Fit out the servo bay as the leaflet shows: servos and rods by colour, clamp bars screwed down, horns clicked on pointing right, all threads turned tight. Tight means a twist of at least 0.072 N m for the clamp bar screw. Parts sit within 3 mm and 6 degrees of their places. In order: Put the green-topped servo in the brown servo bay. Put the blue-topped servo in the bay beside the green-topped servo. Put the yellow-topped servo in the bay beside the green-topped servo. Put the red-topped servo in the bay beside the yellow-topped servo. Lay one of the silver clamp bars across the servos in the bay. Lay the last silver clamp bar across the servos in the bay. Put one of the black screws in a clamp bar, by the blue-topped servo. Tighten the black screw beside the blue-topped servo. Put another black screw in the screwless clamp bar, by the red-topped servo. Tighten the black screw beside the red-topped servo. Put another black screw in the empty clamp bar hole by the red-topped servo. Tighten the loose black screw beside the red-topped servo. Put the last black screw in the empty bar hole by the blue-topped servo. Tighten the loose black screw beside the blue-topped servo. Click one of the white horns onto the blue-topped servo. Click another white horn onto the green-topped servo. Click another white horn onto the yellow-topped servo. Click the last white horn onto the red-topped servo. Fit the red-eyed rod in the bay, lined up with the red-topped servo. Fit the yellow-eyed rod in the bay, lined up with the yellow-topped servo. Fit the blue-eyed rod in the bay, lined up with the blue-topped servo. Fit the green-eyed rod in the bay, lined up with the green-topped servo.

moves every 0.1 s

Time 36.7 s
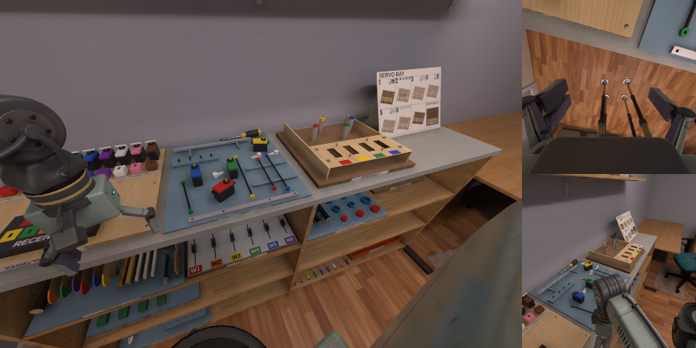C540 R430583295500600500585500552120e415544209 E468539

hold
R502493501
R505481502e498497508
R511467504e495496516
R517458506e494493524
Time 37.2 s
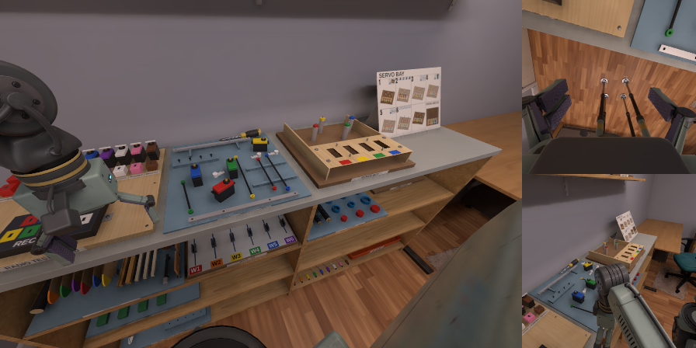C540 R433573297500600500585500552120e414543212 E468539

R525455509e494490532
R532456511e496486538
R538461513e501480538
R542469515e502481540
R540479514e503485538
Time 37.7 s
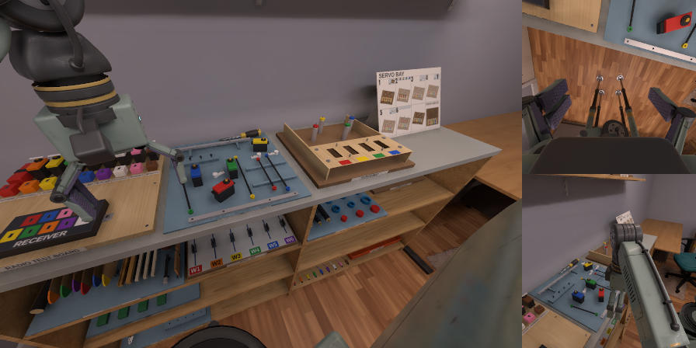C540 R452553303499600500585500552120e413535231 E468539

R534487512e505487528
R521494507
R509497503
R502500501
hold
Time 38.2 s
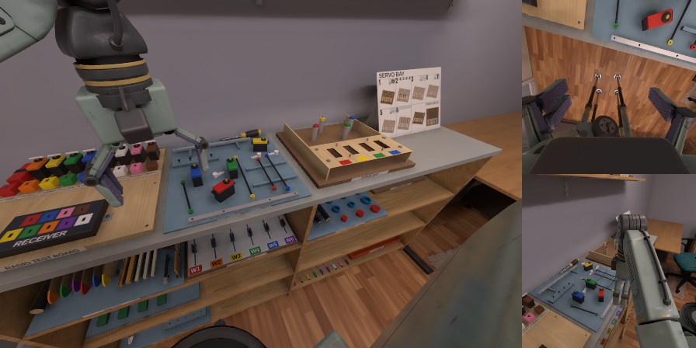C540 R459550306500600500585500552120e415530239 E468539

hold
B501498499
B505494496
B509487492
B514480487
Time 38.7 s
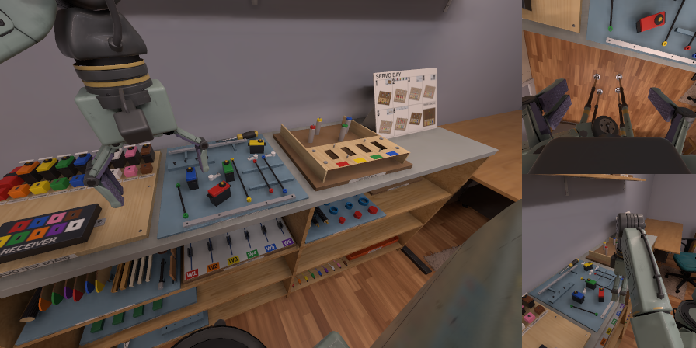C540 R459550306500600500585500552120e414531237 E468539

B518473483
B522469480
B525464477
B527461475
B529458474
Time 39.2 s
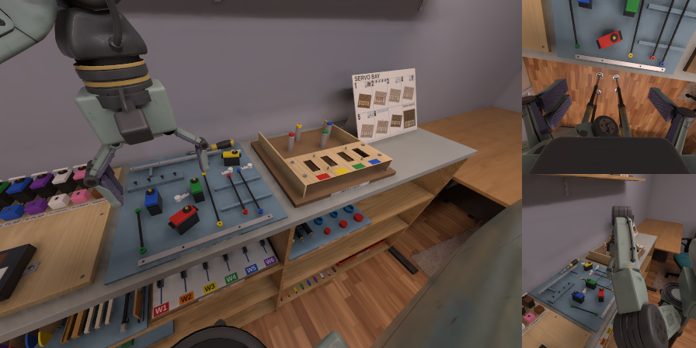C540 R459550306500600500585500552120e413530235 E468539

B530458473
B530457472
B529458473
B527459475
B525463477
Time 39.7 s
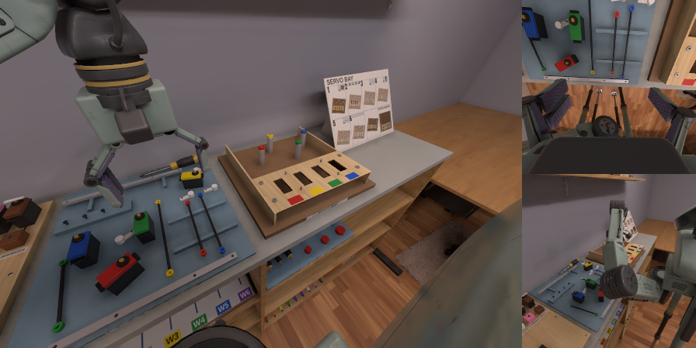C540 R459550305500600500585500552120e413530235 E468539

B522468479
B519473482
B515479486
B511485491
B506492495
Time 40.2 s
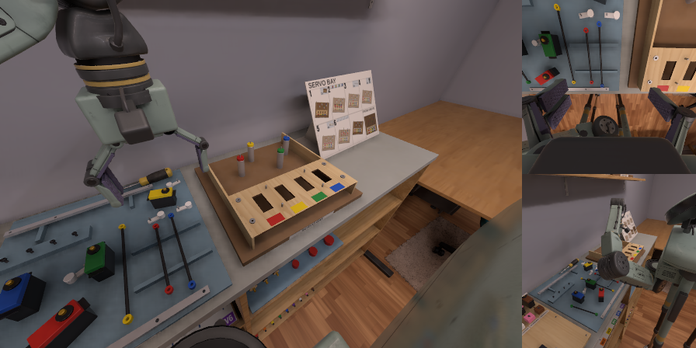C540 R459550306500600500585500552120e414530238 E468539

hold
hold
hold
hold
hold
E507502
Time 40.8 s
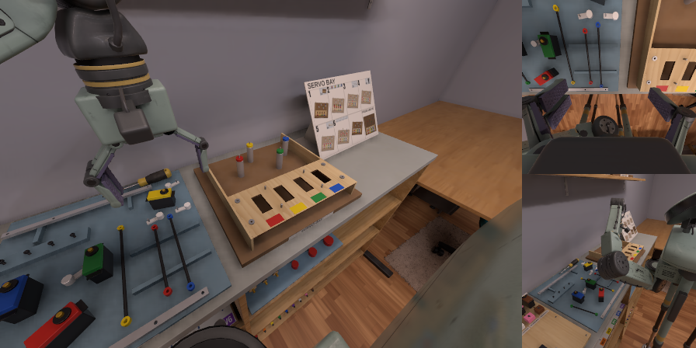C540 R459550306500600500585500552120e415530238 E468539

E530507
E562514
E592521
E606525
E600524
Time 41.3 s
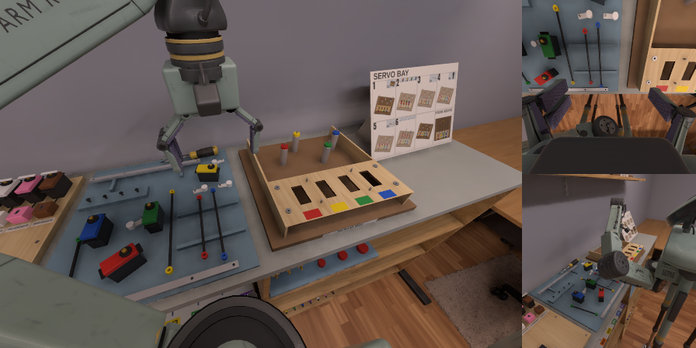C544 R485549315500600500597500523120e422529265 E486544

E573517
hold
hold
hold
hold
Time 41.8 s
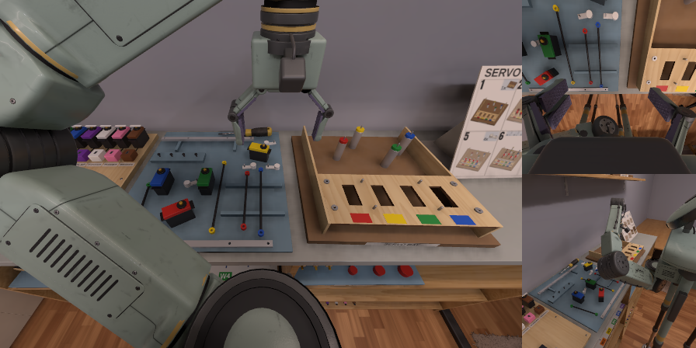C547 R507548316500600500600500498120e433528284 E501547

hold
hold
R498501501500500500460
R489507504500500500460
R478514507500500500460
R467522511500500500460
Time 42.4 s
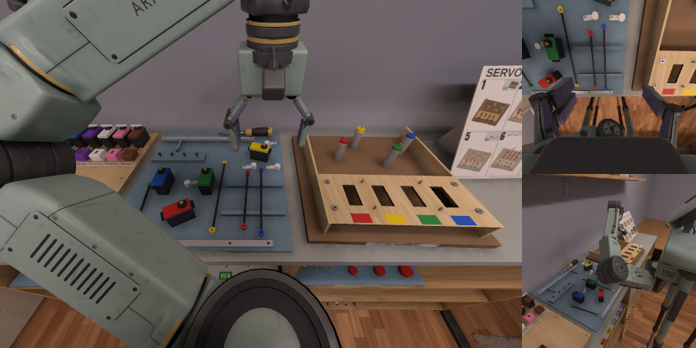C547 R501552318500600500600500498102e430531283 E501547

R460525513500500500460e477530489
R456527515500500500460e477527481
R455526515500500500460e481514468
R454525516500500501467e485503460
R454523515e490498461
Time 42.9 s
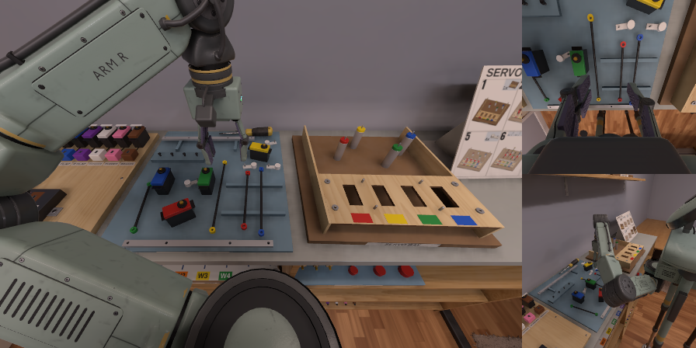C547 R477565326500600499600500498056e420542271 E501547

R456524515e491502469
R461524513e491511480
R472523510501500500500e492514489
R482521507e495508490
R491513503e499500492
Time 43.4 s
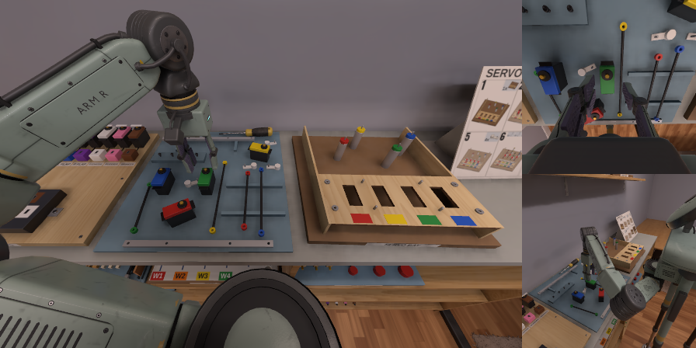C547 R462578331501600500600499498046e415546260 E501547

hold
hold
hold
hold
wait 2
R500508500
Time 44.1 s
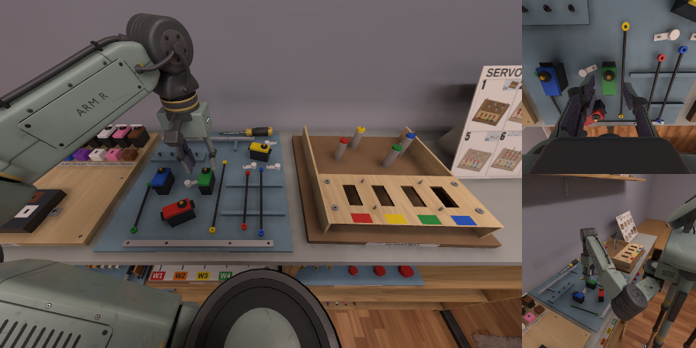C547 R462578331500600500600500498046e415546259 E501547

R500515500499499500500
R500518500
R500516500
R500512499
R500509499
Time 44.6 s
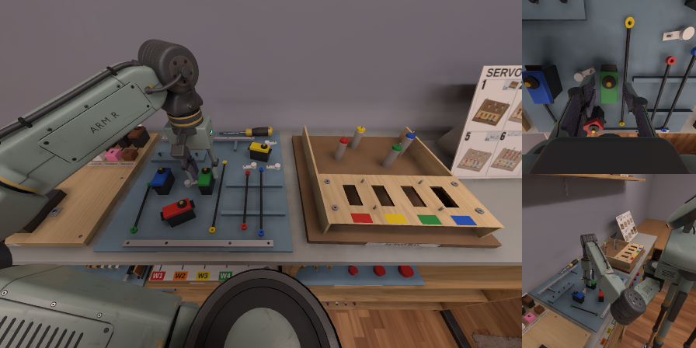C547 R462586331500600499600500499046e414550259 E501547

hold
hold
hold
R500500500500500500471
hold
hold
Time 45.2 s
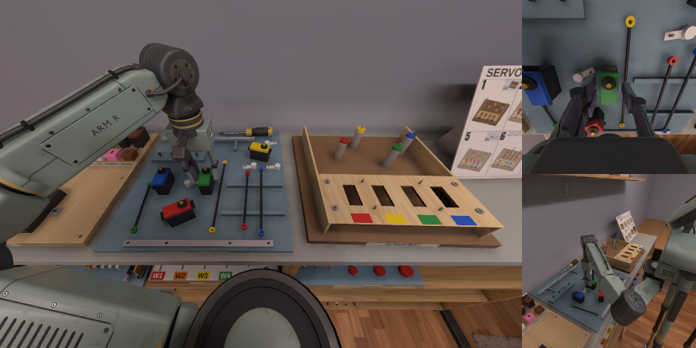C547 R462586331500600499600500499039e414550259 E501547

hold
hold
hold
hold
hold
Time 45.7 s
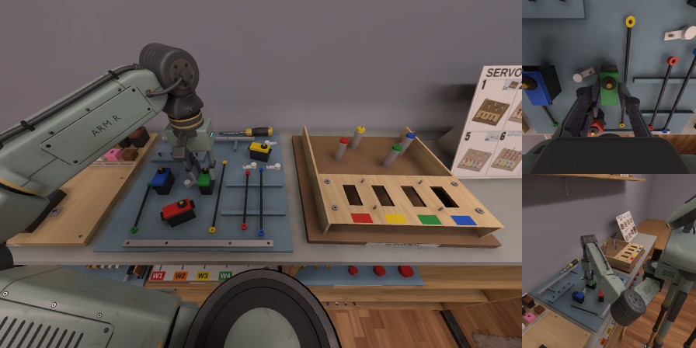C547 R462586331500600499600500499029e414550259 E501547

hold
hold
R500491500
R500482500e504488500
R500478500
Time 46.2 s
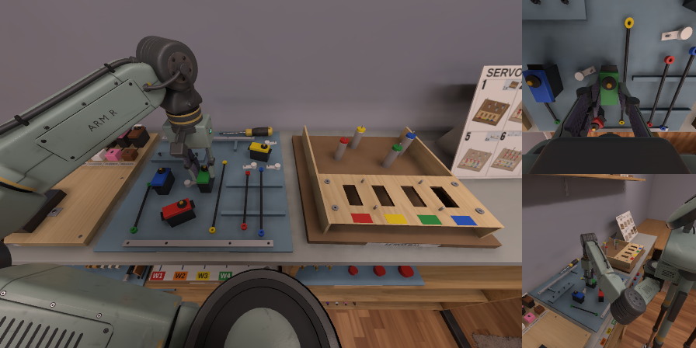C547 R462583331500600499600500499028e414548259 E501547

R500480500
R500488500
hold
hold
hold
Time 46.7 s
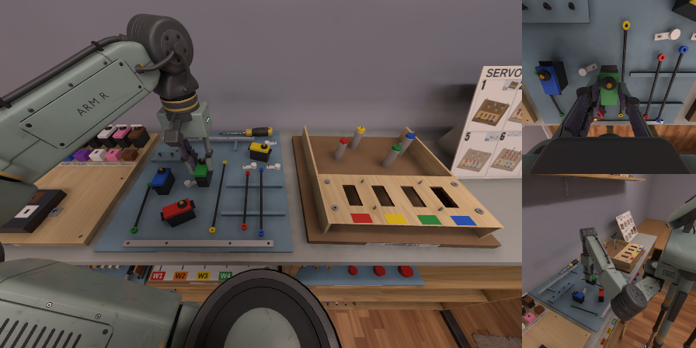C547 R462578331500600499600500499028e415546260 E501547

R511492499
R524485497
R539484494e511480513
R548489492499500499500e511486520
R553491492e511493530
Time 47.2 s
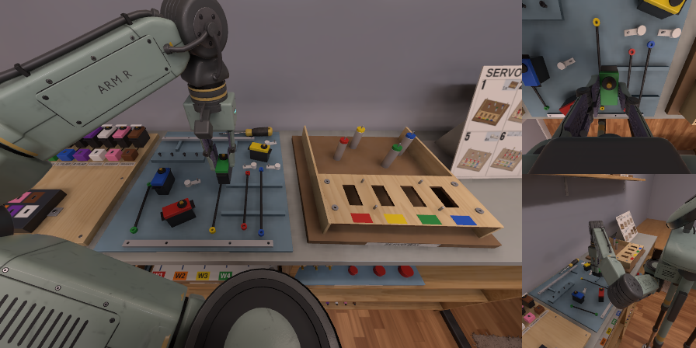C547 R479572329500600499600500499028e419539265 E501547

R554494492499501498500
R556494491499501498500
R555494491499500497500e518489533
R555494491499500497500e520496540
R555495492e523502547
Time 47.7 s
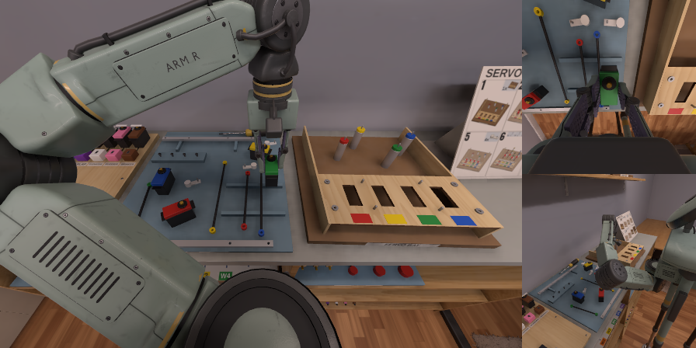C547 R508569324503600497600497498028e428535283 E501547

R555495492499501498500e528498544
R554495492498500498500e532498543
R556494492499500498500e537502546
R555495492499500498500e541503544
R554495492499501498500e544505541
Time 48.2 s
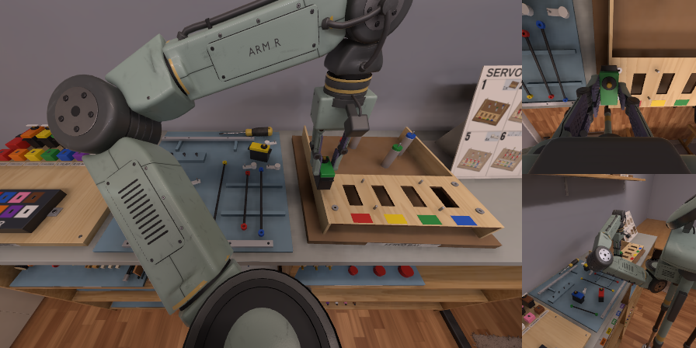C547 R536566319505600495600495498028e446534306 E501547

R555494491499501498500e547501536
R556494492499500497500e550503533
R556494492e550498525
R555495492500500498500e552500522
R554495491500501498500e553502519
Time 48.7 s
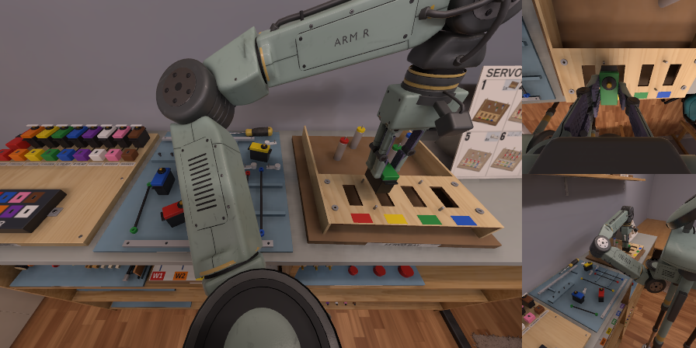C547 R565563315508599494600492497028e473534322 E501547

R553497492499501498500e550500513
R549501493499500498500e546503510
R540506495e539511511
R527511497e526513509
R514509499e511507504
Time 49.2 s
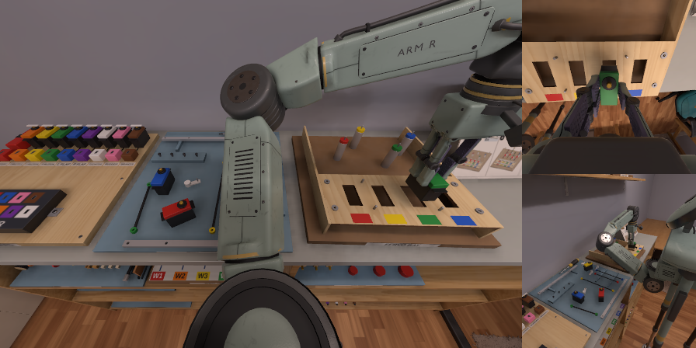C547 R586566312509599492599490497028e496538328 E501547

R504503500500500499500
hold
R499499500
hold
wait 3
R500503501
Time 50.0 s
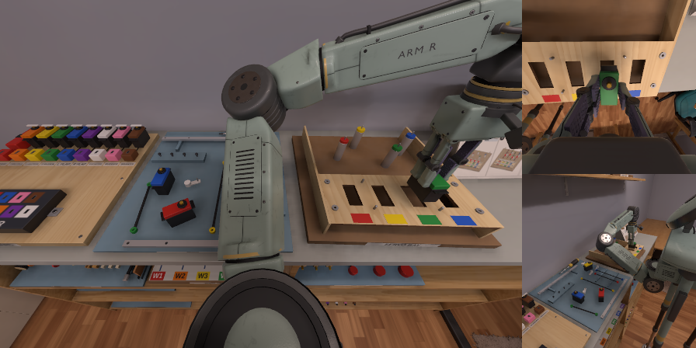C547 R586566312510599493599490497028e496538328 E501547

R500505501500500499500
R499507502
R499507501
R500506501
R500505500
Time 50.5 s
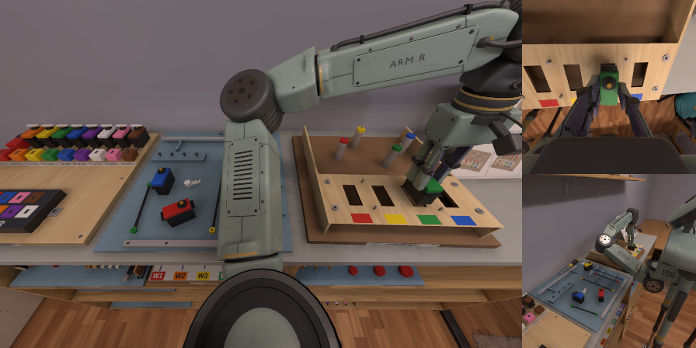C547 R586569312511599493599489497028e495540329 E501547

R500505500
R500504500
R499502502
R497501503
R498503502501500501500
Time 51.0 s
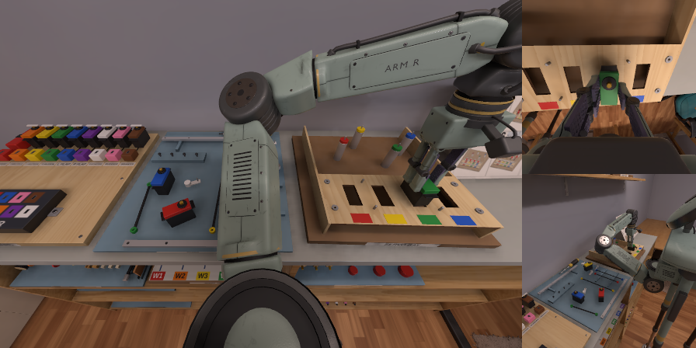C547 R585571313511599492599489497028e495541330 E501547

R500504500502500503500
R502507499504500505500
R503507499505500506500
hold
hold
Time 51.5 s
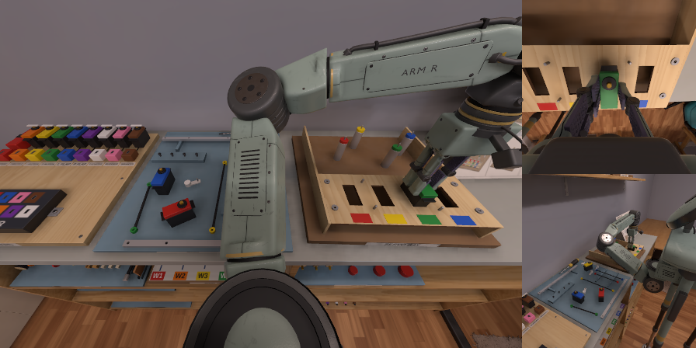C547 R586574312504600497600496497028e499539329 E501547

R500500501
hold
hold
R501505500502500502500
R502511499503500503500
R501513499
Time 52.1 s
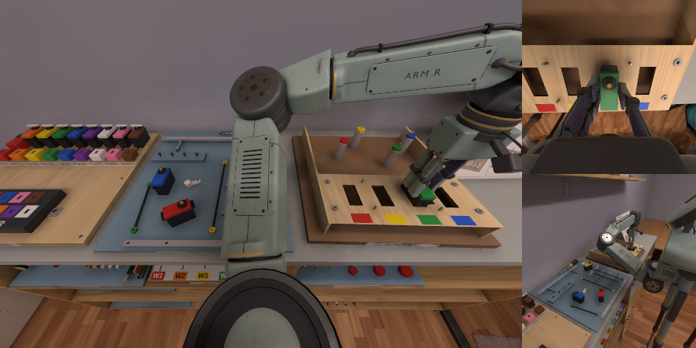C547 R587576312502600499600498497028e500539329 E501547

R500512500501500501500
R500509500
R501507500
hold
R500501500
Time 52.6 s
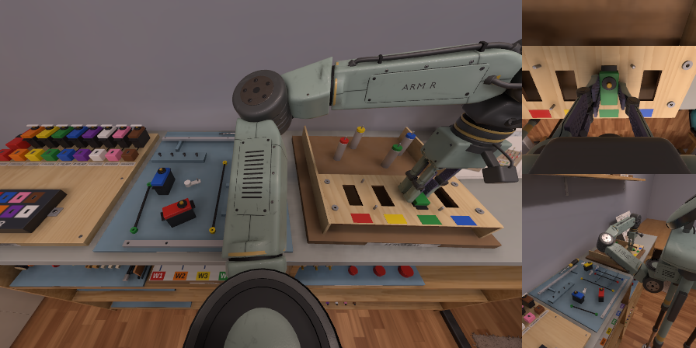C547 R587580312501600500600499497028e500540330 E501547

hold
hold
R500501500500500500510
hold
hold
hold
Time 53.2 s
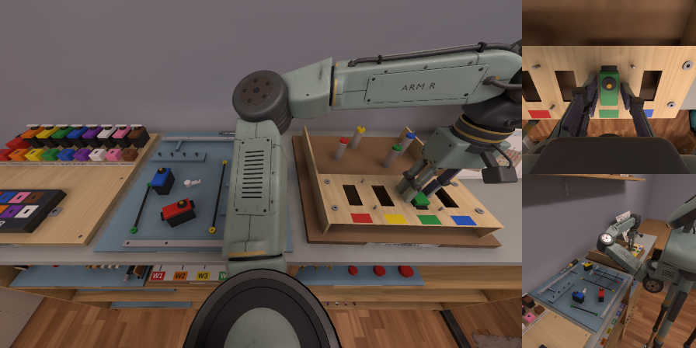C547 R587580312501600500600499497039e500540330 E501547

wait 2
R500496500
R500492500
R500489500e500492496
R498487500500500500507
R487484502
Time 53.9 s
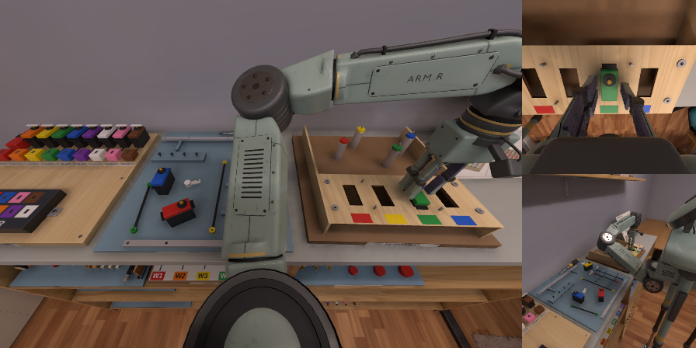C547 R587576312501600500600499497039e500538328 E501547

R474484503
R458488505
R448494507
R442498508e445510495
R442500508e444511491
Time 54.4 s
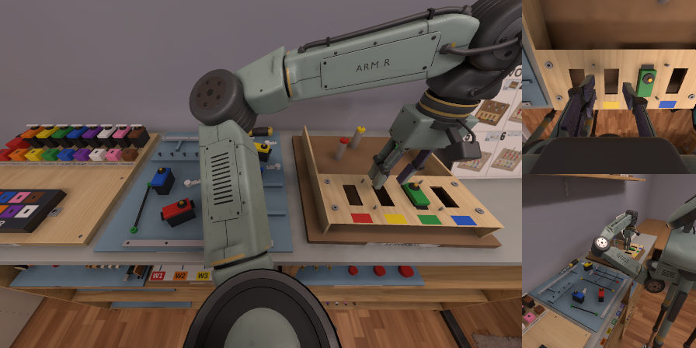C547 R565571314502600500600498497046e480540327 E501547

R441500507e446515489
R440501507e445510481
R441501508e443502471
R441500508e442496461
R442500507e448501461
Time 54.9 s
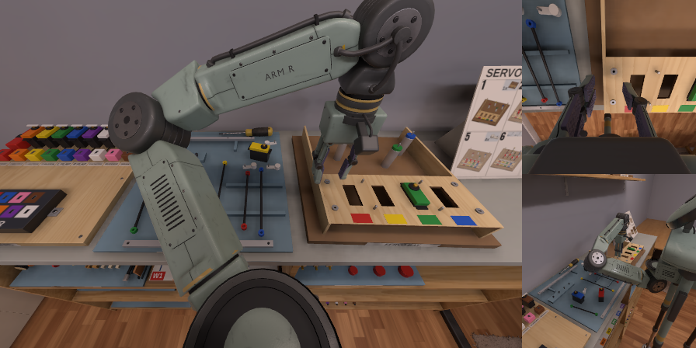C547 R534571319502600500600498497046e449544315 E501547

R442500507500500502500e452502458
R442500508e456500453
R441500507e459495444
R442500507e465496444
R441500507e471497445
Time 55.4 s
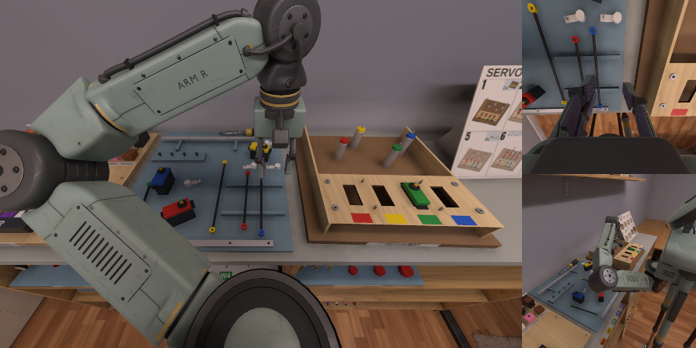C547 R504571322501600500600499497046e426544289 E501547

R441500508e476498446
R441500508e482498450
R443500508500499501500e488496454
R442500508e491499461
R442500508e494498463
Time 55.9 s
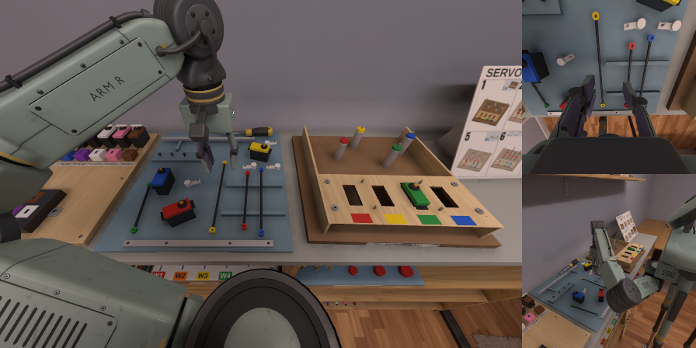C547 R473571326501600500600499497046e417543263 E501547

R441500508e496499469
R442500507e500494472
R444502508e499498479
R449506507e497506488
R456512507e495511493
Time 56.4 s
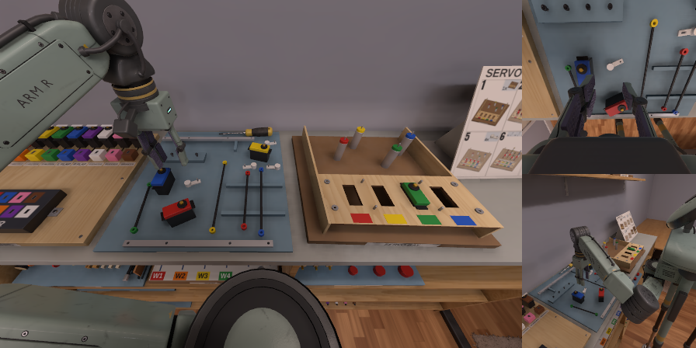C547 R443572330501600500600499497046e415544250 E501547

R466516505e498505492
R475517504e501498490
R486510503e502496493
R496503502501500501500
hold
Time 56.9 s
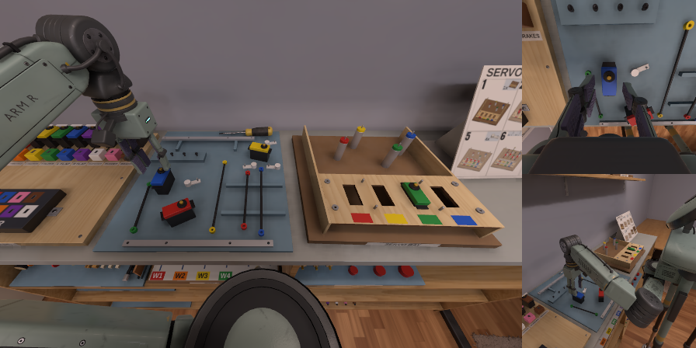C547 R432578332500600500600500497046e415544247 E501547

hold
hold
hold
hold
R500508499
R500515498500499500500
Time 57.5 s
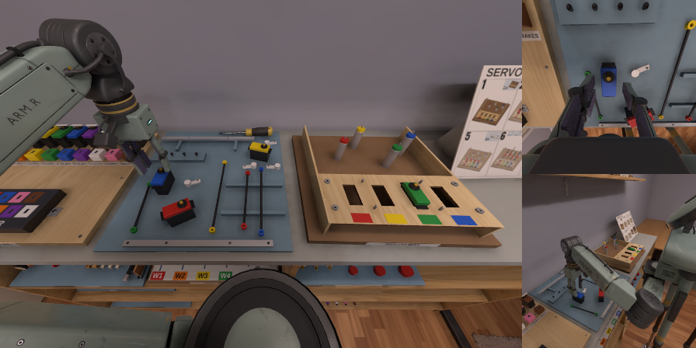C547 R432580331500600500600500497046e415545247 E501547

R500518499
R500515500
R500511500
R500508500
hold
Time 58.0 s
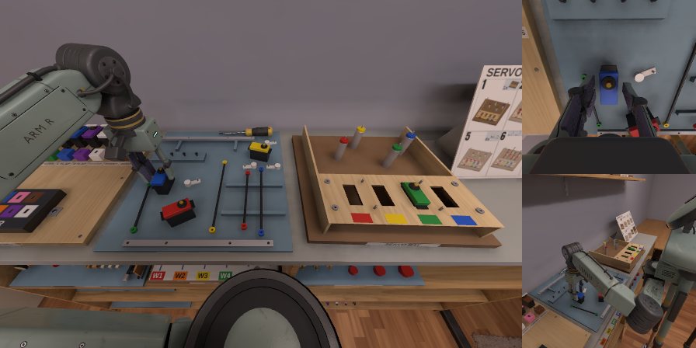C547 R432586331500600500600500498046e413549246 E501547

R500502500
hold
R500500500500500500472
hold
hold
hold
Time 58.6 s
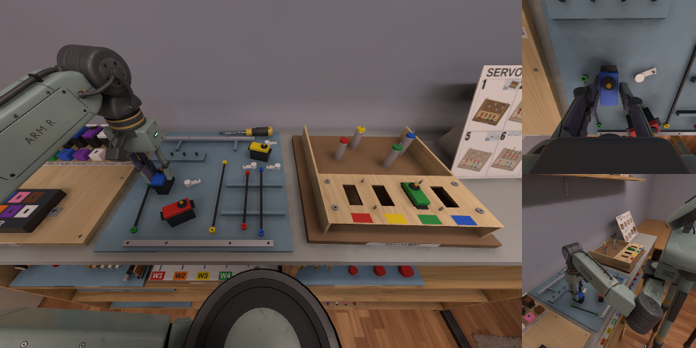C547 R432586331500600500600500498031e413549246 E501547

hold
hold
hold
hold
hold
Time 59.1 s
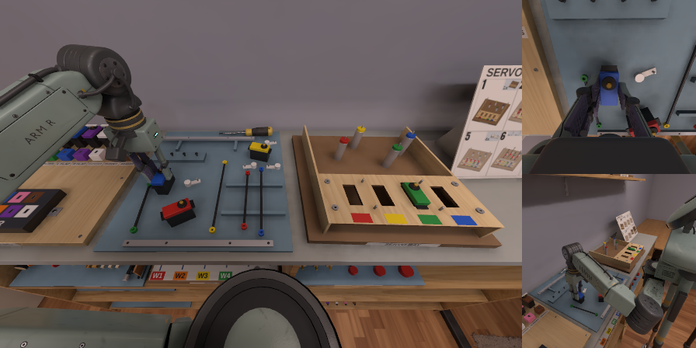C547 R432586331500600500600500498029e413549246 E501547

hold
R500491500e503491500
R500482500
R500478500
R500481500
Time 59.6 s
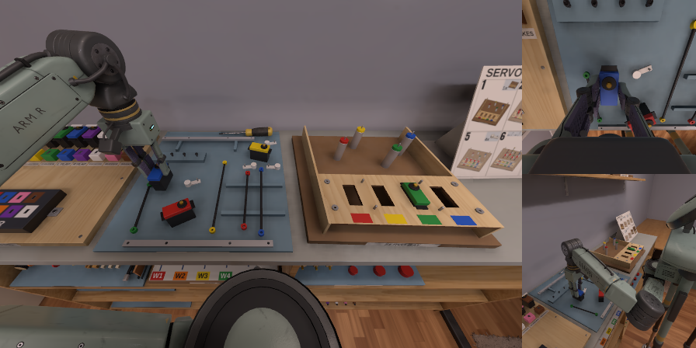C547 R432581331500600500600500498029e415546246 E501547

R500488500
hold
hold
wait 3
R499500499
hold
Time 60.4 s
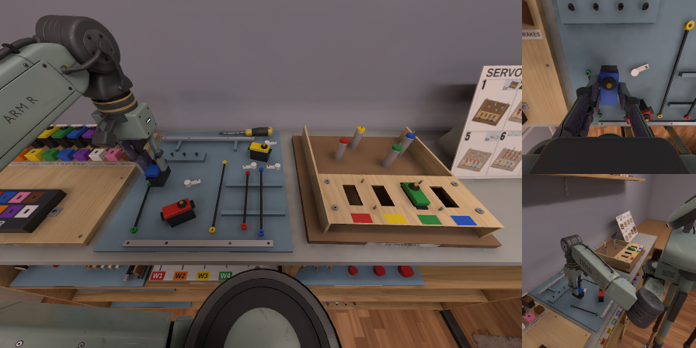C547 R432578331500600500600500498029e415545247 E501547

hold
hold
R512491499
R526482497
R541481495
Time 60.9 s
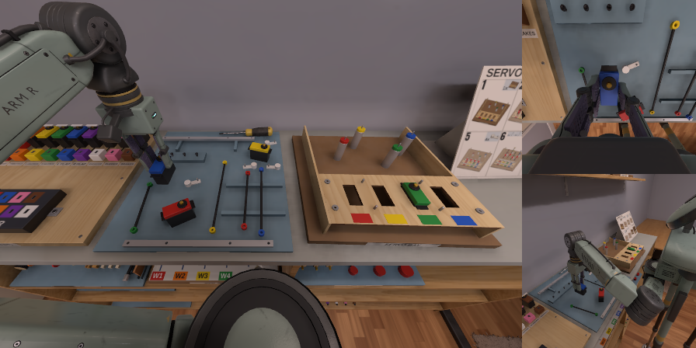C547 R438573330500600501600501499029e416543247 E501547

R551485494499500499500e503494515
R556490494e501499520
R559492494499500498500e501501526
R559494494499500498500e504497527
R558495494499501498500e506496530
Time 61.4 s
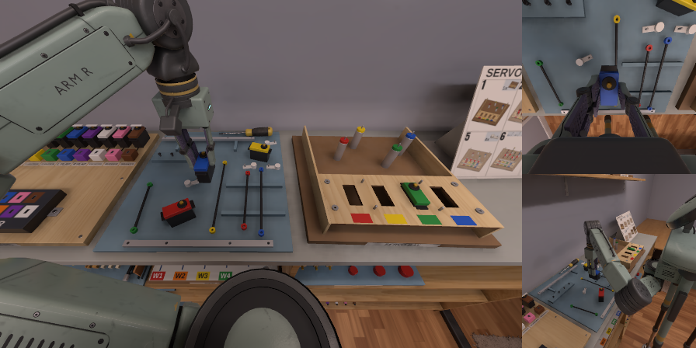C547 R468569327501600499600499498029e418540257 E501547

R557495494499501498500e507497534
R559494494499500498500e512491534
R559494494499500498500e515491538
R559494493499500498500e518492540
R558494494499500498500e521489538
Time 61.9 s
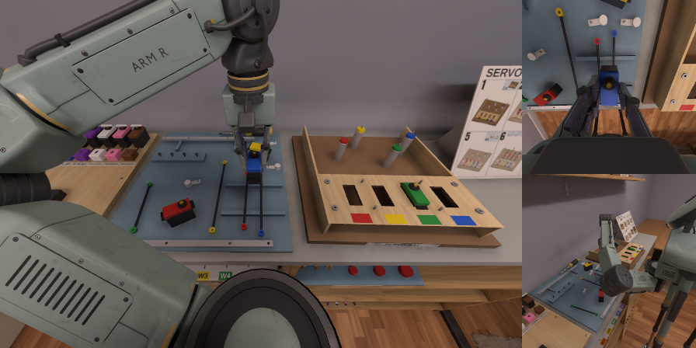C547 R498566323503600498600497498029e424536276 E501547

R560494494499500498500e526491543
R559494494499500498500e528497548
R559495494499500498500e533499550
R557495494499500498500e537500547
R559494494e543502548
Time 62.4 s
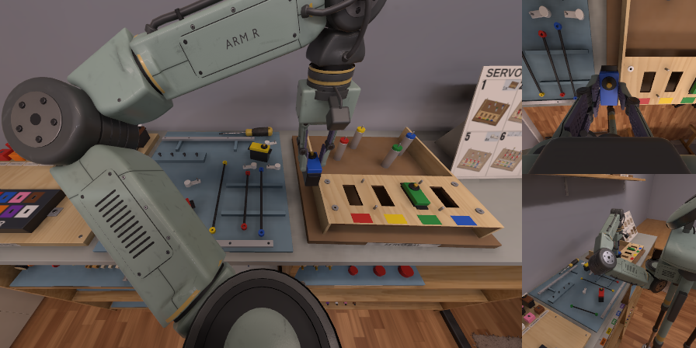C547 R529563320505600496600495498029e441533300 E501547

R558494494500500498500e546502543
R559494494499500498500e551503541
R557495494499500498500e551500532
R558495494e554502529
R557494494500501498500e554500523
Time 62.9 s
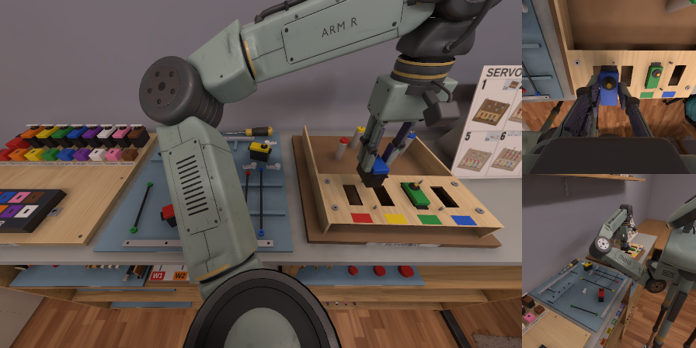C547 R560560316507600494600493498029e469533319 E501547

R557494494e557504521
R557496494500500498500e556502514
R555499494499500498500e550499506
R551504495e545499503
R547509496500500498500e544511507
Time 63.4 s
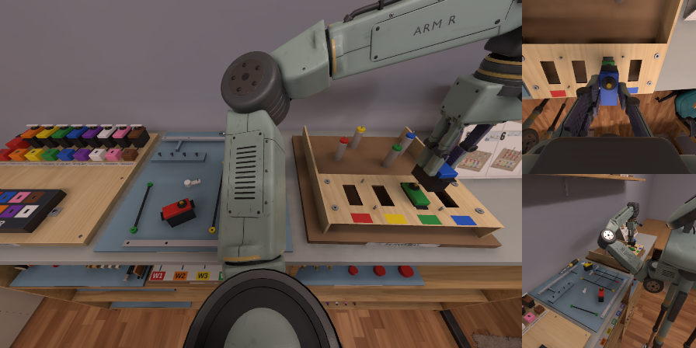C547 R588560313508599493600491497029e497533326 E501547

R539514497e537515507
R533518498
R527518498
R521517499
R513511500
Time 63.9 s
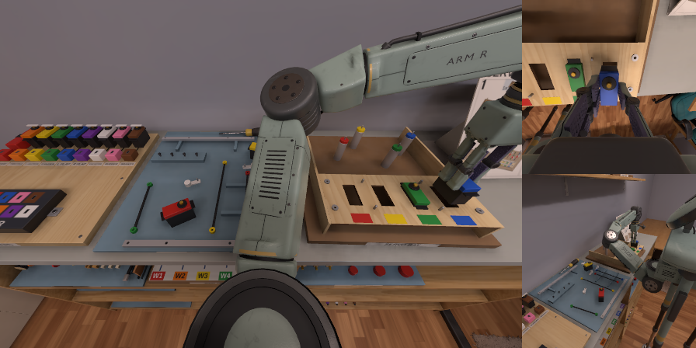C547 R603569311509599493600491497029e513539328 E501547

hold
hold
hold
hold
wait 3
R500502500
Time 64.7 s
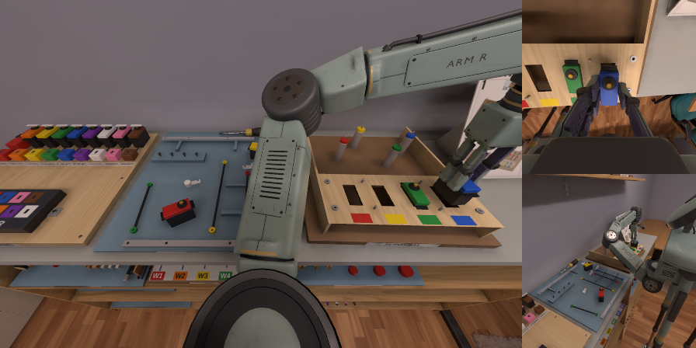C547 R604569312510599493599490497029e513539328 E501547

R500504500
R500505500
R500504500
R499503501
R498502503
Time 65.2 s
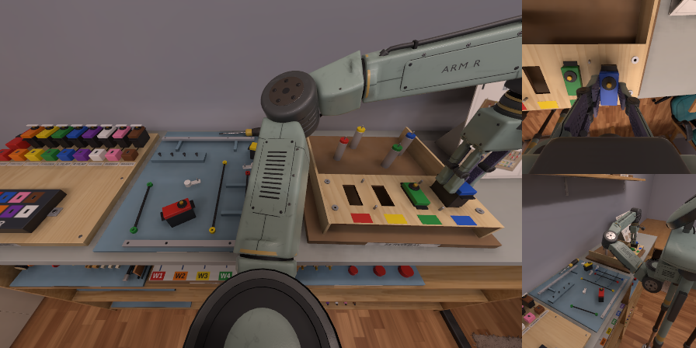C547 R603571312510599493599490497029e513540328 E501547

R499502502501499501500
R500504500502499503500
R502506499504500505500
R503507498504500506500
R502504499503500504500
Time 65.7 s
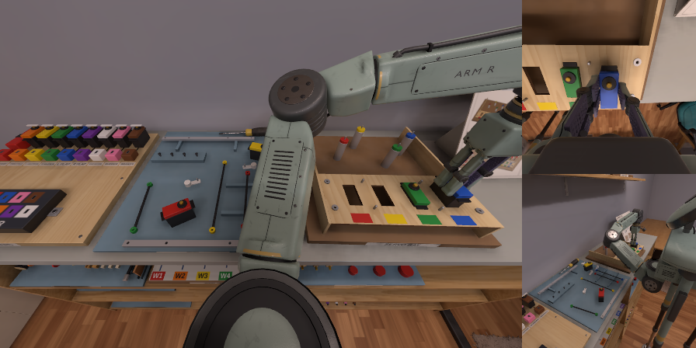C547 R604574311503600498600497497029e516539327 E501547

hold
hold
R501505499501500502500
R502510499503500503500
R502513499502500503500
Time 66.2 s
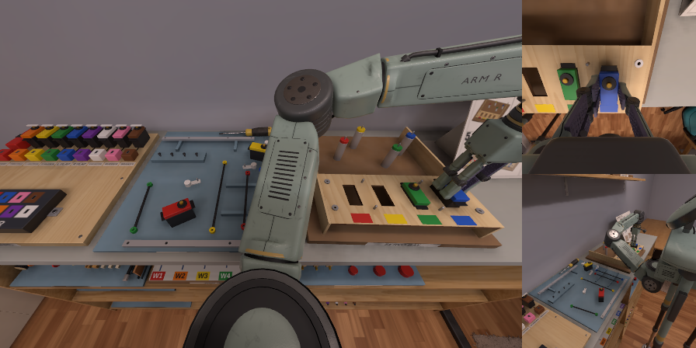C547 R605577311500600501600500497029e518539327 E501547

R500512499e500501501
R500510499500500500500
R500506500
R500503500
hold
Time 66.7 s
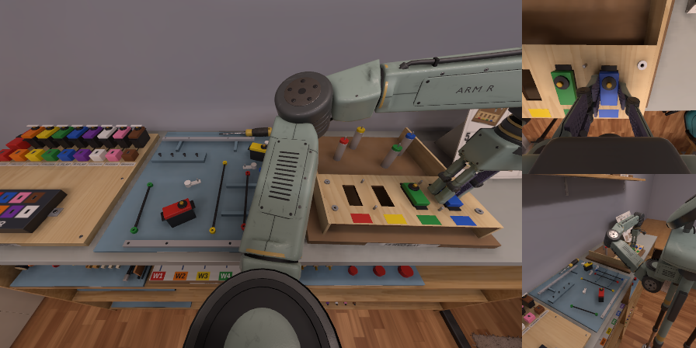C547 R605580311500600501600500497029e519540327 E501547

hold
R500501500500500500510
hold
hold
hold
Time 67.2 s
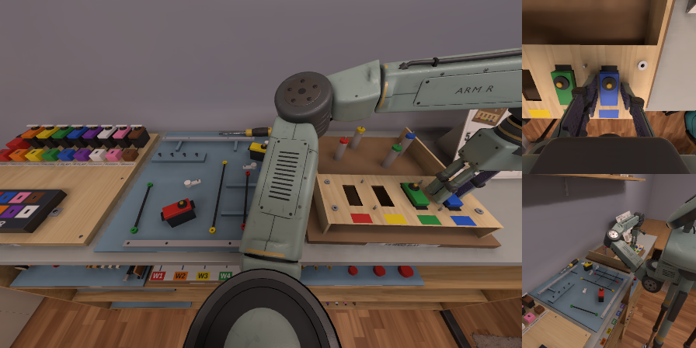C547 R605581311500600501600500497039e518540327 E501547

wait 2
R500497500
R500492500
R500488500
R498486501500500500507
R489485505500498500500
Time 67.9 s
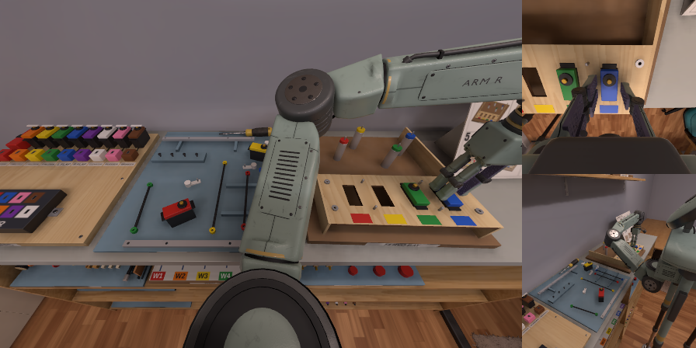C547 R604576311500600501600500497039e519539326 E501547

R477484511500495500500
R463488518500490500500e463493502
R453494522500485500500e451494502
R448498525500481500500
R448499525500480500500
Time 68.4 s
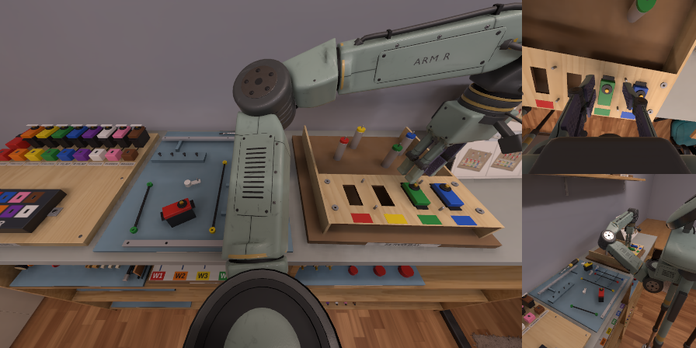C547 R585571320500600501598499518046e499536327 E501547

R447500525500480501500
R446501525499480501500e448501492
R447500525499480501500
R449500525500480500500
R449500525500480500500
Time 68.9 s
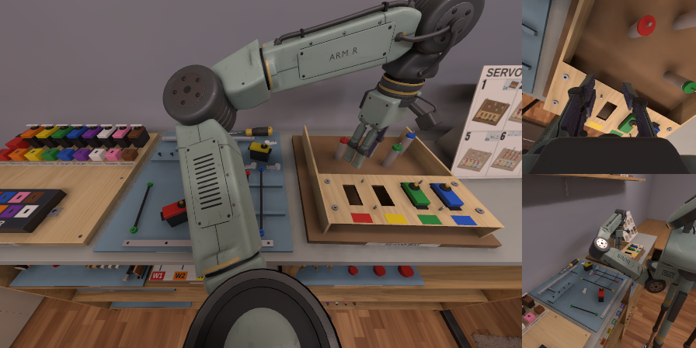C547 R557571334500600501585499552046e471537323 E501547

R448500525500480501500
R448500525500480501500e462501481
R448500524500481501500e464501480
R447500525500480501500e466504480
R447500525500480500500e470504480
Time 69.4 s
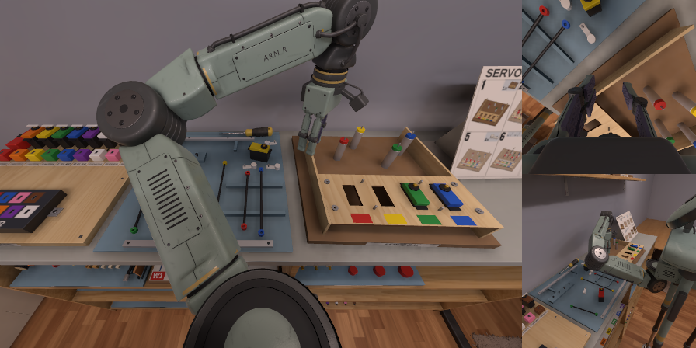C547 R530571347500600500561500579046e451540314 E501547

R448501526500480500500e473503480
R449501525500481501500
R453506522500484501500
R460512518500489501500
R469516515500494501500
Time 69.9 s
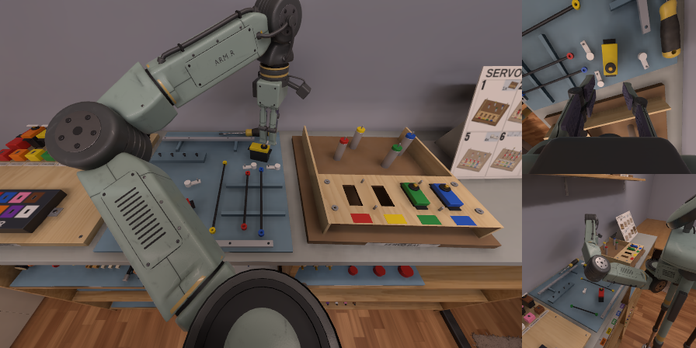C547 R504574359500600500534500594046e439544305 E501547

R479515511501497501500
R489510506
R496503501500500500500
R500500500
R500500500500500500500
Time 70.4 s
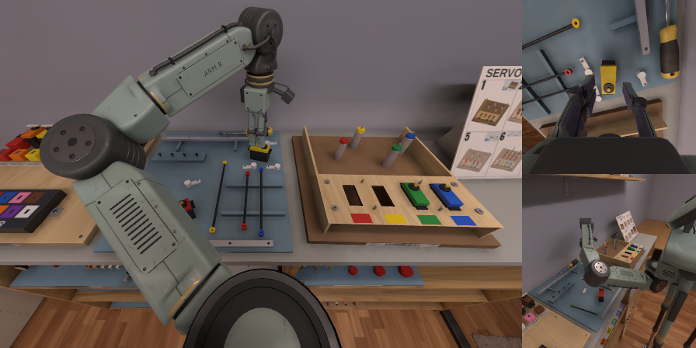C547 R498578362500600500532500595046e436547304 E501547

hold
hold
hold
R500507500
R499514499501499499500e495504496
R499518499
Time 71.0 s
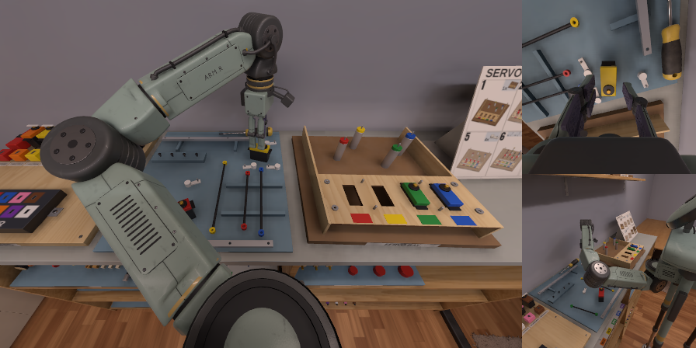C547 R498581362500600501531499595046e435548303 E501547

R499516500
R500512500
R500508500
hold
hold
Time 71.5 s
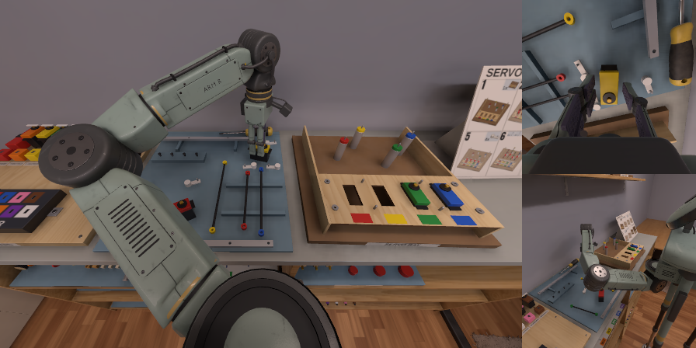C547 R498586362500600501531499595046e433550303 E501547

R500500500500500500471
hold
hold
hold
hold
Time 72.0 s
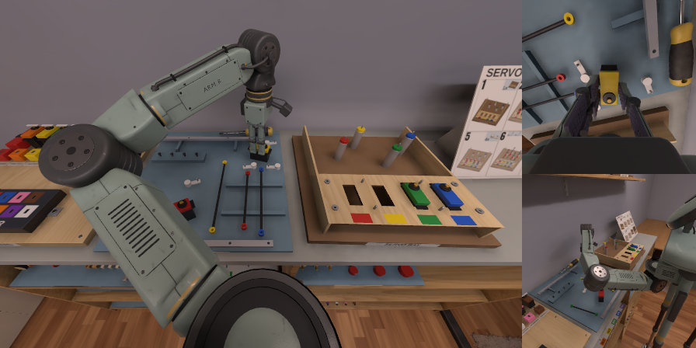C547 R498586362500600501531499595029e433550303 E501547

hold
hold
hold
hold
hold
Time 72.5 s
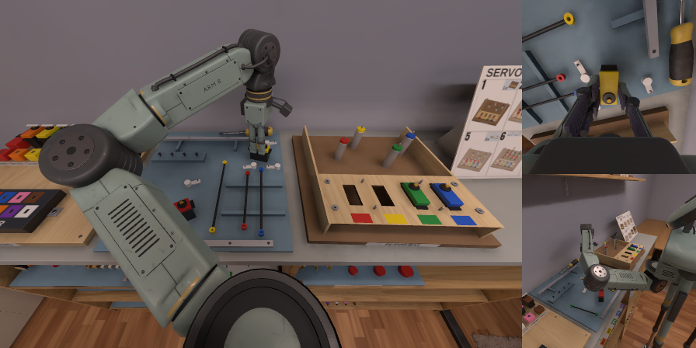C547 R498586362500600501531499595028e433550303 E501547

R500491500
R500482500
R500478500
R500480500
R500488500
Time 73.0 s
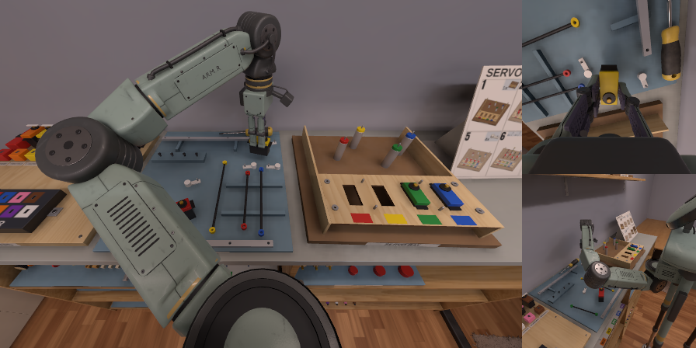C547 R498579361500600501531499595028e435547303 E501547

hold
hold
hold
R508491494500506500500
R517483488500514500500
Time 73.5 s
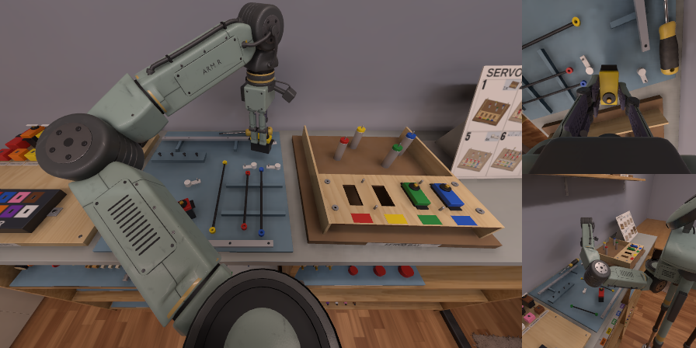C547 R500575360501600501537499593028e436546303 E501547

R523481484500525500500e510493507
R523487485499534500500e509496508
R521492486499539499500e508493504
R520495487499539499500e507497505
R518496487500539499500e507504509
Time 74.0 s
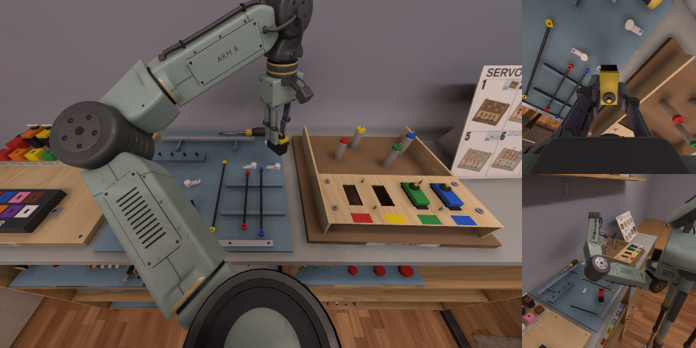C547 R511570352502600500584499554028e440543306 E501547

R519495487500540499500e507498506
R519496487500540499500e507497505
R519495487500540499500e508500508
R519496487500540498500e508497506
R519496488500540498500e509498507
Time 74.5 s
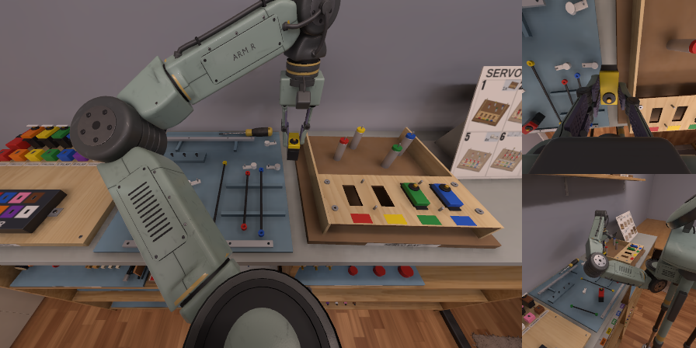C547 R521568346503600498599497484028e444543310 E501547

R519495487500540499500e510500508
R518495487501540499500e510497506
R519496487501540498500e511500508
R519496487501540498500e512504511
R519496487500540498500e512499508
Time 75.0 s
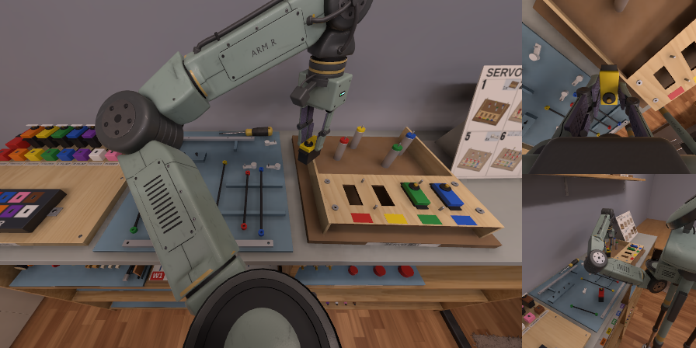C547 R531565339504600497562495422028e450542314 E501547

R518495488501539498500e513499509
R518495487501540497500e513501510
R518496487501540497500e512498507
R519496487501540498500e515501509
R519495487502539498500e515499508
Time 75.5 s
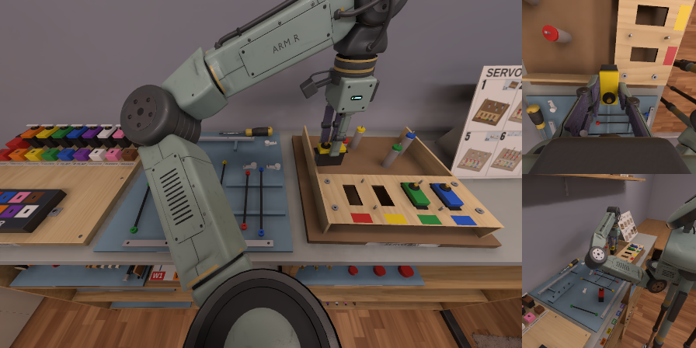C547 R541563332506600496495496400028e457542319 E501547

R519496488502539497500e514498507
R518496487501540497500e516502510
R518496487501539497500e516500508
R519496488502539497500e516499507
R519496487502539497500e519502509
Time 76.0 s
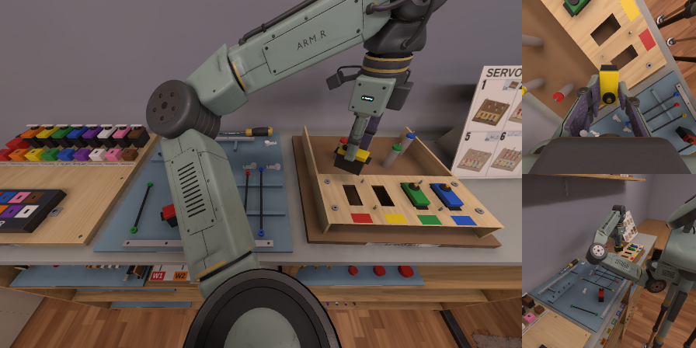C547 R551561325507600494430501429028e465542323 E501547

R520497486502540497500e518499507
R521500486502539497500e518500507
R523502485503538496500e523507511
R525508483502535496500e522505509
R526514482502530497500e518500505
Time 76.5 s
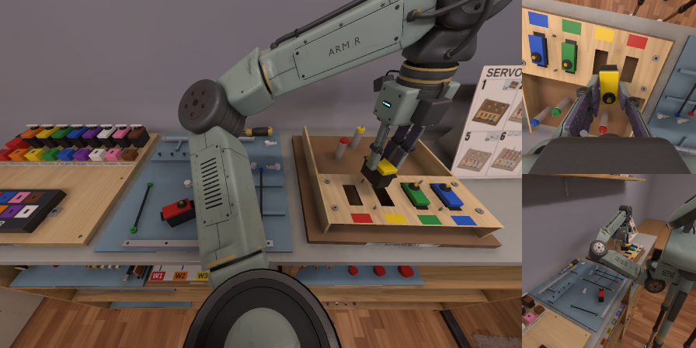C547 R563563317508599493401507488028e476543328 E501547

R522516484501520498500e515500504
R518516488501511499500
R509511494500504499500
hold
R500500500
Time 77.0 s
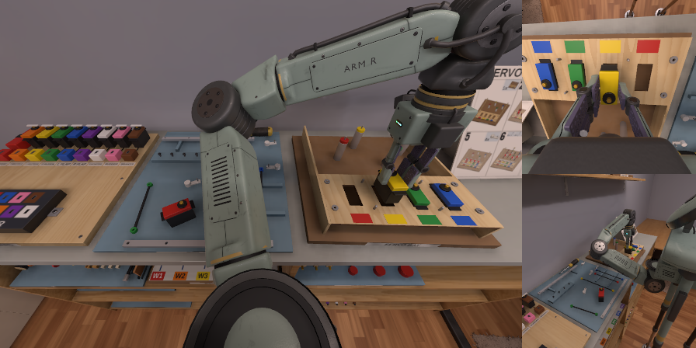C547 R569569313509599493400509504028e482544329 E501547

hold
hold
hold
hold
R499502499
R499504498
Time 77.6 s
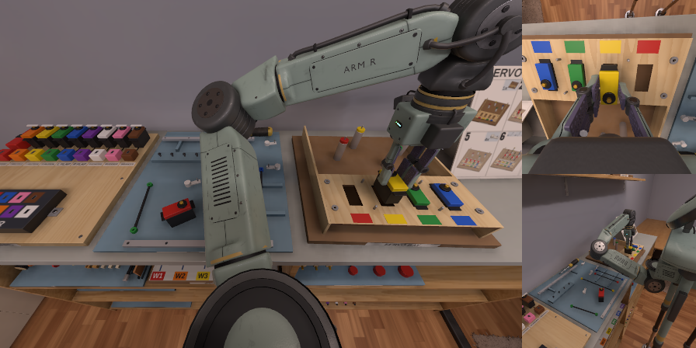C547 R569569313509599493400509503028e482545330 E501547

R500505499
R500504500
R499502501
R497501502
R498502502501499502500
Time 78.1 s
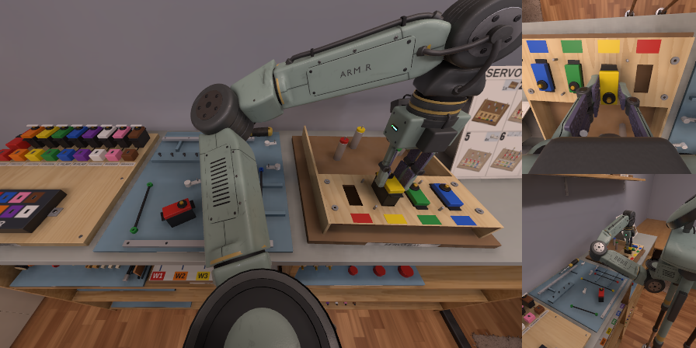C547 R568571313509599493400509503028e481546330 E501547

R501504500502499503500
R502506499504500506500
R502506498504500506500
R501504499503500504500
hold
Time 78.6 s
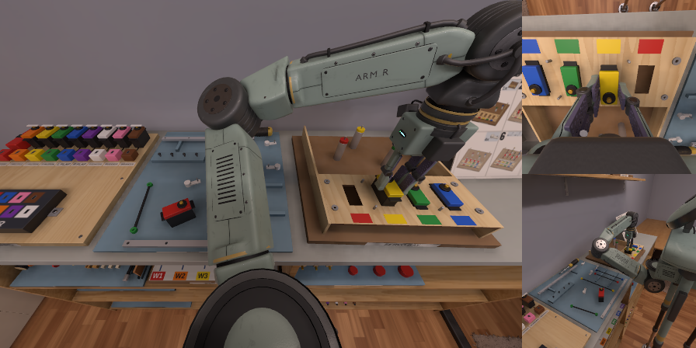C547 R569573312502600498400502503028e485543330 E501547

hold
hold
R501505500501500502500
R502511499502500504500e505495499
R502514499502500503500
R501511499
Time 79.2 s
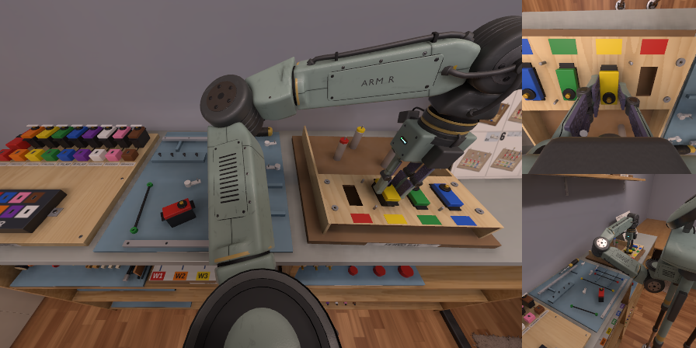C547 R570577312498600500400498503028e486542329 E501547

R500509500
R500506500
R500503500
hold
hold
R500501500500500500511
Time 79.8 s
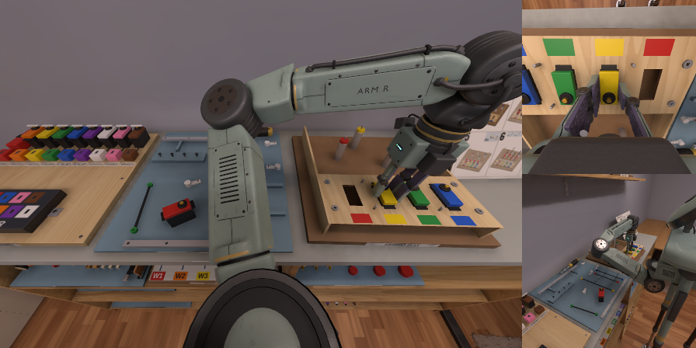C547 R570580312499600500400499503028e486544330 E501547

hold
hold
hold
hold
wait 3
R500496500
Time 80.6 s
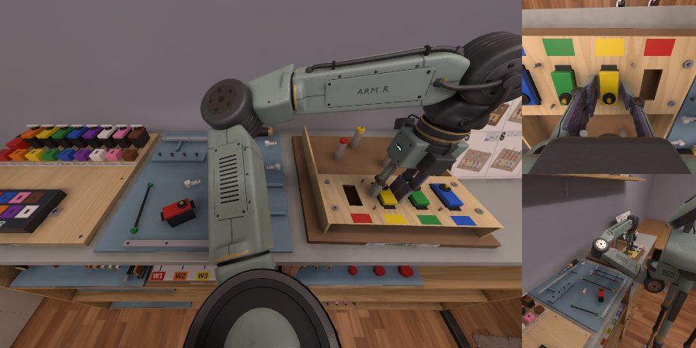C547 R570580312499600500400499503040e486544330 E501547

R500493500
R500489499
R498487499500499500507
R489484500500496500500
R476483500500491500500e477490490
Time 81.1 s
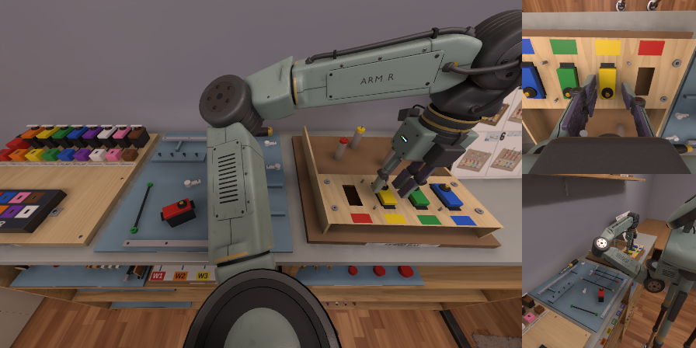C547 R568574312499600500400499501045e485542329 E501547

R459488498500482500500e459491485
R448495497501474500500e446495481
R443499498500470500500e440499476
R441501498500469500500e439501470
R440501497500469501500e440504465
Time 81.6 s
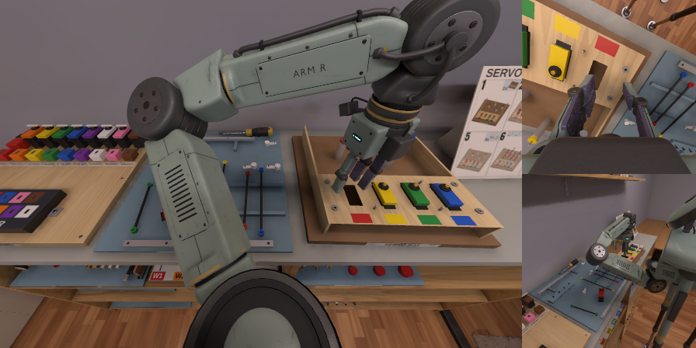C547 R542571311500600501409500458046e457540318 E501547

R439500497500468501500e442506460
R440500497499468500500e445509455
R441500498499469500500e449510451
R439500498500469501500e453510445
R439500497500469501500e457502431
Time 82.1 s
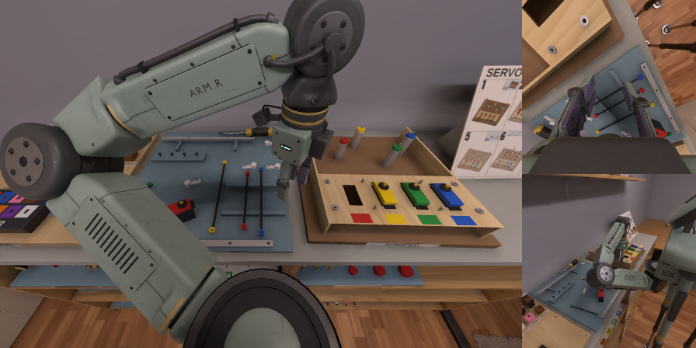C547 R511571309500600501446500416047e429544293 E501547

R440500497500469501500e464499426
R439500497500468501500e473495419
R440500498500468500500e481500426
R440500498500468500500e489499428
R441500498500469500500e497497434
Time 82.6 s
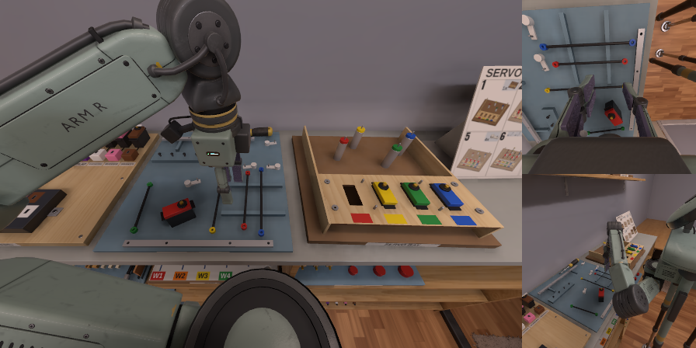C547 R480571308500600500500500400046e415545255 E501547

R440501497500469501500e501499441
R443504498500472501500e505498449
R449509498500476501500e508495456
R461515499500484501500e505500470
R475518499500492501500e500508485
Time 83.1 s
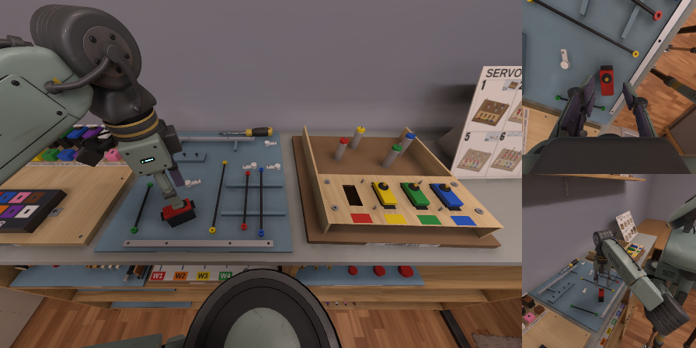C547 R452575307500600500544500410046e417544229 E501547

R488514501
hold
hold
R501500500500500500500
R500500500
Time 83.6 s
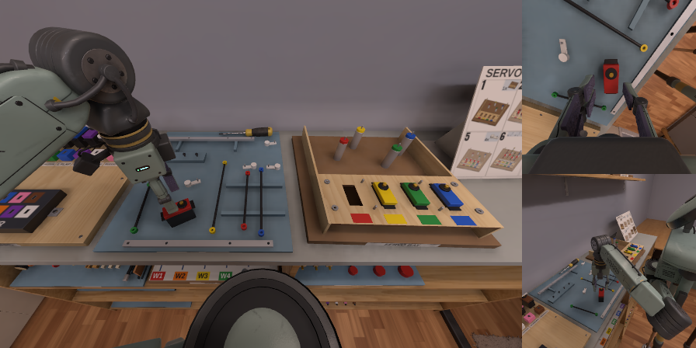C547 R449578307500600500546500411046e417546228 E501547

hold
hold
hold
R502507499
R503515499
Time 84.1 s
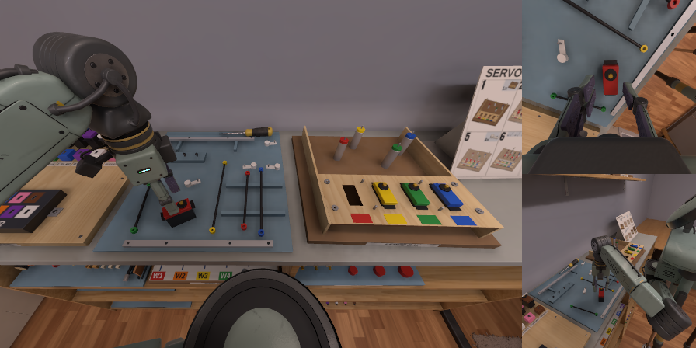C547 R450580306500600500547500411046e416547228 E501547

R503517499
R502516499e499505497
R500512500
R500508500
R500504500
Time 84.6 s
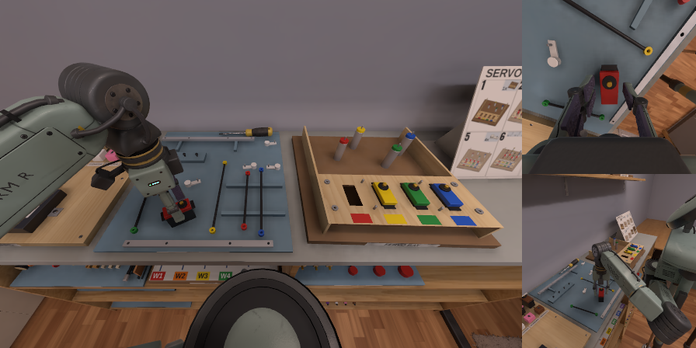C547 R451587306500600500547500411046e416550227 E501547

hold
hold
R500500500500500500471
hold
hold
hold
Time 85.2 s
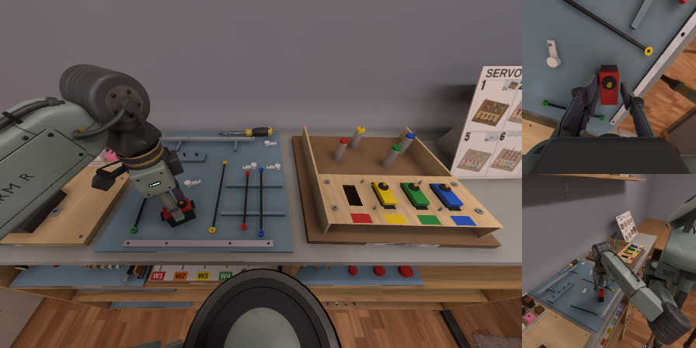C547 R450587306500600500547500412035e416550227 E501547

hold
hold
hold
hold
hold
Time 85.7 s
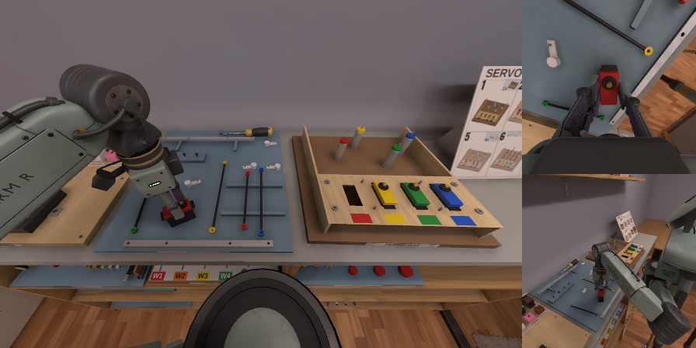C547 R450587306500600500547500411029e416550227 E501547

hold
hold
hold
R500491500
R500482500
R500478500
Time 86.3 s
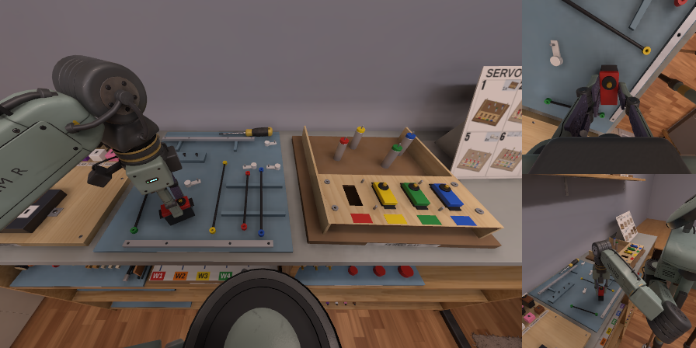C547 R450583306500600500547500412029e416549227 E501547

R500480500e504489501
R500488500
hold
hold
hold
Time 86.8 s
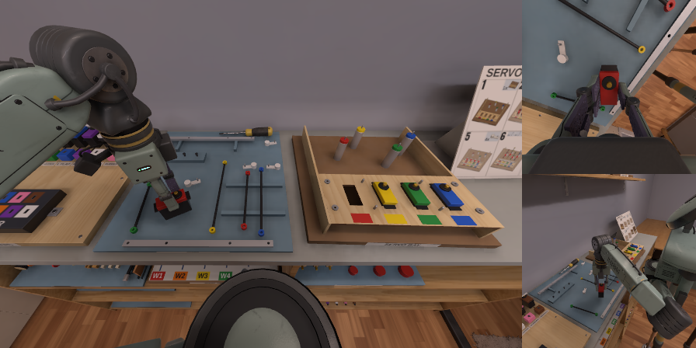C547 R450578306500600500547500411029e417546228 E501547

Re497505503
Re493513508
Re491518512
R502498500e492516513
R511492501500498500500e502492505
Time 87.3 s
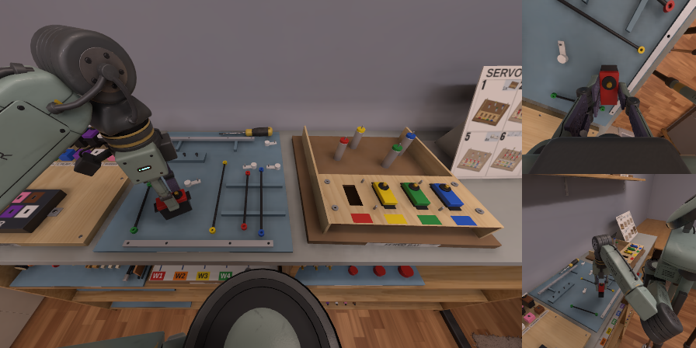C547 R451577306500600500547500412029e414552231 E501547

R523487502500496500500e510471502
R538487502499491500500
R548490503499486498500e504481525
R554493504499483498500e499493540
R554495504499483498500e498499549
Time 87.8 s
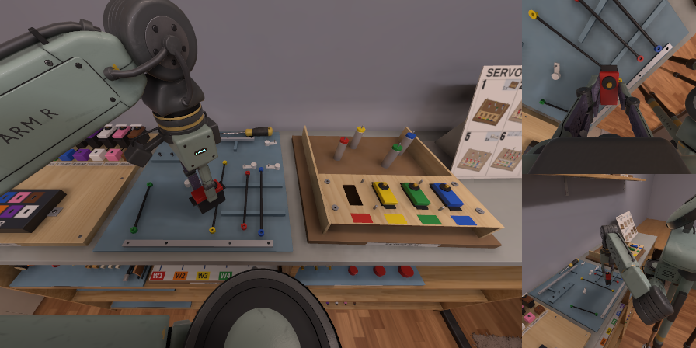C547 R473572308501600499565499424029e417540241 E501547

R554495504498483498500e501497553
R555494504498482497500e505496556
R555494504498482497500e510496557
R556495504498482498500e517489553
R555495504498482498500e522488551
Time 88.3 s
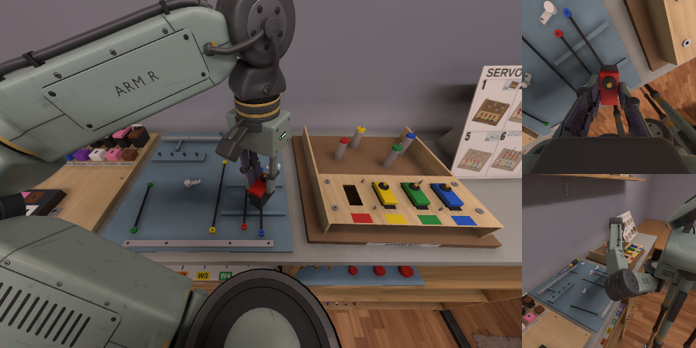C547 R502569310504600496585495448029e422536269 E501547

R555494504498482498500e525491553
R555494504498482498500e530495556
R554495504498482498500e534498554
R555495504498482498500e538501554
R555495504498482499500e543502552
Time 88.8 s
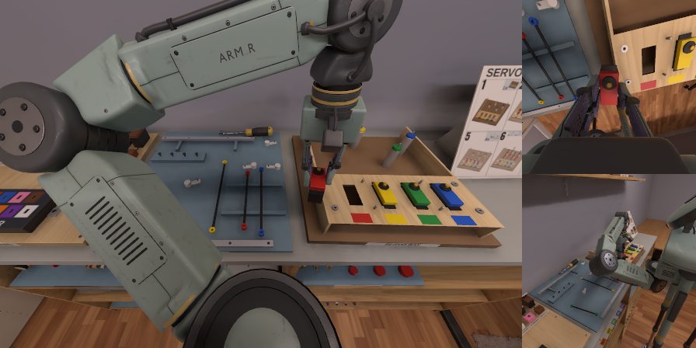C547 R531566311508600494597491479029e439533297 E501547

R553497504498484499500e545505549
R549500503498486499500e544511545
R539506503498490499500e536515536
R527511503499494499500e526518527
R513509502e512512514
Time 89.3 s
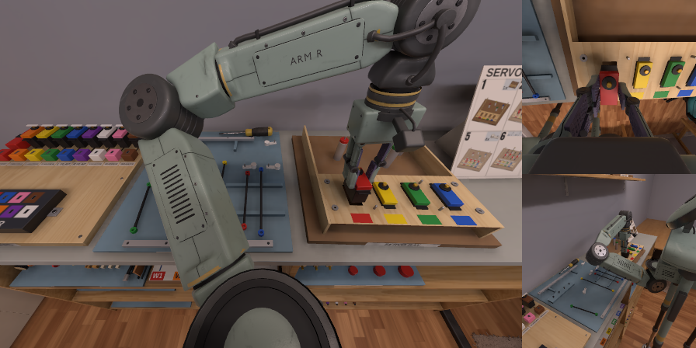C547 R551569313509599493600490497029e459538318 E501547

hold
hold
hold
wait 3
R500501500
R499503500
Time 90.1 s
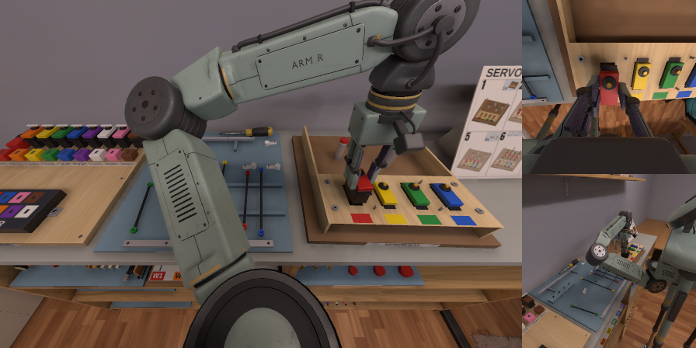C547 R551569313510599493599490497029e460539319 E501547

R499504500
R499504501
R499503502
R498502503
R499502502501500501500
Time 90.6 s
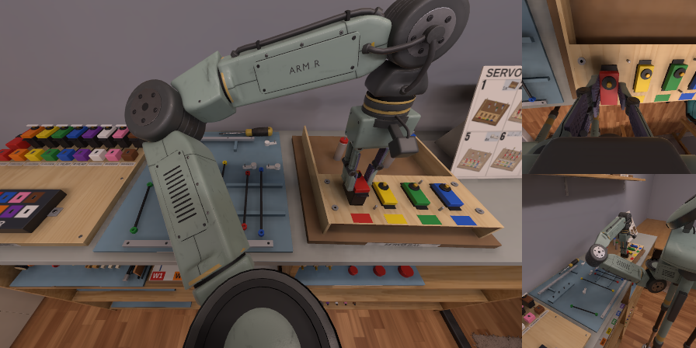C547 R551571313510599493599490497029e459541319 E501547

R500504500503500503500
R502506499504500505500
R502506498505500506500
R501504499
hold
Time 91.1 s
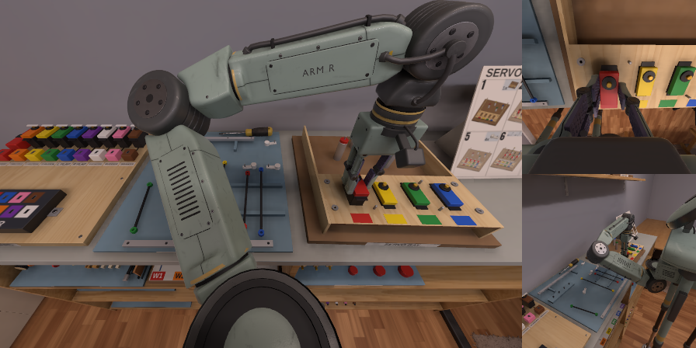C547 R551574313504600498600496497029e462537319 E501547

hold
hold
R501505499502500502500
R502511499503500504500
R502513499
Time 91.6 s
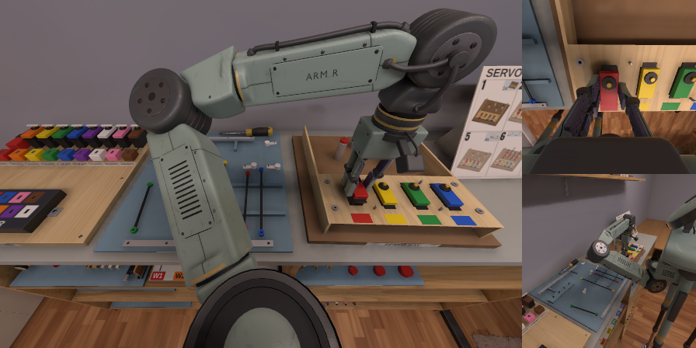C547 R552576312501600500600499497029e464536319 E501547

R501512499
R500510500
R500506500
R500502500
hold
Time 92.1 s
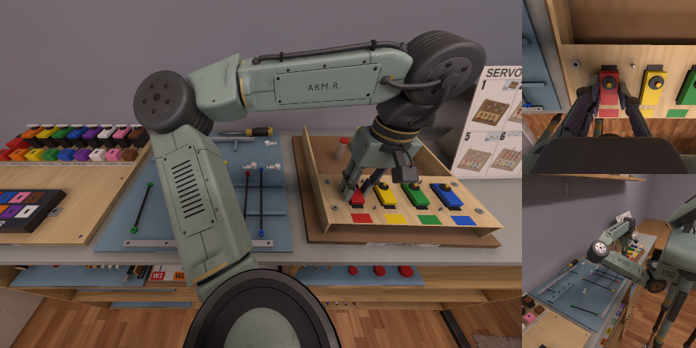C547 R552580312500600501600500497029e464538320 E501547

hold
R500501500500500500510
hold
hold
hold
hold
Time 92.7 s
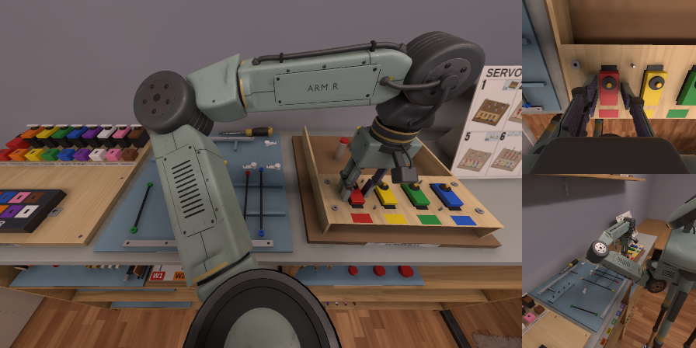C547 R552580312500600501600500497039e464538320 E501547

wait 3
R500496500
R500492500
R500489500
R499487501
R491484506500499500500
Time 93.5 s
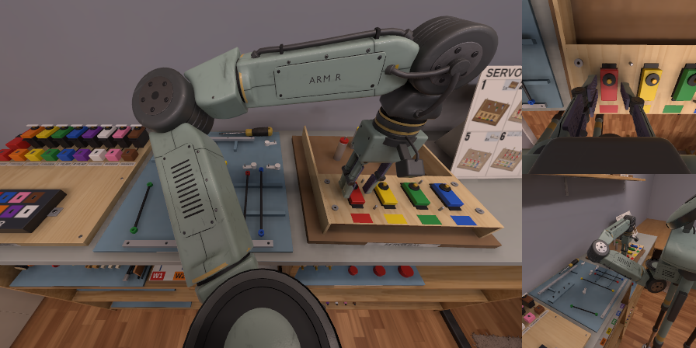C547 R552576312500600501600500497039e464536320 E501547

R481483513500497500489
R469487522500491500500
R461494528500485500500e467505482
R455499532500480500500e463506478
R454504532500478501500e465507478
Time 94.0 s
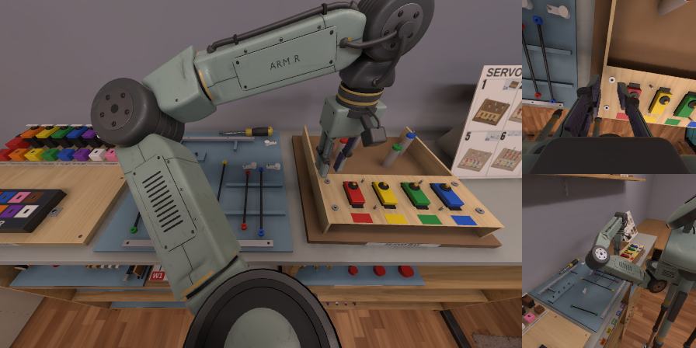C547 R536571324501600501599499517028e450538312 E501547

R455506532500478501500e469509480
R455507532500478501500e472508479
R456506531500478501500
R455506532500477501500
R456506531500477500500
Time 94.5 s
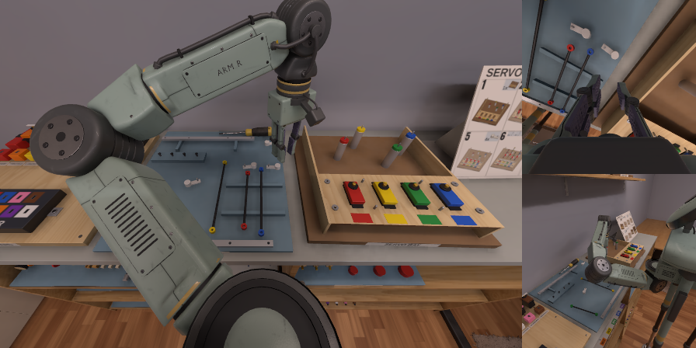C547 R512574341500600500584500555028e436543302 E501547

R456506531501478500500
R455506532501478501500e487502485
R455506532501478501500e491500488
R456506531500478501500e493501491
R456507532500477501500e495502494
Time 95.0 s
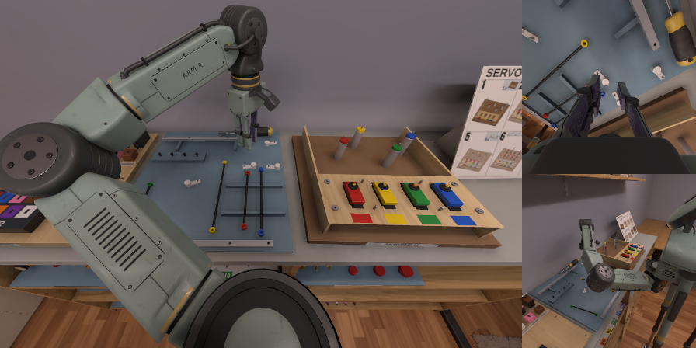C547 R488577357500600499555501583028e430545295 E501547

R456507532501477501500e497502497
R457506531501478501500e499502499
R456506532501478501500e501501502
R458506532501479501500e503501505
R459509530501481501500e503504508
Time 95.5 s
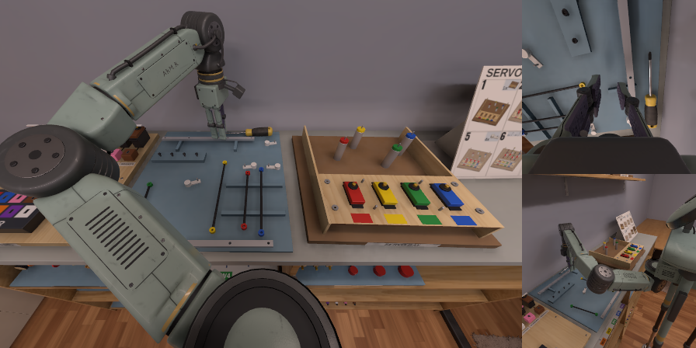C547 R465581374499600499518501598028e430546296 E501547

R464512527501485500500e503506508
R472515522501490500500
R481515515501495501500
R491509508
hold
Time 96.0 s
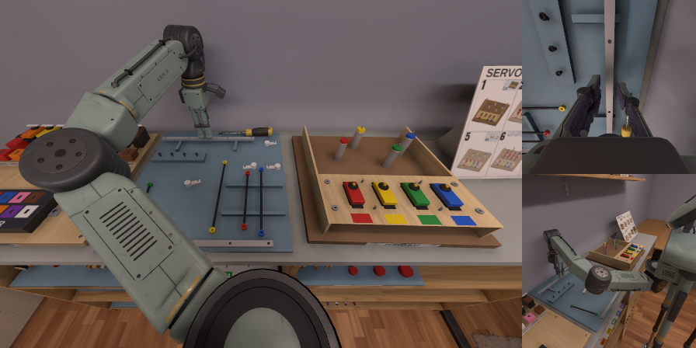C547 R451587383499600499501501600028e431550299 E501547

R501500501
hold
hold
hold
hold
R501507500
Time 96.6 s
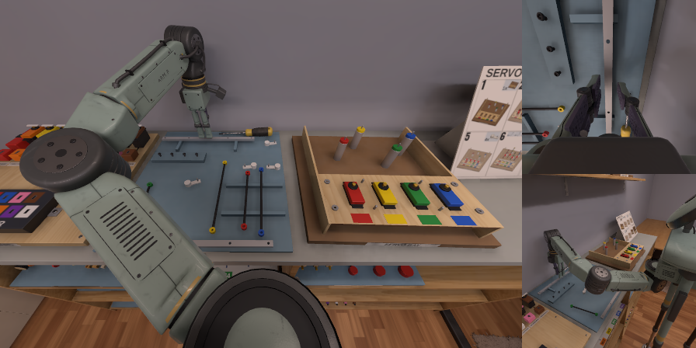C547 R452587384499600500501500600028e431550299 E501547

R501515499500500499500
R501515499
R500510499
R500505500
hold
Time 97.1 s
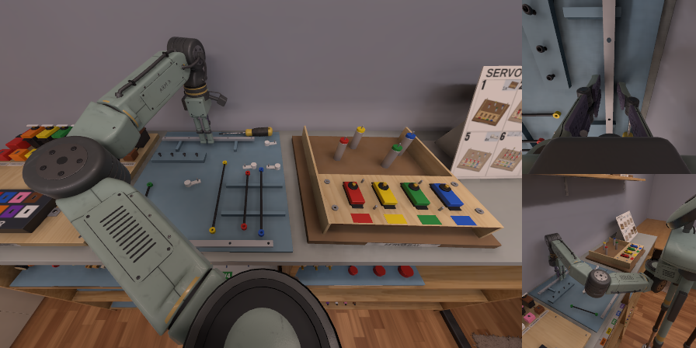C547 R452593383500600500501500600028e429553299 E501547

hold
R500499500500500500479
hold
hold
hold
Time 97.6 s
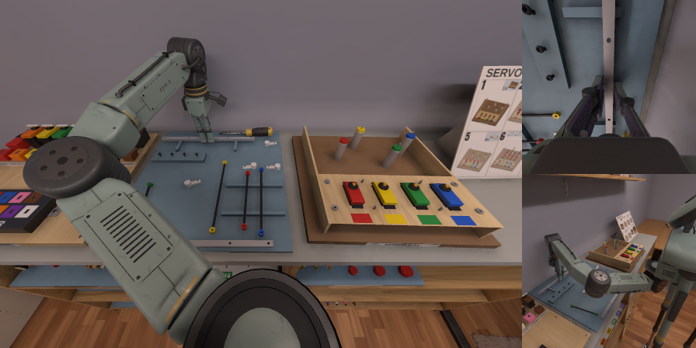C547 R452593383500600500501500600014e429553299 E501547

hold
hold
hold
hold
hold
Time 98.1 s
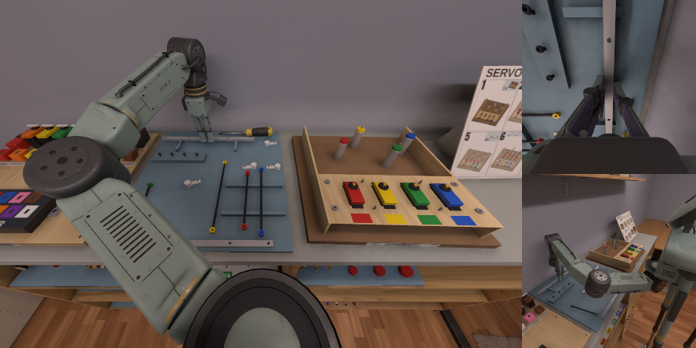C547 R452593383500600500501500600013e429553299 E501547

hold
R500493500
R500486500
R501484500
R501486500
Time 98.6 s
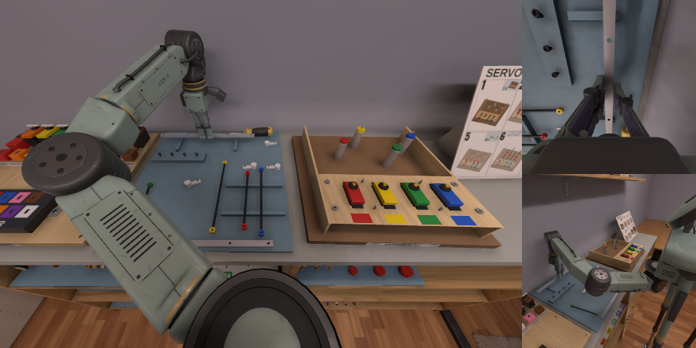C547 R452588383500600500501500600013e430551299 E501547

R500491500
hold
hold
hold
R511491495500503500500e502492498
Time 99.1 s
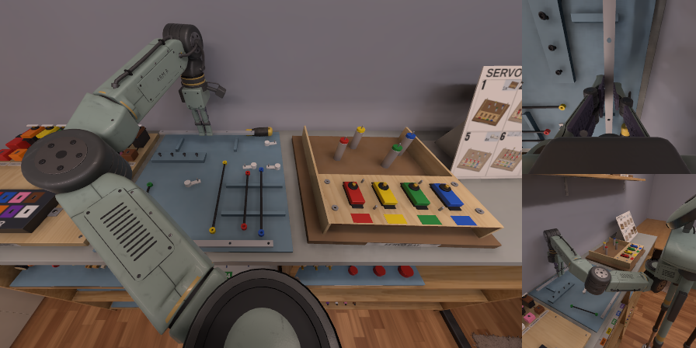C547 R452586383500600500502500600013e430550299 E501547

R523482489500507500500e503487496
R536479482500517500500e502488495
R543483478500526500500e502493499
R549487476499535500500e502497501
R549491476499539500500e503500504
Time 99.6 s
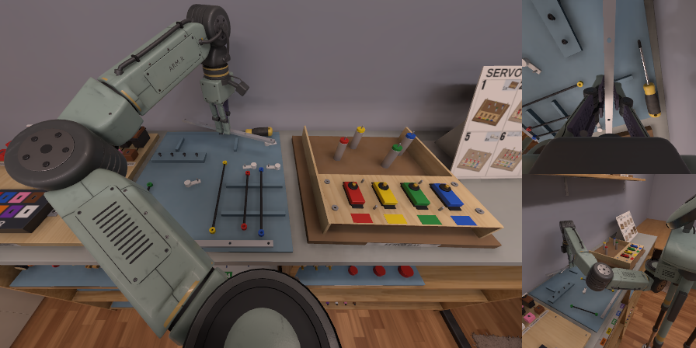C547 R473577373499600501544500590013e431546298 E501547

R549493477499540499500e505502507
R549494476499540499500e507503510
R548493476499540499500e509503513
R549493476500541500500e512494511
R549493477500540500500e515488510
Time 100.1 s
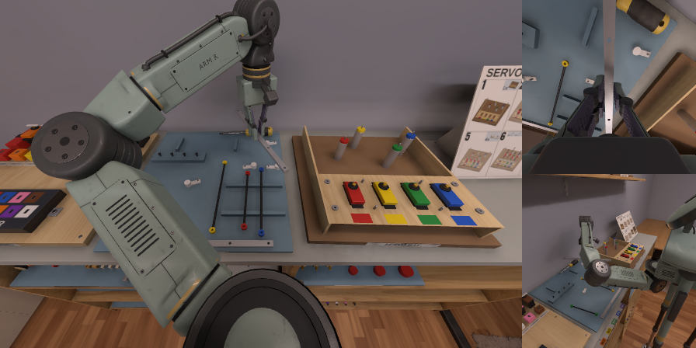C547 R499574360499600501593501537013e436545303 E501547

R549493477499540500500e517491513
R550493476499541499500e520498519
R548493476499539499500
R549493476500540500500
R550492476500541500500
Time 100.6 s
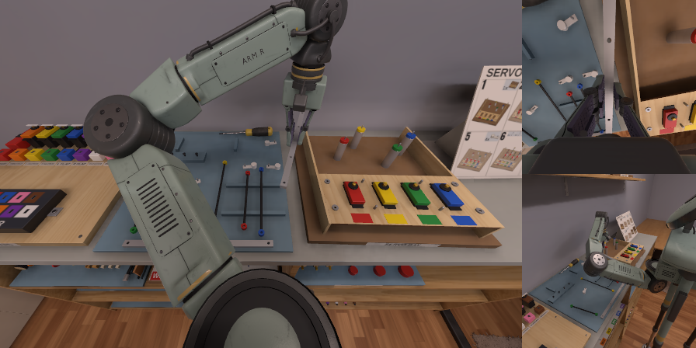C547 R525570348499600501594501465013e447543312 E501547

R549493476500540500500e533500524
R548493477499539500500e534496520
R549493476499540500500e535486513
R549493476500540499500e538487512
R549494476500539499500e541495515
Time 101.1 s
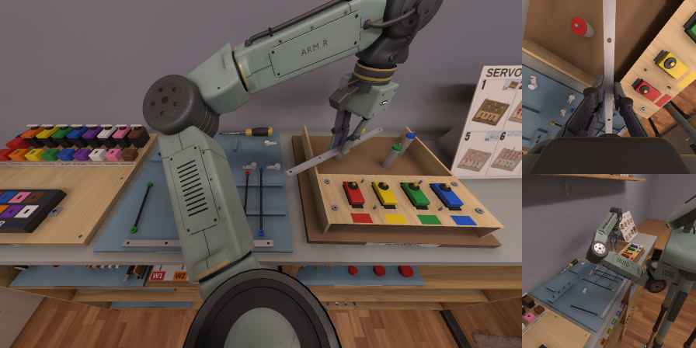C547 R550566335500600500546501411013e466540322 E501547

R548497477500537499500e544502517
R545503479500531500500e542504515
R540508480500524500500e537506512
R535513482500517499500e531506509
R530516485500511499500e525506506
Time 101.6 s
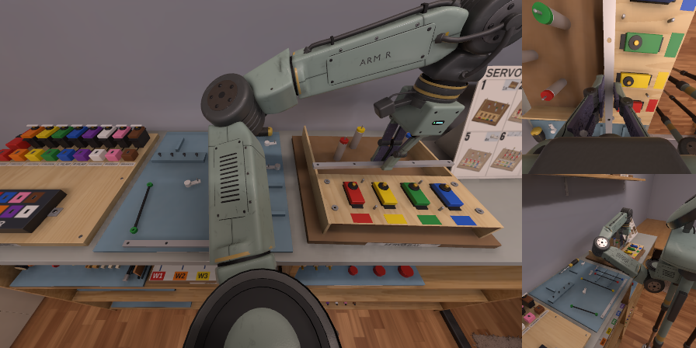C547 R572570324500600501501501400013e487542329 E501547

R525518488500507500500e520506505
R520517490e516506504
R511511495500501499500e508505503
R503503498e501502501
R500499500e499499500
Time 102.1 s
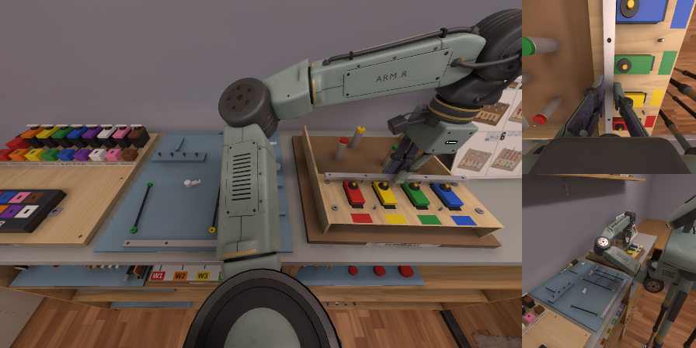C547 R579576321500600501496501400013e494544331 E501547

hold
R500500500
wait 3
R500501500
hold
R500502500
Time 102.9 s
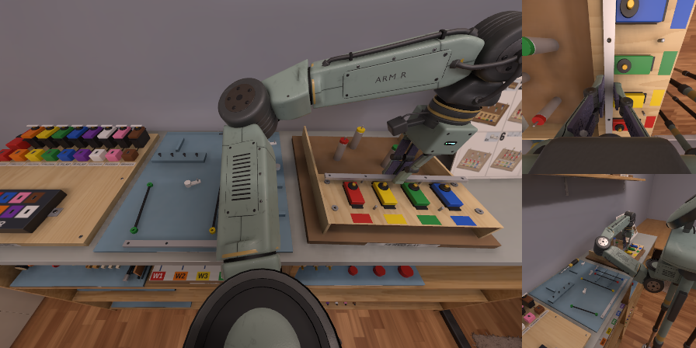C547 R579576321500600501496501400013e493544331 E501547

R500503500
R500504500
R500504500
R500506500
R500507500
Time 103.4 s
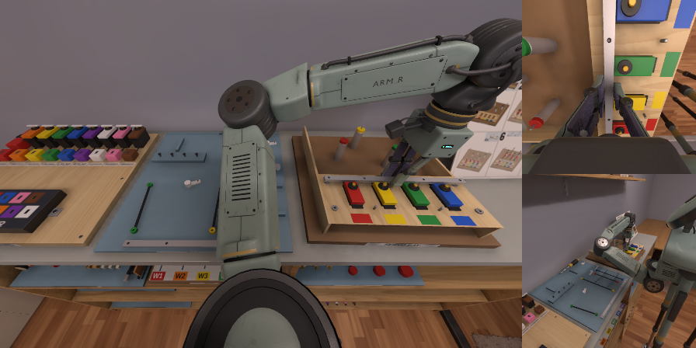C547 R579579321500600501497501400013e493545331 E501547

R500505500
hold
hold
R500501500500500500510
R500501500500500500508
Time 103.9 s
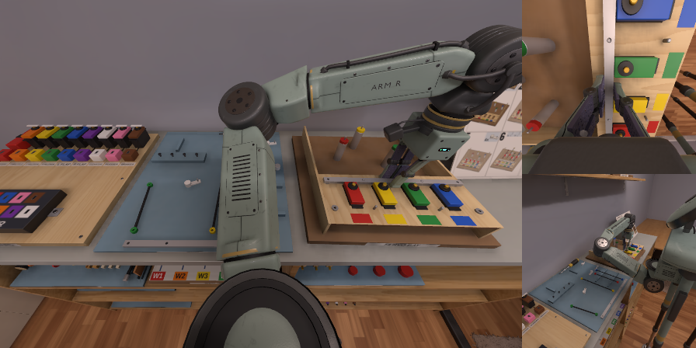C547 R579580321500600500497500400015e493546332 E501547

hold
hold
hold
hold
R500492500
R500485500
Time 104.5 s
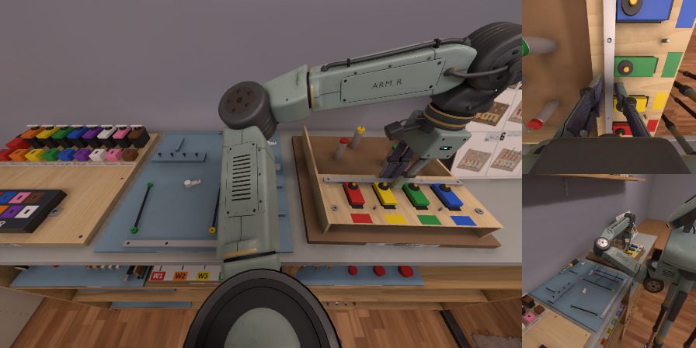C547 R579578321500600500497500400022e493546331 E501547

R500482500
R500485500
R500491500
hold
hold
hold
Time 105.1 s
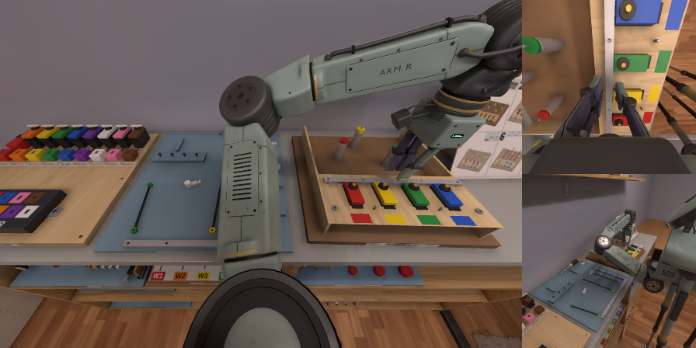C547 R579573321500600500497500400022e494543331 E501547

R500500500 B497498500
B488490501
B478481501
B473476501
B476479500
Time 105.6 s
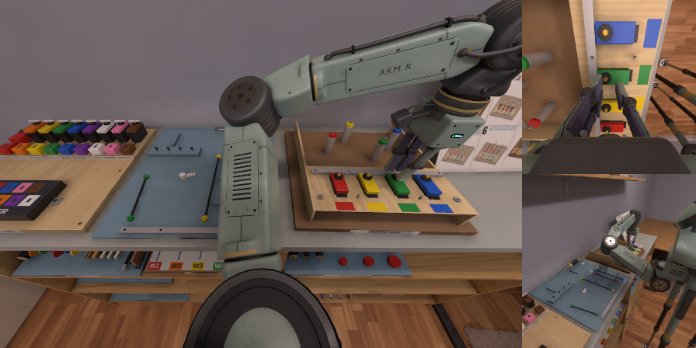C547 R579573321500600501496501400022e493543332 E501547

B487489500
hold
hold
hold
hold
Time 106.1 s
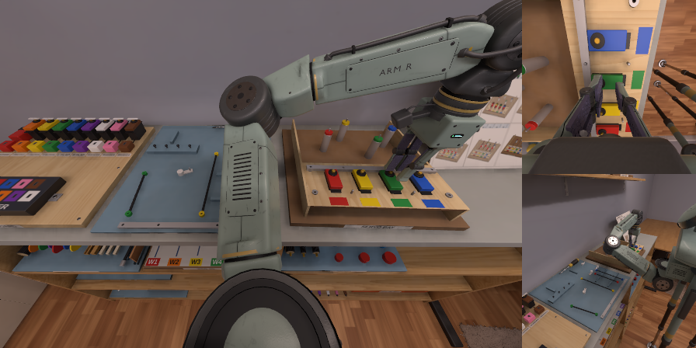C547 R579573321500600501497501400022e494543331 E501547

hold
hold
R488493498500500500497
R474488496
R459491493
R451499492e454504493
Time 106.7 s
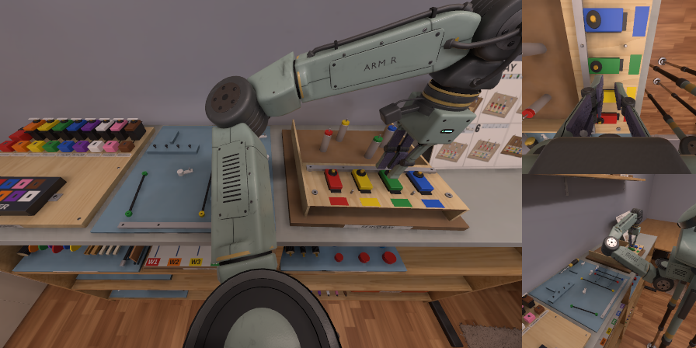C547 R569570319501600501496501400019e486543330 E501547

R446504492e443496484
R444506491e442499480
R444507490e441500475
R445508490e443503471
R444507491e443501464
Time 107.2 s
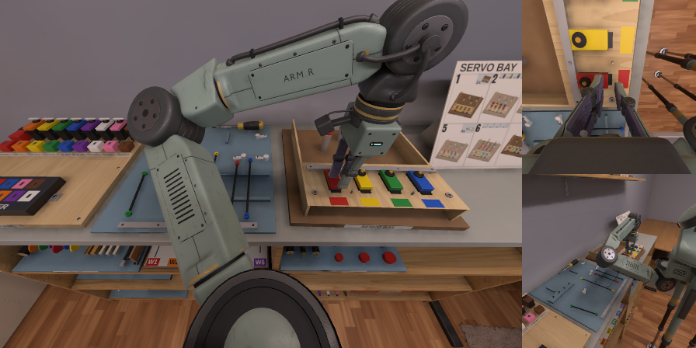C547 R540573315501600501497501400019e455543318 E501547

R444506491499499501500e446505461
R444506491e448506456
R445507490e449502445
R445507490e453503439
R443507490e457504432
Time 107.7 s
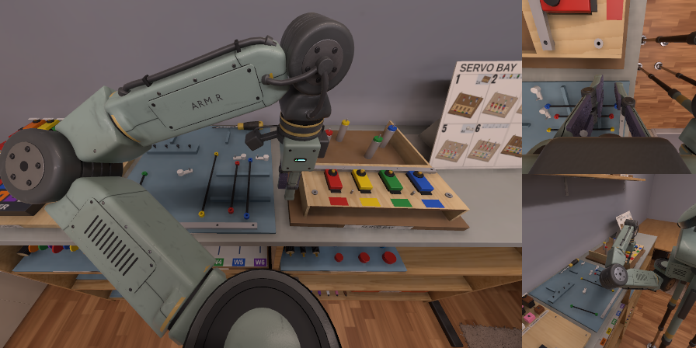C547 R511576310501600501498501400019e427546293 E501547

R444507491e465502427
R444506491e473499421
R444506491e481499419
R444506491e489499420
R444507491e497501426
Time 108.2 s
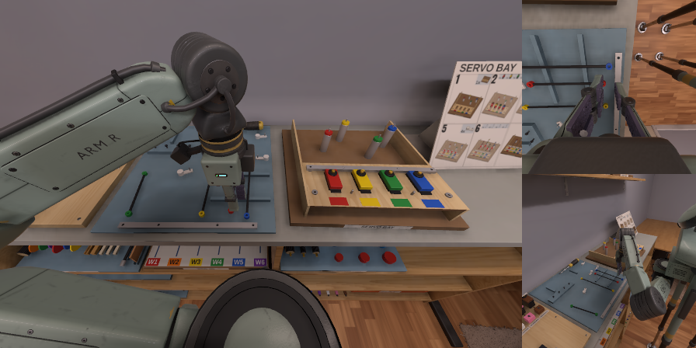C547 R482580305501600500498500400019e414548252 E501547

R446508491e502503435
R449510492e508499440
R454513493e510499451
R464515494e506506468
R475515496e504506479
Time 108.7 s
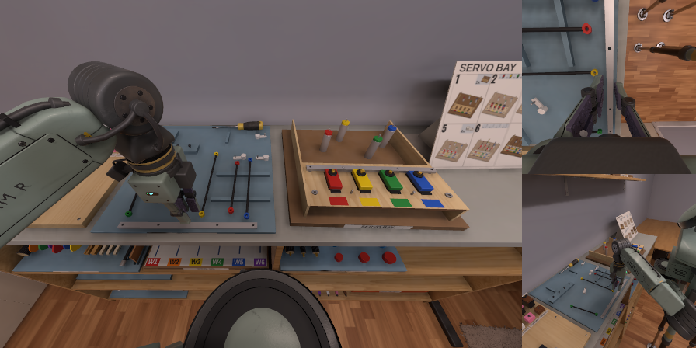C547 R457586301501600500498500400019e416550224 E501547

R487510499e503501489
R496504500e502499497
hold
hold
hold
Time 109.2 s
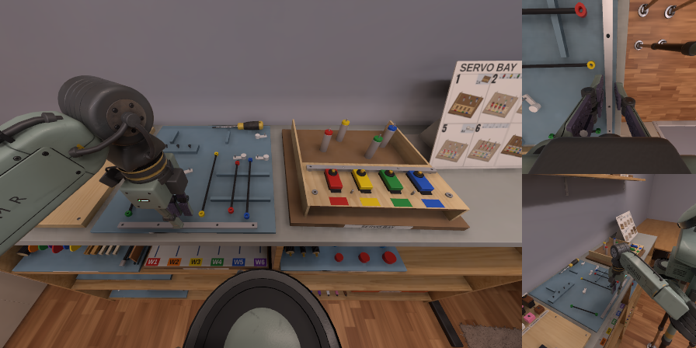C547 R454588300500600500498500400019e417550221 E501547

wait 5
R500500501
hold
hold
hold
R502506500499499500500
R503513500
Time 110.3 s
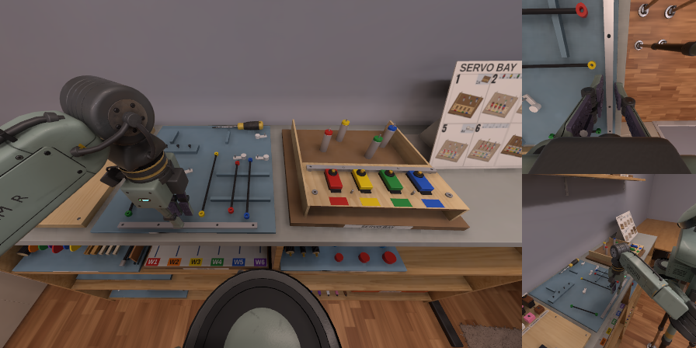C547 R454589301500600500498500400019e417550222 E501547

R503516501
R501515501
R501511500
R500508500
Re501498498
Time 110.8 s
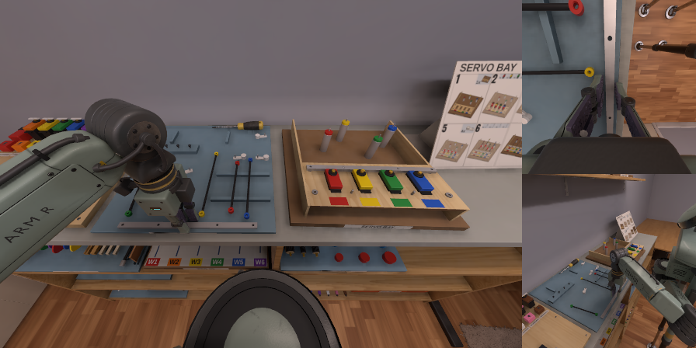C547 R455596301500600499498499400019e416553222 E501547

hold
hold
hold
R500500500500500500488
hold
hold
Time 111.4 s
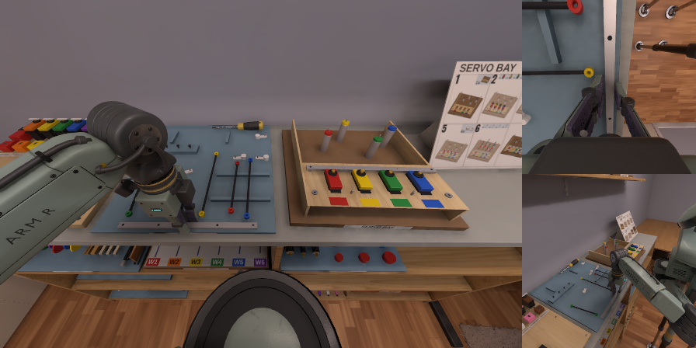C547 R455596301500600499498499400015e416553222 E501547

hold
hold
hold
hold
hold
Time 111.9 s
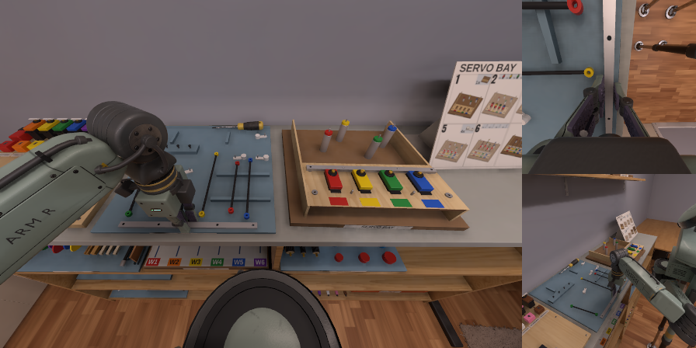C547 R455596301500600499498499400014e416553222 E501547

hold
hold
R500493500
R500486500
R500484500
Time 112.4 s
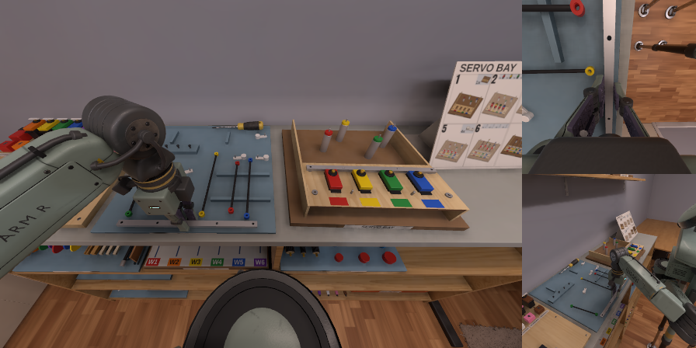C547 R455593301500600499498499400013e416552222 E501547

R500486500
R500491500
hold
hold
hold
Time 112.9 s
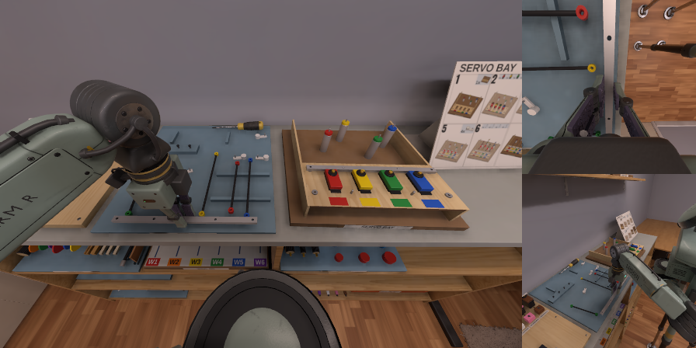C547 R455590301500600499498499400013e417550222 E501547

R509489501500503500500
R520478502500508500500e502484513
R534477503500520500500e499485525
R542483504500531500500e496491538
R546489505500538500500e494496547
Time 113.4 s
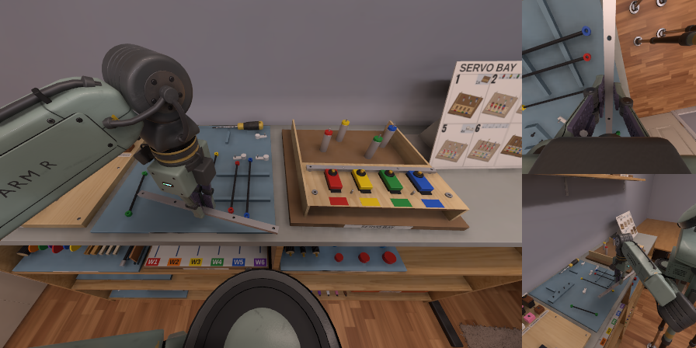C547 R470580302499600500465499406013e416545232 E501547

R548491506499540499500e496495553
R547493505499539499500e500495555
R547493505500540499500e504495558
R547493505500540499500e509495559
R547493505500540499500e514495560
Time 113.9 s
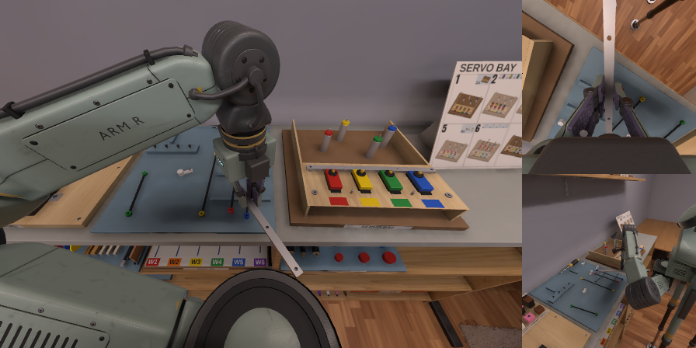C547 R495576305499600500411499454013e418541262 E501547

R546493505500540499500e519495560
R546492505500539499500e524494559
R547493505500540499500e530495559
R547493505500540499500e535496556
R546493505500539499500e539497552
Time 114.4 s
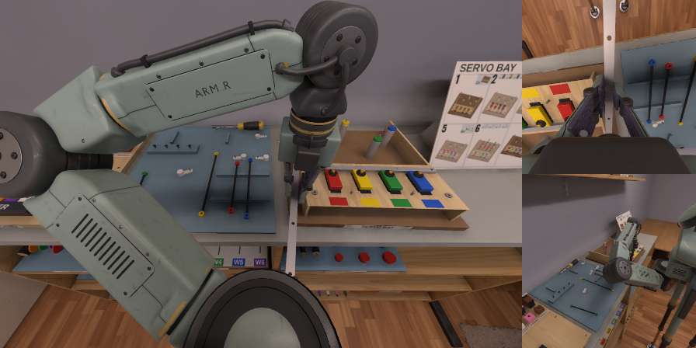C547 R519573307499600500403499525013e432538293 E501547

R547492505500539499500e543499550
R547492505500540499500e547500546
R547493505500540500500e549501542
R546493505501539500500e550502537
R547493505501539499500e552505533
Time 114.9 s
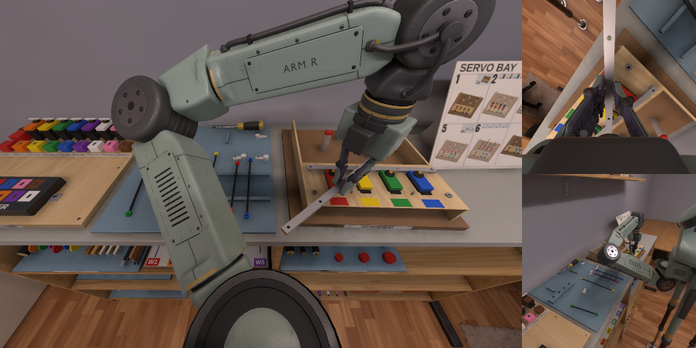C547 R544569310499600500444499583013e457538317 E501547

R548493505500540499500e554507530
R546496505500538499500e553508525
R543504505501532499500e546509519
R538513504501526499500e539512515
R529519503500516500500e527511510
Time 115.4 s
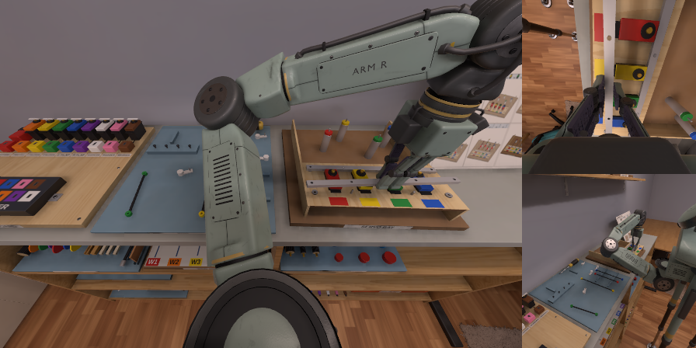C547 R567571312499600500500500600013e483543329 E501547

R519520502500507500500
R509514502500502499500
hold
hold
hold
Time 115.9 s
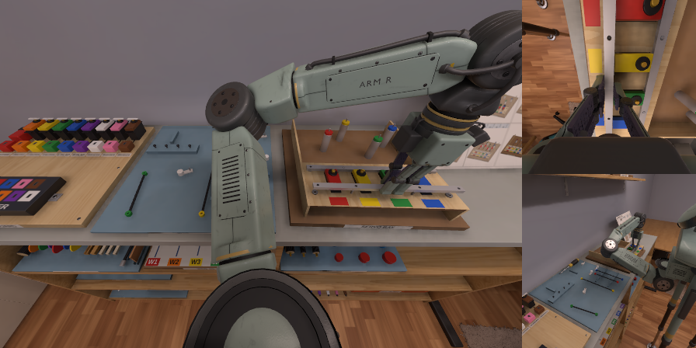C547 R570575313500600500504500600013e487546331 E501547

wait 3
R500501500
R500503500
R500504500
R500504500
R500503500
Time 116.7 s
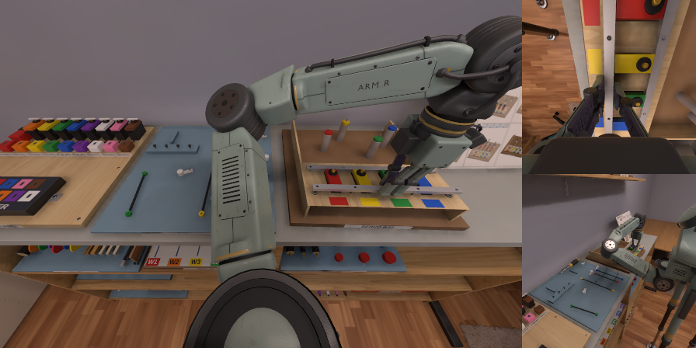C547 R570577313500600500504500600013e487546331 E501547

R500504500
R500506500
R501509500
hold
hold
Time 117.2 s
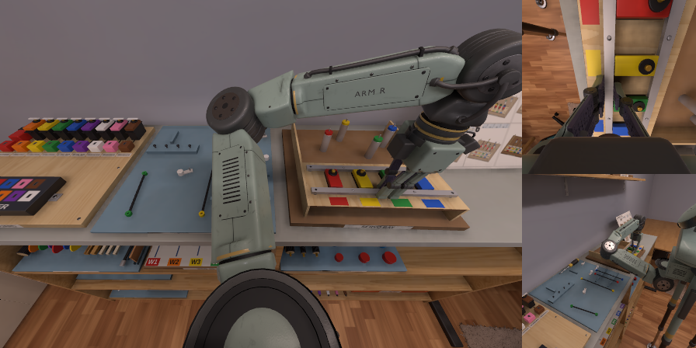C547 R570580313500600500503500600013e487548332 E501547

hold
R500501500500500500510
R500501500500500500508
hold
hold
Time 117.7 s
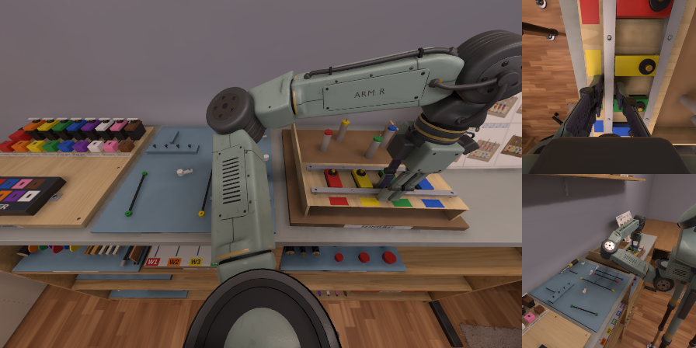C547 R570580313500600500503500600022e487548332 E501547

hold
hold
R500493500
R499486500e500491497
R490481504500497500500e491490495
R478480510500493500500e479491493
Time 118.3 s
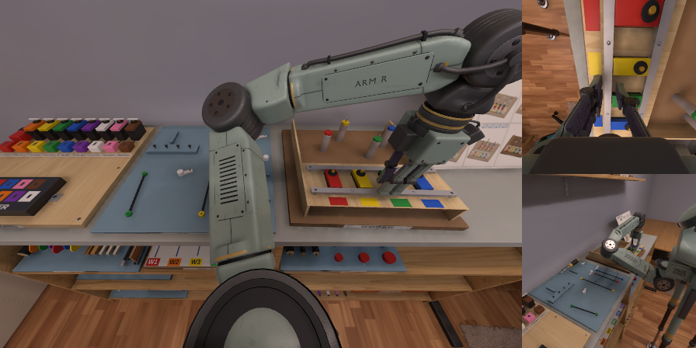C547 R567574314500600500501500600022e486546331 E501547

R465482516500481500500e465492489
R458486519500470500500e457492485
R458494519500463500500e455493482
R461500518500461500500e457492479
R464503517500460501500e462492478
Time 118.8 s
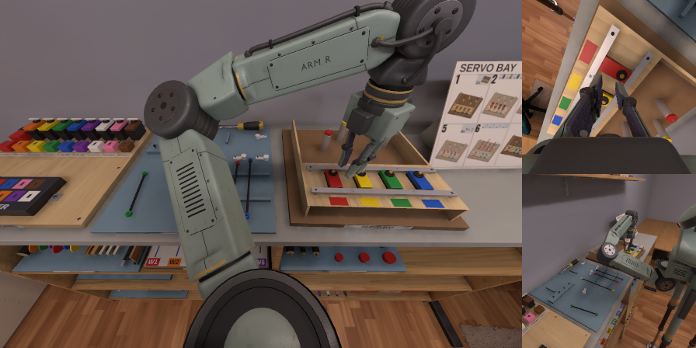C547 R547570323500600500446500584022e465542323 E501547

R465503517500460501500e464492477
R465504517500460500500e466493475
R465504516500460500500e468493474
R464504516500459500500e470493472
R464503516500460500500e474492472
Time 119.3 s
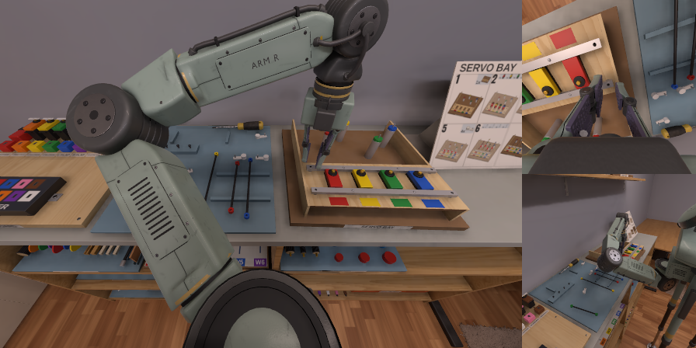C547 R528572332500600500403500525022e447538310 E501547

R465503517500460500500e477492472
R465503517500460501500e480491473
R464503516500460501500e482492474
R465504516500461500500e482505483
R465504516501461500500e484507485
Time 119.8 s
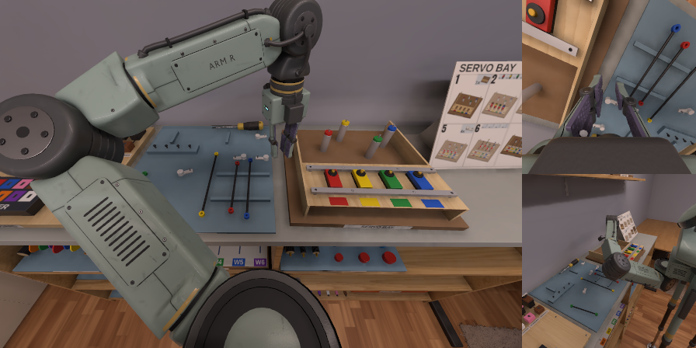C547 R510574341501600500411500454022e436536297 E501547

R465504516500460500500e487500481
R464503516500459501500
R465503516500460501500e489504487
R465503517501461500500e490506490
R464504517500460500500e492500486
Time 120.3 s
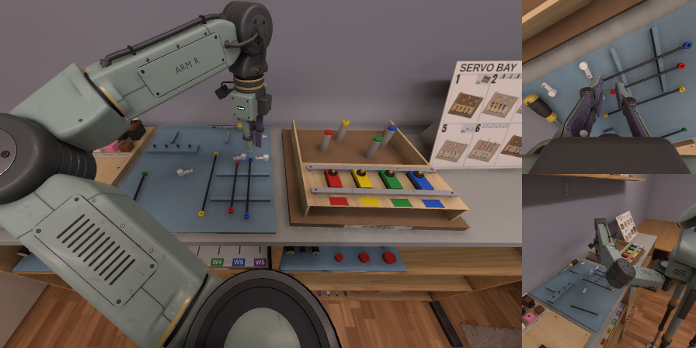C547 R491576350500600500465500406022e429538288 E501547

R465503516500460500500
R465503516500460501500e494504493
R464504517500459501500e493507495
R465504516500460500500e496501493
R465503516501460501500e499494491
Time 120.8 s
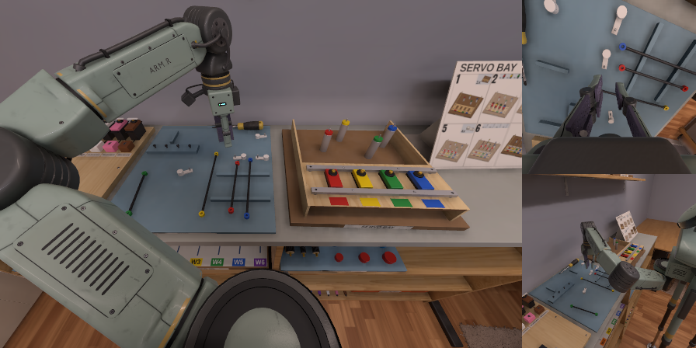C547 R472577358500600500537499407022e427538284 E501547

R465503516501460501500e498500496
R465504517500460500500e496508501
R464505517500460500500e498505502
R465504516500461501500e501498500
R465503516500461501500e503496501
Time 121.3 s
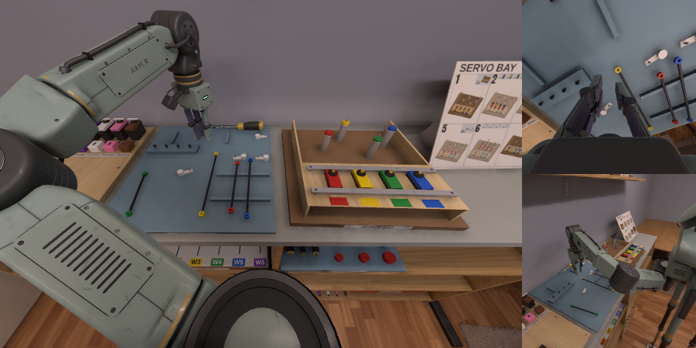C547 R453579367500600499590500455022e426539283 E501547

R464506517501462500500e502498503
R464510517501466501500e502501504
R470513513500477501500e500505505
R477515511500488501500e499508505
R488510506501496500500
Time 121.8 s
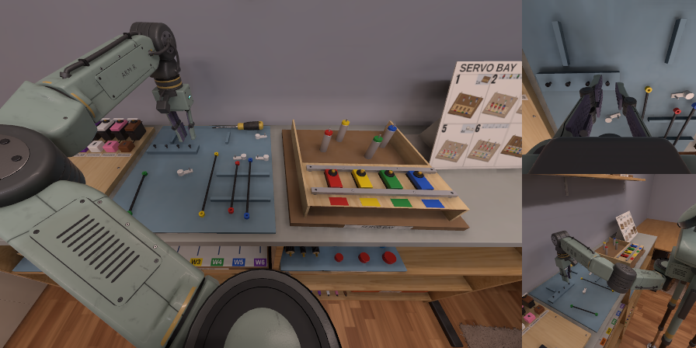C547 R438585374500600499600500498022e427540286 E501547

hold
R500499500
hold
hold
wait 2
R501508499499500500500
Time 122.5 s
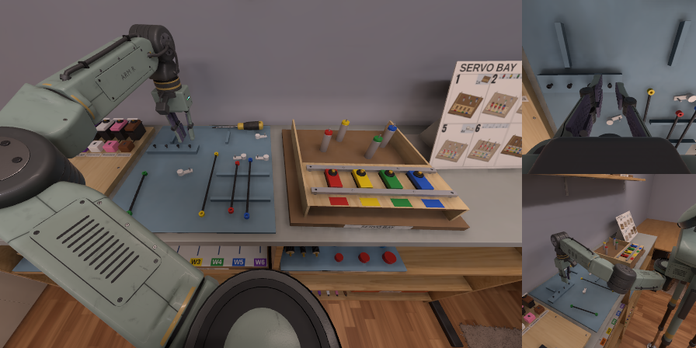C547 R438585374500600500600500498022e426541286 E501547

R501516499
R501517500
R500512500
hold
hold
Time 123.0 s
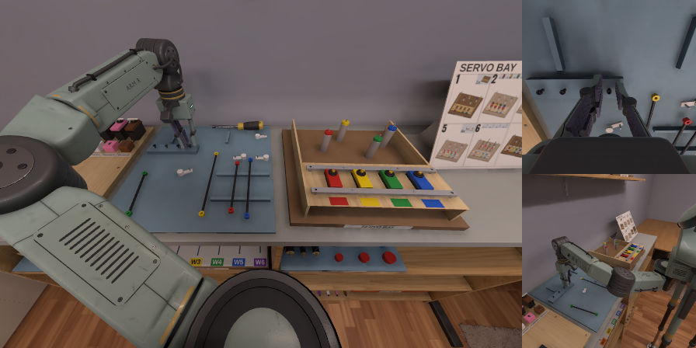C547 R438592374500600499600500498022e425544286 E501547

R500500500
R500500500500500500485
hold
hold
hold
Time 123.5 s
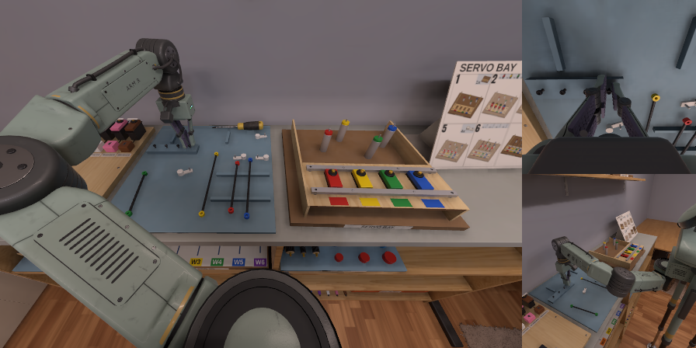C547 R438592374500600499600500498009e425544286 E501547

hold
hold
R500500500500500500497
hold
hold
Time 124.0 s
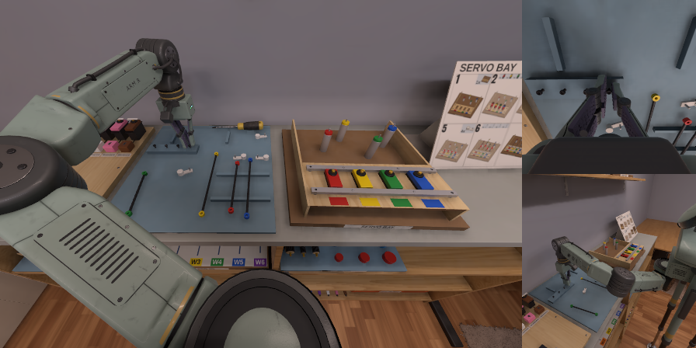C547 R438592374500600499600500498008e425544286 E501547

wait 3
R500492500
R500484500e505491501
R500481500e506489501
R500484500
R500491500
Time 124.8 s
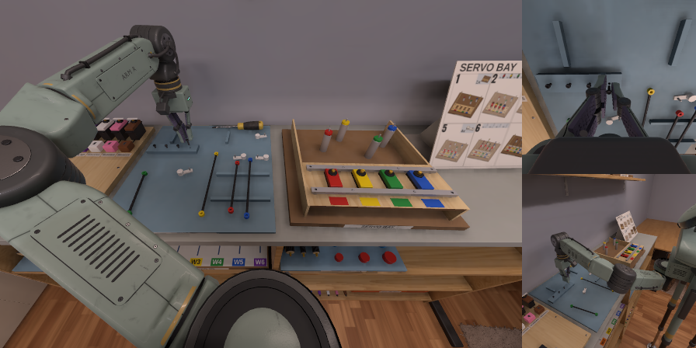C547 R438585374500600499600500498008e426540286 E501547

hold
hold
R500500500
R502498500
R511491497500499500500
R523483494
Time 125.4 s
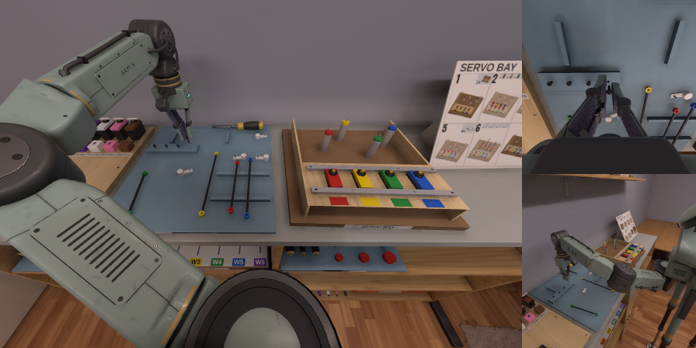C547 R440583373500600499600500498008e427539286 E501547

R536479491500497500500e503495502
R546480489500494500500
R551487488499491500500
R554493486499489500500e505499507
R554497486500489500500e505501509
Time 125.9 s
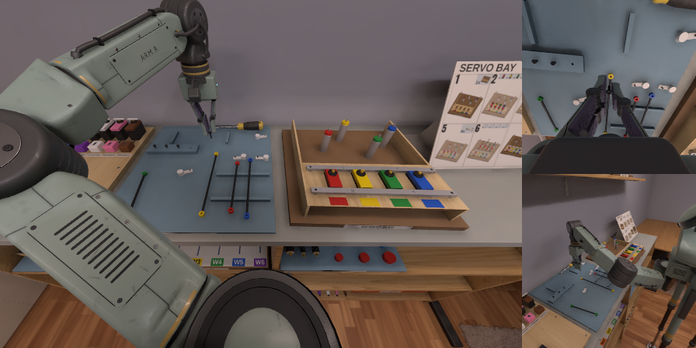C547 R463575368499600499599501510008e429536287 E501547

R555499486500489500500e507498510
R554498487499488499500e509501515
R554498487499488499500e511500517
R553499487500489499500e512502519
R554498487500489500500e515501522
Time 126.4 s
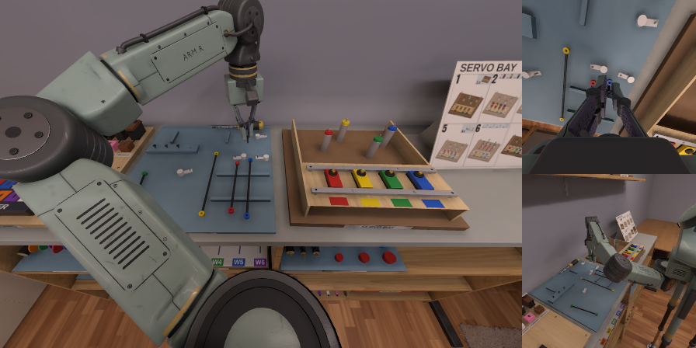C547 R491574360499600499595501531008e435536295 E501547

R555498486500488500500e519499522
R554498487500488500500e521501525
R554498487500488499500
R554498487499489499500e527500525
R554498486500489500500e530500525
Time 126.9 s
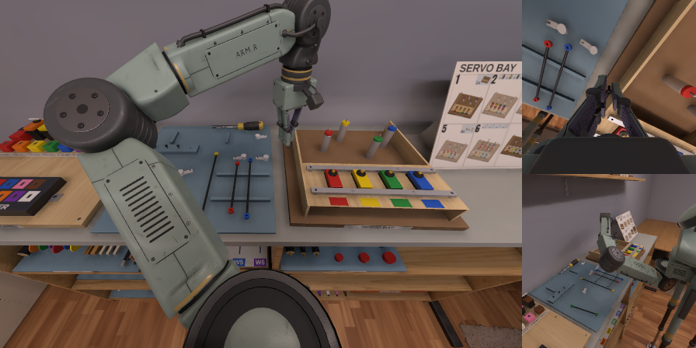C547 R520573353499600499587501550008e447535308 E501547

R554498487500489499500e532498523
R555498486500488499500e536501525
R554498487500488500500e538499522
R554498487500488500500e541501522
R554498487500488499500e543502520
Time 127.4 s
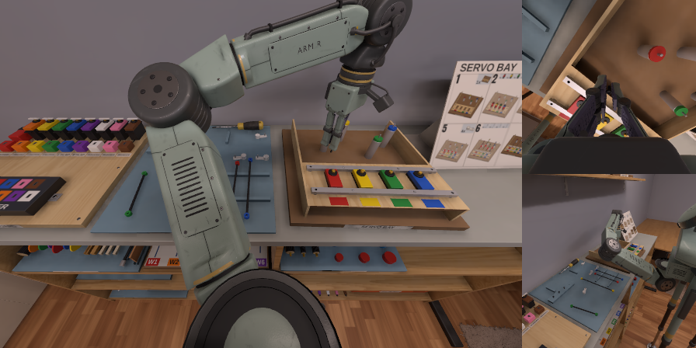C547 R549571346499600499574501567008e467535320 E501547

R553499486500489499500
R553498487500489500500e546499513
R554497487500489500500e549503513
R555498487500488500500
R554499487500488499500
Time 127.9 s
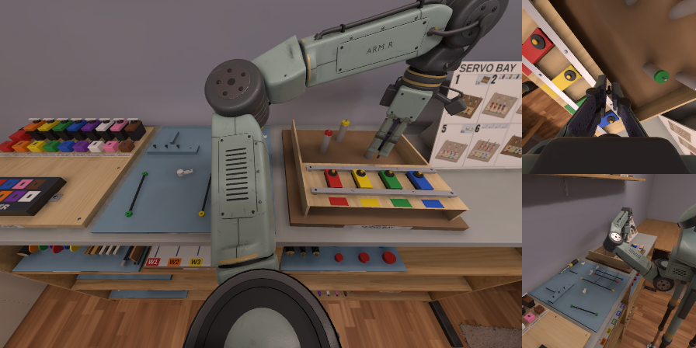C547 R577571339499600498558502581008e493535327 E501547

R554498486501489499500
R554498486501489499500
R551499487501489500500e549496491
R540503491500492500500e537498491
R528507494500496499500
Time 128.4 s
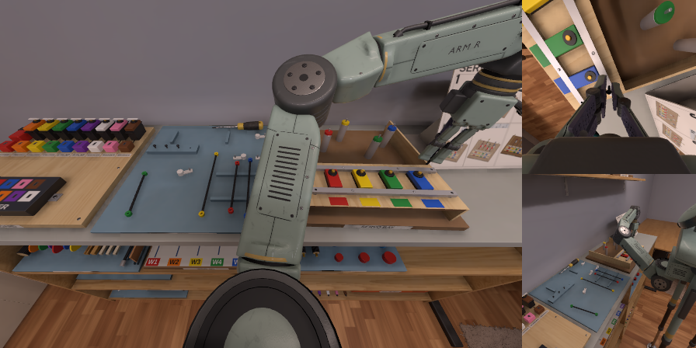C547 R604570332498600498542502591008e518533324 E501547

R514506498
hold
R500500500
hold
hold
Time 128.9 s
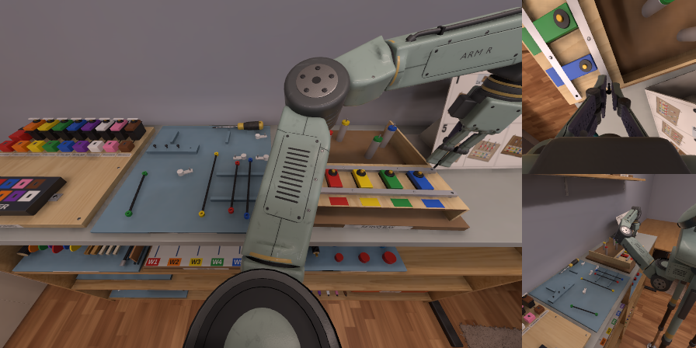C547 R607572331500600498541502591008e521534323 E501547

hold
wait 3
R499502500501500500500
R498504500
R498504500
R499503500
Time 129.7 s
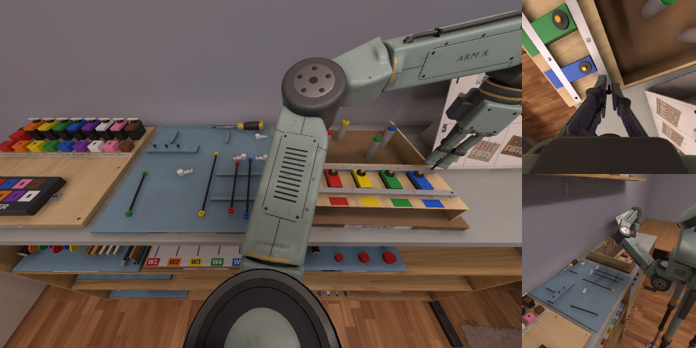C547 R607573331500600499541501591008e520534324 E501547

R500503501
R500504501
R500506500
R500508500
R500508500
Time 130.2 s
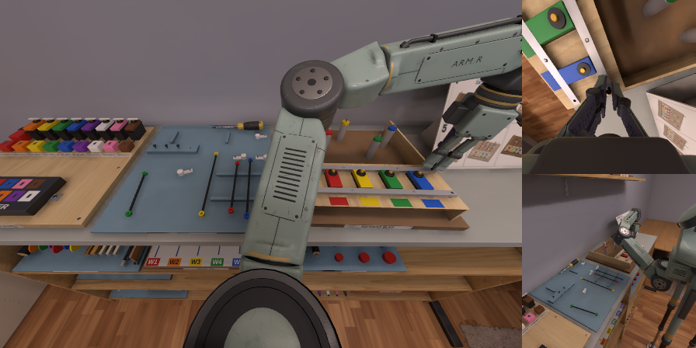C547 R607576331500600499541501591008e519536324 E501547

R500508500
R500505500
hold
hold
R501501501500525500500
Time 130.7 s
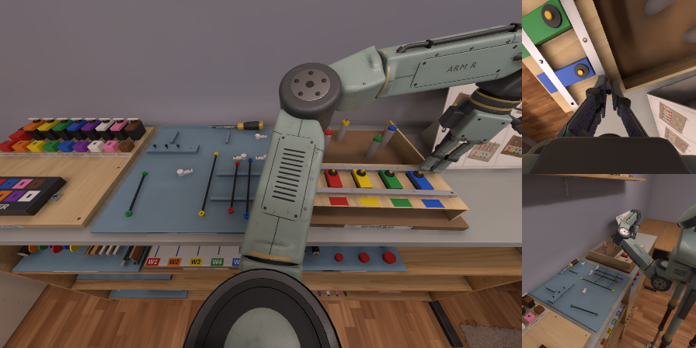C547 R607578331500600499541501591008e519536325 E501547

R502501502500550501500e505509503
R503501502500561501500
R503501501500563501500
R503501500500563500500e507512504
R503501499500564500500
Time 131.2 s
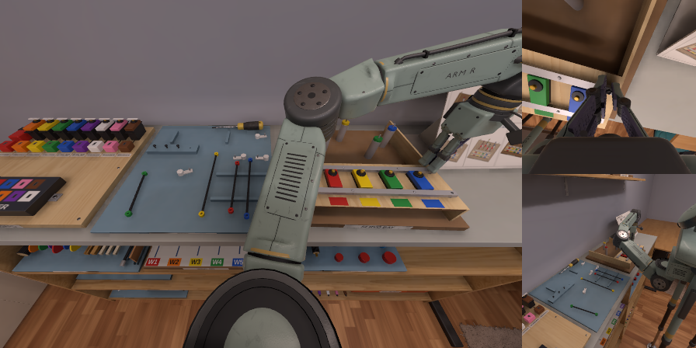C547 R608578332499600501599501514008e522542327 E501547

R503501498500563501500e507510502
R503501498499563501500
R502501497499563501500e506509502
R501501496500564501500
R500501496500563501500e503507502
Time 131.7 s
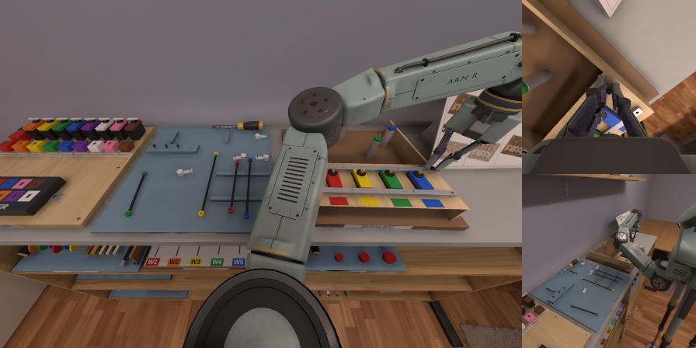C547 R610578332500600502555502416008e525547328 E501547

R499501496500562501500e499498500
R498501496500562501500e497497500
R498501496500562501500e499501501
R497501496500562502500e499505502
R496501497500562501500e496498501
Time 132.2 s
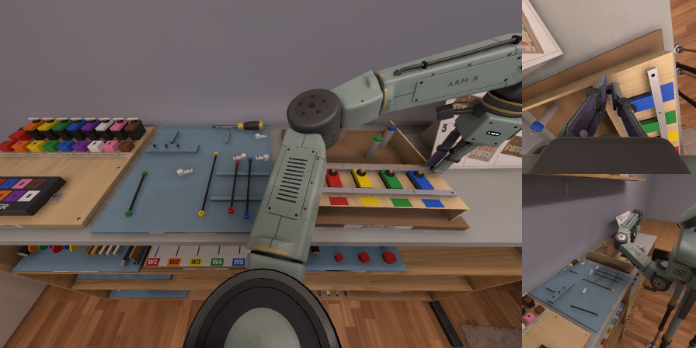C547 R610578329501600502449502414008e525548329 E501547

R495501498500563501500e495500502
R495501499500563501500e497505503
R495501500500562502500e496497500
R495501500500563501500e495496500
R495501501500562501500e497504502
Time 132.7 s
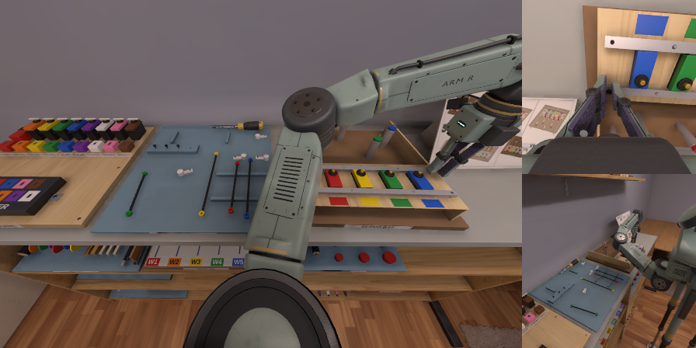C547 R609578329502600501400501508008e522547329 E501547

R495501502500564501500e497500501
R496501503500561501500e497497500
R497501503500558501507e500502501
R498501502500536501500
R499501501500515501500
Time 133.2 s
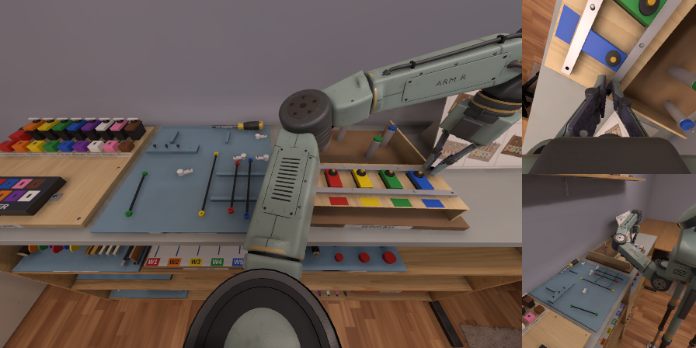C547 R607578330501600500452501588013e522549330 E501547

hold
R500500500500496500500
R501499499500475500500
R502499498500452500500e498490497
R503499498500440499500
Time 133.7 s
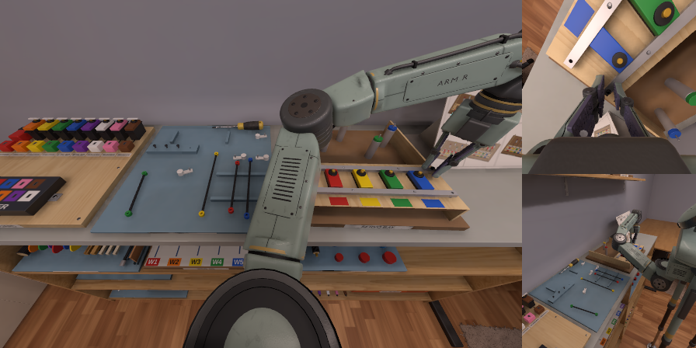C547 R607578329500600500427500569015e522547329 E501547

R503499499501438499500e498486495
R503500499500439500500
R504500500500439500500e500487494
R504500501500438499500e500486494
R503499502500438499500e500487494
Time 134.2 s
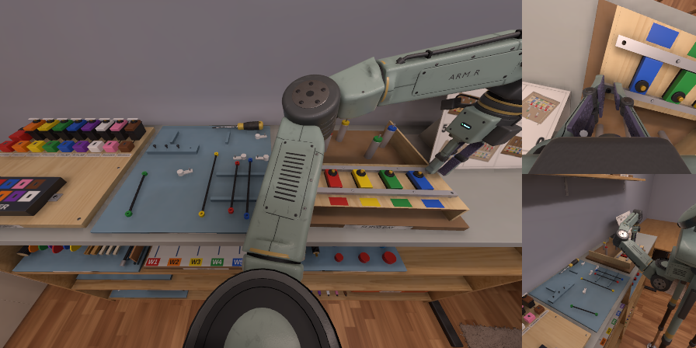C547 R609578329501600502407501465015e521540326 E501547

R503500502500438499500e500487493
R503500502500438500500e503496497
R502500503500439500500
R501500504500437499500
R500500504501437499500e501501500
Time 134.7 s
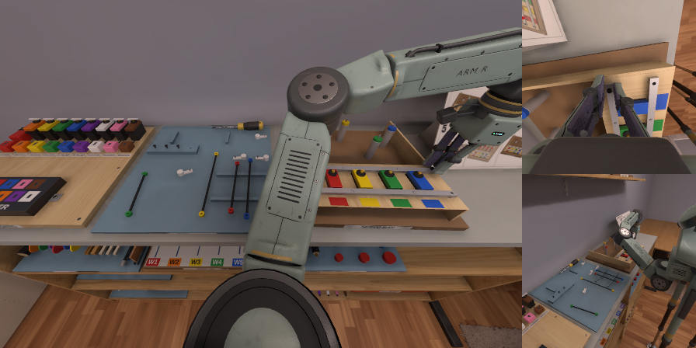C547 R610578330500600502493502400015e522537324 E501547

R499500503500439500500e501500499
R499501503500439500500e501503501
R498499503500439500500
R497500502500439499500
R497500502500437499500e497501501
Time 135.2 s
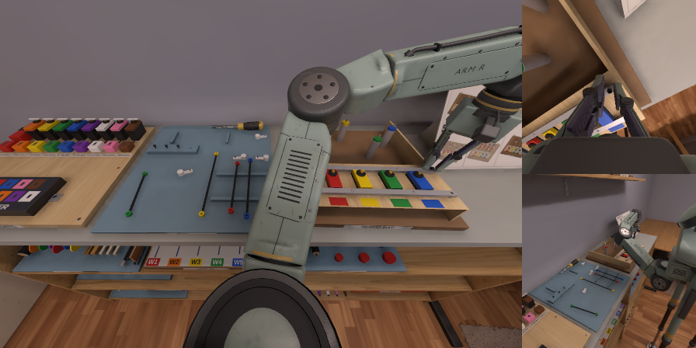C547 R609578332499600501586502450015e522537325 E501547

R497500500500438500500
R497500500500438500500e497501501
R496500500500438500500
R496501499500438499500e495503503
R497502498500437500500e496503503
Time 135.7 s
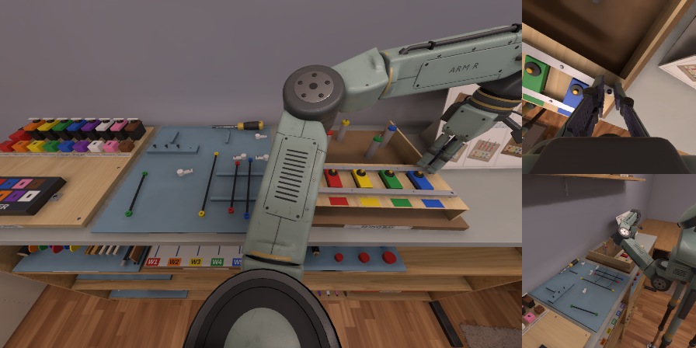C547 R607578332499600500583501556015e520538325 E501547

R498501498500443500500
R499500499501463500500
R499500499502485500500
R500500500501497500500
R500500500
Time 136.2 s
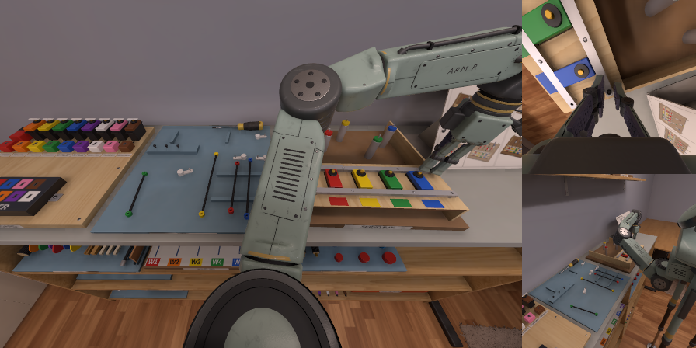C547 R607578331499600501540499591015e519537325 E501547

hold
hold
hold
R500500499500500500492
hold
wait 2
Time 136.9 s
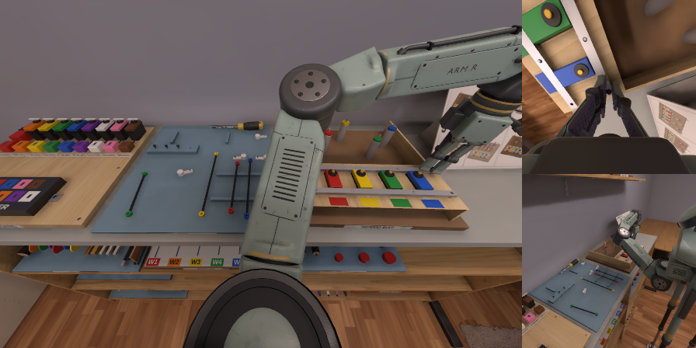C547 R607578331500600501541499591009e519537325 E501547

R500500499500500500497
hold
R500500500500504500497
R501500501500525500500
R501500501500548500500e504512505
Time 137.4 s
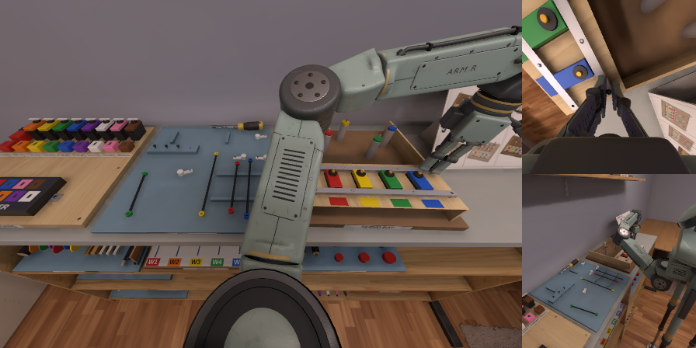C547 R607578331500600501553499585008e519538326 E501547

R502500501499560500500e505511504
R503500501499562501500
R503500500500563501500
R503500499500562501500e506511503
R503500498500563501500
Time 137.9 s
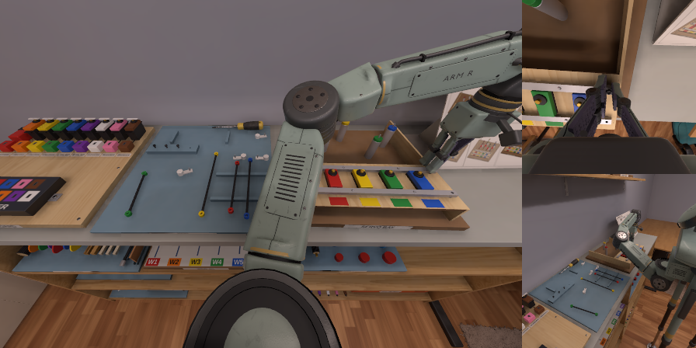C547 R609578332500600501600500492008e523544328 E501547

R502500497500563501500e505509502
R502500497499563501500
R501500496499563501500e505509502
R500500496499563501500e501502500
R499500496500563501500e499496499
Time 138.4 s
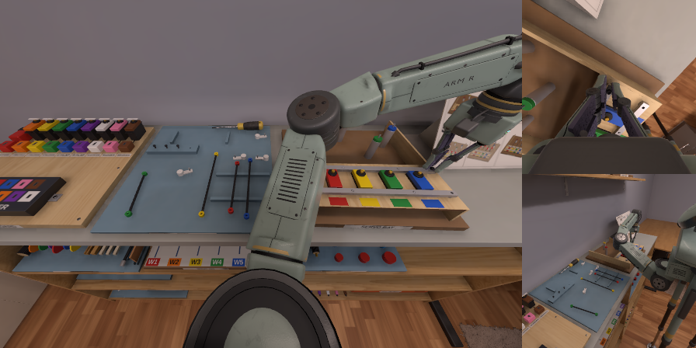C547 R610578331500600501536501407008e525548328 E501547

R498500496500563501500e499499500
R498500496500561501500e500503501
R497500496500563501500e498498500
R496500497500563501500e497497500
R496500498500562501500e499501501
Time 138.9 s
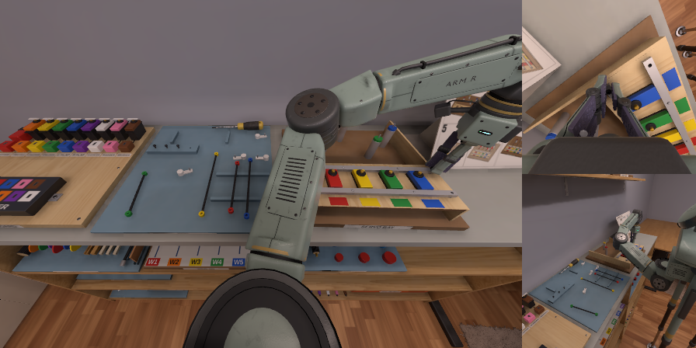C547 R610578329501600501431501428008e524547329 E501547

R495500499500562501500e497497500
R495500499500563501500e496497500
R495500500500562501500e498503502
R496500501500562501500e497500501
R496500502500561501500e496497500
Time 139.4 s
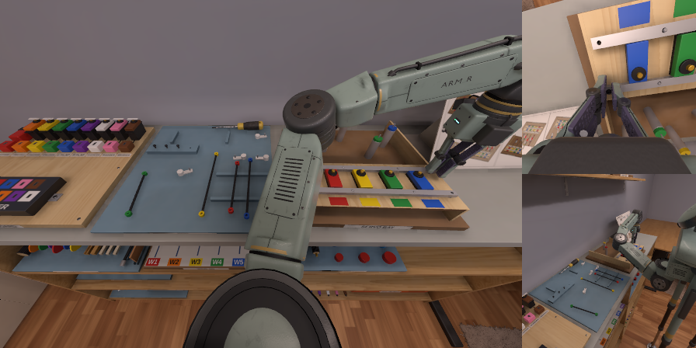C547 R608578329500600500405500531008e523548329 E501547

R496500503500562501500e498502501
R497500503500557500507e500508503
R498500502501537500500
R499500501501514501500
R500500500
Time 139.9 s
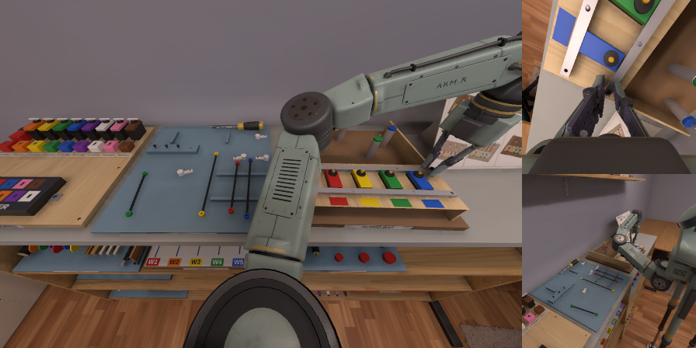C547 R607578330500600501454499589015e523550330 E501547

R501500500500496500500
R502500499500475499500e499494498
R502499498500452499500
R502499498500440500500e499489496
R503499498500439500500
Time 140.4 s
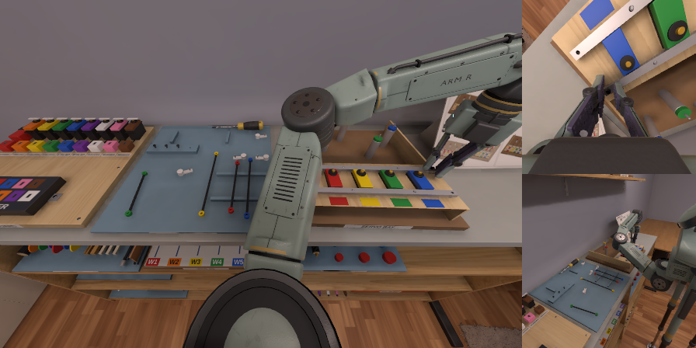C547 R608578329500600501414499551015e522546329 E501547

R504500499500438499500e499489496
R504500500500438499500e499487495
R503500501500438500500e499486494
R503500501500438500500
R503500502500438499500e499488494
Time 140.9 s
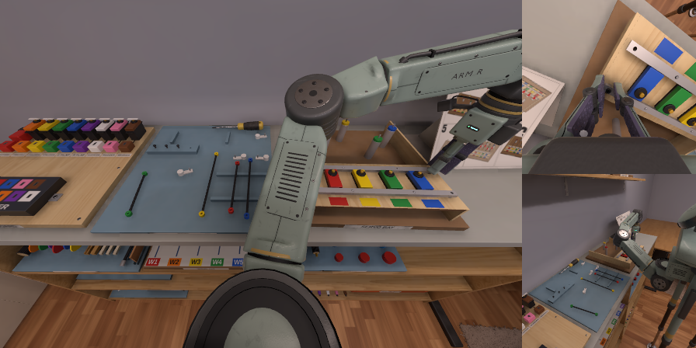C547 R609578329500600501417500444015e523540326 E501547

R502500503500438499500
R501499503500438499500e500497499
R501500503500439500500
R500501503500438500500e501502501
R499500503500439500500
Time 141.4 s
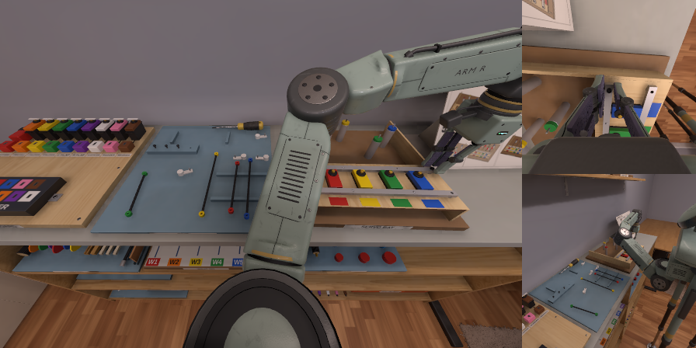C547 R610578331500600501514501401015e522538325 E501547

R498500503500438500500
R498500503501437500500e499501501
R498500502501437499500
R497500502500438499500e497503502
R496500501500439500500
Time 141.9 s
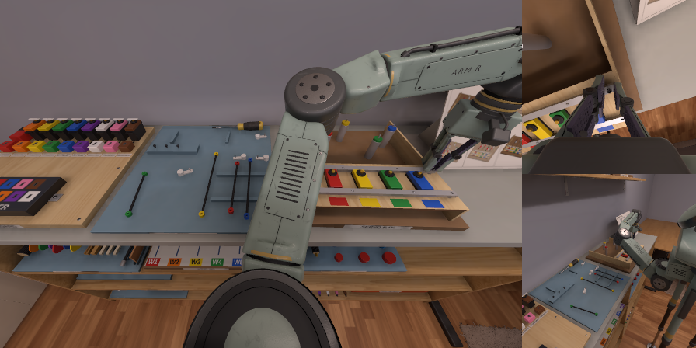C547 R609578332500600501595500470015e521538325 E501547

R497500500500438500500
R497500499500438499500e497501502
R497501498500438499500
R497502498500439500500e497501501
R498501498500443500500
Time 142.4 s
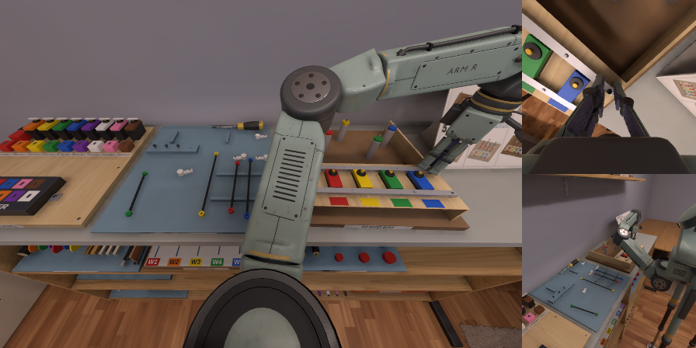C547 R607578331500600501568500573015e520537325 E501547

R499501499500463499500
R500501500500485499500
hold
hold
R500501500500501500492
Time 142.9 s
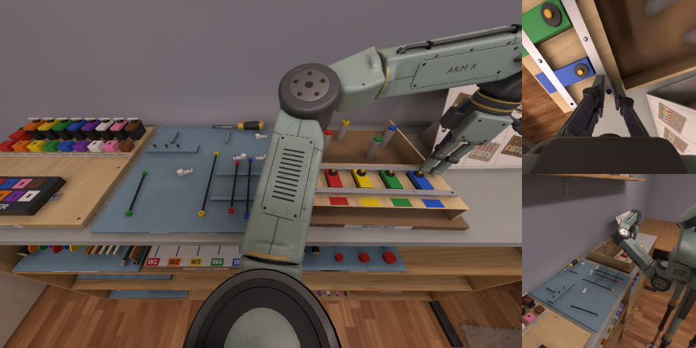C547 R607578331500600501540499591015e519537325 E501547

hold
hold
hold
R500500500500500500497
hold
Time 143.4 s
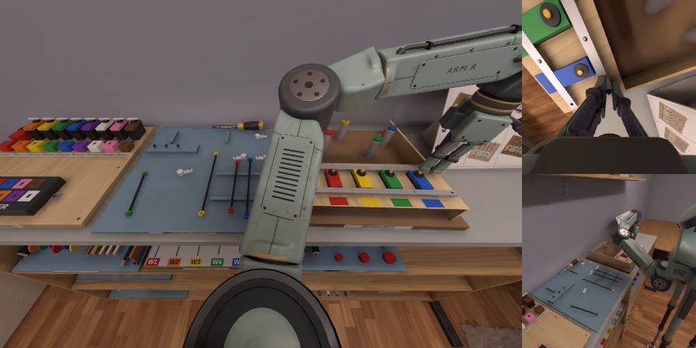C547 R607578331500600501541499591008e519537325 E501547

R500500500500504500497
R501500501500525500500
R502501502500548501500
R503501502500559501500e507514505
R503501501499561501500
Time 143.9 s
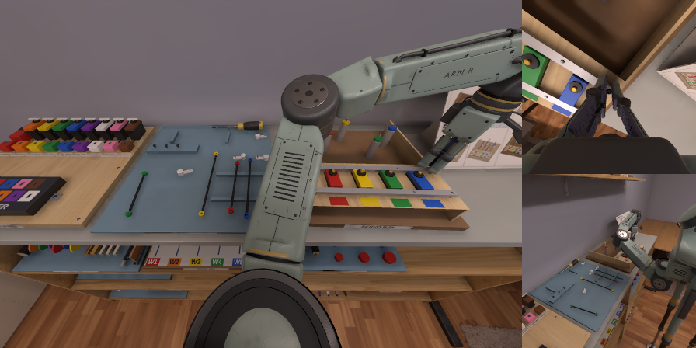C547 R608578332500600501589500545008e521541327 E501547

R503501500499562500500e506512504
R503501499500562500500
R503501499500562500500e506509502
R503501498500563501500
R502501497500562501500
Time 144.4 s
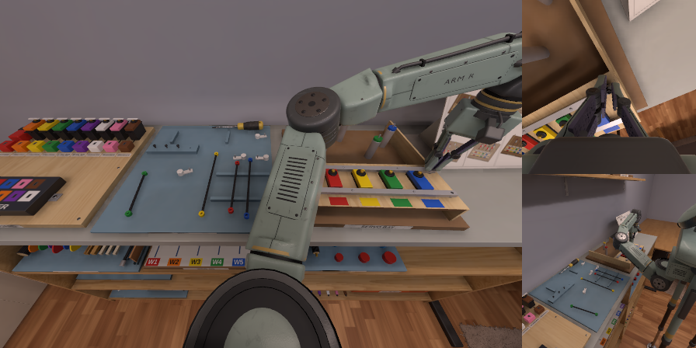C547 R610578332499600501580501440008e524547328 E501547

R501501497500562501500e504508502
R501501496499563501500e499495498
R500501496499562501500e499496499
R499500496500561501500e500503501
R498500496500562501500e498501501
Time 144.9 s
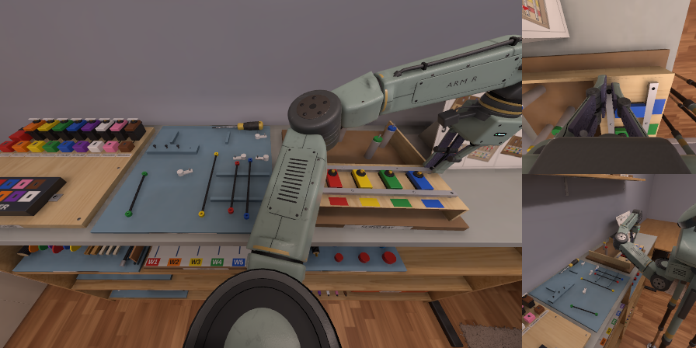C547 R610578330500600502481502402008e525548328 E501547

R497500497499562501500e496498500
R497500497499563501500e497501501
R496500498500561501500e498504502
R496500499500562501500e495497500
R496500500500562501500e495498500
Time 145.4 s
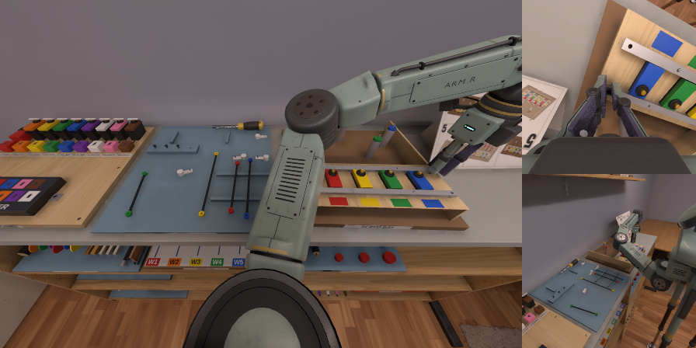C547 R609578329500600501403500476008e524548329 E501547

R496500500500563501500e497503502
R496500501500562501500e495499501
R496500502500562500500e495497501
R497500503500561500500e498504502
R497500503500559500507
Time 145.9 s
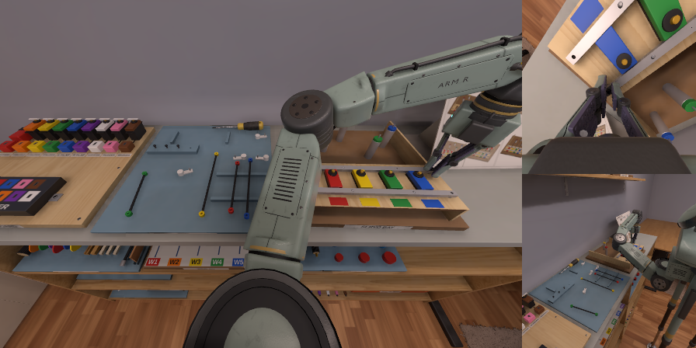C547 R607578329500600501436500577008e522548330 E501547

R499500502500537500500e501504501
R500501501500514501500
hold
R500501500500496500500
R501500499500475499500
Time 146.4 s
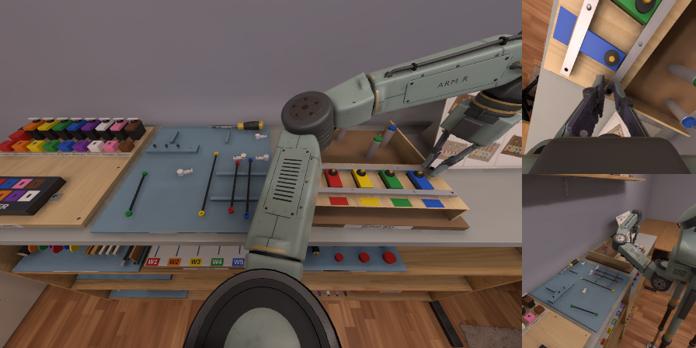C547 R607578330500600500450500586015e523549330 E501547

R502500498500452499500e499493498
R503500498500440500500
R503500498500438500500e499488496
R504500499500438499500
R503500500500439500500e499487495
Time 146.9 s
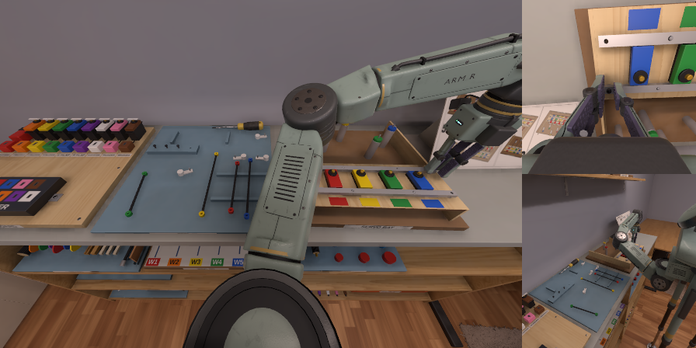C547 R609578329500600501400500498015e522545328 E501547

R503500501500438500500
R503500501500437500500e500487494
R503500502501438499500
R502500503501437499500e499487494
R502500503500438499500
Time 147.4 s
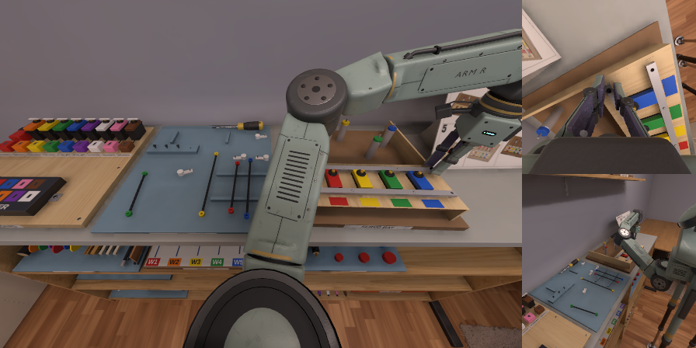C547 R610578330500600501460501408015e522539325 E501547

R501500503500439500500e501498498
R500500503500439500500
R500500503500437499500e500504502
R499500503500438499500
R498501503500438500500e498501501
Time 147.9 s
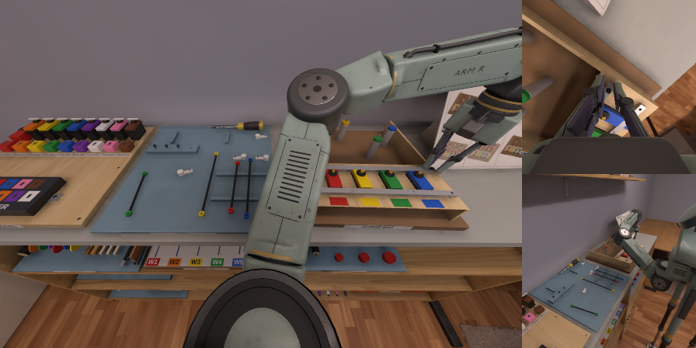C547 R610578331500600501564501423015e523538325 E501547

R497500503500437500500
R497500502500438499500
R496500501500439499500e496502502
R496501500500438500500
R497502499500437500500e498504502
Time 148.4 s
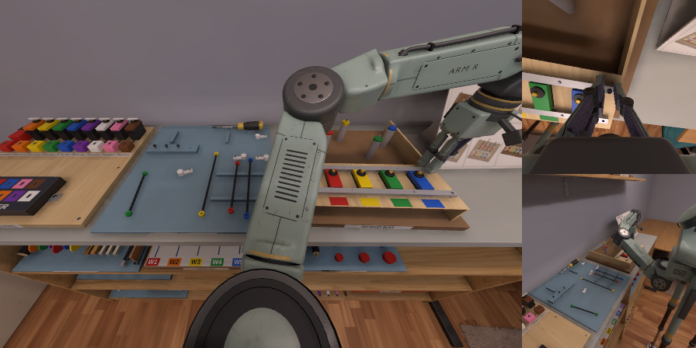C547 R608578332500600500596500526015e521538325 E501547

R498502498500438500500
R498502498500439499500
R498502498500443500500
R499502498500464500500
R500502499500486500500
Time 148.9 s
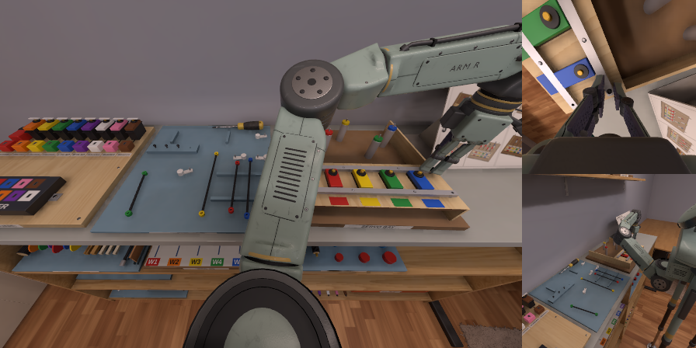C547 R607578331500600500542500591015e519535324 E501547

hold
R501502500500500500500
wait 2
R500502501
R500503501500500500493
hold
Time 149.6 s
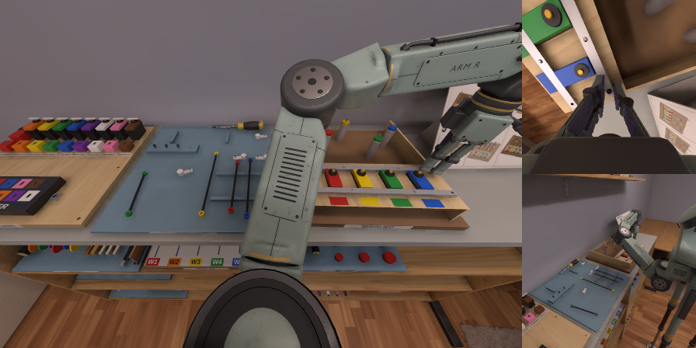C547 R607578331499600500541500591015e519535324 E501547

hold
R500503501500501500496
hold
hold
R500502501500505500497
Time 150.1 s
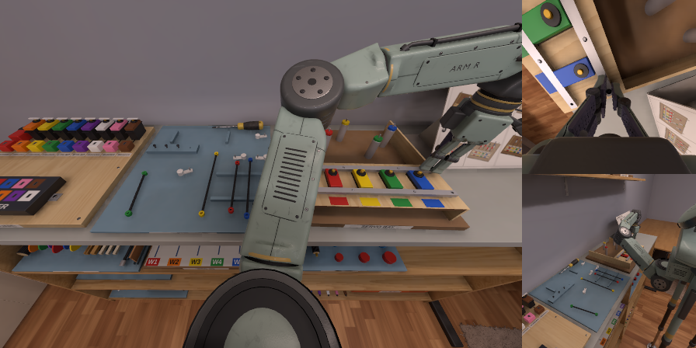C547 R607578331499600500541500591008e519535324 E501547

R501502502500525500500e502505503
R502502502500548501500
R503502503500561501500e506512505
R503502502499563501500
R503503501499564501500
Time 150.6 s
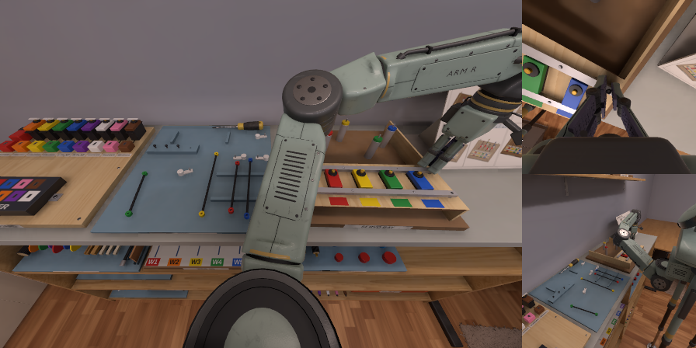C547 R608578332499600501593500536008e521540326 E501547

R503503500500563501500e506513504
R503503499500563500500
R503503499500564501500e505510503
R502503498499564501500
R502503497500563501500e504510503
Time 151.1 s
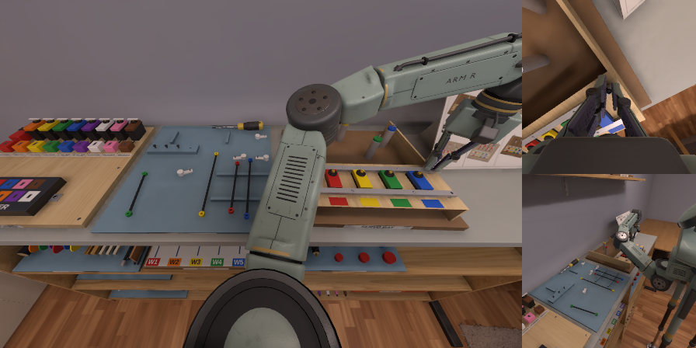C547 R610578332500600501572501431008e524546328 E501547

R501503497500563501500
R500503497500564501500e503508502
R499503497500563501500e498498500
R498503497500562501500e497497500
R498503498500564501500
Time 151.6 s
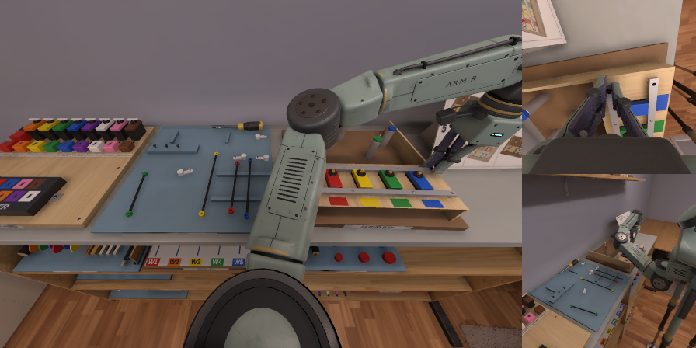C547 R610578330501600502469502405008e525547329 E501547

R497502498500563501500e498501501
R497502499500562501500e495497500
R496502500500563501500e496502502
R496503500500564501500e496502502
R496503501500562501500e495499501
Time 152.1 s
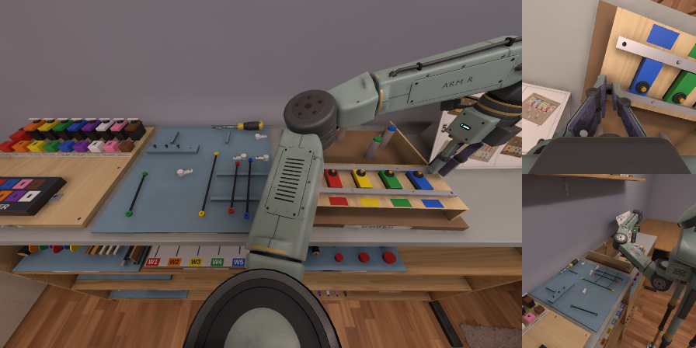C547 R609578329501600501401501486008e524548329 E501547

R496503502500563501500e497501501
R497502503500564501500e498502501
R497502504500564501500e497498500
R498502504500560500507e497501501
R499502503500538500500e499502501
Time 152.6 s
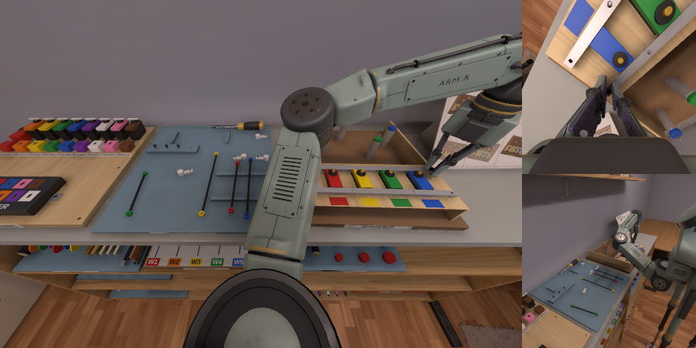C547 R607578330500600500443500582008e522547329 E501547

R500502502500515500500
hold
R500503501500497500500
R501502500500476500500
R502501499500453500500e499493498
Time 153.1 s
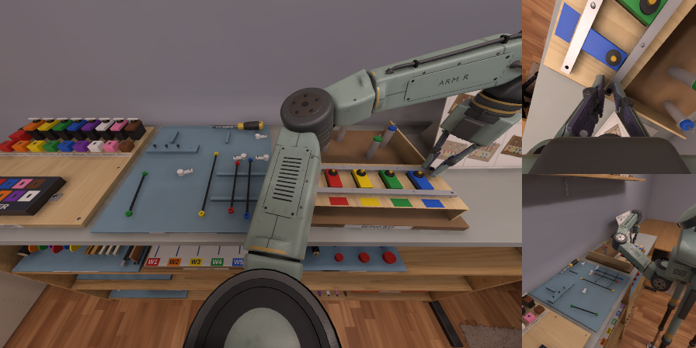C547 R607578330500600500442500582015e522547329 E501547

R503501498500442500500
R503501498500439499500e497488496
R503501499500438499500
R503501500500437499500e498486494
R504501501500438499500
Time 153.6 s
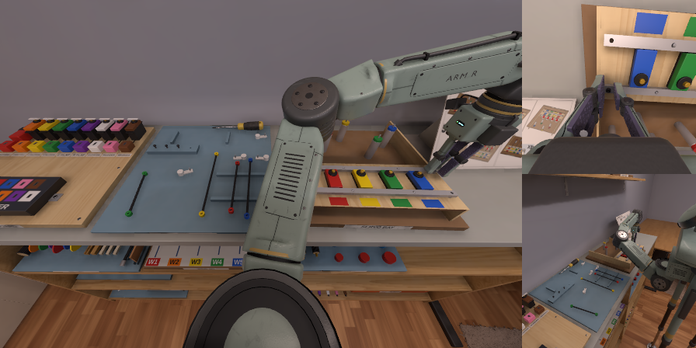C547 R609578329500600501401500486015e522541327 E501547

R504501501500439499500e500487494
R503501502500438499500e502495497
R502501503500437500500
R502501503500438500500
R502501503500437499500e502501501
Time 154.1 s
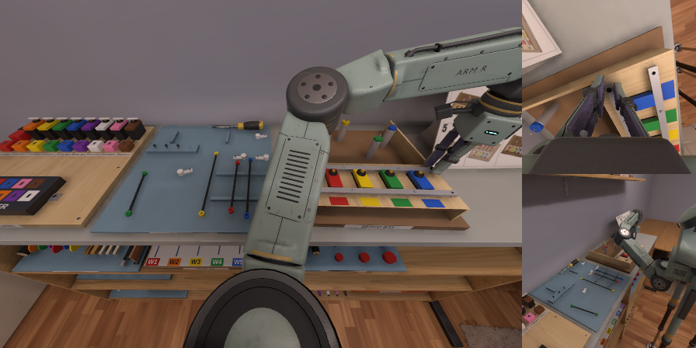C547 R610578330500600501469501405015e522537325 E501547

R501501503500437499500
R500500504500439499500e501501501
R498500504500437500500
R498501503500439500500
R497501503501438500500e499502501
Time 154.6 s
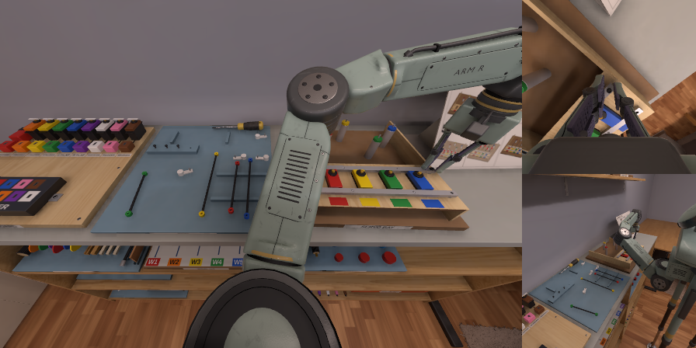C547 R610578332499600501573501431015e522537325 E501547

R498501502500438500500
R497501501500438499500e498504503
R496501501501438500500
R496501500500437500500
R497502500500437500500e497500501
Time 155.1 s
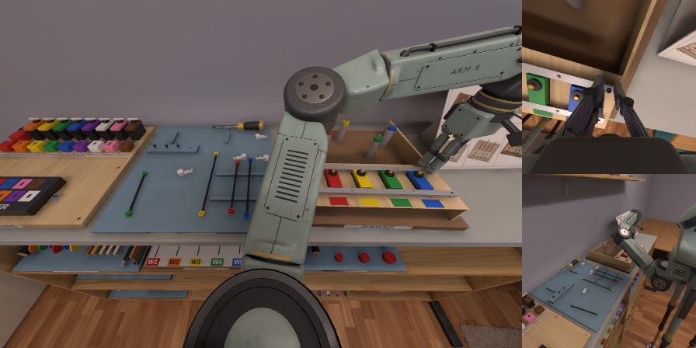C547 R608578332499600501593501536015e521537325 E501547

R497502499500439500500
R498502498500442500500
R498502499500462500500
R499502500500486500500
hold
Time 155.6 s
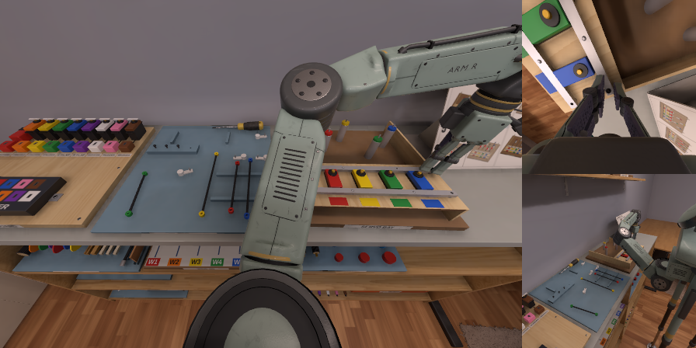C547 R607578331500600500541500591015e519536325 E501547

hold
R499503500
R499504500500501500485
hold
hold
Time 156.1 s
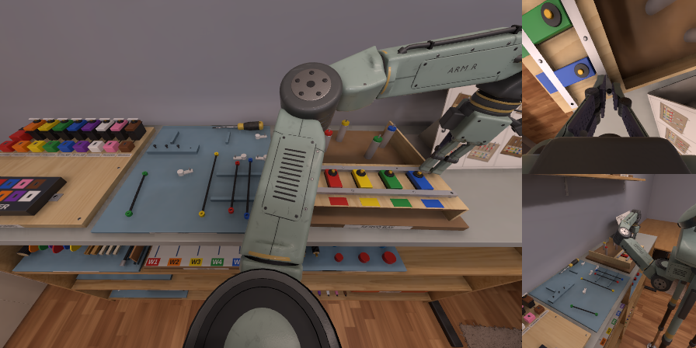C547 R607578331500600500541500591009e519536325 E501547

hold
hold
hold
hold
hold
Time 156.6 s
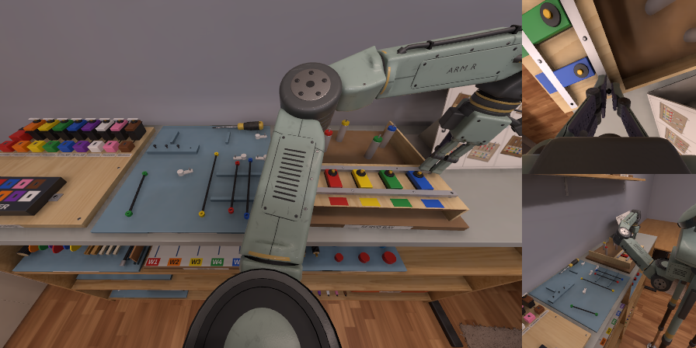C547 R607578331500600500541500591008e519536325 E501547

R500504501500504500500
R500504501500523500500e501504502
R501504502500545500500e503509504
R502504502500557500500e505514506
R502504502500559501500e506515506
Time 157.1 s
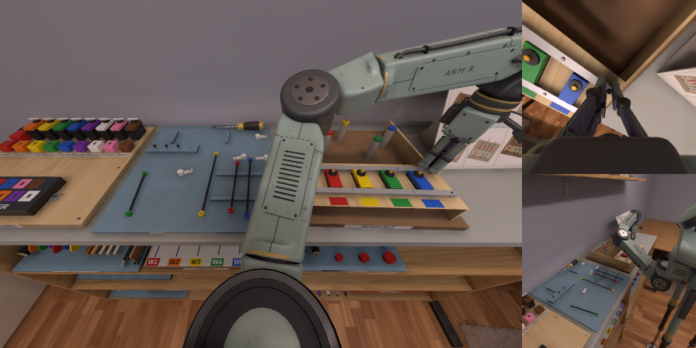C547 R608578332500600500586500551008e520539326 E501547

R503504501500559501500e506512504
R503504500500559501500e506513504
R502504500500559501500e506513504
R502504499500559501500e505511503
R502504498500558501500e504511503
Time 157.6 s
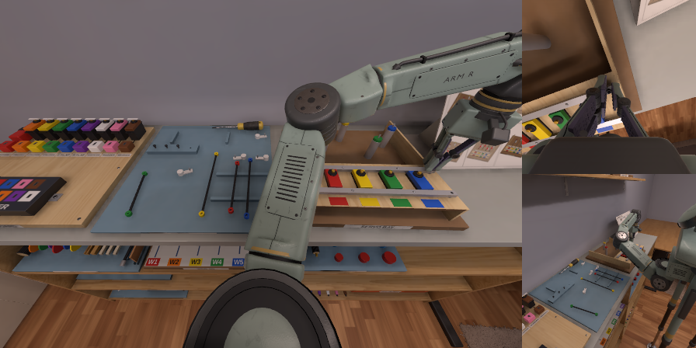C547 R610578332500600501587500451008e523545328 E501547

R502504498500560501500e505512503
R501504497500560501500e504511503
R500504497500558501500e503509502
R499504497500558501500e499499500
R499504497500559501500e498497500
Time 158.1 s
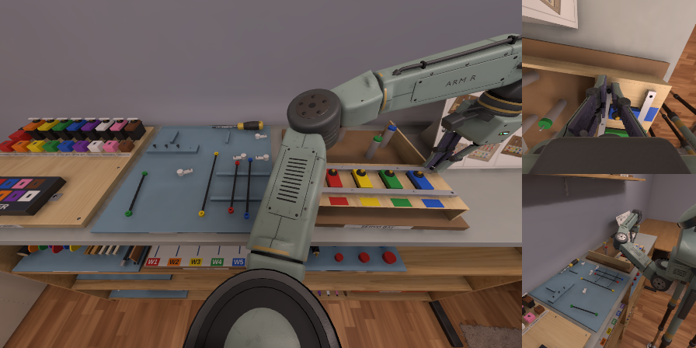C547 R610578331501600501502501400008e525548328 E501547

R498504497500559501500e499503502
R497504498500559501500e500508503
R497504498500558501500e497498500
R496504499500558501500e496496500
R496504499500558501500e497503502
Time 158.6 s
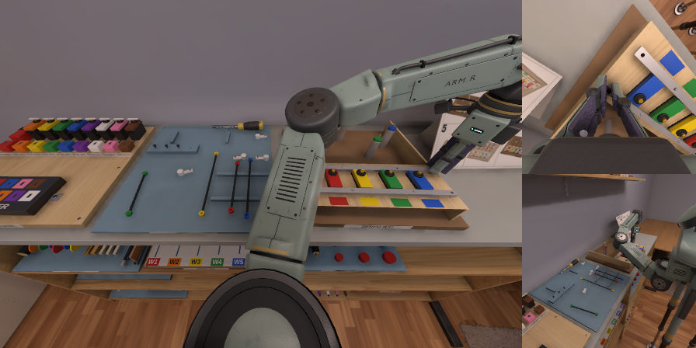C547 R610578329500600500415501447008e524547329 E501547

R496504500501559501500e496503502
R496504501500559500500e494500502
R496504501500559500500e495501502
R496504502500555501500e498507503
R496504502501553501500e496500501
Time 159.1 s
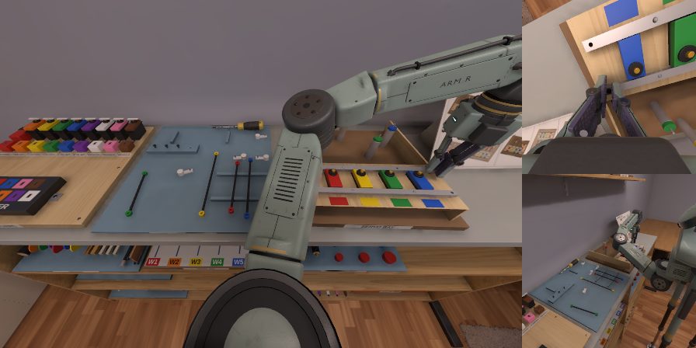C547 R608578329500600501410500544008e523548329 E501547

R497504502500550500500e495498501
R497504502500546501500e497501501
R498504502500530501500
R499504502500514501500
hold
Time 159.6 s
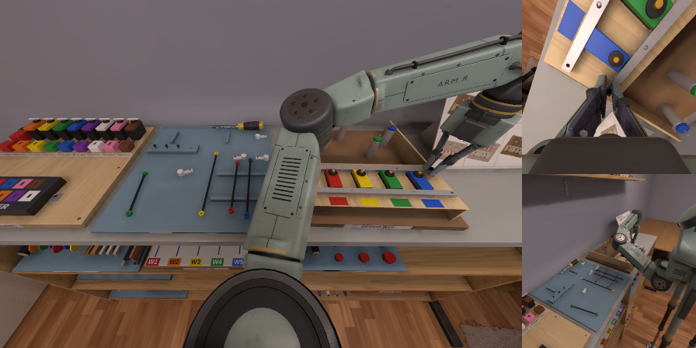C547 R607578330500600501444500583008e522548330 E501547

hold
R500504501500501500510
R500504501500501500507
hold
hold
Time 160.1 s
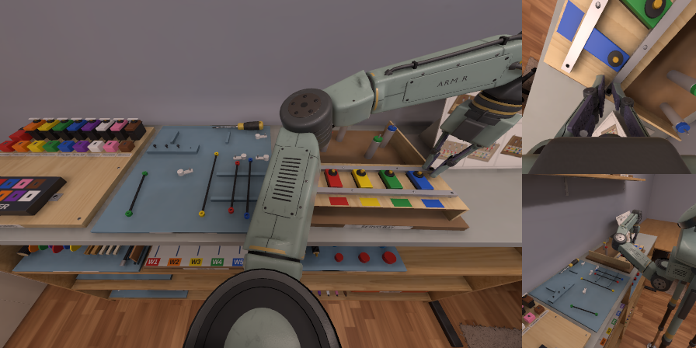C547 R607578330501600501445500583014e522548330 E501547

hold
hold
R500501501
R498497501
R489490503500499500500
R478482505500495500507
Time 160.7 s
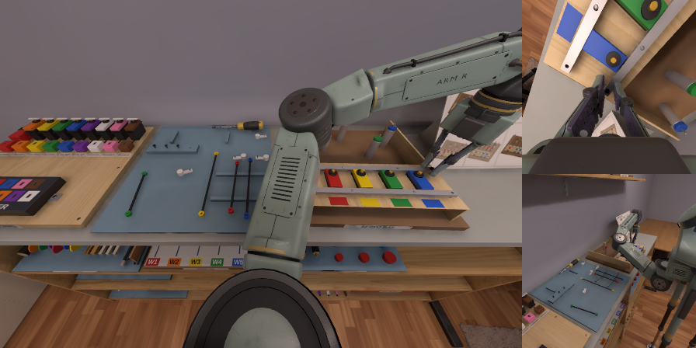C547 R605576330500600501444500583015e520547330 E501547

R463481509500487500500e468490503
R453485512500479500500e456489503
R448493513499471500500e450493503
R447499513499465500500e448497501
R446503513499462501500e446498497
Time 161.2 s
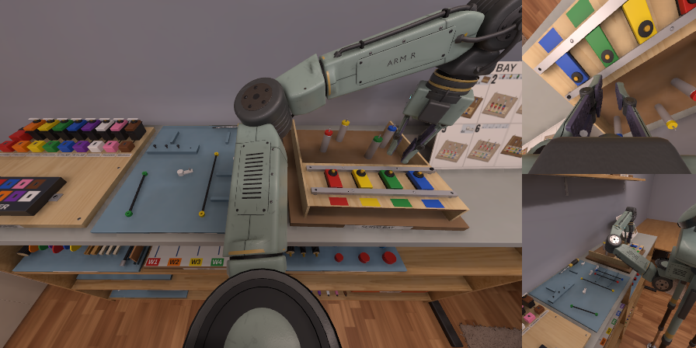C547 R582571336501600501415500553022e498544331 E501547

R445504514499461501500e446497493
R445504513499461501500e447497490
R446504513500461500500e448497486
R446504513500462500500e450497483
R445504514499461501500e452497480
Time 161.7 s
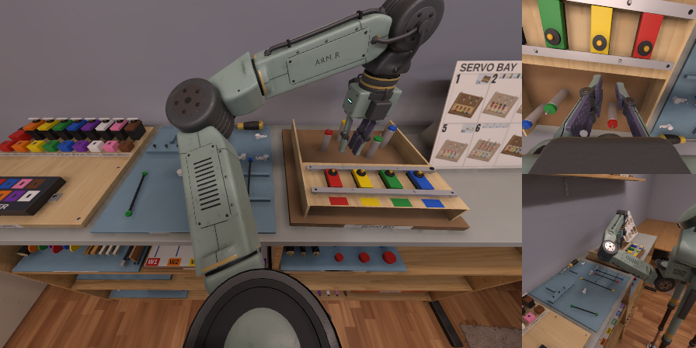C547 R553573343501600501401501485022e469542325 E501547

R446504514499461501500e455496477
R446504514500461501500e457496474
R446504513500462500500e460497473
R446504513500462500500e464497472
R446504513499461500500e467497471
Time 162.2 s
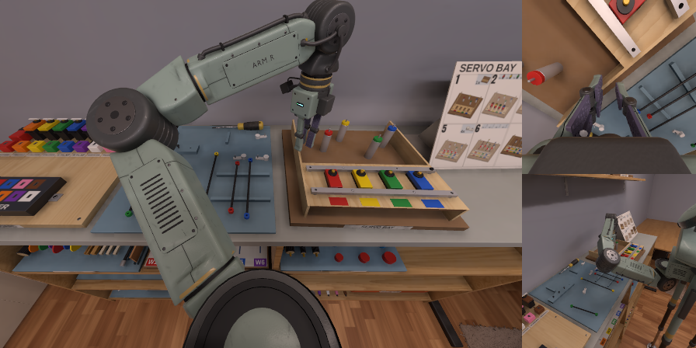C547 R525575350501600500434501425022e447541312 E501547

R445504513499461501500e471496470
R446504513500462501500e474496471
R446504514500462501500e477497472
R445504514500461500500e480496472
R445504514500461500500e483496473
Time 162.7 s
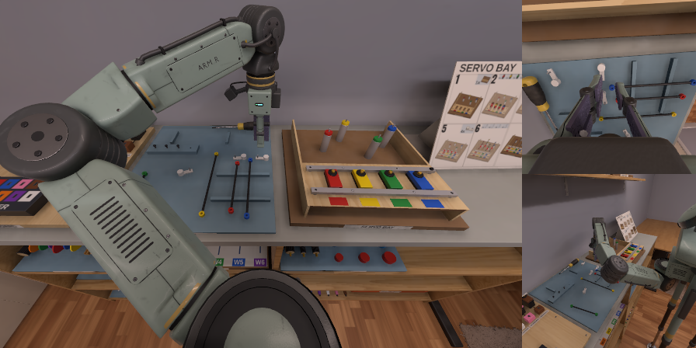C547 R496577357501600500499500400022e434539296 E501547

R446504513500461501500e486496476
R446504513500462501500e489497480
R447504513500462501500e492496482
R446503514500462500500e494496485
R446504514500461500500e495497488
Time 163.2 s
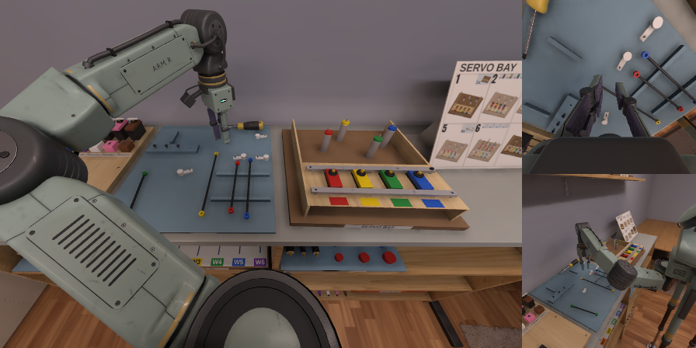C547 R468579364501600500564499423022e428538286 E501547

R445504513500461501500e493506494
R447504513500462501500e493512499
R447505513500463501500
R451507512500468501500
R455510511500473501500
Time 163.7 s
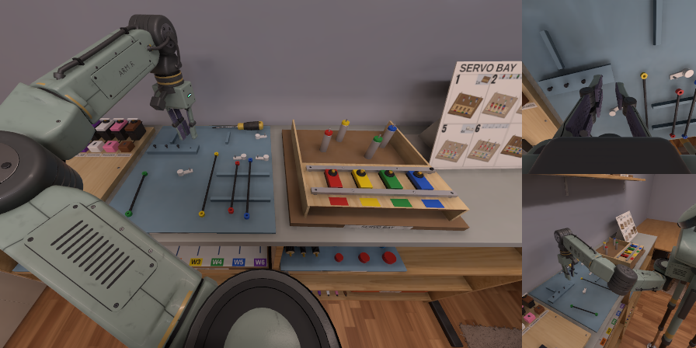C547 R439582371501600499598499481022e425542285 E501547

R465514509500483501500e499506503
R475515507501491501500e498506501
R488510504e499502501
Re499501500
hold
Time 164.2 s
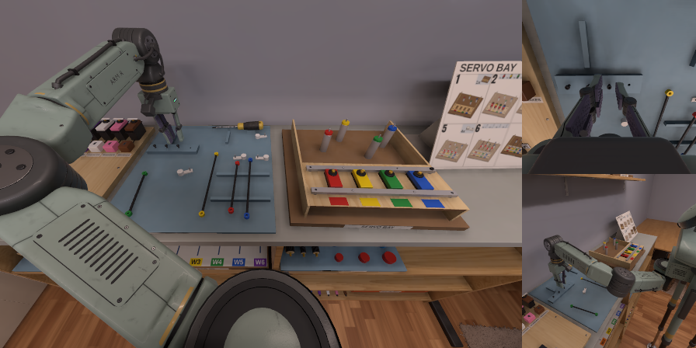C547 R428587374500600500600500498022e425544286 E501547

hold
hold
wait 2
R500506499499500500500
R500513499
R500514499
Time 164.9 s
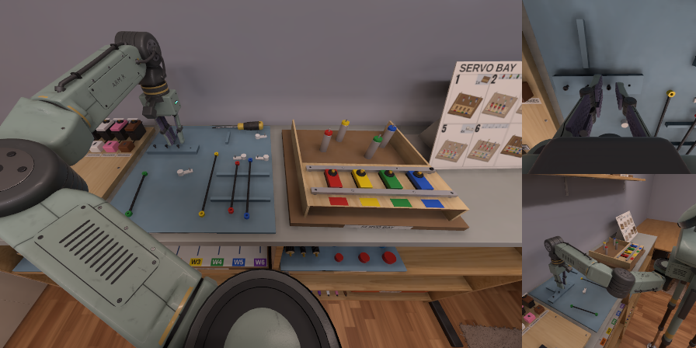C547 R428589374500600499600500498022e424545286 E501547

R500509500
R500503500
R500501500
R500500500500500500485
R500500500
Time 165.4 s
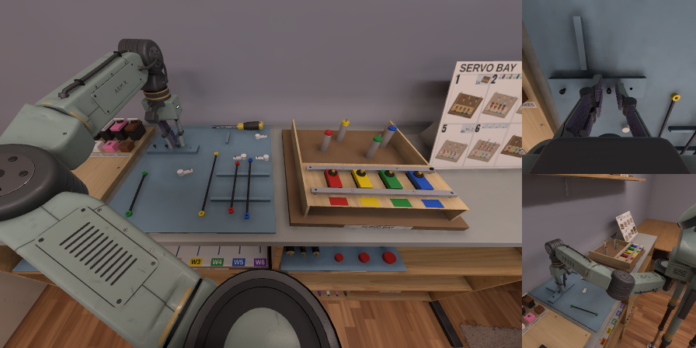C547 R428592374500600499600500498021e423547285 E501547

hold
hold
hold
hold
R500500500500500500497
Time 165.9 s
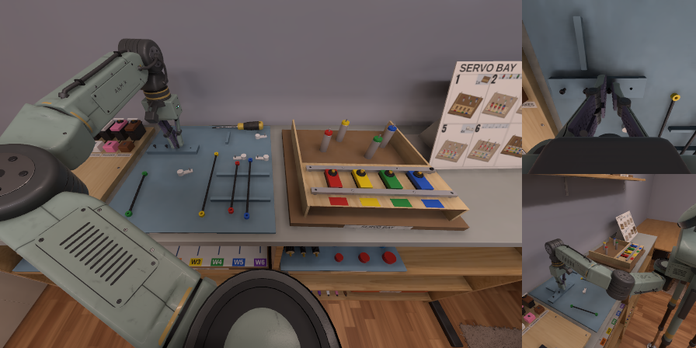C547 R428592374500600499600500498008e423547286 E501547

hold
hold
hold
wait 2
R500492500
R500485500
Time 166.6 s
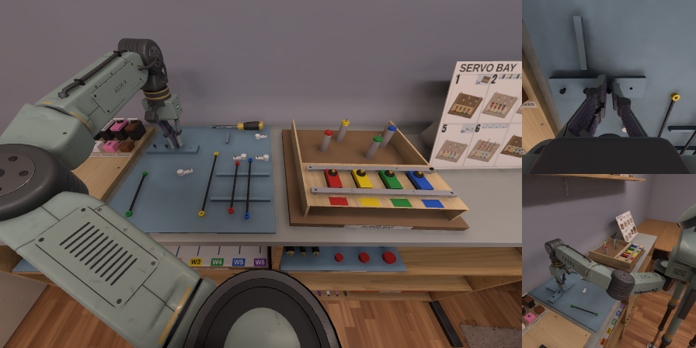C547 R428591374500600499600500498008e423546286 E501547

R500481500
R500484500e506490502
R500490500
hold
hold
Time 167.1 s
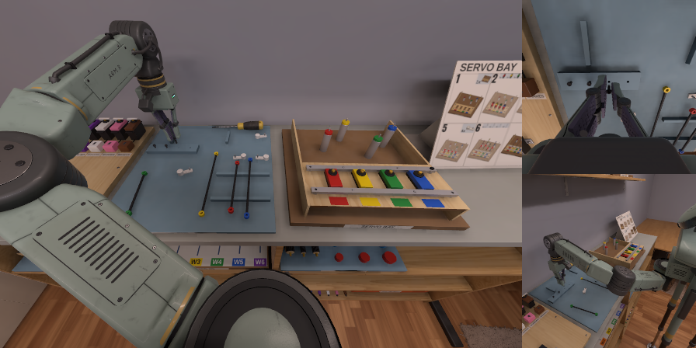C547 R428584374500600499600500498008e425543286 E501547

hold
R510493494500499500500
R522486488500496500500
R534485480500491500500
R542490475500487500500
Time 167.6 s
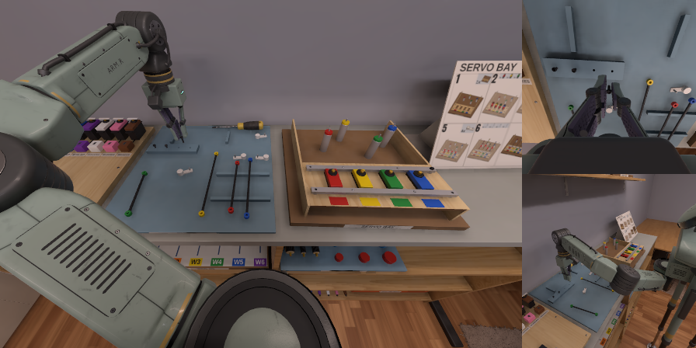C547 R439579368500600500600500507008e425539282 E501547

R547493473499484500500e496493484
R548494473499482499500e497494487
R548495473500482499500e497498491
R548495472500482499500e498500494
R549495472499482499500e499503499
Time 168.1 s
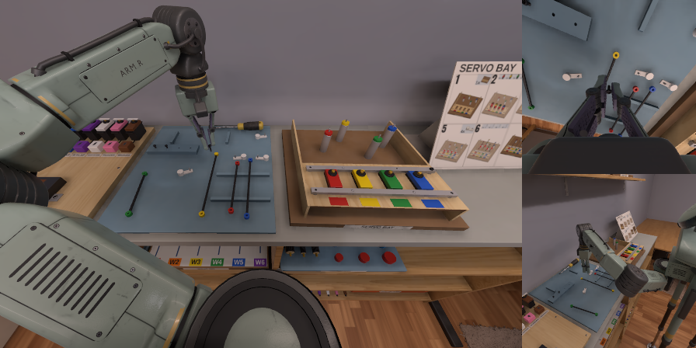C547 R464577353500600500593500538008e424537275 E501547

R549495472499482499500e501501502
R549495473500482499500e503495502
R549495472500482500500e504497507
R549495472499482499500e507495510
R549495472499482499500e507498514
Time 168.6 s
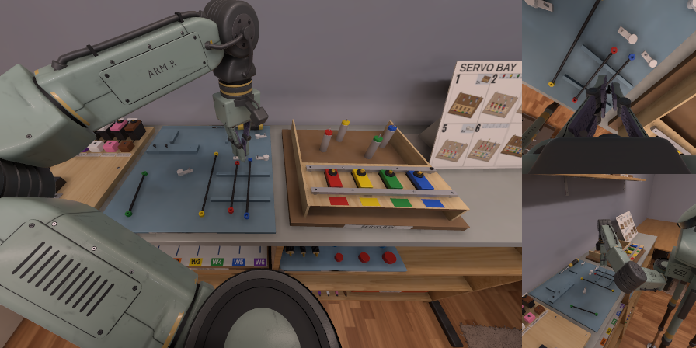C547 R489574338500600500575500566008e425535277 E501547

R549494472500482499500e509499520
R549495472500483499500e512498522
R549495473499482499500e515499527
R549495473499482499500e519500532
R549495473500483499500e522498532
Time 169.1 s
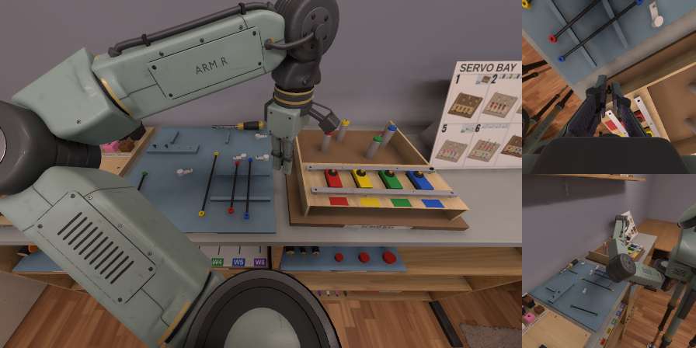C547 R515571324500600500551500586008e433534290 E501547

R546496474500484499500e525492526
R537501479500488499500e521490518
R526506485499493499500e515497515
R513506492499497499500e507502510
Re502503505
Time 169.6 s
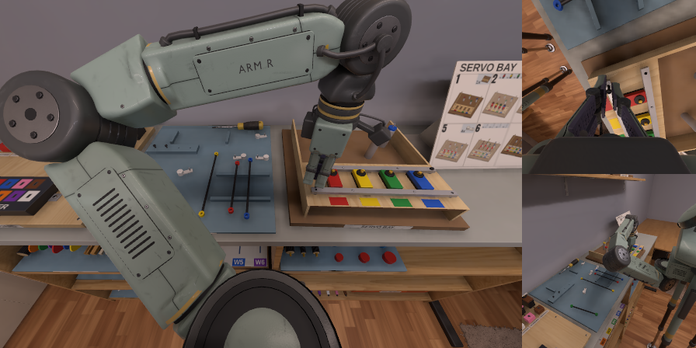C547 R529572315500600500537500593008e442531299 E501547

hold
hold
hold
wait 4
R501500499
R502500498499499499500
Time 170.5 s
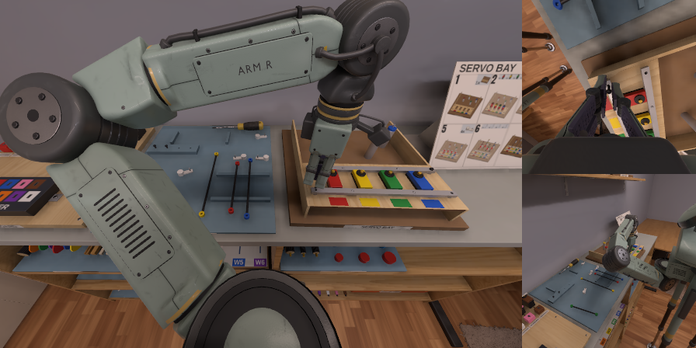C547 R529573315501600500537500593008e442531300 E501547

hold
R500500500
hold
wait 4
R500501500501500501500
R500502499
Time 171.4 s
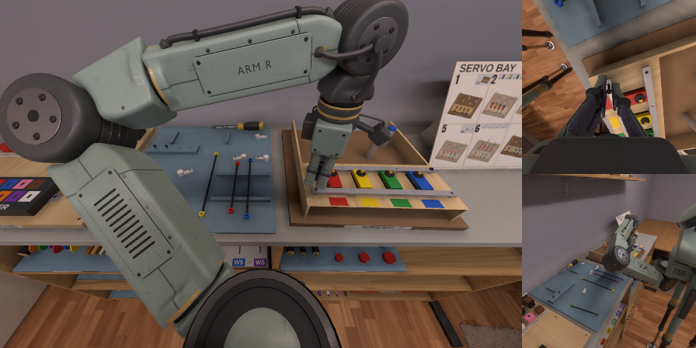C547 R529573315501600499537500593008e442531299 E501547

R500502499
R500502500
R500503500
R500505500
R500506500
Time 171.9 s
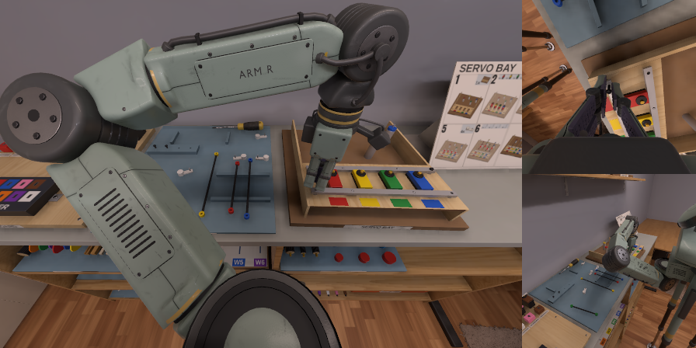C547 R529574315500600500537500593008e442532300 E501547

R500507500
R500508500
R500508500
R500506500
hold
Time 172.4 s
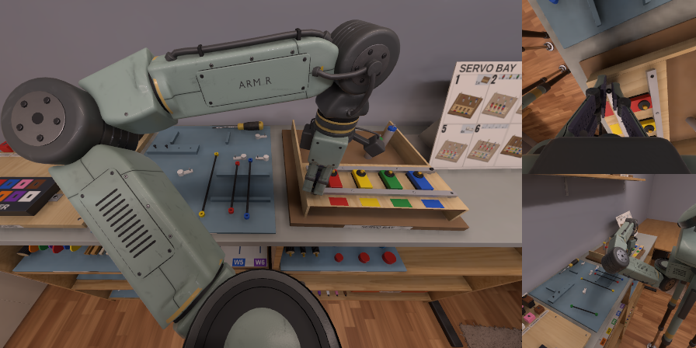C547 R529578315501600500537500593008e441533300 E501547

hold
R501501501500525500500
R502501503500550500500
R503501503500561500500
R503501502500563500500e510528525
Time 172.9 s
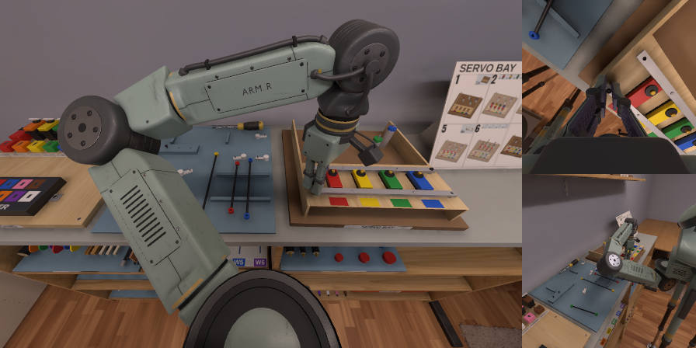C547 R530578315500600500580500559008e443543310 E501547

R504501501500563499500e505511510
R504501501500562499500e502501502
R504501500500562500500e503500503
R503501499500562500500e503502504
R503501498500563499500e503502503
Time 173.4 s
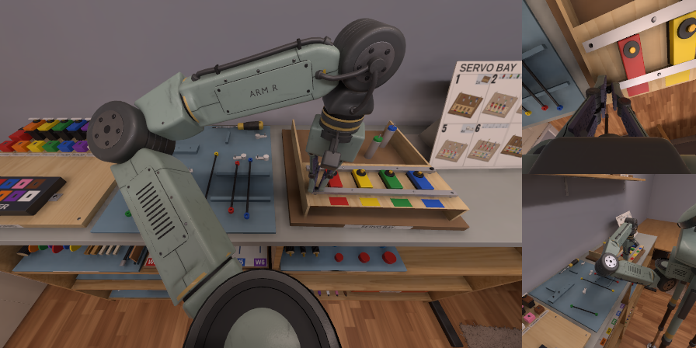C547 R531578316500600499588500453008e446546313 E501547

R503501498500563499500e502502503
R502501497500563499500e502501502
R501501497500561500500e501500501
R500501497500562500500e500500500
R500501497500562499500e499501500
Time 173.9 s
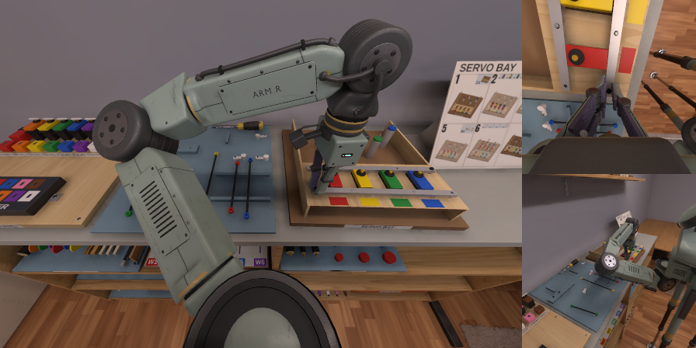C547 R532578314500600499496499400008e447546314 E501547

R499501497500563499500e497500498
R498501497500563499500e497499497
R497501498501562500500e498502499
R497501499501563500500e499504501
R497501500500563500500e499506502
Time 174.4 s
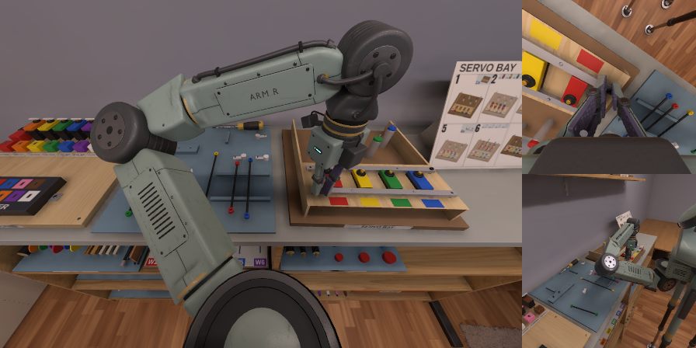C547 R531578313500600500408500461008e446546314 E501547

R497501500500562500500e498505501
R497501501500561500500e497503499
R497501502500563500500e496502498
R497501503500562499500e497504499
R498501503500558499507e499508503
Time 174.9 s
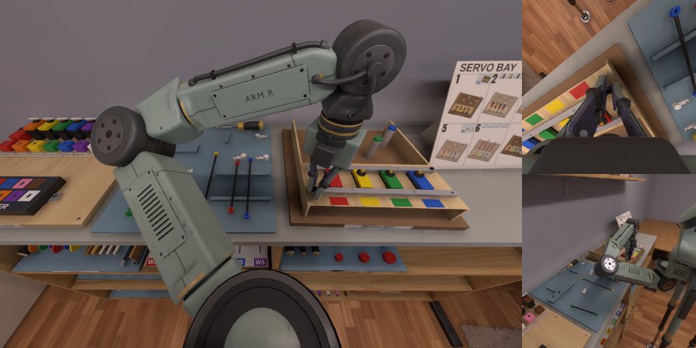C547 R530578313500600500425500567008e445548313 E501547

R499501502500536500500e501505503
R500501501500514500500
hold
R500499500500496500500
R501499499500476500500e496484489
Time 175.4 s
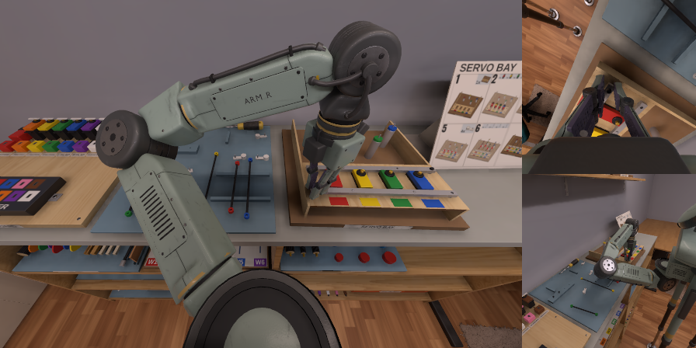C547 R529578313500600500449500586015e445550314 E501547

R502498498500455500500e492469477
R502498498500444500500e492461470
R502499498500442500500e497474481
R503500499500442500500e501492496
R503501500500442500500e503500503
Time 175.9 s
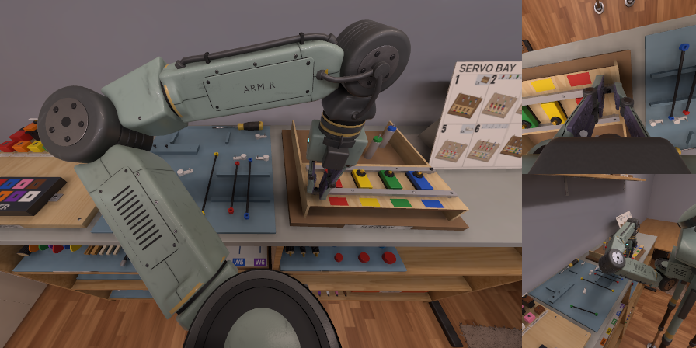C547 R530578312500600500400500510015e443537305 E501547

R503500501500441500500e503501503
R503500501500442500500e503502504
R503500502500442500500e503502504
R502500503500441500500e502500502
R501500503500441500500e501499500
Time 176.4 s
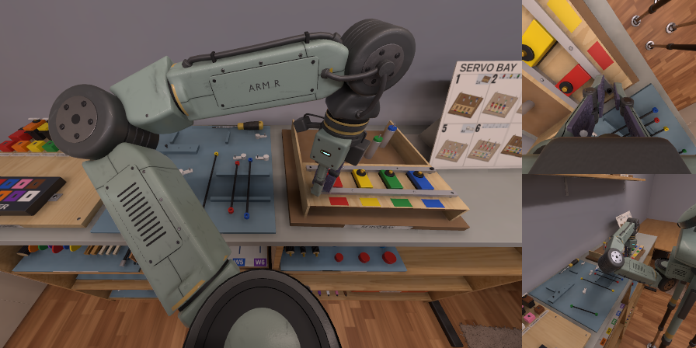C547 R532578313500600500442500418015e444537306 E501547

R501500502500441500500e501498499
R501500503499442500500e500498499
R500500503499442500500e499499499
R499500503500442500500e499500499
R498500503500441500500e498502500
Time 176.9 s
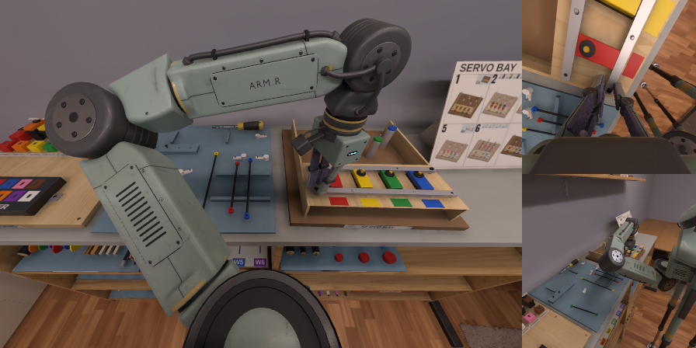C547 R532578315500600499543499410015e444536306 E501547

R498500502500442500500e498502500
R497500502500441500500e498502499
R497501501500442500500e498501498
R497500501500441500500e497500497
R497500500500442500500e497499496
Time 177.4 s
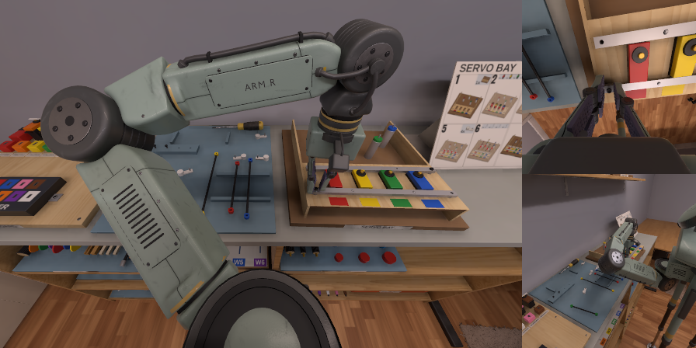C547 R531578316501600500600499494015e443537305 E501547

R497500499500442500500e498500497
R497501499499441500500e498500498
R497501498499442500500e498501499
R498501498500442500500e497490489
R499501497500446500500e498483483
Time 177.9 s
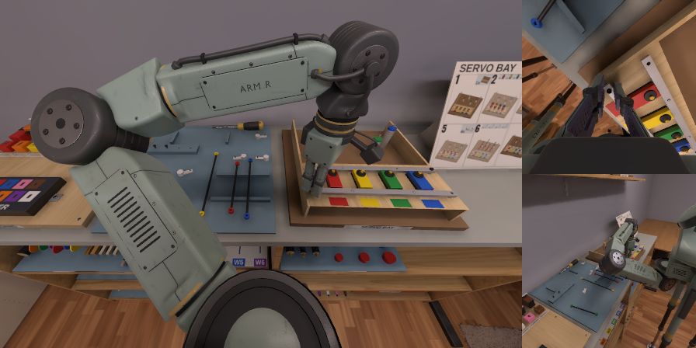C547 R529578315501600500555499584015e441536302 E501547

R499500498500465501500e499491492
R499500500499487501500e501504504
R500500501
R500500500500500500500
hold
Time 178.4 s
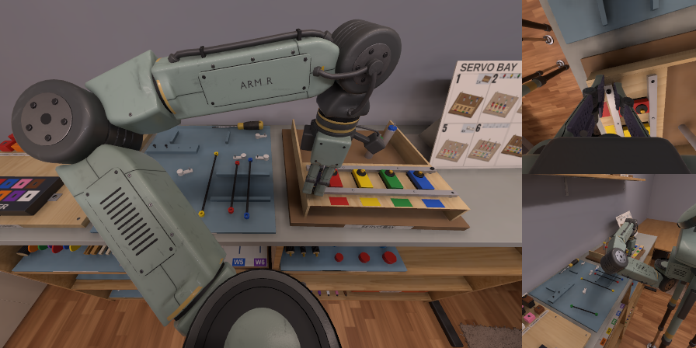C547 R529578314500600500526501596015e441534301 E501547

hold
R500500500500500500492
hold
hold
hold
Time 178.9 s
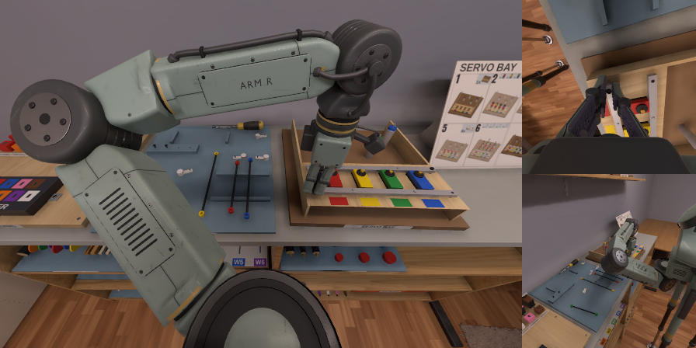C547 R529578314500600500526500597009e441534301 E501547

R500500500500500500497
hold
R500500500500504500497
R501500501500525500500
R501500502500548500500
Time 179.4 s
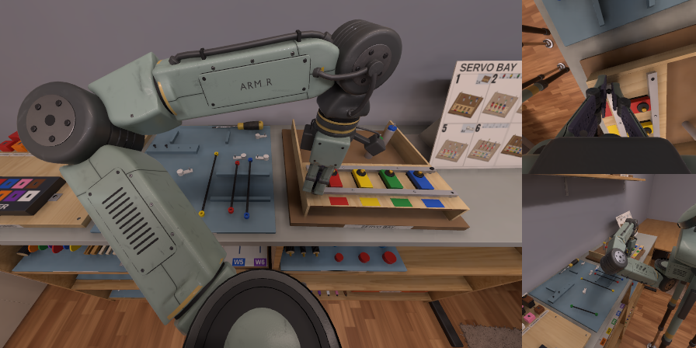C547 R529578315500600500539500592008e442536303 E501547

R502500502500560500500
R503500502500561500500e508523521
R503500501500562500500e505507508
R503500500500562500500e502500502
R503500500499563500500e502500502
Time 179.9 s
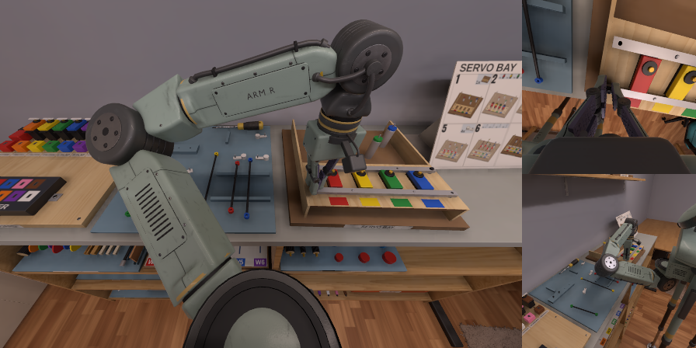C547 R530578316500600501600500506008e445546313 E501547

R503500499499561500500e501497500
R503500498500562500500e501496499
R502500498500562499500e501499500
R502500497500562499500e501501501
R501500497500563500500e502501502
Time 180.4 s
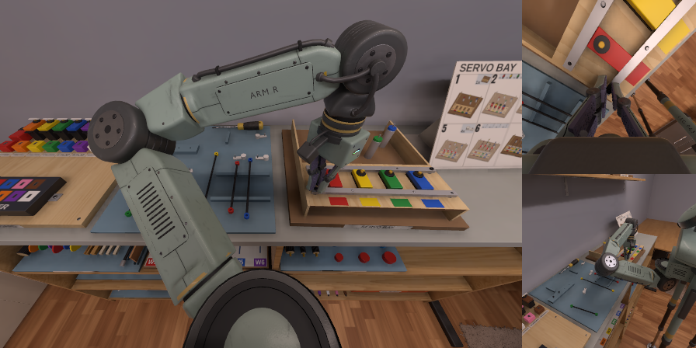C547 R532578315501600500550499413008e446546313 E501547

R501500496500563500500e502503503
R500500496500562500500e500503502
R499500497500563500500e500503502
R498500497500562500500e499501500
R498500497500562500500e498501499
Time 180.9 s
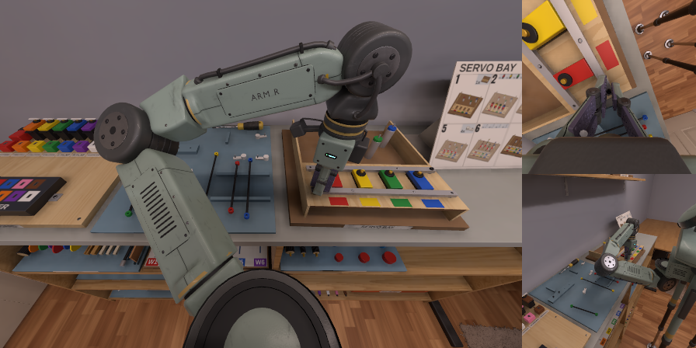C547 R532578313500600500442500418008e446547314 E501547

R497500498500561500500e497499497
R497500499500561500500e497500498
R496500499500562500500e497502499
R496500500500563500500e498504500
R496500501500563500500e497501498
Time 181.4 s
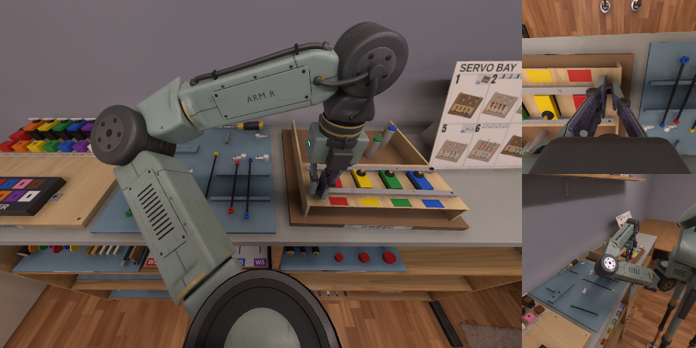C547 R530578312500600500401500516008e445547313 E501547

R497500502500562500500e496501498
R497500502500558500507e499505502
R499500501500537500500
R500500501
R500500500500502500500
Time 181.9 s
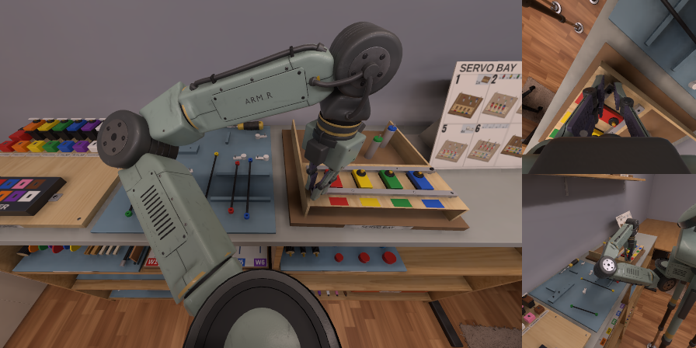C547 R529578313500600500441500581015e445550314 E501547

R500500500500496500500e498495496
R501499499500475500500e494481486
R502498498500452500500e492466475
R503499498500441500500e493460469
R503500499500438500500e497472478
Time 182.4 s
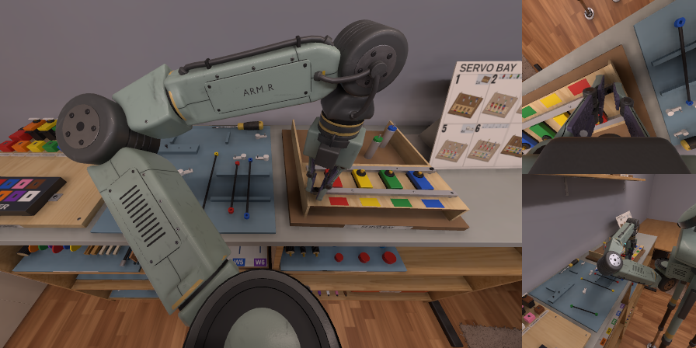C547 R530578313500600500407500537015e443538306 E501547

R503500500500438500500e501492495
R504500501500438499500e503505506
R503500502500438500500e502503505
R503500502500437500500e503502505
R502500502500438500500e502500502
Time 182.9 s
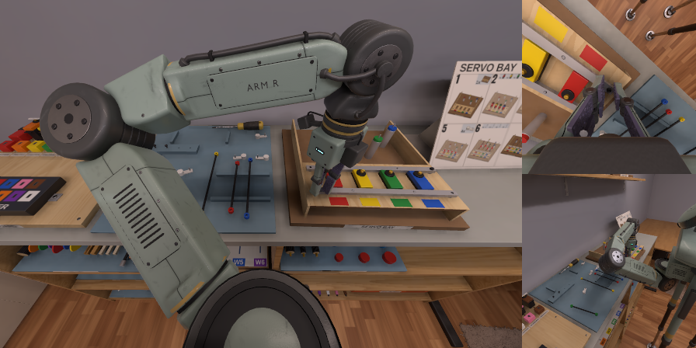C547 R532578313500600500427500432015e444537306 E501547

R502500503500439500500e502502503
R501500503500437500500e501501502
R501500503500438500500e500499500
R500500503500439500500e500501501
R499500503499438500500e500502501
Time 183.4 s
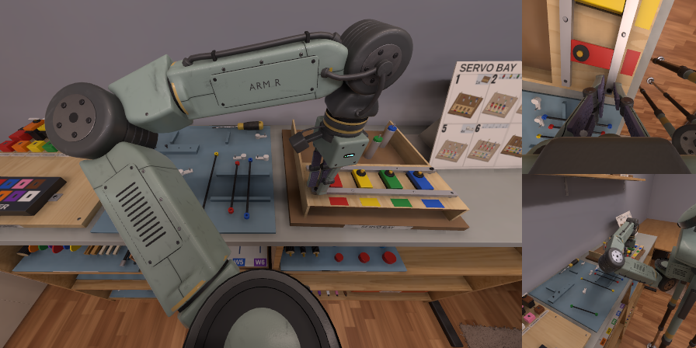C547 R532578315500600500530500405015e444537306 E501547

R498500503499438500500e498501499
R497500503500438500500e498500498
R497500502500437500500e498500498
R497500501500439500500e498500497
R497500500500439500500e497499496
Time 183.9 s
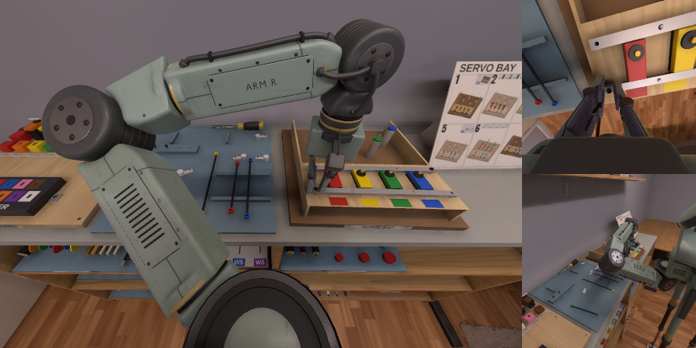C547 R531578316500600500599499485015e443537305 E501547

R496500499500438500500e497498495
R497501499500437500500e497496495
R497502498499437500500e497496494
R498501498499438500500e497491490
R498500497500441500500e498488487
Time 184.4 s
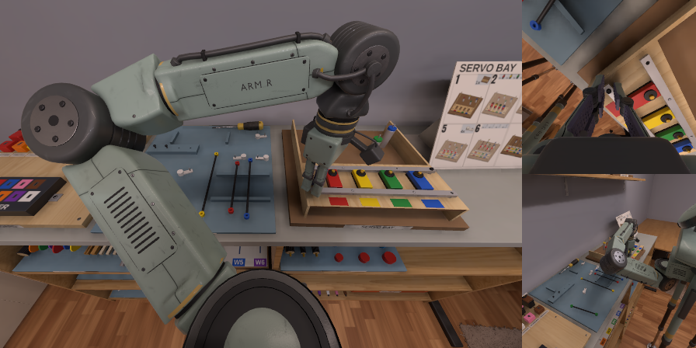C547 R529578315500600500556500583015e441535302 E501547

R499500498500463500500
R499500499500485500500
hold
hold
R500500500500501500492
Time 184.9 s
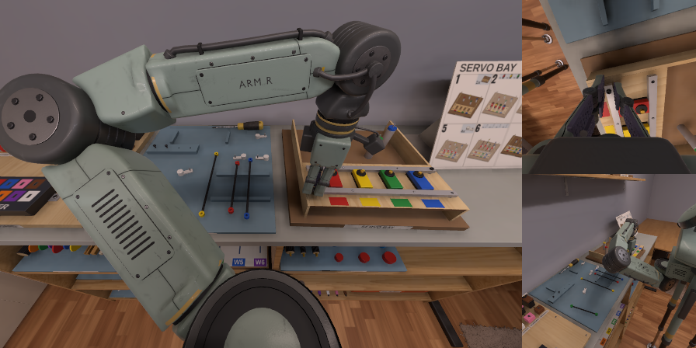C547 R529578315500600500525500597015e441532299 E501547

hold
hold
hold
hold
R500500500500500500497
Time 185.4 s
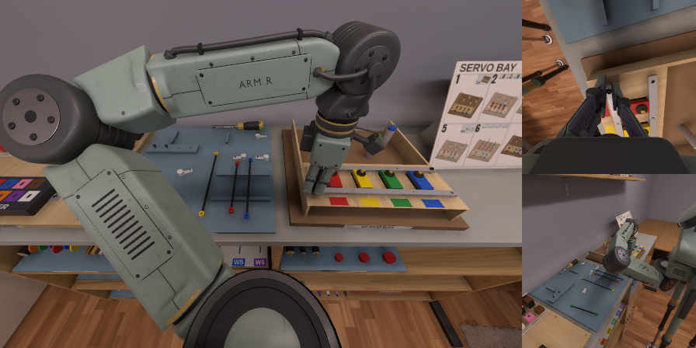C547 R529578315500600500526500597008e441532299 E501547

R501500500500504500500
R501500502500525500500
R502500503500548500500
R502500503500560499500
R503500502500563499500e511535530
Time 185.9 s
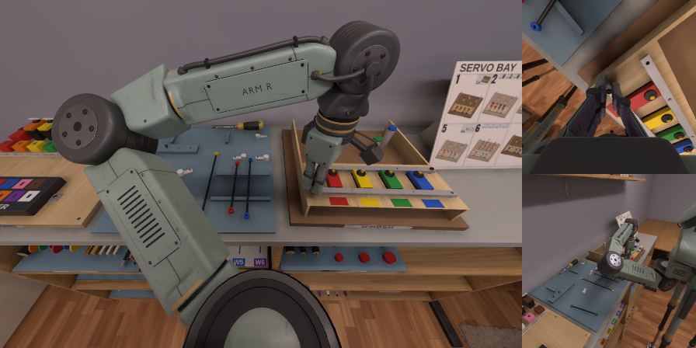C547 R529578315500600500574500568008e443542308 E501547

R503500501500562500500e507516515
R504500501500562500500e505502505
R504500500500562500500e504498502
R503500499500562500500e503500503
R503500498500562500500e503501503
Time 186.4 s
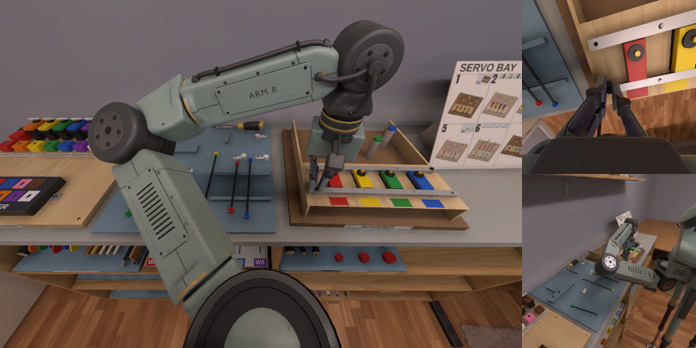C547 R531578316500600500593500462008e446546313 E501547

R502500498500561500500e502499501
R502500497500561500500e501498500
R501500497500563500500e500500501
R500500497500563500500e499502501
R499500497500562500500e498498498
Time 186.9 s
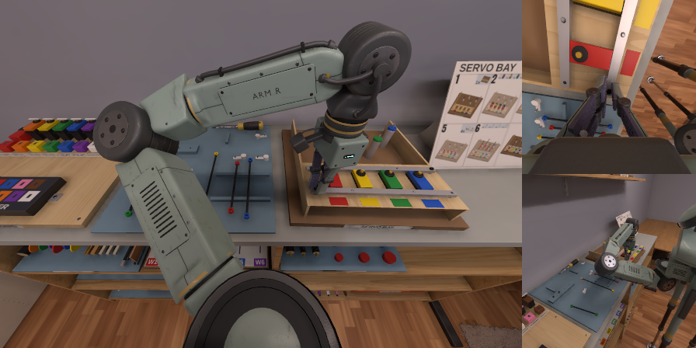C547 R532578314500600500507500400008e447546314 E501547

R499500497500562500500e498497497
R498500497500561500500e498501499
R497500498500562500500e499505501
R497500499500563500500e498506502
R496500500500562500500e498505501
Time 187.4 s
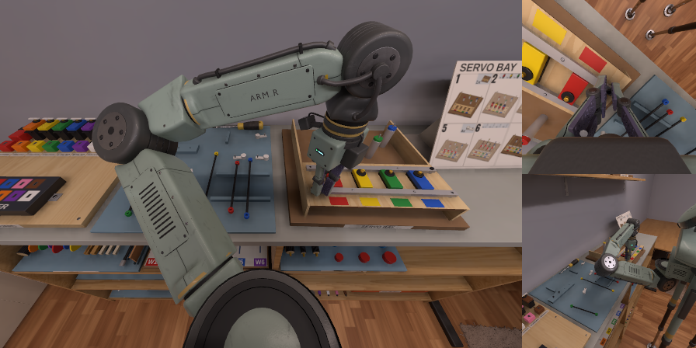C547 R531578313500600500413500451008e446547314 E501547

R496500500500562500500e497502499
R496500501500562500500e496500497
R497500502500562500500e496500497
R497500503500562500500e497502499
R498500503500558500507e499505502
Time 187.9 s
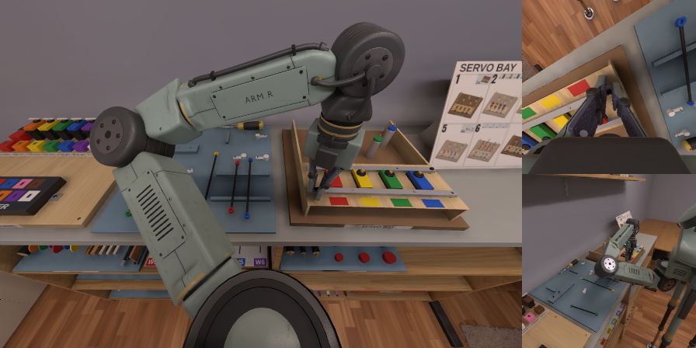C547 R530578313500600500418500557008e445548313 E501547

R499500502500537500500e499504502
R500500501500514500500
hold
R500500500500496500500
R501499499500474500500e494482486
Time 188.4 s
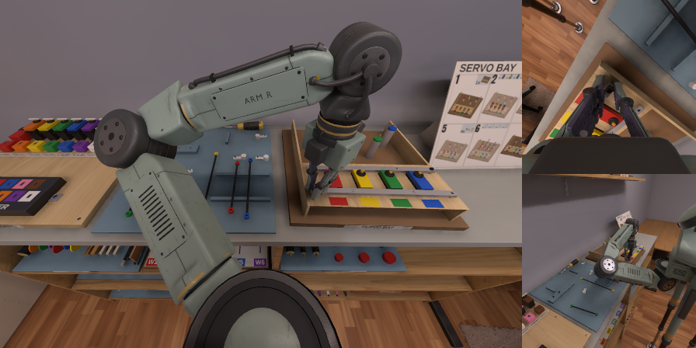C547 R529578313500600500440500580015e445549314 E501547

R502499498500452500500e491466474
R503499498500441500500
R503499499500438500500e498477483
R503500500500438500500e501491494
R504500501500438500500e503499502
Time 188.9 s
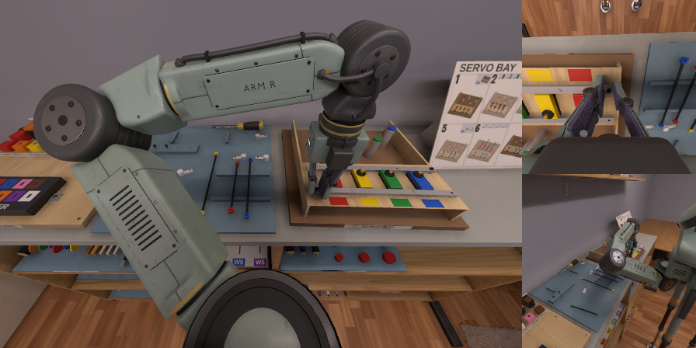C547 R531578312500600500400500493015e443536304 E501547

R503500501500437500500e504504507
R503500502500437500500e503503505
R502500503500438500500e503502504
R502500503500437500500e502500502
R501500503500438500500e502503504
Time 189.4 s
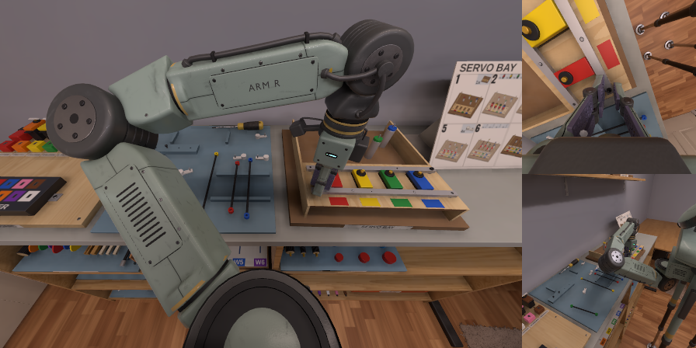C547 R532578314500600500464500407015e444537306 E501547

R501501503500439500500e501502502
R500500503500437500500e500499499
R499500503500437500500e499497497
R498500503499437500500e498498497
R497500503499439500500e498501499
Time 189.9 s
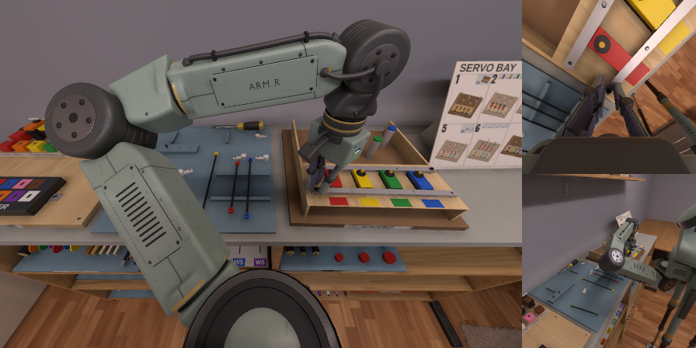C547 R532578315500600500569500427015e444536306 E501547

R497500502500439500500e498503500
R497500501500439500500e498503500
R497500500500438500500e497501498
R496500499500436500500e497501497
R496501499500437500500e497499495
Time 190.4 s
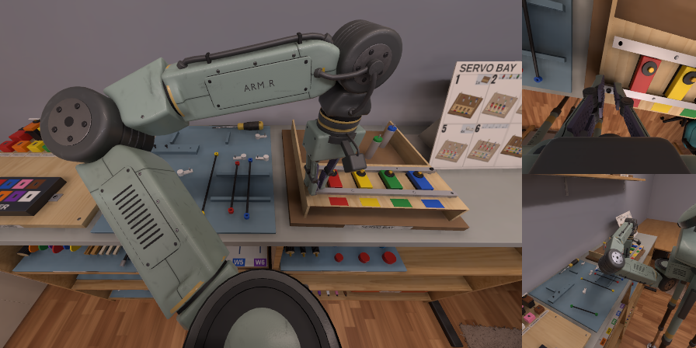C547 R530578316501600500595499530015e442537305 E501547

R497502498499438500500e497492490
R498501497499437500500e497489489
R498501497499442500500e498485485
R499501498500463500500
R499501500
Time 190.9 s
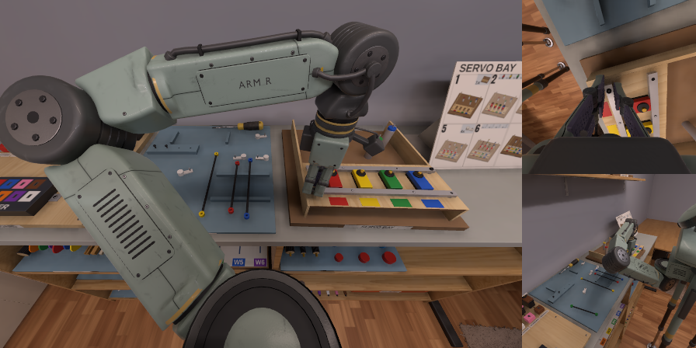C547 R529578315501600500528500596015e441532299 E501547

R500500500499498500500
hold
hold
R500500500500501500492
hold
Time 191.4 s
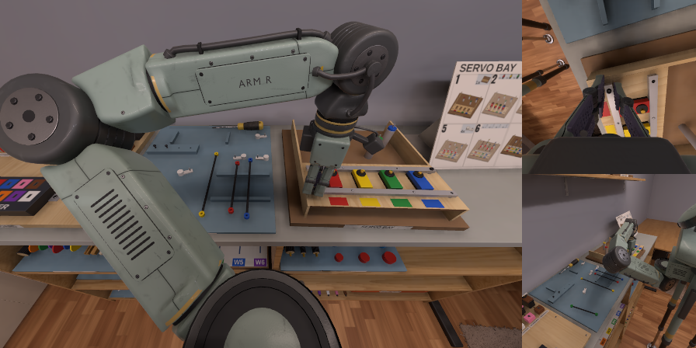C547 R529578315501600499527501596015e441532299 E501547

hold
hold
hold
hold
R500500500500504500497
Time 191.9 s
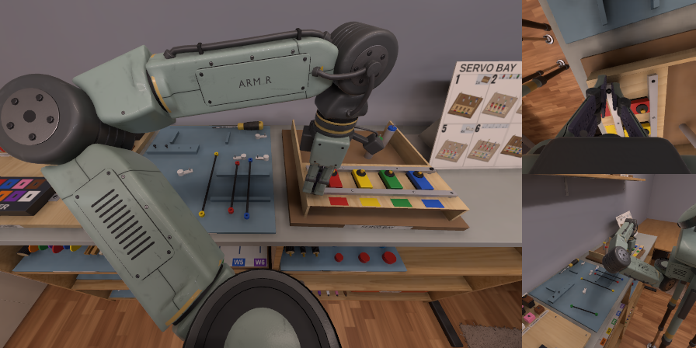C547 R529578315501600499527501596008e441532299 E501547

R501500501501525500500
R502500502501547500500
R502500503500559500500
R503500502500563500500e511535531
R503500502500564500500e508517516
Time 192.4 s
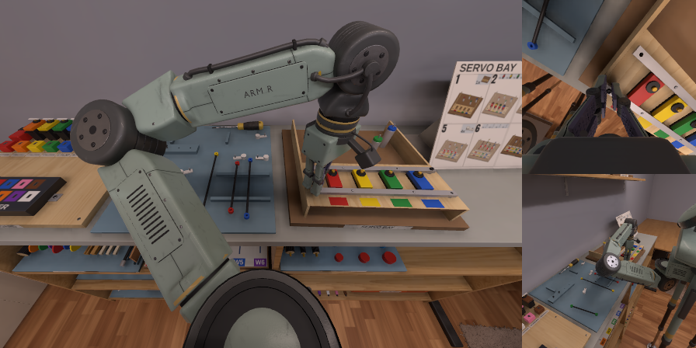C547 R530578315500600500587500549008e444545311 E501547

R504500501500563500500e505503506
R504500500500561500500e502499502
R503500499500563500500e503500503
R503500498500563500500e503500502
R503500498500561500500e502499501
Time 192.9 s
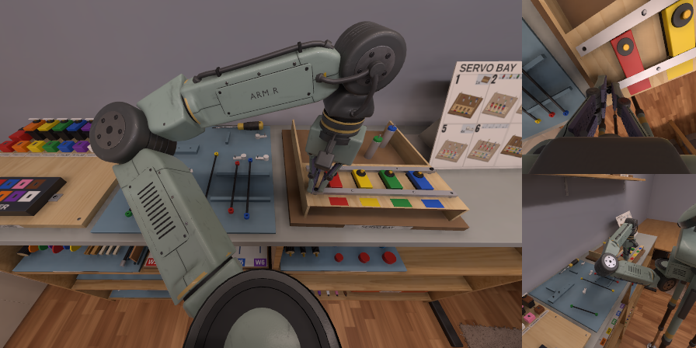C547 R532578315500600500581500442008e446546313 E501547

R502500497500561500500e502499501
R501500497500562500500e501500501
R500500497500562500500e501501501
R500500497500563500500e500502501
R499500497500562500500e500503501
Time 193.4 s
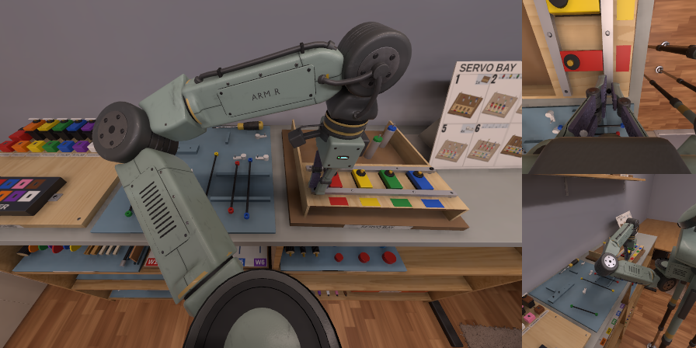C547 R532578314500600500483500401008e447546314 E501547

R498500497500562500500e499504501
R498500498500563500500e498501499
R497500498500562500500e496499497
R497500499501561500500e496501498
R497500500501562500500e497502499
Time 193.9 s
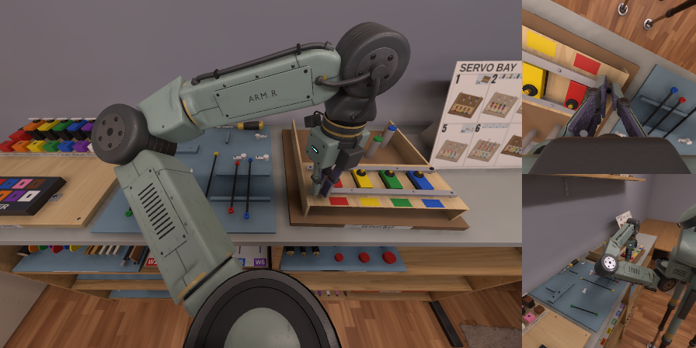C547 R531578312500600500404500472008e446547314 E501547

R496500500500562499500e497504499
R496500501500562499500e495502497
R497500502500563500500e497501498
R498500502500559500507e499502500
R499500502500538500500
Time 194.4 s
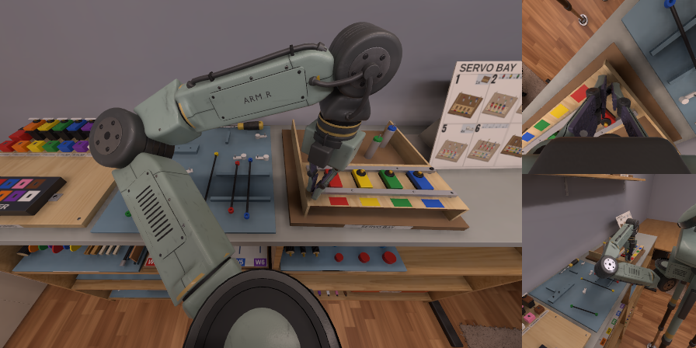C547 R529578313501600499432501574008e444548313 E501547

Re499502501
R500501500500502500500
R500501500500496500500
R501500499500475500500e495483487
R502499498500452500500e492466474
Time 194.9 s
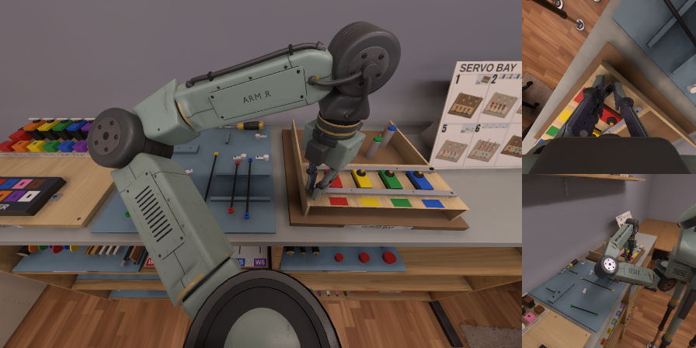C547 R530578313501600500431501572015e444546311 E501547

R502499498500441500500
R503499499500438500500e498477483
R503500500500437500500e501490494
R504500500500437500500e503499503
R503500501500438500500e504504507
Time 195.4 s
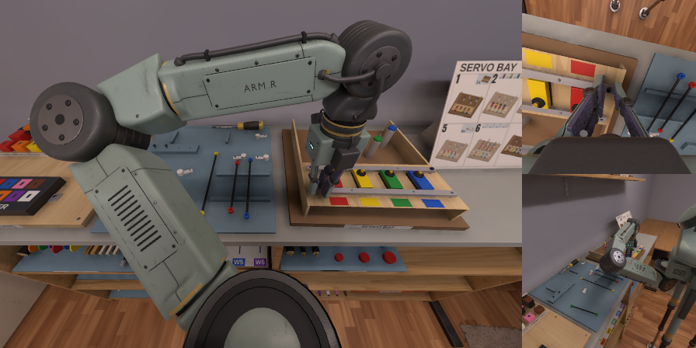C547 R531578313500600501404501471015e443536304 E501547

R503500502499438500500e503502505
R502500503499438500500e503502504
R502500503500438500500e502499502
R501500503500437500500e502502503
R500500503500438500500e501502502
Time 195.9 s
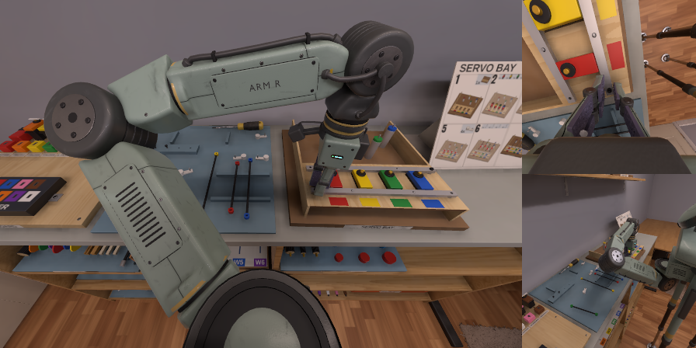C547 R532578314500600500484500401015e444537306 E501547

R499500503500437500500e501499499
R499500503500439500500e500500500
R498500503500439500500e500502501
R498500503500437500500e499501500
R497500502500437500500e498499497
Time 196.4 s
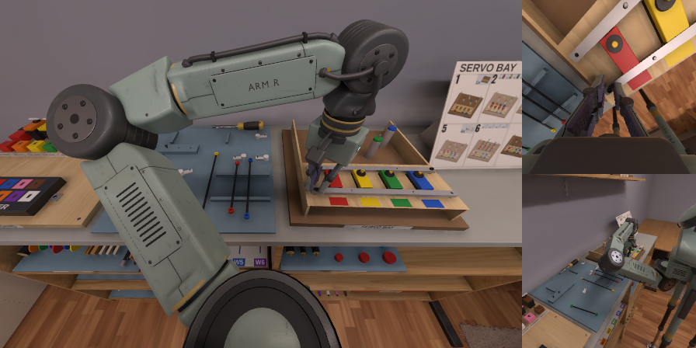C547 R531578315500600500582500443015e444537306 E501547

R497500501499438500500e498500497
R496500500499438500500e497501497
R496500500500438500500e497500497
R497501499500437500500e497499496
R498502498500438500500e497493491
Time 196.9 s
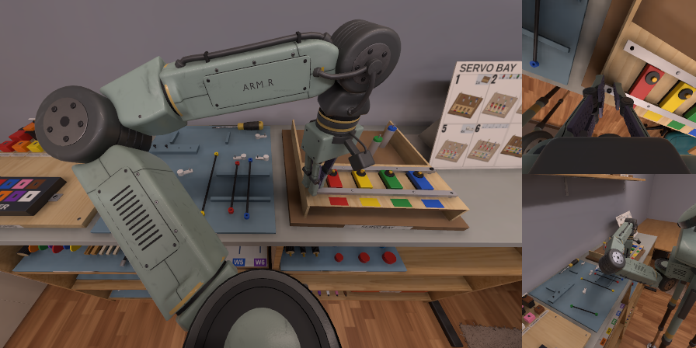C547 R530578316500600500587500550015e442537304 E501547

R498501497499438500500e497492490
R498501497499442500500e497485484
R499501498500464501500
R499500499501485501500
R500500500
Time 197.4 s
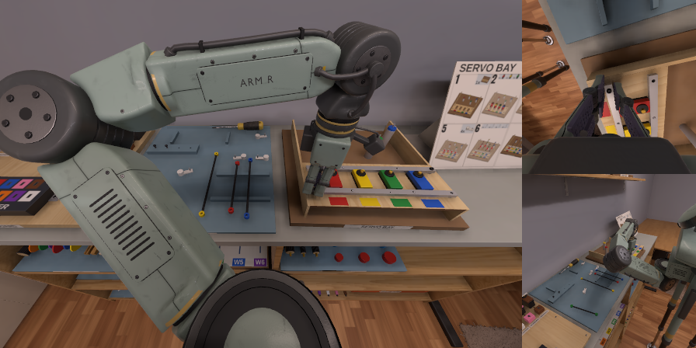C547 R529578314500600500527500596015e441531298 E501547

hold
hold
hold
R500501500500500500485
hold
hold
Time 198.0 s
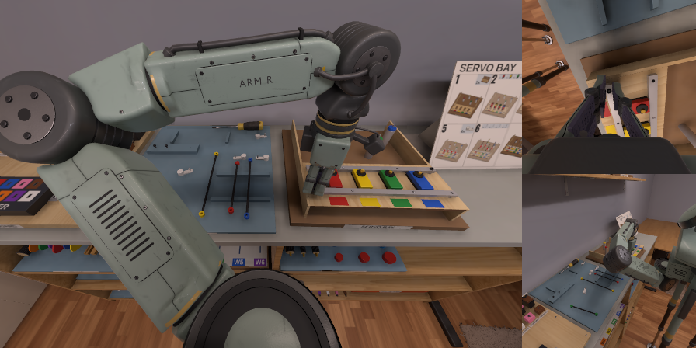C547 R529578315500600500527500596009e441531298 E501547

hold
hold
hold
hold
hold
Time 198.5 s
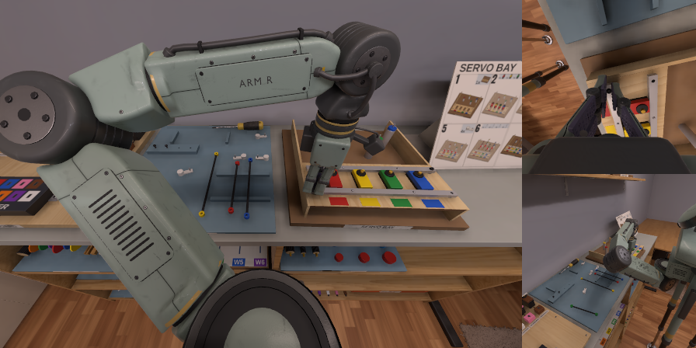C547 R529578315500600500527500596007e441531298 E501547

R500501500500504500500
R500501501500523500500
R501501502500544500500
R502501502500555500500
R502501502500559500500
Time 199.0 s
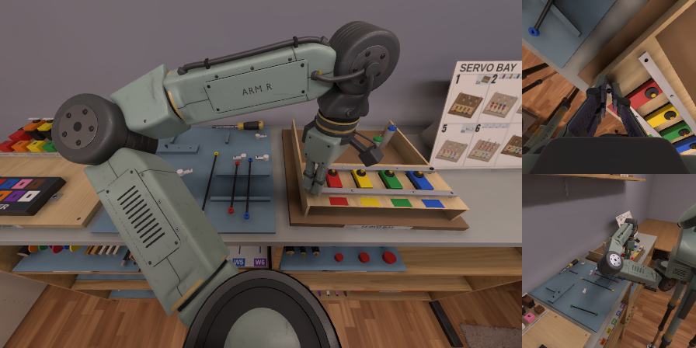C547 R530578315500600500578500563007e442540307 E501547

R503501502500559500500e508522520
R503501501500558500500e504506507
R503501500500559500500e502500502
R503501500500558500500e503503504
R503501499500558500500e501502503
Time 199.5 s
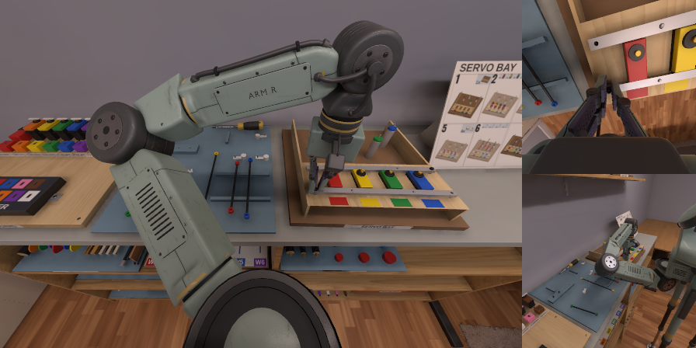C547 R531578316500600500594500465007e445546313 E501547

R502501498500557499500e501501501
R502501498500558499500e500501501
R501501497500558500500e501502502
R501501497500558500500e500499500
R500501497500556500500e500502501
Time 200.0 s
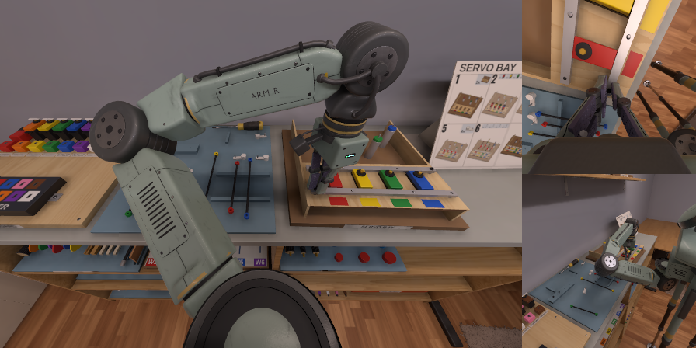C547 R532578314500600500517500402008e446546313 E501547

R500501497500557500500e500503502
R499502497500558500500e500504502
R498502497500558500500e498501499
R498501498500557500500e498501499
R497501498500558500500e497499497
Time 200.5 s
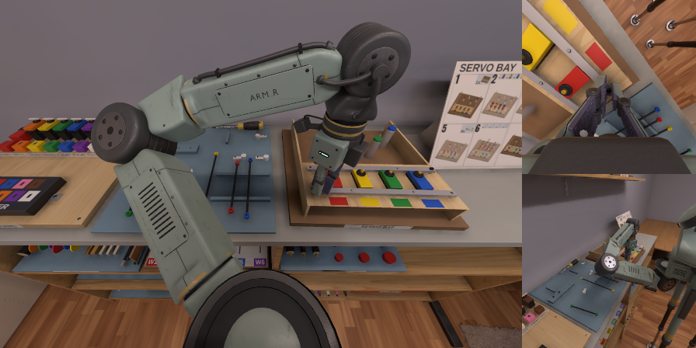C547 R532578313500600500424500435008e446546314 E501547

R497502499500558500500e496498496
R497502499500557500500e497502499
R497502500500556500500e497503499
R497502500500554500500e497501498
R497502501500551500500e496500497
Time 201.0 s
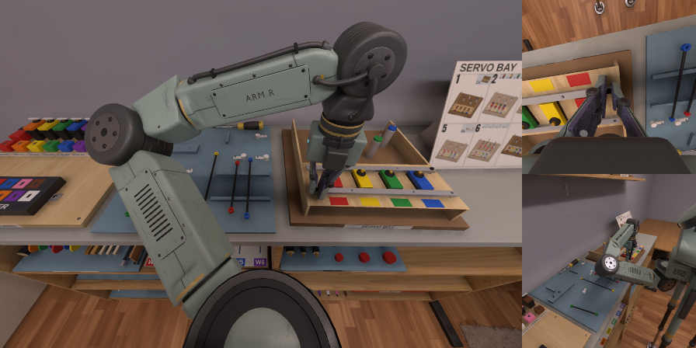C547 R530578313500600500404500529008e445546312 E501547

R497502501500550500500e496498496
R497502501500546500500e499505501
R498502501500530500500
hold
hold
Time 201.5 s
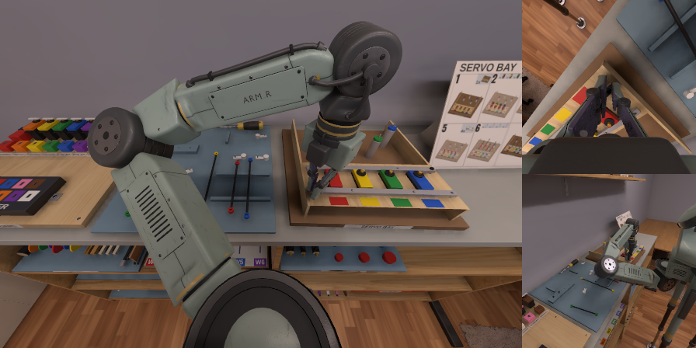C547 R529578313500600500432500573007e444548313 E501547

hold
R500502501500500500510
R500502501500500500507
hold
R500502500
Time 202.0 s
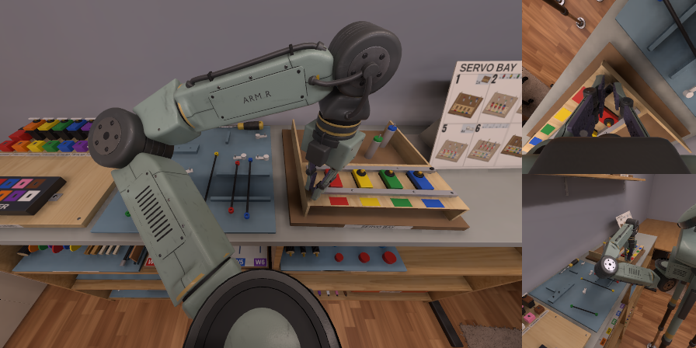C547 R529578313500600500432500573014e444548313 E501547

hold
hold
R501499500
R499495501500499501508
R490491506500493500500e492495491
R479490511500485500500e479486474
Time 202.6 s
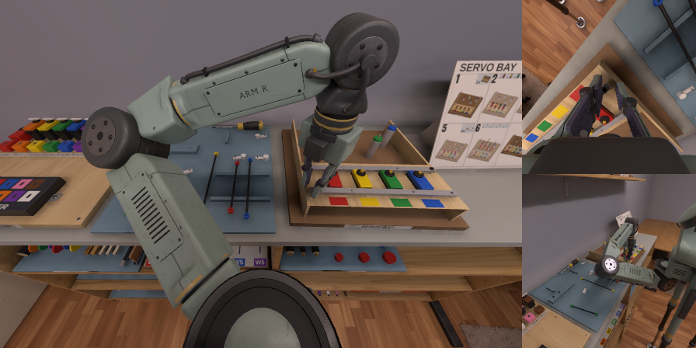C547 R526576315500600500427500569022e443547311 E501547

R470495516500474500500e472481461
R466500518500466500500e472485459
R463502520500461500500e475492462
R463503520500461500500e479494465
R463503521500460501500e482498471
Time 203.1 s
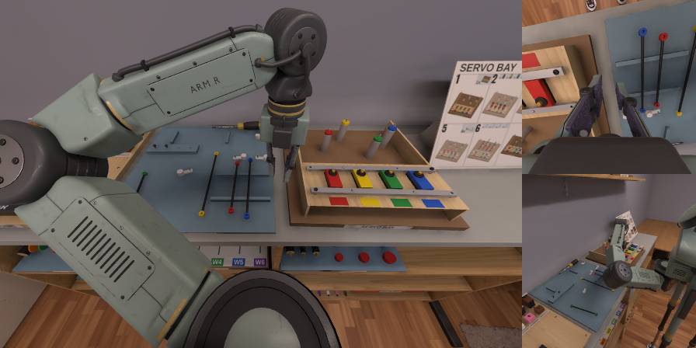C547 R508576325500600499401500511022e429541292 E501547

R464503520500461501500
R463503521500460501500
R463503520500461500500e491493473
R463502520501461500500e493492474
R464502520501461501500e496490477
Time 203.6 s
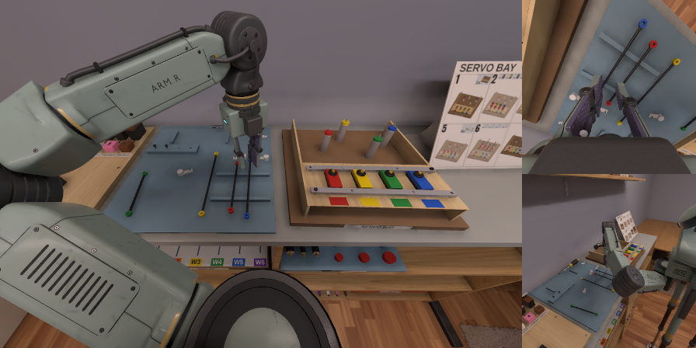C547 R489577336501600500418500442022e423539278 E501547

R463503520500461501500e498490481
R463503520500461501500e497497487
R463502520501460501500e494509496
R464503520501461501500e494511499
R464503521500461500500e498502497
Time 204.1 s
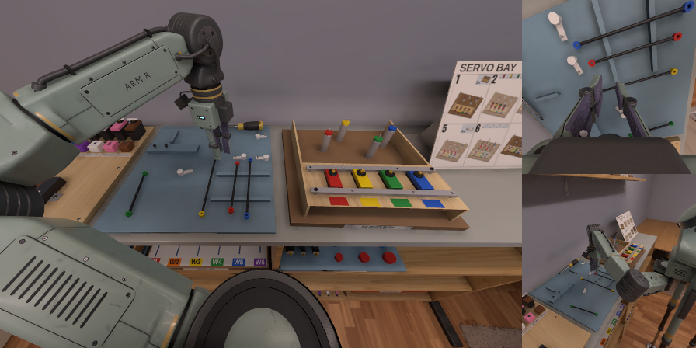C547 R469579346500600500477500403022e421540273 E501547

R464503520500461500500e502493495
R464503519500461501500e499502500
R463503520500461501500e498507505
R464503520500461501500
R463503520501460501500
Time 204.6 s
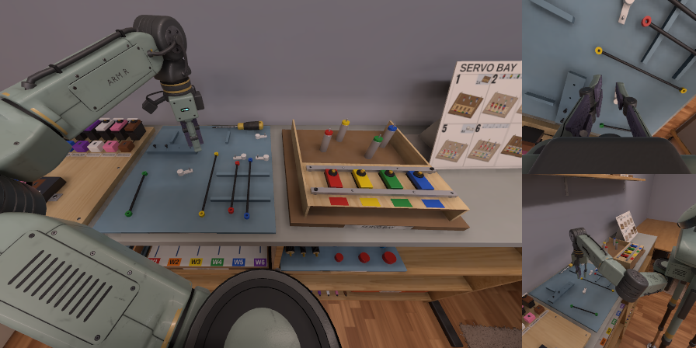C547 R450580357500600499548499412022e421540274 E501547

R465503520501461501500e504495505
R464503521500461501500e506494508
R464502521500461501500e507495511
R464503520501461501500e506498512
R464504520501462501500e506500514
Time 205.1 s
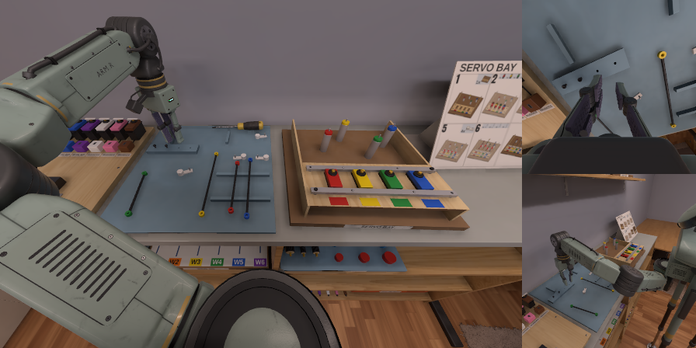C547 R430582367500600499594500466022e424538279 E501547

R464505519501464501500e506502516
R470509517500474500500e505505515
R477512513500485500500
R488509508
R497504503501499501500
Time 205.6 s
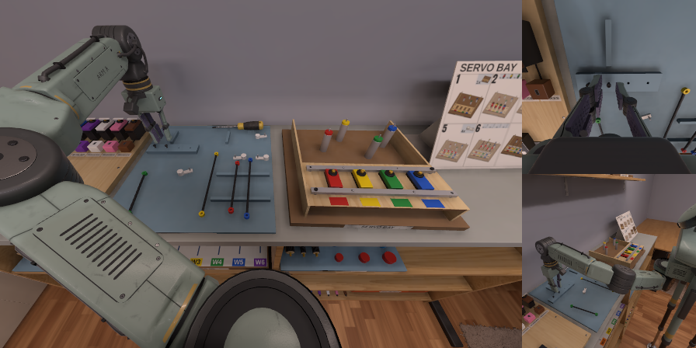C547 R418586374501600499600499498022e426541286 E501547

hold
hold
hold
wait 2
R499507499
R499514499501500500500
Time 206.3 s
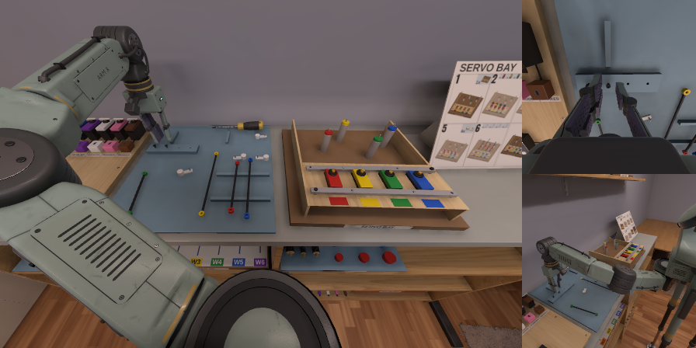C547 R418587374500600500600500498022e426541285 E501547

R499516499
R500510500
R500505500
hold
hold
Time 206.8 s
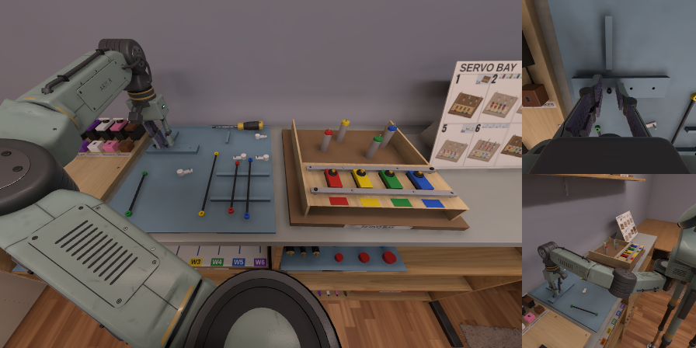C547 R418592374500600501600500498022e424544284 E501547

R501500500500500500484
hold
hold
hold
hold
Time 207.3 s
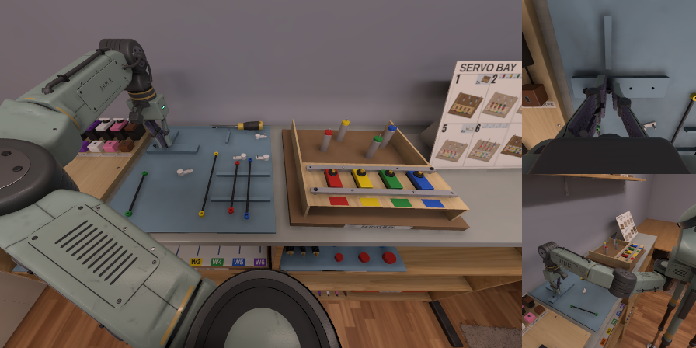C547 R418592374500600501600500498008e424544284 E501547

hold
R500500500500500500497
hold
hold
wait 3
R500492500
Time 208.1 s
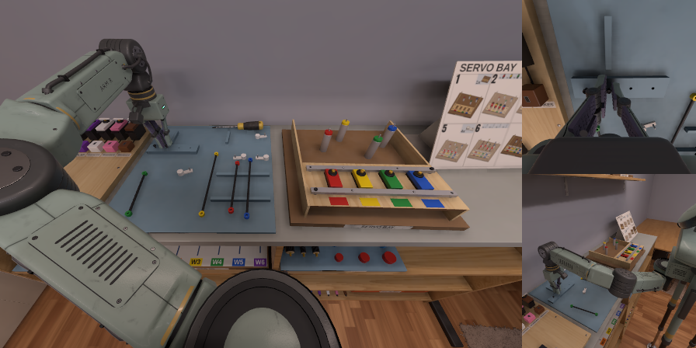C547 R418592374500600501600500498008e424544284 E501547

R500484500
R500481500
R500485500
R500491500
hold
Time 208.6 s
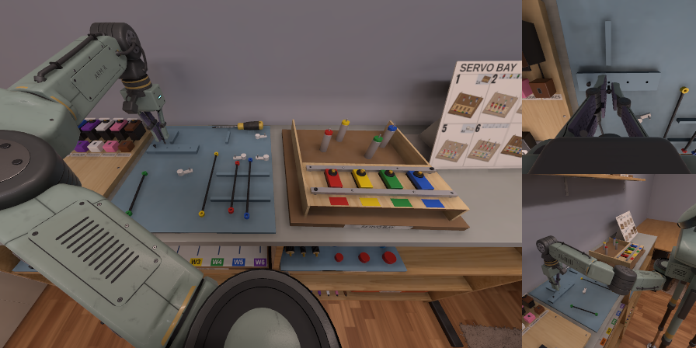C547 R418584374500600501600500498008e426541285 E501547

hold
hold
R511492496500498500500e502491495
R524486492500496500500e500491492
R538485487500490500500e498494488
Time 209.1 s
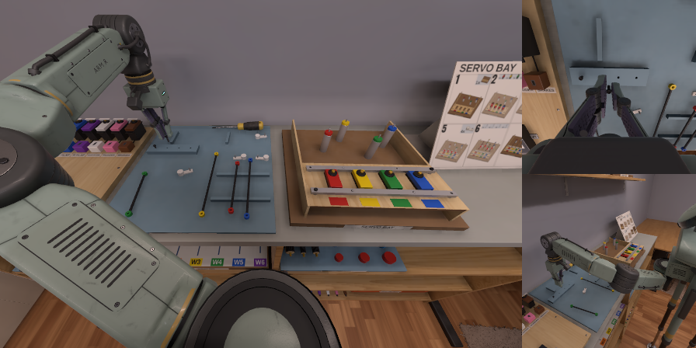C547 R425581372500600501600500502008e426539283 E501547

R547491483500484500500e495499487
R553493481500481500500e495500488
R554494480500480499500
R554495480500480498500e498500495
R554495481500480499500e501497498
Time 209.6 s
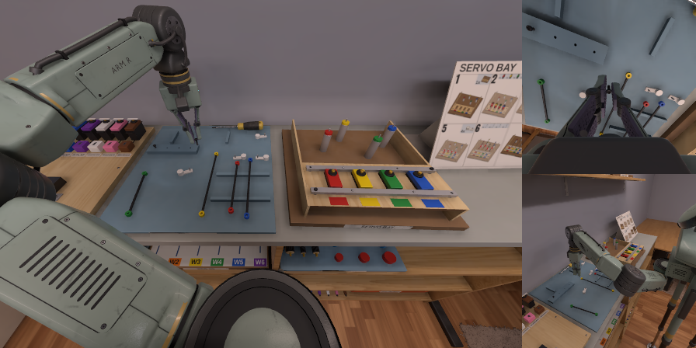C547 R452577362499600502593500536008e424538278 E501547

R553495481499480499500e502498503
R554495481499479499500e503498506
R554495481500479498500e504501510
R554495481500480498500e506499512
R555495480500480499500e508499516
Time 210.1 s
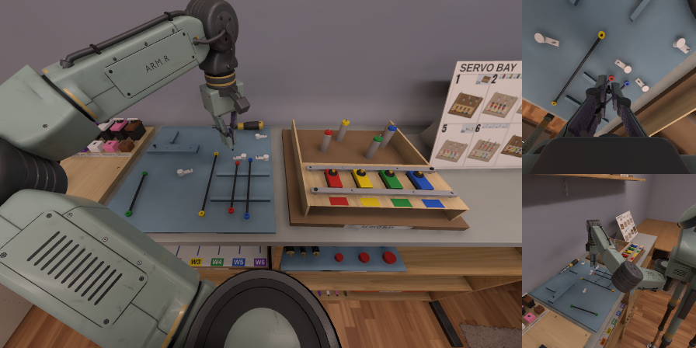C547 R480574351500600502574499568008e426536281 E501547

R555495481499479499500e511498520
R554495482500479499500e512501524
R553495481500480499500e516496523
R553495481500480499500e519495524
R553495481500480499500e522497528
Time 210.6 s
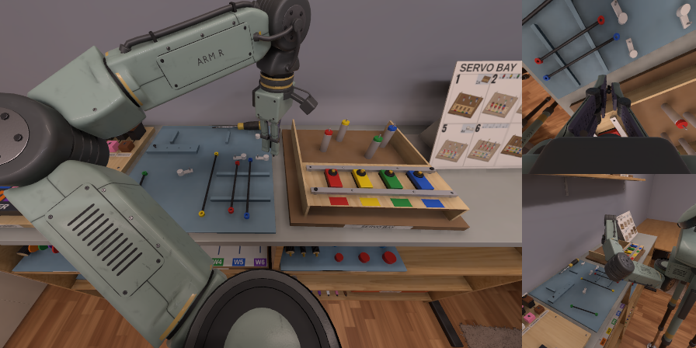C547 R509571341499600503544498590008e434534292 E501547

R552495482500480498500e524495527
R551496482500481498500e527493526
R540502486499486499500e522499523
R528507490500492499500e516502517
R514507495500496499500
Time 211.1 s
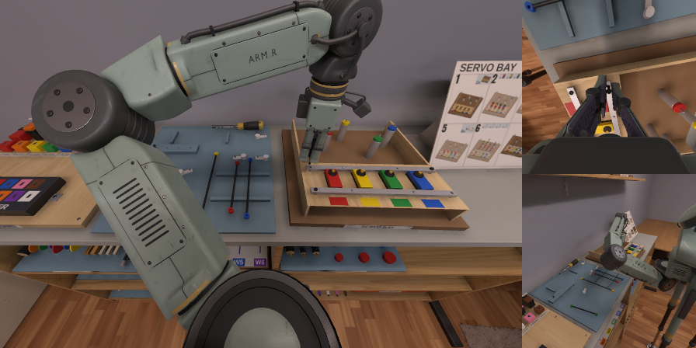C547 R529572333500600503521497598008e446533304 E501547

hold
hold
R500500501
hold
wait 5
R499500499499499500500
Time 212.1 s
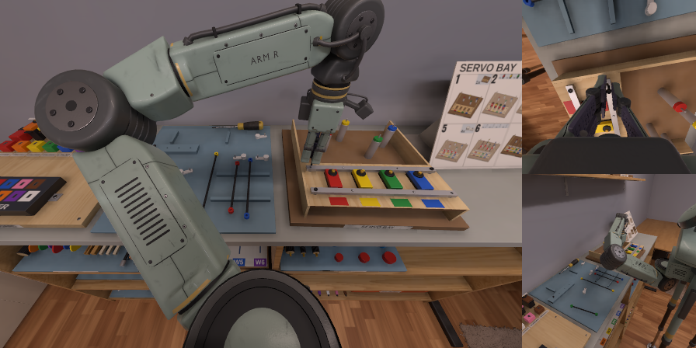C547 R530573334500600503520497598008e446533305 E501547

R499501499
R500503500
R500504500
R500504500
R500506500
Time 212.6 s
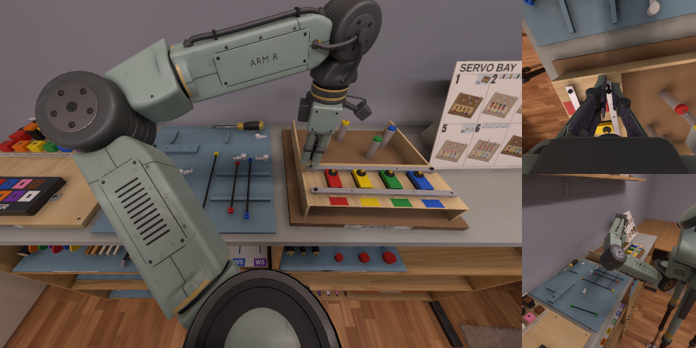C547 R530573333500600502519498598008e446533305 E501547

R500509500
R500513500
R500516500
hold
R500516501
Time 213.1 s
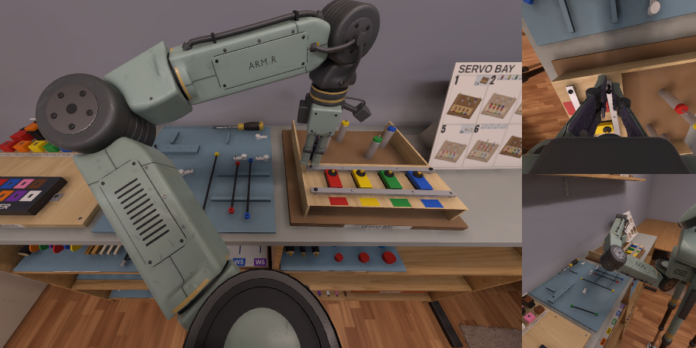C547 R530574334501600503519497598008e445534306 E501547

hold
hold
R500512501
R500509501
R500505501
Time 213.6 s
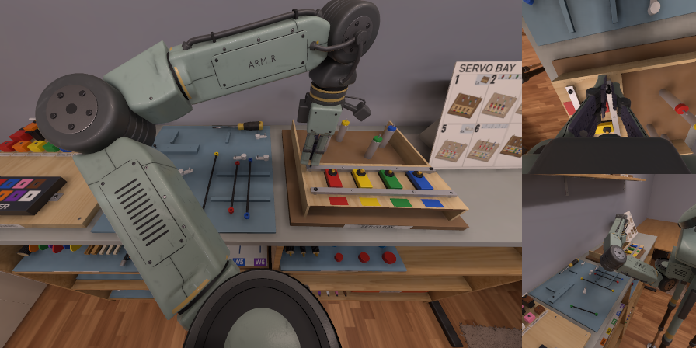C547 R530574333501600502519498598008e445534305 E501547

R500501501
R500498501
R500495500
R500494499
R500497500
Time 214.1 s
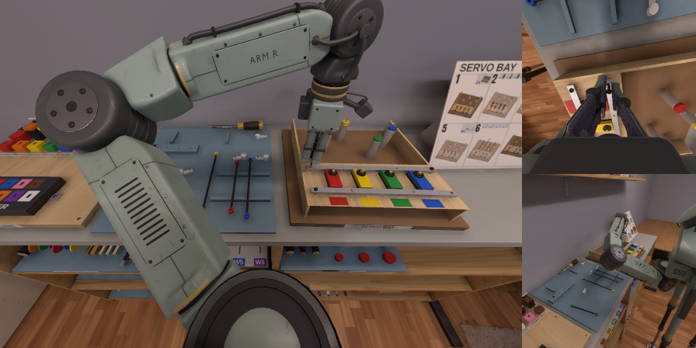C547 R530572333501600502519498598008e446533305 E501547

hold
hold
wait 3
R501502500499501501500
R501503500498501501500
R501503500
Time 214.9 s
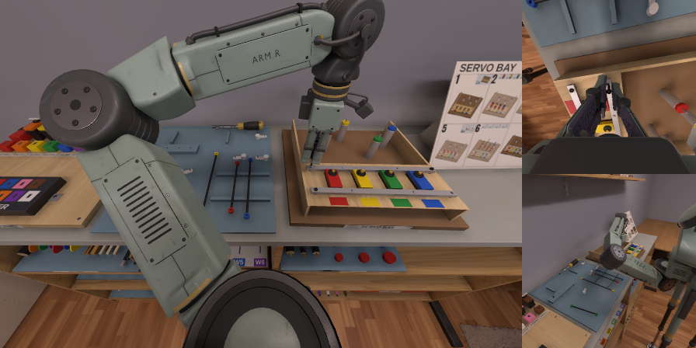C547 R530573333499600500520500598008e447533306 E501547

R500503500
R500503499
R500504500
R500507500
R500510500
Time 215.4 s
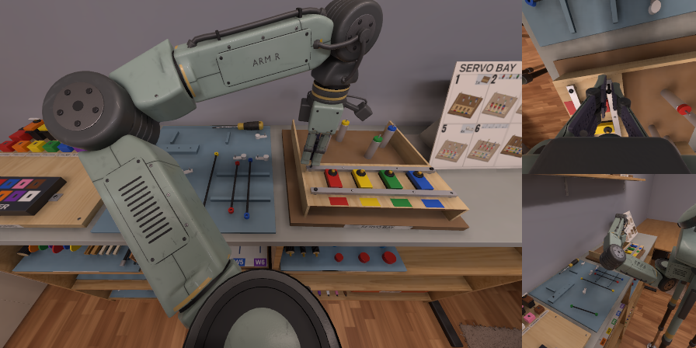C547 R530574333500600500520500598008e447534306 E501547

R500514501
R500517501
R500518501
hold
hold
R500514501
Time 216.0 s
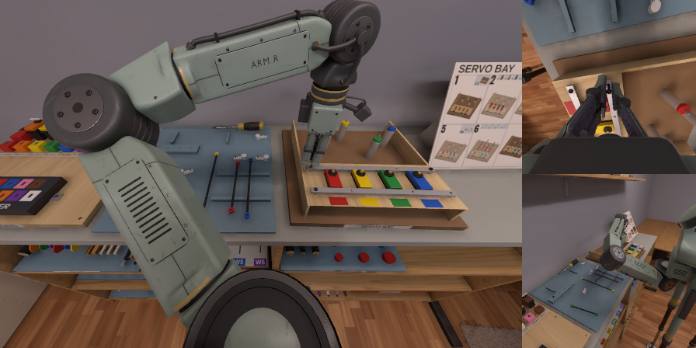C547 R530574334501600501520499598008e446534307 E501547

R500510501
R500506501
R500502500
R500498500
R500495500
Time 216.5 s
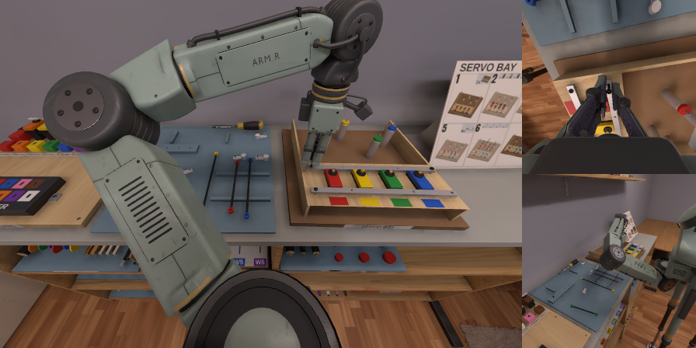C547 R530573333500600500520500598008e447533306 E501547

R500495500
hold
hold
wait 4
R499501500500501500500
R499501500501501499500
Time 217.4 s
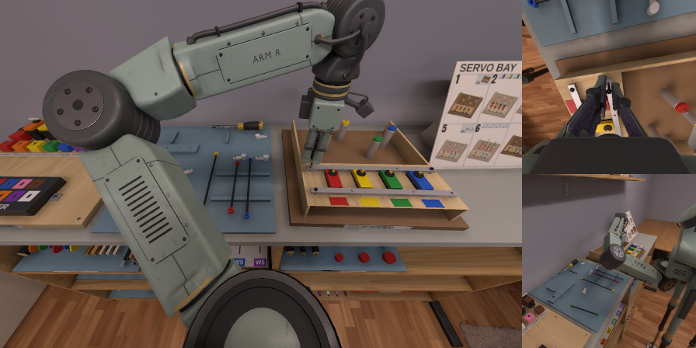C547 R530572333499600500521500598008e447533306 E501547

R499502500
R500503500
R500504500
R500505500
R500507500
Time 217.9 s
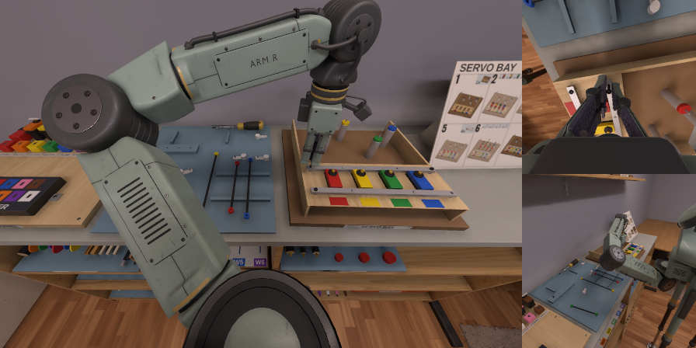C547 R530574333500600501521499598008e446534306 E501547

R500508500e499500499
R500509500
R500509500
hold
hold
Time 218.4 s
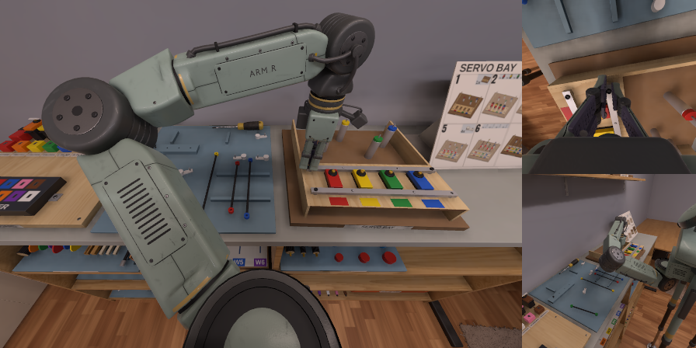C547 R530578333500600501521499598008e445535306 E501547

hold
R501501501500525500500
R502501502500550500500
R502501502500562500500e505533524
R503501502500563500500e506521516
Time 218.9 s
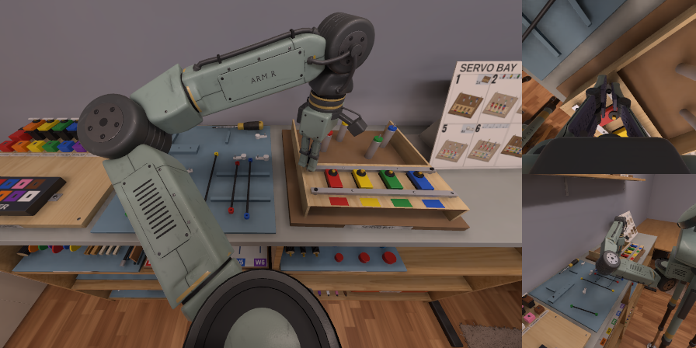C547 R530578334501600501570499572008e446544312 E501547

R503501501500563500500e504508507
R503501500500563500500e503503503
R503501499500564500500e503500502
R503501499500564500500e502499501
R502501498500564500500e503501503
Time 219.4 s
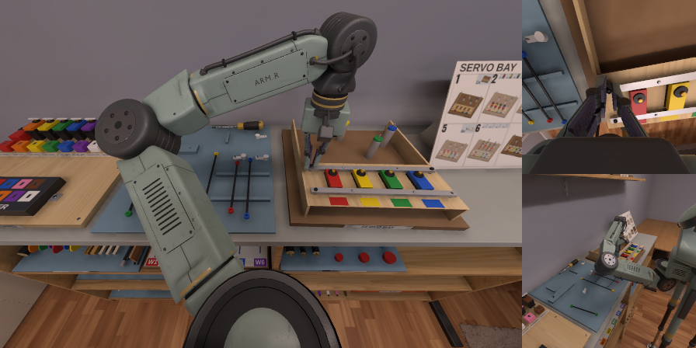C547 R532578334501600500594499467008e448546315 E501547

R502501497500562501500e503502503
R501501497500563501500e502500501
R500501497500562500500e500496498
R499501497500561500500e500500500
R499501497500563501500e500501501
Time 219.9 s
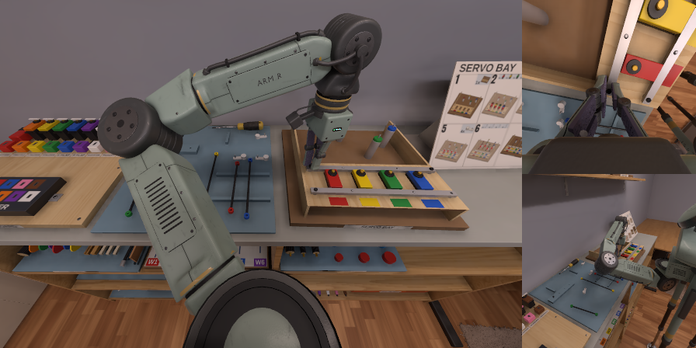C547 R533578333501600500512500401008e449546315 E501547

R498501497500563501500e500499499
R497500497500563500500e498497497
R497500498500564500500e498501499
R496500499500563501500e498502500
R496500500500562501500e498501499
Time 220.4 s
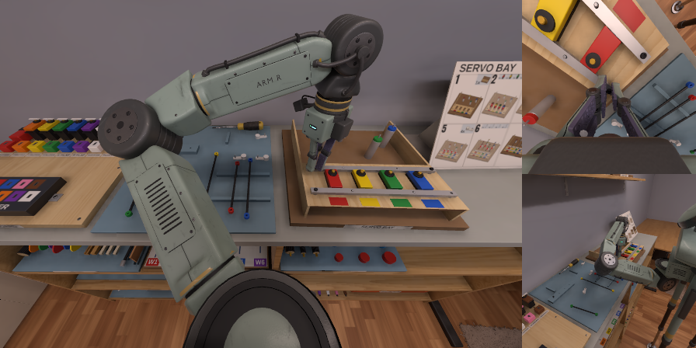C547 R532578332500600500416500446008e448546315 E501547

R496500500500563500500e497503499
R496500501500561500500e498504500
R496500502501562500500e498502499
R497500502501562500500e497498497
R497500503500559500507e499503501
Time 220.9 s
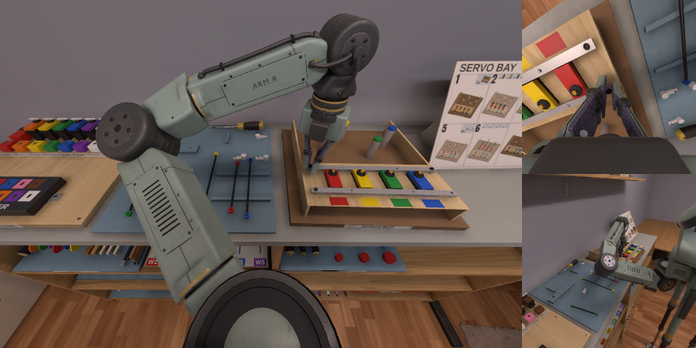C547 R530578332500600500416500554008e447547315 E501547

R499500502500537500500
hold
R500501500
R500500500500496500500
R501499499500475500500e498485491
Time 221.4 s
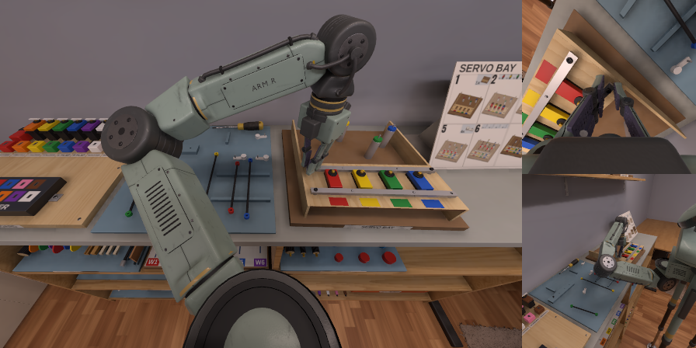C547 R530578332500600500436500577015e447549316 E501547

R502498498500452500500e497472483
R502498498500440501500e498464478
R503499499500439500500e500474484
R503500500500438500500e501489494
R503500501500437500500e502499501
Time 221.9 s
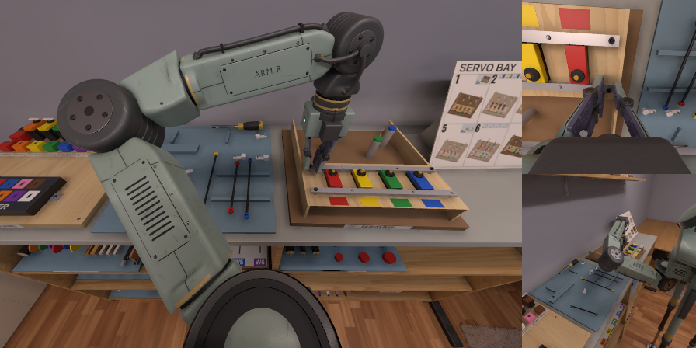C547 R531577331499600500401499487015e447536308 E501547

R502500502500439500500e502502503
R502500502500437500500e502502503
R502500503500438500500e501503504
R502500503500439500500e501501502
R501501503500439500500e500502501
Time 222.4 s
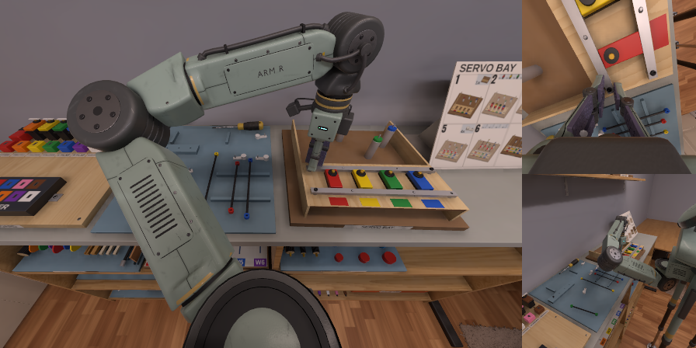C547 R533578333500600499469499405015e448537310 E501547

R500500503500439500500e500499499
R499500503500439500500e499499499
R498500503500438500500e499502501
R498500503500438500500e498502500
R497500503500438500500e498501499
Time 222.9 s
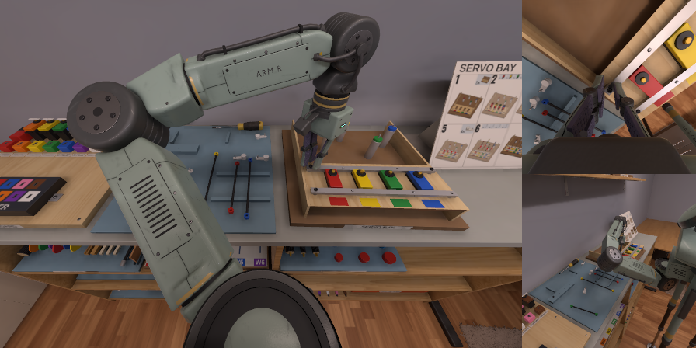C547 R532578334501600500571499430015e447538310 E501547

R497500501500437500500e498499497
R497500500500437500500e497501498
R497499500500439500500e497499497
R496500500500437500500e497495494
R497501499500437500500e497497495
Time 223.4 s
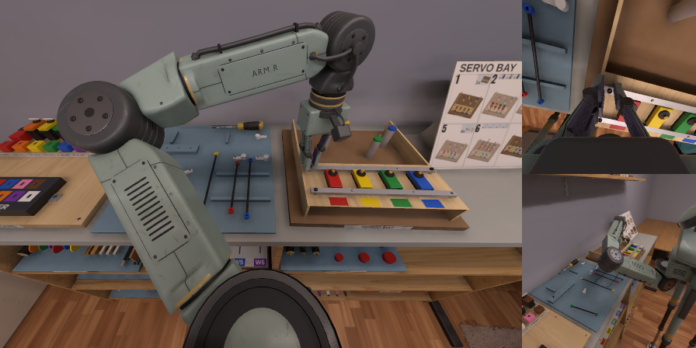C547 R530578335501600500594499534015e446537308 E501547

R498502498500438500500e497502499
R498501497500439500500e498493493
R498500497500442500500e498493493
R499499498500462500500e499499498
R500500500499485500500
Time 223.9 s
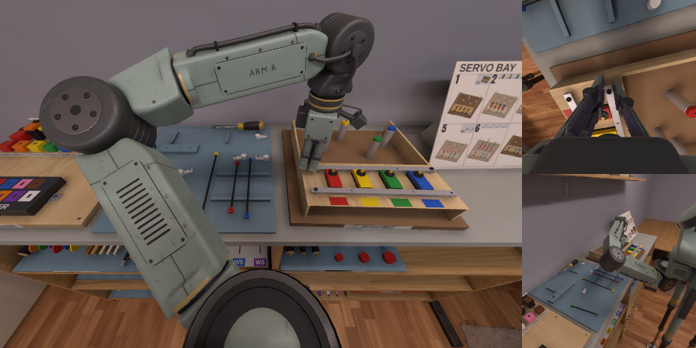C547 R529578333500600501523499597015e445535306 E501547

hold
hold
R500500499
hold
hold
hold
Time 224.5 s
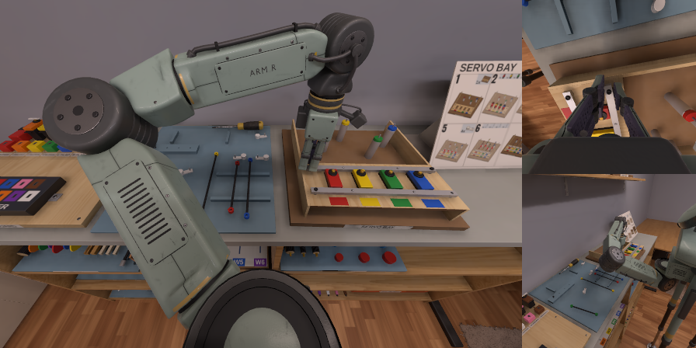C547 R529578333500600500522500598015e445535306 E501547

R501500499500500500492
hold
hold
hold
R500500500500500500497
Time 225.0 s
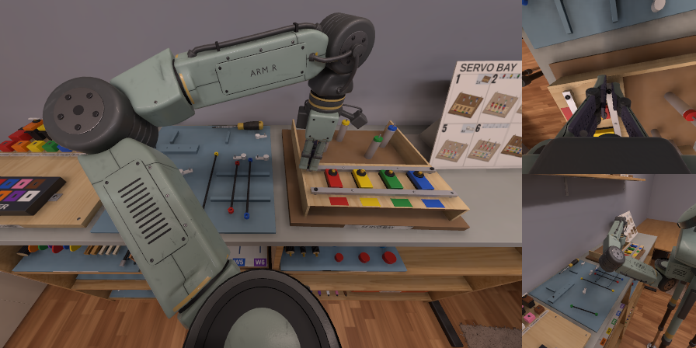C547 R530578333500600500522500598008e445535306 E501547

R500500500500500500497
R500500500500504500500
R501500501500525500500
R501500502500548500500
R502500502500560500500
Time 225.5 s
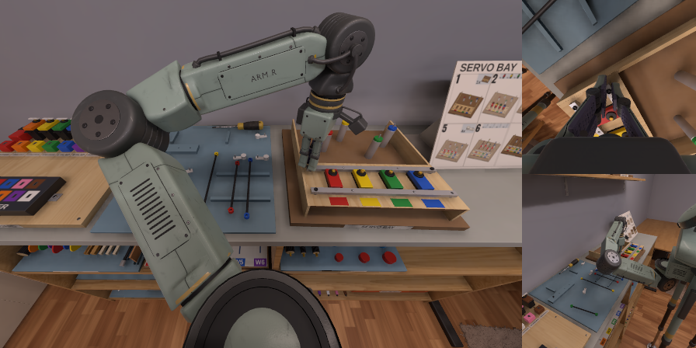C547 R530578334500600500562500578008e446541310 E501547

R503500502500562500500e506520516
R503500501500562500500e504505506
R503500500500562500500e503500502
R503500499500563501500e504499502
R503500499500563501500e503498501
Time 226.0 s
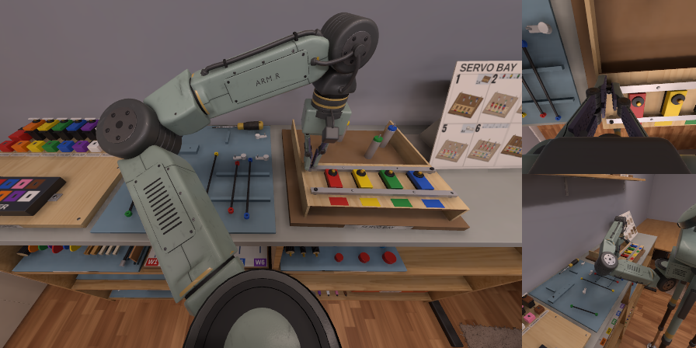C547 R532578334500600501598501478008e448546315 E501547

R503500498500563500500e502501502
R502500497499562500500e501502502
R501500497499562500500e501499500
R501500496500561500500e500496498
R500500496500562500500e500500500
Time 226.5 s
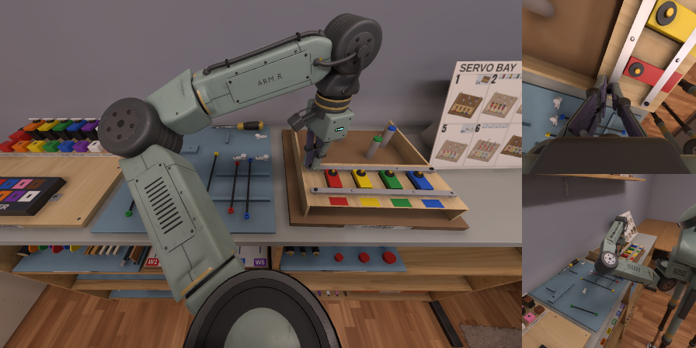C547 R533578333501600501523500403008e449546315 E501547

R499500496500562501500e500502501
R498500496500562501500e499500499
R498500497500562500500e497497496
R497500497500563500500e497501498
R497500498500562500500e498503500
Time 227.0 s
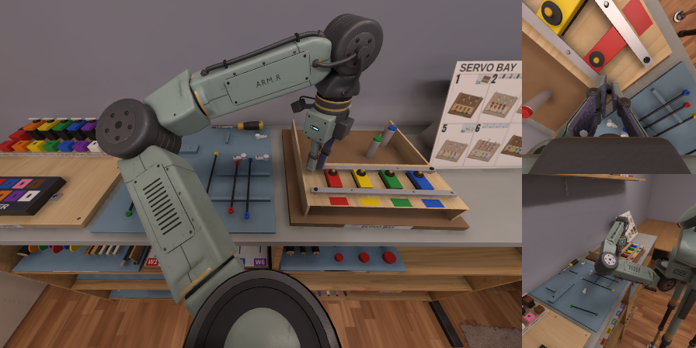C547 R532578332501600500422501438008e448546315 E501547

R496499498500561500500e498502499
R496499499500562500500e498503500
R496499500500562500500e499505502
R496499501500562500500e499502500
R497499501501561500500e498497497
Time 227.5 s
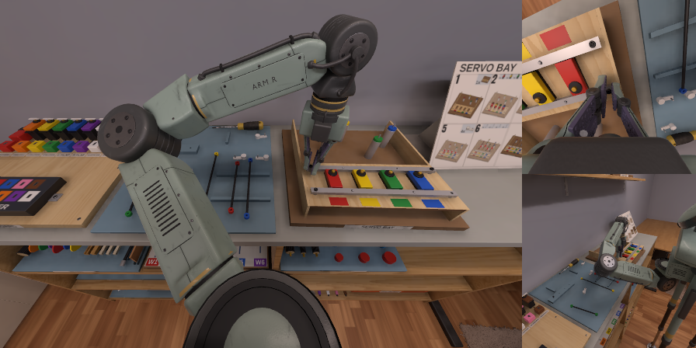C547 R530578331501600499410501544008e447548315 E501547

R497499502501558500507e500503501
R498499501500537500500
R499500500500514500500
hold
R501500500500496500500
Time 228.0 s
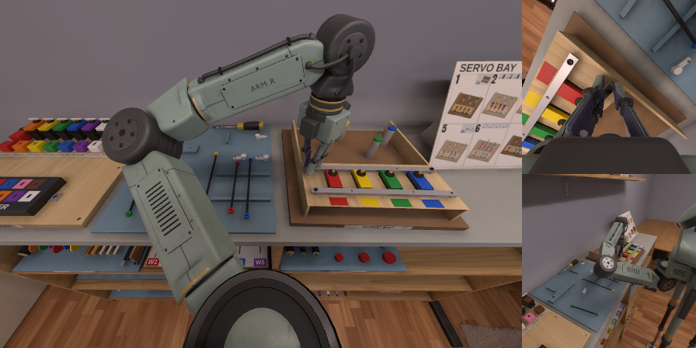C547 R530578332500600500437500578015e447550316 E501547

R501499500500476500500e498484491
R502498499500455500500e496472483
R502499498500445500500e497467479
R503500499500442500500e499476485
R503500500500443500500e501487493
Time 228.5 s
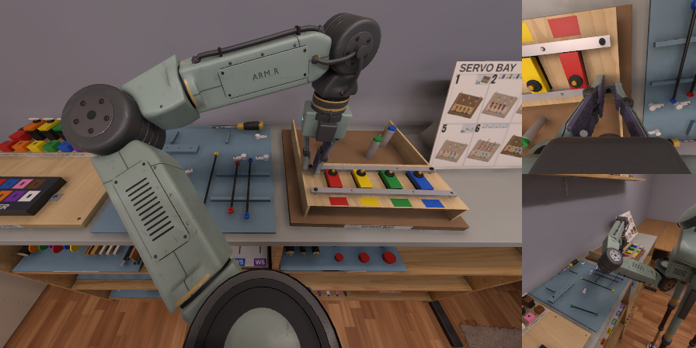C547 R531578331500600500400500504015e446538309 E501547

R503500500500443500500e502496499
R503500501500442500500e502502503
R503500502500442499500e502503503
R502500503500441499500e502502503
R501500502500442500500e502498500
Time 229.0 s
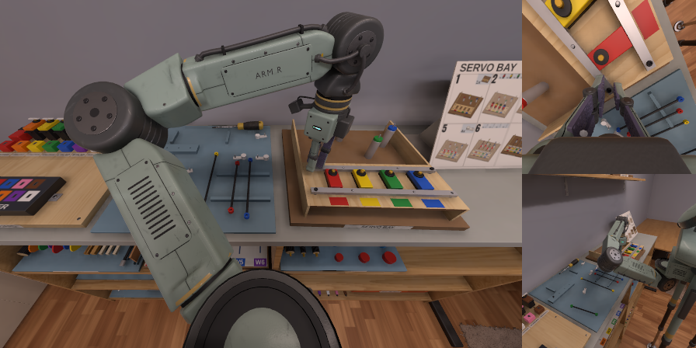C547 R532578332501600500447501415015e447538309 E501547

R501500503500441500500e502499501
R501500503500442500500e502500502
R500500503500441500500e501503503
R499501503500442500500e500500500
R499500503500442500500e500500500
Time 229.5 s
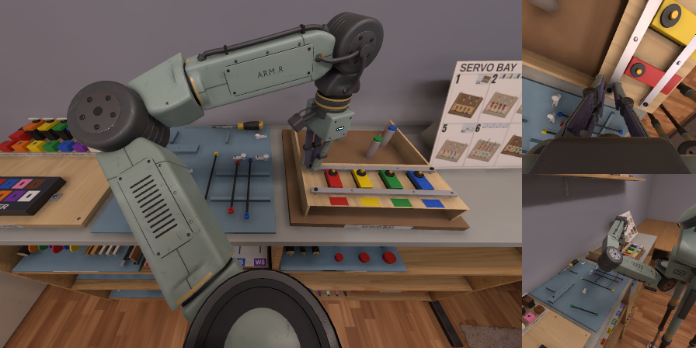C547 R532578334500600501548501412015e448538310 E501547

R498500502500442500500e499501500
R498500502500443500500e498499498
R497500502500443500500e498499498
R497500501500442500500e498501499
R497500500500441499500e497501498
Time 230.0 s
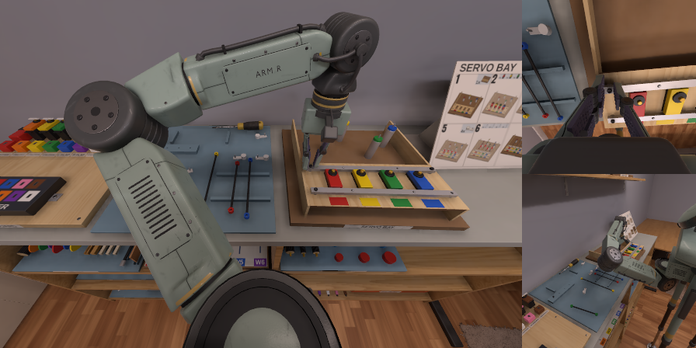C547 R531578335499600500600501497015e447537309 E501547

R497500499500442500500e497498496
R497500499500441500500e497500498
R497501498500442500500e497500498
R498501498500441500500e497496495
R498501497500442500500e498496495
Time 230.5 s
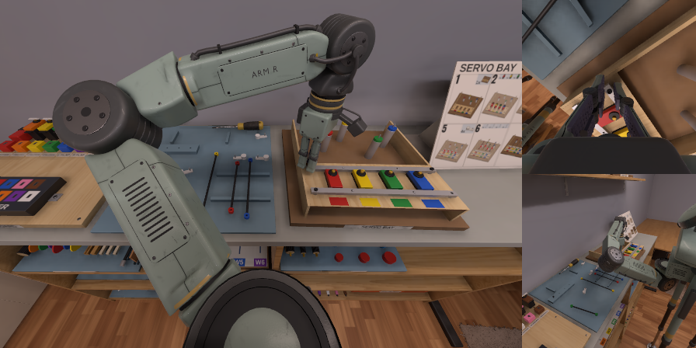C547 R530578334499600500552500585015e446536307 E501547

R499500497500445500500e498493493
R499500499500464500500
R500500500
hold
hold
hold
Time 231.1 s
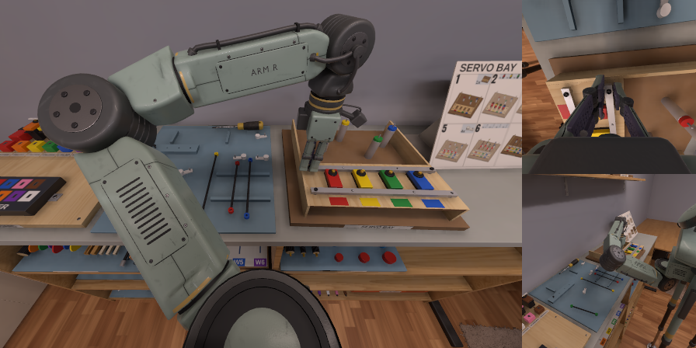C547 R529578333499600500513500599015e445534305 E501547

R500500500500500500492
hold
hold
hold
hold
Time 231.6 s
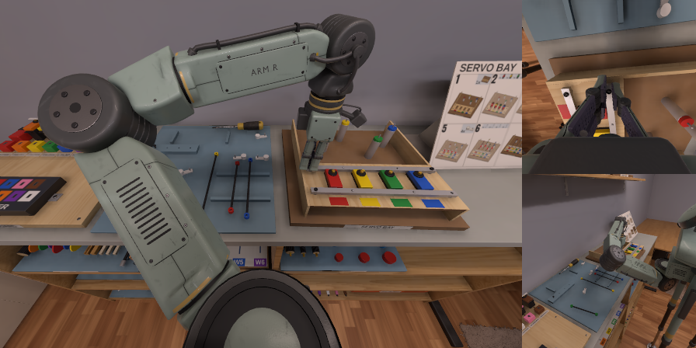C547 R529578333499600500513500599008e445534305 E501547

R500500500500500500497
R500500500500504500500
R500500501500525500500
R501500502500548500500
R502500502500560500500
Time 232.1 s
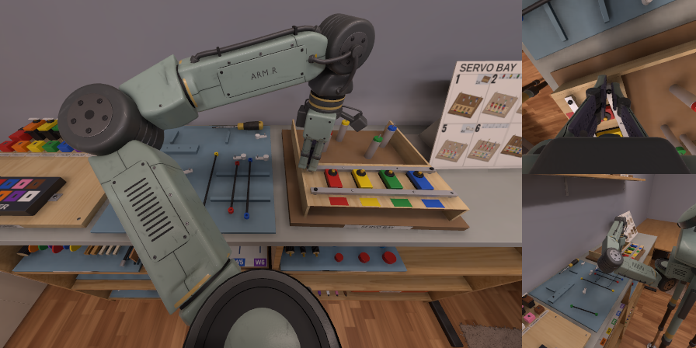C547 R530578334499600500545500589008e446540309 E501547

R502500502500562500500e505527519
R503500501500563500500e504512509
R503500501500563500500e502501502
R503500500500562500500e501497500
R503500499500561500500e502500502
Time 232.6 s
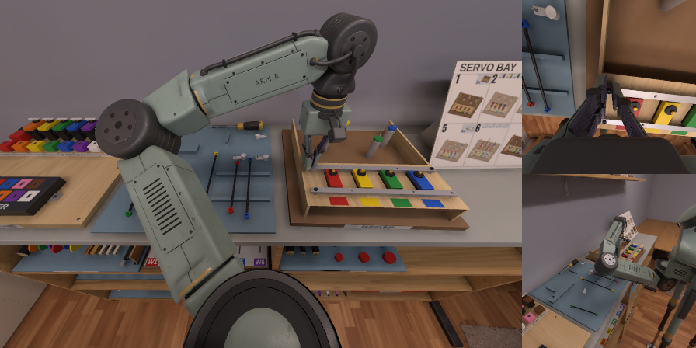C547 R531578335500600501600500498008e448546315 E501547

R503500498500563500500e502503503
R502500497500562500500e502499500
R501500497500562500500e501498499
R501500496500563501500e501502502
R500500496500561501500e501501501
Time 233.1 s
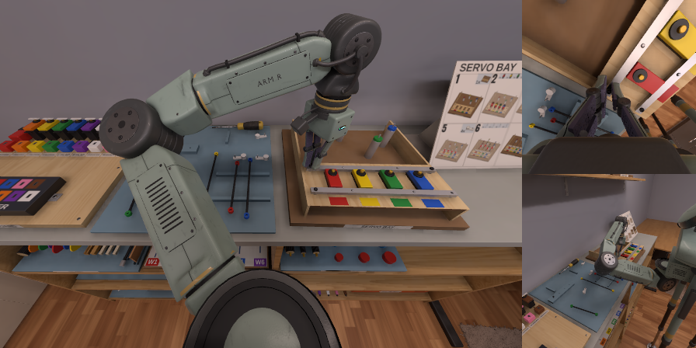C547 R533578334500600501541501409008e449546316 E501547

R499500496500562501500e499496497
R498500496499561500500e498497497
R497500497499562500500e498502500
R497500497500562500500e499502500
R496500498500563501500e497498497
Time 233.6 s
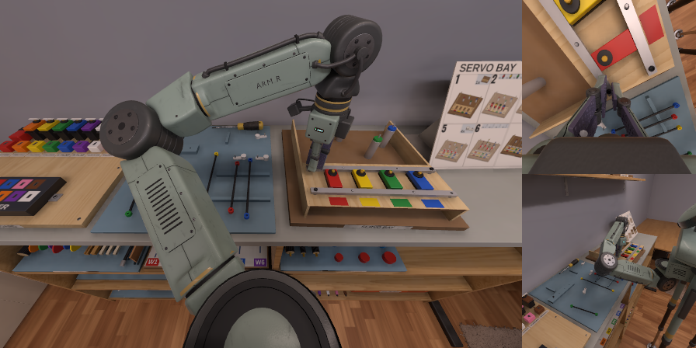C547 R533578332501600500436501424008e448547315 E501547

R496500498500562501500e497498497
R496500499500561500500e498503500
R496500500500562500500e497503499
R496500501501563500500e497501498
R496500502501562500500e497499497
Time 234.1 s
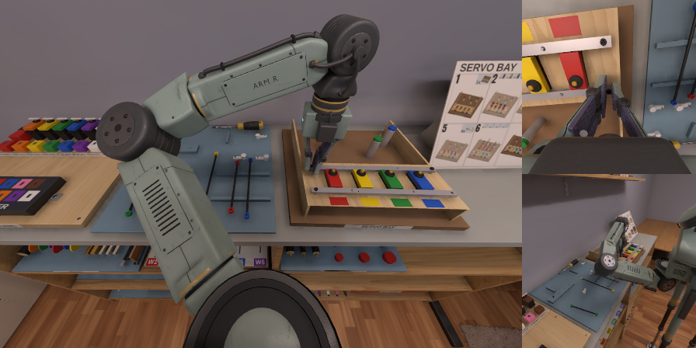C547 R531578331500600500403500525008e447547315 E501547

R497500502500558500507e498501499
R498500502500536500500
R499500501500515500500
hold
R500500500500496500500
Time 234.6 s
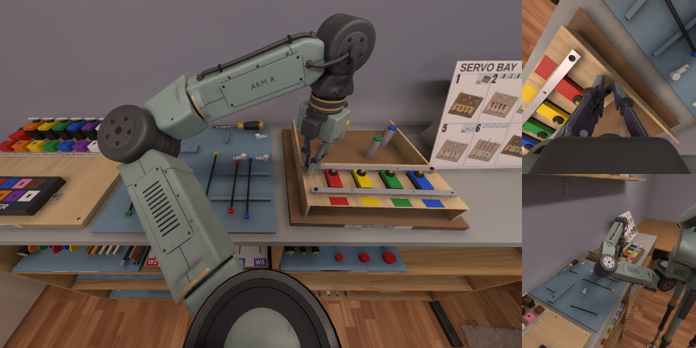C547 R530578332500600500431500572015e447548315 E501547

R501500499500475500500e498484491
R503499498500452500500e497470482
R503499498500440500500e498465478
R503499499500438500500e501477486
R503499501500438500500e502493497
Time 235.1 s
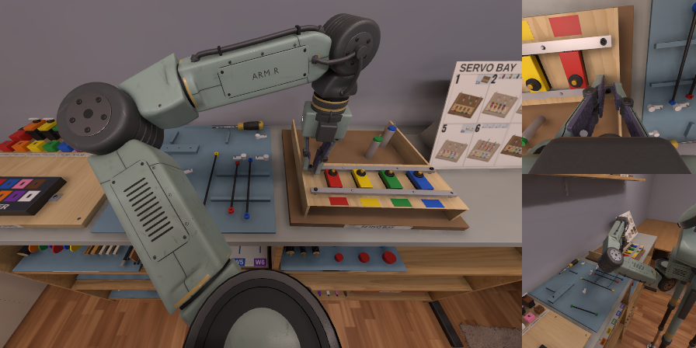C547 R531578331500600500400500501015e446537308 E501547

R504500501500438500500e502497500
R503500502500438500500e502502503
R502500502500439500500e502504505
R502500503500438500500e502502503
R501500503500438500500e501500501
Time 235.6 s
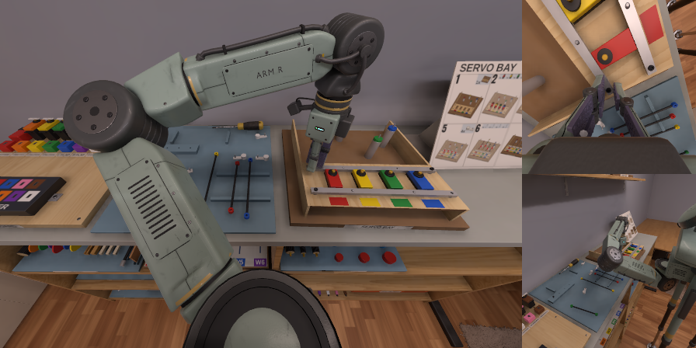C547 R532578332500600500456500410015e447537309 E501547

R501500503500439500500e501502502
R500500504500439500500e501504504
R499501504500437500500e500500500
R498500503500438500500e499498498
R498500502500437500500e499501500
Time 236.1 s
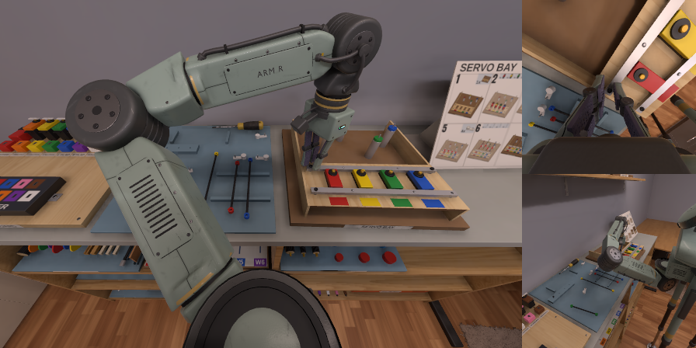C547 R532578334500600500561500421015e448537309 E501547

R497500502500438500500e498502500
R497500501500438500500e498498497
R497499500500438500500e498497496
R497500499500439500500e498499497
R497501499500438500500e497502499
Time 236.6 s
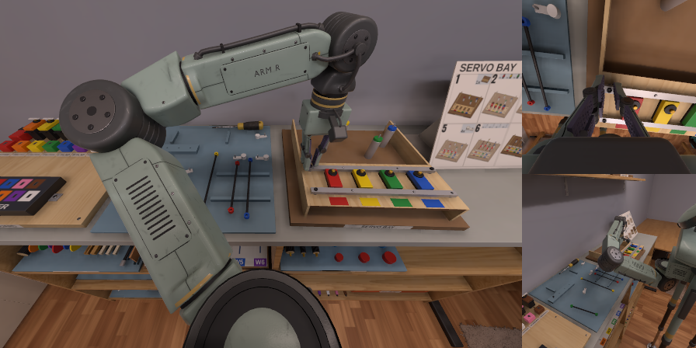C547 R531578334500600500598500521015e447537308 E501547

R497501499500438500500e497499497
R497501498500438500500e497498496
R498501497500438500500
R499501497500443500500e498490491
R499501498500463500500e498499498
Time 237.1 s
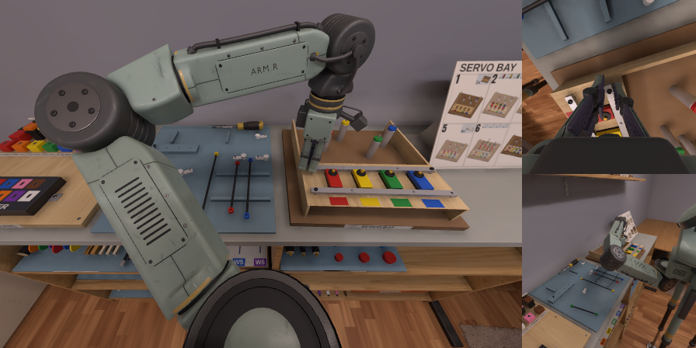C547 R529578333500600500525500597015e445533305 E501547

R500500500500486499500
hold
hold
hold
R500500500500500500492
hold
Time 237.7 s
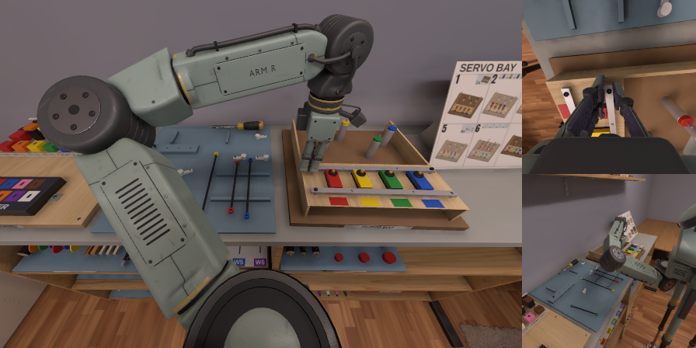C547 R529578333500600500512500599014e445534305 E501547

hold
hold
hold
R500500500500500500497
R500500500500504500500
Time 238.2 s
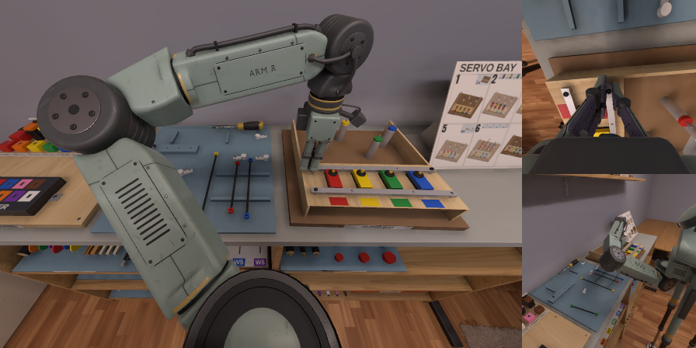C547 R529578333500600500512500599008e445534305 E501547

R500500501500525500500
R501500502500548500500
R501500503500561500500
R502500502500563500500e507526520
R503500501500563500500e506511510
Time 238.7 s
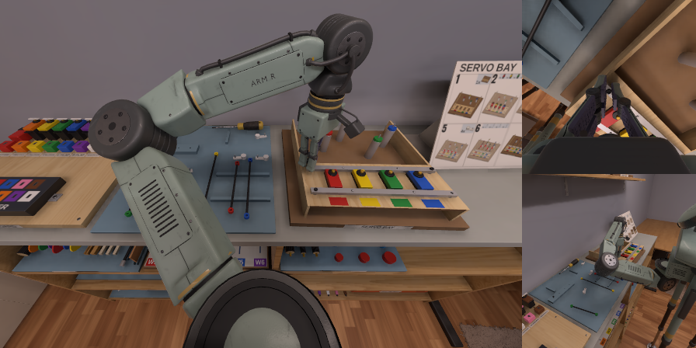C547 R530578334500600500579500561008e447546314 E501547

R503500501500562500500e504499502
R503500500500561500500e503496500
R503500499500562500500e503499502
R503500498500562500500e503502503
R502500498500561500500e502499501
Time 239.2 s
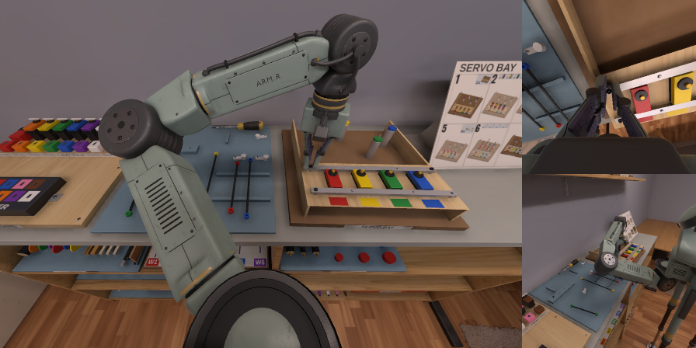C547 R532578334500600500589500455008e449546315 E501547

R502500497500563500500e501500501
R501500497500562500500e501498500
R500500496500563500500e500499499
R499500496500561500500e499498498
R499500496500561501500e499499499
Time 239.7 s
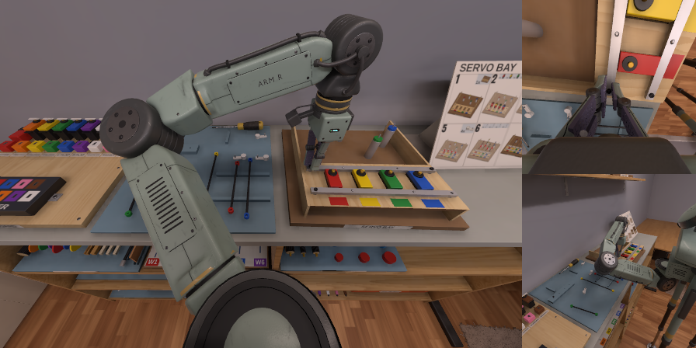C547 R533578333500600500497500400008e449546315 E501547

R498500497500561501500e500502501
R497500497500563500500e498502499
R497500498500562500500e496497496
R496500498500562500500e498498497
R496500499500562501500e498503500
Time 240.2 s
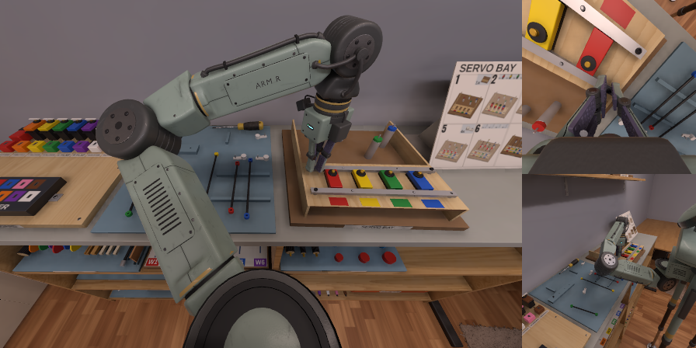C547 R532578331500600500409500459008e448546315 E501547

R496500500500562501500e498503500
R496500500500561500500e497501498
R496500501500563500500e496500497
R496500502500558500507e497502499
R498500501500537500500e499503501
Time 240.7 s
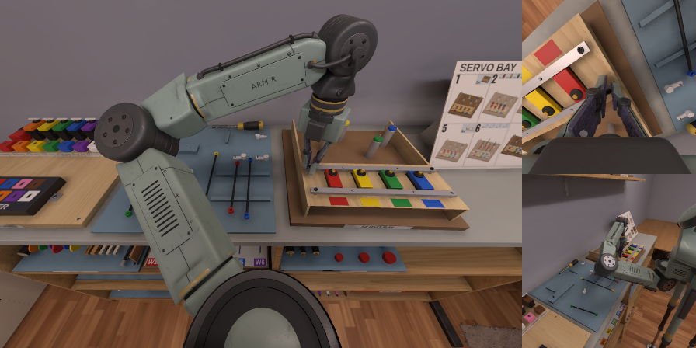C547 R530578332500600500422500562009e447548314 E501547

R499500501500515500500
hold
R500500500500496500500
R501500499500475500500e498485491
R502499498500452500500e497471482
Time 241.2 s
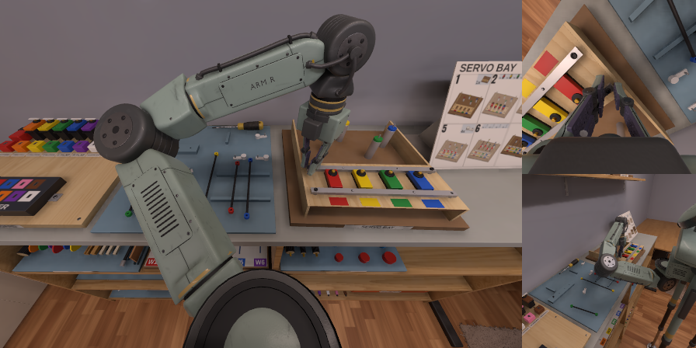C547 R530578332500600500421500561015e446546313 E501547

R503499498500441500500
R504499500500439500500e501478487
R504500501500438500500e503491497
R503500501500438500500e503500503
R503500501500438500500e503502504
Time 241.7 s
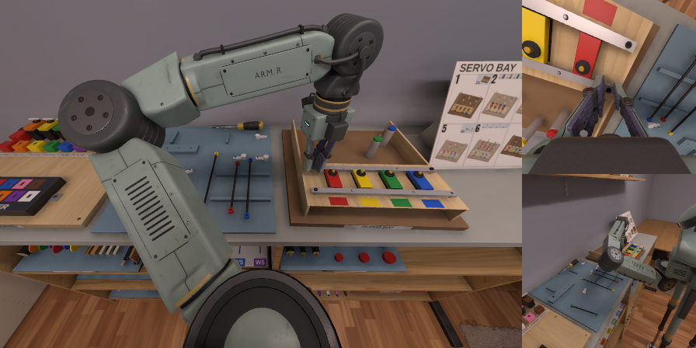C547 R532578331500600500410500457015e447537309 E501547

R502500502500438500500e503502503
R502500503500437500500e503499501
R501500504500438500500e502500502
R500499504500439500500e502502503
R500500503500439500500e501504504
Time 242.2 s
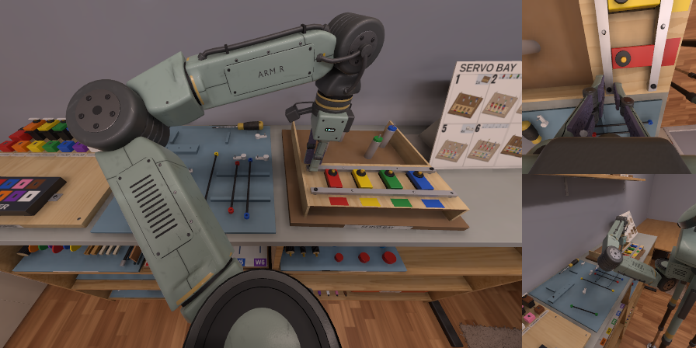C547 R532578333500600500499500400015e448537310 E501547

R499500503500438500500e500500500
R499500503500438500500e499498498
R498500502500438500500e499499498
R497500502500437500500e498502500
R497500502500438500500e497499497
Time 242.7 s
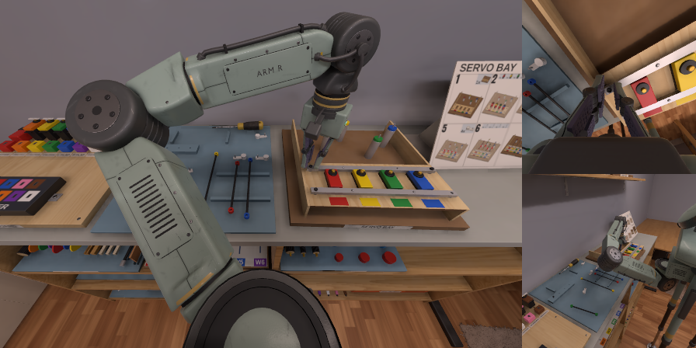C547 R532578334500600500590500456015e447537310 E501547

R497500501500439500500e497498496
R496500499500438500500e497500497
R496500499500437500500e496498496
R497501499500438500500e497495494
R498501498500438500500e497498496
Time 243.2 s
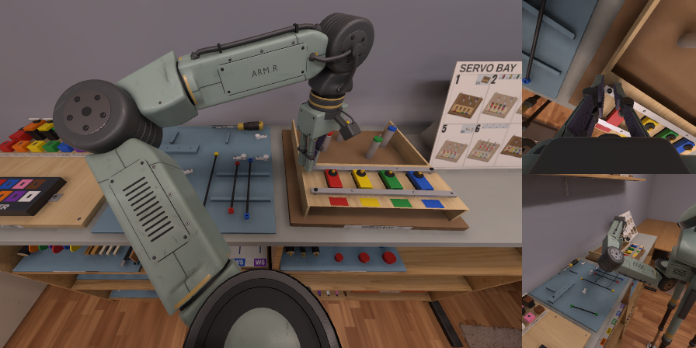C547 R530578334500600500579500562015e446536307 E501547

R498501497500438500500
R499500497500442500500e498493493
R500500497500463500500
R500500500500487500500e500503502
hold
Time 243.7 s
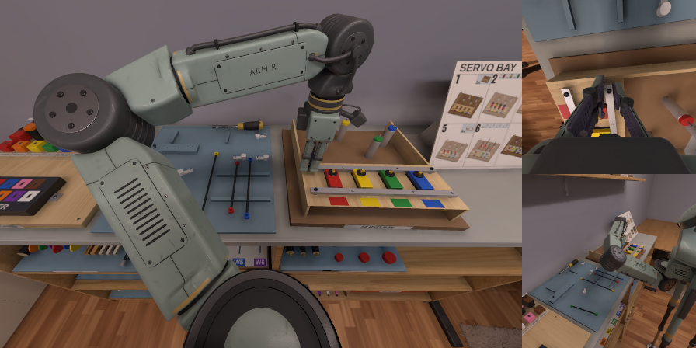C547 R529578333500600500513500599015e445534305 E501547

R500500500
R500500500500500500500
hold
R500500500
R500501500
R500501500500500500485
hold
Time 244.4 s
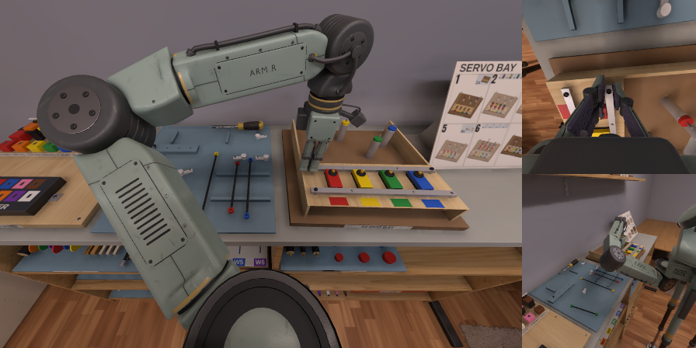C547 R529578333500600500513500599012e445534305 E501547

hold
hold
hold
hold
hold
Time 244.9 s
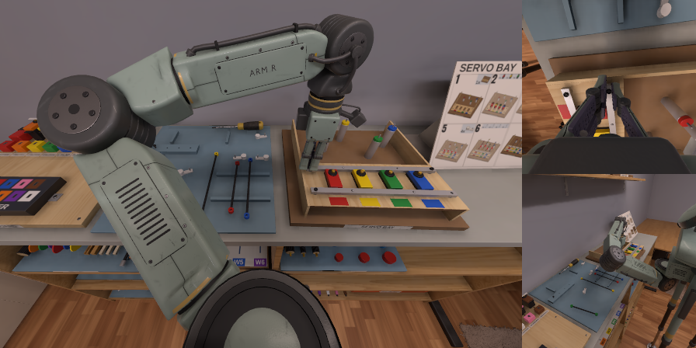C547 R529578333500600500513500599008e445534305 E501547

hold
R500501500500504500500
R501501501500524500500
R501501502500545500500
R502501503500556500500
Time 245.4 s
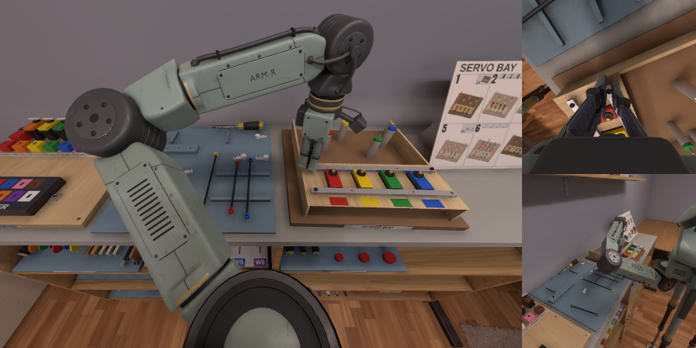C547 R530578334500600500552500585008e445540309 E501547

R502501502500558500500e506524518
R503501502500560500500e505512510
R503501501500559500500e503501503
R503501500500559500500e502498501
R503501499500558500500e502502503
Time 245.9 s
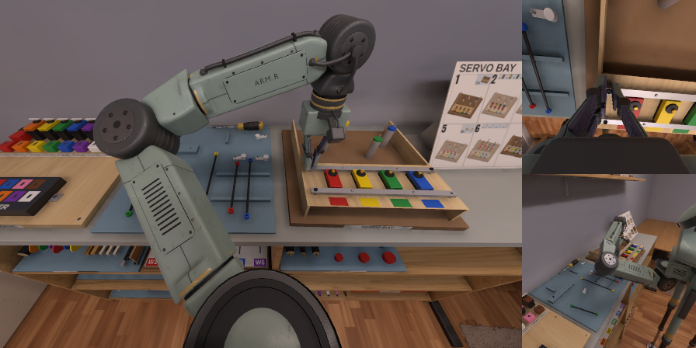C547 R531578335500600500600500496008e448546314 E501547

R502501498500558500500e502502502
R502501498500558500500e502502502
R502501497500559500500e502502502
R501501497500558500500e499499499
R500501497500559500500e499498498
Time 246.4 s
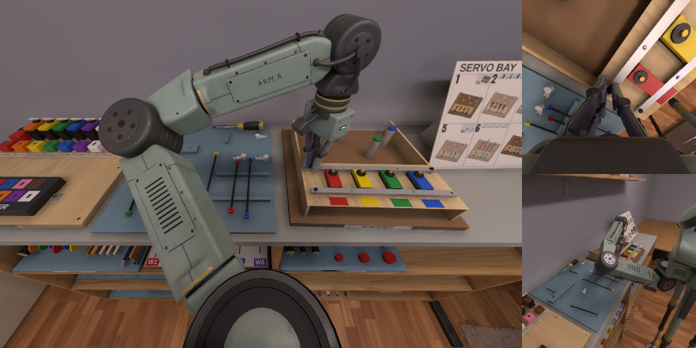C547 R533578334501600500546500411008e449546315 E501547

R499501497500558501500e500500500
R499501497500559501500e499500500
R498501497500558501500e497499498
R497501497500557500500e498502499
R497501498500558500500e498502499
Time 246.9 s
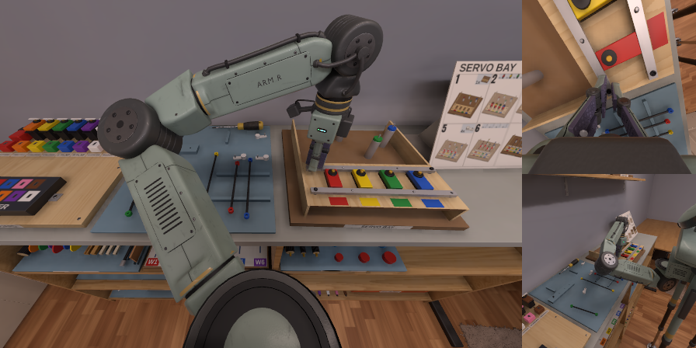C547 R533578332501600500445500416008e448546315 E501547

R496501498500558500500e497499497
R496501499501558500500e497501498
R495501500501558500500e498504500
R495501501501558500500e497501498
R496501501501555500500e496496495
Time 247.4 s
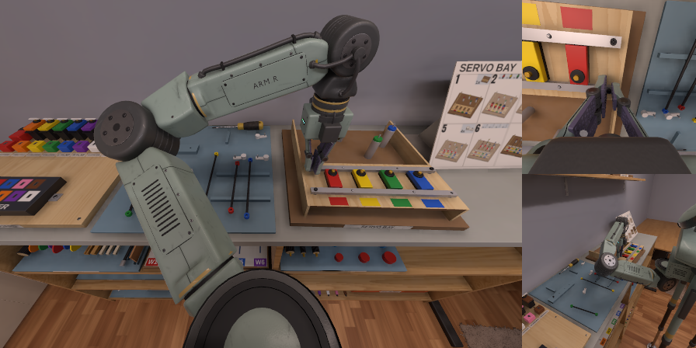C547 R531578331501600500400501505008e447547314 E501547

R496501502501550501500e498499498
R497501502500550501500e499500499
R497501502500547500500e499504501
R498501501500529500500
R498501500500511501500
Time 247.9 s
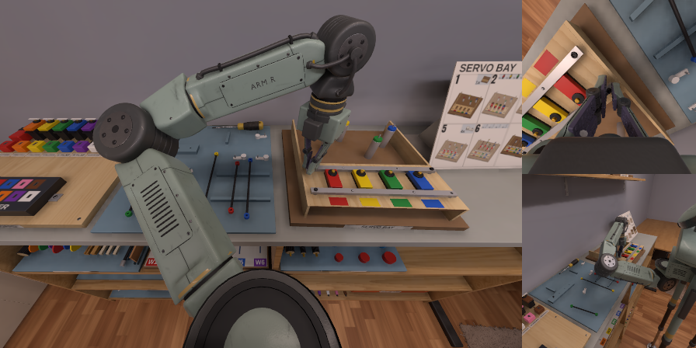C547 R530578332501600500427500568008e446547314 E501547

hold
R499501500
R499501500500500500510
R499501500500500500507
hold
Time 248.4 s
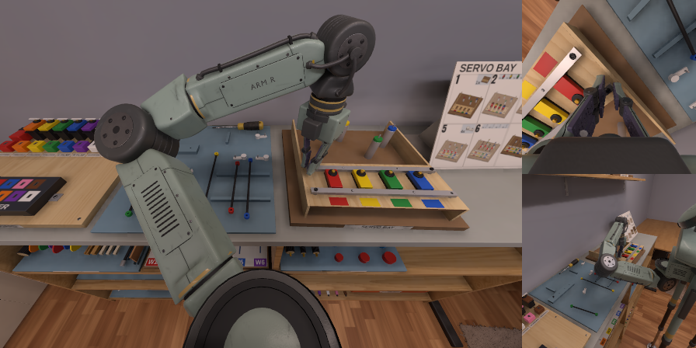C547 R530578332501600500428500569015e446548314 E501547

hold
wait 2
R500498500
R498495500500498501508
R489491503500493500500
R478490508500486500500e486494485
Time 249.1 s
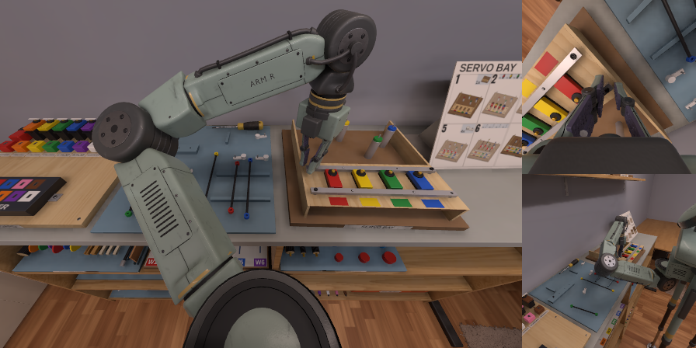C547 R528576332500600500425500566021e445547313 E501547

R467494512500475500500e478494477
R461500513500465500500e474494471
R460503513500461500500e475494470
R460503514500461500500e478493470
R459503514500461500500e481493470
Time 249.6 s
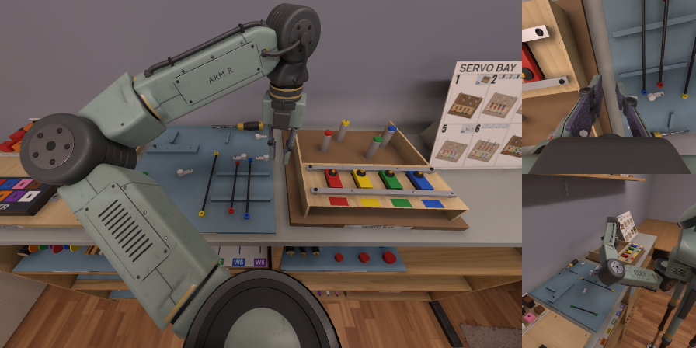C547 R509576339500600500401500513023e433544299 E501547

R459503514500461500500e484494472
R459502514500461501500e486493473
R460502514500461501500e489492475
R460503514500462501500e491492476
R460503514500462500500e493493478
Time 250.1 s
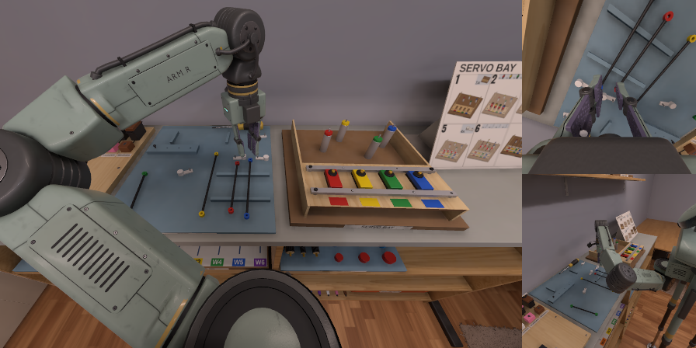C547 R487577347500600500416500445023e426540285 E501547

R459503514500461500500e495492480
R460502514500461501500e496493483
R459502514500460501500e497493485
R460503514501461501500e494506493
R460503514501461501500
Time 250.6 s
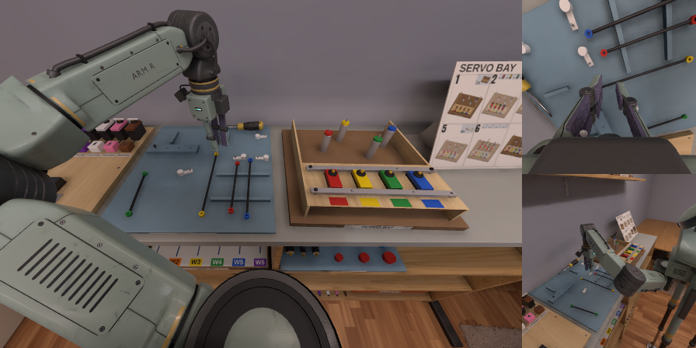C547 R466578354500600500474500404023e423539277 E501547

R460503514500462500500
R460503514500462500500e501495495
R460503514500462501500e502494497
R460502514500461501500e502495499
R460502514500461501500e498507505
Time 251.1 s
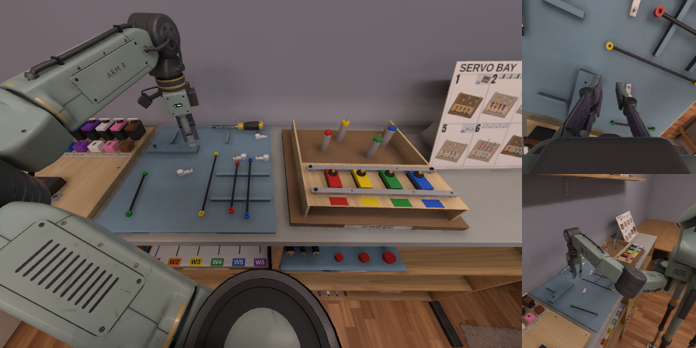C547 R445580361501600499543499410023e423538276 E501547

R460503514500461501500
R461504514500461501500
R460503514501461501500
R460503514501462501500e505500510
R459504514500462501500e507499513
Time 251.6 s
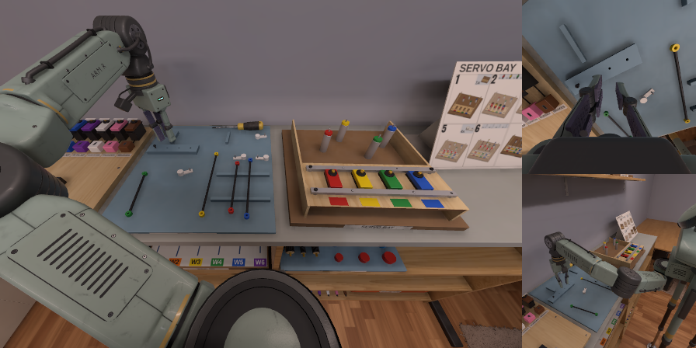C547 R423581369500600500592499460023e424541281 E501547

R461505514500464501500
R468509512501475501500
R475512509501486501500
R487509505500495500500
hold
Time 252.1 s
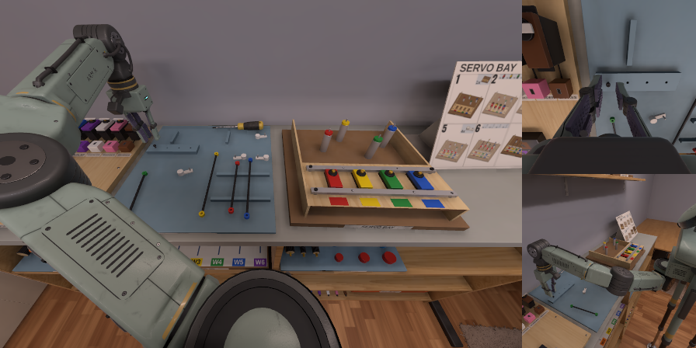C547 R408586374501600499600499498023e426544288 E501547

hold
hold
hold
hold
hold
R500508499501500501500
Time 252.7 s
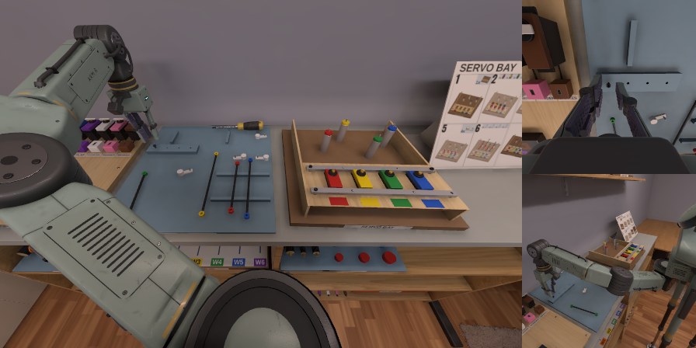C547 R408586374500600500600500498023e426544288 E501547

R499515499
R499516499
R500511500e498501498
R500505500
hold
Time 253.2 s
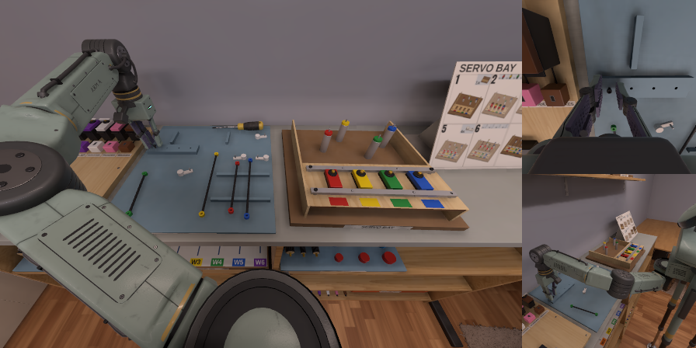C547 R408592374499600500600501498023e424546286 E501547

hold
R500500500500500500484
hold
hold
hold
hold
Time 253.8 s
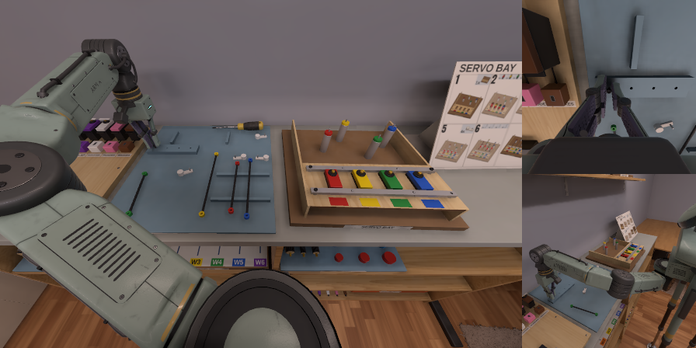C547 R408592374499600500600501498008e424546286 E501547

hold
hold
R500500500500500500497
hold
hold
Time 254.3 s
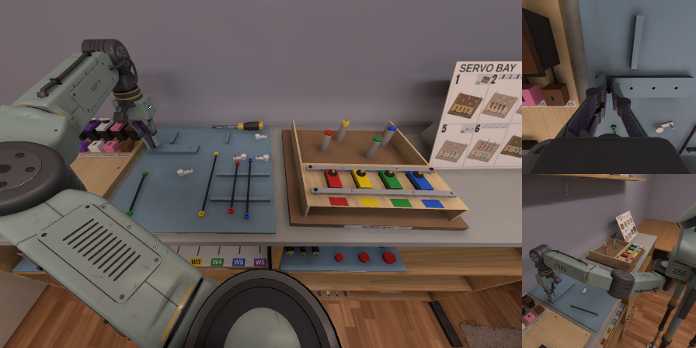C547 R408592374499600500600501498008e424546286 E501547

hold
hold
R500492500
R500485500
R501481500
R500484500
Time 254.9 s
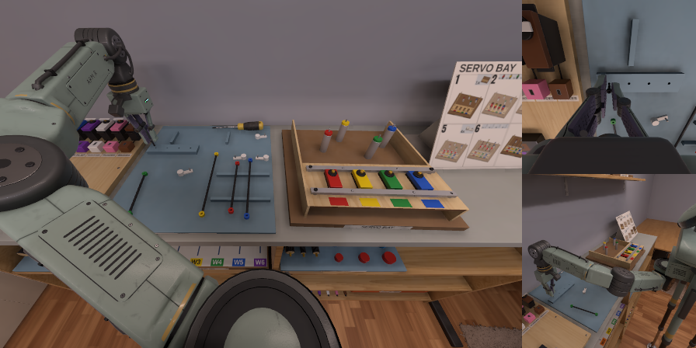C547 R408586374500600500600500498008e425544287 E501547

R500490501
hold
R500500500
hold
R502499499
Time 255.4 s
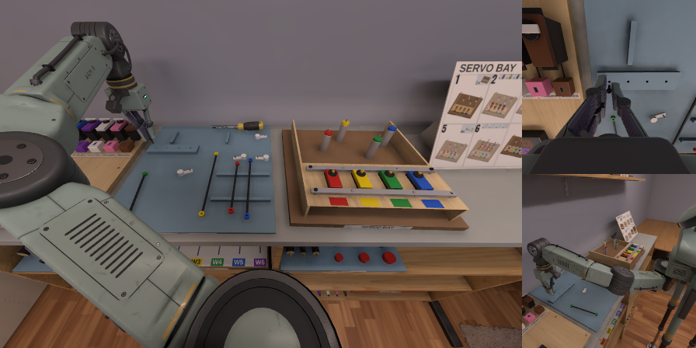C547 R408584374499600500600501498008e426543287 E501547

R511492497
R523484493500499500500
R537481489500496500500e502482484
R548484485500494500500e499486483
R553489484500493500500e496495485
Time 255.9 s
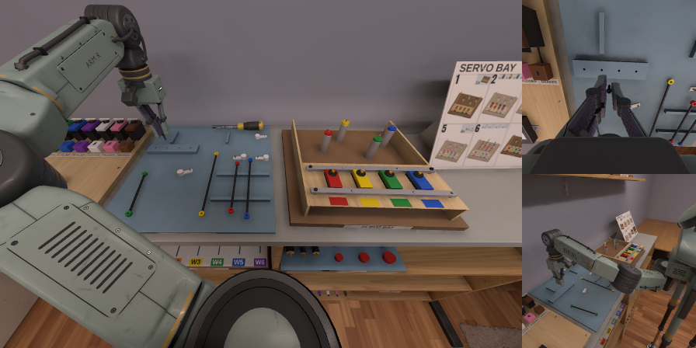C547 R425577369499600501600501504008e426538281 E501547

R553494483499493500500e498495489
R556496483499492499500e498498492
R555495483499492499500e498501497
R554496483499492499500e501498498
R555496483499492499500e502499503
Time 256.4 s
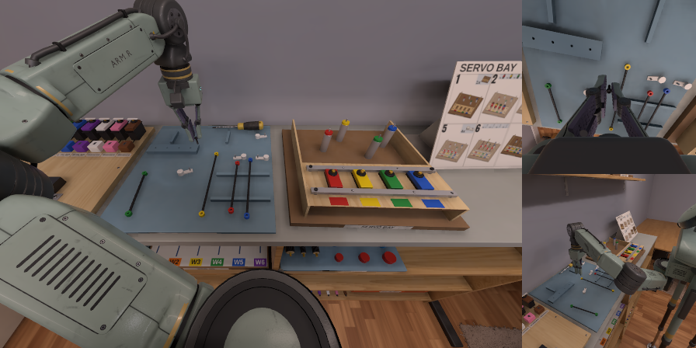C547 R454574359498600500598502518008e425536277 E501547

R555496484500492499500e502502507
R555495484500492499500
R556496483499492499500e507498513
R555495483499492499500e508499517
R555496484499492499500e511497519
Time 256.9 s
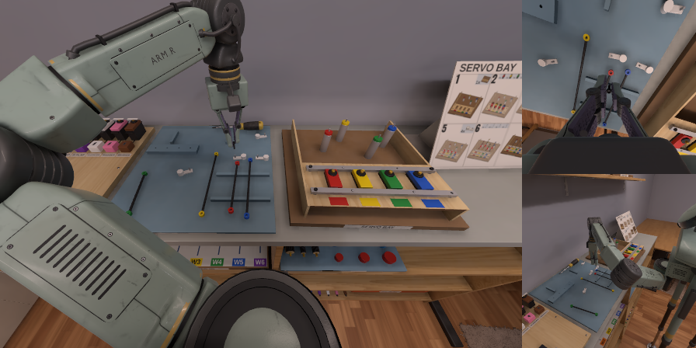C547 R483572351498600500595502532008e428535282 E501547

R556496484500492499500e513500524
R555495484500492499500e515499525
R555495483499492499500e518501529
R555495483499492500500e522498529
R554496484500492500500e525500531
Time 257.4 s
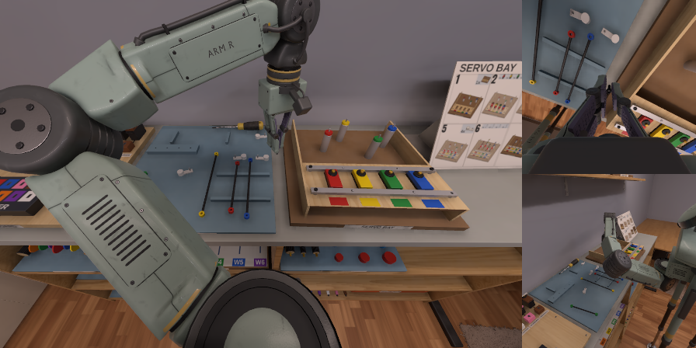C547 R512569342498600499589502546008e437534296 E501547

R554496484500492499500e528497529
R554496484499492499500e532499531
R554495484499492500500e536502533
R556495483500492500500e541501532
R554496483500492499500e542500527
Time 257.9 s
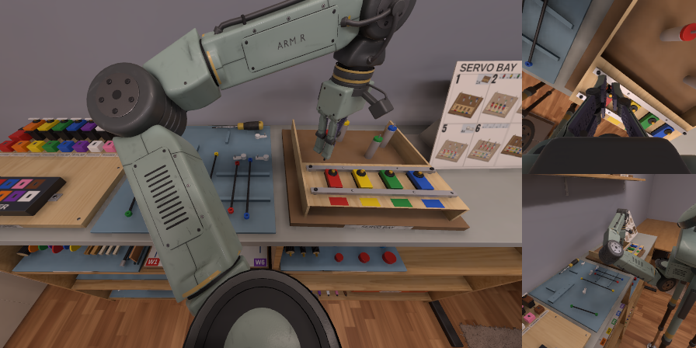C547 R541567333498600499581502558008e455533312 E501547

R555496483500492499500e545498524
R554496484500492500500e548500523
R555496483500492500500e552499520
R555496483500492500500e552497513
R554495484500492499500e553500511
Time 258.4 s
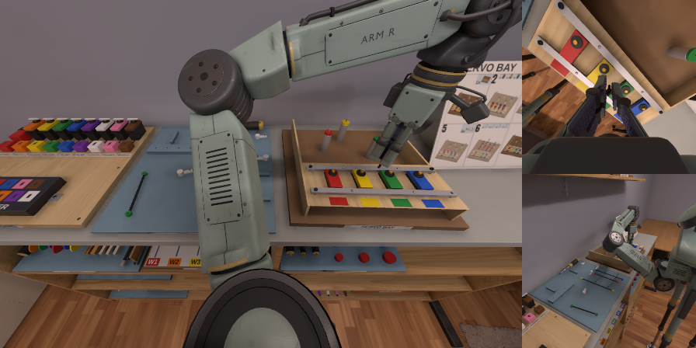C547 R569565324497600498572503569008e482531323 E501547

R554495484500492499500e553500507
R554497484500493499500
R550501485501494499500
R546506486501494499500
R541512488500496500500
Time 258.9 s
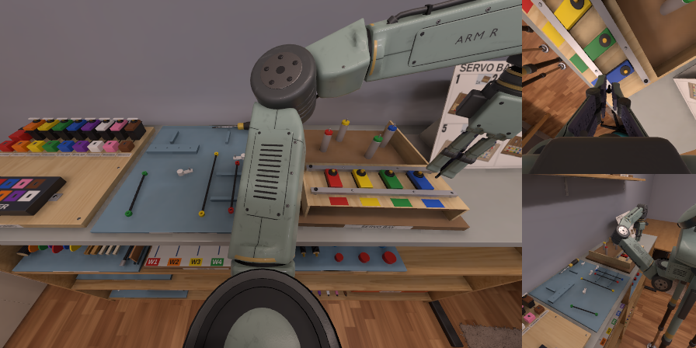C547 R596565316498600498563503578008e509530323 E501547

R534516490500498500500
R527518492500498499500e522504498
R521517494
R511510498
R504504500
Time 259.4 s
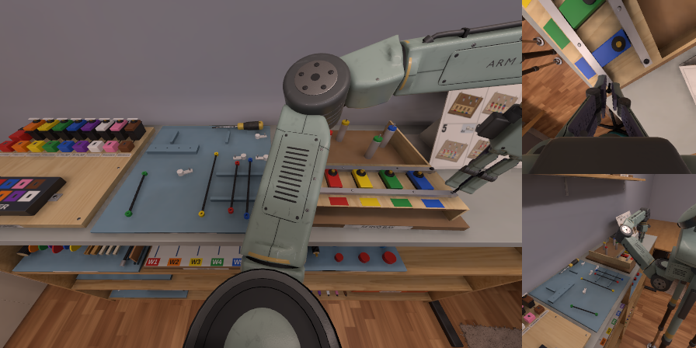C547 R607573312498600498561503579008e521533322 E501547

hold
hold
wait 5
R499500500
R499500501499499500500
R499501501
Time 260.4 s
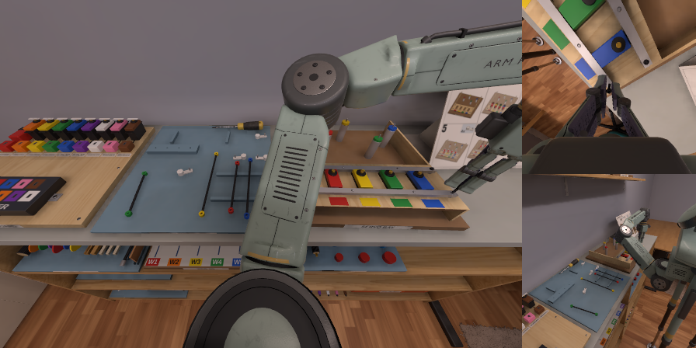C547 R607573313498600497561503579008e520533323 E501547

R500503500
R500504500
R500504500
R500506500
R500508500
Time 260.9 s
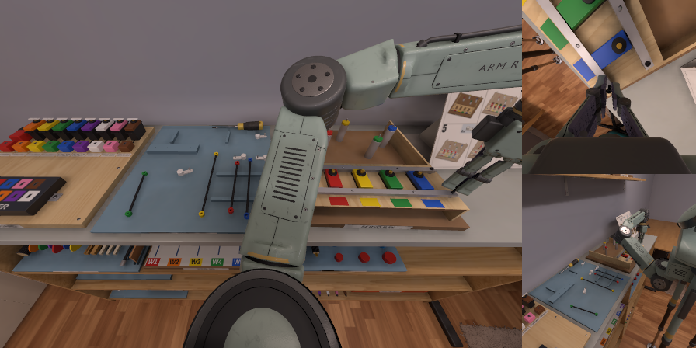C547 R607575313498600497561503579008e520534323 E501547

R500509500
R500508500
R500505500
hold
hold
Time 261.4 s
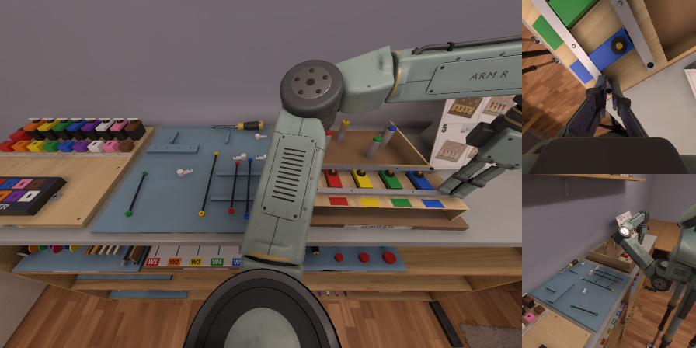C547 R607578313499600497561503580008e520535324 E501547

R500501500500525500500e504506502
R501501501500550500500
R502501501500561501500e511516505
R502501500500563501500
R502501499500562500500e509516505
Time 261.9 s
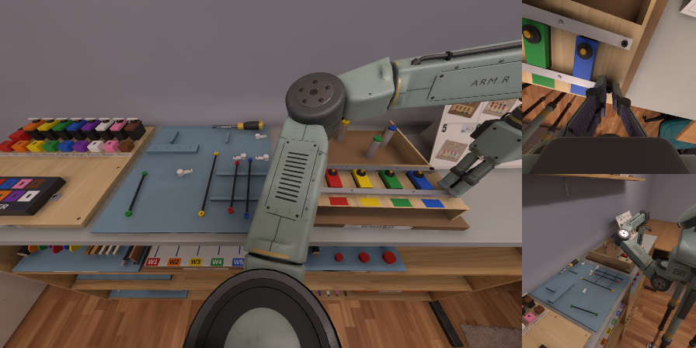C547 R608577313497600499599503513008e524541326 E501547

R502501498500562500500
R502501498500563500500e507513503
R501501497500564501500e505507501
R500501497500564501500e500499500
R500501496500564501500
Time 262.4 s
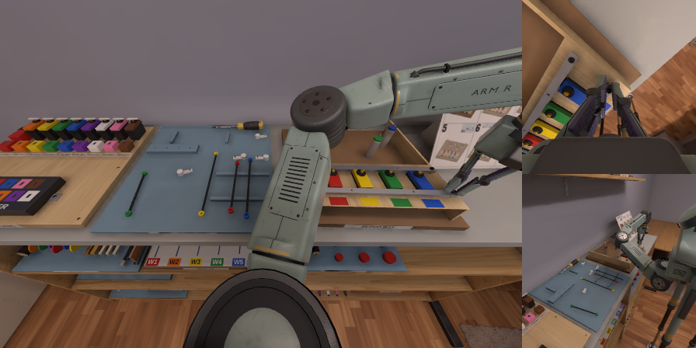C547 R609578312498600503555503416008e526546327 E501547

R499501496500562501500e498501501
R498501496500562501500e494499501
R497501497500563501500e496502502
R496501497500564501500e495503503
R496500498500563501500e495501502
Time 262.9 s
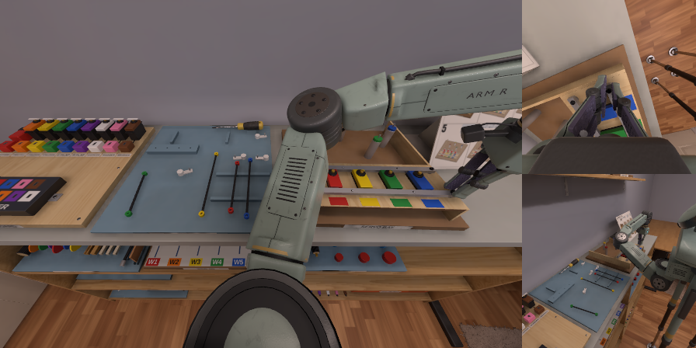C547 R609578311502600503448504415008e525547328 E501547

R496500498500563501500e496506503
R495500499500562501500e494501502
R495500500500562500500e494503503
R495500501500563500500e494499502
R495500501500564501500e497501501
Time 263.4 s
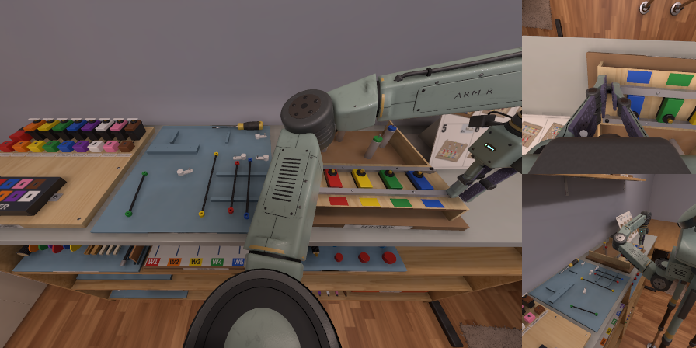C547 R608578310504600500401504509008e522548329 E501547

R496500502501563501500e498499500
R496500503501562500500e498501501
R497500503500562500500e500503501
R498500503500559500507e500498499
R499500502500538500500
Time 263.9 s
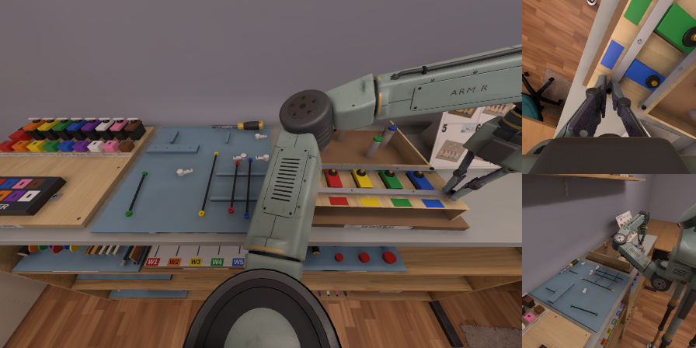C547 R606577311502600497464504593009e522548329 E501547

R499500501
hold
R500500500500496501500
R500499499500477501500e496490497
R501499497500455500500
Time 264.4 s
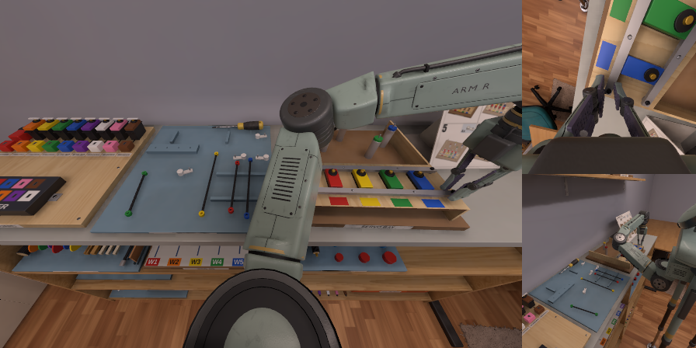C547 R606577311501600496464504593015e522546329 E501547

R502499497501444500500e492480494
R502499497500442500500
R503499499500442500500
R503500499500442500500e500494497
R503500500500442500500
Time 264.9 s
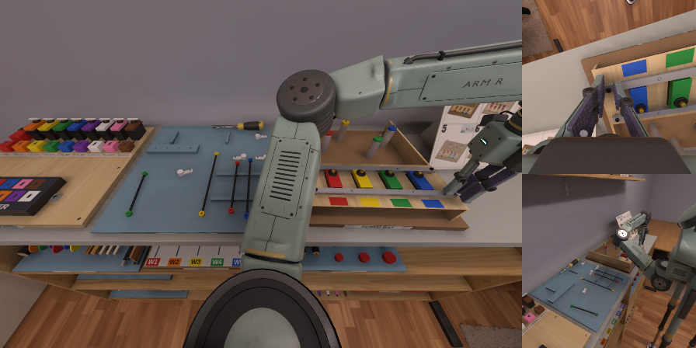C547 R608577310503600500402503518015e520539326 E501547

R503500500500441500500e502500499
R503500501500442500500
R503501501500442500500e506502499
R503500501500441500500
R502500502500441500500e506502499
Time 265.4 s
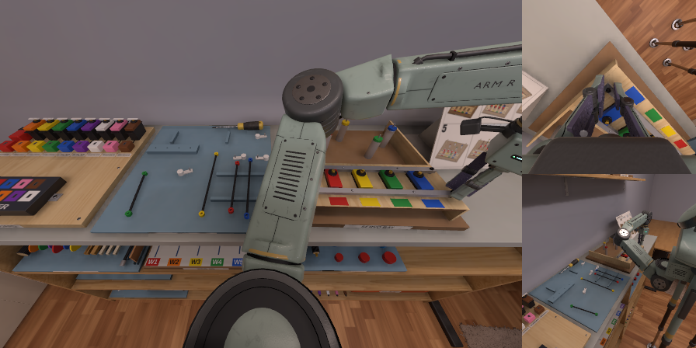C547 R609577310502600503437503423015e522538325 E501547

R501500503500442500500
R501500503500441500500
R501500503500442500500e503499499
R500500503500442500500
R499500503500442500500e501502500
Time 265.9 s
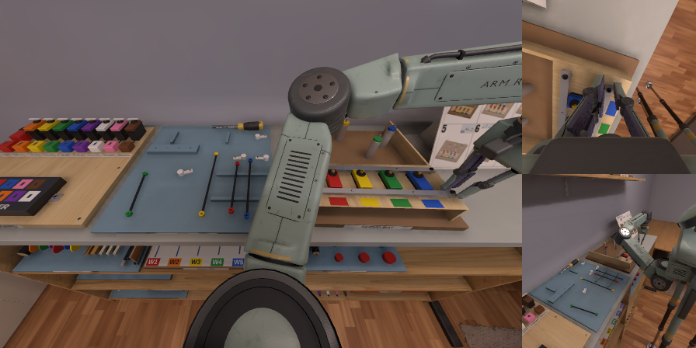C547 R609578312498600503536503407015e524537324 E501547

R498499503500442500500
R498500502500441500500
R497500502500441500500e498500501
R497500501500443500500
R497501501500441500500e497504503
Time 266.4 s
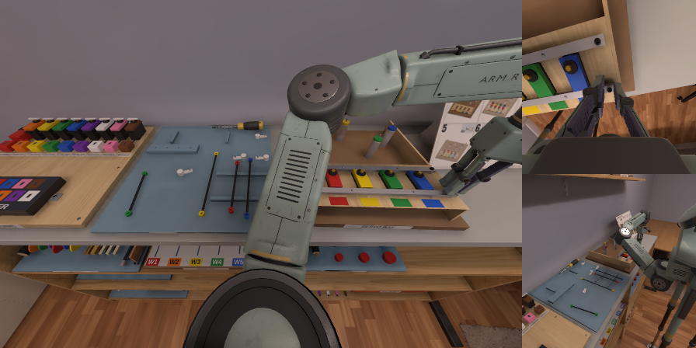C547 R608577313497600500599503485015e523536324 E501547

R497501500500442500500
R497502499500442500500e496505504
R497501499500442500500
R497501499500446500500
R498499499502466499500
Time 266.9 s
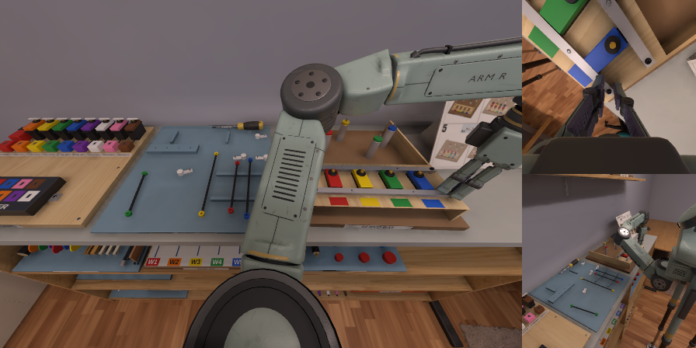C547 R607578313499600497563503577015e520536324 E501547

R499499499503487499500
R500500499502498499500
R500500500
hold
hold
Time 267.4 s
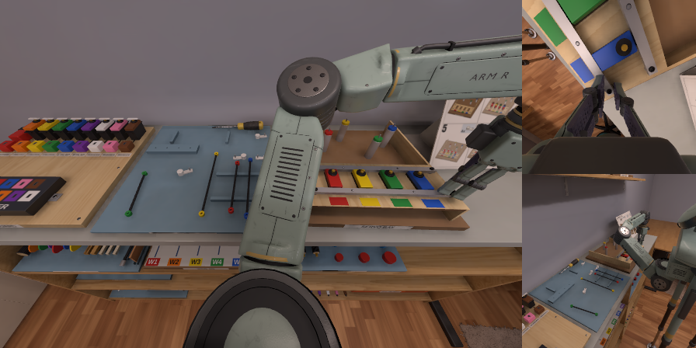C547 R606578312500600500554500584015e518534324 E501547

R500500500500501500492
hold
R500500500500500500500
hold
R500500499500500500497
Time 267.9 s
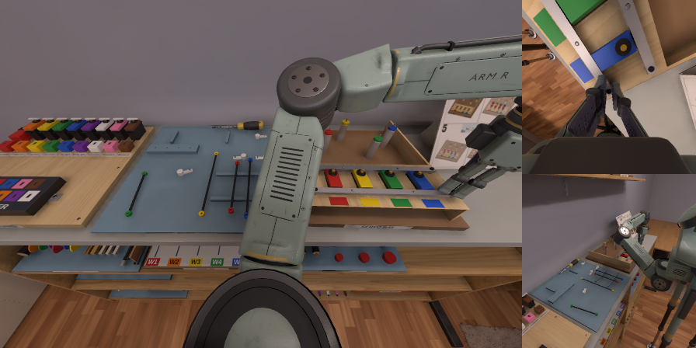C547 R606578313500600500554500584008e518534324 E501547

hold
R500500500500504500497
R501500501500525500500
R502500501500548500500e506515507
R503500501500559500500
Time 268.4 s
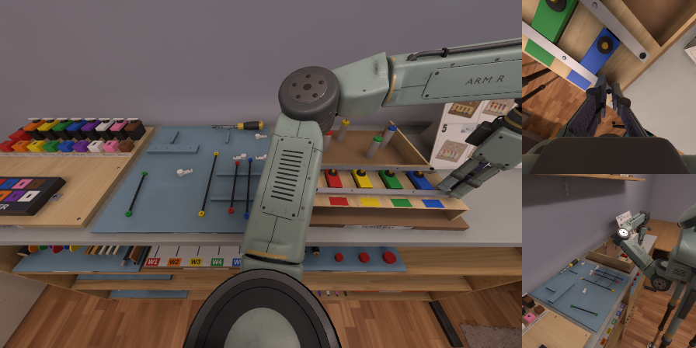C547 R607578313500600500585500552008e520538325 E501547

R503500501500563500500e509517506
R503500500500563500500
R503500499500563500500
R502500498500562500500e509514503
R502500497500562500500e506508501
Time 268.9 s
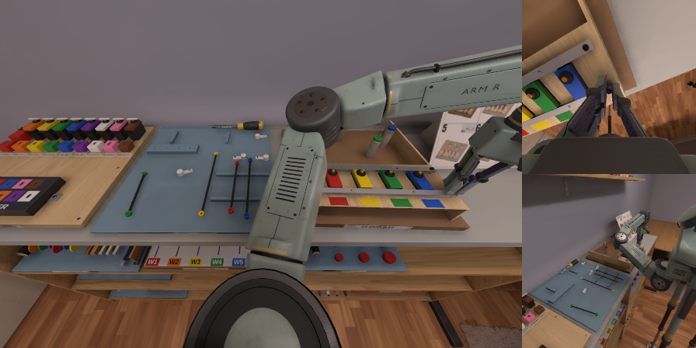C547 R609578313501600500584500445008e524546328 E501547

R501500497500561500500e502501500
R501500496500562501500e503502500
R500500496500562501500e500498499
R499500496500562501500e500498499
R498500496500562500500e500502501
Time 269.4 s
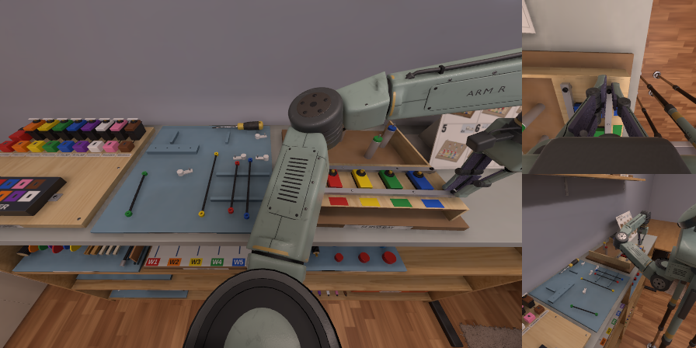C547 R610578311501600500488500401008e526547328 E501547

R497500497500563500500e498499500
R497500497500563501500e499500500
R496500498500562501500e499499500
R496500499500562501500e497500501
R495500499500563500500e498500501
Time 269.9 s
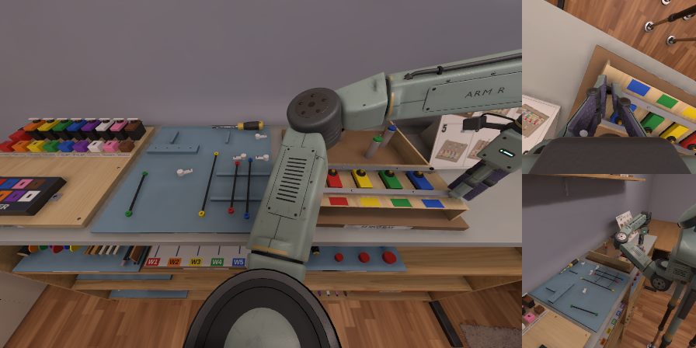C547 R609578310500600500405500469008e525547328 E501547

R495500500500561500500e496498501
R496500501500562500500e497501501
R496500502501562500500e496497500
R496500503501561500500e497501501
R497500503500561500500e498497500
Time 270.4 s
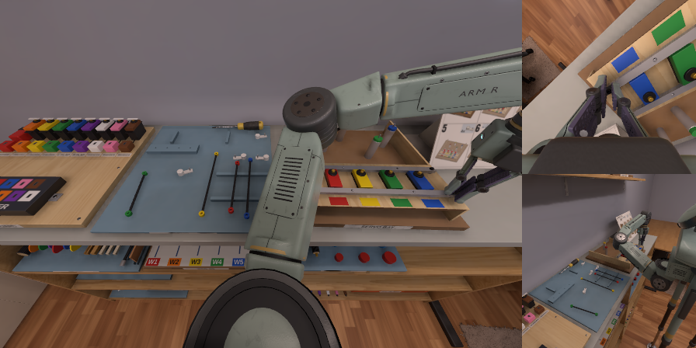C547 R607578310501600500430500572008e523547329 E501547

R498500503500558500507e499498500
R499500502501538500500
R499500501501515500500
hold
R500500500500496500500
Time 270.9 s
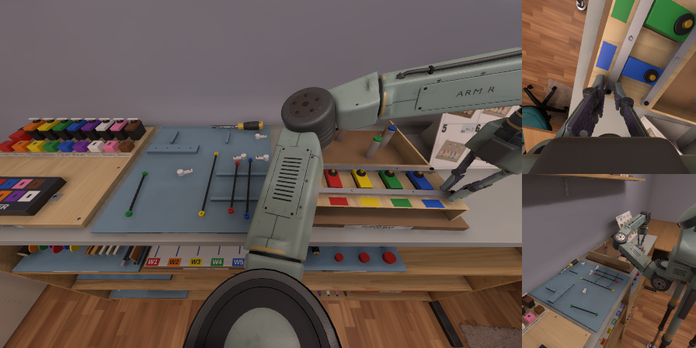C547 R606578311500600500468500595015e523547329 E501547

R501499499500475500500e499492497
R502498498500452500500
R502498498500440500500e496482493
R503500498499438500500e496481493
R503500499499438500500
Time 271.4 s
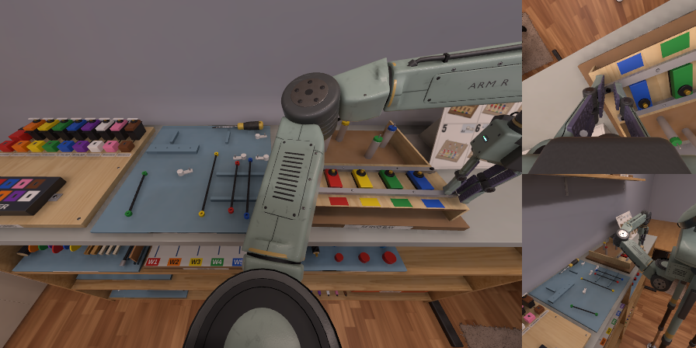C547 R607578310500600500406500534015e522540326 E501547

R503500499500439500500e500493497
R504501500500438500500
R504500501500437500500e503501499
R503500502500437500500
R502501502500438500500e502502500
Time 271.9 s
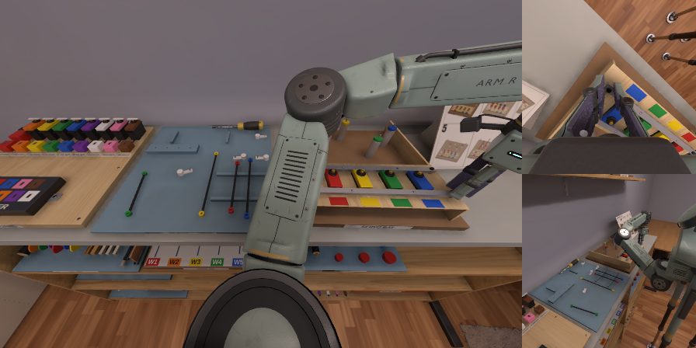C547 R609578311500600500429500429015e522538325 E501547

R502500503500439500500
R502500503500439500500e501500500
R501500503500438500500
R500500503500439500500e500502501
R499500503500439500500
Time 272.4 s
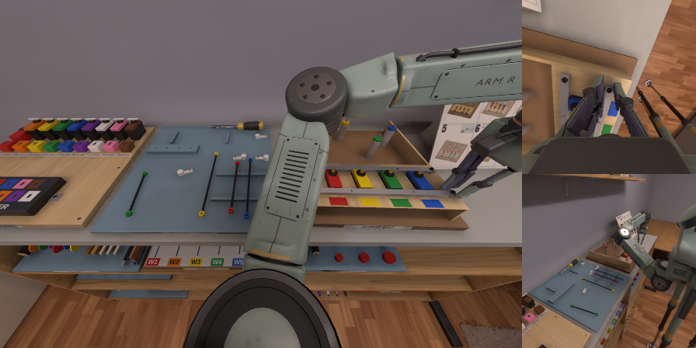C547 R609578312500600500532500405015e523538325 E501547

R498500503500437500500e499503502
R498500503500438500500
R497500502500437500500e497502502
R497500501500438500500e497501501
R497500500500438500500e497503502
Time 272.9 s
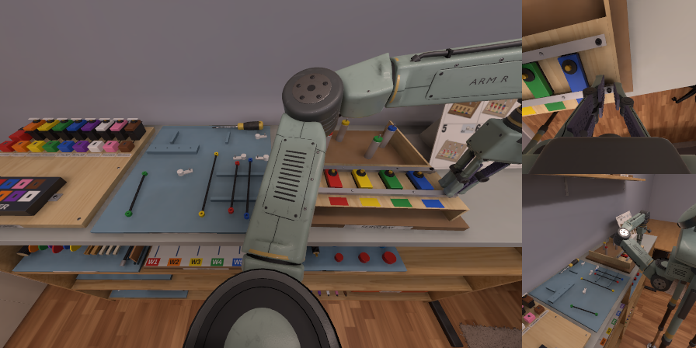C547 R608578313500600500599500487015e521538325 E501547

R497501500500438500500
R496502500500437500500e496500501
R497501499500438500500e497501501
R498500498500442500500
R499500498500462500500
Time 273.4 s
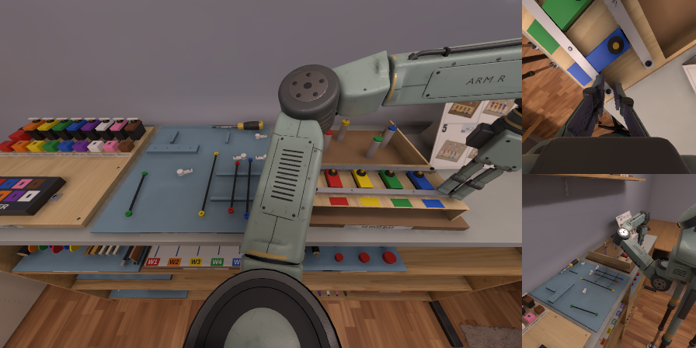C547 R607578313500600500558500581015e520537325 E501547

hold
hold
hold
R500500500500500500492
hold
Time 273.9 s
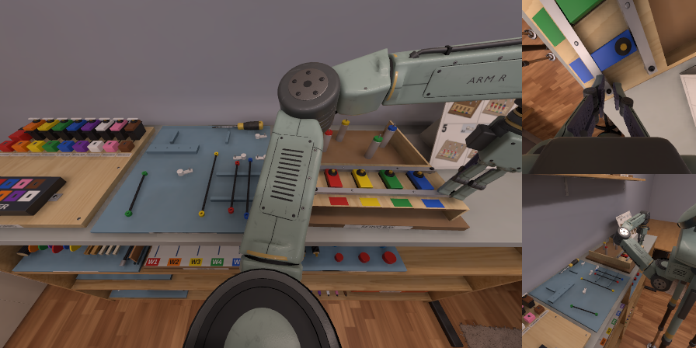C547 R607578312500600500554500584012e519536325 E501547

hold
hold
R500500500500500500497
hold
R500500501500514500500
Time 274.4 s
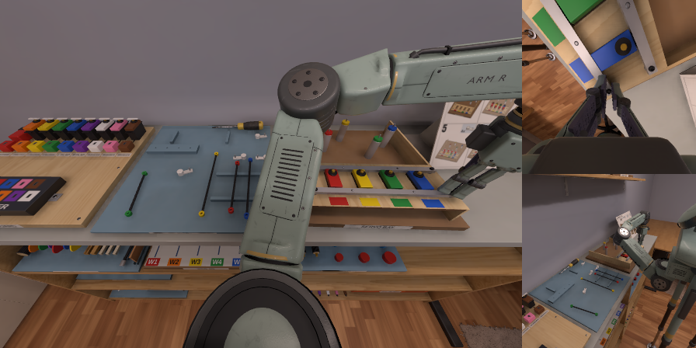C547 R607578313500600500555500583008e519536325 E501547

R501500502500538500500e504511505
R502500502500555500500
R503500502500561500500e508517506
R503500501500562500500
R503500500500563500500e509515504
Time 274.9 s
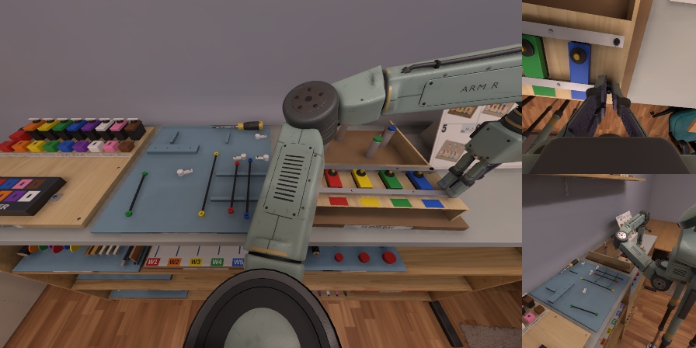C547 R608578313500600500600500498008e523544328 E501547

R503500499500563500500
R503500499500561500500e504504500
R502500498500563500500e502499499
R502500497500562500500e502502500
R501500497500563500500e501498499
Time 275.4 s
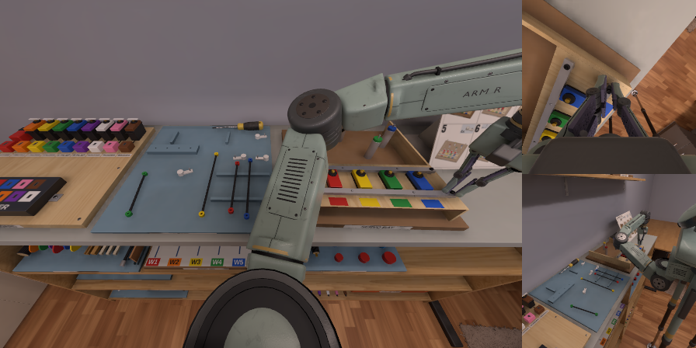C547 R610578312500600500542500409008e526547328 E501547

R500500497500563500500e501499499
R499500497500562500500e501498499
R499500497500562500500e500499500
R498500497500563500500
R497500498500563500500e498499500
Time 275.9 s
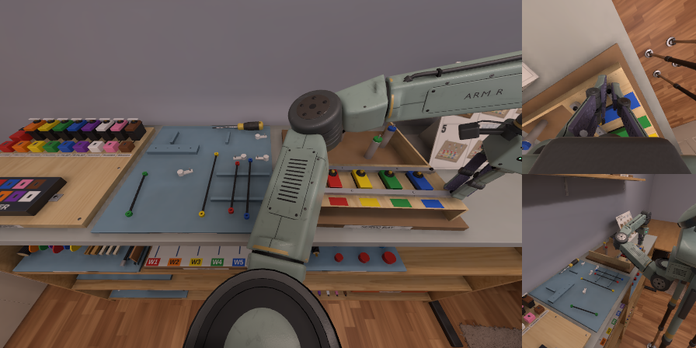C547 R609578311500600500436500423008e526548328 E501547

R497500498500563500500e497498500
R496500499501562500500e496500501
R496500500500563500500e497499501
R496500501500561500500e498501501
R496500501500562500500e496497500
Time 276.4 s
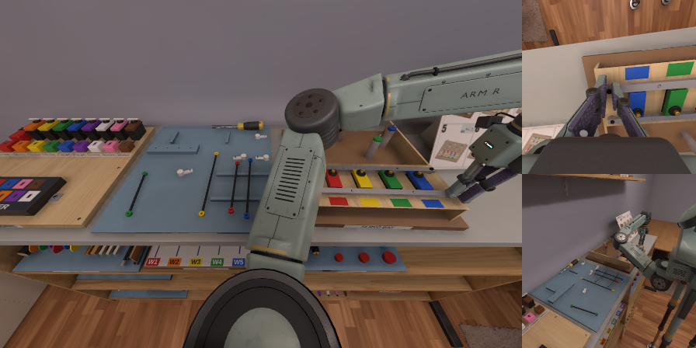C547 R608578310501600500403501525008e524547329 E501547

R496500502501563500500e498501501
R497500503501562500500e497497500
R498500503500561500500e498499500
R498500503500548500507
R499500502500524500500
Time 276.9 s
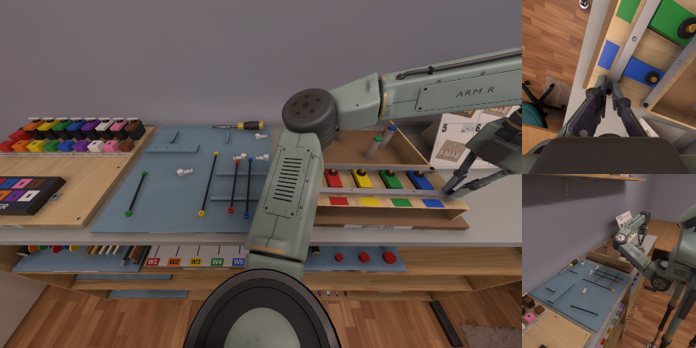C547 R606578311500600500467500595010e523548329 E501547

hold
hold
R501500498500486500500
R502499497500463500500e498488496
R502499497500445500500
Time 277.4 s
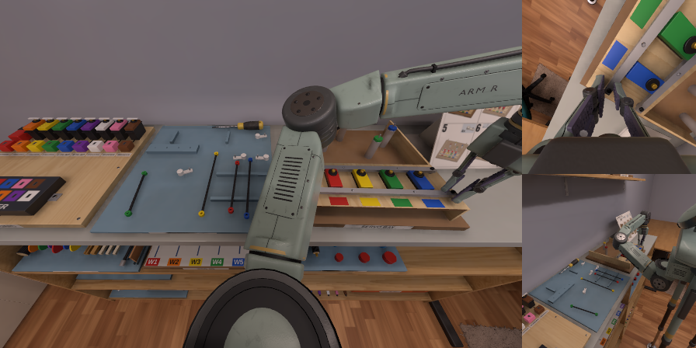C547 R607578311500600500439500580015e523546329 E501547

R502499498500439500500e496481494
R503500499500437500500
R503500500500438500500e496480492
R503500500500438500500e498488494
R503499501500438500500
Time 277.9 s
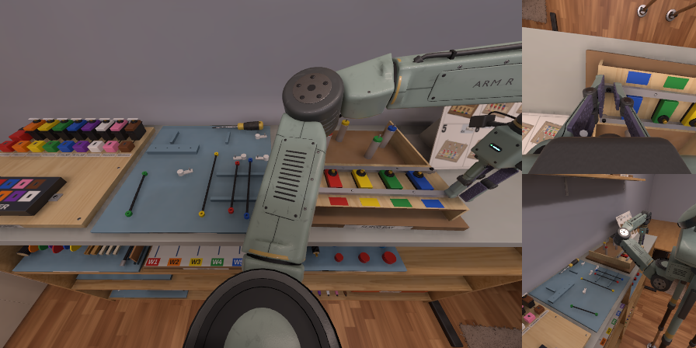C547 R608578310500600500402500480015e521538325 E501547

R503500501500438500500e503501499
R503500502500438500500
R502501502500438500500e502503501
R502500503500438500500
R501500503500439499500e500502501
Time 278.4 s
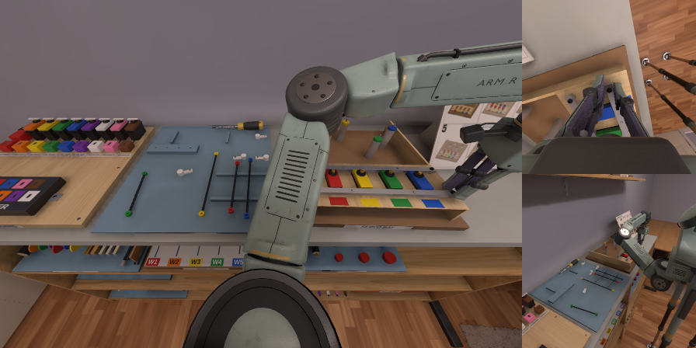C547 R609578311500600500477500403015e523537325 E501547

R500500503500438500500e499502501
R499500503500438500500e500503502
R499500503500437500500
R498500503500438500500e498501501
R497500503500439500500e498503502
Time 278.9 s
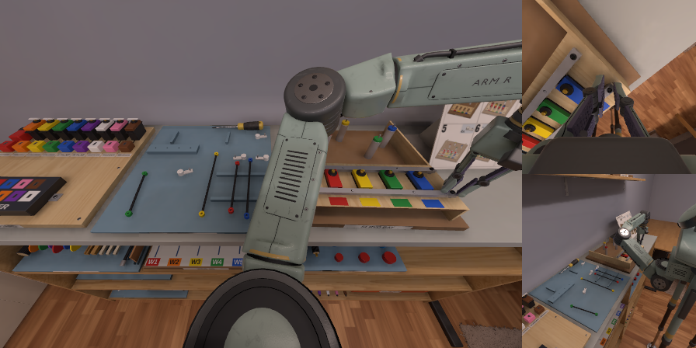C547 R609578313500600500577500436015e522538325 E501547

R497500502500438500500e497503502
R497500501500437500500e496499501
R497501500500439500500e497500501
R497501500500437500500e496500501
R497502499500438500500
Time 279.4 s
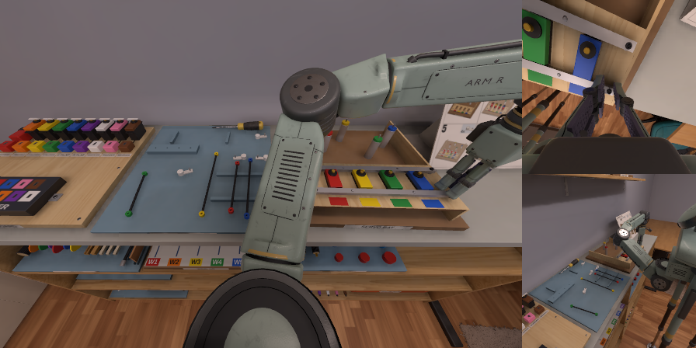C547 R607578313500600500591500542015e520538326 E501547

R497501498500437500500
R498501497500451500500
R500501499500475500500
hold
hold
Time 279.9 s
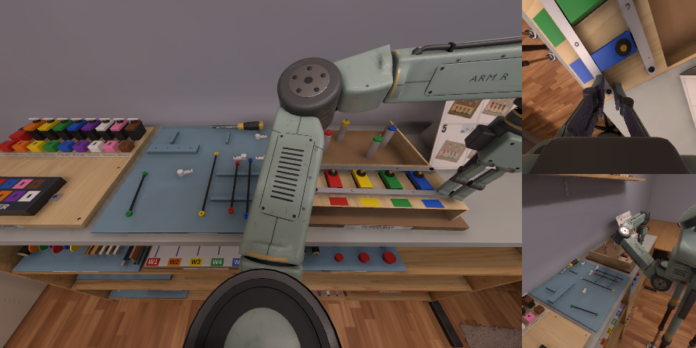C547 R606578313500600500554500584015e519534324 E501547

R500501500
hold
hold
R501502500
R501502500500501500492
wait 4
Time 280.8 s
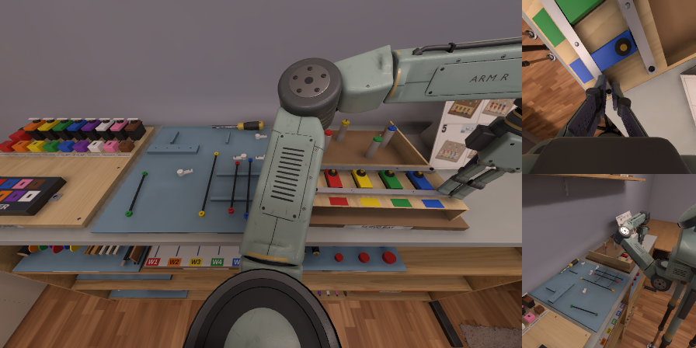C547 R607578313500600500554500584008e519535324 E501547

hold
R501501500500505499497
R502501501500525500500
R503501502500548500500
R504502502499561500500
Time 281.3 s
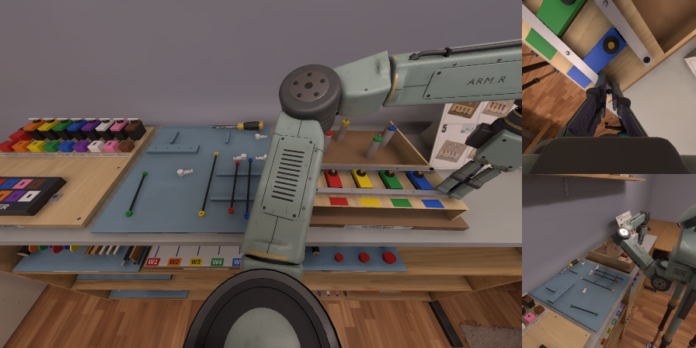C547 R607578313500600500579500562008e520538326 E501547

R504501501499564500500e509520507
R504501500500563500500e507517505
R504501499500563500500e507516504
R504501499500564500500e509515503
R503501498500563500500e505506501
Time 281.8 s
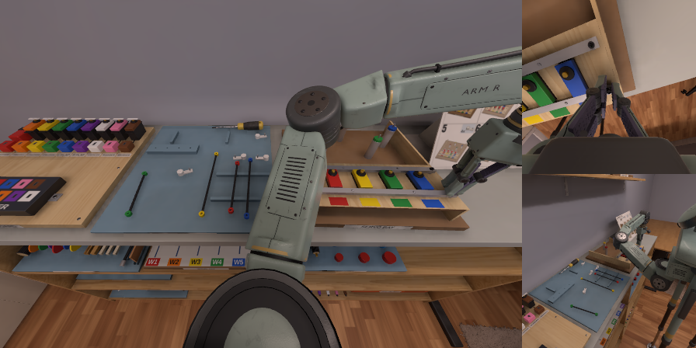C547 R609578313500600500589500454008e525547328 E501547

R502501497500562500500e502501500
R502501497500563500500e504503500
R501501497500562500500e501499499
R500501497500563500500e501500500
R499501497500563500500e500500500
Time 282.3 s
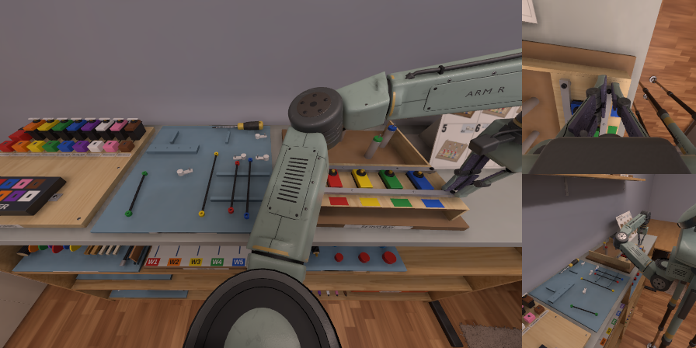C547 R610578312500600500498500400008e526547328 E501547

R499501497500563501500e499499500
R498501498500561500500e500503501
R497501498500563500500e497499501
R497501499500563500500e497501501
R497502500501562500500e497503502
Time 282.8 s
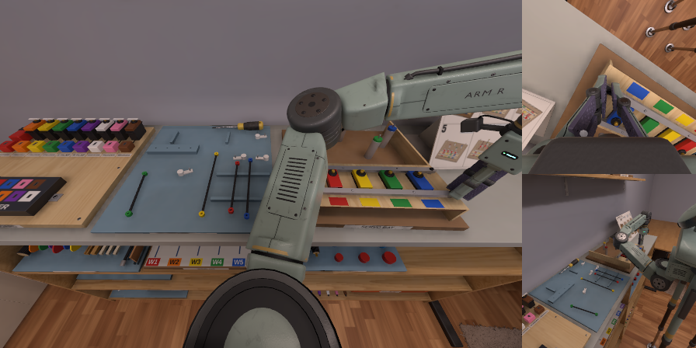C547 R609578310500600500409500459008e525547328 E501547

R497502501501562500500e496500501
R497502502500561500500e497502502
R497502502500562500500e495499501
R497501503500563500500e497503502
R498501504500562500500e496499501
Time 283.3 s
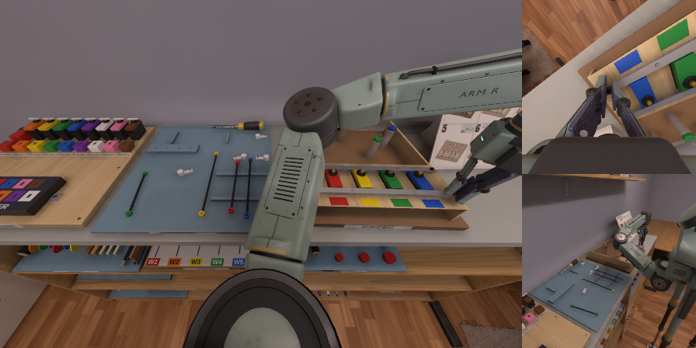C547 R607578310500600500424500565008e524547329 E501547

R499501504500558500507e496500501
R500501503500536500500e498500500
R501502501500514500500
hold
R501502500501496499500
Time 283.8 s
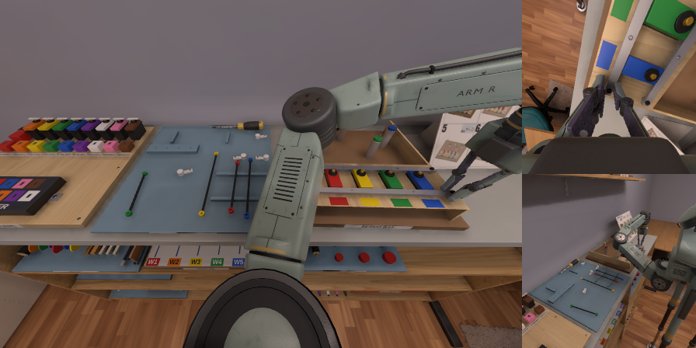C547 R607578311500600500470500595014e523547329 E501547

R501501499500474500500
R502500498500452500500e496487496
R502500498500441500500e495481494
R502500498500438500500
R503500498500437500500e496482492
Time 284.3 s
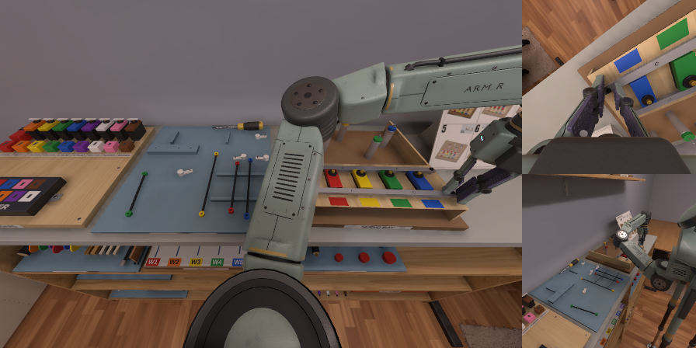C547 R607578310500600500411500546015e522541327 E501547

R504500499500437500500e500491495
R504500500500438499500
R504500501500439499500e503502500
R503500502500438500500
R502500502500437500500e503500499
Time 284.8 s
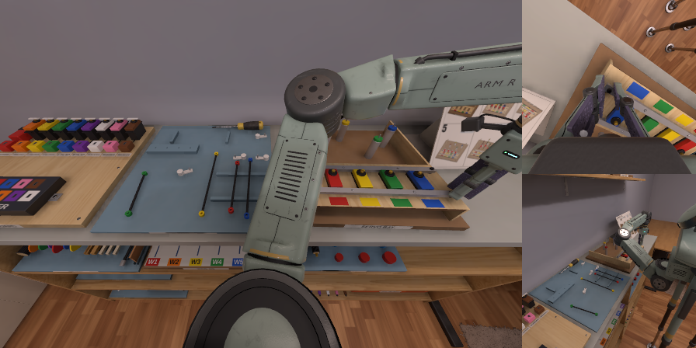C547 R609578310500600500421500439015e522538325 E501547

R502500502500438500500
R501500503500439500500e500502501
R501499503500439500500
R500500503500438500500e500502501
R499500503500438500500
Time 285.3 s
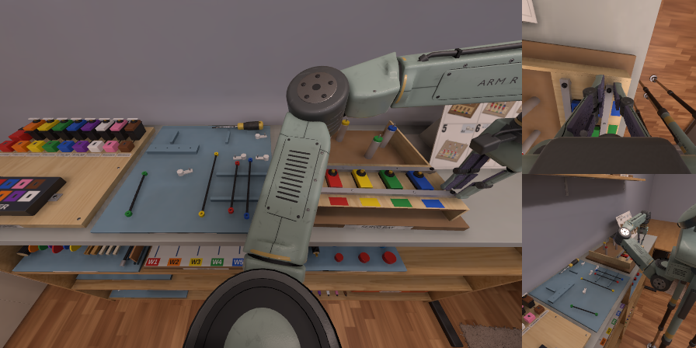C547 R610578312500600500520501402015e523538325 E501547

R498500503500437500500e497499500
R498499503500438500500e497502502
R498500502500439499500
R497501502500439500500e496501502
R496500501500438500500
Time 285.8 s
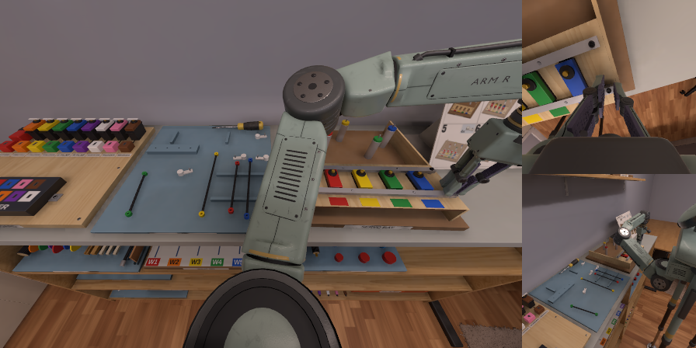C547 R608578313500600500597500477015e521538325 E501547

R497501500500439500500e497503502
R497501499500438500500
R497501498500439500500e497503502
R497501497500441500500
R499501498499463500500
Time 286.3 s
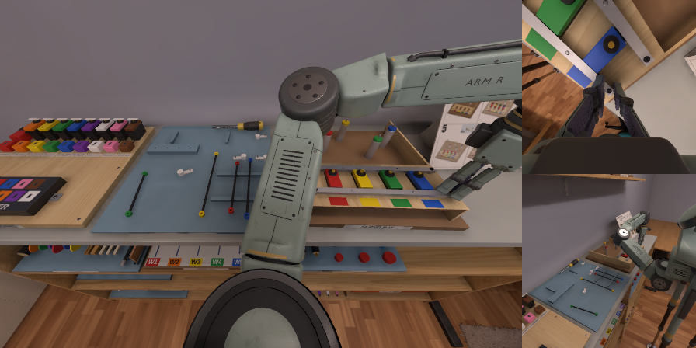C547 R607578313500600500565500576015e520537325 E501547

hold
hold
hold
R500501501
R500502501500500499485
hold
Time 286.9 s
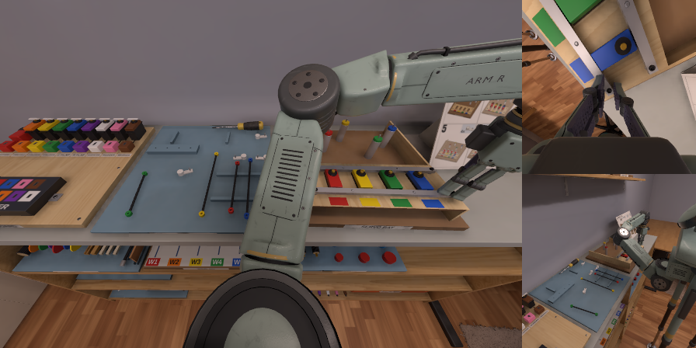C547 R607578312500600499555501583015e519537325 E501547

hold
hold
hold
hold
hold
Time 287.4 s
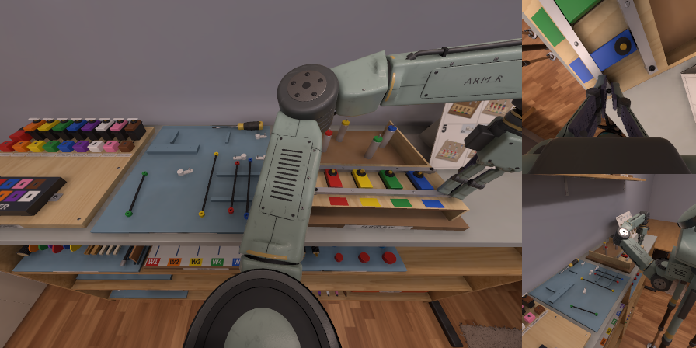C547 R607578313501600499555500584008e519537325 E501547

hold
R500501501500504500500
R501501502500524500500
R502501503501545500500e505513505
R502501503500556500500
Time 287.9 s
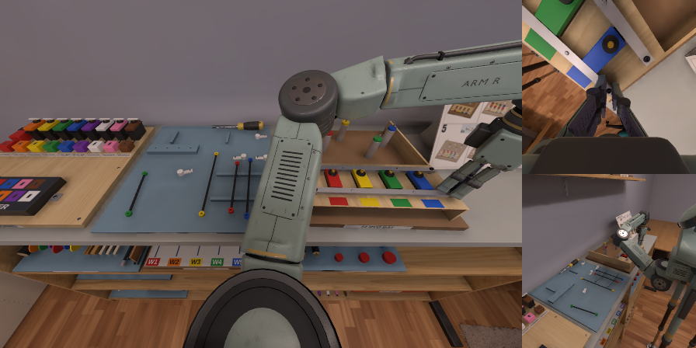C547 R607578313500600499579500562007e520540326 E501547

R503502502500557500500e507515505
R503501501500559500500
R503501501501558500500
R503501500500559500500e508512502
R503502499500558500500e503504500
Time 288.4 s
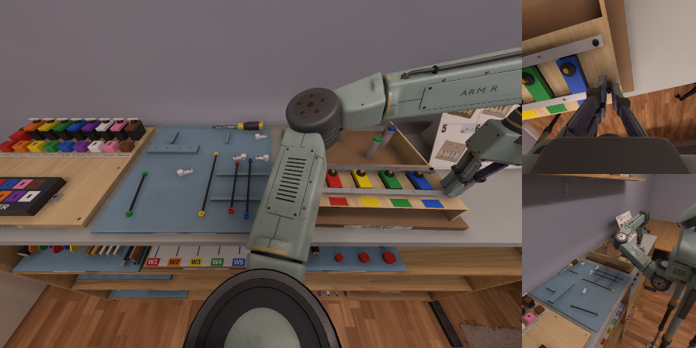C547 R609578313499600499593500463007e525547328 E501547

R502502499500558500500e501499499
R502502498500558500500
R501502498500557500500e500498499
R501502498500559500500e499497499
R500502498500557500500
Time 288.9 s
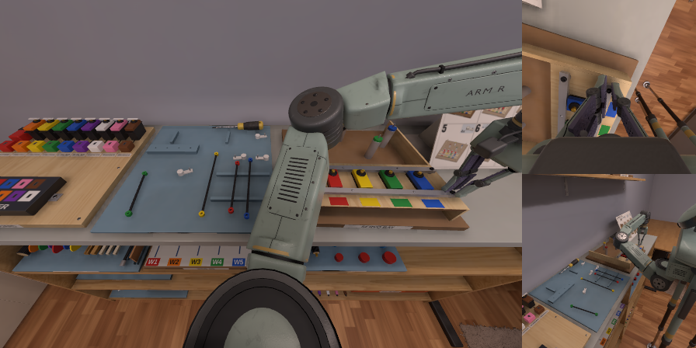C547 R610578312500600500515500401007e526547328 E501547

R499502498500558500500e499500500
R499502498500558500500e498498500
R498502498501557500500e499501501
R498502499501558500500e497499501
R497502499500557500500e497503502
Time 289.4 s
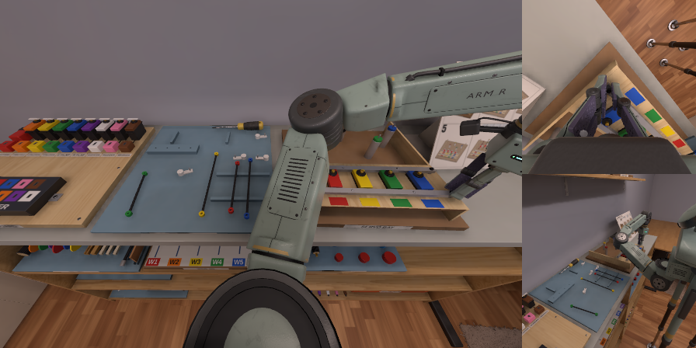C547 R609578310500600501422500437008e526547328 E501547

R497502500500559500500e495500501
R497502500500558500500e495499501
R497502501500558500500e496505503
R497502502500557500500e495500502
R497502502500555500500e495499501
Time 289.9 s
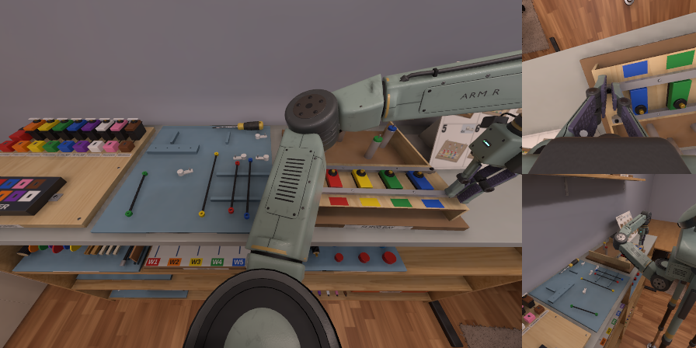C547 R608578310500600500406500535008e524547329 E501547

R497502502500551500500e496503502
R498502503501549500500e495500501
R498502502500546500500e496499501
R498502501500529500500
R498502501500513500500
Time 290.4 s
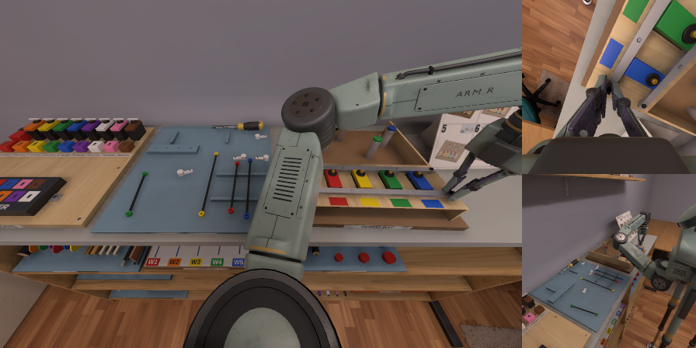C547 R607578311501600500459501591007e523547329 E501547

R498502500
hold
R498502500500500501510
R498502500500500501508
hold
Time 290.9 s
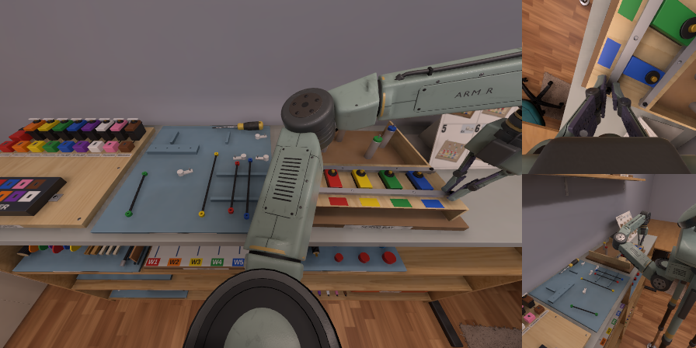C547 R607578311502600501461500592010e523548329 E501547

hold
hold
hold
R499499500
R498494501499498501514
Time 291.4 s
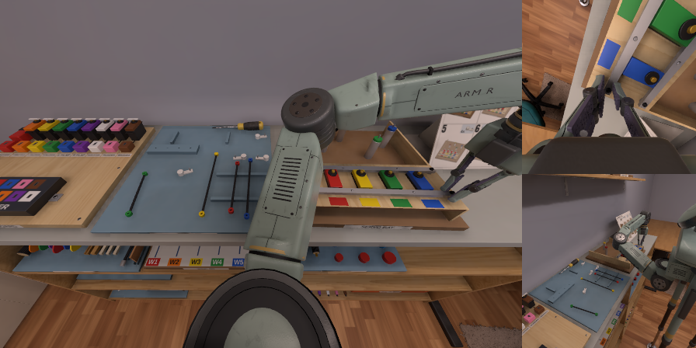C547 R607578311501600501461500592015e523547329 E501547

R495485503499493500500
R490479507500485500500
R481484514500474500500e479486499
R474494519500465500500e469489502
R470500522500461500500e465492503
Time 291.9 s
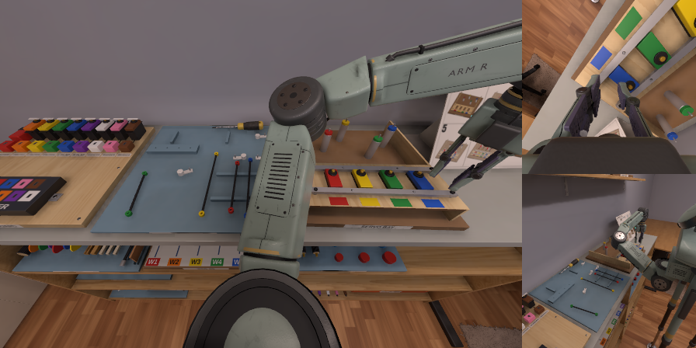C547 R599571317501600500432500573029e515542329 E501547

R469502521499459500500e464492502
R470502521499459500500e465492499
R469502522500458501500e465491497
R470502521500460501500e468492496
R470502522500459500500e467492495
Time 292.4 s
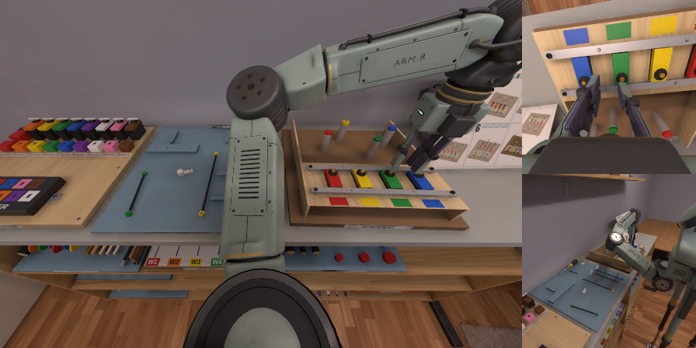C547 R583572328501600500400501507029e496538328 E501547

R470502522499459500500e468492493
R470502521499460500500e471494493
R470501521500460501500e474504498
R470501521500459501500
R470502522500458500500
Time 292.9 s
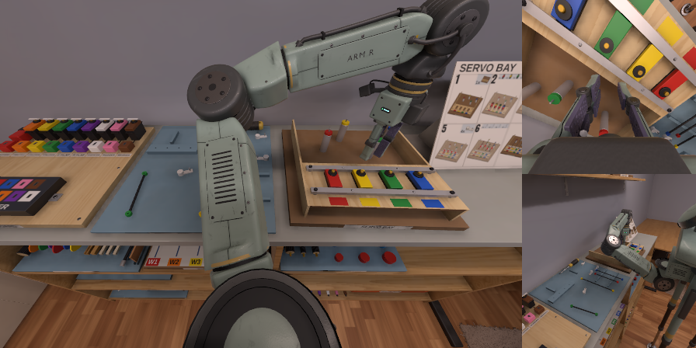C547 R567573339501600500422501438029e481537326 E501547

R470503522500459500500e475493489
R470502522500459500500e477501493
R470501521499459501500e479505495
R469502522499459501500e480501493
R470502522500459501500e480494489
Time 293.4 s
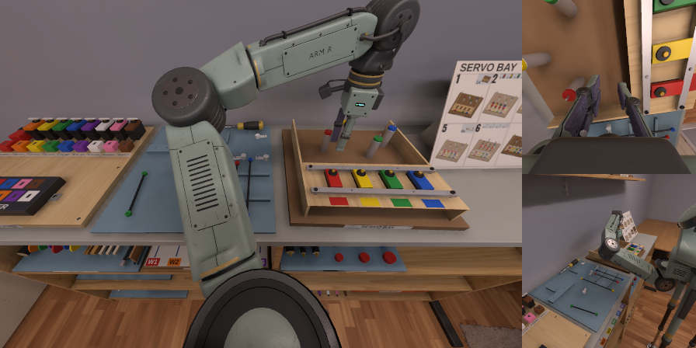C547 R551574351500600499485499401029e469537322 E501547

R470502521500459500500e482502493
R470502521500460500500e483506495
R470502522500460501500
R470501521500460501500
R470502521500459500500
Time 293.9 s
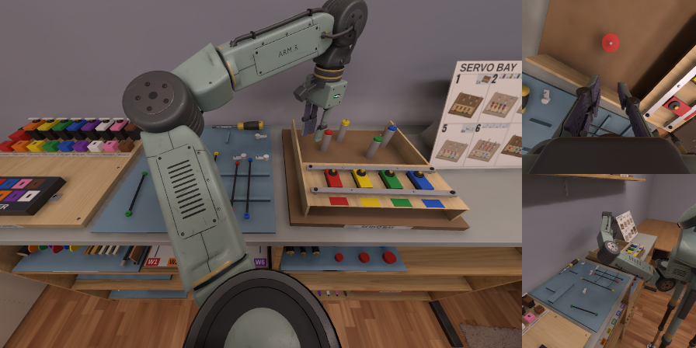C547 R536575362500600499556499417029e460537318 E501547

R470502522500459500500e487505496
R471502521500460501500
R470502522500459501500
R469502521500459501500e493494491
R469502521500459500500e494493491
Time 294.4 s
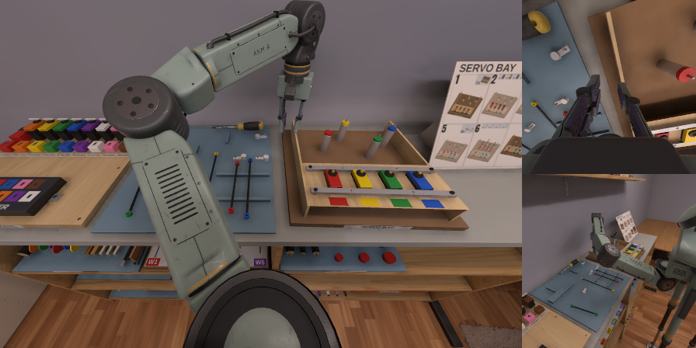C547 R519576374500600499597500478029e455537315 E501547

R471502521501460500500e494503498
R470502522501459501500e494508501
R469503522500458501500e496504500
R470504521500460501500e498499498
R472510520500462500500e498501499
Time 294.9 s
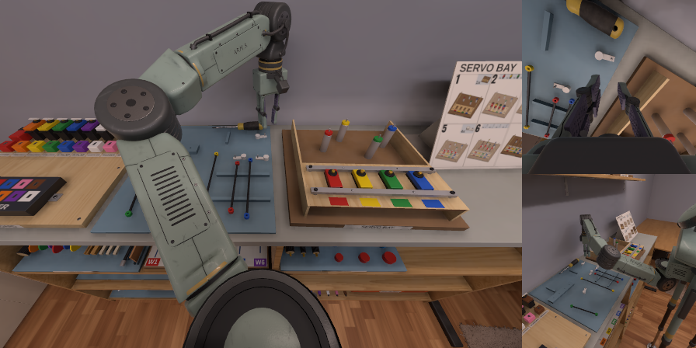C547 R504577385500600499587500549029e453538314 E501547

R475519518500466500500e496505500
R484525512500477501500
R492525506501488501500
R497516502501496500500
hold
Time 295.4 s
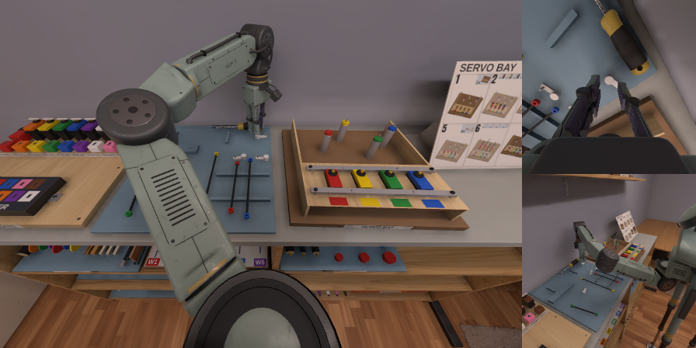C547 R496588390500600499563500577029e450542314 E501547

hold
hold
hold
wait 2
R500503500500495500494
R500507501500491500500
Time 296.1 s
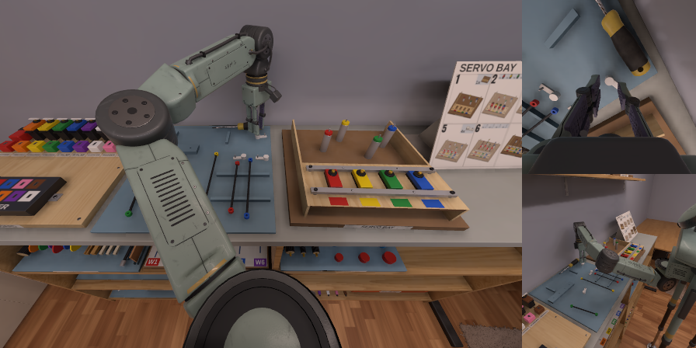C547 R496588390500600500562500579028e450542314 E501547

R500511502500488500500
R500513502500489500500
R500513500500493500500e499501500
R499511500500497500500
R500506500
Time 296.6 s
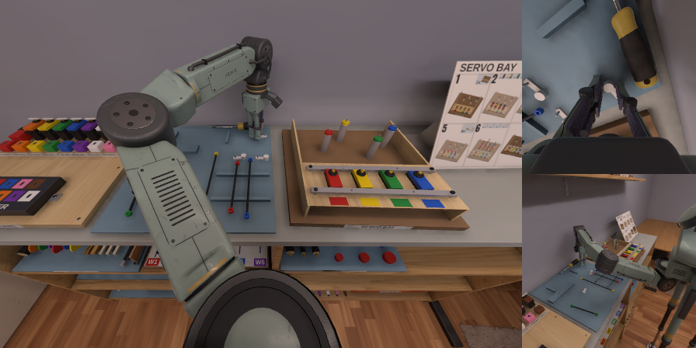C547 R496594391500600500549500587023e449544314 E501547

R500502500
hold
R500500500500500500477
hold
hold
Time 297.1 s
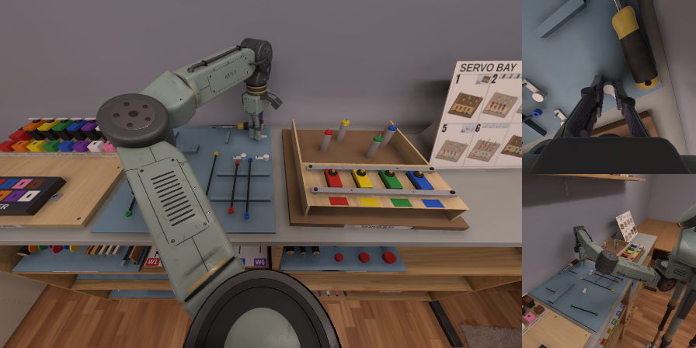C547 R496595391500600500549500587017e449544314 E501547

hold
hold
hold
hold
hold
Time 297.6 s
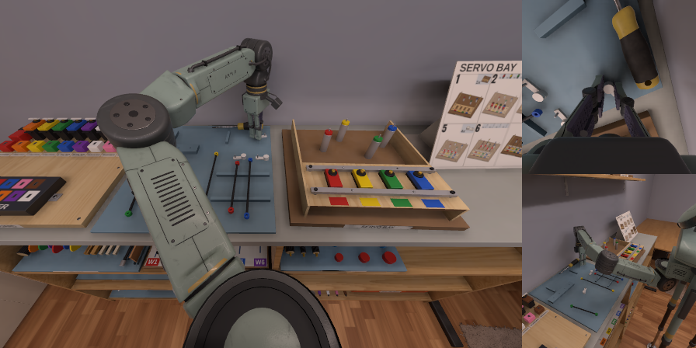C547 R496595391500600500549500587016e449544314 E501547

hold
hold
R500493500
R500487500
R500484500
R500487500
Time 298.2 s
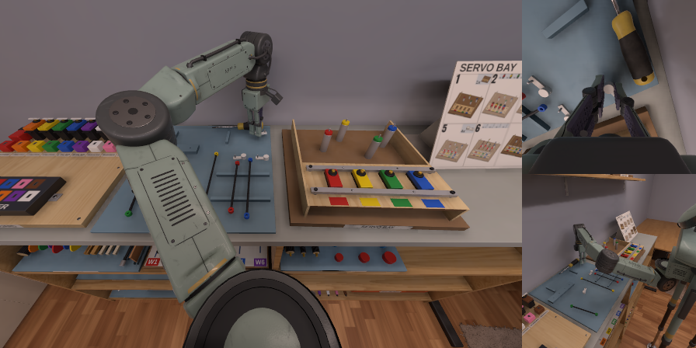C547 R496590391500600500549500587016e450542314 E501547

R500492500
hold
hold
hold
R500499500
R501497499
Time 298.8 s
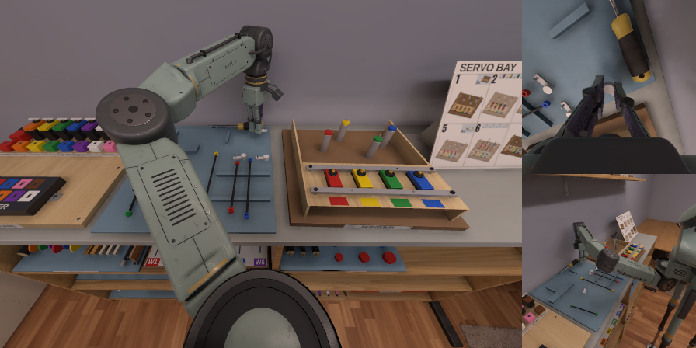C547 R496588391500600500549500587016e450542314 E501547

R509488494
R519479488
R530471481500501501500e508492501
R537469475
R543472472499502500500
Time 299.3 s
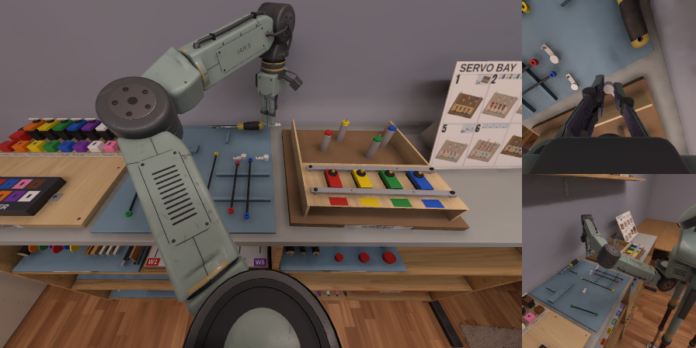C547 R509576382499600500550500587016e453538314 E501547

R546477470499502499500e514492504
R548484469500503499500e514499508
R549490468500504500500
R550496468499504500500
R551499467499504500500
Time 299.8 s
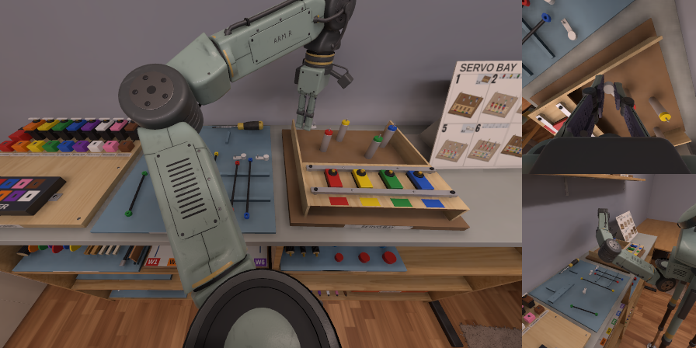C547 R535570365499600500555501584016e462535317 E501547

R551500467500504499500e523502513
R549500468500505499500e525505514
R549500468500505499500
R550500468500504500500
R550500468500504500500
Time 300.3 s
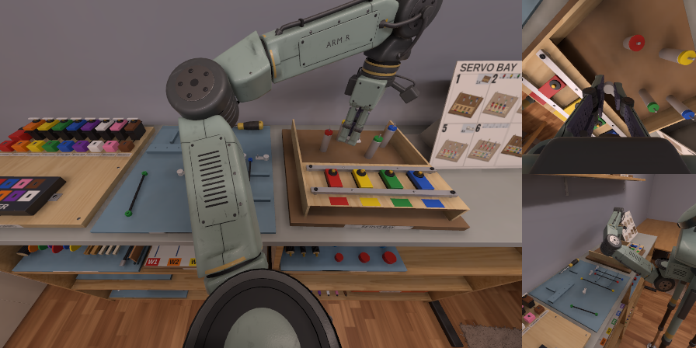C547 R561569348499600500561500579016e476534323 E501547

R549501468500504499500e537501510
R549500468500505499500e540507511
R550500468500505499500e543504508
R549500469499504500500e543498502
R547501469500504500500
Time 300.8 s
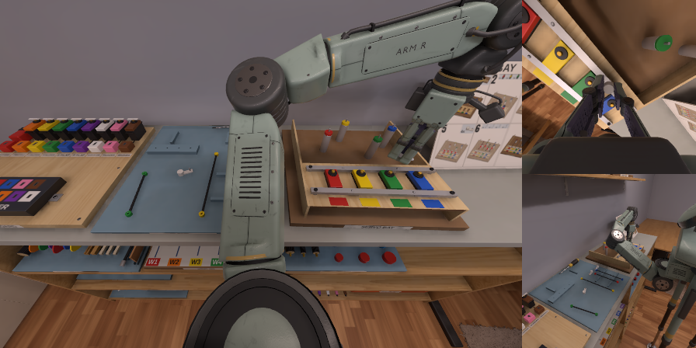C547 R587570331499600500568501574016e498535327 E501547

R537505476500503499500
R525509484
R512507492
R504503497
hold
hold
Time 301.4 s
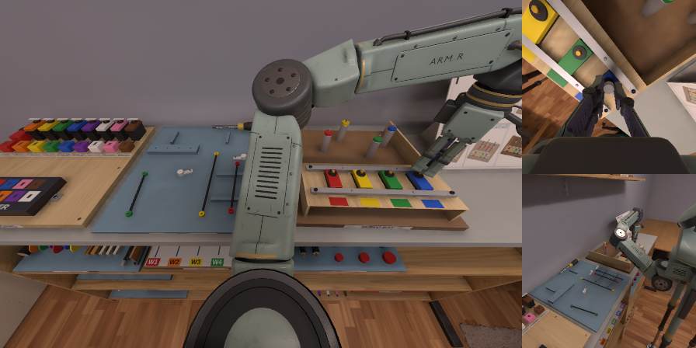C547 R596573325500600500569500572016e509536326 E501547

hold
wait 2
R500500500500500501500
hold
R500502500
R500503500
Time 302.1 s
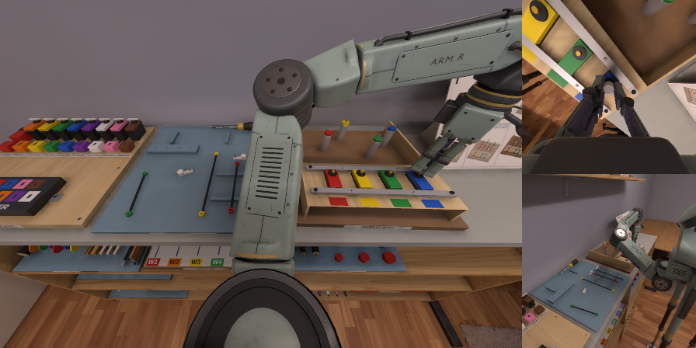C547 R596573325499600500569501572016e509536326 E501547

R500504501
R500504500
R500504500
R500505500
hold
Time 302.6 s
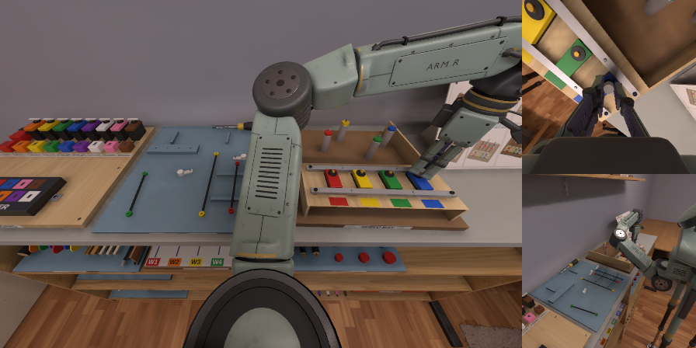C547 R596575325500600500569500572016e509537327 E501547

hold
hold
R500506501
R500509501
R500513501
R500517501
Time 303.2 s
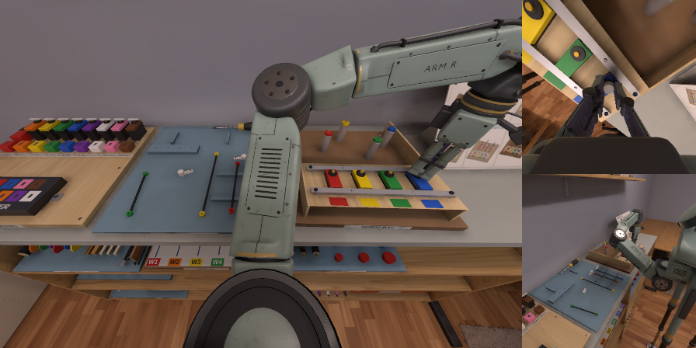C547 R596575325500600500569500572016e509537328 E501547

hold
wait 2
R500512501
R500508501
R500503501e501497498
R500499501
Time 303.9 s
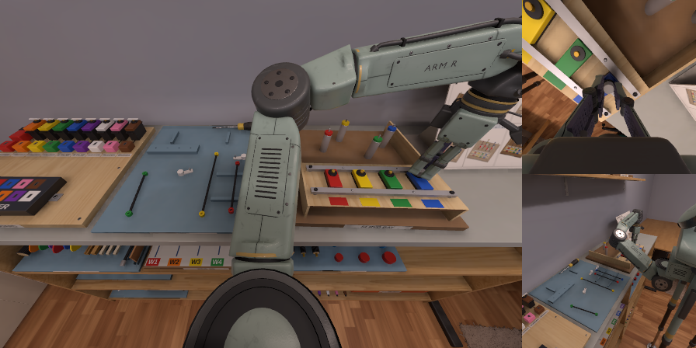C547 R596575325500600500569500572016e509536327 E501547

R500499501500501501500
hold
hold
R500498501500500501510
hold
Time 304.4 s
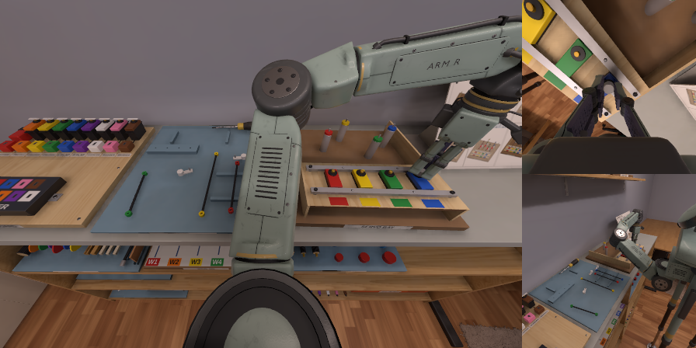C547 R596575325499600500569500572018e509536327 E501547

hold
R500500500
hold
hold
R500495500
R498489500500500500503
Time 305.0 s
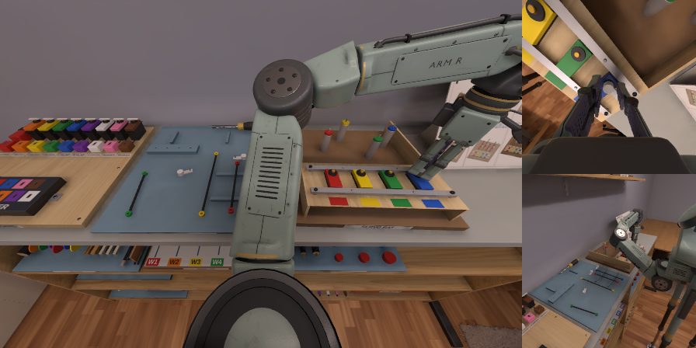C547 R596574325499600500569501572026e509535326 E501547

R489484501
R476484503500499500500
R460491505500496500500
R451499506500494500500e450499499
R446503506499494500500e446502497
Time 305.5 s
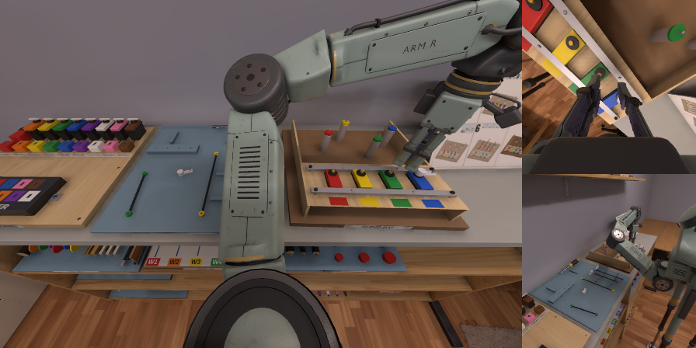C547 R581568327499600500566500575029e495533326 E501547

R444504506499493500500e445504495
R445506507500493500500e447507493
R444506507500493501500e448509490
R444506507499493501500e449511487
R444506507499493501500
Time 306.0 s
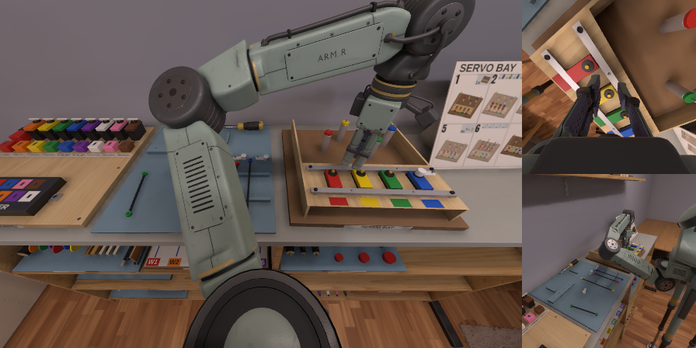C547 R552571331500600500556500583029e467537321 E501547

R444506507500493500500
R443506506500493501500
R444505506499493501500e456512474
R445506507499492501500e457501464
R445505507500493500500e460502462
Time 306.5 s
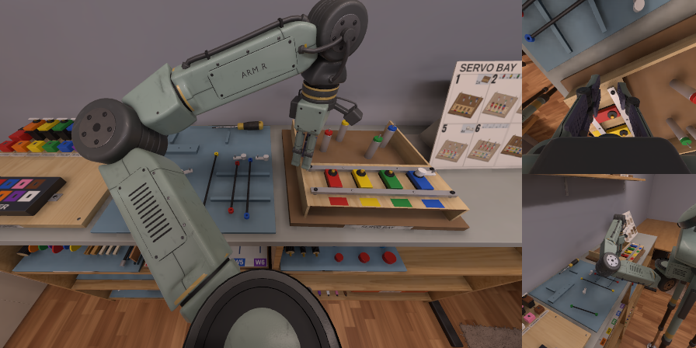C547 R523574334500600500544500590029e442543308 E501547

R445505506500493500500e464507464
R446506507500493501500e468501460
R445506507500493501500e472500459
R444505506500493501500e475505462
R445505506499493500500e480500461
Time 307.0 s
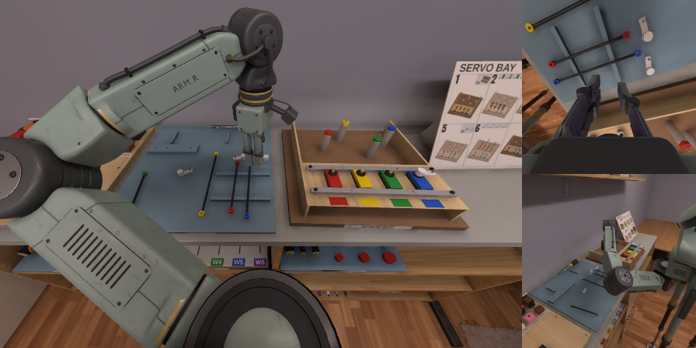C547 R494577337500600500533500595029e425546287 E501547

R446505507499493500500e483500463
R444505507500493501500e485503466
R444506507500493501500e489498466
R445506507500493501500e491497467
R446505506501493501500e493502476
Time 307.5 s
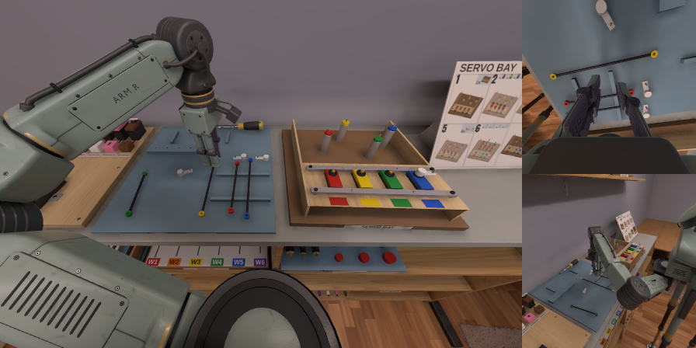C547 R465580341500600499520501598029e418545269 E501547

R446506506500493501500e492509482
R450510506500494500500e493511487
R457514505500496500500e496504486
R468516504500498501500e499497487
R477515503e499499491
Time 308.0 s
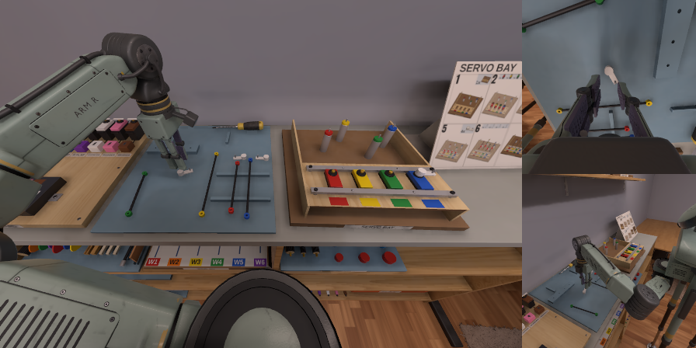C547 R441585344501600499512501599029e415548261 E501547

R488510502e499501495
R496504501
hold
hold
hold
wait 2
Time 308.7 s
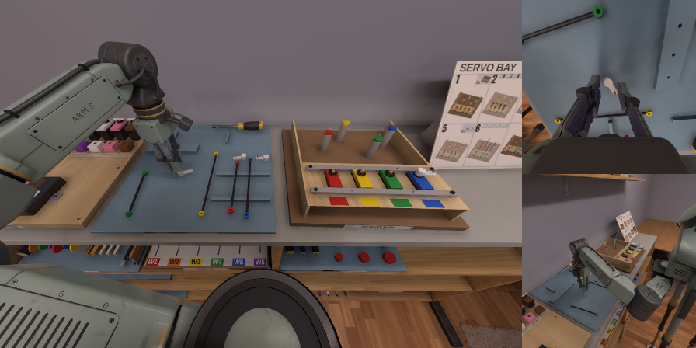C547 R437588344500600499512501599029e415548260 E501547

R501509499501501499500
R501518498
R500518498
R500512500
R500506500
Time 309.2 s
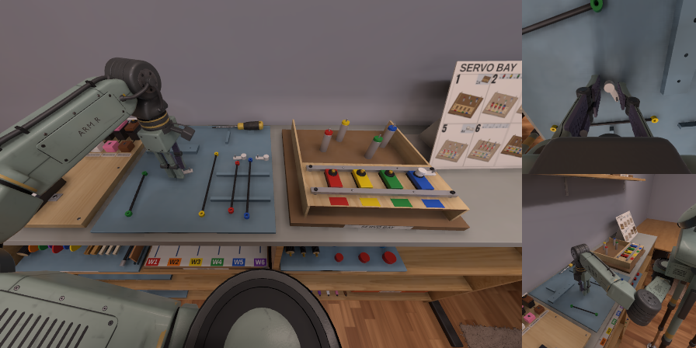C547 R438594344501600500512500599029e413552259 E501547

R500502500500501500500
hold
hold
hold
R500500500500500500471
hold
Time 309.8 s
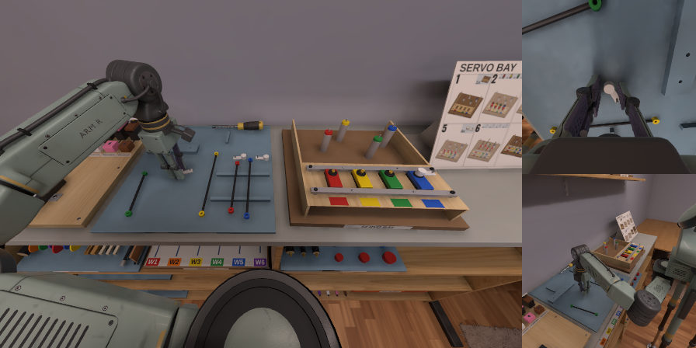C547 R438595344501600500513500599027e413553259 E501547

hold
hold
hold
hold
hold
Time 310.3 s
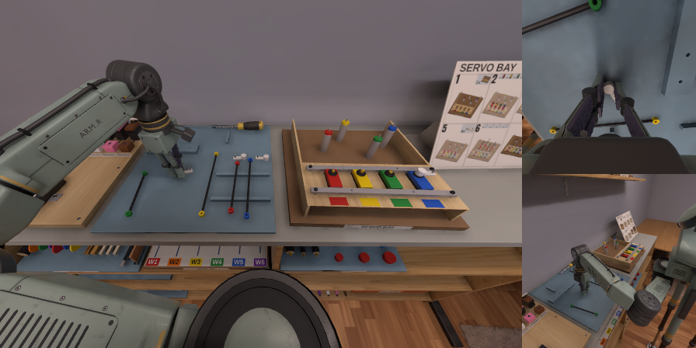C547 R438595344501600500513500599016e413553259 E501547

hold
hold
hold
R500493500
R500486500
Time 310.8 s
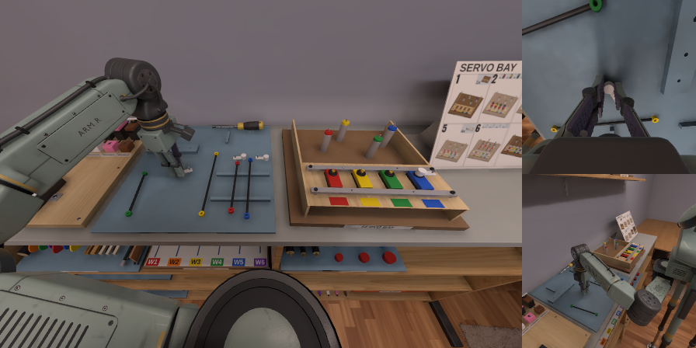C547 R438593344501600500513500599016e413552259 E501547

R500484500
R501486500e503490500
R501492500
R500497500
hold
hold
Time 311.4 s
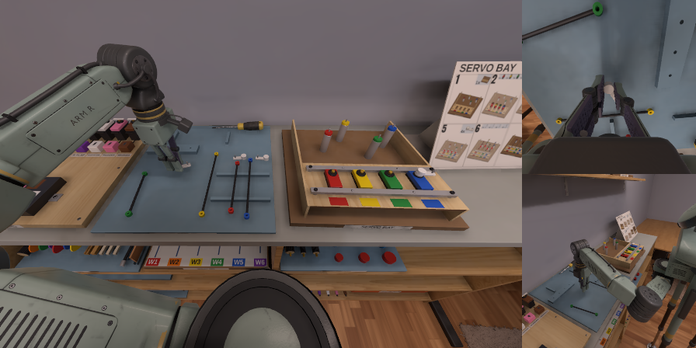C547 R438589344501600500513500599016e414549259 E501547

R511491498
R525482497
R540479495500502500500
R550483494500504500500e508484510
R555488493500505500500e509484513
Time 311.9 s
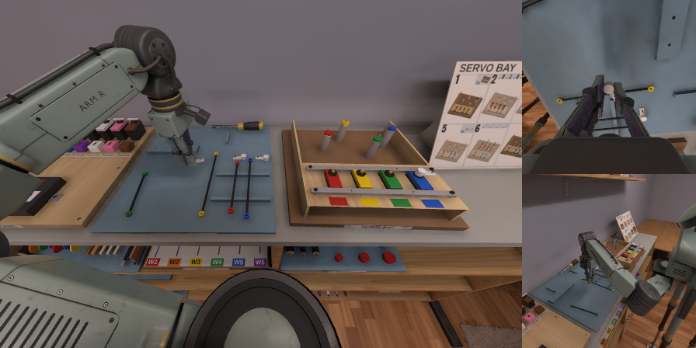C547 R453581342500600500516500599016e417544262 E501547

R557491493500506499500e510486517
R557493493500506499500e511487519
R558493493500506499500e510495528
R559493493500506499500e511500535
R558493493500506499500e515496535
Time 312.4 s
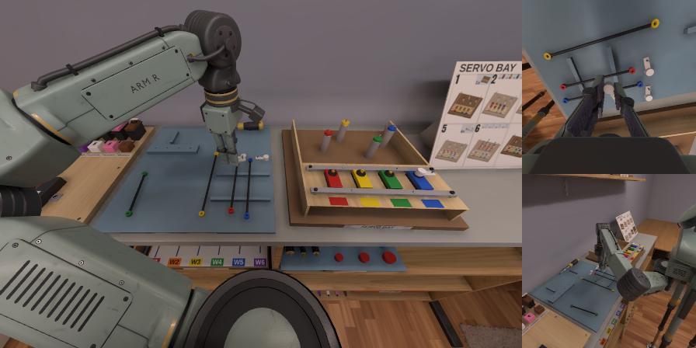C547 R483577338500600501526499596016e422539275 E501547

R557494493499506500500e519490533
R556493493500506500500e521496539
R557493493500506499500e524497540
R557493494500506499500e529492537
R556493493500506499500e533496540
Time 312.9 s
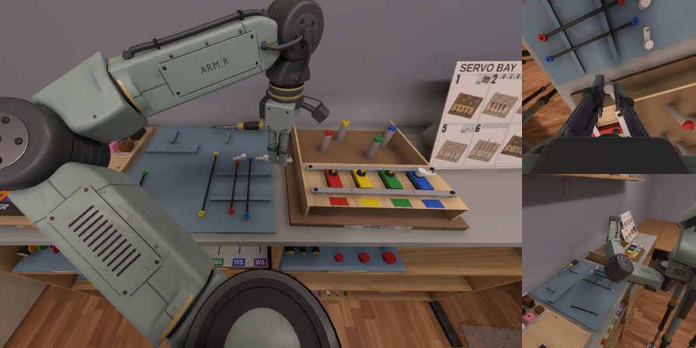C547 R513573334500600500537500593016e435534294 E501547

R556493493500506499500e536497539
R556494493500506499500e541499539
R557493493500505500500e545499537
R558493493500506500500
R558493493500506499500
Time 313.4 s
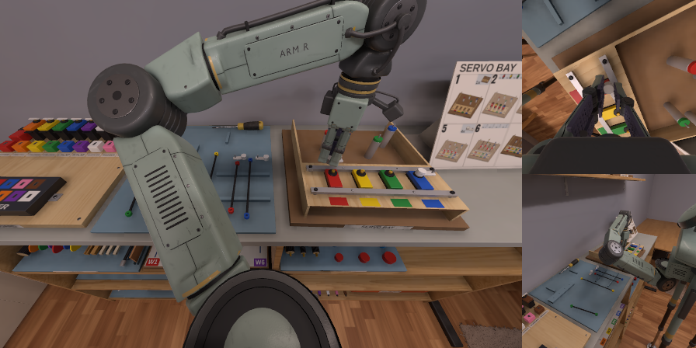C547 R543570330499600500547500588016e458532314 E501547

R557493493501506499500e551501526
R556494493501506499500e554504524
R553500494500505499500e550500516
R546506495500503500500
R536511496501502499500
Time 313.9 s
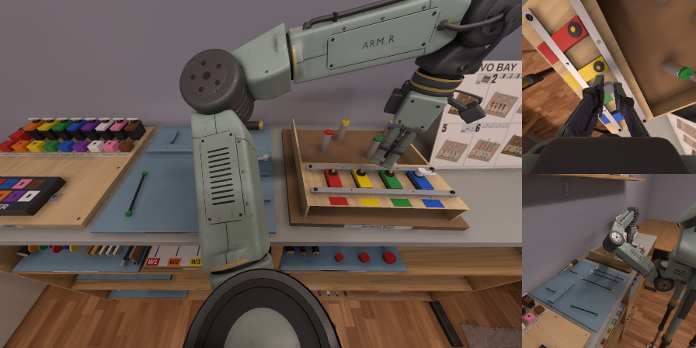C547 R571568327499600500555500584016e485531324 E501547

R526514498
R513510499
R504504500
hold
hold
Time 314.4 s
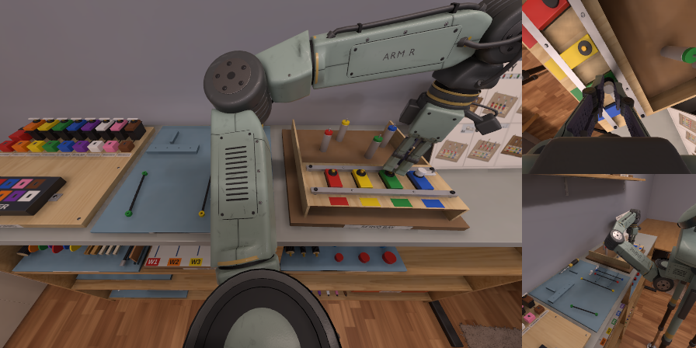C547 R579572326501600501555499583016e490532325 E501547

hold
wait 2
R500501500499501501500
R500502500
R500503500
R500503500
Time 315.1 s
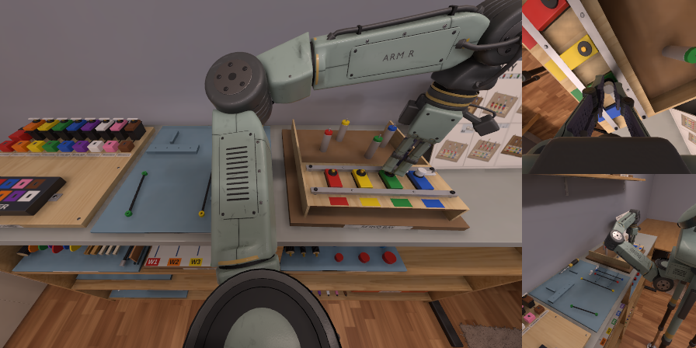C547 R578573326500600500556500583016e491533325 E501547

R500503500
R500504500
R500504500
R500504500
R500503500
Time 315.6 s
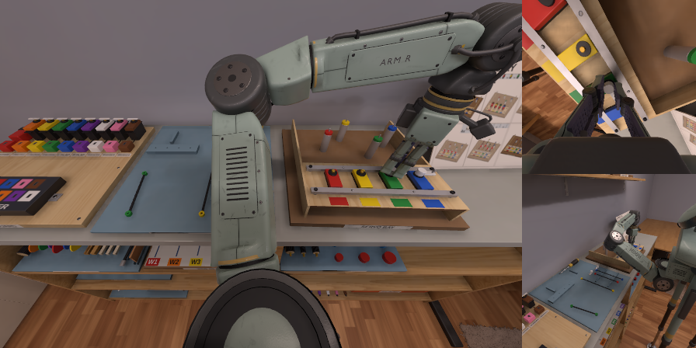C547 R579575326500600500556500583016e491534326 E501547

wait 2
R500506500
R500510500
R500514501
R500517501
R500517500
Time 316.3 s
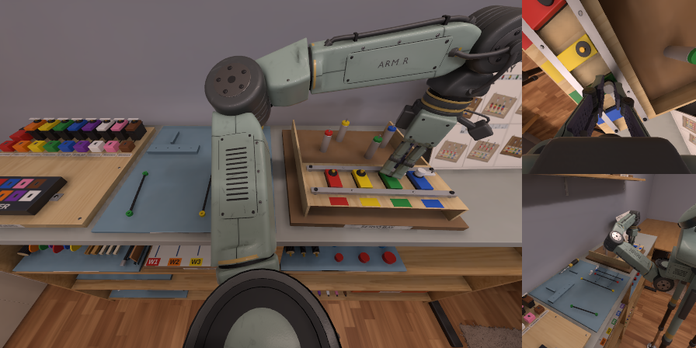C547 R579575326501600500556499583016e491535327 E501547

hold
hold
R500512500
R500508500
R500503500
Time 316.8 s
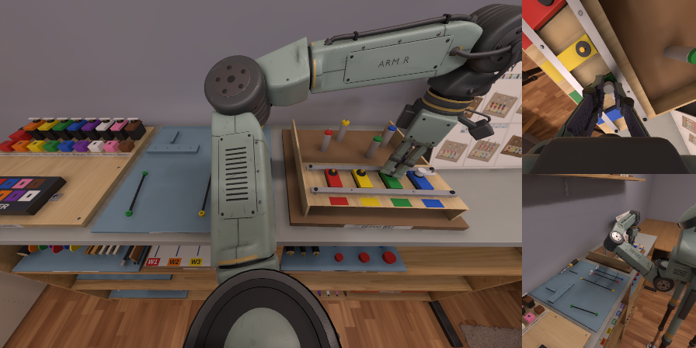C547 R579575326501600501556499583016e490534326 E501547

R500499500
R500498500
hold
hold
R500498500499500501510
hold
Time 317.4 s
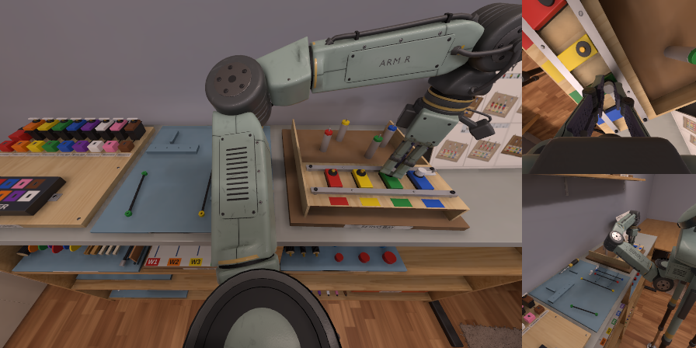C547 R578575326500600500556500583018e491534326 E501547

hold
R500500500500500500500
hold
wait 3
R500497500
R499493501500502500503e499495497
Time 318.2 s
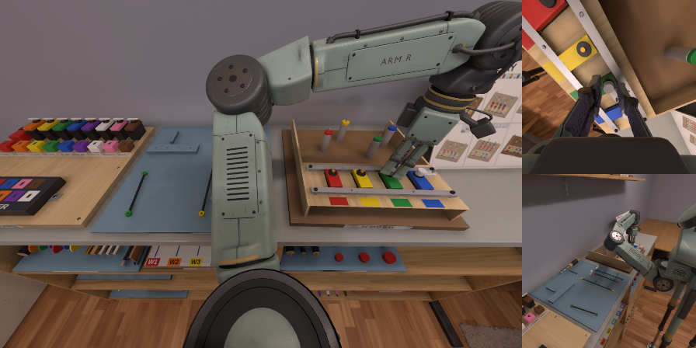C547 R578574326499600500556501583026e491534326 E501547

R491490504500508500500
R482490508500516500500
R475495512500526500500
R473501513500535500500
R472504513500539500500
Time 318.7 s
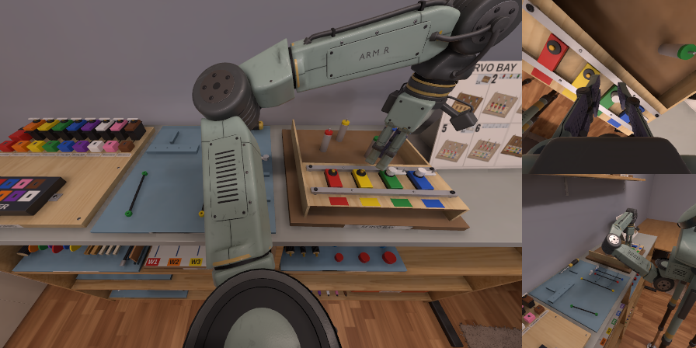C547 R569571330500600500582500558029e484538327 E501547

R472504513499539500500e480522506
R472503513499539500500e476509498
R472503513500539500500e475503494
R472503513500539501500e475500492
R472503513500540501500e475499490
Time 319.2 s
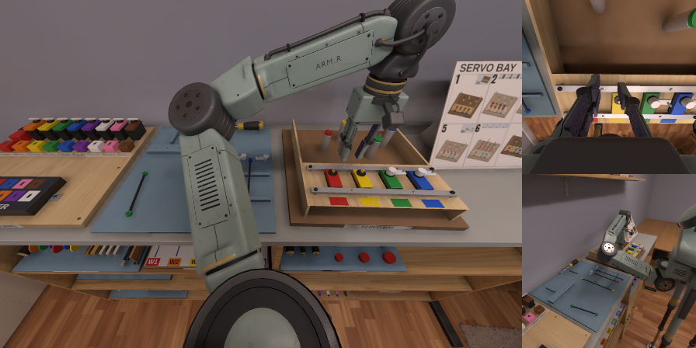C547 R554572337500600499600500491029e471544326 E501547

R471503513500540500500e475501490
R472503512500540500500e476500489
R473503513500539500500e477499489
R473503513500540500500e478500489
R472503513500540500500e479504490
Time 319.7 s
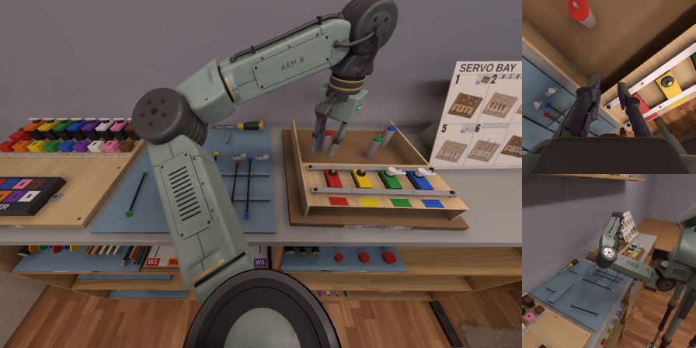C547 R539574344500600499568500427029e458545321 E501547

R472503513500539500500e481504490
R472503513500540500500e481499487
R472503513500540500500e481499487
R472504513500540500500e482499487
R470505514500540500500e483505489
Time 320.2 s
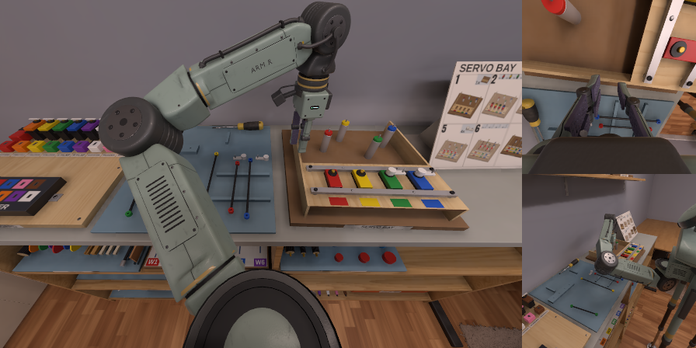C547 R525576351500600499503499400029e448546315 E501547

R468508515500539500500e482505487
R466512515500537500500e481503485
R468516515501530500500e482502485
R471520513501522500500e483510489
R476521511500514500500e486514493
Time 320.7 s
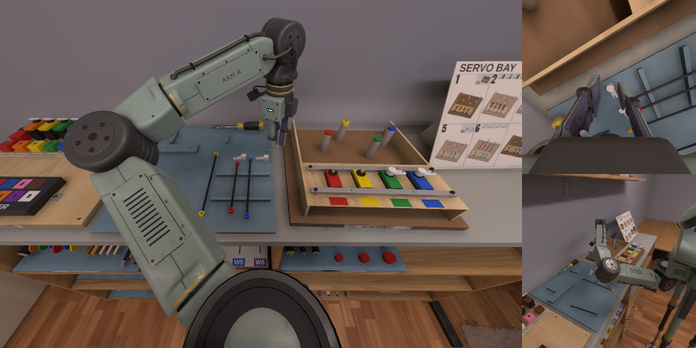C547 R508583359500600499447500415029e439549308 E501547

R482519508500507500500e490507493
R490511505e495500494
hold
hold
hold
hold
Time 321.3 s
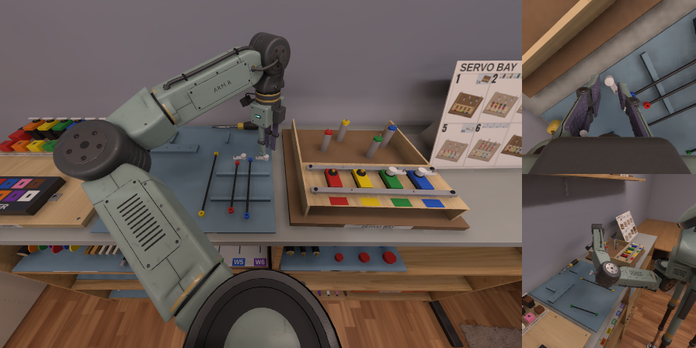C547 R503588361500600499442500418029e436550306 E501547

hold
hold
R500510499
R500519499500499499500
R500520500
R500513500500499500500
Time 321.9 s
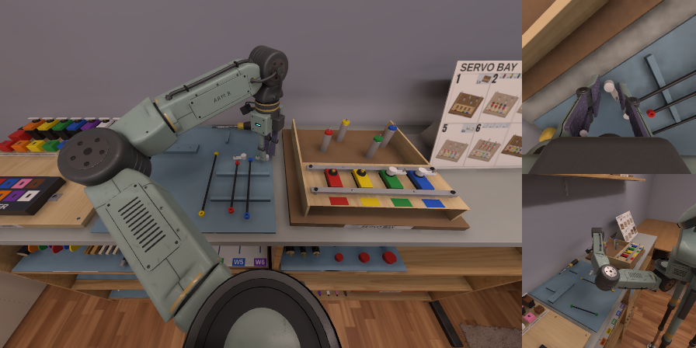C547 R503594361501600499443500418029e434554306 E501547

R500506500
hold
hold
R500500500500500500471
hold
hold
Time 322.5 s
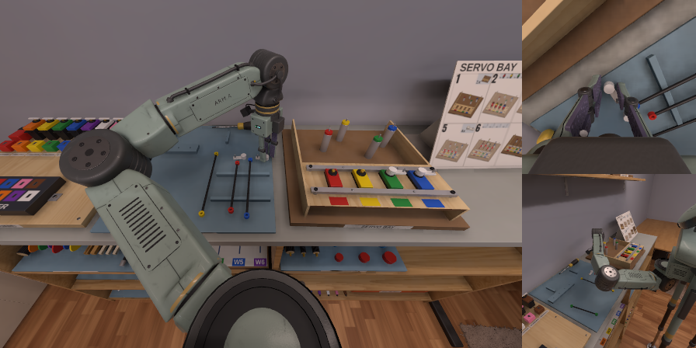C547 R503595361501600499444500417023e434554306 E501547

hold
R501501500
hold
hold
hold
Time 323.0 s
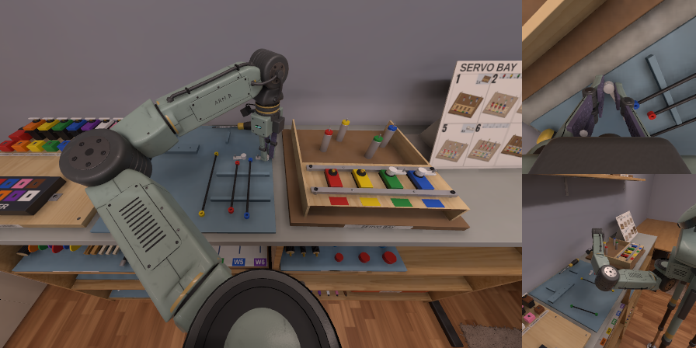C547 R503595361500600499444500417016e434554306 E501547

hold
hold
R500494500e500494498
R500487500
R500484500
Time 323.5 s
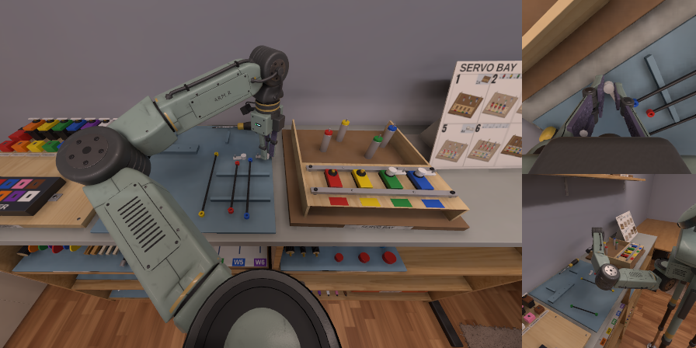C547 R503592361501600499444500417016e435553306 E501547

R500486500
R500492500
hold
hold
hold
R506486496500496500500
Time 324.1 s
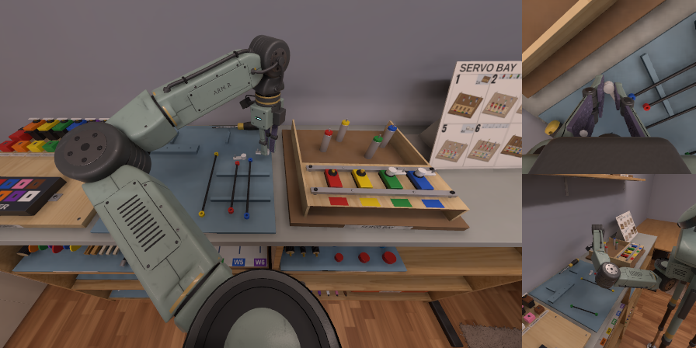C547 R503589361501600499444500417016e435551306 E501547

R513473492500490500500e509481500
R521468487500478500500e514470498
R527473485500467500500e516467496
R528481484500461500500e515470496
R526489485499459500500e513485503
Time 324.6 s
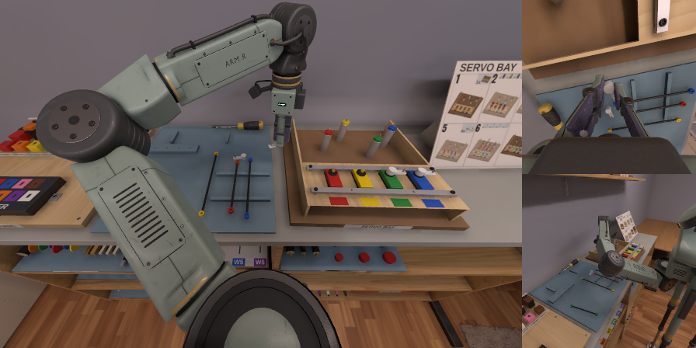C547 R514575354500600500484500401016e442537305 E501547

R524494485499459500500e511495507
R524496486499458500500e511498509
R523496486500458500500e511500510
R523496486500459500500e511498508
R524497486500458500500e513500510
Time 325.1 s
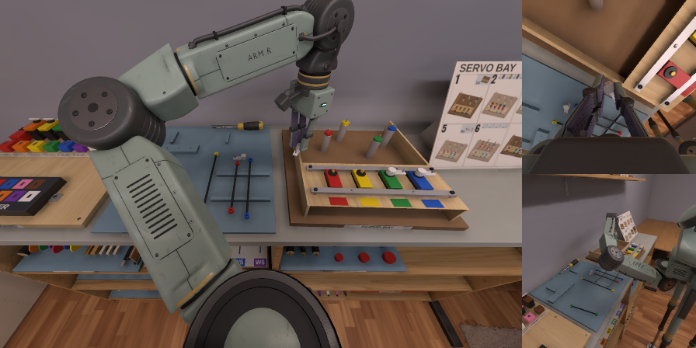C547 R527573346500600500556500417016e448535309 E501547

R524496486499458500500e514503513
R523497487499460500500e514501511
R523496487500459500500e515496508
R524496486500458500500e516497509
R525496485500458500500e517502512
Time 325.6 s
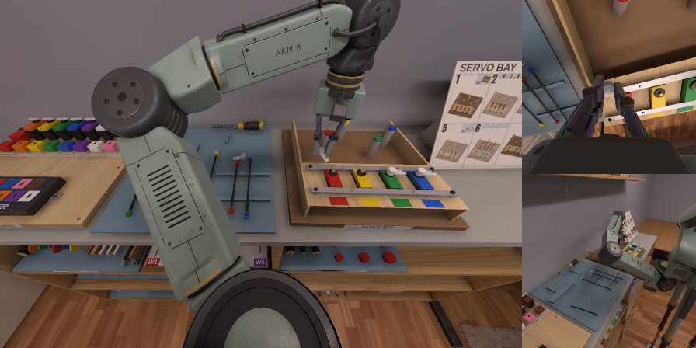C547 R539571339500600500597500477016e456534314 E501547

R524497486500459500500e517499510
R524497486500458500500e518499510
R524496486500458500500e518497508
R523497487500459499500e519499508
R523497487500460500500e520500509
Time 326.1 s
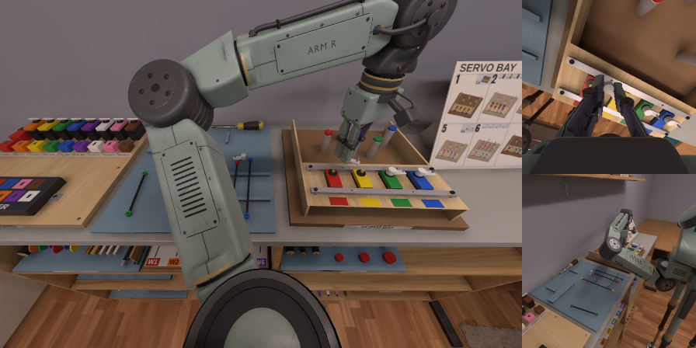C547 R552569332500600500587500549016e466533319 E501547

R523499486500461500500e520500509
R519506488500470500500e516504509
R514512491500480499500e510505506
R508510496500490499500
hold
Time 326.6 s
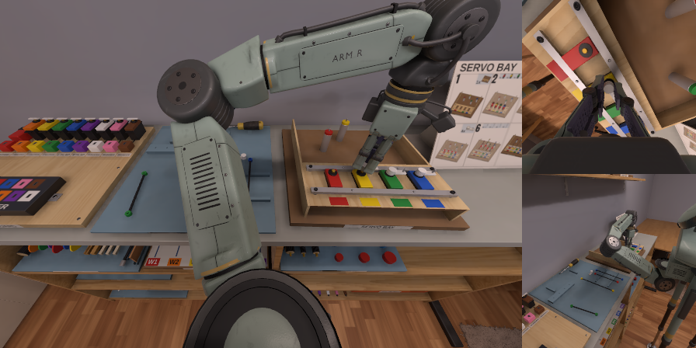C547 R561572326500600500555500583016e473534322 E501547

hold
hold
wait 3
R500501499
R501502499
R501503499
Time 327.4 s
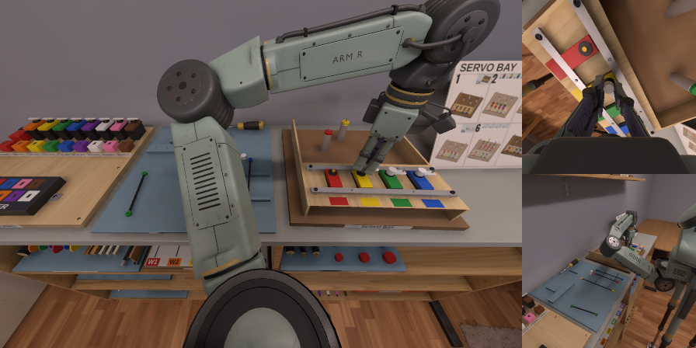C547 R561572326500600500555499584016e473535322 E501547

R501503500
R500503500
R500504500
R500504500
R500505500
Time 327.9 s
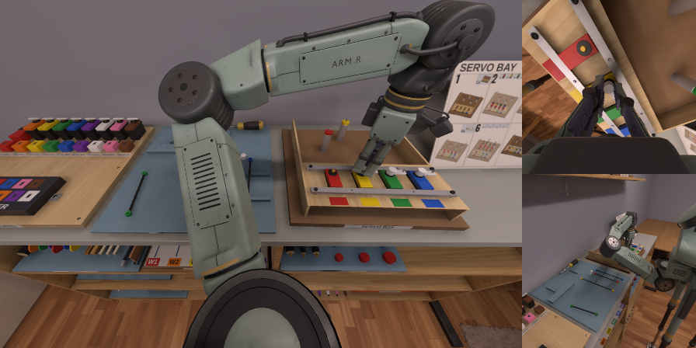C547 R561574326500600500555500584016e473535323 E501547

hold
hold
hold
R500506500
R500510500
R500513500
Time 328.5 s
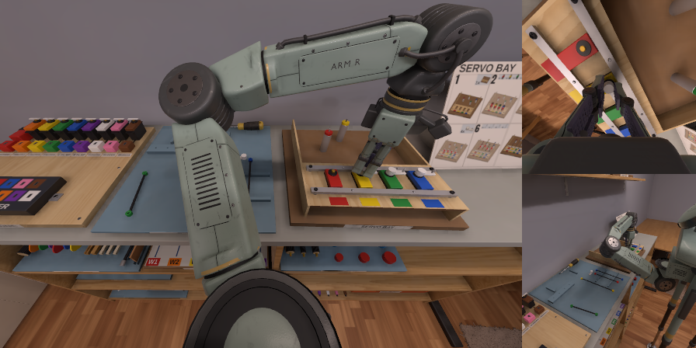C547 R561575326501600501555499584016e473536323 E501547

R500517500
R500517500499500501500
hold
hold
R499512500
R499508500
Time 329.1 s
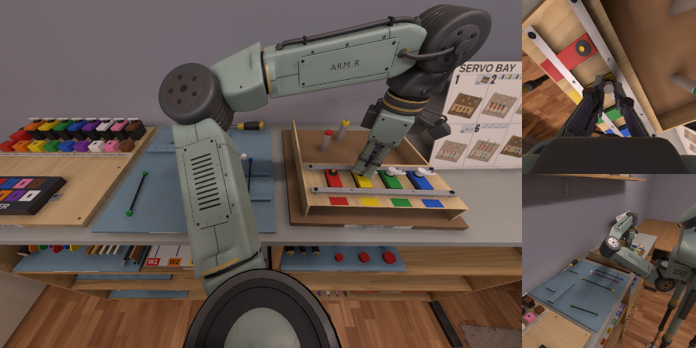C547 R561575327501600501555498584016e473536323 E501547

R500503500
R500500500
R500499500
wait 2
R500499500499500500510
hold
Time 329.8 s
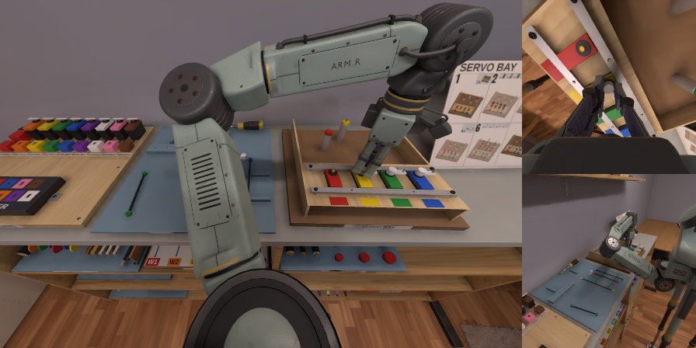C547 R561575326501600500555499584016e473536323 E501547

hold
hold
hold
hold
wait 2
R500496500
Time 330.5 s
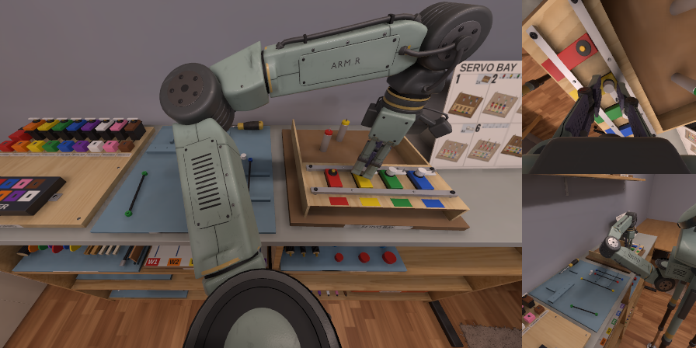C547 R561574326500600500555500584026e473536323 E501547

R498491501500501500503
R488487505500506500500
R477486510500513500500
R470493514500525500500
R467501516500535501500e477520501
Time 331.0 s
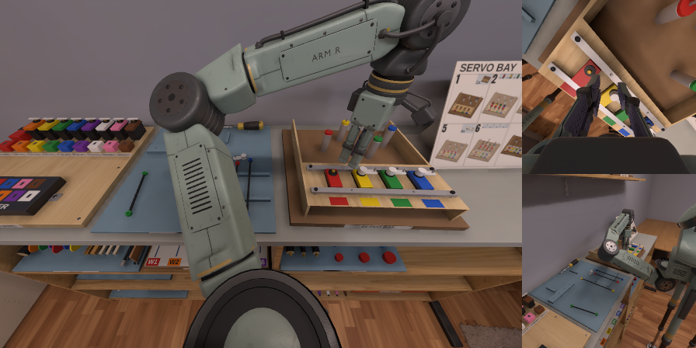C547 R552569331501600500575500566029e468539323 E501547

R465506517500540501500e472515495
R465507516500541500500e470509489
R465507516500541500500e470505486
R465507517500541500500e472502484
R465507517500541501500e473501483
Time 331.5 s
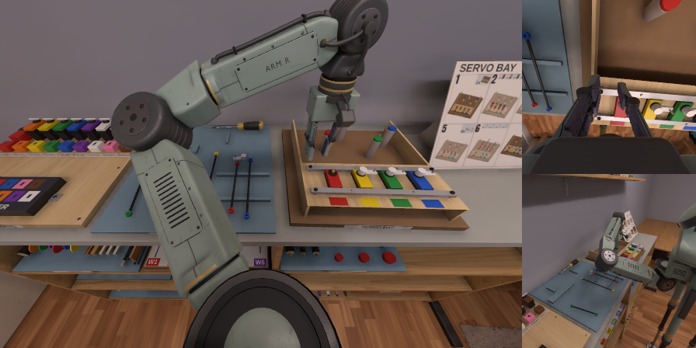C547 R533573339501600499600499499029e453544318 E501547

R465508516501542501500e475503483
R465508516500542500500e476502482
R466507516500541500500e478503483
R466506516500541500500e480501483
R466507516500541500500e482499482
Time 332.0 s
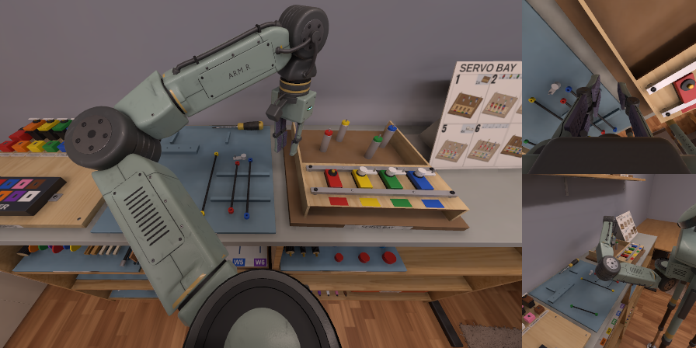C547 R515577348501600499573499432029e441546309 E501547

R465507516500542501500e483501483
R465507516501542500500e485500483
R466507516501541500500e486506487
R466507516500540500500e488504488
R465510517500539500500e488506489
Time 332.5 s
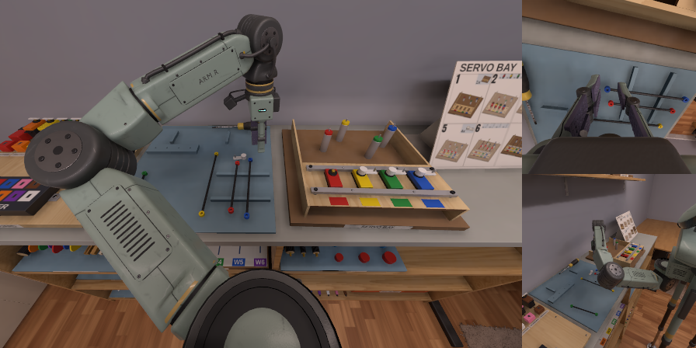C547 R496581357500600499508499400029e433548301 E501547

R465514516500535500500e489502487
R470518514501524500500e490505489
R478518510501513501500e492508493
R489511505
R496504502
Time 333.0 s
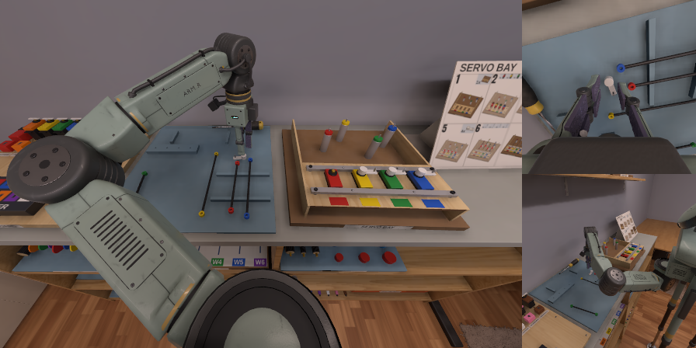C547 R485588362500600499477499403029e428551296 E501547

hold
hold
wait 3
R500510500500501500500
R500519500500502500500
R500520500
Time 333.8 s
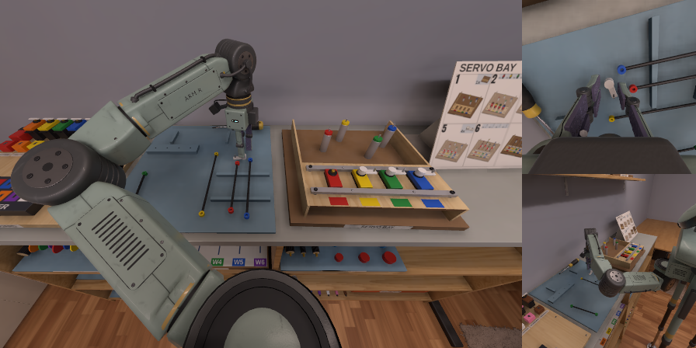C547 R485592362500600500476500403029e427553297 E501547

R500512500
R500506500
hold
hold
R500499500500500500471
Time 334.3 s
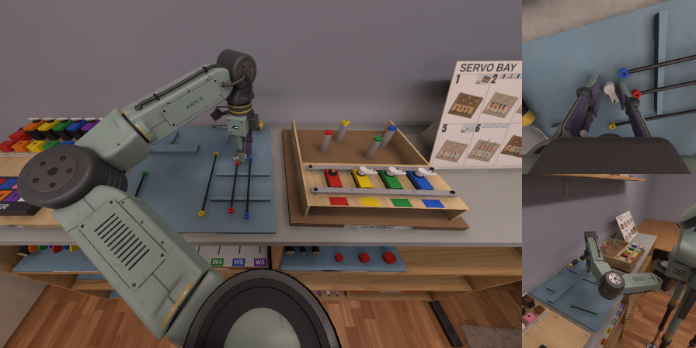C547 R485595362500600500476500403029e427555297 E501547

hold
hold
hold
hold
hold
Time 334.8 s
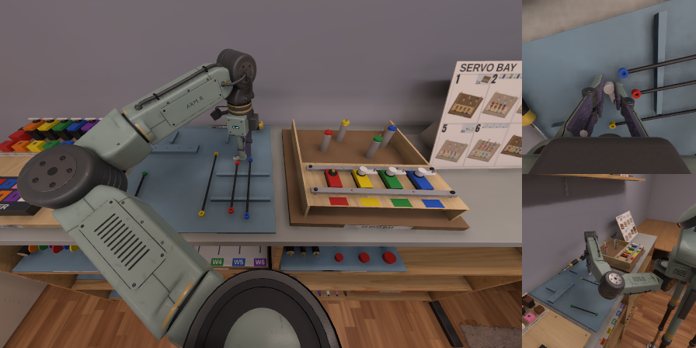C547 R485595362500600500476500403017e427555297 E501547

hold
hold
hold
hold
R500493500e502492499
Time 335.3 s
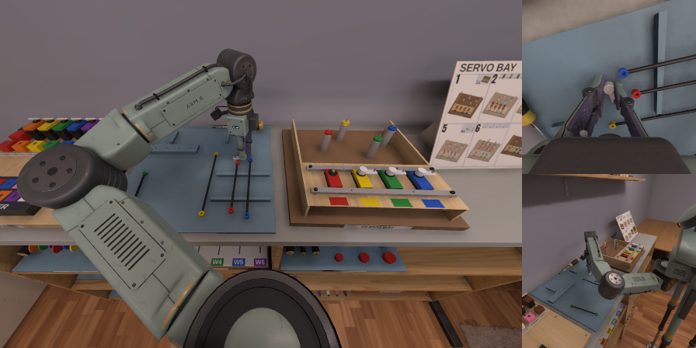C547 R485595362500600500476500403016e427555297 E501547

R500487500
R500484500
R500487500
R500492500
hold
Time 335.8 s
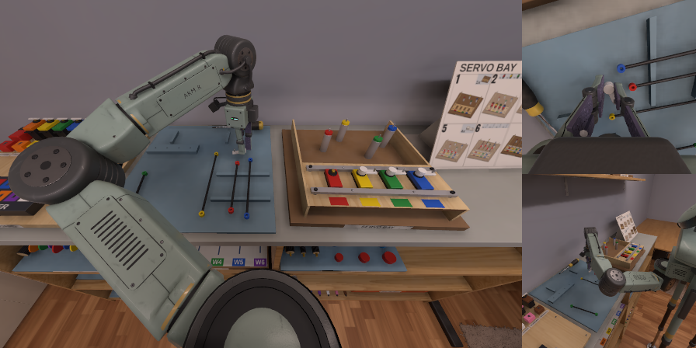C547 R485589362500600500476500403016e428551296 E501547

hold
hold
R508490495500495500500
R517481490500489500500
R524479486500478500500e509477499
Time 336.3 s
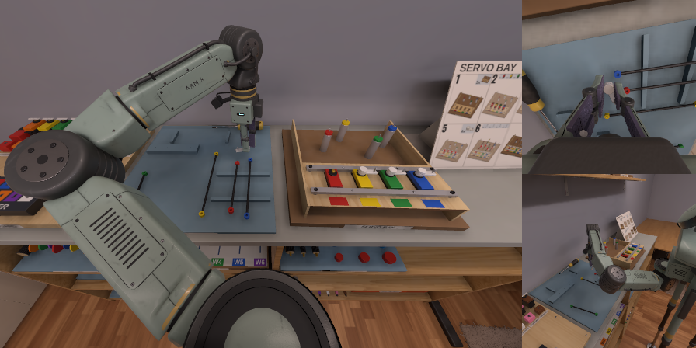C547 R489584359499600500486500401016e429549297 E501547

R526484485500468500500e510474496
R526489484500462500500e510474495
R524492485500462500500e509480496
R523493486500461499500e507490502
R524494486500461499500e506499508
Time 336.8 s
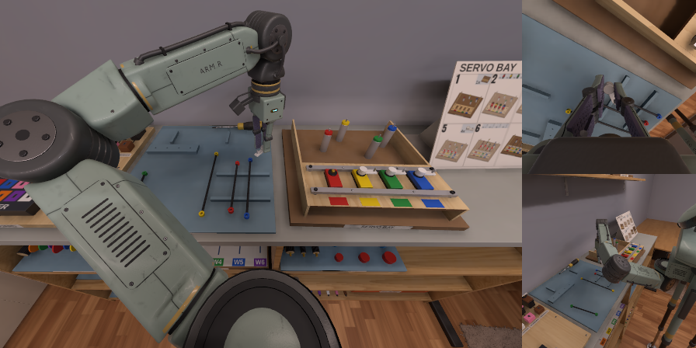C547 R503578351500600500552500415016e434538295 E501547

R523494486500461499500e507499509
R523494487500462500500e508500510
R523493487500462500500e510494506
R524494486499461500500e510495508
R523493485500461499500e510501512
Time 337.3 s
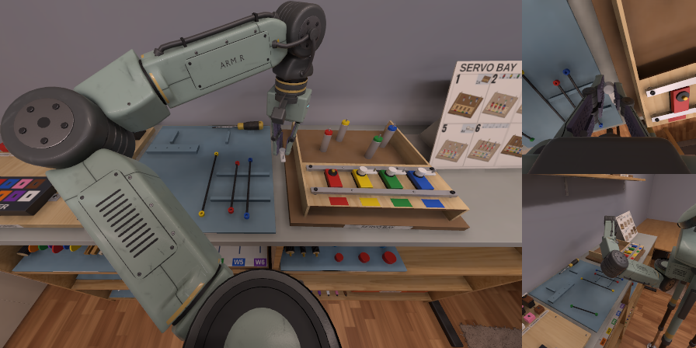C547 R515575344499600500595501468016e439536300 E501547

R523494486500462499500e510500511
R523494487500462500500e512497510
R523493486500461500500e513496510
R523493486500461499500e513499512
R523494486500462499500e513497510
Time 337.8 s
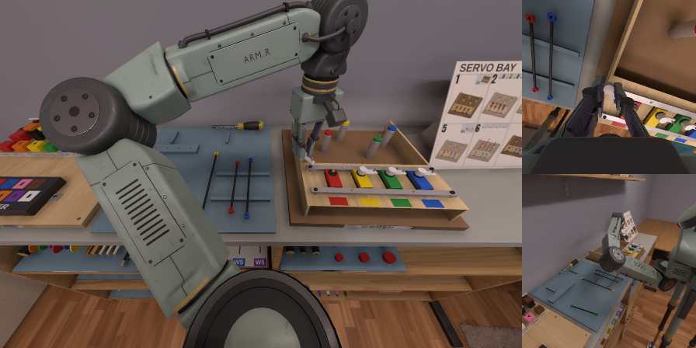C547 R527571337500600500593500536016e445535305 E501547

R524494486500461499500e515497511
R524494486500461500500e517499513
R523495486500462500500e517498512
R523498486500465499500e517499512
R521504487500473499500e513499509
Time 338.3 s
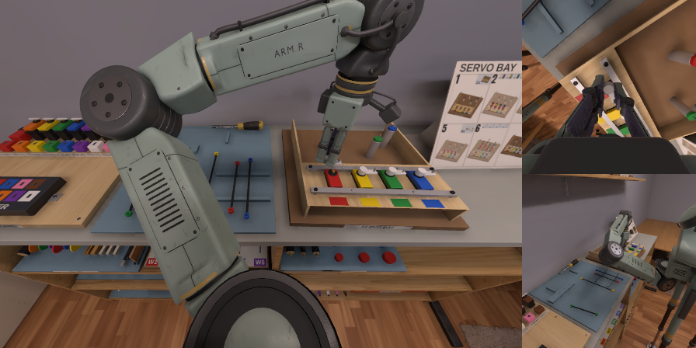C547 R539569329500600501551499586016e453533311 E501547

R517511490499483499500
R510509494499492500500
R504503498
hold
hold
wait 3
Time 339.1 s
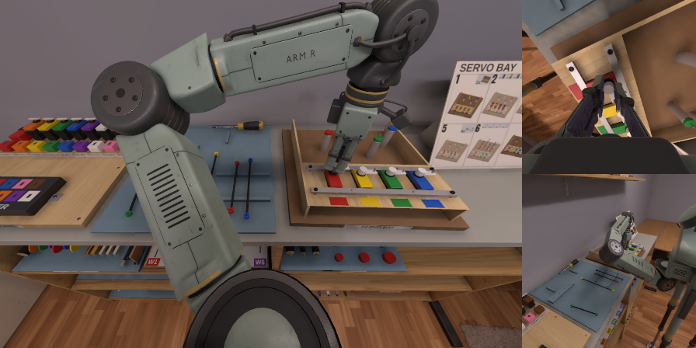C547 R543572327500600500542500591016e457533313 E501547

R500501500501499500500
R500502499
R500503499
R500503500
R500503500
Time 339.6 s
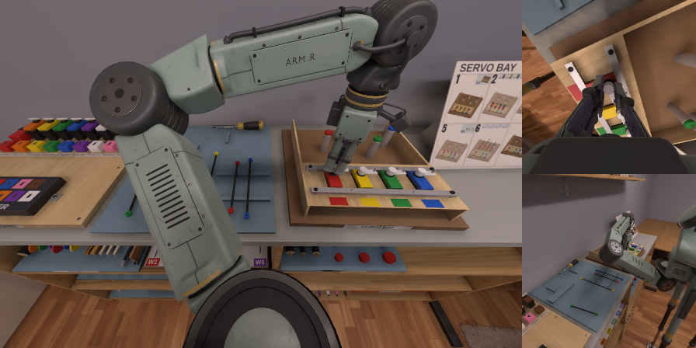C547 R543573327500600501541499591016e456533313 E501547

R501504500
R501504500
R500505500
hold
hold
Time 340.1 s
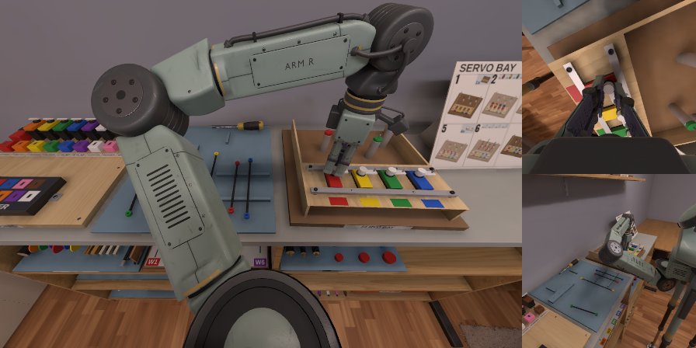C547 R543575327500600501541499591016e456533313 E501547

hold
R500506500
R500510500
R500513501
R500517501
hold
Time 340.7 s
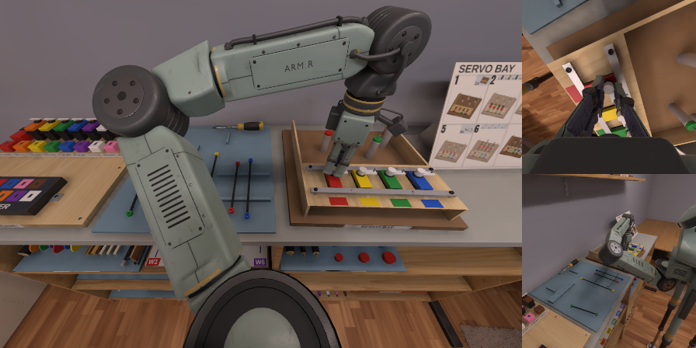C547 R544575327501600501541498591016e456534314 E501547

hold
hold
R500512501
R500508501
R500503500
R500499500
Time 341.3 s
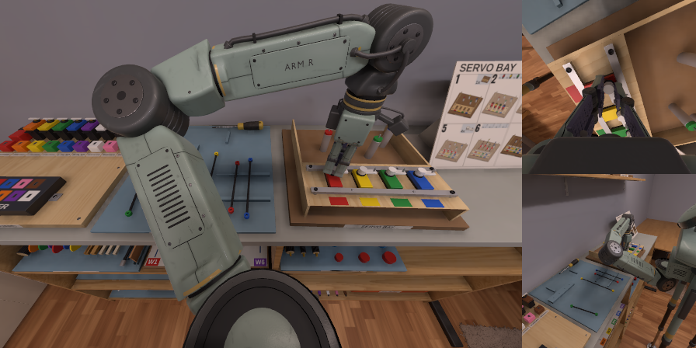C547 R543575327500600501541499591016e456534313 E501547

hold
hold
hold
R500498500500500500510
hold
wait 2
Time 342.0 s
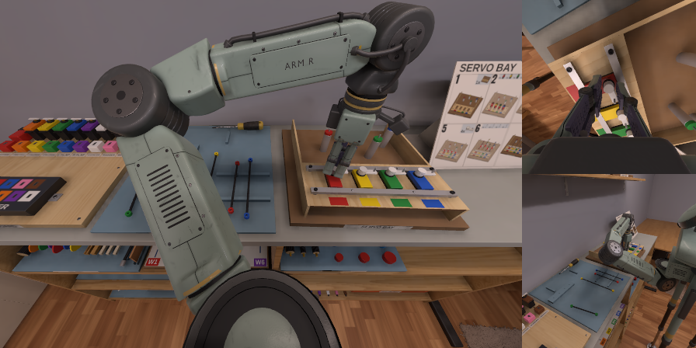C547 R543574327500600501541499591026e456534313 E501547

R500501500
hold
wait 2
R500496500
R498491500500500500494
R489487501500503500500
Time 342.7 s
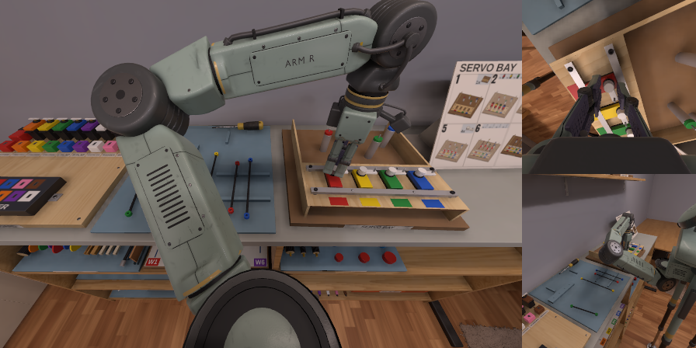C547 R543573327500600501541499591026e456533313 E501547

R477487501500508500500
R464496501500518500500
R453506500500526501500
R447513501499531501500e460531483
R446514501499532501500e458518469
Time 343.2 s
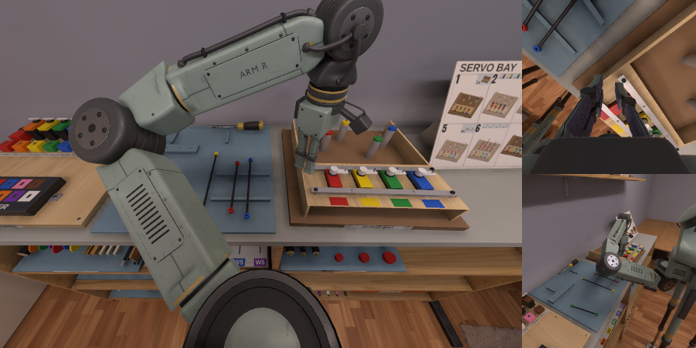C547 R524572327501600501569499572020e441544308 E501547

R446514501500532501500e459508458
R448513501500532501500e463504454
R446514501499533501500e466505451
R448514501499531501500e472504452
R452516501500528501500e478500452
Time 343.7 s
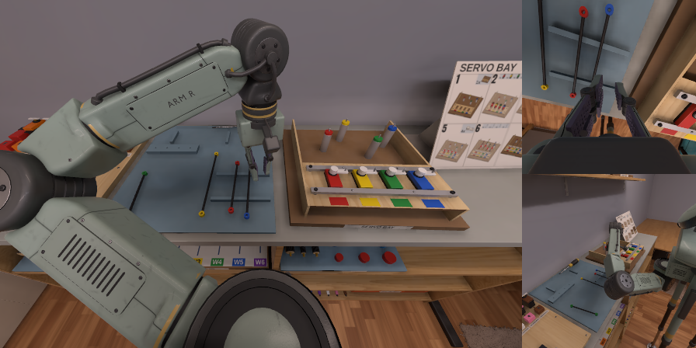C547 R496580328500600500597500522020e422548284 E501547

R457518501500523501500e482502458
R467519500500515501500e488503468
R478519500500508501500e493500476
R490512500e497497486
R497504500e500496495
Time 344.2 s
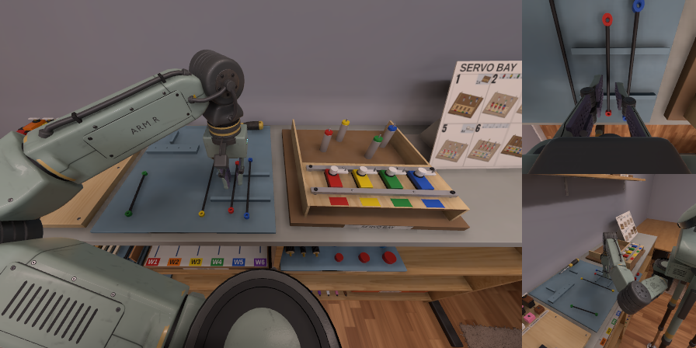C547 R481588328500600500600500498020e416549269 E501547

Re500499500
R500500500500500500500
hold
hold
hold
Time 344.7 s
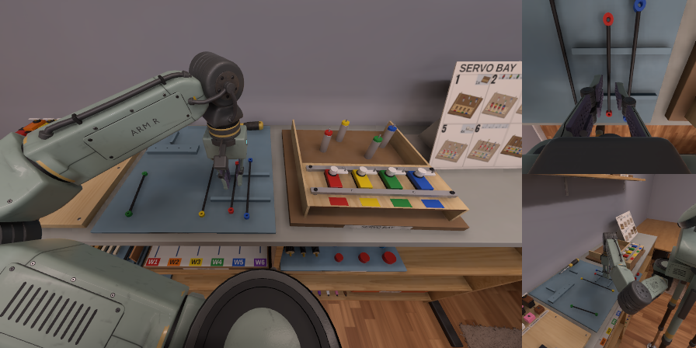C547 R480589328499600500600501498020e416549268 E501547

R500508501
R499515501501500499500
R499516500
R499510500
R500505500
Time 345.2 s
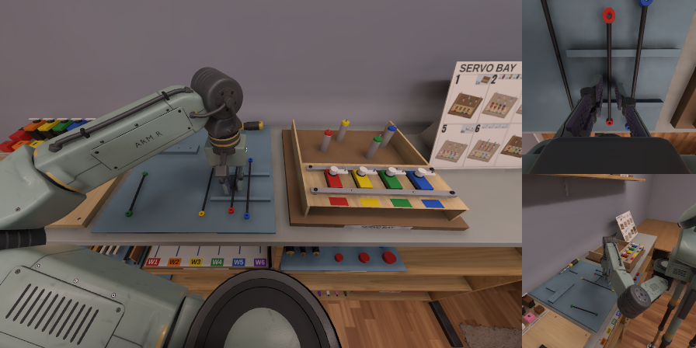C547 R480595328500600501600500498020e415552268 E501547

hold
hold
R500500500500500500480
hold
hold
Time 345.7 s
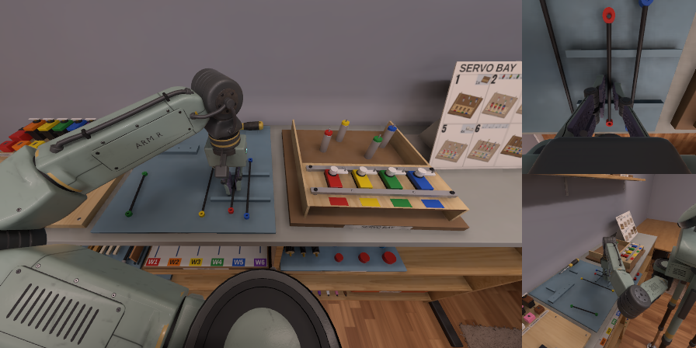C547 R480595328500600501600500498008e415553268 E501547

hold
hold
hold
hold
hold
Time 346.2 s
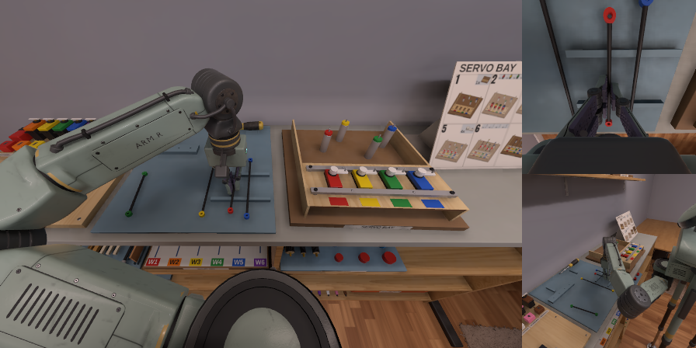C547 R480595328500600501600500498005e415553268 E501547

hold
hold
R500493500
R500486500
R500484500
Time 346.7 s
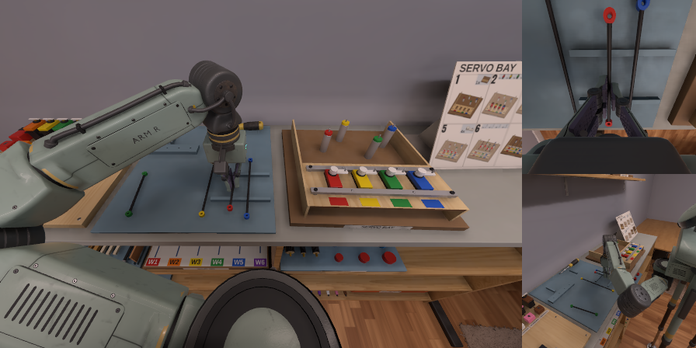C547 R480591328500600501600500498004e415551268 E501547

R500487499e503491499
R500492500
hold
hold
hold
R509491502
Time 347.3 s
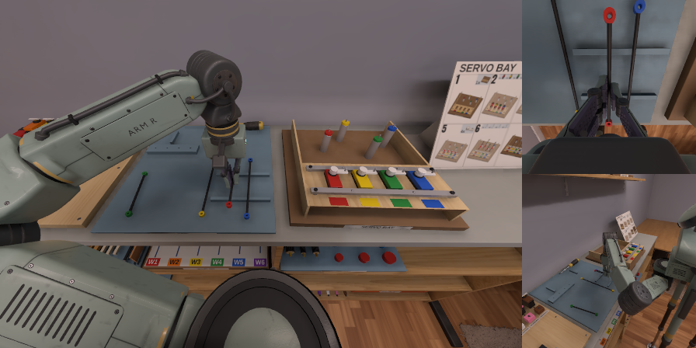C547 R480588328500600501600500498004e416549268 E501547

R520483505
R532481508
R542484510e522476531
R547487512e526475533
R550489512e528486542
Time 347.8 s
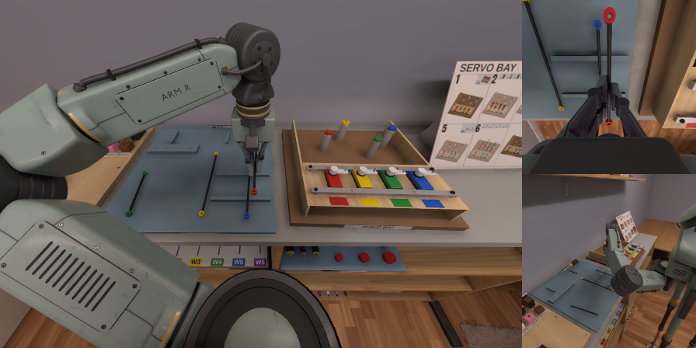C547 R498580332500600501600500498004e426538282 E501547

R549490512e528496546
R550490513e532495544
R550490513500501500500e535499544
R551490512e538498541
R550491512e540500538
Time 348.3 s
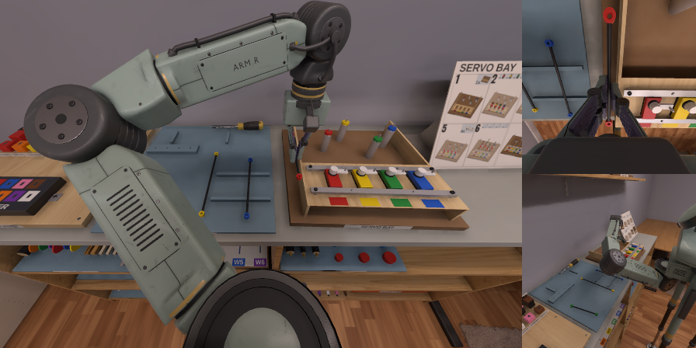C547 R524574339500600500600500497004e443536305 E501547

R549490512e542502536
R547491512
R545492512
R535498509
R524505505501501499500
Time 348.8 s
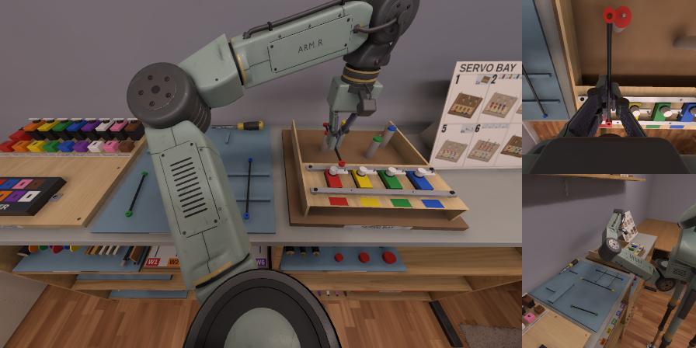C547 R548571345499600500600501497004e465535319 E501547

R511506503
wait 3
R500500500
hold
hold
R501501500500499500500
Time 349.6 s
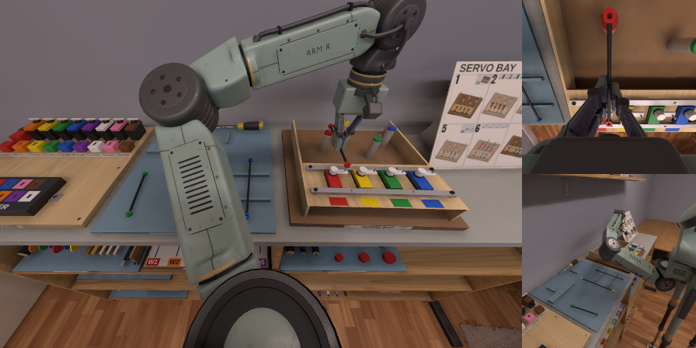C547 R551572345500600501600500497004e467535320 E501547

R501502500
R501503500
R500503500
R500503500
R499504500
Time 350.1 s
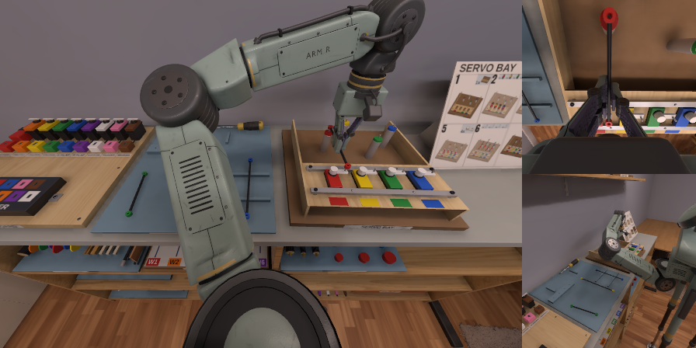C547 R551573345500600501600500497004e467536321 E501547

R500507500
R500510500e498501499
R500507500
hold
hold
hold
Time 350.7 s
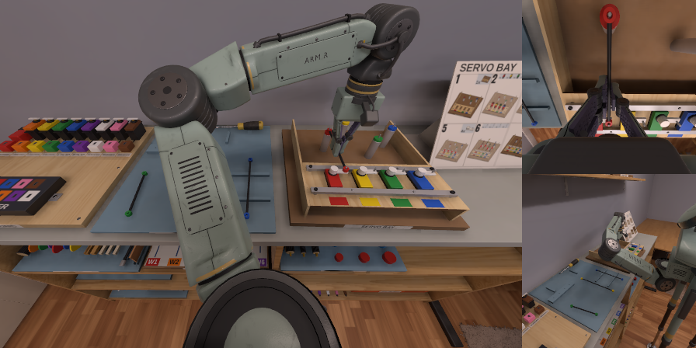C547 R551576345500600501600500497004e467536320 E501547

R500501500500500500510
R500501500500500500508
hold
hold
hold
hold
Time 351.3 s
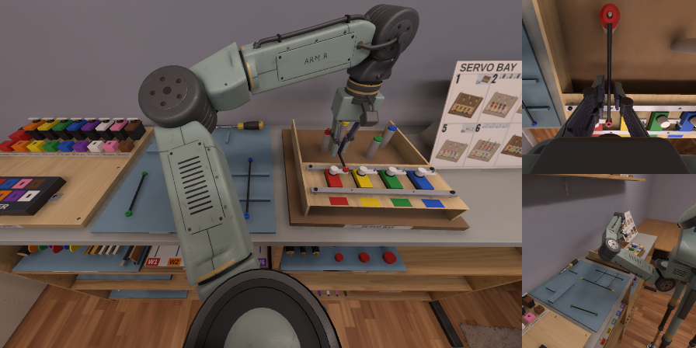C547 R551576345500600501600500497014e466536320 E501547

R500493500
R498486500500500500506
R488482498
R475485495
R461493492
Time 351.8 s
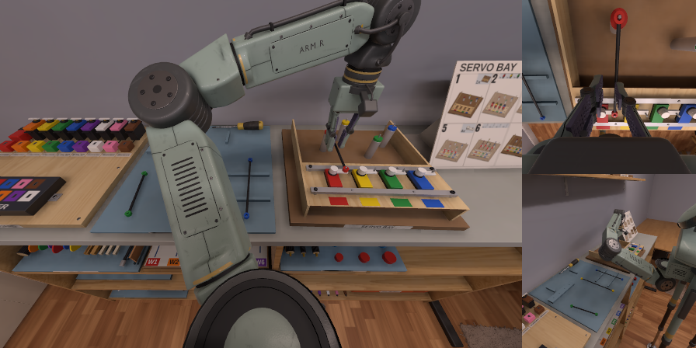C547 R546570344500600501600500497020e463535318 E501547

R451503490e457507479
R445508489e453511474
R444510489499499501500e454514472
R443510489
R444510489
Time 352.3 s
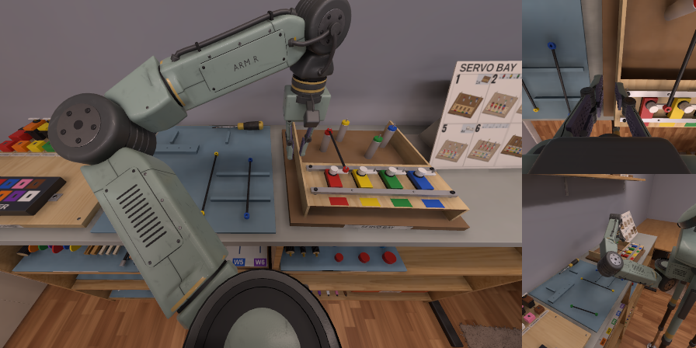C547 R519573339500600501600500498020e440541305 E501547

R444510488e461512460
R443511489e463506452
R444509489e468502448
R445510489e472504448
R445510488500499501500e477502446
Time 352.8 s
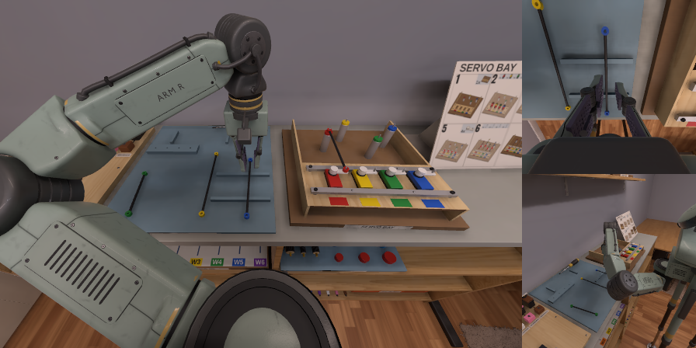C547 R489579333500600501600500498020e421546280 E501547

R446510489e482503448
R450512490e486507455
R456516491e491503458
R467518494e494502468
R476516495e496506480
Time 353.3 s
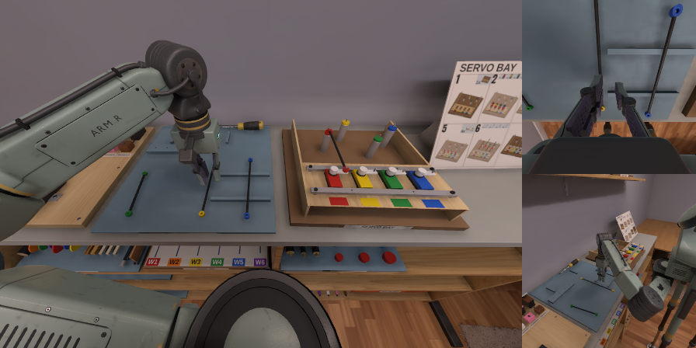C547 R465586328500600501600500499020e414549257 E501547

R487510498
hold
R500501500
hold
R500500500
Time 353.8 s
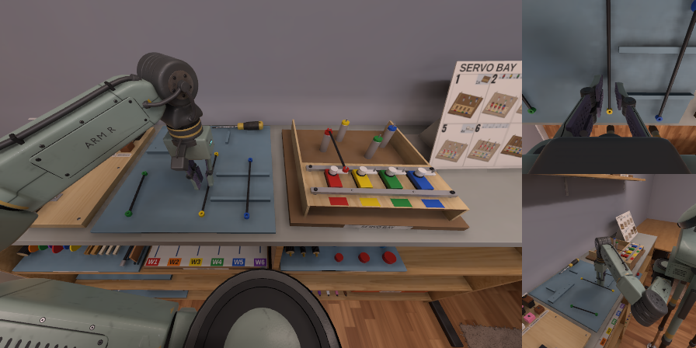C547 R461589328500600501600500499020e413551254 E501547

hold
hold
hold
R500510500499500500500
R500520499
R500520499
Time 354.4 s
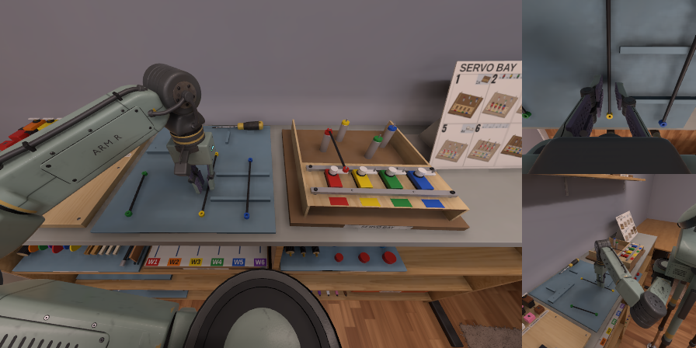C547 R461594327499600500600501499020e413552255 E501547

R500514500
hold
hold
R500501500500500500480
hold
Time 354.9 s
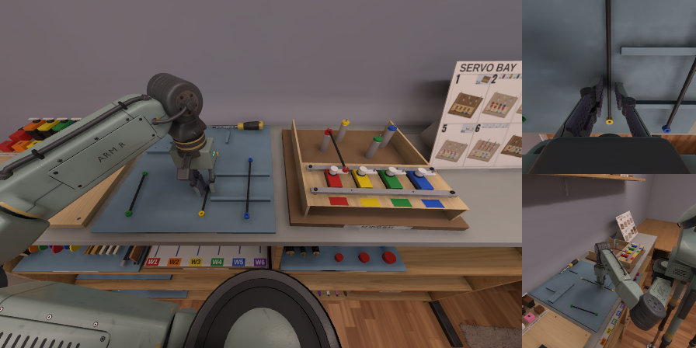C547 R462596327500600500600500499019e412555255 E501547

hold
hold
hold
hold
hold
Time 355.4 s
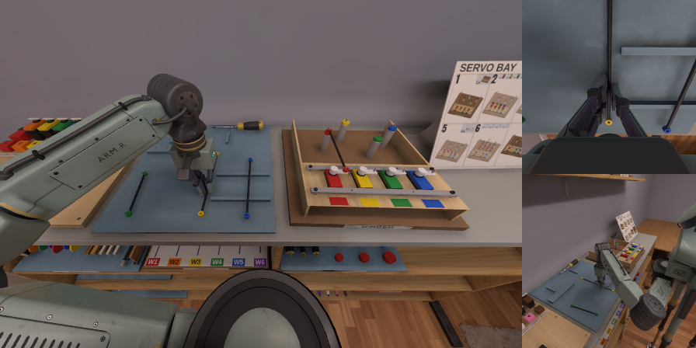C547 R461596327500600500600500499005e412555255 E501547

hold
hold
hold
R500493500
R500486500
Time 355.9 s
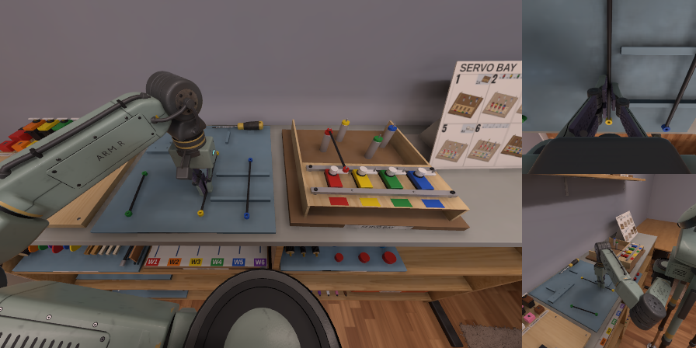C547 R461595327500600500600500499005e412554255 E501547

R500483500e503489500
R500486500
R500492500
hold
R500500500
hold
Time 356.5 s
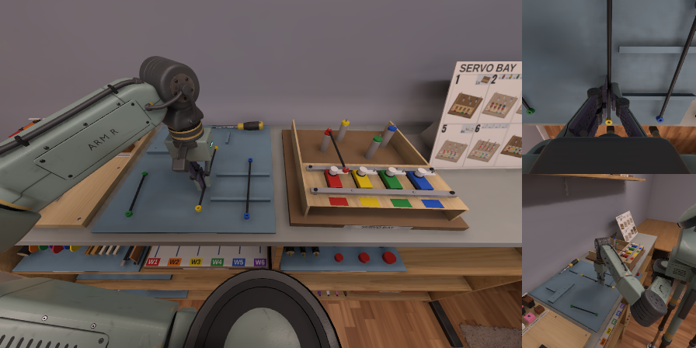C547 R462590327500600500600500499005e413551255 E501547

R502499500
R510491502
R521483504
R534479506e511479523
R544480507e516474529
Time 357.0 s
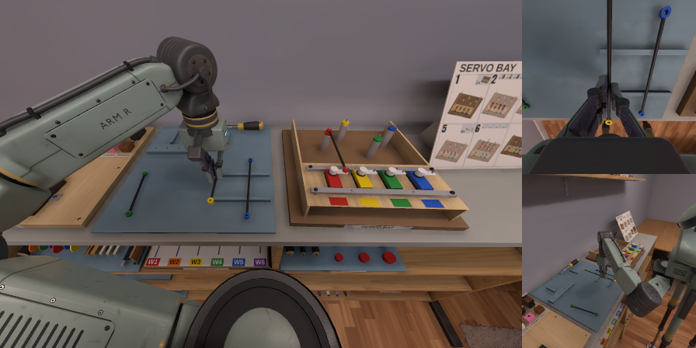C547 R472583329499600500600501499005e416546261 E501547

R550483508e519473532
R553487509e520478537
R554490509e519492546
R553491509e521497547
R553490509500501499500e525501551
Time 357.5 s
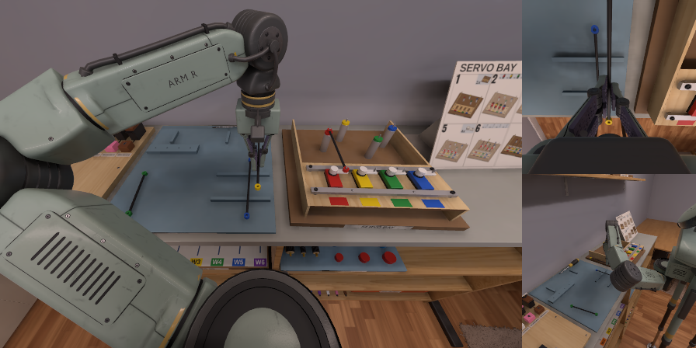C547 R500576334499600500600501499005e427536282 E501547

R552490509e529495545
R552490509e532496544
R552491509e536498543
R554491509e540496540
R554490509e543500539
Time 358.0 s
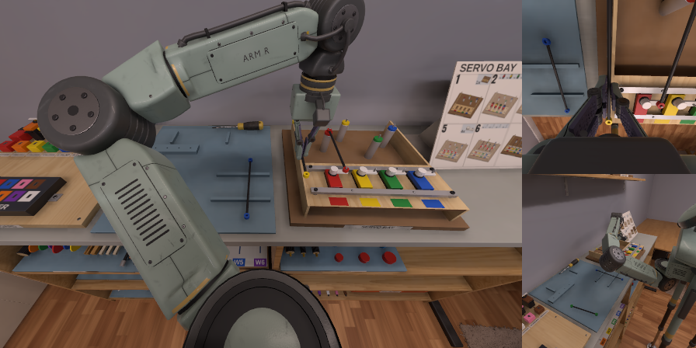C547 R528571338499600499600501498005e445535305 E501547

R553489508e545499534
R553491509500501499500e546494526
R554490509e549496525
R553491509e550503526
R548498508
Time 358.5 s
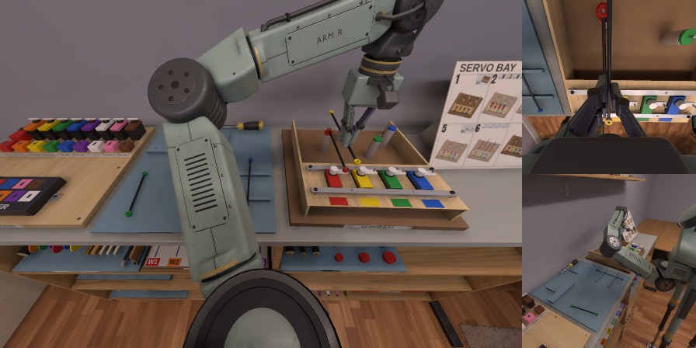C547 R556566343499600499600501497005e471534321 E501547

R541505507
R533511506
R523513505
R512509503
hold
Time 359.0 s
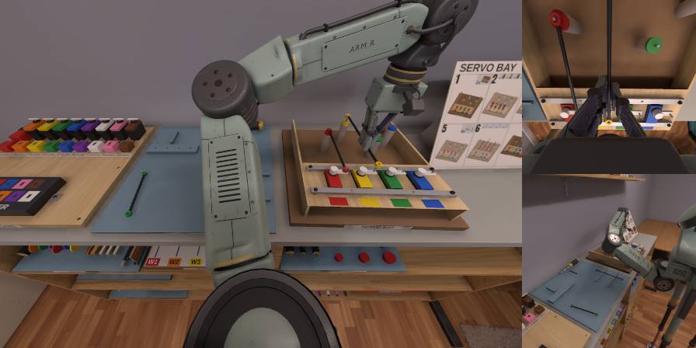C547 R569571345500600499600500497005e485536326 E501547

R500500500
hold
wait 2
R499500500
hold
hold
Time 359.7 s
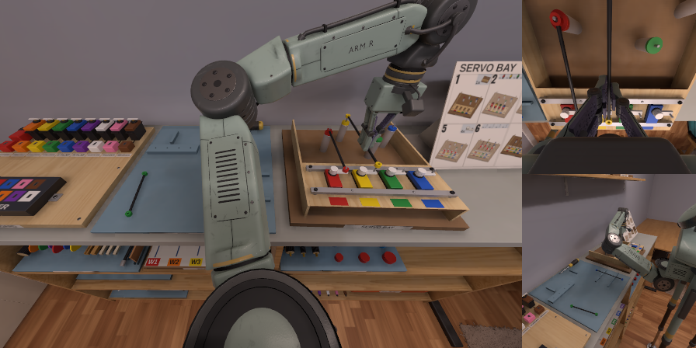C547 R569571345500600499600500497005e484536326 E501547

hold
R500501500500501500500
R499502500
R499503500
R500503500
R500503500
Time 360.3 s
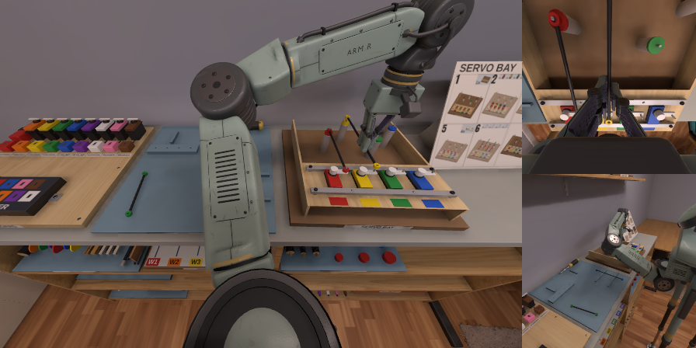C547 R568572345500600499600500496005e484537326 E501547

R500504500
R500507500
R500510500
hold
hold
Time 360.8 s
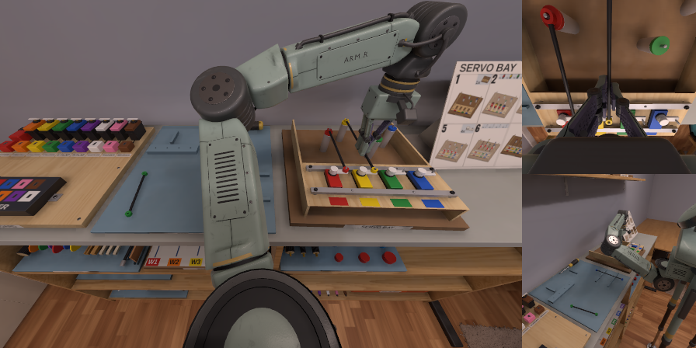C547 R568575345500600500600500497005e483538327 E501547

hold
R500501500500501500510
R500501500500501500508
R500500500500500500500
hold
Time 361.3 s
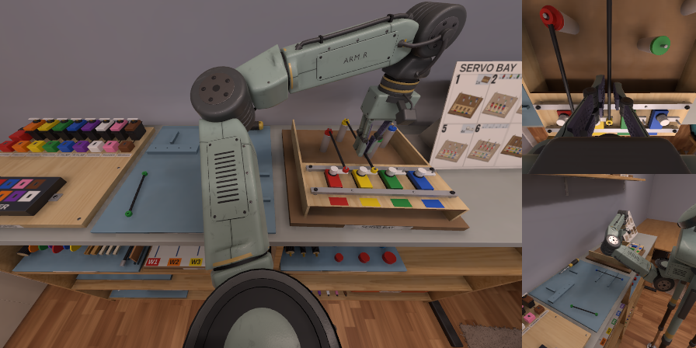C547 R568575345500600500600500496014e483538327 E501547

hold
hold
R500495500e501495497
R498490500500500500506e500493496
R487488497e489493494
R473489494
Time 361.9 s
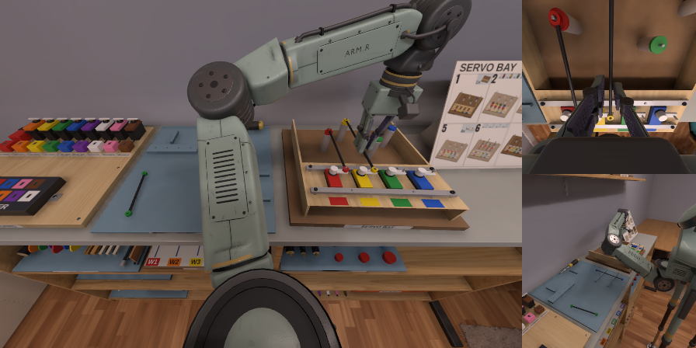C547 R566572344500600500600500496017e482536325 E501547

R458493490
R447497488
R443500487e447506481
R442500486500499501500e449507477
R443500486e451510475
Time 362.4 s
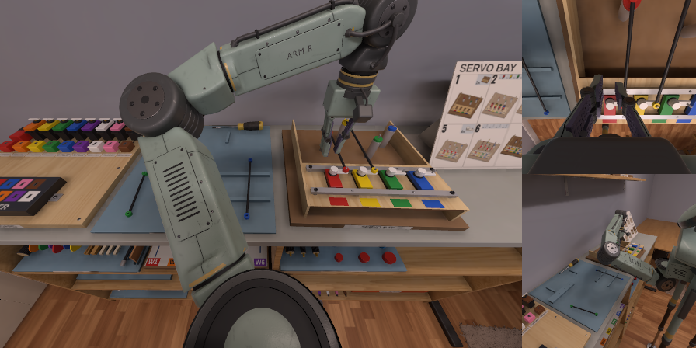C547 R540570339500600501600500497020e457538317 E501547

R443501486e453513474
R445503487e456516473
R446506488e457510465
R452511489e462505461
R457515490499499500500e466501458
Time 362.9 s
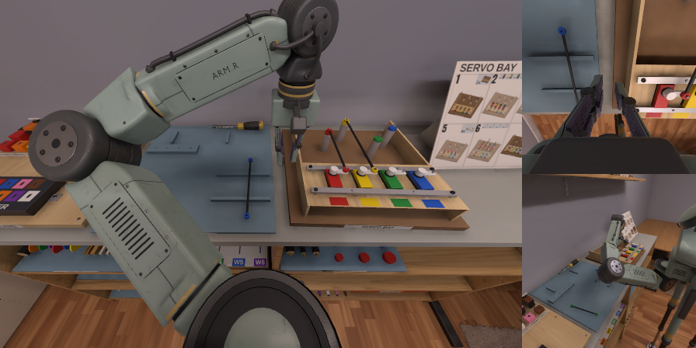C547 R512573332500600501600500497020e434544300 E501547

R461519491e471502459
R465521492e476509467
R471521493e481512473
R476522495e485504471
R480521495500500501500e488502475
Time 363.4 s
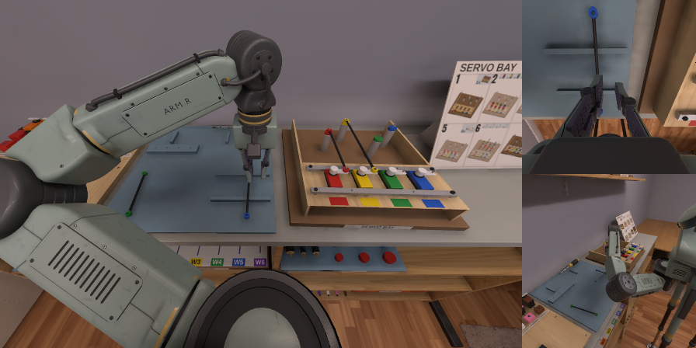C547 R495583328501600500600499498020e421547282 E501547

R483518496e490507482
R490511498
hold
R500500500
hold
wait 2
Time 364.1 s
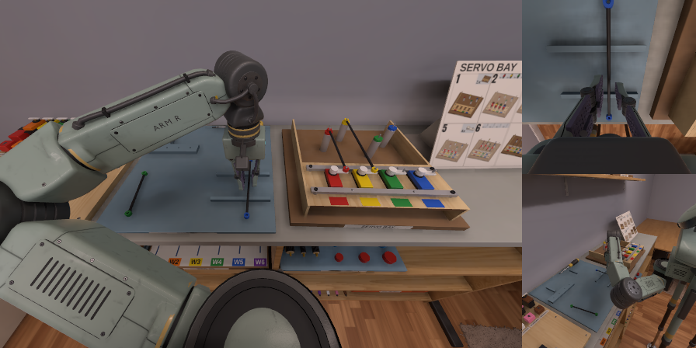C547 R490588327500600500600500498020e419550277 E501547

hold
R500508499
R499516499501500499500
R499516500
R500510500
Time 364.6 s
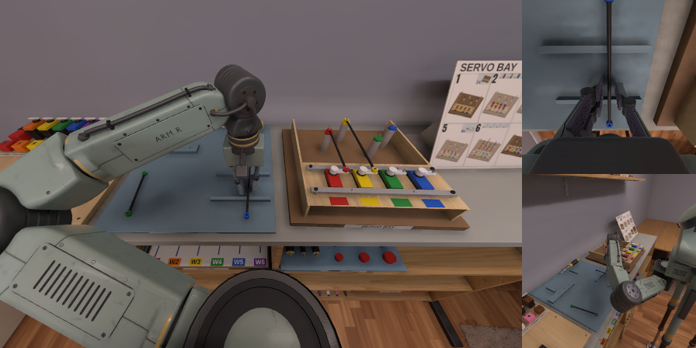C547 R490594327501600501600499498020e417553277 E501547

R500505500
hold
hold
R500500500500500500480
hold
hold
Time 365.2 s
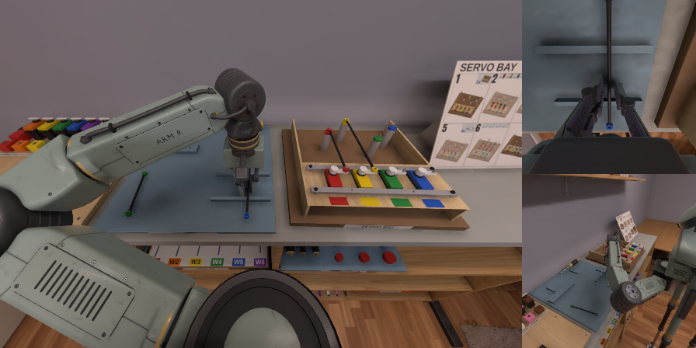C547 R490594327500600501600500498015e417553277 E501547

hold
hold
hold
hold
hold
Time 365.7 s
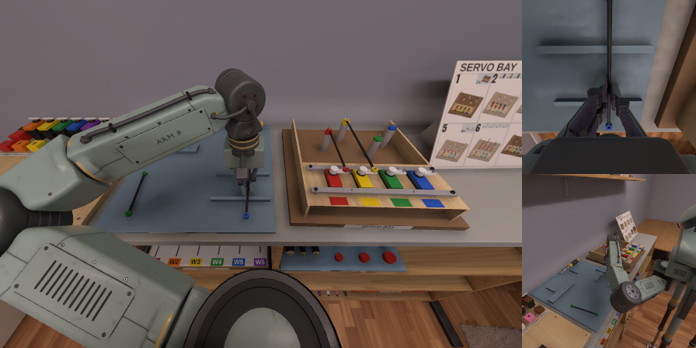C547 R490594327500600501600500498005e417553277 E501547

hold
hold
R500493500
R500486500
R500484500
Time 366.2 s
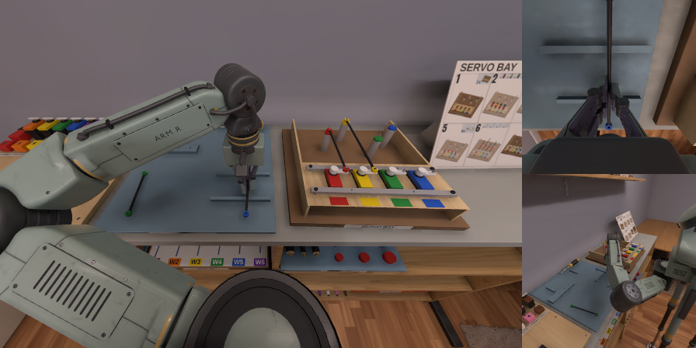C547 R490592327501600501600499498004e417552277 E501547

R500486500
R501492500
hold
R500500500
hold
R501498500
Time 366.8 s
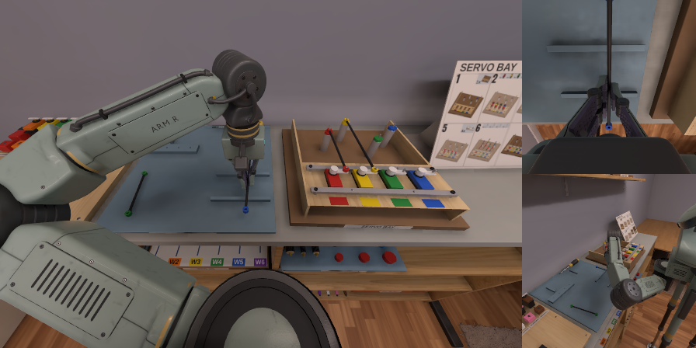C547 R490588327501600501600500498004e418551277 E501547

R510490502
R520481504e513480514
R533473506e521471522
R541469507e528469528
R547472508e533470531
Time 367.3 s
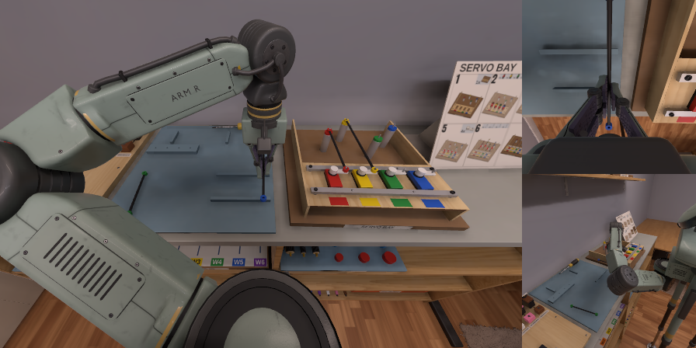C547 R503577329500600501600500498004e427540286 E501547

R551477509e536480538
R554483509e539489543
R554489509e540498545
R555495510e543501543
R556499510e545499537
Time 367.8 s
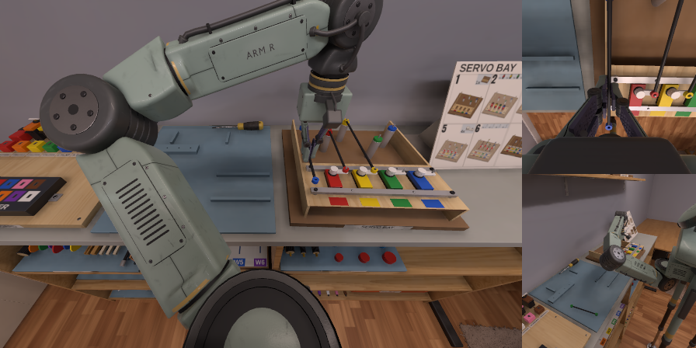C547 R531569334500600501600500498004e448534308 E501547

R557500510e549504537
R556500510e550504532
R557501510500501499500e551500524
R556501510e551497518
R555500510e554507520
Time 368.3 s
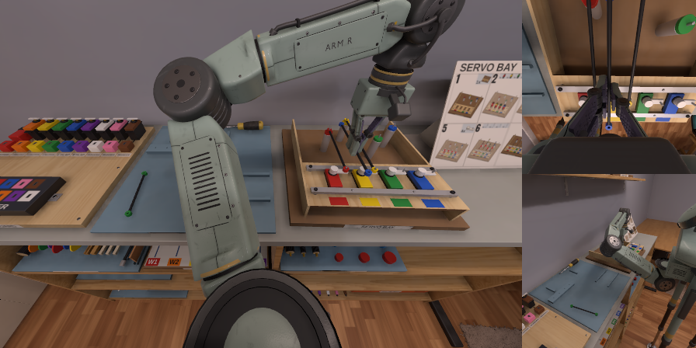C547 R561569339500600500600500497004e475534323 E501547

R556500510e556510518
R556501511e555505510
R556500511
R555500510
R552502510
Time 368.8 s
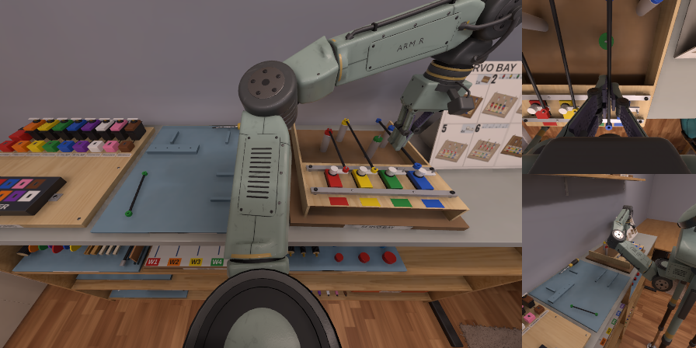C547 R590569344500600500600500498004e506537327 E501547

R542506509501501499500
R529509506e527503496
R514507504
hold
hold
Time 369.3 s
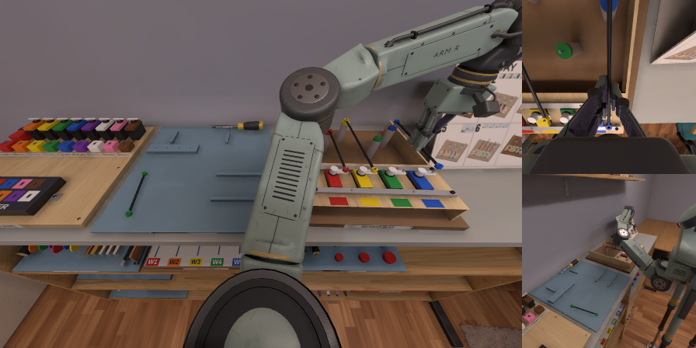C547 R604572346501600500600499497004e519538326 E501547

hold
hold
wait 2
R500501500
R501502500500500501500
R501503500
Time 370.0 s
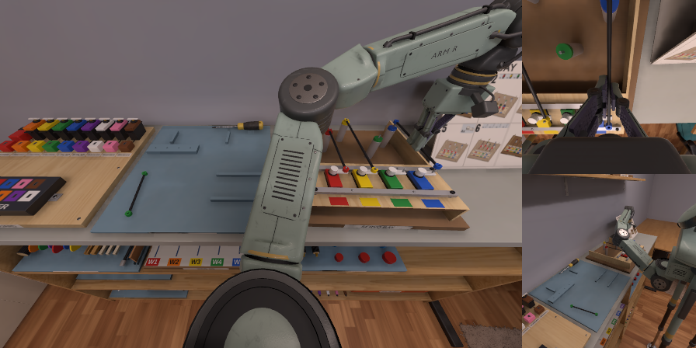C547 R604572346500600500600500497004e520538326 E501547

R501503500
R500503500
R500504500
R500508500
R500510500
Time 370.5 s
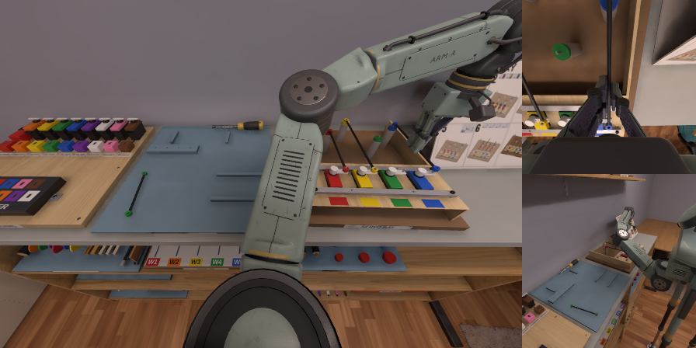C547 R604574346500600501600500497004e519539326 E501547

R500507500
R500502500
hold
hold
R500501500500500500510
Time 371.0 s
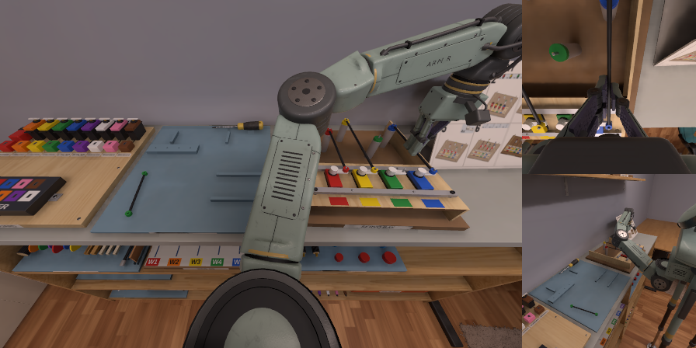C547 R604576346500600501600500497005e519540327 E501547

R500501500500500500508
hold
hold
hold
hold
R500493500
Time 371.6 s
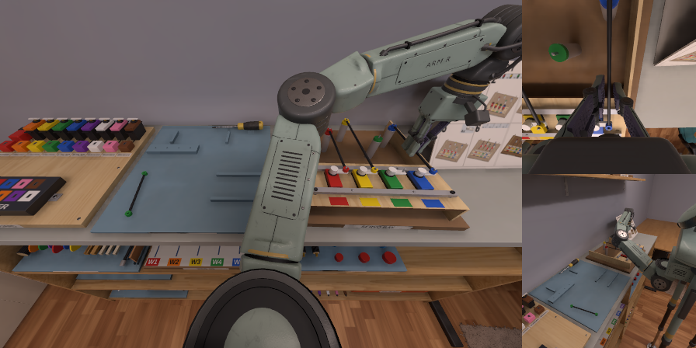C547 R604576346500600501600500497014e519540327 E501547

R498485500
R488480498
R475479498500500500506
R459482497500499500500e461488501
R449487495e449489500
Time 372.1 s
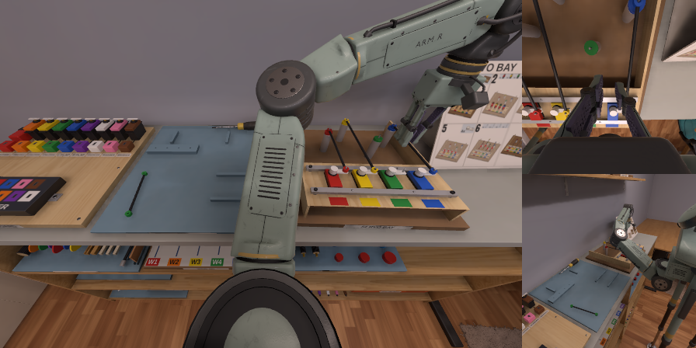C547 R591567345500600501600500497020e510536326 E501547

R444495494500499500500e443495500
R441502494499498500500e441501499
R442506495e444504497
R442506495499499501500e445506493
R441506494499499501500e445508490
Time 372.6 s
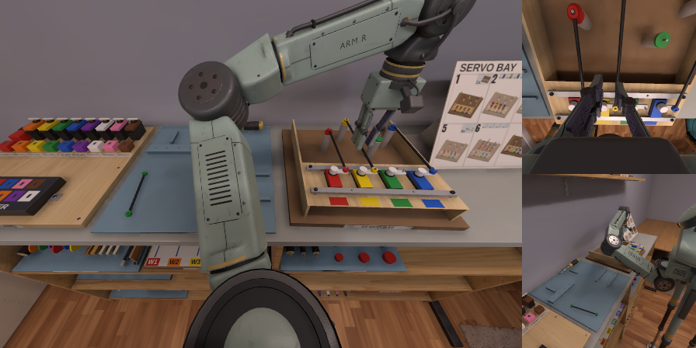C547 R561568342501600501600499500020e480536325 E501547

R439506494499498501500e445509486
R441506494e448511484
R442506494499498501500e450513481
R442506494e452515478
R442506495499499501500e452508469
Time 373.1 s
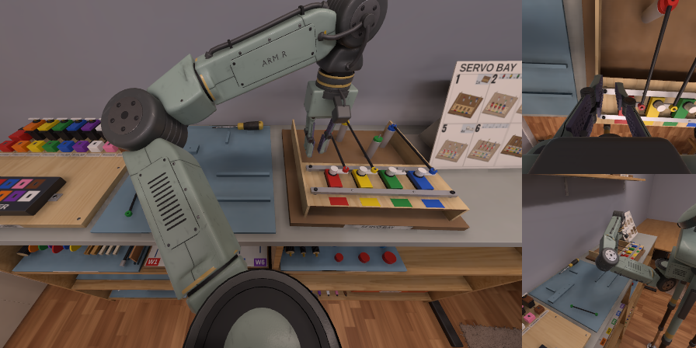C547 R530571339500600501600500503020e452542316 E501547

R441506495499498500500e452504462
R440505494e455504459
R441506494500499501500e459501454
R442506495500499501500e465502454
R441506495499498501500e469498449
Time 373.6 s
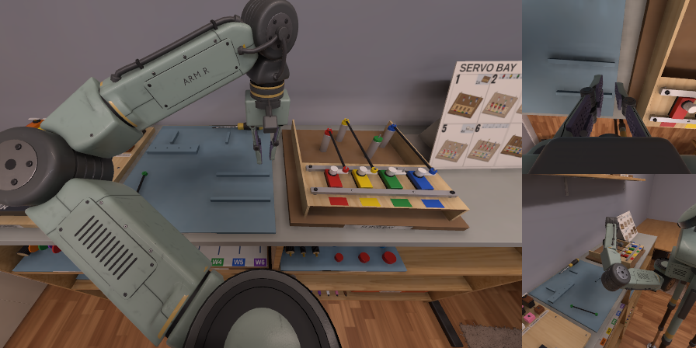C547 R499574336501600501600499506020e429544293 E501547

R442505494499498500500e474502452
R442505494e478499449
R443506495500498501500e481505455
R441506495500498501500e485503455
R442505495500498500500e489502457
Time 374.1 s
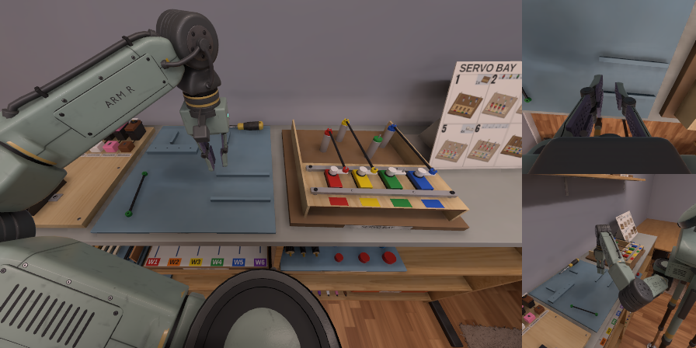C547 R468577333501600500600499509020e417546268 E501547

R441505494e494497457
R442506494500499501500e497497462
R441506495500498501500e496504469
R442505495500498501500e496508476
R442506494e500499476
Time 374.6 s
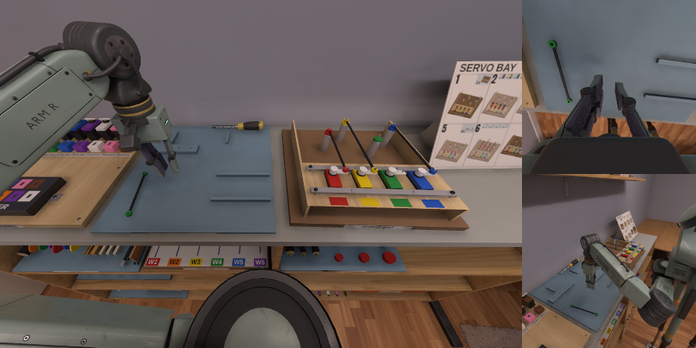C547 R437580330501600500599499512020e414547249 E501547

R445507495500499501500e501498479
R451511495500498501500e499505486
R456516496e497511491
R467518498
R476517499
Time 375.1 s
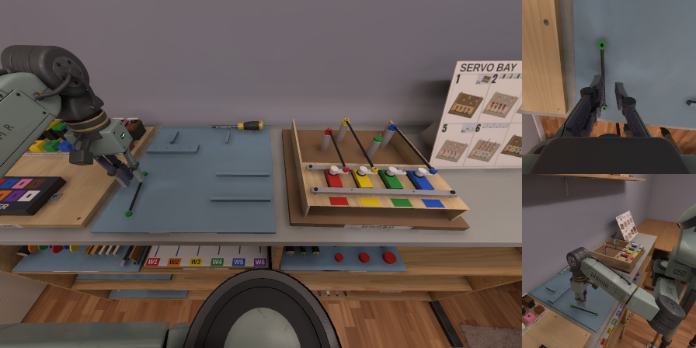C547 R415587328501600500599499513020e413550242 E501547

R488511499
hold
hold
hold
hold
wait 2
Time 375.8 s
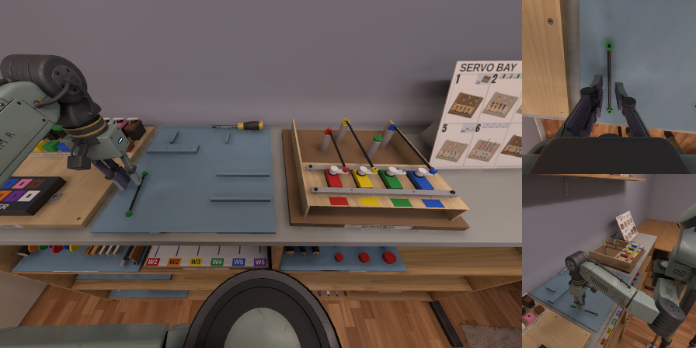C547 R413589328500600500599500513020e413552241 E501547

R501506498
R501513496e501498493
R501516496e503493490
R501514497e503493492
R501511499
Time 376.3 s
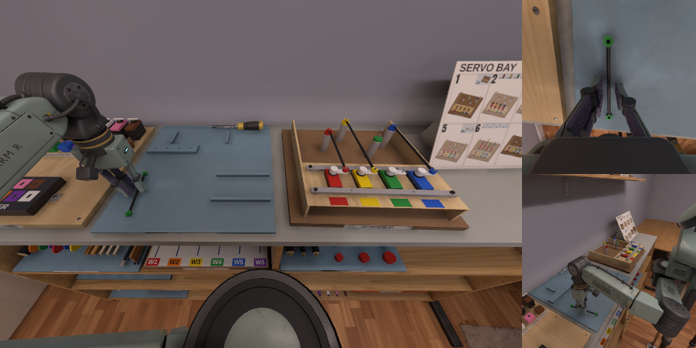C547 R413595326500600500599500513020e413551238 E501547

R500507500
R500504500
R500502500
hold
R500501500500500500490
R500501500500500500490
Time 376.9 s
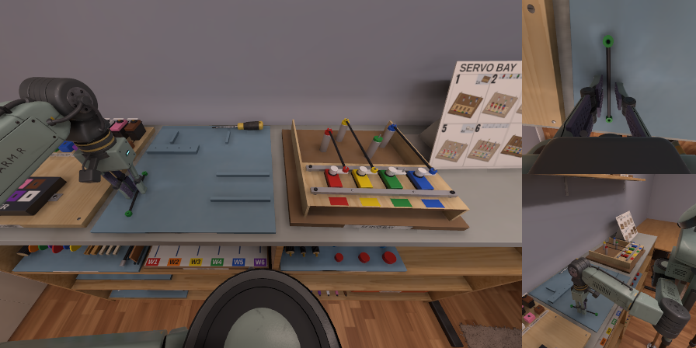C547 R413596326500600500599500513019e413552237 E501547

R500501500500500500490
R500501500500500500483
R500500500
hold
hold
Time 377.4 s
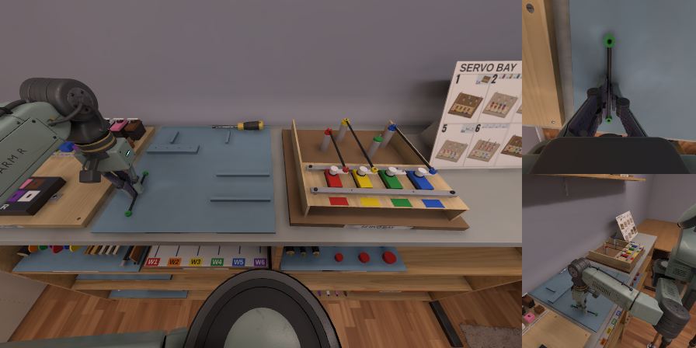C547 R413596326500600500599500513005e413552237 E501547

hold
hold
hold
hold
hold
R500493500
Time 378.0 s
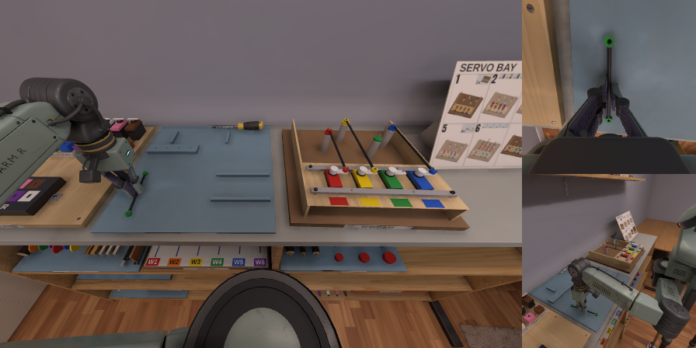C547 R413596326500600500599500513005e413552237 E501547

R500486500
R500484500
R500487500
R500492500
hold
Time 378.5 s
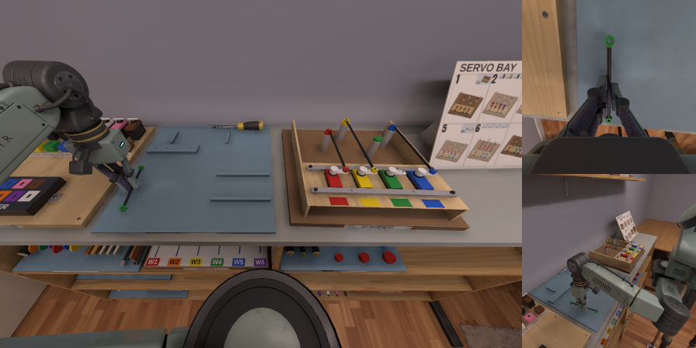C547 R413590326500600500599500513005e414549238 E501547

hold
hold
R511491501e503491501
R524482502e505485504
R538478504e506483507
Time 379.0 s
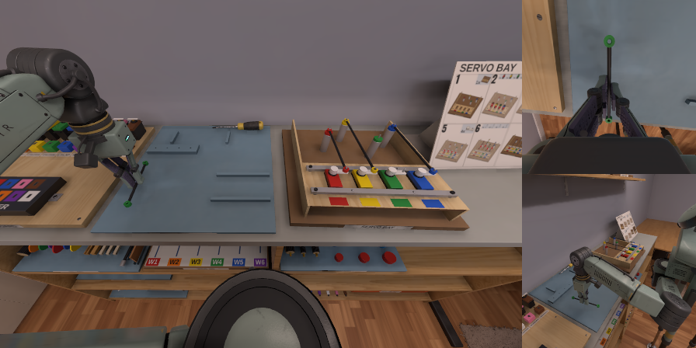C547 R420585327499600500599500513005e415546239 E501547

R547481505500501500500e506484510
R553487505500502499500e503491515
R556491506e498501521
R557494506499502499500
R557494506e501498528
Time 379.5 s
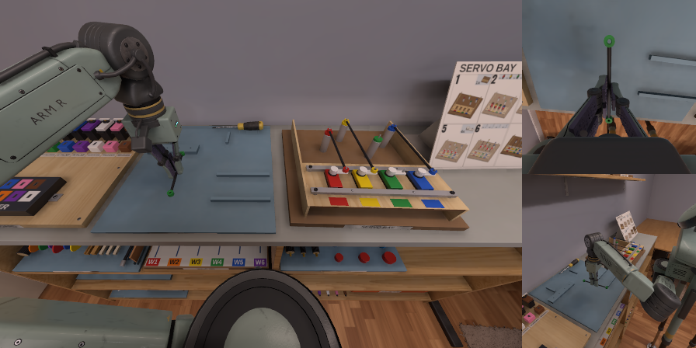C547 R448579330499600500599501510005e416542247 E501547

R556494505500502499500e502500532
R556494505500502499500e503500535
R556494506e505499539
R557494506500502499500e509497542
R555494506
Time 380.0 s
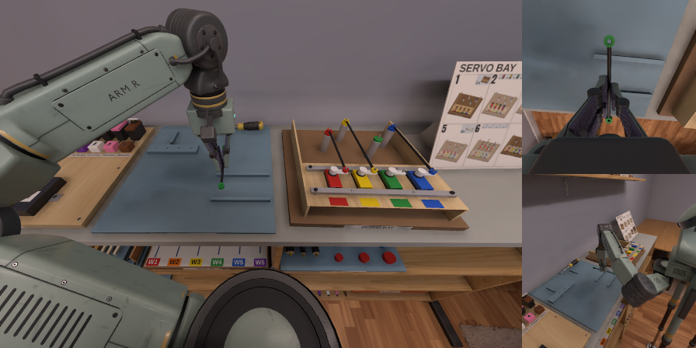C547 R478576333500600500600500507005e419541266 E501547

R555494505500502500500
R556494506e522488540
R556494506500502499500e523495544
R556494506e526500549
R556493506500502499500e529500548
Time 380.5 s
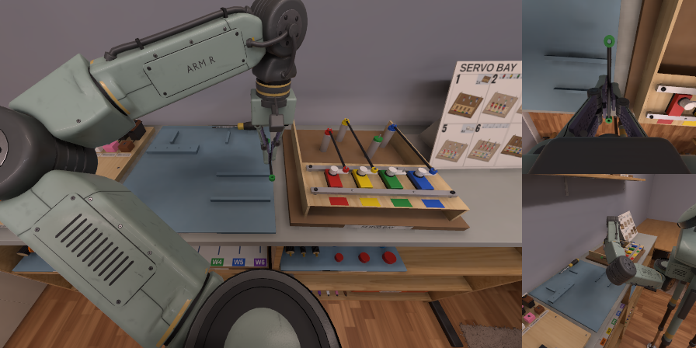C547 R507573335500600499600501505005e431535289 E501547

R556494506e534496543
R555494506500502499500e538499542
R556494505e541498539
R557494506500502500500e545501539
R556494506501502500500e547502535
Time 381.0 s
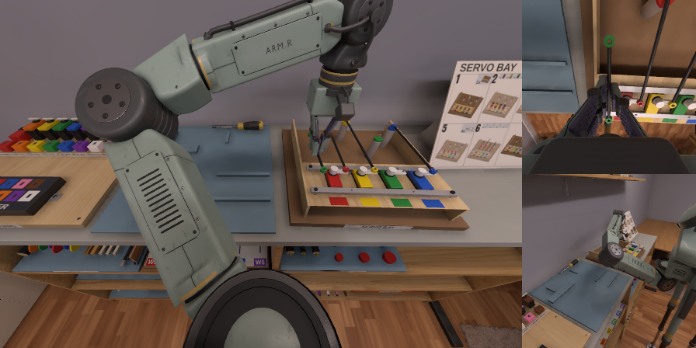C547 R537569338499600499600501501005e452534311 E501547

R556494506
R556494506501501499500
R556493506500502499500e552499521
R556494506e554505521
R555496506501502500500
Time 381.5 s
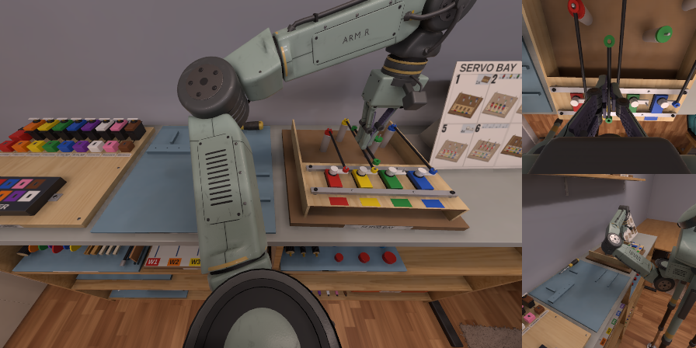C547 R567566341499600498600501498005e480534324 E501547

R550501505
R545506505501501499500
R535512505
R525514504
R513510502
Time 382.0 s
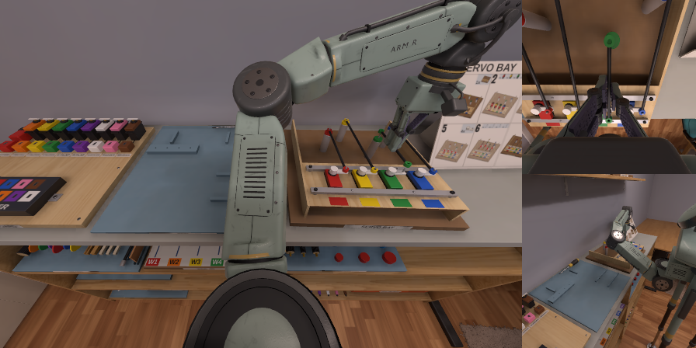C547 R586571343500600499600500497005e501537328 E501547

hold
R499500501
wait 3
R500500500
hold
hold
R500501500499501500500
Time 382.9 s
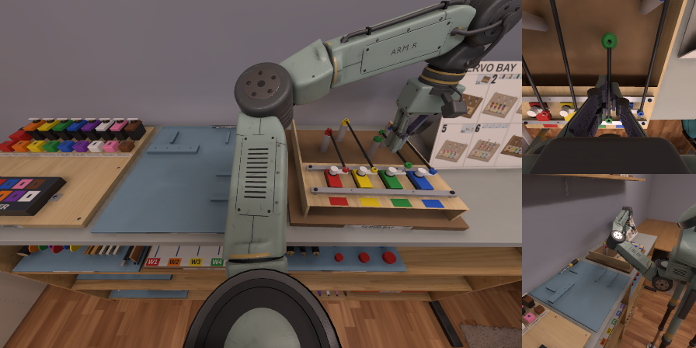C547 R586571343500600499600500497005e501537328 E501547

R500502500499501499500
R500503500
R500503500
R500503500e499498499
R500504500
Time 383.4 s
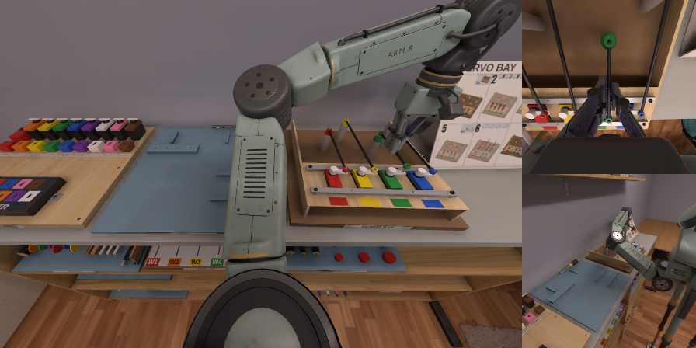C547 R586572343501600498600499496005e501538328 E501547

R500507499
R500510499
R500507500
hold
R500501500
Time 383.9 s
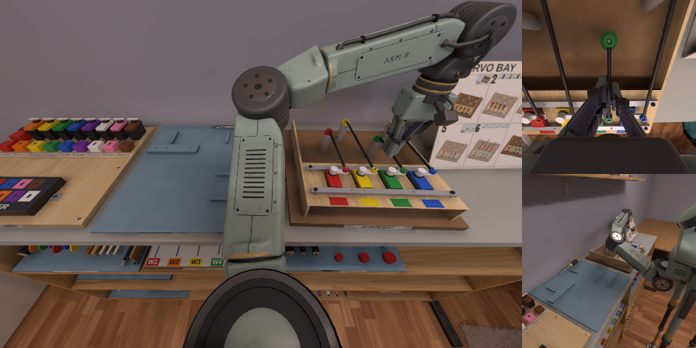C547 R586575343501600499600499496005e500539329 E501547

hold
hold
R500501500499500500510
R500501500499500500508
hold
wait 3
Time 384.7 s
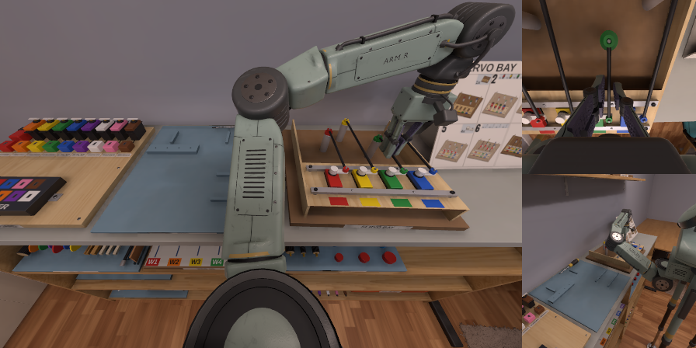C547 R586575343501600498600499496014e500539329 E501547

R500495500
R500489500
R500484500
R500480499
R500475497
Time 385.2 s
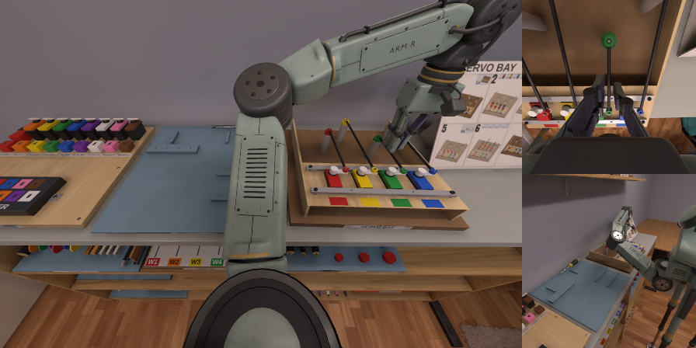C547 R586569343501600498600499496014e501537328 E501547

R500470494500500500540e506484491
R500468484500500500540e505481489
R500468473500500500540
R500475464501500500540
R500483457500500501540e502496497
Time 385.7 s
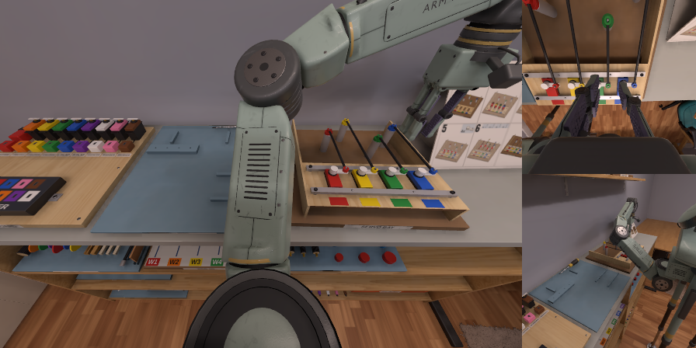C547 R586554332501600499600499496036e503528323 E501547

R499488455500500501534e503500500
R500489456e502496497
R500491463e501492494
R500493470499500500500e501493495
R500497484
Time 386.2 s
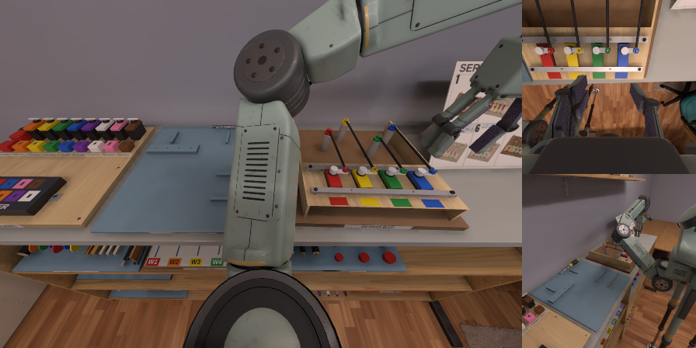C547 R586548312501600499600499496070e504526321 E501547

hold
R500500500
hold
hold
hold
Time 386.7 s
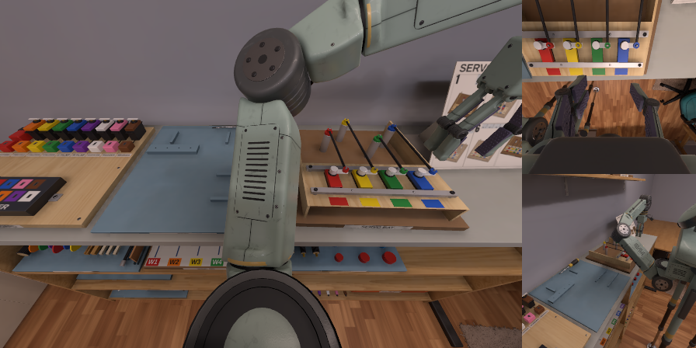C547 R586548310501600498600499496070e504525321 E501547

hold
hold
hold
hold
hold
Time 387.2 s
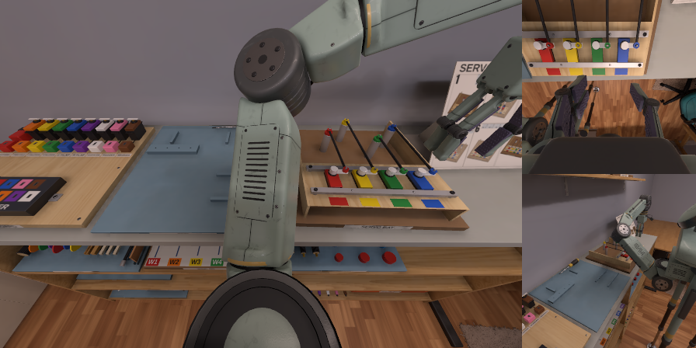C547 R586548311501600498600499496070e504525321 E501547

done
